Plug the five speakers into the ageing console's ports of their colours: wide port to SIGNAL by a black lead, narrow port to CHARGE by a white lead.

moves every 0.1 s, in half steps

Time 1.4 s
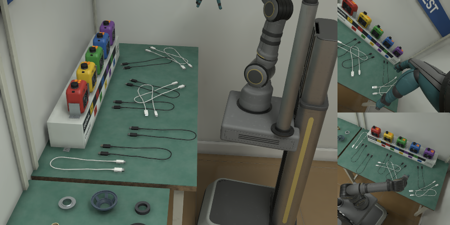C533 R549651698500600500403500524081t513490603i518589604m503590605e605628627

R497500501
Rm500499500
Ri498500500m500484499
Ri496500500m500463488
Ri496500500m501453468
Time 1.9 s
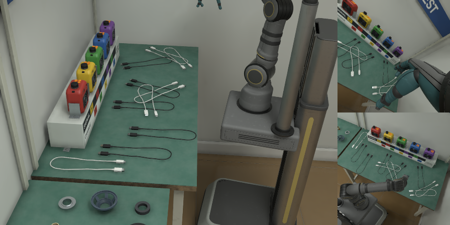C533 R548651699500600500403500524078t513490603i516589604m503572603e605628627

Ri497500500m502464463
Rm501484473
Rm501496488
Rm500499494
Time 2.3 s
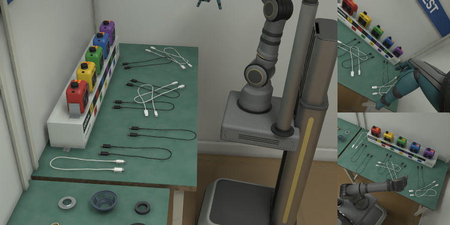C533 R548651699500600500403500524061t513490603i513589604m505537566e605628627

Rm500500496
R500496500m500500497
R500484500e500484500
R499466502e500466500
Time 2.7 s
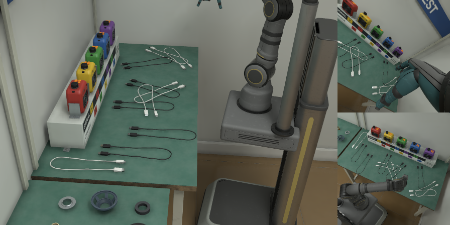C533 R549650698500600500403500524061t513489603i513589604m505537563e605628627

R497448501e497450501
R497438501e497446503
R497436501e497446503
R499440502e499446502
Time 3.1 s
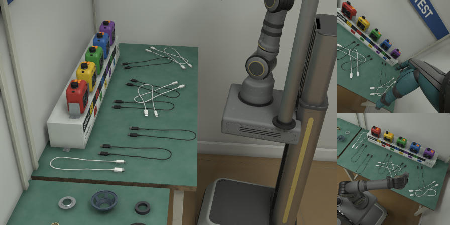C533 R548640699500600500403500524061t513489603i513589604m505537562e605619628

R499444502e500446500
R500448500e500446500
R498448499e500448500
R497452501e500448500
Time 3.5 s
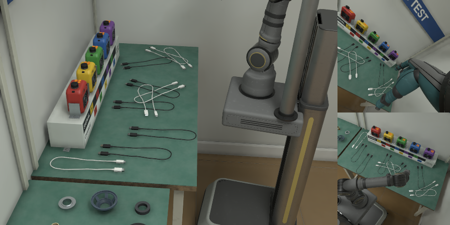C533 R549632698500600500403500524061t513489603i513589604m505537562e605610628

R497460501e503448497
R499476502e505462498
hold
hold
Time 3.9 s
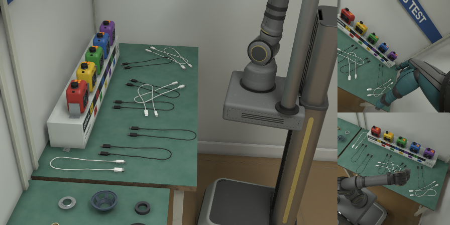C533 R549627699500600500403500524061t513489603i513589604m505537562e605603627

hold
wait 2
B501497502
B504488508
B508473517
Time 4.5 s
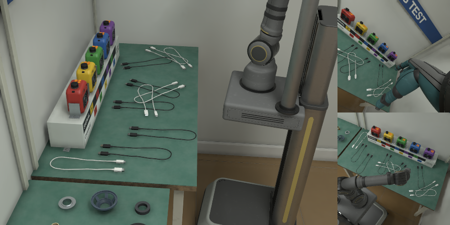C533 R548626699500600500403500523061t513489603i513589604m505537562e605603629

B512459526
B516448533
B518443537
B519442537
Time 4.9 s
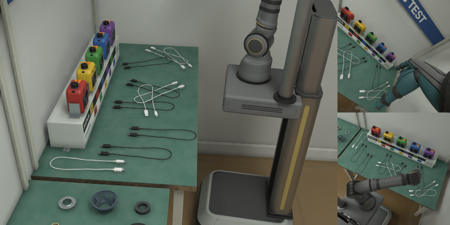C533 R542626712500600500401500516061t513489603i513589604m505537562e603603649

B517446534
B514455529
B510468521
B505484511
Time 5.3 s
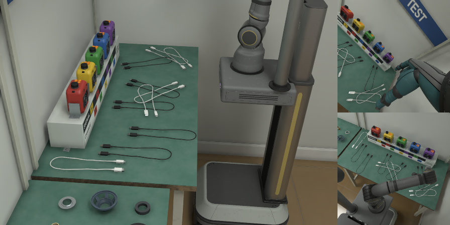C533 R531627728500600500400500506061t513489603i513589604m505537562e599603667

hold
hold
hold
hold
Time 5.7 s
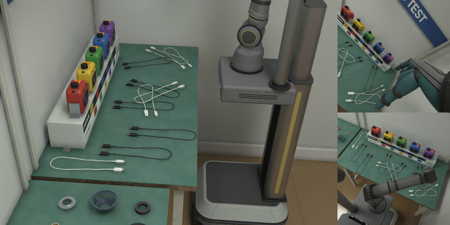C533 R531626727500600500400500505061t513489603i513589604m505537562e599603668

hold
hold
hold
R493502501500502500500
R478512506500508500500
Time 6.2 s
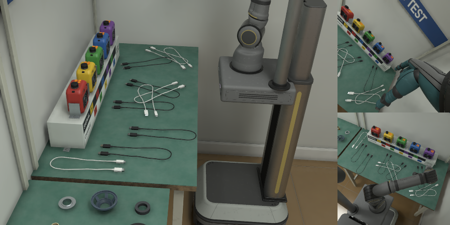C533 R530626728500600500400500506061t513489603i513589604m505537562e599603668

R451532514498518499500
R418558525496530500500
R388586532493540501500
R366614536491550505500
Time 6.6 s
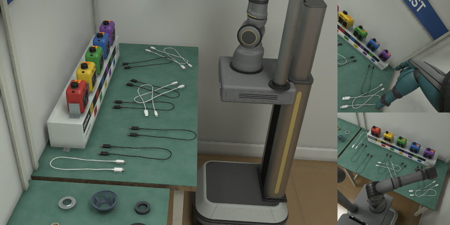C533 R519635731500600498402500520061t513489603i513589604m505537562e593603670

R353642537490558509500
R349670531487564516500e411514537
R355690522483568521500e410522545
R370702511478568528500e414530556
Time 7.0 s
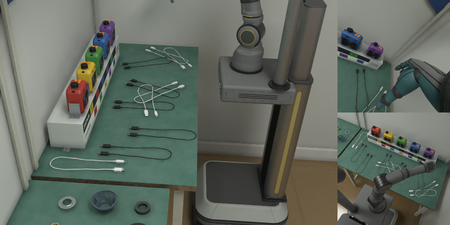C533 R494661736492599491415498553061t513489603i513589604m505537562e578605676

R388700495473564534500e418538557
R409690480471560538500e428544559
R429670467471556540500
R450644460471552540500
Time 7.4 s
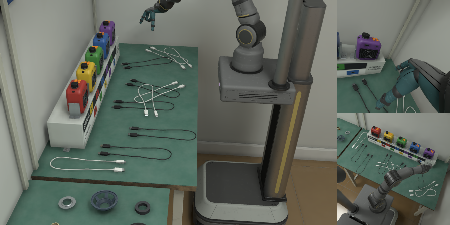C533 R476694734468593482440495580061t513489603i513589604m505537562e565612685

R466614458471544538500e461540549
R478586463474536531500e471534540
R484556470482524523500
R491532481488514514500
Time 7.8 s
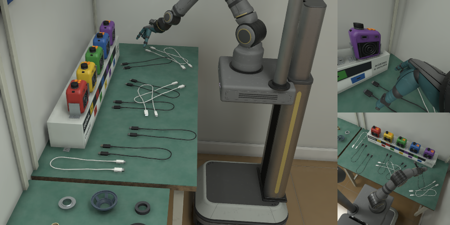C533 R471710727447582478461499592061t513489603i513589604m505537562e559618692

hold
hold
hold
R493530497t500501500i500499500
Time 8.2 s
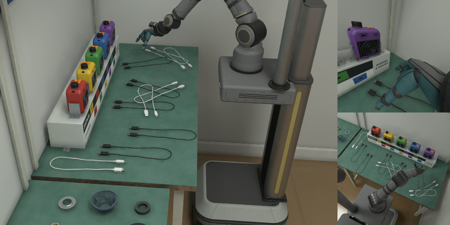C533 R470712726444580478464500593061t513489603i513589604m505537562e558619694

R483562495t500507501i500493501
R475592492t500510499i500489496
R471596490503500499500t500512494i500485489
R471590490t500513487i500488487
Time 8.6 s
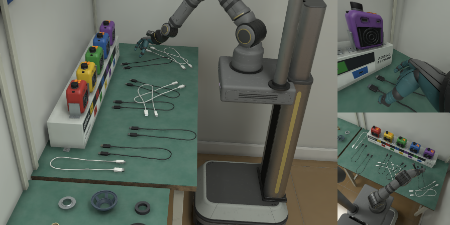C533 R467724725444580478463500593043t513500603i513575601m505537562e551627698

R474574489t500510488i500490491
R482548492500500500500t500511492i501490496
Rt500510497i501490499
R498506499t501510499i501495500
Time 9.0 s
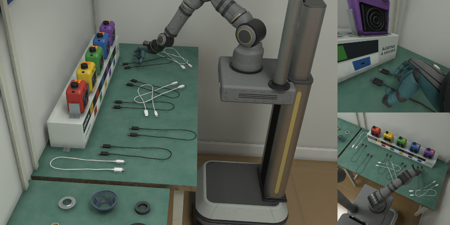C533 R463734723444580478463500593023t513514591i514562591m505537562e546635699

Rt500503499i500495500
Ri500497500
Rt500499500
Rt500502500
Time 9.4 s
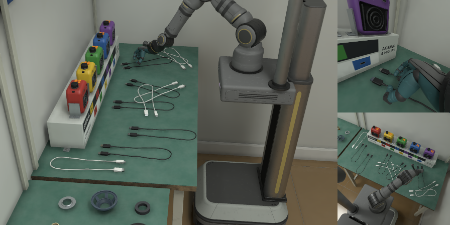C533 R463734723444580478463500593017t513517590i514558591m505537562e546635699

Rt501504500
R496500498t500501500i500498500
R482508492500502500500t501506498i501492497m500500498
R463518485t500501500i500499500m501500500
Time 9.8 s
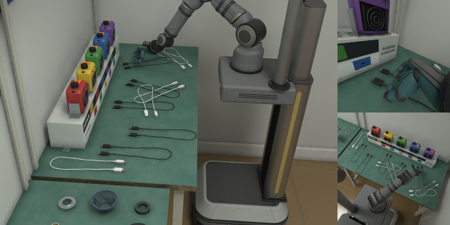C533 R463735723444580478463500593012t514521590i515555591m505537562e545636699

R456528482500504500500t501506498i501496498m500500499
R461532484t500499501i499504501m500500501
R476534490t500499501
R489532495
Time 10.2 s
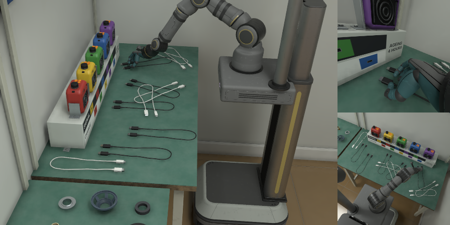C533 R456740720444580479465500594010t514523590i515555591m505536562e540641696

R496522498
hold
hold
R500500500
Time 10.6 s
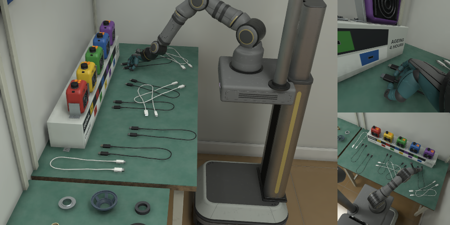C533 R455743720444580479465500594012t514522591i514557591m505536562e539644696

hold
hold
R500502500
hold
R499504502
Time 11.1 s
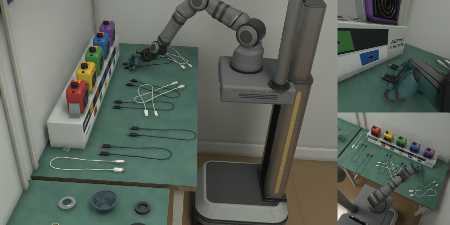C533 R455743720444580479465500594012t514522590i514557591m505536562e539644696

hold
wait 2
Rt500505500i501496500
hold
Ri501496500
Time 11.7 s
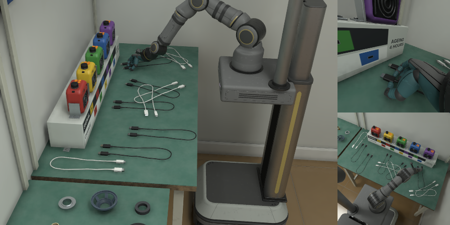C533 R455743720444580479465500594008t515525590i515554591m505536562e539644696

R500502500i500496500
Ri500496500
Rt499501499i500497499
Rt500511494i502489493m500500498
Rt502520488i504481487m500500497
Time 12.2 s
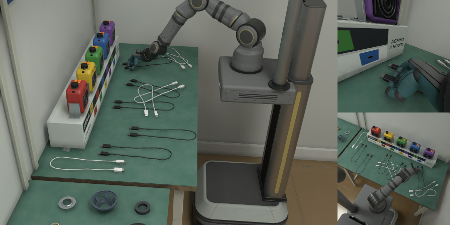C533 R455743720444580479465500594005t515526590i515551591m505536561e538644696

Rt503523485i505479484
Rt503524485i506478484m500500497
Rt503525484i505477484
Rm500500497
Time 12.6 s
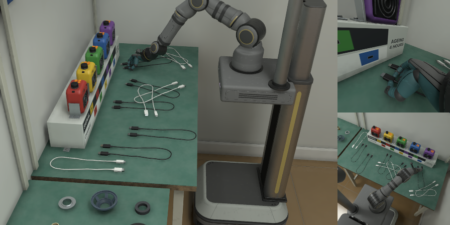C533 R455743720444580480465499594004t517527591i515551591m505537558e538644696

Rt502525483
hold
R500492500t502525482i506477482m500500498
R501468498
R504446500t501523483i505478483m500500498
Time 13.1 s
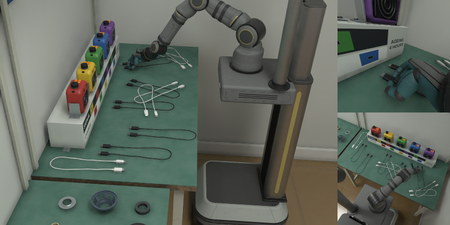C533 R456742720444580479465500594004t517527591i515551592m505537555e539643696

R509430499t500520487i504481487m500500498
R513440499t500516490i504484490m500500498
R509462499t499511493i502488493m500501498
hold
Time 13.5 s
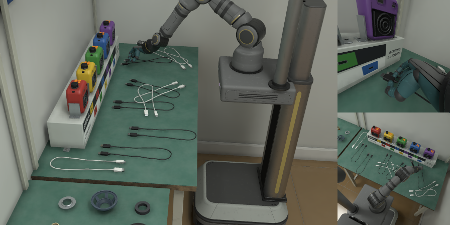C533 R457731720444580479465500594004t516527591i515551592m505537553e542635694

hold
hold
hold
R502490484501510498500
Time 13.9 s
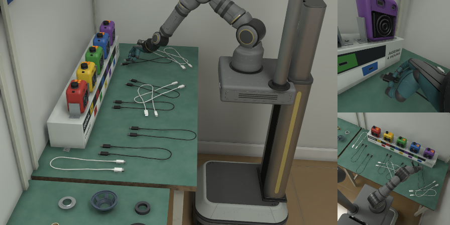C533 R457731720444580479465500594005t515526590i515551592m505538552e542634694

R505480467503522499500
R504470448505532498500
R505464441505538498500t501514493i503486491m500500501
R504462439506540496500t502517491i504484489
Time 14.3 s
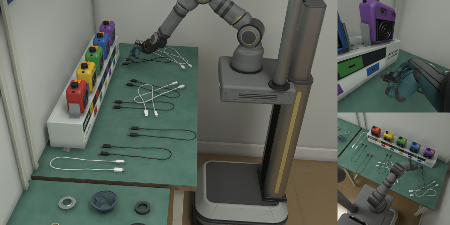C533 R458727713442581490480498598005t515526590i515551592m505538552e540630681

R499464439506540496500t502519489i504482487
R483472446506538496500t503522487i505480485
R467482454504532495500t503524485i505478483
R453494472502520496500t503523485
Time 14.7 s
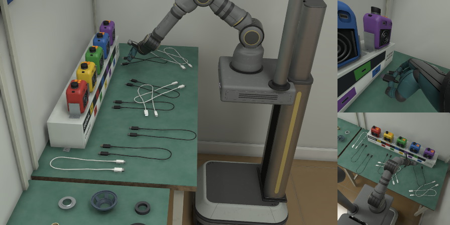C533 R456722704443582505502495600005t515527590i515551592m505538553e538630671

R448502489t502520488i504481486m500501499
R452506502t502515491i503485490m500501498
R459504505t501513493i502487492
R475500503500500500500t501512494i502488493m500499500
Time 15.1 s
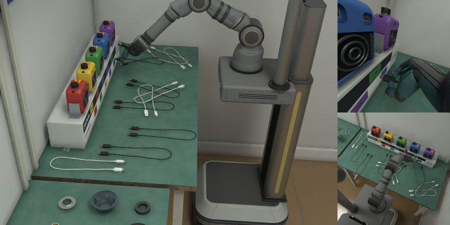C533 R448722703444583508506495600005t515527590i516551592m505539551e535636671

hold
R497498501m500500501
R499500502
hold
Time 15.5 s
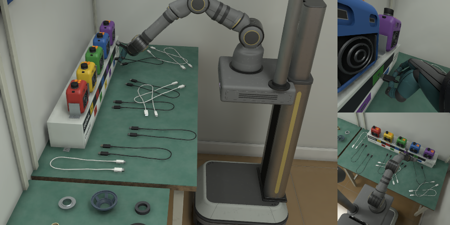C533 R446722703444583508506495600005t514527590i516551592m505538552e534637672

hold
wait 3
R498498499500506504500
R498498499500510506500
R496498498500510506500
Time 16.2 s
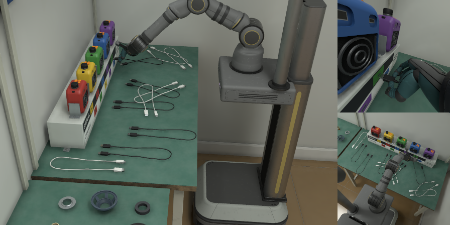C533 R446722703443582509508495600005t514527590i516551592m505538552e534638671

R496500500
R494500500
R496500500
R497500503
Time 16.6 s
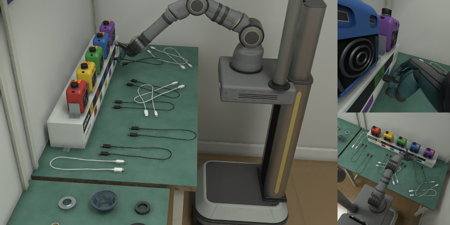C533 R445722703442581510511495599005t514527590i516551592m505538552e533639671

hold
R497498501
R499496497
R499496497t503512495
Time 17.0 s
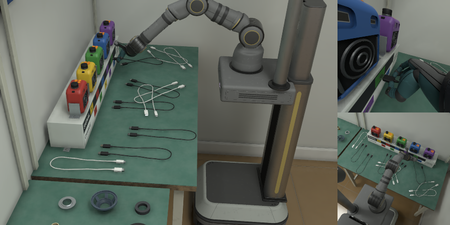C533 R445722703442581510511495599005t514527590i516551592m505538552e533639671

R498498499
R497500501
R495502502
R495502502t502513494i503487492
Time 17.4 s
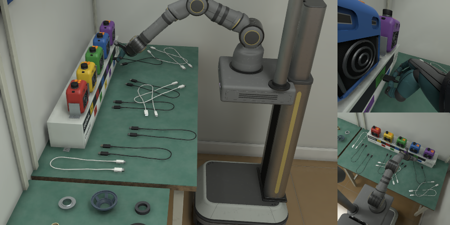C533 R444722703442581510511495599005t515526591i515551592m505538552e533639671

R493502501t502516492i503485490
R495500502t502518490i504483488
Rt503521488i505481486
Rt503523486i505479484
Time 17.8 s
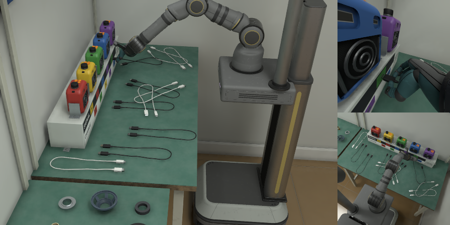C533 R444722703442581510511495599005t516526591i515551592m505538552e533640671

Rt503525483i506477481
hold
hold
hold
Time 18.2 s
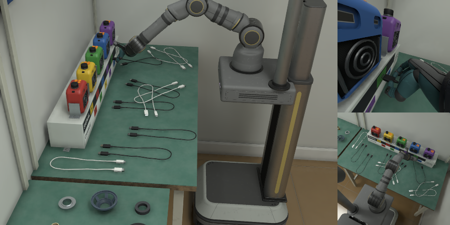C533 R444722703442581510511495599005t516527591i515551592m505538552e533640671

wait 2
R495498502
R492498503
R490498503
R488498504
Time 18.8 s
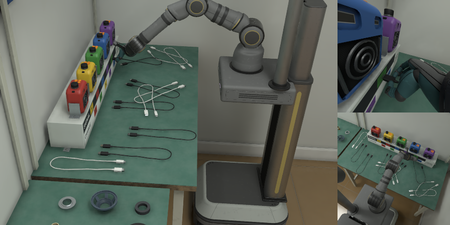C533 R443722703442581510511495599005t516527591i515551592m505538552e532640671

R486500503
R486500503
hold
hold
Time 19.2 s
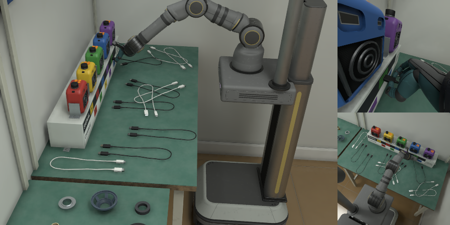C533 R442722703442581510511495599005t515527591i515551592m505538552e532641671

R491500501
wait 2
R496500500t503520488i504481487
R499500502t501507497i501493497
Rt500499500i500501500
R502500501499498502500t500498500
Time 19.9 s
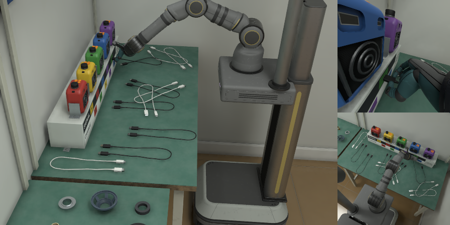C533 R442722703442581510511495599005t515526591i515551592m505538552e532641671

R513500501496494509500t500498500i500502500
R524500499492490514500t500497500i500502500
R524500499493492512500t500495500i500505500m500499502
R515500500495496507500t500497500m500499505
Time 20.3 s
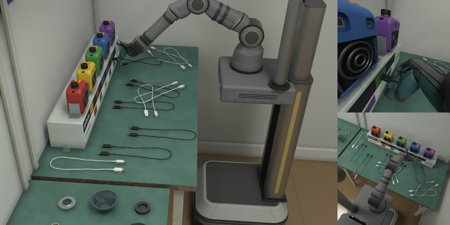C533 R445722703437577505507499600011t515523591i515554592m505538553e534637671

Rt500499500i500502500m500498506
Rm500499506
Rm500500505
Rt500501500
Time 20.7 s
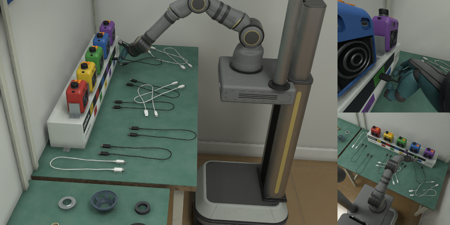C533 R445722703436577504506500600012t514522591i515556592m505536560e534636671

R501496498m500500502
R501494498
R501494498m500500501
hold
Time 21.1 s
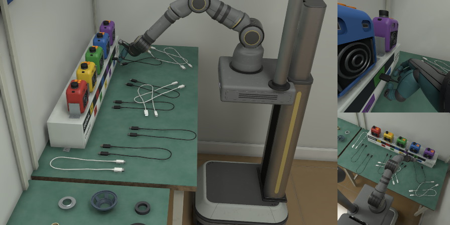C533 R446721702436577504506499600011t515522591i515556592m505536562e535636671

hold
hold
Rt500505500i500495500
hold
Ri500495500
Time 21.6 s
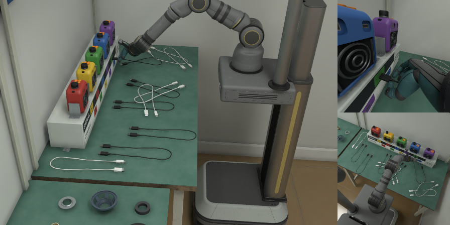C533 R446721702436577504506500600006t515526591i515553592m505537562e535636671

Ri500495500
Ri501495500
Rt500501500i501494500
Rt500502499i501494499
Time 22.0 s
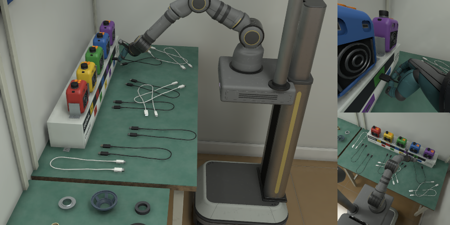C533 R446721702436577505506500600001t515528591i516546592m505537562e535636671

Rt500504499i500495499
Rt500504500i500499500
Rt500504500
Rt500499500i500499499
Rt501508495i502489493m500500499
Rt503518487i505481485m500500497
R500498500t504524481i506477478
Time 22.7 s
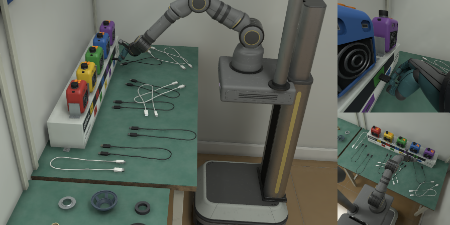C533 R446722703436577505506500600000t515531590i516545592m505537561e535636671

R498498499m500500497
R494500500t504525481i506477478m500500497
R488500502
R484502502m500500497
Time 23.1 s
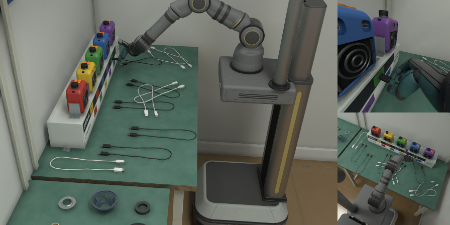C533 R446722703436577505507500600000t514532591i516545592m506537557e535636671

R480502502
R477504499
R485504500t506523482i506479481m500500498
Rm500500498
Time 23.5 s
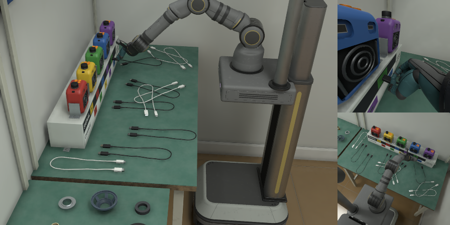C533 R443721703436577505507499600000t513535589i516542591m506537555e534638671

hold
Rm500501499
Rm500501499
Rt506523481
hold
Rt505522483i505480482m500501499
R497506501t505519485i505483484
R499502502t503507494i502495494m500500502
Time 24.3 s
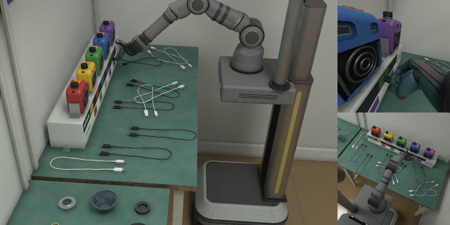C533 R442721702436577504506500600000t514535590i516542591m506539552e534638671

Rt501493500i499511500m500497506
Rt500486502i498517501m500498509
R506502500t500486503
R519504501t499488503m500501505
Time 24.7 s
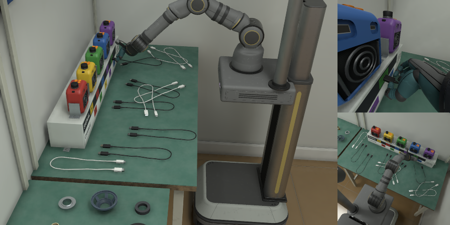C533 R443721702436577504506500600011t514523591i515557591m506536561e534638671

R523506503t500496500
Rt500500499i500500501
R508502501i500499500
R502500501
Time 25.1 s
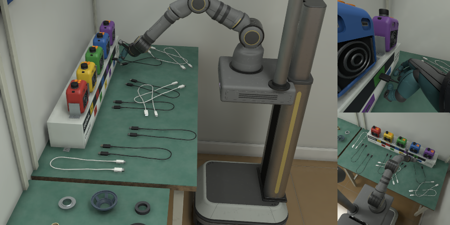C533 R445722703436577504506500600014t514521590i514558592m506537563e534636671

Rt500501500
Ri500499500
Rt501504500i501495500
Rt501504500
Rt501504500i501495500
Ri500495500
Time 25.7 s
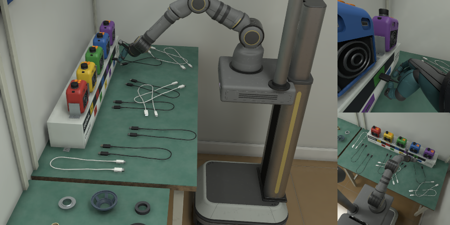C533 R445722703436577504506500600007t515525591i515553592m506537563e534636671

Rt500502500i500495500
Rt500502500i500495500
Rt500502500i501495500
Rt500503500i501495500
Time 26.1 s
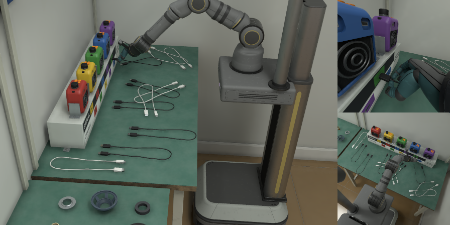C533 R445722703436577504506500600002t515527591i515548592m506537563e534636671

Rt500504500i500501500
Rt500504500i500501500
Rt500504500
Rt500504500
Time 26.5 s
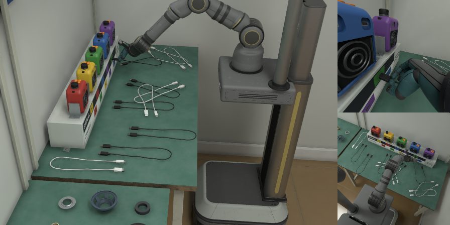C533 R445722703436577504506500600000t515532591i516547592m506537563e534636671

Rt500504500
Rt500500499i500499499
Rt501509494i502489494m500500498
Rt503518486i504481486m500500497
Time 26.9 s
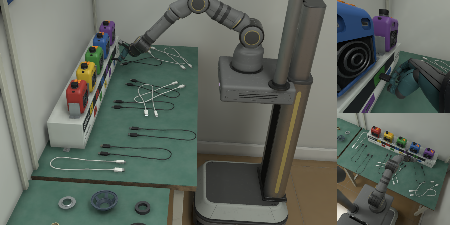C533 R445722703436577504506500600000t515533591i515547592m506537562e534636671

R497500501t505524480i506477480
R494498500m500500497
R489498500t505525479
R485498500m500500497
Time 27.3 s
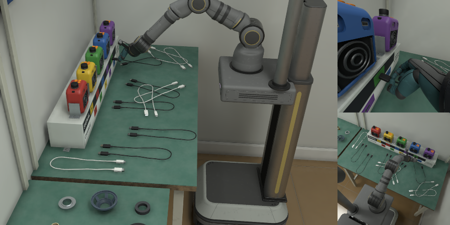C533 R445722703436577505507499600000t515533591i516547592m506537559e534637671

R480498501
R477498499
R475500498m500500497
hold
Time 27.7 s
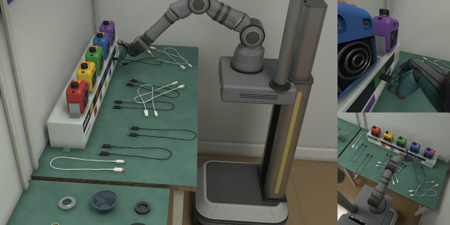C533 R445722703436577505507499600000t513534591i515547592m506537555e534638671

hold
Ri506476480m500500498
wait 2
R483498499t505522482i505478482
R487500499t503511492i503489492m500500504
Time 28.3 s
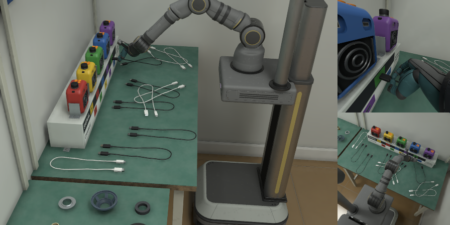C533 R445722703436577505507499600000t513534591i515547592m506537553e534638671

R493500501t501495499i500504498m499499508
R497500501t501488501i499510499m499500507
Rt501486502i499511500
R502496501t501486503i498511502m500500502
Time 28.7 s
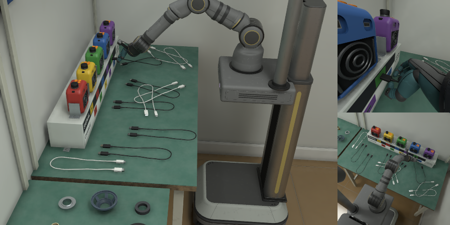C533 R444722703436577505506499600011t514523591i515556591m505537561e534637671

R520482499t500495500i499504501m500500502
R543464500499500497500t500500499i500500501
R572462508500504494500t500503499i500498500
R592472523499508491500
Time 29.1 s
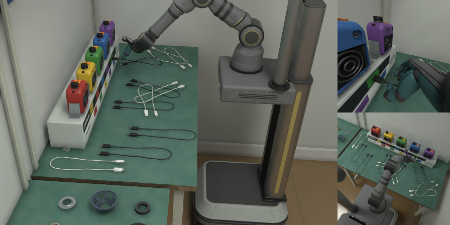C533 R450718703437577504507500600014t514521591i514558592m505537562e538631671

R593492553499518491500
R584504580498526495500
R573512601499532497500
R565514609501534498500
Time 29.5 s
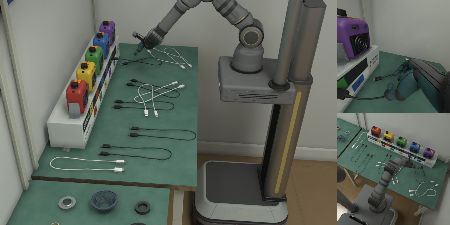C533 R467718717441580513522500598012t514522591i514557591m505537562e543625673

R562514612501534498500
R560516611501534498500
R560516611500534500500
R559516609500534500500
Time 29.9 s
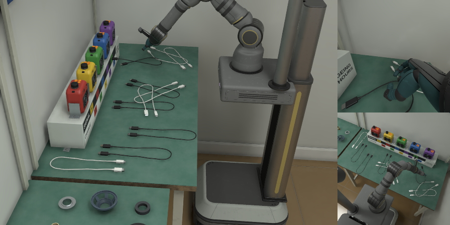C533 R477720736445580525541500591012t514522591i514557591m505537562e543626679

R560516611500536500500
R561516609500534500500
R560516611500534500500
R557516608500534500500
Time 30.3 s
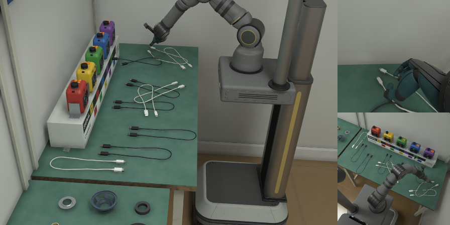C533 R486723753450580534556500583012t514522591i514557591m505537562e542630686

R549526600500532500500
R537536589500526500500
R516550567500516500500
R498554542
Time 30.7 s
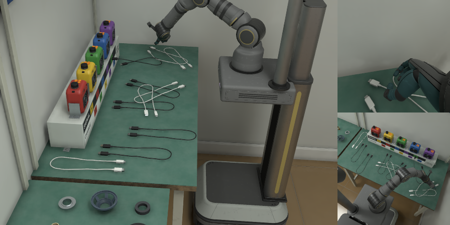C533 R493730770457580542569500572012t514522591i514557591m505537562e541638695

R492542520
hold
R499506502502500501500
R500500500
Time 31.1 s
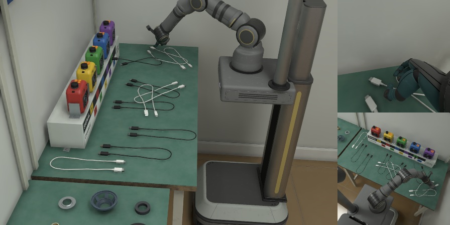C533 R492734772457580542570500572012t514522591i514557591m505537562e539644697

hold
R497498501500498500500
R489504511500488500500
R481510520500476500500
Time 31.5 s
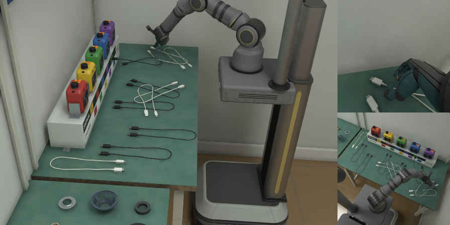C533 R491734773456580541567500574012t514522591i514557591m505537562e539644697

R475516529500466500500
R473518528500462500500
R475524524500464500500
R476526521500470500500
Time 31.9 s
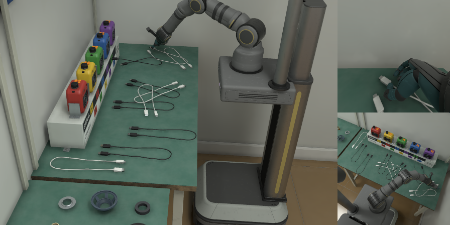C533 R486738777448580531550499586012t514522591i514557591m505537562e539647699

R485532515500480500500
R492530510
R496522505
R497510501
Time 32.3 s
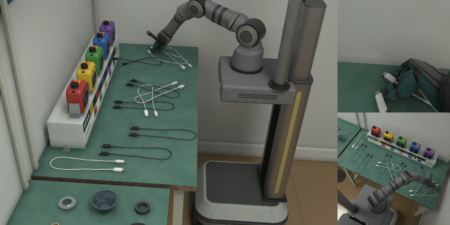C533 R485743779446580527544499590012t514522591i514557591m505537562e538652700

hold
Rt499499500i500499500
Rt500502499i501496499m500500499
Rt500504498i501494498m500500497
Rt501509497i502490496
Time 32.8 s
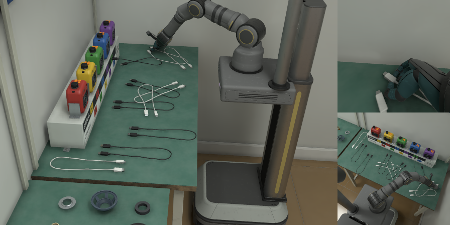C533 R485743778446580527545499590009t515524590i515554591m505537561e538652700

Rt501514495i502487494m500500497
Rt501510497i502491496m500500497
Rt501511496i502490496
Rt501511495i502489495m500500497
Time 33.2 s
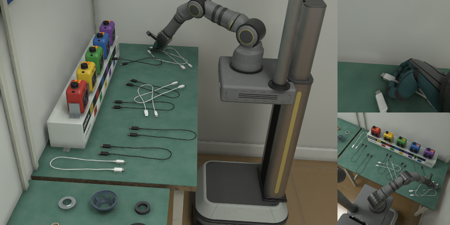C533 R485743778446580527545499590004t515527590i516552591m505537557e538652700

Rt501512494i501487494
Rt501513494i502486493m500500498
Rt502514493i503486492m500500498
Rt502515492i503485491
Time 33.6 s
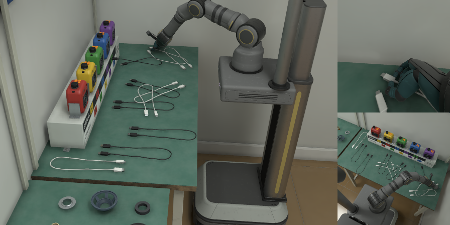C533 R485743778446580527545499590004t515527590i515551591m505537554e538652700

R500500500m500501498
R500482500t502516491i503484490
R500458500
R500436500t501517490
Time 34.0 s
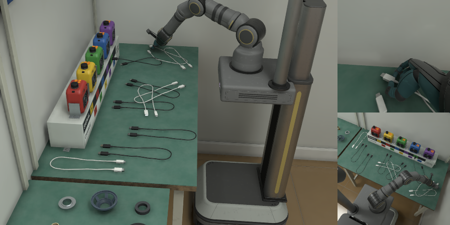C533 R485739778446580527545499590005t515527590i515551591m505538553e539650700

R500432500t502518490i503483489
R500448500
Rt502518489i504482488
Rt502519489
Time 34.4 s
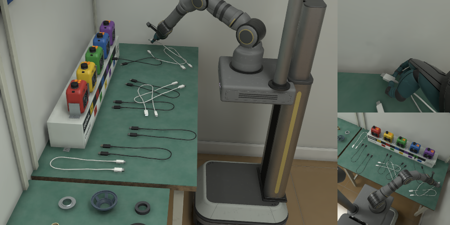C533 R485731779446580527545499589005t515527590i515551592m505538553e541643699

Rt502519488
Rt502520488i504481487
R499498497t503520487i505480486
R490488477500494500500t503521487
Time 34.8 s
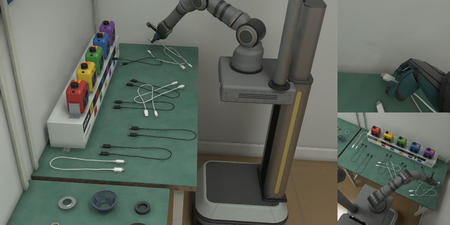C533 R485731778446580527545499590005t515527590i515551592m505538553e541643699

R478476448500488500500t503521486i505480485
R467464417500482500500t502522486i505479485
R462456398500480500500t502522485i505479484
R457456389500476500500
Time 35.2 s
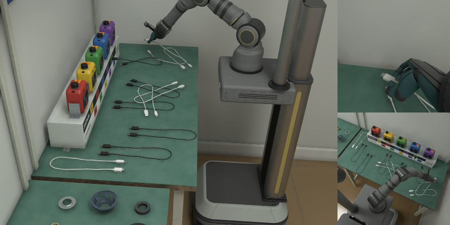C533 R480726767444580523537499593005t515527591i515551592m505538553e541636693

R455460384498476499500t503523484i505478483
R454476381498474499500t503524483i505477482
R453492379501474498500
R454514381501474498500
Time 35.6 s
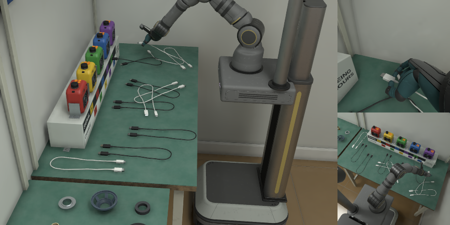C533 R472721746442580514523500597004t515528591i515552592m505538553e542629685

R453530383501476498500
R453544388501476498500
R454550392501476498500
R447548407501480498500
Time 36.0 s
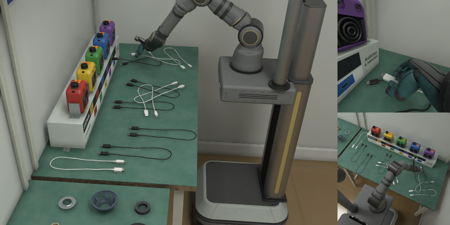C533 R464727726441581506508498600004t515528591i516552592m505538553e539631679

R440542425500484500500
R434532455500490500500
R432522481t503526482i505475481
R440512499
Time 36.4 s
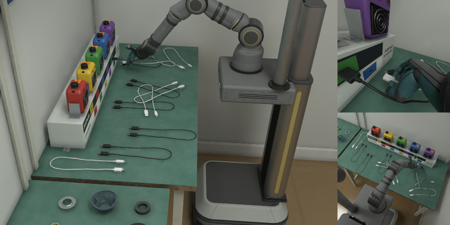C533 R452734716441581502501498600004t515528591i515552592m505538553e534639676

R449504503
R466500503t505526481i506474480
hold
hold
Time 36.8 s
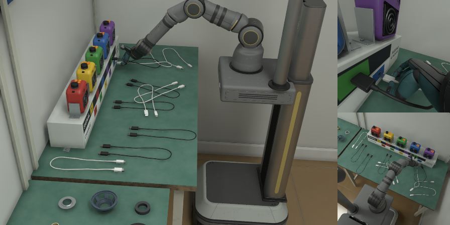C533 R447734717441581502501498600004t514528591i515551593m505538553e532644677

hold
hold
R500498500500506511500
R498498499501512518500
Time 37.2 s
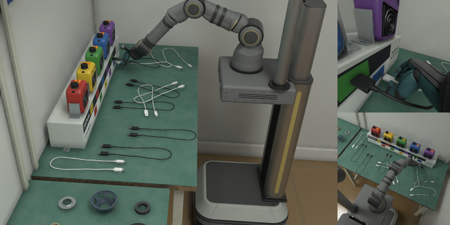C533 R447734717439579503502498600004t515528591i515551593m505538553e532644677

R498498499501512518500
hold
R496500500
R496500500
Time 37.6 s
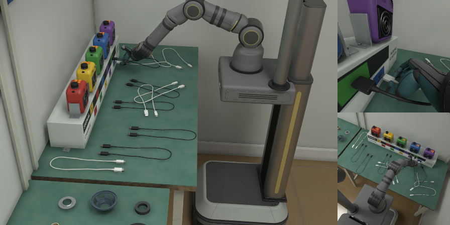C533 R446734717434575506507498600004t515528591i515551593m505538553e531645675

R493500501
hold
R497500503
hold
R497498501
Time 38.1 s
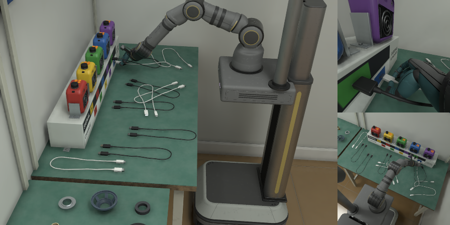C533 R445734717434575506507498600004t515528591i515551593m505538553e531646675

R496496498
hold
hold
R494498500
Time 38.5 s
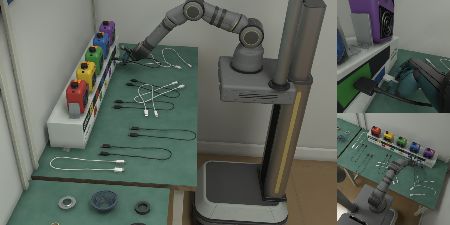C533 R445734717435575506507498600004t515528591i515551593m505538553e531646675

R493500501
R491500501
R489500500
R489498500
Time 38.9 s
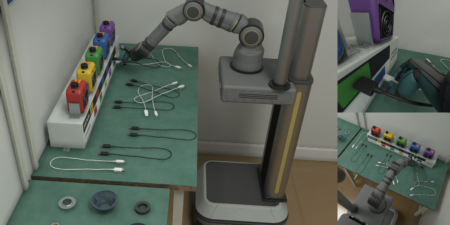C533 R445734717434575506507498600004t515528591i515551593m505538553e530646675

hold
hold
R489500500
R486500498
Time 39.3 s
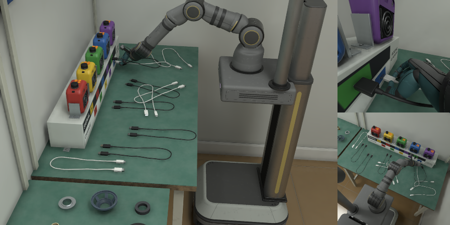C533 R445734717434575506507498600004t515528591i515551593m505538553e530646676

R483500499
R481498499
R481500499
R483500499
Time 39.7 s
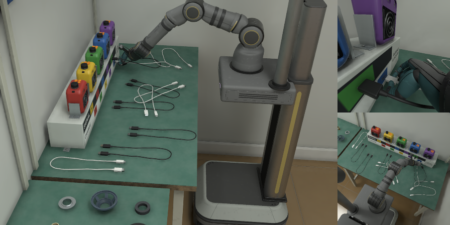C533 R444733717434575506507498600004t515528591i515551593m505538553e530647676

hold
hold
Rt503527480i506474479
hold
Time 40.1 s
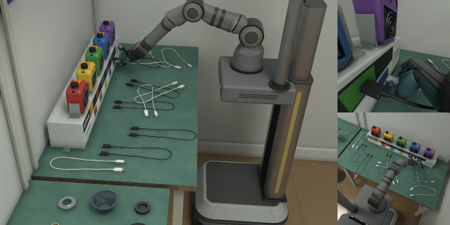C533 R443734717434575506507498600004t515528591i515551593m505538553e530648676

hold
R496500498
R503500499
R509502499
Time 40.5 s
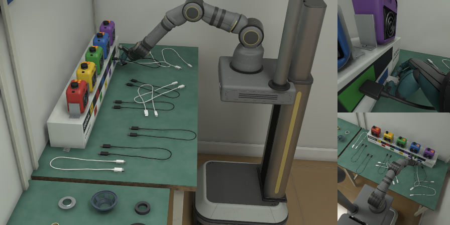C533 R443733717434575506507498600004t514528591i515551593m505538553e530647676

R515502500
R520502499
R517498501
R513498501
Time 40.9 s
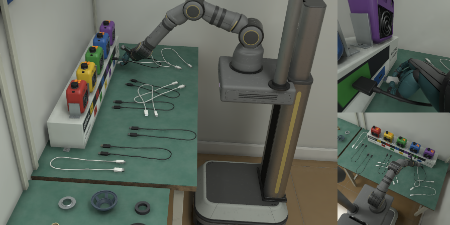C533 R446734717434575506507498600004t513528591i515552594m505538553e531646675

hold
hold
hold
hold
R489498500500514494500
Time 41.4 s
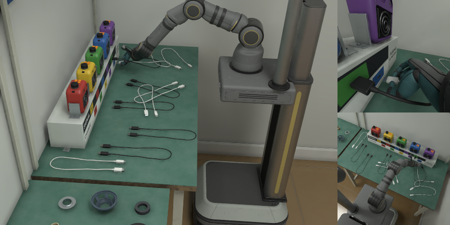C533 R446734717434575506507498600004t513528591i515552594m505538553e531645675

R483496499499526487500
R484498498497526486500
R492500499
R496500500
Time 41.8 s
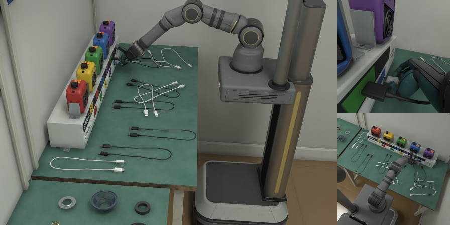C533 R444734717441579513519498598004t512528591i515552594m505538553e530649676

R496500500
R495498502
R496498500
R497500503
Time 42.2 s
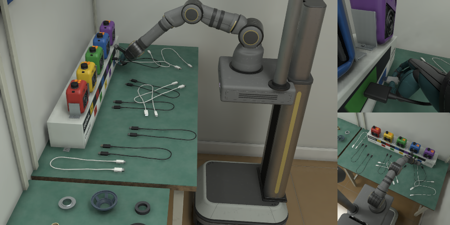C533 R443734717441579513519498598004t512528591i515552594m505538553e529650676

hold
R497500501
R499496497
R499496497
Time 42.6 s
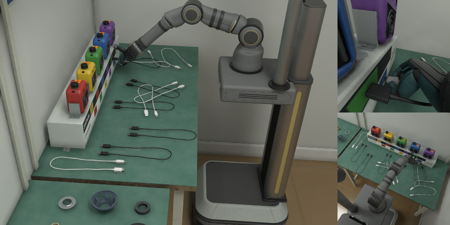C533 R443733717441579513519498598004t512528591i515552594m505538553e529651676

hold
R497500501
R495500502t507526481i506474477
hold
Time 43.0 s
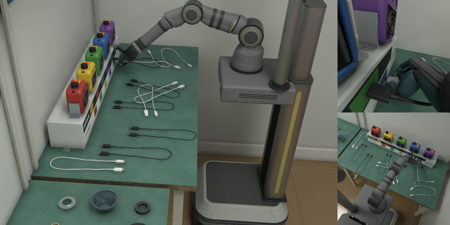C533 R443733717441579513519498598004t513528591i515552594m505538553e529651676

R493502501
hold
hold
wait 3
R493500501
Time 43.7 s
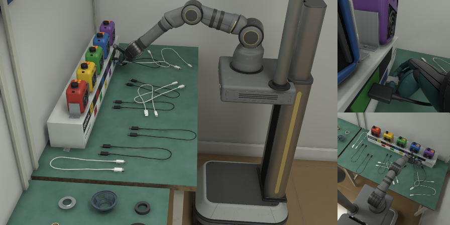C533 R442733717441579513519498598004t513528591i515552593m505538553e529651676

R490500503
R488500502
R486502503
R484502502
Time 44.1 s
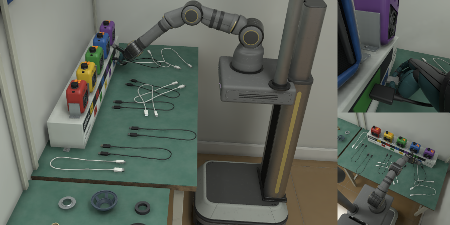C533 R442733717441579513519498598004t512528591i515552594m505538553e529652677

R484500502
hold
hold
hold
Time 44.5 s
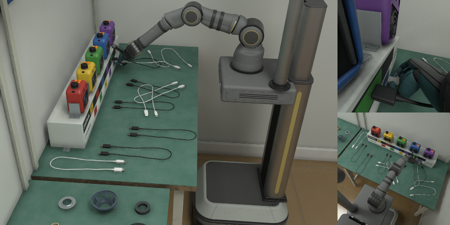C533 R441733717441580513520498598004t512528590i515552593m505538553e529653677

R493500501t503515492i503484491
R498500504t501500500i500499500
R501500503t500499500i499501500
R501500503500498500500t500498500i499502500
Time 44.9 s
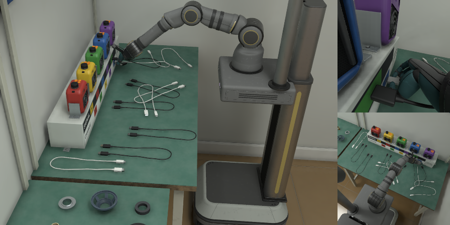C533 R441733717441579513519498598005t511527590i515552594m505538553e529652677

R508500501501492503500t501498500i500502500
R522502500500486506500t501497500i500503500
R530502500499480508500t501494500i499505499m500499504
R537502500498480506500t502496500i500503498m500500505e509460482
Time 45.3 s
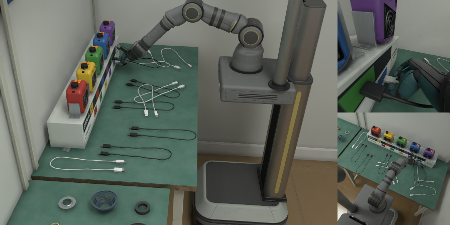C533 R444734717437577508511499599012t512523590i514557593m505537555e530648676

R526502500498486504500t502498500i500501498m500500506
R515502500m500500505
Rt501501500m500500504
Rm500499503
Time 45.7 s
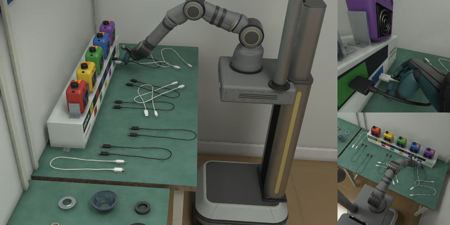C533 R447734717436577505507499600012t514522590i514557592m505537561e531645674

hold
Rt500502500i500497500m500500501
R502498501t500504500i500495500
R502496501t500504500
Ri500495500
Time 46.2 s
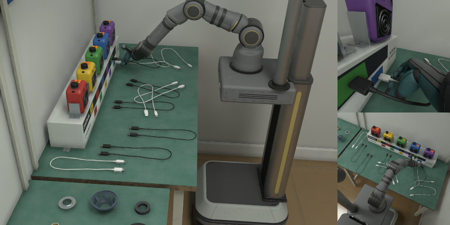C533 R447734717436577505507499600006t514526590i515553592m505537562e531644674

R500496500t500502500i500495500
Rt500502500i501495500
Rt500502500i501495500
R496500500t500502500i501495500
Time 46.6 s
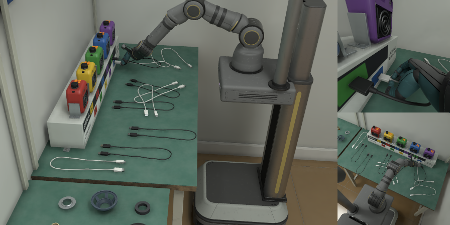C533 R447733717436577505507499600001t515528591i516547592m505537562e531644674

R493500501t500503500i500495500
R489502500t500504500i500496499
R486502497t500504500i500499500
R483502495t501504498i501496498
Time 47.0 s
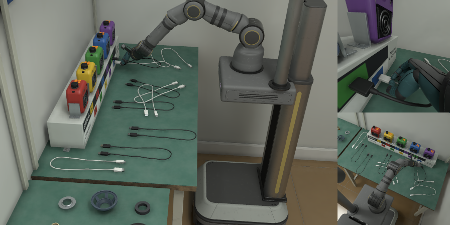C533 R447734717436577505507499600000t514530591i516544592m505537562e531645674

R478502495t502513492i503487491m500500498
R476502496t504521484i505479483m500500497
R475502498t505525481i506478481
R477500497m500500497
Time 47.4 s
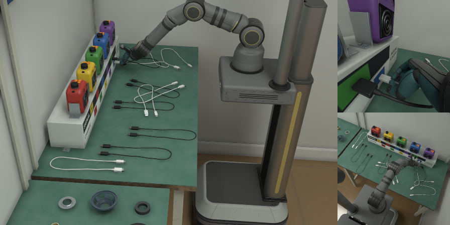C533 R446734717436577505507499600000t514531590i516545591m505537559e530646675

hold
Rt505524481m500500497
Ri506477480
hold
Rm500500498
hold
Rt505524482i506477481m500500498
R484500498t504518488i504484488m500500501
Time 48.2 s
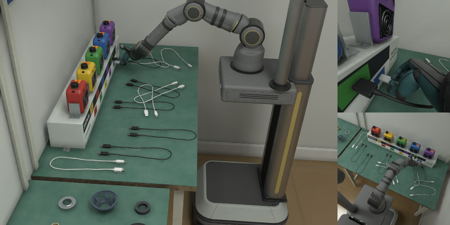C533 R446734717436577505507499600000t514531590i516545591m505537554e530647675

R487500499498498499500t502505497i501498497m500500504
R493500501t501493500i499510500
R497498503t500490501i498512501
R498498504t501488502i498513502m500500502
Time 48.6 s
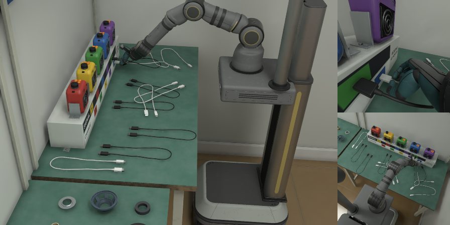C533 R445734717436577504507500600003t514528589i515550590m505537558e530646675

R504496502t501490501i498510502m500500502
R520482499t502493501i500502500m500500504
R544464499501500498500t501500500i500498500
R573460506500506494500t500503500
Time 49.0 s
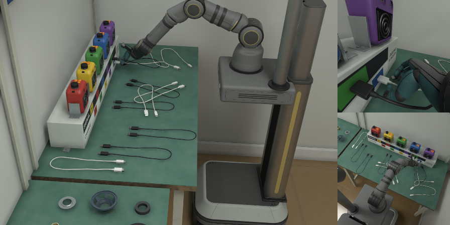C533 R448731717436577504506500600016t515519591i514558591m505537562e532642674

R593468517499514491500
R591482535499526491500
R580490552499536493500
R567494562500544496500
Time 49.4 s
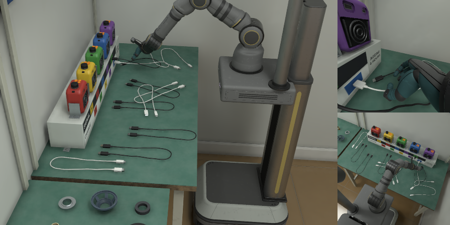C533 R463727722440579512518499598012t515522590i514557591m505537562e537633674

R559496567499546497500
R554496568500546500500
R552498567500546500500
R552498567500546500500
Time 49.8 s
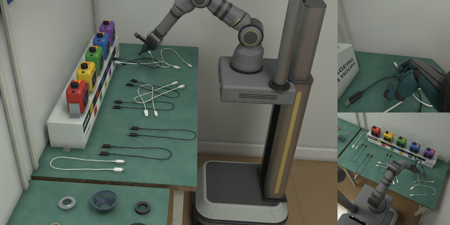C533 R473726734446580527544500590012t515522590i514557591m505537562e538633678

R550496568500546500500
R550496568500544500500
R550498568500544500500
R545508568500542500500
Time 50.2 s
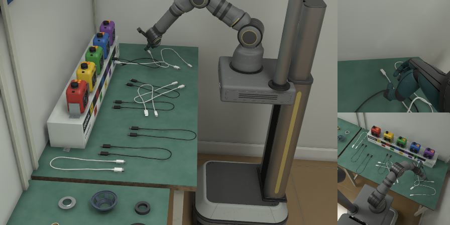C533 R480726745453580538564500577012t515522590i514556591m505537562e538635683

R537520567500540500500
R520540556501528498500
R505550541
R495542522
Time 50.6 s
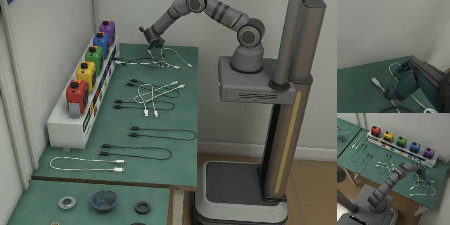C533 R486731757463580548579499561012t515522590i514556591m505537562e535643689

hold
hold
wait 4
R500498500
hold
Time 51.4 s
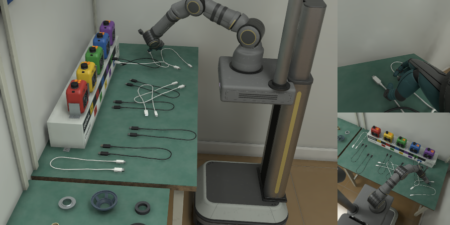C533 R486734758463580548579499561012t515522590i514556591m505537562e535646690

hold
R483508519500502500500
R470520535500504500500t500504498i501495498m500500499
R464530546500506500500t499500500i500498500m499500500
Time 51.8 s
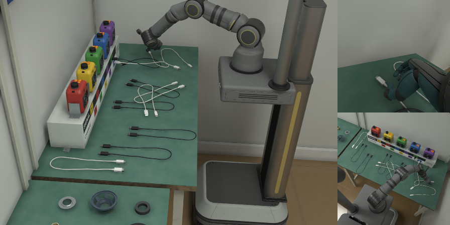C533 R483736761464580548580499560009t515524590i515554591m505537562e534650691

R471534540t500503499i501496499m500500499
R482534527t501510497i502490496m500500498
R490534513t500500501i500501501m500500501
R498524506m500500501
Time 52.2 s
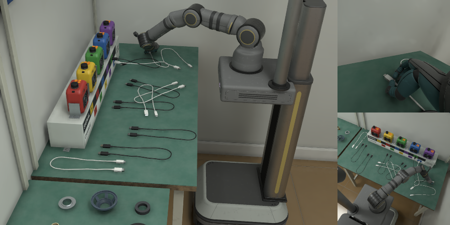C533 R479741766465580549581499559002t515528589i516549589m505536562e533661695

hold
Ri499506503
Rt500499500i498507504
hold
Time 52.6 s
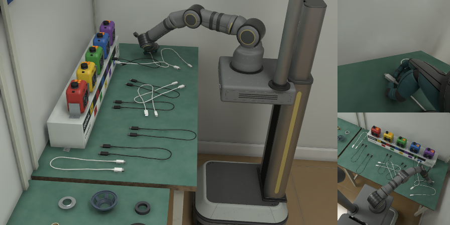C533 R479742766465580549581499559007t514524591i516551588m505537562e533662695

Ri497508505
Ri497508505
Ri499503502
Ri500500501
Rt500503500i500497500
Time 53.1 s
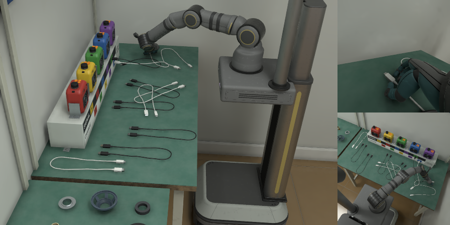C533 R479742766465580549581499559010t514524590i514557592m505537562e533663695

Rt500505500i501494499
Rt500504500i501494499
Ri501494500
Rt500499500i500499500
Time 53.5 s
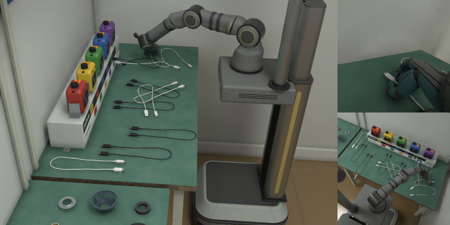C533 R479743766465580549581499559004t515528591i515552592m505537562e533663695

R500500500t501506496i502491495m500500499
Rt502515491i504484489m500500497
Rt502514492i503486491
Rt501511495i502489494m500500497
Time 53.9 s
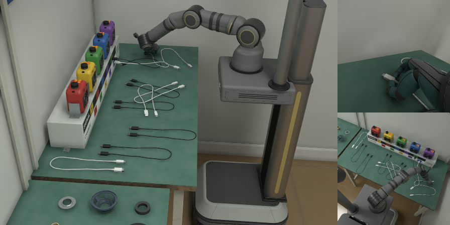C533 R479743766465580549581499559002t515528589i515550591m505537560e533663695

Rm500500497
Rt501510495
Rm500500497
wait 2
R500476500m500500498
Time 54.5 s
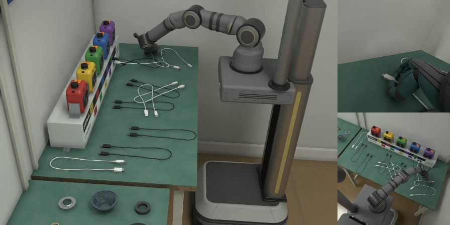C533 R479743766465580549581499559002t515529590i515550591m505537555e533663695

R500452500
R500432500
R500434500m500501499
R500452500500502500500
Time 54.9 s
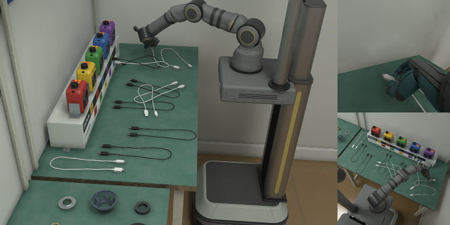C533 R479733765465580549580499559002t515529590i515550591m505537553e534655694

hold
hold
hold
hold
R492484473500488500500
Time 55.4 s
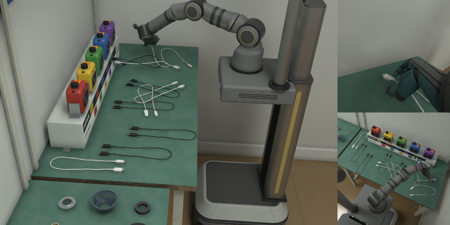C533 R479731765465580549581499559002t515529590i515550591m505538553e534653694

R482466445500476500500e503438462
R472448415500466500500
R469440403500462500500t502513493i503486492
R467438398500458500500t502515491i503484490
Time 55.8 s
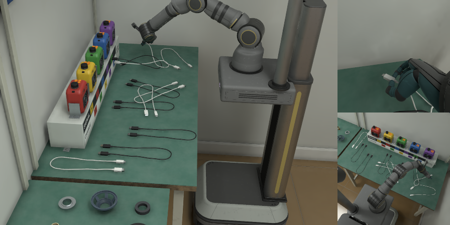C533 R475722751456580542568499573002t515529590i515549592m505538553e535642687

R465436395497456501500t502518490i504482488
R465436395497456501500t503520487i505480485
R464436394498456499500t504522485i505479483
R464436394500456500500t504523483i506478481
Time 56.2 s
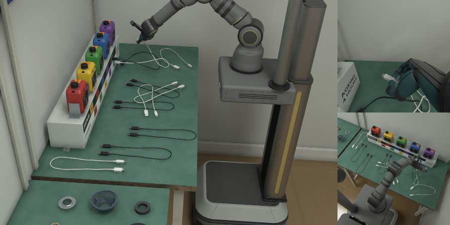C533 R468712733447580528547500589002t515529590i515549592m505538553e541628679

R464436394500458500500t504525483i506476481
R465436397500458500500t503522486i505479484m500500499
R463436396500458500500t502518489i504482487m500501498
R462438398500456500500t502514492i503485490
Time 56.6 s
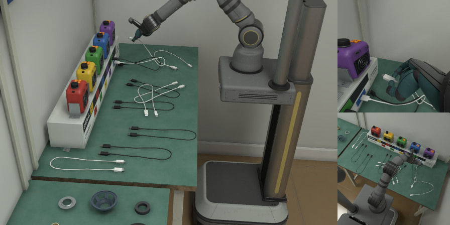C533 R462701714441580514523500597002t515529590i515549592m505538552e548620673

R461440402500458500500t502512493i503487492
R452450417498464499500m500500501
R441464434498472499500
R433484464497482501500
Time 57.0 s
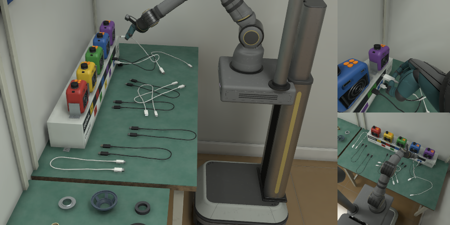C533 R454693700440580502503500600002t515529590i515549592m505538552e551617671

R433500485
R442506500t502514493i503486491
R453504504t502516491i504484489
R471500503t502514493i503486491
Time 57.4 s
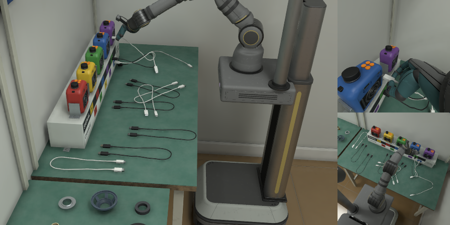C533 R444693699440580500500501600002t515529590i515549592m505538552e545622672

R486498503t502512494i503487492
hold
hold
hold
hold
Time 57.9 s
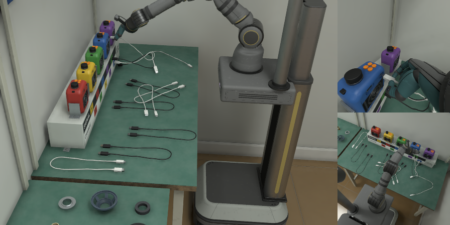C533 R443693699439580500500501600002t515529590i515549592m505538552e544623672

R499500502
R497502503
hold
R495502502
R495500502
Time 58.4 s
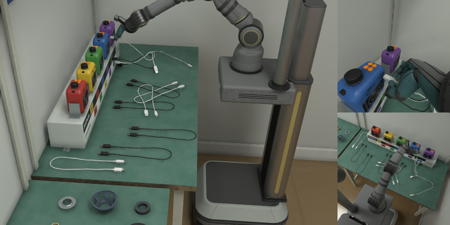C533 R442694699439579500500501600002t515529590i515549592m505538552e544624672

R493500501
R495500502
hold
Rt502515492i503485490
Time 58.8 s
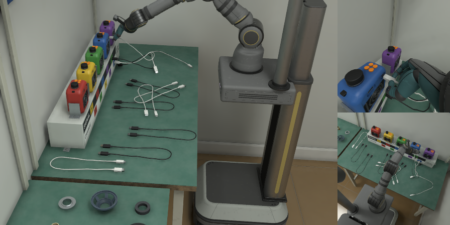C533 R442694699439580500500501600002t515529590i515549592m505538552e543624673

R498496499t502517490i504483488
R496496498t503520488i505481485
R496498498t503522486i505479483
R496500500t504524484i506477481
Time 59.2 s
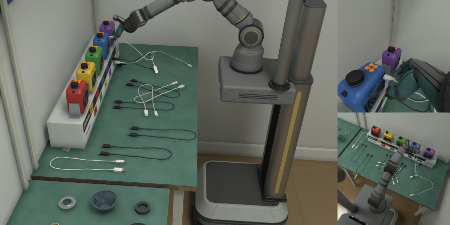C533 R442693699439580500500501600002t515529590i515549592m505538552e543624673

R495502502t504525482i506476479
R493500501
hold
hold
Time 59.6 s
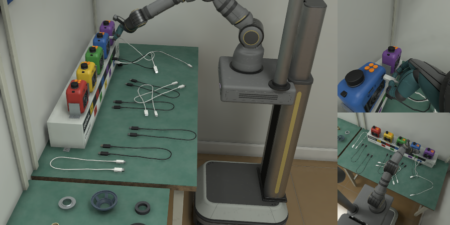C533 R441693700439580500500501600002t515529590i515549592m505538552e543625673

hold
R490500498
R487500499
R486500498
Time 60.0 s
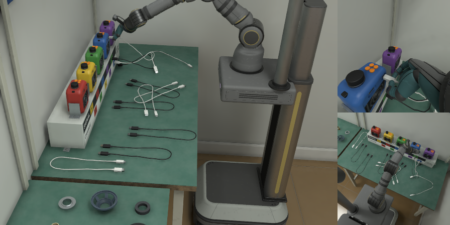C533 R441693700439580500500501600002t514529591i515549592m505538552e542625673

R486500498
R486500498
R484500498
hold
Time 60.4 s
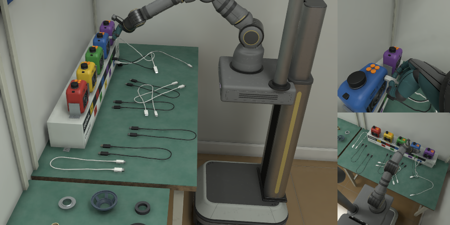C533 R440693700439580500501501600002t514529591i515549592m505538552e542626673

hold
hold
R494500500t504520488i504480486
R496498500t501507497i501492496
R497498501t500499500i500501500
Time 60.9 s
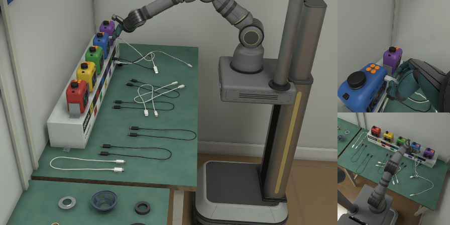C533 R440693700439579500501501600002t514529591i515549592m505538552e542626673

Rt500498500
R504500500502502501500t500498500i500502500
R513500501502506505500t501497500i500502500
R522500500501510507500t500496500i499505500m500499501
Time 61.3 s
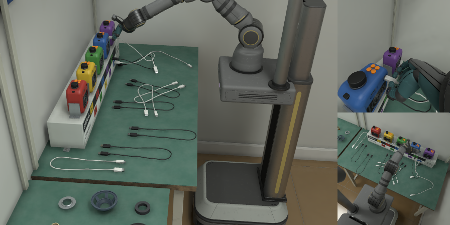C533 R440693700439579501501500600006t514527591i515551593m505538552e542625672

R522500498501510507500t501497500i500504499m500499505
R515500500i500502499m500498506
R508500501501504503500t501500500m500499506
Rm500500505
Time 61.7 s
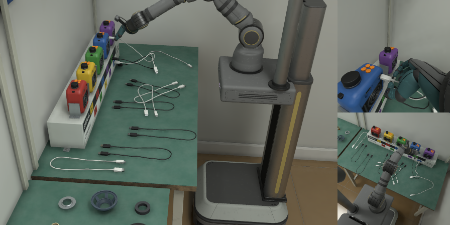C533 R443693700436577504506500600009t514524591i515555592m505536558e544624671

Rm500500504
hold
hold
R500504504
R500506506
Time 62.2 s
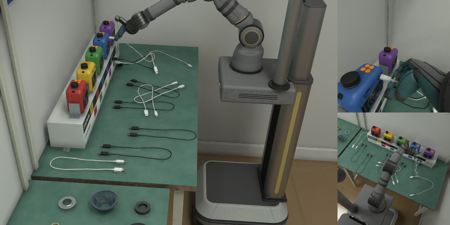C533 R443693700436577504506500600009t515524591i515555592m505536562e544624671

hold
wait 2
R502500501
hold
Rt500505500i500495500
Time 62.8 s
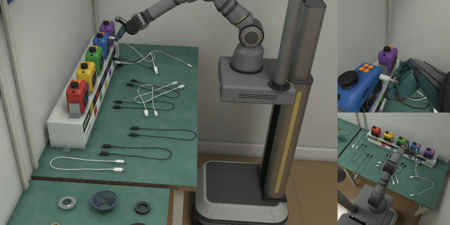C533 R444694700436577504506500600009t515524591i515555592m505536562e543624671

hold
Ri500495500
R499500502i501495500
Ri501495500
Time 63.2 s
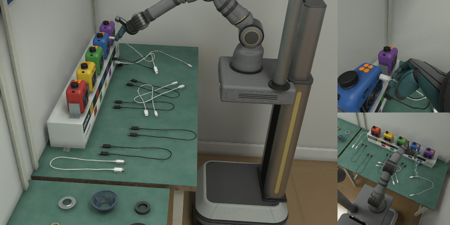C533 R444694700436577504506500600001t515529591i515549592m505536562e543624671

Rt500502500i501495500
Rt500503500i501495500
Rt500503497i500496497
Rt502514491i503487490m500500498
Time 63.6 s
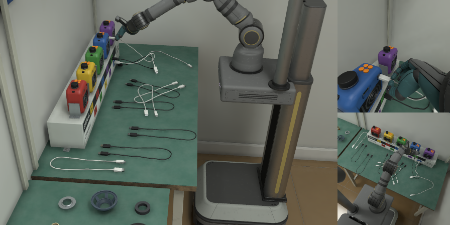C533 R444694700436577504506500600000t515529591i516546592m505536562e543624671

Rt504522483i505480482m500500497
Rt503523484
Rt504525481i506478480m500500497
hold
Rm500500497
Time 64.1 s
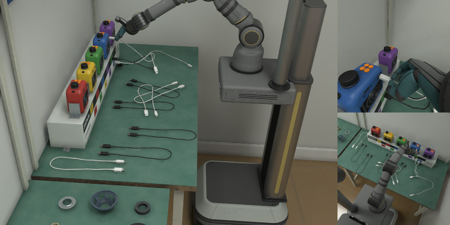C533 R444694700436577504506499600000t515530591i516546592m505537558e543624671

R497500503
R494500504
R491498501m500500498
R489496500
R486496497
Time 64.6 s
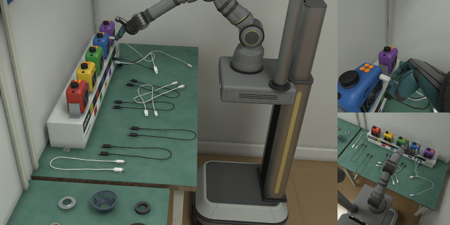C533 R444694700436577504506499600000t515530591i515546592m505537555e543624671

R484496496m500501498
R489500495t504523483i505480483
R491496496
Ri505479482
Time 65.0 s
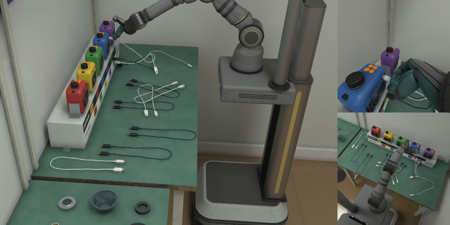C533 R441693699436577504506500600000t515535590i516542590m505537553e542625671

Rt504523481
Rt504522483i505480483
Rt503519486i504484486
R497500501t502515490i503488490m500501498
R496500500t502511492i503491492
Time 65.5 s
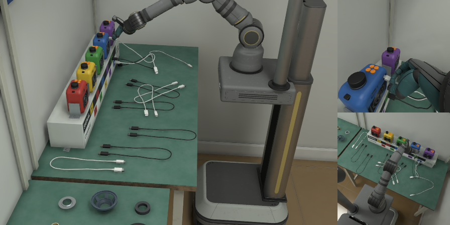C533 R440693699436577504506500600000t515534590i516542591m505538552e542626671

R493500501t501509494i502493494m500501498
R496500500498500499500t500506495i501495496m500501498
R497500501t500501498i501500499
Rt499499499i500501500m500499501
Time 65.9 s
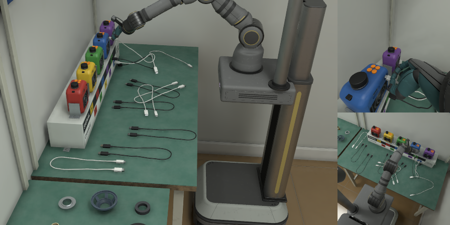C533 R440694699436577504506500600000t515534589i517542590m505539550e541626671

Rm500498504
Rm500498505
Rt501505498i501496498m500499505
Rt503514491i503488491
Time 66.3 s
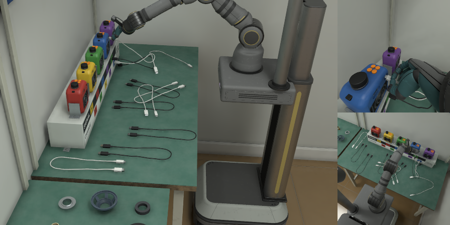C533 R440694699436577504506500600000t514534589i517543590m505537556e541626671

Rt502512492i502490492m500500502
Rt501502497i501498497m500500503
Rt500491501i499511501m500500502
Rt500487502i498515502m500500505
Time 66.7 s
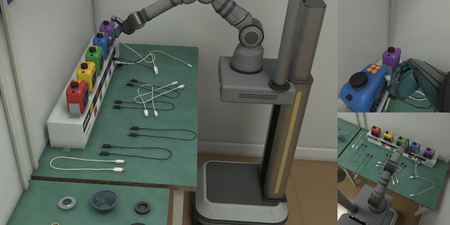C533 R440693699436577504506500600000t514530589i517548590m505537558e541626671

Rt500489502i498513502
Rt500495501i498505501
hold
hold
R506500500t500501500i500499500
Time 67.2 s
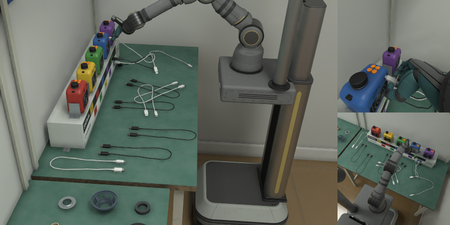C533 R440693699436577504506500600011t514523590i514556592m505537562e541626671

R513500501
R521498502
R525500502i500499500
R521498502
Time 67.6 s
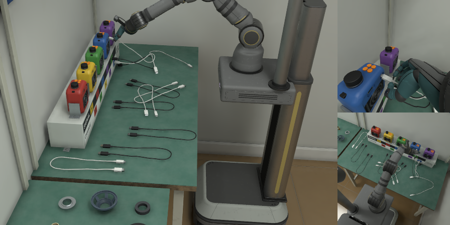C533 R442693699436577504506500600010t514524590i515555592m505537562e543624671

R513500501
hold
hold
hold
R493502501500500496500i500501500
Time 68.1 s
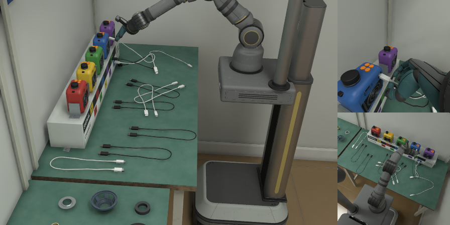C533 R444694699436577504506500600009t514524590i515555592m505537562e544623671

R488506504499500491500
R481506505500500489500
R482504506t500499500
R486500503
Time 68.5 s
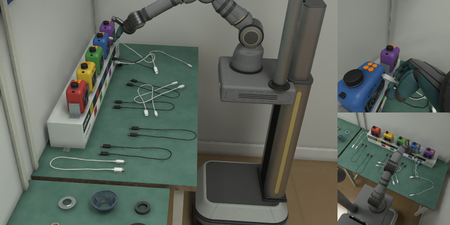C533 R441695700440580504506500600010t514524590i515556592m505537562e541626672

hold
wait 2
Rt500502501i500497500
Rt500505501i500495500
Rt500504500i500495500
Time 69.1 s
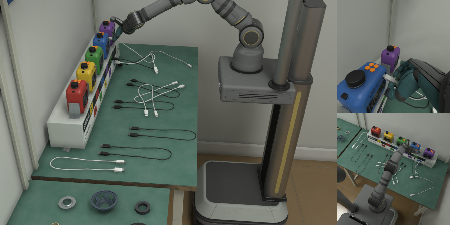C533 R441695700440580504506500600008t514525591i515553592m505537562e541627672

Rt501503500i501495500
Ri500499500
Rt500502500i500500499
hold
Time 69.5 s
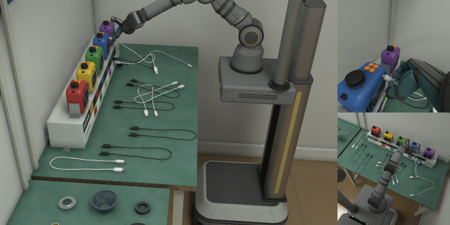C533 R441695700440580504506500600003t515529591i515551592m506537562e541627672

Rt500503500
Rt500504500
hold
Rt500504499
Rt501508495i502491496m500500499
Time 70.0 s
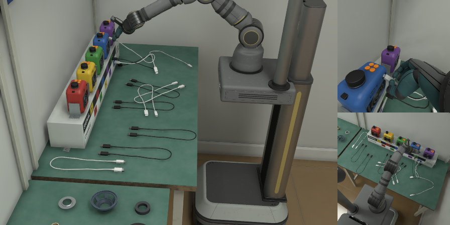C533 R441695699440580504506500600001t515531591i515552592m505537562e541627672

Rt503517488i504482489m500500497
Rt504523481i505476482
Ri505477482m500500497
Rt504525480i505476481m500500497
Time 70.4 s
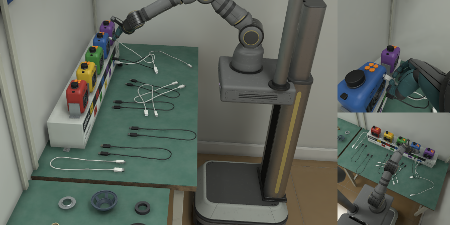C533 R441695700440580504506500600000t515531591i515551592m506537559e541627672

hold
Rm500500497
hold
hold
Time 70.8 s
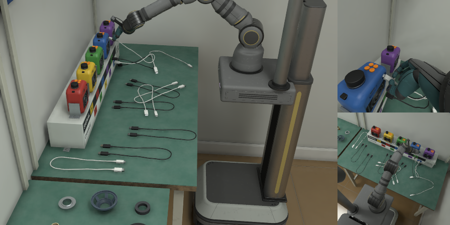C533 R441694700440580504506500600000t515531592i516551592m506537555e541627672

R500496500i505476481m500500498
R499492497
R500488496
R498488495m500501499
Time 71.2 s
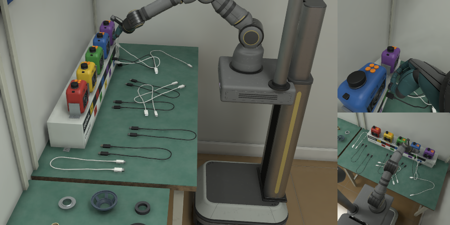C533 R441693699440580504506500600000t515537588i516545589m506537554e541626672

R497492497t504520484i504481486m500501499
R494496500
R493498501
R493498501t505521482i505480484
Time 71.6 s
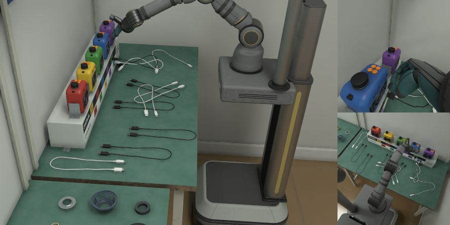C533 R440693699440580504506500600000t515537589i516545590m506538553e541627672

R493500501i505479484
Rt504520483i504480485m500500499
Rt503517486i504484488m500500498
Rt502514490i503488491
R506498502t502511492i503490493
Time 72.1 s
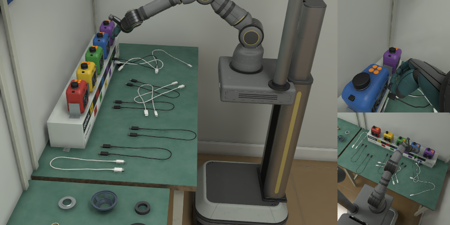C533 R439693699440580504506500600000t515537590i516544591m506538551e540628672

R526498504t501505495i502496496m500500502
R552496511t500493499i500506500m500499507
R573498517501496498500t499485501i498513502m500497508
R581504525500492496500t499485502i498513502m500499508
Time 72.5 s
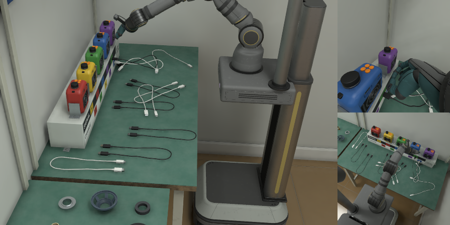C533 R446692700440580504506500600000t515531589i516549591m506536557e545622672

R574520535500482489500i498509501m500500505
R565534548502472486500t500496500i499503500m500501503
R553546556503466482500
R545550560503462482500t500501500i500499500
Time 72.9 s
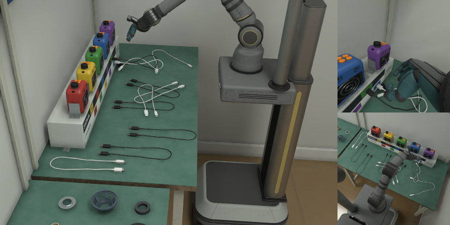C533 R457697707446584497492499600013t514521590i514558592m506536562e552616675

R538552559504462480500
R537552558504462480500i500499500
R533554557503462482500i500499500
R527558555502462484500
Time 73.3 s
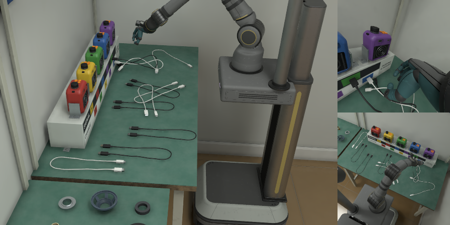C533 R464706716457590488470498595012t514522590i515557592m506536562e553617680

R515564552503462488500t500501500i500499500
R505568545501464492500
R498570536500468496500
R492562529499474497500
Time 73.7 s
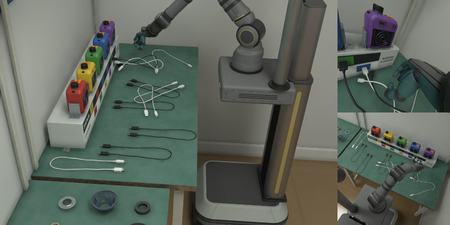C533 R466718724467592481450500586010t514523591i515556592m506536562e550623689

R492540520500484500500
hold
hold
R500500500
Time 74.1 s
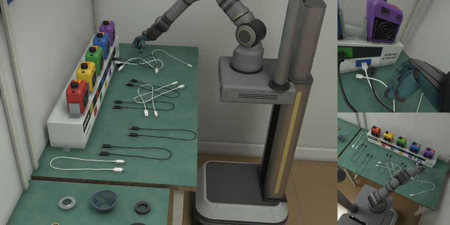C533 R465723726468592478444500583010t514523591i515556592m506536562e550627696

hold
hold
R490514494
R479530487
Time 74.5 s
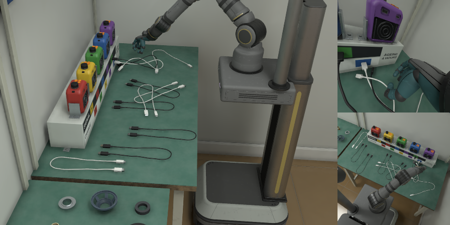C533 R465724726468592478444500583010t514523591i515556592m506536562e550627697

R475540483
R476540484
R483536489
R489530491499500502500
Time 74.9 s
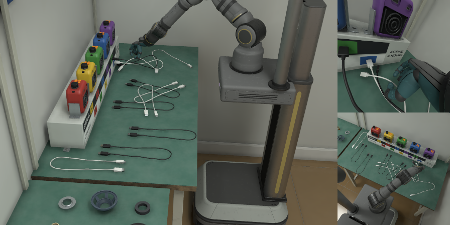C533 R461731724468592478444500583010t514523591i515556592m506536562e546633698

R493520495
hold
hold
hold
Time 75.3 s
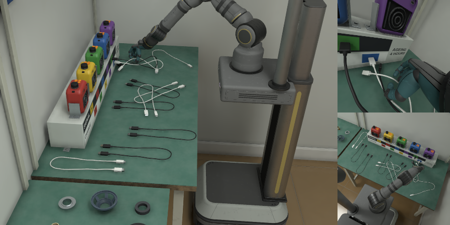C533 R460733723468592478444500583010t514523591i515556592m506536562e546635700

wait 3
R500500500
hold
hold
Rt500504500i500495500
hold
Ri500495500
Rt501502500i501495500
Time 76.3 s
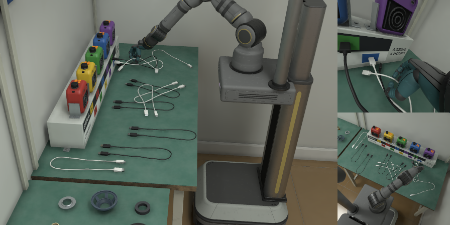C533 R460733723468592478444500583005t514526591i515552592m506536562e546635700

Rt500502500i500495500
Rt500502500i500495500
Rt500502500i501495500
Rt500503500i501495500
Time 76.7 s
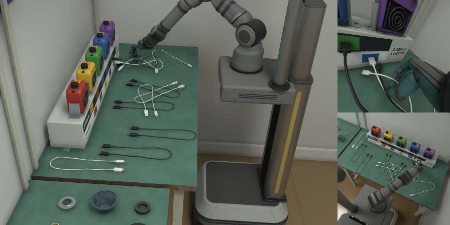C533 R460733723468592478444500583000t515529591i516545592m506536562e546635700

Rt500504500i501495499
Rt500505500i501495499
Rt500505499i501496498
Rt500501499i500498499
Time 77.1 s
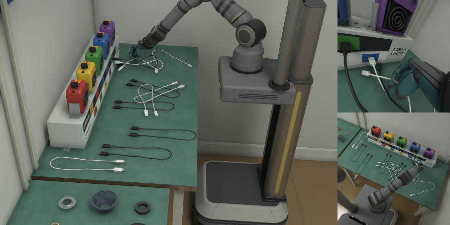C533 R460733723468592478444500583000t515531592i517543593m506536562e546635700

Rt500506496i500494495m500500499
Rt501510494i501490493m500500497
Rt502513492i503488491
Rt501512493m500500497
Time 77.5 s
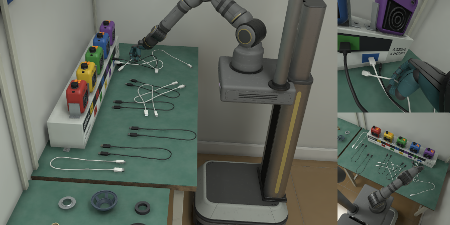C533 R460733723468592478444500583000t515531590i516542592m506536560e546635700

Rm500500497
hold
Rm500500497
hold
Rm500500497
hold
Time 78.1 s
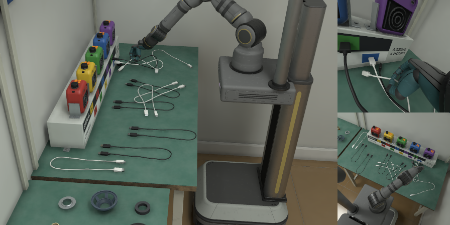C533 R460733723468592478444500583000t516532590i516542591m506537555e546635700

R504492506500508500500m500501498
R514480514500522500500
R522472520500536500500
R526474521500542500500
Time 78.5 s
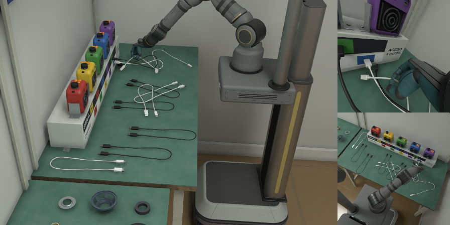C533 R462731725465592481452500588000t516532590i516542591m506538553e546633697

R524484521500544500500
R522496520501546498500
R522502520501546498500
R522506520501546498500
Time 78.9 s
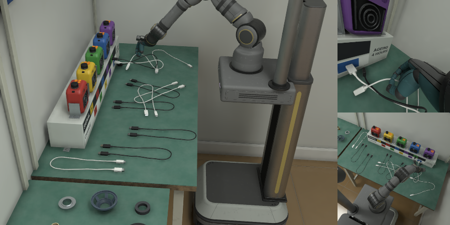C533 R466729729462592491477500597000t516532590i516542591m506538553e545631693

R522506520500546500500
R522506520500546500500
R520506519500546500500
R521508517500546500500
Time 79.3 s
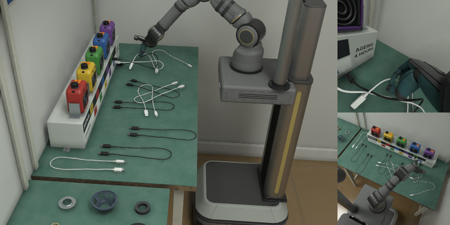C533 R470730733461592502504500600000t516532590i516542591m506538553e543633692

R520508519500546500500
R520508519500546500500
R520508519501546498500
R518510518501546498500
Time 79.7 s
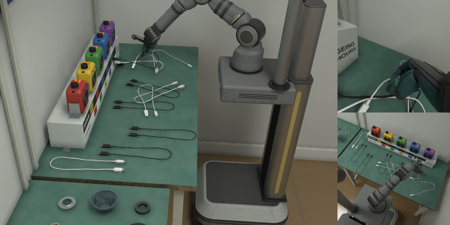C533 R473732736463592512531500595000t516532590i516542591m506538553e541636692

R519512517501544498500
R517516516500544500500
R515518515500544500500
R514522514500546500500
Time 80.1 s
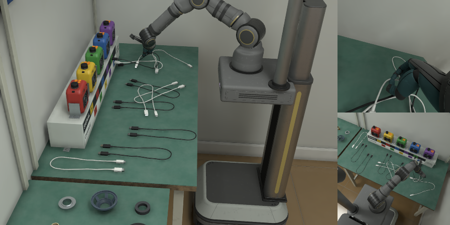C533 R476734739468592521555500584000t516532590i516542591m506538553e538642693

R512526513500546500500
R510530513500546500500
R510532513500546500500
R510532513500544500500
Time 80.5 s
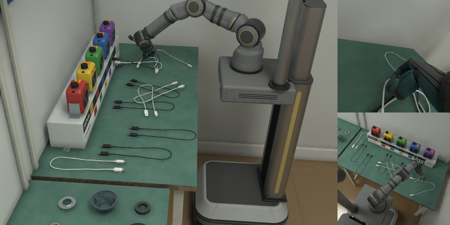C533 R478739742475592529576500565000t516532590i516542591m506538553e534652694

R509526510500536500500
R507516505500522500500
hold
hold
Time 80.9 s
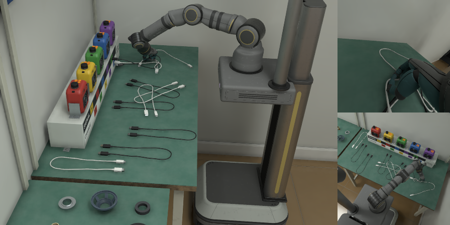C533 R480742743480592533585500552000t516532590i516542591m506538553e533660694

hold
R499498502
hold
R493490497500492500500
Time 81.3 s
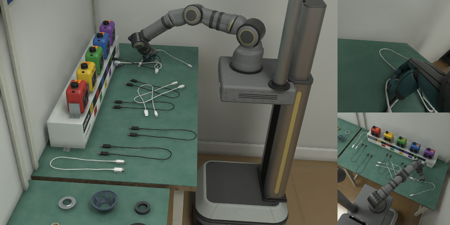C533 R480742743480592533585500552000t516532590i516542591m506538553e533660694

R482474491500478500500
R470456483500464500500
R466446484500458500500
R466442488500456500500
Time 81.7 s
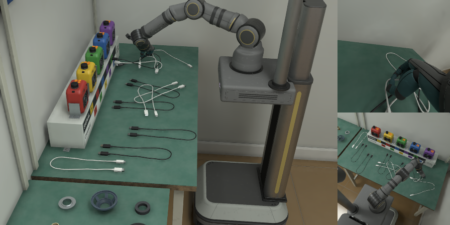C533 R475735741474592528573500568000t516532590i516542591m506538553e534653693

R469438496500454500500
R474440506500454500500
R476442516500454500500
R481458531499454502500
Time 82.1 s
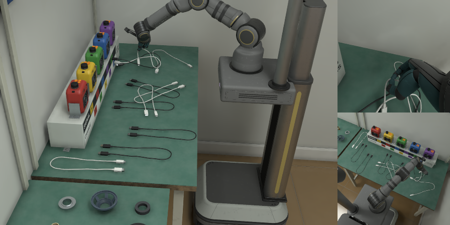C533 R470726741467592520552500585000t516532590i516542591m506538553e538642693

R486476544500454500500
R499502549500460500500e520484519
R511522541500468500500
R521538528499478502500
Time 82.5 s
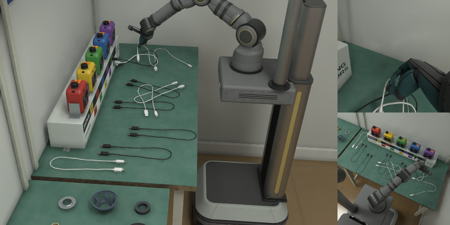C533 R469726748463592512531500595000t516532590i516542591m506538553e541639696

R529544518499484502500
R532546511500488500500
R532546507500492500500
R532544507500494500500
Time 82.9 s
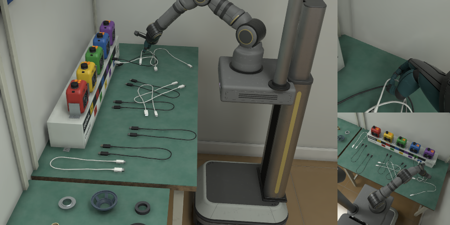C533 R474733750462592510525500597000t516532590i516542591m506538553e542639698

R533542505
R535540504
R536538502
R530530501
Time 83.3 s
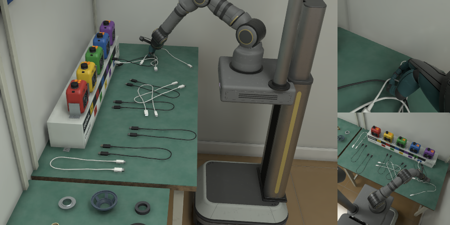C533 R480740751462592509524500597000t516532590i516542591m506538553e542640698

R517518501
hold
R502502501
hold
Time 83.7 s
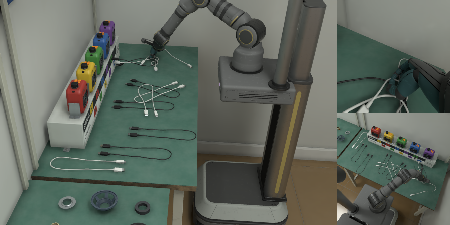C533 R482742751462592509524500597000t516532590i516542591m506538553e542641698

hold
hold
hold
R491480490500504500500
R482462480500508500500
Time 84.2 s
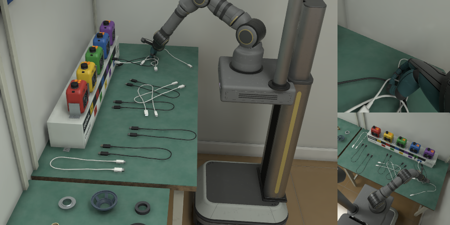C533 R481741750462592509525500597000t516532590i516542591m506538553e542640698

R475446472500512500500
R475442472500514500500
R477436477500518500500
R481430483500520500500
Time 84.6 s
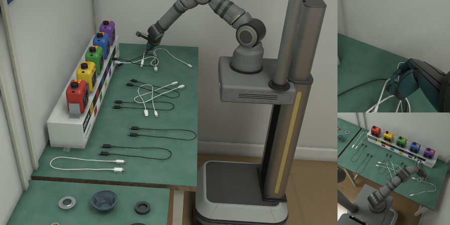C533 R478732747463592512532500595000t516532590i516542591m506538553e542636695

R484424491500522500500
R487424495500522500500
R486422497500522500500
R488422497500522500500
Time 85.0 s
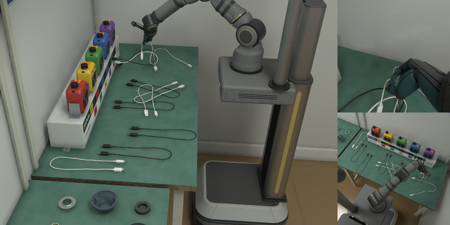C533 R475718745465592518545500589000t516532590i516542591m506538553e544632694

R488424497500522500500
R490432498501520498500
R492454499500514500500
R496476500
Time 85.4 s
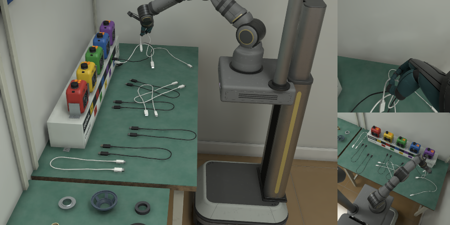C533 R474707745467592521555500584000t516532590i516542591m506538553e544631692

R499492502500504500500
hold
R500500500
hold
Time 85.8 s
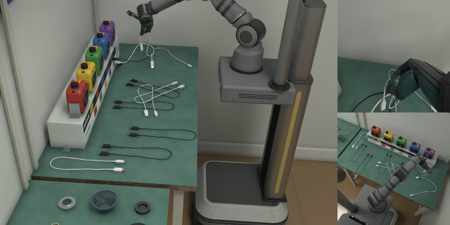C533 R473707745468592522556500583000t516532590i516542591m506538553e544631692

R504500502
R522502509500508500500
R544504518500516500500
R563506526500522500500
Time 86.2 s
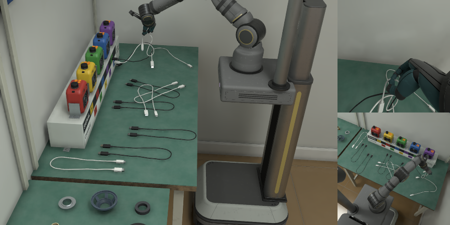C533 R476707746468592523559500581000t516532590i516542591m506538553e545630693

R568506528500524500500
R568506528500524500500
R568508528500526500500
R568508528498526499500
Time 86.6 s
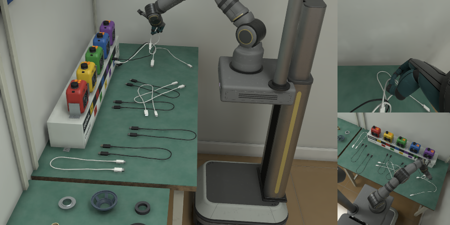C533 R490709752472592528571500571000t516532590i516542591m506538553e548627694

R570508529498526499500
R568506528501524498500
R568506528501524498500
R567506527501524498500
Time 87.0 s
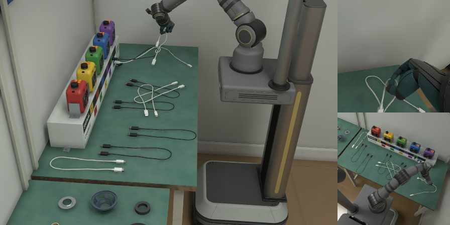C533 R501710757477592532580500560000t516532590i516542591m506538553e551626695

R561506525500524500500
R543504518
R520502508500508500500
hold
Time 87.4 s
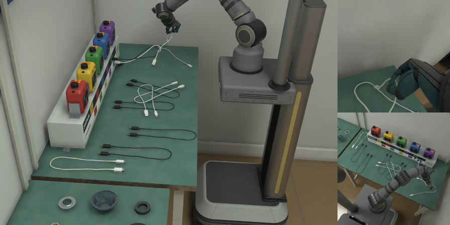C533 R508711760480592534585500552000t516532590i516542591m506538553e553625697

hold
hold
hold
hold
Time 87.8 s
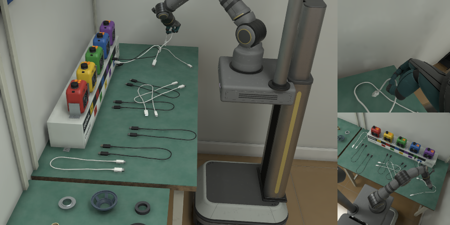C533 R508711760480592533585500552000t516532590i516542591m506538553e553625697

hold
hold
hold
hold
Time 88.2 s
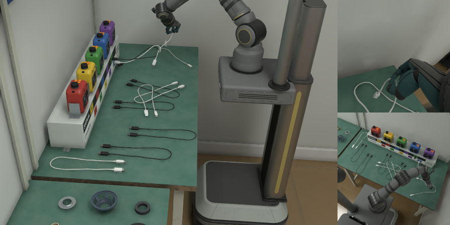C533 R508711760480592533585500552000t516532590i516542591m506538553e553625697

hold
hold
hold
hold
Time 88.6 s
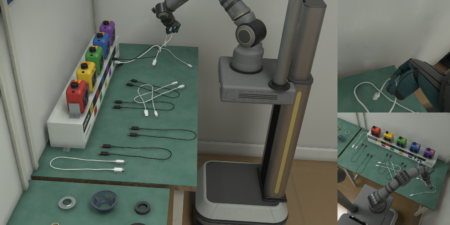C533 R508711760480592533585500552000t516532590i516542591m506538553e553625697

R474502511
R445506523
R422512533
R414514536
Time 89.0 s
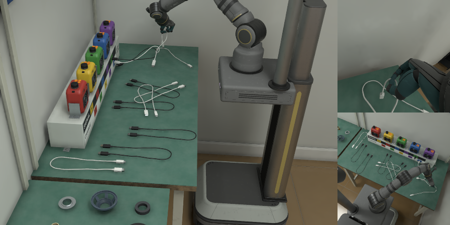C533 R499712763480592533585500552000t516532590i516542591m506538553e549631699

R415514534
R416514530
R420518526499496502500
R420522521501494503500
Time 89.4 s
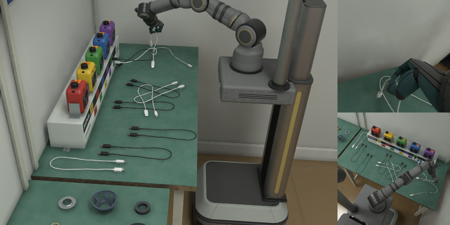C533 R487715768480592533585500552000t516532590i516542591m506538553e541647701

R429522514501492503500
R451518508
R477508503502496501500e482606482
Re492562488
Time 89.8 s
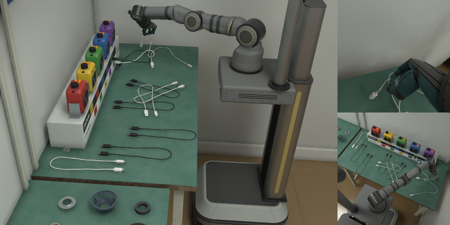C533 R478718769479592532583500555000t516532590i516542591m506538553e535669699

hold
hold
hold
hold
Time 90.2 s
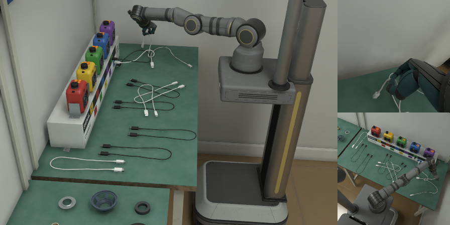C533 R477718770479592532583500556000t516532590i516542591m506538553e535673698

hold
R493504501500490500500
R496508500500482500500e515398517
R494514498500472500500e521370522
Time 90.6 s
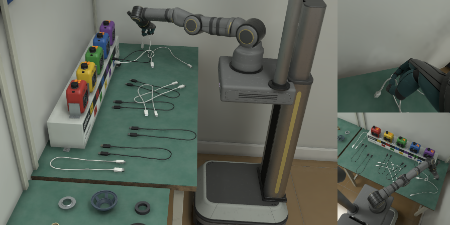C533 R476719770477592531580499560000t516532590i516542591m506538553e535673698

R500512496501466503500e529350529
R502520490499458502500e529392518
R495522491499456502500e524432510
R494526493500454500500
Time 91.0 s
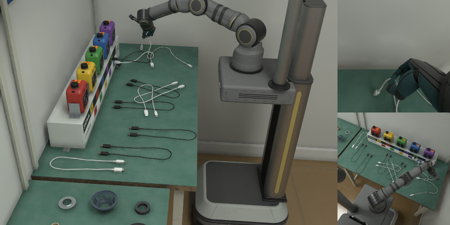C533 R475722769469592525563500577000t516532590i516542591m506538553e539652702

R497534492500458500500
R503542488500464500500
R507546483498472499500
R510546480498480499500
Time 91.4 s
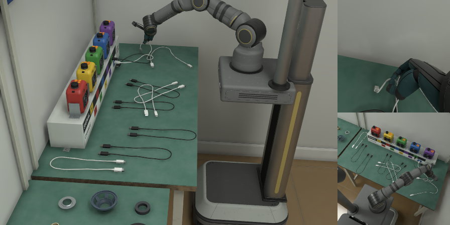C533 R475729766465592518546500589000t516532590i516542591m506538553e542647703

R515544478498486499500
R518540477500492500500
R519538475
R519536475500498500500
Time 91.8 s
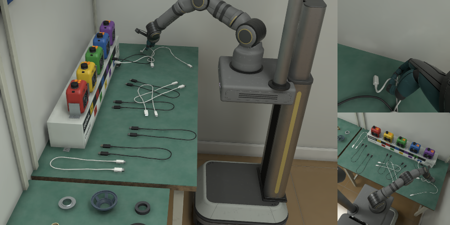C533 R478736762464592516542500591000t516532590i516542591m506538553e541646702

R521536476500498500500
R518536477500496500500
R514526482
hold
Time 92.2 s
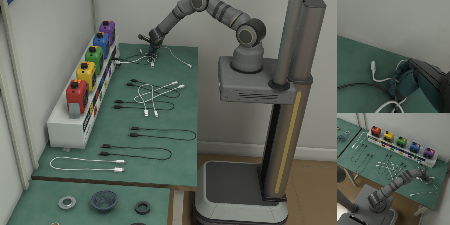C533 R481742759464592516540500592000t516532590i516542591m506538553e540646700

hold
hold
hold
R514500502500496500500
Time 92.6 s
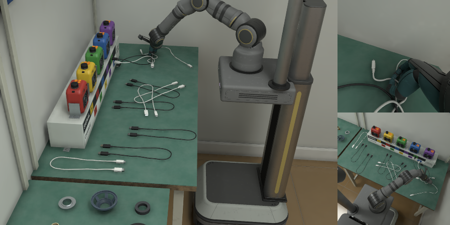C533 R482742759464592516540500592000t516532590i516542591m506538553e540646700

R532502502500490500500
R544502503500486500500
R545502501500486500500
R532502500
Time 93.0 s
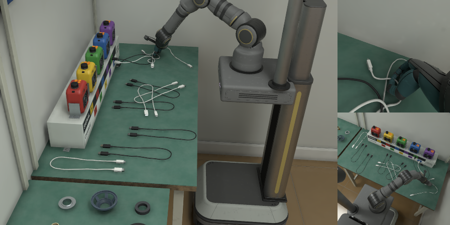C533 R488742759463592513533500594000t516532590i516542591m506538553e542641700

hold
hold
hold
Ri502489493
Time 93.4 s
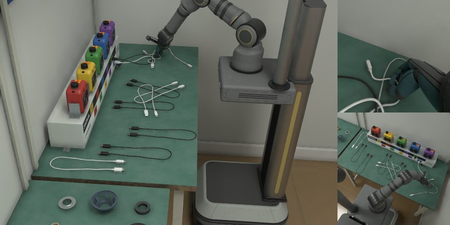C533 R490743759463592513532500595000t516532590i516542591m506538553e543640700

Rt500508496i501493495m500500501
Rt499499499i499504499m500500502
Rt499491501i498513500m499499507
Rt499489502i498515501m499500506
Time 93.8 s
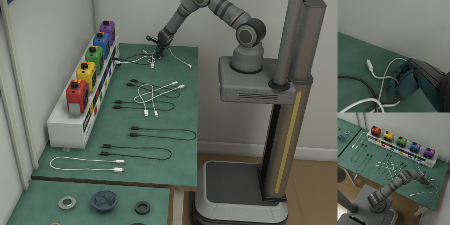C533 R489743759463592513532500595002t515528590i515549591m505537557e543640700

Rt499490502i498512501m500499504
Rt500496500i499505500m500500502
Rm500500503
hold
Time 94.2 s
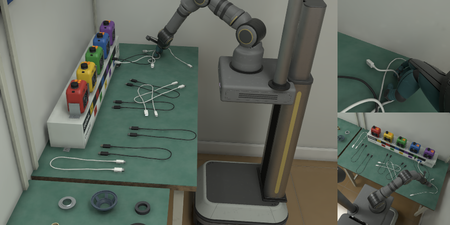C533 R489743759463592513532500595013t515522591i514557591m505537561e543640700

hold
hold
hold
R500498500
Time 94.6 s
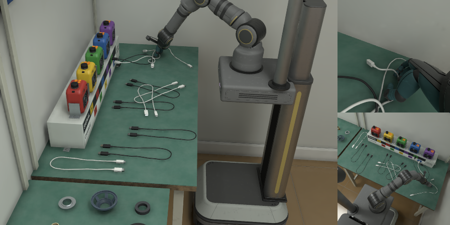C533 R489743759463592513532500595013t515522591i514557591m505537562e543640700

R498484499500506500500
R496468500501516503500
R486460498503524508500
R477464497507530514500
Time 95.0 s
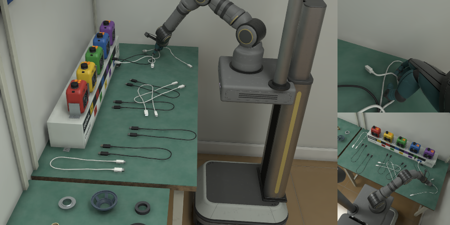C533 R488738759462591517541500591013t515522591i514557591m505537562e543639699

R469474496511530520500
R465480496514530523500
R466484499514530523500
R466484499515528521500
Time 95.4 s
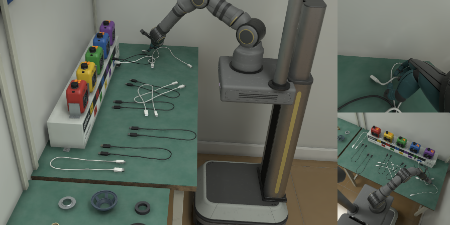C533 R482734759455583531557500582013t515522591i514557591m505537562e540641696

R476488501511522515500
R486494498
hold
hold
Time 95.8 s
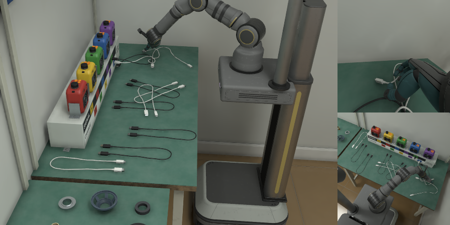C533 R480733759453580538563500578013t515522591i514557591m505537562e538643695

hold
R488512519500486500500t500502500i500499500
R477524534500474500500t500501500
R472536542500470500500t500505499i501496499m500500499
R475538535500476500500t500503500i500496500m500499500
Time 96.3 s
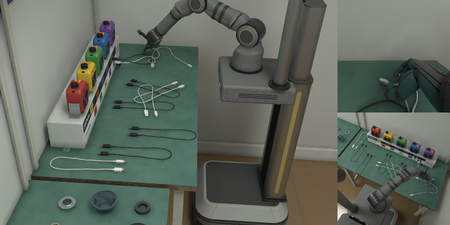C533 R477736763449580533554500584010t515523590i514556591m505537562e538647697

R483538521499484502500t500503499i500497499m500500499
R489534511t500499501i500499501m500500501
R496522505t500500499i500498500
Rt500504498i501494498m500500499
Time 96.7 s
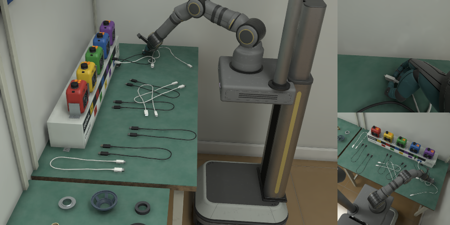C533 R474742766447580529548500588007t515525590i515553591m505536562e537652699

Rt500501500i500499500m500500501
Rt500499501i500502501
Rm500500501
hold
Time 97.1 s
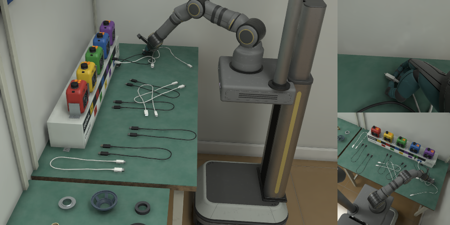C533 R474742766447580529548500588006t515526590i515553591m505536563e537653699

hold
Rt500503500i500497500
Rt500505500i500495500
Ri500495500
Rt500503500i501495500
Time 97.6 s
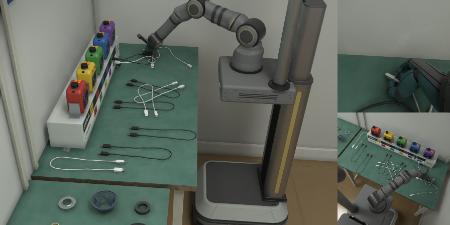C533 R474742766447580529548500588002t515528590i515550592m505536563e537653699

Rt500499499i500498499
Rt501503498i501495497m500500498
Rt501508496i502491495m500500497
Rt501509496i502491495
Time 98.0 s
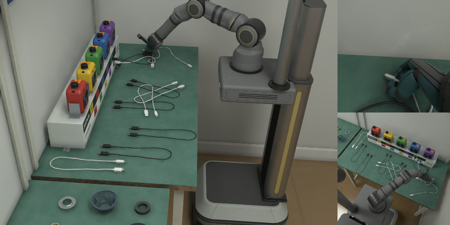C533 R474742766447580529548500588001t515529590i515548591m505536562e537653699

Rt501509496m500500497
hold
hold
R500476500t502513494i502489493m500500497
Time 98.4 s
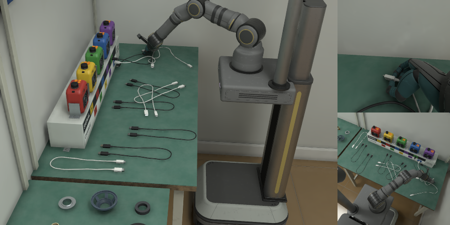C533 R474742766447580529548500588000t515529590i516547591m505537560e537653699

R500452500t502514493i502487492
R500434500t502515493
R503434499m500500497
R500454500t502511495i502491494
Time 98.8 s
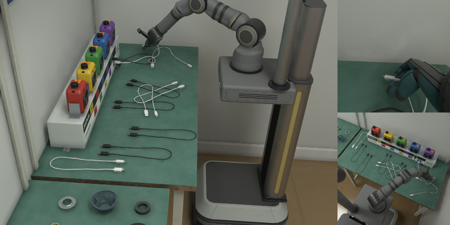C533 R474734766447580529548500588000t514530590i516546591m505538558e539646698

R500474500
Rm500500498
R500498500m500500498
hold
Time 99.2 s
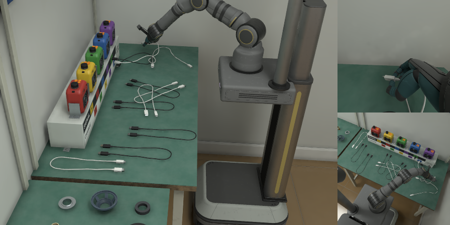C533 R474730766447580529548500588000t514530590i516546591m505539557e540644698

R499498497
R496490483490500504500
R490478466479498509500
R486468449468498515500
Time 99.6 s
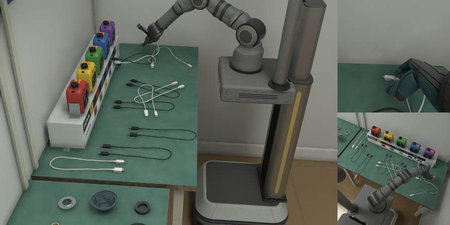C533 R474729763445580525548505588000t514530590i516546591m505539557e541642698

R484462439463498517500
R482460434459498520500
R482458434457498519500t502512494i502489493m500500498
R481458431457496519500t502514493i502488492
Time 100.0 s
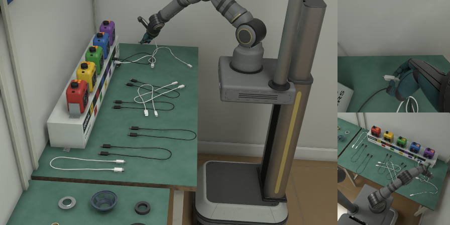C533 R471723752436577506545530584000t514530590i516546591m505539557e548633700

R481458431457496519500t503515492i503487491
R481460431459496520500
R482460434459496520500m500500498
R482462432457496519500
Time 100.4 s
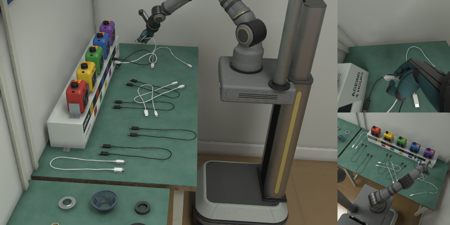C533 R467716740428568487538554575000t514530590i516546591m505539556e555629704

R482460432457496519500
R481462431457498519500
R481462431457498519500
R481464431457498519500
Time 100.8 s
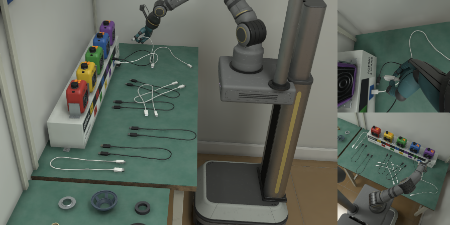C533 R464709729422557473531573561000t514530589i516546591m505540556e562628708

R481464431457496519500e539524542
R481462431457496519500e540536549
R481462431457496519500e539546553
R481460431459496520500e532548548
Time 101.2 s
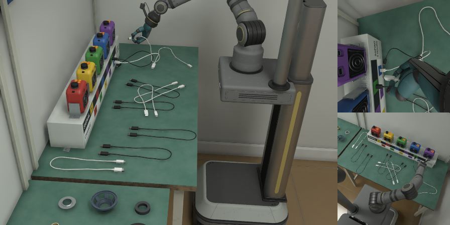C533 R460702715417537458520590539000t514530589i516546591m505540556e568632716

R481462431459496520500e527552544
R479464431459496520500e519554538
R476466432459498520500e508560534
R463470437462498519500e493566527
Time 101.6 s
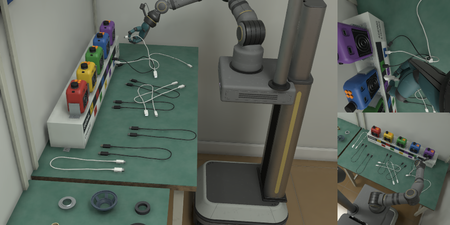C533 R457695703415516450509598516000t514530589i516546591m505540556e571641722

R450478447465498516500t502513494i503488493
R438490468t502511495i502491494
R434502486
R440506499497500501500
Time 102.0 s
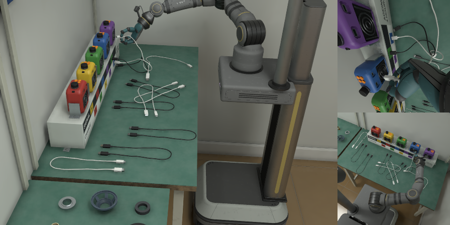C533 R448692696415502448502600501000t514530590i516546591m505540556e565651724

R454506502
R471502501i502490494
R487500501
hold
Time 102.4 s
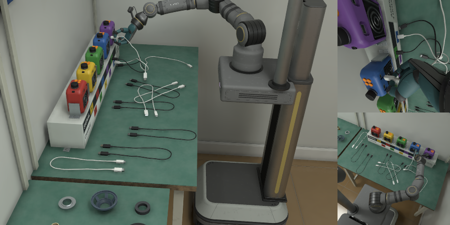C533 R441692696415502448502600501000t514530590i516546591m505540556e560654721

hold
hold
hold
hold
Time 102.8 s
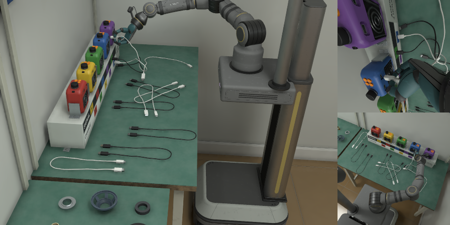C533 R441692696415502448502600501000t514530590i516546591m505540556e560654721

hold
hold
hold
hold
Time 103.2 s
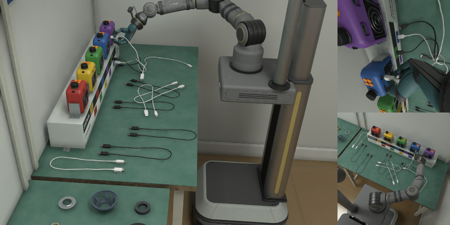C533 R441692696415502448502600501000t514530590i516546591m505540556e560654721

hold
hold
hold
hold
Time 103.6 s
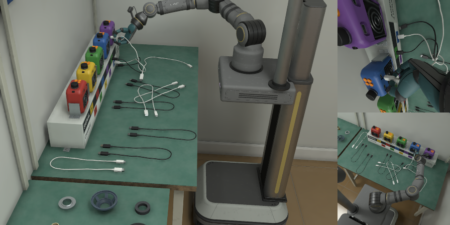C533 R441692696415502448502600501000t514530590i516546591m505540556e560654721

hold
hold
hold
hold
hold
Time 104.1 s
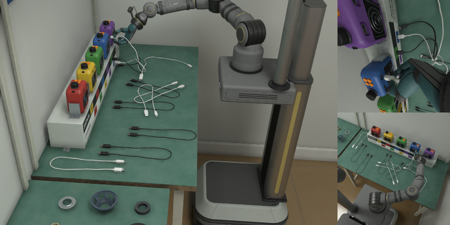C533 R441692696415502448502600501000t514530590i516546591m505540556e560654721

hold
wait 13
R499500502498500495500
R498500504495500491500
R498500504495500491500
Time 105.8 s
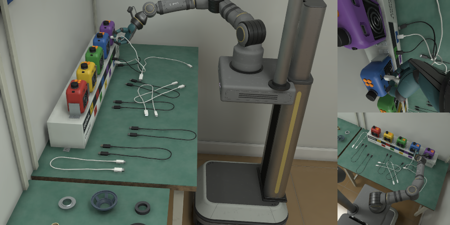C533 R441693696415503448504600500000t514530590i516546591m505540556e559654721

hold
R496500498499500497500
R494498500
hold
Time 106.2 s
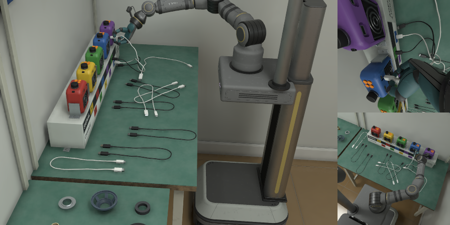C533 R441693697415505448506600498000t514530590i516546591m505540556e558654721

R495498502
hold
R497498501
R498500499
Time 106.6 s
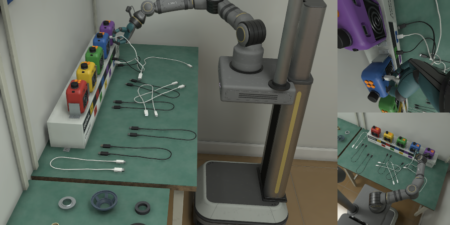C533 R440692697415505448506600498000t514530590i516546591m505540556e558654720

R497502497
hold
R496502498
R496500500t502513494i502489493
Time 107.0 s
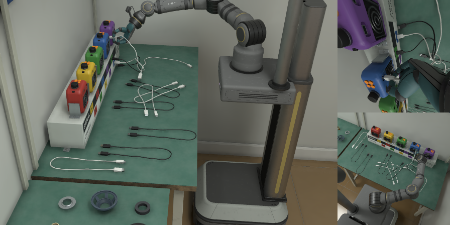C533 R440693697415505448506600498000t514530590i516546591m505540556e557654720

Rt502515493i502487492
R493498501t503515492i503487491
hold
R494500500t503515492
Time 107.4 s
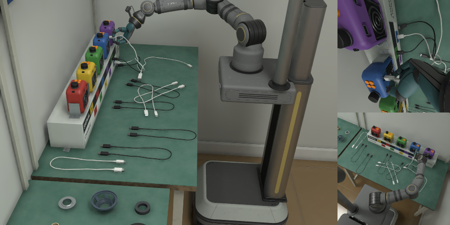C533 R440692697415505448506600498000t514530590i516546591m505540556e557654720

hold
hold
R492500499
R489500500
hold
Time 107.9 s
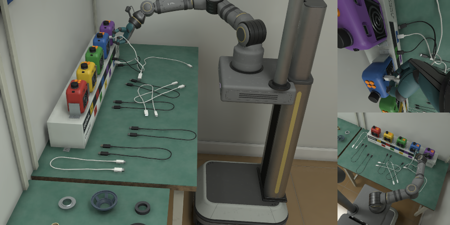C533 R439692697415505448506600498000t514530589i516546591m505540556e557654720

R487500501
R485500500
R484500502
hold
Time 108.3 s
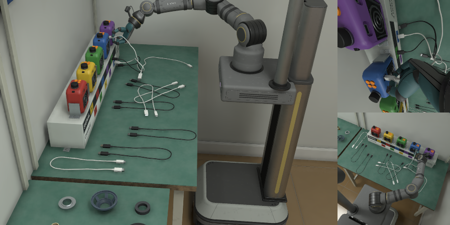C533 R439692697415505448507600498001t514530589i516546591m505540555e556655719

hold
hold
hold
hold
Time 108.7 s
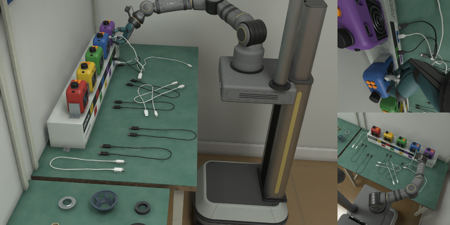C533 R439692697415505448507600498001t514530589i516546591m505540554e556655719

hold
hold
hold
hold
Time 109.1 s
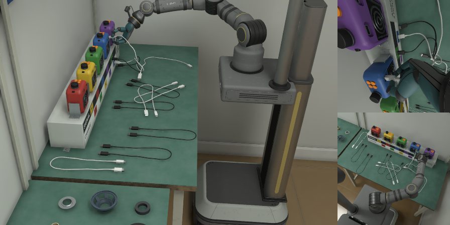C533 R439692697414505448506600498001t514530589i516546591m505540554e556655719

hold
hold
hold
hold
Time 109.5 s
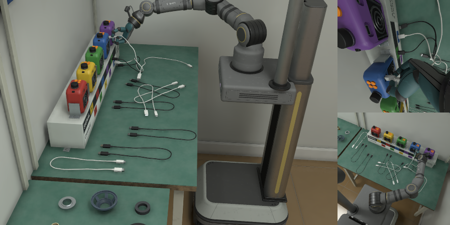C533 R439692697415505448506600498001t514530589i516546591m505540554e556655719

hold
hold
hold
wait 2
R487502499t503518490i504484489m500498499
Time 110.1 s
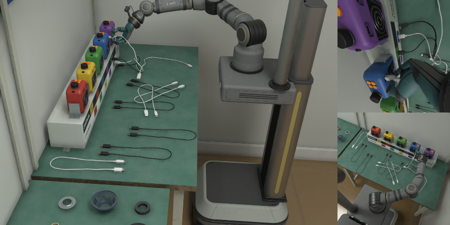C533 R438692697415505448506600498001t514530589i516546591m505540554e556655719

R485502500t504524484i505479483
R483502499t504525483i505479482
R482502501t505525483
R480502501
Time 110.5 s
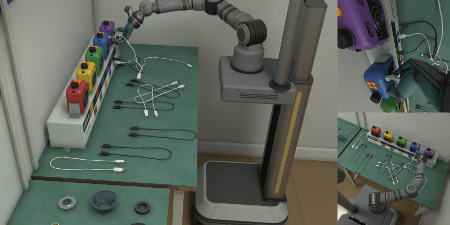C533 R438693697415505448506600498000t514530590i516546591m505540554e555655719

R480502501
hold
hold
hold
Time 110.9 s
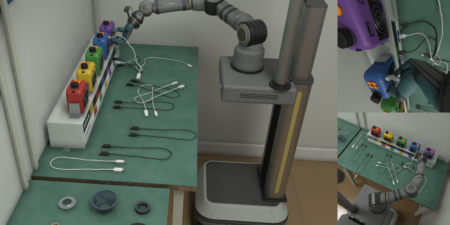C533 R438693697415505448506600498000t514530590i516546591m505540554e555656719

hold
hold
hold
R487500501t505522485i505481485
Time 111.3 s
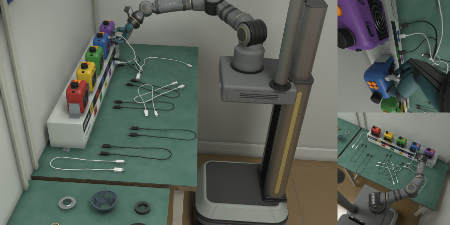C533 R438693697414504448506600498000t514530590i516546591m505540554e555656719

R489500500t502511494i502492494m500498503
R493500501t501496500i499508500m500497505
R497500501t500490502i498513501m500498505
Rt500488503i498515502m500499505
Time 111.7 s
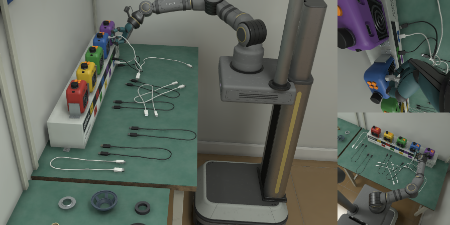C533 R438693697414504449506600498006t514526590i515551591m505538556e555655719

R501498503t500491502i499509501m500499505
R517496516t500497499i500503500m500500505
R538494533t500501499m500500505
R554486548503498499500i500499500m500500505
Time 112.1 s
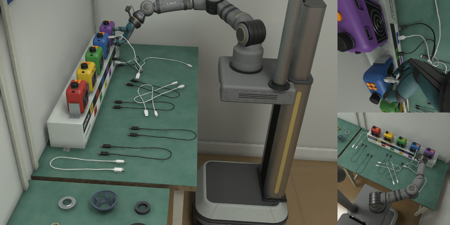C533 R439693698415505448506600498017t514519591i514560592m505538561e558655721

R560476549508498497500m501499504
R549474538521496496500m500499500
R536478523533494494500
R523484512542492492500
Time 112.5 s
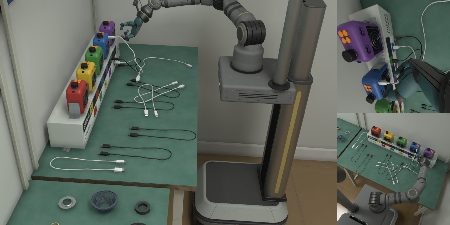C533 R449689706416511448508599508015t514520591i514559592m505537564e566649723

R517486507543490490500m500500499
R514486503545490490500m500500499
R512488503545490490500e496442468
R510488502544492492500e496442464
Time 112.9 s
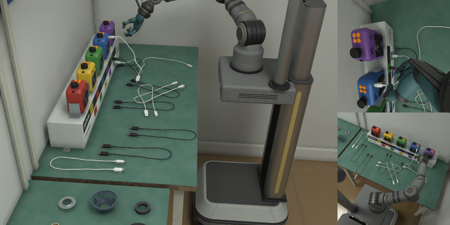C533 R452687707420529448512593534015t514520591i514559592m505537563e566640719

R511490500545492490500
R509490499545492490500
R509490499545492490500
R509488499545492490500
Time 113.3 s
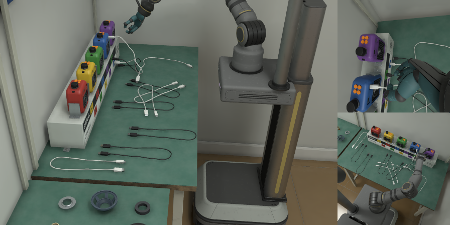C533 R454686708424546454514580558015t514520591i514559592m505537562e565631713

R511490500545492490500
R511490500547490491500
R511490500545490490500
R511490500545490490500
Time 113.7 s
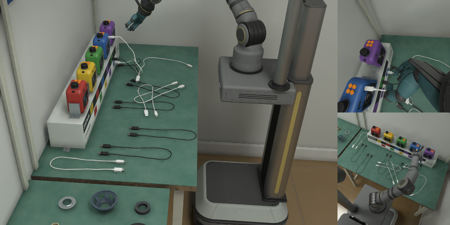C533 R456685708429561465514561578015t514520591i514559592m505537562e564624706

R513492499545490490500
R516492498544488492500
R518494499544488492500
R520494498542486492500
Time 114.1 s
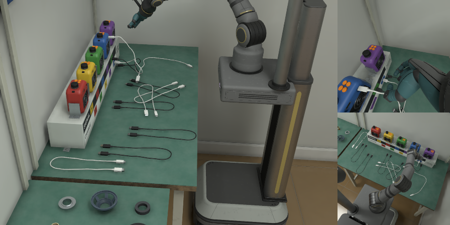C533 R459684708434572478510537592015t514520591i514559592m505537562e564619699

R522496498543486490500
R527500498543484490500
R533502498541480489500
R545506497537474489500
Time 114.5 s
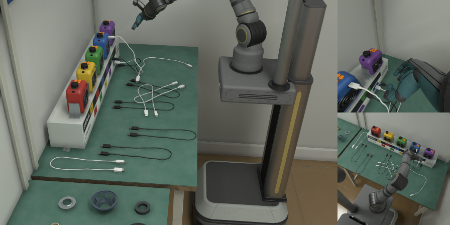C533 R463684708440579492502512599015t514520591i514559592m505537562e565615694

R556510499529470486500
R572518499521464487500
R581524499511460483500
R582530495507458483500
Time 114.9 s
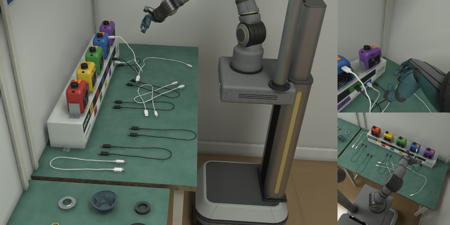C533 R475687708447585492483498598015t514520591i514559592m505537562e573609687

R573532491505458483500
R558534485505458483500
R543534481507458483500
R526534474509456484500
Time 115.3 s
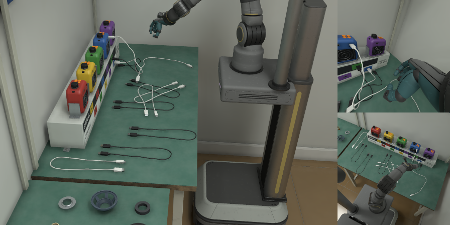C533 R486693706459590484459498591015t514520591i514559592m505537562e580605680

R514534471511456485500e501502513
R504534469512456486500e495506528
R498536467512456486500
R492536462512456487500
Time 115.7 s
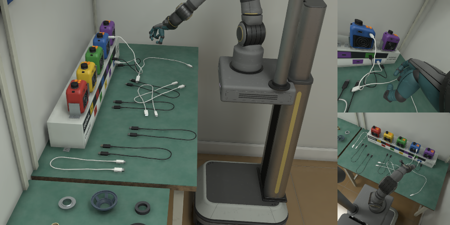C533 R488699700472594481436496577015t514520591i514559592m505537562e580606683

R488538461512458487500
R486536460513458488500
R484538459513458488500
R484536461513456488500
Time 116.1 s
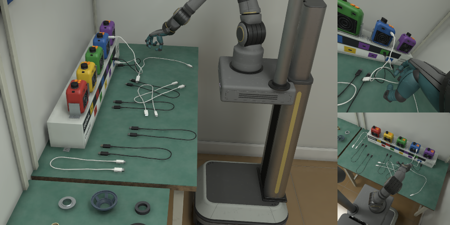C533 R487705693483597483419496558015t514520591i514559592m505537562e576609689

R483538463513456488500
R480540466513458488500e464528530
R476542469515458491500
R469544474516458493500
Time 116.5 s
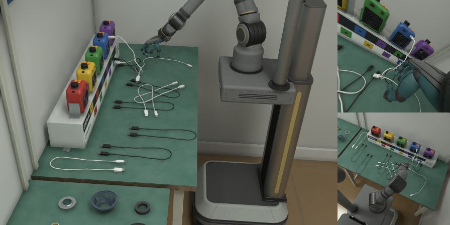C533 R484712687494599488406498535015t514520591i514559592m505537562e569613694

R464548483518458494500
R460554488518458494500
R456556492517458496500
R455556494516458498500
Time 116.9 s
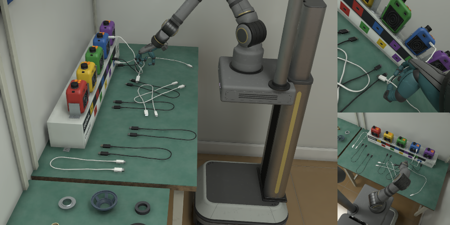C533 R478721685499600498401499511015t514520591i514559592m505537562e560620698

R457552493516460498500e449548514
R471536497513472499500e465534507
R484518498
hold
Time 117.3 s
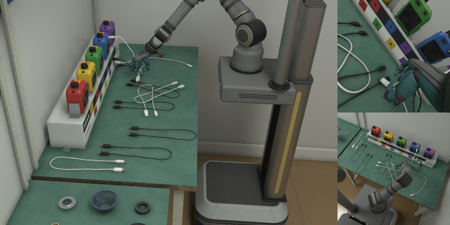C533 R472728684500600506400500492015t514520591i514559592m505537562e553627700

hold
hold
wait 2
R500496500
hold
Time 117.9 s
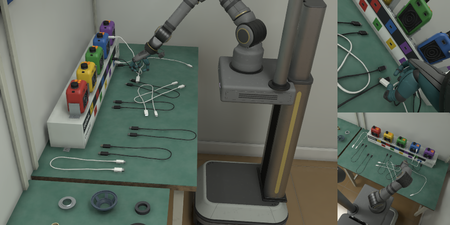C533 R472728684499600506400500492015t514520591i514559592m505537562e553627700

hold
hold
hold
hold
R495510507493512495500
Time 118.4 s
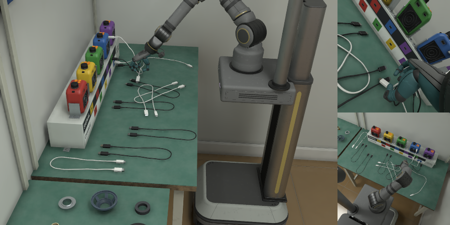C533 R472728684499600506400500492015t514520591i514559592m505537562e553627699

R489522511487524490500
R486532514484534487500
R486536514483536484500
R490536513486530488500
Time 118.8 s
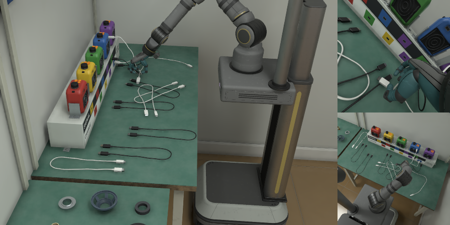C533 R471731686505600499400505505015t514520591i514559592m505537562e550630699

R494536510489520491500
R497536507495510496500
R498532506
hold
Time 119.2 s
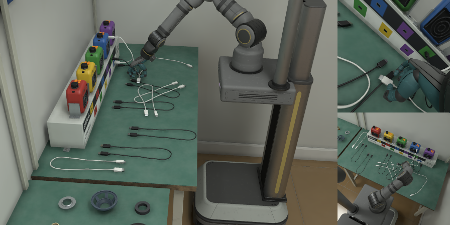C533 R470738687510599492402511517015t514520591i514559592m505537562e547635700

R499510502
hold
hold
hold
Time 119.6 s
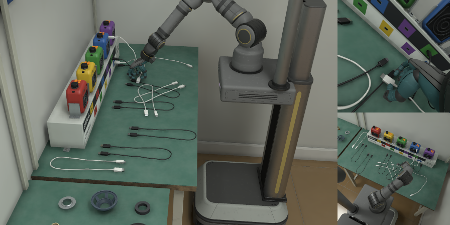C533 R469740687510599492402511517015t514520591i514559592m505537562e546635700

hold
hold
R501500503493500506500
R506504502487500512500
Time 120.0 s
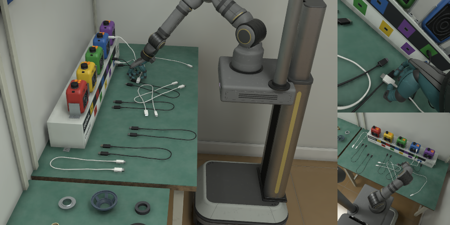C533 R469740687508599490402510517015t514520591i514559592m505537562e546635700

R508506501481498516500
R509508499479496515500
R506504500485498511500
hold
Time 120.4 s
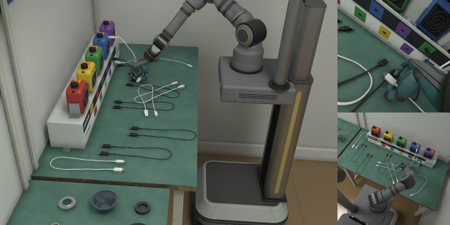C533 R470741687500598480401503515015t514520591i514559592m505537562e550638706

R500500500497500503500
hold
hold
Rt500503500i500497500
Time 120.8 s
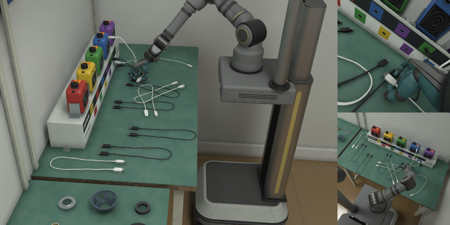C533 R470741687500598479401503515015t514520591i514559592m505537562e551639708

Rt501505500i501495500
hold
Ri501495500
Ri500495500
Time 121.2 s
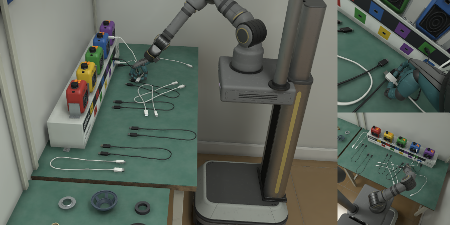C533 R470741687500598479401503515007t515525591i515553592m505536562e551639708

Rt500502500i500495500
Rt500498499i500499499
Rt501508496i502491495m500500499
Rt502518490i504483489m500500497
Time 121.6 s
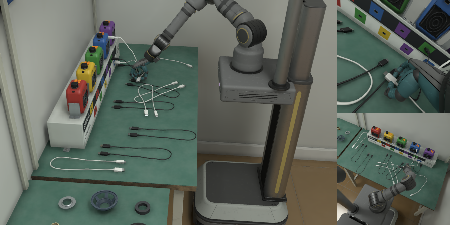C533 R470741687500598479401503515005t515525590i516550591m505536562e551639708

Rt503524485i505479484
Rm500500497
Rt503525484i505477483m500500497
hold
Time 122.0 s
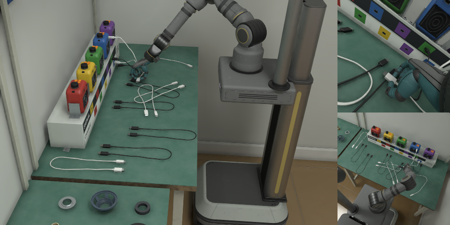C533 R470741687500598479401503515004t515527591i515551592m505537558e551639708

Ri505476482m500500497
hold
hold
Rt504524483i505477481m500500498
hold
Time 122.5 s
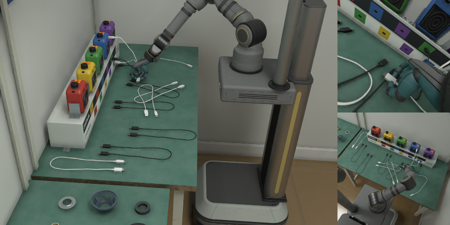C533 R470741687500598479401503515004t514527591i516551592m505537555e551639708

R500502500
Rm500501499
hold
hold
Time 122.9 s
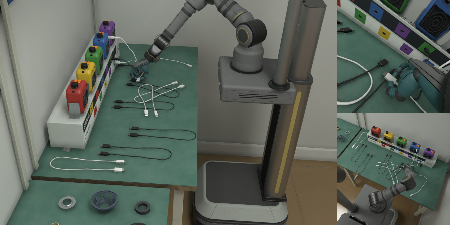C533 R470741687500598479401503515005t515527591i515551592m505537553e551639708

R506488490
R513476479497502501500
R525466465492508503500
R536466461484516507500
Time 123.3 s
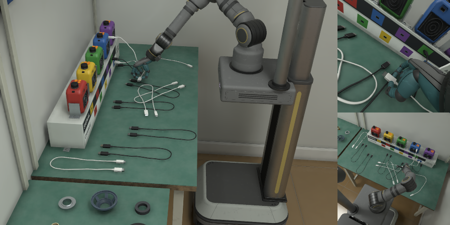C533 R473737683498597477401502517005t515527591i515551592m505537553e553638710

R544470462478524511500
R545472469475530513500
R543476479477536514500
R540482486477538514500
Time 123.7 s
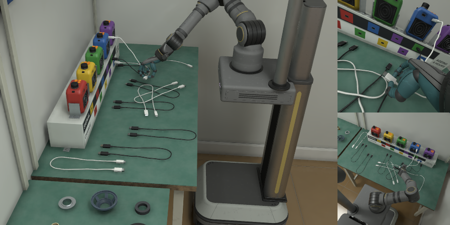C533 R480733678486593465406499535005t515527591i515551592m505537553e565645721

R537488494478540512500
R536490497478540512500e563572541
R535492499479540513500e558572533
R535494499479540513500
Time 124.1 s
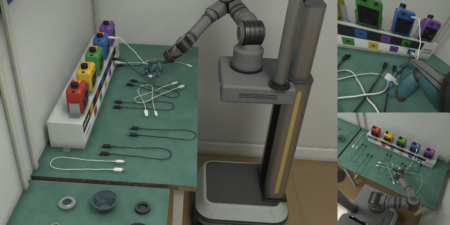C533 R486731677470586459417498556005t515527591i515551592m505537553e576656729

R535494499480540511500
R530496500483536510500
R522496500488524508500
R509500499494512504500
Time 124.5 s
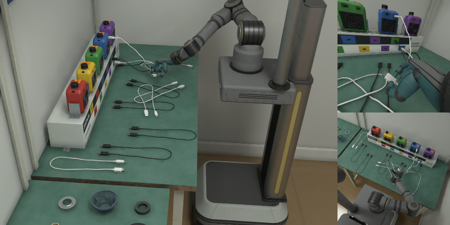C533 R491730677458580458429499570005t515527591i515551592m505537553e582665731

hold
hold
R500500500
R497500501500502500500
R482500506502512496500
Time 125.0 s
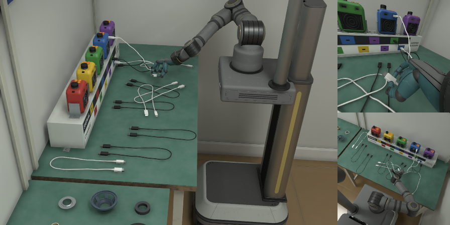C533 R491730677457580458430500571005t515527591i515551592m505537553e583666731

R462502513503524493500e451516493
R446504517505534489500
R436506519505542487500
R433506520506544485500
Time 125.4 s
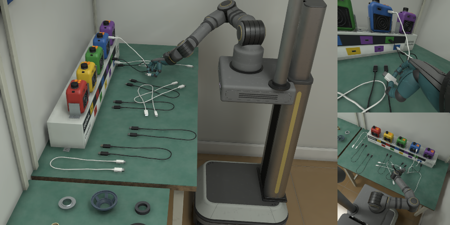C533 R483730680455583467443501582005t515527591i515551592m505537553e572668729

R431504521506546485500
R431504521508546486500e410516456
R431504521508546486500e411518448
R429506520508546486500e417520444
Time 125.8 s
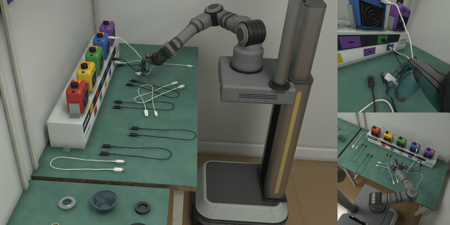C533 R473731683455587481464502593005t515527591i515551592m505537553e556671721

R426506522505544487500
R420508521505542487500t504526481i506474479m500500499
R414508521505536489500
R416510515505524493500
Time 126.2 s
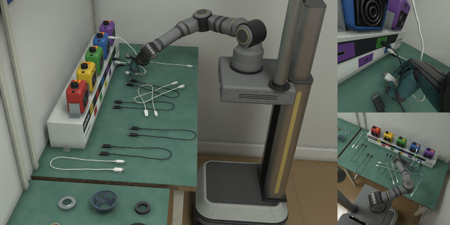C533 R458733688460592496492500600005t515527591i515551593m505538553e542673709

R422512511503512497500
R436508508502504501500
R449504507
R468500504
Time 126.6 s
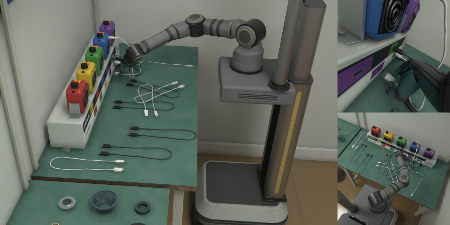C533 R446735689462592500498499600004t515527591i515550593m505537552e535675698

hold
hold
hold
hold
hold
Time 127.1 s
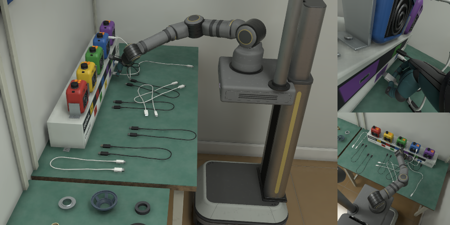C533 R444735689461592500498499600004t515527591i515550593m505537552e534675697

R524494499500500511500e518502531
R552488495499500519500e541498562
R582482490499500530500e562498586
R598484488497500533500e569500585
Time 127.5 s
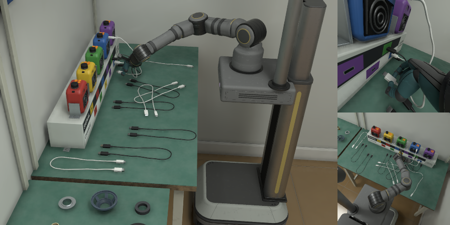C533 R453733688451587499497499600004t515527591i515550593m505537552e539675705

R606496485499500530500
R604510484499500523500
R585530488
R560542490
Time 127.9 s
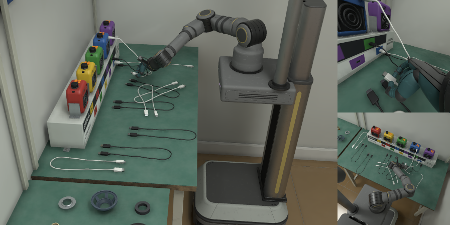C533 R469735686440580499497499600004t515527591i515550593m505537552e549675715

R533546494
R514544497
R504530500
Re503516499
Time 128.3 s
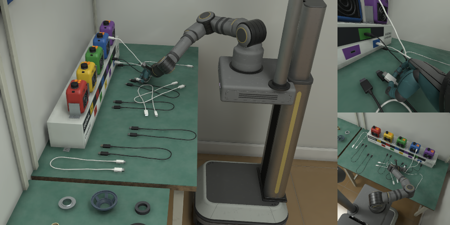C533 R472741686440580499498499600004t515527591i515550593m505537552e550678716

hold
hold
hold
Rt504527481
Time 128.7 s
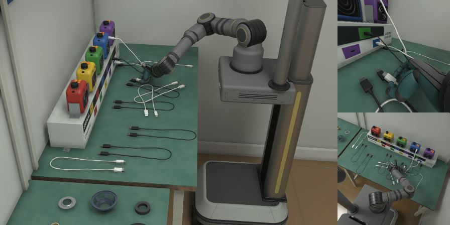C533 R472742686440580499498499600004t515527591i515551593m505537552e550679716

Rt503521488i505480485m500500502
R500500500499500502500t501507496i501494495m500499506
Rt499494499i499508498m500500507
Rt499491501i499510499m500501507
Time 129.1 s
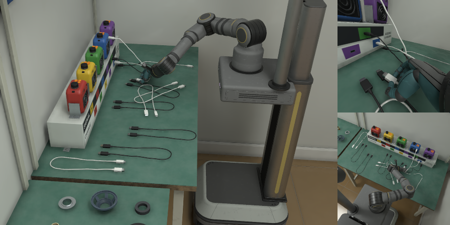C533 R472742686439580499498500600008t514525590i515554591m505537558e551679716

Rt499489501i499511499m500501505
Rt500494500i500506500m500500504
Rt500499499i500501500m500499502
Rm500499500
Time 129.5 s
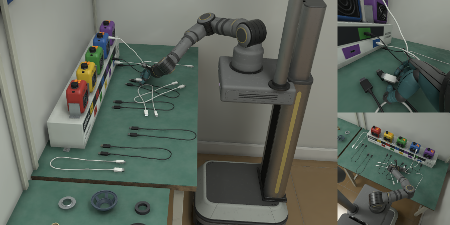C533 R472742686439579499498500600019t514517591i514562591m505537563e551679716

hold
hold
hold
R499496502
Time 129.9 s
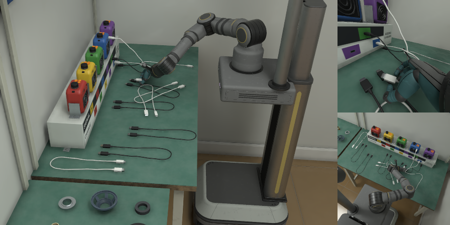C533 R472742686439579499498500600018t514518590i514561591m505536562e551679716

R502482501
R504466500500502500500
R520464498500506500500
R538472498500510500500
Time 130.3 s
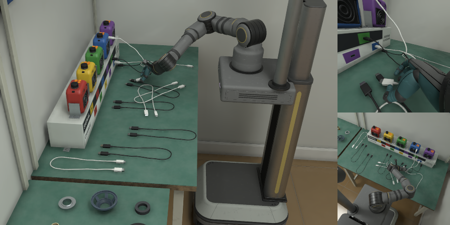C533 R474737685439579500499500600018t514518590i514561591m505536562e551677717

R552484495500512500500
R554490496500512500500
R538496496
R520498499
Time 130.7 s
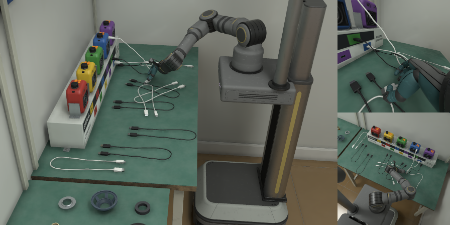C533 R482735685439579503505500600018t514518590i514561591m505536562e553677718

hold
hold
hold
hold
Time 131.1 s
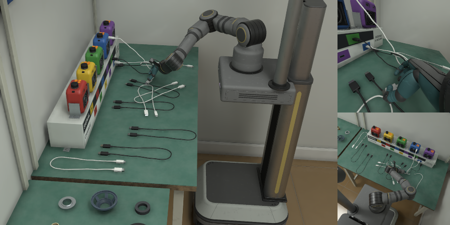C533 R482735685439579504505500600018t514518590i514560591m505536562e553677718

hold
hold
hold
hold
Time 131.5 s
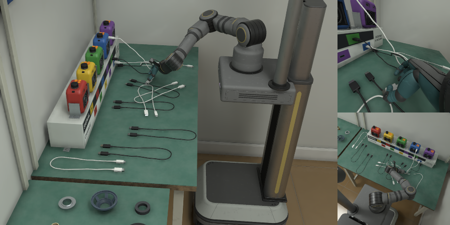C533 R482735685439579504505500600018t514518590i514560591m505536562e553677718

hold
hold
hold
R500484500t500504500i500496500
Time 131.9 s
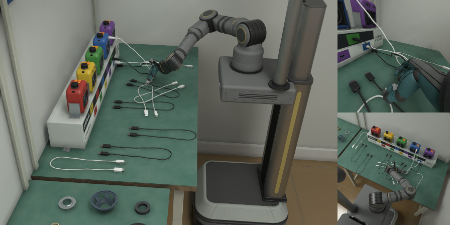C533 R482735685439579504505500600018t514518590i514560591m505536562e553677718

R500470500t500503499i500497499
R500460500t501511497i502489496m500500498e505490504
R500464500t500502500i500498500m500500501
R500474500t501506498i501493498m500500499
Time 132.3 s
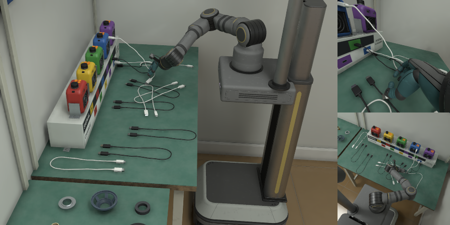C533 R482730685439579504505500600007t514525589i515553589m505536561e554675719

Rt500496501i499503502m500500501
Rt500497501
Ri499504502
hold
B500501500
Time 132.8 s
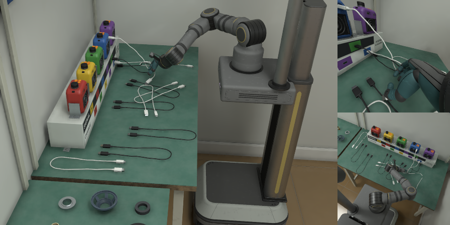C533 R482728685439579504505500600011t514522590i514556591m505536562e554674719

B500508500
B500521500
B500537501
B500551501
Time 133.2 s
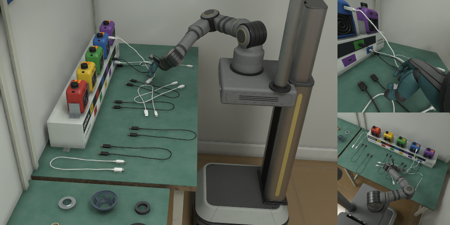C533 R482728680439579503505500600011t514522590i514556592m505536562e554674712

R500500496 B501559501
B501562500
B500560501
B500554501
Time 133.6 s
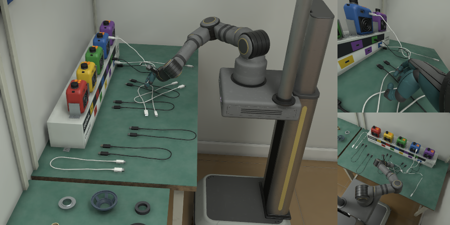C533 R480728653439579503505500600011t514522590i514556592m505536562e552674687

B500543501
B500529500
B500513500
hold
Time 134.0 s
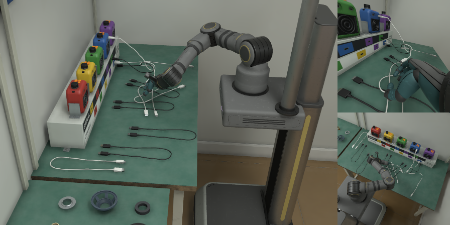C533 R479728639439579504505499600011t514522590i514556592m505536562e551674674

hold
hold
hold
hold
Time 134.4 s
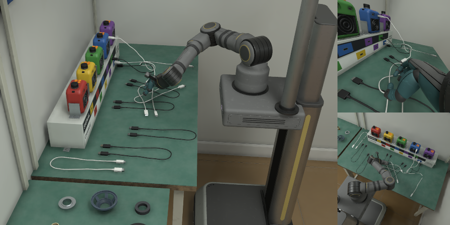C533 R479728640439579503505500600011t514522590i514556592m505536562e551674675

hold
R504498532500512500500i500501500
R506498565500524500500
R508496601500536500500e531500519
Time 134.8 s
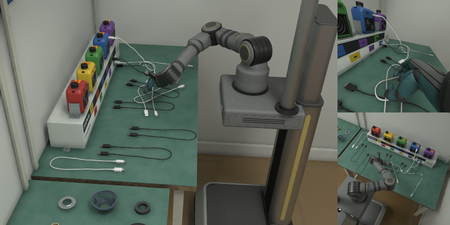C533 R480728646440579508513500599012t514522590i514557592m505536562e553674676

R511496615500542500500e535502521
R512496622500544500500e537500522
R514496625500544500500e534500518
R511494626500546500500e525502513
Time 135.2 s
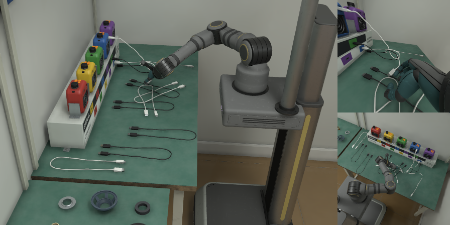C533 R482728667444579523538500593012t514522590i514557592m505536562e559674679

R511496626500546500500e523500512
R511496626500546500500e513504505
R511496626500546500500e509504504
R511494626500546500500e500500500
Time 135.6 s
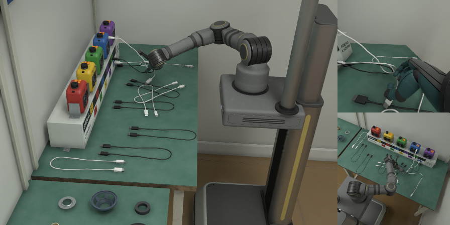C533 R483727687451580535559500581012t514522590i514557592m505536562e562675681

R510498623500544500500e491504496
R507508615500540500500e488508493
R501522602500534500500
R495540576501522498500
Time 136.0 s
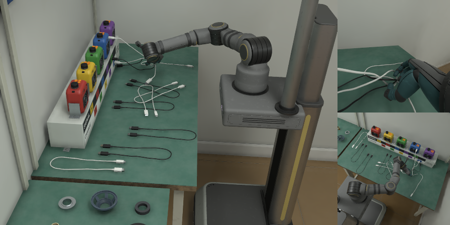C533 R485729709462580546578501563012t514522590i514557592m505536562e560676680

R488550549
R490540524
hold
R499506502
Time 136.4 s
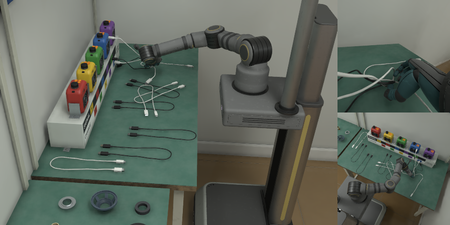C533 R484735714464580548580500560012t514522590i514557592m505536562e556679677

hold
hold
R513484484499496502500
R526470469499488502500
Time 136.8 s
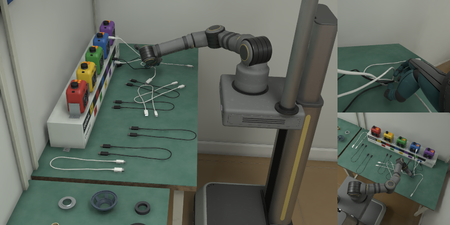C533 R484735713464580548579500561012t514522590i514557592m505536562e557679677

R536460459500476500500
R537462457500466500500e571476533
R534470460500460500500
R530478465500456500500
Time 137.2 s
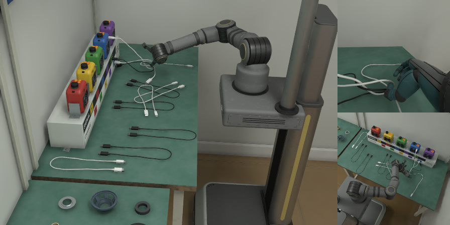C533 R490728705454580539565500576012t514522590i514557592m505536562e568674683

R527484470500454500500
R525486471501452498500
R521488474500452500500e575474512
R520488473500452500500e573474506
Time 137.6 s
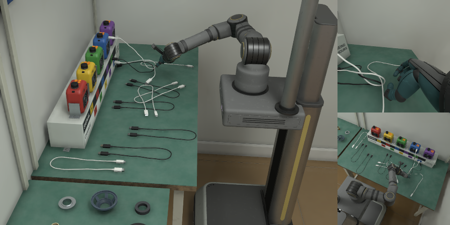C533 R494726701446580527545500589012t514522590i514557592m505536562e581669686

R517492475498454499500e572480504
R513496475498454499500
R507500477500454500500
R503504477500452500500
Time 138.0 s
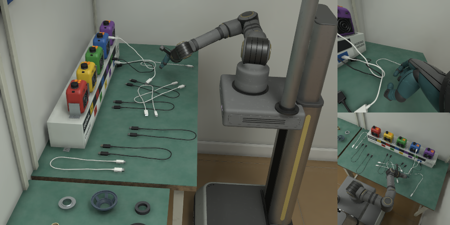C533 R496725696441580511519500598012t514522590i514557592m505536562e592665687

R498506478500452500500
R494510478500452500500e544490494
R489512478500454500500
R487516479500454500500
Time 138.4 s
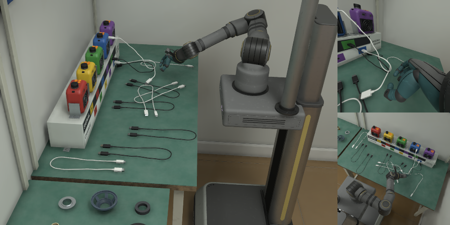C533 R496726691440580495491500600012t514522590i514557592m505536562e599663686

R482518480500452500500
R482520482500452500500
R482520480500454500500e503492499
R483518482500458500500e500494500
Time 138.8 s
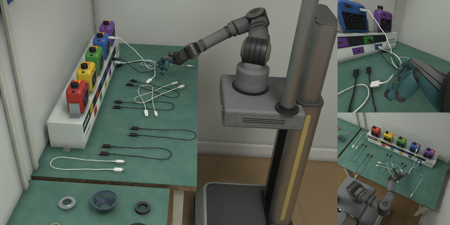C533 R493730687444580478464500593012t514522590i514557592m505536562e601661686

R488512487500472500500
hold
hold
hold
hold
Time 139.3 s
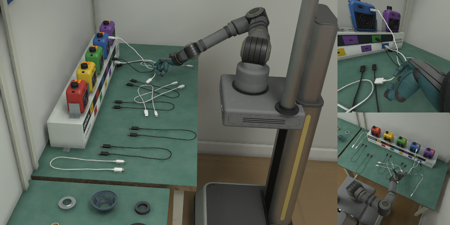C533 R492731686447580472452499588012t514522590i514557592m505536562e601661686

R488506497508492490500
R476512495519484480500
R468516493527478472500
R466518493529478471500
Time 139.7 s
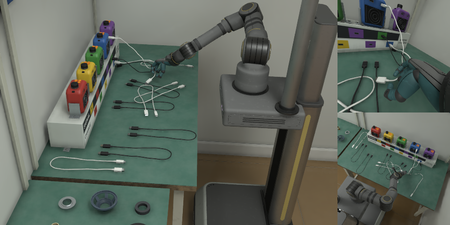C533 R489734685459588476444496583012t514522590i514557592m505536562e593656686

R469522492526480474500
R470526490523484477500
R478530491515488485500
R484530491508494490500e470516500
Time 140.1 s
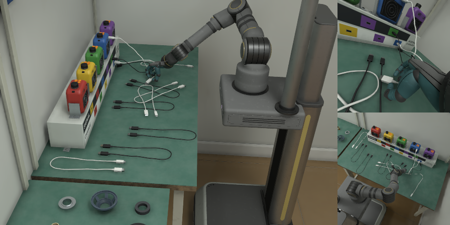C533 R485738684472595484436493577012t514522590i514557592m505536562e580651684

R493522495e486522503
R497512497
hold
hold
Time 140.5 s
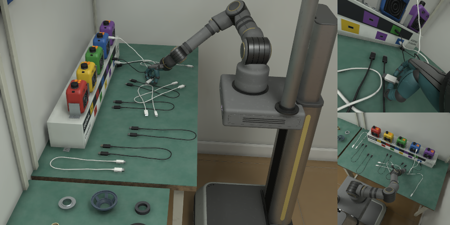C533 R484741683473595485436494577012t514522590i514557592m505536562e579654685

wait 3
R498498499
hold
hold
R499498502
hold
hold
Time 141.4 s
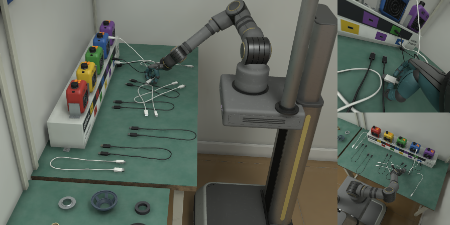C533 R484740683473595485436494577012t514522590i514557592m505536562e579653685

R503504503491502505500
R504508506485504511500
R504508506485504511500
hold
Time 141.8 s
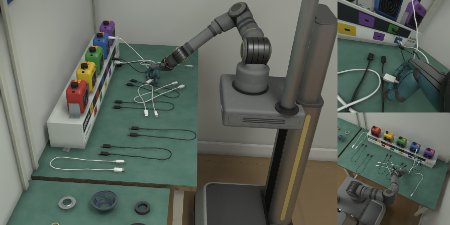C533 R484741684468592479438496578012t514522590i514557592m505536562e582656685

hold
hold
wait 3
R499500497
hold
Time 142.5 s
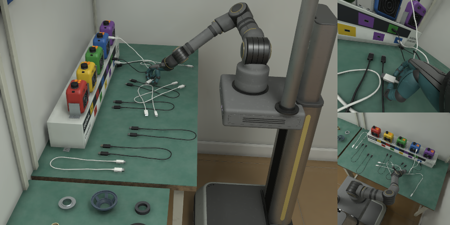C533 R484741684467592478438496578012t514522590i514557592m505536562e582656686

hold
R500500500
hold
hold
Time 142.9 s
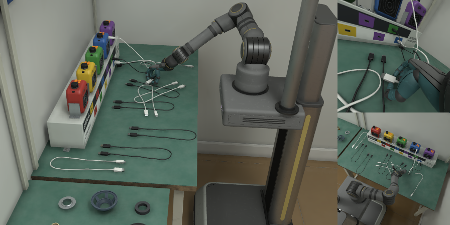C533 R484741684467592478438496578012t514522590i514557592m505536562e582656686

Rt500504500i500496500
Rt500505500i500495500
hold
Ri501495500
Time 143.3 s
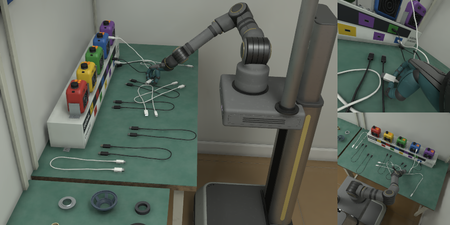C533 R484741684467592478438496578006t514526590i515553592m505536562e582656686

Rt500497500i500499500
Rt501505497i502492496m500500499
Rt502516491i503484489m500500498
Rt503525484i505477482m500500497
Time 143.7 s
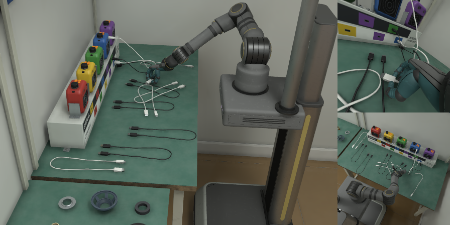C533 R484741684467592478438496578004t515526590i516550591m505536561e582656686

hold
Rm500500497
Rt504524484
Rm500500497
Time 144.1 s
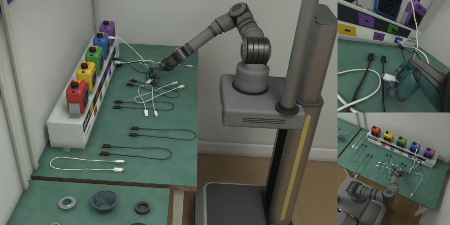C533 R484741684467592478438496578003t514528590i515551592m505536558e582656686

hold
hold
R498480499497504501500i505476481m500500498
R496462498496510505500
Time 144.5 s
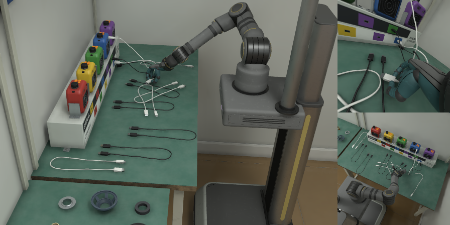C533 R484740684467592478439497579003t514528590i515551592m505536555e582656686

R494454498491522511500
R494462498489530517500m500501498e522520505
R493470497485536520500i505478483e523538507
R492474499485538520500
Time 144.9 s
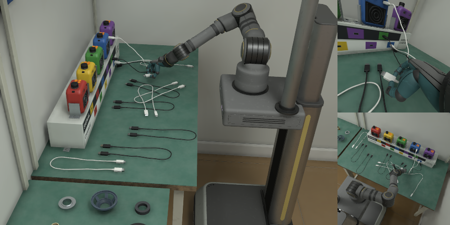C533 R483733683455587479453497588003t514528590i515550591m505537553e585657686

R491476496485538520500
R493480497488536519500
R494486498492524514500
hold
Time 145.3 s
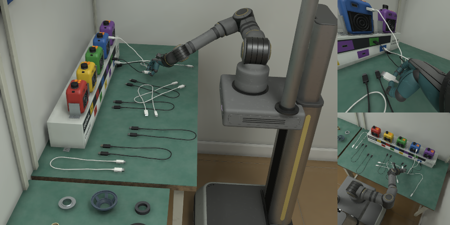C533 R482730683443580483471500596003t515528590i515550591m505537553e587662687

R498498499
hold
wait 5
R476502505500510496500
R455506510497520490500e435510495
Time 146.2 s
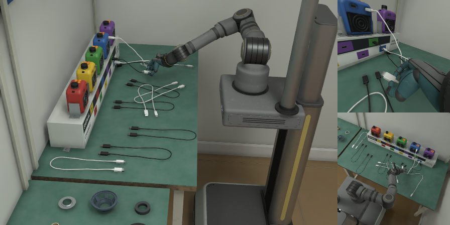C533 R481730683442580483472500596003t515528590i515550591m505537553e586663687

R431510515498530484500e405516489
R421512517497534481500
R413512518498536480500
R409512517499536482500
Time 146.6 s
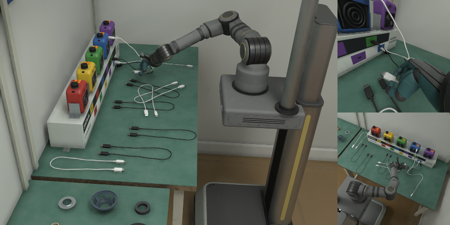C533 R469732687448585492491504599003t515528590i515550591m505537553e568665684

R410512513500530485500
R414514510500522489500
R423512507500514494500e421532446
R432510507t503523482i505478484
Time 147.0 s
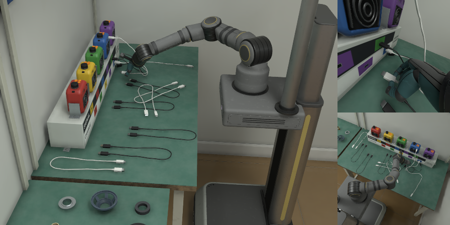C533 R454734689455589499506504600003t515528590i515550591m505537553e550669674

R446506506
R457504504
R473500502
hold
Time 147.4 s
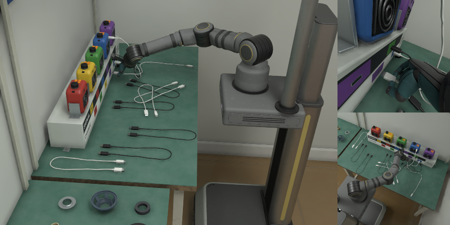C533 R446735689455589500507504600003t514528590i515550591m505537553e543672667

hold
hold
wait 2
R496500500
R493500501
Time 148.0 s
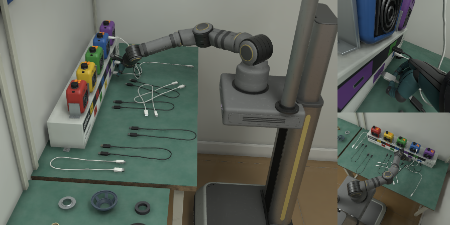C533 R445735689455589500507504600003t514528590i515550591m505537553e542673667

R491500501
R493500501
R495500502
R497502501
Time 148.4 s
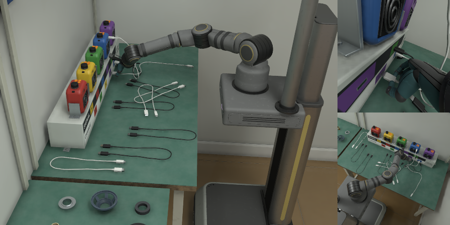C533 R444736689455589500507504600003t514528590i515550591m505537553e541673666

R498498499
R499496497
hold
R498498499
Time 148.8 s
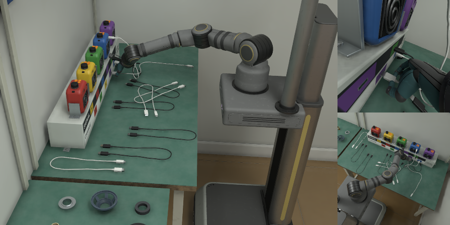C533 R444735689455589500507504600003t514528590i515550591m505537553e541673666

R496500500
R495500502
R493500501
R493500501
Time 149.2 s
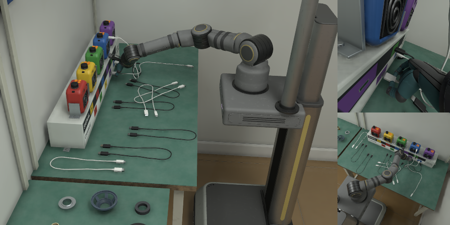C533 R443736689455589500507504600003t514528590i515550591m505537553e541673665

R494500500
hold
hold
hold
R494498500500500504500
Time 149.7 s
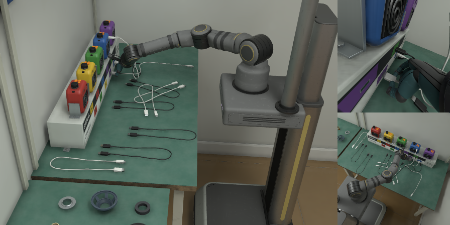C533 R443736690455589500507504600003t513528590i515550591m505537553e540673665

R490498498501500509500
R488498497500498511500
R486498497500498511500
R484498498
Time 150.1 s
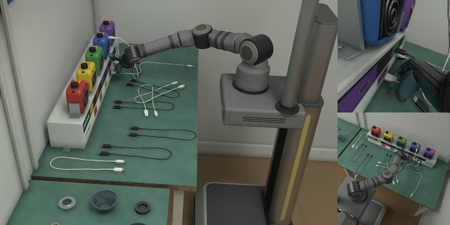C533 R442735690450587500507504600003t512529589i515550591m505537553e541674666

R484498498
R484498496
hold
hold
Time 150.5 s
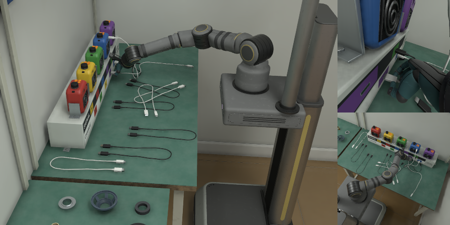C533 R442735690449586500507505600002t511529589i515551592m505537553e541674666

hold
hold
hold
hold
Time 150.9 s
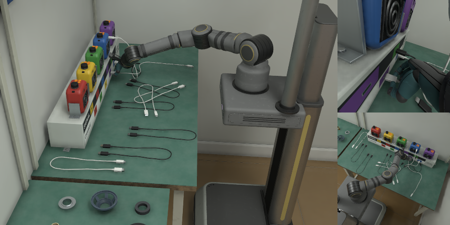C533 R441735690449586500507505600003t511529589i515550592m505537553e541674665

R491500496
hold
hold
hold
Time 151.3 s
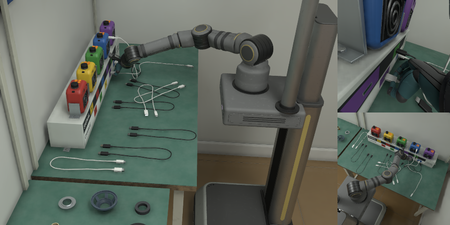C533 R441735690449586500507505600003t512529589i515550592m505537553e541674665

R496500498t504513493i503487493
R500500500t499500500i500499500
Rt500499500i500501500
R500500500501500503500t500498500i500501500
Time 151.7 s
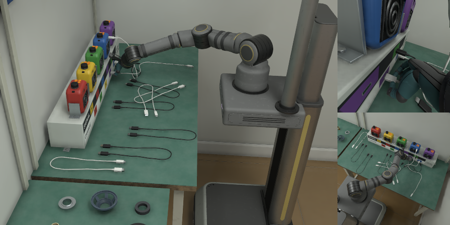C533 R441735690449586499506504600005t511527590i515553592m505537553e541674666

R506500500503500508500t500498499i500501499
R517498501506500518500t500497500i500501500
R523498501508500523500t501495500i500504499m500499503
R526498500509500525500t502496501m500500505
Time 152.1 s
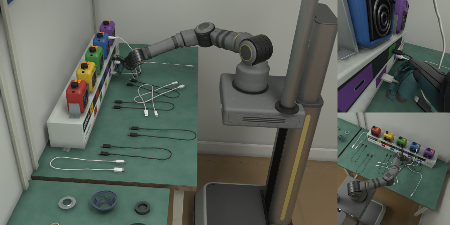C533 R443735690440580502506502600010t512523589i515555592m505537554e545673669

R518500499t502498501m500500506
Rm500500505
Rm500500504
Ri500499500m500500503
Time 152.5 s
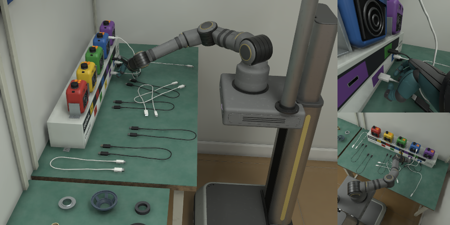C533 R445735690436577504506500600012t514522590i515557591m505537561e548673672

hold
Rt501503500i500498500
Rt501505500i500496500m500500501
R499500502i500496500
Ri500496500
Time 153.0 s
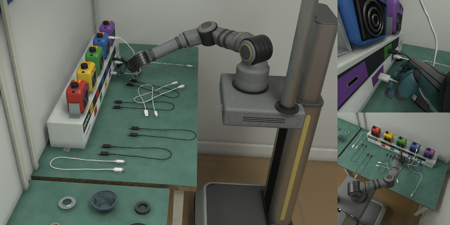C533 R445735690436577504506500600006t514526590i515553591m505537562e548673672

Ri500496500
Rt500501500i500496500
Rt500502500i500495500
R496498500t500502500i500495500
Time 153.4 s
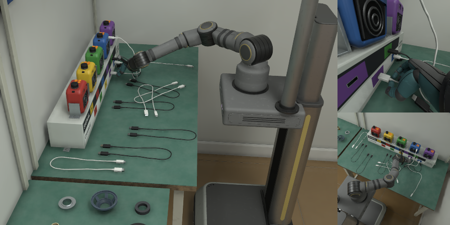C533 R445735690436577504506500600002t515528590i515548592m505537562e548673672

R492498499t500503500i501495500
R490498498t500504500i501495500
R489498495
R486498492t501503498i501496498
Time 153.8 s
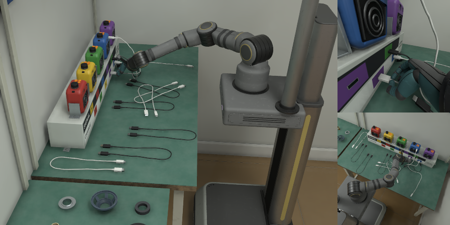C533 R444735690436577504507500600000t514530591i516545592m505537562e547673672

R484498491t503514492i503487491m500500498
R482498492t504522484i505480483m500500497
R478500495t504525482i505478481
Rm500500497
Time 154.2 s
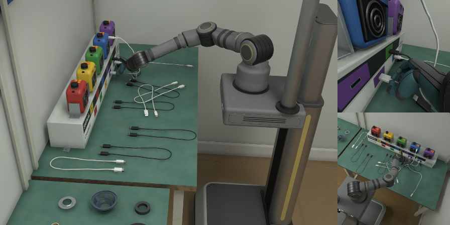C533 R444734690436577504507500600000t514531590i516544591m505537560e546673671

hold
Rm500500497
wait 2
R484500498t504522484i505480483m500500499
R488500497t502511494i502491493m500500502
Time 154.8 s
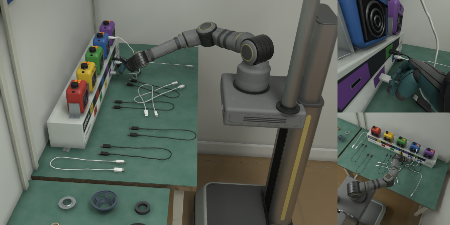C533 R444734690436577504507500600000t514531590i516545591m505537556e546673671

R494500500t501497500i499506500m500499503
R497500501t500491500i498512500m500498504e505504504
R499498502t500489501i498513501m500499503
R502496501t501489502i498513502m500500502
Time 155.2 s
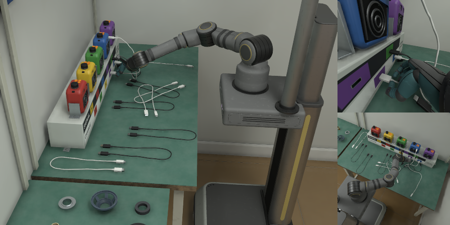C533 R444734690436577504506500600007t513525590i515554591m505535560e547673671

R519480497t501493501i499504501m500501502
R542462498501498498500t500499500
R574456498500496496500t500502500i500498500
R596458498499492491500
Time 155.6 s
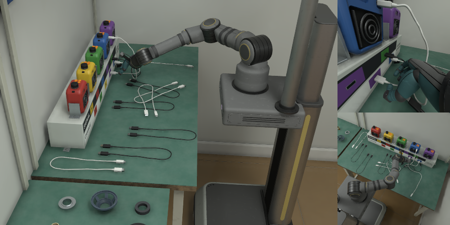C533 R450730689437577503505500600014t514520591i514558592m505536562e552669676

R607460498499486491500e598456551
R605458502500480494500i500499500
R602454505499474497500
R597452505499472497500
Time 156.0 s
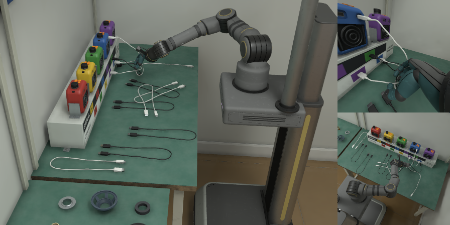C533 R467723690439579497495500600012t514522591i514557592m505536562e570661684

R589454504499472497500e614454512
R576462503501476498500e601460503
R549476503500484500500
hold
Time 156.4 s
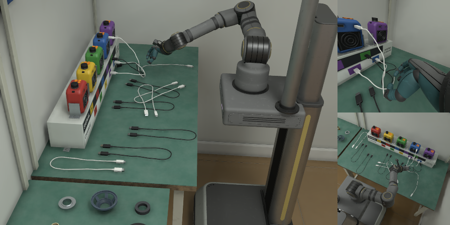C533 R481716690441580489481499598012t514522591i514557592m505536562e588653686

R504496500
hold
hold
B500499500
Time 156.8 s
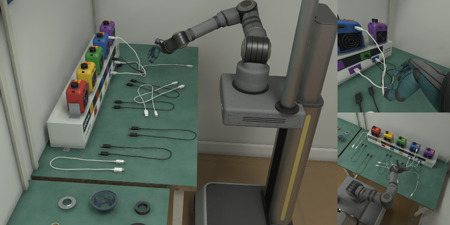C533 R482715690441580488480500598012t514522591i514557592m505536562e589653686

B500492500
B499479500
B498464500
B498451500
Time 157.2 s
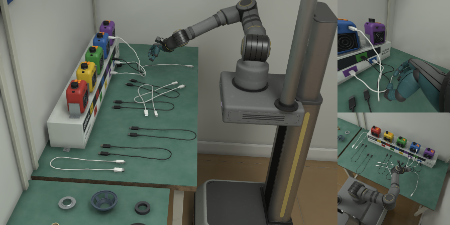C533 R482715694441580488480499598012t514522591i514557592m505536562e590653693

R500502504 B498442500
B497437501
B497437501
B497441500
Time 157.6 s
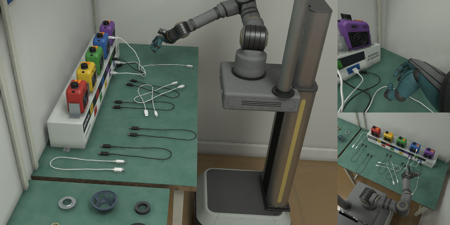C533 R484716719441580488480500598012t514522591i514557592m505536562e592653717

B498448500
B498460500
B499474500
hold
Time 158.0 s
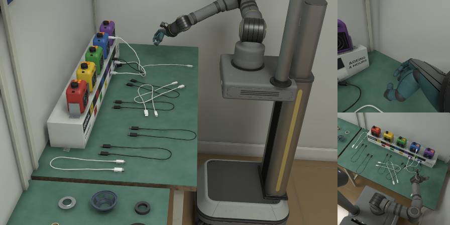C533 R486716739441580488480500598012t514522591i514557592m505536562e593653734

hold
hold
hold
hold
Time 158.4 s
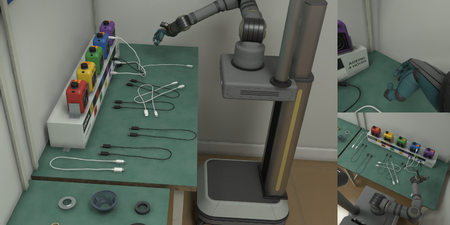C533 R486716739441580488480500598012t514522591i514557592m505536562e593653735

hold
hold
R473514497502490496500
R445528497503480493500
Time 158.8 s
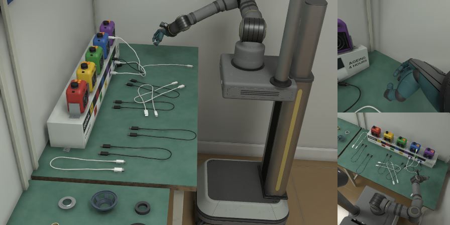C533 R485717739442580487477500597012t514522591i514557592m505536562e593653735

R418540494503470488500e427518498
R410544493503466488500
R413544490504468491500
R417544487503474493500
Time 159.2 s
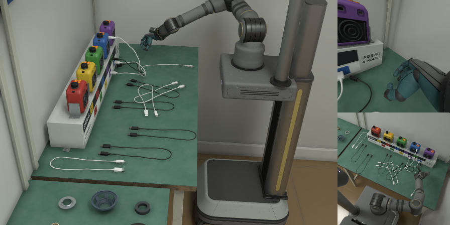C533 R470724737451584478460500591012t514522591i514557592m505536562e580656734

R423542481502480494500
R429540477502486496500e434536481
R438538477501490498500
R446534478500494500500
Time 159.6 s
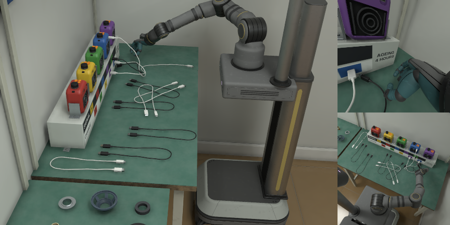C533 R459731734455586475452501588012t514522591i514557592m505536562e568661731

R464522483
R482510491
hold
hold
hold
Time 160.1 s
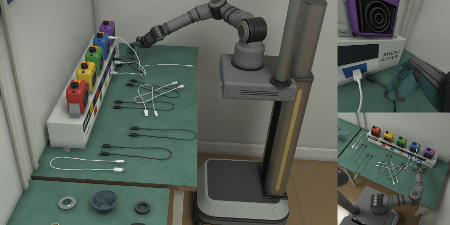C533 R455734732455585474451500587012t514522591i514557592m505536562e563664729

hold
R486510492496496509500
R474520485491494518500
R462530476486492524500
R463532474485494526500
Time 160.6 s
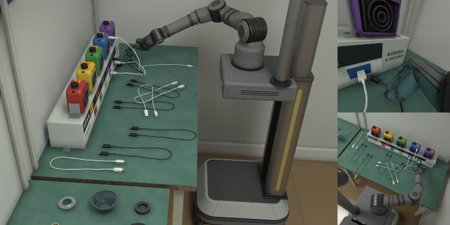C533 R452736730449580469449500586012t514522591i514557592m505536562e563669728

R465530475486494523500
R471528477491494518500
R475524481494494510500
R480520485
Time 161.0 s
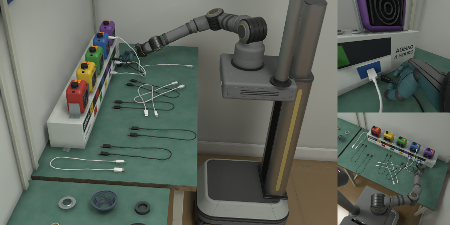C533 R446741725442572462445500584012t514522591i514557592m505536562e561678726

R487512490
hold
R498502499
hold
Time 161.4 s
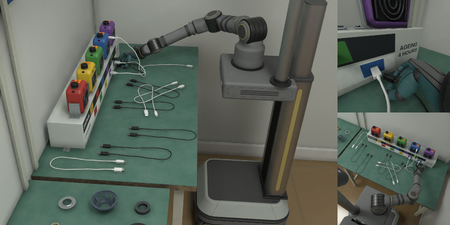C533 R444742724442572461445500583012t514522591i514557592m505536562e559679725

hold
Rt500502500i500498500
Rt500504500i500495500
Rt500504500
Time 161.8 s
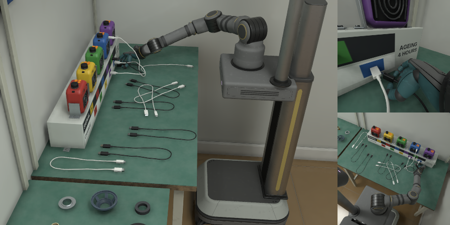C533 R444743724442572461445500583011t515522591i514556592m505536562e559679725

Rt500504500i501495500
Ri501495500
Ri501495500
Rt500502500i500495500
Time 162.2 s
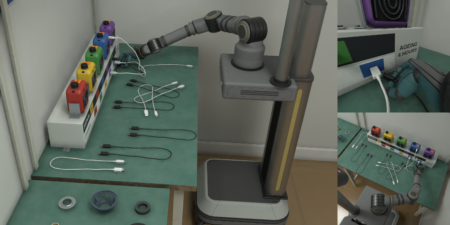C533 R444743724442572461445500583003t515527591i516549592m505536562e559679725

Rt500502500i500495500
Rt500504500i501495500
Rt500502498i501497498
Rt501509495i502491494m500500498
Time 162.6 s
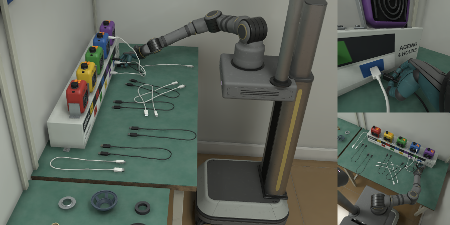C533 R444743724442572461445500584000t515528592i516546593m505536562e559679725

Rt502515491i503486490m500500497
Rt502516491i503485490
Rt501513494i502488493m500500497
Rt501508496i502492496m500500497
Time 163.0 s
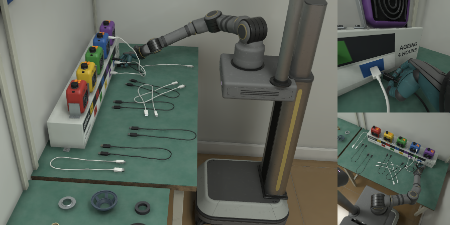C533 R444743724442572461445500584000t515528591i516545592m506536559e559680725

hold
Rm500500497
Rt501508496
hold
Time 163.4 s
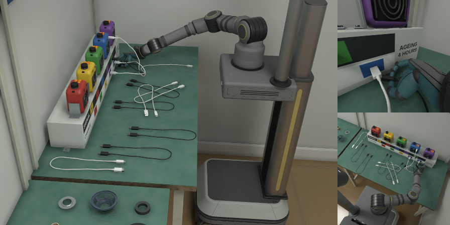C533 R444743724442572461445500583000t514528591i521544592m506536555e559679725

Rm500500498
hold
hold
Rt502509496i496493495m500501499
hold
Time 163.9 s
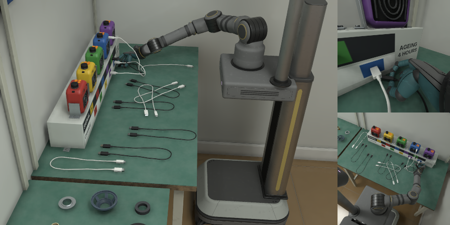C533 R444743724442572461445500584000t514529591i521544592m506537553e559679725

R502500501t503510495i496492494m500501499
R511496509
R527490520i497491494
R544482529499498502500
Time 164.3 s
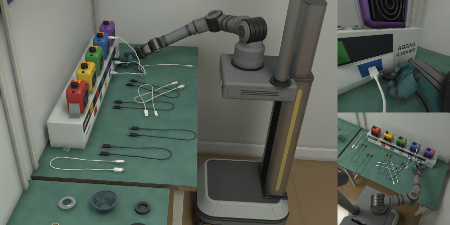C533 R445742725442572461445500584000t515529591i518545592m506538553e561679726

R561476531499494502500i500491494e564480535
R574472530500490500500e578470536
R586472527500486500500e585460535
R593474515500482500500t501509495i502492495
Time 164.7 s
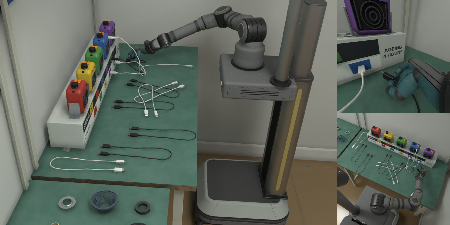C533 R458738731443571459441500581000t516528591i516545592m506538552e573675732

R598478504500478500500t501511494i502491494
R598484488500472500500t501512494i502489493
R597490475498468499500t501514493i502488492
R594494465498464499500t501515492i502487491
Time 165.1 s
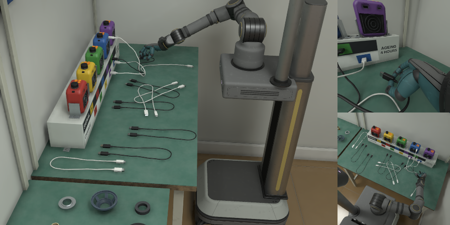C533 R475735730449571451430499572000t516529591i516545592m506538552e587666736

R591496462499464497500t502516490i503485489
R588498459501464498500
R583500456501464498500
R574504451498462499500t501516490
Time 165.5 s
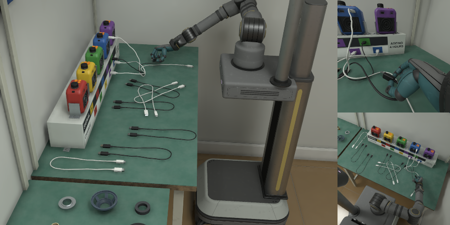C533 R489734724459571443419500558000t516528591i516545592m506538552e596658736

R564506444498462499500
R551512439498462499500
R539514438500464500500
R529518436500466500500t501513493i503488492
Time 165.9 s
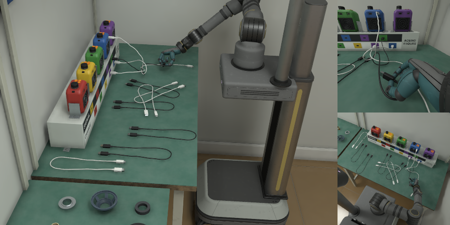C533 R500735714472571435408500539000t515529591i516545592m506538552e598654735

R524522443500470500500t500509496i502492495
R515528454498480499500
R508534471500488500500
R502528486
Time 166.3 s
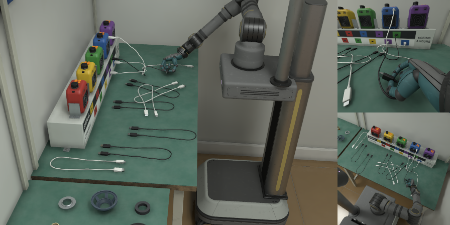C533 R504740705483571432403500524000t515529591i517545592m506538552e596656735

hold
hold
hold
hold
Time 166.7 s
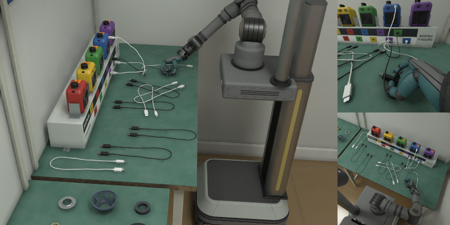C533 R504742704484571432403500523000t514529591i517545592m506538552e595658736

hold
hold
hold
hold
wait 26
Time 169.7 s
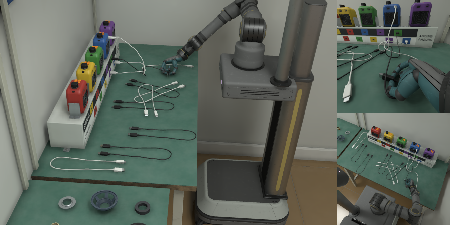C533 R504742704484571432403500523000t514529591i517545592m506538552e595658736

hold
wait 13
R500498504501516498500
R500496511501532498500
R500492515501544498500
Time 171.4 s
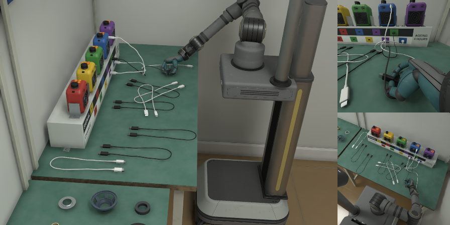C533 R504742705477572434406500533000t514529591i517545592m506538552e598659736

R500492515503546499500
R498492514503546499500
R498494514503548499500e572578482
R498494514503548499500e564586477
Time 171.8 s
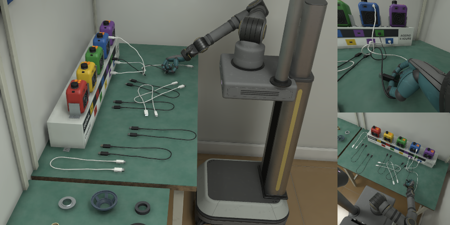C533 R504741708460573444419500558000t514529591i517545592m506538552e610668734

R498494514503548497500e557592472
R498494514503548497500
R497496514501548498500
R497498514501548498500e509564478
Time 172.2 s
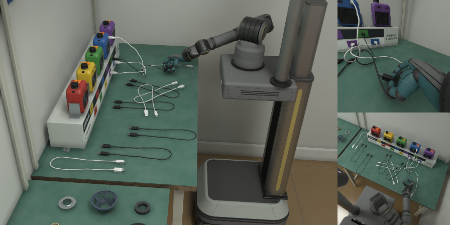C533 R503740711447574458438501578000t514529591i517545592m506538552e618683729

R495500513501548498500e486540492
R494500510503546497500e467518506
R494502510503546497500e455508514
R491502511502548496500e442502519
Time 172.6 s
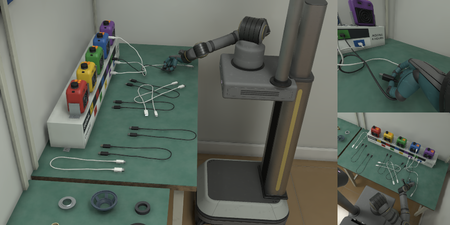C533 R502740713439575474462500592000t514529591i517545592m506538552e615688729

R491504511501548498500e431496521
R491504511501548498500e420490521
R491504511502546496500i500491495e416486520
R492508510502542496500e419490514
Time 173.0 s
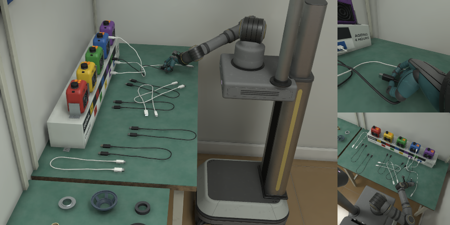C533 R500741716435576492489501599000t514529591i518545593m506538552e602687732

R492512508502536496500e428494507
R494510504501524498500e451496504
Re474498500
hold
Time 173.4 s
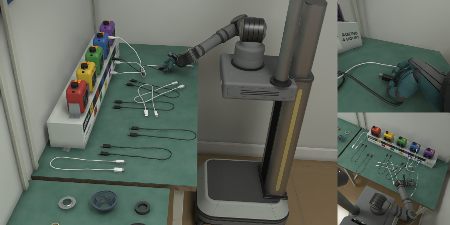C533 R500742717436577501502500600000t514529591i518545593m506538552e593686733

hold
hold
hold
Rt501507497i499493495
Rt500502499i499498499
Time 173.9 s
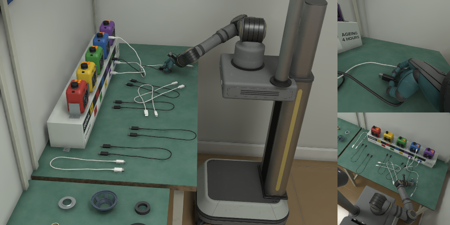C533 R500742717436577501502500600000t514529591i517545593m506538552e593686733

Rt500499500i501500500
Rt500499500i501501500
Rt501498500i501502500
Rt500497500i500503500
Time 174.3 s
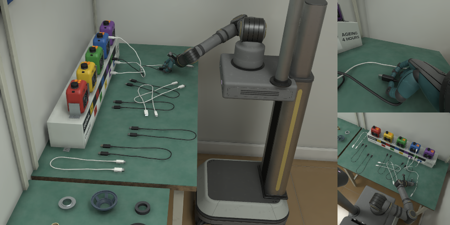C533 R500742717436577501502500600003t514527591i518547593m506538552e593686733

Rt500494501i500508499m500499502
Rt500491500i499511499m500499506
Rt500495500i498509499m500498506
Rt500499499i497505499m500499506
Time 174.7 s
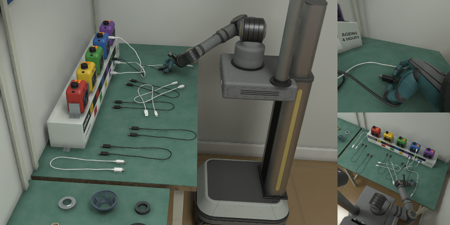C533 R500742717436577501502500600014t514519591i517557592m506536558e593686733

Rm500500504
Ri498500500m500501503
hold
hold
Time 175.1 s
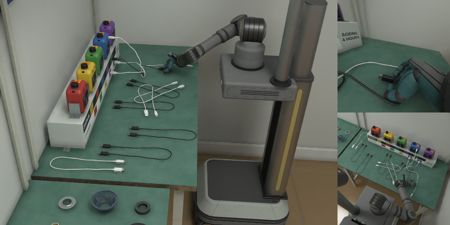C533 R500742717436577501502500600014t514521591i515558592m506536561e593686733

R499500502m500500501
R500498511
R501492520
R501482524501498498500
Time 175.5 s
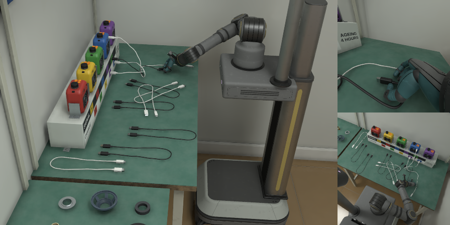C533 R500742718436577501502500600013t514521591i514558592m506536562e593686733

R502468522500494494500
R502448516502490490500
R505434509501484487500e524450510
R508434508501474487500e540442508
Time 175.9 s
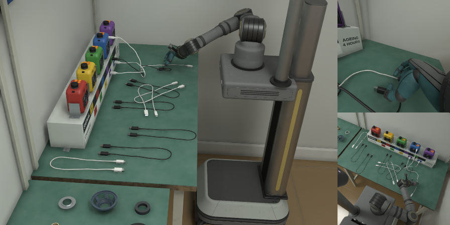C533 R501733721440580498496500600013t514521591i514558592m506536562e596679735

R511444509501462487500e556442501
R513458512502456490500
R514470514503452493500
R514480514502452494500
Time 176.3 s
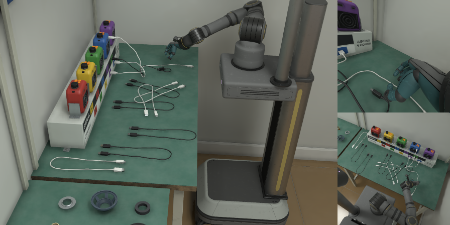C533 R503726723447584484470499596013t514521591i514558592m506536562e606669735

R513486516502452496500e554442485
R511488515500452496500e545446484
R511488515500454496500e528438484
R512488513502456496500
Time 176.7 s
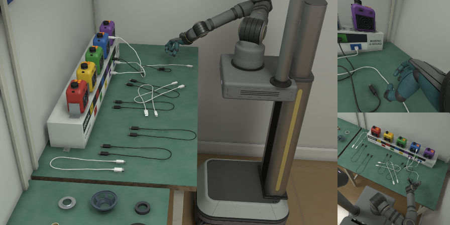C533 R506724725456585471445500584013t514521591i514558592m506536562e614659733

R511490511501462498500
R505494509500474500500
hold
hold
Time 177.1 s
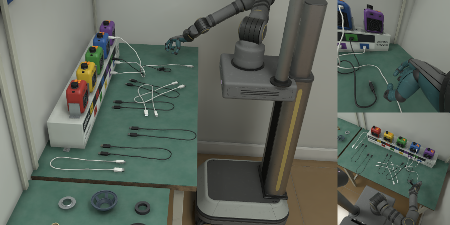C533 R507723726461585466434500575013t514521591i514558592m506536562e614650731

hold
hold
R501502503498488499500t500501500i500499500
R505504504498476499500t500505498i500495498m500500499
R508504508498464499500t500502500i500498500m499500500
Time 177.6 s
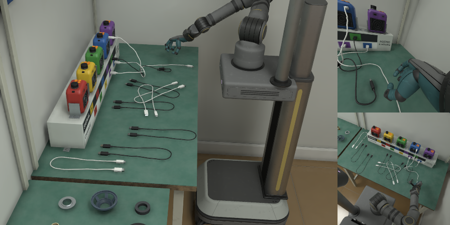C533 R508724727464585462428501569010t514523590i515555591m506536562e613646730

R510504508498460499500t500503499i500497499
R508502512498456499500t501508497i501492497m500500498
R507498514497456501500t500499500i500499500m500500501
R507496514497456501500t500498501i499502501
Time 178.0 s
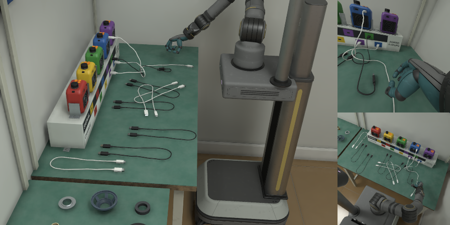C533 R509724728474585454414501551003t515528588i515550590m505536561e599630725

R508498512496456500500e427474483
R511502511496454498500
R509502510496454498500
R509502510496454498500
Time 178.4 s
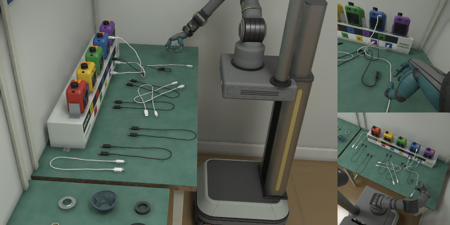C533 R511724730488584446403502524009t514524590i515555591m505536563e588628723

R510504508496454498500
R510504508496454498500
R510504508498454499500
R510502508497456501500
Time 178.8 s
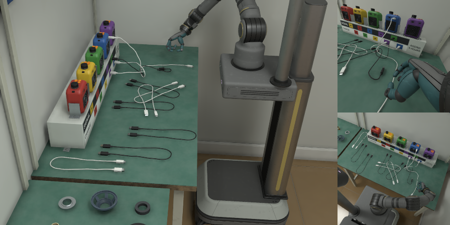C533 R514725732504583444400502497009t514524590i515555591m505536563e582632725

R510504508497456501500
R510504508496456498500
R510504508496456498500
R510504508498456499500
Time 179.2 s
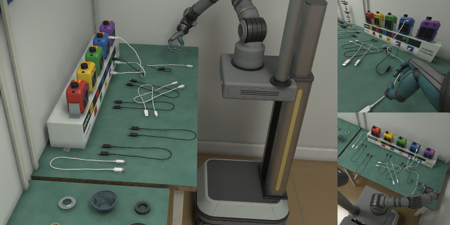C533 R516725733519581445404502471009t514524590i515555591m505536563e577638728

R510506506498456499500
R508506506498454499500
R508506506496456498500
R510508506497456501500
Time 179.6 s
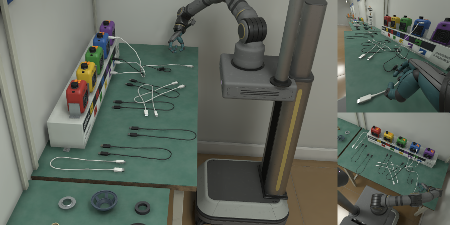C533 R518726735533581451415502447009t514524590i515555591m505536563e571646729

R511510505497456501500
R514514503498454499500
R515520500496456498500
R518536494498468499500
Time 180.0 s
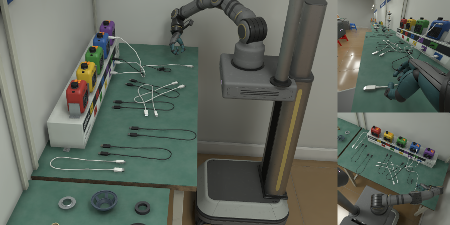C533 R521728735543580458430501429009t514524590i515555591m505536563e566653728

R520548489498480499500
R515540489
hold
hold
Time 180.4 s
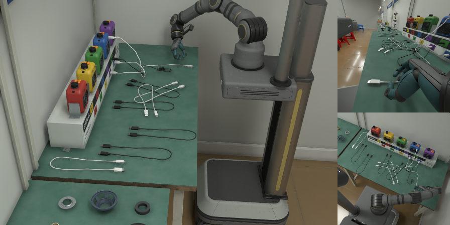C533 R524735734547580462437500423009t514524590i515555591m505536563e564658728

hold
hold
R519508486
R535518473
R544528466
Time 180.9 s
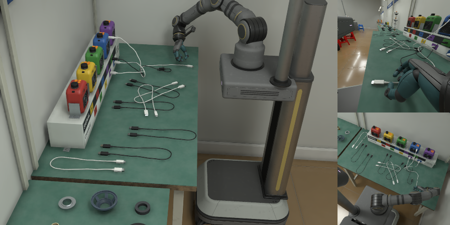C533 R526736732547580462437500423009t514524590i515555591m505536563e566656729

R540532471
R525534480
R515534491
R506524496
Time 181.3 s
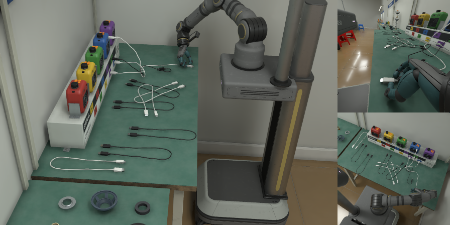C533 R531742728547580462437500423009t514524590i515555591m505536563e568655730

hold
hold
R500504500t500502501i500498501
Rt500504501i500496501
hold
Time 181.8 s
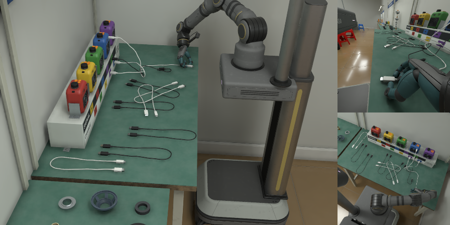C533 R531743728547580462437500423007t515525590i515554591m505536563e568655730

Rt500504500i501495500
Ri500495500
Rt500502498i501496498m500500499
Rt501513493i503487493m500500498
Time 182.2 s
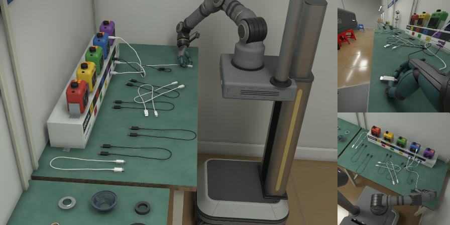C533 R531743728547580462437500423004t516527591i515551592m505536563e568655730

Rt502522486i505479485m500500497
Rt502524484i502478483
Ri499479484m500500497
Ri503478483
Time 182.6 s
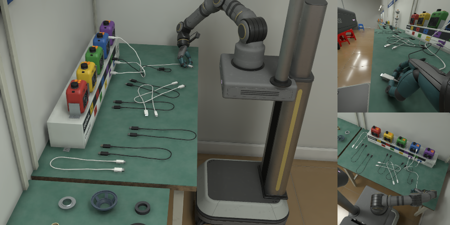C533 R532743729547580462437500423001t516529590i516549591m505536559e568655730

Rt503524483m500500497
hold
hold
R501480498m500500497
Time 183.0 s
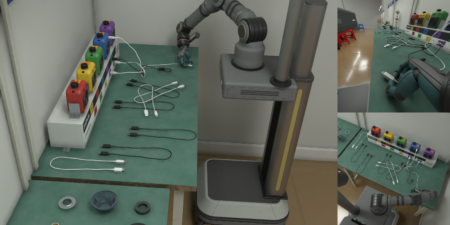C533 R532743728547580462437500423001t516529591i516549591m505536557e568655730

R500456500
R498436499t502522483i505479484
R498434499t501518487i504482488m500501498
R498452499t500514491i503486491
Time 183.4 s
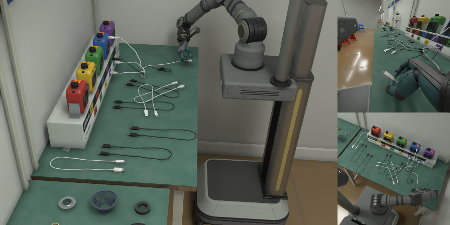C533 R532735728547580462437500423001t516529590i515549591m505536554e569649729

Rt499510494i502489494m500501498
Rm500501499
hold
hold
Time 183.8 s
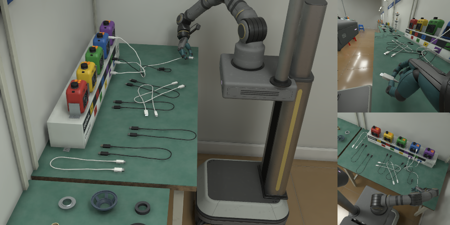C533 R532731728547580462437500423002t515529590i518549592m505538552e570647728

hold
hold
hold
Rt502511494m500500501
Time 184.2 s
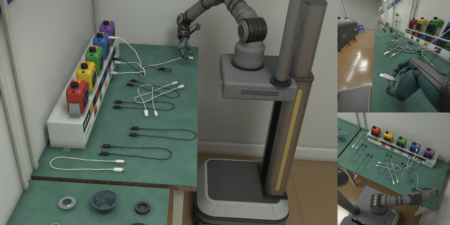C533 R532732728547580462437500423002t514529590i518549592m505538552e570647728

R494496500500506500500
R484490502502516501500
R474484506502528501500
R466478508504538502500
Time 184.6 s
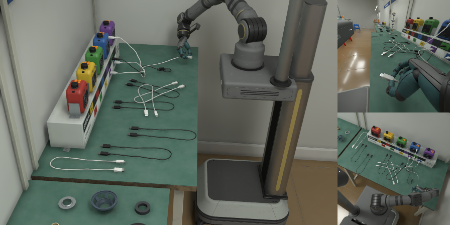C533 R529730729544580459431500428002t515529590i518549592m505538553e571646728

R460476507504544502500
R458476507504546502500
R458476507504546502500
R458474507504548502500
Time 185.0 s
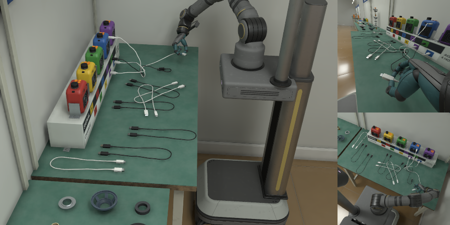C533 R522726730531581451415501448002t515529590i518549592m505538553e574641728

R458474507504548502500
R456474506504548502500t503511494i500489493
R456474506502548501500
R457474504502548501500
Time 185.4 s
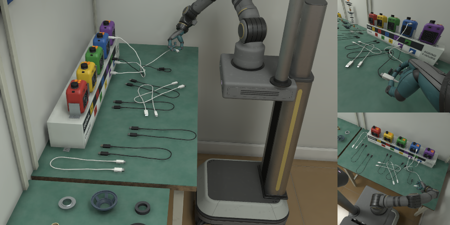C533 R515723730518582446404502471002t516529590i517549592m505538553e577635726

R459474505504548502500
R459476505504548502500
R459476505504548502500
R457474504504548502500
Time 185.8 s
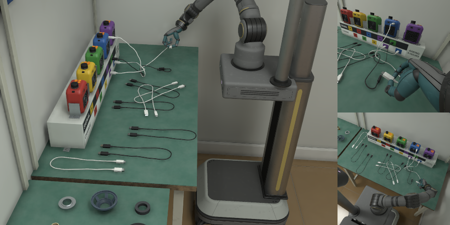C533 R508718731502583445400501499002t517528590i515548591m505538553e580629723

R457474504504548502500
R457474504504548502500
R457476504504548502500
R457474504504548502500
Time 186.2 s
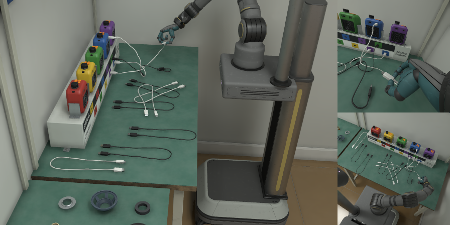C533 R500714732486584448404500527002t517528590i515548591m505538553e581624719

R457474504504548500500
R457474504504546502500
R456474501504546502500
R455474503504548502500
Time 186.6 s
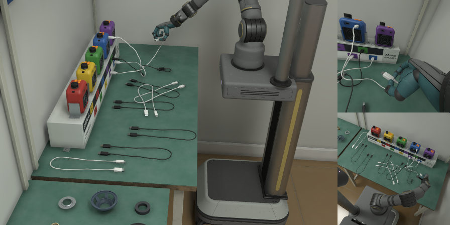C533 R491709733470585457417499556002t517528590i515548591m505538553e582620716

R456476501504548502500
R456476501503548499500e522526531
R457474504504548502500e512530529
R455472503504548502500t500513493i503488493e489520515
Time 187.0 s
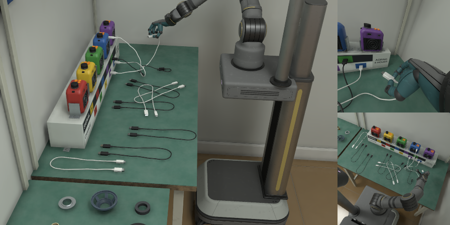C533 R484705734460586469436498577002t517528590i515548591m505538553e585623719

R455474503504548502500t500512494i502490494e475516507
R455472503504548502500
R454474502504548502500
R454474501504548502500t500511494
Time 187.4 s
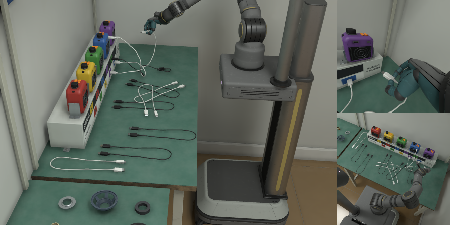C533 R476701735452586483460496591002t517529590i515548591m505538553e580625719

R454474502504548500500
R454476502504548500500
R454476502504546500500
R452476502504546502500t500513493i503488493
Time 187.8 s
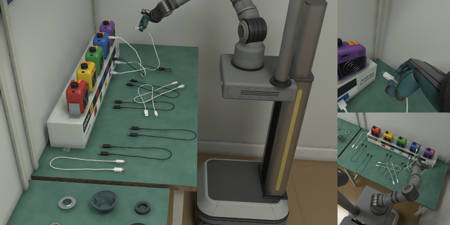C533 R468697735449586499487494599002t517529590i515548591m505538553e569627716

R445478501504546502500t500512493
R434482503504544502500t499511494i502489494e411550474
R428490503504536500500t500511494
R425500504503522499500t500514493i502487492
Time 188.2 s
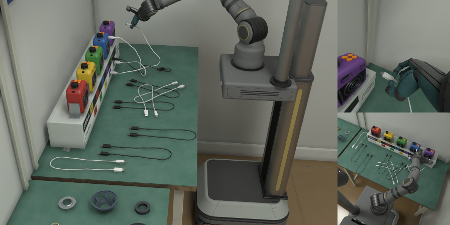C533 R459693736450586512510492599002t516529590i518549591m505538553e554634712

R432506502502510501500t502516490i500485489
R442504504t503519488i500483487
R460502503t504521486i503481485
Rt504523484i505479484
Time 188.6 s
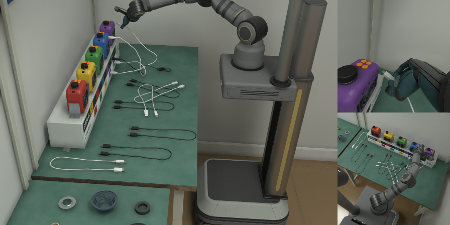C533 R447694737451586516517491598001t516529590i515548591m505538553e545642707

Rt502522485i505480484
R499498502t501517490i504483488m500500499
Rt500513494i503486491m500501498
Rt499509496i502489493
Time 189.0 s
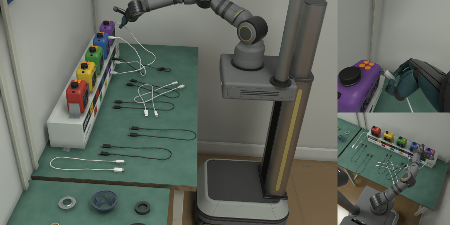C533 R446694737451586516517491598001t517530589i515548591m505538552e544643706

Rm501500500
Rm500499501
hold
hold
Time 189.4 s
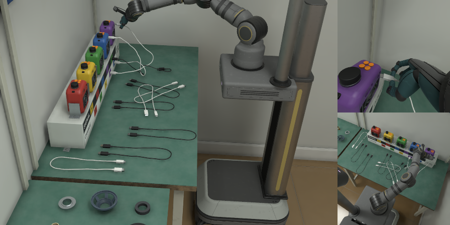C533 R446694737451586516517491598000t513530590i521548591m505538552e544643706

Rt504510495
hold
hold
hold
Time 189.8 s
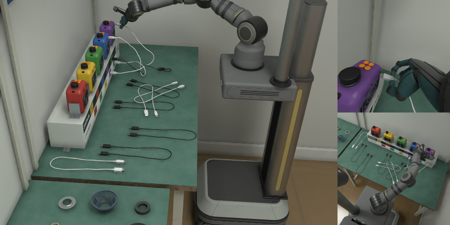C533 R446694737451586516517491598000t514530590i521548591m505538552e544643706

hold
R496500500501504498500t504510495i497489492
R494500500501508498500
R492500499501508498500
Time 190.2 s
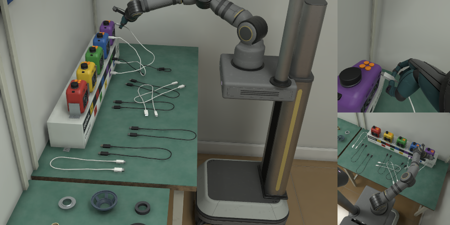C533 R446694737452586517519491598001t516529590i517548591m505538552e543644705

R494500500500506500500i501489493
R495500502
R495500502i502490494
hold
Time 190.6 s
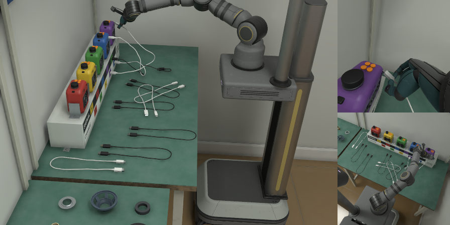C533 R445694737452586518521491597001t517529590i515548591m505538552e541645704

R497500501
R500498500
R499496497
R499496497
R498498499
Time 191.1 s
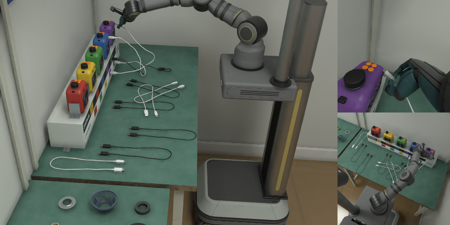C533 R444694737452586518521491597001t517529590i515548591m505538552e541646703

R497500501
R497500503
R495500502
Rt501512495i503489493
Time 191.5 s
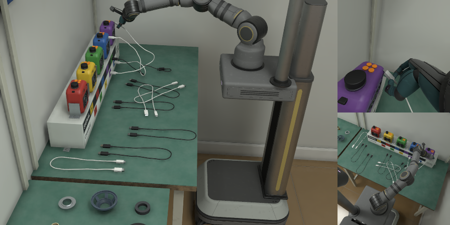C533 R444694737452586518521491597001t517529590i515548591m505538552e540646703

Rt501514493i503486491
Rt502517491i504484489
Rt502519489i505482487
Rt502521487i505481484
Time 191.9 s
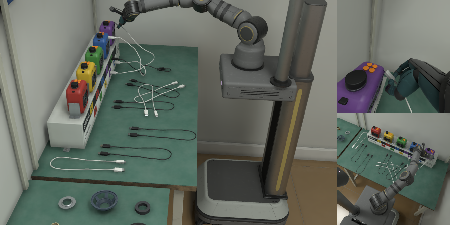C533 R444694737452586519521491597001t517530589i515548591m505538552e540646703

Rt502522485i505479482
Rt502522486
Ri506478482
Rt501517490i505481485
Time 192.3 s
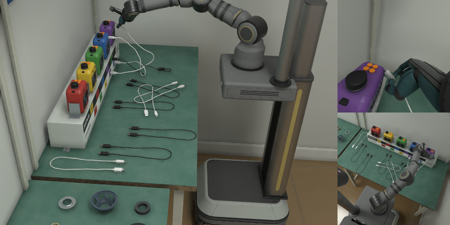C533 R443694737452586519521491597000t517531589i515549591m505538552e540646703

Rt501513494i504484489m500501499
Rt500509497i503488492
Rt499508497
R498502499m500500501
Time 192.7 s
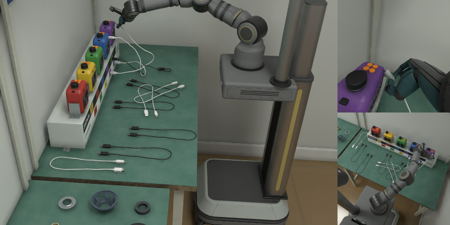C533 R443694737452586518521491597001t517529590i515548591m505539551e540646703

R494502500
R492502499
R491500501
R491500501
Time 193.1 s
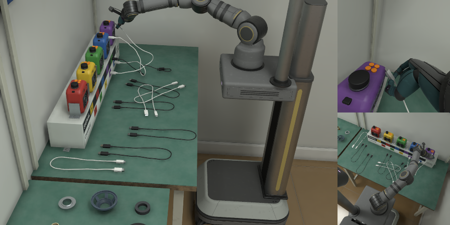C533 R442694737452586518521491597002t517529590i515548591m505539552e539647702

R491500501
Rt501513494i503487491m500499500
Rt501515492i503485489
hold
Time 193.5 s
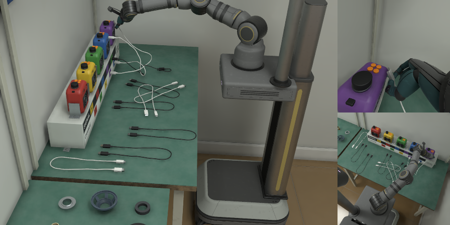C533 R441694737452586518521491597001t516529590i515548591m505538552e538649701

Rt500510495i502489492
Rt501509496
hold
hold
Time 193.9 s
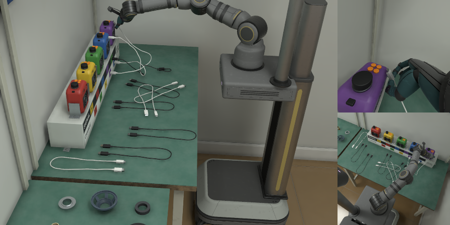C533 R441695737452586518521491597001t516529590i518548591m505538552e538649701

hold
hold
R521498502497490507500
R544500503491480516500
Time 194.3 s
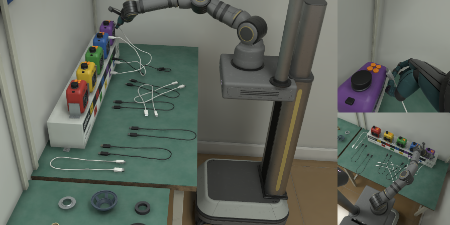C533 R442695737450585517519492598001t516529590i518548591m505538552e539648702

R567508510487476521500
R575518518488478519500t501513494i500487491
R570532529491488511500t502516492i501485489e576468553
R565544542496498505500t503518490i502483487
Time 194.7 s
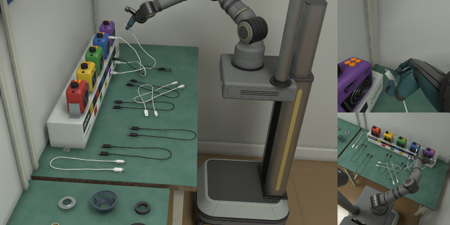C533 R454698740440580506508499600001t516529590i516548591m505538552e555637714

R559550550497506501500t503520488i504481485
R558554554498508499500t502516492i504484489
R555550551500510500500t500511495i503488492m500501499
R549544544500508500500t499509496i502489493
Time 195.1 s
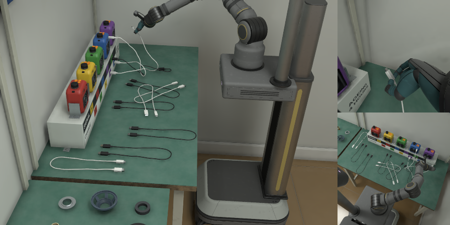C533 R463706748440580507512500599001t517530590i515548591m505538552e561637719

R532528528
R515514515m500500501
hold
hold
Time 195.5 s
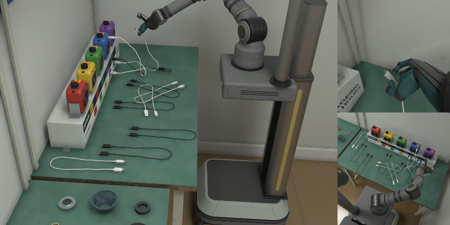C533 R467709752440580509514500599001t515529590i519548591m505538552e562637720

hold
hold
Rt503510496i499489492
hold
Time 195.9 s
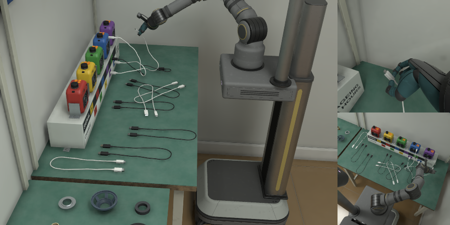C533 R467709752440580509514500599002t516529590i516548591m505538553e562637720

R501512509500506500500
R503534523500518500500
R506556539500530500500
R508570549500536500500
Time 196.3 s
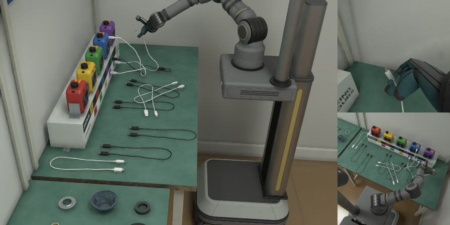C533 R467715756442580515525500597002t517529590i515548591m505538553e560641720

R507574551500536500500e462572504
R510574549500534500500
R510572543501530498500i502490493
R512570533501522498500t500511495
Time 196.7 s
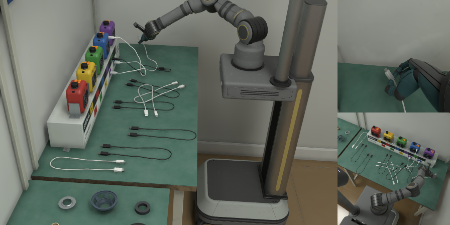C533 R469728765446580526543500590002t517529590i518548591m505538553e553653721

R513566521502514501500
R516562513i499489492
R512556507
R509550504
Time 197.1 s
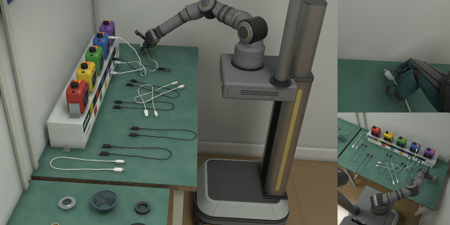C533 R471739767447580529547500588002t516529590i516548591m505538553e551660720

R504536502
R502520501t501511495i502490494
hold
hold
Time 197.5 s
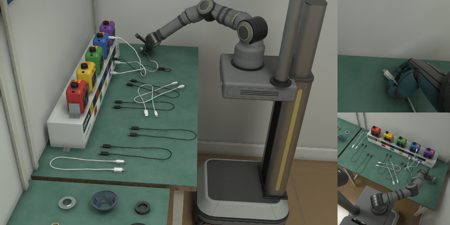C533 R472742767447580529547500588002t517529590i516548591m505538553e550663720

hold
Rt500509496i501491494
Rt500504499i500496498
Rt500499500i501500500
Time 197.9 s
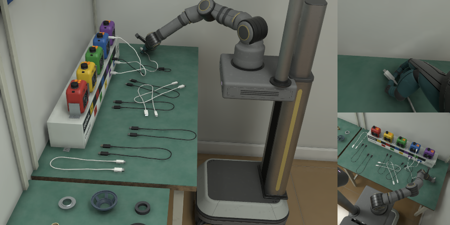C533 R472742768447580529547500588003t517528591i516548591m505538553e550663720

Ri500501500
Rt500498500i500502500
Rt500498500i500502500
Rt500495501i500505500
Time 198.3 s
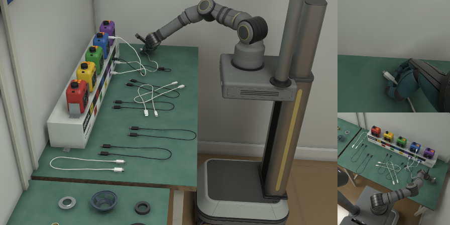C533 R472742767447580529547500588006t517526591i516551591m505538553e550663720

Rt498495499i499506500m500499504
Rt498496499m500498506
Rt498499499m500499505
Rt499500500i499501500m500500505
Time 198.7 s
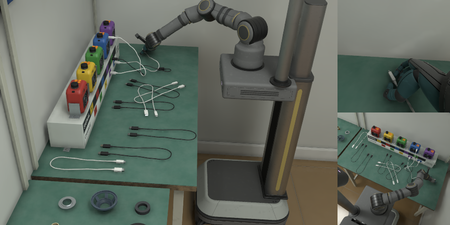C533 R472742767447580529547500588012t515521590i515556591m505537558e550663720

Rm500500504
hold
Rm500500502
hold
R501486498
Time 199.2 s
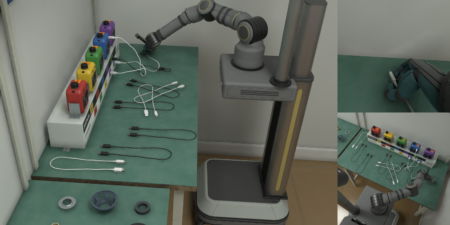C533 R472742767447580529547500588012t515522590i514557591m505537562e550663720

R503468497
R516460492500496500500
R533464488498492499500
R546476482498488499500
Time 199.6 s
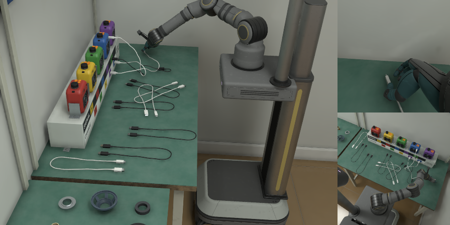C533 R474737766446580528546500589012t515522590i514557591m505537562e553657721

R551482480500486500500e547450522
R539490484e536470517
R521496491500494500500
hold
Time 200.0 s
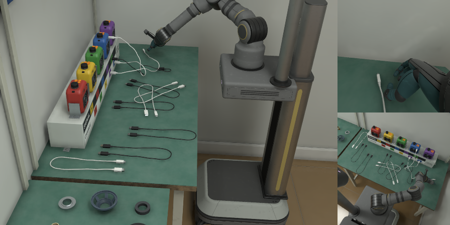C533 R481735763445580524540500592012t515522590i514557591m505537562e560651724

R500500500
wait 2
R491500501500512500500
R481504503500526500500
R475506503500538500500
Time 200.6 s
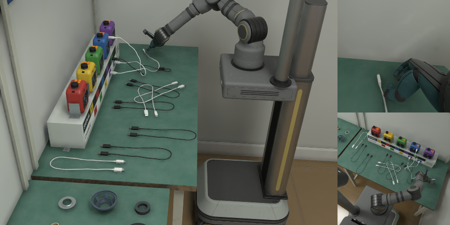C533 R480735764446580527545500589012t515522590i514557591m505537562e558652724

R472508504500542500500
R472510504501544498500
R472512506501542498500
R474518506500540500500
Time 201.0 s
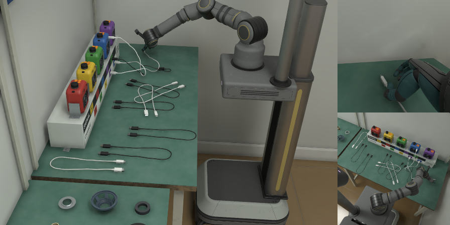C533 R476736765454580538563500577012t515522590i514557591m505537562e548662717

R477522510500534500500
R484528513500526500500
R489530515500518500500
R495522513502512501500
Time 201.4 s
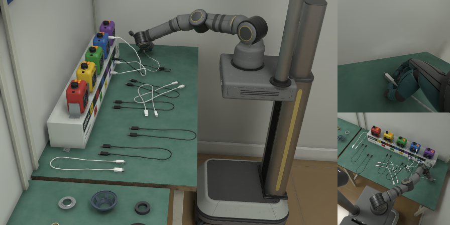C533 R472741767463580546578500563012t515522590i514557591m505537562e540675708

hold
hold
hold
Rt499500500
Rt499501500i500499500
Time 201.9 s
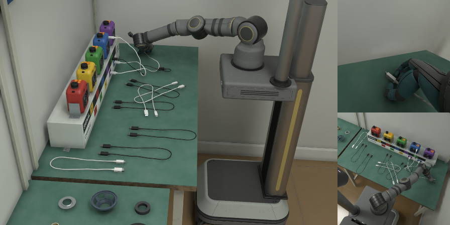C533 R472743768464580548579500561012t515522590i514557591m505537562e539679704

Rt500505500i501496500
hold
Ri500496500
Ri500496500
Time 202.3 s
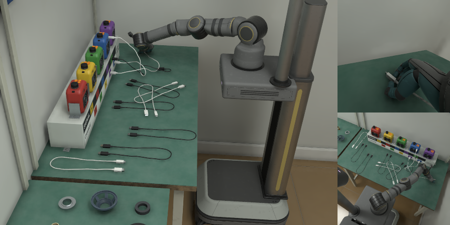C533 R472743768463580548579500561006t515526590i515553591m505537562e539679704

Ri500496500
Rt500502500i501496500
Rt500502500i501496500
Rt500503500i501495500
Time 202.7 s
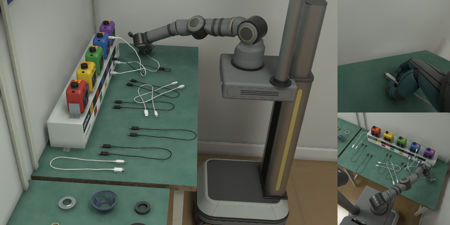C533 R472743768463580548579500561002t515528590i516548592m505537562e539679704

Rt500501500i500499500
Rt500501499i500498499
Rt500504497i500496497m500500498
Rt501507496i501493495m500500497
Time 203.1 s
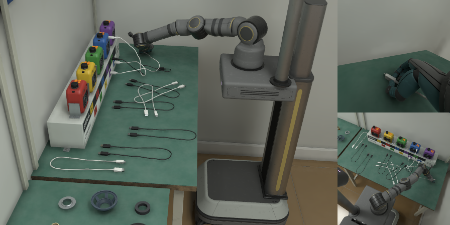C533 R472743768463580548579500561000t515529589i516547591m505537561e539679704

Rt501504498i501496497
Rt500503500i500497499m500500497
hold
Rm500500497
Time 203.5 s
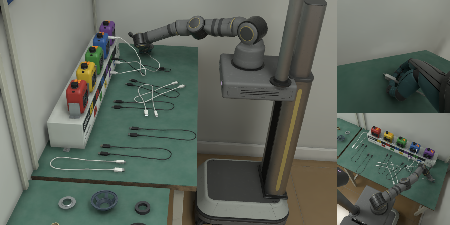C533 R472743768463580548579500561000t515529590i515547591m505537557e539679704

Rt501504499i501496498
Ri501495498m500500497
R502482496500492500500t501508497i502492496
R506460492500480500500t501512494i502488493
R511444485500468500500m500501498
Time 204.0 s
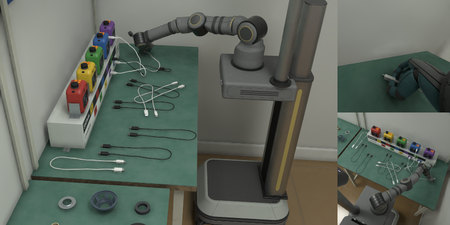C533 R472740767461580547577500564000t514530590i517546592m505537555e540674708

R515444480500460500500t502514492i501486490
R513450473498458499500t503516490i502484488
R512456470498456499500t504519488i503482486
R510466476498466499500t505521486i504480483
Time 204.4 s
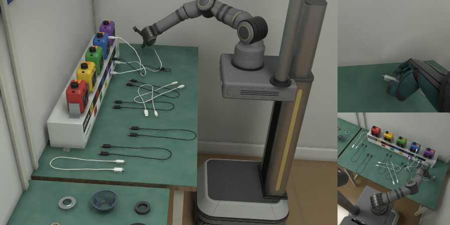C533 R473732764453580538562500578000t514530590i516546592m505538553e550656718

Rt505523484i505478481
Rt505522484i505479481
Rt504519488i504482486m500500499
R498500499t504515491i503485489m500501498
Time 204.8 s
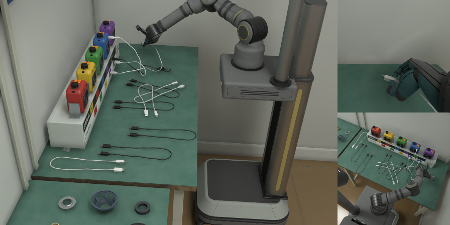C533 R474729762449580532552500585000t514530590i516547592m505538553e553652720

Rt503511494i502488492
R504492484500494500500e512492507
R512478461500484500500m500499501
R521462437500474500500
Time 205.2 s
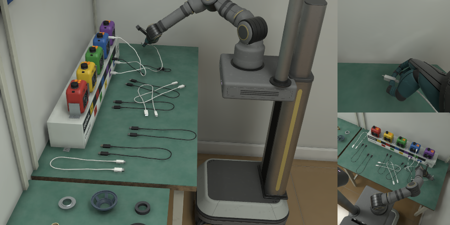C533 R475728759448580530550500587000t514530590i517546592m505539551e554650721

R525452419500466500500
R528448410500464500500t503514492i502486489
R530446406500462500500t504516490i503484487
R530446406500462500500t504519488i503482485e551428486
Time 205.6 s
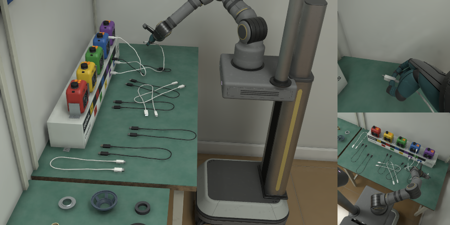C533 R479721747443580521534500594000t514530590i516547592m505538552e562637720

R529446408499462497500t505521486i505480483
R526452416499466497500t505523483i506478480
R521460429499470497500t505524482i506478479
R514472450500480500500
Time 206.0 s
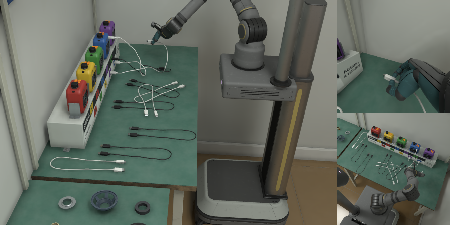C533 R484711729440580507511500599000t515530590i516547592m505538552e570626716

Rt504523484i505479482
R502494490t504519487i505482485m500500499
Rt503515491i503485489m500501499
Rt503511494i503488492
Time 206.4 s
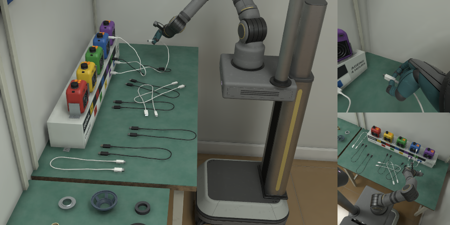C533 R485709726440580504506500600000t515530591i516546592m505538552e572624715

hold
Rm500500501 B503496500
B510485500
B519472500
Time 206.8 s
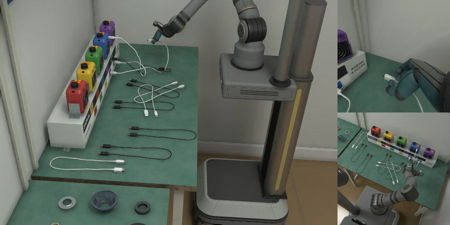C533 R484709727440580504506499600000t516530591i515546592m505539552e570624717

B525463500
B526464500
B520472500
R502498496500498500500 B510486500
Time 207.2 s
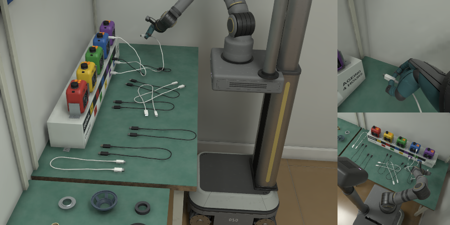C533 R475709742440580504506500600000t516530591i515546592m505539552e561624731

hold
hold
hold
hold
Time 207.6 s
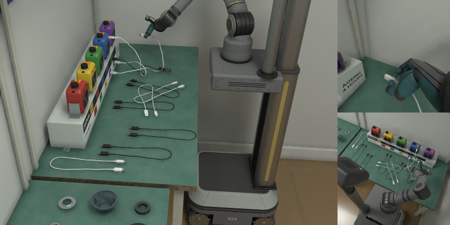C533 R475709743440580504506500600000t516530591i515546592m505539552e561624732

hold
hold
R496494498487500499500
R490490498476502501500
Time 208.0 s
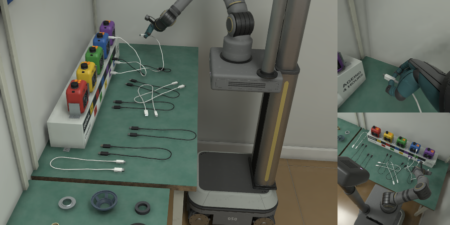C533 R474709743440580501506503600000t516530591i515546592m505539552e561623732

R486484497462502502500
R483480495456502501500
R483478495454500502500e530506517
R481478494452502502500e529516525
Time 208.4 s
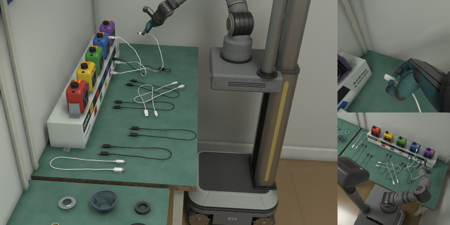C533 R472706742440578485507524597000t516530591i515546592m505539552e566623733

R480480496452502502500
R480480496452502502500t501512494m500499500
R483480495452500502500
R483480495452500502500
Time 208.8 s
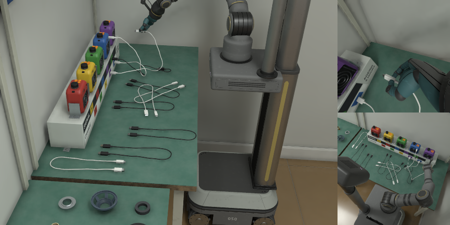C533 R469702740439570464508551586000t515530591i515546592m505538552e570628739

R483482493452502502500
R481482494452502502500
R482482492454502502500
R481482494454502502500
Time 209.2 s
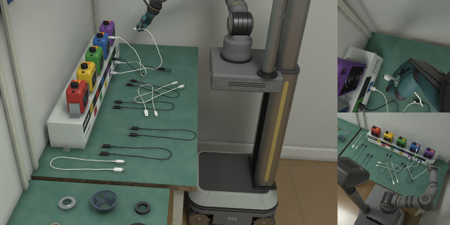C533 R465698738438555445508575566000t515530591i515546592m505538552e571637745

R483484493454502502500
R482484492452502502500
R482484492452502502500
R479484493454500502500
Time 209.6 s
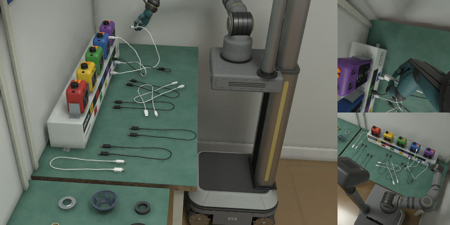C533 R462695736436537432508590542000t515530591i515546592m505538552e570647749

R477486493454500502500
R473486491454502502500
R466488493454502501500
R457490493456502501500i503488491
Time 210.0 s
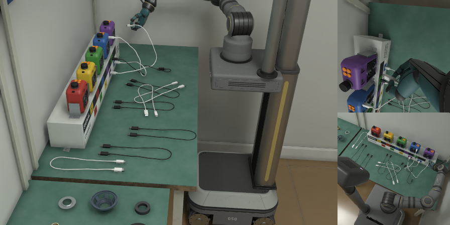C533 R457692735436517425507598516000t515530591i515546592m505538552e566656750

R443498496469502502500
R435506499482502501500t501514492i503486489
R439506501t502517490i504484487
R450504501t502519488i504482485
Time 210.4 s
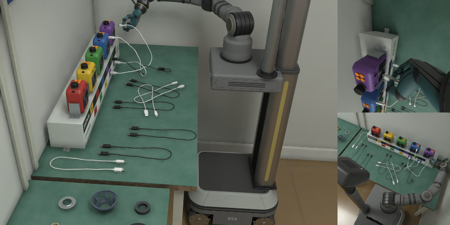C533 R447692735435508424507600505000t515530591i516546592m505538552e555662747

R470500500t503521486i505480483
R485500500t503523483i505479480
Rt502520487i504481484
Rt502516491i504484488m500501499
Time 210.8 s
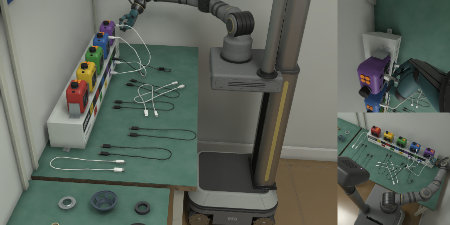C533 R445692735435508424507600505000t515530591i516546592m505538552e550662745

Rt501512494i503488491
Rt501511494
Ri503488491m500500501
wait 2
R499498502504498506500
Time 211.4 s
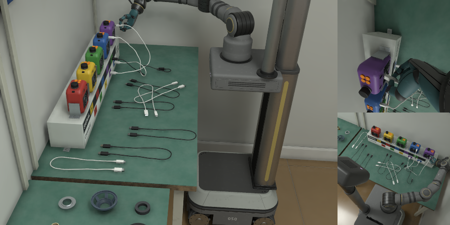C533 R445692735435508424507600505000t515530591i516546592m505538552e550662745

R497498503505496513500
hold
R495500502
R493500501
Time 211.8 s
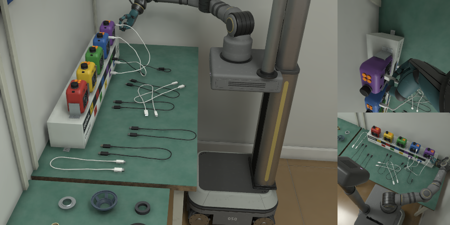C533 R444692735436506423501600507000t515530591i516546592m505538552e551663745

hold
R496498500
hold
R498498499
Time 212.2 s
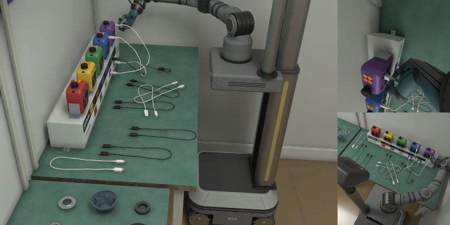C533 R443692735436506423501600507000t515530591i516546592m505538552e550663744

R497502497
hold
R498502499
R497498501
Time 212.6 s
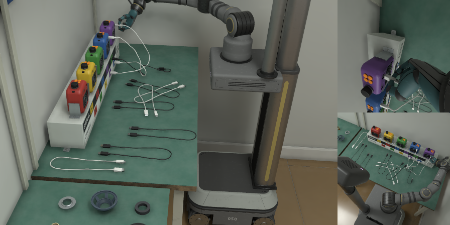C533 R443692735436506424501600507000t515529590i516546592m505538552e550663744

R495498502
Rt501513493i503487490
R494500500t502516491i504485488
Rt503518489i504483486
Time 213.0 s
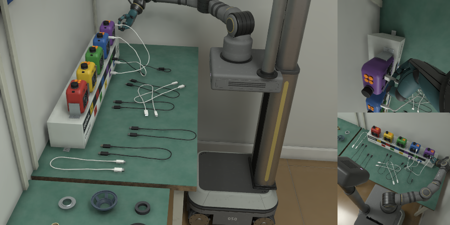C533 R443692735436506423501600507000t514529590i516546592m505538552e549663744

Rt504520487i505481484
Rt504522485i506479482
Rt504524483i506478480
hold
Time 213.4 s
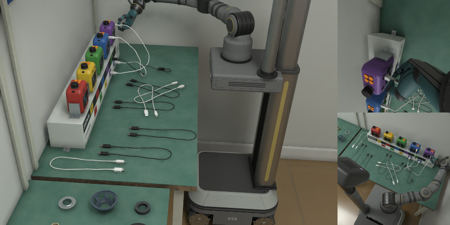C533 R443692735436506424501600507000t515529591i516546592m505538552e549663744

hold
hold
R494500500
R492500499
R489500500
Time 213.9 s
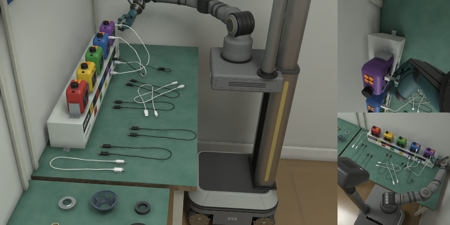C533 R443692735436506423501600507000t515530591i516546592m505538552e549664744

R487500499
R486500498
R483500499
hold
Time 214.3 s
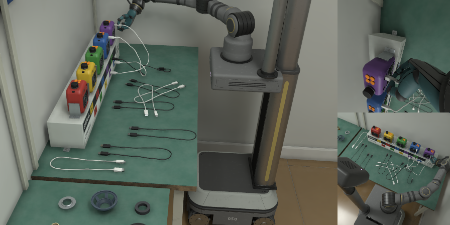C533 R441692735436507423501600507000t513530591i516546592m505538552e548664743

hold
hold
hold
Rt506524481
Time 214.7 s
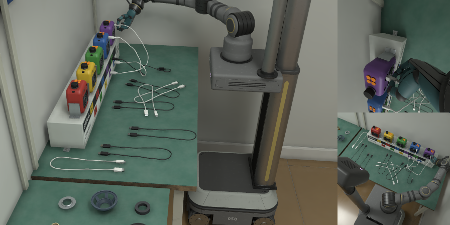C533 R441692735436506423501600507000t513530591i516546591m505538552e547664743

hold
hold
hold
hold
hold
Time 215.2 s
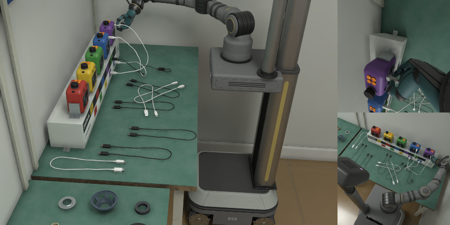C533 R441692735436506423501600507000t514530591i516546591m505538552e547664742

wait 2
R493500501
R491500501
R488502502
R488502502
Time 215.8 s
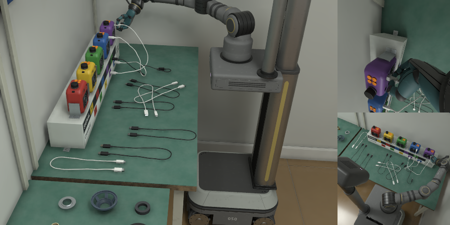C533 R440692735436507423501600508000t514530591i516546591m505538552e546664742

R486502503
R484502502
R481502503
R483502504
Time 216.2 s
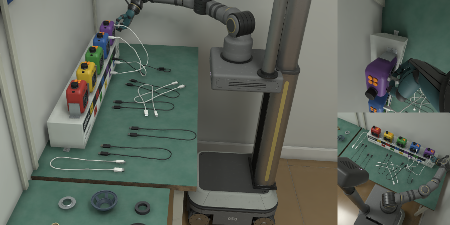C533 R439693735436507423501600507000t513530591i516546591m505538552e545664741

hold
hold
hold
R490500504t504514492i503487492
R493500501t501500500i500499500
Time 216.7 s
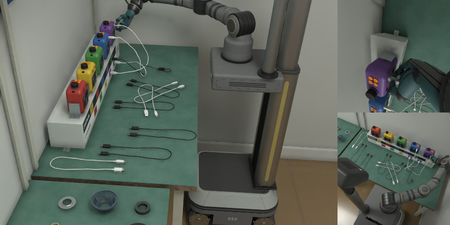C533 R439693735436506423501600507000t512530591i516546592m505538552e544664740

R497500501t501499500i500501500
R501500498t501498500i500502500
Rt501498500i500502500
R506498500t500497500i499503500
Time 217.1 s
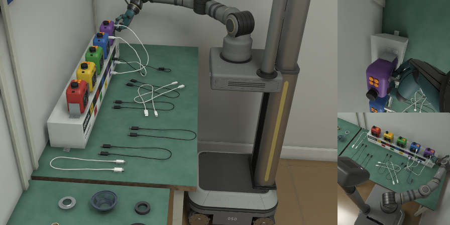C533 R439693735436506424501600507003t512528591i515548592m505538552e545664741

R521498517t501492500i499508499m500499504
R542494535t501494500m500499505
R558486548504500500500m500500505
R563476547511500500500t501499500m500500505
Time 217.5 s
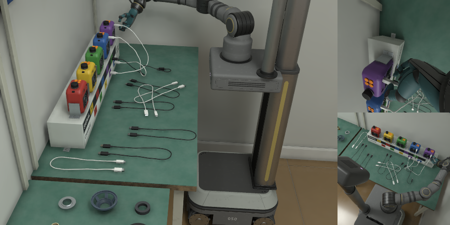C533 R443692739436506424501600507012t513522591i514555591m505537556e550663745

R552472537522498498500t501500500m500500504
R538474522535498499500m500499504
R526480511545498497500
R517484505546500498500
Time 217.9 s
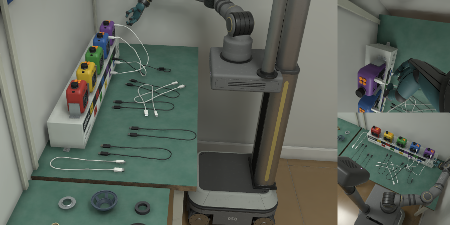C533 R452688745436517425501598522012t514522591i514556591m505537561e559657748

R514486502547500496500
R513488501546500498500
R513488501549500496500
R513488499548500498500
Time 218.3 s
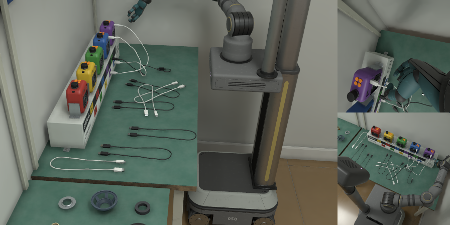C533 R455687746437541434503586551012t514522591i514556591m505537562e563647747

R513488499549500496500
R513488499548500498500
R512490498549500496500
R512490496549500496500
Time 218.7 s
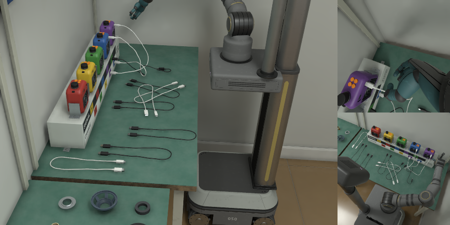C533 R457685746437559449504568573012t514522591i514556591m505537562e566637743

R512490496549502496500
R513490495548502498500
R514494493546500498500
R513496488547500496500
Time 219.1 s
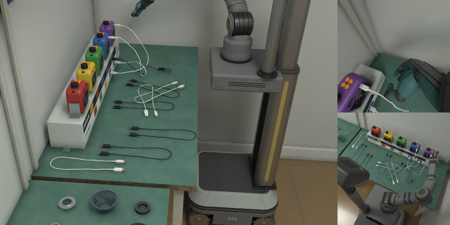C533 R459684746438572469505544590012t514522591i514556591m505537562e566626737

R515496485547502496500
R517500481549502496500
R520506473549504496500
R523514460547504496500
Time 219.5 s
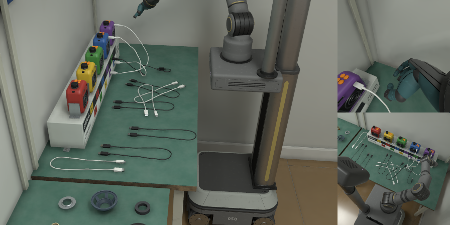C533 R462685744439579491507517598012t514522591i514556591m505537562e565618728

R527528433536508497500
R532544407522510498500
R533558388509512499500e453504476
R534564380503514499500e444516483
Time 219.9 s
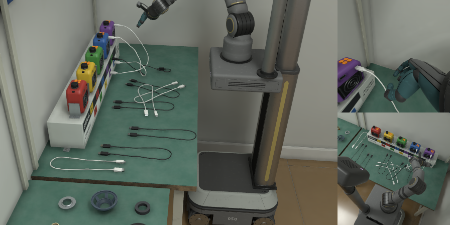C533 R468691731440580507512500599012t514522591i514557591m505537562e559615721

R532568379500514500500e433528485
R528568380500514500500e422536479
R524570380498514499500e414548473
R515570379499514497500e407558464
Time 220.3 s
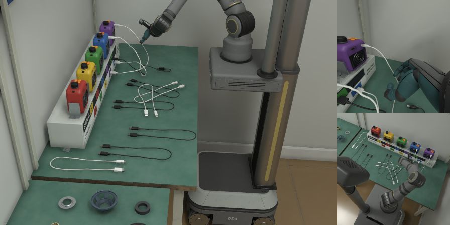C533 R473703710440579512520500598012t514522591i514557591m505537562e547621718

R510572381499514497500e403568451
R504574380501514498500e404576439
R502574380500514500500e412580429
R499574381500514500500e422582420
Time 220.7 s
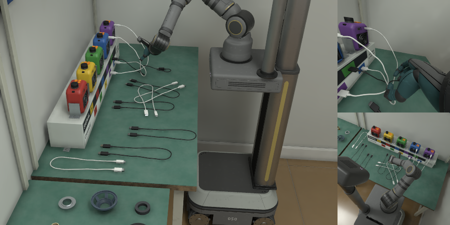C533 R474715690442580518528499596012t514522591i514557591m505537562e530633708

R497576393500512500500e436584419
R492580410500510500500e449584425
R483580446
R479572478498504499500
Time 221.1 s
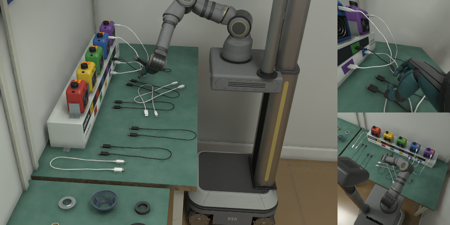C533 R473729673444580522535499594012t514522591i514556591m505537562e521648695

R484548498
R490524503
hold
R499500502
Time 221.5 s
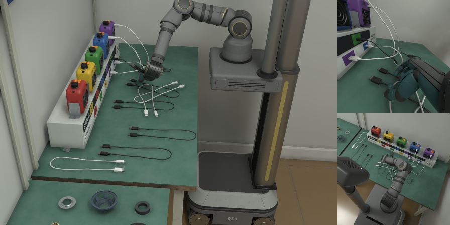C533 R471735673444580522536500593012t514522591i514556591m505537562e519652693

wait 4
R501498503
hold
hold
R499498502
hold
hold
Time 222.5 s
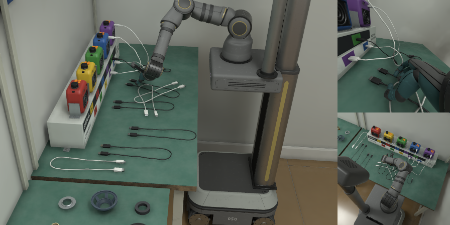C533 R471735673444580521535500594012t514522591i514556591m505537562e519652693

R487504505500512500500
R475510509500524500500
R462516513500534500500
R462518513500536500500
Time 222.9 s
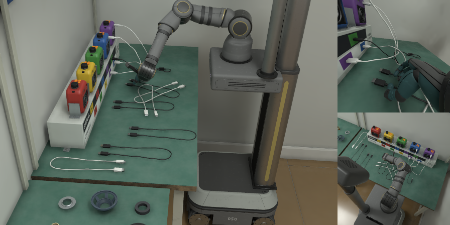C533 R467737675448580529548500588012t514522591i514556591m505537562e518656691

R467522512499530502500
R474528511499524502500
R483530510500514500500
R489530506500508500500
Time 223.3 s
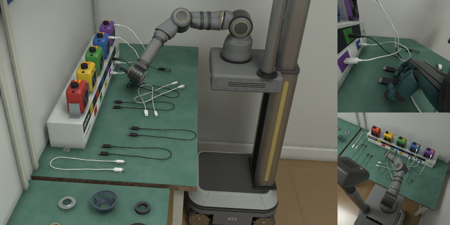C533 R463741677452580536559500580012t514522591i514556591m505537562e517664686

R497520503
hold
R500504500
hold
Ri500501501
Rt499502501i500498501
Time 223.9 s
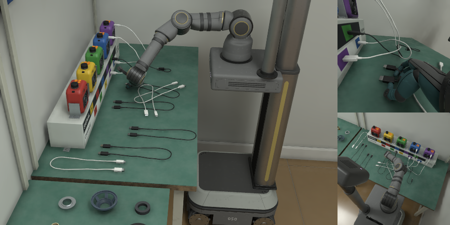C533 R462743677452580536560500580012t515522590i515557591m505537562e517666685

Rt499505501i500496501
hold
Ri500495500
Ri500495500
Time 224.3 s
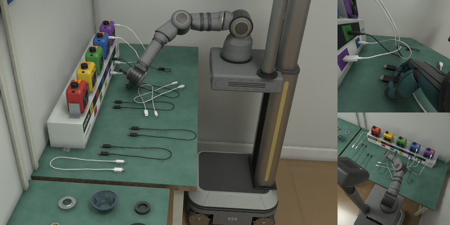C533 R462743676452580536560500580006t515525591i515553592m505537562e517666684

Rt499498499i500499500
Rt500509495i502490495m500500499
Rt502519489i504482488m500500497
Rt503525484i505478483
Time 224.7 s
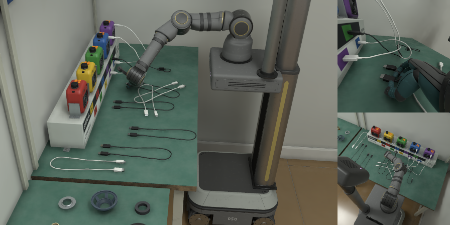C533 R462743677452580536560500580005t516526590i515551591m505537561e517666684

Rm500500497
Ri505477484m500500497
R499502502t502524483
Rm500500497
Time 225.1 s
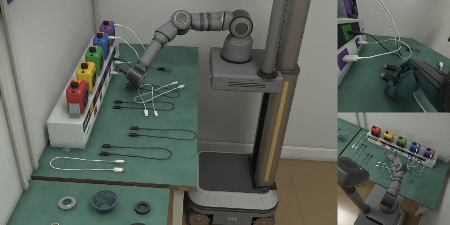C533 R462743677452580536560500580004t517527591i515551591m505537557e517666684

hold
R499500502
R499480502t501524482i505477483m500500498
R499456502
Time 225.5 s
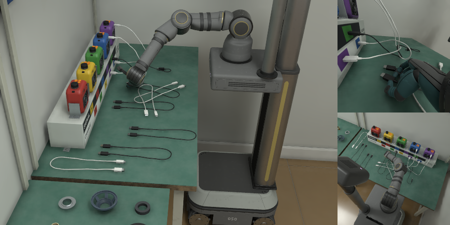C533 R462742677452580536560500580004t517527591i515551592m505537554e517666685

R499436502t501523483i505478483m500501498
R500432500t500519487i504481487m500501498
R502452501t499515490i503485490
R500474500t498511493i502488493m500501498
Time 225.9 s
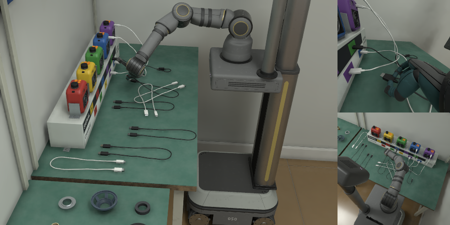C533 R462732677452580536560500580005t517527591i515551592m505538552e518659687

Rt499511493m500501499
hold
hold
R497492501503488499500
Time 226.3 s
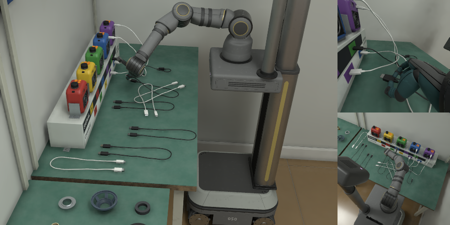C533 R462731677452580536560500580006t516526591i515550592m505539551e518658687

R496484500503476497500
R494476500503464497500m500499501
R494474500502460494500e508464529
R491472501502458494500
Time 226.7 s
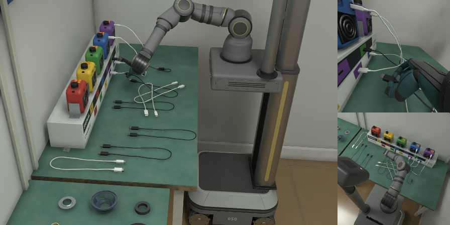C533 R461728676447580527542497591005t516526590i515550591m505538552e519653690

R491472501502456494500
R487472501504456495500
R483474499504456495500
R471478501504460495500
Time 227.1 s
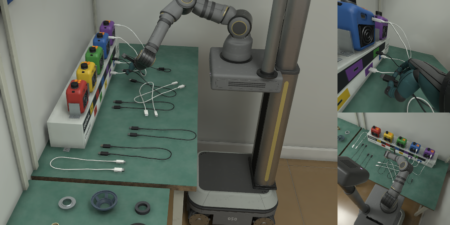C533 R458723675444582515518494598005t516526590i515550591m505538552e521646695

R458482502502464494500
R446492506502476496500
R439500505
R444504505
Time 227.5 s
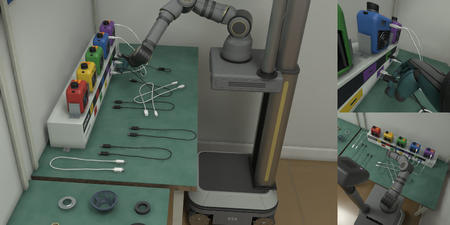C533 R449722676445583508504493600005t516526590i515550591m505538552e521645696

R454504502
R471500503t501514492i503486491
Rt500512494i502488493
hold
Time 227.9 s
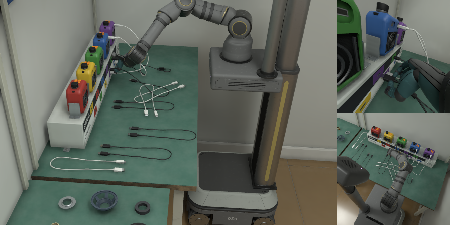C533 R444722676444583508504493600005t516526591i515550591m505538552e520648693

hold
R497500501496502509500t501512494
R496500500493502517500
R495500502493502517500
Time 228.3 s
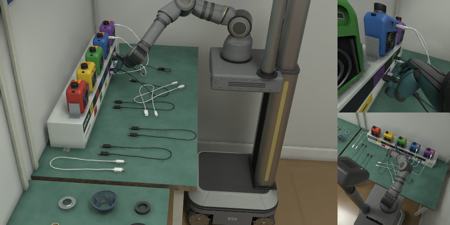C533 R444722676440580507505495600005t516526591i515550591m505538552e520648694

R495500502496502509500
R495498502
R496498500
R496498500
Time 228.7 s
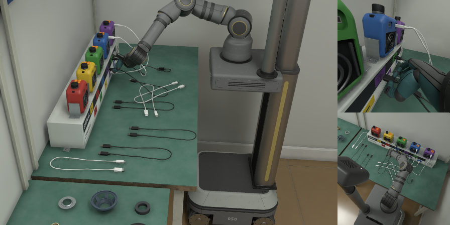C533 R443722676438578507506496600005t516526591i515550591m505538552e520648694

R495500502
Rt501513494i503487492
R496502505t501516492i503485490
R497500501t502518490i504483488
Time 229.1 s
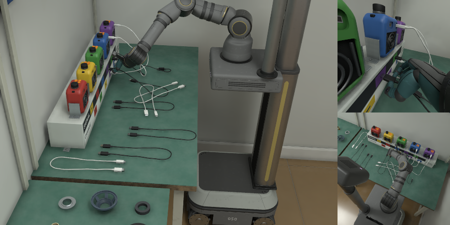C533 R443722676438578507506496600005t515526591i515550591m505538552e520649694

R496496498t502521488i504481487
R496496498t503523486i505480485
R496498500t503525483i505478482
R494500504
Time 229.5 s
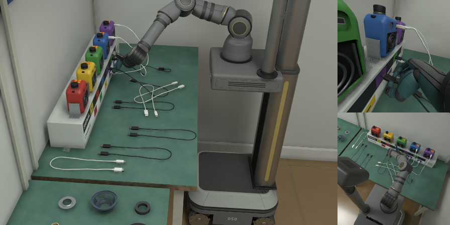C533 R442722675438578507506496600005t516526591i515550591m505538552e520649693

R492502503
R492500503
R490500503
hold
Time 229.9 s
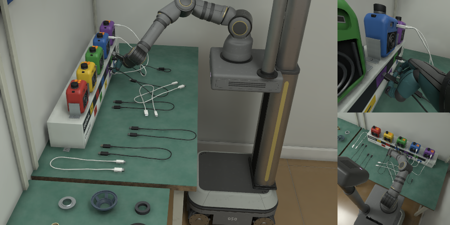C533 R442722676438578507506496600004t515527591i515550591m505538552e520649693

hold
hold
Rt503522486
hold
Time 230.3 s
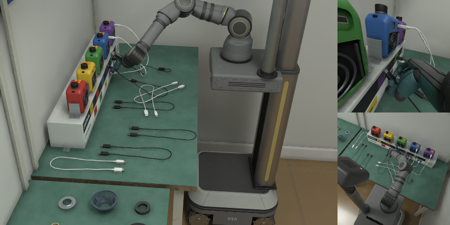C533 R441722676438578507506496600003t517528589i515550591m505538552e520649693

hold
hold
Rt501520490i505479484
Rt501516493i504482487m500501499
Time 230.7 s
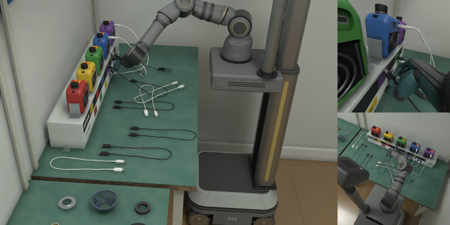C533 R441722676438578507506496600003t517528589i515550591m505538552e520649693

Rt500512496i503485491
Rt500508498i503488493
R496500500t500512495i503486491
R494502500t501515492i504484489m500500501
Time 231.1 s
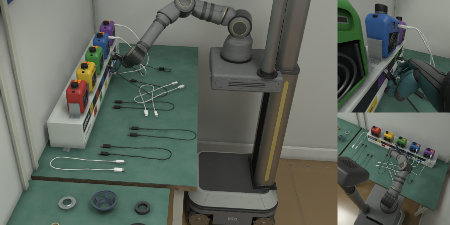C533 R441722676438578507506497600005t517527590i515550591m505539551e520649693

R491502501t501518490i504483487
R489502500t502520489i505481485
R488500502t502522488i505479483
R489500500
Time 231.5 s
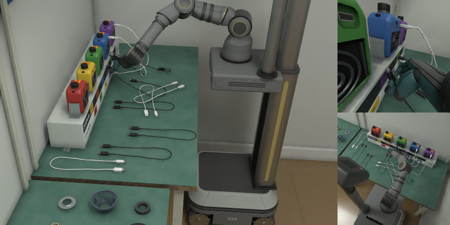C533 R440723675438578507506496600004t517528589i515550591m505539552e519651692

Rt501517492i505482487
Rt501519490i505480485
Rt501521488i505479482
Rt502522487i506478481
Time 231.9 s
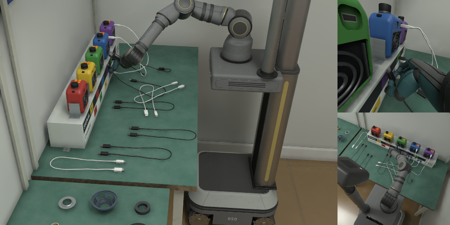C533 R439723675438578507506496600004t517528589i515550591m505539552e519651692

hold
hold
Rt501512495i503487492
R501498503t499500500i500499500
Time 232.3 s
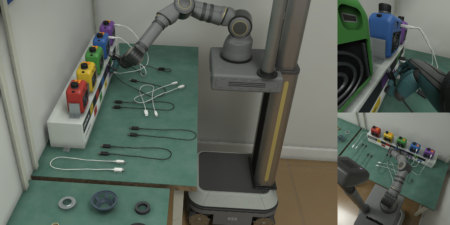C533 R439723675438578507506496600004t517528590i515550591m505539552e519651692

Rt500499500i500501500
Rt500498500i500501500
R508500501497500501500t500498500i500502499
R515498500497500503500t500497501i500502500
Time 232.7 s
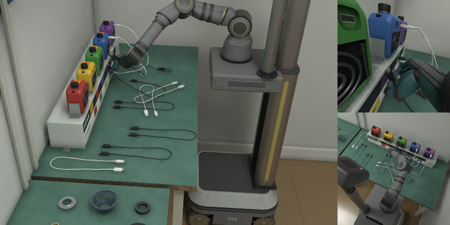C533 R440723675438578506506497600008t517525590i515553591m505539552e519651692

R522498498496500505500t500497500i500503500
R522498498496498505500t499498500i499503500m500499502
R518500499t498500500m500498505
R510500502497500501500t498500500m500498506
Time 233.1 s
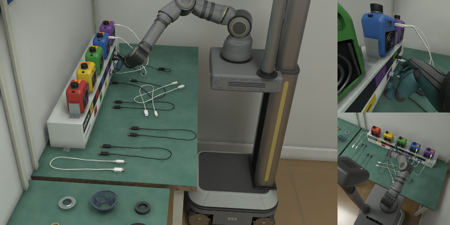C533 R443723675436576504505499600011t516523590i514556591m505537556e520648694

Rm500499506
Rt499500500m500500505
hold
R502500501t499499500i500501500
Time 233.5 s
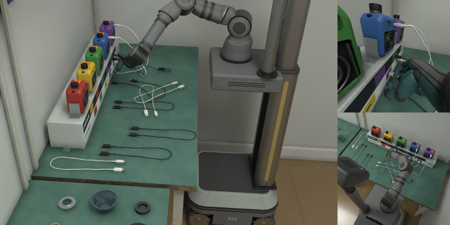C533 R443723675436576504506500600011t515523590i514556591m505536561e520648695

R521510502500510496500m500500501e498510504
R540522502499518493500
R550534505499528491500
R546544508499530493500
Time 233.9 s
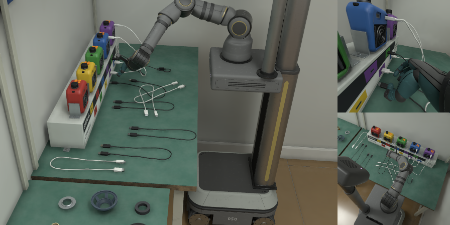C533 R450727676439579510517500599012t514522590i514557591m505536562e520650695

R535552510500530496500
R521552511499528497500
R511538509
R505520504500510500500
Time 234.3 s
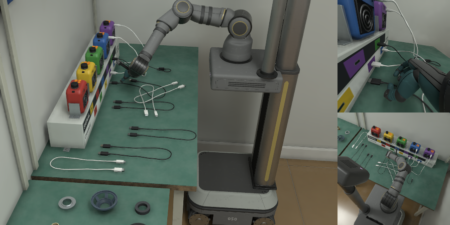C533 R453735677443580519531500595012t514522590i514557591m505536562e518656692

hold
hold
hold
R479508509500498504500
R459518516503498508500
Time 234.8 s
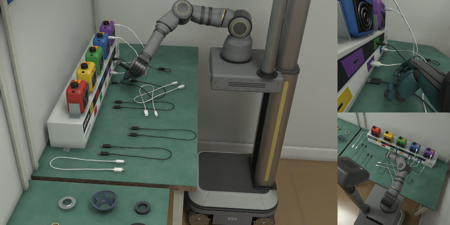C533 R453735678442579519531500595012t514522590i514557591m505536562e518657691

R449528518504498510500
R455530516503498510500
R470532509501498507500
R484532507
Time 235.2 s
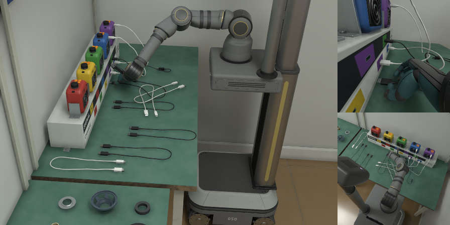C533 R445740680438576520530500595012t514522590i514557591m505536562e517664688

R495524502
hold
hold
hold
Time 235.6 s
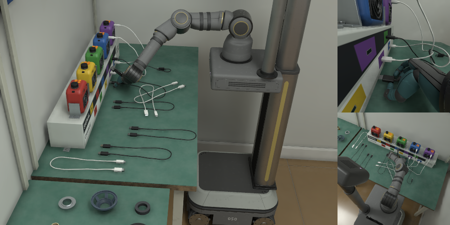C533 R444743680437575520530500595012t515522590i515557591m505536562e517666687

Ri500500501
Rt499500501
R499500502i499500501
R497498501
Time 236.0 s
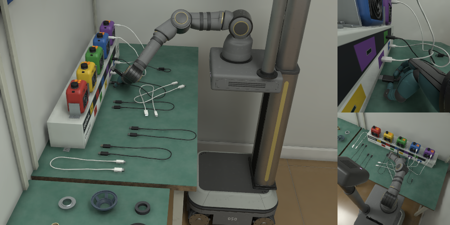C533 R444743680437575520530500595012t515522590i515557591m505536562e517666687

R497498501
R496498500
R497502501
R497504501
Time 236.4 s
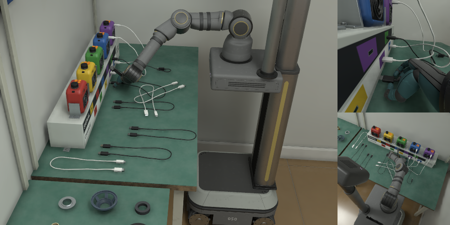C533 R444743680437575520530500595012t514522591i514557592m505536562e517666687

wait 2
R499504502
hold
Rm500500501
Ri500500499
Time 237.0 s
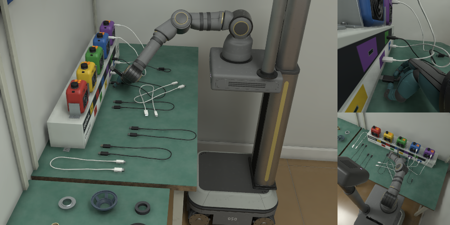C533 R444743680437575520530500595012t514522591i514557592m505536562e517666687

Rt501505500i501495500
hold
Rt500504500
Ri500501500
Rt499502500
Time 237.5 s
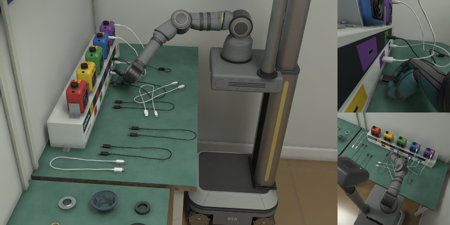C533 R443743680437575520530500595006t515526590i515554591m505536563e517666687

Rt500506497i501491496m500500499
Rt501516491i503481490m500500497
Rt502523485i505476483
R499502502i505477483m500500497
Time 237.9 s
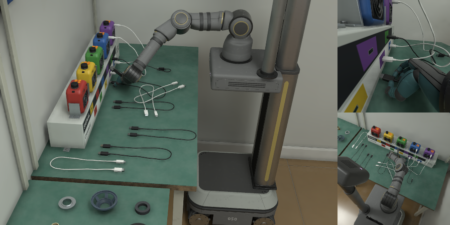C533 R444743680437575520530500595004t516527590i516551591m505536560e517666687

Rt503524484i505477483m500500497
hold
Rm500500497
hold
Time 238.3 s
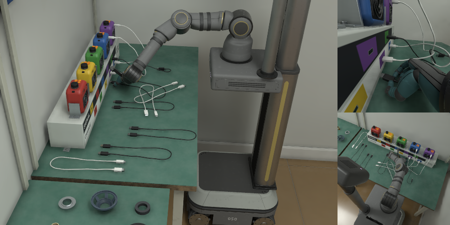C533 R444743680437575520530500595004t516527591i515551591m505536556e517666687

hold
R517492496m500500498
R533478488
R549454481500492500500
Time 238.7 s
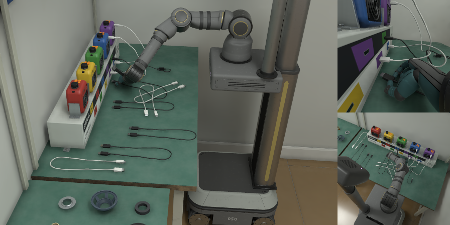C533 R446742679437575520530500595004t517527591i515551591m505536555e517664688

R551438480500484500500t501522484i505479485m500501498
R545434484500476500500t501524482i506477483
R535442488500476500500e516436539
R520460493500482500500e513458527
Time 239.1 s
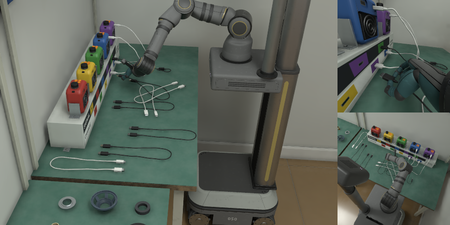C533 R454731676435575511517500599004t517527591i515551592m505537553e519651693

R510480497t500522483i505478484m500501500
Rt499519486i504481487m500501499
Rt499515490i503485491m500501498
Rt498511493i502488493
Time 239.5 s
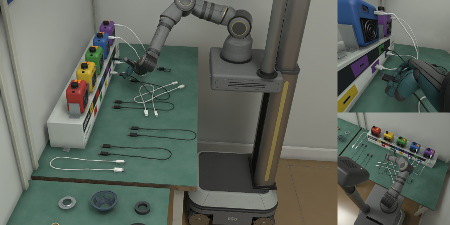C533 R455729676435575510515500599005t516527591i516551592m505538552e520649695

Rt499511493m500499500
R502496501501498498500m500500501
R509480499505492493500
R512462498508486486500
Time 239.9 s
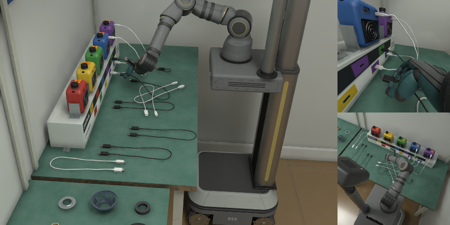C533 R455729675435576510513499599005t515526590i515551592m505538552e520648695

R498454499511482485500
R478462502511482485500
R455478503506488490500
R446494504
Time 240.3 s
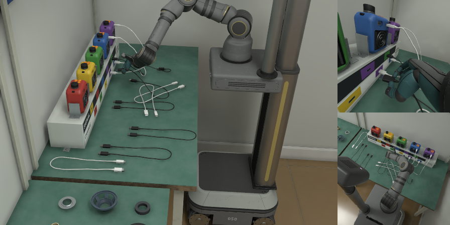C533 R452722675442581508503492600005t514526590i515551592m505538552e522644696

R450502505
R459502505
R474500505t502514493i503486492
Rt501511494i502488493
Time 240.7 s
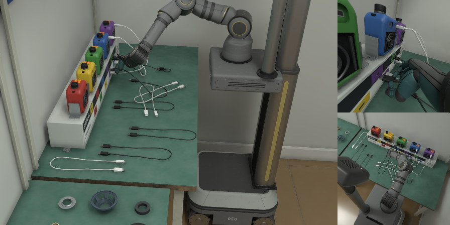C533 R445722676442581508503492600006t515526590i515551592m505538552e521647694

hold
hold
hold
hold
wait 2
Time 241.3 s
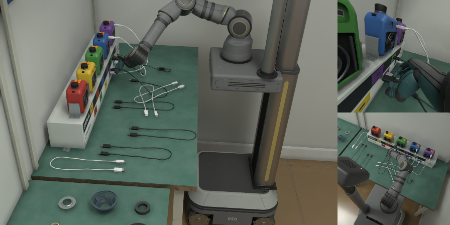C533 R445723676442581508503492600006t515526590i515551592m505538552e521647694

R498500499500508511500
R498500499499516519500
R498500499499516519500
hold
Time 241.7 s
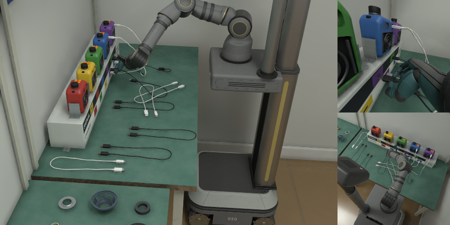C533 R444722676436576512510493599006t515526590i515551592m505538552e520649692

R499500502498504504500
hold
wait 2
R498498504
R496498505
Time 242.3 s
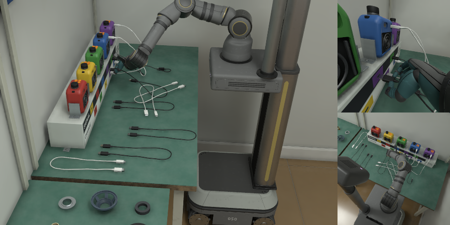C533 R444723676435575512511494599006t515526590i515551592m505538552e520649692

R494498504
R492500503
Rt502511495
R497502503
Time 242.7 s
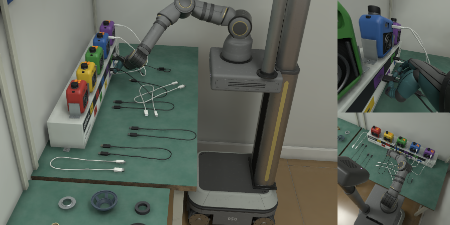C533 R443723676435575512512494599006t515526590i515551592m505538552e520650691

R500498500
R498496499
hold
hold
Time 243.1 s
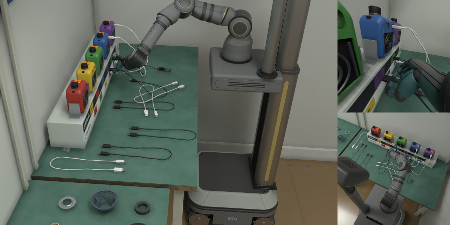C533 R443722676435575512511494599006t515526590i515550591m505538552e520650691

R497500501
R497500503
R494500504
R492500503t501514493i503486491
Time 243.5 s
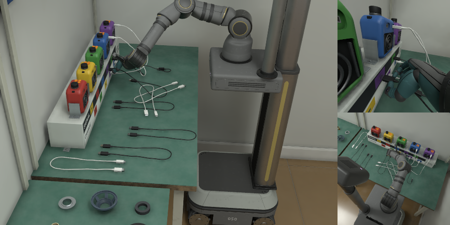C533 R443722676435575512511494599006t515526590i515550591m505538552e520650691

Rt502517491i504484489
Rt502519489i504482487
Rt503521487i505480485
Rt503524486i505479483
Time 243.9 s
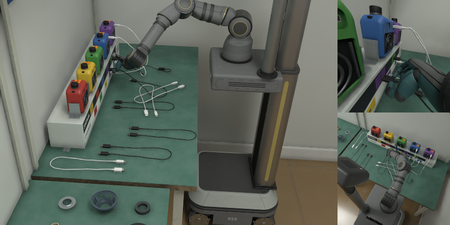C533 R442723676435575512511494599006t515526590i515550591m505538552e520650691

Rt504525485i506478482
Rt504525484
R493500501
R490500503
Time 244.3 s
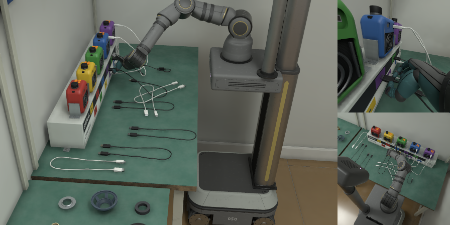C533 R442723676435575512511494599005t515526591i515550591m505538552e520650691

R488500504
R485500505
R483502504
R486502503
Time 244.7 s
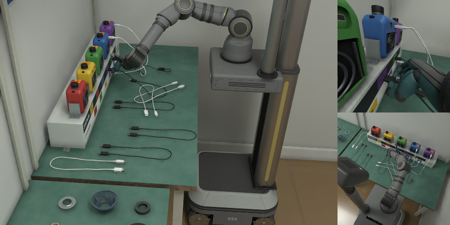C533 R441723676435575512511494599005t514526591i515551591m505538552e519651691

R488500504
hold
hold
R495500502t503519489i504482487
R499498502t501507497i501493497
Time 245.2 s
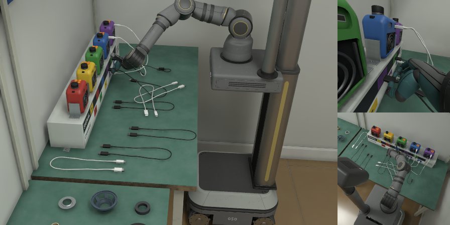C533 R441723676435575512511494599005t514526591i515551591m505538552e519651690

Rt500499500i500501500
hold
R506500500496498498500t500498500i500502500
R513502499494494500500t500497500i500503500
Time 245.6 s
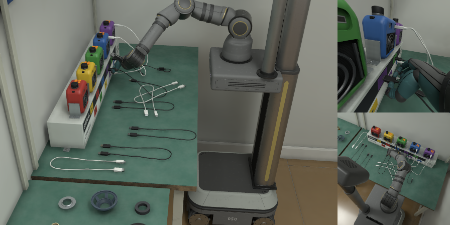C533 R441722676435575512511494599008t514525591i515552592m505538552e519651691

R520502498490490498500t500495500i499504500
R522500498490490498500t500497500
R517500501t500499500m500499504
Rt500501500i500501500m500499505
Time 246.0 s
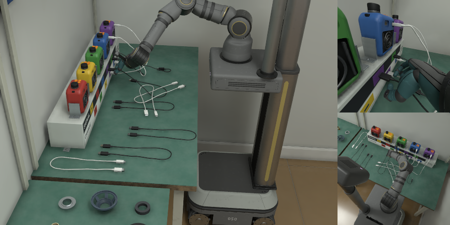C533 R444723675435576505506499600013t514521591i514556592m505538552e521647695

Rm500498507
Rm500499506
Rm500500505
Rt500503500i500497500
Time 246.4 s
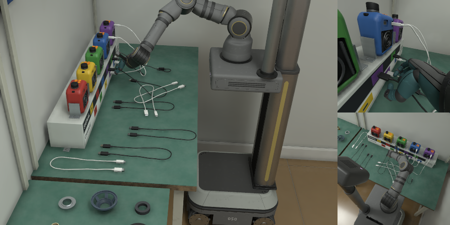C533 R445723675436576504506500600012t514522591i514556592m505536561e521647695

R500496500t501505500i501495500m500500502
hold
R499496502i501495500
Rt500502500i500495500
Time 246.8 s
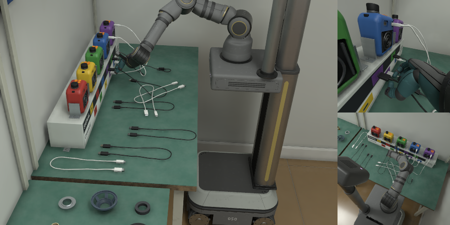C533 R445723675436577504506500600005t515526591i515551592m505536562e521647695

R499498502i500495500
Rt500502500i500495500
R497498501t500503500i501495500
R493500501t500504500i501495500e498508504
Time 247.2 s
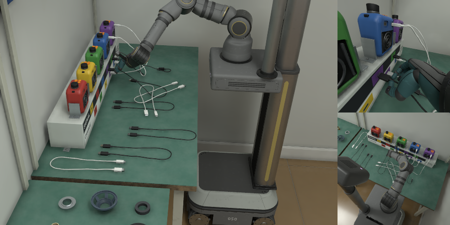C533 R445722675436576504506500600000t515528591i515546592m505536562e521646695

R488500502t500504500
R487502501t500500499i500499499
R482502501t501510494i502490493m500500498
R480502501t503519487i504482485m500500497
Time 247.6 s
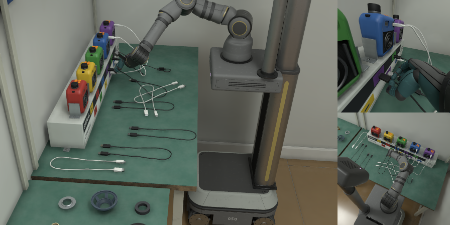C533 R444722675436577504506500600000t515530591i516544592m505536562e521648695

R480500501t504525481i506477479
R478500500m500500497
R478502500m500500497
hold
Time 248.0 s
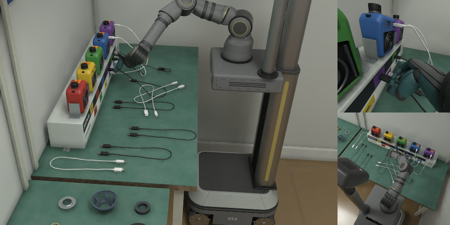C533 R443722676436577504507500600000t514531590i516545592m506536558e520649695

Rm500500497
hold
hold
R484502498t504522484i505479482
R489500500t502512493i502490492m500500502
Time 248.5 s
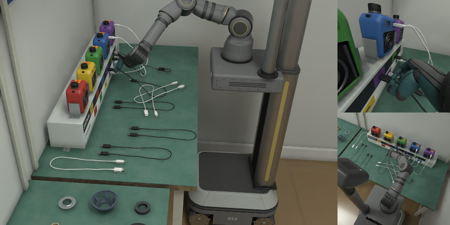C533 R443722676436577504506500600000t514531590i516545592m506536555e520649695

R493500501t501497499i500506499m500498504
R497498501t500490501i498512500m500500506
R498496504t500488503i498513501m500501505
R505494504t500489503i497513502
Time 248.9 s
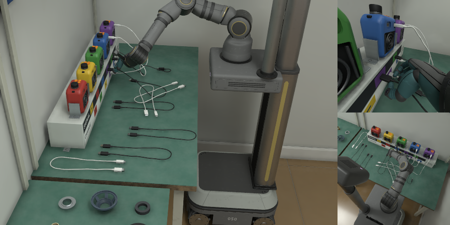C533 R443722676436576504506500600011t514523591i514556591m506536561e521648695

R521480502t500496500i499505501
R544464499499500497500t500500499i500499500
R571466497499508493500t500502499
R588482497499518491500
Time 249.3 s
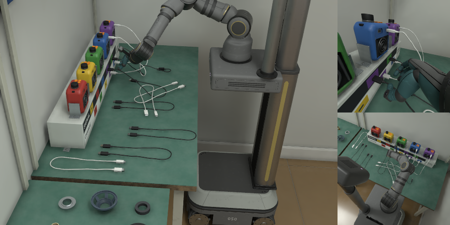C533 R451718676437578505508500600013t514521591i514557592m506537562e523642697

R583504498499530491500
R566516497500538494500e491516490
R548524498500544496500
R539528501501546498500
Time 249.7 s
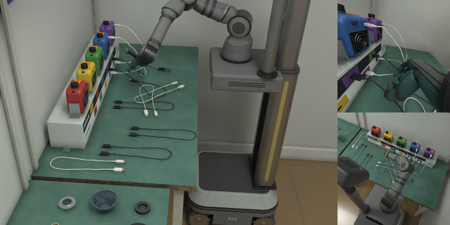C533 R462720676442580518529500596012t514522591i514557592m506537562e523643696

R535532504500546500500
R533534503500546500500
R531544508500542500500
R530554512500538500500
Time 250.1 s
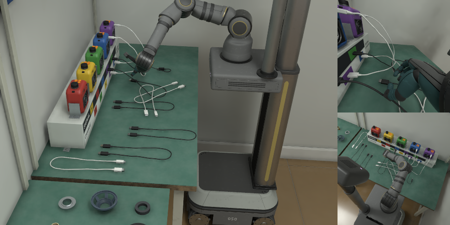C533 R468727677449580532553500585012t514522591i514557592m506537562e520649692

R524564516500526500500
R515562517
R507544514
R503522508
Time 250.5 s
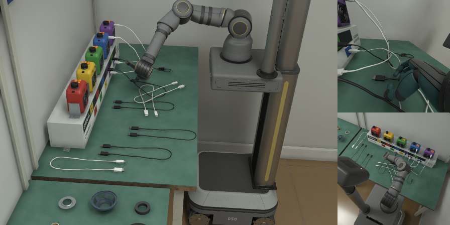C533 R471736679452580537560500580012t514522591i514557592m506537562e518656691

hold
hold
hold
R489504521500492500500
R478510537500486500500
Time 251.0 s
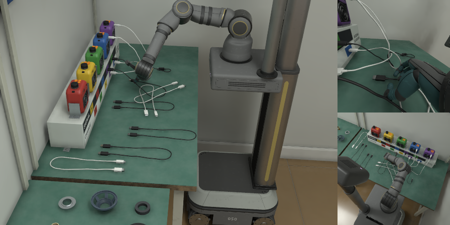C533 R470737681451579536559500581012t514522591i514557592m506537562e518656692

R473518545500484500500
R478524537498488499500
R486528523
R493528512
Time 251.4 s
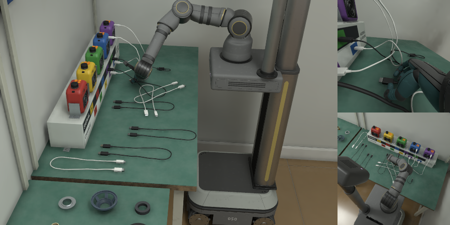C533 R466740686449580532553500585012t514522591i514557592m506537562e518657695

R496520505500498500500
hold
R499504502
Rt500501499i501497499
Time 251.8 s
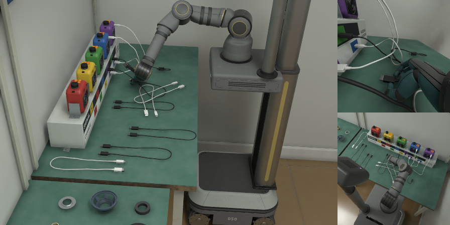C533 R466743687449580532553500585012t514522590i514557591m506537562e518659694

Rt500504498i501494498m500500498
Rt500508497i501491496m500500497
Rt500507498i501493498
Rt500502500i500498500m500500497
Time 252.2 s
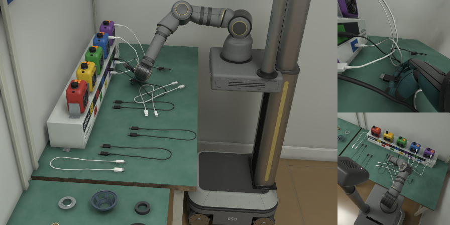C533 R466743686449580532553500585006t515526589i515551590m506537559e518659694

Rt499498502i499502502
Rm500500498
Rt500501501i500499501m500500501
Rt501510497i502491497m500500501
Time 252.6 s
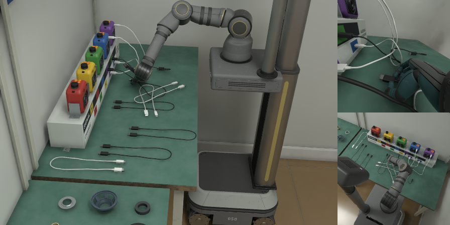C533 R466743687449580532553500585006t515525590i515552591m506537558e518659694

Rt502519490i504483490m500500499
Rt503525484i505478484m500500497
hold
Rm500500498
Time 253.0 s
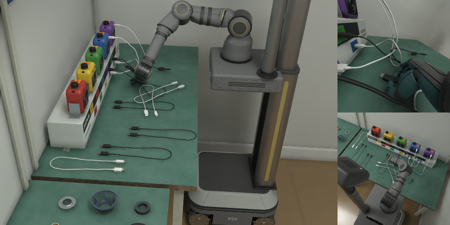C533 R466743687449580532553500585005t516526590i515551591m506537556e518659694

Rt502526483i505478484m500500498
Rt502526482i505477484
hold
Rt502526481i505476483m500501499
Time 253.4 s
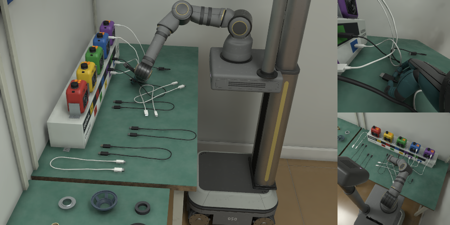C533 R466743687449580532553500585004t517527591i515551591m506537554e518659694

R500498500
R503486493
R507470483t502527480i506476481m500500499
R514454477t501526481i505477482
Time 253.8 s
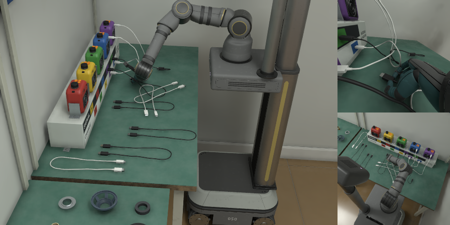C533 R466741685449580532553500585005t517527592i515550592m506538553e518657694

R517446475t501523485i505479486m500500499e505472504
R521440481t500519489i504483490m500501498
R522440488t499515491i503486492
R525440493m500500499
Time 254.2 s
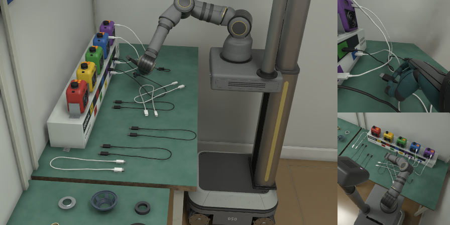C533 R470730681449580531552500585005t516527592i515550592m506539551e520651695

R522446494m500500501
R517462496
R507480499
hold
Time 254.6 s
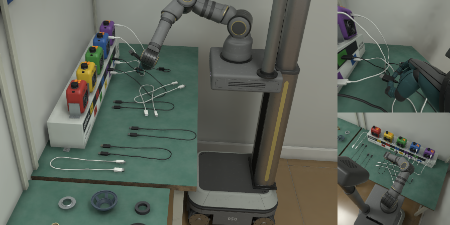C533 R473724681449580532552500585005t516526591i515550592m506539552e521646697

hold
hold
R507470514500494500500
R515438528500486500500
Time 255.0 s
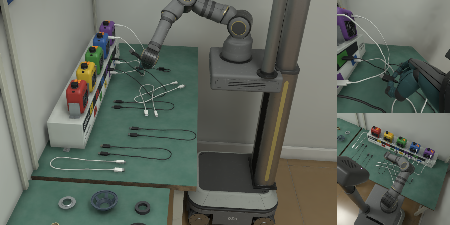C533 R473724681449580531552500585005t516526591i515550592m506539552e522645697

R520408545500478500500
R521402559500472500500
R514408575500470500500t501517491i503485491e584410565
R507418589500468500500t501516492i503486492e594418565
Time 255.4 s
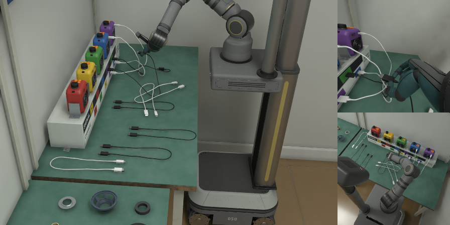C533 R476706692444580522537501593005t516526591i515550592m506539552e532629707

R497430601503468499500e599428558
R490438608503468499500e601436548
R477446609503470499500
R460454609505474498500
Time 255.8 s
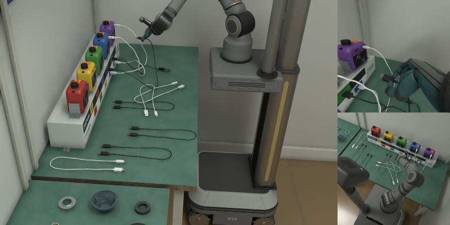C533 R474697707441580513521500598005t516527592i515550593m506539552e549618716

R438466602507480499500
R421476591508486497500
R411490574507490499500t501518490i503483490m500499501
R411498554507494499500t502521487i504481487e457546521
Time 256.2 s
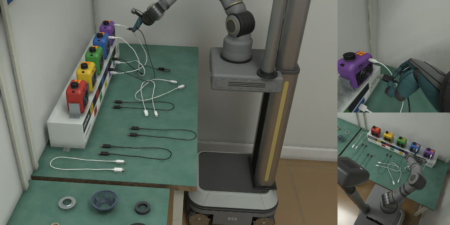C533 R461692724442581510510495599005t516527592i516550593m506538553e552619720

R416506535t502523485i504479485
R425508519t503525483i505477483
R439508507t503527480i505476480
R452506502t504528479i506475479
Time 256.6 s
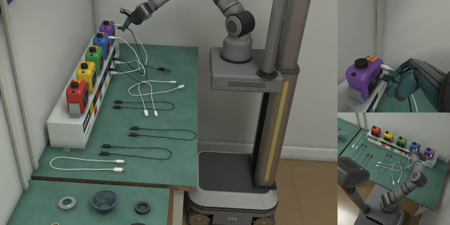C533 R448693727442581511509493599005t516527592i515550593m506538553e543627721

R471502501
R485500500t502525483i505477483m500500499
Rt500522486i504481487m500501498
Rt499517489i503485490
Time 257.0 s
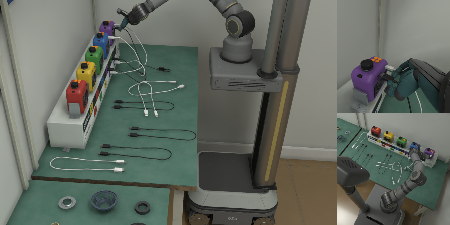C533 R445693727442580511509493599005t517527592i515550593m506538552e541629721

Rt499516491i503486492
Rm500500501
hold
hold
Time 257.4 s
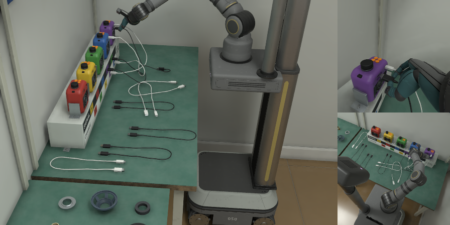C533 R445693727441580511509493599005t516527592i515550593m506538552e541629721

R500500500499494497500
R500500500498492495500
R500500500498492495500
R498500499
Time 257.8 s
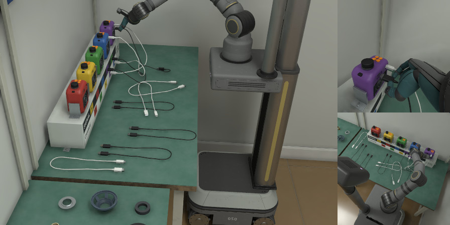C533 R445693727443582508505494600005t516527592i515550593m506538552e541629721

hold
R496500500
R496500500
R493500501
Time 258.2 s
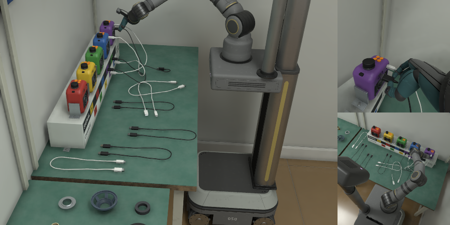C533 R445694727443582508505494600005t516527592i515550593m506538552e541629721

R495500502
hold
hold
R499496497
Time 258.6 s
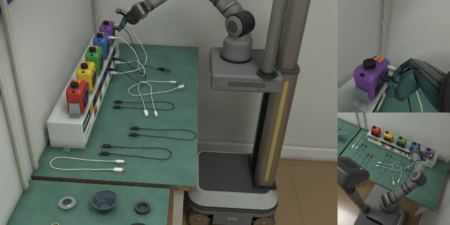C533 R444694727443582508505494600005t515527592i515550593m506538552e541629721

hold
R498498499
R497500501
R497502503
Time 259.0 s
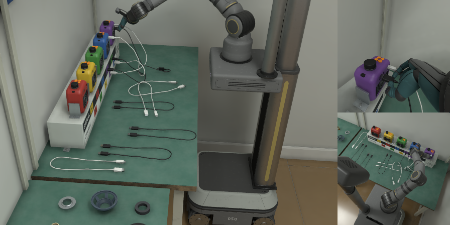C533 R444693727443582508505494600005t515527592i515550593m506538552e540629721

R495502502
R493502501
Rt503518490i504483489
R494500500t503521488i504481487
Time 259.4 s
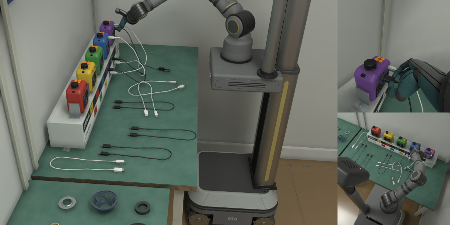C533 R444694727443582508505494600005t514527591i515551593m506538552e540630721

Rt504523485i505479484
Rt505525483i506477482
Rt505527481i506475479
Rt506528480i507474478
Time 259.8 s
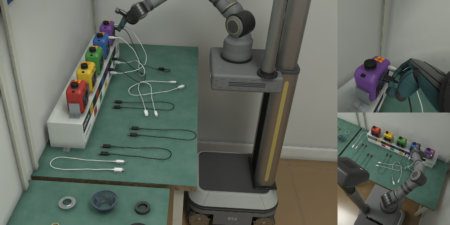C533 R444693727443582508505494600005t514527591i515551593m506538552e540630721

R492500499
R489500500
R487500499
R486500498
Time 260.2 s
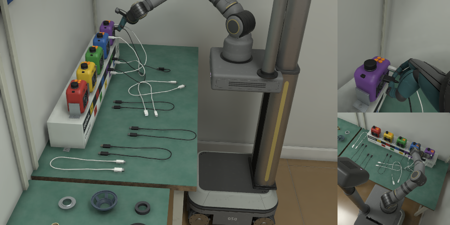C533 R443693727443582508505494600005t513527591i515551593m506538552e540630721

R484500498
R482502497
R483502499
hold
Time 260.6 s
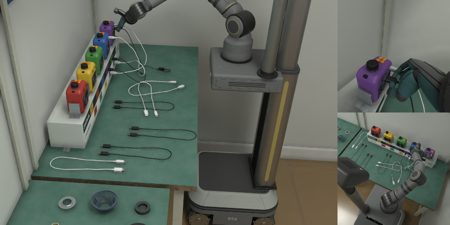C533 R442694727443582508505494600004t512528591i515551594m506538552e539631721

R487500499
hold
hold
R494500498
R499500497
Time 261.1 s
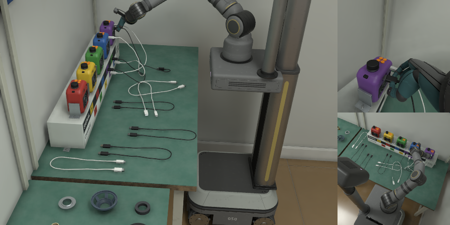C533 R442694727443582508505494600004t512528591i515551594m506538552e539631720

R505500498
R509500499
hold
Rt507525482i507476479
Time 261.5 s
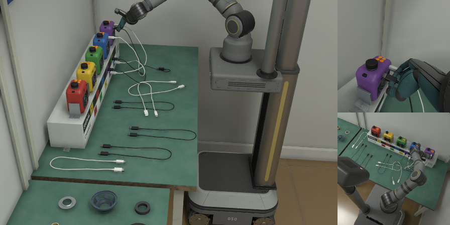C533 R443694727443582508505494600003t515528591i515550592m506538552e540630721

R502498501t506522486i505479484m500500499
Rt504518490i504484490
Rt501514493i503488493
hold
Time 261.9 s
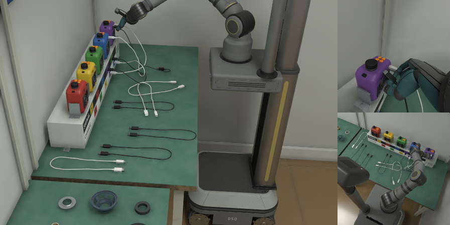C533 R443694727443582508505494600004t519527591i515549592m506538551e540630721

Rt499515493m500500501
hold
hold
R500500500
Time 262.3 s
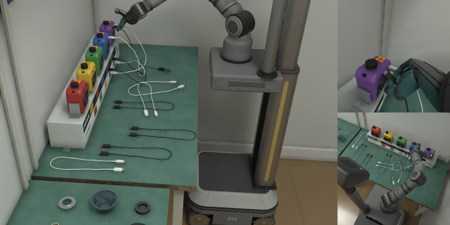C533 R443694727443582508505494600004t518527591i515550592m506538552e540630721

hold
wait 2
R504500502499496491500
R508502501499490482500
R507500503499484471500
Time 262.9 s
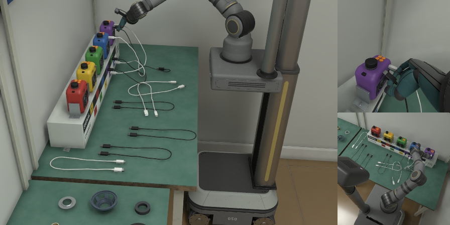C533 R444694727446584507503494600004t518527591i515550592m506538552e540630721

R504500502499480465500
R499500502501478461500
R499502502500480463500
R499500502500486474500
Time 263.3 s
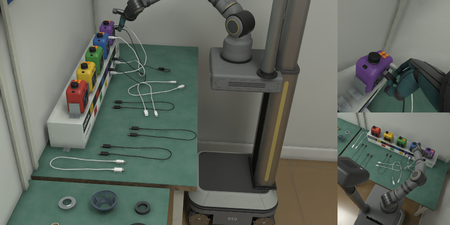C533 R445694727465594501490495599004t518527591i515550592m506538552e539631721

hold
hold
hold
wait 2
R497500503
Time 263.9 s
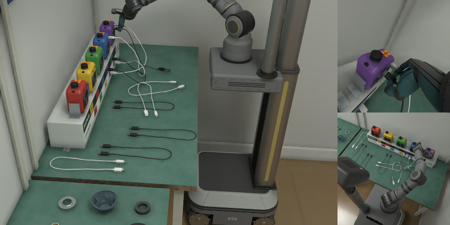C533 R445695727470595500487496599004t518527591i515550592m506538552e538632721

R492500503
R491500505
R492500503
Rt499515492i503487492
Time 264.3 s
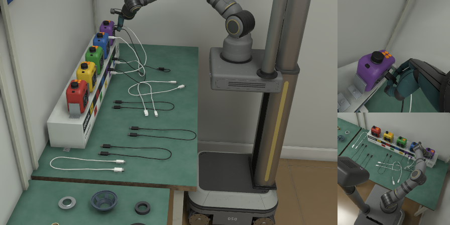C533 R444695727470595500487496599004t518527591i515550592m506538552e538632720

R497502503
R497500501t499516491i503486491
R498498499t501519489i504483489
Rt501521487i504481487
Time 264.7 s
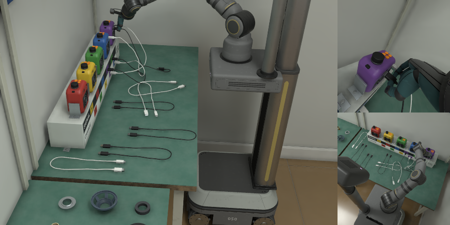C533 R443694727470595501487495599004t516528591i515550592m506538552e537633720

R497498501i504482488
Rt500516491i503485491m500500499
R495500502t501514493i503487493
R493500501m500499500
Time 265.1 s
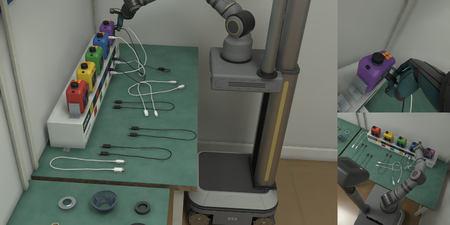C533 R443694728470595500487495599004t516527591i515550592m506538552e537633720

R493502501t501515492
Rt501517490i503484490
Rt502520488i504482488
Rt503522486i505480486
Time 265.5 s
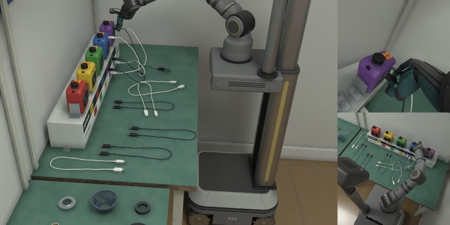C533 R443694728470595501487495599003t515528591i515550592m506537552e537633720

Rt503524484i505478484
R496500500t504526482i506477482
Rt504527481i506476481
hold
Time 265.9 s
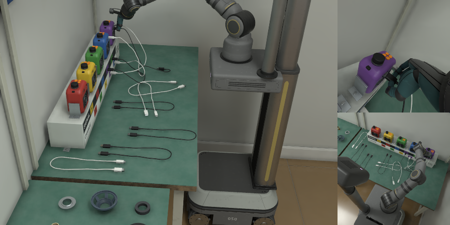C533 R443694728470595501487495599003t515528591i515550592m506537552e537633720

R496500498500506500500t504527480
R498500499500512500500
R498502499500516500500
R498502499500518500500
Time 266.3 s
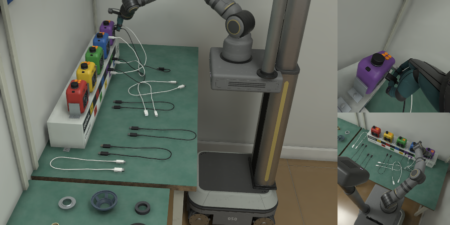C533 R443694728470595502493495600003t514528591i515550592m506537552e536634719

R498500499500516500500
R497500501501512498500
R497500501501508498500
R496500500
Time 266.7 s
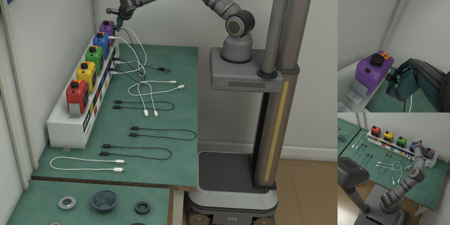C533 R443694727471596505500495600003t513528591i515550592m506537552e534635717

R494500500
R492500499
hold
hold
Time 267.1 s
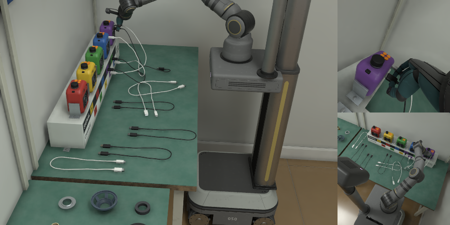C533 R442694728471596505501495600003t513528591i515550592m506537552e533636717

hold
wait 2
R494500498493500501500
R496500498488500502500t507526480
R496500498482500501500e508506518
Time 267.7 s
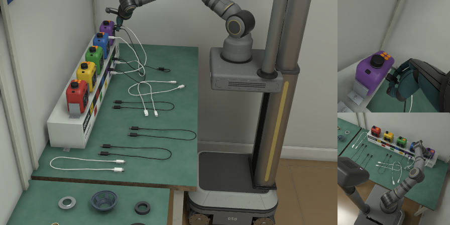C533 R442694727470595502501498600003t513528591i515550592m506537552e533636717

R496500498482498501500
R496500500491498501500
R496502500503498499500
R494502500512500498500
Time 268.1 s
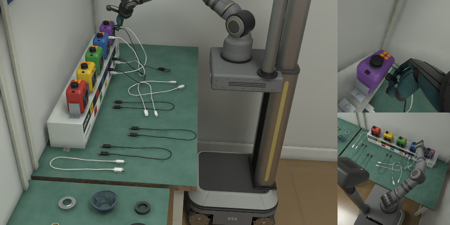C533 R442694727470595496500504600003t514528591i515550592m506537552e534636719

R494502498512500498500
R494500500504500500500
R492500499496500500500
R492500499491500501500
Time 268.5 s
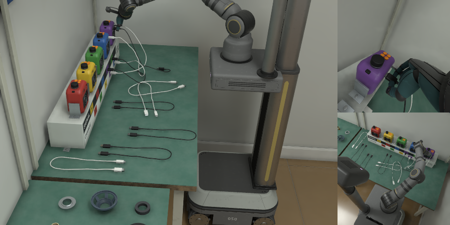C533 R442694727470596501501499600003t514528591i515550592m506537552e533636718

R492500499491500501500t507527479i506476482
R490500498496498500500
R488502497500498500500
R490502498503498499500
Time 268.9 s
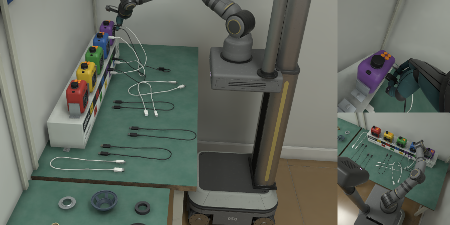C533 R442694727470595497500503600003t515528591i515550592m506537552e534637719

R490500498503500499500
hold
hold
hold
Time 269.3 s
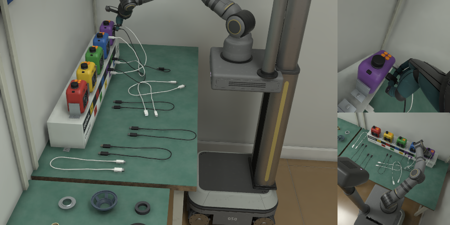C533 R442694727470595498501502600003t515528591i515550592m506537552e533637718

R489500500
R487500501
R483500499
R483500499
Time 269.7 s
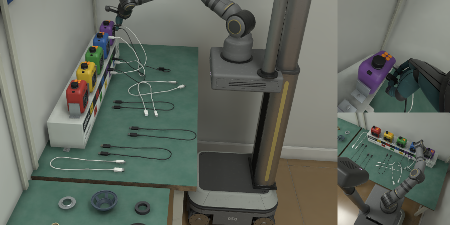C533 R441694727470595498501502600003t515528591i515550592m506537552e533637718

R483500499
Rt503526480i506476481
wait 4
R489500500
R487500499
hold
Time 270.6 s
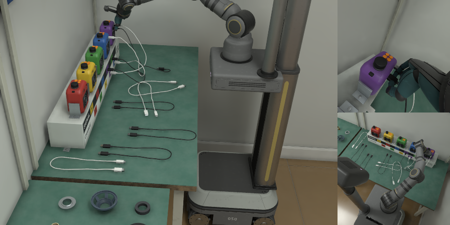C533 R440694727470595498501502600002t514529591i515550592m506537552e532638717

hold
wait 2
R494498500t502515492i503486492
R497498501t501500500i500499500
R499498502t500499500i500501500
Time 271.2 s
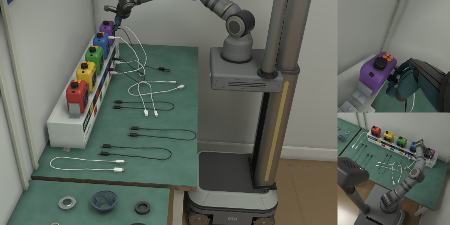C533 R440694727470595498501502600005t514527591i515551593m506537552e532638718

R502498501501500503500t500498500
R508498501503502514500t500499499i500501499
R515498500504504528500t501498499i500502499
R524500499504504538500t500495500i499505499m500499504
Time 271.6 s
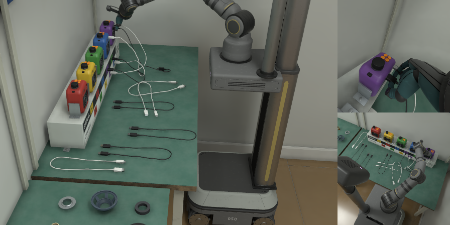C533 R441694727461592500502501600008t514525591i515554592m506537552e535635719

R526500500504506543500t500496500m500499505
R526502500503506545500t500498500m500500506
R524502499504506543500i500502500m500500505
R518502499502504531500m500500505
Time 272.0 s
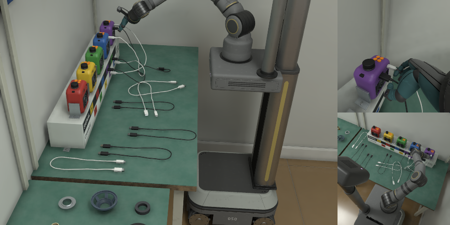C533 R445693727439579504505499600012t514522591i514557591m506537559e542628722

Ri500499500
hold
hold
hold
R501498498t501505500i501495500
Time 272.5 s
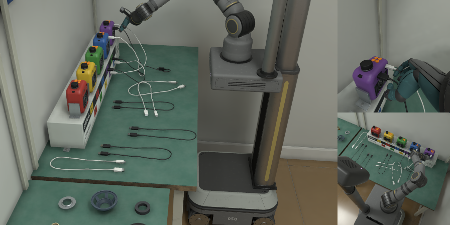C533 R446694727436576504506499600012t514522591i514556591m506536562e543627722

hold
Ri500495500
Ri500495500
Ri501495500
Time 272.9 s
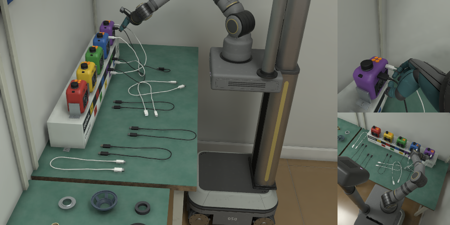C533 R446693727436576504506499600004t515527591i515550592m506536562e543627722

Rt500502500i501495500
R497500501t500502500i501495500
R493500501t499504500i500495500
R489500500t500504500i499500500
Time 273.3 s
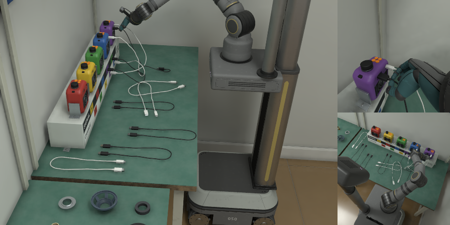C533 R445693727436576504506499600000t515530591i516545592m506536562e543627722

R486502498t500505500i500501500
R484502498t500505500
R486502498t500502500
R483500499t502508494i502490494m500500499
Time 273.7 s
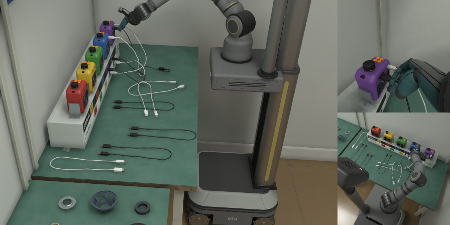C533 R444693727436576504506499600000t514533591i516547592m506537562e542628721

R478500500t503517487i504481487m500500497e490516503
Rt505523481i506476481
Ri506477481m500500497
Rm500500497
hold
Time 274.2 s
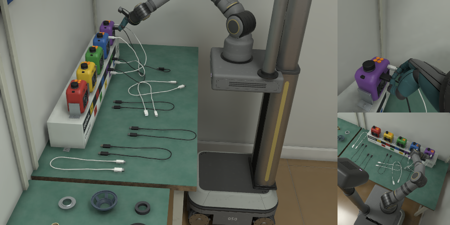C533 R444694727436576505507500600000t514533590i516547591m506537557e541629722

Rm500500497
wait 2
R485500500t504521484i505479484
R489498500t502510493i502490493m500500502
R493498501t501495499i500504499m499500505
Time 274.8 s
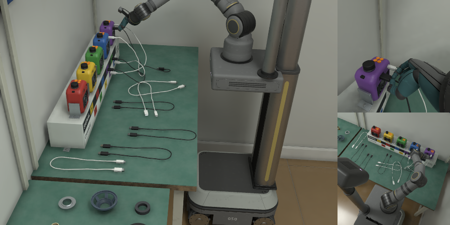C533 R444694727436576504506500600000t514533590i516547591m506537555e542629722

R497496501t500489501i498510500m499499506
R497496501t500487502i498512501m500500505
R504494502t500487503i497512502m500500502
R520482499499500497500t500495500i499505501m500501501
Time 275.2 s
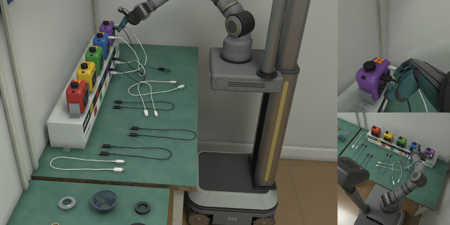C533 R444693727436576504506500600015t514520592i514559591m505536561e542628722

R545464497499498497500t500500499i500500501
R571464484500492494500t500502499i500497500m500500501
R588478469499484491500t500502500
R579502450499474491500t500501500e564450492
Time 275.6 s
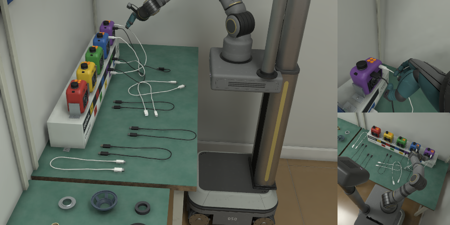C533 R456688723438578500500500600013t514521591i514557592m505536562e551620721

R559518436500464494500e548466494
R535530426500458496500e529482499
R523534423501454498500e517492501
R518536421499454497500
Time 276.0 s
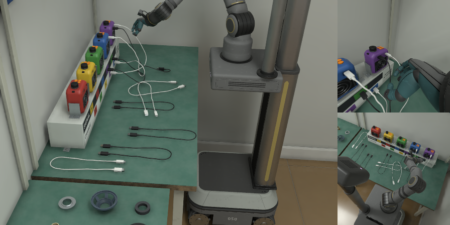C533 R463693711441580486476499597012t514522590i514557592m505536562e558615720

R517534423500454500500
R517536423498454499500
R517534423500454500500
R515536422498452499500e495516517
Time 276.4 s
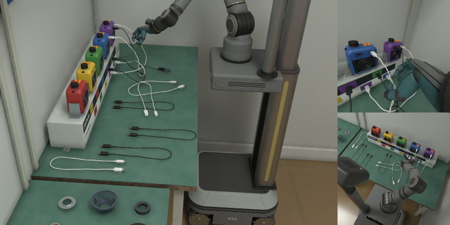C533 R465698698446580473454499589012t514522590i514557592m505536562e558616721

R515534422500452500500e489522521
R515536422500454500500e486526524
R515534422500454500500e480526522
R516536420498454499500e478530521
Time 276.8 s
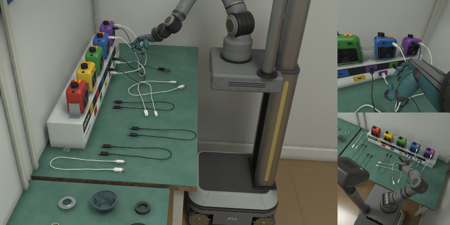C533 R468704684456580459431499573012t514522590i514557592m505536562e556620725

R515534422498454499500e475532520
R515534422500454500500e473536519
R516534420500454500500
R515536422500454500500
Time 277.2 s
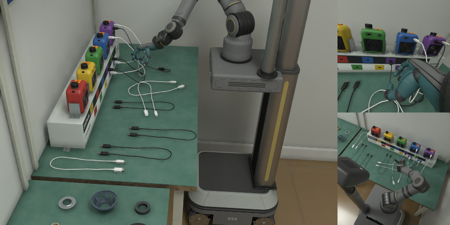C533 R472711669470580448413499549012t514522590i514557592m505536562e551625728

R513534421500452500500
R513534421500452500500
R513534421500454500500
R516534420499454497500
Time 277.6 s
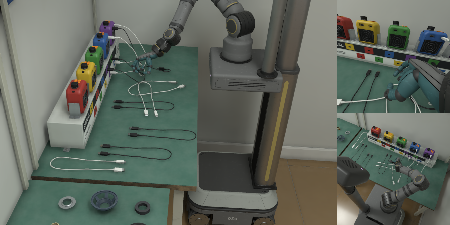C533 R475717655486580442403499523012t514522590i514557592m505536562e545632728

R514534419498454499500
R514534419500454500500
R514536419500456500500
R513544421500458500500
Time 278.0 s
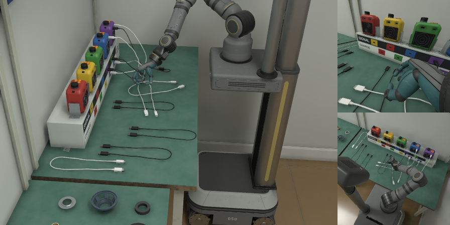C533 R478723640502580440400500496012t514522590i514557592m505536562e537638725

R514552424500462500500
R513560438500474500500
R509562456500486500500e465566486
R504544476e478554495
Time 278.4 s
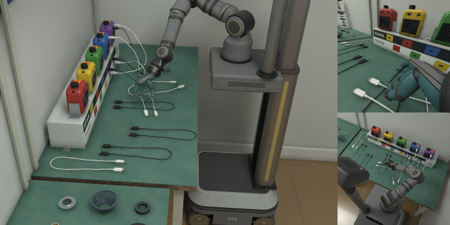C533 R480733630511580441402500481012t514522590i514557592m505536562e529648720

R502524490e490528498
Re497510501
hold
hold
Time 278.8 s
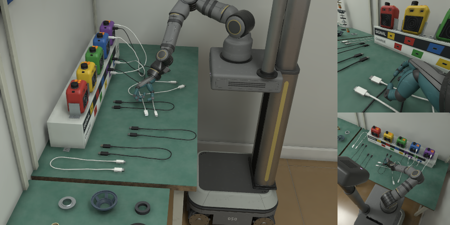C533 R481735629511580441402500481012t514522590i514557592m505536562e528652720

hold
R503506477500490500500
R507516457500478500500
R509526446500474500500
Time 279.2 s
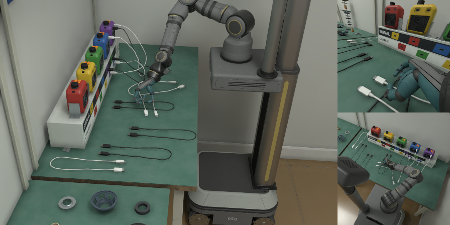C533 R481737625515580442404500474012t514522590i514557592m505536562e526652718

R509532452500476500500
R506534470
R504534484
R502522494
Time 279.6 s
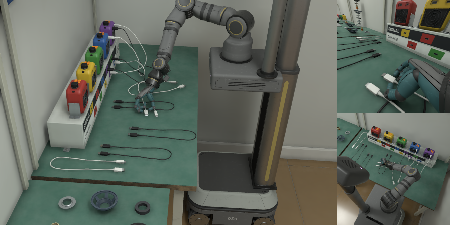C533 R483743620520580444406500466012t514521591i514557592m505536562e523658713

hold
hold
hold
Rt500504500i501495500
hold
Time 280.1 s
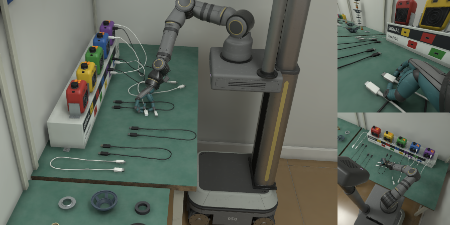C533 R483743620520580444406500466011t515522590i515555591m505536562e523658713

hold
R500504500t499504500i500495500
hold
Ri500495500
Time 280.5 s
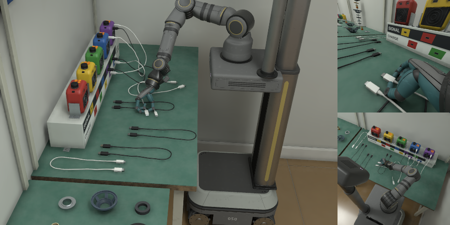C533 R483743620520580444406500466007t516524591i515551592m505536562e523658713

Rt499504498i501495498
Rt501515493i503486492m500500498
Rt502524485i505479484m500500497
Rt503526484i506477482
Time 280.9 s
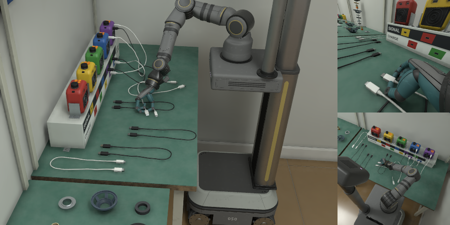C533 R483743620520580444406499466005t516526590i515550591m505536560e523659713

Rm500500497
Rm500500497
Rt503525483
Rm500500497
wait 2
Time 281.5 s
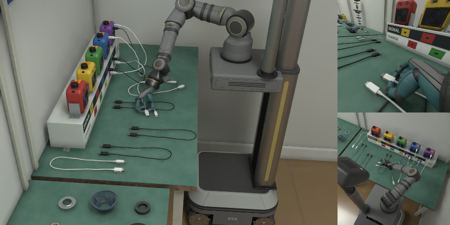C533 R483743620520580444406499466004t516526591i515550591m505536556e523659713

R500480500m500500498
R500456500
R500436500t502523484i505478483m500501498
R502432501t501520487i504481486m500501498
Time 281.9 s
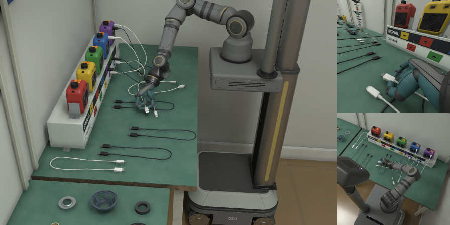C533 R482739620520580444406500466004t516526591i515550592m505536554e524653713

R502452501t501516491i504484490
Rt500512493i502487492m500501498
Rm500501499
hold
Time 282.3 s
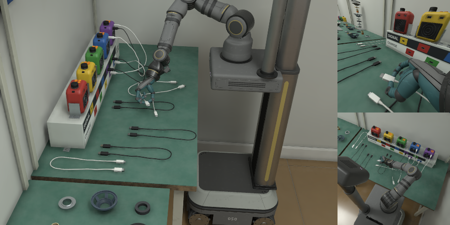C533 R483732620520580444406500466005t515526590i518550592m505538551e525647712

hold
hold
Rt503511495i498487492m500500501
hold
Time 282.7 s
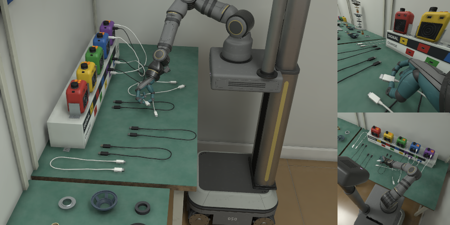C533 R483732620520580444406500466005t514527590i520550592m505538551e525647712

hold
hold
hold
hold
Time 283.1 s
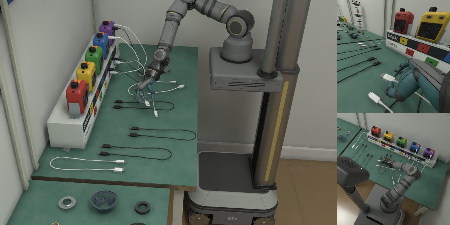C533 R483732620520580444406500466006t515526591i516550592m505538552e525647712

hold
hold
R495498511500510500500
R490498520501522498500
R486500529501536498500
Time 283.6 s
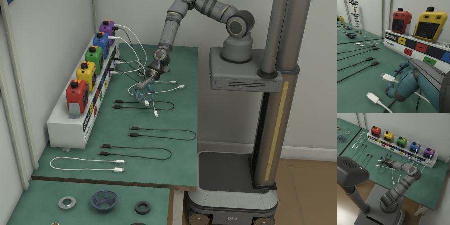C533 R482731621517580443404500471006t515526591i516549592m505538552e526647713

R485500531501542498500
R484500534500546500500
R484500534500546500500e505508515
R486500535500546500500e503508510
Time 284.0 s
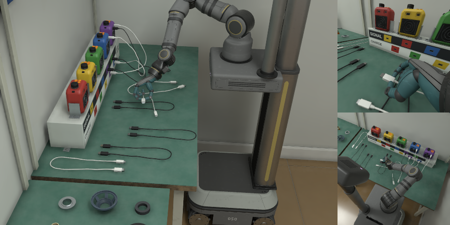C533 R479731626503580440400500496006t515526591i516549592m505538552e526647715

R486500535501546498500t503512494i502488492e500508504
R484500534503546499500e497508501
R484500534503546499500e495508496
R484502533502546501500e492510492
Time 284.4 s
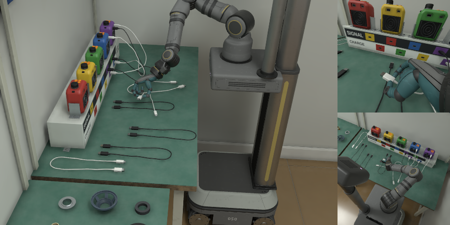C533 R475732632487581442403501523006t517525591i515549591m505538552e526649716

R483500532500546500500e492506488
R483500532500546500500
R483500532501546498500
R483500532501546498500
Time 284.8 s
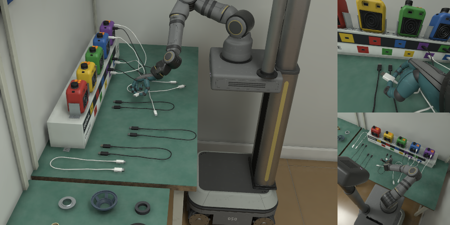C533 R472732637474581447411501545006t518525591i515549591m505538552e525650713

R483500532501546498500
R483500532502546501500
R483500532502546501500t500513494e488518482
R483500532502546501500
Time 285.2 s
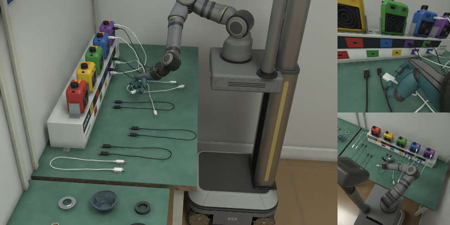C533 R469732643460581458429501570006t518525591i515549591m505538552e523652710

R483500532501546498500
R481500531501546498500
R481500531501546498500
R483500532502546501500
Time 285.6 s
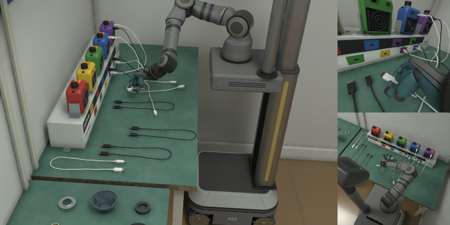C533 R465732649451582470450502587006t517525591i515549591m505538552e521655706

R483500532502546501500
R481500531502546501500e490524477
R479500530501544498500e490528477
R476500531501544498500
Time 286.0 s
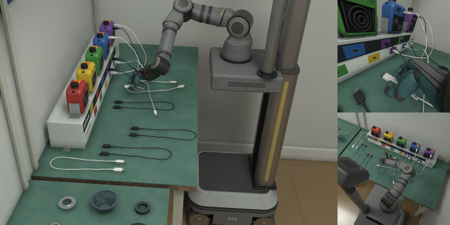C533 R462732654445582483472501596006t517526591i515549591m505538552e519659702

R473502530501544498500
R464504530502544501500
R452506528502540501500
R443508524500528500500
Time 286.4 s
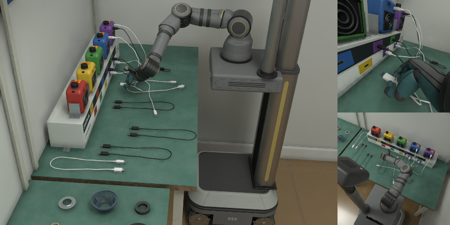C533 R456733660443582500501500600006t517526591i515549591m505538552e518663696

R437510515500514500500t500515493i503486491
R442506509t501518491i504484489
R453504504t501520489i504482487
R471500503t502522487i505480485
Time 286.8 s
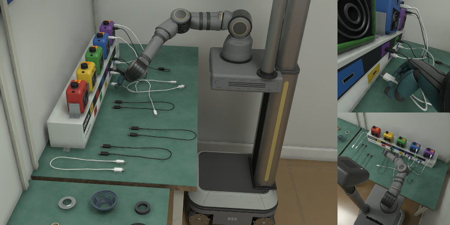C533 R446735662444583504507500600005t517526591i515549591m505538552e517667690

Rt501519490i504483488
Rt500514493i503486491m500500499
Rt500512494i503488493
hold
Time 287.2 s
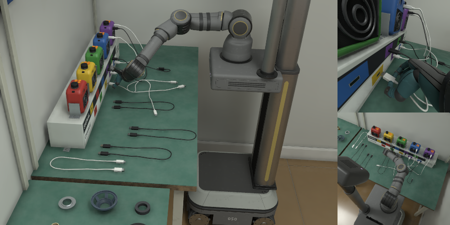C533 R444735662444582504507500600005t516526591i515549591m505538552e517667689

Rm500500501
hold
hold
R500500500504494495500
R497500501508488490500
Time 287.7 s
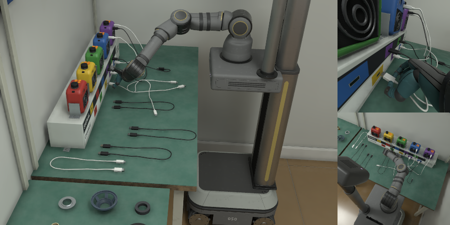C533 R444735662444583504507500600005t516526591i515549592m505538553e517667689

R497500501514484486500
R497500503514482486500
hold
R499498502504494495500
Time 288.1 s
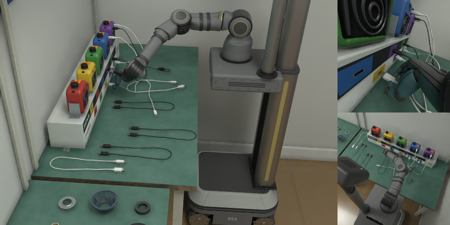C533 R444735662450586505497492600005t516526591i515549592m505538553e517667688

hold
hold
hold
R497500501
R495500502
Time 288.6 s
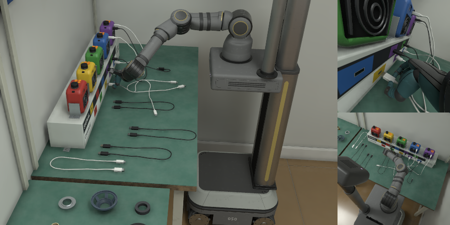C533 R444735662450587506496491600005t516526591i515549592m505538553e517667688

R494500504
R494500504
hold
R498502504
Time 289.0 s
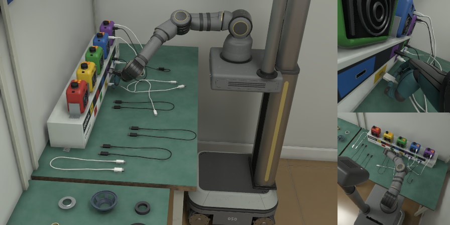C533 R442735663450587506496491600005t516526591i515549592m505538553e517667688

R500498500
R498496499
hold
hold
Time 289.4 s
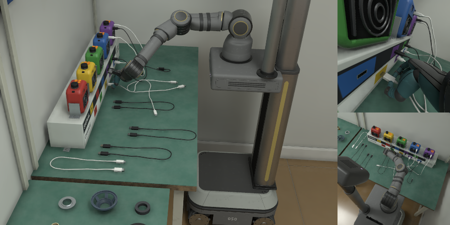C533 R442735662450587506496491600005t516526591i515549592m505538553e517667687

R497500501
R497500503
R495500502
R495500502
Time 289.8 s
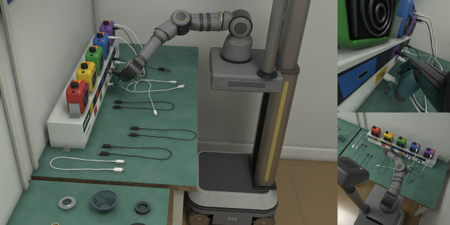C533 R442735662450587506496492600005t516526591i515549592m505538553e517667687

R495500502t501513493i503487491
Rt501516492i504484489
Rt501519490i504482487
Rt502521488i505481485
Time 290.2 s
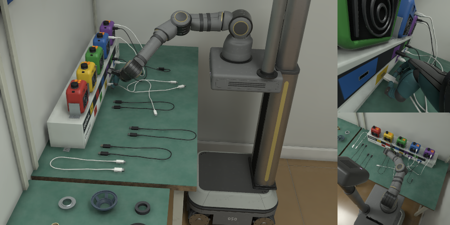C533 R441735662450587506496491600005t516526591i515549592m505538553e517667687

Rt502523486i505479483
Rt503525484i506477481
hold
hold
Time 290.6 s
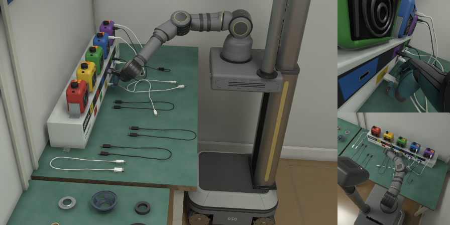C533 R441735663450587506496491600005t515526591i515549591m505538553e517668687

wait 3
R496498500
R494498500501500503500
R491498501
R489498500
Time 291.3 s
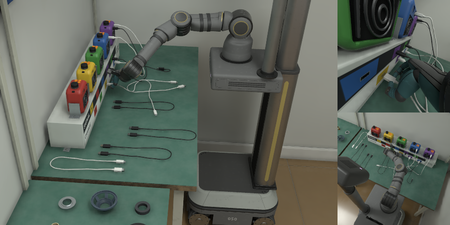C533 R441735662449586506497491600005t515526591i515549592m505538553e517668686

R487500501499498502500
R487500501
hold
hold
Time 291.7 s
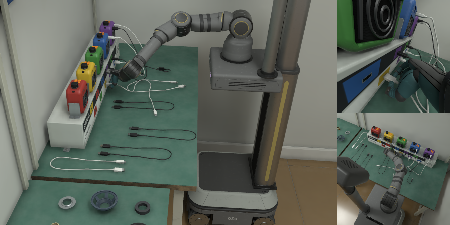C533 R440735663449586506496491600005t514526591i515549592m505538553e517668686

hold
R497498501t503520488i504481486
R499498502t501507497i501493496
Rt500499500i500501500
R501498503499502502500t500498500
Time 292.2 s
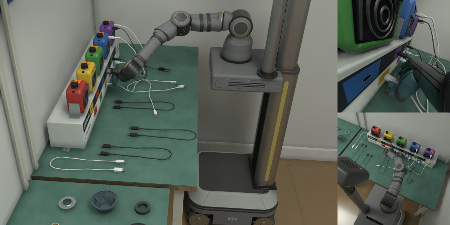C533 R440735663449586505496491600005t514526591i515550592m505538553e517668686

R508500501496506509500t500498500i500502500
R517500501491510518500t500497500i500502500
R524500499488512523500t500495500i499506499m500499501
R524500499487514525500t500497500m500499505e501500524
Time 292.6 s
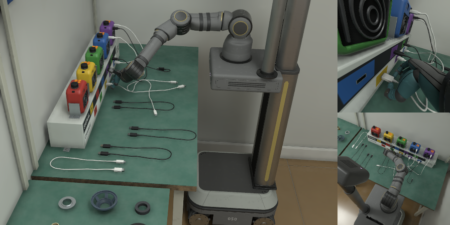C533 R441735662444582505500494600010t514523591i515553592m505538553e517667688

R518500499491510518500t500499500i500503500m500498506e500502515
Rt500501500m500499506e500504511
Rt500502500m500500505
hold
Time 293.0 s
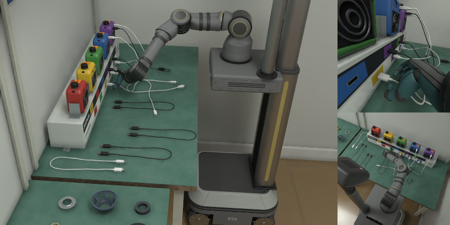C533 R444735662436577504506500600012t514521591i515557592m505536560e517667690

Rm500500502
R499498502t500502500i500497500
R499496502t500504500i500495500m500500501
R497496501t500504500i500495500
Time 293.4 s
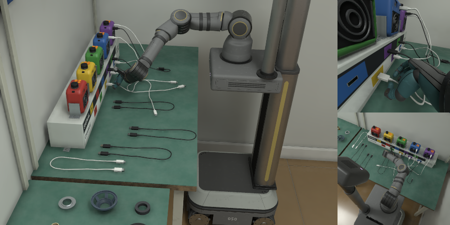C533 R444734662436577504506500600008t514525591i515553592m505536562e517667690

Ri500495500
Rt500502500i501495500
Rt500502500i501495500
R499498502t500502500i501494500
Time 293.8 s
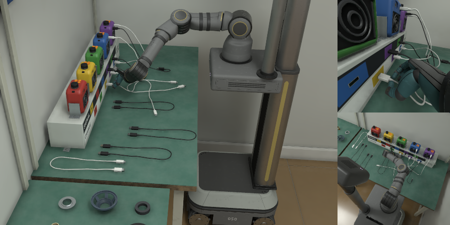C533 R443734662436577504506500600002t515528591i516548592m505537562e517667690

R495498502t500502500i500495500
R491498501t500504499i500495499
R489500500t500504499
R486500498t500500499i500499499
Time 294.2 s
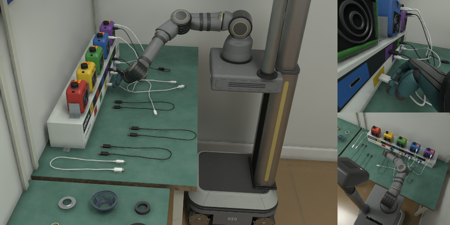C533 R443734662436577504506500600000t514530591i516544592m505537562e517667690

R481502499t501504498i501495498m500500499
R478502500t501505497i501494497m500500498
R478500500
Rt500506497i501493497m500500498
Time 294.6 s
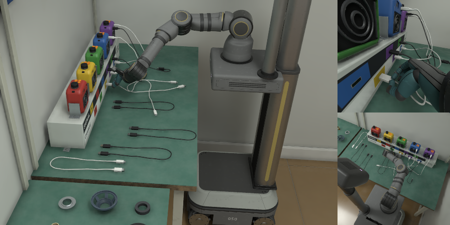C533 R442734662436577504506499600000t515530590i516545591m505537561e517668689

Rt501506497m500500498
Ri502491497
Rt501507497
hold
Rt501508497i502490496m500500499
R481500499t501508496
R485500500t501504498i501495498m499500500
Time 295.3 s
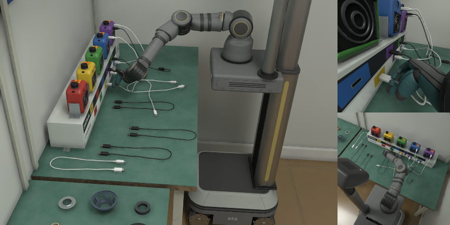C533 R442734662436577504506500600000t514531590i516545591m505537558e517668689

R489500500t500496501i499504500m500500502
R493498501t500492501i499511501
R498498504t500490502i498512501m500500502
Rt500490502i498512502m500500502
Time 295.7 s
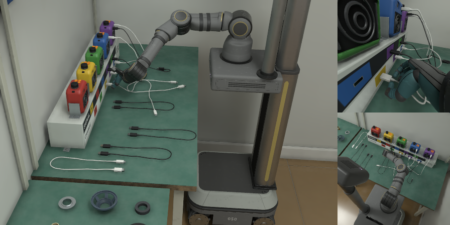C533 R442734662436577504506500600009t514524591i515554591m505537561e517668689

R504496506t500496500i498510502
R522480500i500502501m500500502
R545462495501500498500t500501500i500498500m500500501
R575458481500500494500t500501500
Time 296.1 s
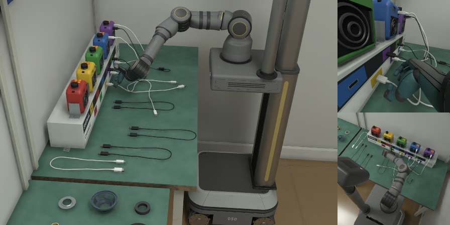C533 R445732662436577504505500600014t514521590i514559592m505537562e517665691

R593468463499500491500e502474516
R591480431499500491500
R576490406e498498447
R556502391e499502413
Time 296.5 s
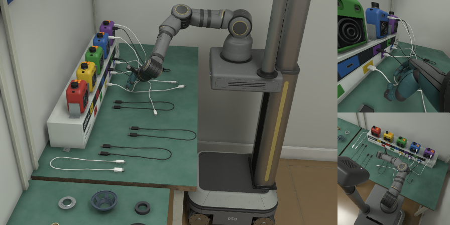C533 R460727652439579503505500600012t514522591i514557592m505537562e518662690

R538516397
R514536428
R496550464
R487540490
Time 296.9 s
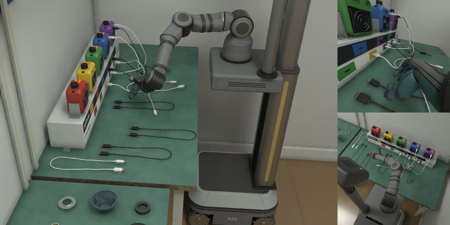C533 R464732638440580504506499600012t514522591i514557592m505537562e518665677

R491522501
hold
hold
hold
R486504503500490500500
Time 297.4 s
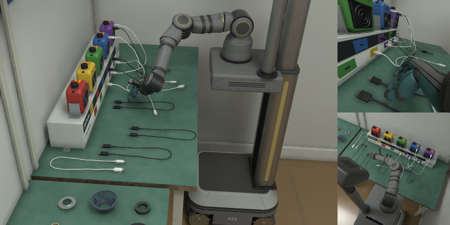C533 R463735638440580504505499600012t514522591i514557592m505537562e518667676

R472510504500478500500
R460514503500468500500
R459516505498464499500
R464520504498468499500
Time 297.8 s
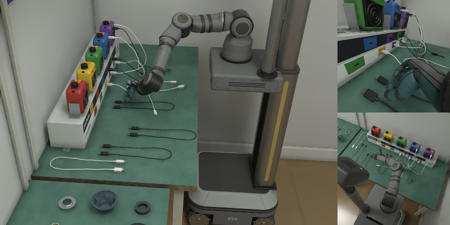C533 R458737638440580497493499600012t514522591i514557592m505537562e518666678

R470526505500474500500
R480530502
R488528502
R497518501
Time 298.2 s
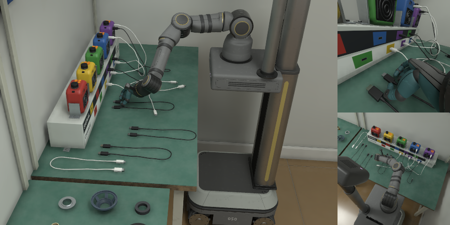C533 R453742638441580488479499598012t514522591i514557592m505537562e518668680

R500508500
Rt500499500i500499500
Rt500503499i501496499m500500499
Rt500506498i501492497m500500497
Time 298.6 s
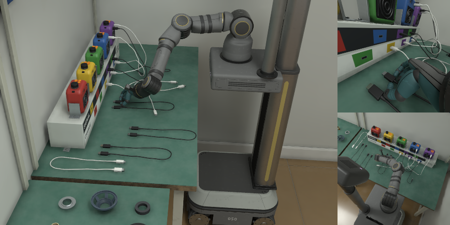C533 R453743638441580488479499598010t515523590i515555591m505537562e518668679

Rt501511496i502489495
Rt501518492i503484491m500500497
Rt502519491i504483490m500500497
Rt502521489i504481488
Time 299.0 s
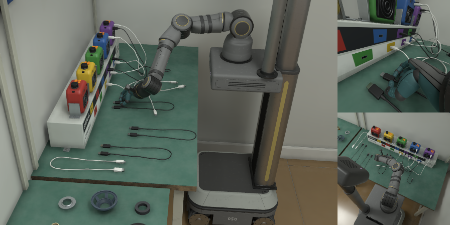C533 R453743638441580488479499598004t515527590i515552590m505537558e518668679

Rt502521487i504480486m500500497
Rt502523485i505478485
Rt502523484m500500498
Ri505477484m500500498
R499500502
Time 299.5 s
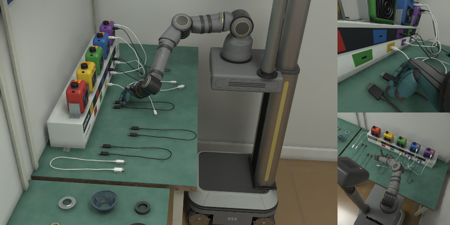C533 R453743638441580488479499598004t516528591i515552591m505537555e518668679

R499484502
R499460502t502523483m500501499
R499438502m500501499
R500430500t501519487i504480486m500501498
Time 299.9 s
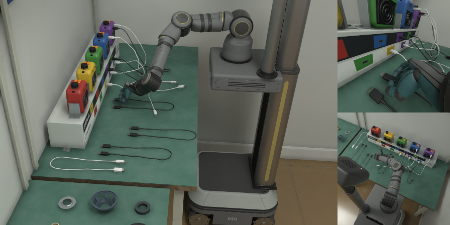C533 R453739638441580488479499598004t516528591i515552592m505537554e518665681

R501448503t501515491i503484490
R499470502t500510494i502487493m500501498
Ri502488493m500500499
hold
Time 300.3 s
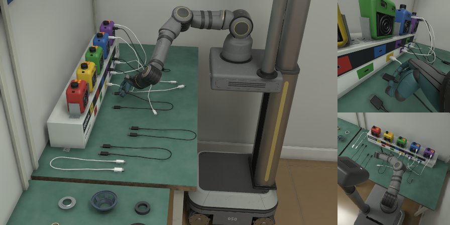C533 R453731638441580488479499598005t515528590i515552592m505538551e518661682

hold
hold
hold
R508480516503510499500e500496506
R512460533507522499500m500500501e500492506
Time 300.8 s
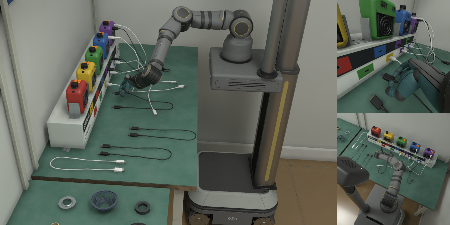C533 R453731638441580489480499598005t515527590i515552592m505538551e518661682

R506444548511534500500
R492444551513536501500
R467464538511526500500t501513493i503486492
R447486524
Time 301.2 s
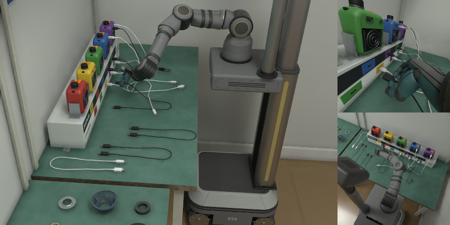C533 R453722647440580505499493600005t515527590i515552592m505538552e518659682

R442502511t500511494i502488493
R450504505t501513493i503486492
R471500503t501516491i503484490
Rt501512494i503487493
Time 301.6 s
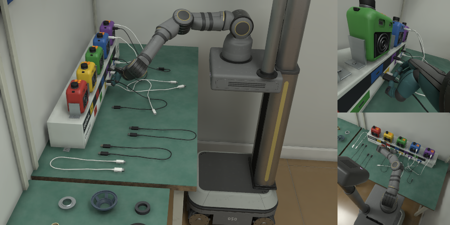C533 R444723648441580507500491600005t515527590i515552592m505538552e518662677

R497498503t500511494i502488493
hold
Rt502510495
hold
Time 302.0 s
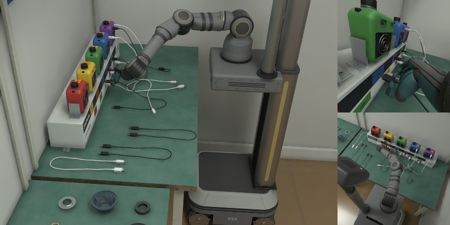C533 R443722648441580507500491600005t514527590i515551591m505538552e518662677

hold
hold
hold
hold
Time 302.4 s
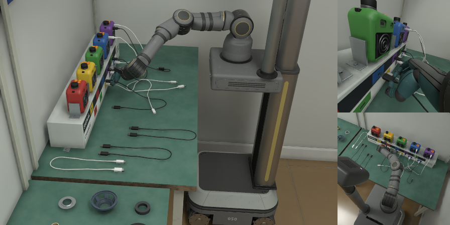C533 R443722648441580507500491600005t515527590i515551591m505538552e518662677

hold
R498500504494498498500
R497500503491494496500
R494500504
R495500502494496498500
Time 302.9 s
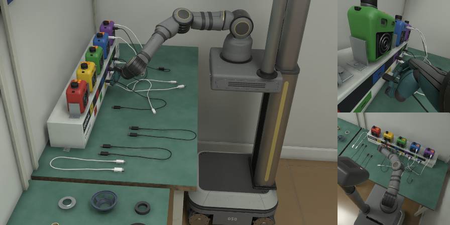C533 R443723648442581503498495600005t515527590i515551591m505538552e518662679

R495500502
R495500502
R497500503
R498500504
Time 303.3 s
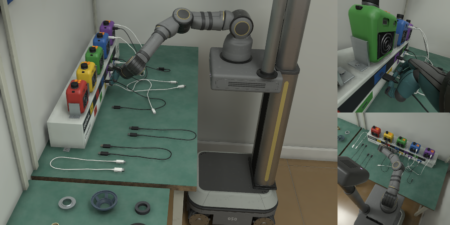C533 R442723648442582502497496600005t515527590i515551591m505538552e518662679

R499498502
R500496500
R498496499
hold
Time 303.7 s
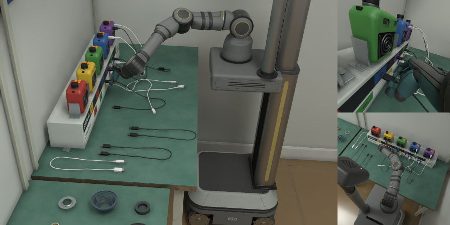C533 R442722648442582502497496600005t515527590i515551591m505538552e518662679

R497500503
R497500503
R494500504
R493500501t501514493i503487492
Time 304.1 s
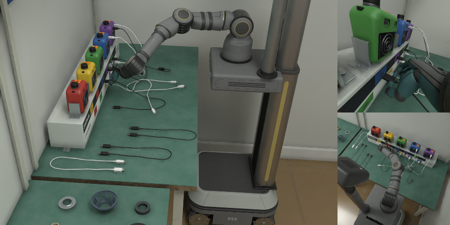C533 R441723648442582502497496600005t515527590i515551591m505538552e518662679

Rt501517491i503485490
Rt502519489i504483488
Rt503521487i505481486
Rt503523485i505479484
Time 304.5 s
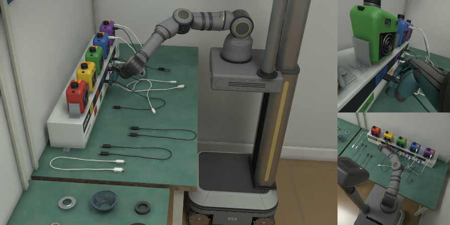C533 R441723648442581502497496600005t515527590i515551591m505538552e518662678

Rt503524484i505478483
hold
hold
hold
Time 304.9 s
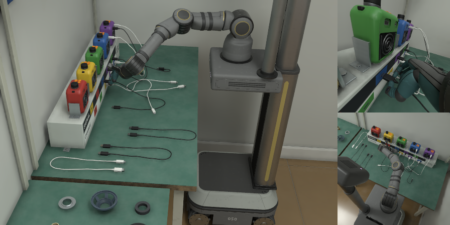C533 R441723648442581502498496600005t515527590i515551591m505538552e518662678

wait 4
R495500502
R492500503
R490500503
R488500504
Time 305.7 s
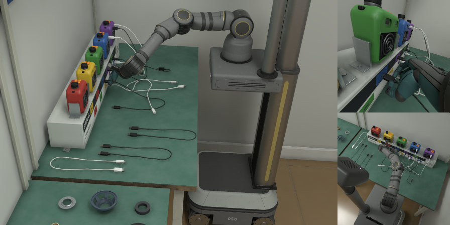C533 R441723648442582502498496600005t515527591i515551591m505538552e518662678

R486500503
R486498503
R488500502
hold
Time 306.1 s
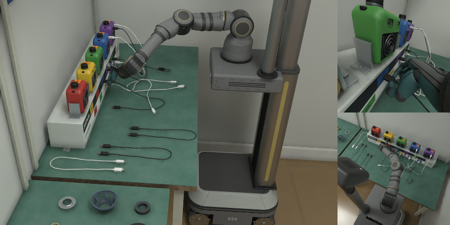C533 R440723648442582502497496600005t514527591i515551591m505538552e518663678

hold
hold
R497498501t502514493i502487493
R499498502t499500500i500499500
Rt500499500i500501500
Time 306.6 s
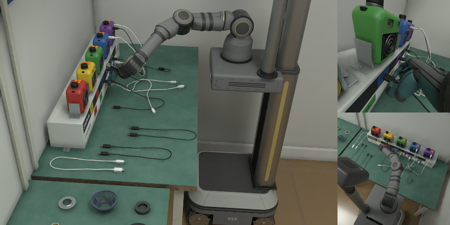C533 R440723648442581502497496600005t514527591i515551591m505538552e518663678

R502500501499502502500t500498500i500502500
R513500499496510509500t501498500i500502500
R525502497493516517500t501497500i500503500
R524502499494514515500t500496500i500503500
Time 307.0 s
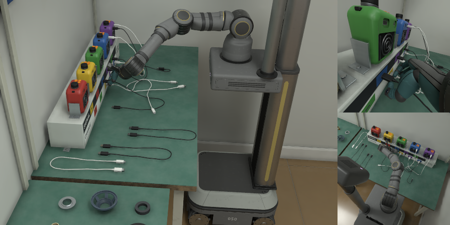C533 R441723648439579503502498600009t515524591i515554592m505538552e518662678

R514500502496508509500m500500501
Rt500499500m500499505
Ri499501500
Rm500500505
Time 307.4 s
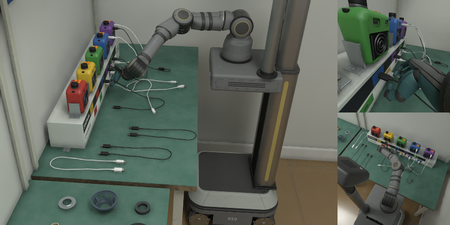C533 R443723648436576504505500600012t514522591i515556592m505537556e518662679

Rt500503500i500497500m500500506
Rt500505500i500495500
R499498502i501495500
Ri501495500
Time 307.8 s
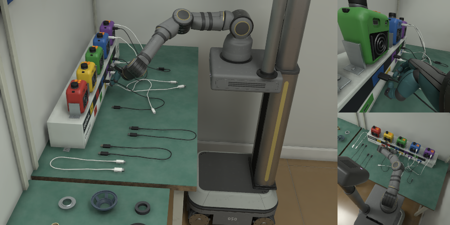C533 R443723648436576504505500600006t515526591i515552592m505537562e518662679

Rt500502500i501495500m500500501
Ri500495500
Rt500502500i500495500
R497498503t500503500i500495500
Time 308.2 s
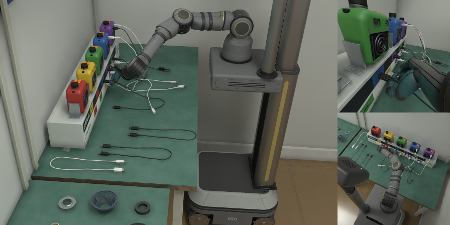C533 R443723648436576504505500600002t515528591i515547592m505537562e518662679

R490498503t500504500i501495500
R487500501t500504500i500499500
R486500498t500500499i500499499
R481500499t501509494i502490493m500500499
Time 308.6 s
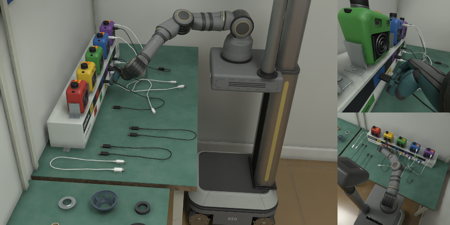C533 R442723648436577504506499600000t514531591i516545592m505537562e518663678

R478500500t503518488i504482487m500500497
Rt504524482i506477480
Rm500500497
Rm500500497
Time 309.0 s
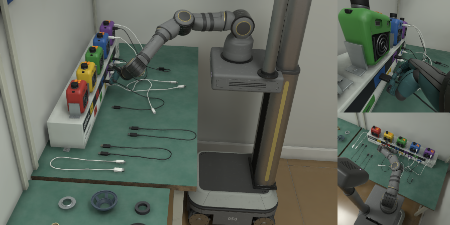C533 R442723648436577504506500600000t514531590i516545591m506537559e518663677

hold
Rm500500497
hold
hold
R485502500t504521485i505478483m500500499
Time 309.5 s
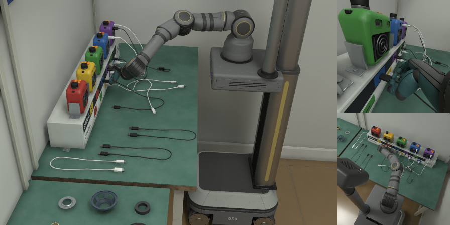C533 R442722648436577504506500600000t514532590i516546591m506537556e518663677

R489500500t502510493i502490493m500500502
R494500500t501497500i500505499m500498504
R497500501t500490500i499511500m500498504
R499498502t500488502i498512501m500500505
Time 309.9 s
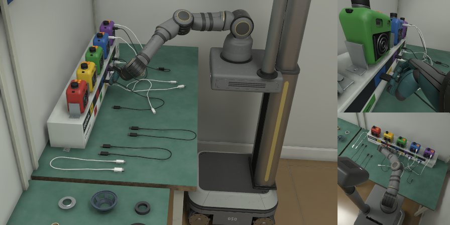C533 R441723648436576504505500600000t514530589i516549590m506535559e518663678

R503494503t500488502i498512502
R522478500499500497500t500495501i499506501
R547464496t499500500i499500500
R576468484500500494500t500502500i500498500e501466529
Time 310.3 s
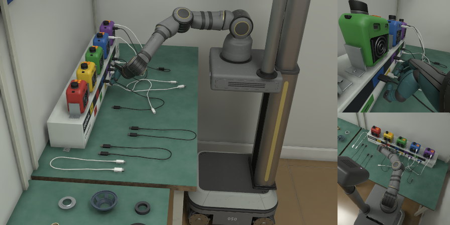C533 R444720648436577504505500600015t514520591i514559592m506536562e518660680

R594486465499498491500e501478518
R592514439499494491500i500499500
R580536416500492494500
R559556410502490496500
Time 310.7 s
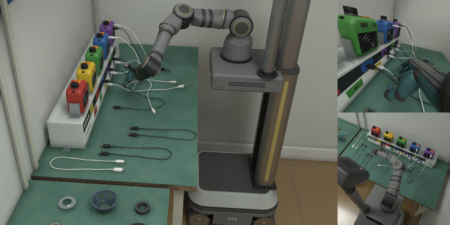C533 R458719641439579502503500600012t514522591i514557591m506536562e518658679

R538566418501492498500
R514570445
R494568472498496499500
R488546493
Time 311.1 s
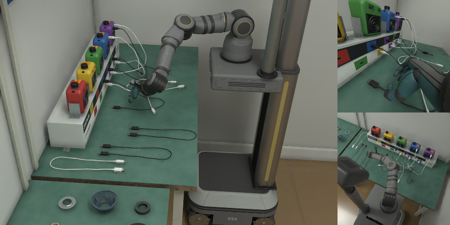C533 R464732628440580500499499600012t514522591i514557591m506536562e520666669

R491524501
hold
hold
hold
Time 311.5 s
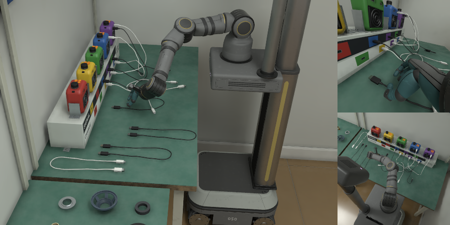C533 R463735628440580499498500600012t514522591i514557591m506536562e520668668

R477508499500506500500
R454516496500512500500
R445526497500516500500
R453530498500514500500
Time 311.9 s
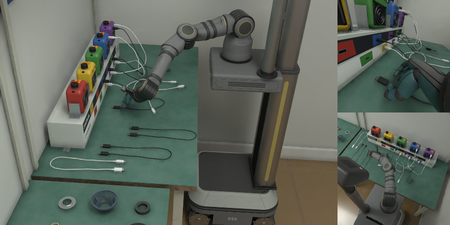C533 R456738627440580503505500600012t514522591i514557591m506536562e523672662

R470532500e527552455
R484532502
R493522501
hold
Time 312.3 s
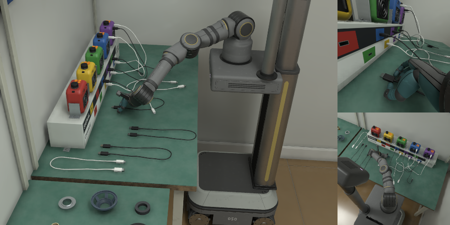C533 R453743627440580505507500600012t515522590i514557591m506536562e527680656

R499504502
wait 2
Rt499501500i500498500
Rt500504500i501495500
hold
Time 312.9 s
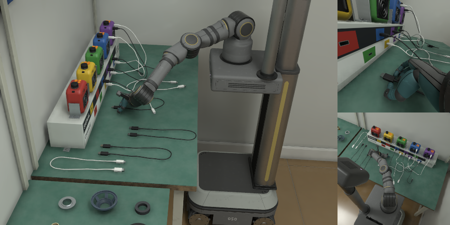C533 R453743627440580505507500600011t515523590i514556591m506536562e527680656

Ri501496500
Rt499503500i500496500
Ri500496500
Rt499502498i500496498
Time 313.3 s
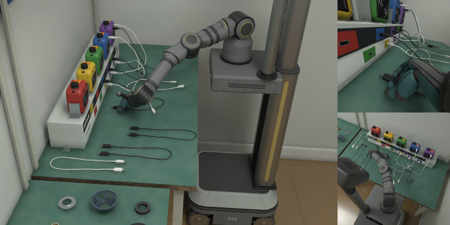C533 R453743627440580505507500600006t515526591i515551592m506536562e527680656

Rt501513493i503488492m500500498
Rt502521487i504481486m500500497
Rt502524485i503478483
Rt503524485i500478484m500500497
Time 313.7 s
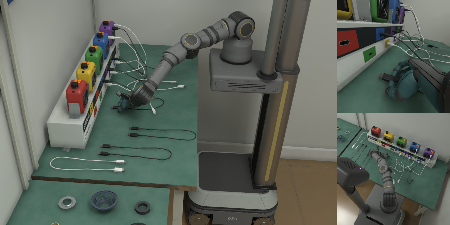C533 R453743627440580505507500600004t515527589i517551591m506536560e527680656

Ri503477483m500500497
hold
Rm500500497
hold
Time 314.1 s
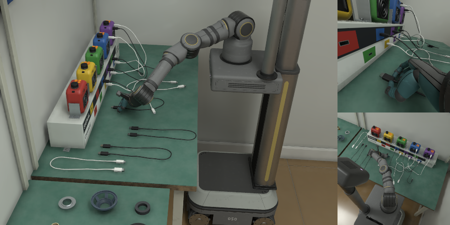C533 R453743627440580505507500600004t515527590i516551592m506537556e527680656

hold
R501480503t503524483m500500498
R501456503
R499434502t503523484i505478483m500501498
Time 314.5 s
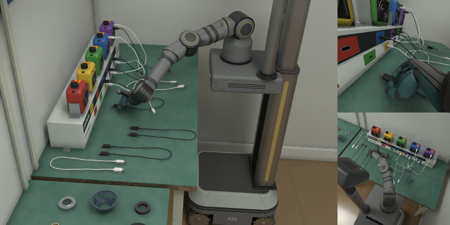C533 R453739627440580505507500600004t516527591i515551592m506537554e526678657

R499432502t502519488i504481487m500501498
R499452502t501515491i503485490
R501474503t500511494i502488493m500501498
Rm500501499
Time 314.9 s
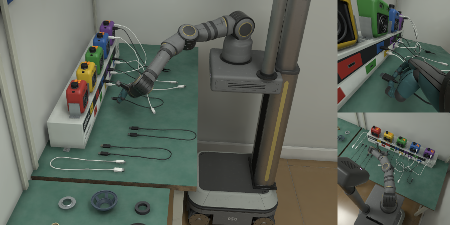C533 R453731627440580505507500600005t515527590i515551592m506538552e524672660

hold
hold
R508476518
R516452539
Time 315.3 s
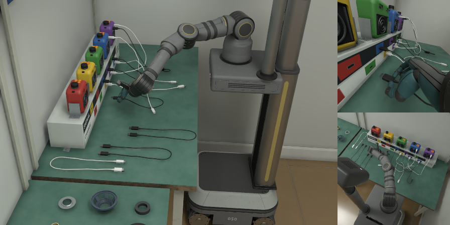C533 R453730628440580505507500600006t515526590i515550592m506538551e523671661

R524428557500498500500m500499501
R526422567t501514492i503486491
R524420573500498500500t502517491i504484489
R520422582502498501500t502519489i504482487e501418587
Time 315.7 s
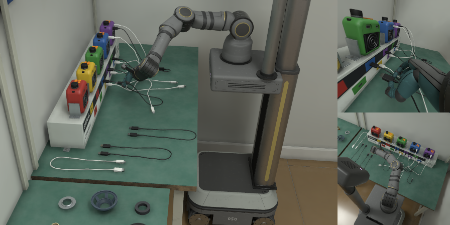C533 R457718637440580504506500600005t515526590i515551592m506538552e519659676

R514428592502498501500t503521487i505480485e511418589
R507434603504496500500t503524485i505478483
R502442611t503525484i506477482
R498444616505496498500t503526482i506476481
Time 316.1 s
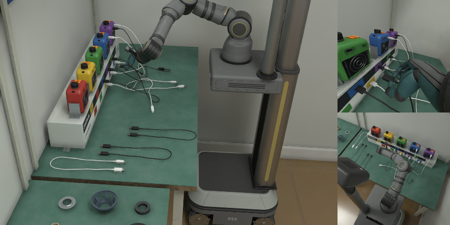C533 R459706656439579504503498600005t515527591i515550592m506537552e522645691

R497448618504496500500t502523485i505478484
R497448618504496500500t501519489i504481488m500501499
R495448617504496500500t501515492i503485491e551454581
R490450613504496500500t501513493i503487492
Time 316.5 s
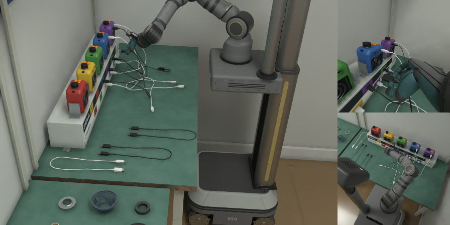C533 R458697676439579504501495600005t515526591i515550593m506538551e529635706

R477462599504498500500
R461474579504498500500
R445490549
R439500527m500500501
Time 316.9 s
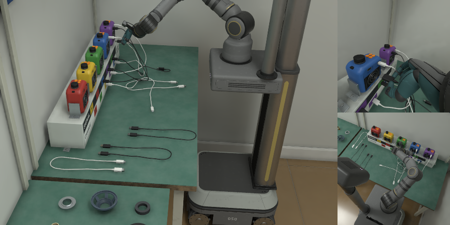C533 R451693689440580505500493600005t515526591i515550592m506538551e534633713

R444506509
R455504503t501516491i503484490
R473500502t502519490i504482488
Rt501515492i503486491
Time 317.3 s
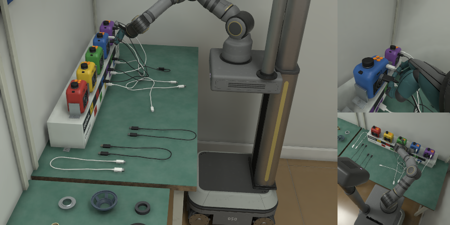C533 R444693689440580505500493600005t514526591i516550592m506538552e530636711

Rt502513494i502487492
R499500502
Rt502514493
hold
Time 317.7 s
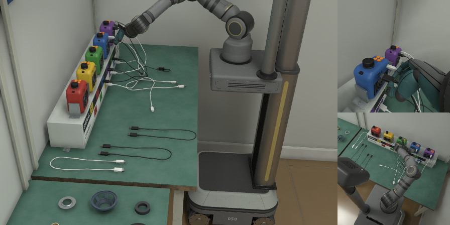C533 R443694689440579505499493600005t514526591i515550592m506538552e530636711

hold
hold
hold
hold
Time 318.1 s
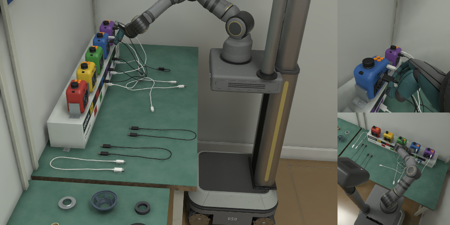C533 R443694689439579505499493600005t514526591i515550592m506538552e530636711

hold
hold
hold
hold
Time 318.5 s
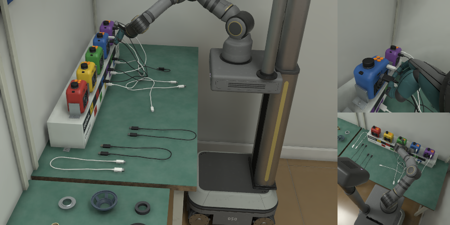C533 R443694689439579505499493600005t514526591i515550592m506538552e530636711

R499498502496508500500
R499500502494514500500
R497500501494514500500
hold
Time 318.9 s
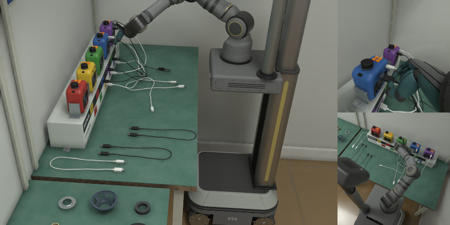C533 R443694690440580507505496600005t514526591i515550592m506538552e529637710

R497498501
R497498503
R495498502
R493500501
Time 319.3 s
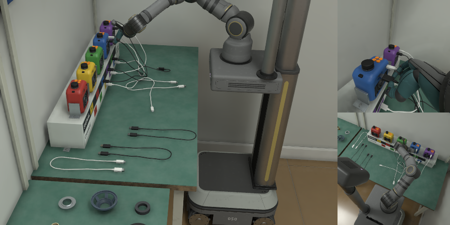C533 R443694690440580507506496600005t514526591i515550592m506538552e529638709

R495500502
R497502503
R500498500
R499496497
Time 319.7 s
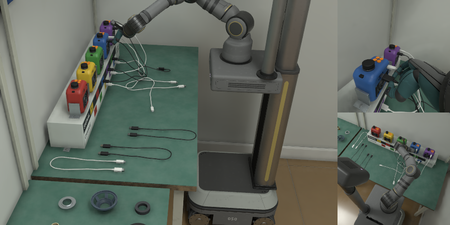C533 R442694690440580507506496600005t514526591i515550592m506538552e528638709

hold
R498498499
R497500503
hold
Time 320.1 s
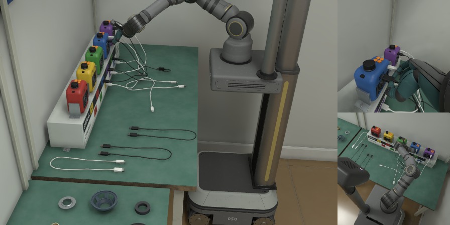C533 R442693690440580507506496600005t514526591i515550592m506538552e528638709

R495500502
R493500501t502516492i503484490
Rt503519490i504482488
Rt503521488i504480485
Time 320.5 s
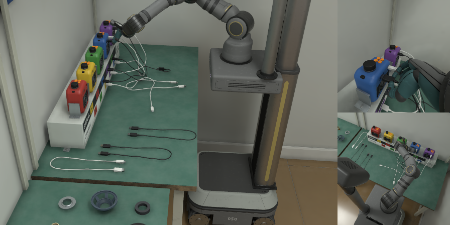C533 R441693690440580507506496600005t514526591i515550592m506538552e528638708

Rt504523486i505478483
Rt505525484i506477481
Rt505526482i506476479
hold
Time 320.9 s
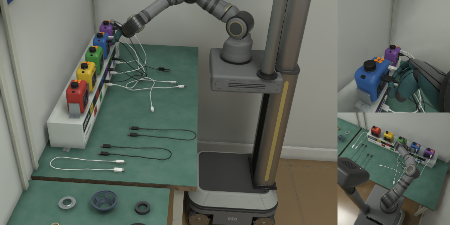C533 R441693690440580507506496600005t514526591i515550592m506538552e528638708

Ri506476480
hold
hold
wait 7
R495500502496500500500e499508508
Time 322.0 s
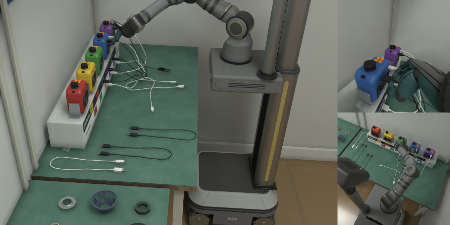C533 R441693690440580507506496600005t514527591i515550592m506538552e528638708

R493500501491500501500
hold
hold
R493502501506500500500
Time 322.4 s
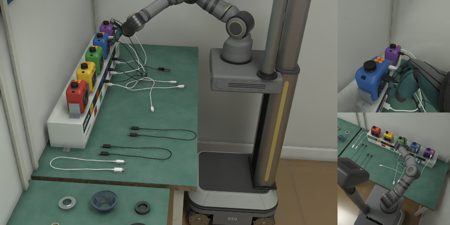C533 R441693690440580504506500600005t514527591i515550592m506538552e528639710

R491502501513500499500
R491502501513500499500
hold
R492500503496500500500
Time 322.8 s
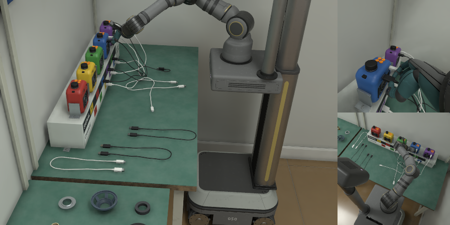C533 R441694690440580509506493600005t514527591i515550592m506538552e527640708

R492500503487500501500
R490498503487500501500
R490500503
R488502502504500500500
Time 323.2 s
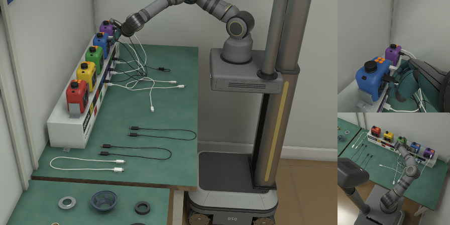C533 R441693690440580504507500600005t513527591i515550592m506538552e528639709

R488502502513498499500
R487502501509498499500
R487500501500500500500
hold
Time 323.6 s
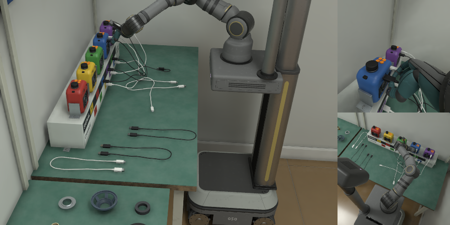C533 R440693690440580507506496600005t513527591i515550592m506538552e527640708

hold
hold
hold
hold
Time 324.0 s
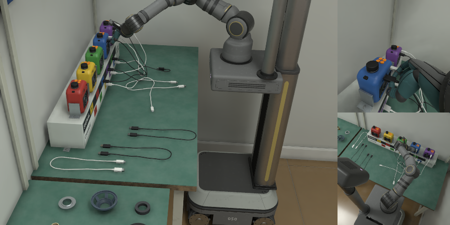C533 R440693690440580507506496600005t513527591i515550592m506538552e527640708

hold
hold
hold
R497500501t504515492i503486491
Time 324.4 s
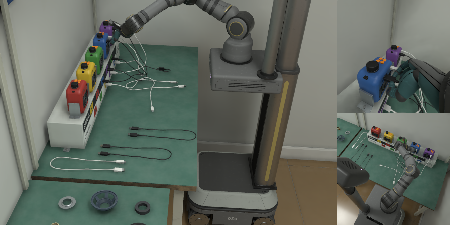C533 R440693690440580507506496600005t513527591i515550592m506538552e527640708

R500498500t500501500i500499500
Rt500499500i500501500
R502498501t500498500i500502500
R508500501499500502500t500497500i500502500
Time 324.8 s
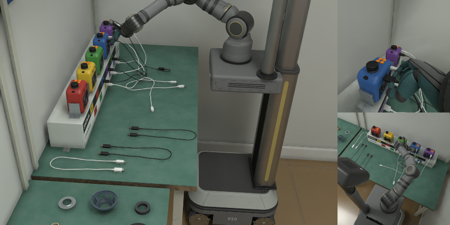C533 R440693689440580507506497600008t513525591i515552593m506538552e527639708

R514502502496498505500t500497500i500502500
R522504500494498508500t500496500i499505499m500499504
R522504500494498508500t501498500i499504499m500499505
R517502501i500502499m500500505
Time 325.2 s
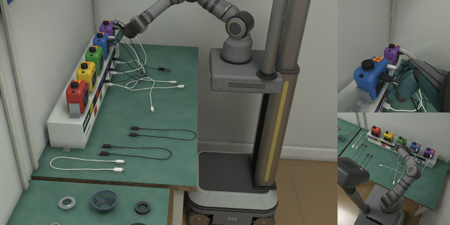C533 R443694689436577504505499600013t513522591i514557592m506537556e529638711

Rm500500505
Rt501501500m500500504
Rm500499504
hold
Rt501503499i500497500
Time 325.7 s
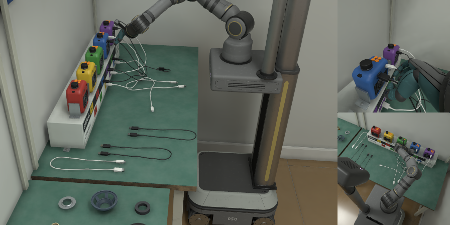C533 R444694689436577504505500600012t514522591i515557592m506537561e530637711

R500498500t500505499i500495500
R501498498t500504500
Ri501495500
Ri500495500
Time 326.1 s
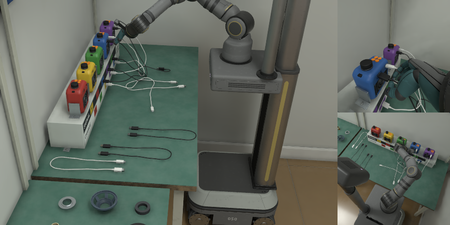C533 R444694689436577504505500600005t514527591i515552592m506537562e530637711

Rt500502500i500495500
Rt500502500i500495500
R497500503t500503500i500495500
R492500503t500504500i501495500
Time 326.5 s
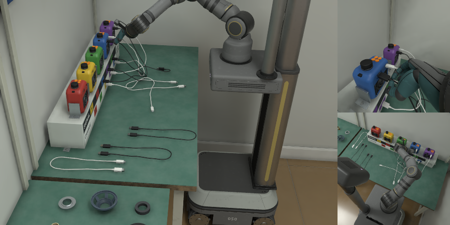C533 R444694689436577504505500600000t514529591i516546592m506537562e530637711

R488500502t500504499
R487500501t500505500i500500499
R483498499t501505497i501495497
R480500502t502514491i503485490m500500498
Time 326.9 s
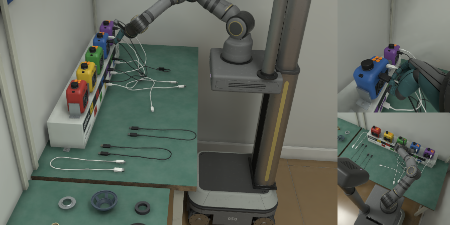C533 R443694689436577504506500600000t514531591i516545592m506537562e529638711

R475500503t504522483i505478482m500500497
R473502502t505525481i506477480
Rt505525480m500500497
hold
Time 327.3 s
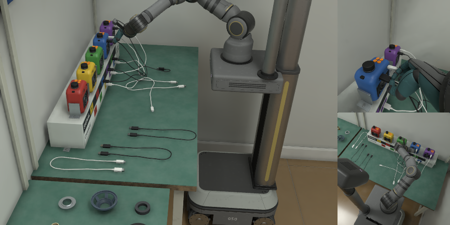C533 R442693689436577504506500600000t514531591i516545592m506537559e529638710

Rm500500497
Ri506476479
hold
Rm500500498
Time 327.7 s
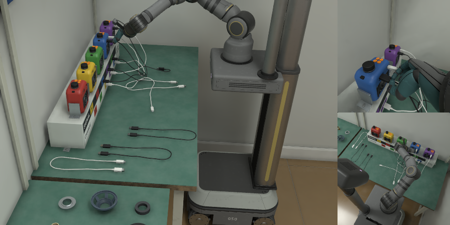C533 R442693689436577504506500600000t514531591i516545592m506537556e529638710

hold
Rt505524481i506476479
R485504500t503518487i504483487m500500501
R489502500t502504496i501498496m499500505
R494500500t501493500i499510500
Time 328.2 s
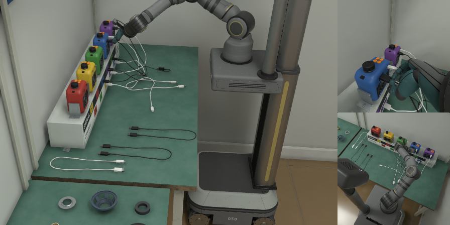C533 R442693689436577504506500600000t514532590i516545591m506537556e529638710

R500498500t500490501i498512500m500500503
Rt500488503i498512502m500500502
R503496503t500491501i498510501m500500502
R517482501t500498500i499502501m500500503
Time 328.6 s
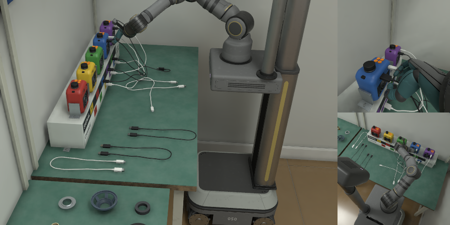C533 R442693689436577504505500600012t514522591i514557591m505537560e529637710

R535466499t500501499i500498500e522478515
R562462497500500496500
R583466498499500491500
R599478495t500501500
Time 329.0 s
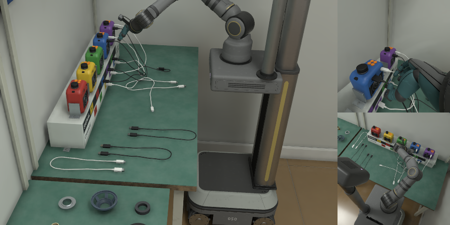C533 R450688689437578503505500600012t514522590i514557592m505537562e535632714

R604486495500502494500
R593494495500502496500e544468520
R575498496
R546500498
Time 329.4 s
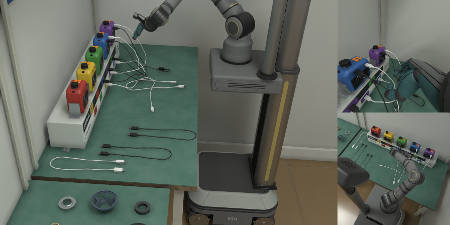C533 R467686688439579504506500600012t514522591i514557591m505537562e543626717

hold
R506500500
hold
hold
B500501500
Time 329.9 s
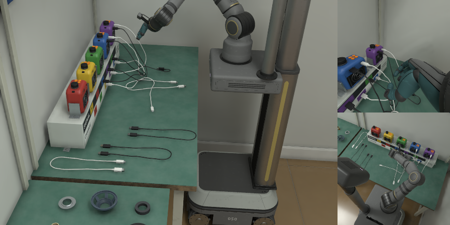C533 R470686688440580504506500600012t514522591i514557591m505537562e544625718

B498508500
B494521500
B489536500
B485549500
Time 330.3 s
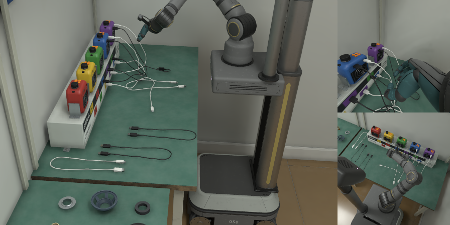C533 R471686681440580503506500600012t514522591i514557591m505537562e546625710

B483557499
B483560499
B483557500
B485550500
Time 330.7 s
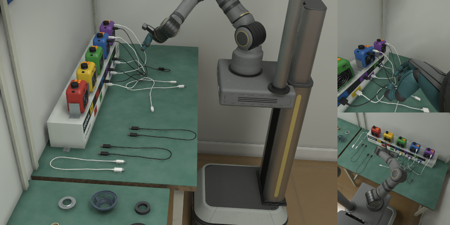C533 R476686660440580504506500600012t514522591i514557591m505537562e552625687

B488539500
B493525500
hold
hold
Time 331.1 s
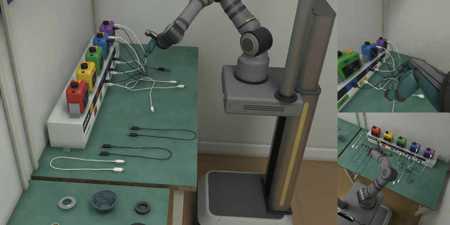C533 R480686645440580504506500600012t514522591i514557591m505537562e555625675

hold
hold
hold
hold
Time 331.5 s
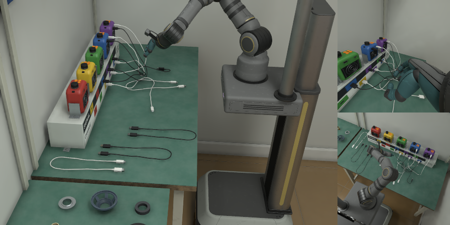C533 R480686645440580504506500600012t514522591i514557591m505537562e554625675

hold
R500516511502488496500
R499534519501476492500
R499552528502464490500
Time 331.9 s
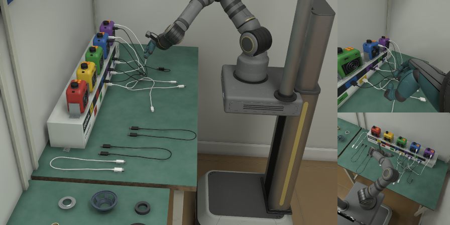C533 R480689647442581500498499600012t514522591i514557591m505537562e555625677

R500558530503458488500
R502562533503456486500
R503562536503456486500
R504560538503456488500e536520549
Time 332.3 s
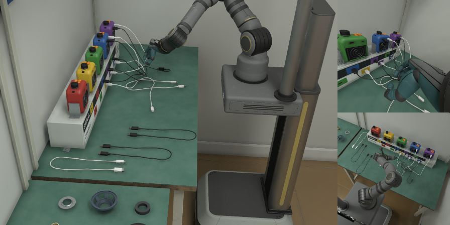C533 R480699652449585489476498597012t514522591i514557591m505537562e560627684

R506554539503454488500
R509550541502454490500
R510544543501454492500
R516538545500454494500
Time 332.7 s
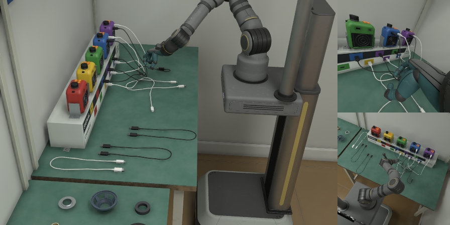C533 R482709659460588476448499585012t514522591i514557591m505537562e567629692

R517532548502452494500
R521526550502452496500e566506529
R524522553502452496500e564504524
R526516552501454498500
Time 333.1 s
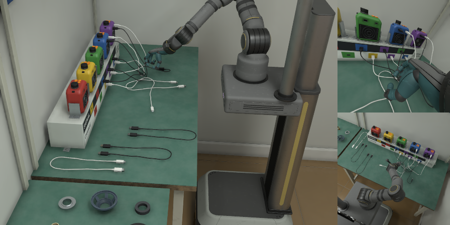C533 R486714667471590467426500567012t514522591i514557591m505537562e578630697

R527514550501454498500
R524512542498454499500
R522512537498452499500
R520510530496452498500
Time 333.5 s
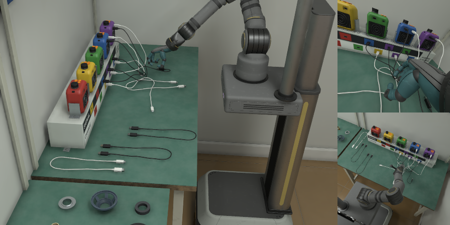C533 R490716673480590461412501547012t514522591i514557591m505537562e584627696

R517508527498452499500
R516506519496454498500
R515508517496454498500
R516508513494454498500
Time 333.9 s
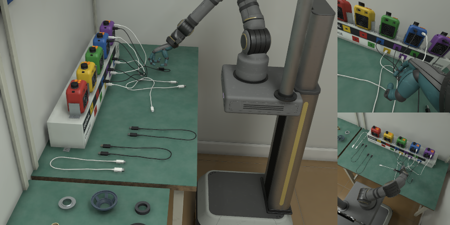C533 R494717678493589455402502518012t514522591i514557591m505537562e578620688

R517510511494454498500
R517510507495454496500
R515512506495452496500
R514510503497452497500
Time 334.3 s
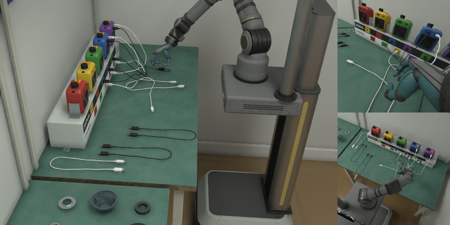C533 R497719679508588453401504490012t514522591i514557591m505537562e573623689

R512510503494452498500
R513510501494454498500
R511510500494454498500
R510510497495454496500
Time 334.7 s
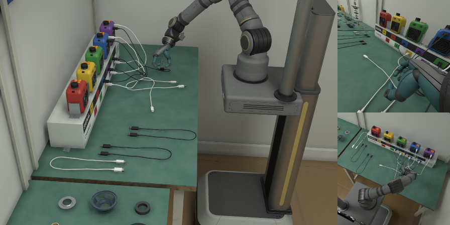C533 R500721679522586454407504463012t514522591i514557591m505537562e568628691

R510510496495454496500
R511510494495454496500
R511510494494454498500
R511510494494454498500
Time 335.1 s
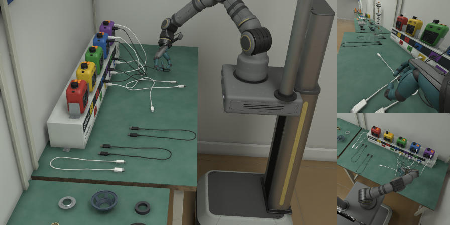C533 R502722679534585459419504442012t514522591i514557591m505537562e563635693

R510510496494454498500
R511510494495454496500
R511510494495454496500
R511512494495454496500
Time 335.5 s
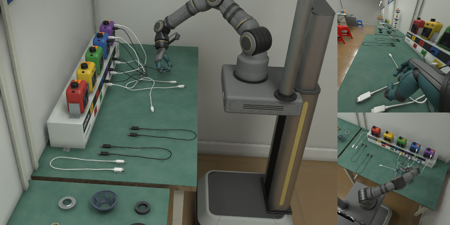C533 R504724678547582469440503420012t514522591i514557591m505537562e557641693

R511514494494454498500
R512514492494454498500
R514516493494454498500
R514520493495454496500
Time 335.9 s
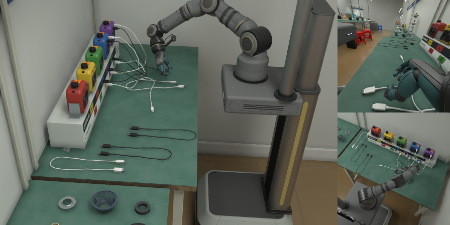C533 R507727677555581480464501407012t514522591i514557591m505537562e551647691

R516526493497456497500
R516540493497466497500
R518552494498478499500
R512542496
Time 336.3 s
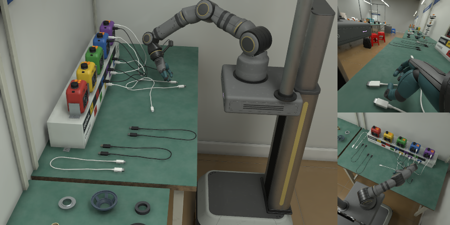C533 R510734677559580490483500402012t514522591i514557591m505537562e546654689

R507524499500496500500
hold
hold
hold
R523506497500488500500
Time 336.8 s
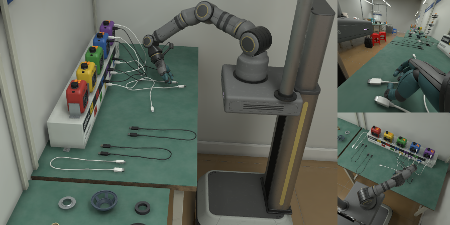C533 R510736676560580490484500401012t514522591i514557591m505537562e546656689

R544514494500476500500
R555524492500470500500
R548528494500474500500
R532532496500484500500
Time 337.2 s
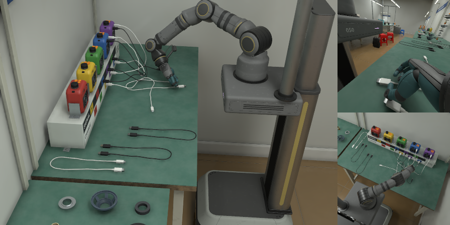C533 R518739676560580499498500400012t514522591i514557591m505537562e546654689

R516532498
R506522500
hold
Rt500499500
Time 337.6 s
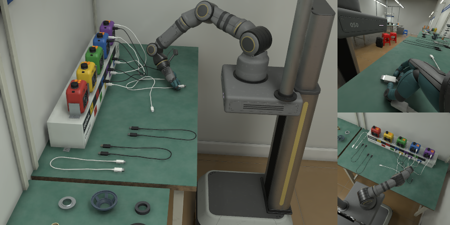C533 R520743675560580501501500400011t515523590i514557591m505537562e546655689

R500504500t499499500
hold
Ri500501501
hold
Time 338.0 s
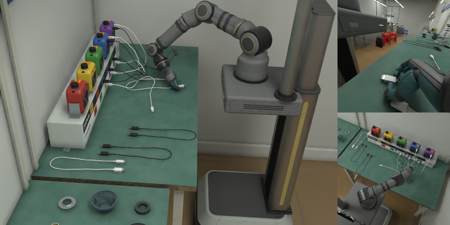C533 R520743675560580501501500400012t515522590i514556591m505537562e546655689

Rt499502501i500498501
Rt499504501i500496501
hold
Rt499504500i500495500
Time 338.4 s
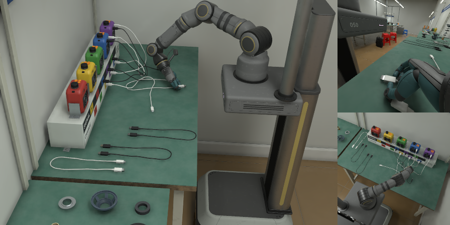C533 R520743675560580501501500400009t515523591i515554592m505537562e546655689

Ri500495500
Rt499503499
Rt500508496i502492496m500500499
Rt501517490i503484489m500500497
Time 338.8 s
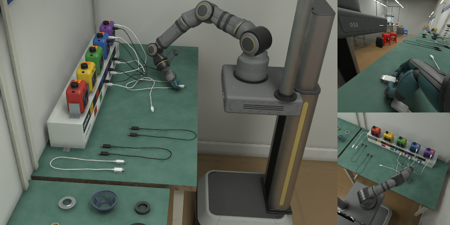C533 R520743675560580500501500400005t515526591i515551591m505537562e546655689

Rt502524484i505478483
Rt502523485m500500497
Rt502524484i504477483m500500497
hold
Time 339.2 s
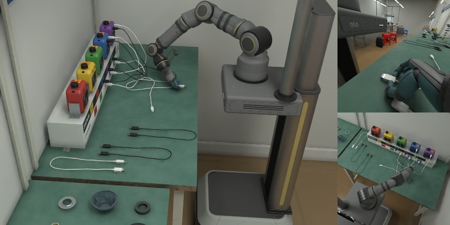C533 R520743675560580501501500400004t516527590i516551591m505537558e546655689

Rm500500497
hold
R499500502
R498480499500504500500m500500498
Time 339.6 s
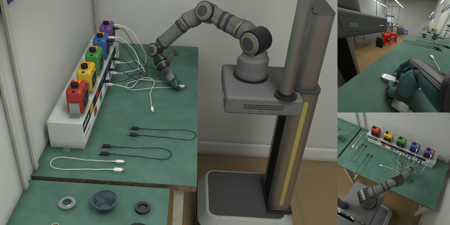C533 R520743675560580500501500400004t516527591i515551592m505537555e546655689

R494458498500512500500
R490448494500522500500t502522484i505478483m500501498
R487454490500532500500t501519488i504481487m500501498
R486466488500534500500t500515491i503484490m500500498
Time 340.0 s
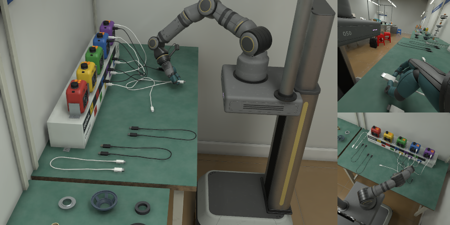C533 R519736674560580494491500400004t517527591i515551592m505538553e548650690

R487474488500530500500t499511493i503488493m500501498
R490484492500520500500i502488493m500501499
hold
hold
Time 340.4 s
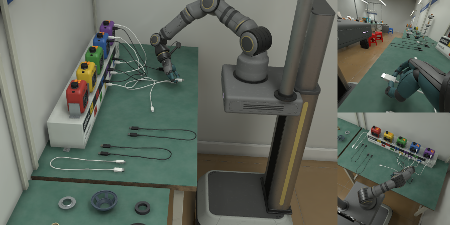C533 R517733672558580486477500403005t515526590i515551592m505538551e551647691

hold
hold
hold
hold
R492496494501512503500
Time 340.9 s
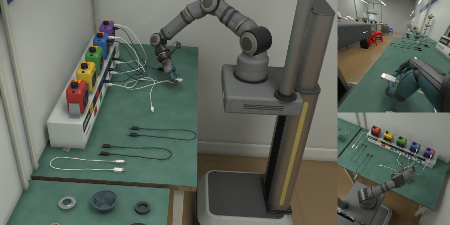C533 R517733672558580486477500403005t515526590i515551591m505538551e551647691

R482492486504524506500
R474488479505536509500
R469486474506540511500
R468486472508544512500
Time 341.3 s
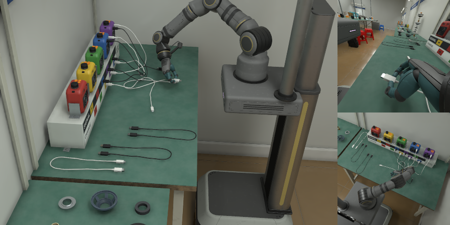C533 R513731669552583479461501408005t515526590i515551592m505538551e554642691

R466484471508546512500
R466486473508546512500
R466486473507546509500
R463486474507546509500
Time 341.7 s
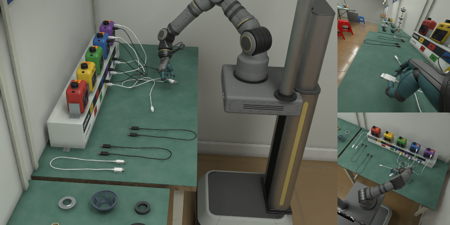C533 R507729664539587471438502422005t515526590i515551592m505538551e559636691

R463486474508546508500
R461486475508546508500
R460488477508546508500
R459488479508546506500
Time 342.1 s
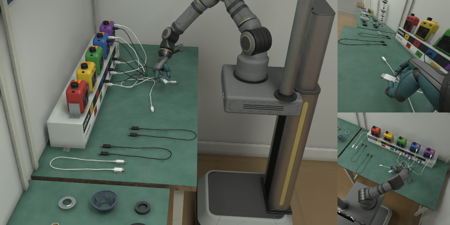C533 R501727660528590466421502439005t515526590i515551592m505538551e562630689

R459490479508546506500
R457490478509546504500
R456490480507546503500
R455490479507546503500
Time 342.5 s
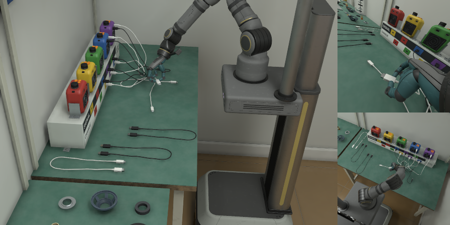C533 R492725656515592465406502466005t515526590i515551592m505538551e563626686

R454490481507546503500
R456492480507546503500
R458494481505546504500
R461496480503548503500t501511495m500499501
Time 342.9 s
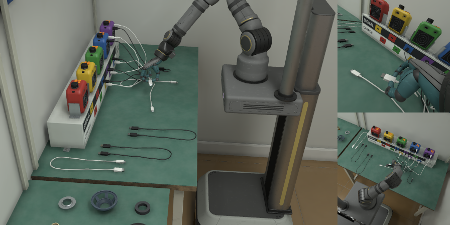C533 R485724653505594466401502489005t515526590i515551592m505538551e562625684

R463498480502548505500
R465500481502548505500
R466500482502546505500
R468502483500546506500
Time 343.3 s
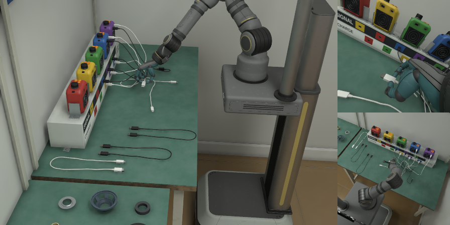C533 R478724649492594467402499521005t515526590i515550591m505537552e560629686

R469502481500546506500
R470504483499548508500
R472506484499548508500
R473508482499546508500
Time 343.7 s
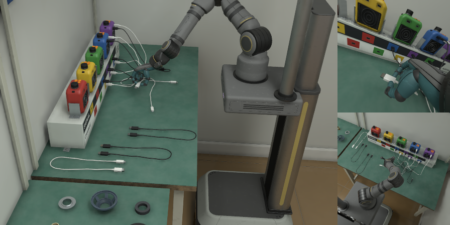C533 R473725646479593471412495547005t515526590i515550591m505537552e555634687

R475508481497546507500e457538484
R475508481496546509500
R477510482496546509500
R477510482498546510500
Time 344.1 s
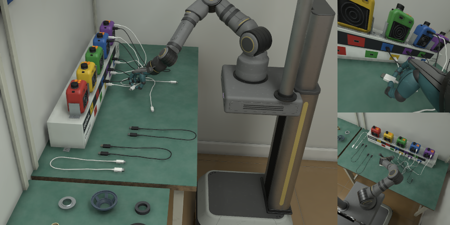C533 R469726643469592475426493567005t515526590i515550591m505537552e548640683

R479512483498546510500
R479512483495546511500
R480512481495546511500
R479512483495546511500e458544459
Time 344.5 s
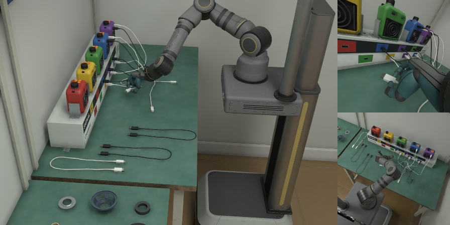C533 R464728640457589484450491586005t515526590i515550591m505537552e540646677

R477512482496546509500e460548455
R477512482495544511500
R475512481495544511500
R475512481495544511500
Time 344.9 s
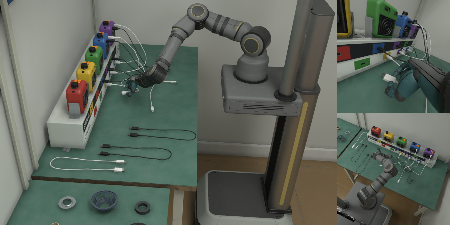C533 R460730638449586493472491596005t515526590i515550591m505537552e533654669

R471514482496544509500
R462516482496544509500
R452516485496542509500
R443516492497530507500t502514493i503486491
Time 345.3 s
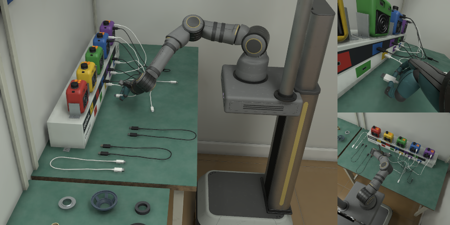C533 R454733635444583505499493600005t515526590i515550591m505537552e529663657

R438514498t502517491i503484489
R442508504t502520489i504482487
R452502506t502522487i505480486
R470498505t503524485i505479483
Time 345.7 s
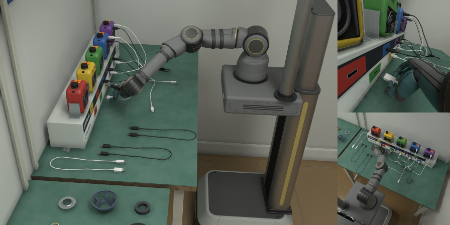C533 R444735634443582510509494599005t517526591i515550591m505537552e528670647

Rt502523485i505479484
Rt501520488i504482487m500501499
Rt500516491i503486491
Rt499512494i502489494
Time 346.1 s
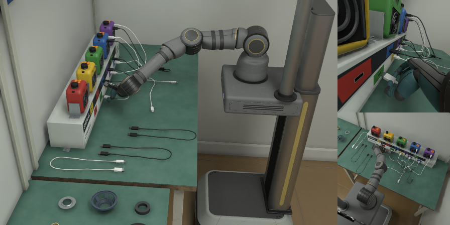C533 R442735634443582510509494599005t517526591i515550591m505538552e528670646

hold
Rm500500501
hold
hold
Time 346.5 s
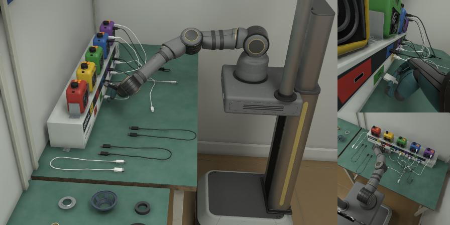C533 R442735634443582510508494599005t517526591i515550591m505538552e528670646

R498500504502490490500
R498500506502482484500
R498498506502484484500
R497498503
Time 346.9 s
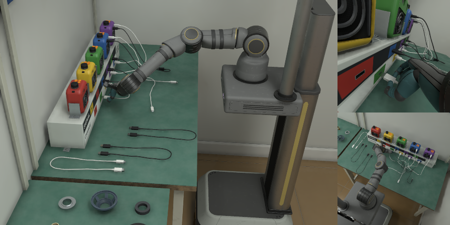C533 R442735635448585507501492600005t517526591i515550591m505538552e528669647

R497498503
R495500502
R495500502
R495500502
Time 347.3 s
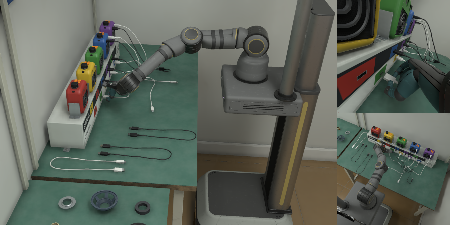C533 R441735635449586507500492600005t517526591i515550591m505538552e528670646

hold
R498500504
R500498500
R499496497
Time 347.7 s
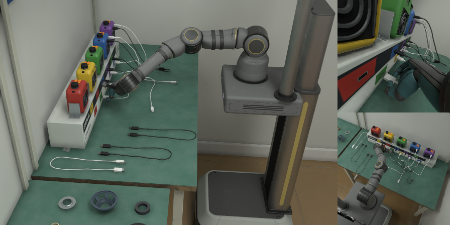C533 R440735635449586507500492600005t516526591i515550591m505538552e528670646

R499496497
R498498499
R497500501
R495500502
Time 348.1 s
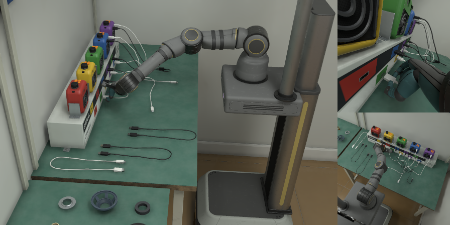C533 R440735635449586507500492600005t516526591i515550591m505538552e528670646

R495500502
R493500501t500513493i502488492
R495500502t501516491i503485490
Rt502518490i502483488
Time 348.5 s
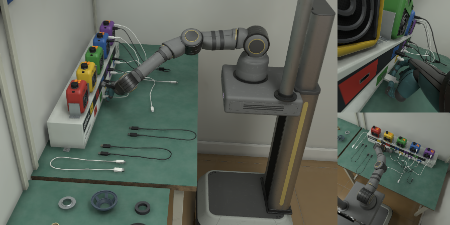C533 R439735635449586507500492600005t515527590i521551592m505538552e528671645

Rt503520488i499480485
Rt504522486i503478483
Rt504519489i504481487
Rt503515492i503485490m500500499
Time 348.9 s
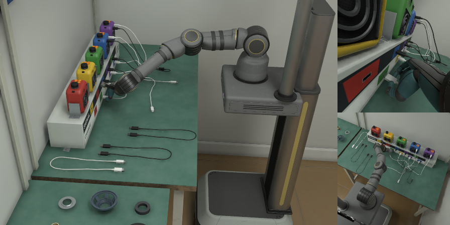C533 R439735635449586507500492600005t515527591i515551591m505538552e528671644

Rt502511494i502488493
hold
hold
hold
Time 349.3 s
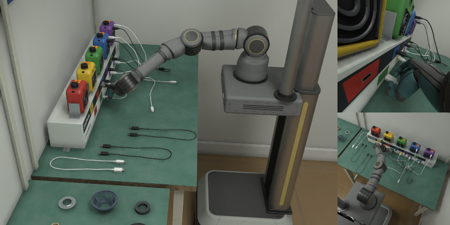C533 R439735635449586507500492600005t515526591i515550591m505538552e528671645

R497498501
R495498502
R491496501t502513494i503487493m500500501
R491498501t502516492i503485491
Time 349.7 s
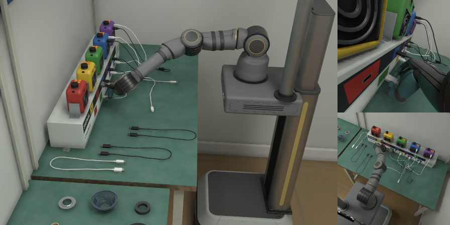C533 R439735635449586507500492600005t515526590i515550591m505538552e528671644

R491498501t503518490i504483489
R491500501t504521488i505481487
R488500502t504523486i505480485
R488500502t505525484i506478483
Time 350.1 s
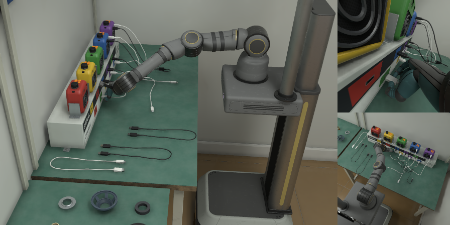C533 R438735635449586507500492600005t515526591i515550591m505538552e528672642

hold
hold
hold
R497500501t503520488i504482488
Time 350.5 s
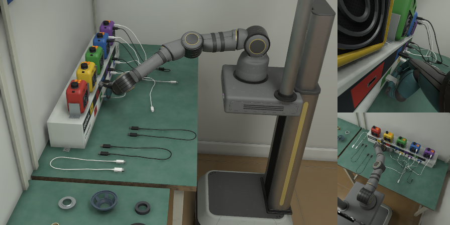C533 R437735635449586507500492600005t515526591i515550591m505538552e528673642

R500500500t501507497i501493497
Rt500499500i500501500
R502500501499500502500t500498500
R509502499496502509500t500498500i500502500
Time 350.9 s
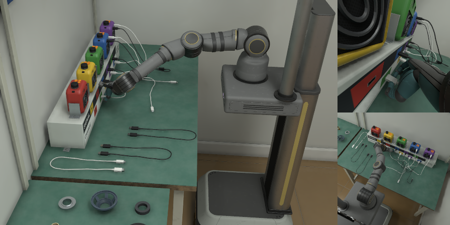C533 R437735635448585507500492600008t515525591i515552591m505538552e528672642

R520502499492506518500t500497500i500502500
R529502499488508523500t500496500i500504499
R530500500487508525500t500497500
R523500501491506518500t500499500i499503500m500499503
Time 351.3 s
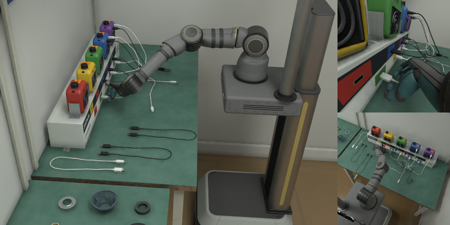C533 R441735634438578504505499600013t515521591i515555591m505538553e528669649

Rt500501500m500498506
Rm500498506
Rm500499506
Rm500500504
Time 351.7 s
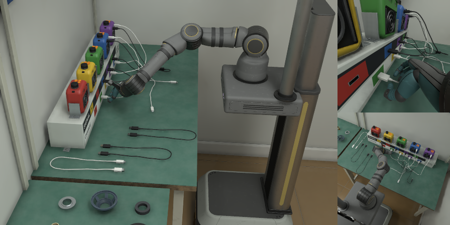C533 R442735634436577504506500600011t514522591i514556591m505536560e528668651

Rt500503500i500498501m500501503
R498498499t500505500i500496501
Ri500495500m500500501
Ri501494500
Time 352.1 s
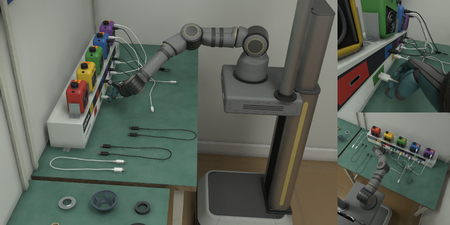C533 R442735634436577504506500600006t514526591i515552592m505537562e528668651

Rt500502500i501494500
R499498502i501495500
Rt500502500i501494500
R495498502i500494499
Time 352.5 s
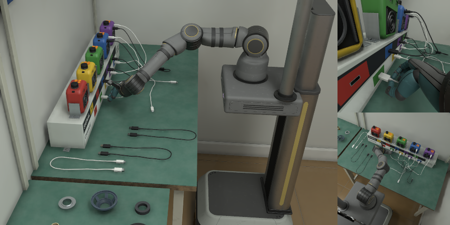C533 R442734634436577504506500600000t515528591i516546592m505536562e528668651

R491500501t500504500i500495499
R489500500t500504500i500500499
R487500499t500500499i500499499
R483500499t501510494i502489494m500500499
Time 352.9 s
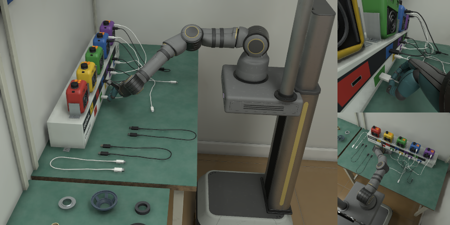C533 R441735634436577504506500600000t514530590i516545591m505536562e528668650

R480500501t503518488i504481487m500500497
R478498500t504524482i506477480
Rm500500497
Rm500500497
hold
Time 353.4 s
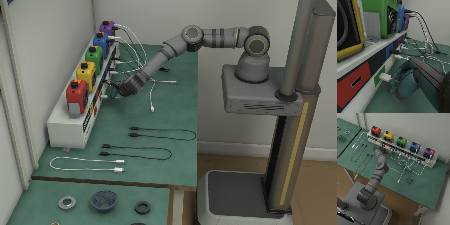C533 R441735635436577504507500600000t514532590i516546591m506537558e528669649

Rm500500497
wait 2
R485500500t504521485i505478483m500500499
R489500500t502510493i502489493m500500502
R494500500t501498499i500504499m500500504e501504507
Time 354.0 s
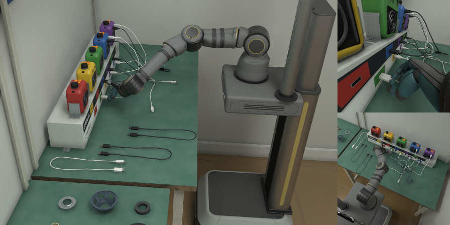C533 R441735635436577504506500600000t514532590i516545591m506537556e528669649

R497500501t501492501i499509500
Rt500490502i498510501m500500505
R503494503t500490502i498510502
R520480499
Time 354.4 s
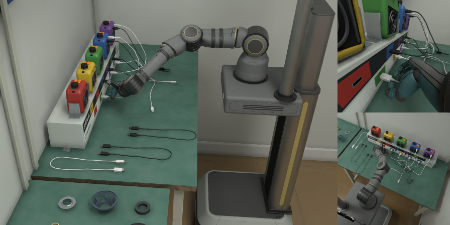C533 R440735634436577504506500600010t514524591i514555591m506536561e528669650

R546462499499498497500t500499500i500501501
R578456506499494491500t500502500i500498500
R601460513501486483500
R603468527502476479500
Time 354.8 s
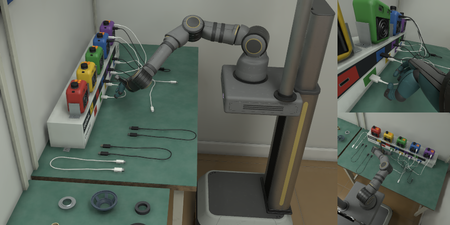C533 R451729635439579501503500600010t514523591i514556592m506536562e530660660

R596472540505468478500e547430595
R586474548505462478500
R579474550504458480500
R573476549503456482500
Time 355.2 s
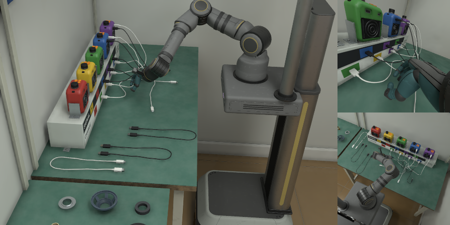C533 R467724642449586492482499598010t515524591i514555592m506536562e538648675

R567478547502456484500
R561482547503456486500e582448564
R555486544503456488500e584456558
R550488542501454492500
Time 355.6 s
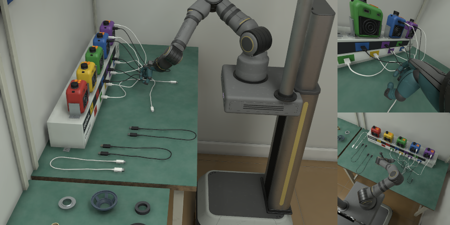C533 R478721649460590482457499590010t515524591i514555592m506536562e552638687

R546490541500454494500
R542492539500454496500
R540494538499454497500
R537496537496452498500e586478527
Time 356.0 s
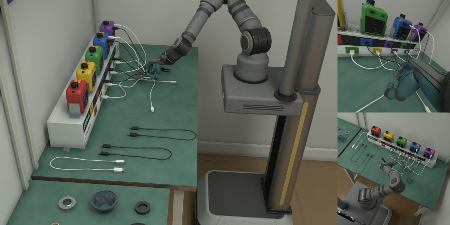C533 R486720656469591472434501575010t515524591i514555592m506536562e567632693

R535496536496452500500e584482522
R533496535496454500500e576486516
R531496534497454501500
R529498534497454501500
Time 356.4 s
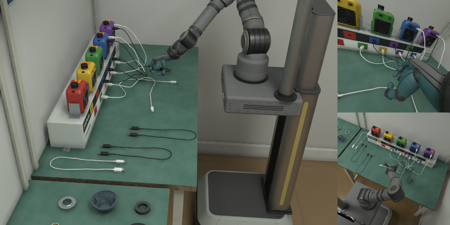C533 R492719661478590463416502554010t515524591i514555592m506536562e580629696

R529498534495454502500
R528500533495454502500
R528500533495454502500
R525500530496454500500
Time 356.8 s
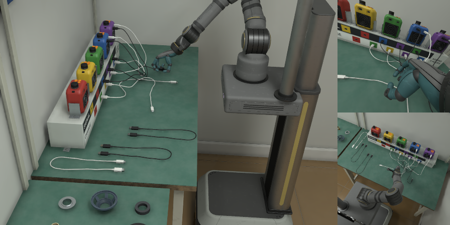C533 R497719667488589456404501529010t515524591i514555592m506536562e586626695

R522500531496454500500
R518502529496454500500
R516504528494452500500
R515504528494452500500
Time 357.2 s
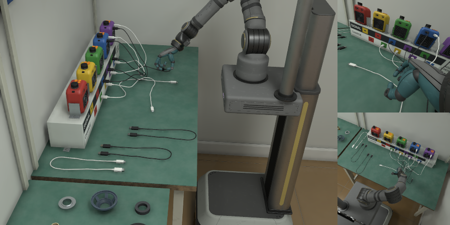C533 R501719672500588452400501502010t515524591i514555592m506536562e584625694

R513506527494454498500
R510506523494454498500
R508508523494454498500
R504510521494454498500
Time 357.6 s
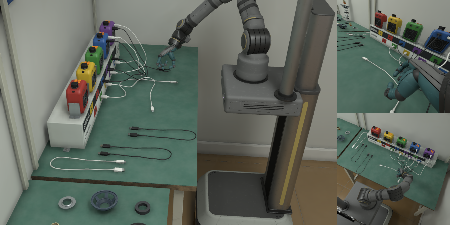C533 R504720676514586452403502474010t515524591i514555592m506536562e579629696

R502510522494454498500
R500512522494454498500
R498512521495454496500
R496514520495454496500
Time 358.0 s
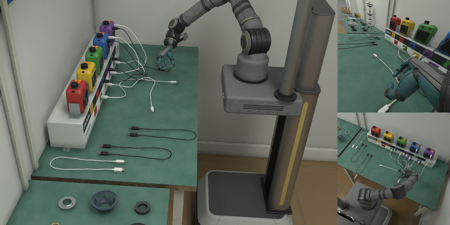C533 R505722680528584454414501449010t515524591i514555592m506536562e572636698

R494514519495454496500
R493516517495454496500
R493516517495456496500
R493518517495456496500
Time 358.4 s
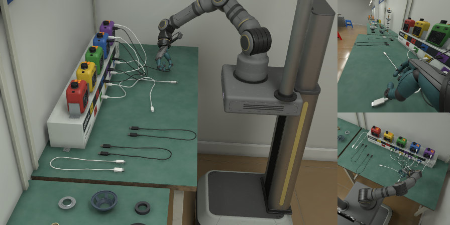C533 R504725684542582462431501428010t515524591i514555592m506536562e563646699

R491520516495456496500
R492524514495454496500
R492530514497454497500
R491542511496458498500
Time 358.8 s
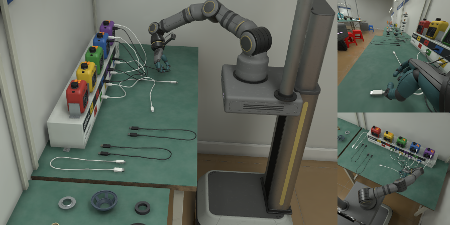C533 R503729687553580472453500412010t515524591i514555592m506536562e553658696

R492552510498462499500
R494542504
R497524501501486498500
hold
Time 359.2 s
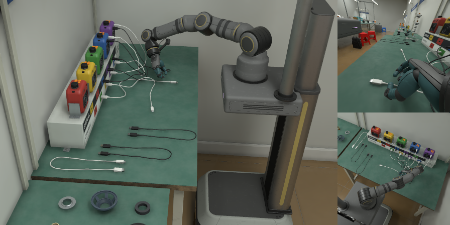C533 R502736688557580480468500405010t515524591i514555592m506536562e546669690

hold
hold
R519506495499496502500
R539514488499490502500
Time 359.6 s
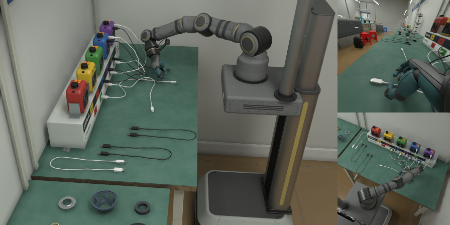C533 R502736688558579481469500405010t515524591i514555592m506536562e545670690

R548522487500488500500
R541528489500490500500
R525530493500494500500
R512530496
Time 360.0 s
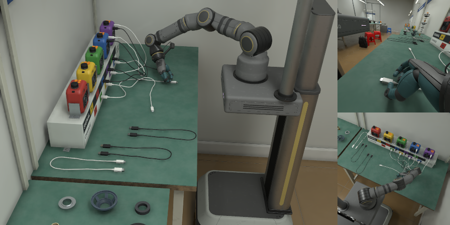C533 R510741686558580485475500403010t515524591i514555592m506536562e549665693

R505522498500498500500
hold
hold
Rt499501499i500497499
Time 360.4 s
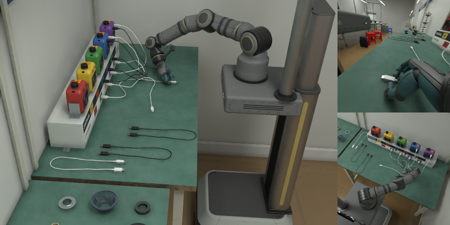C533 R511743686559580485476500403009t515524590i515555591m506536562e548667693

Rt500506498i501494498m500500498
Rt500511496i502489495m500500497
Rt501519491i503483490
Rt502522487i504481487m500500497
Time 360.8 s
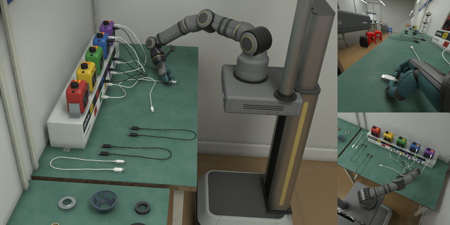C533 R511743686559580485476500403002t516528589i516550589m506536559e548667693

Ri504480487
Rt503522486m500500497
Rt502523485i504479485
Rt503523484m500500497
hold
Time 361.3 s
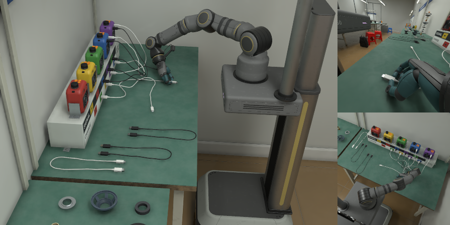C533 R511743686558580485476500403001t516529590i516550591m506536556e548667693

R501500498
R499482497500502500500m500501498
R497464497500506500500
R492450492500514500500t502521484
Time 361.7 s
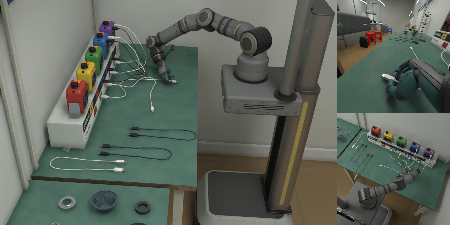C533 R510741686558580485475500403001t516529591i515550591m506537553e549665694

R486448488500522500500t501518487i504483488m500501499
R485458485501524498500t500514491i503486492m500501498
R486468488500522500500t499510494i502490494
R492482492500514500500
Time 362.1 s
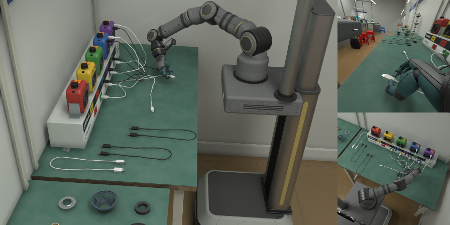C533 R508733683556580478464500407002t516529590i515550591m506538551e552658695

R497490497500508500500m500500501
R499496497
hold
hold
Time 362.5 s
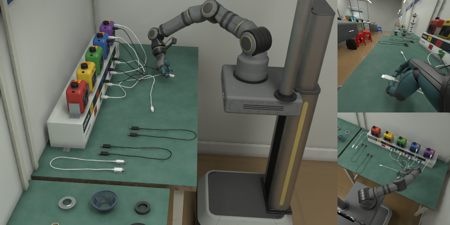C533 R508732683555580476460500408002t515529590i515550591m506538552e553656696

hold
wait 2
R500502500
hold
hold
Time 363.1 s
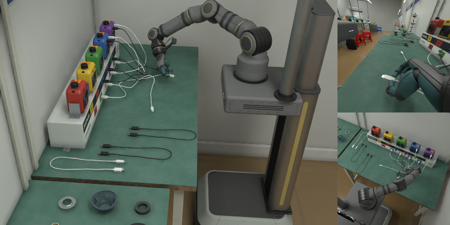C533 R508732683555580476460500408002t515529590i515550591m506538552e553657696

hold
R492492492501512503500
R485484485503526503500
R476478479505540504500
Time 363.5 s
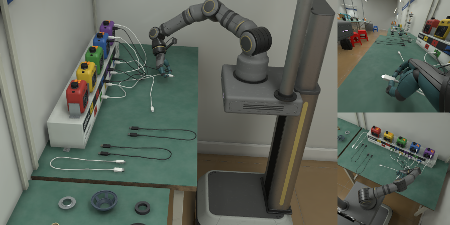C533 R506731681552581472453500412002t515529590i515550591m506538552e554655696

R475476477505544504500
R473474476507546505500
R473474476506546507500
R475474477506546507500
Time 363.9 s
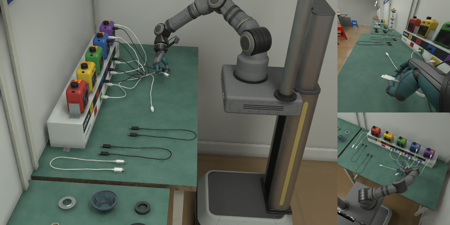C533 R501727677541583463431502428002t515529590i515550591m506538552e559646697

R473474476504546506500
R473474476505546504500
R472474478503546503500
R472474478503548503500
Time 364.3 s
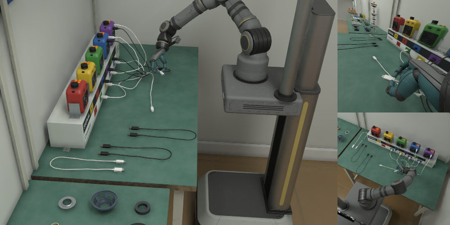C533 R496723672527585455414501449002t515529590i515550591m506538552e565638696

R472472478501548503500
R472472480501546503500
R471472482501546503500
R471472482501546503500
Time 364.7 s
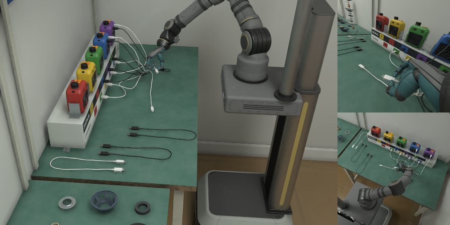C533 R491718669513586450403500475002t515529590i515550591m506538552e569631694

R471472482502546501500
R470472483500546500500
R470472483500546500500
R469472485499546502500
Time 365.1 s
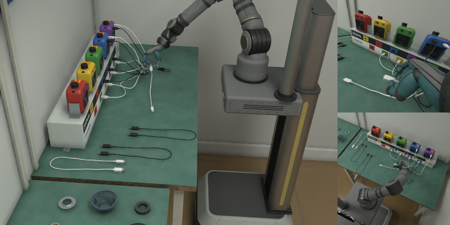C533 R485713666499586449400500502002t515529590i515550591m506538552e572625691

R469472485499546502500
R469472485499546502500
R470474488497546501500
R470474488497546501500
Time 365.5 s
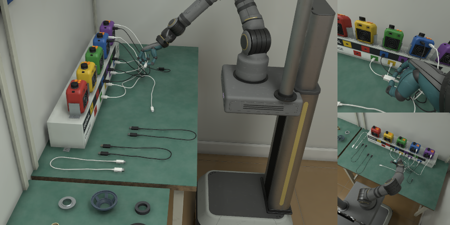C533 R480709663484586451404500529002t515529590i515550591m506538552e574622687

R471476490497546501500
R471476490498546504500
R471476492498546504500
R471478492498546504500
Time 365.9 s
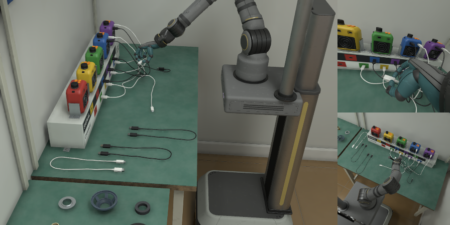C533 R474705662470585456416499554002t515529590i515550591m506538552e573620685

R471478492498546504500
R473480493498546506500
R474480496498546506500
R474480496498546506500
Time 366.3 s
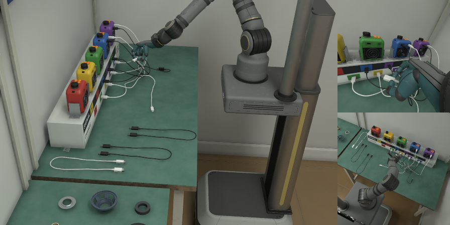C533 R469701661457583464434498575002t515529590i515550591m506538552e569619682

R471480497498546506500
R473482497498546506500e464510483
R473482497498546506500e461514484
R473484497498546506500e457516482
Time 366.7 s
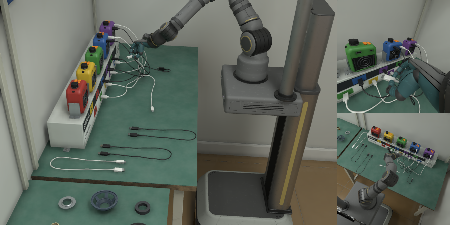C533 R464698661446581476457497590002t515529590i515550591m506538552e564620679

R473482497500546506500e455516479
R470484499500546506500
R470484499498546506500
R468484498498546506500
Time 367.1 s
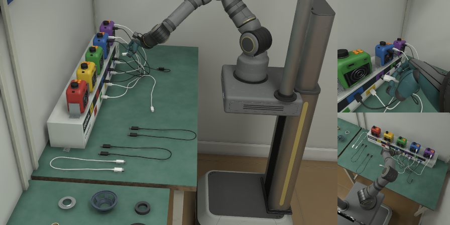C533 R459695661439579491483497598002t515529590i515550591m506538552e555623675

R464484498498544506500
R455488499500544506500
R446492499500540506500
R439498501500528504500t502512493i503487492
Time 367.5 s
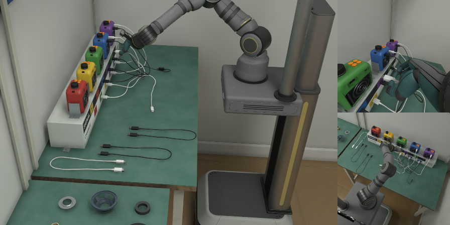C533 R453693661436577505505498600002t515529590i515550591m506538552e546630669

R436504504t502515491i503485490
R441506506499506502500t503517489i504483488
R453504504t503520487i505481486
R471502503t503522485i505480484
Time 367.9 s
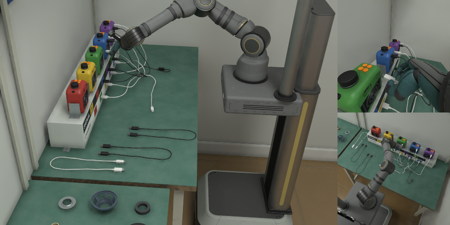C533 R442694662436576509512499599002t516529590i515550591m506538552e538637664

Rt501519488i504482487
Rt500515491i503486491m500500499
Rt500510494i502490494
hold
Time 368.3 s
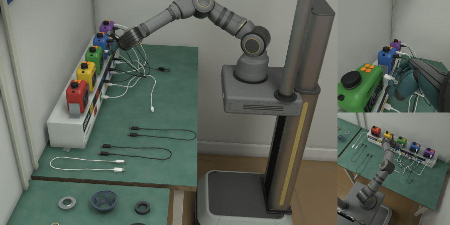C533 R441694662436576509512498599002t516529590i515549591m506538551e538639664

hold
hold
R499498502505488493500
R498496504507480488500m500500501
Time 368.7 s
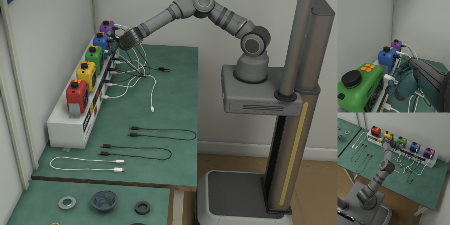C533 R441694662437577508509497600002t516529590i515549591m506538551e538638664

R498496506507480488500
hold
R497498501
R496500500
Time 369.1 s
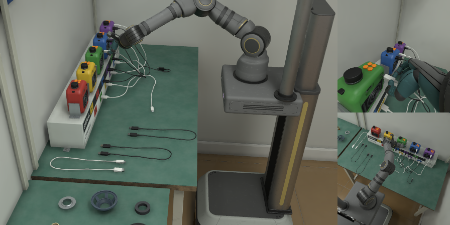C533 R440694662440579506502494600002t516529590i515549591m506538552e539638665

R494500500
R493500501
R495500502
R498500504
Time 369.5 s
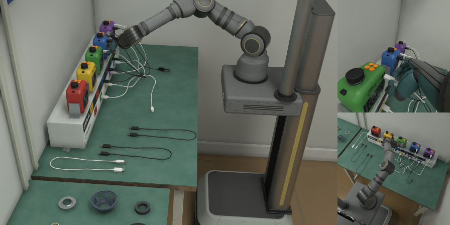C533 R439694662440579506502494600002t516529590i515549591m506538552e538638664

R499498502
R498496499
hold
R498498499
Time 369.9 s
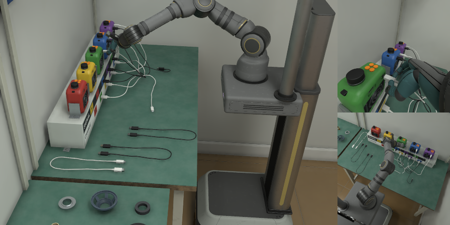C533 R439693662440579506502494600003t516529590i515549591m506538552e538638664

R497502501t500510495
R495502502t500513493i503487492
Rt500515491i503485490
R493500501t501518489i504483488
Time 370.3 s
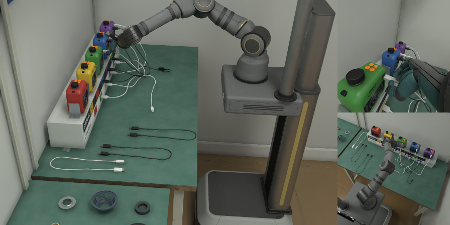C533 R439694662440579506502494600002t515529590i515549591m506538552e538639664

Rt502520487i504481486
Rt503522485i505480483
Rt503523484i505479482
hold
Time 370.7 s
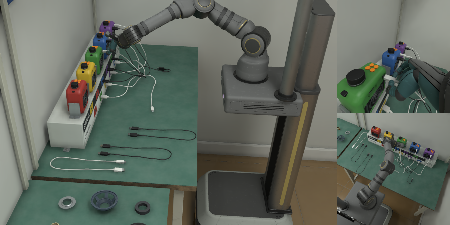C533 R439694662440579506502494600002t515529590i515550591m506538552e538639664

hold
R496500500496500500500
R494500500494500500500
hold
R492500499
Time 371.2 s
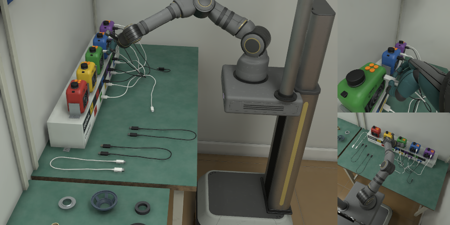C533 R439694662440580504503497600002t515529590i515550591m506538552e538639664

R492502499504498500500
R490502498511498500500
R490504498
hold
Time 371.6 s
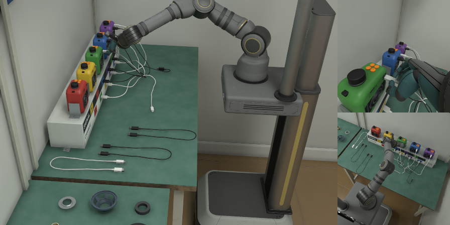C533 R438694662440579507502493600002t514529590i515550591m506538552e537639663

R491502501496500500500
R493498501489500500500
hold
R491500501
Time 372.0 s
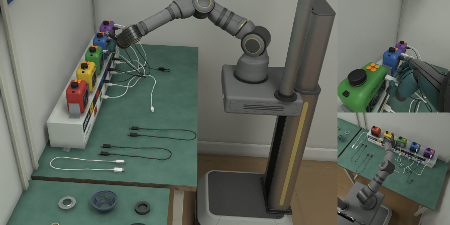C533 R438694662440580504502496600002t514529590i515550591m506538552e537639664

R489500500504500500500
R489502500511500500500
R489502500508500501500
R489502500500500500500
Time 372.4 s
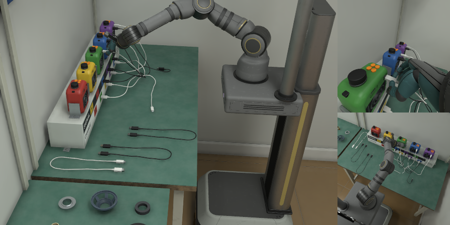C533 R438694662440579507502493600002t513529590i515550591m506538552e537640663

R489500500
hold
hold
R490500498493498501500
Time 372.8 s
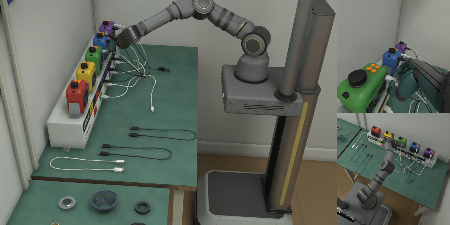C533 R438694662440580506503495600002t513529590i515550591m506538552e537640663

R490498498488498502500
hold
R488500497
R490502498509500499500
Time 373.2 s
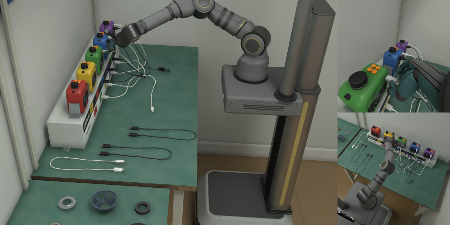C533 R437694662439579502502500600002t513529590i515550591m506538552e537640664

R492504499520500498500
R493502497522500498500
R492500499512500498500
R492498499493500501500e499506508
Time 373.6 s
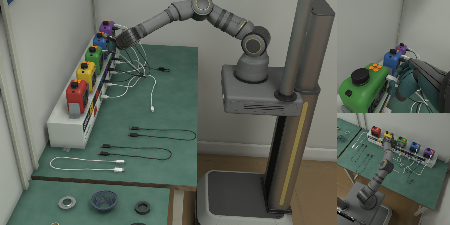C533 R437694662440579510502490599002t513530590i515550591m506538552e536641661

R493496501480498502500
R493498501480498502500t506522484i505479484
R493498501489498500500
R492500499507500499500
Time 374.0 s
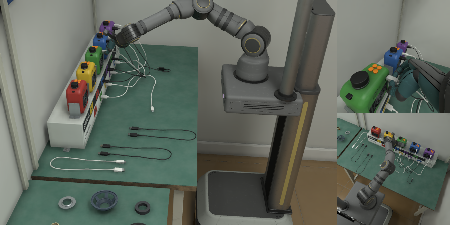C533 R437694662439579502502499600002t513529590i515549591m506538552e537640665

R492502499520500499500
R492500499515500500500
R491500501502500501500
R491500501494500500500
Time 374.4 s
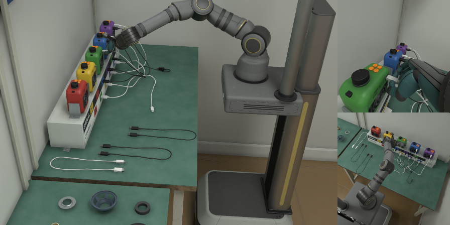C533 R437694662439579508502492600002t514529590i515549591m506538552e536641663

hold
hold
hold
R496500500t503513493i502488493
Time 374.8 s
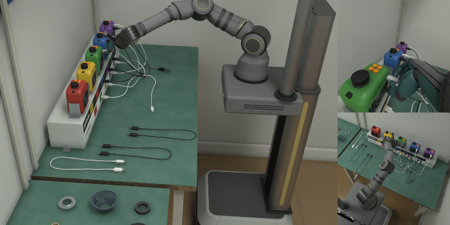C533 R437694662440579506502494600002t514529590i515549591m506538552e536641663

R497502501t500499500i500499500
R498502499i499500500
R499502497t500498500i497501499
R509500499497502503500t501498500i499502500
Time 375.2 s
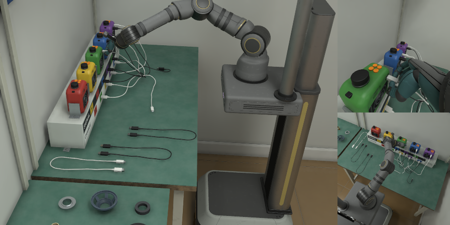C533 R437694662439579506502495600004t513528590i516551591m506538552e536641663

R519500501493504506500t500497500i499503500
R528500501491506507500t500497500i499503500
R530502501492506508500t500497500i499502500m500499502
R521500502m500498506
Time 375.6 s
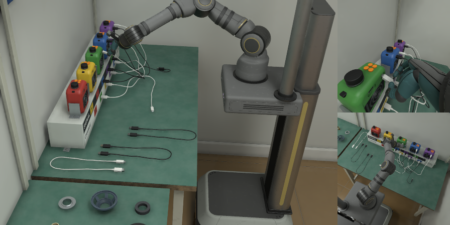C533 R439694662437578504505498600008t513525590i515554591m506538552e539638666

Rt501499500m500498506
R504500502m500499506
R502500501498500499500m500500505
hold
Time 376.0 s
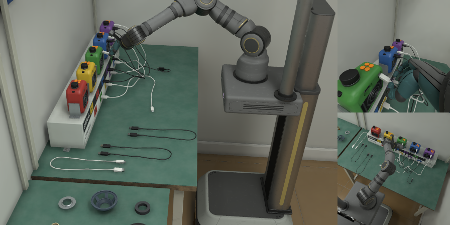C533 R442694662436577504506500600008t514524590i515554591m506536560e539637666

hold
R494506500500500494500t500499500i500501500
R489510500500500489500
R483510499
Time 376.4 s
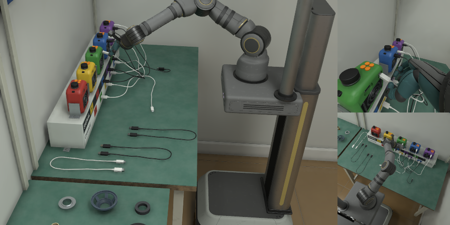C533 R441695662437578504506500600009t514524590i515555591m506536562e539638666

R482504501
R487500501499500497500
hold
hold
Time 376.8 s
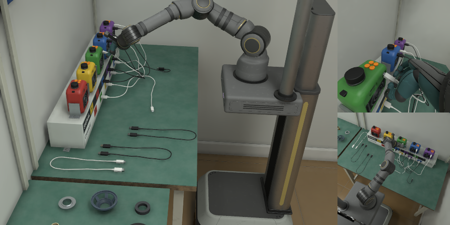C533 R439696662440580503506500600010t514523590i515555591m506536562e537640664

hold
Rt500502500i500498500
Rt500504501i500496501
Ri500496501
Rt500503500i500495500
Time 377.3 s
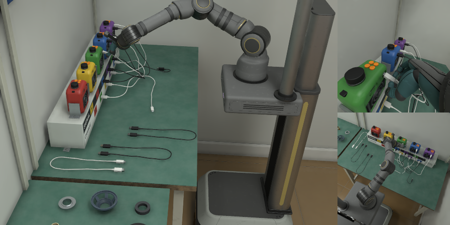C533 R439696662440580503506500600005t514526591i515552592m506536562e537640664

Rt500502500i501494500
Rt500502500i501494500
Rt501502498i501496497
Rt502513492i503487490m500500498
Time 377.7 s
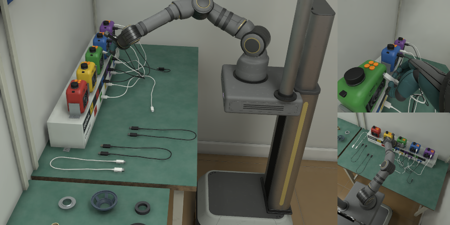C533 R439696662440580503506500600003t515527591i515548593m506536562e537640664

Rt503521485i505481483m500500497
Rt503524484i505479483
Rt504525483i506477482m500500497
Rm500500497
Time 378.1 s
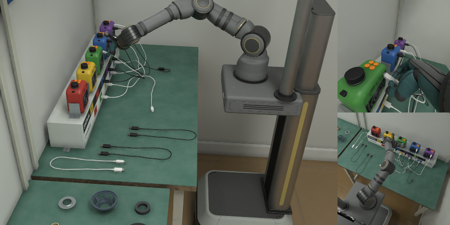C533 R439696662440580503506500600002t515528591i515548592m506536558e537640664

Ri506477481
Rt503525481i506477480m500500497
hold
hold
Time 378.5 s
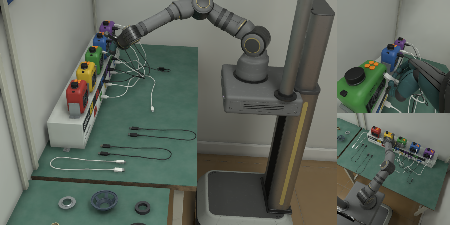C533 R439696662440580503506500600002t515528591i515548592m506537555e537640664

Rm500501498
hold
R499496502
R498492504
R498488504
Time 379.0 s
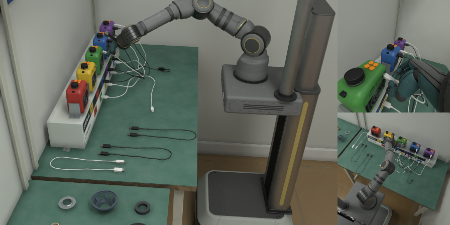C533 R439695662440580503506500600002t514528591i515548593m506538553e537640664

R498486504
R495488502
R493494501
R488496502
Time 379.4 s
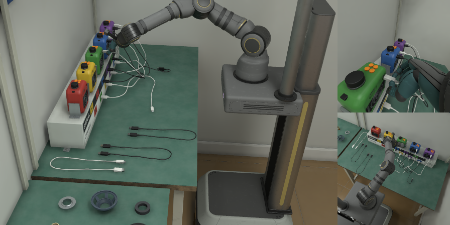C533 R439694662440580503506500600001t513529591i515548593m506538553e537640664

R488498502
R487498501
R487500501
R487500499
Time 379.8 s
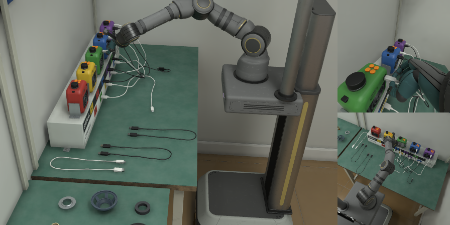C533 R438694663440580503506500600001t512529590i515548593m506538553e537641664

hold
Rt507523483i506476479m500500499
hold
hold
R494500498t504513493i503486491
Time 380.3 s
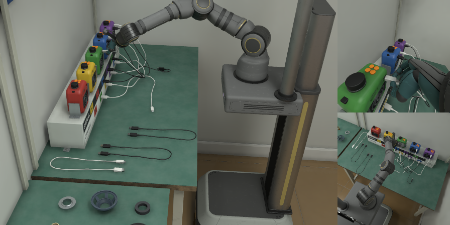C533 R438694663440580504506500600001t511530590i515549593m506538552e536641664

R498502499t499500500i500499500m500500501
Rt500499500i500501500
R500502500t500498500i500502500
R506500500501500503500t501498500i500502500
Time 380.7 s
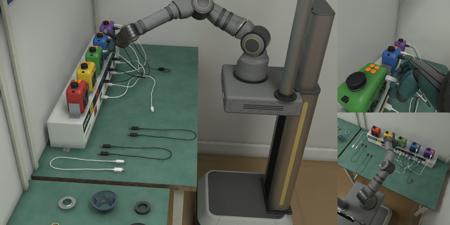C533 R437694663440580503506500600004t511528590i515551593m506538553e537640664

R517500501501500507500t501497500i500502500
R524500499501500509500t501495500i499505499m500499503
R526500500501500509500t502497500i499504499m500499506
Rt503499500i500502499m500499506
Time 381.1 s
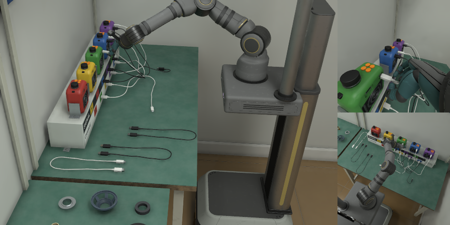C533 R441694662436577504506500600009t512524590i514555592m506536558e539637666

R508500501m500500505
Rm500500503
hold
Rm499500501
Rt500502501i500497500m499500501
R501502503t500504501i500495500
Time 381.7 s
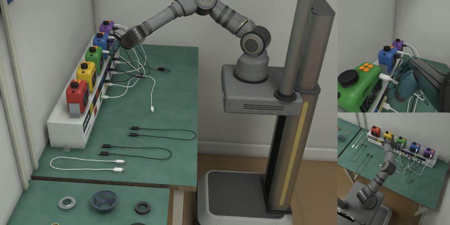C533 R442694663436577504506500600009t514524590i515555592m505536562e540636666

R501504503t500504500i500495500
Ri500494500
Rt500502500i501494500
Ri501494499
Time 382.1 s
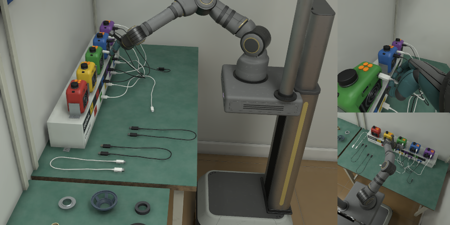C533 R442695663436577504506500600002t514528590i515549592m505536562e540637667

Rt500502500i501494499
R496498500t500504500
R492498499t500504500
R490496498t500500499i500499499
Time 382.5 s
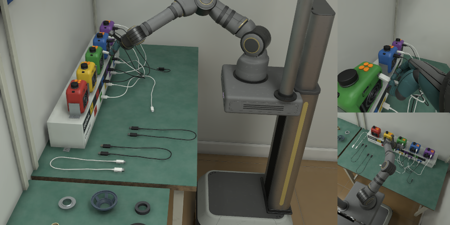C533 R441695663436577504506500600000t514531591i516544592m505536562e539637666

R489492495t502509494i502490493m500500499
R484492496t503518487i504482485m501500497
R480494496t505524481i506477479
R476498496t505524482i506478480m500500497
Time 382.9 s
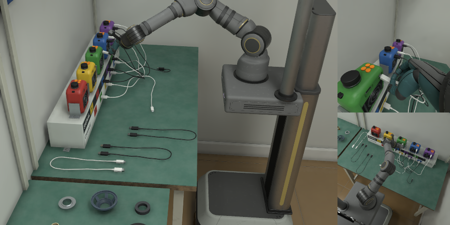C533 R440694662436577504506500600000t514533589i517541590m506536560e539638665

R483502499t504523483i505480482m500500497
Rt505523483
R497498501t505523482m500500497
Rt505523482
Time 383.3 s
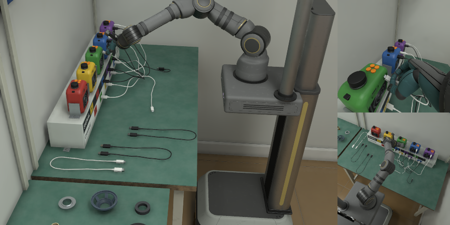C533 R438694662436577504506500600000t514534590i516541591m506536556e537639664

Rt504521485i504482484m500500498
Rt504520485i504483484m500501498
Rt503516490i503486489m500500498
Rt502512492i502490492m500500498
Rt502509494i502492494m500500498
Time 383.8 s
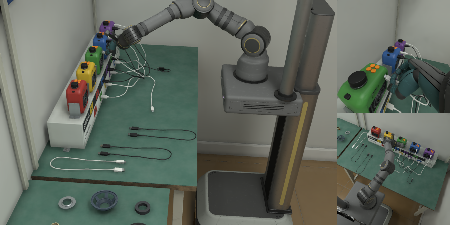C533 R438694662436577504506500600000t514534590i516541591m506537553e537639664

Rt501506495i501495495m500500498
Rt501503498i501498498m500501498
Rt501501498i501500499m500500499
R500500500t500496499i500506500m500499504
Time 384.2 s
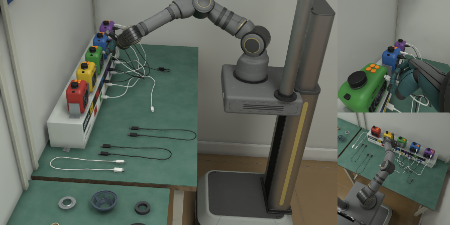C533 R438694662436577504506500600000t514533589i517542590m506537551e537639664

R500502500t500490500i499513501m500499507
Rt499489501i498514502m500500510
R504500502t500492501
R512500503t500497501i498504500m500501505
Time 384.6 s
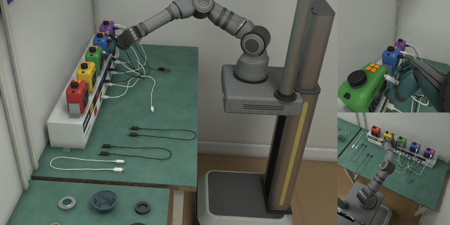C533 R438694662436577504506500600011t514523590i516556592m506536561e537639664

R520498504i499500500
R526498504
R523498503t500501500i500499500
hold
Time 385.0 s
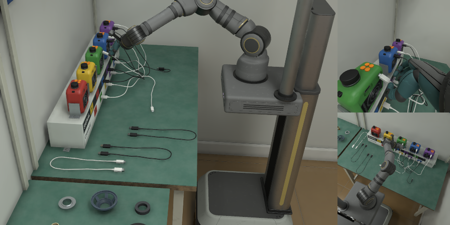C533 R442694662436577504506500600010t514523590i515556592m506537563e539636666

R506500502i500499500
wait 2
Rt500501500
R497506501499500497500t500499500i499501499
R491516501499500491500
R485518500498500488500t500499500i500501500
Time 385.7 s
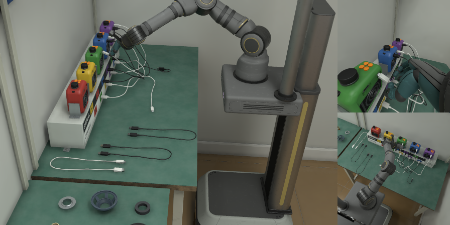C533 R442695662437578504506500600010t514523590i514556591m506537563e539637666

R478510502
R480502502
hold
hold
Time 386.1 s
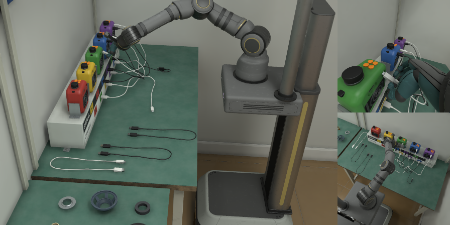C533 R439697662440580503506500600011t514523590i515556592m506537563e537640664

hold
R500498500
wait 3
R500498500
hold
hold
Rt500505500i500495500
hold
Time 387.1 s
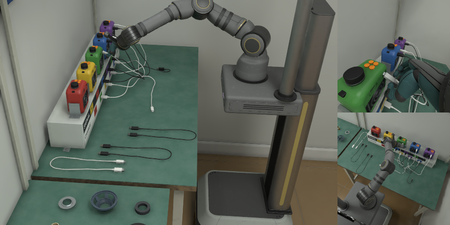C533 R438697662440580503506500600011t514523590i515556592m506537563e537640664

Ri501495500
Ri501495500
Ri501495500
Rt500497500i500499500
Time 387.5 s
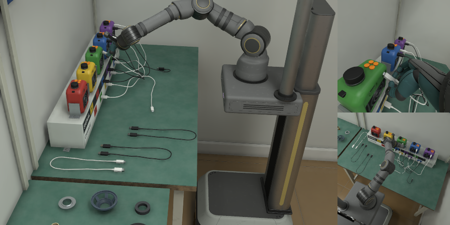C533 R438697662440580503506500600003t514528591i515550592m506537563e537640664

Rt501507495i501491494m500500498
Rt503518489i504483487m500500497
Rt504524484i505480483
R499498502t504523485m500500497
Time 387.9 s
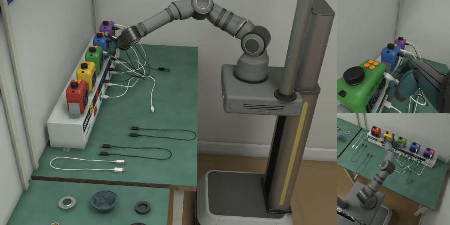C533 R438697662440580503506500600002t514527590i515548591m506537560e537640664

Rt504525483i506478482
Rm500500497
hold
hold
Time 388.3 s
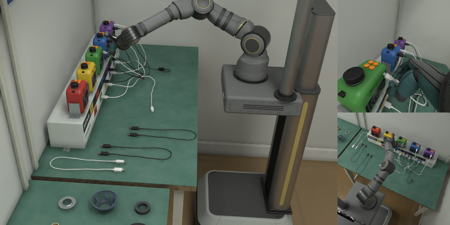C533 R438696662440580503506500600002t514528590i515549592m506537557e537640664

R500494500i506477481m500500497
R500490500
R499484502
R497482501m500501498
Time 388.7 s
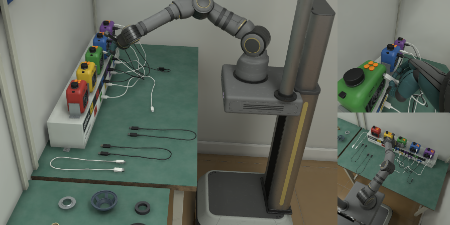C533 R439696662440580503506500600002t514528590i515549592m506537554e537640664

R496486500
R493492501
R489496500
R489498500
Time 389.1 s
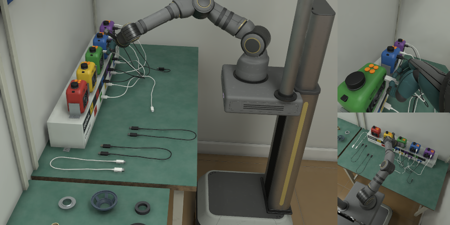C533 R438694662440580503506500600002t513529590i515549592m506538553e537640664

R487500499
R487500499
R486502498
R484502498
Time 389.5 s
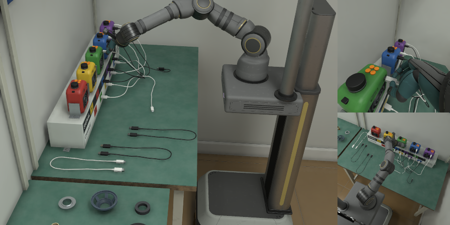C533 R437694663440580504506500600002t512529590i515549593m506538553e536640663

hold
hold
hold
Rt507523484i506476479
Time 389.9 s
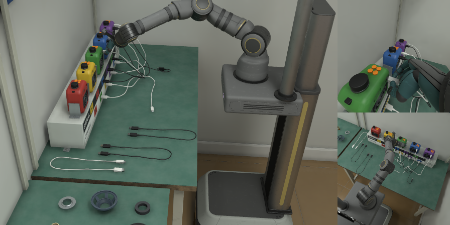C533 R436694663440580503506500600002t512529590i515549593m506538553e536641663

hold
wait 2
R496500498t504513493i503486491
R498500499t499500500i500499500
Rt500499500i500501500
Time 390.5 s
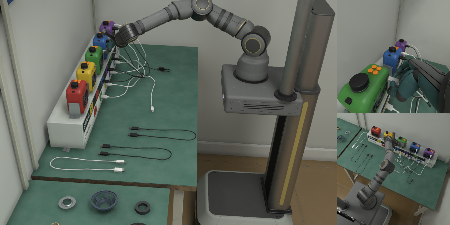C533 R436694663440580503506500600002t512529590i515549593m506538553e536641663

R500500500t500498500i500502500
R511500500501500503500t501497500i500502500e508496512
R523500501502500505500t500497500i500503500
R534500501501500509500t501496500i500504499m500499503
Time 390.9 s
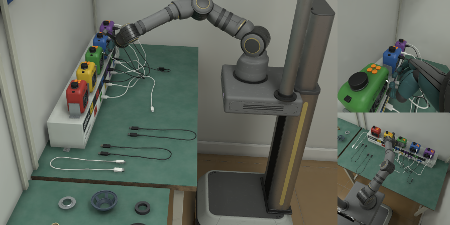C533 R437694662439579504506500600006t512526590i515552593m506538553e537640664

R534500501501500509500t502498501m500500505
R525500502m500500505
R513500501m500500505
Rt501500500m500499504
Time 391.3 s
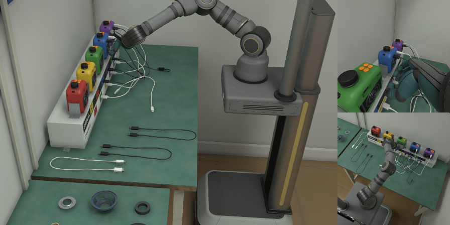C533 R442694663436576504506500600009t514524591i515555592m506537558e540636667

Ri500499500m500499504
hold
hold
hold
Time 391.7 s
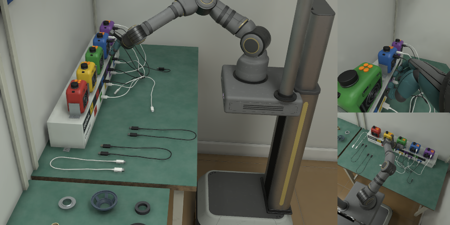C533 R442694662436577504506500600009t514524590i515554592m506536562e540637667

R502500501
hold
hold
hold
R534496497499494497500
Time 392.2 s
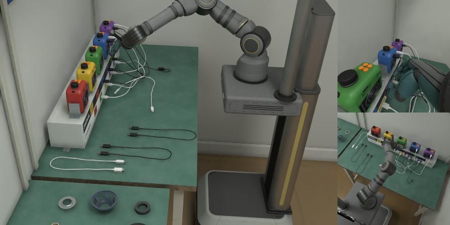C533 R442694662436577504506500600009t514524590i515554592m506536562e540636667

R566496493499488493500
R593510491501478487500
R595530489503470482500
R582554490503462477500e548468535
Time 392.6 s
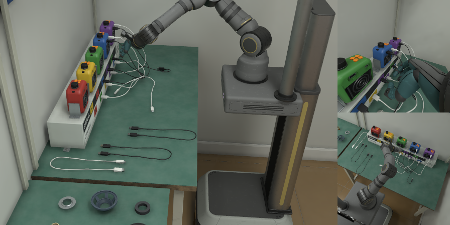C533 R453695661439579499498500600009t514524590i515554592m506536562e548628671

R566568493503460477500e534488533
R550578495503460477500
R541584495505460478500
R528582494503466482500
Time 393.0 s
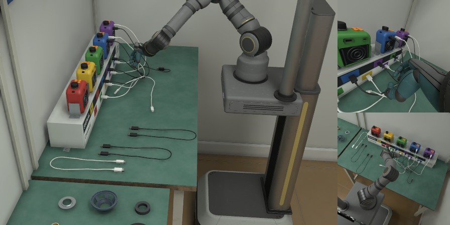C533 R465709659453587487472499596009t514524590i515554592m506536562e553627676

R517576496503474488500
R506566496500484494500
R499558497500490496500
R494552498499494497500e477536510
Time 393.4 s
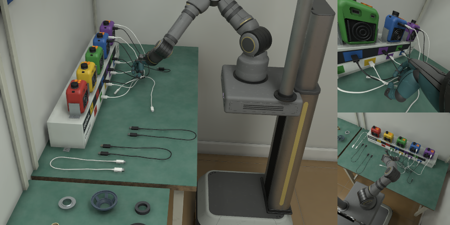C533 R468721658460590482460500592009t514524590i515554592m506536562e550631678

R492548499500496500500e477536508
R494532500e484526507
R497516501
R500504500500500500500
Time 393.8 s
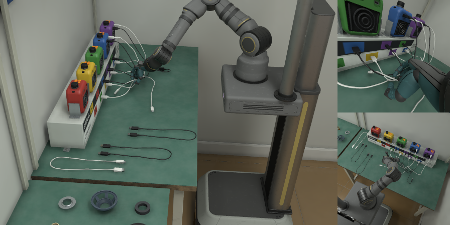C533 R467727658460590482458500591009t514524590i515554592m506536562e547636679

hold
hold
hold
Rt500505500i500494500
hold
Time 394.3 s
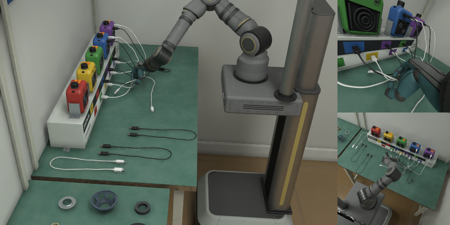C533 R467727658461590482458500591005t514526590i515551592m506536562e547636679

Ri500494500
Ri501494500
Ri501494499
Rt500502500i501494499
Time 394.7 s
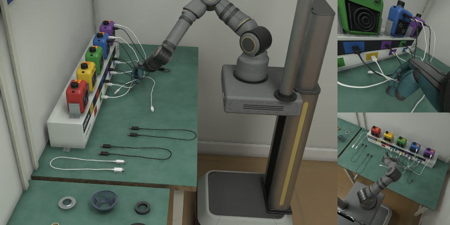C533 R467727658461590482458500591000t514529590i516544592m506536562e547636679

Rt500503500i501495499
Rt500504500i501495499
Rt500505500
Rt500501499i500498498
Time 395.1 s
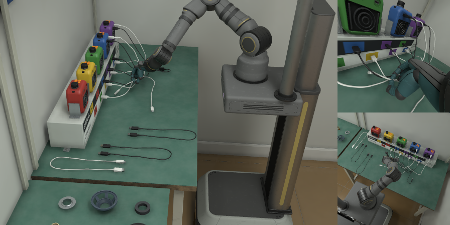C533 R467727658461590482458500591000t515531592i517543593m506536562e547636679

Rt501506497i501494495m500500499
Rt501510494i502490492m500500497
Rt501513493i502487491
Rm500500497
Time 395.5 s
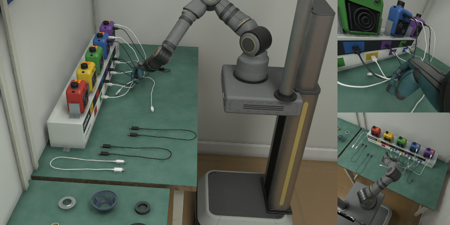C533 R467727658461590482458500591000t515532590i516541591m506536560e547636679

Rm500500497
Ri502489492
Rm500500497
hold
Rm500500497
hold
R504488502498498504500
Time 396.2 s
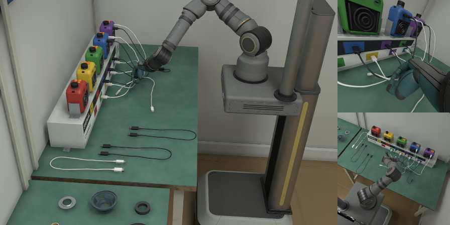C533 R467727658461590482458500591000t516532590i517541591m506537555e547636679

R507466503496496509500m500501499
R517448505493490512500
R526442506493482512500m500501499
R530448506494470510500
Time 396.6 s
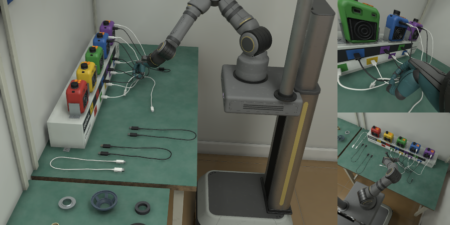C533 R469720658456587477454500589000t516532590i517541591m506538553e553630681

R533458505495464507500e568458519
R533468503498458504500e564466518
R532476502500456500500e557474515
R528484501501456498500
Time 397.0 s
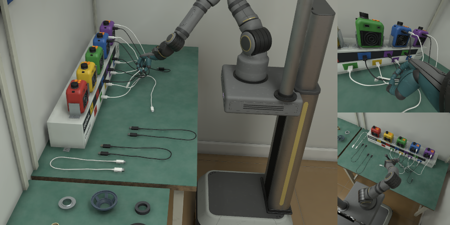C533 R474714658460585466435500576000t516532590i517541591m506538553e564624684

R522490500501456498500
R518496499503458497500
R512500498505458498500
R505506498506458496500
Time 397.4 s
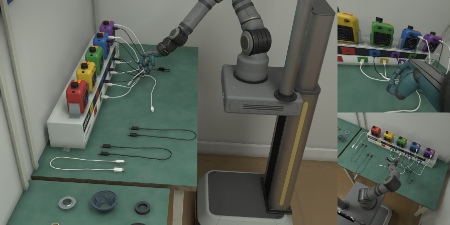C533 R478713658471587459418500557000t516532590i517541591m506538553e569622685

R502510496506458496500
R497512497509458495500
R496514494509458495500
R495512496508466497500
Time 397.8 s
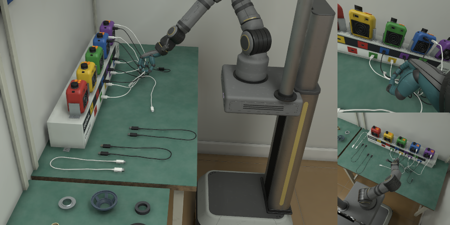C533 R479715657484589457406500535000t516532590i517541591m506538553e568622685

hold
hold
hold
hold
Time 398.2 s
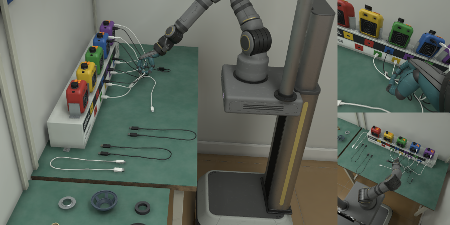C533 R479716657488590458404500526000t516532590i517541591m506538553e567623685

R491482496490500503500
R483464493481500505500
R478450491475498507500
R482446491474498506500
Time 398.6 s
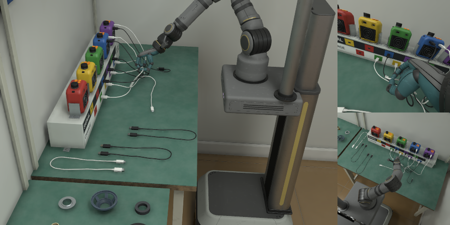C533 R476711656487586451403500526000t516532590i517541591m506538553e568623686

R493448484475494507500
R507456479478492506500
R523478471490488503500
R533502466500488500500
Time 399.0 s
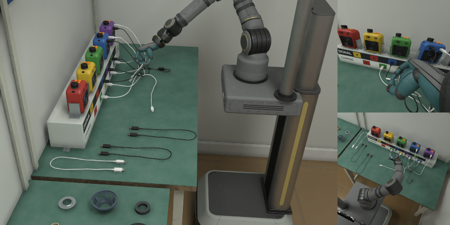C533 R477704652486579440403500522000t516532590i517541591m506538553e572624689

R541520463510486497500
R540526467512488498500
R528520479
R513512488
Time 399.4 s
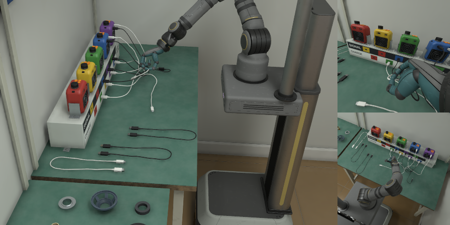C533 R483707647491582443401500516000t516532590i517541591m506538553e574624690

R503504497501498498500
hold
hold
hold
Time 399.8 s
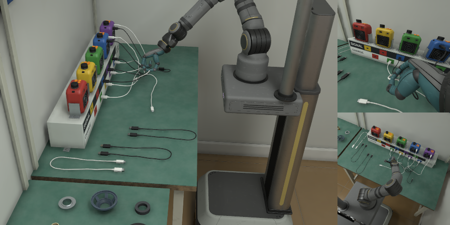C533 R484708646492582444401500515000t516532590i517541591m506538553e574623689

hold
hold
R487498510500514500500
R477496519500528500500
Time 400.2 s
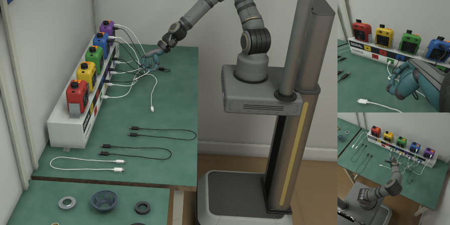C533 R484708646492582444401501515000t516532590i517541591m506538553e574623689

R468494526500538500500
R464492529502542501500
R464492529502542501500
R464492529500544500500e484496487
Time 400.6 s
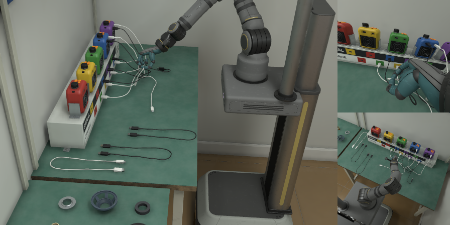C533 R478707651479583448408500538000t516532590i517541591m506538553e572622687

R465492527499544502500e483500489
R466492525499544502500e479502489
R465492522499542502500
R466490520497542503500
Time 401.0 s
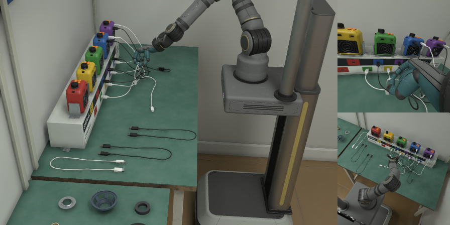C533 R471705655465582455420500560000t516532590i517541591m506538553e568622684

R465490518496542505500
R466488514496542505500
R466488514495542507500
R467486512495542507500
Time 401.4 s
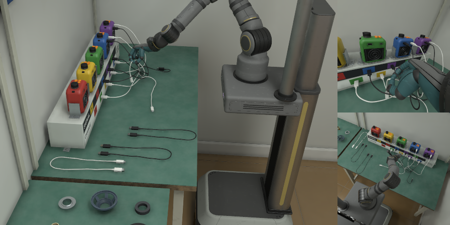C533 R465704658453580462438500578000t516532590i517541591m506538553e564622682

R468488510495542507500e467516491
R471488508495538507500e469518492
R479492504498526506500
hold
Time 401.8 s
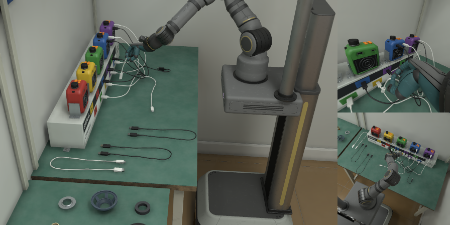C533 R459702660443577472457500590000t515533590i517540590m506538553e559625681

R497498501
hold
hold
hold
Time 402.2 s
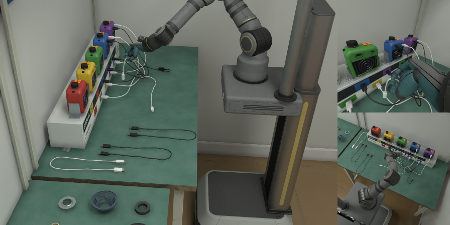C533 R459701660442577473458500591000t514533590i517540590m506538553e558625680

hold
hold
hold
hold
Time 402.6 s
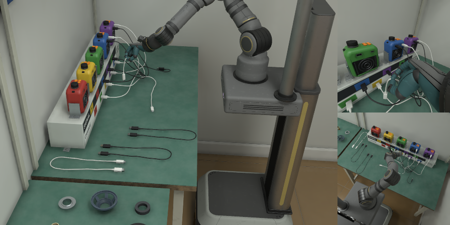C533 R459701660442577473458500591000t514533590i517540590m506538553e558625680

hold
R520498493501490498500
R541496484502480496500
R560494479502470496500
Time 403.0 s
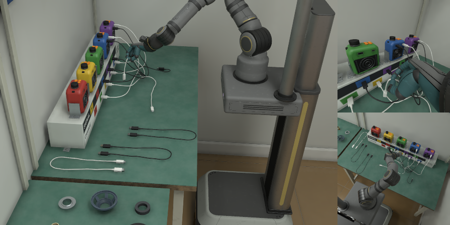C533 R462701659443577471454500589000t514533590i517540590m506538553e561624680

R565496475502468494500
R560506471504468495500
R552518463505468493500e528488505
R532534459506470492500
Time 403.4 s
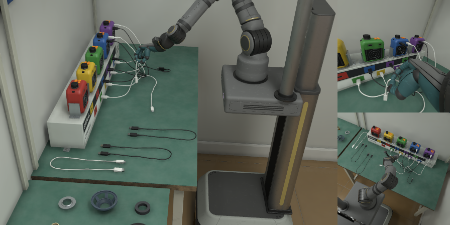C533 R473702654452579463438499579000t514533590i517540590m506538553e568619680

R513544458506474492500
R494552461506482492500
R486556462508486492500
R483558467508488492500
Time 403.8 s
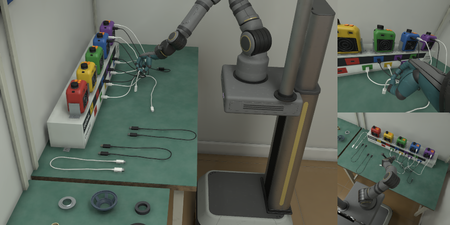C533 R474710647461583460429500570000t514533590i517540590m506538553e563623682

R488560476508488492500
R498554495508490492500
R509546515507490494500e487526516
R518538529507492494500e501518520
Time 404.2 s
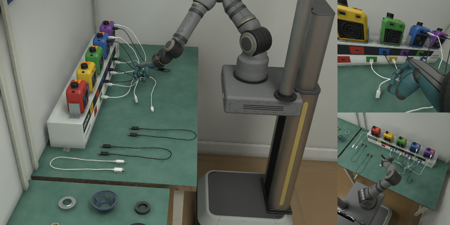C533 R473720645467586462424500565000t514533590i517540590m506538553e557628682

R522534535507494494500e507514520
R524534536508496492500e507510516
R522534535508498492500
R523534533508498492500
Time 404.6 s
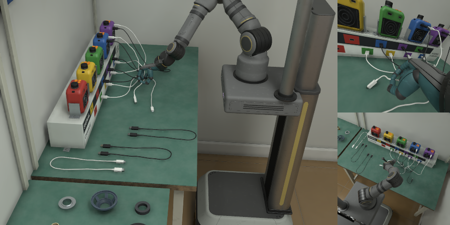C533 R477726651472589464422500563000t514533590i517540590m506538553e558630686

R523536533509498495500
R521538528509498495500
R520540525507500494500
R515542521507500494500
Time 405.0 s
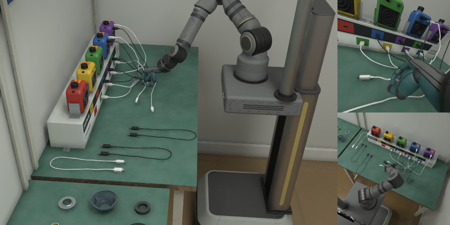C533 R481732656475591468422500562000t514533590i517540590m506538553e558633688

R512540518507500494500
R509530510
hold
hold
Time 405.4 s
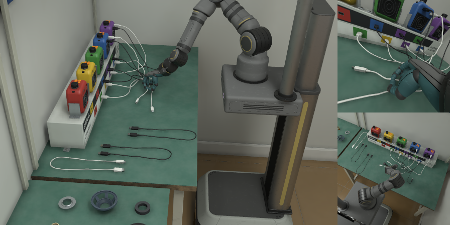C533 R483738658477593471422500562000t514533590i517540590m506538553e556636689

hold
hold
hold
hold
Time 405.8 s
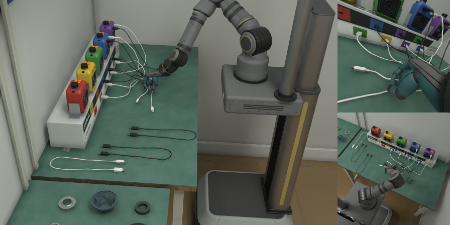C533 R483738658477593471422500562000t514533590i517540590m506538553e556636689

Rt502505497i501497497m500499502
Rt501496500i499508500m500498506
Rt500491501i498515501m499499506
Rt500489502i497516502m499500505
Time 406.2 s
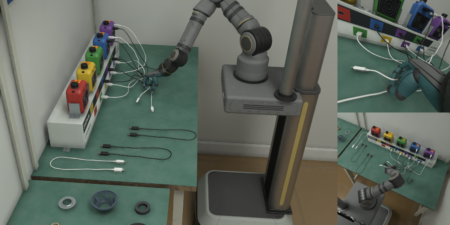C533 R483738658477593471422500562000t515530589i517547590m506536558e556636689

Rt500492501i498510501m500501505
Rt500497500i499503500
Rm500500502
hold
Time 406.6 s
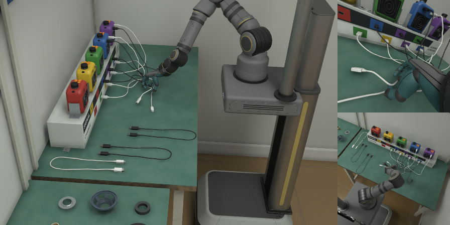C533 R483738658477593471422500562010t514523590i515556591m505537562e556636689

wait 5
R497496501497498501500
R494484498494488504500
R490472494488476508500
R485472489483468510500
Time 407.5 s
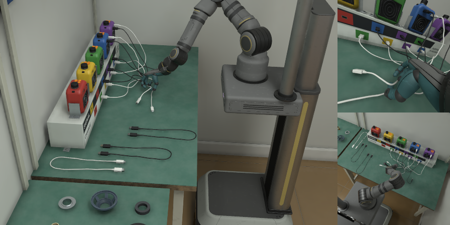C533 R482736658477592467418500557010t514524590i515556591m505537562e558635690

R482482486480466511500
R479494483478466511500
R477502482478466511500
R477504482478466511500
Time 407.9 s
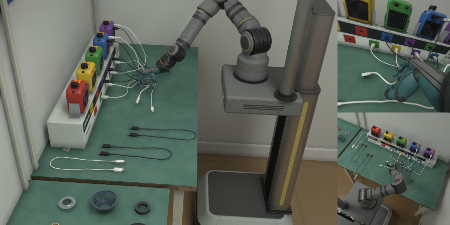C533 R479734654480585452408501540010t514524590i515556591m505537562e563641697

R479506483481470509500
R485504489487480505500
hold
R498500499
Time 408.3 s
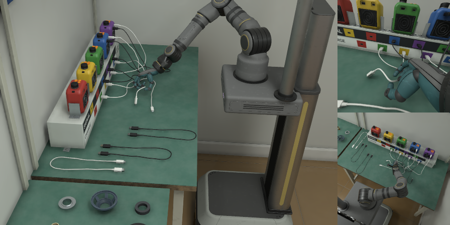C533 R476734652484580443404500527010t514524590i515556591m505537562e564649701

hold
hold
hold
hold
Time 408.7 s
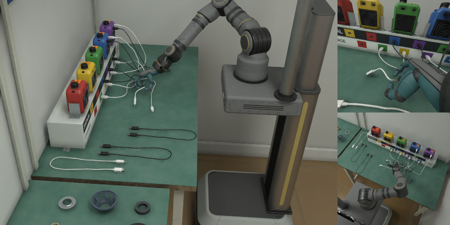C533 R476734652484580442404500526010t514524590i515556591m505537562e564649701

hold
hold
hold
hold
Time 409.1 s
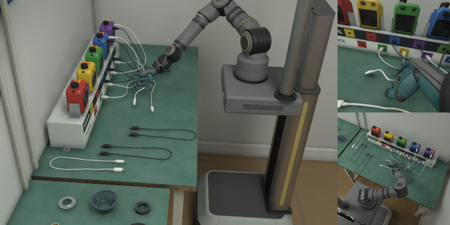C533 R476734652484580442404500527010t514524590i515556591m505537562e564649701

hold
hold
hold
hold
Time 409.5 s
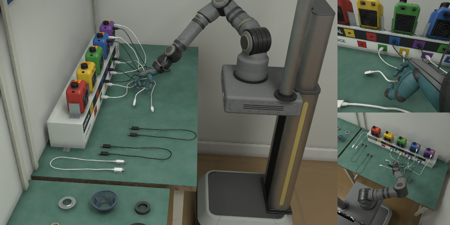C533 R476734652484580442404500527010t514524590i515556591m505537562e564649701

R503504499500498500500t499496500i499503500
R505508498t499490500i499509500
R508510497500496500500t498486502i498514501
R509510495500496500500t499487503i499513503
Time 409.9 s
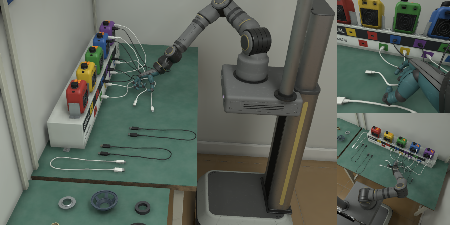C533 R477736651485580442403500525026t513513591i513566592m505537562e564650702

R509510495500496500500
R509510495500496500500
R506508496
hold
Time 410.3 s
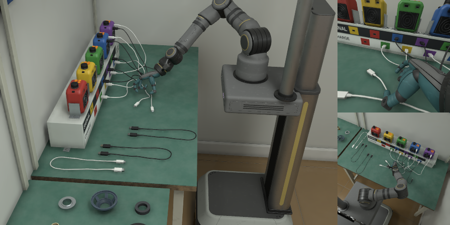C533 R479737650486580442403500523035t513507593i513572594m505537562e565652702

hold
R500500500
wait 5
R492498477503512499500t500506497i500495497
R484498455507524499500t501512497i501489497e458484472
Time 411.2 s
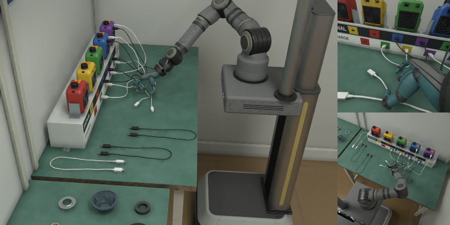C533 R478737649485580443403500526030t513510592i513569593m505537562e564652702

R479498435510534496500t501512498i501489498e438478455
R478500433512538496500t501511499i501490499e430480445
R481504440510534496500t501507500i501495500e433490447
R484512450510528497500i501495500
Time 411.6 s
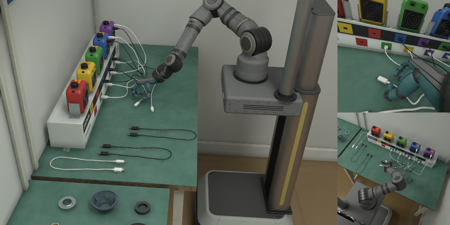C533 R474738638475584452411500545012t514522591i514558592m505537562e554649694

R489522469t499496499i500497499
R493528484t500505497i502488495m500500498
R498522495t500500499i500499500m500500501
R499510497500502500500t501502501m500500501
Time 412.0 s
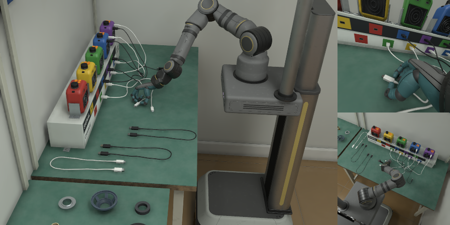C533 R473742635473585455413499550007t514524589i515552590m505536562e548652690

R500502500t500503499i500498500m500500501
Rt500500501i499502501
hold
hold
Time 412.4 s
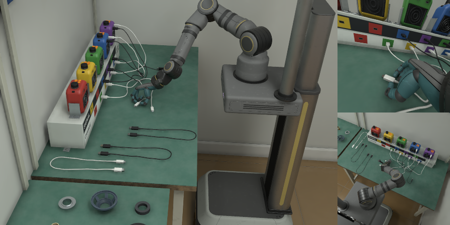C533 R473742635473585455414499551009t514524590i515555592m505536562e548652690

hold
Rt500503500i500497500
Rt500505500i500495500
hold
Ri500495500
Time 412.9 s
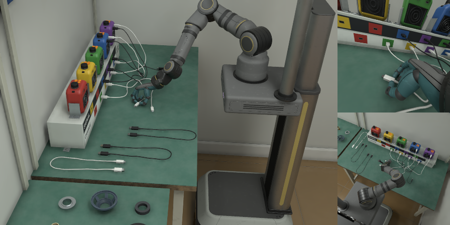C533 R473742635473585455414499551003t514528591i515551592m505536562e548652690

Rt500499500i500499500
Rt501506496i502491495m500500499
Rt503516489i504483488m500500497
Rt503523484i505479483
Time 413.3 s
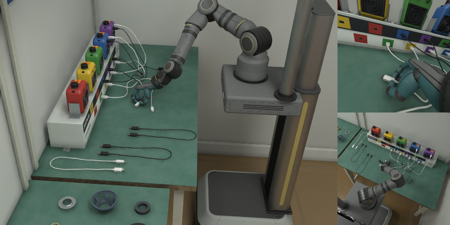C533 R473742635473585455414499551002t515528590i515549591m505536560e548652690

Rm500500497
Rt503524483i505477482m500500497
hold
Rm500500497
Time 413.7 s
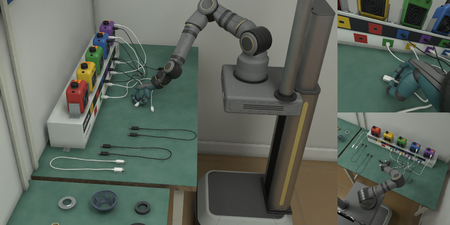C533 R473742635473585455414499551001t515529590i516549592m505536557e548652690

hold
hold
R501480503i506476480m500500498
R502462505497504501500
R507450514494510504500
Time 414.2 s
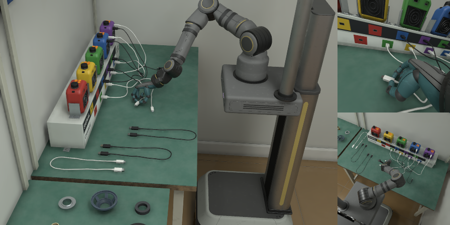C533 R473739636473585455414499551001t515529591i515549592m505536554e549650690

R511454522489518506500t504524482m500501499
R513466525488520508500
R511476522489518506500
R507486514492512503500
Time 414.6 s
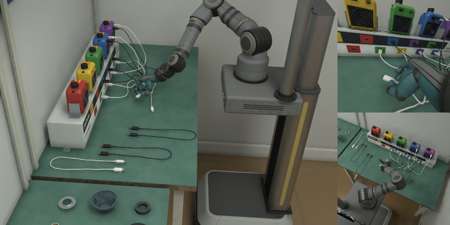C533 R475733639465581453420500560002t515529591i515549592m505537553e554647693

hold
hold
hold
R495478513500514500500e504492500
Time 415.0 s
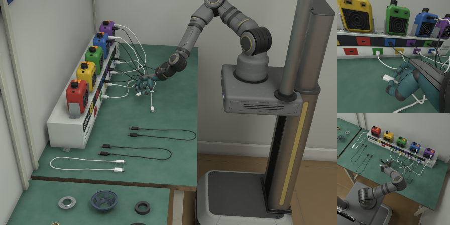C533 R475732640463580453421500562002t515529591i515549592m505537553e555647694

R490456524500528500500
R486436535500540500500
R484426539500544500500
R480424539502546501500
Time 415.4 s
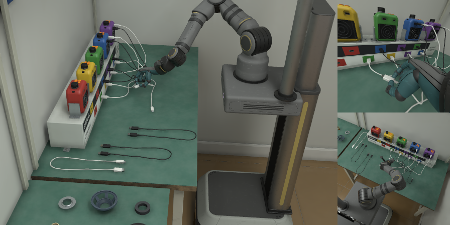C533 R473723645455580460435501576002t515529591i515549592m505537553e556641692

R478422538502548501500e502458475
R474424537502548501500
R470426537501548503500
R464428535501548503500
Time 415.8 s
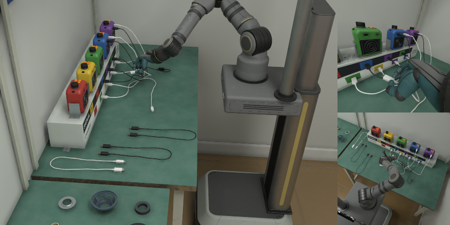C533 R468710652445580475458500591002t515529591i515549592m505537553e556635688

R460430533503548503500
R453432530505548504500
R447438530504546506500e460508462
R435446527504542506500e450522458
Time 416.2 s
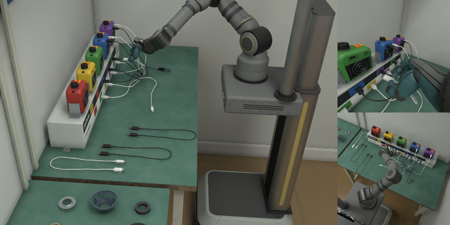C533 R460698658439579493485497599002t516529591i515549592m505537553e551633681

R425456523504538506500e445532456
R423476518503526503500
R426494511
R436504508
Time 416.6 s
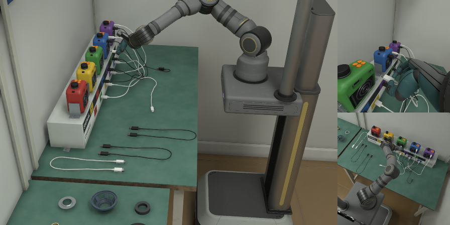C533 R448693662437577505503496600002t516529591i515549592m505537553e542639674

R450502505
R469500502
hold
hold
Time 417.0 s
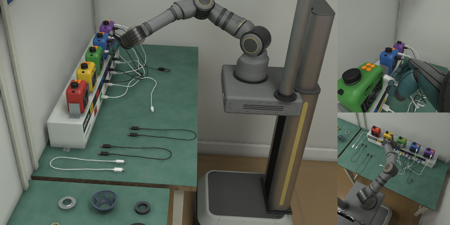C533 R441693662437577505503496600002t516529591i515549592m505537553e539642671

hold
hold
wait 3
R497498503502496496500
R495496502500494494500
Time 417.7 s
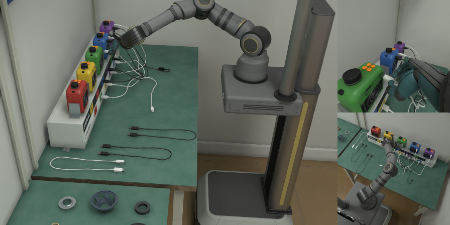C533 R441693662437578505502495600002t516529591i515549592m505537553e539642671

R494498504500494494500
R495498502
R495500502
R496500500
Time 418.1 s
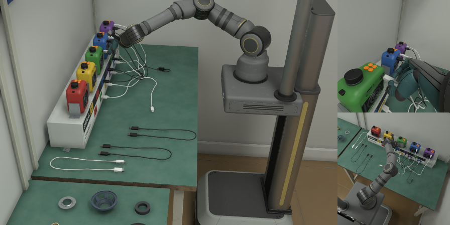C533 R440693662439579504500495600002t516529591i515549592m505537553e538642671

R496500500
R497502501
R497500501
R498496499
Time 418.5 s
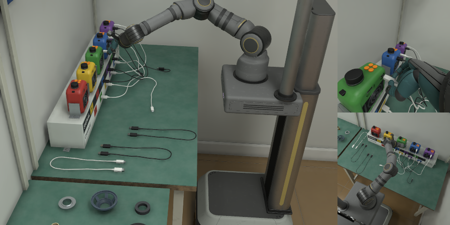C533 R440693662439579504500495600002t516529591i515549592m505537553e538643670

R496496498
R496498498
R496500500
R495502502
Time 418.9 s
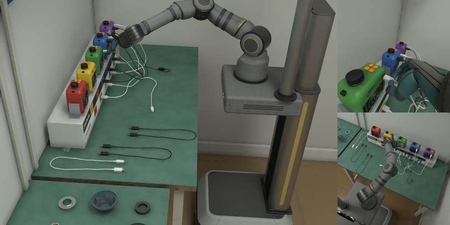C533 R439693662439579504500495600002t516529591i515549592m505537553e538643670

R493502501
hold
hold
R493500501
hold
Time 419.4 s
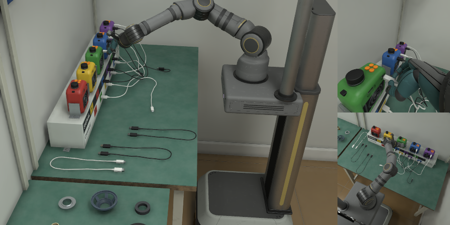C533 R439693662439579504500495600002t515529591i515549592m505537553e538643670

hold
hold
R496500500
R496500498
hold
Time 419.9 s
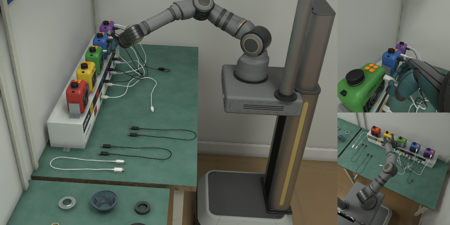C533 R439693662439579504500495600002t515529591i515549592m505537553e538643670

hold
R494500498
R494500500t502524482i506476479m500500499
R492500499
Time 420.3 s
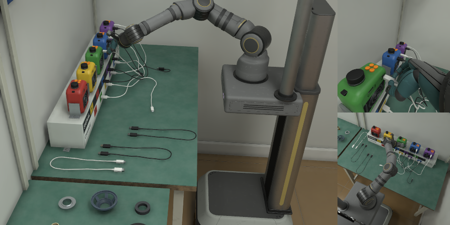C533 R439693662439579504500495600002t516529591i515549592m505537553e538643670

R491500501
hold
hold
hold
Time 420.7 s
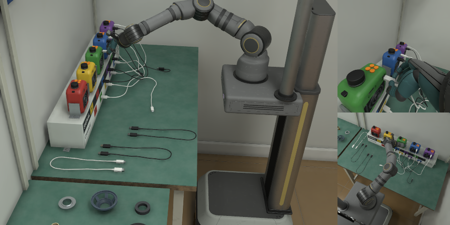C533 R439693662439579504500495600002t514529591i515549592m505537552e538643669

hold
hold
hold
hold
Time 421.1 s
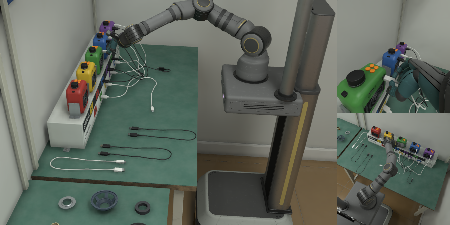C533 R439693662439579504500495600001t514529591i515549592m505537552e538643669

hold
hold
R493500497494500500500
R493500497489500500500
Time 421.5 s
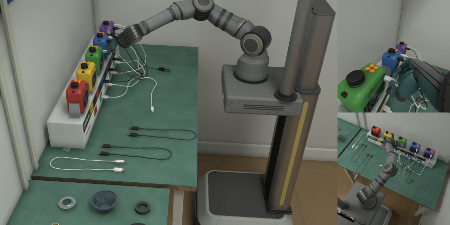C533 R439693662439579503500497600001t513529591i515549592m505537552e538643670

hold
R491502496
R491504496509498499500
R490504494520498499500
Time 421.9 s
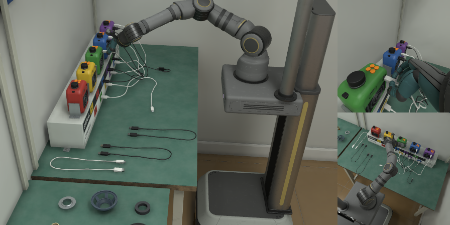C533 R438693662439579502500497600001t513529591i515549592m505537552e538643670

R491504496520498498500
R491502496511498500500
R490500498493498501500
R490498498480500502500
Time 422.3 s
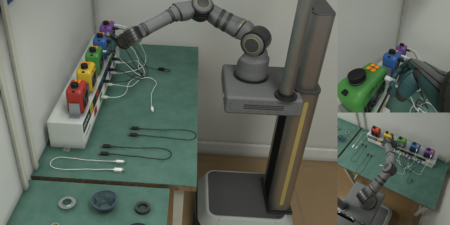C533 R438693662439579506500493600001t512529591i515549592m505537552e537644668

R488498497480500501500
hold
R488502493507498499500
R488504493518498499500
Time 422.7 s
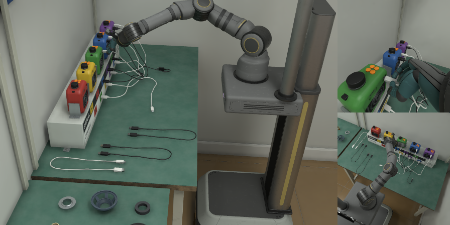C533 R438693663439579503501497600001t512529591i515549592m505537552e537644669

R488504493513498499500
R487502495502498501500
hold
R492498494496498500500
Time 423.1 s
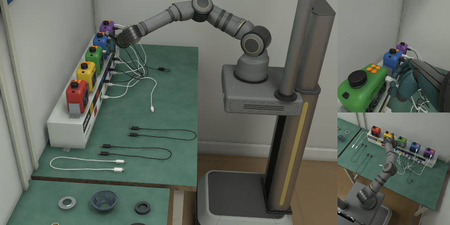C533 R437693663439579505500494600001t511530590i515549593m505537552e536644668

R492500494
hold
Rt508523483
hold
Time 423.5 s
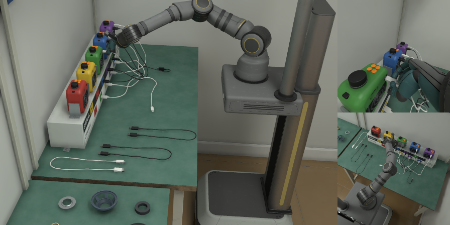C533 R437693663439579504500495600001t511530591i515549593m505537552e537644668

hold
hold
R493498495500504500500
R495498496500510500500
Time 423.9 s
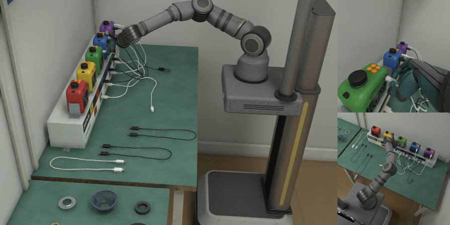C533 R438693662439579505502495600001t512529591i515549593m505537552e536644668

R494498498500518500500
R494498498499520502500
R492498499495520502500
R492498499490516503500
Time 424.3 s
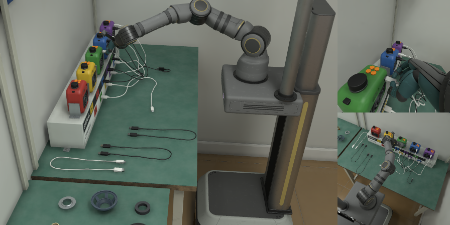C533 R437693662440579511513496599001t511530590i516549593m505537552e534646664

hold
R489498500497506501500
R487500499509504499500
R487502499517502496500
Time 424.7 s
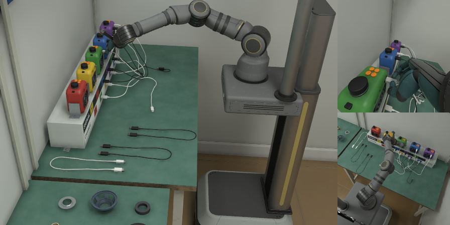C533 R437693662440579512517498599001t512529590i515549593m505537552e533647662

R488504497517500496500
R489502500508500497500
R487502499495500502500
R487500501486500503500t508523484i506476479
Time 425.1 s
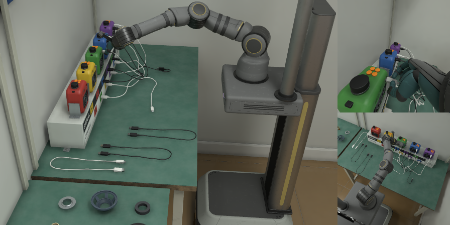C533 R436693662441579516517493598001t512530590i515549593m505537552e532648660

R488502502490500503500
R493500501498500499500
R496500500
hold
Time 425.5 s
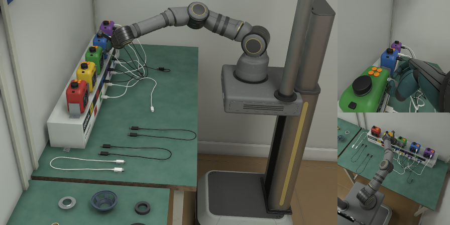C533 R436693662441580514517495598001t514529591i515549593m505537552e532648660

R497500501502500501500
hold
hold
hold
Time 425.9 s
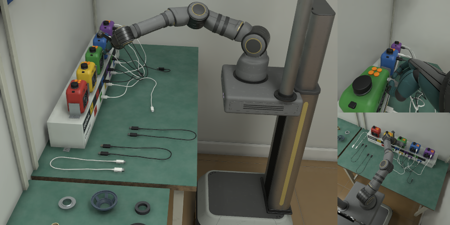C533 R436693662441579515517495598001t515529591i515549593m505537552e532648660

R508500501
R522502500e510490523
R537504500500498500500
R546504499498496499500
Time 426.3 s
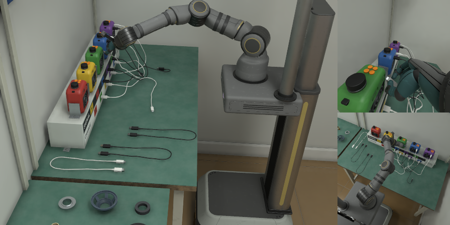C533 R439694662441579514517495598002t517527592i516547591m505537552e534647663

R555510492500486496500t504525481i506479480
R563516489499476493500t504528477i504484488
R571522486497466490500t502526479i500493505
R575526486498460488500t496498502i496514519m500500502
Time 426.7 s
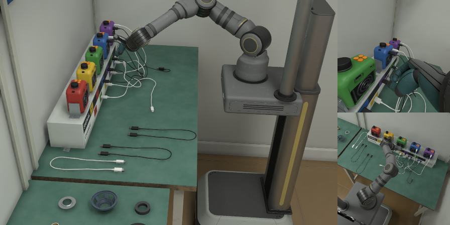C533 R450697660442581505502495600000t517539590i520527574m505537552e540640672

R578528484496458488500m500499505e560464559
R576528484498458488500i496515516m500499507e559470552
R553520487497470490500m500500506
Rm500500504
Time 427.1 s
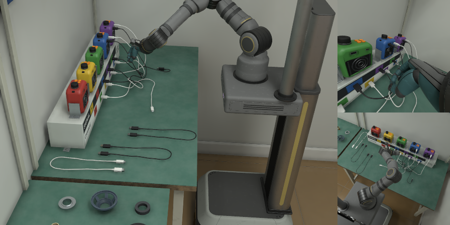C533 R462701657447584492480496598000t513536593i519532582m505536559e550634681

Rm500500503
R500500500
hold
hold
hold
Rm500500501
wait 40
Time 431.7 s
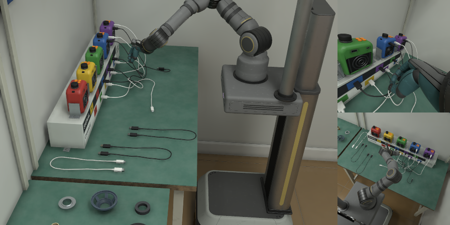C533 R462701657448585492479497598000t513535593i519533582m505536563e550634681

R507518503499504497500i498509508
R513534505499510493500t501497498i497513509
R518550508499514491500t501491498i496519510
R520552508499516491500t501489498i496521509
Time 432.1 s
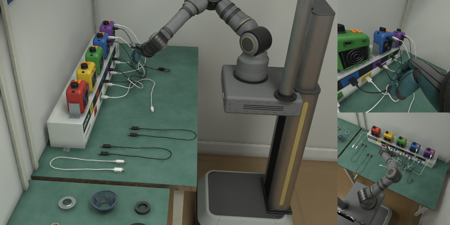C533 R464706657450586494484498599000t513531593i517539586m505536563e549636681

R522552509499516491500t502492498i497516506
R523552507497516490500
R521550507497514490500
R519546506497514490500e484528502
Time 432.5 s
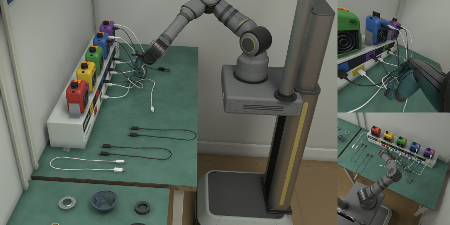C533 R468716659455589497494500600010t514523591i514555592m505536563e546639680

R513532505
hold
hold
hold
hold
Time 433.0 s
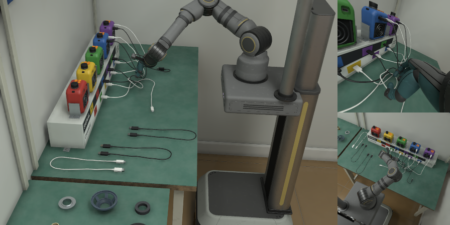C533 R469719659457590499497500600010t514523591i514555592m505536563e545642681

R494514504500504500500
R486530507500510500500
R481542509500512500500
R481544509500512500500
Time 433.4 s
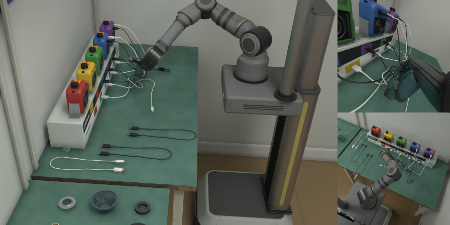C533 R467724661457590501502500600010t514523591i514555592m505536563e542645679

R484540508500510500500
R489536506
R490534503
R495530502
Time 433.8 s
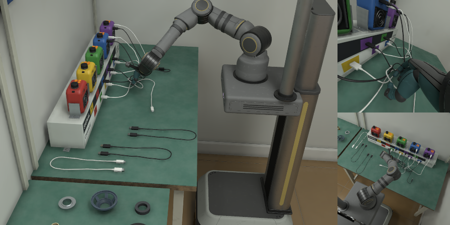C533 R465729662457590502505500600010t514523591i514555592m505536563e539650677

R497522501
R499510502
hold
hold
R497498501t500503500i500497500
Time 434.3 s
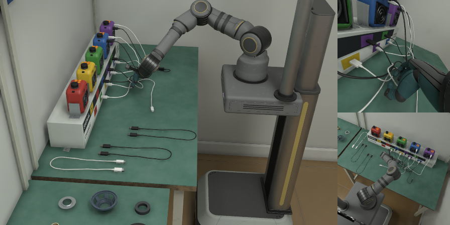C533 R465732662457590502505500600010t514523591i514555592m505536563e538651677

Rt500505500i501495500
R497498501i501495500
Ri501494500
Ri500495500
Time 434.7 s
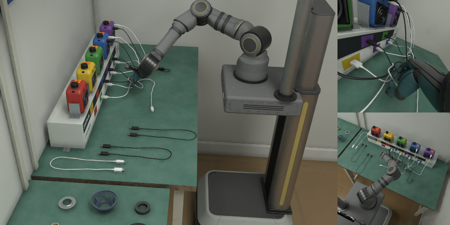C533 R464732662457590502505500600002t515528591i515549592m505536563e538651677

Rt500501500i500494500
Rt500503499i501494499
Rt500504499
Rt500504500i501495499
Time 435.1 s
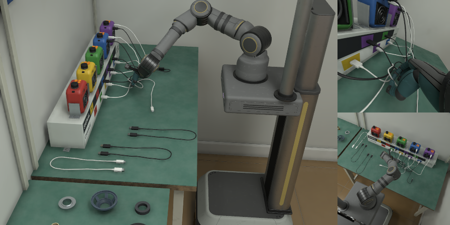C533 R464732662457590502505500600000t515530591i516543592m505536563e538651677

Rt500504500i501495499
Rt500505499
Rt500503498i500496497
Rt501508495i501492494m500500498
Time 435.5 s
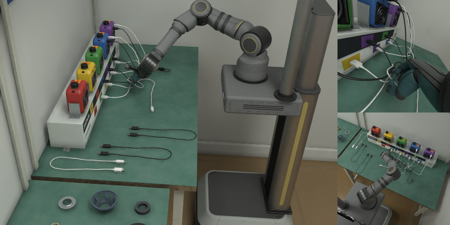C533 R464732662457590502505500600000t515531591i516542592m505536563e538651677

Rt501513493i502488491m500500497
Rt501513492i503488491
Rm500500497
Rt501511494m500500497
R499496502i502490493
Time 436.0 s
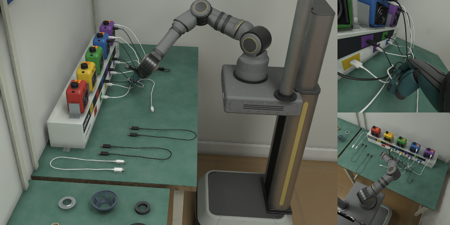C533 R464732662457590502505500600000t515533590i516540590m505536559e538651677

R492480508500500504500m500500497
R488462514500500506500
R483448521501500509500m500500497e516478513
R483442525500500511500
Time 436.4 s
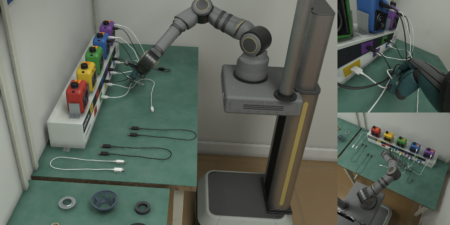C533 R463727664454589502505500600000t515533590i517540591m506536555e540649678

R483440525501500513500m500501498
R484436528500500515500
R487434525502500516500m500501499
R488430523502500516500
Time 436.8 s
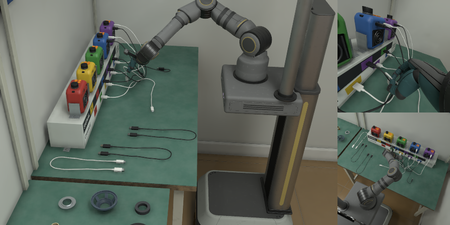C533 R460717668447585502505500600000t515533590i517540591m505537553e543644680

R492428518502502516500
R495428511501500518500e527468509
R498428504500500515500e527470509
R499434502500500515500
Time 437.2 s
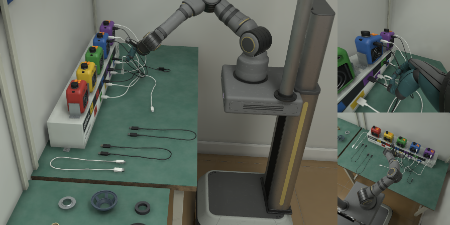C533 R458704670439579503505500600000t515533590i517540591m506538553e548638682

R500452500
hold
hold
hold
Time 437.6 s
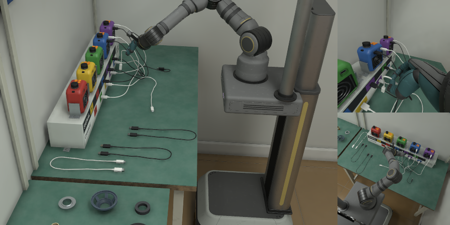C533 R458698670436577503506500600000t515533590i517540591m506538553e550635682

hold
hold
hold
hold
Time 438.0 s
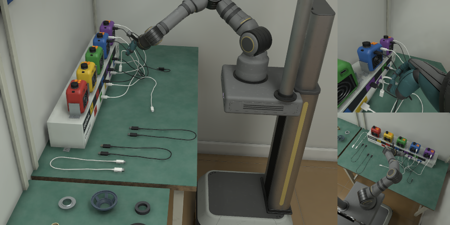C533 R458698670436577503506500600000t515533590i517540591m506538553e550635682

hold
hold
hold
hold
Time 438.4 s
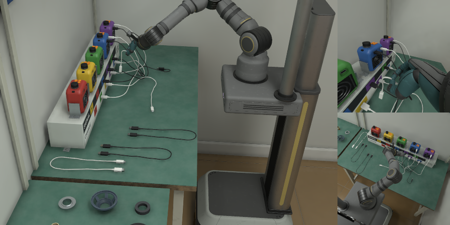C533 R458698670436577503506500600000t515533590i517540591m506538553e550635682

hold
hold
hold
hold
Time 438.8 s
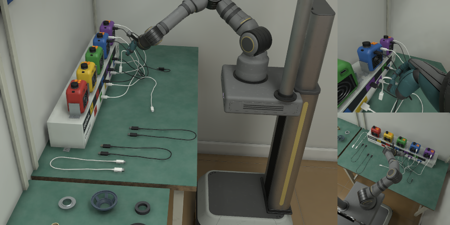C533 R458698670436577503506500600000t515533590i517540591m506538553e550635682

hold
R520498489501484498500
R541498478502470496500
R560498469502458496500
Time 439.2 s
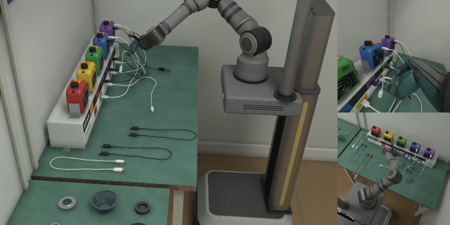C533 R461698668436577499498500600000t515533590i517540591m506538553e553633683

R564502466500454496500
R559506462500454494500e563472526
R551512460501454492500
R540522456503454493500
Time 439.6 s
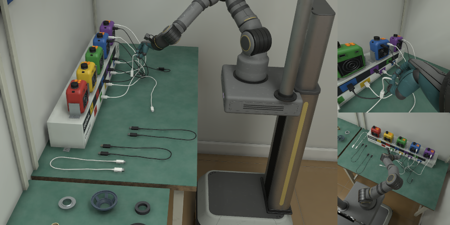C533 R470699663440579485475500597000t515533590i517540591m506538553e563628687

R530532454503454493500
R518544451503454493500
R507550451504456491500
R499556450504458491500e479530513
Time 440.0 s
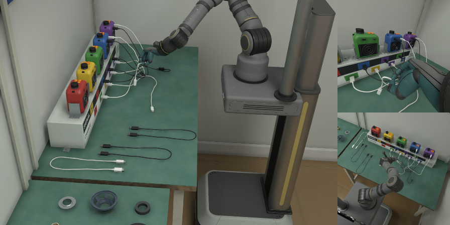C533 R476706653451582470447499585000t515533590i517540591m506538553e565628689

R496558451506458492500
R498558458505460493500
R500558468506464492500
R506556485506470492500
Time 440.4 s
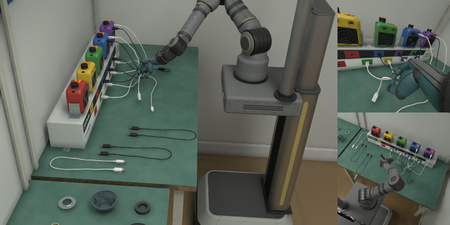C533 R476716645463585463429499570000t515533590i517540591m506538553e561634691

R509554499508474492500
R515548515509476493500
R518544525509474493500
R519540532509474493500e515512517
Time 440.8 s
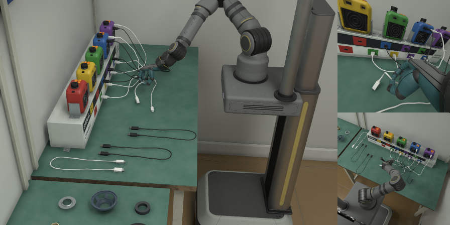C533 R478725646473589463419500558000t515533590i517540591m506538553e560636692

R519540534509474493500
R517538533509474495500
R515538532509476495500
R511538531509476495500
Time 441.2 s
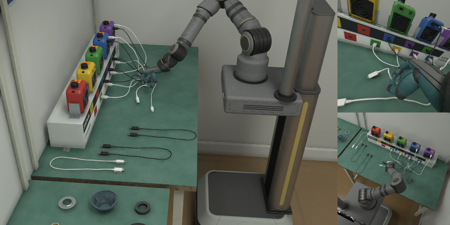C533 R482732652481591464411500545000t515533590i517540591m506538553e562638695

R510540528509478495500
R510542528508478497500
R509538525508480497500
R506526518505484498500
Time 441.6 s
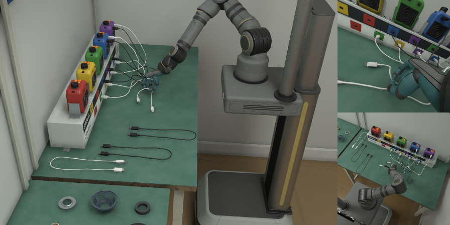C533 R483738656487593466406500534000t515533590i517540591m506538553e562641696

R503514510
hold
hold
hold
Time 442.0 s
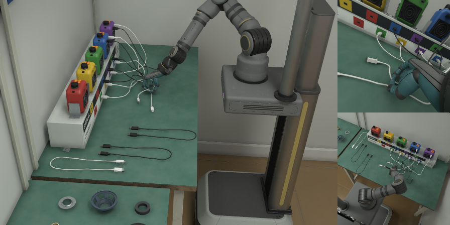C533 R484741658490594467404500529000t515533590i517540591m506538553e562642697

hold
hold
R498498499
hold
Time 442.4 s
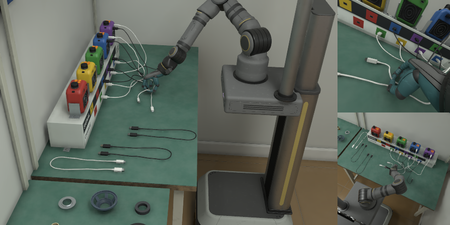C533 R484740658490594467404500529000t515533590i517540591m506538553e562642697

hold
hold
R498502499
R498504499t501505498i501496497m500500501
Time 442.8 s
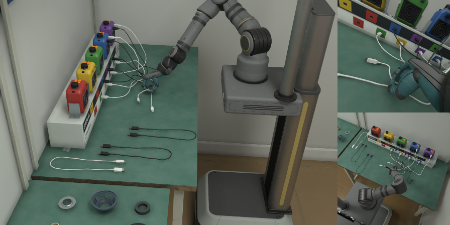C533 R484740658490594467404500529000t515533590i517540591m506538553e562642696

Rt499490503i498513503m500499505
R500502500t498478504i496527504m500499507
Rt498474503i496529504m500499504
Rt499481501i498522501m500500505
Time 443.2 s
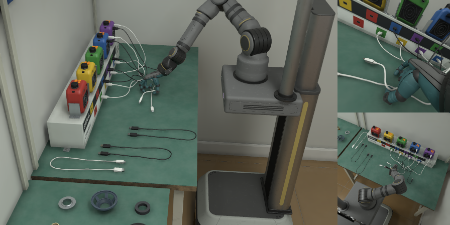C533 R484741658490594467404500529027t513512594i513566595m506536559e562642697

Ri500510499
Ri500503499
hold
hold
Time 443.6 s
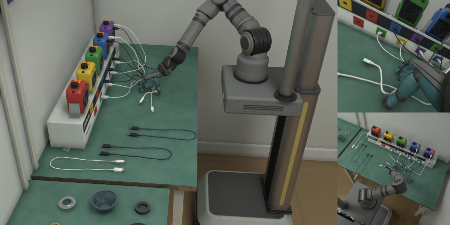C533 R484741658490594467404500529035t513506594i513572594m506537562e562642697

hold
R499498502
R499484502496494500500
R497468501492488503500
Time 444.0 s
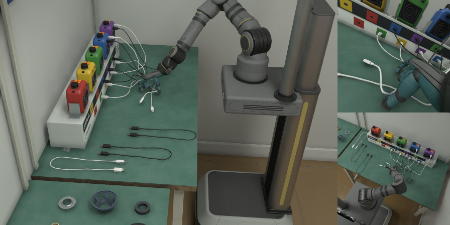C533 R484740658490594466404500529035t513506594i513572594m506537562e562642697

R492458499488480504500
R487460495483474504500
R476470490481470503500
R469480485482468501500
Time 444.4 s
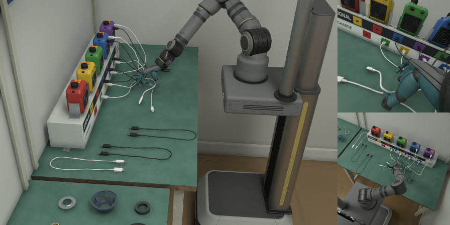C533 R481733656494590456401500513035t513506594i513572594m506537562e564639696

R466490482482468501500
R468494483482470501500
R477498488487480501500
hold
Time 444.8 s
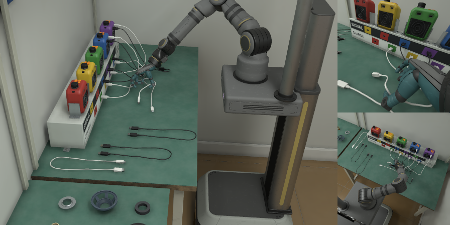C533 R477732654501586448400500498035t513506594i513572594m506537562e560642695

hold
hold
hold
R506504496503502488500
R513508495503502477500
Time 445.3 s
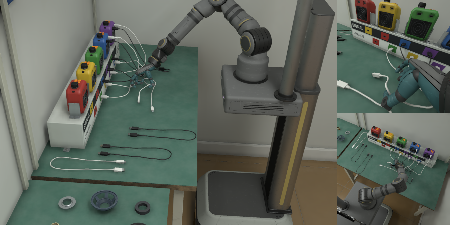C533 R477733653503585448400501497035t513506594i513572594m506537562e559642695

R518512492505504467500
R520512493506506466500
R520512493506506464500
R518510494507506466500
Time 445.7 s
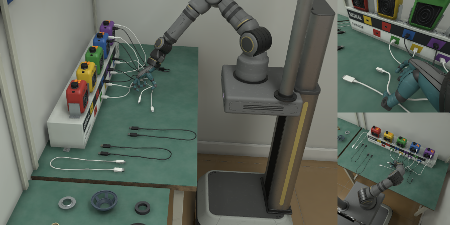C533 R481735652518585450402521500035t513506594i513572594m506537562e552635684

R512506496505504476500
R505502498503502488500
hold
hold
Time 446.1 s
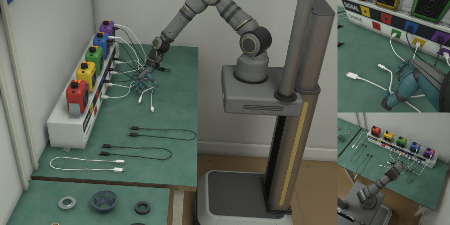C533 R482736651526583451405531502035t513506594i513572594m506537562e549632678

hold
hold
R504498491501500498500
R508496482500500496500
R511494472500500494500
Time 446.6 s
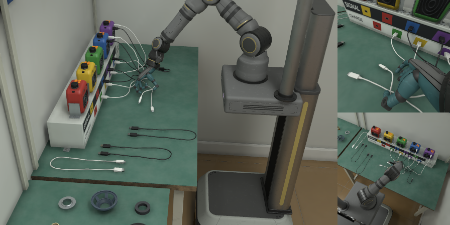C533 R483735650527583451405532502035t513506594i513572594m506537562e549632677

R511494472
R508496480500500496500
hold
hold
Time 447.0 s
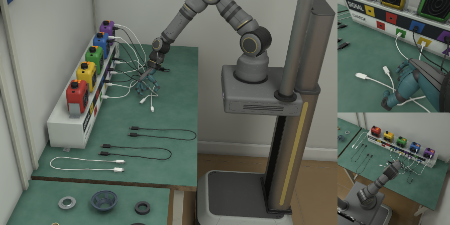C533 R485735646529582451406534503035t513506594i513572594m506537562e548630674

R500498500
hold
hold
hold
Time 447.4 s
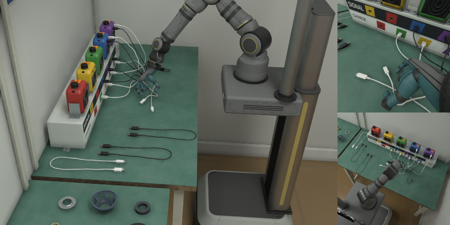C533 R485735646529582451406535502035t513506594i513572594m506537562e549630674

R500500500504512506500t500502498i500497497
R502500501508524512500t501508497i501491498
R504498500510532517500t501511497i501488498
R506498500510536517500t501511498i501489499
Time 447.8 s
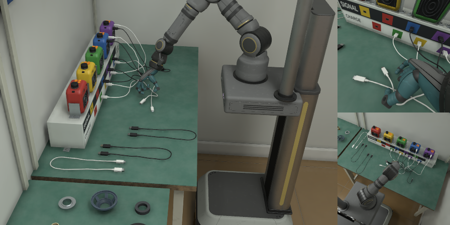C533 R485735646519585452405529514025t514513591i513564592m506537562e551628675

R504498500510536517500t501510499i501495500
R504500500513536516500t501508500i501495500
R504500500513536516500t500501500i501498499e515506526
R505500498512536518500t500504498i502489496m500500498
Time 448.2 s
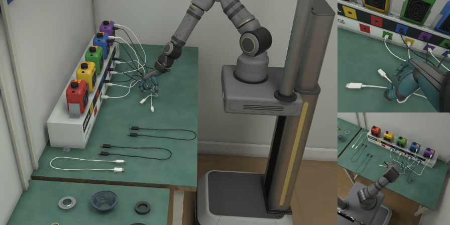C533 R485735646500590455408518535012t514522591i515557591m506537562e554627678

R504500500510536517500t500498500i500498501m499500500
R504498500510536517500t500501500i499500501m500500501
R503498499510536517500t501509497i501493498m500500499
R503500497511532515500t500501500i499502500m500500501
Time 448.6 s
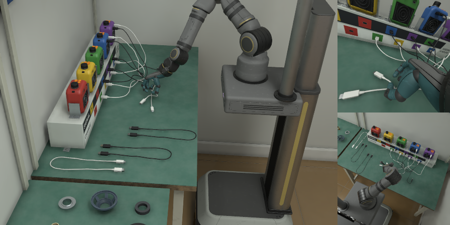C533 R485735646482591463417506555007t515525590i515552591m505537562e555630682

R502500496508522512500
Ri499505502m500500501
hold
hold
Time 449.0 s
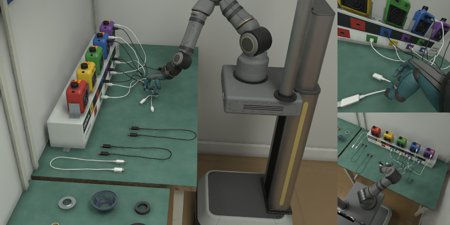C533 R485735646474591468422500563009t514524590i515555592m505536562e553631681

hold
R487506490503504497500
R474514479507508494500
R467520469510508491500
R471524471508506492500
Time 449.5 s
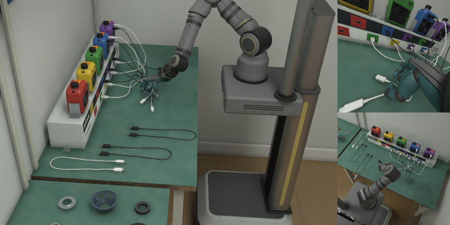C533 R482737643476593472424500565009t514524590i515555592m505536562e548633677

R481526479506504496500
R489526489
hold
R498508499
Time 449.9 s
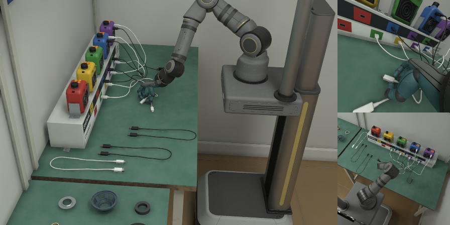C533 R479741640477594475425500567009t514524590i515555592m505536562e543637674

hold
hold
R500502500
R500504500
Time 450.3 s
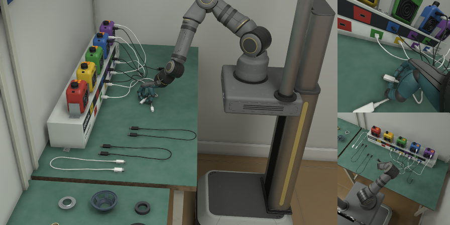C533 R479741640477594475425500567009t514524590i515555592m505536562e543637674

hold
R499504502
hold
hold
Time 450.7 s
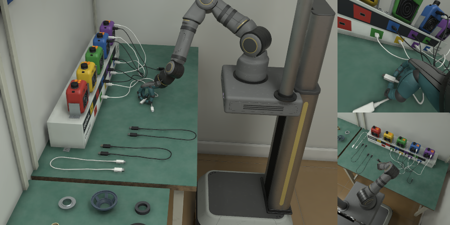C533 R479742641477594475425500567009t514524590i515555592m505536562e543638674

hold
Rt500502500i500497500
Rt500505500i500495500
hold
Ri500495500
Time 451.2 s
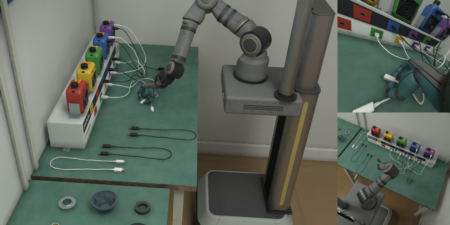C533 R479742641477594475425500567004t514527590i515551592m505536562e543638674

Ri500495500
Rt501501498i501495497
Rt502512493i503487491m500500498
Rt503521486i505481484m500500497
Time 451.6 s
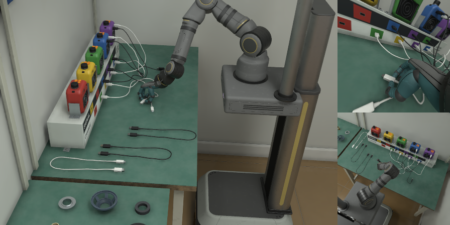C533 R479742641477594475425500567002t515527590i515548591m505536562e543638674

Rt503525484i505478482
Rm500500497
Ri506477482
Ri505478482m500500497
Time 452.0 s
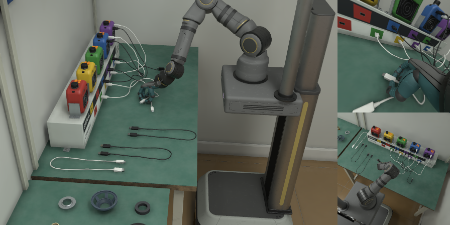C533 R479742641477594475425500567000t514529590i516547591m505537558e543638674

hold
hold
R499480502497500501500t505523483m500500497
R498460504494500504500
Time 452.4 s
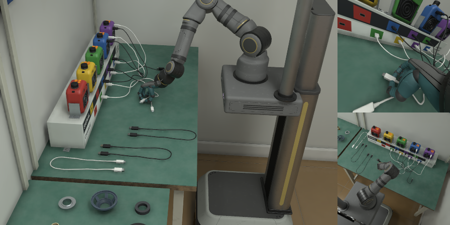C533 R479742641477594474425500567000t514529590i516547591m505537556e543638674

R495450507487502512500
R494456510480502518500
R491466511476502522500m500501499
R490474513476502522500
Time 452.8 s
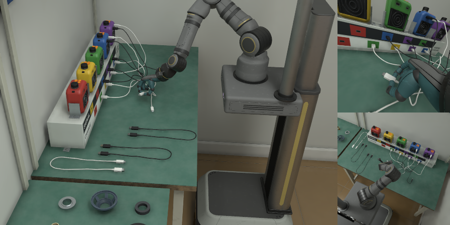C533 R478733642467587464426500567000t514529590i516547591m505537553e548634679

R491480511478502521500
R492484508482502517500
R495490507489502511500
hold
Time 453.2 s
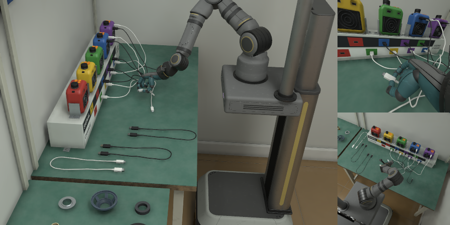C533 R476731643459580457427500568001t514529590i516547591m505538553e552636685

hold
hold
R494476510498512499500
R487454521498524499500e511466483
R480430528500536500500e516450472
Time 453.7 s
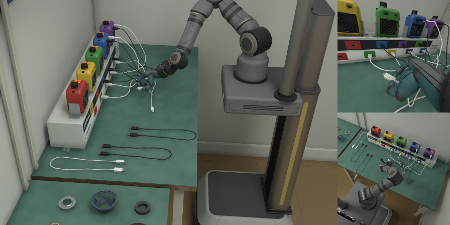C533 R475727644457580458431500572001t514529590i516547591m505538553e553634684

R476424531500540500500
R473422534501542498500
R471422534502544496500
R470428531502544494500
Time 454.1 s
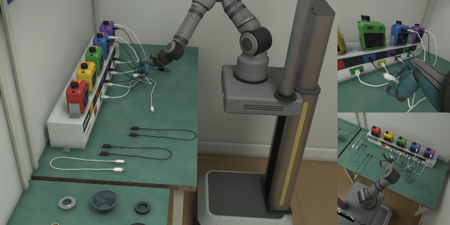C533 R471715650449580470450501587001t514529590i516547591m505538553e556626678

R469432528501542492500
R465440527501542487500
R464444524502540484500
R460450523501540481500e468516483
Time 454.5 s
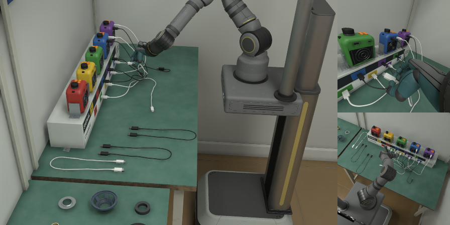C533 R466705655447583482471502596000t514529590i516547591m505538553e555622672

R461454521501538481500e461526484
R457458521500538478500
R453462520502538479500
R443470518501534481500
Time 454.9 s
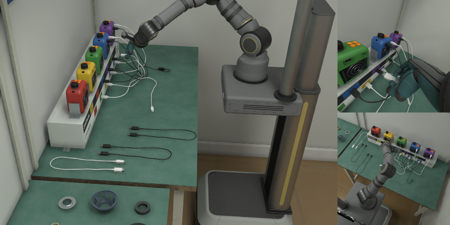C533 R458696659456590496496503600000t514529590i516547591m505538553e547628669

R435478516502528486500
R431490515500518489500
R433498511
R445504508
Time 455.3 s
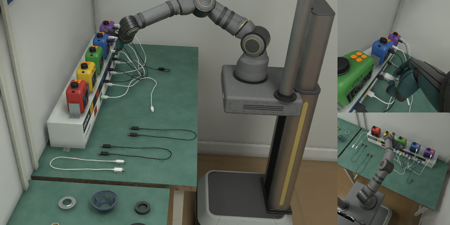C533 R447694662464593501509503600000t514529590i516547591m505538553e537639661

R456502506
R472500504
R486498503501500503500
hold
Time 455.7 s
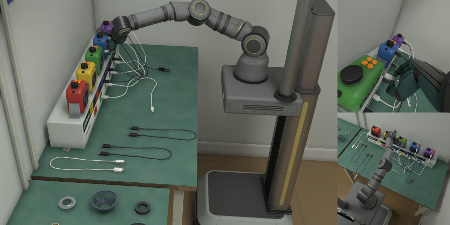C533 R441695662463593501510502599000t514529590i516547591m505538553e533644657

hold
hold
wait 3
R497500501
R494500500
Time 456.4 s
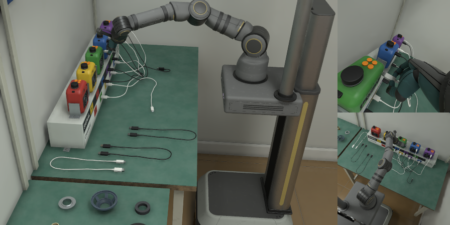C533 R441695662463593502510502600000t514529590i516547591m505538553e533644657

R491500501
R493500501
R495500502
R497500503
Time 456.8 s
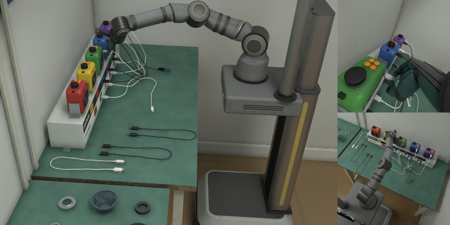C533 R440695662463593501510502599000t514529590i516547591m505538553e533646656

R497498501
R498496499
hold
R498498499
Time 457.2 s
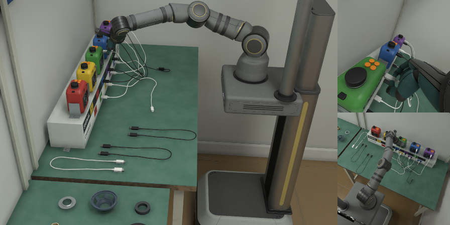C533 R440695662463593502510502600000t514529590i516547591m505538553e532646655

R496500500
R495500502
R493500501
hold
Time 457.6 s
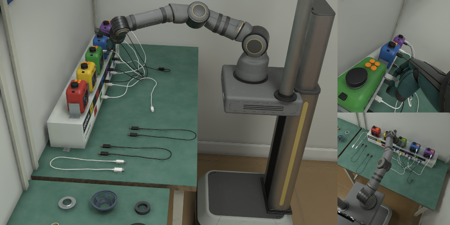C533 R439695662463593502510502599000t514529590i516547591m505538553e532646655

hold
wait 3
R493500501
R491500501
R488500502
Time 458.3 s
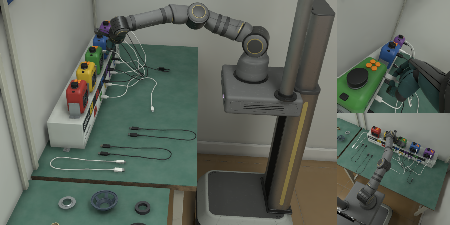C533 R439695662463593502510502599000t513529590i516547591m505538553e532647654

R487500501
R487500501
R487500499
R487502499
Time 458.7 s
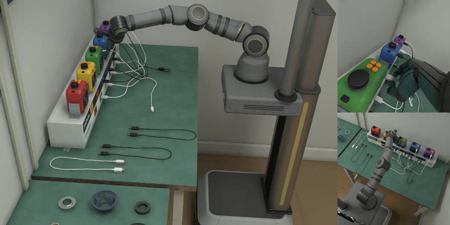C533 R438694662463593502510502599000t513530590i516547591m505538553e531648653

hold
hold
hold
hold
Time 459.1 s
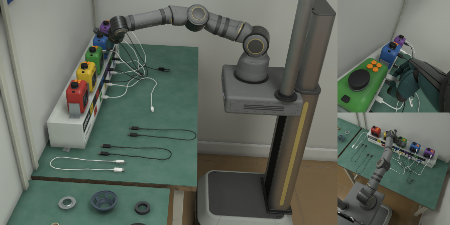C533 R438694662463593502510502599000t512530590i516547591m505538553e531649653

hold
hold
hold
R487500499
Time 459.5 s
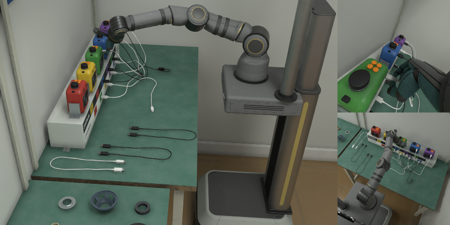C533 R438694662463593502510502599000t512530589i516547591m505538553e531649653

R486502498
R483502499
R481502499
R481502499
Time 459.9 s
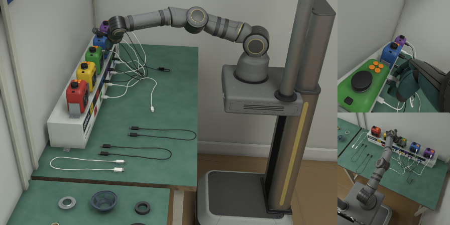C533 R437695662463593502510503599000t511530589i515547591m505538553e530650651

R484502498
R486502498
hold
hold
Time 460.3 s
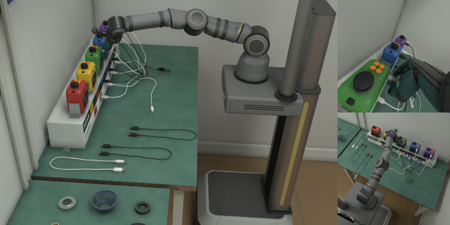C533 R436695662463593502510503599000t511530589i515548591m505538553e530652650

hold
R492500499t504512493i503487492
R496500500t501500500i500499500
R498500499t500499500i500501500
R502500501t501499500i500501500
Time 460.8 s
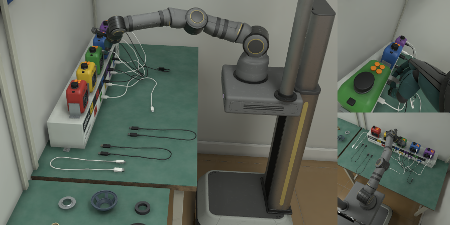C533 R436694662462593502510502599002t510529589i515549592m505538553e530651651

Rt501498500i500501500
Rt501497500i500501500
Rt501495501i499505500m500499503
R502500501499500502500t502496501i499506500m500499506
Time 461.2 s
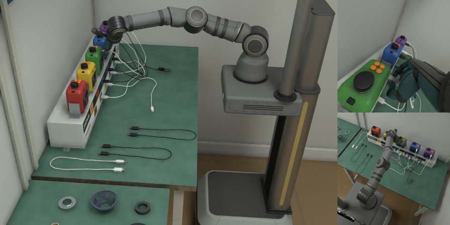C533 R436695662463593501510502600007t511525589i515552592m505537554e530650652

R507498499502500512500t503499501i500504500m500499506
R515498500503498523500i500501500m500500505
R522498500507496531500m500500504
R526498500505496535500
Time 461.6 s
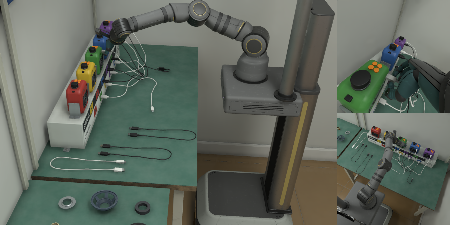C533 R438694662453588503509501600009t514524590i515555592m505536561e534643658

R524500499505496535500
R524500499504496532500
R518502499503496523500
R509500499
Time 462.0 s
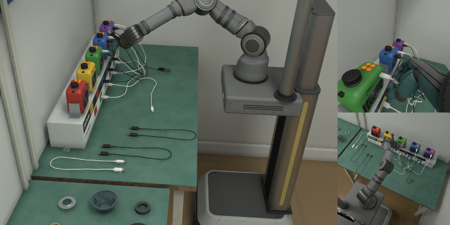C533 R441694662437578504506500600009t514524590i515555592m505536562e540635663

hold
hold
hold
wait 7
R511488500
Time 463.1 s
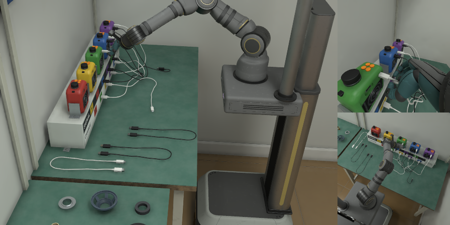C533 R441694662436577504506500600009t514524590i515555592m505536562e540634663

R530470500499500497500
R560460501500500496500
R592466508499500491500e564434522
R612484518499500491500e576430525
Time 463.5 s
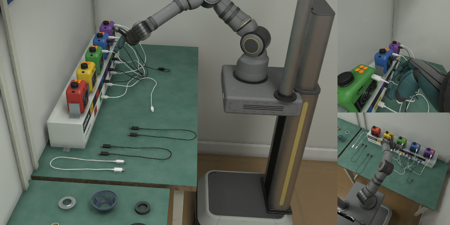C533 R450689662437578503505500600009t514524590i515555592m505536562e546627665

R619504536
R618520551
R616530561
R613536566
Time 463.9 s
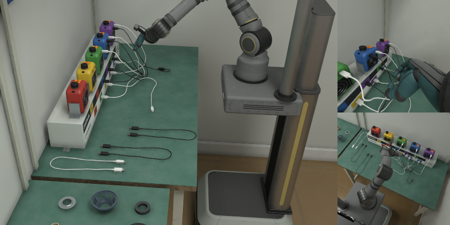C533 R469691669439579503505500600009t514524590i515555592m505536562e561616668

R607540570
R601546576499500502500
R589554582500500504500
R581562587501502509500e529500523
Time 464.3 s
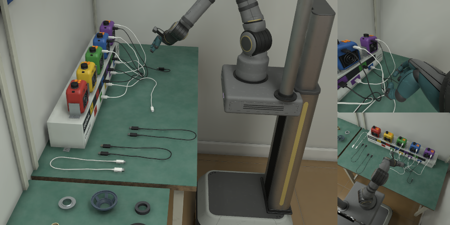C533 R485697680438579503505500600009t514524590i515555592m505536562e572609666

R571568590501502509500e516514545
R565570594500500511500e512526565
R563572593500500511500
R563572593501500513500
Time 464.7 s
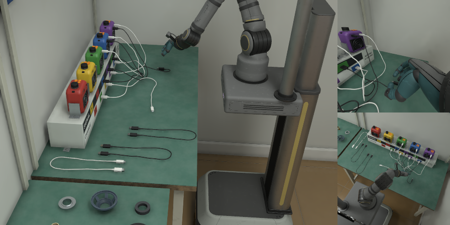C533 R499710698433574504506500600009t514524590i515555592m505536562e575613675

R561572592501500513500
R554574585501500513500
R539578574502500516500
R517582553501500518500e511594589
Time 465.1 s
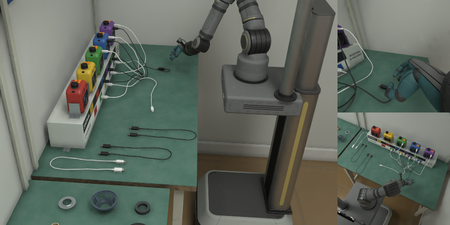C533 R508723712427569504506500600009t514524590i515555592m505536562e577623690

R498578532501500518500e500600578
R488562514501500513500
R488536504
hold
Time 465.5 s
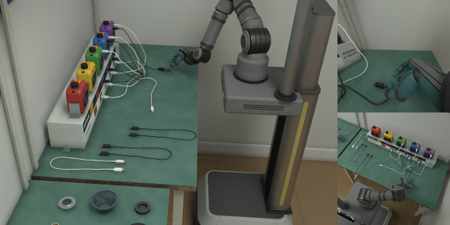C533 R507733717422562504506500600009t514524590i515555592m505536562e577637701

R498502499501500503500
hold
hold
hold
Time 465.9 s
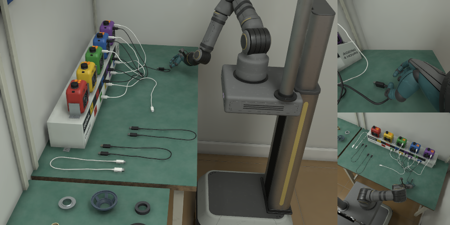C533 R507734717421561505506500600009t514524590i515555592m505536562e577638701

R475506503500498500500
R454514502
R445524503500496500500
R452530502
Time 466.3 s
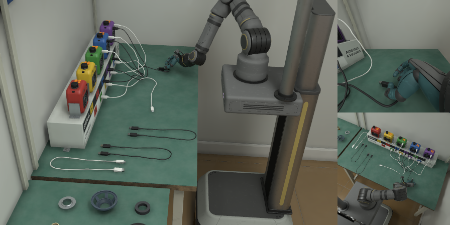C533 R500737717421561503504500600009t514524590i515555592m505536562e573641702

R471534501
R485534500
R494524500
hold
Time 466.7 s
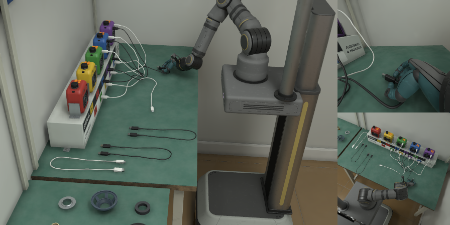C533 R497742717421561503504500600009t514524590i515555592m505536562e570647703

hold
hold
hold
R499498502500508500500t500502500i500497500
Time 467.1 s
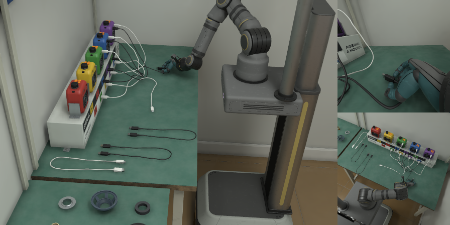C533 R497742717421561503504500600009t514524590i515555592m505536562e570647703

R499498502500516500500t501504500i501495500
R498498499500522500500
R498500499501522498500i500495500
Rt500502500i500495500
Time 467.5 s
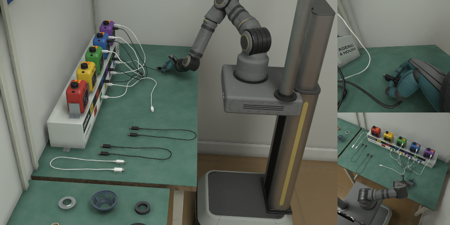C533 R497742717422561511514500599003t515527591i515550592m505536562e567648702

R500500500500508500500t500502500i500495500
Rt500499500i501495500
Rt500504498i501495497
Rt502516491i503485490m500500498
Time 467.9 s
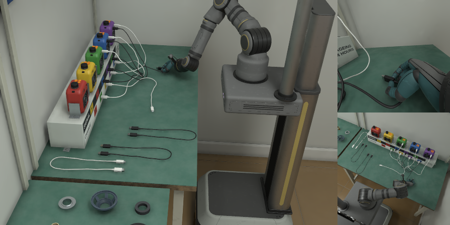C533 R497742718422561514518500598000t515528590i516545592m505536562e567648702

Rt503524484i505479482m500500497
Rt504526482i506478480
Rm500500497
Rt504526481i506477480
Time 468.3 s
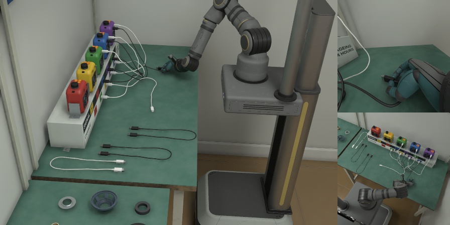C533 R497742718422561514518500598000t515529591i516545592m505537559e567648702

R498498499t504526480i506477479m500500497
R499480497t504527480
R500458496
R501438492500496500500i506476478m500500497
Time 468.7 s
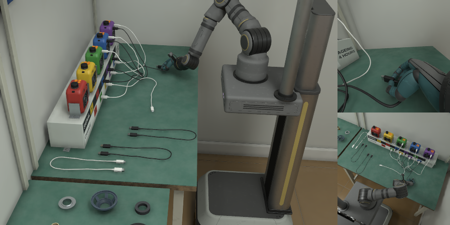C533 R497738717422561514518500598000t515529591i516545593m506537557e567646701

R502436490501494498500e528444485
R499452491501492498500e522458488
Rt504527479i506475476m500500498
R498492499500498500500
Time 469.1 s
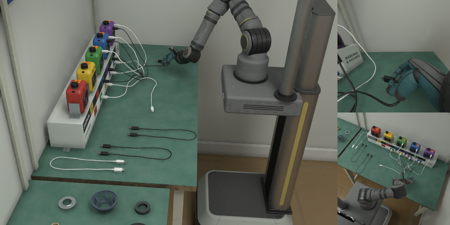C533 R497730716422562511514499599000t515530591i516546593m506537554e571638699

hold
R500500500
R499498497
R493486480495504502500
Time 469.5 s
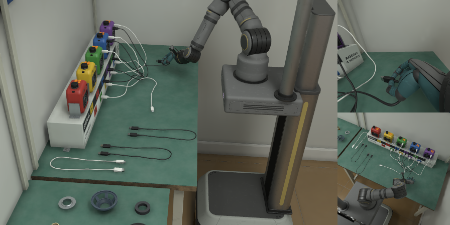C533 R497730716422562511514500599000t514530591i516546593m506537553e571638699

R484470459490510503500
R477456441486514503500
R474450433486516503500
R472450430483514504500
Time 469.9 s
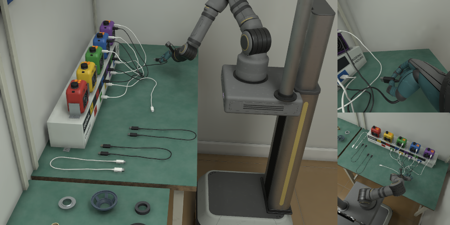C533 R494723706422561513522508597000t514530591i516546593m506537553e569633695

R472450430483514504500e489472474
R471454430481512505500e492476477
R470456431478510506500e495480481
R468460435475508507500e501482483
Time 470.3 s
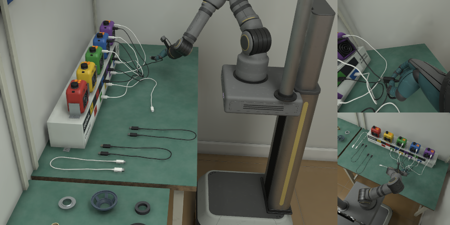C533 R490716695421560512528518594000t514530591i516546593m506537553e567629691

R468460437471506508500e503484486
R465464438468502509500e508488492
R464466440466500510500e510490497
R464468440465500512500e510496502
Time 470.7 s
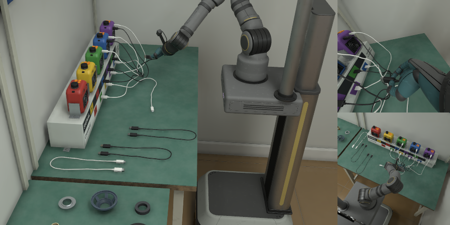C533 R483709683418557502529538588000t514530591i516546593m506537553e568626689

R464468440464500513500
R464468440462500513500
R464468440462498513500
R464470440462498513500
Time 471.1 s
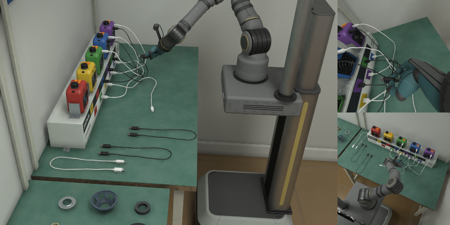C533 R478704673415551492526556579000t514530591i516546593m506537553e569626690

R464470440462498513500
R465472442465498512500
R469474448468498510500e495518513
R478482463477498508500
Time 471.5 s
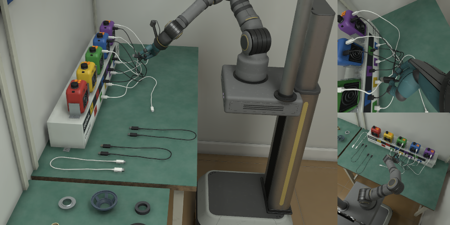C533 R472699662411542480520574564000t514530591i516546593m506537553e568628691

hold
hold
hold
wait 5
R485496494485498500500
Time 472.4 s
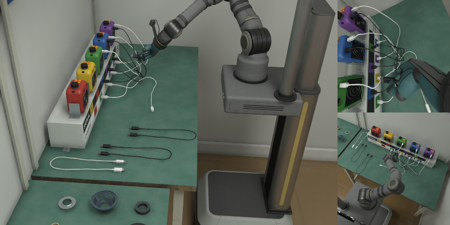C533 R471698660411540478519576562000t514530591i516546593m506537553e568630692

R473492487471494503500
R462490482460492503500
R458488481457490504500
R458488481457490504500
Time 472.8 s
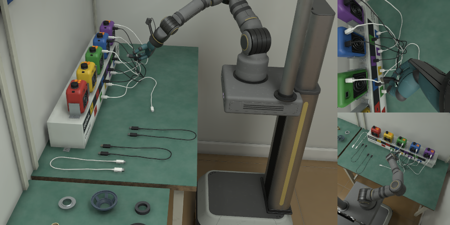C533 R466696657411534468516587547000t514530591i516546593m506537553e568634696

R456486480456490506500
R456486480456490506500
R456488480456490506500
R452490480457492504500
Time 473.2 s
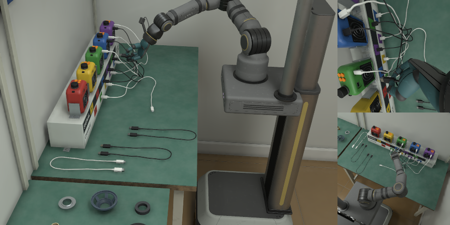C533 R459694654413523457512596527000t514530591i516546593m506537553e566644700

R447492482460492503500
R444496488469494502500
R444500494480496502500
R449500498
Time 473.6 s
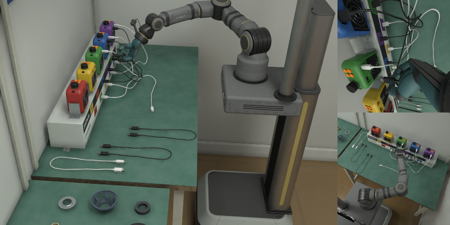C533 R449692651415511449510599504000t514530591i516546593m506537553e560655701

R454502501
R461500501
R467500502
R478500502
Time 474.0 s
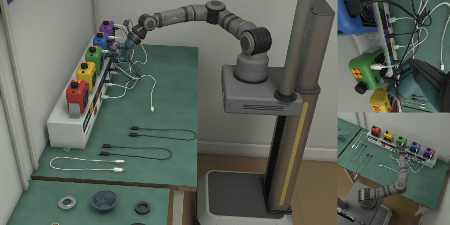C533 R442693651415510449510600503000t514530591i516546593m506537553e555658697

hold
hold
hold
hold
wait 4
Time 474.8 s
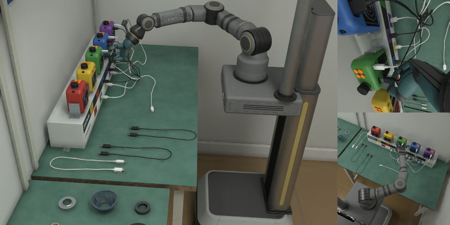C533 R441693651415510449509600503000t514530591i516546593m506537553e554659697

R496498500500498496500
R494498500499496493500
R494498498497496492500
R496500498
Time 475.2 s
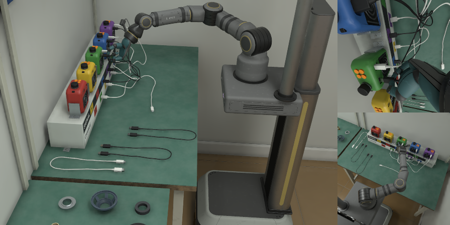C533 R440693651416512447513599502000t514530591i516546593m506537553e552659696

R496500498
R496500500
R494500500
R496498500
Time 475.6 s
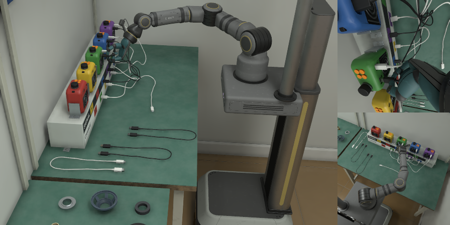C533 R439693651416512447513599502000t514530591i516546593m506537553e551660695

R495498502
R497496503
R497500501
R499502497
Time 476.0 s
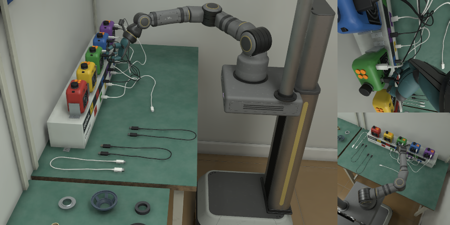C533 R439693651416512447513599502000t514530591i516546593m506537553e551660695

R497502497
R496500498
hold
R495498502
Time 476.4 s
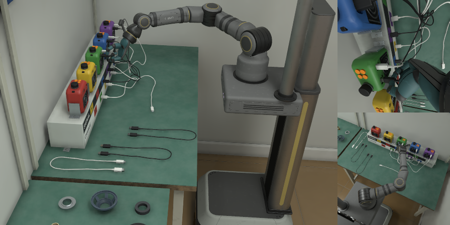C533 R439693651416512447513599502000t514530591i516546594m506537553e551660695

R493498501
R491498501
hold
hold
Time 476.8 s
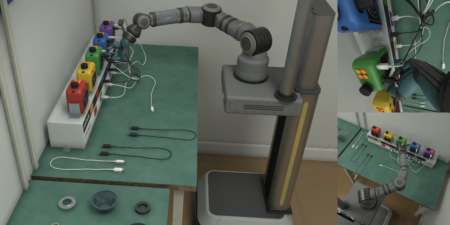C533 R438693651416512447513599502000t513530591i516546594m506537553e550660694

hold
R490500503
R488498504
R485498505
R486498503
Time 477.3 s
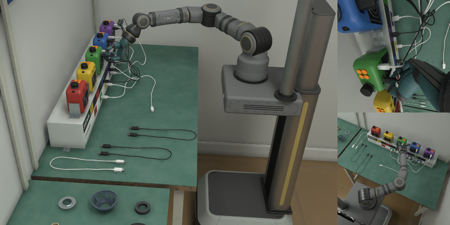C533 R437693651416512447513599502000t512531591i516546594m506537553e550661694

R484498502
R485498500
R485498500
hold
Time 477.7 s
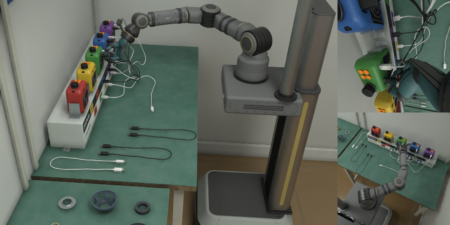C533 R437693651416512447514599502000t511531590i516546594m506537553e549661693

hold
hold
hold
hold
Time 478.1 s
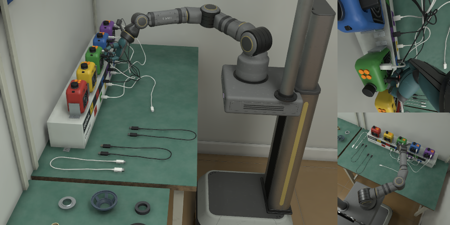C533 R436693651416512447514599502000t510531590i516546594m506537553e549661693

hold
hold
hold
hold
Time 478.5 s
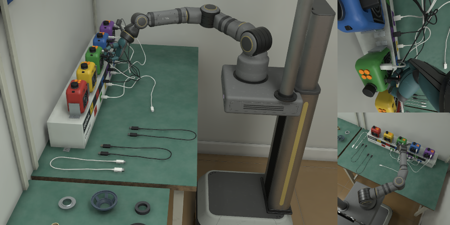C533 R436693651416512447514599502000t510531590i516547594m506537553e549661693

hold
hold
hold
hold
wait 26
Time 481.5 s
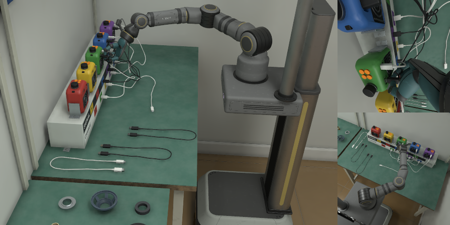C533 R436693651416512447514599502000t511531590i516547594m506537553e549661693

hold
hold
hold
hold
hold
hold
hold
hold
hold
hold
hold
R495498502
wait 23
R497498503496496500500
R498498504489490500500
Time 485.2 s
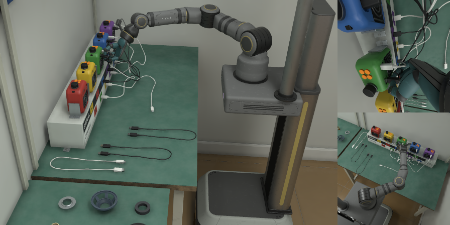C533 R436693651416512447513599501000t511531590i516546594m506537553e549661693

R500498506485486500500
R500498506482486501500
R498498504484490502500i507474474m500501499
R497498503486494503500
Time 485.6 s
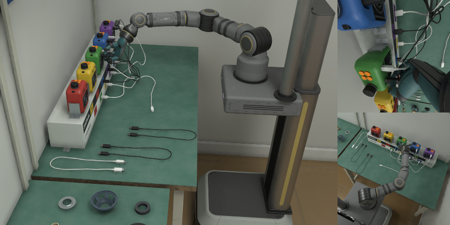C533 R436693651420508440514599494000t511531590i516546594m506537553e548667693

R497498503497498501500
R497498503506500500500
R495498502506500500500
R495498502499500502500
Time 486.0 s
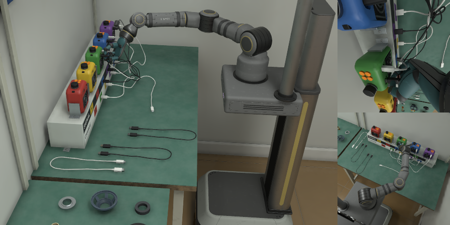C533 R436693651421507439514599493000t511531590i515546594m506538552e548667693

R495498502496500500500
hold
hold
R496498500
hold
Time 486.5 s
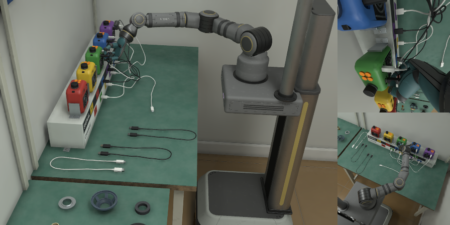C533 R436693652421506439514599492000t511531590i515546594m506538552e548667693

hold
hold
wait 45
R493498501497500501500
R491498501
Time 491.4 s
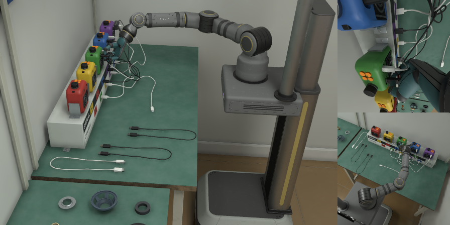C533 R436693651421506439514599492000t511531590i515546594m506538552e548667693

R488498502
R487498501497502501500
R484498502496502500500
R484498502
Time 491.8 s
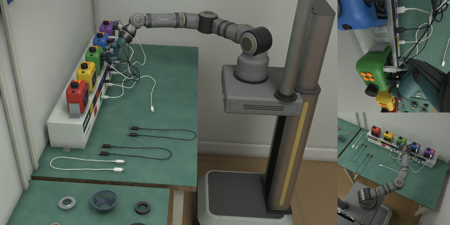C533 R435693651421505439514598490000t510531590i515547594m506538552e547668692

R484498502497500501500
R486498503
hold
hold
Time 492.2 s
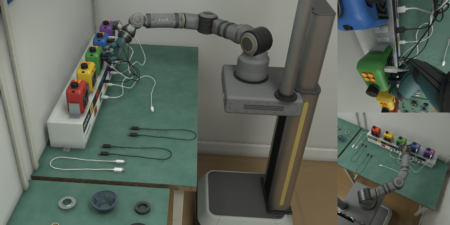C533 R434693652421504439514598489000t510531590i515547594m506539552e546668691

hold
hold
hold
hold
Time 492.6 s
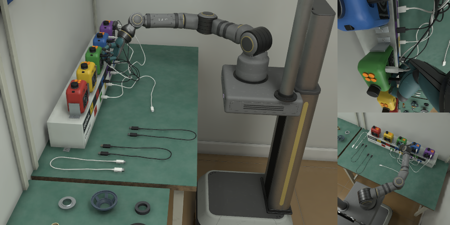C533 R434693652421504439514598489000t510531590i515547594m506539552e546668691

hold
hold
R491498501
R489498500502500501500
R487498501
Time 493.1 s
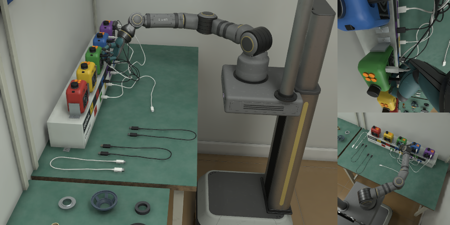C533 R434693652421505439514599490000t510531590i515547594m506539552e546668691

R487498501499500502500
R487498501497500501500
R487498501
hold
hold
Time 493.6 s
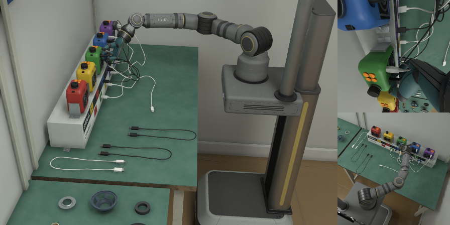C533 R434693652421504439514598489000t510531590i515547594m506539552e546668691

R491498501t509525481i507474476m500499501
R494498500t508519487i505480482m500498503
R497498501t506505496i502495493m500497505
Rt505494501i500507497m500499509
R499498502t505492501i499509497m500500507
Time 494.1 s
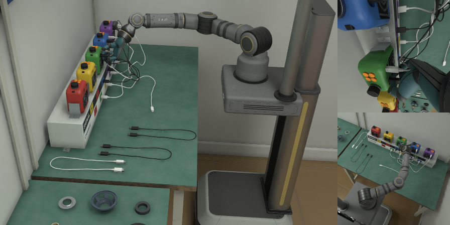C533 R434692652421504439513598489000t511531590i516547593m506536553e546668691

Rt503491502i498508499m500500506
Rt501496500i498506500m499500505
R497502497m499501505
R504502495502504501500t499501499m499501506
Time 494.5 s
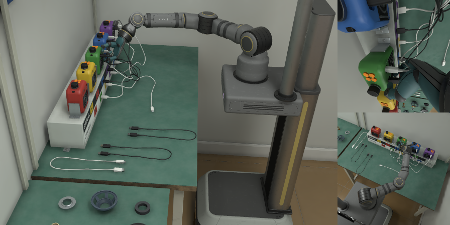C533 R434692652421504439513598489010t515523591i514557591m505536559e547668692

R512502492504508500500m500501507
R521500491504510500500i499500500m500502507
R525500491504510500500i500498500m500502505
R525500493504510500500i500497500
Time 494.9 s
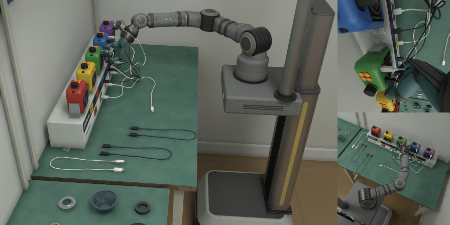C533 R437692651418505443513599490010t514524590i514557591m505537566e550666695

R520500493505508498500m500501502
Ri500497500m500500501
R505500498503502499500
Rm500499499
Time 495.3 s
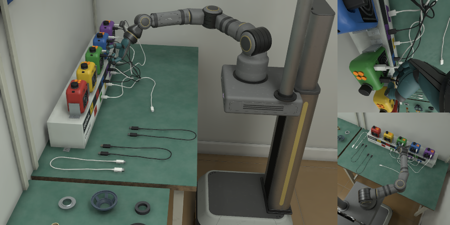C533 R439693651416507446513599492009t514524590i515554591m505537567e552663696

hold
R500498500m500499498
Rm500500499
Rm500500498
Rm501500498
Ri500501500m501500497
R500498500i500501501m500500497
R500496500m500500497
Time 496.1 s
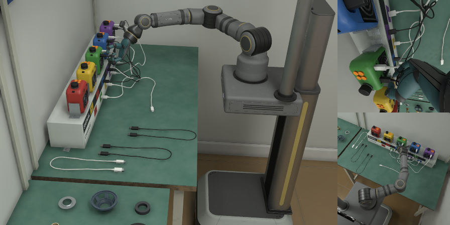C533 R439693651416507446513599493009t514524590i515554592m506537563e552663696

hold
Rm500500499
Ri500500499
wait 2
R501500498502500501500t500504500i500495500m500500501
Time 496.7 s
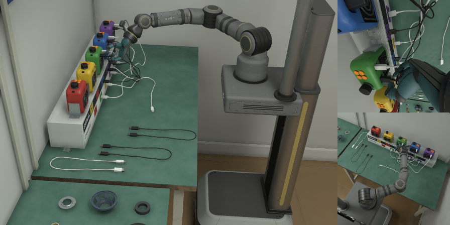C533 R439692651416507446513599493009t514524590i515555591m506537561e552663696

R502500496506500500500
R500500496509500499500t500504500
R500498496509500499500i501495500
Ri500495500
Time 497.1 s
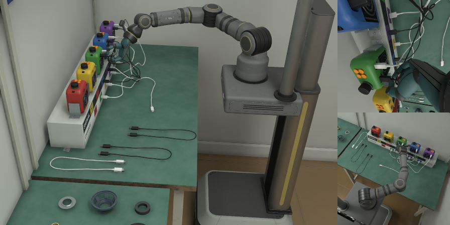C533 R439692650416510446513599497001t514529590i515549592m506537562e552661696

Rt500501500i500495500
Rt500503500i500500499
Rt500504500i500501499
R496498498t500504500
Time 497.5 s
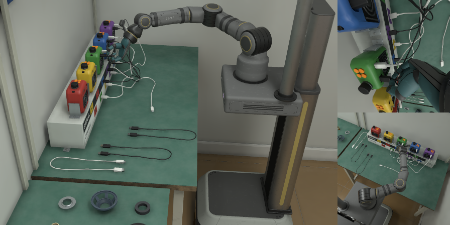C533 R439692650416510446513599498000t514532590i515548592m506537562e552661696

R494500500t500504500
R491500501t501503498i501495498
R490500503498500499500t502513492i503486492m500500498
R488500502t504521484i505479484m500500497
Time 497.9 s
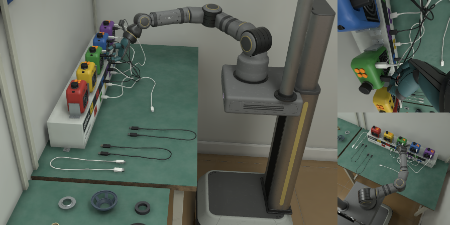C533 R439692650416510446513599497000t514532590i515548591m506537561e551661695

R484500502497500501500t505524481i506477481
R482500501m500500497
R480500502
Rm500500497
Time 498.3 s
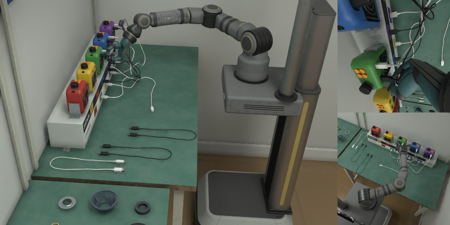C533 R439692650416509446513599496000t514533590i515549591m506537557e551662695

hold
hold
Rm500500498
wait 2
R485500500t505521484i505479484
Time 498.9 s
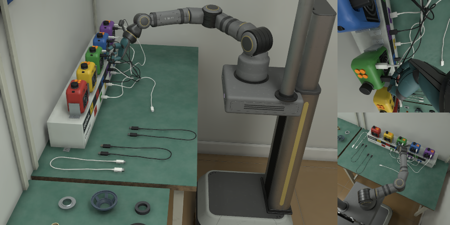C533 R439692650416509446513599496000t513533590i515549591m506537554e550662695

R489498500t503510493i503488493m500499503
R494498500t501496500i500502499m500499506
R496498500t501490502i499507501m500500507
R498498499t501489502i499509501m500499504
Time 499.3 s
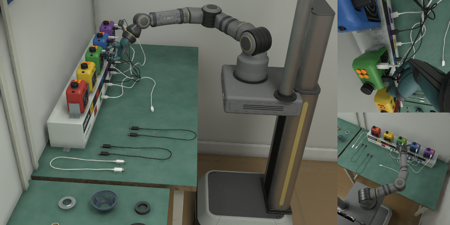C533 R438692650416509446513599496004t514527591i515552591m506536560e551662695

Rt501492500i499508501m499500503
Rt500498499i499505500m499501504
R504500502
R514500512
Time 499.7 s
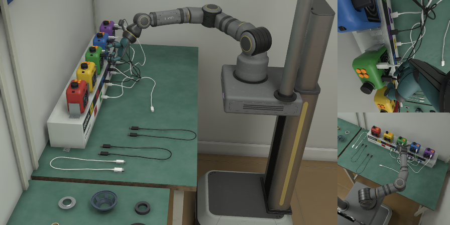C533 R438692651416509446513599496012t514523590i514558591m505536563e551662695

R529498525i500498500m500501502
R540494534
R549486539i500497500m500500499
R551478545506498500500
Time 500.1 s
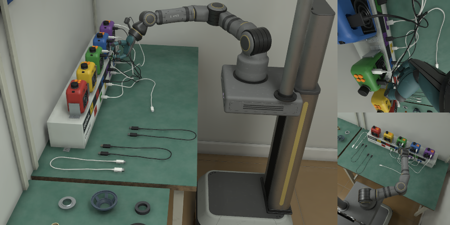C533 R445691656416509446513599496011t514523590i514556592m505537564e557661700

R554470548514496502500i500499500
R546470547525492502500m500500499e542478519
R538470544535488504500
R529474540542486504500
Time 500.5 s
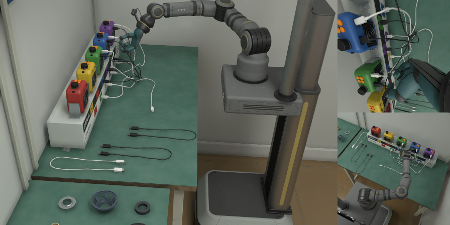C533 R453686664419516444511599512010t514523590i514556592m505537563e565657704

R525474539543486505500
R522476541543486505500
R519480543544486503500
R515484547545486501500
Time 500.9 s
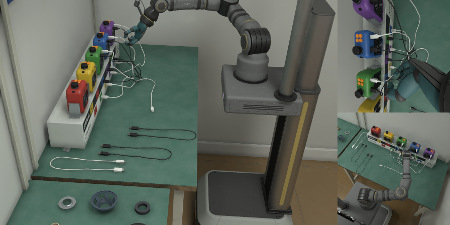C533 R457682671423528443506592538010t514523590i514556592m505537562e569651704

R509486551543486500500
R502488557542486498500
R498492562543486496500
R493496564544486494500
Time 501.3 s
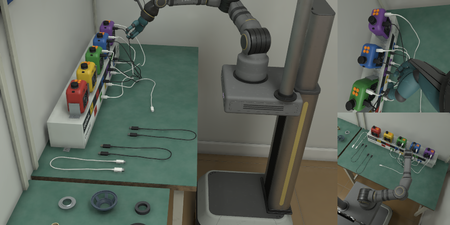C533 R458681681428543446502580560010t514523590i514556592m505537562e570646703

R488500566544486494500
R485502567544486492500
R481504566542486492500
R473512560537488494500
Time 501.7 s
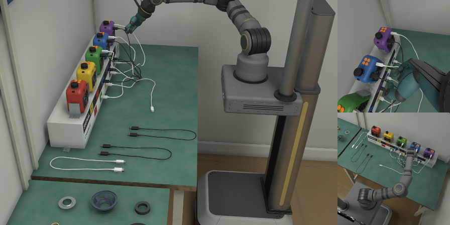C533 R455682693435559453499562579010t514523590i514556592m505537562e567644700

R464520550528490494500
R458530534519494497500
R455534520
R459536511
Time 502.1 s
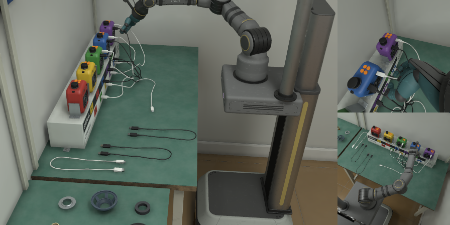C533 R448687699438565457497553585010t514523590i514556592m505537562e560646697

R465536505
R475534503
R483530499
R489520500
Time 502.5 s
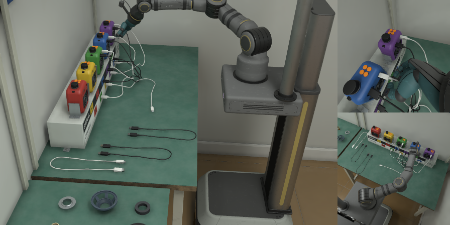C533 R444693699437565457497553585010t514523590i514556592m505537562e555650696

hold
hold
hold
Rt500502500i500497500
Rt500504500i500495500
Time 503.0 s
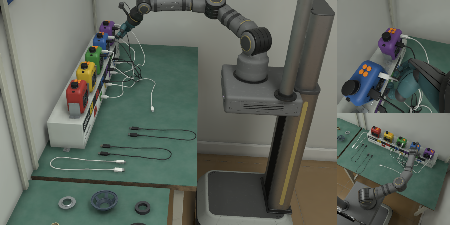C533 R444694699437565457497553585009t514524590i515555592m505537562e554651695

Rt500504500
Rt500503500i500495500
Rt500502500i500495500
Rt500502500i501495500
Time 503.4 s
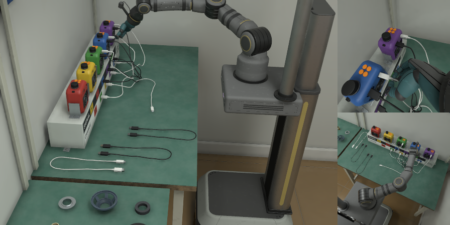C533 R444694699437565457497553585002t515528590i515549592m505537562e554651695

Rt500502500i501495500
Rt500503500i500500499
Rt500504500i500501499
Rt500504500
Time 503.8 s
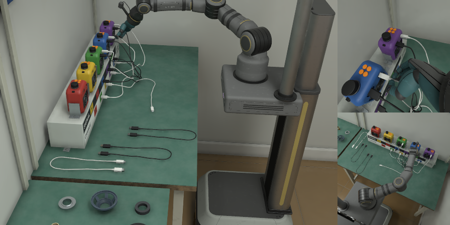C533 R444694699437565457497553585000t515531591i516548591m505537562e554651695

Rt500504500
Rt500504500
Rt500504500
Rt501508495i501491496m500500499
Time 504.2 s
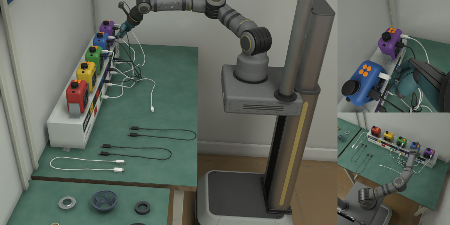C533 R444694699437565457497553585000t514535591i516549591m505537562e554651695

Rt503517487i503482488m500500497
Rt504520483i505479485
Rt504521483m500500497
Rt503518487i504482488m500500497
Rt502514490i503486491
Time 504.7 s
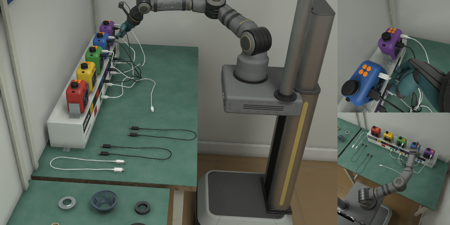C533 R444694699437565457497553585000t514535591i515547592m505537559e554651695

Rt502512492i503487493m500500497
hold
Rm500500498
R498500499t502513491i503487492m500500498
R496500498500502500500
R493500497
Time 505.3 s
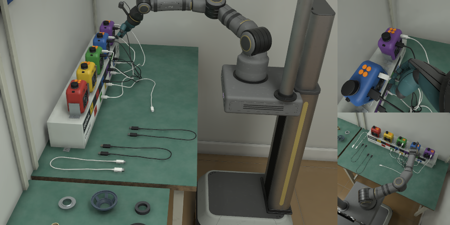C533 R444694699437565458498553585000t514534591i515547592m505537554e554651695

R491498496500504500500t503516489i504485490m500501498
R489498495500506500500t503518487i504483488
R488498493500510500500t504520485i504481486
R488500493500510500500t505522482i505479483
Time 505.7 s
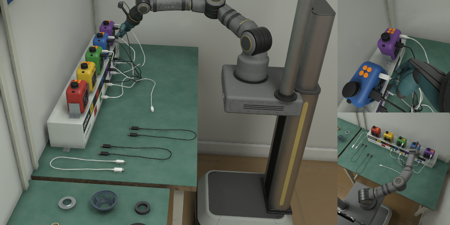C533 R443694699436565459500553585000t514535591i515547592m505538552e553650694

R486500492500510500500t506524480i506477481
R483502495t506525479i506476480
R480500496500504500500
R477502497
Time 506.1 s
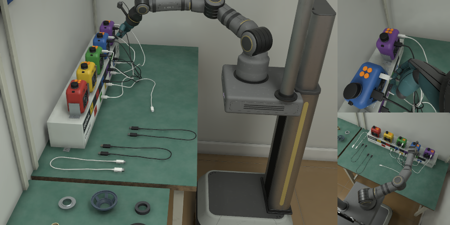C533 R443694699434565463505553585000t512535591i515547592m505538552e552650693

R477502497
R477502497
hold
hold
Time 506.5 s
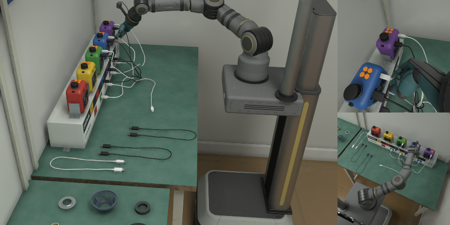C533 R442694699434566464506553585000t511535590i515547592m505538552e551650692

hold
R484500498t508521482i505479482m500500501
R488500497t506509493i503489492m500499504
R494498500t504494500i500504498m500498507
R497498501t503487501i499510500m500499505
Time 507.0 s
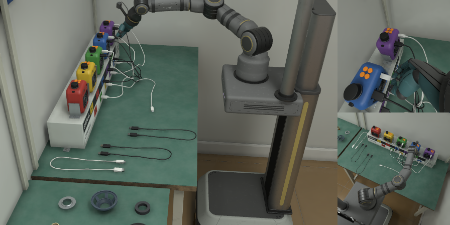C533 R442694698434566464506553585000t512534589i516548590m505537556e552650693

Rt503485502i499511501m500500503
R503496499t502486502i498510502m500500503
R522484498502500501500t502492501i499503501m500500504
R546470498504500500500t500500499
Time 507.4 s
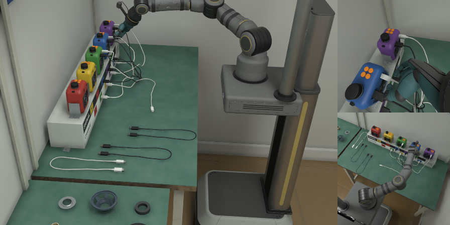C533 R443693698434565463505553585016t515519591i514559592m505536561e553649694

R567464495516498498500t499503499i500498500e560454523
R576466488528498494500e563446515
R579476476540498493500
R576486462542498492500
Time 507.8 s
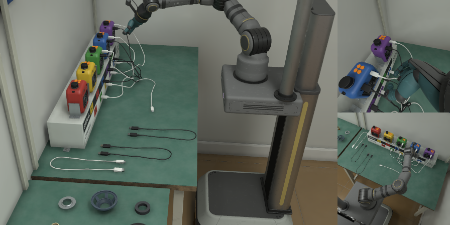C533 R453688698435569470505544590013t514521590i514557592m505536562e563640697

R573506433540498493500
R565524406535498493500
R559538384528500494500e487462462
R553546372524500495500e467476460
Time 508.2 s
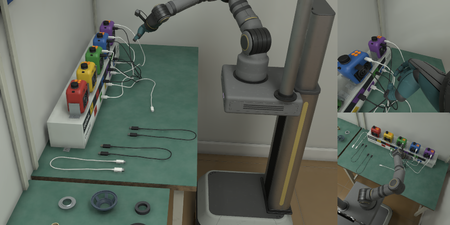C533 R467690684438577488506519598013t514522590i514557592m505536562e567630692

R549548371521500496500e452488459
R545548369521498496500e440496451
R543548370519498497500e431506446
R538548371514498497500e425516441
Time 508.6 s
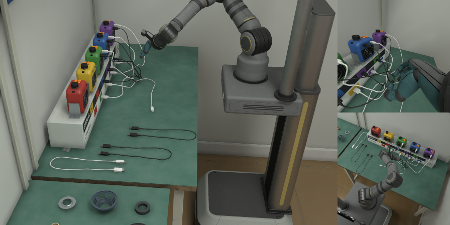C533 R475699662439579498505506600013t514522590i514557592m505536562e558629684

R534548371510500497500e422524438
R530548374508500497500e420532430
R526548374505498498500e423540425
R521548375e429546421
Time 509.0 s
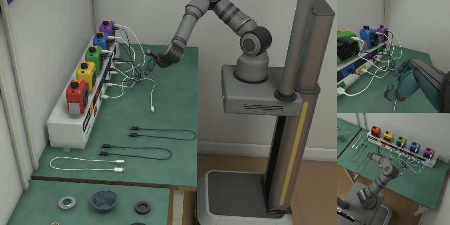C533 R481707640440580502505501600013t514522590i514557592m505536562e544634672

R519548376e436550415
R517548375500498500500e442554409
R517546375e450556406
R516546377500498500500e459554399
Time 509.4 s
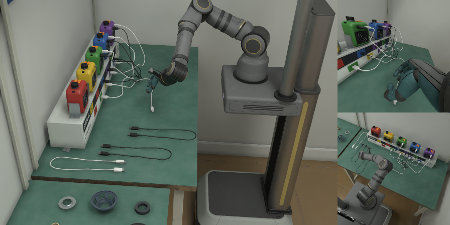C533 R484715619440580502504500600013t514522590i514557592m505536562e534643657

R516546377500498500500e475540388
R515548379e485540384
R511552390500496500500
R504558406
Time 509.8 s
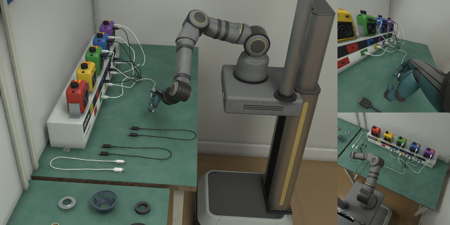C533 R487724598440580502503499600013t514522590i514557592m505536562e530650638

R490564440
R482564469
R483546493
hold
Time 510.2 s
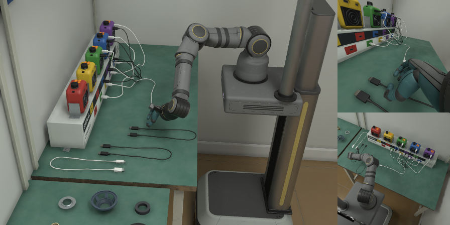C533 R485734590440580502502499600013t514522590i514557592m505536562e530659628

R497504503
hold
hold
R476508501498488499500
R454516501498478499500
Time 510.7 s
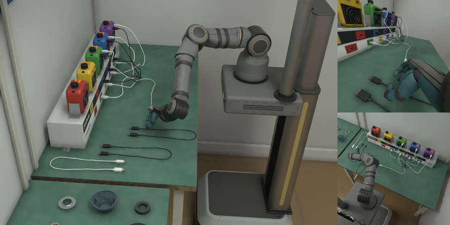C533 R484735590440580501502500600013t514522590i514557592m505536562e530660629

R443526502500472500500
R449530503500476500500
R466532503500484500500
R481532503
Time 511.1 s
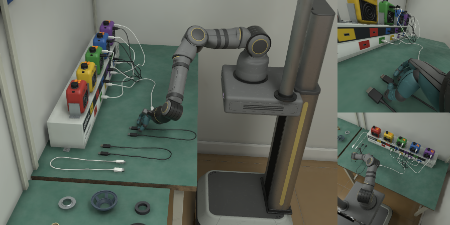C533 R475740590441580492487500599013t514522590i514557592m505536562e530662630

R493522501
hold
hold
Rt500501500i500497499
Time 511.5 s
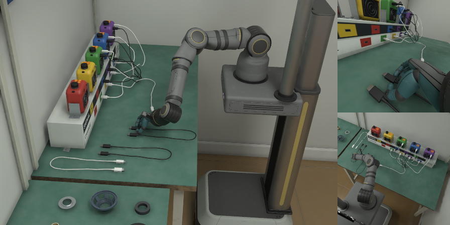C533 R474743590441580491486500599012t514522590i514557591m505536562e530663629

Rt500505499i501493498m500500498
Rt501510497i502489496m500500497
Rt502519492i504483491
Rt502520490i504483489m500500497
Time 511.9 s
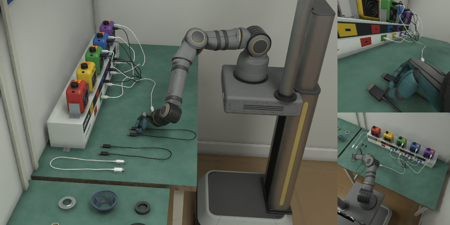C533 R474743589441580491486500599005t515526589i515551590m505536559e530664629

Rt502517492i503485491
Rt502519489i504483489m500500497
Rt502521487i504481487
Rt502521486i504479485m500500497
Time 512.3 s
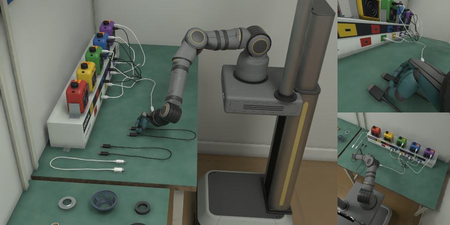C533 R474743589441580491486500599004t515527590i515552590m505536556e530664629

Rt503524484i505477484
Rm500500498
Rm500501498
R499498502
R500474504
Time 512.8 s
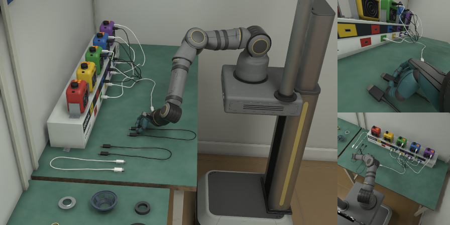C533 R474743589441580492486500599004t515527591i515551592m505537553e530663629

R501448507500504500500
R503428514499512502500t503522484i505478483e501462520
R505428519499518502500t502519488i504481487m500501499e501466518
R506452518500516500500t501515491i503484490m500501498e501480513
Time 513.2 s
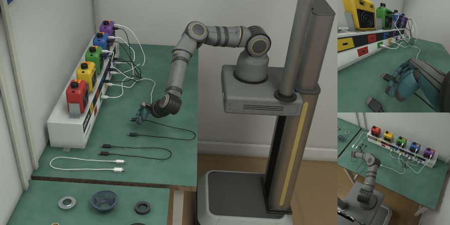C533 R475732592440580495492500600005t515527591i515551592m505538552e530658632

Rt500511494i502488493
hold
R499498502500502500500t501511494m500500501
R499498502
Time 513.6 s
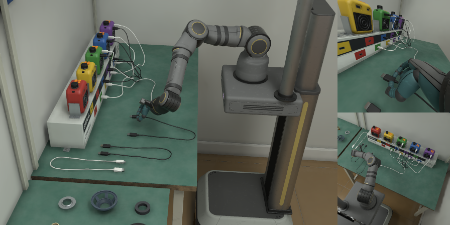C533 R475730593440580497495500600005t515527590i515551592m505538552e530657632

hold
hold
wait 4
R496490531500502500500
R493478560500506500500
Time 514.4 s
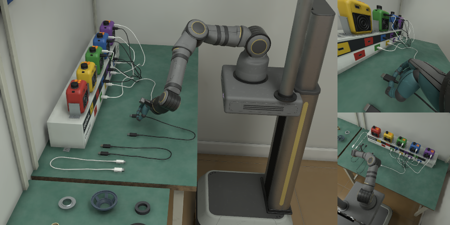C533 R475729595440580498496500600005t515527590i515551592m505538552e530656633

R485468589500508500500
R479464599500508500500
R459466595504508500500
R438470587507506499500
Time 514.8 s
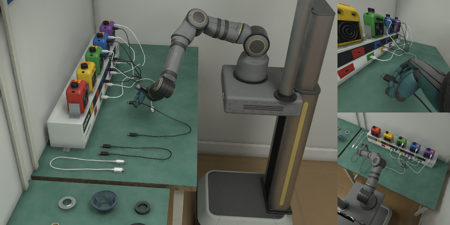C533 R470724611440580501501499600005t515527590i515551592m505538552e530650644

R417476570509502499500
R406482554509500499500
R407492537508498501500t501512494i503487492
R414500525506498500500t501515492i503485490
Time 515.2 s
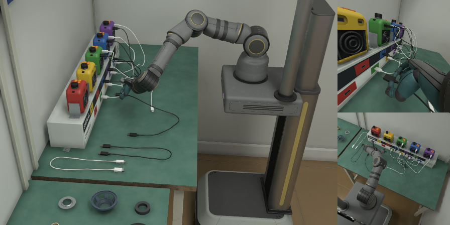C533 R454721619440580505501494600005t515527590i515551592m505538552e530651645

R425506514t502518490i504483488
R434506507t502520488i504481486
R445506503t503522486i504479484
R457502504t503524484i505477482
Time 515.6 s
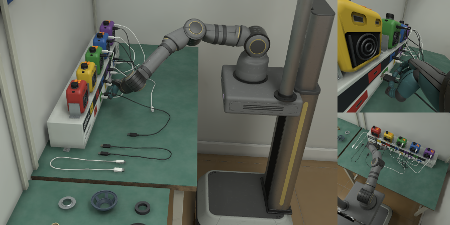C533 R444722621440580506500493600005t515527590i516551592m505538552e529658640

R473500502
hold
Rt503521487i504480485
Rt502517490i503483488m500500499
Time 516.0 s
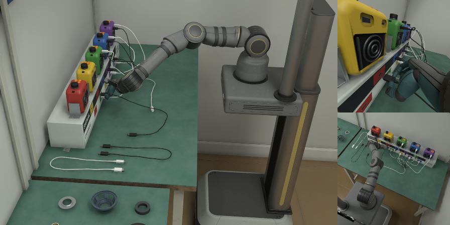C533 R441722621440580506500493600005t514527591i515551592m505538552e528661637

Rt502513493i503486491
Rt501511494i502488492
hold
hold
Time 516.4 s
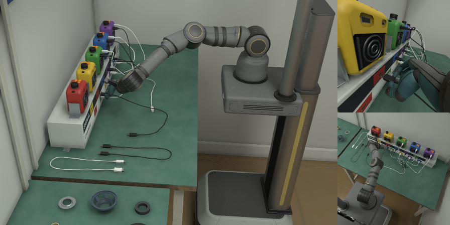C533 R441722621440580506500493600005t515527590i515551591m505538551e528661637

hold
R499500502498496504500
R497500501496494505500i502488493m500500501
R497498503496494505500
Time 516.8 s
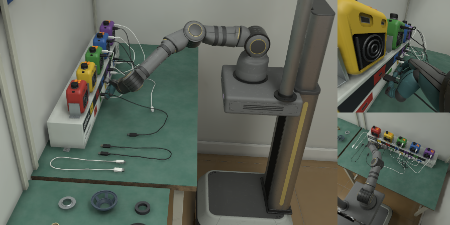C533 R440723621439579504498494600005t515526590i515551591m505538552e528660638

R497498503
R495498502
R495498502
R495500502
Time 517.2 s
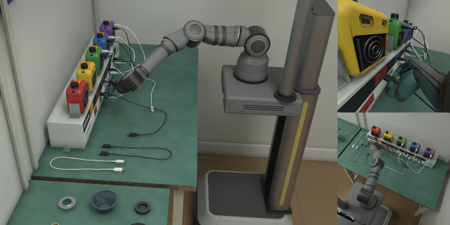C533 R440722621438578503497495600005t515526590i515551591m505538552e528660639

R498500504
R499498502
R498496499
hold
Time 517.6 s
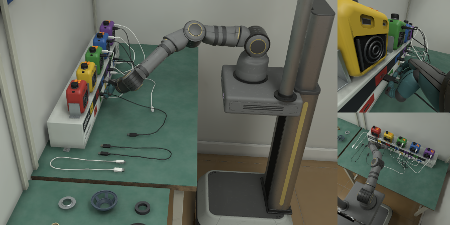C533 R439722621438578503497494600005t515527590i515551591m505538552e528660639

hold
R497500503
hold
R494500504t502513494i503487492
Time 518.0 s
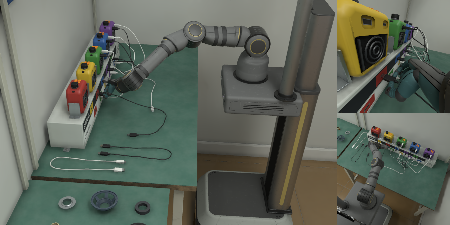C533 R439722621438578503497495600005t514526590i515551591m505538552e528660639

R493500501t502515492i503485490
R493500501t503518490i504483488
Rt503520488i504481486
Rt504522486i505479484
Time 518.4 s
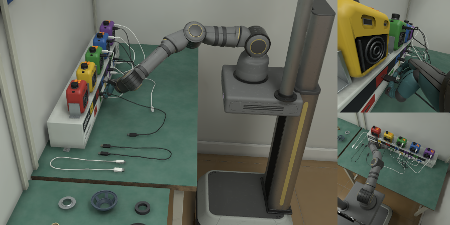C533 R439722621438578503497495600005t514527590i515551591m505538552e528661638

Rt504524484i505477482
hold
hold
R491500501
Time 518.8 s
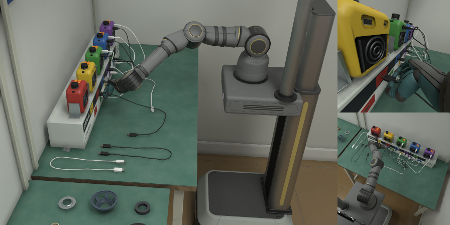C533 R439722621438578503497495600005t514527590i515551592m505538552e528661638

R488502502
R487502501
R487502501
R484500502
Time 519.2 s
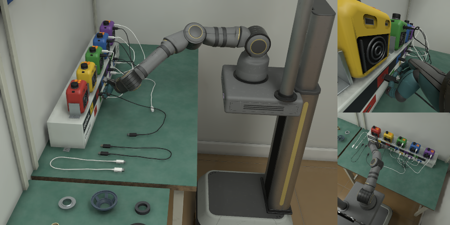C533 R438723621438578503497495600005t514527590i515551592m505538552e528662638

R484500502
R487500501
hold
hold
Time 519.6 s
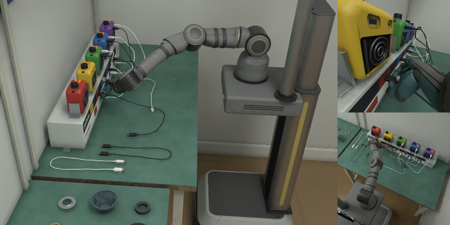C533 R437723621438578503498495600005t514527591i515551592m505538552e528663637

hold
R497500503t502513493i502487492
R499498502500498500500t499500500i500499500
Rt500499500i499501500
R499498502t500498500i496502500
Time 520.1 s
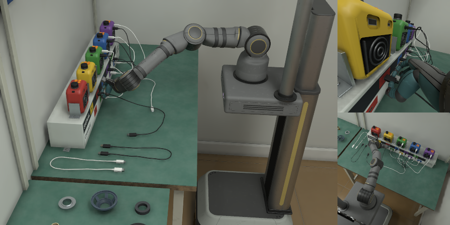C533 R437722621438578503497495600006t514526591i517552592m505538552e528662637

R508500501497504501500t500498500i498502500
R517500501494510504500t500497500i499503500
R524500499491514505500t500496500i500503500
R524500499491514505500t500497500i500503500m500499503e499496513
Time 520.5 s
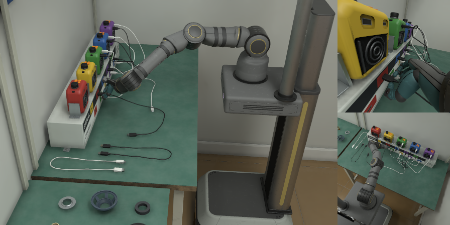C533 R439723621437577503501497600011t514523591i515555592m505538552e528661638

R518500499t500499500m500499505
Ri499501500
R504500502t500501500m500500505
Rm500500505
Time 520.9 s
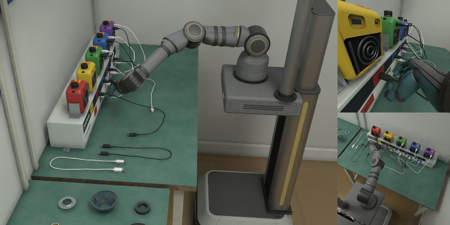C533 R441723621436577504505499600013t514522591i514557592m505537558e528661639

hold
R499498502t501503500i501497500m500499503
R499496502t501505500i501494500
R499494502
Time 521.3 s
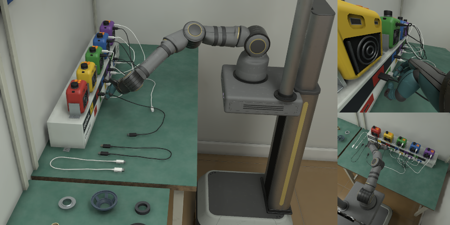C533 R441723621436577504505499600008t514524591i515554592m505536562e528661639

Ri500494500
Ri500494500
Rt500501500i501494500
R499500502t500502500i501494499
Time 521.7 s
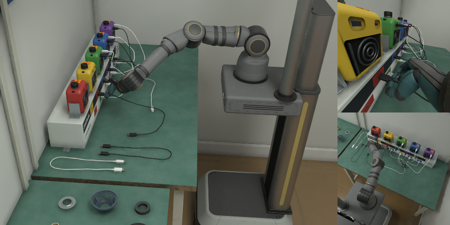C533 R441722621436577504505499600002t515527591i515547592m505536562e528661639

R495500502t500503500i501495499
R491500501t500504500
R489500500t500505500i499500500
R487502499t500504498i500496498
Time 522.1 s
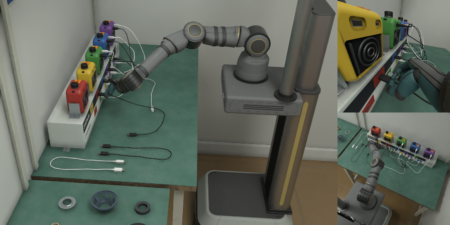C533 R440722621436577504505499600000t515530591i516544592m505536562e528661639

R483502499t502514492i503486491m500500498
R478502500t504521484i506479482m500500497
Rt504524481i506477479
Rm500500497
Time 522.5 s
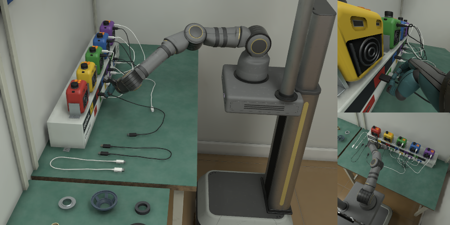C533 R440722621436577504506499600000t514531590i516545591m505536560e528663638

Ri506476480m500500497
hold
Ri506476479m500500497
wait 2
R485502500t504521484i505478482
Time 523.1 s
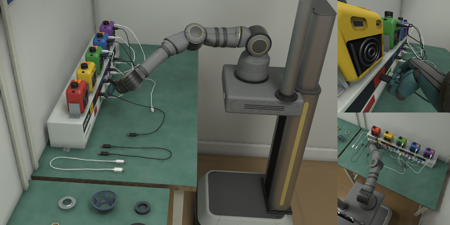C533 R440722621436577504506499600000t514532590i516545592m505536555e528663637

R488500502t502511493i502489492m500500502
R493500501t501497499i500505499m500500506
R497498503498500499500t500491501i498511500
Rt500489502i498512501m500500505
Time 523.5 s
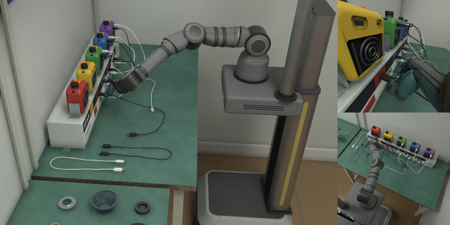C533 R440722621436577504505500600000t514530589i516548589m505536560e528662638

R503494503t500488503i498512502m500500502
R522480500t501492501i499505501
R548462498501500498500t500499499i500500501
R581458503501492492500t500502499i500498500
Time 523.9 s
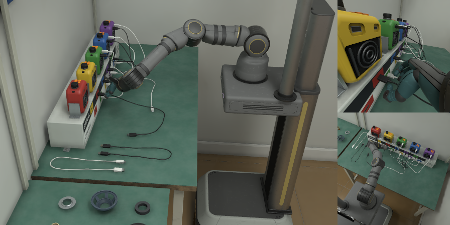C533 R441721621436577503506500600015t514519591i514559592m505536562e528658641

R606468511501484487500t500503499
R616480524500472485500
R611488535502464486500t500501500
R604492543501458487500e557422593
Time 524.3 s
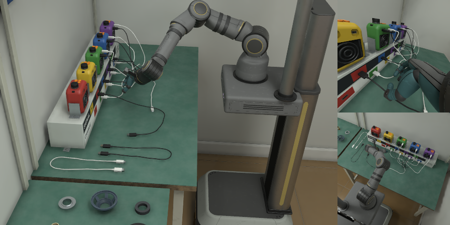C533 R461715623441581495492500600012t514522590i514557592m505536562e534642655

R596494544503456488500e563430584
R585496540503458488500
R571496533502464490500
R545498521501476492500
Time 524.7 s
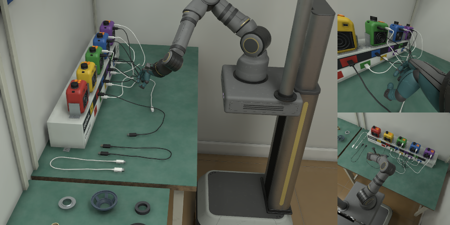C533 R474714629448584484470499595011t514522591i514557592m505536562e544631667

R521500511500488496500
R506500502
hold
hold
B500501500
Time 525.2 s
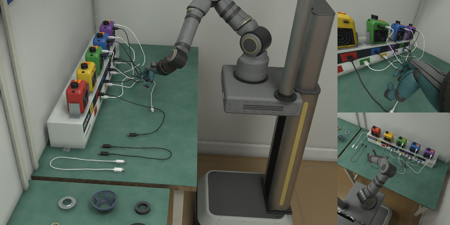C533 R479715631452585480463500593011t514522591i514557592m505536562e547629669

B501507500
B504518500
B506532500
B509544500
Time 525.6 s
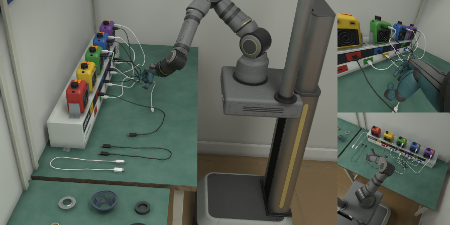C533 R477714625452585480463500593011t514522591i514557592m505536562e545629663

B510554500
B512561500
B513566499
B513567499
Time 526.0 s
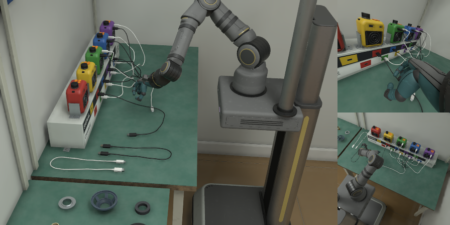C533 R471714601451585480463500593011t514522591i514557592m505536562e539629640

B512564499
B511558500
B510550500
B508539500
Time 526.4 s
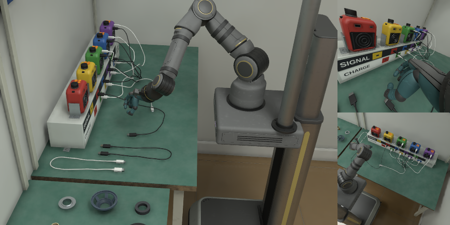C533 R465715577452585481463500593011t514522591i514557592m505536562e533629616

B505527500
B502513500
hold
hold
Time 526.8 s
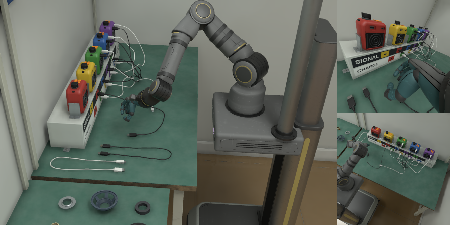C533 R464715570452585481463500593011t514522591i514557592m505536562e532629609

hold
hold
hold
hold
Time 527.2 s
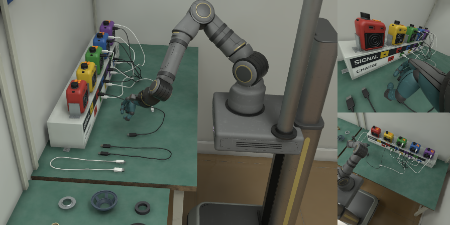C533 R464715570452585481463500593011t514522591i514557592m505536562e532629609

R505500519503490497500t500501500i500499500
R510502539505478493500t500502499i500497499
R517504559508466492500t500501500i500499500
R519506569508460490500t500503499i500496499
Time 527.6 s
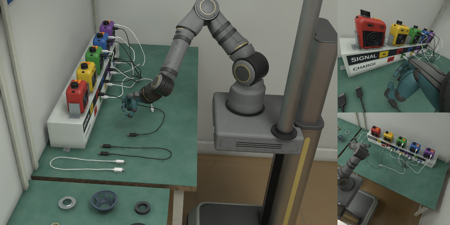C533 R466715577457587477451499587009t514524590i514555591m505536562e536626612

R522508572509458489500t500500501i500501500
R522508572509456489500t500499500i500501500e567474536
R522506572509456489500e565478531
R522506574510456491500t500499500
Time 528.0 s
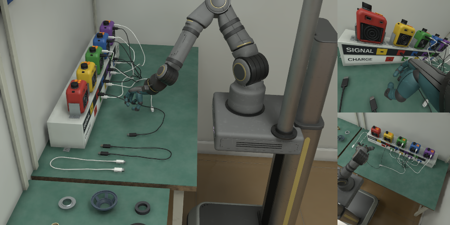C533 R470717589469591473430498572010t514523590i515556591m505536562e547621618

R523508576510458491500
R522508578508456490500
R522510583506456492500
R523510585505456493500
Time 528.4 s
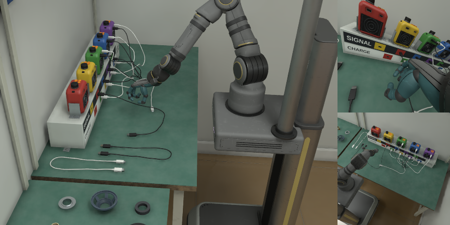C533 R474718602481594471414499551010t514523590i515556591m505536562e556619622

R525514591504456495500
R527516593502456496500
R527518598499454497500
R527518602496454498500
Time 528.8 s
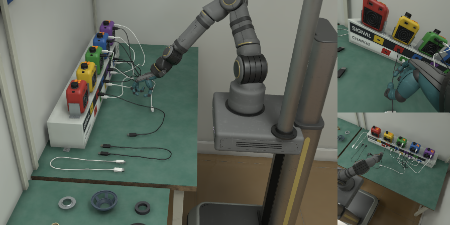C533 R479721618491594468404500527010t514523590i515556591m505536562e563622628

R529522607494456500500
R529524607493456501500e515552547
R530538595493458501500e504560547
R529550572496460500500e495566543
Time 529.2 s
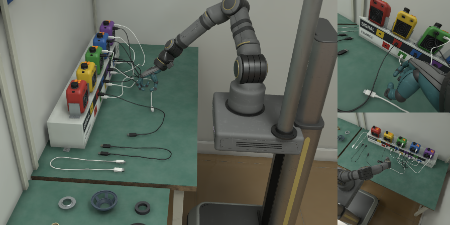C533 R483725634498593464400500504010t514523590i515556591m505536562e567630637

R524564540496468498500e492566540
R519566512498478499500e492556529
R510546497
R504524495
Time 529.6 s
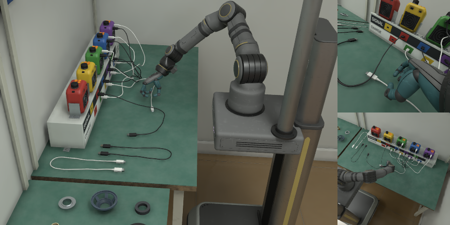C533 R487736638504593462401500488010t514523590i515556591m505536562e566640643

hold
hold
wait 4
R499500497
hold
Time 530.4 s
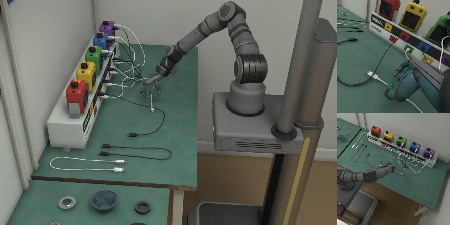C533 R487736638504593463401500489010t514523590i515556591m505536562e565641643

hold
hold
hold
R503506477500498500500
R506514455500496500500
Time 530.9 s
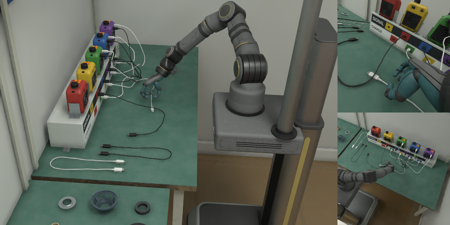C533 R487736637504593463401500488010t514523590i515556591m505536562e565641643

R508524443500494500500
R507528447
R504530463
R503530477
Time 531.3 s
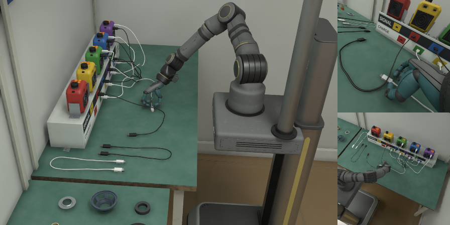C533 R489741629505593463401500486010t514523590i515556591m505536562e565642643

R502522490
hold
hold
hold
Rt500505500i500496500
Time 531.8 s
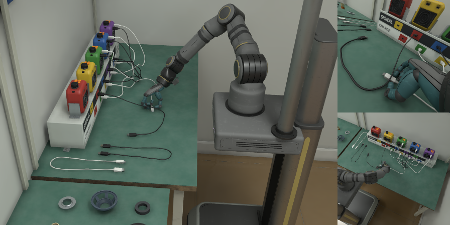C533 R489743627505593463401500486010t514523590i515556591m505536562e565644644

hold
Ri500496500
R498502499i501496501
Ri501496501
Ri501495500
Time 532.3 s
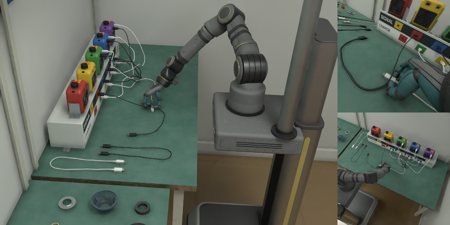C533 R489743627505593463401500486003t515528590i515550592m505536562e565644644

Rt500499500i500498499
Rt500503499i500496498m500500498
Rm500500497
hold
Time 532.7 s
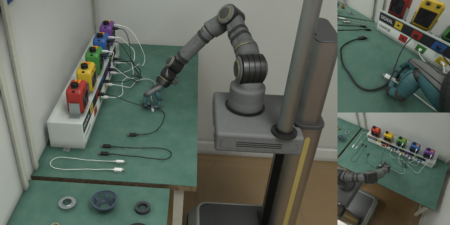C533 R489743627505593463401500486002t515527590i515549591m506536561e565644644

Rm500500497
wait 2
R498500510t501509496i502491495m500500498
R496496520t503518490i504483489
R494494534t504525483i506478482m500500498
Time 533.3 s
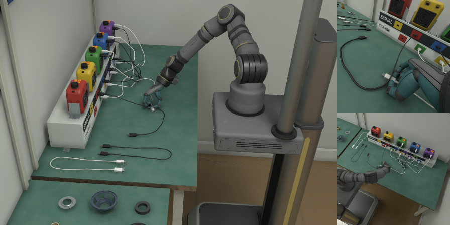C533 R489743628505593463401500486002t515528590i516549591m506536556e565644644

R494490541t503521487i504480486m500500498
R493484543t502518490i504483489m500500498
R493476538t501514493i503486492m500500498
R495460528t501512493i502488492m500501498
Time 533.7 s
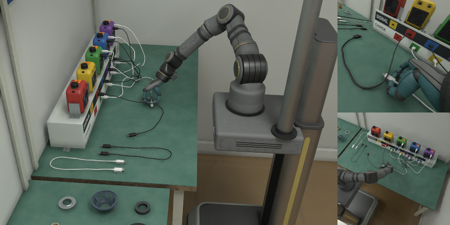C533 R488741635505593463401500486002t515528591i515548592m506536554e565644644

R497450518
R499460508
R499478502
hold
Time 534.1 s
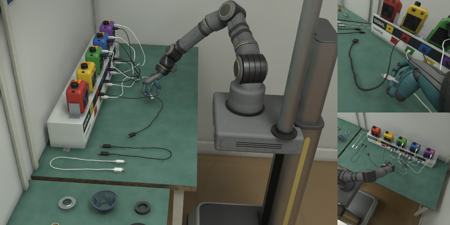C533 R487734638505593463401500486002t515528590i519548592m506537553e565640642

hold
hold
hold
Rt502511495i498489493m500501500
Rt503510496i498490494
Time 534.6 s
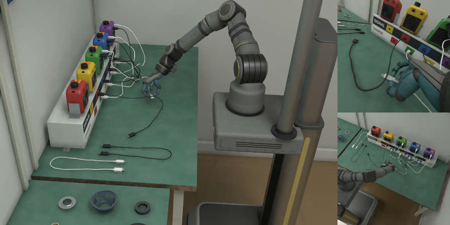C533 R487734638505593463401500486002t514528590i520548592m506538553e565640642

hold
Rt502509495i498491494
Ri500491495
Rt501509495i502492495
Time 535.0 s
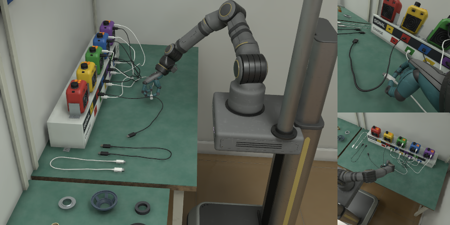C533 R487734638505593463401500486003t516528591i515548592m506538553e565640642

hold
Rt501509496
hold
hold
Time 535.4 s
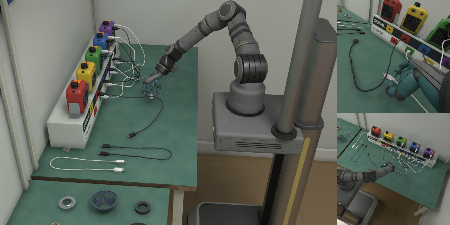C533 R487734638505593463401500486003t516528590i516548592m506538553e565640642

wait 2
R500498506507510499500
R499498513514522497500
R499498517520532498500
R498500516522534498500
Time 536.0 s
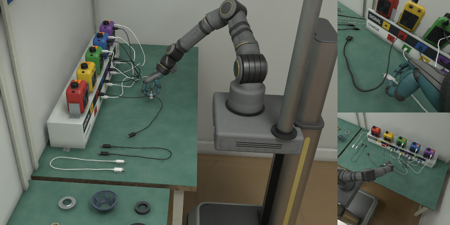C533 R487734639503595468400502496003t516528590i516548592m506538553e566636641

R498500516522534498500
R498500516522534498500
R498500516521536496500
R498500516521536496500
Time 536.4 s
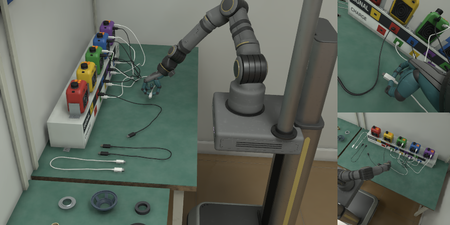C533 R487734643499598481401502517003t516528590i516548592m506538553e566631637

R498500514521534496500
R498500514520532498500
R498500510515522500500
R498500506
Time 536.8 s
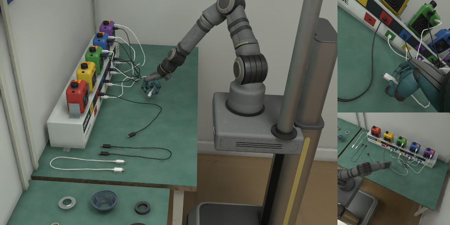C533 R486734646498600492406500535003t516528590i516548592m506538553e561627633

hold
hold
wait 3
R495484491497510501500
R491466481494522504500
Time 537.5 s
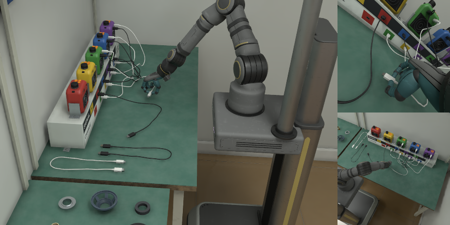C533 R486734646497600493407500537003t516528590i516548592m506538553e561626632

R485448472491534507500
R483440467488540508500
R482436465488542508500
R480434464488542508500
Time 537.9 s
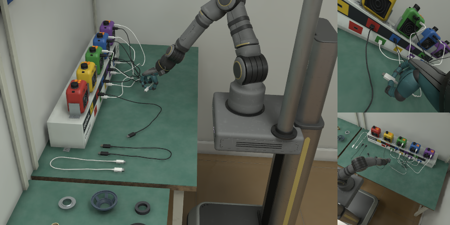C533 R483724640491599488417499556003t516528590i516548592m506538553e560618623

R478436465490542509500e488454424
R474438468490542509500
R468442472492544510500
R464444472494544510500
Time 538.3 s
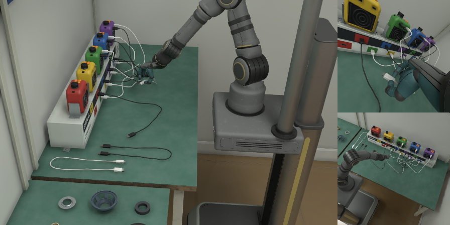C533 R479714635482597486434499575003t516528590i516548592m506538553e558611610

R458446472494544510500
R454450475496544509500
R449454477496544509500
R446456478496544509500
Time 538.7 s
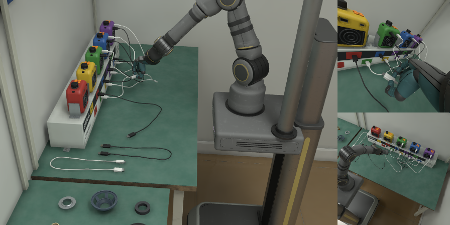C533 R472706631474596488453498588003t516528590i516548592m506538553e556609603

R444458479498544510500t501511495i501491495
R439458479498544510500t501513493i501489493
R437460480498544510500t501514492i501487492
R434462481499542508500t502516491i501485490
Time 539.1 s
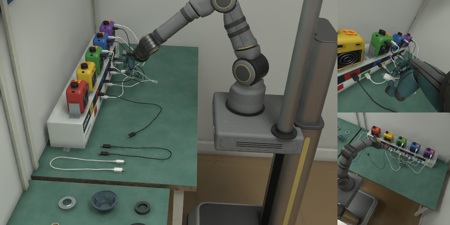C533 R461698627466594496481497598002t516528590i518548592m506538553e550612603

R426470485499538508500t502517490i500484489
R420478489500532506500t503518489i502483488
R420492495500520504500
R427500498501510503500
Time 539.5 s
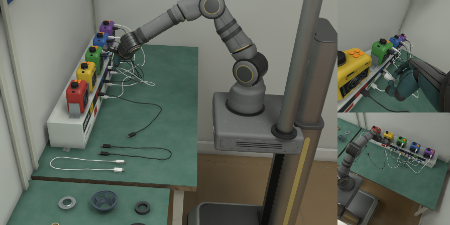C533 R448693625462593502501498600002t516528591i515548592m506538553e539619603

R441504502
R453504504
hold
R486500503t501514492i503487492
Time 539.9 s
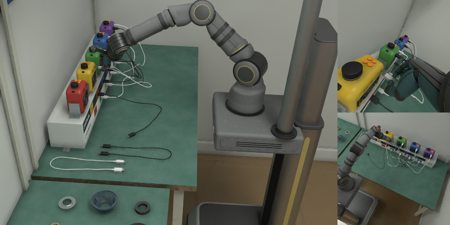C533 R439694625462592503502497600002t517528591i515548592m506538553e532625604

Rt500510495i502491495m500500499
Rt500508496i502492496
hold
Ri501492495
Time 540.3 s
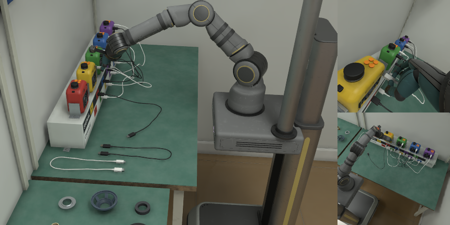C533 R439694625462592503502497600002t517528590i516548592m506538552e532626604

hold
hold
hold
hold
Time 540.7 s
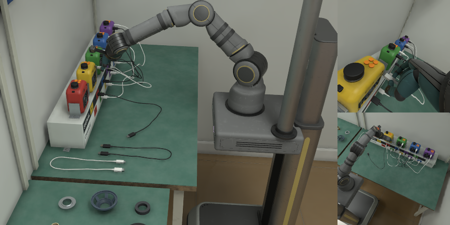C533 R439694625462592503502497600003t517528591i515548592m506538552e532625604

hold
hold
R498498499500500496500
R497496497500500494500
hold
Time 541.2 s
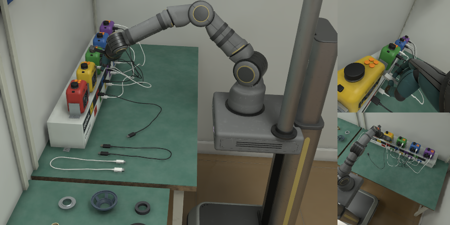C533 R439694625463593503502497600003t517528591i515548592m506538552e532626603

R499498497502500496500
hold
R500500500
hold
hold
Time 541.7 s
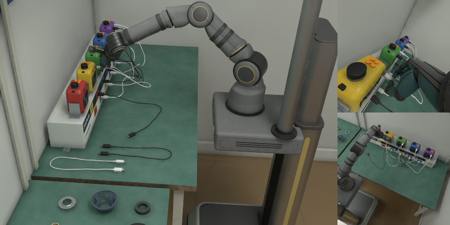C533 R438694624465593504502497600003t517528591i515548592m506538552e531626603

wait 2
R499498502
Rt499509496m500500501
hold
R501500503
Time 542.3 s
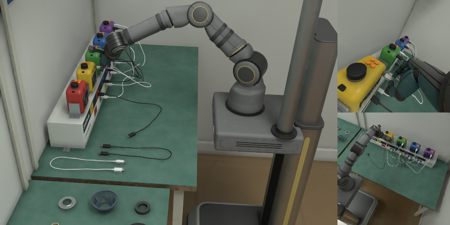C533 R438694624465593504502497600003t515528591i515549592m506538552e531627603

hold
hold
hold
hold
hold
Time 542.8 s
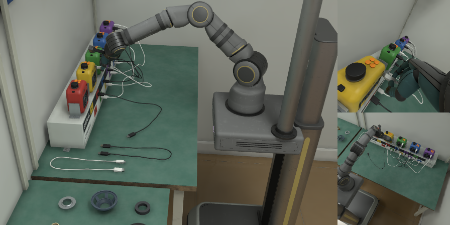C533 R438694625465593504502496600003t515528591i515549592m506538553e531626603

hold
R498498499500506504500
R497498501501512507500
R496500500
R496500500
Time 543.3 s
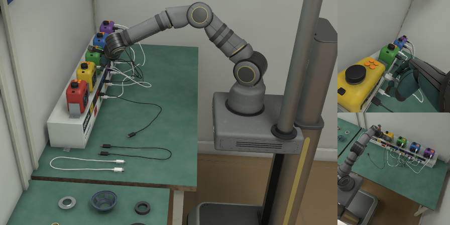C533 R438694625462592506507496600003t515528591i515549592m506538553e530627603

R496500500
R496498500
hold
R496498500
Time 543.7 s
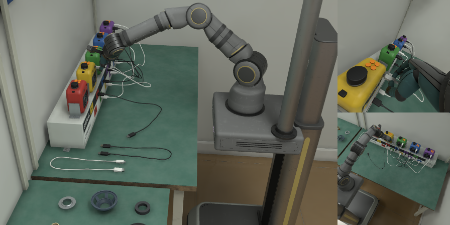C533 R437694625462592506507496600003t515528591i515549592m506538553e530628602

R497500501
R497502503
R497500501t502510495i502490494
R496498498t502512494i502488493
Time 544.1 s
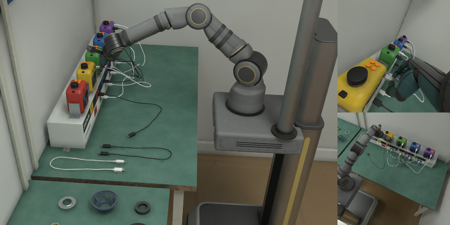C533 R437694625462592506507496600003t514528590i515549592m506538553e530628602

Rt503514492i503487491
Rt503515491i502485490
R496502498t503516490i501483488
R497502501t503517490
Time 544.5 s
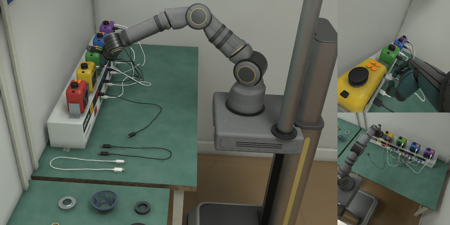C533 R437693625462592506507496600002t514529590i516549592m506538553e529628602

hold
hold
hold
R497500501
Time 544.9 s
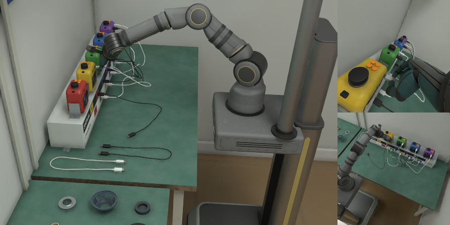C533 R437694625462592506507496600002t514529590i516549592m506538553e529628602

hold
hold
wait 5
Rt505523484i505478482
R496502500t505524483i505477481
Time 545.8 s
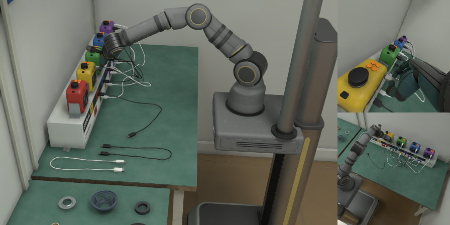C533 R437693625462592506507496600002t514529590i516549592m506538553e529628602

Rt505525482i506476480
R494502500
R494500500
hold
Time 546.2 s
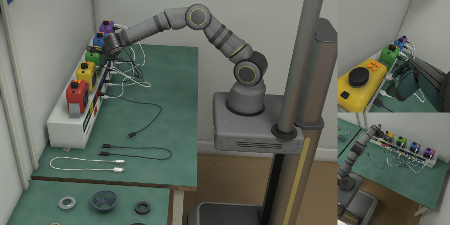C533 R436694625462592506507496600002t514529590i515549593m506538553e529629602

hold
hold
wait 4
R494500500
R491500501
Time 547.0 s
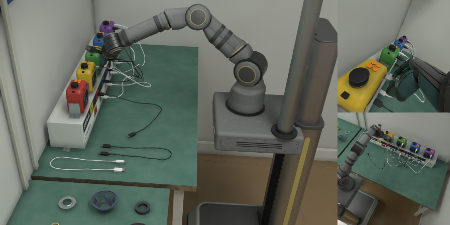C533 R436694625462592507507496600002t514529591i515549593m506538553e529629602

R487500499
R486500498
R484500498
R484502498500500500500t507524482i507475478
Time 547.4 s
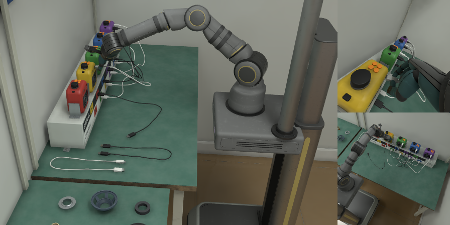C533 R435694625462592507508496600001t512531589i515549593m506538553e528630602

hold
hold
hold
hold
R491500496
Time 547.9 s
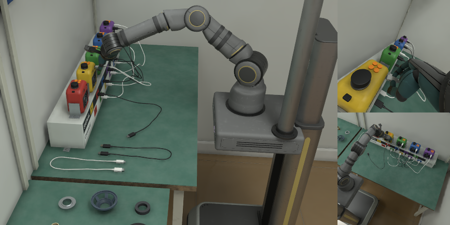C533 R435694625462592507508496600001t512531589i515549593m506538553e528630602

Rt508523484
R492500494
hold
R490500492
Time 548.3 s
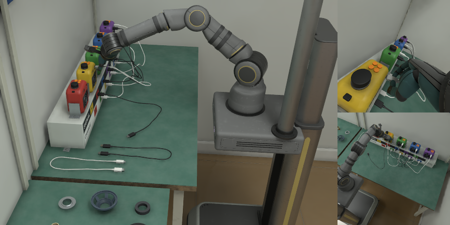C533 R435694625462592507508496600001t512531589i515549593m506538553e528630602

hold
R489500491
hold
R488500493
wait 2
R490500494500502500500
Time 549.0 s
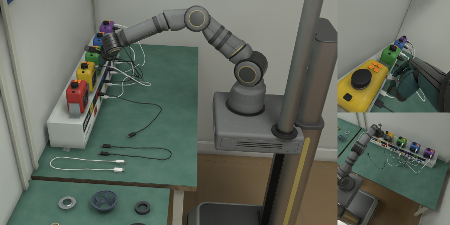C533 R435694625462592507508496600001t512531589i515550593m506538553e528630602

R492500494500506500500
R493500495500510500500
R493500497500512500500
R493500497500512500500
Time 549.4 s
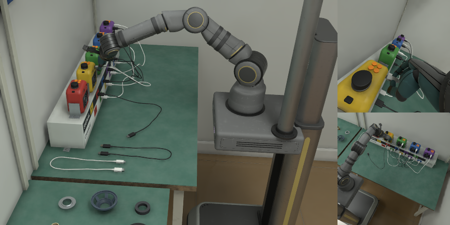C533 R435694625463592509513496599001t512531589i515550593m506538553e527631601

R493500497500512500500t508523485i507475477
R491500496500510500500
R490500498500508500500
R490500498
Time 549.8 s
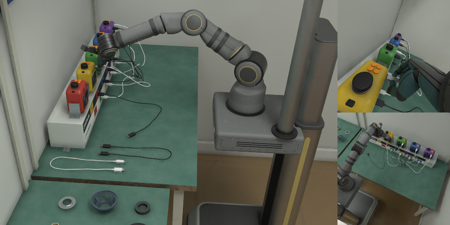C533 R435693624463592511520496598001t512531590i515549593m506538553e525633600

hold
R489500500499502502500
R490500498
hold
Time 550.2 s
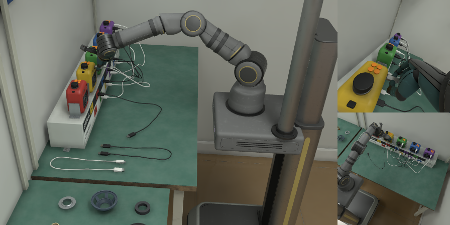C533 R435694624463592512522496598001t513530590i515549593m506538553e525634600

hold
hold
hold
hold
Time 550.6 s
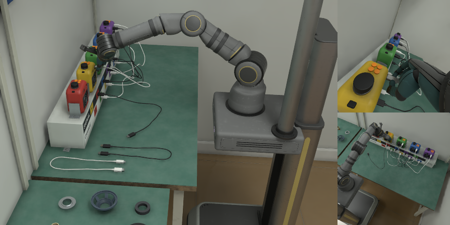C533 R435694624463592512522496597001t514530590i515549593m506538553e524634600

hold
hold
R489500500
R487500499500500500500t508523484
R486500498
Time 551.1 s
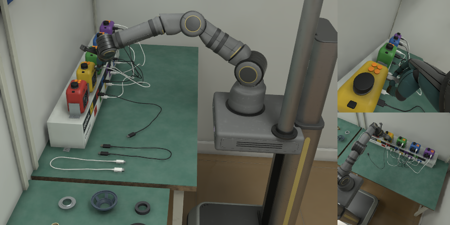C533 R435694624463592512522496597001t514530590i515549593m506538553e524634600

R484498498500502500500
R483498499
R483498499500502500500t504523482i506476479
hold
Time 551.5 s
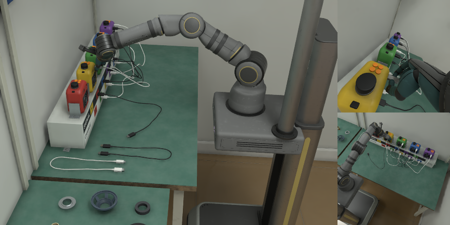C533 R434694624464592512524497597001t515530590i515549592m506538553e523636599

hold
R487498501502500501500
hold
hold
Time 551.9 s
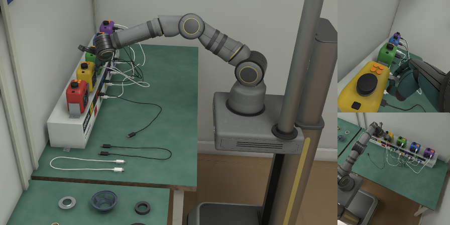C533 R434694624464592513524496597000t514531590i515549592m506538553e523636599

hold
R491498501t502513493i503485492
R496500500t501500500i500499500
R497500501t500499500i500501500
R500502500t501498500
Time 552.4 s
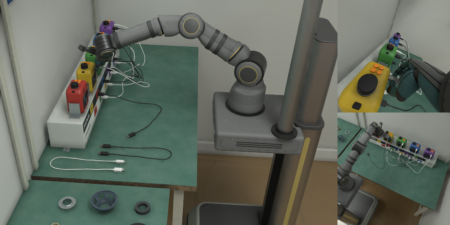C533 R434694624463592513524496597002t513530590i515551593m506538553e523635599

Rt501498500i500501499
R502500501t501497500i500502499
Rt500494500i499505499m500499504
R502500501499498502500t500496500i500504499m500498506
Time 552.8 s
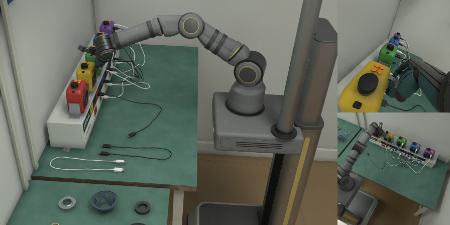C533 R434694624463592513524496597007t514526590i515554592m506538553e523635599

R507500503500492511500t500498501i500502500m500498506
R516500504502486522500m500500505
R524500504500482530500i500499500m500500504
R527502503502480533500
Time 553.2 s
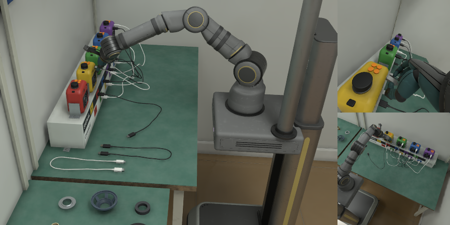C533 R435694624453588511518498598009t514524591i515556592m506536561e528629601

R527504503499480534500
R524504504500480532500
R518504503500486522500
R510502502500492511500
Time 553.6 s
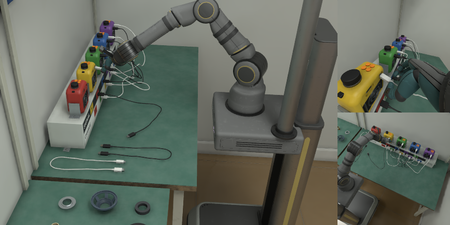C533 R439694624437577504507500600009t514524591i515555592m506536562e536620601

hold
hold
hold
R500500496
R499502491
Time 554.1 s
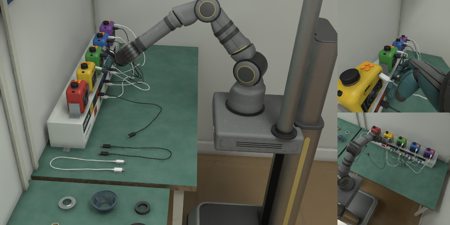C533 R439694624436577504506500600009t514524591i515555592m506536562e537620601

hold
R500502494
hold
hold
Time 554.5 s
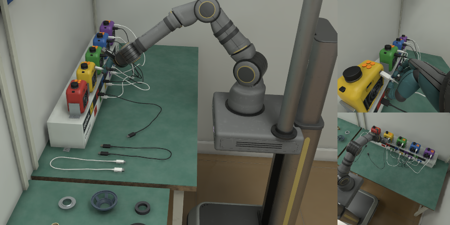C533 R439695623436577504506500600009t514524591i515555592m506536562e537620601

hold
Rt500502500i500497500
Rt501504500i501495500
Ri501495500
Rt500503500i500495500
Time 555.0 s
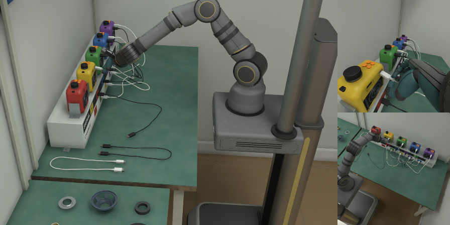C533 R439695623436577504506500600005t515526591i515552592m506536562e537620601

Ri500495500
Rt500502500i501495500
Rt500503500i501495500
Rt500504499i501495499
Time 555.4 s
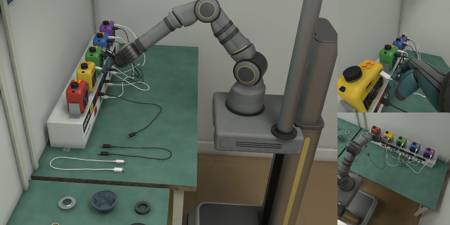C533 R439695623436577504506500600000t515530591i516546592m506536562e537620601

Rt500504500i500499500
Rt501509495i502490494m500500499
Rt503519487i504482485m500500498
Rt504525480i506476477m500500497
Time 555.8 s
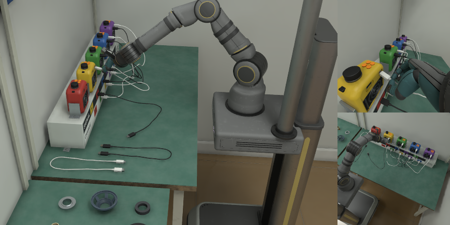C533 R440695623436577504506500600000t515531591i516545593m506536561e537620601

Rm500500497
Rm500500497
Rm500500497
hold
R498500499t505524480i507475476m500500497
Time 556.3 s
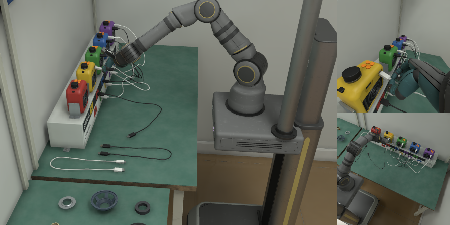C533 R440695623436577504506500600000t514532591i516545593m506536557e537620601

R496498500
R491498501
R488494504m500501498
R485494505
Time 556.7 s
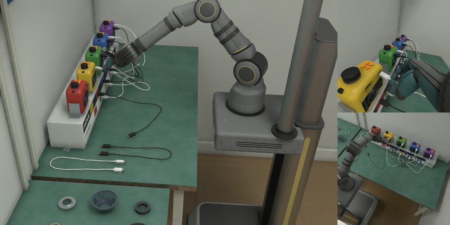C533 R440695624436577504506500600000t514533591i515545593m506536554e537620601

R481494503
R478496500
R474496500
R472498499
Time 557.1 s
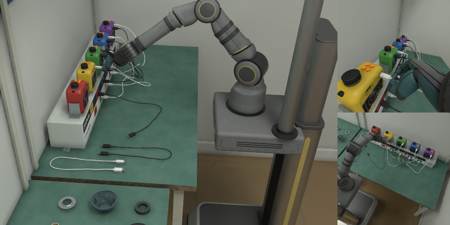C533 R438694624436577504506500600000t514534589i515546593m506537553e536621601

hold
hold
hold
R483498499t505522483i507475477
R487498499t504516490i505481485m500500502
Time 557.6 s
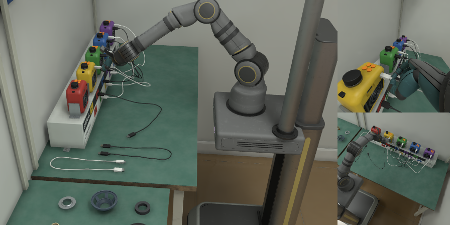C533 R438694624436577504506500600000t514534589i515546593m506537553e535621601

R493500501t501502499i501497495m500500505
R497500501t500490501i499510498
Rt501487503i499512499m500500504
R503498499t501486503i499512501
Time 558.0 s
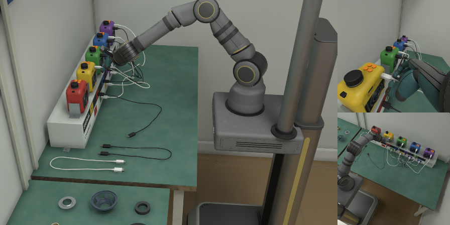C533 R438694624436577504506500600009t514524591i515555591m506537558e536621601

R522480500t500494501i499507501m499500504
R547462496499500497500t500499499i500501500m499499504
R577458482499492493500
R593470463500484489500i500498500m500500501
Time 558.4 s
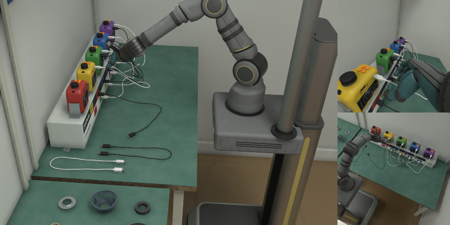C533 R446689623437578502504500600013t514521591i514558591m505536562e542615600

R583490439501470487500
R562502422502462490500
R541510411502454490500
R532512407501452492500
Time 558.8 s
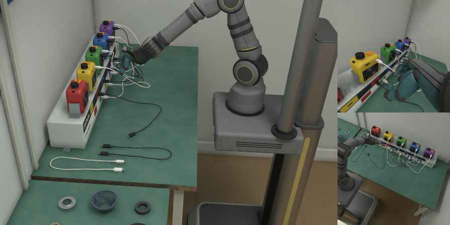C533 R457689609443581490481499598013t514521590i514557591m505537562e554608594

R526514411501452492500
R522514414502452494500
R516514420502452494500
R512512425504452495500
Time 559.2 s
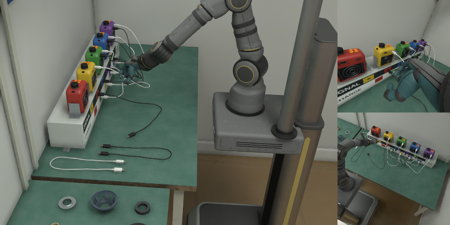C533 R461691594451584476454499589013t514521590i514557591m505537562e559606590

R509512430504452495500
R508512434504452495500
R504512439504452495500
R500512442506452496500
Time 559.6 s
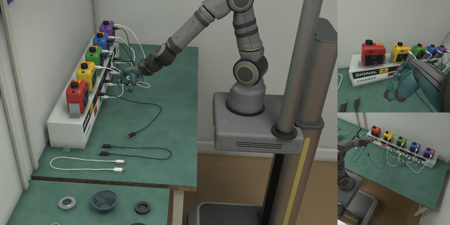C533 R463693582461586466431498572013t514521590i514557591m505537562e561605589

R499514444506452496500
R499512445506454496500
R497512449506454496500
R495510448508452497500
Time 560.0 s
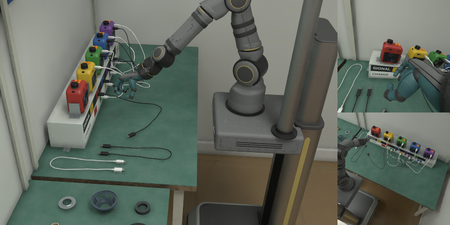C533 R463696572474588460414497551013t514521590i514557591m505537562e559606590

R495512450508452497500
R493510449507452499500
R493512449505454498500
R492512451505454498500
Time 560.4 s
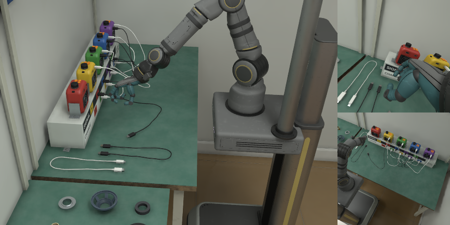C533 R463698563486590459403497524013t514521590i514557591m505537562e554608595

R494514452508452497500
R494516452507452499500
R493518454507452499500
R492518456506454500500e461524510
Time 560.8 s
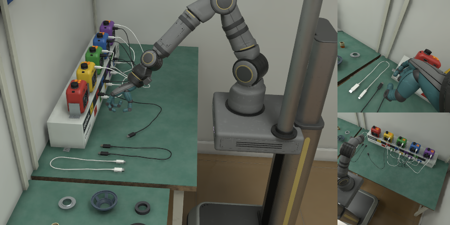C533 R463701556497592460400497500013t514521590i514557591m505537562e548611598

R492520458506454500500e460526503
R492520458506454500500e460528503
R493522460508454501500
R492524462508452501500
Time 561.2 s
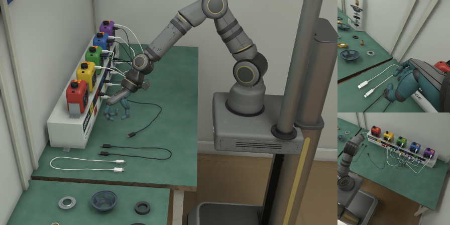C533 R462704549508593465404498472013t514521590i514557591m505537562e541616599

R493528465507452503500
R490530466506452502500
R492530466505454504500
R491530468507454505500
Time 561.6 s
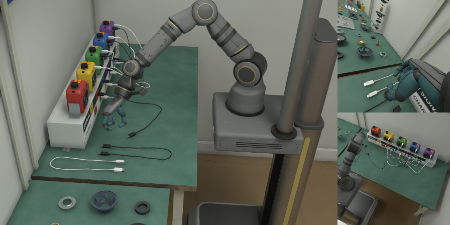C533 R460710542516595473418498443013t514521590i514557591m505537562e533623599

R491532468507454505500
R491534470506454507500
R490536472504454506500
R492536473504452506500
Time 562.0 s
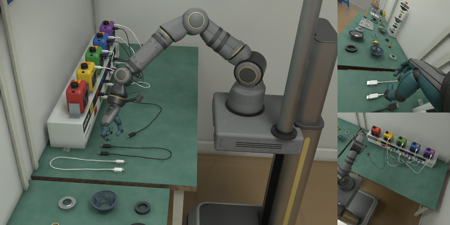C533 R459716537519597482436498423013t514521590i514557591m505537562e526631598

R492536473506452507500
R492538473506454507500
R490540472506454507500
R489542474506454507500
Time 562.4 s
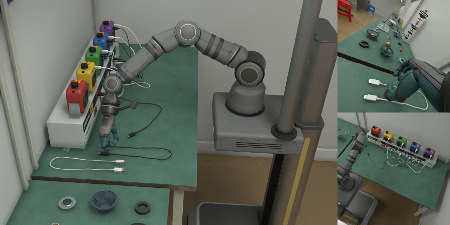C533 R458723533519598490460499408013t514521590i514557591m505537562e520641594

R489546474505454509500
R488548476504456510500
R486554477503458514500
R484556481503462514500
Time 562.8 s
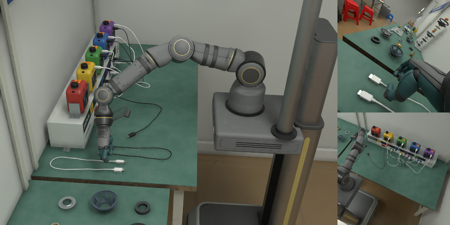C533 R455732528514599497486499401013t514521590i514557591m505537562e515653587

R490542487502474512500
hold
R500504500501496503500
R499498502
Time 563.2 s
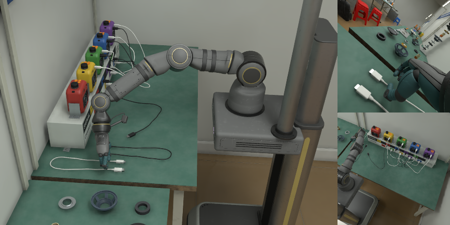C533 R454736527511599499495500400013t514521590i514557591m505537562e513659584

hold
hold
R511516500499498493500
R520532498498496488500
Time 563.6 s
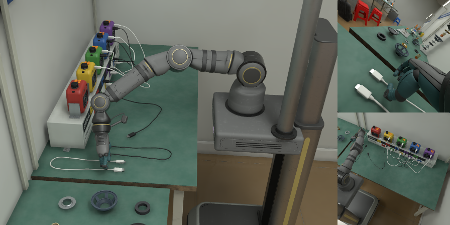C533 R455737527512599499495500400013t514521590i514557591m505537562e513660583

R527540498499496487500
R524534499
R523522501
R522514500
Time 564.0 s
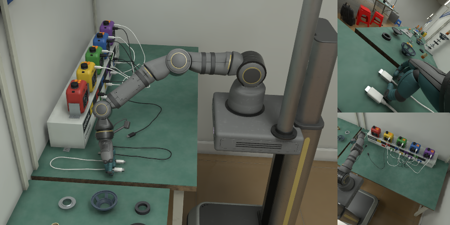C533 R459743527517598499496500400013t514521590i514557591m505537562e513663583

R515506500
hold
hold
Rt500501500
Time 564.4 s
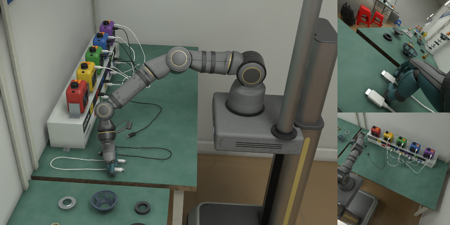C533 R460743527517599499496500400013t514521590i514557591m505537562e513662584

hold
Rt500502500i500497500
Rt500504500i500495500
hold
Ri500495500
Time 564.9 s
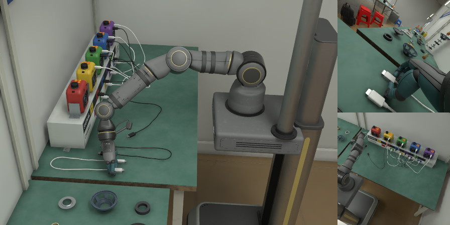C533 R461743527517599499496500400007t514525590i515553591m505537562e513662584

Rt500502500i500495500
Rt500499500i500499500
Rt501508496i502492495m500500499
Rt502517491i504484489m500500497
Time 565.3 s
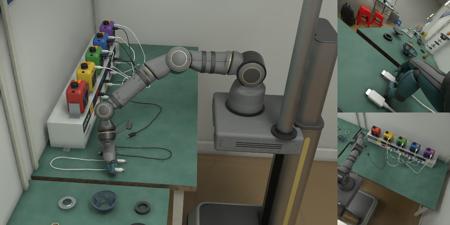C533 R461743527517599499496500400005t515526590i515551591m505537561e513662584

Rt503524486i505479484
Rm500500497
Ri505478485m500500497
Rt503523485i505478484
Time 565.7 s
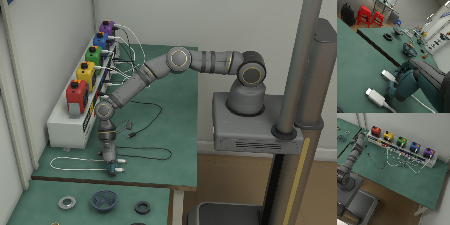C533 R461743527517599499496500400004t515527590i515551592m505537557e513662584

Rt503524483i505477482m500500497
hold
R501498503500502500500i505477482m500500498
R498484506500514500500m500500498
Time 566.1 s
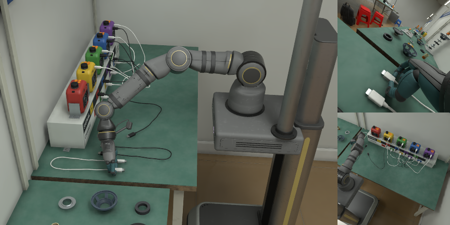C533 R461743527517599499496500400004t515527590i516551592m505537555e513662584

R496468509500528500500
R492458514500540500500t502521486i504479484m500501498
R493458517500544500500t502517490i504482488m500501498
R492464520500546500500t501512493i502486491
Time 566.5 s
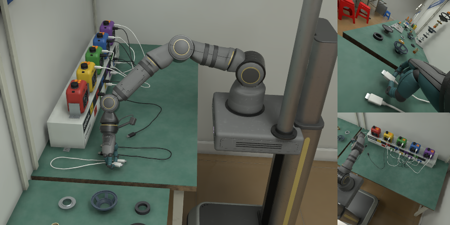C533 R459737529517599496474500403005t515527591i515551592m505538552e515653589

R493468523498546499500t501511494i502487493m500501499
R493470523498546499500
R493470521500544500500
R492472518500540500500
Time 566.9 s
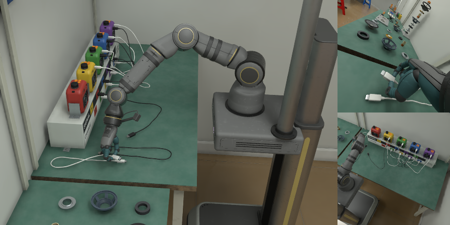C533 R458732532515598491452500412005t515527590i517551592m505538552e518644593

R493478517500534500500
R495486511500524500500
hold
R499496502
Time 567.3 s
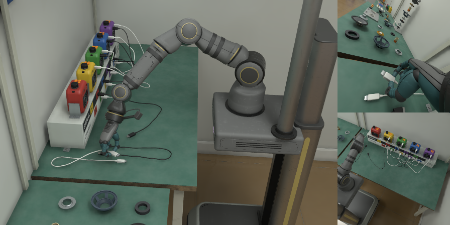C533 R457729534514598489438500421005t514527590i516550592m505538552e520639593

hold
hold
R499496508496508498500
R497494514492520494500
R496490520486532492500
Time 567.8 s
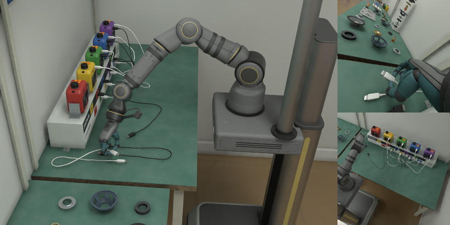C533 R457729535514598487435499424005t514527590i516550592m505538552e521638594

R495488522484538491500
R495488524484540491500
R494488526484542491500
R494488526482542491500
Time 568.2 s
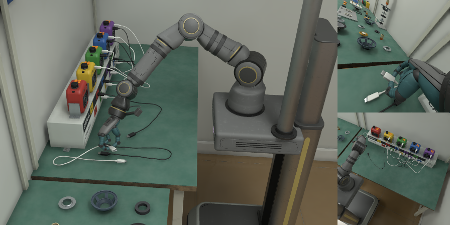C533 R456727538514595473417497444005t514527590i516550592m505538552e523636598

R496488526482542491500
R495488528484542491500
R497490529486544492500
R496492531488544493500t503511495i501488492m500499501
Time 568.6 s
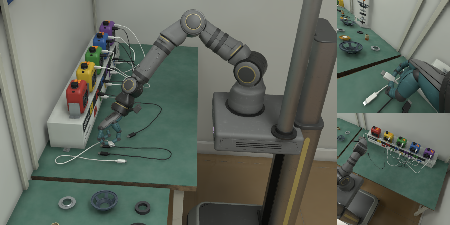C533 R455725543511591461406497467005t514527590i516550592m505538552e525635603

R497494533487544495500
R498494536489544495500
R499494539491546496500
R499494539493546495500
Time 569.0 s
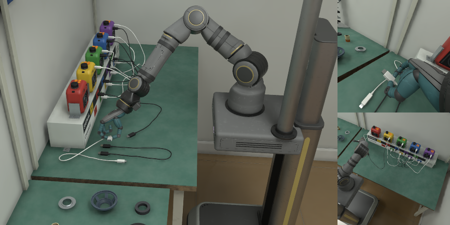C533 R454724548502588453400499494005t516526591i515550592m505537553e528633608

R500496541495546496500
R500498543497546497500e514492514
R501500544498546499500e511494515
R501500546500546500500e509494510
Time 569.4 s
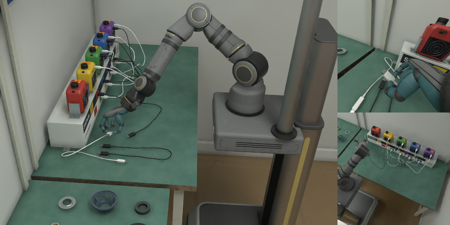C533 R454724555492588452402501518005t516526591i515550592m505537553e530632610

R502500546503546499500e508490501
R501500546503546499500e506490496
R500502548503546499500
R502504548503546497500
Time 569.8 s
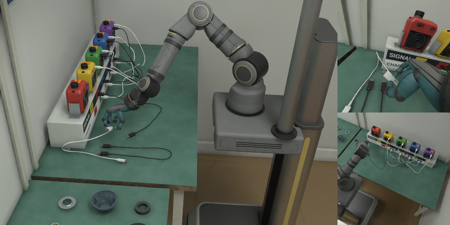C533 R453724564478588458412501547005t516526591i515550592m505537553e531630610

R502506548503546497500
R502506548503544497500
R501508550503544497500
R501510550504544495500t500512494i502489493
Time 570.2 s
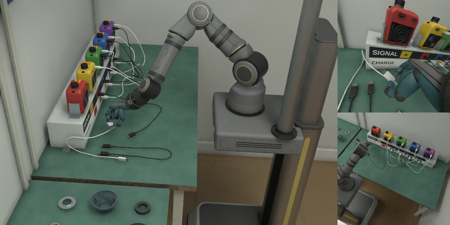C533 R453725572470589466427501568005t516526591i515550592m505537553e531629608

R501512550505546493500
R501514550505546493500
R500518552505546493500e484518496
R501520555506546492500e483524499
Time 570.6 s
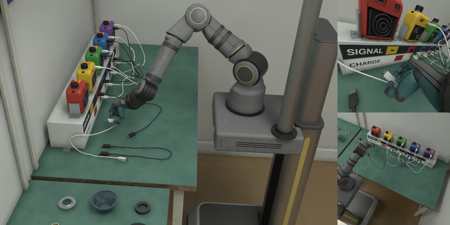C533 R453728581466591478448502585005t516526591i515550592m505537553e529631606

R502522553504544491500
R501524555505544489500
R501526555505544489500
R501526555505546489500
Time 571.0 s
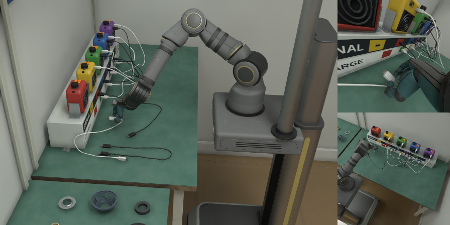C533 R453732591467594489472502596005t516526591i515550592m505537553e526636606

R502528553505544489500
R502534546505540489500
R501540539505534489500
R501544529504528491500
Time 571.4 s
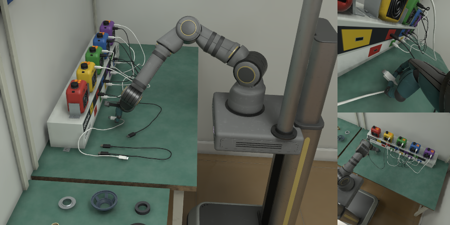C533 R454738599472596498495500600005t516526590i515550592m505537553e522642605

R501540518501520492500
R501528509
hold
R499504502t500513494i502488494
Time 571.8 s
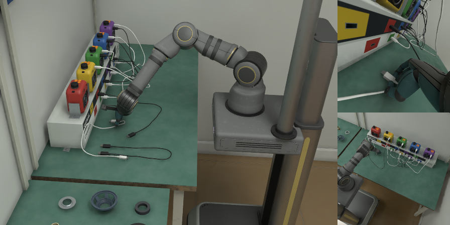C533 R454743601475597500502500600005t516526590i515550591m505537553e519647604

hold
hold
hold
hold
hold
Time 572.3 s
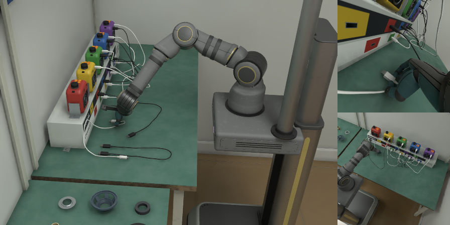C533 R454743601475597500502500600005t516527590i515550592m505537553e519647604

hold
R500500500
hold
hold
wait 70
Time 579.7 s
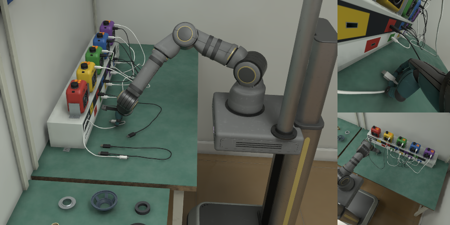C533 R454743601475597500502500600005t516527590i515550592m505537553e519647604

Rt500510496i502490495
R500500500499500502500t500508497i502492496
R500500500500500511500t499506498i501493497
R500500500501500520500t500505498i501494497
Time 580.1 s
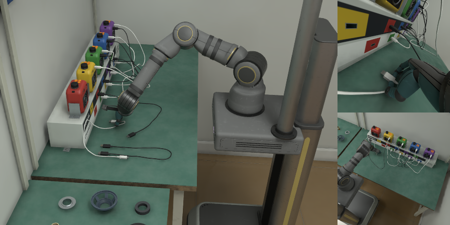C533 R454743600473596500502500600005t515526591i516550592m505537553e519647605

R502502501502500531500i500495498
R502502501503500536500t500505498
R502502501503500540500t500504498m500500501
R502502501503502540500
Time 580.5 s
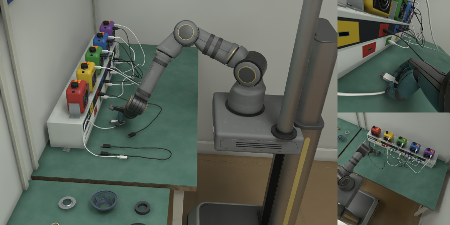C533 R454743601452588502502499600005t515526590i515550592m505537553e520645604

R500502500503500540500e497506501
R500502500503500536500t500505498
R500502500500500526500i501494497
Rt500506498
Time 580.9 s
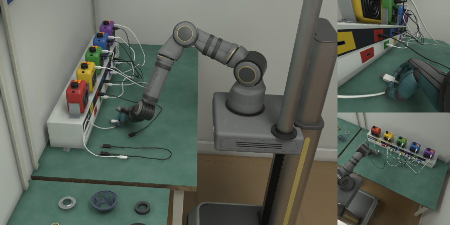C533 R453743601437578503502498600005t515526590i515550592m505537554e520646604

Rt500505498
Rm500500499
Rt500506498
R499498502t501508497i502492496m501500500
R495490507503500499500t501516492i503485491m500500502
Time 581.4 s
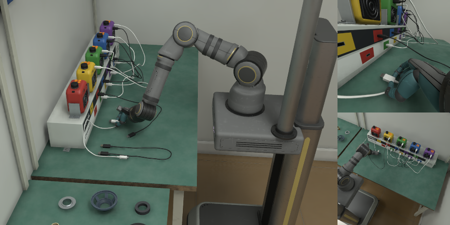C533 R453743600436576502502499600005t515526590i515550592m505537553e520646604

R488476513504502495500t503524485i505478483
R477464523508506492500t503521488i504480486m499500500
R466456531509508489500t502517491i503483489m500501498
R455462531508506490500t501513493i502487492
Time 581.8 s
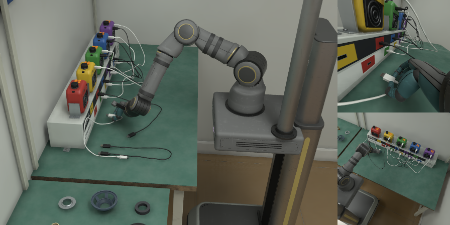C533 R449737604439579508505494600005t515526591i515550592m505538553e520644604

R449474524
R453486515503502497500
R459494509
R474498505
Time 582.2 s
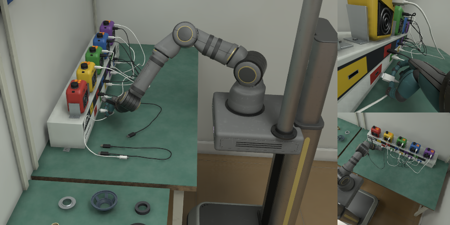C533 R441735607441580510507492599005t514527590i520550592m505538552e519646603

hold
Rt503513494i498487492
hold
hold
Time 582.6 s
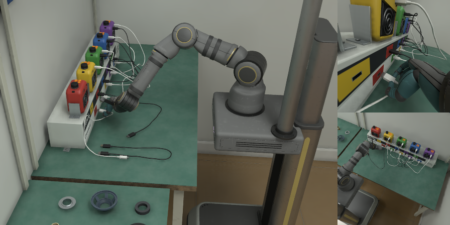C533 R440735607441580510506492599005t515526591i515550592m505538552e519647602

hold
hold
hold
Rt502512494i503488493
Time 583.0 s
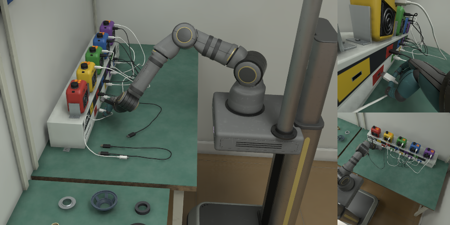C533 R440735607441580510506492599005t515526591i515550592m505538552e519647602

Ri502489494
Rt502511495
hold
Rt501510495i502490494
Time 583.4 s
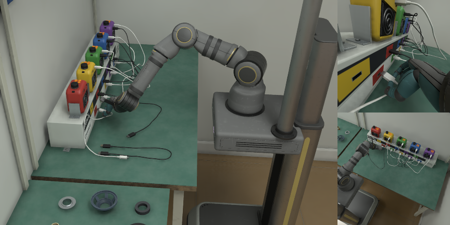C533 R440735607441580510506492599005t516526591i515550592m505538552e519647602

Ri502491495
hold
R499498502501498498500t500510496
R499500502499494491500
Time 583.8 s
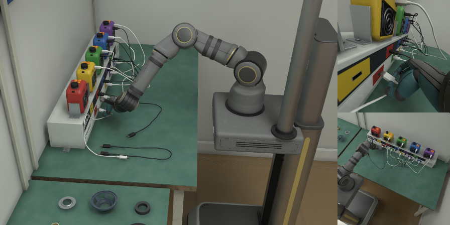C533 R440735607442581510506492600005t516526591i515550592m505538552e519647602

R499500502499490480500
R499500502500488474500
R499500502501488472500
R499500502501492481500
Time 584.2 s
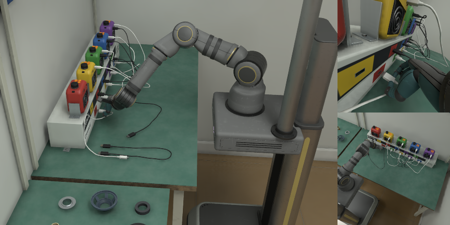C533 R441735607453588507498492600005t516526591i515550592m505538552e519646603

hold
hold
hold
R499500502497504501500
R497500501496506500500
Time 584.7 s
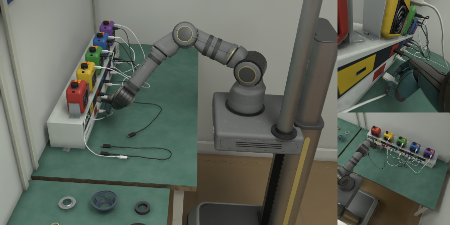C533 R441735607455589506498492600005t516526591i515550592m505538552e519646603

R496500500497506501500
R496500500
R494498500
hold
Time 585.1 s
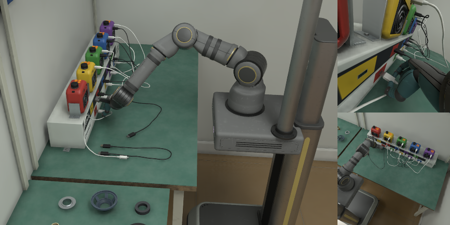C533 R440735607455589507500493600005t516526591i515550592m505538552e519647603

R495500502
hold
R498500499
R499496497
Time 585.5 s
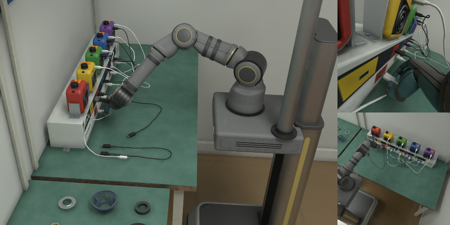C533 R439735607455589507500493600005t516526591i515550592m505538552e519648603

hold
R498498499
R497500501
R495502502
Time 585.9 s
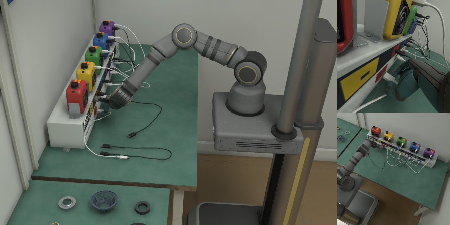C533 R439735607455589507500493600005t516526591i515550592m505538552e519648603

hold
R493500501i502490494
Rt501512494i502488493
Rt501514493i502487492
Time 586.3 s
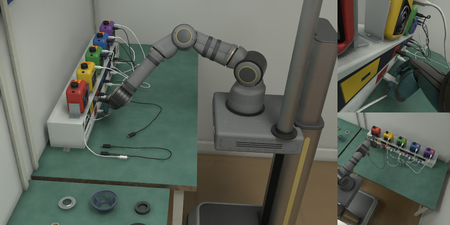C533 R438735607455589507500493600005t515526591i515550592m505538552e518648602

Rt502516492i503485491
Rt502517490i503484489
Rt502519489i503482488
hold
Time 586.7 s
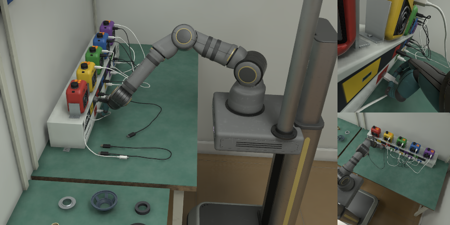C533 R438735607455589507500493600005t515526591i515550592m505538552e518648602

Ri504482488
hold
hold
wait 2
Rt502517491i504484490
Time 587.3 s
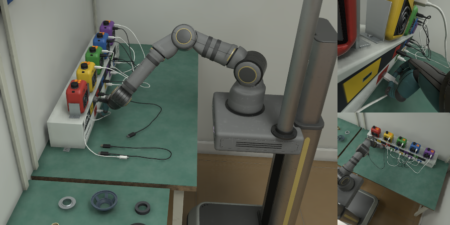C533 R438735607455589507500493600005t515526591i515550592m505538552e518648602

Rt501512494i502488493
R497498501498500504500t501513493
R494498500499500508500i503487493
R491498501500500511500t502515492i503486491
R489498500500500511500t502517490i503484489
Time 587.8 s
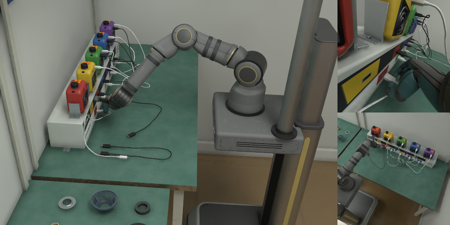C533 R438735607451587506500493600005t514526591i515550592m505538552e518648602

R487498501501500507500t503520488i504482487
R487498501t503522487i504480485
Rt504524485i504478483
Rt505526482i506476480
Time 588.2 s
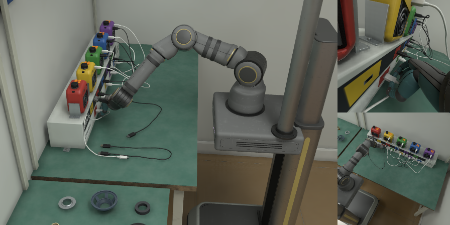C533 R437735607449586507501492600005t513527591i515550592m505538552e518649602

hold
hold
Rt504520487i505481486
R500498500t501507497i501492497
Rt500499500i500500501
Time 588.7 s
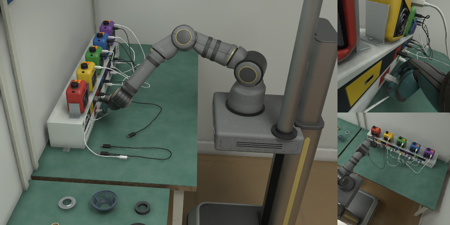C533 R436735607449586507500492600005t514527591i515550592m505538552e518649602

R500500500499500502500t500498500i500501500
R506500500496502509500t500498500i500502499
R515502500492506518500t500497500i500502499
R524500499487508525500t499495501i499506499m500499501
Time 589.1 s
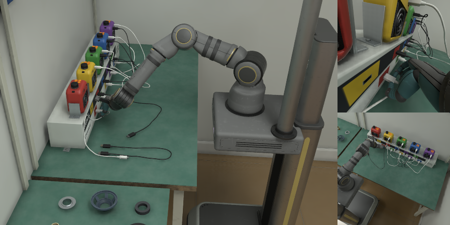C533 R437735607445584506502494600009t514524591i515553592m505538552e519647603

R527500498487506525500t500496500i499505500m500499505
R520500499492504518500t501499500i500503500m500498506
Rt501501499m500499506
Ri500499499m500500505
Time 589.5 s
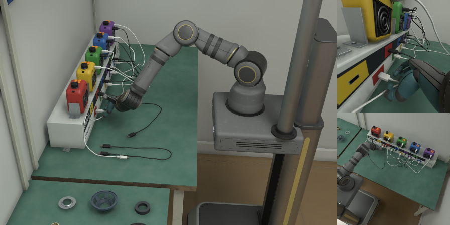C533 R440735607436577503505500600013t514521591i514557592m505537557e520645604

Rm500500504
hold
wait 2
R498498499t500502500i500498500
Rt501505500i501495500
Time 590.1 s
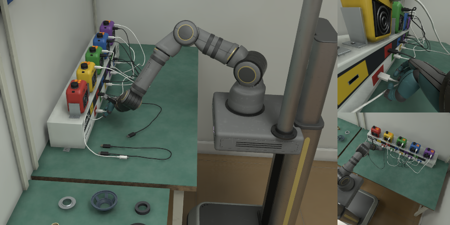C533 R440735607436577504505500600010t514523590i514555591m505536562e520645604

hold
Ri500495500
R499500502t500502500i500495500
hold
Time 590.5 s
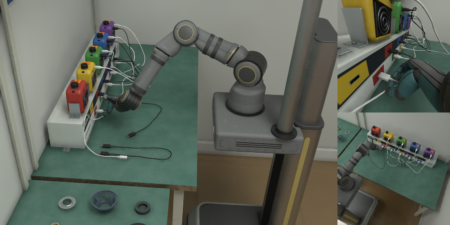C533 R440735607436577504505500600004t515527590i515550592m505536562e520645604

R495500502t500502500i501495500
R491498501t500502500i501495500
R487498499t500503500i501495500
R486498498t500504500i499500500
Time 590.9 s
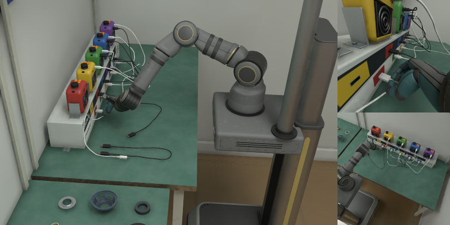C533 R440735607436577504506500600000t515529591i516545591m505536562e520645604

R482498497t500504500i500501500
R479500498t501509495i502491495m500500499
Rt503517489i504482488m500500497
Rt505522482i506477481
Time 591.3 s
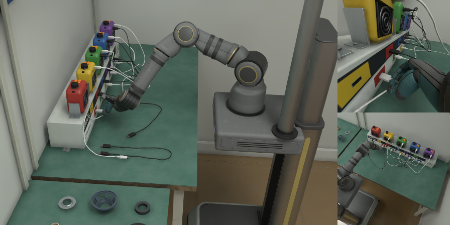C533 R439735607436577504506500600000t514532590i516546591m505537560e519646603

Ri506477482m500500497
Rm500500497
hold
Ri506476481m500500497
hold
Rt505522483
R486500498t503516488i504483488m500500501
R489500500t501502497i501498497m500501503
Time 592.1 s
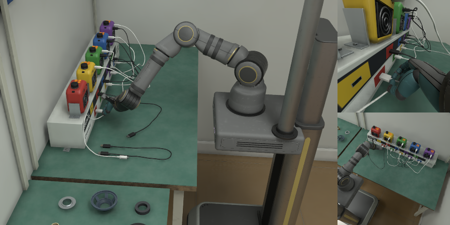C533 R439734607436577504506500600000t514532590i516546591m506537556e519646603

R494500500t500491501i499509500m500500504
R498498499t500489501i498512501m500500502
Rt500488502i498513502m500500502
R503496503i498510502m500500503
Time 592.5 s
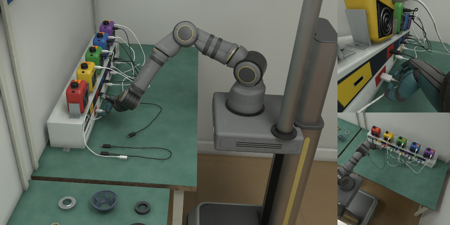C533 R439734607436577504505500600013t514522590i514558591m506537559e520645603

R519482501t500498500i499502501m500500504e513482512
R540466497499500497500t500501500i500498500
R567460484499500493500
R584466470499498491500
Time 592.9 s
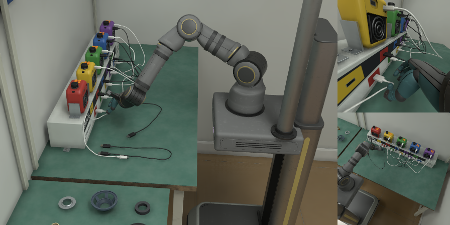C533 R446729605437578503505500600013t514521591i514558592m506537563e523640605

R579478435499496491500
R562486407500496494500
R542490381499494497500
R533494373501492498500e483504452
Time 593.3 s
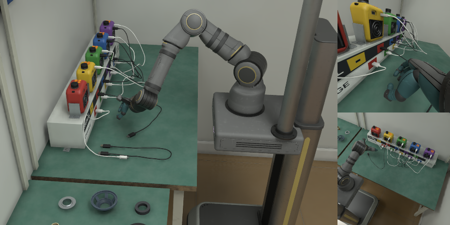C533 R457727590440580501502500600013t514522590i514557591m506537563e525634601

R525500376500492500500e479514452
R519508385500492500500e475524451
R510520398500492500500e474530453
R502530412500490500500
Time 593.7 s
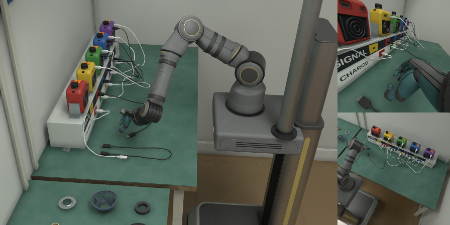C533 R460729570440580498497500600013t514522590i514557591m506537563e521637592

R495540429500490500500
R491540442498490499500
R493528465
R496514483
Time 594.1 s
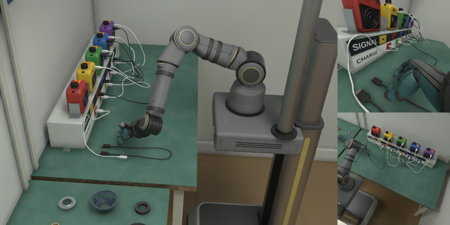C533 R459735561440580495492500600013t514522590i514557591m506537563e518643586

R499504497500498500500
hold
hold
R478508500500492500500
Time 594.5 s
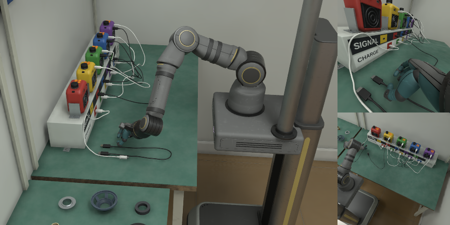C533 R459735560440580495492500600013t514522590i514557591m506537563e517644586

R460516498500484500500
R451526499500480500500
R457530500500482500500
R474534500
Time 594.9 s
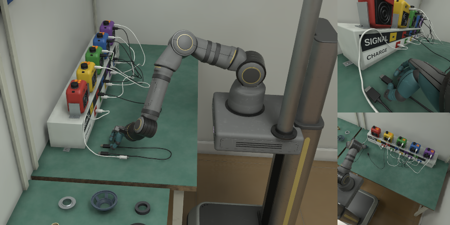C533 R451740560441580489482500598013t514522590i514557591m506537563e516647585

R487532501
R496522500
hold
hold
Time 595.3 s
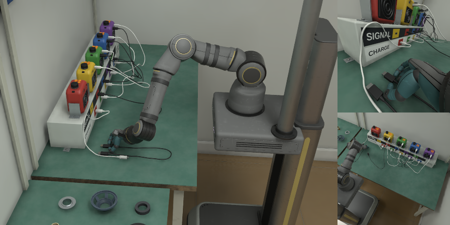C533 R450743560441580488480500598012t514522590i514557591m506537563e515650585

Rt500501500i500498500m500500499
Rt500505498i501495498m500500497
Rt501510497i502490496
Rt501517493i503484492m500500497
Rt502519491i504483490m500500497
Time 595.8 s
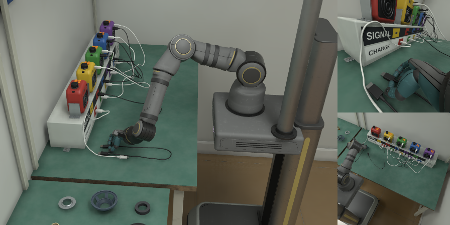C533 R450743560441580488480500598005t515526589i515552589m506537560e515651585

Rt502516492i503485492
Rt502518490i504483490m500500497
Rt502520487i504481487
Rt502521486i504480486m500500497
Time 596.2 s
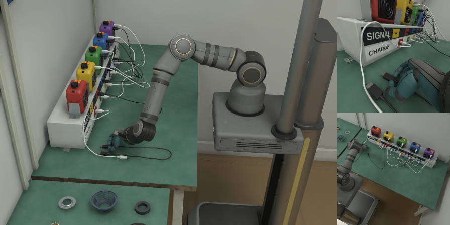C533 R450743560441580488480500598004t515528590i515552590m506537556e515651585

Rt503524484i505478484
R501498503i505477484m500500498
R507482509m500501498
R514462519500502500500
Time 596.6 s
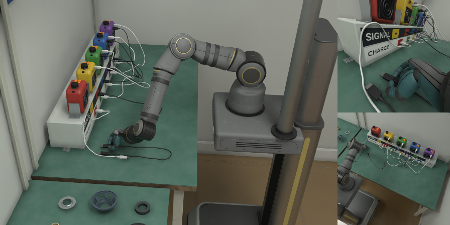C533 R451742560441580488480500598004t515528590i515552591m506537554e515650585

R522442526500504500500t503522485i505478484
R527432529500506500500t502519488i504481487m500501499
R528434527500506500500t501515491i503485490m500501498e526446530
R524444525500506500500t501512493i502487492e524454525
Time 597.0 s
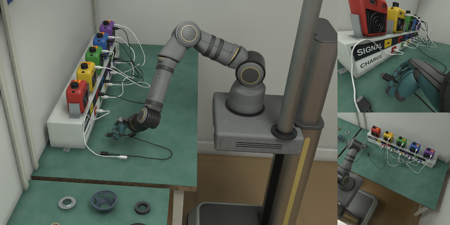C533 R455731565441580490483500599005t515528590i516552592m506539552e519640589

R515464517
R507482509t501511494i502488493m500499501
hold
hold
hold
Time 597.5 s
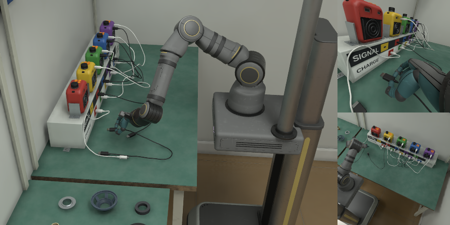C533 R457728566441580491485500599005t515527590i515552591m506538552e521637591

R495490533502506501500
R492480568504512500500
R488470603506518500500
R485468615508520501500
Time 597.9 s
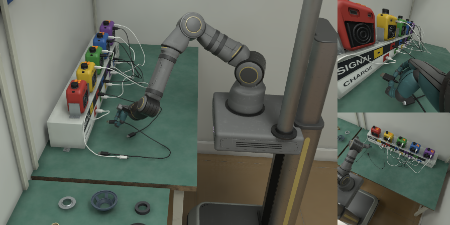C533 R456725575440580496490498599005t515527590i515552591m506538552e523634594

R473474608508518501500
R458482591508516501500
R443494559
R437502532e480536507
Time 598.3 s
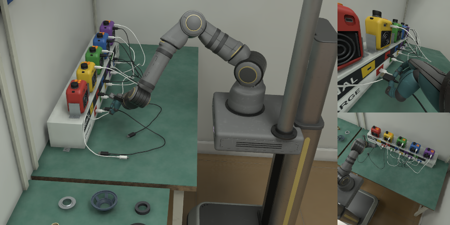C533 R448722592440580505500494600005t515527590i515552591m506538552e524634598

R439506512
R451504504
R471502501500500500500t502513493i503486492
R487500501
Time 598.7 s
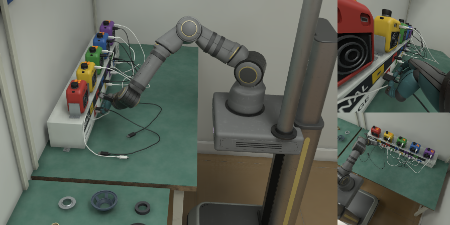C533 R440723593440580506500493600005t515527590i515552591m506538552e521639598

Rt501511494i502488493
hold
hold
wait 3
R497498501497496501500
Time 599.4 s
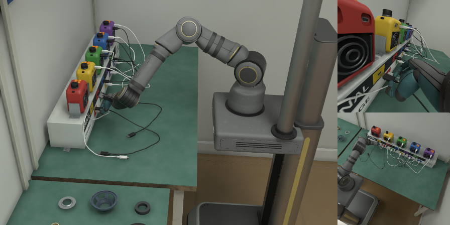C533 R440723593440580506500493600005t515527590i515552591m506538552e521639598

R495498502497492501500
R492498503497492501500
R494498504
R496500505
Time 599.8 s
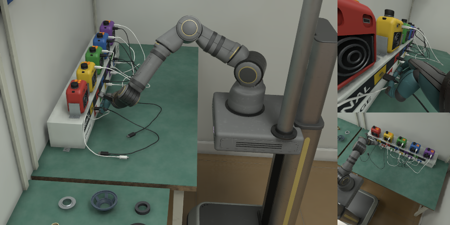C533 R439722593439580502496494600005t515527590i515552591m506538552e521639599

hold
R497498501
R499496497
R499496497
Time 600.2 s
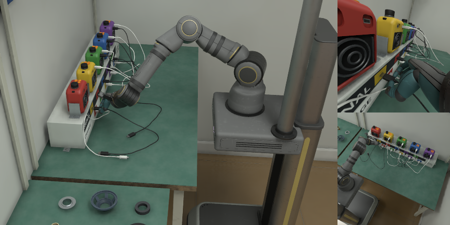C533 R439722593439580502496494600005t515527590i515552591m506538552e521639599

R498498499
R496500500
R495500502
R493500501
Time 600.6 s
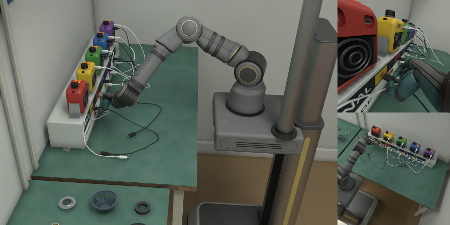C533 R438722593439580502496494600005t515527590i515552591m506538552e521639599

R493500501t501513493i503486491
Rt502516492i504484489
Rt502518490i504482487
Rt503521488i505480485
Rt503523486i505478483
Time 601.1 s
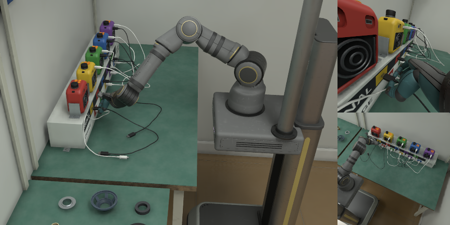C533 R438722593439579502496495600005t515527590i515552591m506538552e521639599

Rt503524485i505478482
hold
R493500501
R489502500
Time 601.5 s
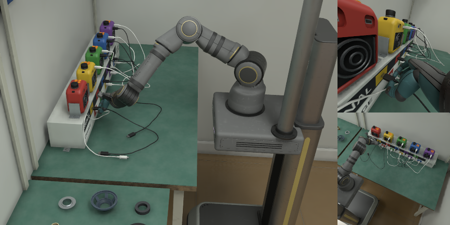C533 R438722593439579502496495600005t515527590i515552591m506538552e521640599

R487502501
R484502502
R482500501
R482500501
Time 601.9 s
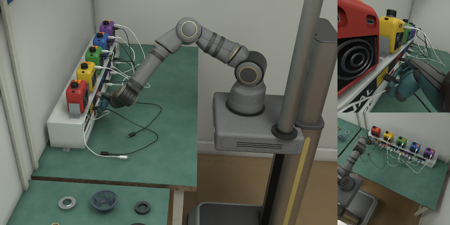C533 R437722593439579502497495600005t514527591i515552591m506538552e521640598

hold
R492500499
hold
Rt505524483i505478483
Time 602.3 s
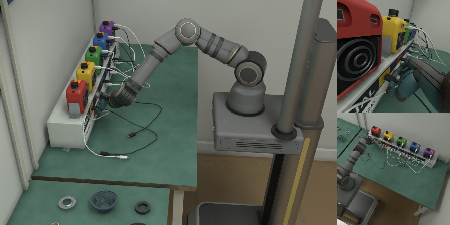C533 R436723593439580502497495600004t513527591i515551591m506538552e520641598

hold
hold
R498498499t503513493i503487493
Rt501500500i500499500
Rt500499500i500501500
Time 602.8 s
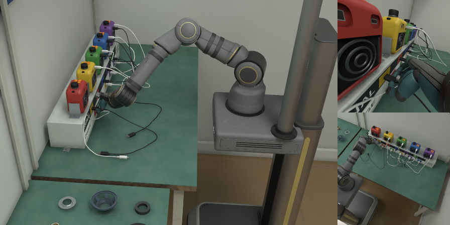C533 R436723593439579502496494600005t514527591i515552591m506538552e520641598

R500500500t500498500i500502500
R506500500497504503500t500498500i500502500
R515502500494510504500t500497500i500502500
R522500500491514507500t500497500i500503500
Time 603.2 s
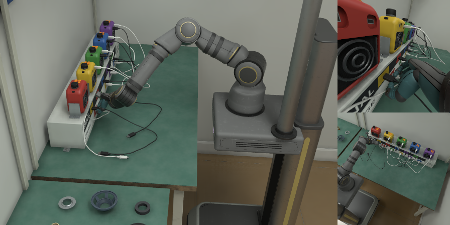C533 R436723593438579502498496600009t514525591i515554591m506538552e520640598

R522500500491516507500t500497500i500502500m500500501
R517500501m500499505
R508500501m500499507
Rm500499506
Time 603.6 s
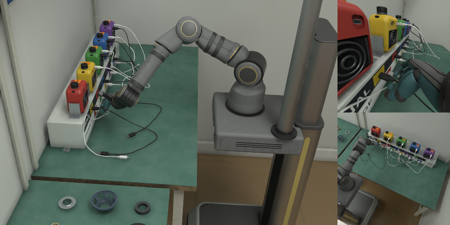C533 R439723593436577503505500600012t514522591i515556591m506537556e521640599

Rt501500500m500500505
hold
Rt501503500i500498501m500500503
R500498500t500505500i500496501
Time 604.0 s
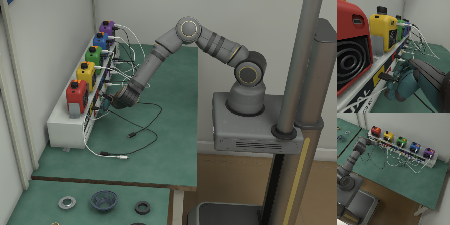C533 R439723593436577503505500600010t515523591i515555592m506536562e521640599

R502496501i500495500
Ri500495500
Rt500502500i500495500
Ri500495500
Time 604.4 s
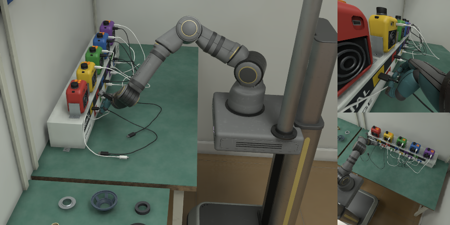C533 R439722593436577503505500600003t514527591i515549592m506536563e521639599

R497500501t500502500i501495500
R496500500t500503500i501495500
R491500501t500504500i501495500
R489500500t500504500i500500499
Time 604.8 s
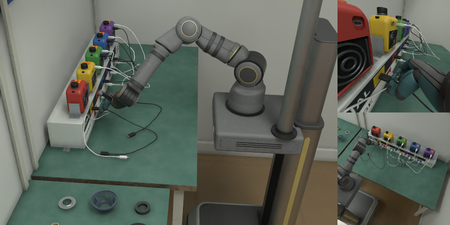C533 R439722593436577504506500600000t514530591i516545592m506536563e521640599

R486502498t500504500
R482502497t501504497i501494497m500500499
R480500501t502513491i503484490m500500498
R480500501t504521484i505477483m500500497
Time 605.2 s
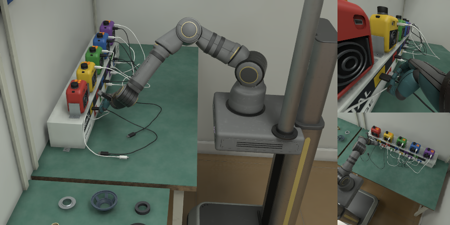C533 R438723593436577504506500600000t514532590i516546591m506536562e520641598

R479500498t505523482i506476481
Rm500500497
Ri506476480
Rm500500497
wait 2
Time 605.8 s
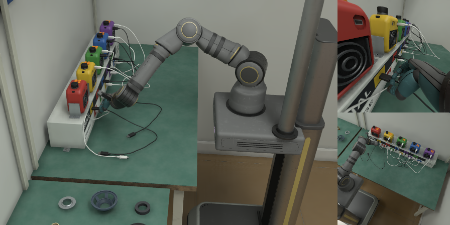C533 R438723593436577504506500600000t514532590i516546591m506537557e520641598

R484500498t504521484i505478483m500500499
R489500500t502510493i502490493m500500502
R494500500t501496499i500505499m499501503
R496498498t500490501i498511500m499499505
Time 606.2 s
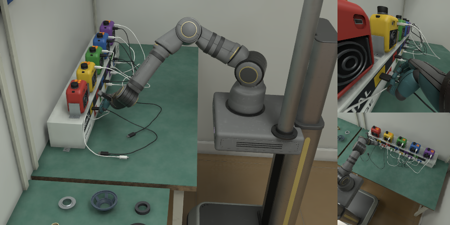C533 R438723593436577504506500600000t515532589i516547590m505537559e520640598

R498498499t500487502i498512501m500500504
R502494501t500488503i498512502
R519482501t500496500
R542464498499500497500t500500499i500500501m500500501
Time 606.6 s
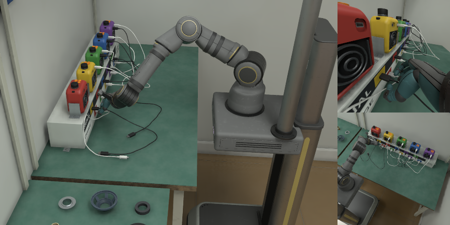C533 R440721593436577503505500600016t514520591i514560591m506537562e521639598

R571462484500500496500t500502499i500497500
R589474463499500491500e532450500
R584496428499500491500e511476483
R566510397
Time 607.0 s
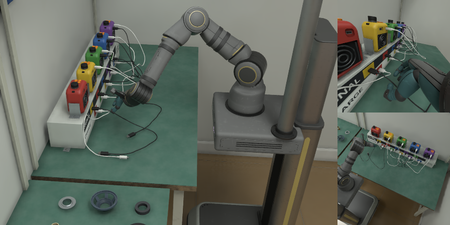C533 R453717585439579503505500600012t514522590i514557592m505536562e526631598

R547522376
R535526372
R525534381
R516542392
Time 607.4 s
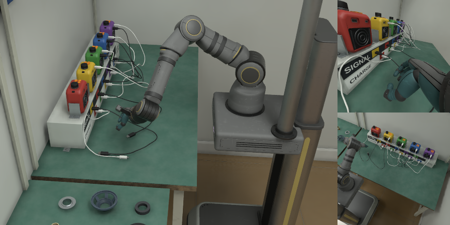C533 R460722564440580503505500600012t514522590i514557592m505536562e522635588

R504550411
R496554427
R490556440500498500500
R490552451
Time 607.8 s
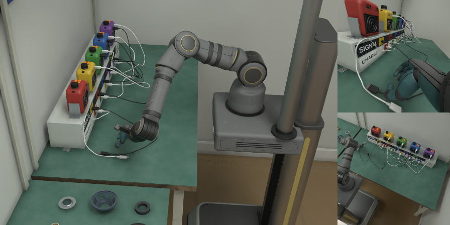C533 R459730552440580503506500600012t514522590i514557592m505536562e517645578

R492536466
hold
hold
hold
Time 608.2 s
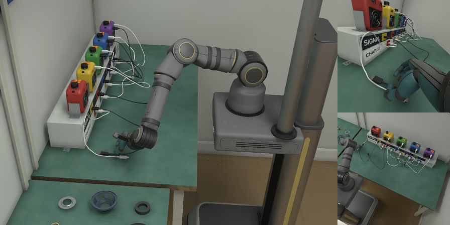C533 R458735548440580503505500600012t514522590i514557592m505536562e516650574

R479508504
R461518506
R449526507
R455528510500502500500
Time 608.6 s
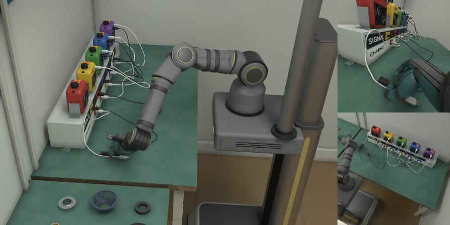C533 R453737548440580503505500600012t514522590i514557592m505536562e515654573

R468524510
R481520516
R491510522
R499506528
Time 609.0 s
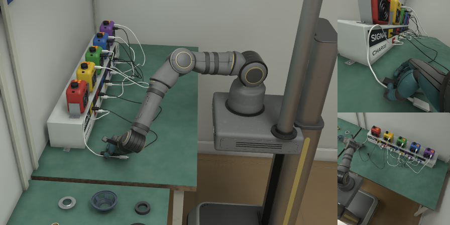C533 R449741551440580504506500600012t514522590i514557592m505536562e515658572

R503500529
R504500528
R503504519
R504510506
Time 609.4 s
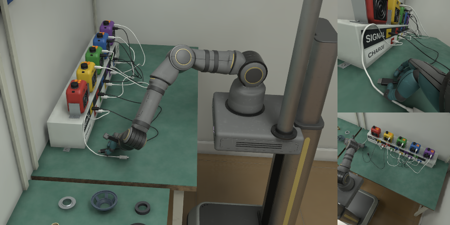C533 R449742555440580503506500600012t514522590i514557592m505536562e515656575

hold
hold
hold
hold
R500500500498486499500e499492517
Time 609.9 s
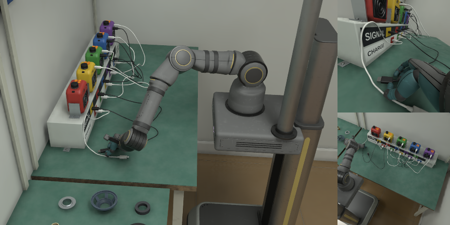C533 R450743555440580503506500600012t515522590i514557591m505536562e514657575

R497498501498472499500
R496496500496460498500
R496496500496458500500t499500500
R494500500496466500500
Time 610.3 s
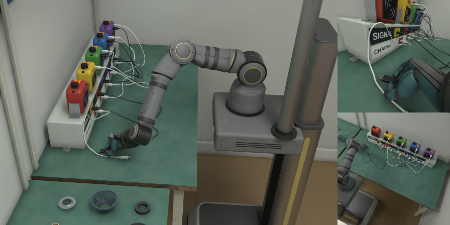C533 R449742554441580491487502599012t515522590i514557591m505536562e515653580

R496504500497474501500
hold
R498502499
hold
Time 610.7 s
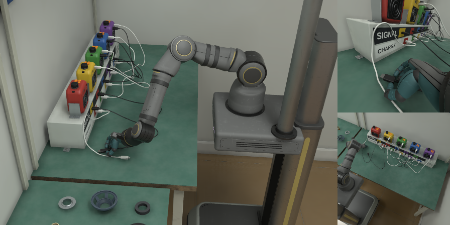C533 R449743554442580483476503597012t514522590i514557591m505536562e515651582

hold
hold
Rt500505500i500496501
hold
Ri501496500
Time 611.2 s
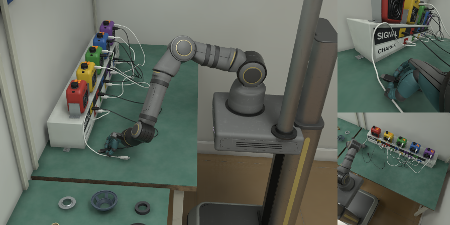C533 R449743554442580483475502597008t514525591i515554592m505536562e515651582

Ri501495500
Ri500495500
Rt500501498i500496498
Rt502513493i503487492m500500498
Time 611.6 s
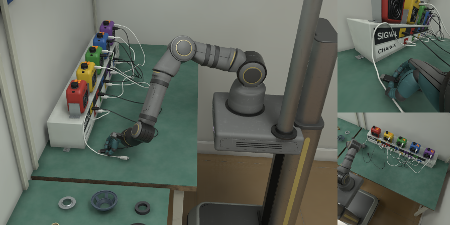C533 R448743554442580483475503597005t514526591i515551592m505536562e515651582

Rt504523486i505479485m500500497
R499500502t503523486i502479485
Rt504524485m500500497
Rt503522487i502480486m500500497
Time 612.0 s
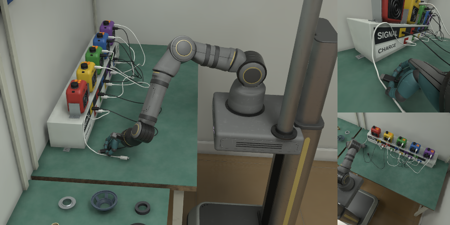C533 R449743553442580483476503597004t514527590i516551592m505536559e515651582

Rt504525484i504477483
Rt504526482i505476481m500500497
hold
R505490504i505475481m500500497
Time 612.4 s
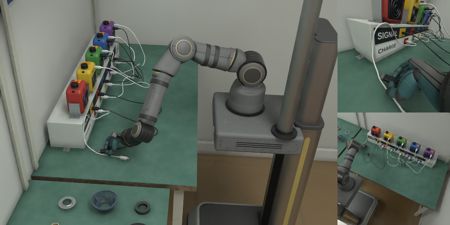C533 R448743553442580483475503597004t514527591i516551592m505537556e515651582

R514468508501502498500
R525444513503504499500
R533426514504506502500t504524484i505478483m500501498
R533426514504506502500t504520488i504481487
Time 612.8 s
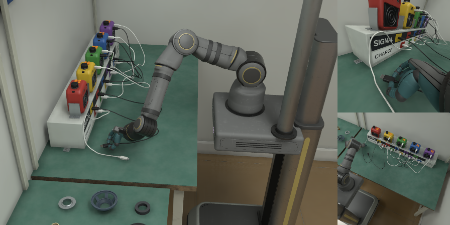C533 R452735555442580485477502597004t513527591i515550593m505537553e517644584

R530432512t503517490i503484489
R522450509t503519488i504481487m500501499
R513470505502502501500t502516491i503485490
Rt503514492i503486491
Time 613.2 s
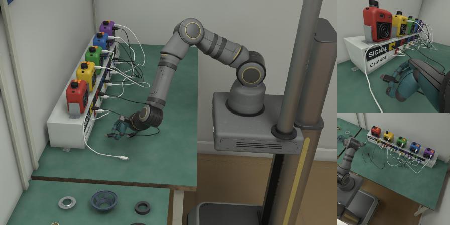C533 R456726557441580487479501598005t513527591i515550593m505538552e521636585

hold
Rt503514493m500500501
hold
hold
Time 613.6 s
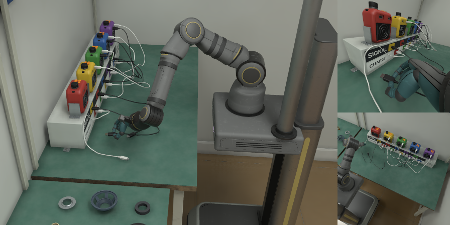C533 R456726557441580488479500598005t515526591i515550593m505538552e521636585

hold
hold
R501468518500504500500
R504436536498508499500e529458529
R508402555500512500500e549434539
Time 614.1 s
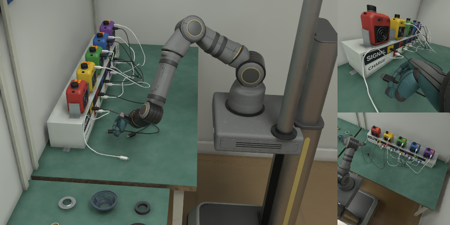C533 R456721559441580489481500598005t515526591i515550592m505538553e523633587

R509386567501516498500
R508382575501516498500t501516491i503485491
R504388584501518498500t501519489i504483489
R501406598503516499500t502521487i505481487
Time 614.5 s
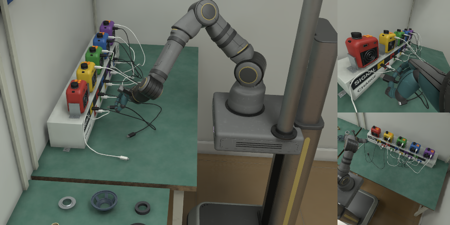C533 R458702571440580494490500600005t514526591i515550593m505538553e535620593

R495426612503516499500t503523485i505479484
R488452623504512500500t504525483i506477482
R482470629504512500500t504527481i506475479
R479486630505510498500e516498535
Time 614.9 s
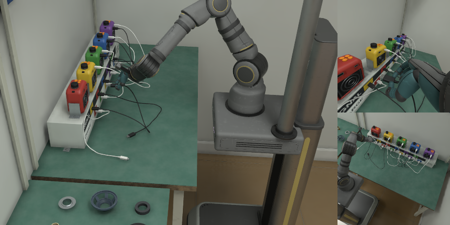C533 R456692591440580500498498600005t514526591i515550593m505538553e544614597

R475494628505510498500t504524484i505478483e506508539
R464502613505508498500t503520488i504481487m500500498
R452506591t503516491i503484490
R440508557503504499500t502514492i502486491m500500499
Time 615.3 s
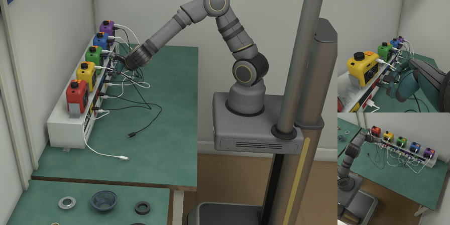C533 R450692611442581505503496600005t513527591i515550593m505538551e543617604

R436510530t502516491i503485490m500500501
R442508511t503518490i503483488
R453506504t503520488i502481486
R471502503
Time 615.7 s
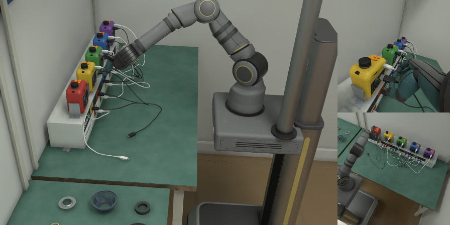C533 R441693615442582507504495600005t513527591i515550593m505538552e536623605

Rt503516491i503484490
R496498500t503514493i503486492
hold
Ri503486491
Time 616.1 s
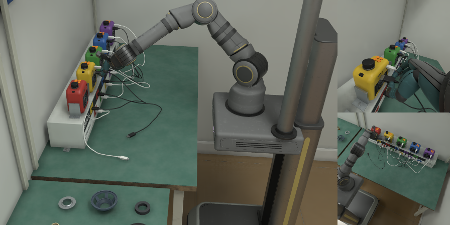C533 R438693615442581507504495600005t513527591i515550593m505538552e534624605

hold
hold
hold
hold
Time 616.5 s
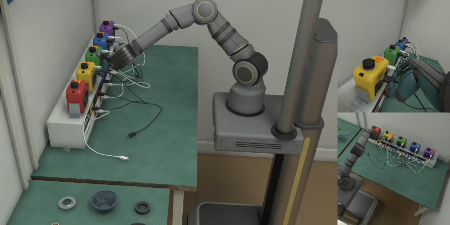C533 R438693615442581507504495600005t513527591i516550593m505538552e534624605

hold
hold
hold
hold
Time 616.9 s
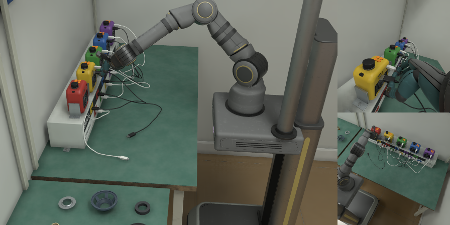C533 R438693615442581507504495600005t513527591i516550593m505538552e534624605

hold
hold
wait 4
R499500502496516500500
R497500501493528501500
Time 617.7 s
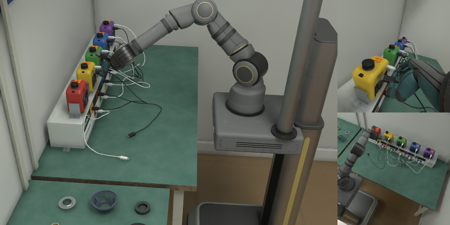C533 R438693615442581508508496600005t513527591i516550593m505538552e534625605

R498500499493528501500
R498500499497516501500
hold
hold
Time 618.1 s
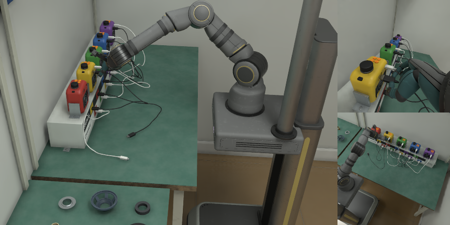C533 R438694615443581512518498598005t513527591i516550593m505538552e531627604

hold
hold
hold
hold
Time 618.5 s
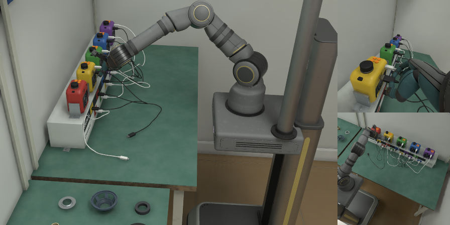C533 R438694615443581512518498598005t513527591i516550593m505538552e531627604

hold
hold
hold
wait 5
R498498504
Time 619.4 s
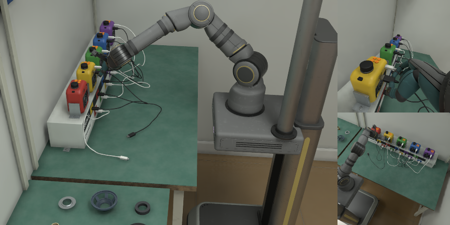C533 R438694615443581512518498598005t513527591i516550593m505538552e531627604

R496498505
R494500504
R493500501
R495502502
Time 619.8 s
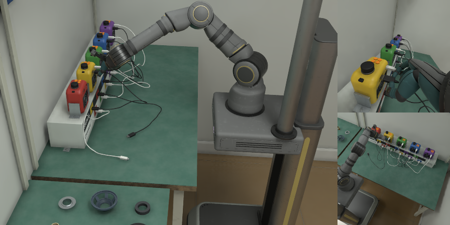C533 R437693615443581512518498598005t513527591i516550593m505538552e531627604

hold
R497500501
R498496499
Rt504514493
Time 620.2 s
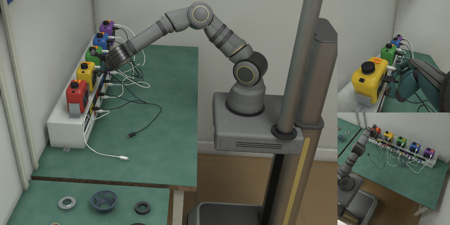C533 R437693615443581512518498598005t513527591i516550593m505538552e531628604

R498498499
R496500500
R495502502
R492500503t504517491i503484489
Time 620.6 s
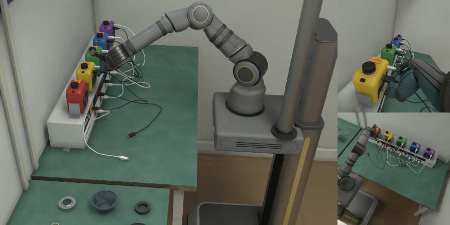C533 R437693615443581512518498598005t514527591i516550593m505538552e530628604

R492500503t504520490i503482487
Rt504522488i504480485
Rt505524485i505478482
R495500502t506526483i506476480
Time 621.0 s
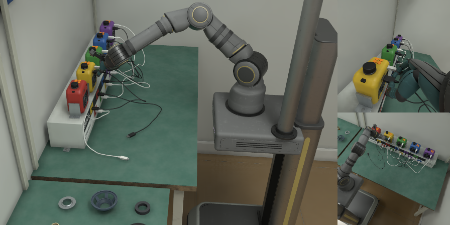C533 R436693615443581512518498598005t513527591i515550593m505538552e530628604

Rt506527482i506475479
hold
hold
hold
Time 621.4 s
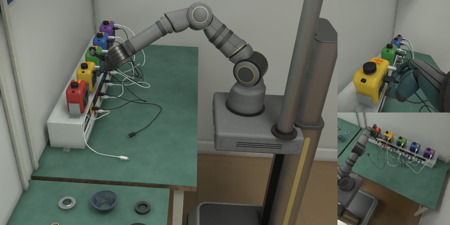C533 R436693615443581512518498598005t513527591i515550593m505538552e530628604

hold
R493500501
R490502503
R488502504
R486502503
R484502502
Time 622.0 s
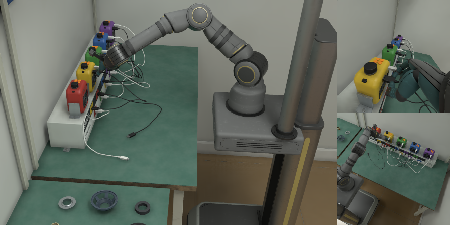C533 R435693615443581512518498598005t513527591i515551593m505538552e529629604

R484502502
hold
hold
hold
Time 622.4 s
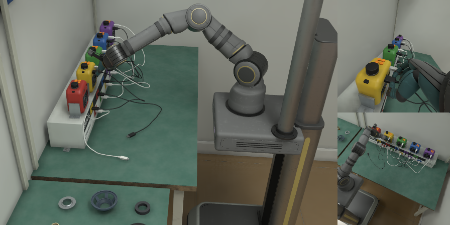C533 R435693615443581512518498598005t512527591i515551593m505538552e529630603

hold
hold
R495500502t504515492i503485491
R497498501t500500499i500499500
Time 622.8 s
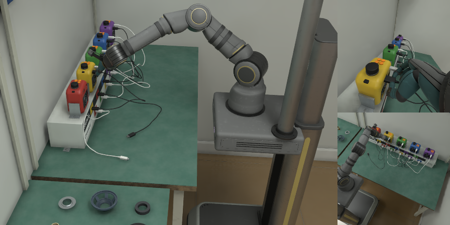C533 R435693615443581512518498598005t512527591i515550593m505538552e529630604

Rt500499500i500501500
R500500500t500498500i500502500
R509502499498494504500t500498500i500502499
R518502499499486508500t500497500i500503500
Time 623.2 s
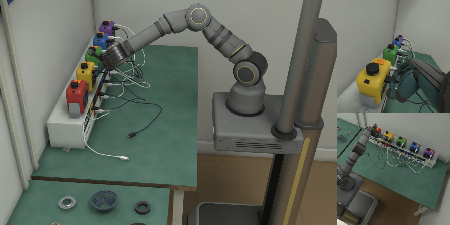C533 R435693615442581512517498598008t511525591i515553593m505538552e529629604

R526502500497480512500t501495500i499506499m500499504
R529502499497480512500t502498500i499504499m500499505
R520502499499486508500m500500505
R511502500t502501500m500500505
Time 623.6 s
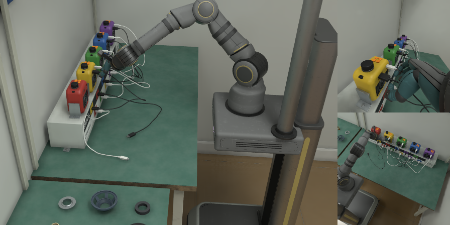C533 R439694614436577504507500600013t513522591i514557592m505537557e536623606

Ri500499500m500500504
Rm500499504
hold
Rt500502500i500497500
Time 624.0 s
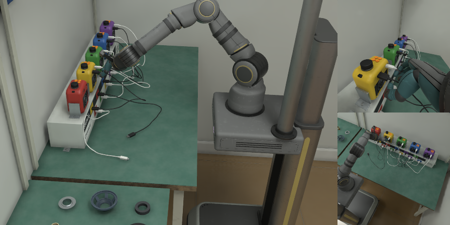C533 R439694615436577504506500600011t514522591i514556592m505537562e536623606

R502498501t501504500i501495500
Ri501495500
Rt500503500i500495500
Rt500502500i501495500
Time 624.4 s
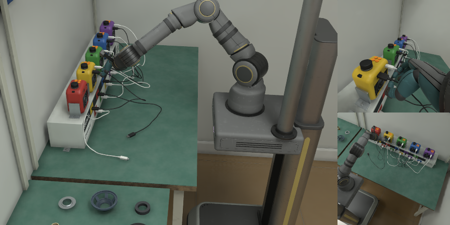C533 R439694615436577504506500600005t515526591i515550592m505536562e536623606

R500498500t500502500i501495500
Rt500502500i501495500
R496498500t500503500i500495500
R491500501t500504500i500495499
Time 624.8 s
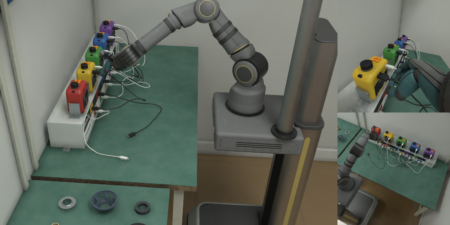C533 R439693614436577504506500600000t515529591i516545592m505536562e536623606

R488500502t500504500i501495499
R487502499t500505500i500500499
R486500498t501505497i501494496
R484502498t502515491i503485489m500500498
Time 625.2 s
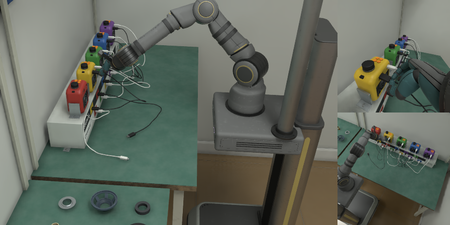C533 R438694615436577504506500600000t514531591i516545592m505537562e535624606

R481500499t504522482i505478481m500500497
R477502497t505525480i506476479
Rm500500497
hold
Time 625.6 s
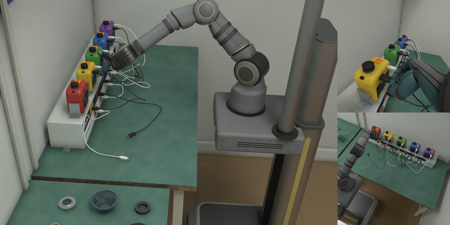C533 R438693615436577504507500600000t514532591i516545592m506537558e534624606

Rm500500497
hold
hold
Rm500500498
R481502499t505522483i506478482
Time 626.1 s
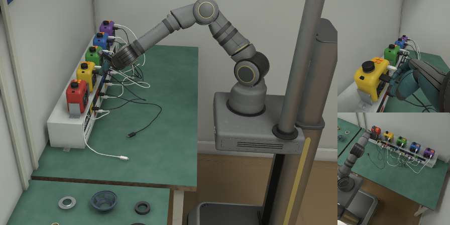C533 R438693615436577504507500600000t514532591i516545592m506537555e534625605

R486502498t503512492i503489492m500500502
R489500500t501498499i500504499m500500504
R494500500t501492500i499510500
R497498501t501490501i499511501
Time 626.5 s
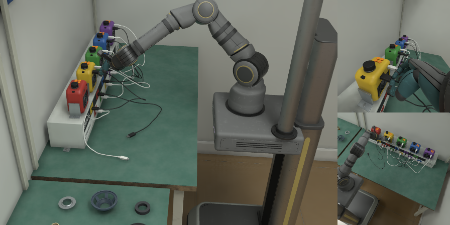C533 R437693614436577504506500600001t514529589i515549590m506537558e535624605

Rt501489501i498512502m500500502
R510488502t501493501i499509502m500500504
R532470500499500497500t500499500i500501500
R562458491500496496500t499502500i500498500
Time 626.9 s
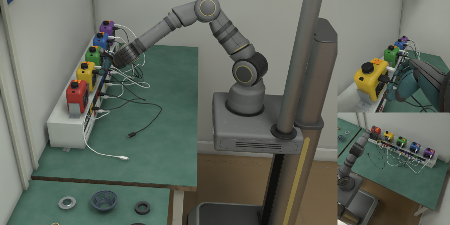C533 R440690615436577503506500600013t515521591i514558592m506537562e537622605

R588462480499488491500i500497500e579436487
R592478465501478487500t500502500
R581492451501466487500i500499500
R560502438502458490500
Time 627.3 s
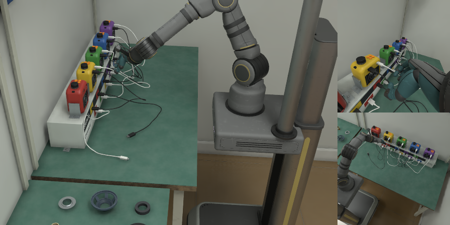C533 R455687608441580495492500600010t514524591i514556592m506537562e550611602

R547508433501454492500
R536510433500454494500
R530510439502454494500
R526510442502454494500
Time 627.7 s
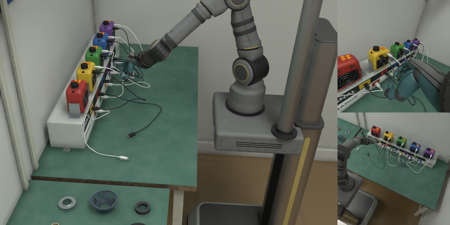C533 R461688596447582481465499594010t515524591i514556592m506537562e559606596

R522512446504454495500
R517512449504454495500
R513512451504452495500
R510512454505452493500
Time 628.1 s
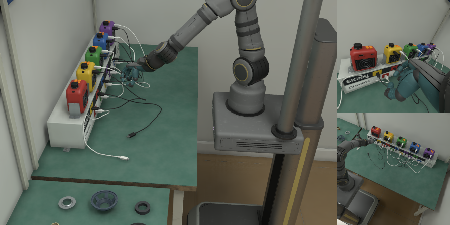C533 R465690587456584470441498580010t515524591i514556592m506537562e563605592

R509514456505454493500
R507514457506454496500
R504516458506454496500
R503514460506454496500
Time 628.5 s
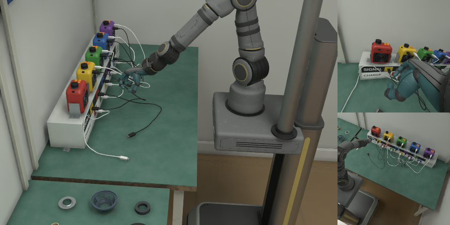C533 R467693579468587463421497561010t515524591i514556592m506537562e564605592

R501516461506454496500
R500514463508454497500
R499516465508454497500
R497516464508452497500
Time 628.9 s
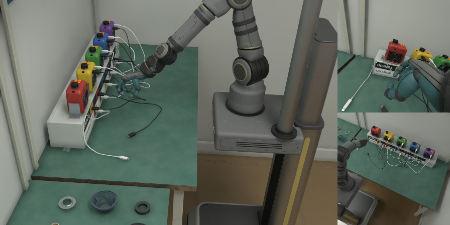C533 R467696573480589460407496537010t515524591i514556592m506537562e561606596

R497518464506454496500
R497518466505454498500
R497518464505454498500
R497518466507454499500
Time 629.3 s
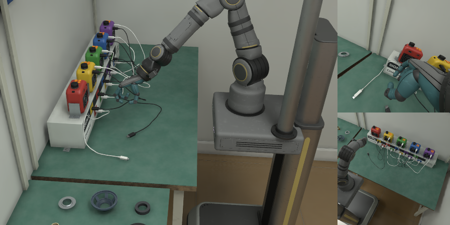C533 R467699566493591459401497511010t515524591i514556592m506537562e556609602

R495520465507454499500
R494524467507454499500
R493526469505454498500e459526511
R494526472504454500500e458528508
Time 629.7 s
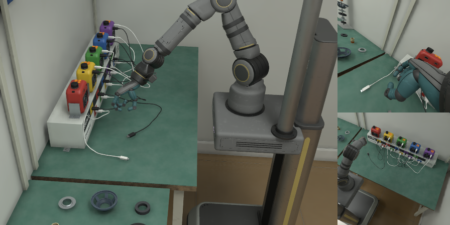C533 R467703561505593463401498483010t515524591i514556592m506537562e550613605

R494528472504454500500e458530508
R494528474504454500500
R492532473504454500500
R492534473504454502500
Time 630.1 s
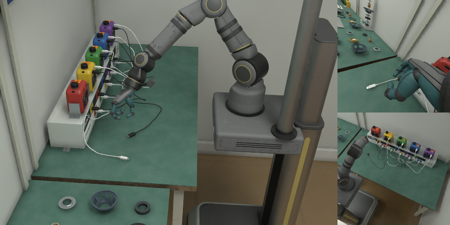C533 R466709556515594468410499457010t515524591i514556592m506537562e542618606

R491536475504454502500
R490536477504454502500
R489538478504454502500
R491540479501454503500
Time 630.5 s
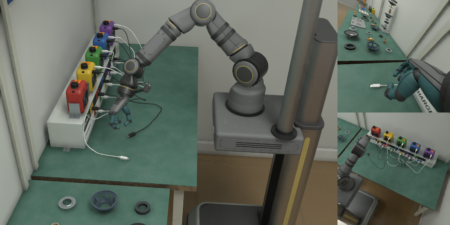C533 R465715552522594475425500434010t515524591i514556592m506537562e533626606

R489542480501454503500
R489542480501454503500
R487544479502454501500
R487548479502454501500
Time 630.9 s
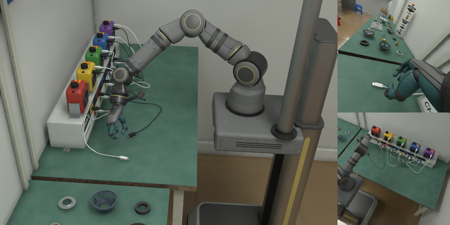C533 R463723549526595483446500416010t515524591i514556592m506537562e525636605

R484552481502454501500
R482558482500456500500
R478562485499458497500
R482554491500466496500
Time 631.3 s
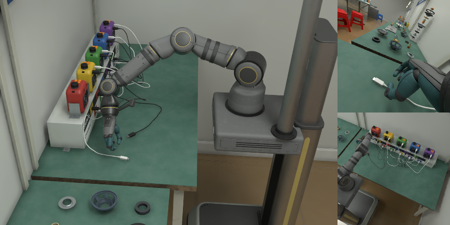C533 R460733546531595490470500405010t515524591i514556592m506537562e517650599

R490534494499480497500
hold
hold
R499498502
hold
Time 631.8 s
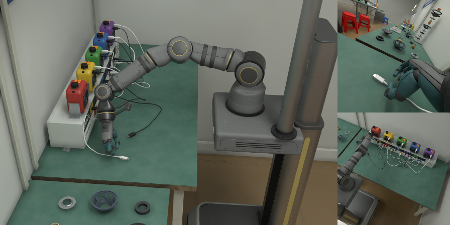C533 R459736545532594492476500403010t515524591i514556592m506537562e515658596

hold
hold
R512508498496500488500
R522518494495502476500
R527528492492502471500
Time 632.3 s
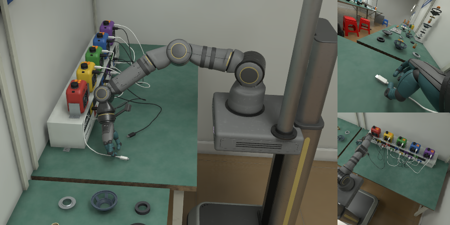C533 R461737545539591490475500403010t515524591i514556592m506537562e514660595

R525530493495502476500
R519530497
R512528498499500493500
R506520500
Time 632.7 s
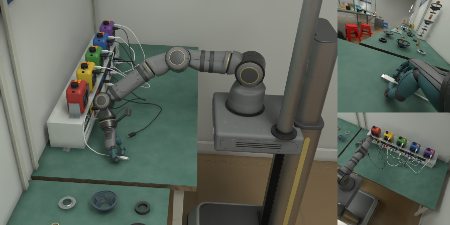C533 R465742544547587488475500403010t515524591i514556592m506537562e513666594

R502510501
hold
hold
Rt500501500i500497500
Rt500503500i501495500
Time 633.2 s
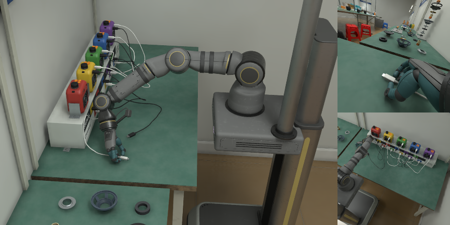C533 R465743544547587488475500403009t515524590i514555591m506537562e513667594

hold
Rt500503500i501495500
Ri500495500
Rt499503500i500495500
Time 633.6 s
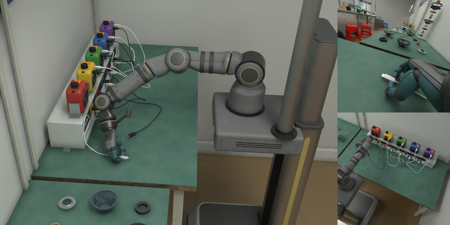C533 R465743544547587488475500403004t515527590i515549592m506537562e513667594

Rt500499500i500499500
Rt500501499i501498499m500500499
Rt500502498i501498498m500500497
Rt500504498i501496498
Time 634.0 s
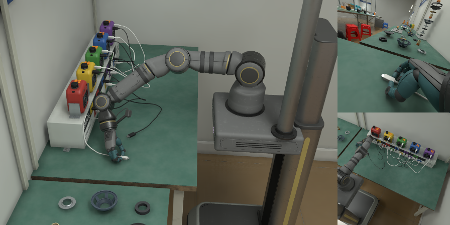C533 R465743544547587488475500403003t515527590i516548591m506537561e513667594

Rt500503499i500497499m500500497
Rt500502500i500498500m500500497
hold
hold
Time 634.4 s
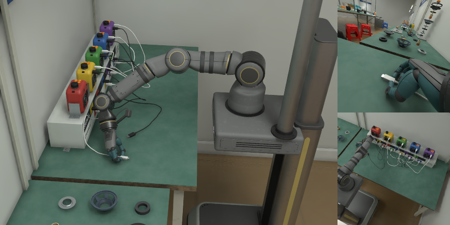C533 R465743544547587488475500403003t515527590i516548592m506537557e513667594

Rt500506498i501494497
Rt501513494i502488493
Rt502521488i504482486m500500498
R500498500t503525483i505478481
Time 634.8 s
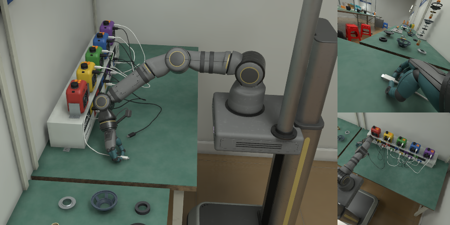C533 R465743544547587488475500403002t515527590i516548592m506537556e513667594

R500482500500504504500m500500497
R499464502501510507500t504525483i506477481
R498452504501522507500t503522486i505479484m500500498
R498452506502532505500t502518489i504482487m500500498
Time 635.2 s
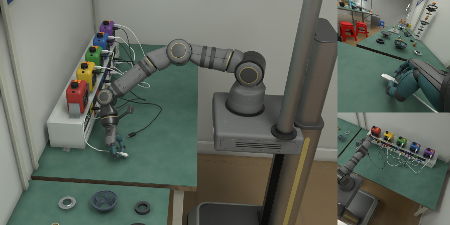C533 R464738544543589485467500405002t515528591i515548592m506537554e514660597

R498456506502538505500t501515492i503486491
R498460506502540505500t501513493i503487492m500501499
R497462507502540505500
R497466507503540503500
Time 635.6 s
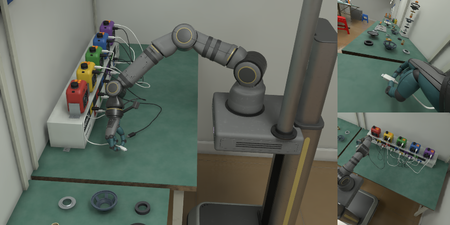C533 R464731544536590477446500416003t515527591i515548592m506538552e519648603

R499468508503538503500
R500472506501534503500
R500480504501522503500
hold
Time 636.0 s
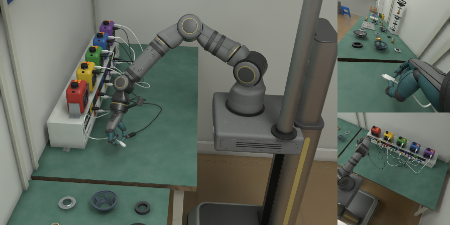C533 R463727545530591472432500426003t515527591i515548592m506538552e523640606

hold
hold
R498490504496510498500
R495478507493522497500
R494464510491534496500
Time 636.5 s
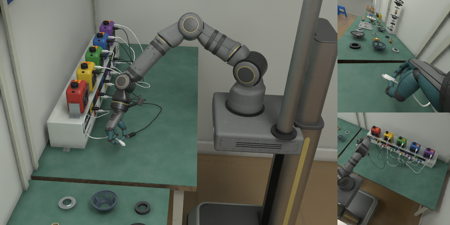C533 R463725545529591469428499430003t515527591i515548592m506538552e524639606

R495458513489540495500
R495454513487544495500
R495456513487546495500
R493456512487546495500
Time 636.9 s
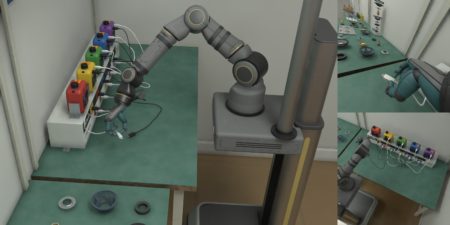C533 R462718547522587457413498451003t515527591i515548592m506538552e529633610

R495456513489546495500
R496456516489546495500
R497458518489546495500
R496460520491546496500
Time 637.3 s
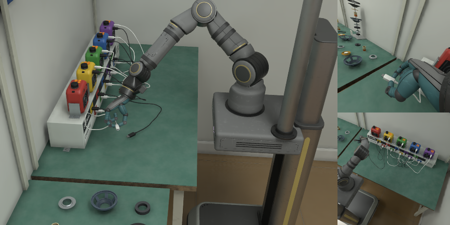C533 R460711549511584446403498476003t515527591i515548592m506538552e536627613

R496464520493546497500
R496466520494546498500
R497466523494546498500
R496468524496546498500
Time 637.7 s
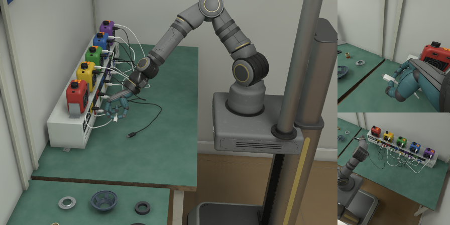C533 R459704552497581442400499504003t515527591i515548592m506538552e541623614

R498468525497546497500
R498472525499546497500
R497472527500548500500e525470476
R499474528500548500500e523472475
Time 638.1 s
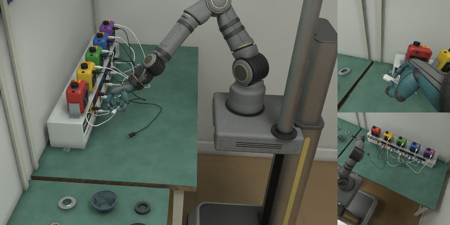C533 R459700556484581443404501527003t515527591i515548592m506538552e546617611

R499476530500548500500e521472470
R499476530501546498500e517474464
R499478530503546499500
R498480532503546499500
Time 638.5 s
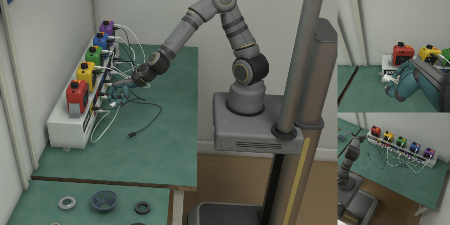C533 R458695562468581451417501556003t515527591i515548592m506538552e550613606

R496482531503548499500
R495484533503548497500
R493486534503548497500
R494488536503546497500
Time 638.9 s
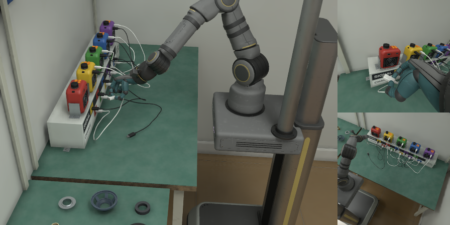C533 R457693567456582463436500577003t515527591i515548592m506538552e550611601

R492490536503546499500
R492492536503546497500
R489494537503548497500
R486496540503548497500
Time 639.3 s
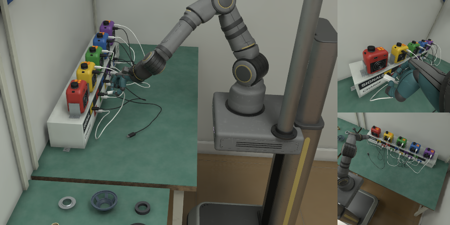C533 R455691574449583478459500591003t515527591i515548592m506538552e547613599

R483500541505546498500
R481502540505546498500
R479504541505546498500
R470506542503546497500e444544499
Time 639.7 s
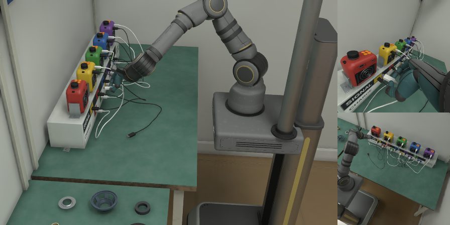C533 R452691581447584494486498599003t515527591i515548592m506538552e539617598

R458508539503542497500
R445510529503528497500
R437512517503514499500t501515492i504485489
R440508510t501518490i504483487
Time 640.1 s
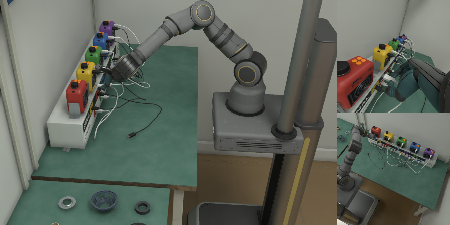C533 R443693587448585506505496600003t515527591i515548592m506538552e530626597

R452504506t502520488i505481485
R470500505t502523486i505479483
Rt503525483i506478480
Rt502521487i505480484
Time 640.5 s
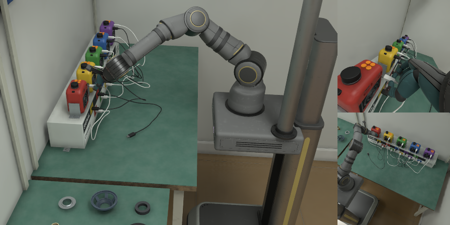C533 R437694588448585506505496600002t515528591i515548592m506538552e526630596

Rt501517490i504483487m500501499
Rt501513493i503487491
hold
Rm500500501
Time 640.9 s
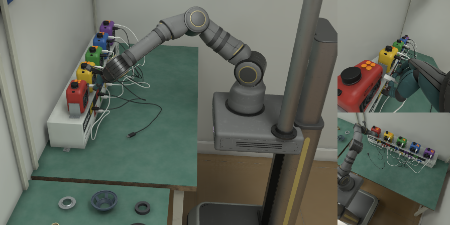C533 R437694588448585506505496600003t515527591i515548592m506539551e526630596

hold
hold
R496500498
R494500500
R494500500
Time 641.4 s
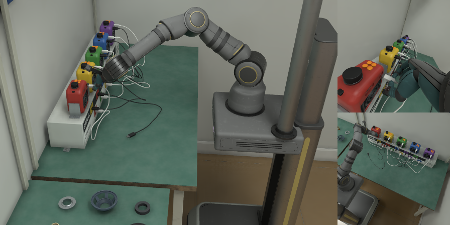C533 R436694587448585506505496600003t515527591i515548592m506539552e526631596

R493498501
R493498501
hold
R497500503
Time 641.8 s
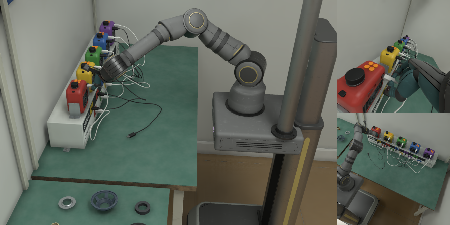C533 R435694587448585506505496600003t515527591i515548592m506539552e525631595

hold
R497500501
R498496499
hold
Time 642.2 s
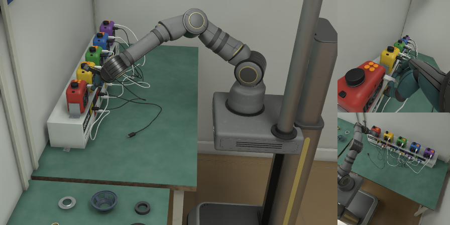C533 R435694587448585506505496600003t515527591i515548592m506539552e525632595

R498498499
R497500501
hold
R497500503
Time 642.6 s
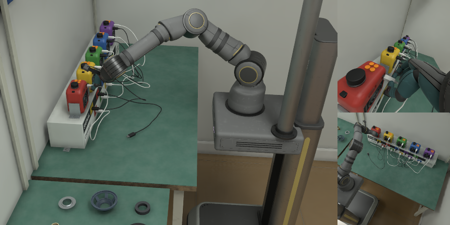C533 R435693587448585506505496600003t515527591i515548592m506539552e525632595

R495500502t501515492i503485489m500499500
Rt502518490i504483487
Rt503520488i505481485
Rt504522486i505479482
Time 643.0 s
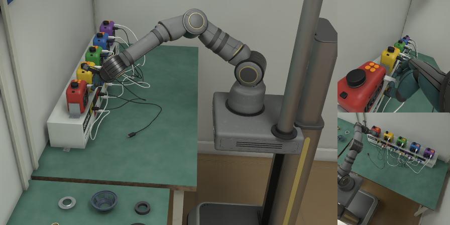C533 R434693587448585506505496600002t513528591i516548592m506538552e525632595

Rt505524484i506477480
Rt505525483i506477479
hold
hold
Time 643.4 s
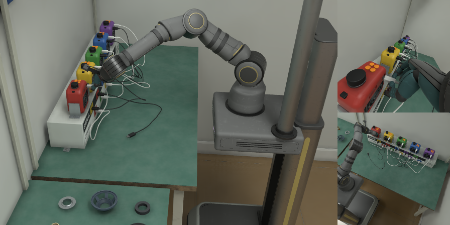C533 R434693587448585506505496600002t513528591i515548592m506538552e525632595

R502500501
R504500500
R506500500
R508500501t505522485i505479482
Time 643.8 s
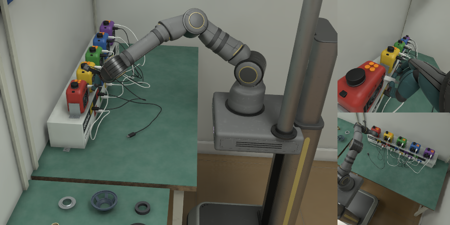C533 R435694587448585506505496600002t513528591i516548592m506538552e525631595

Rt504518489i504482486m500501499
Rt504514492i503485489
Rt503512494i503487491
hold
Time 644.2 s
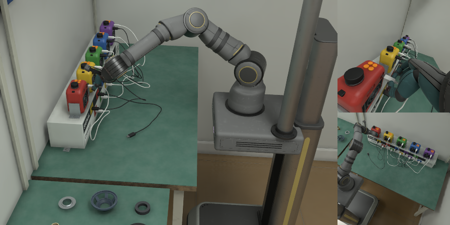C533 R436694587448585506505496600003t515527591i515547592m506539552e525631595

hold
hold
hold
hold
Rt501513493m500499501
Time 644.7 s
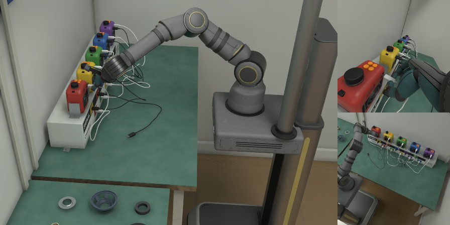C533 R436694587448585506505496600003t516527591i515547592m506538552e525631595

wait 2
R499500502
R497500501
R497500503
R497498503
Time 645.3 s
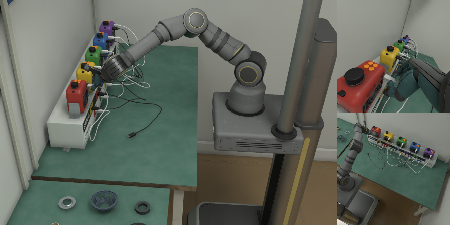C533 R435694587448585506505496600003t516527591i515547592m506538552e525631595

R497498501
R497498501
R496500500
hold
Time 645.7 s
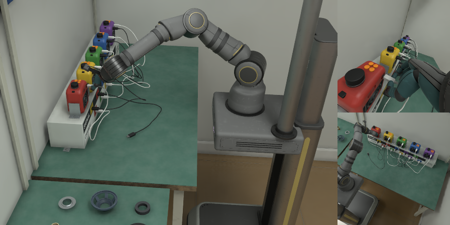C533 R435694588448585506505496600003t516527591i515547592m506538552e525632595

Rt501516491i503486490
Rt501519489i504484488
Rt502521487i505482486
Rt502523485i505480484
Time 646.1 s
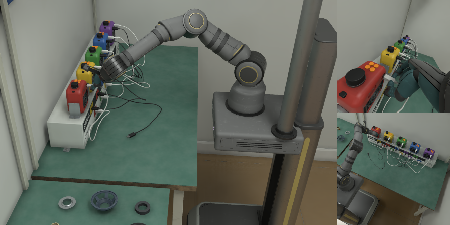C533 R435694588448585506505496600003t516527591i515547592m506538552e525632595

Rt503525483i506478482
Rt503526481i506477480
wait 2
R498498499
hold
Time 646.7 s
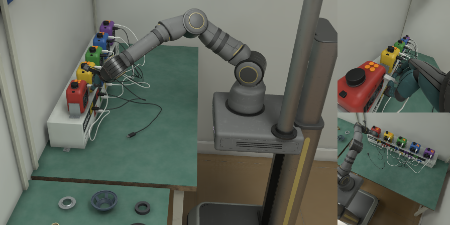C533 R435694587448585506505496600002t516528591i515547592m506538552e525632595

hold
R498498499
hold
R496498498
hold
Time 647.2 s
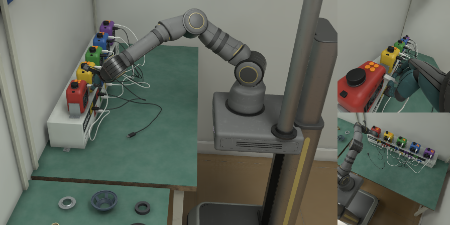C533 R435693587448585506505496600002t516528591i515547592m506538552e525632595

R494500498
R494500500500500500500
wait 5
R495500502500498500500
R492500503500496500500
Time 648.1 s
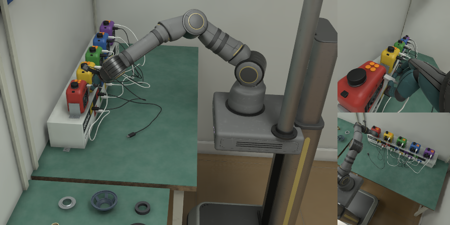C533 R435694587448585507506496600002t516528591i515548592m506538552e524632595

hold
R492500503500496500500
R490500503
hold
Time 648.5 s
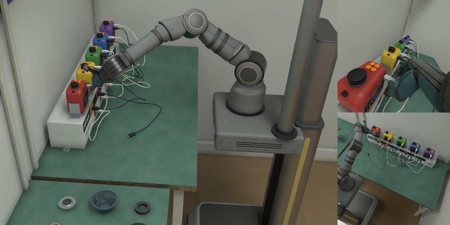C533 R434694587448585506504496600002t516528591i515547592m506538552e525632595

R488500502
hold
hold
hold
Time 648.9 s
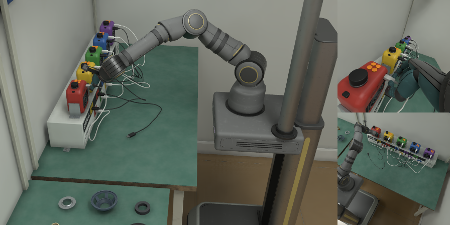C533 R434694587448585506503496600002t516528591i515547592m506538552e524632595

R495500502
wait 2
Rt501515491i503486491
R497498501t500501500i500499500
Rt500499500i500501500
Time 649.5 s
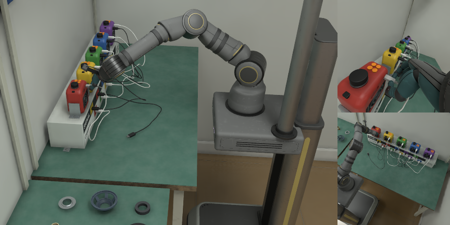C533 R433693587448585506503496600003t515527591i515548592m506538552e524632595

R502498501t501498500i500502500
R502500501t501497500i500502500
R503500499499500502500i500502500
R509502499497500507500t499495499i499506499m500499504
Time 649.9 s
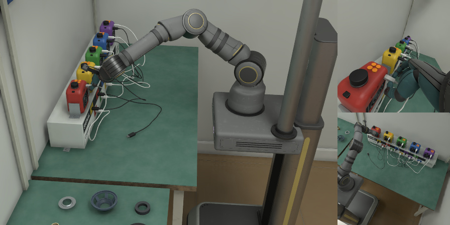C533 R433693587448585505503496600007t516525591i515550593m506538552e525632595

R515502500496502516500t499498499i499505499m500500505
R520502499495504522500t499500499m500500506
R520502498495504524500i500501500m500500505
R514502497495502517500m500500504
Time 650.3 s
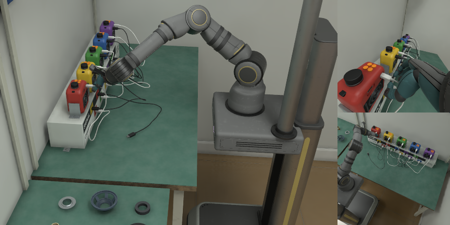C533 R436694587438578504505499600010t515523590i514555592m506537560e527629596

Rm499500503
hold
hold
R499500502t499502500i500497500m500500501
R498502504t500505500i501495500
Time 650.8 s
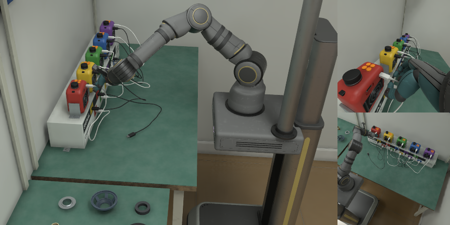C533 R437694586436577503505500600008t515524590i515554592m505537562e528628597

hold
Rt500503500i500495500
Ri500495500
R499500502t500501500i501495500
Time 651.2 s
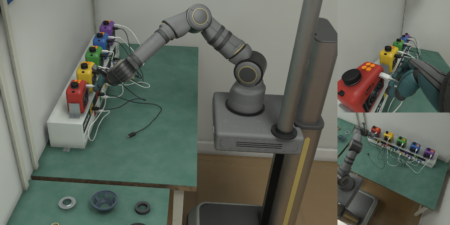C533 R437694587436577503505500600001t515528590i515548592m505537562e528628597

R497500503t500502500i501495500
R493500501t500503500i501495499
R489498500t500504500i500500499
R487498499t500504498i500495497
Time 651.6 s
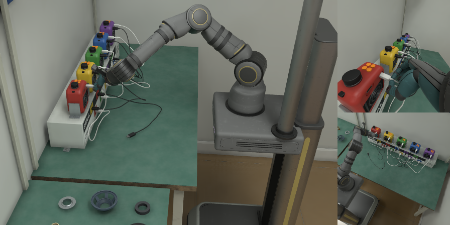C533 R436694587436577503506500600000t515530591i516545591m505537562e528628597

R483498499t502514492i503486491m500500498
R480500501t504521485i505479484m500500497
R481500499t504523483i506478481
Rm500500497
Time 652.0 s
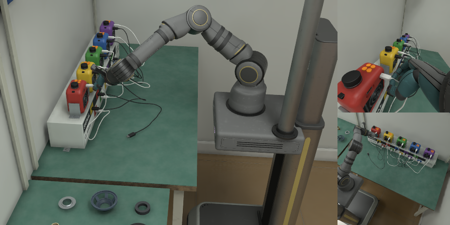C533 R436694587436577504506500600000t514532589i516545591m505537560e527629596

hold
Ri506478482m500500497
hold
hold
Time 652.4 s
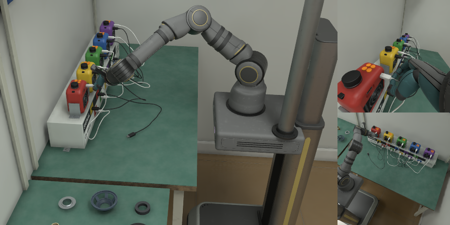C533 R436694587436577504506500600000t514533589i516545590m505537556e527629596

Ri506477482m500500498
hold
R484498498t504520486i505480485
R488498497t502509494i502491494m500500502
R492498499t501495500i499506500m500498504
R496498500t500489502i498512501m500499506
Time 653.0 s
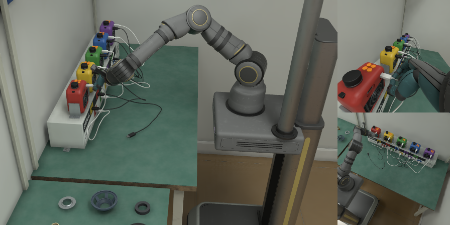C533 R436694587436577504506500600000t514531589i516547589m505536558e527629596

R497496501t500487503i498513502m500500505
R499498502t500490502i498512502m500501504
R513490501t500497500i499505501
R535470499501500498500i500499500
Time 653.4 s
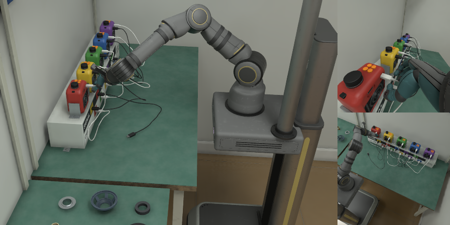C533 R436693587436577503505500600015t514521591i514559592m505537563e528628597

R565462499500498496500
R597470497499492491500t500501500e572436514
R616498496499482491500e587430514
R623528496500468494500e595434507
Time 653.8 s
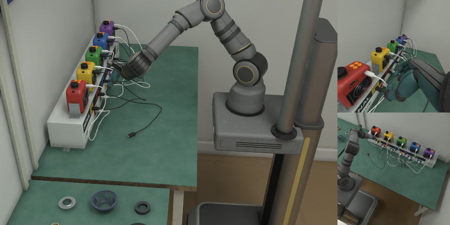C533 R452689586438579499499500600013t514522591i514557592m505537563e538618599

R616552498502460496500e590442496
R605566498502454496500e577456491
R591576501500454496500e552472495
R577588502499452497500e523492512
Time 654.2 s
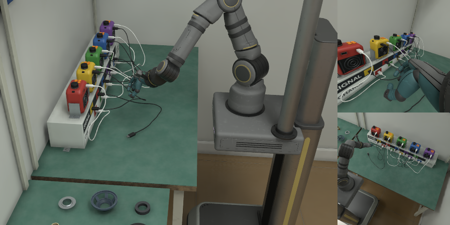C533 R470700585441580484473499596012t514522591i514557592m505537563e552610598

R560600505499454497500e487516538
R545612506499454497500e455544566
R528616505499456497500
R518616503498458499500
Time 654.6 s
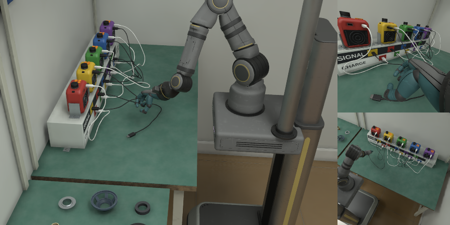C533 R478719586449580469448500586012t514522591i514557592m505537563e547615607

R508606497499464502500
R500592494499470502500
R494568493500480500500
R494538498
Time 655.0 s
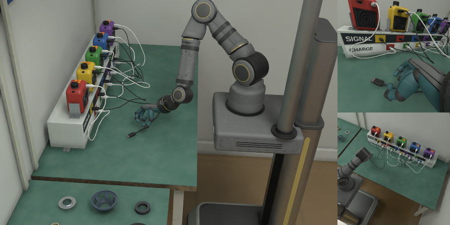C533 R478734585454580461435500576012t514522591i514557592m505537563e537629617

R496514500
hold
hold
R484506487500498500500
R471516475500496500500
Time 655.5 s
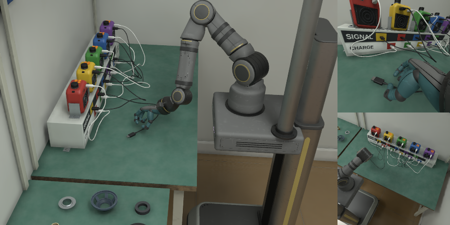C533 R477736584455580460434500576012t514522591i514557592m505537563e535631618

R467524469
R473530476
R482530486
R492530492500498500500
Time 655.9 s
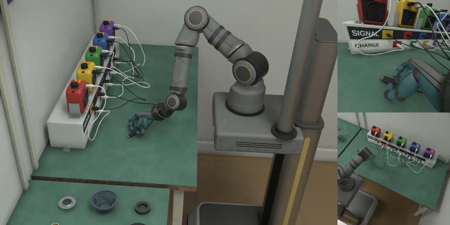C533 R473740580456580460433500574012t514522591i514557592m505537563e530637616

R497520497
hold
hold
hold
Rt500504500i500495500
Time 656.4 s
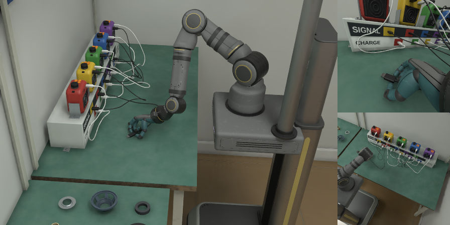C533 R472743579456580459433500574012t514522591i514557591m505537563e529639616

hold
Ri501495500
R499502502t500503500i501495500
Ri501495500
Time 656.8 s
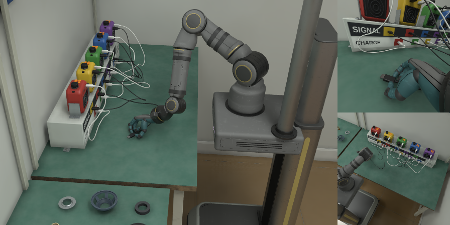C533 R472743579456580459433500574006t515525591i515552592m505537563e529639616

Rt500502498i501496498m500500499
Rt500512493i502488492m500500497
Rt502521487i504481485
Rt503524485i505479484m500500497
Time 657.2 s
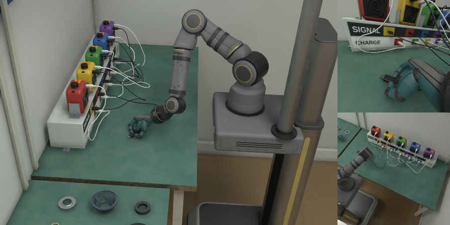C533 R472743579456580459433500574005t515525590i515550591m505537560e528639616

Rt503526484i505478483m500500497
Ri505477483
Rm500500497
Rt502525482i505477482
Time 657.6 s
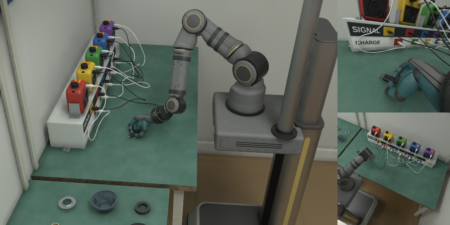C533 R472743580456580459433500574005t516526591i516550592m505537557e529639616

hold
R498490499500504500500m500500498e504496502
R494468498500510500500
R491446496500516500500t502524484i505478483m500500498
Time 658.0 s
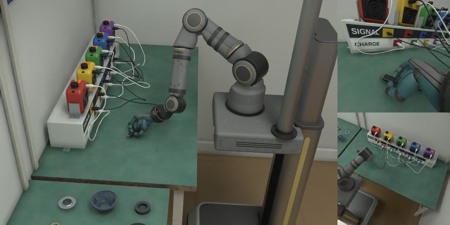C533 R472740579454580461435500576004t516527591i515550592m505537555e529638616

R492430494500520500500t501520487i504481486m500500498
R492430492500520500500t501516490i503484489m500500498
R494436493500518500500t500512493i502487492m500501498
R493452495500512500500
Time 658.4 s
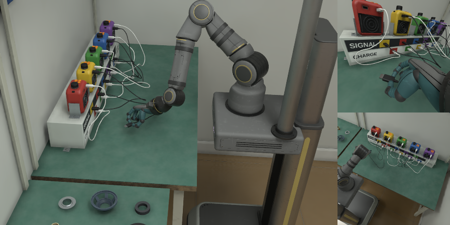C533 R470729578450580466444500583004t515527591i520550592m505537552e533629611

hold
hold
hold
hold
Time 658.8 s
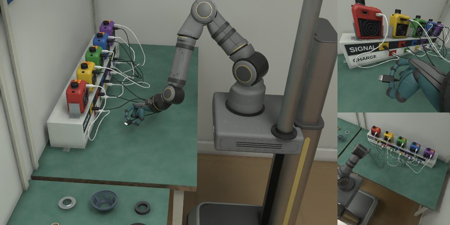C533 R470727578450580467445500584004t513527590i523549592m505538552e534626610

Rt505511494i495490493m500500501
Rt505510495
Ri494490494
Rt505510495
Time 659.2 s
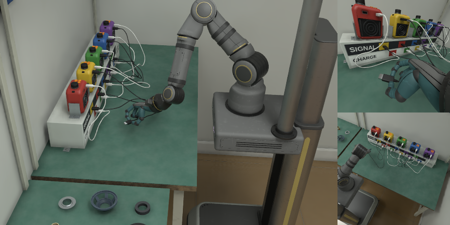C533 R470727578450580467445500584005t515526590i518550592m505538553e534626610

Ri496490494
Rt502509496i501492496
hold
hold
R494470500500512500500e510484491
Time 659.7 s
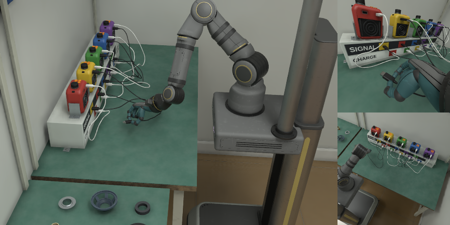C533 R470727578450580467445500584005t517526591i515550592m505538553e534626610

R487440495500524500500
R478406491500536500500t500509496
R475392487500542500500
R469384485502544501500e532458455
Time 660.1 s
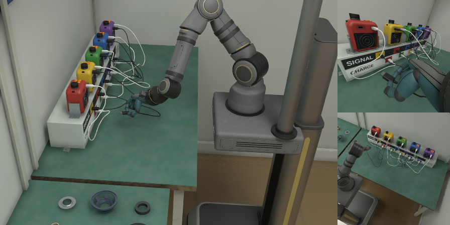C533 R467716578446580475458500591005t517526591i515550592m505538553e539619604

R462386487503546497500t500510496e517476464
R445398492508544492500e489502474
R426416496511538485500t500509496
R410446502511528483500i502492495
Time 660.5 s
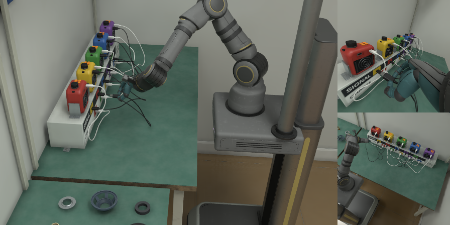C533 R458696576444582494485497599005t517526591i515550592m505538553e539618599

R404472506511520485500t500511494i502490494
R410494508t500513493i502488493
R421504508504504495500t501515492i503487492
R437506506t501517491i502485490
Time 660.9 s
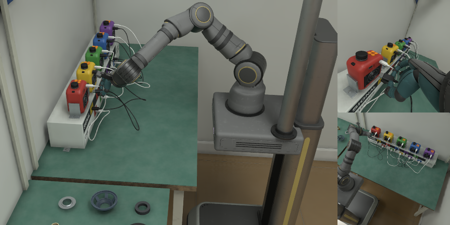C533 R445693577450586502494494600005t516526590i519550592m505538553e528627595

R452504506t502518490i500483488
R471500503i504484490
R486500503t501517491i503485491
Rt501512494i502489494m500500499
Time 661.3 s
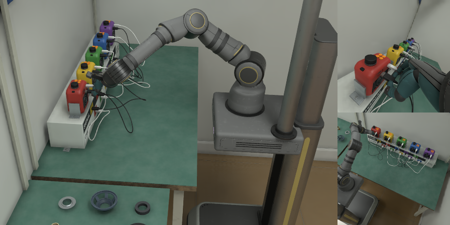C533 R437694577450587503493493600005t516526591i515550592m505538553e525631593

R499498502499500502500t500508496i501492496
hold
hold
Rm500500501
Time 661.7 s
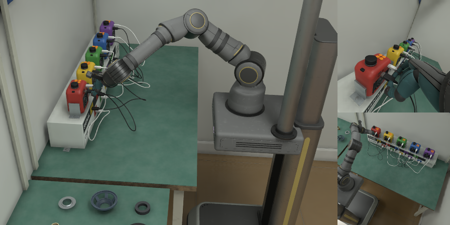C533 R437694577450586503493493600005t516526591i515550592m505538552e525631593

hold
hold
hold
hold
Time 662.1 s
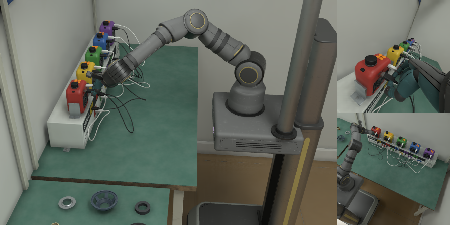C533 R437694577450586502493493600005t516526591i515550592m505538553e525631593

hold
hold
hold
hold
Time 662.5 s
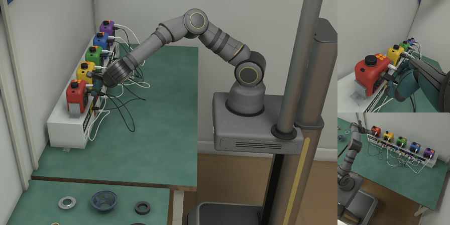C533 R437694577450586502493493600005t516526591i515550592m505538553e525631593

hold
hold
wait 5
R499502502499506497500
R497502501496510494500
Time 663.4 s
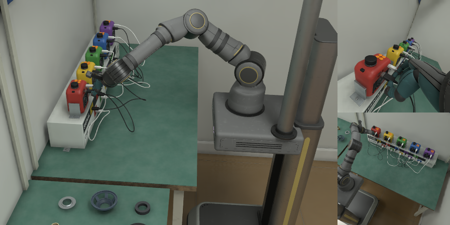C533 R437694578450587503495494600005t516526591i515550592m505538553e525631593

R497504501
R497502501498504495500
R497500503501502498500
R497498503
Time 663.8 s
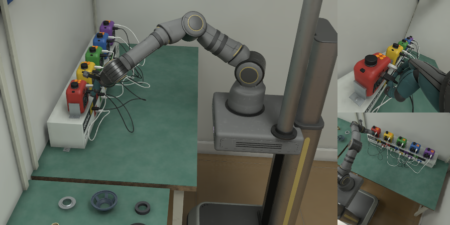C533 R436694578453588504498495600005t516526591i515550592m505538553e523633592

R495498502
R495498502
R495500502
hold
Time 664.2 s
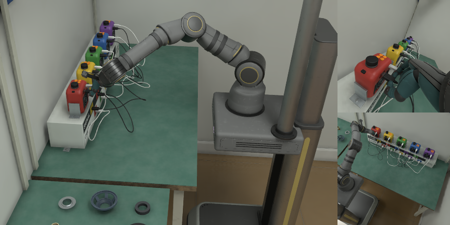C533 R435694578453588504498495600005t516526591i515550592m505538553e523634592

R498500499t499508496
R499496497
hold
R498498499
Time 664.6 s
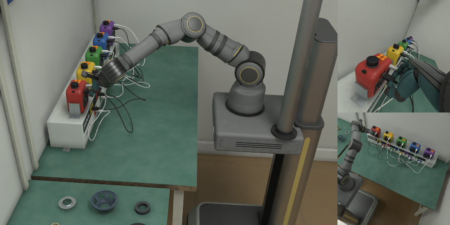C533 R435694577453588504498494600005t516526591i515550592m505538553e523634591

R497500503
R495502502
R495502502
R493500501t500509496i502491495
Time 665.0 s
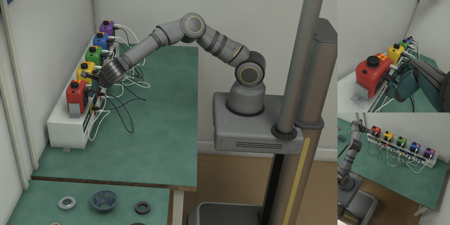C533 R435694578453588504498495600005t515526590i515550592m505538553e523634591

Rt500511495i502489494
Rt501513494i503488492
Rt501515493i503486491
Rt502516492i504485490
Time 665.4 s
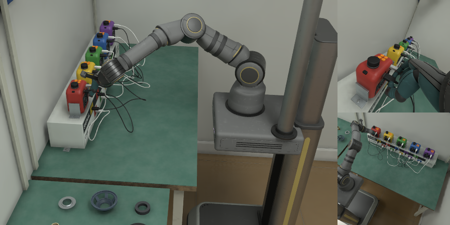C533 R434694578453588504498495600005t515526590i515550592m505538553e522635591

Rt502518490i504483488
hold
Ri504483489
hold
hold
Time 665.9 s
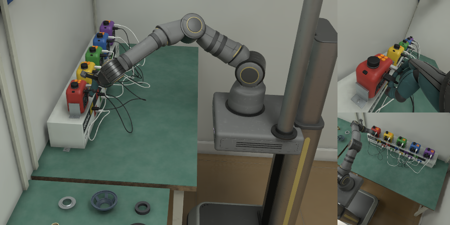C533 R434694578453588504498495600005t515526590i515550592m505538553e522635591

R493500501t503521488i505481486
R490500503t503525484i505478482
R488500502i506477481
R488500502t504526483i506476481
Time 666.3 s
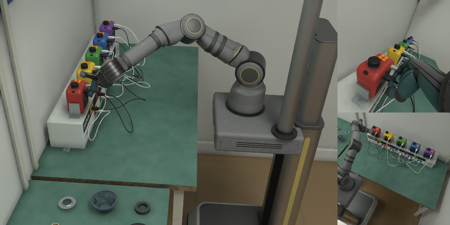C533 R434694578453588504498495600005t514526591i515550592m505538553e522635591

R487500501
R484500502
hold
hold
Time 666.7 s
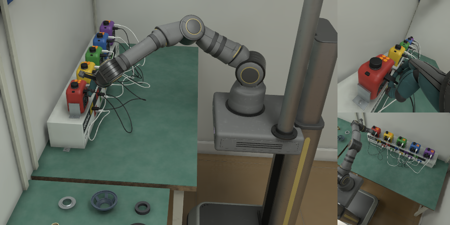C533 R433694578453588504498494600005t515526591i515550592m505538553e522636590

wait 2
R496500500t503521487i505481486
R497498501t501508497i502492497
Rt500499500i500501500
R500498500499500502500t500498500
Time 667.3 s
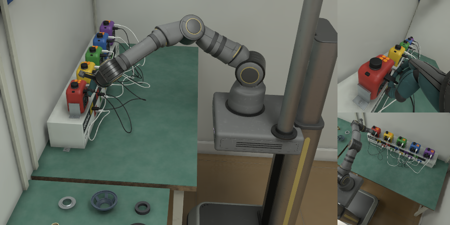C533 R433694578453588504498494600005t515526591i515550592m505538553e522636590

R507500499497504512500t500498500i499502500
R518500499493508521500t500497500i500502500
R527500498492510531500t499495500i499506500m500500501
R529500499492510531500t500498500i500506499m500499505
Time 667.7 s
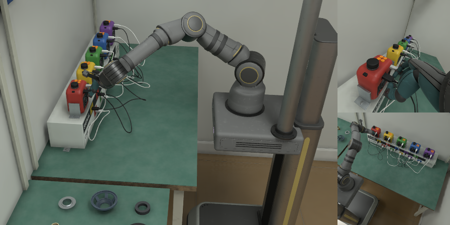C533 R435694577444583503502497600011t514522591i515554592m505538553e524633592

R520500499495508524500i500503499m500498506
R511500500m500499506
Rm500500505
Rt500501499
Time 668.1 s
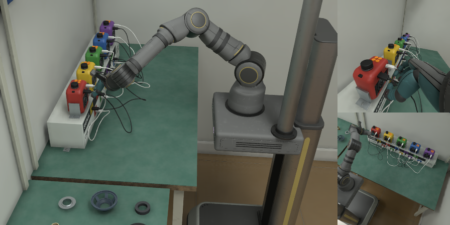C533 R437694577436576503506500600012t514521591i515557592m505536560e526630593

hold
Rt500503500i500497500m500500501
Rt500505500i500495500
Rt500504500i500495500
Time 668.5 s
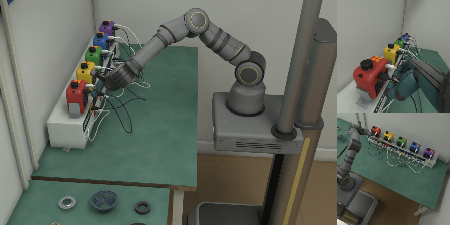C533 R437694577436577503506500600007t514525591i515554592m505536562e526630593

Rt500503500i500495500
Ri500495500
Rt500502500i501495500
Rt500502500i501495500
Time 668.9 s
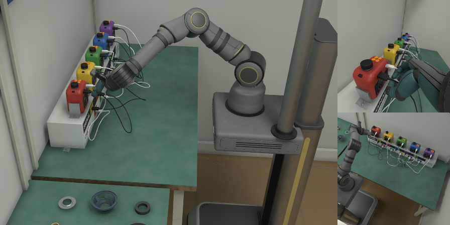C533 R437694577436577503506500600002t515528591i515548592m505536562e526630593

R497498501t500502500i501495500
R493498501t500503500i500495500
R488498502t500504500i500499500
R487500501t500504500
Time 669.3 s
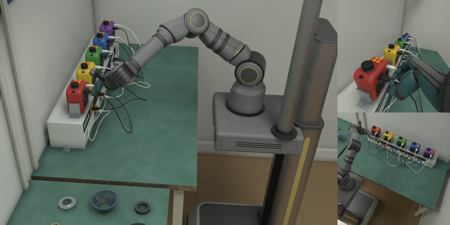C533 R436693577436577504506500600000t515531591i516545592m505536562e525631592

R487502499t500505500
R487502499t501504498i501495497
R482500501t502513491i503485490m500500498
R478500500t504521484i505478482m500500497
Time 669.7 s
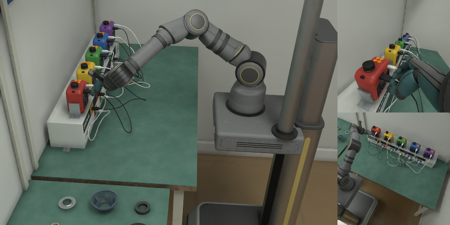C533 R435693577436577504506500600000t514532590i516546592m505536562e525632592

Rt505524481i506476479
Rm500500497
Rt505523481
R480502501m500500497
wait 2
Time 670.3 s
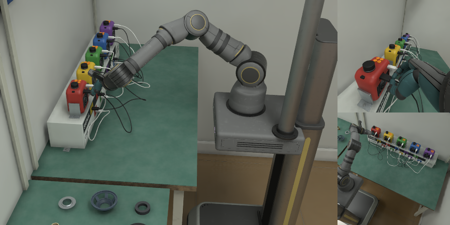C533 R435693577436577504506500600000t514533590i515547592m506537556e524632592

Rm500500498
R483500499t504521484i505478482
R487500501t502510493i502489492m500500502
R491500501t501495499i500504499m500500505
R496498500t500489501i499510500m500499506
R497496501t500488502i498511501m500500505
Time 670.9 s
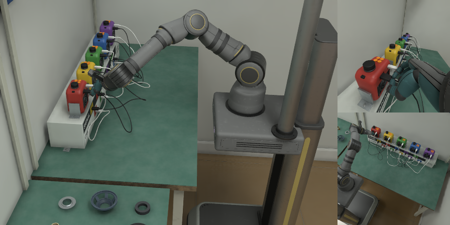C533 R435693577436577504506500600000t514530589i516549590m506536559e524631592

R499496502t500488503i498511502
R510488502t500496500i498508501
R530472500501500498500t500500499i500501500e521476513
R559458498500500496500t500502499i500498500
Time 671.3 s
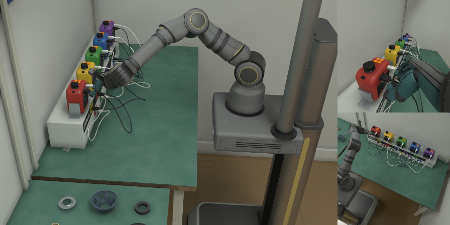C533 R436692577436577504506500600014t514521591i514559591m506536562e526630592

R588462497499500493500
R610472496499500491500i500498500
R624484493
R606492496500500494500
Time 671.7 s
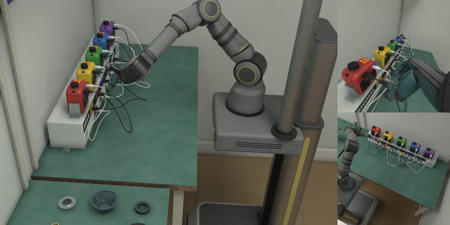C533 R453686576439579503505500600012t514522590i514557591m506536562e536619595

R566498497
hold
R506502500
hold
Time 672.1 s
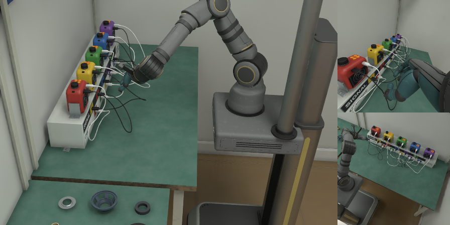C533 R462686575440580503505500600011t514522590i514556591m506536562e542615595

hold
R541498500t499494500i499506500
R580498496t497489500i499511500e555464492
R602498494t497490501i499510500
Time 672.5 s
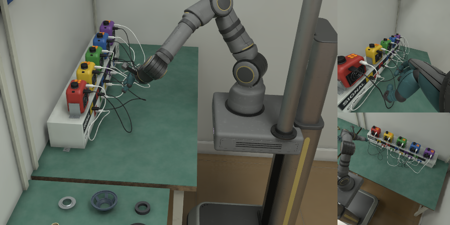C533 R467686575440580503505500600019t513517590i514562592m506536562e546612594

R590500496t499494500
R556502499
hold
Rt501499500
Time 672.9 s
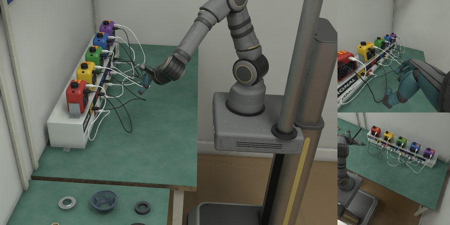C533 R479686575440580503505500600028t512511591i513567591m506536562e555607592

hold
hold
hold
hold
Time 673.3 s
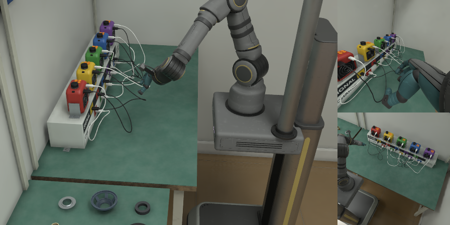C533 R479686575440580503505500600028t513511591i513567591m506536562e555607592

hold
hold
hold
hold
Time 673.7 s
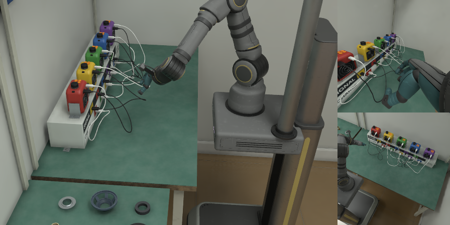C533 R479686575440580503505500600028t513511591i513567591m506536562e555607592

done
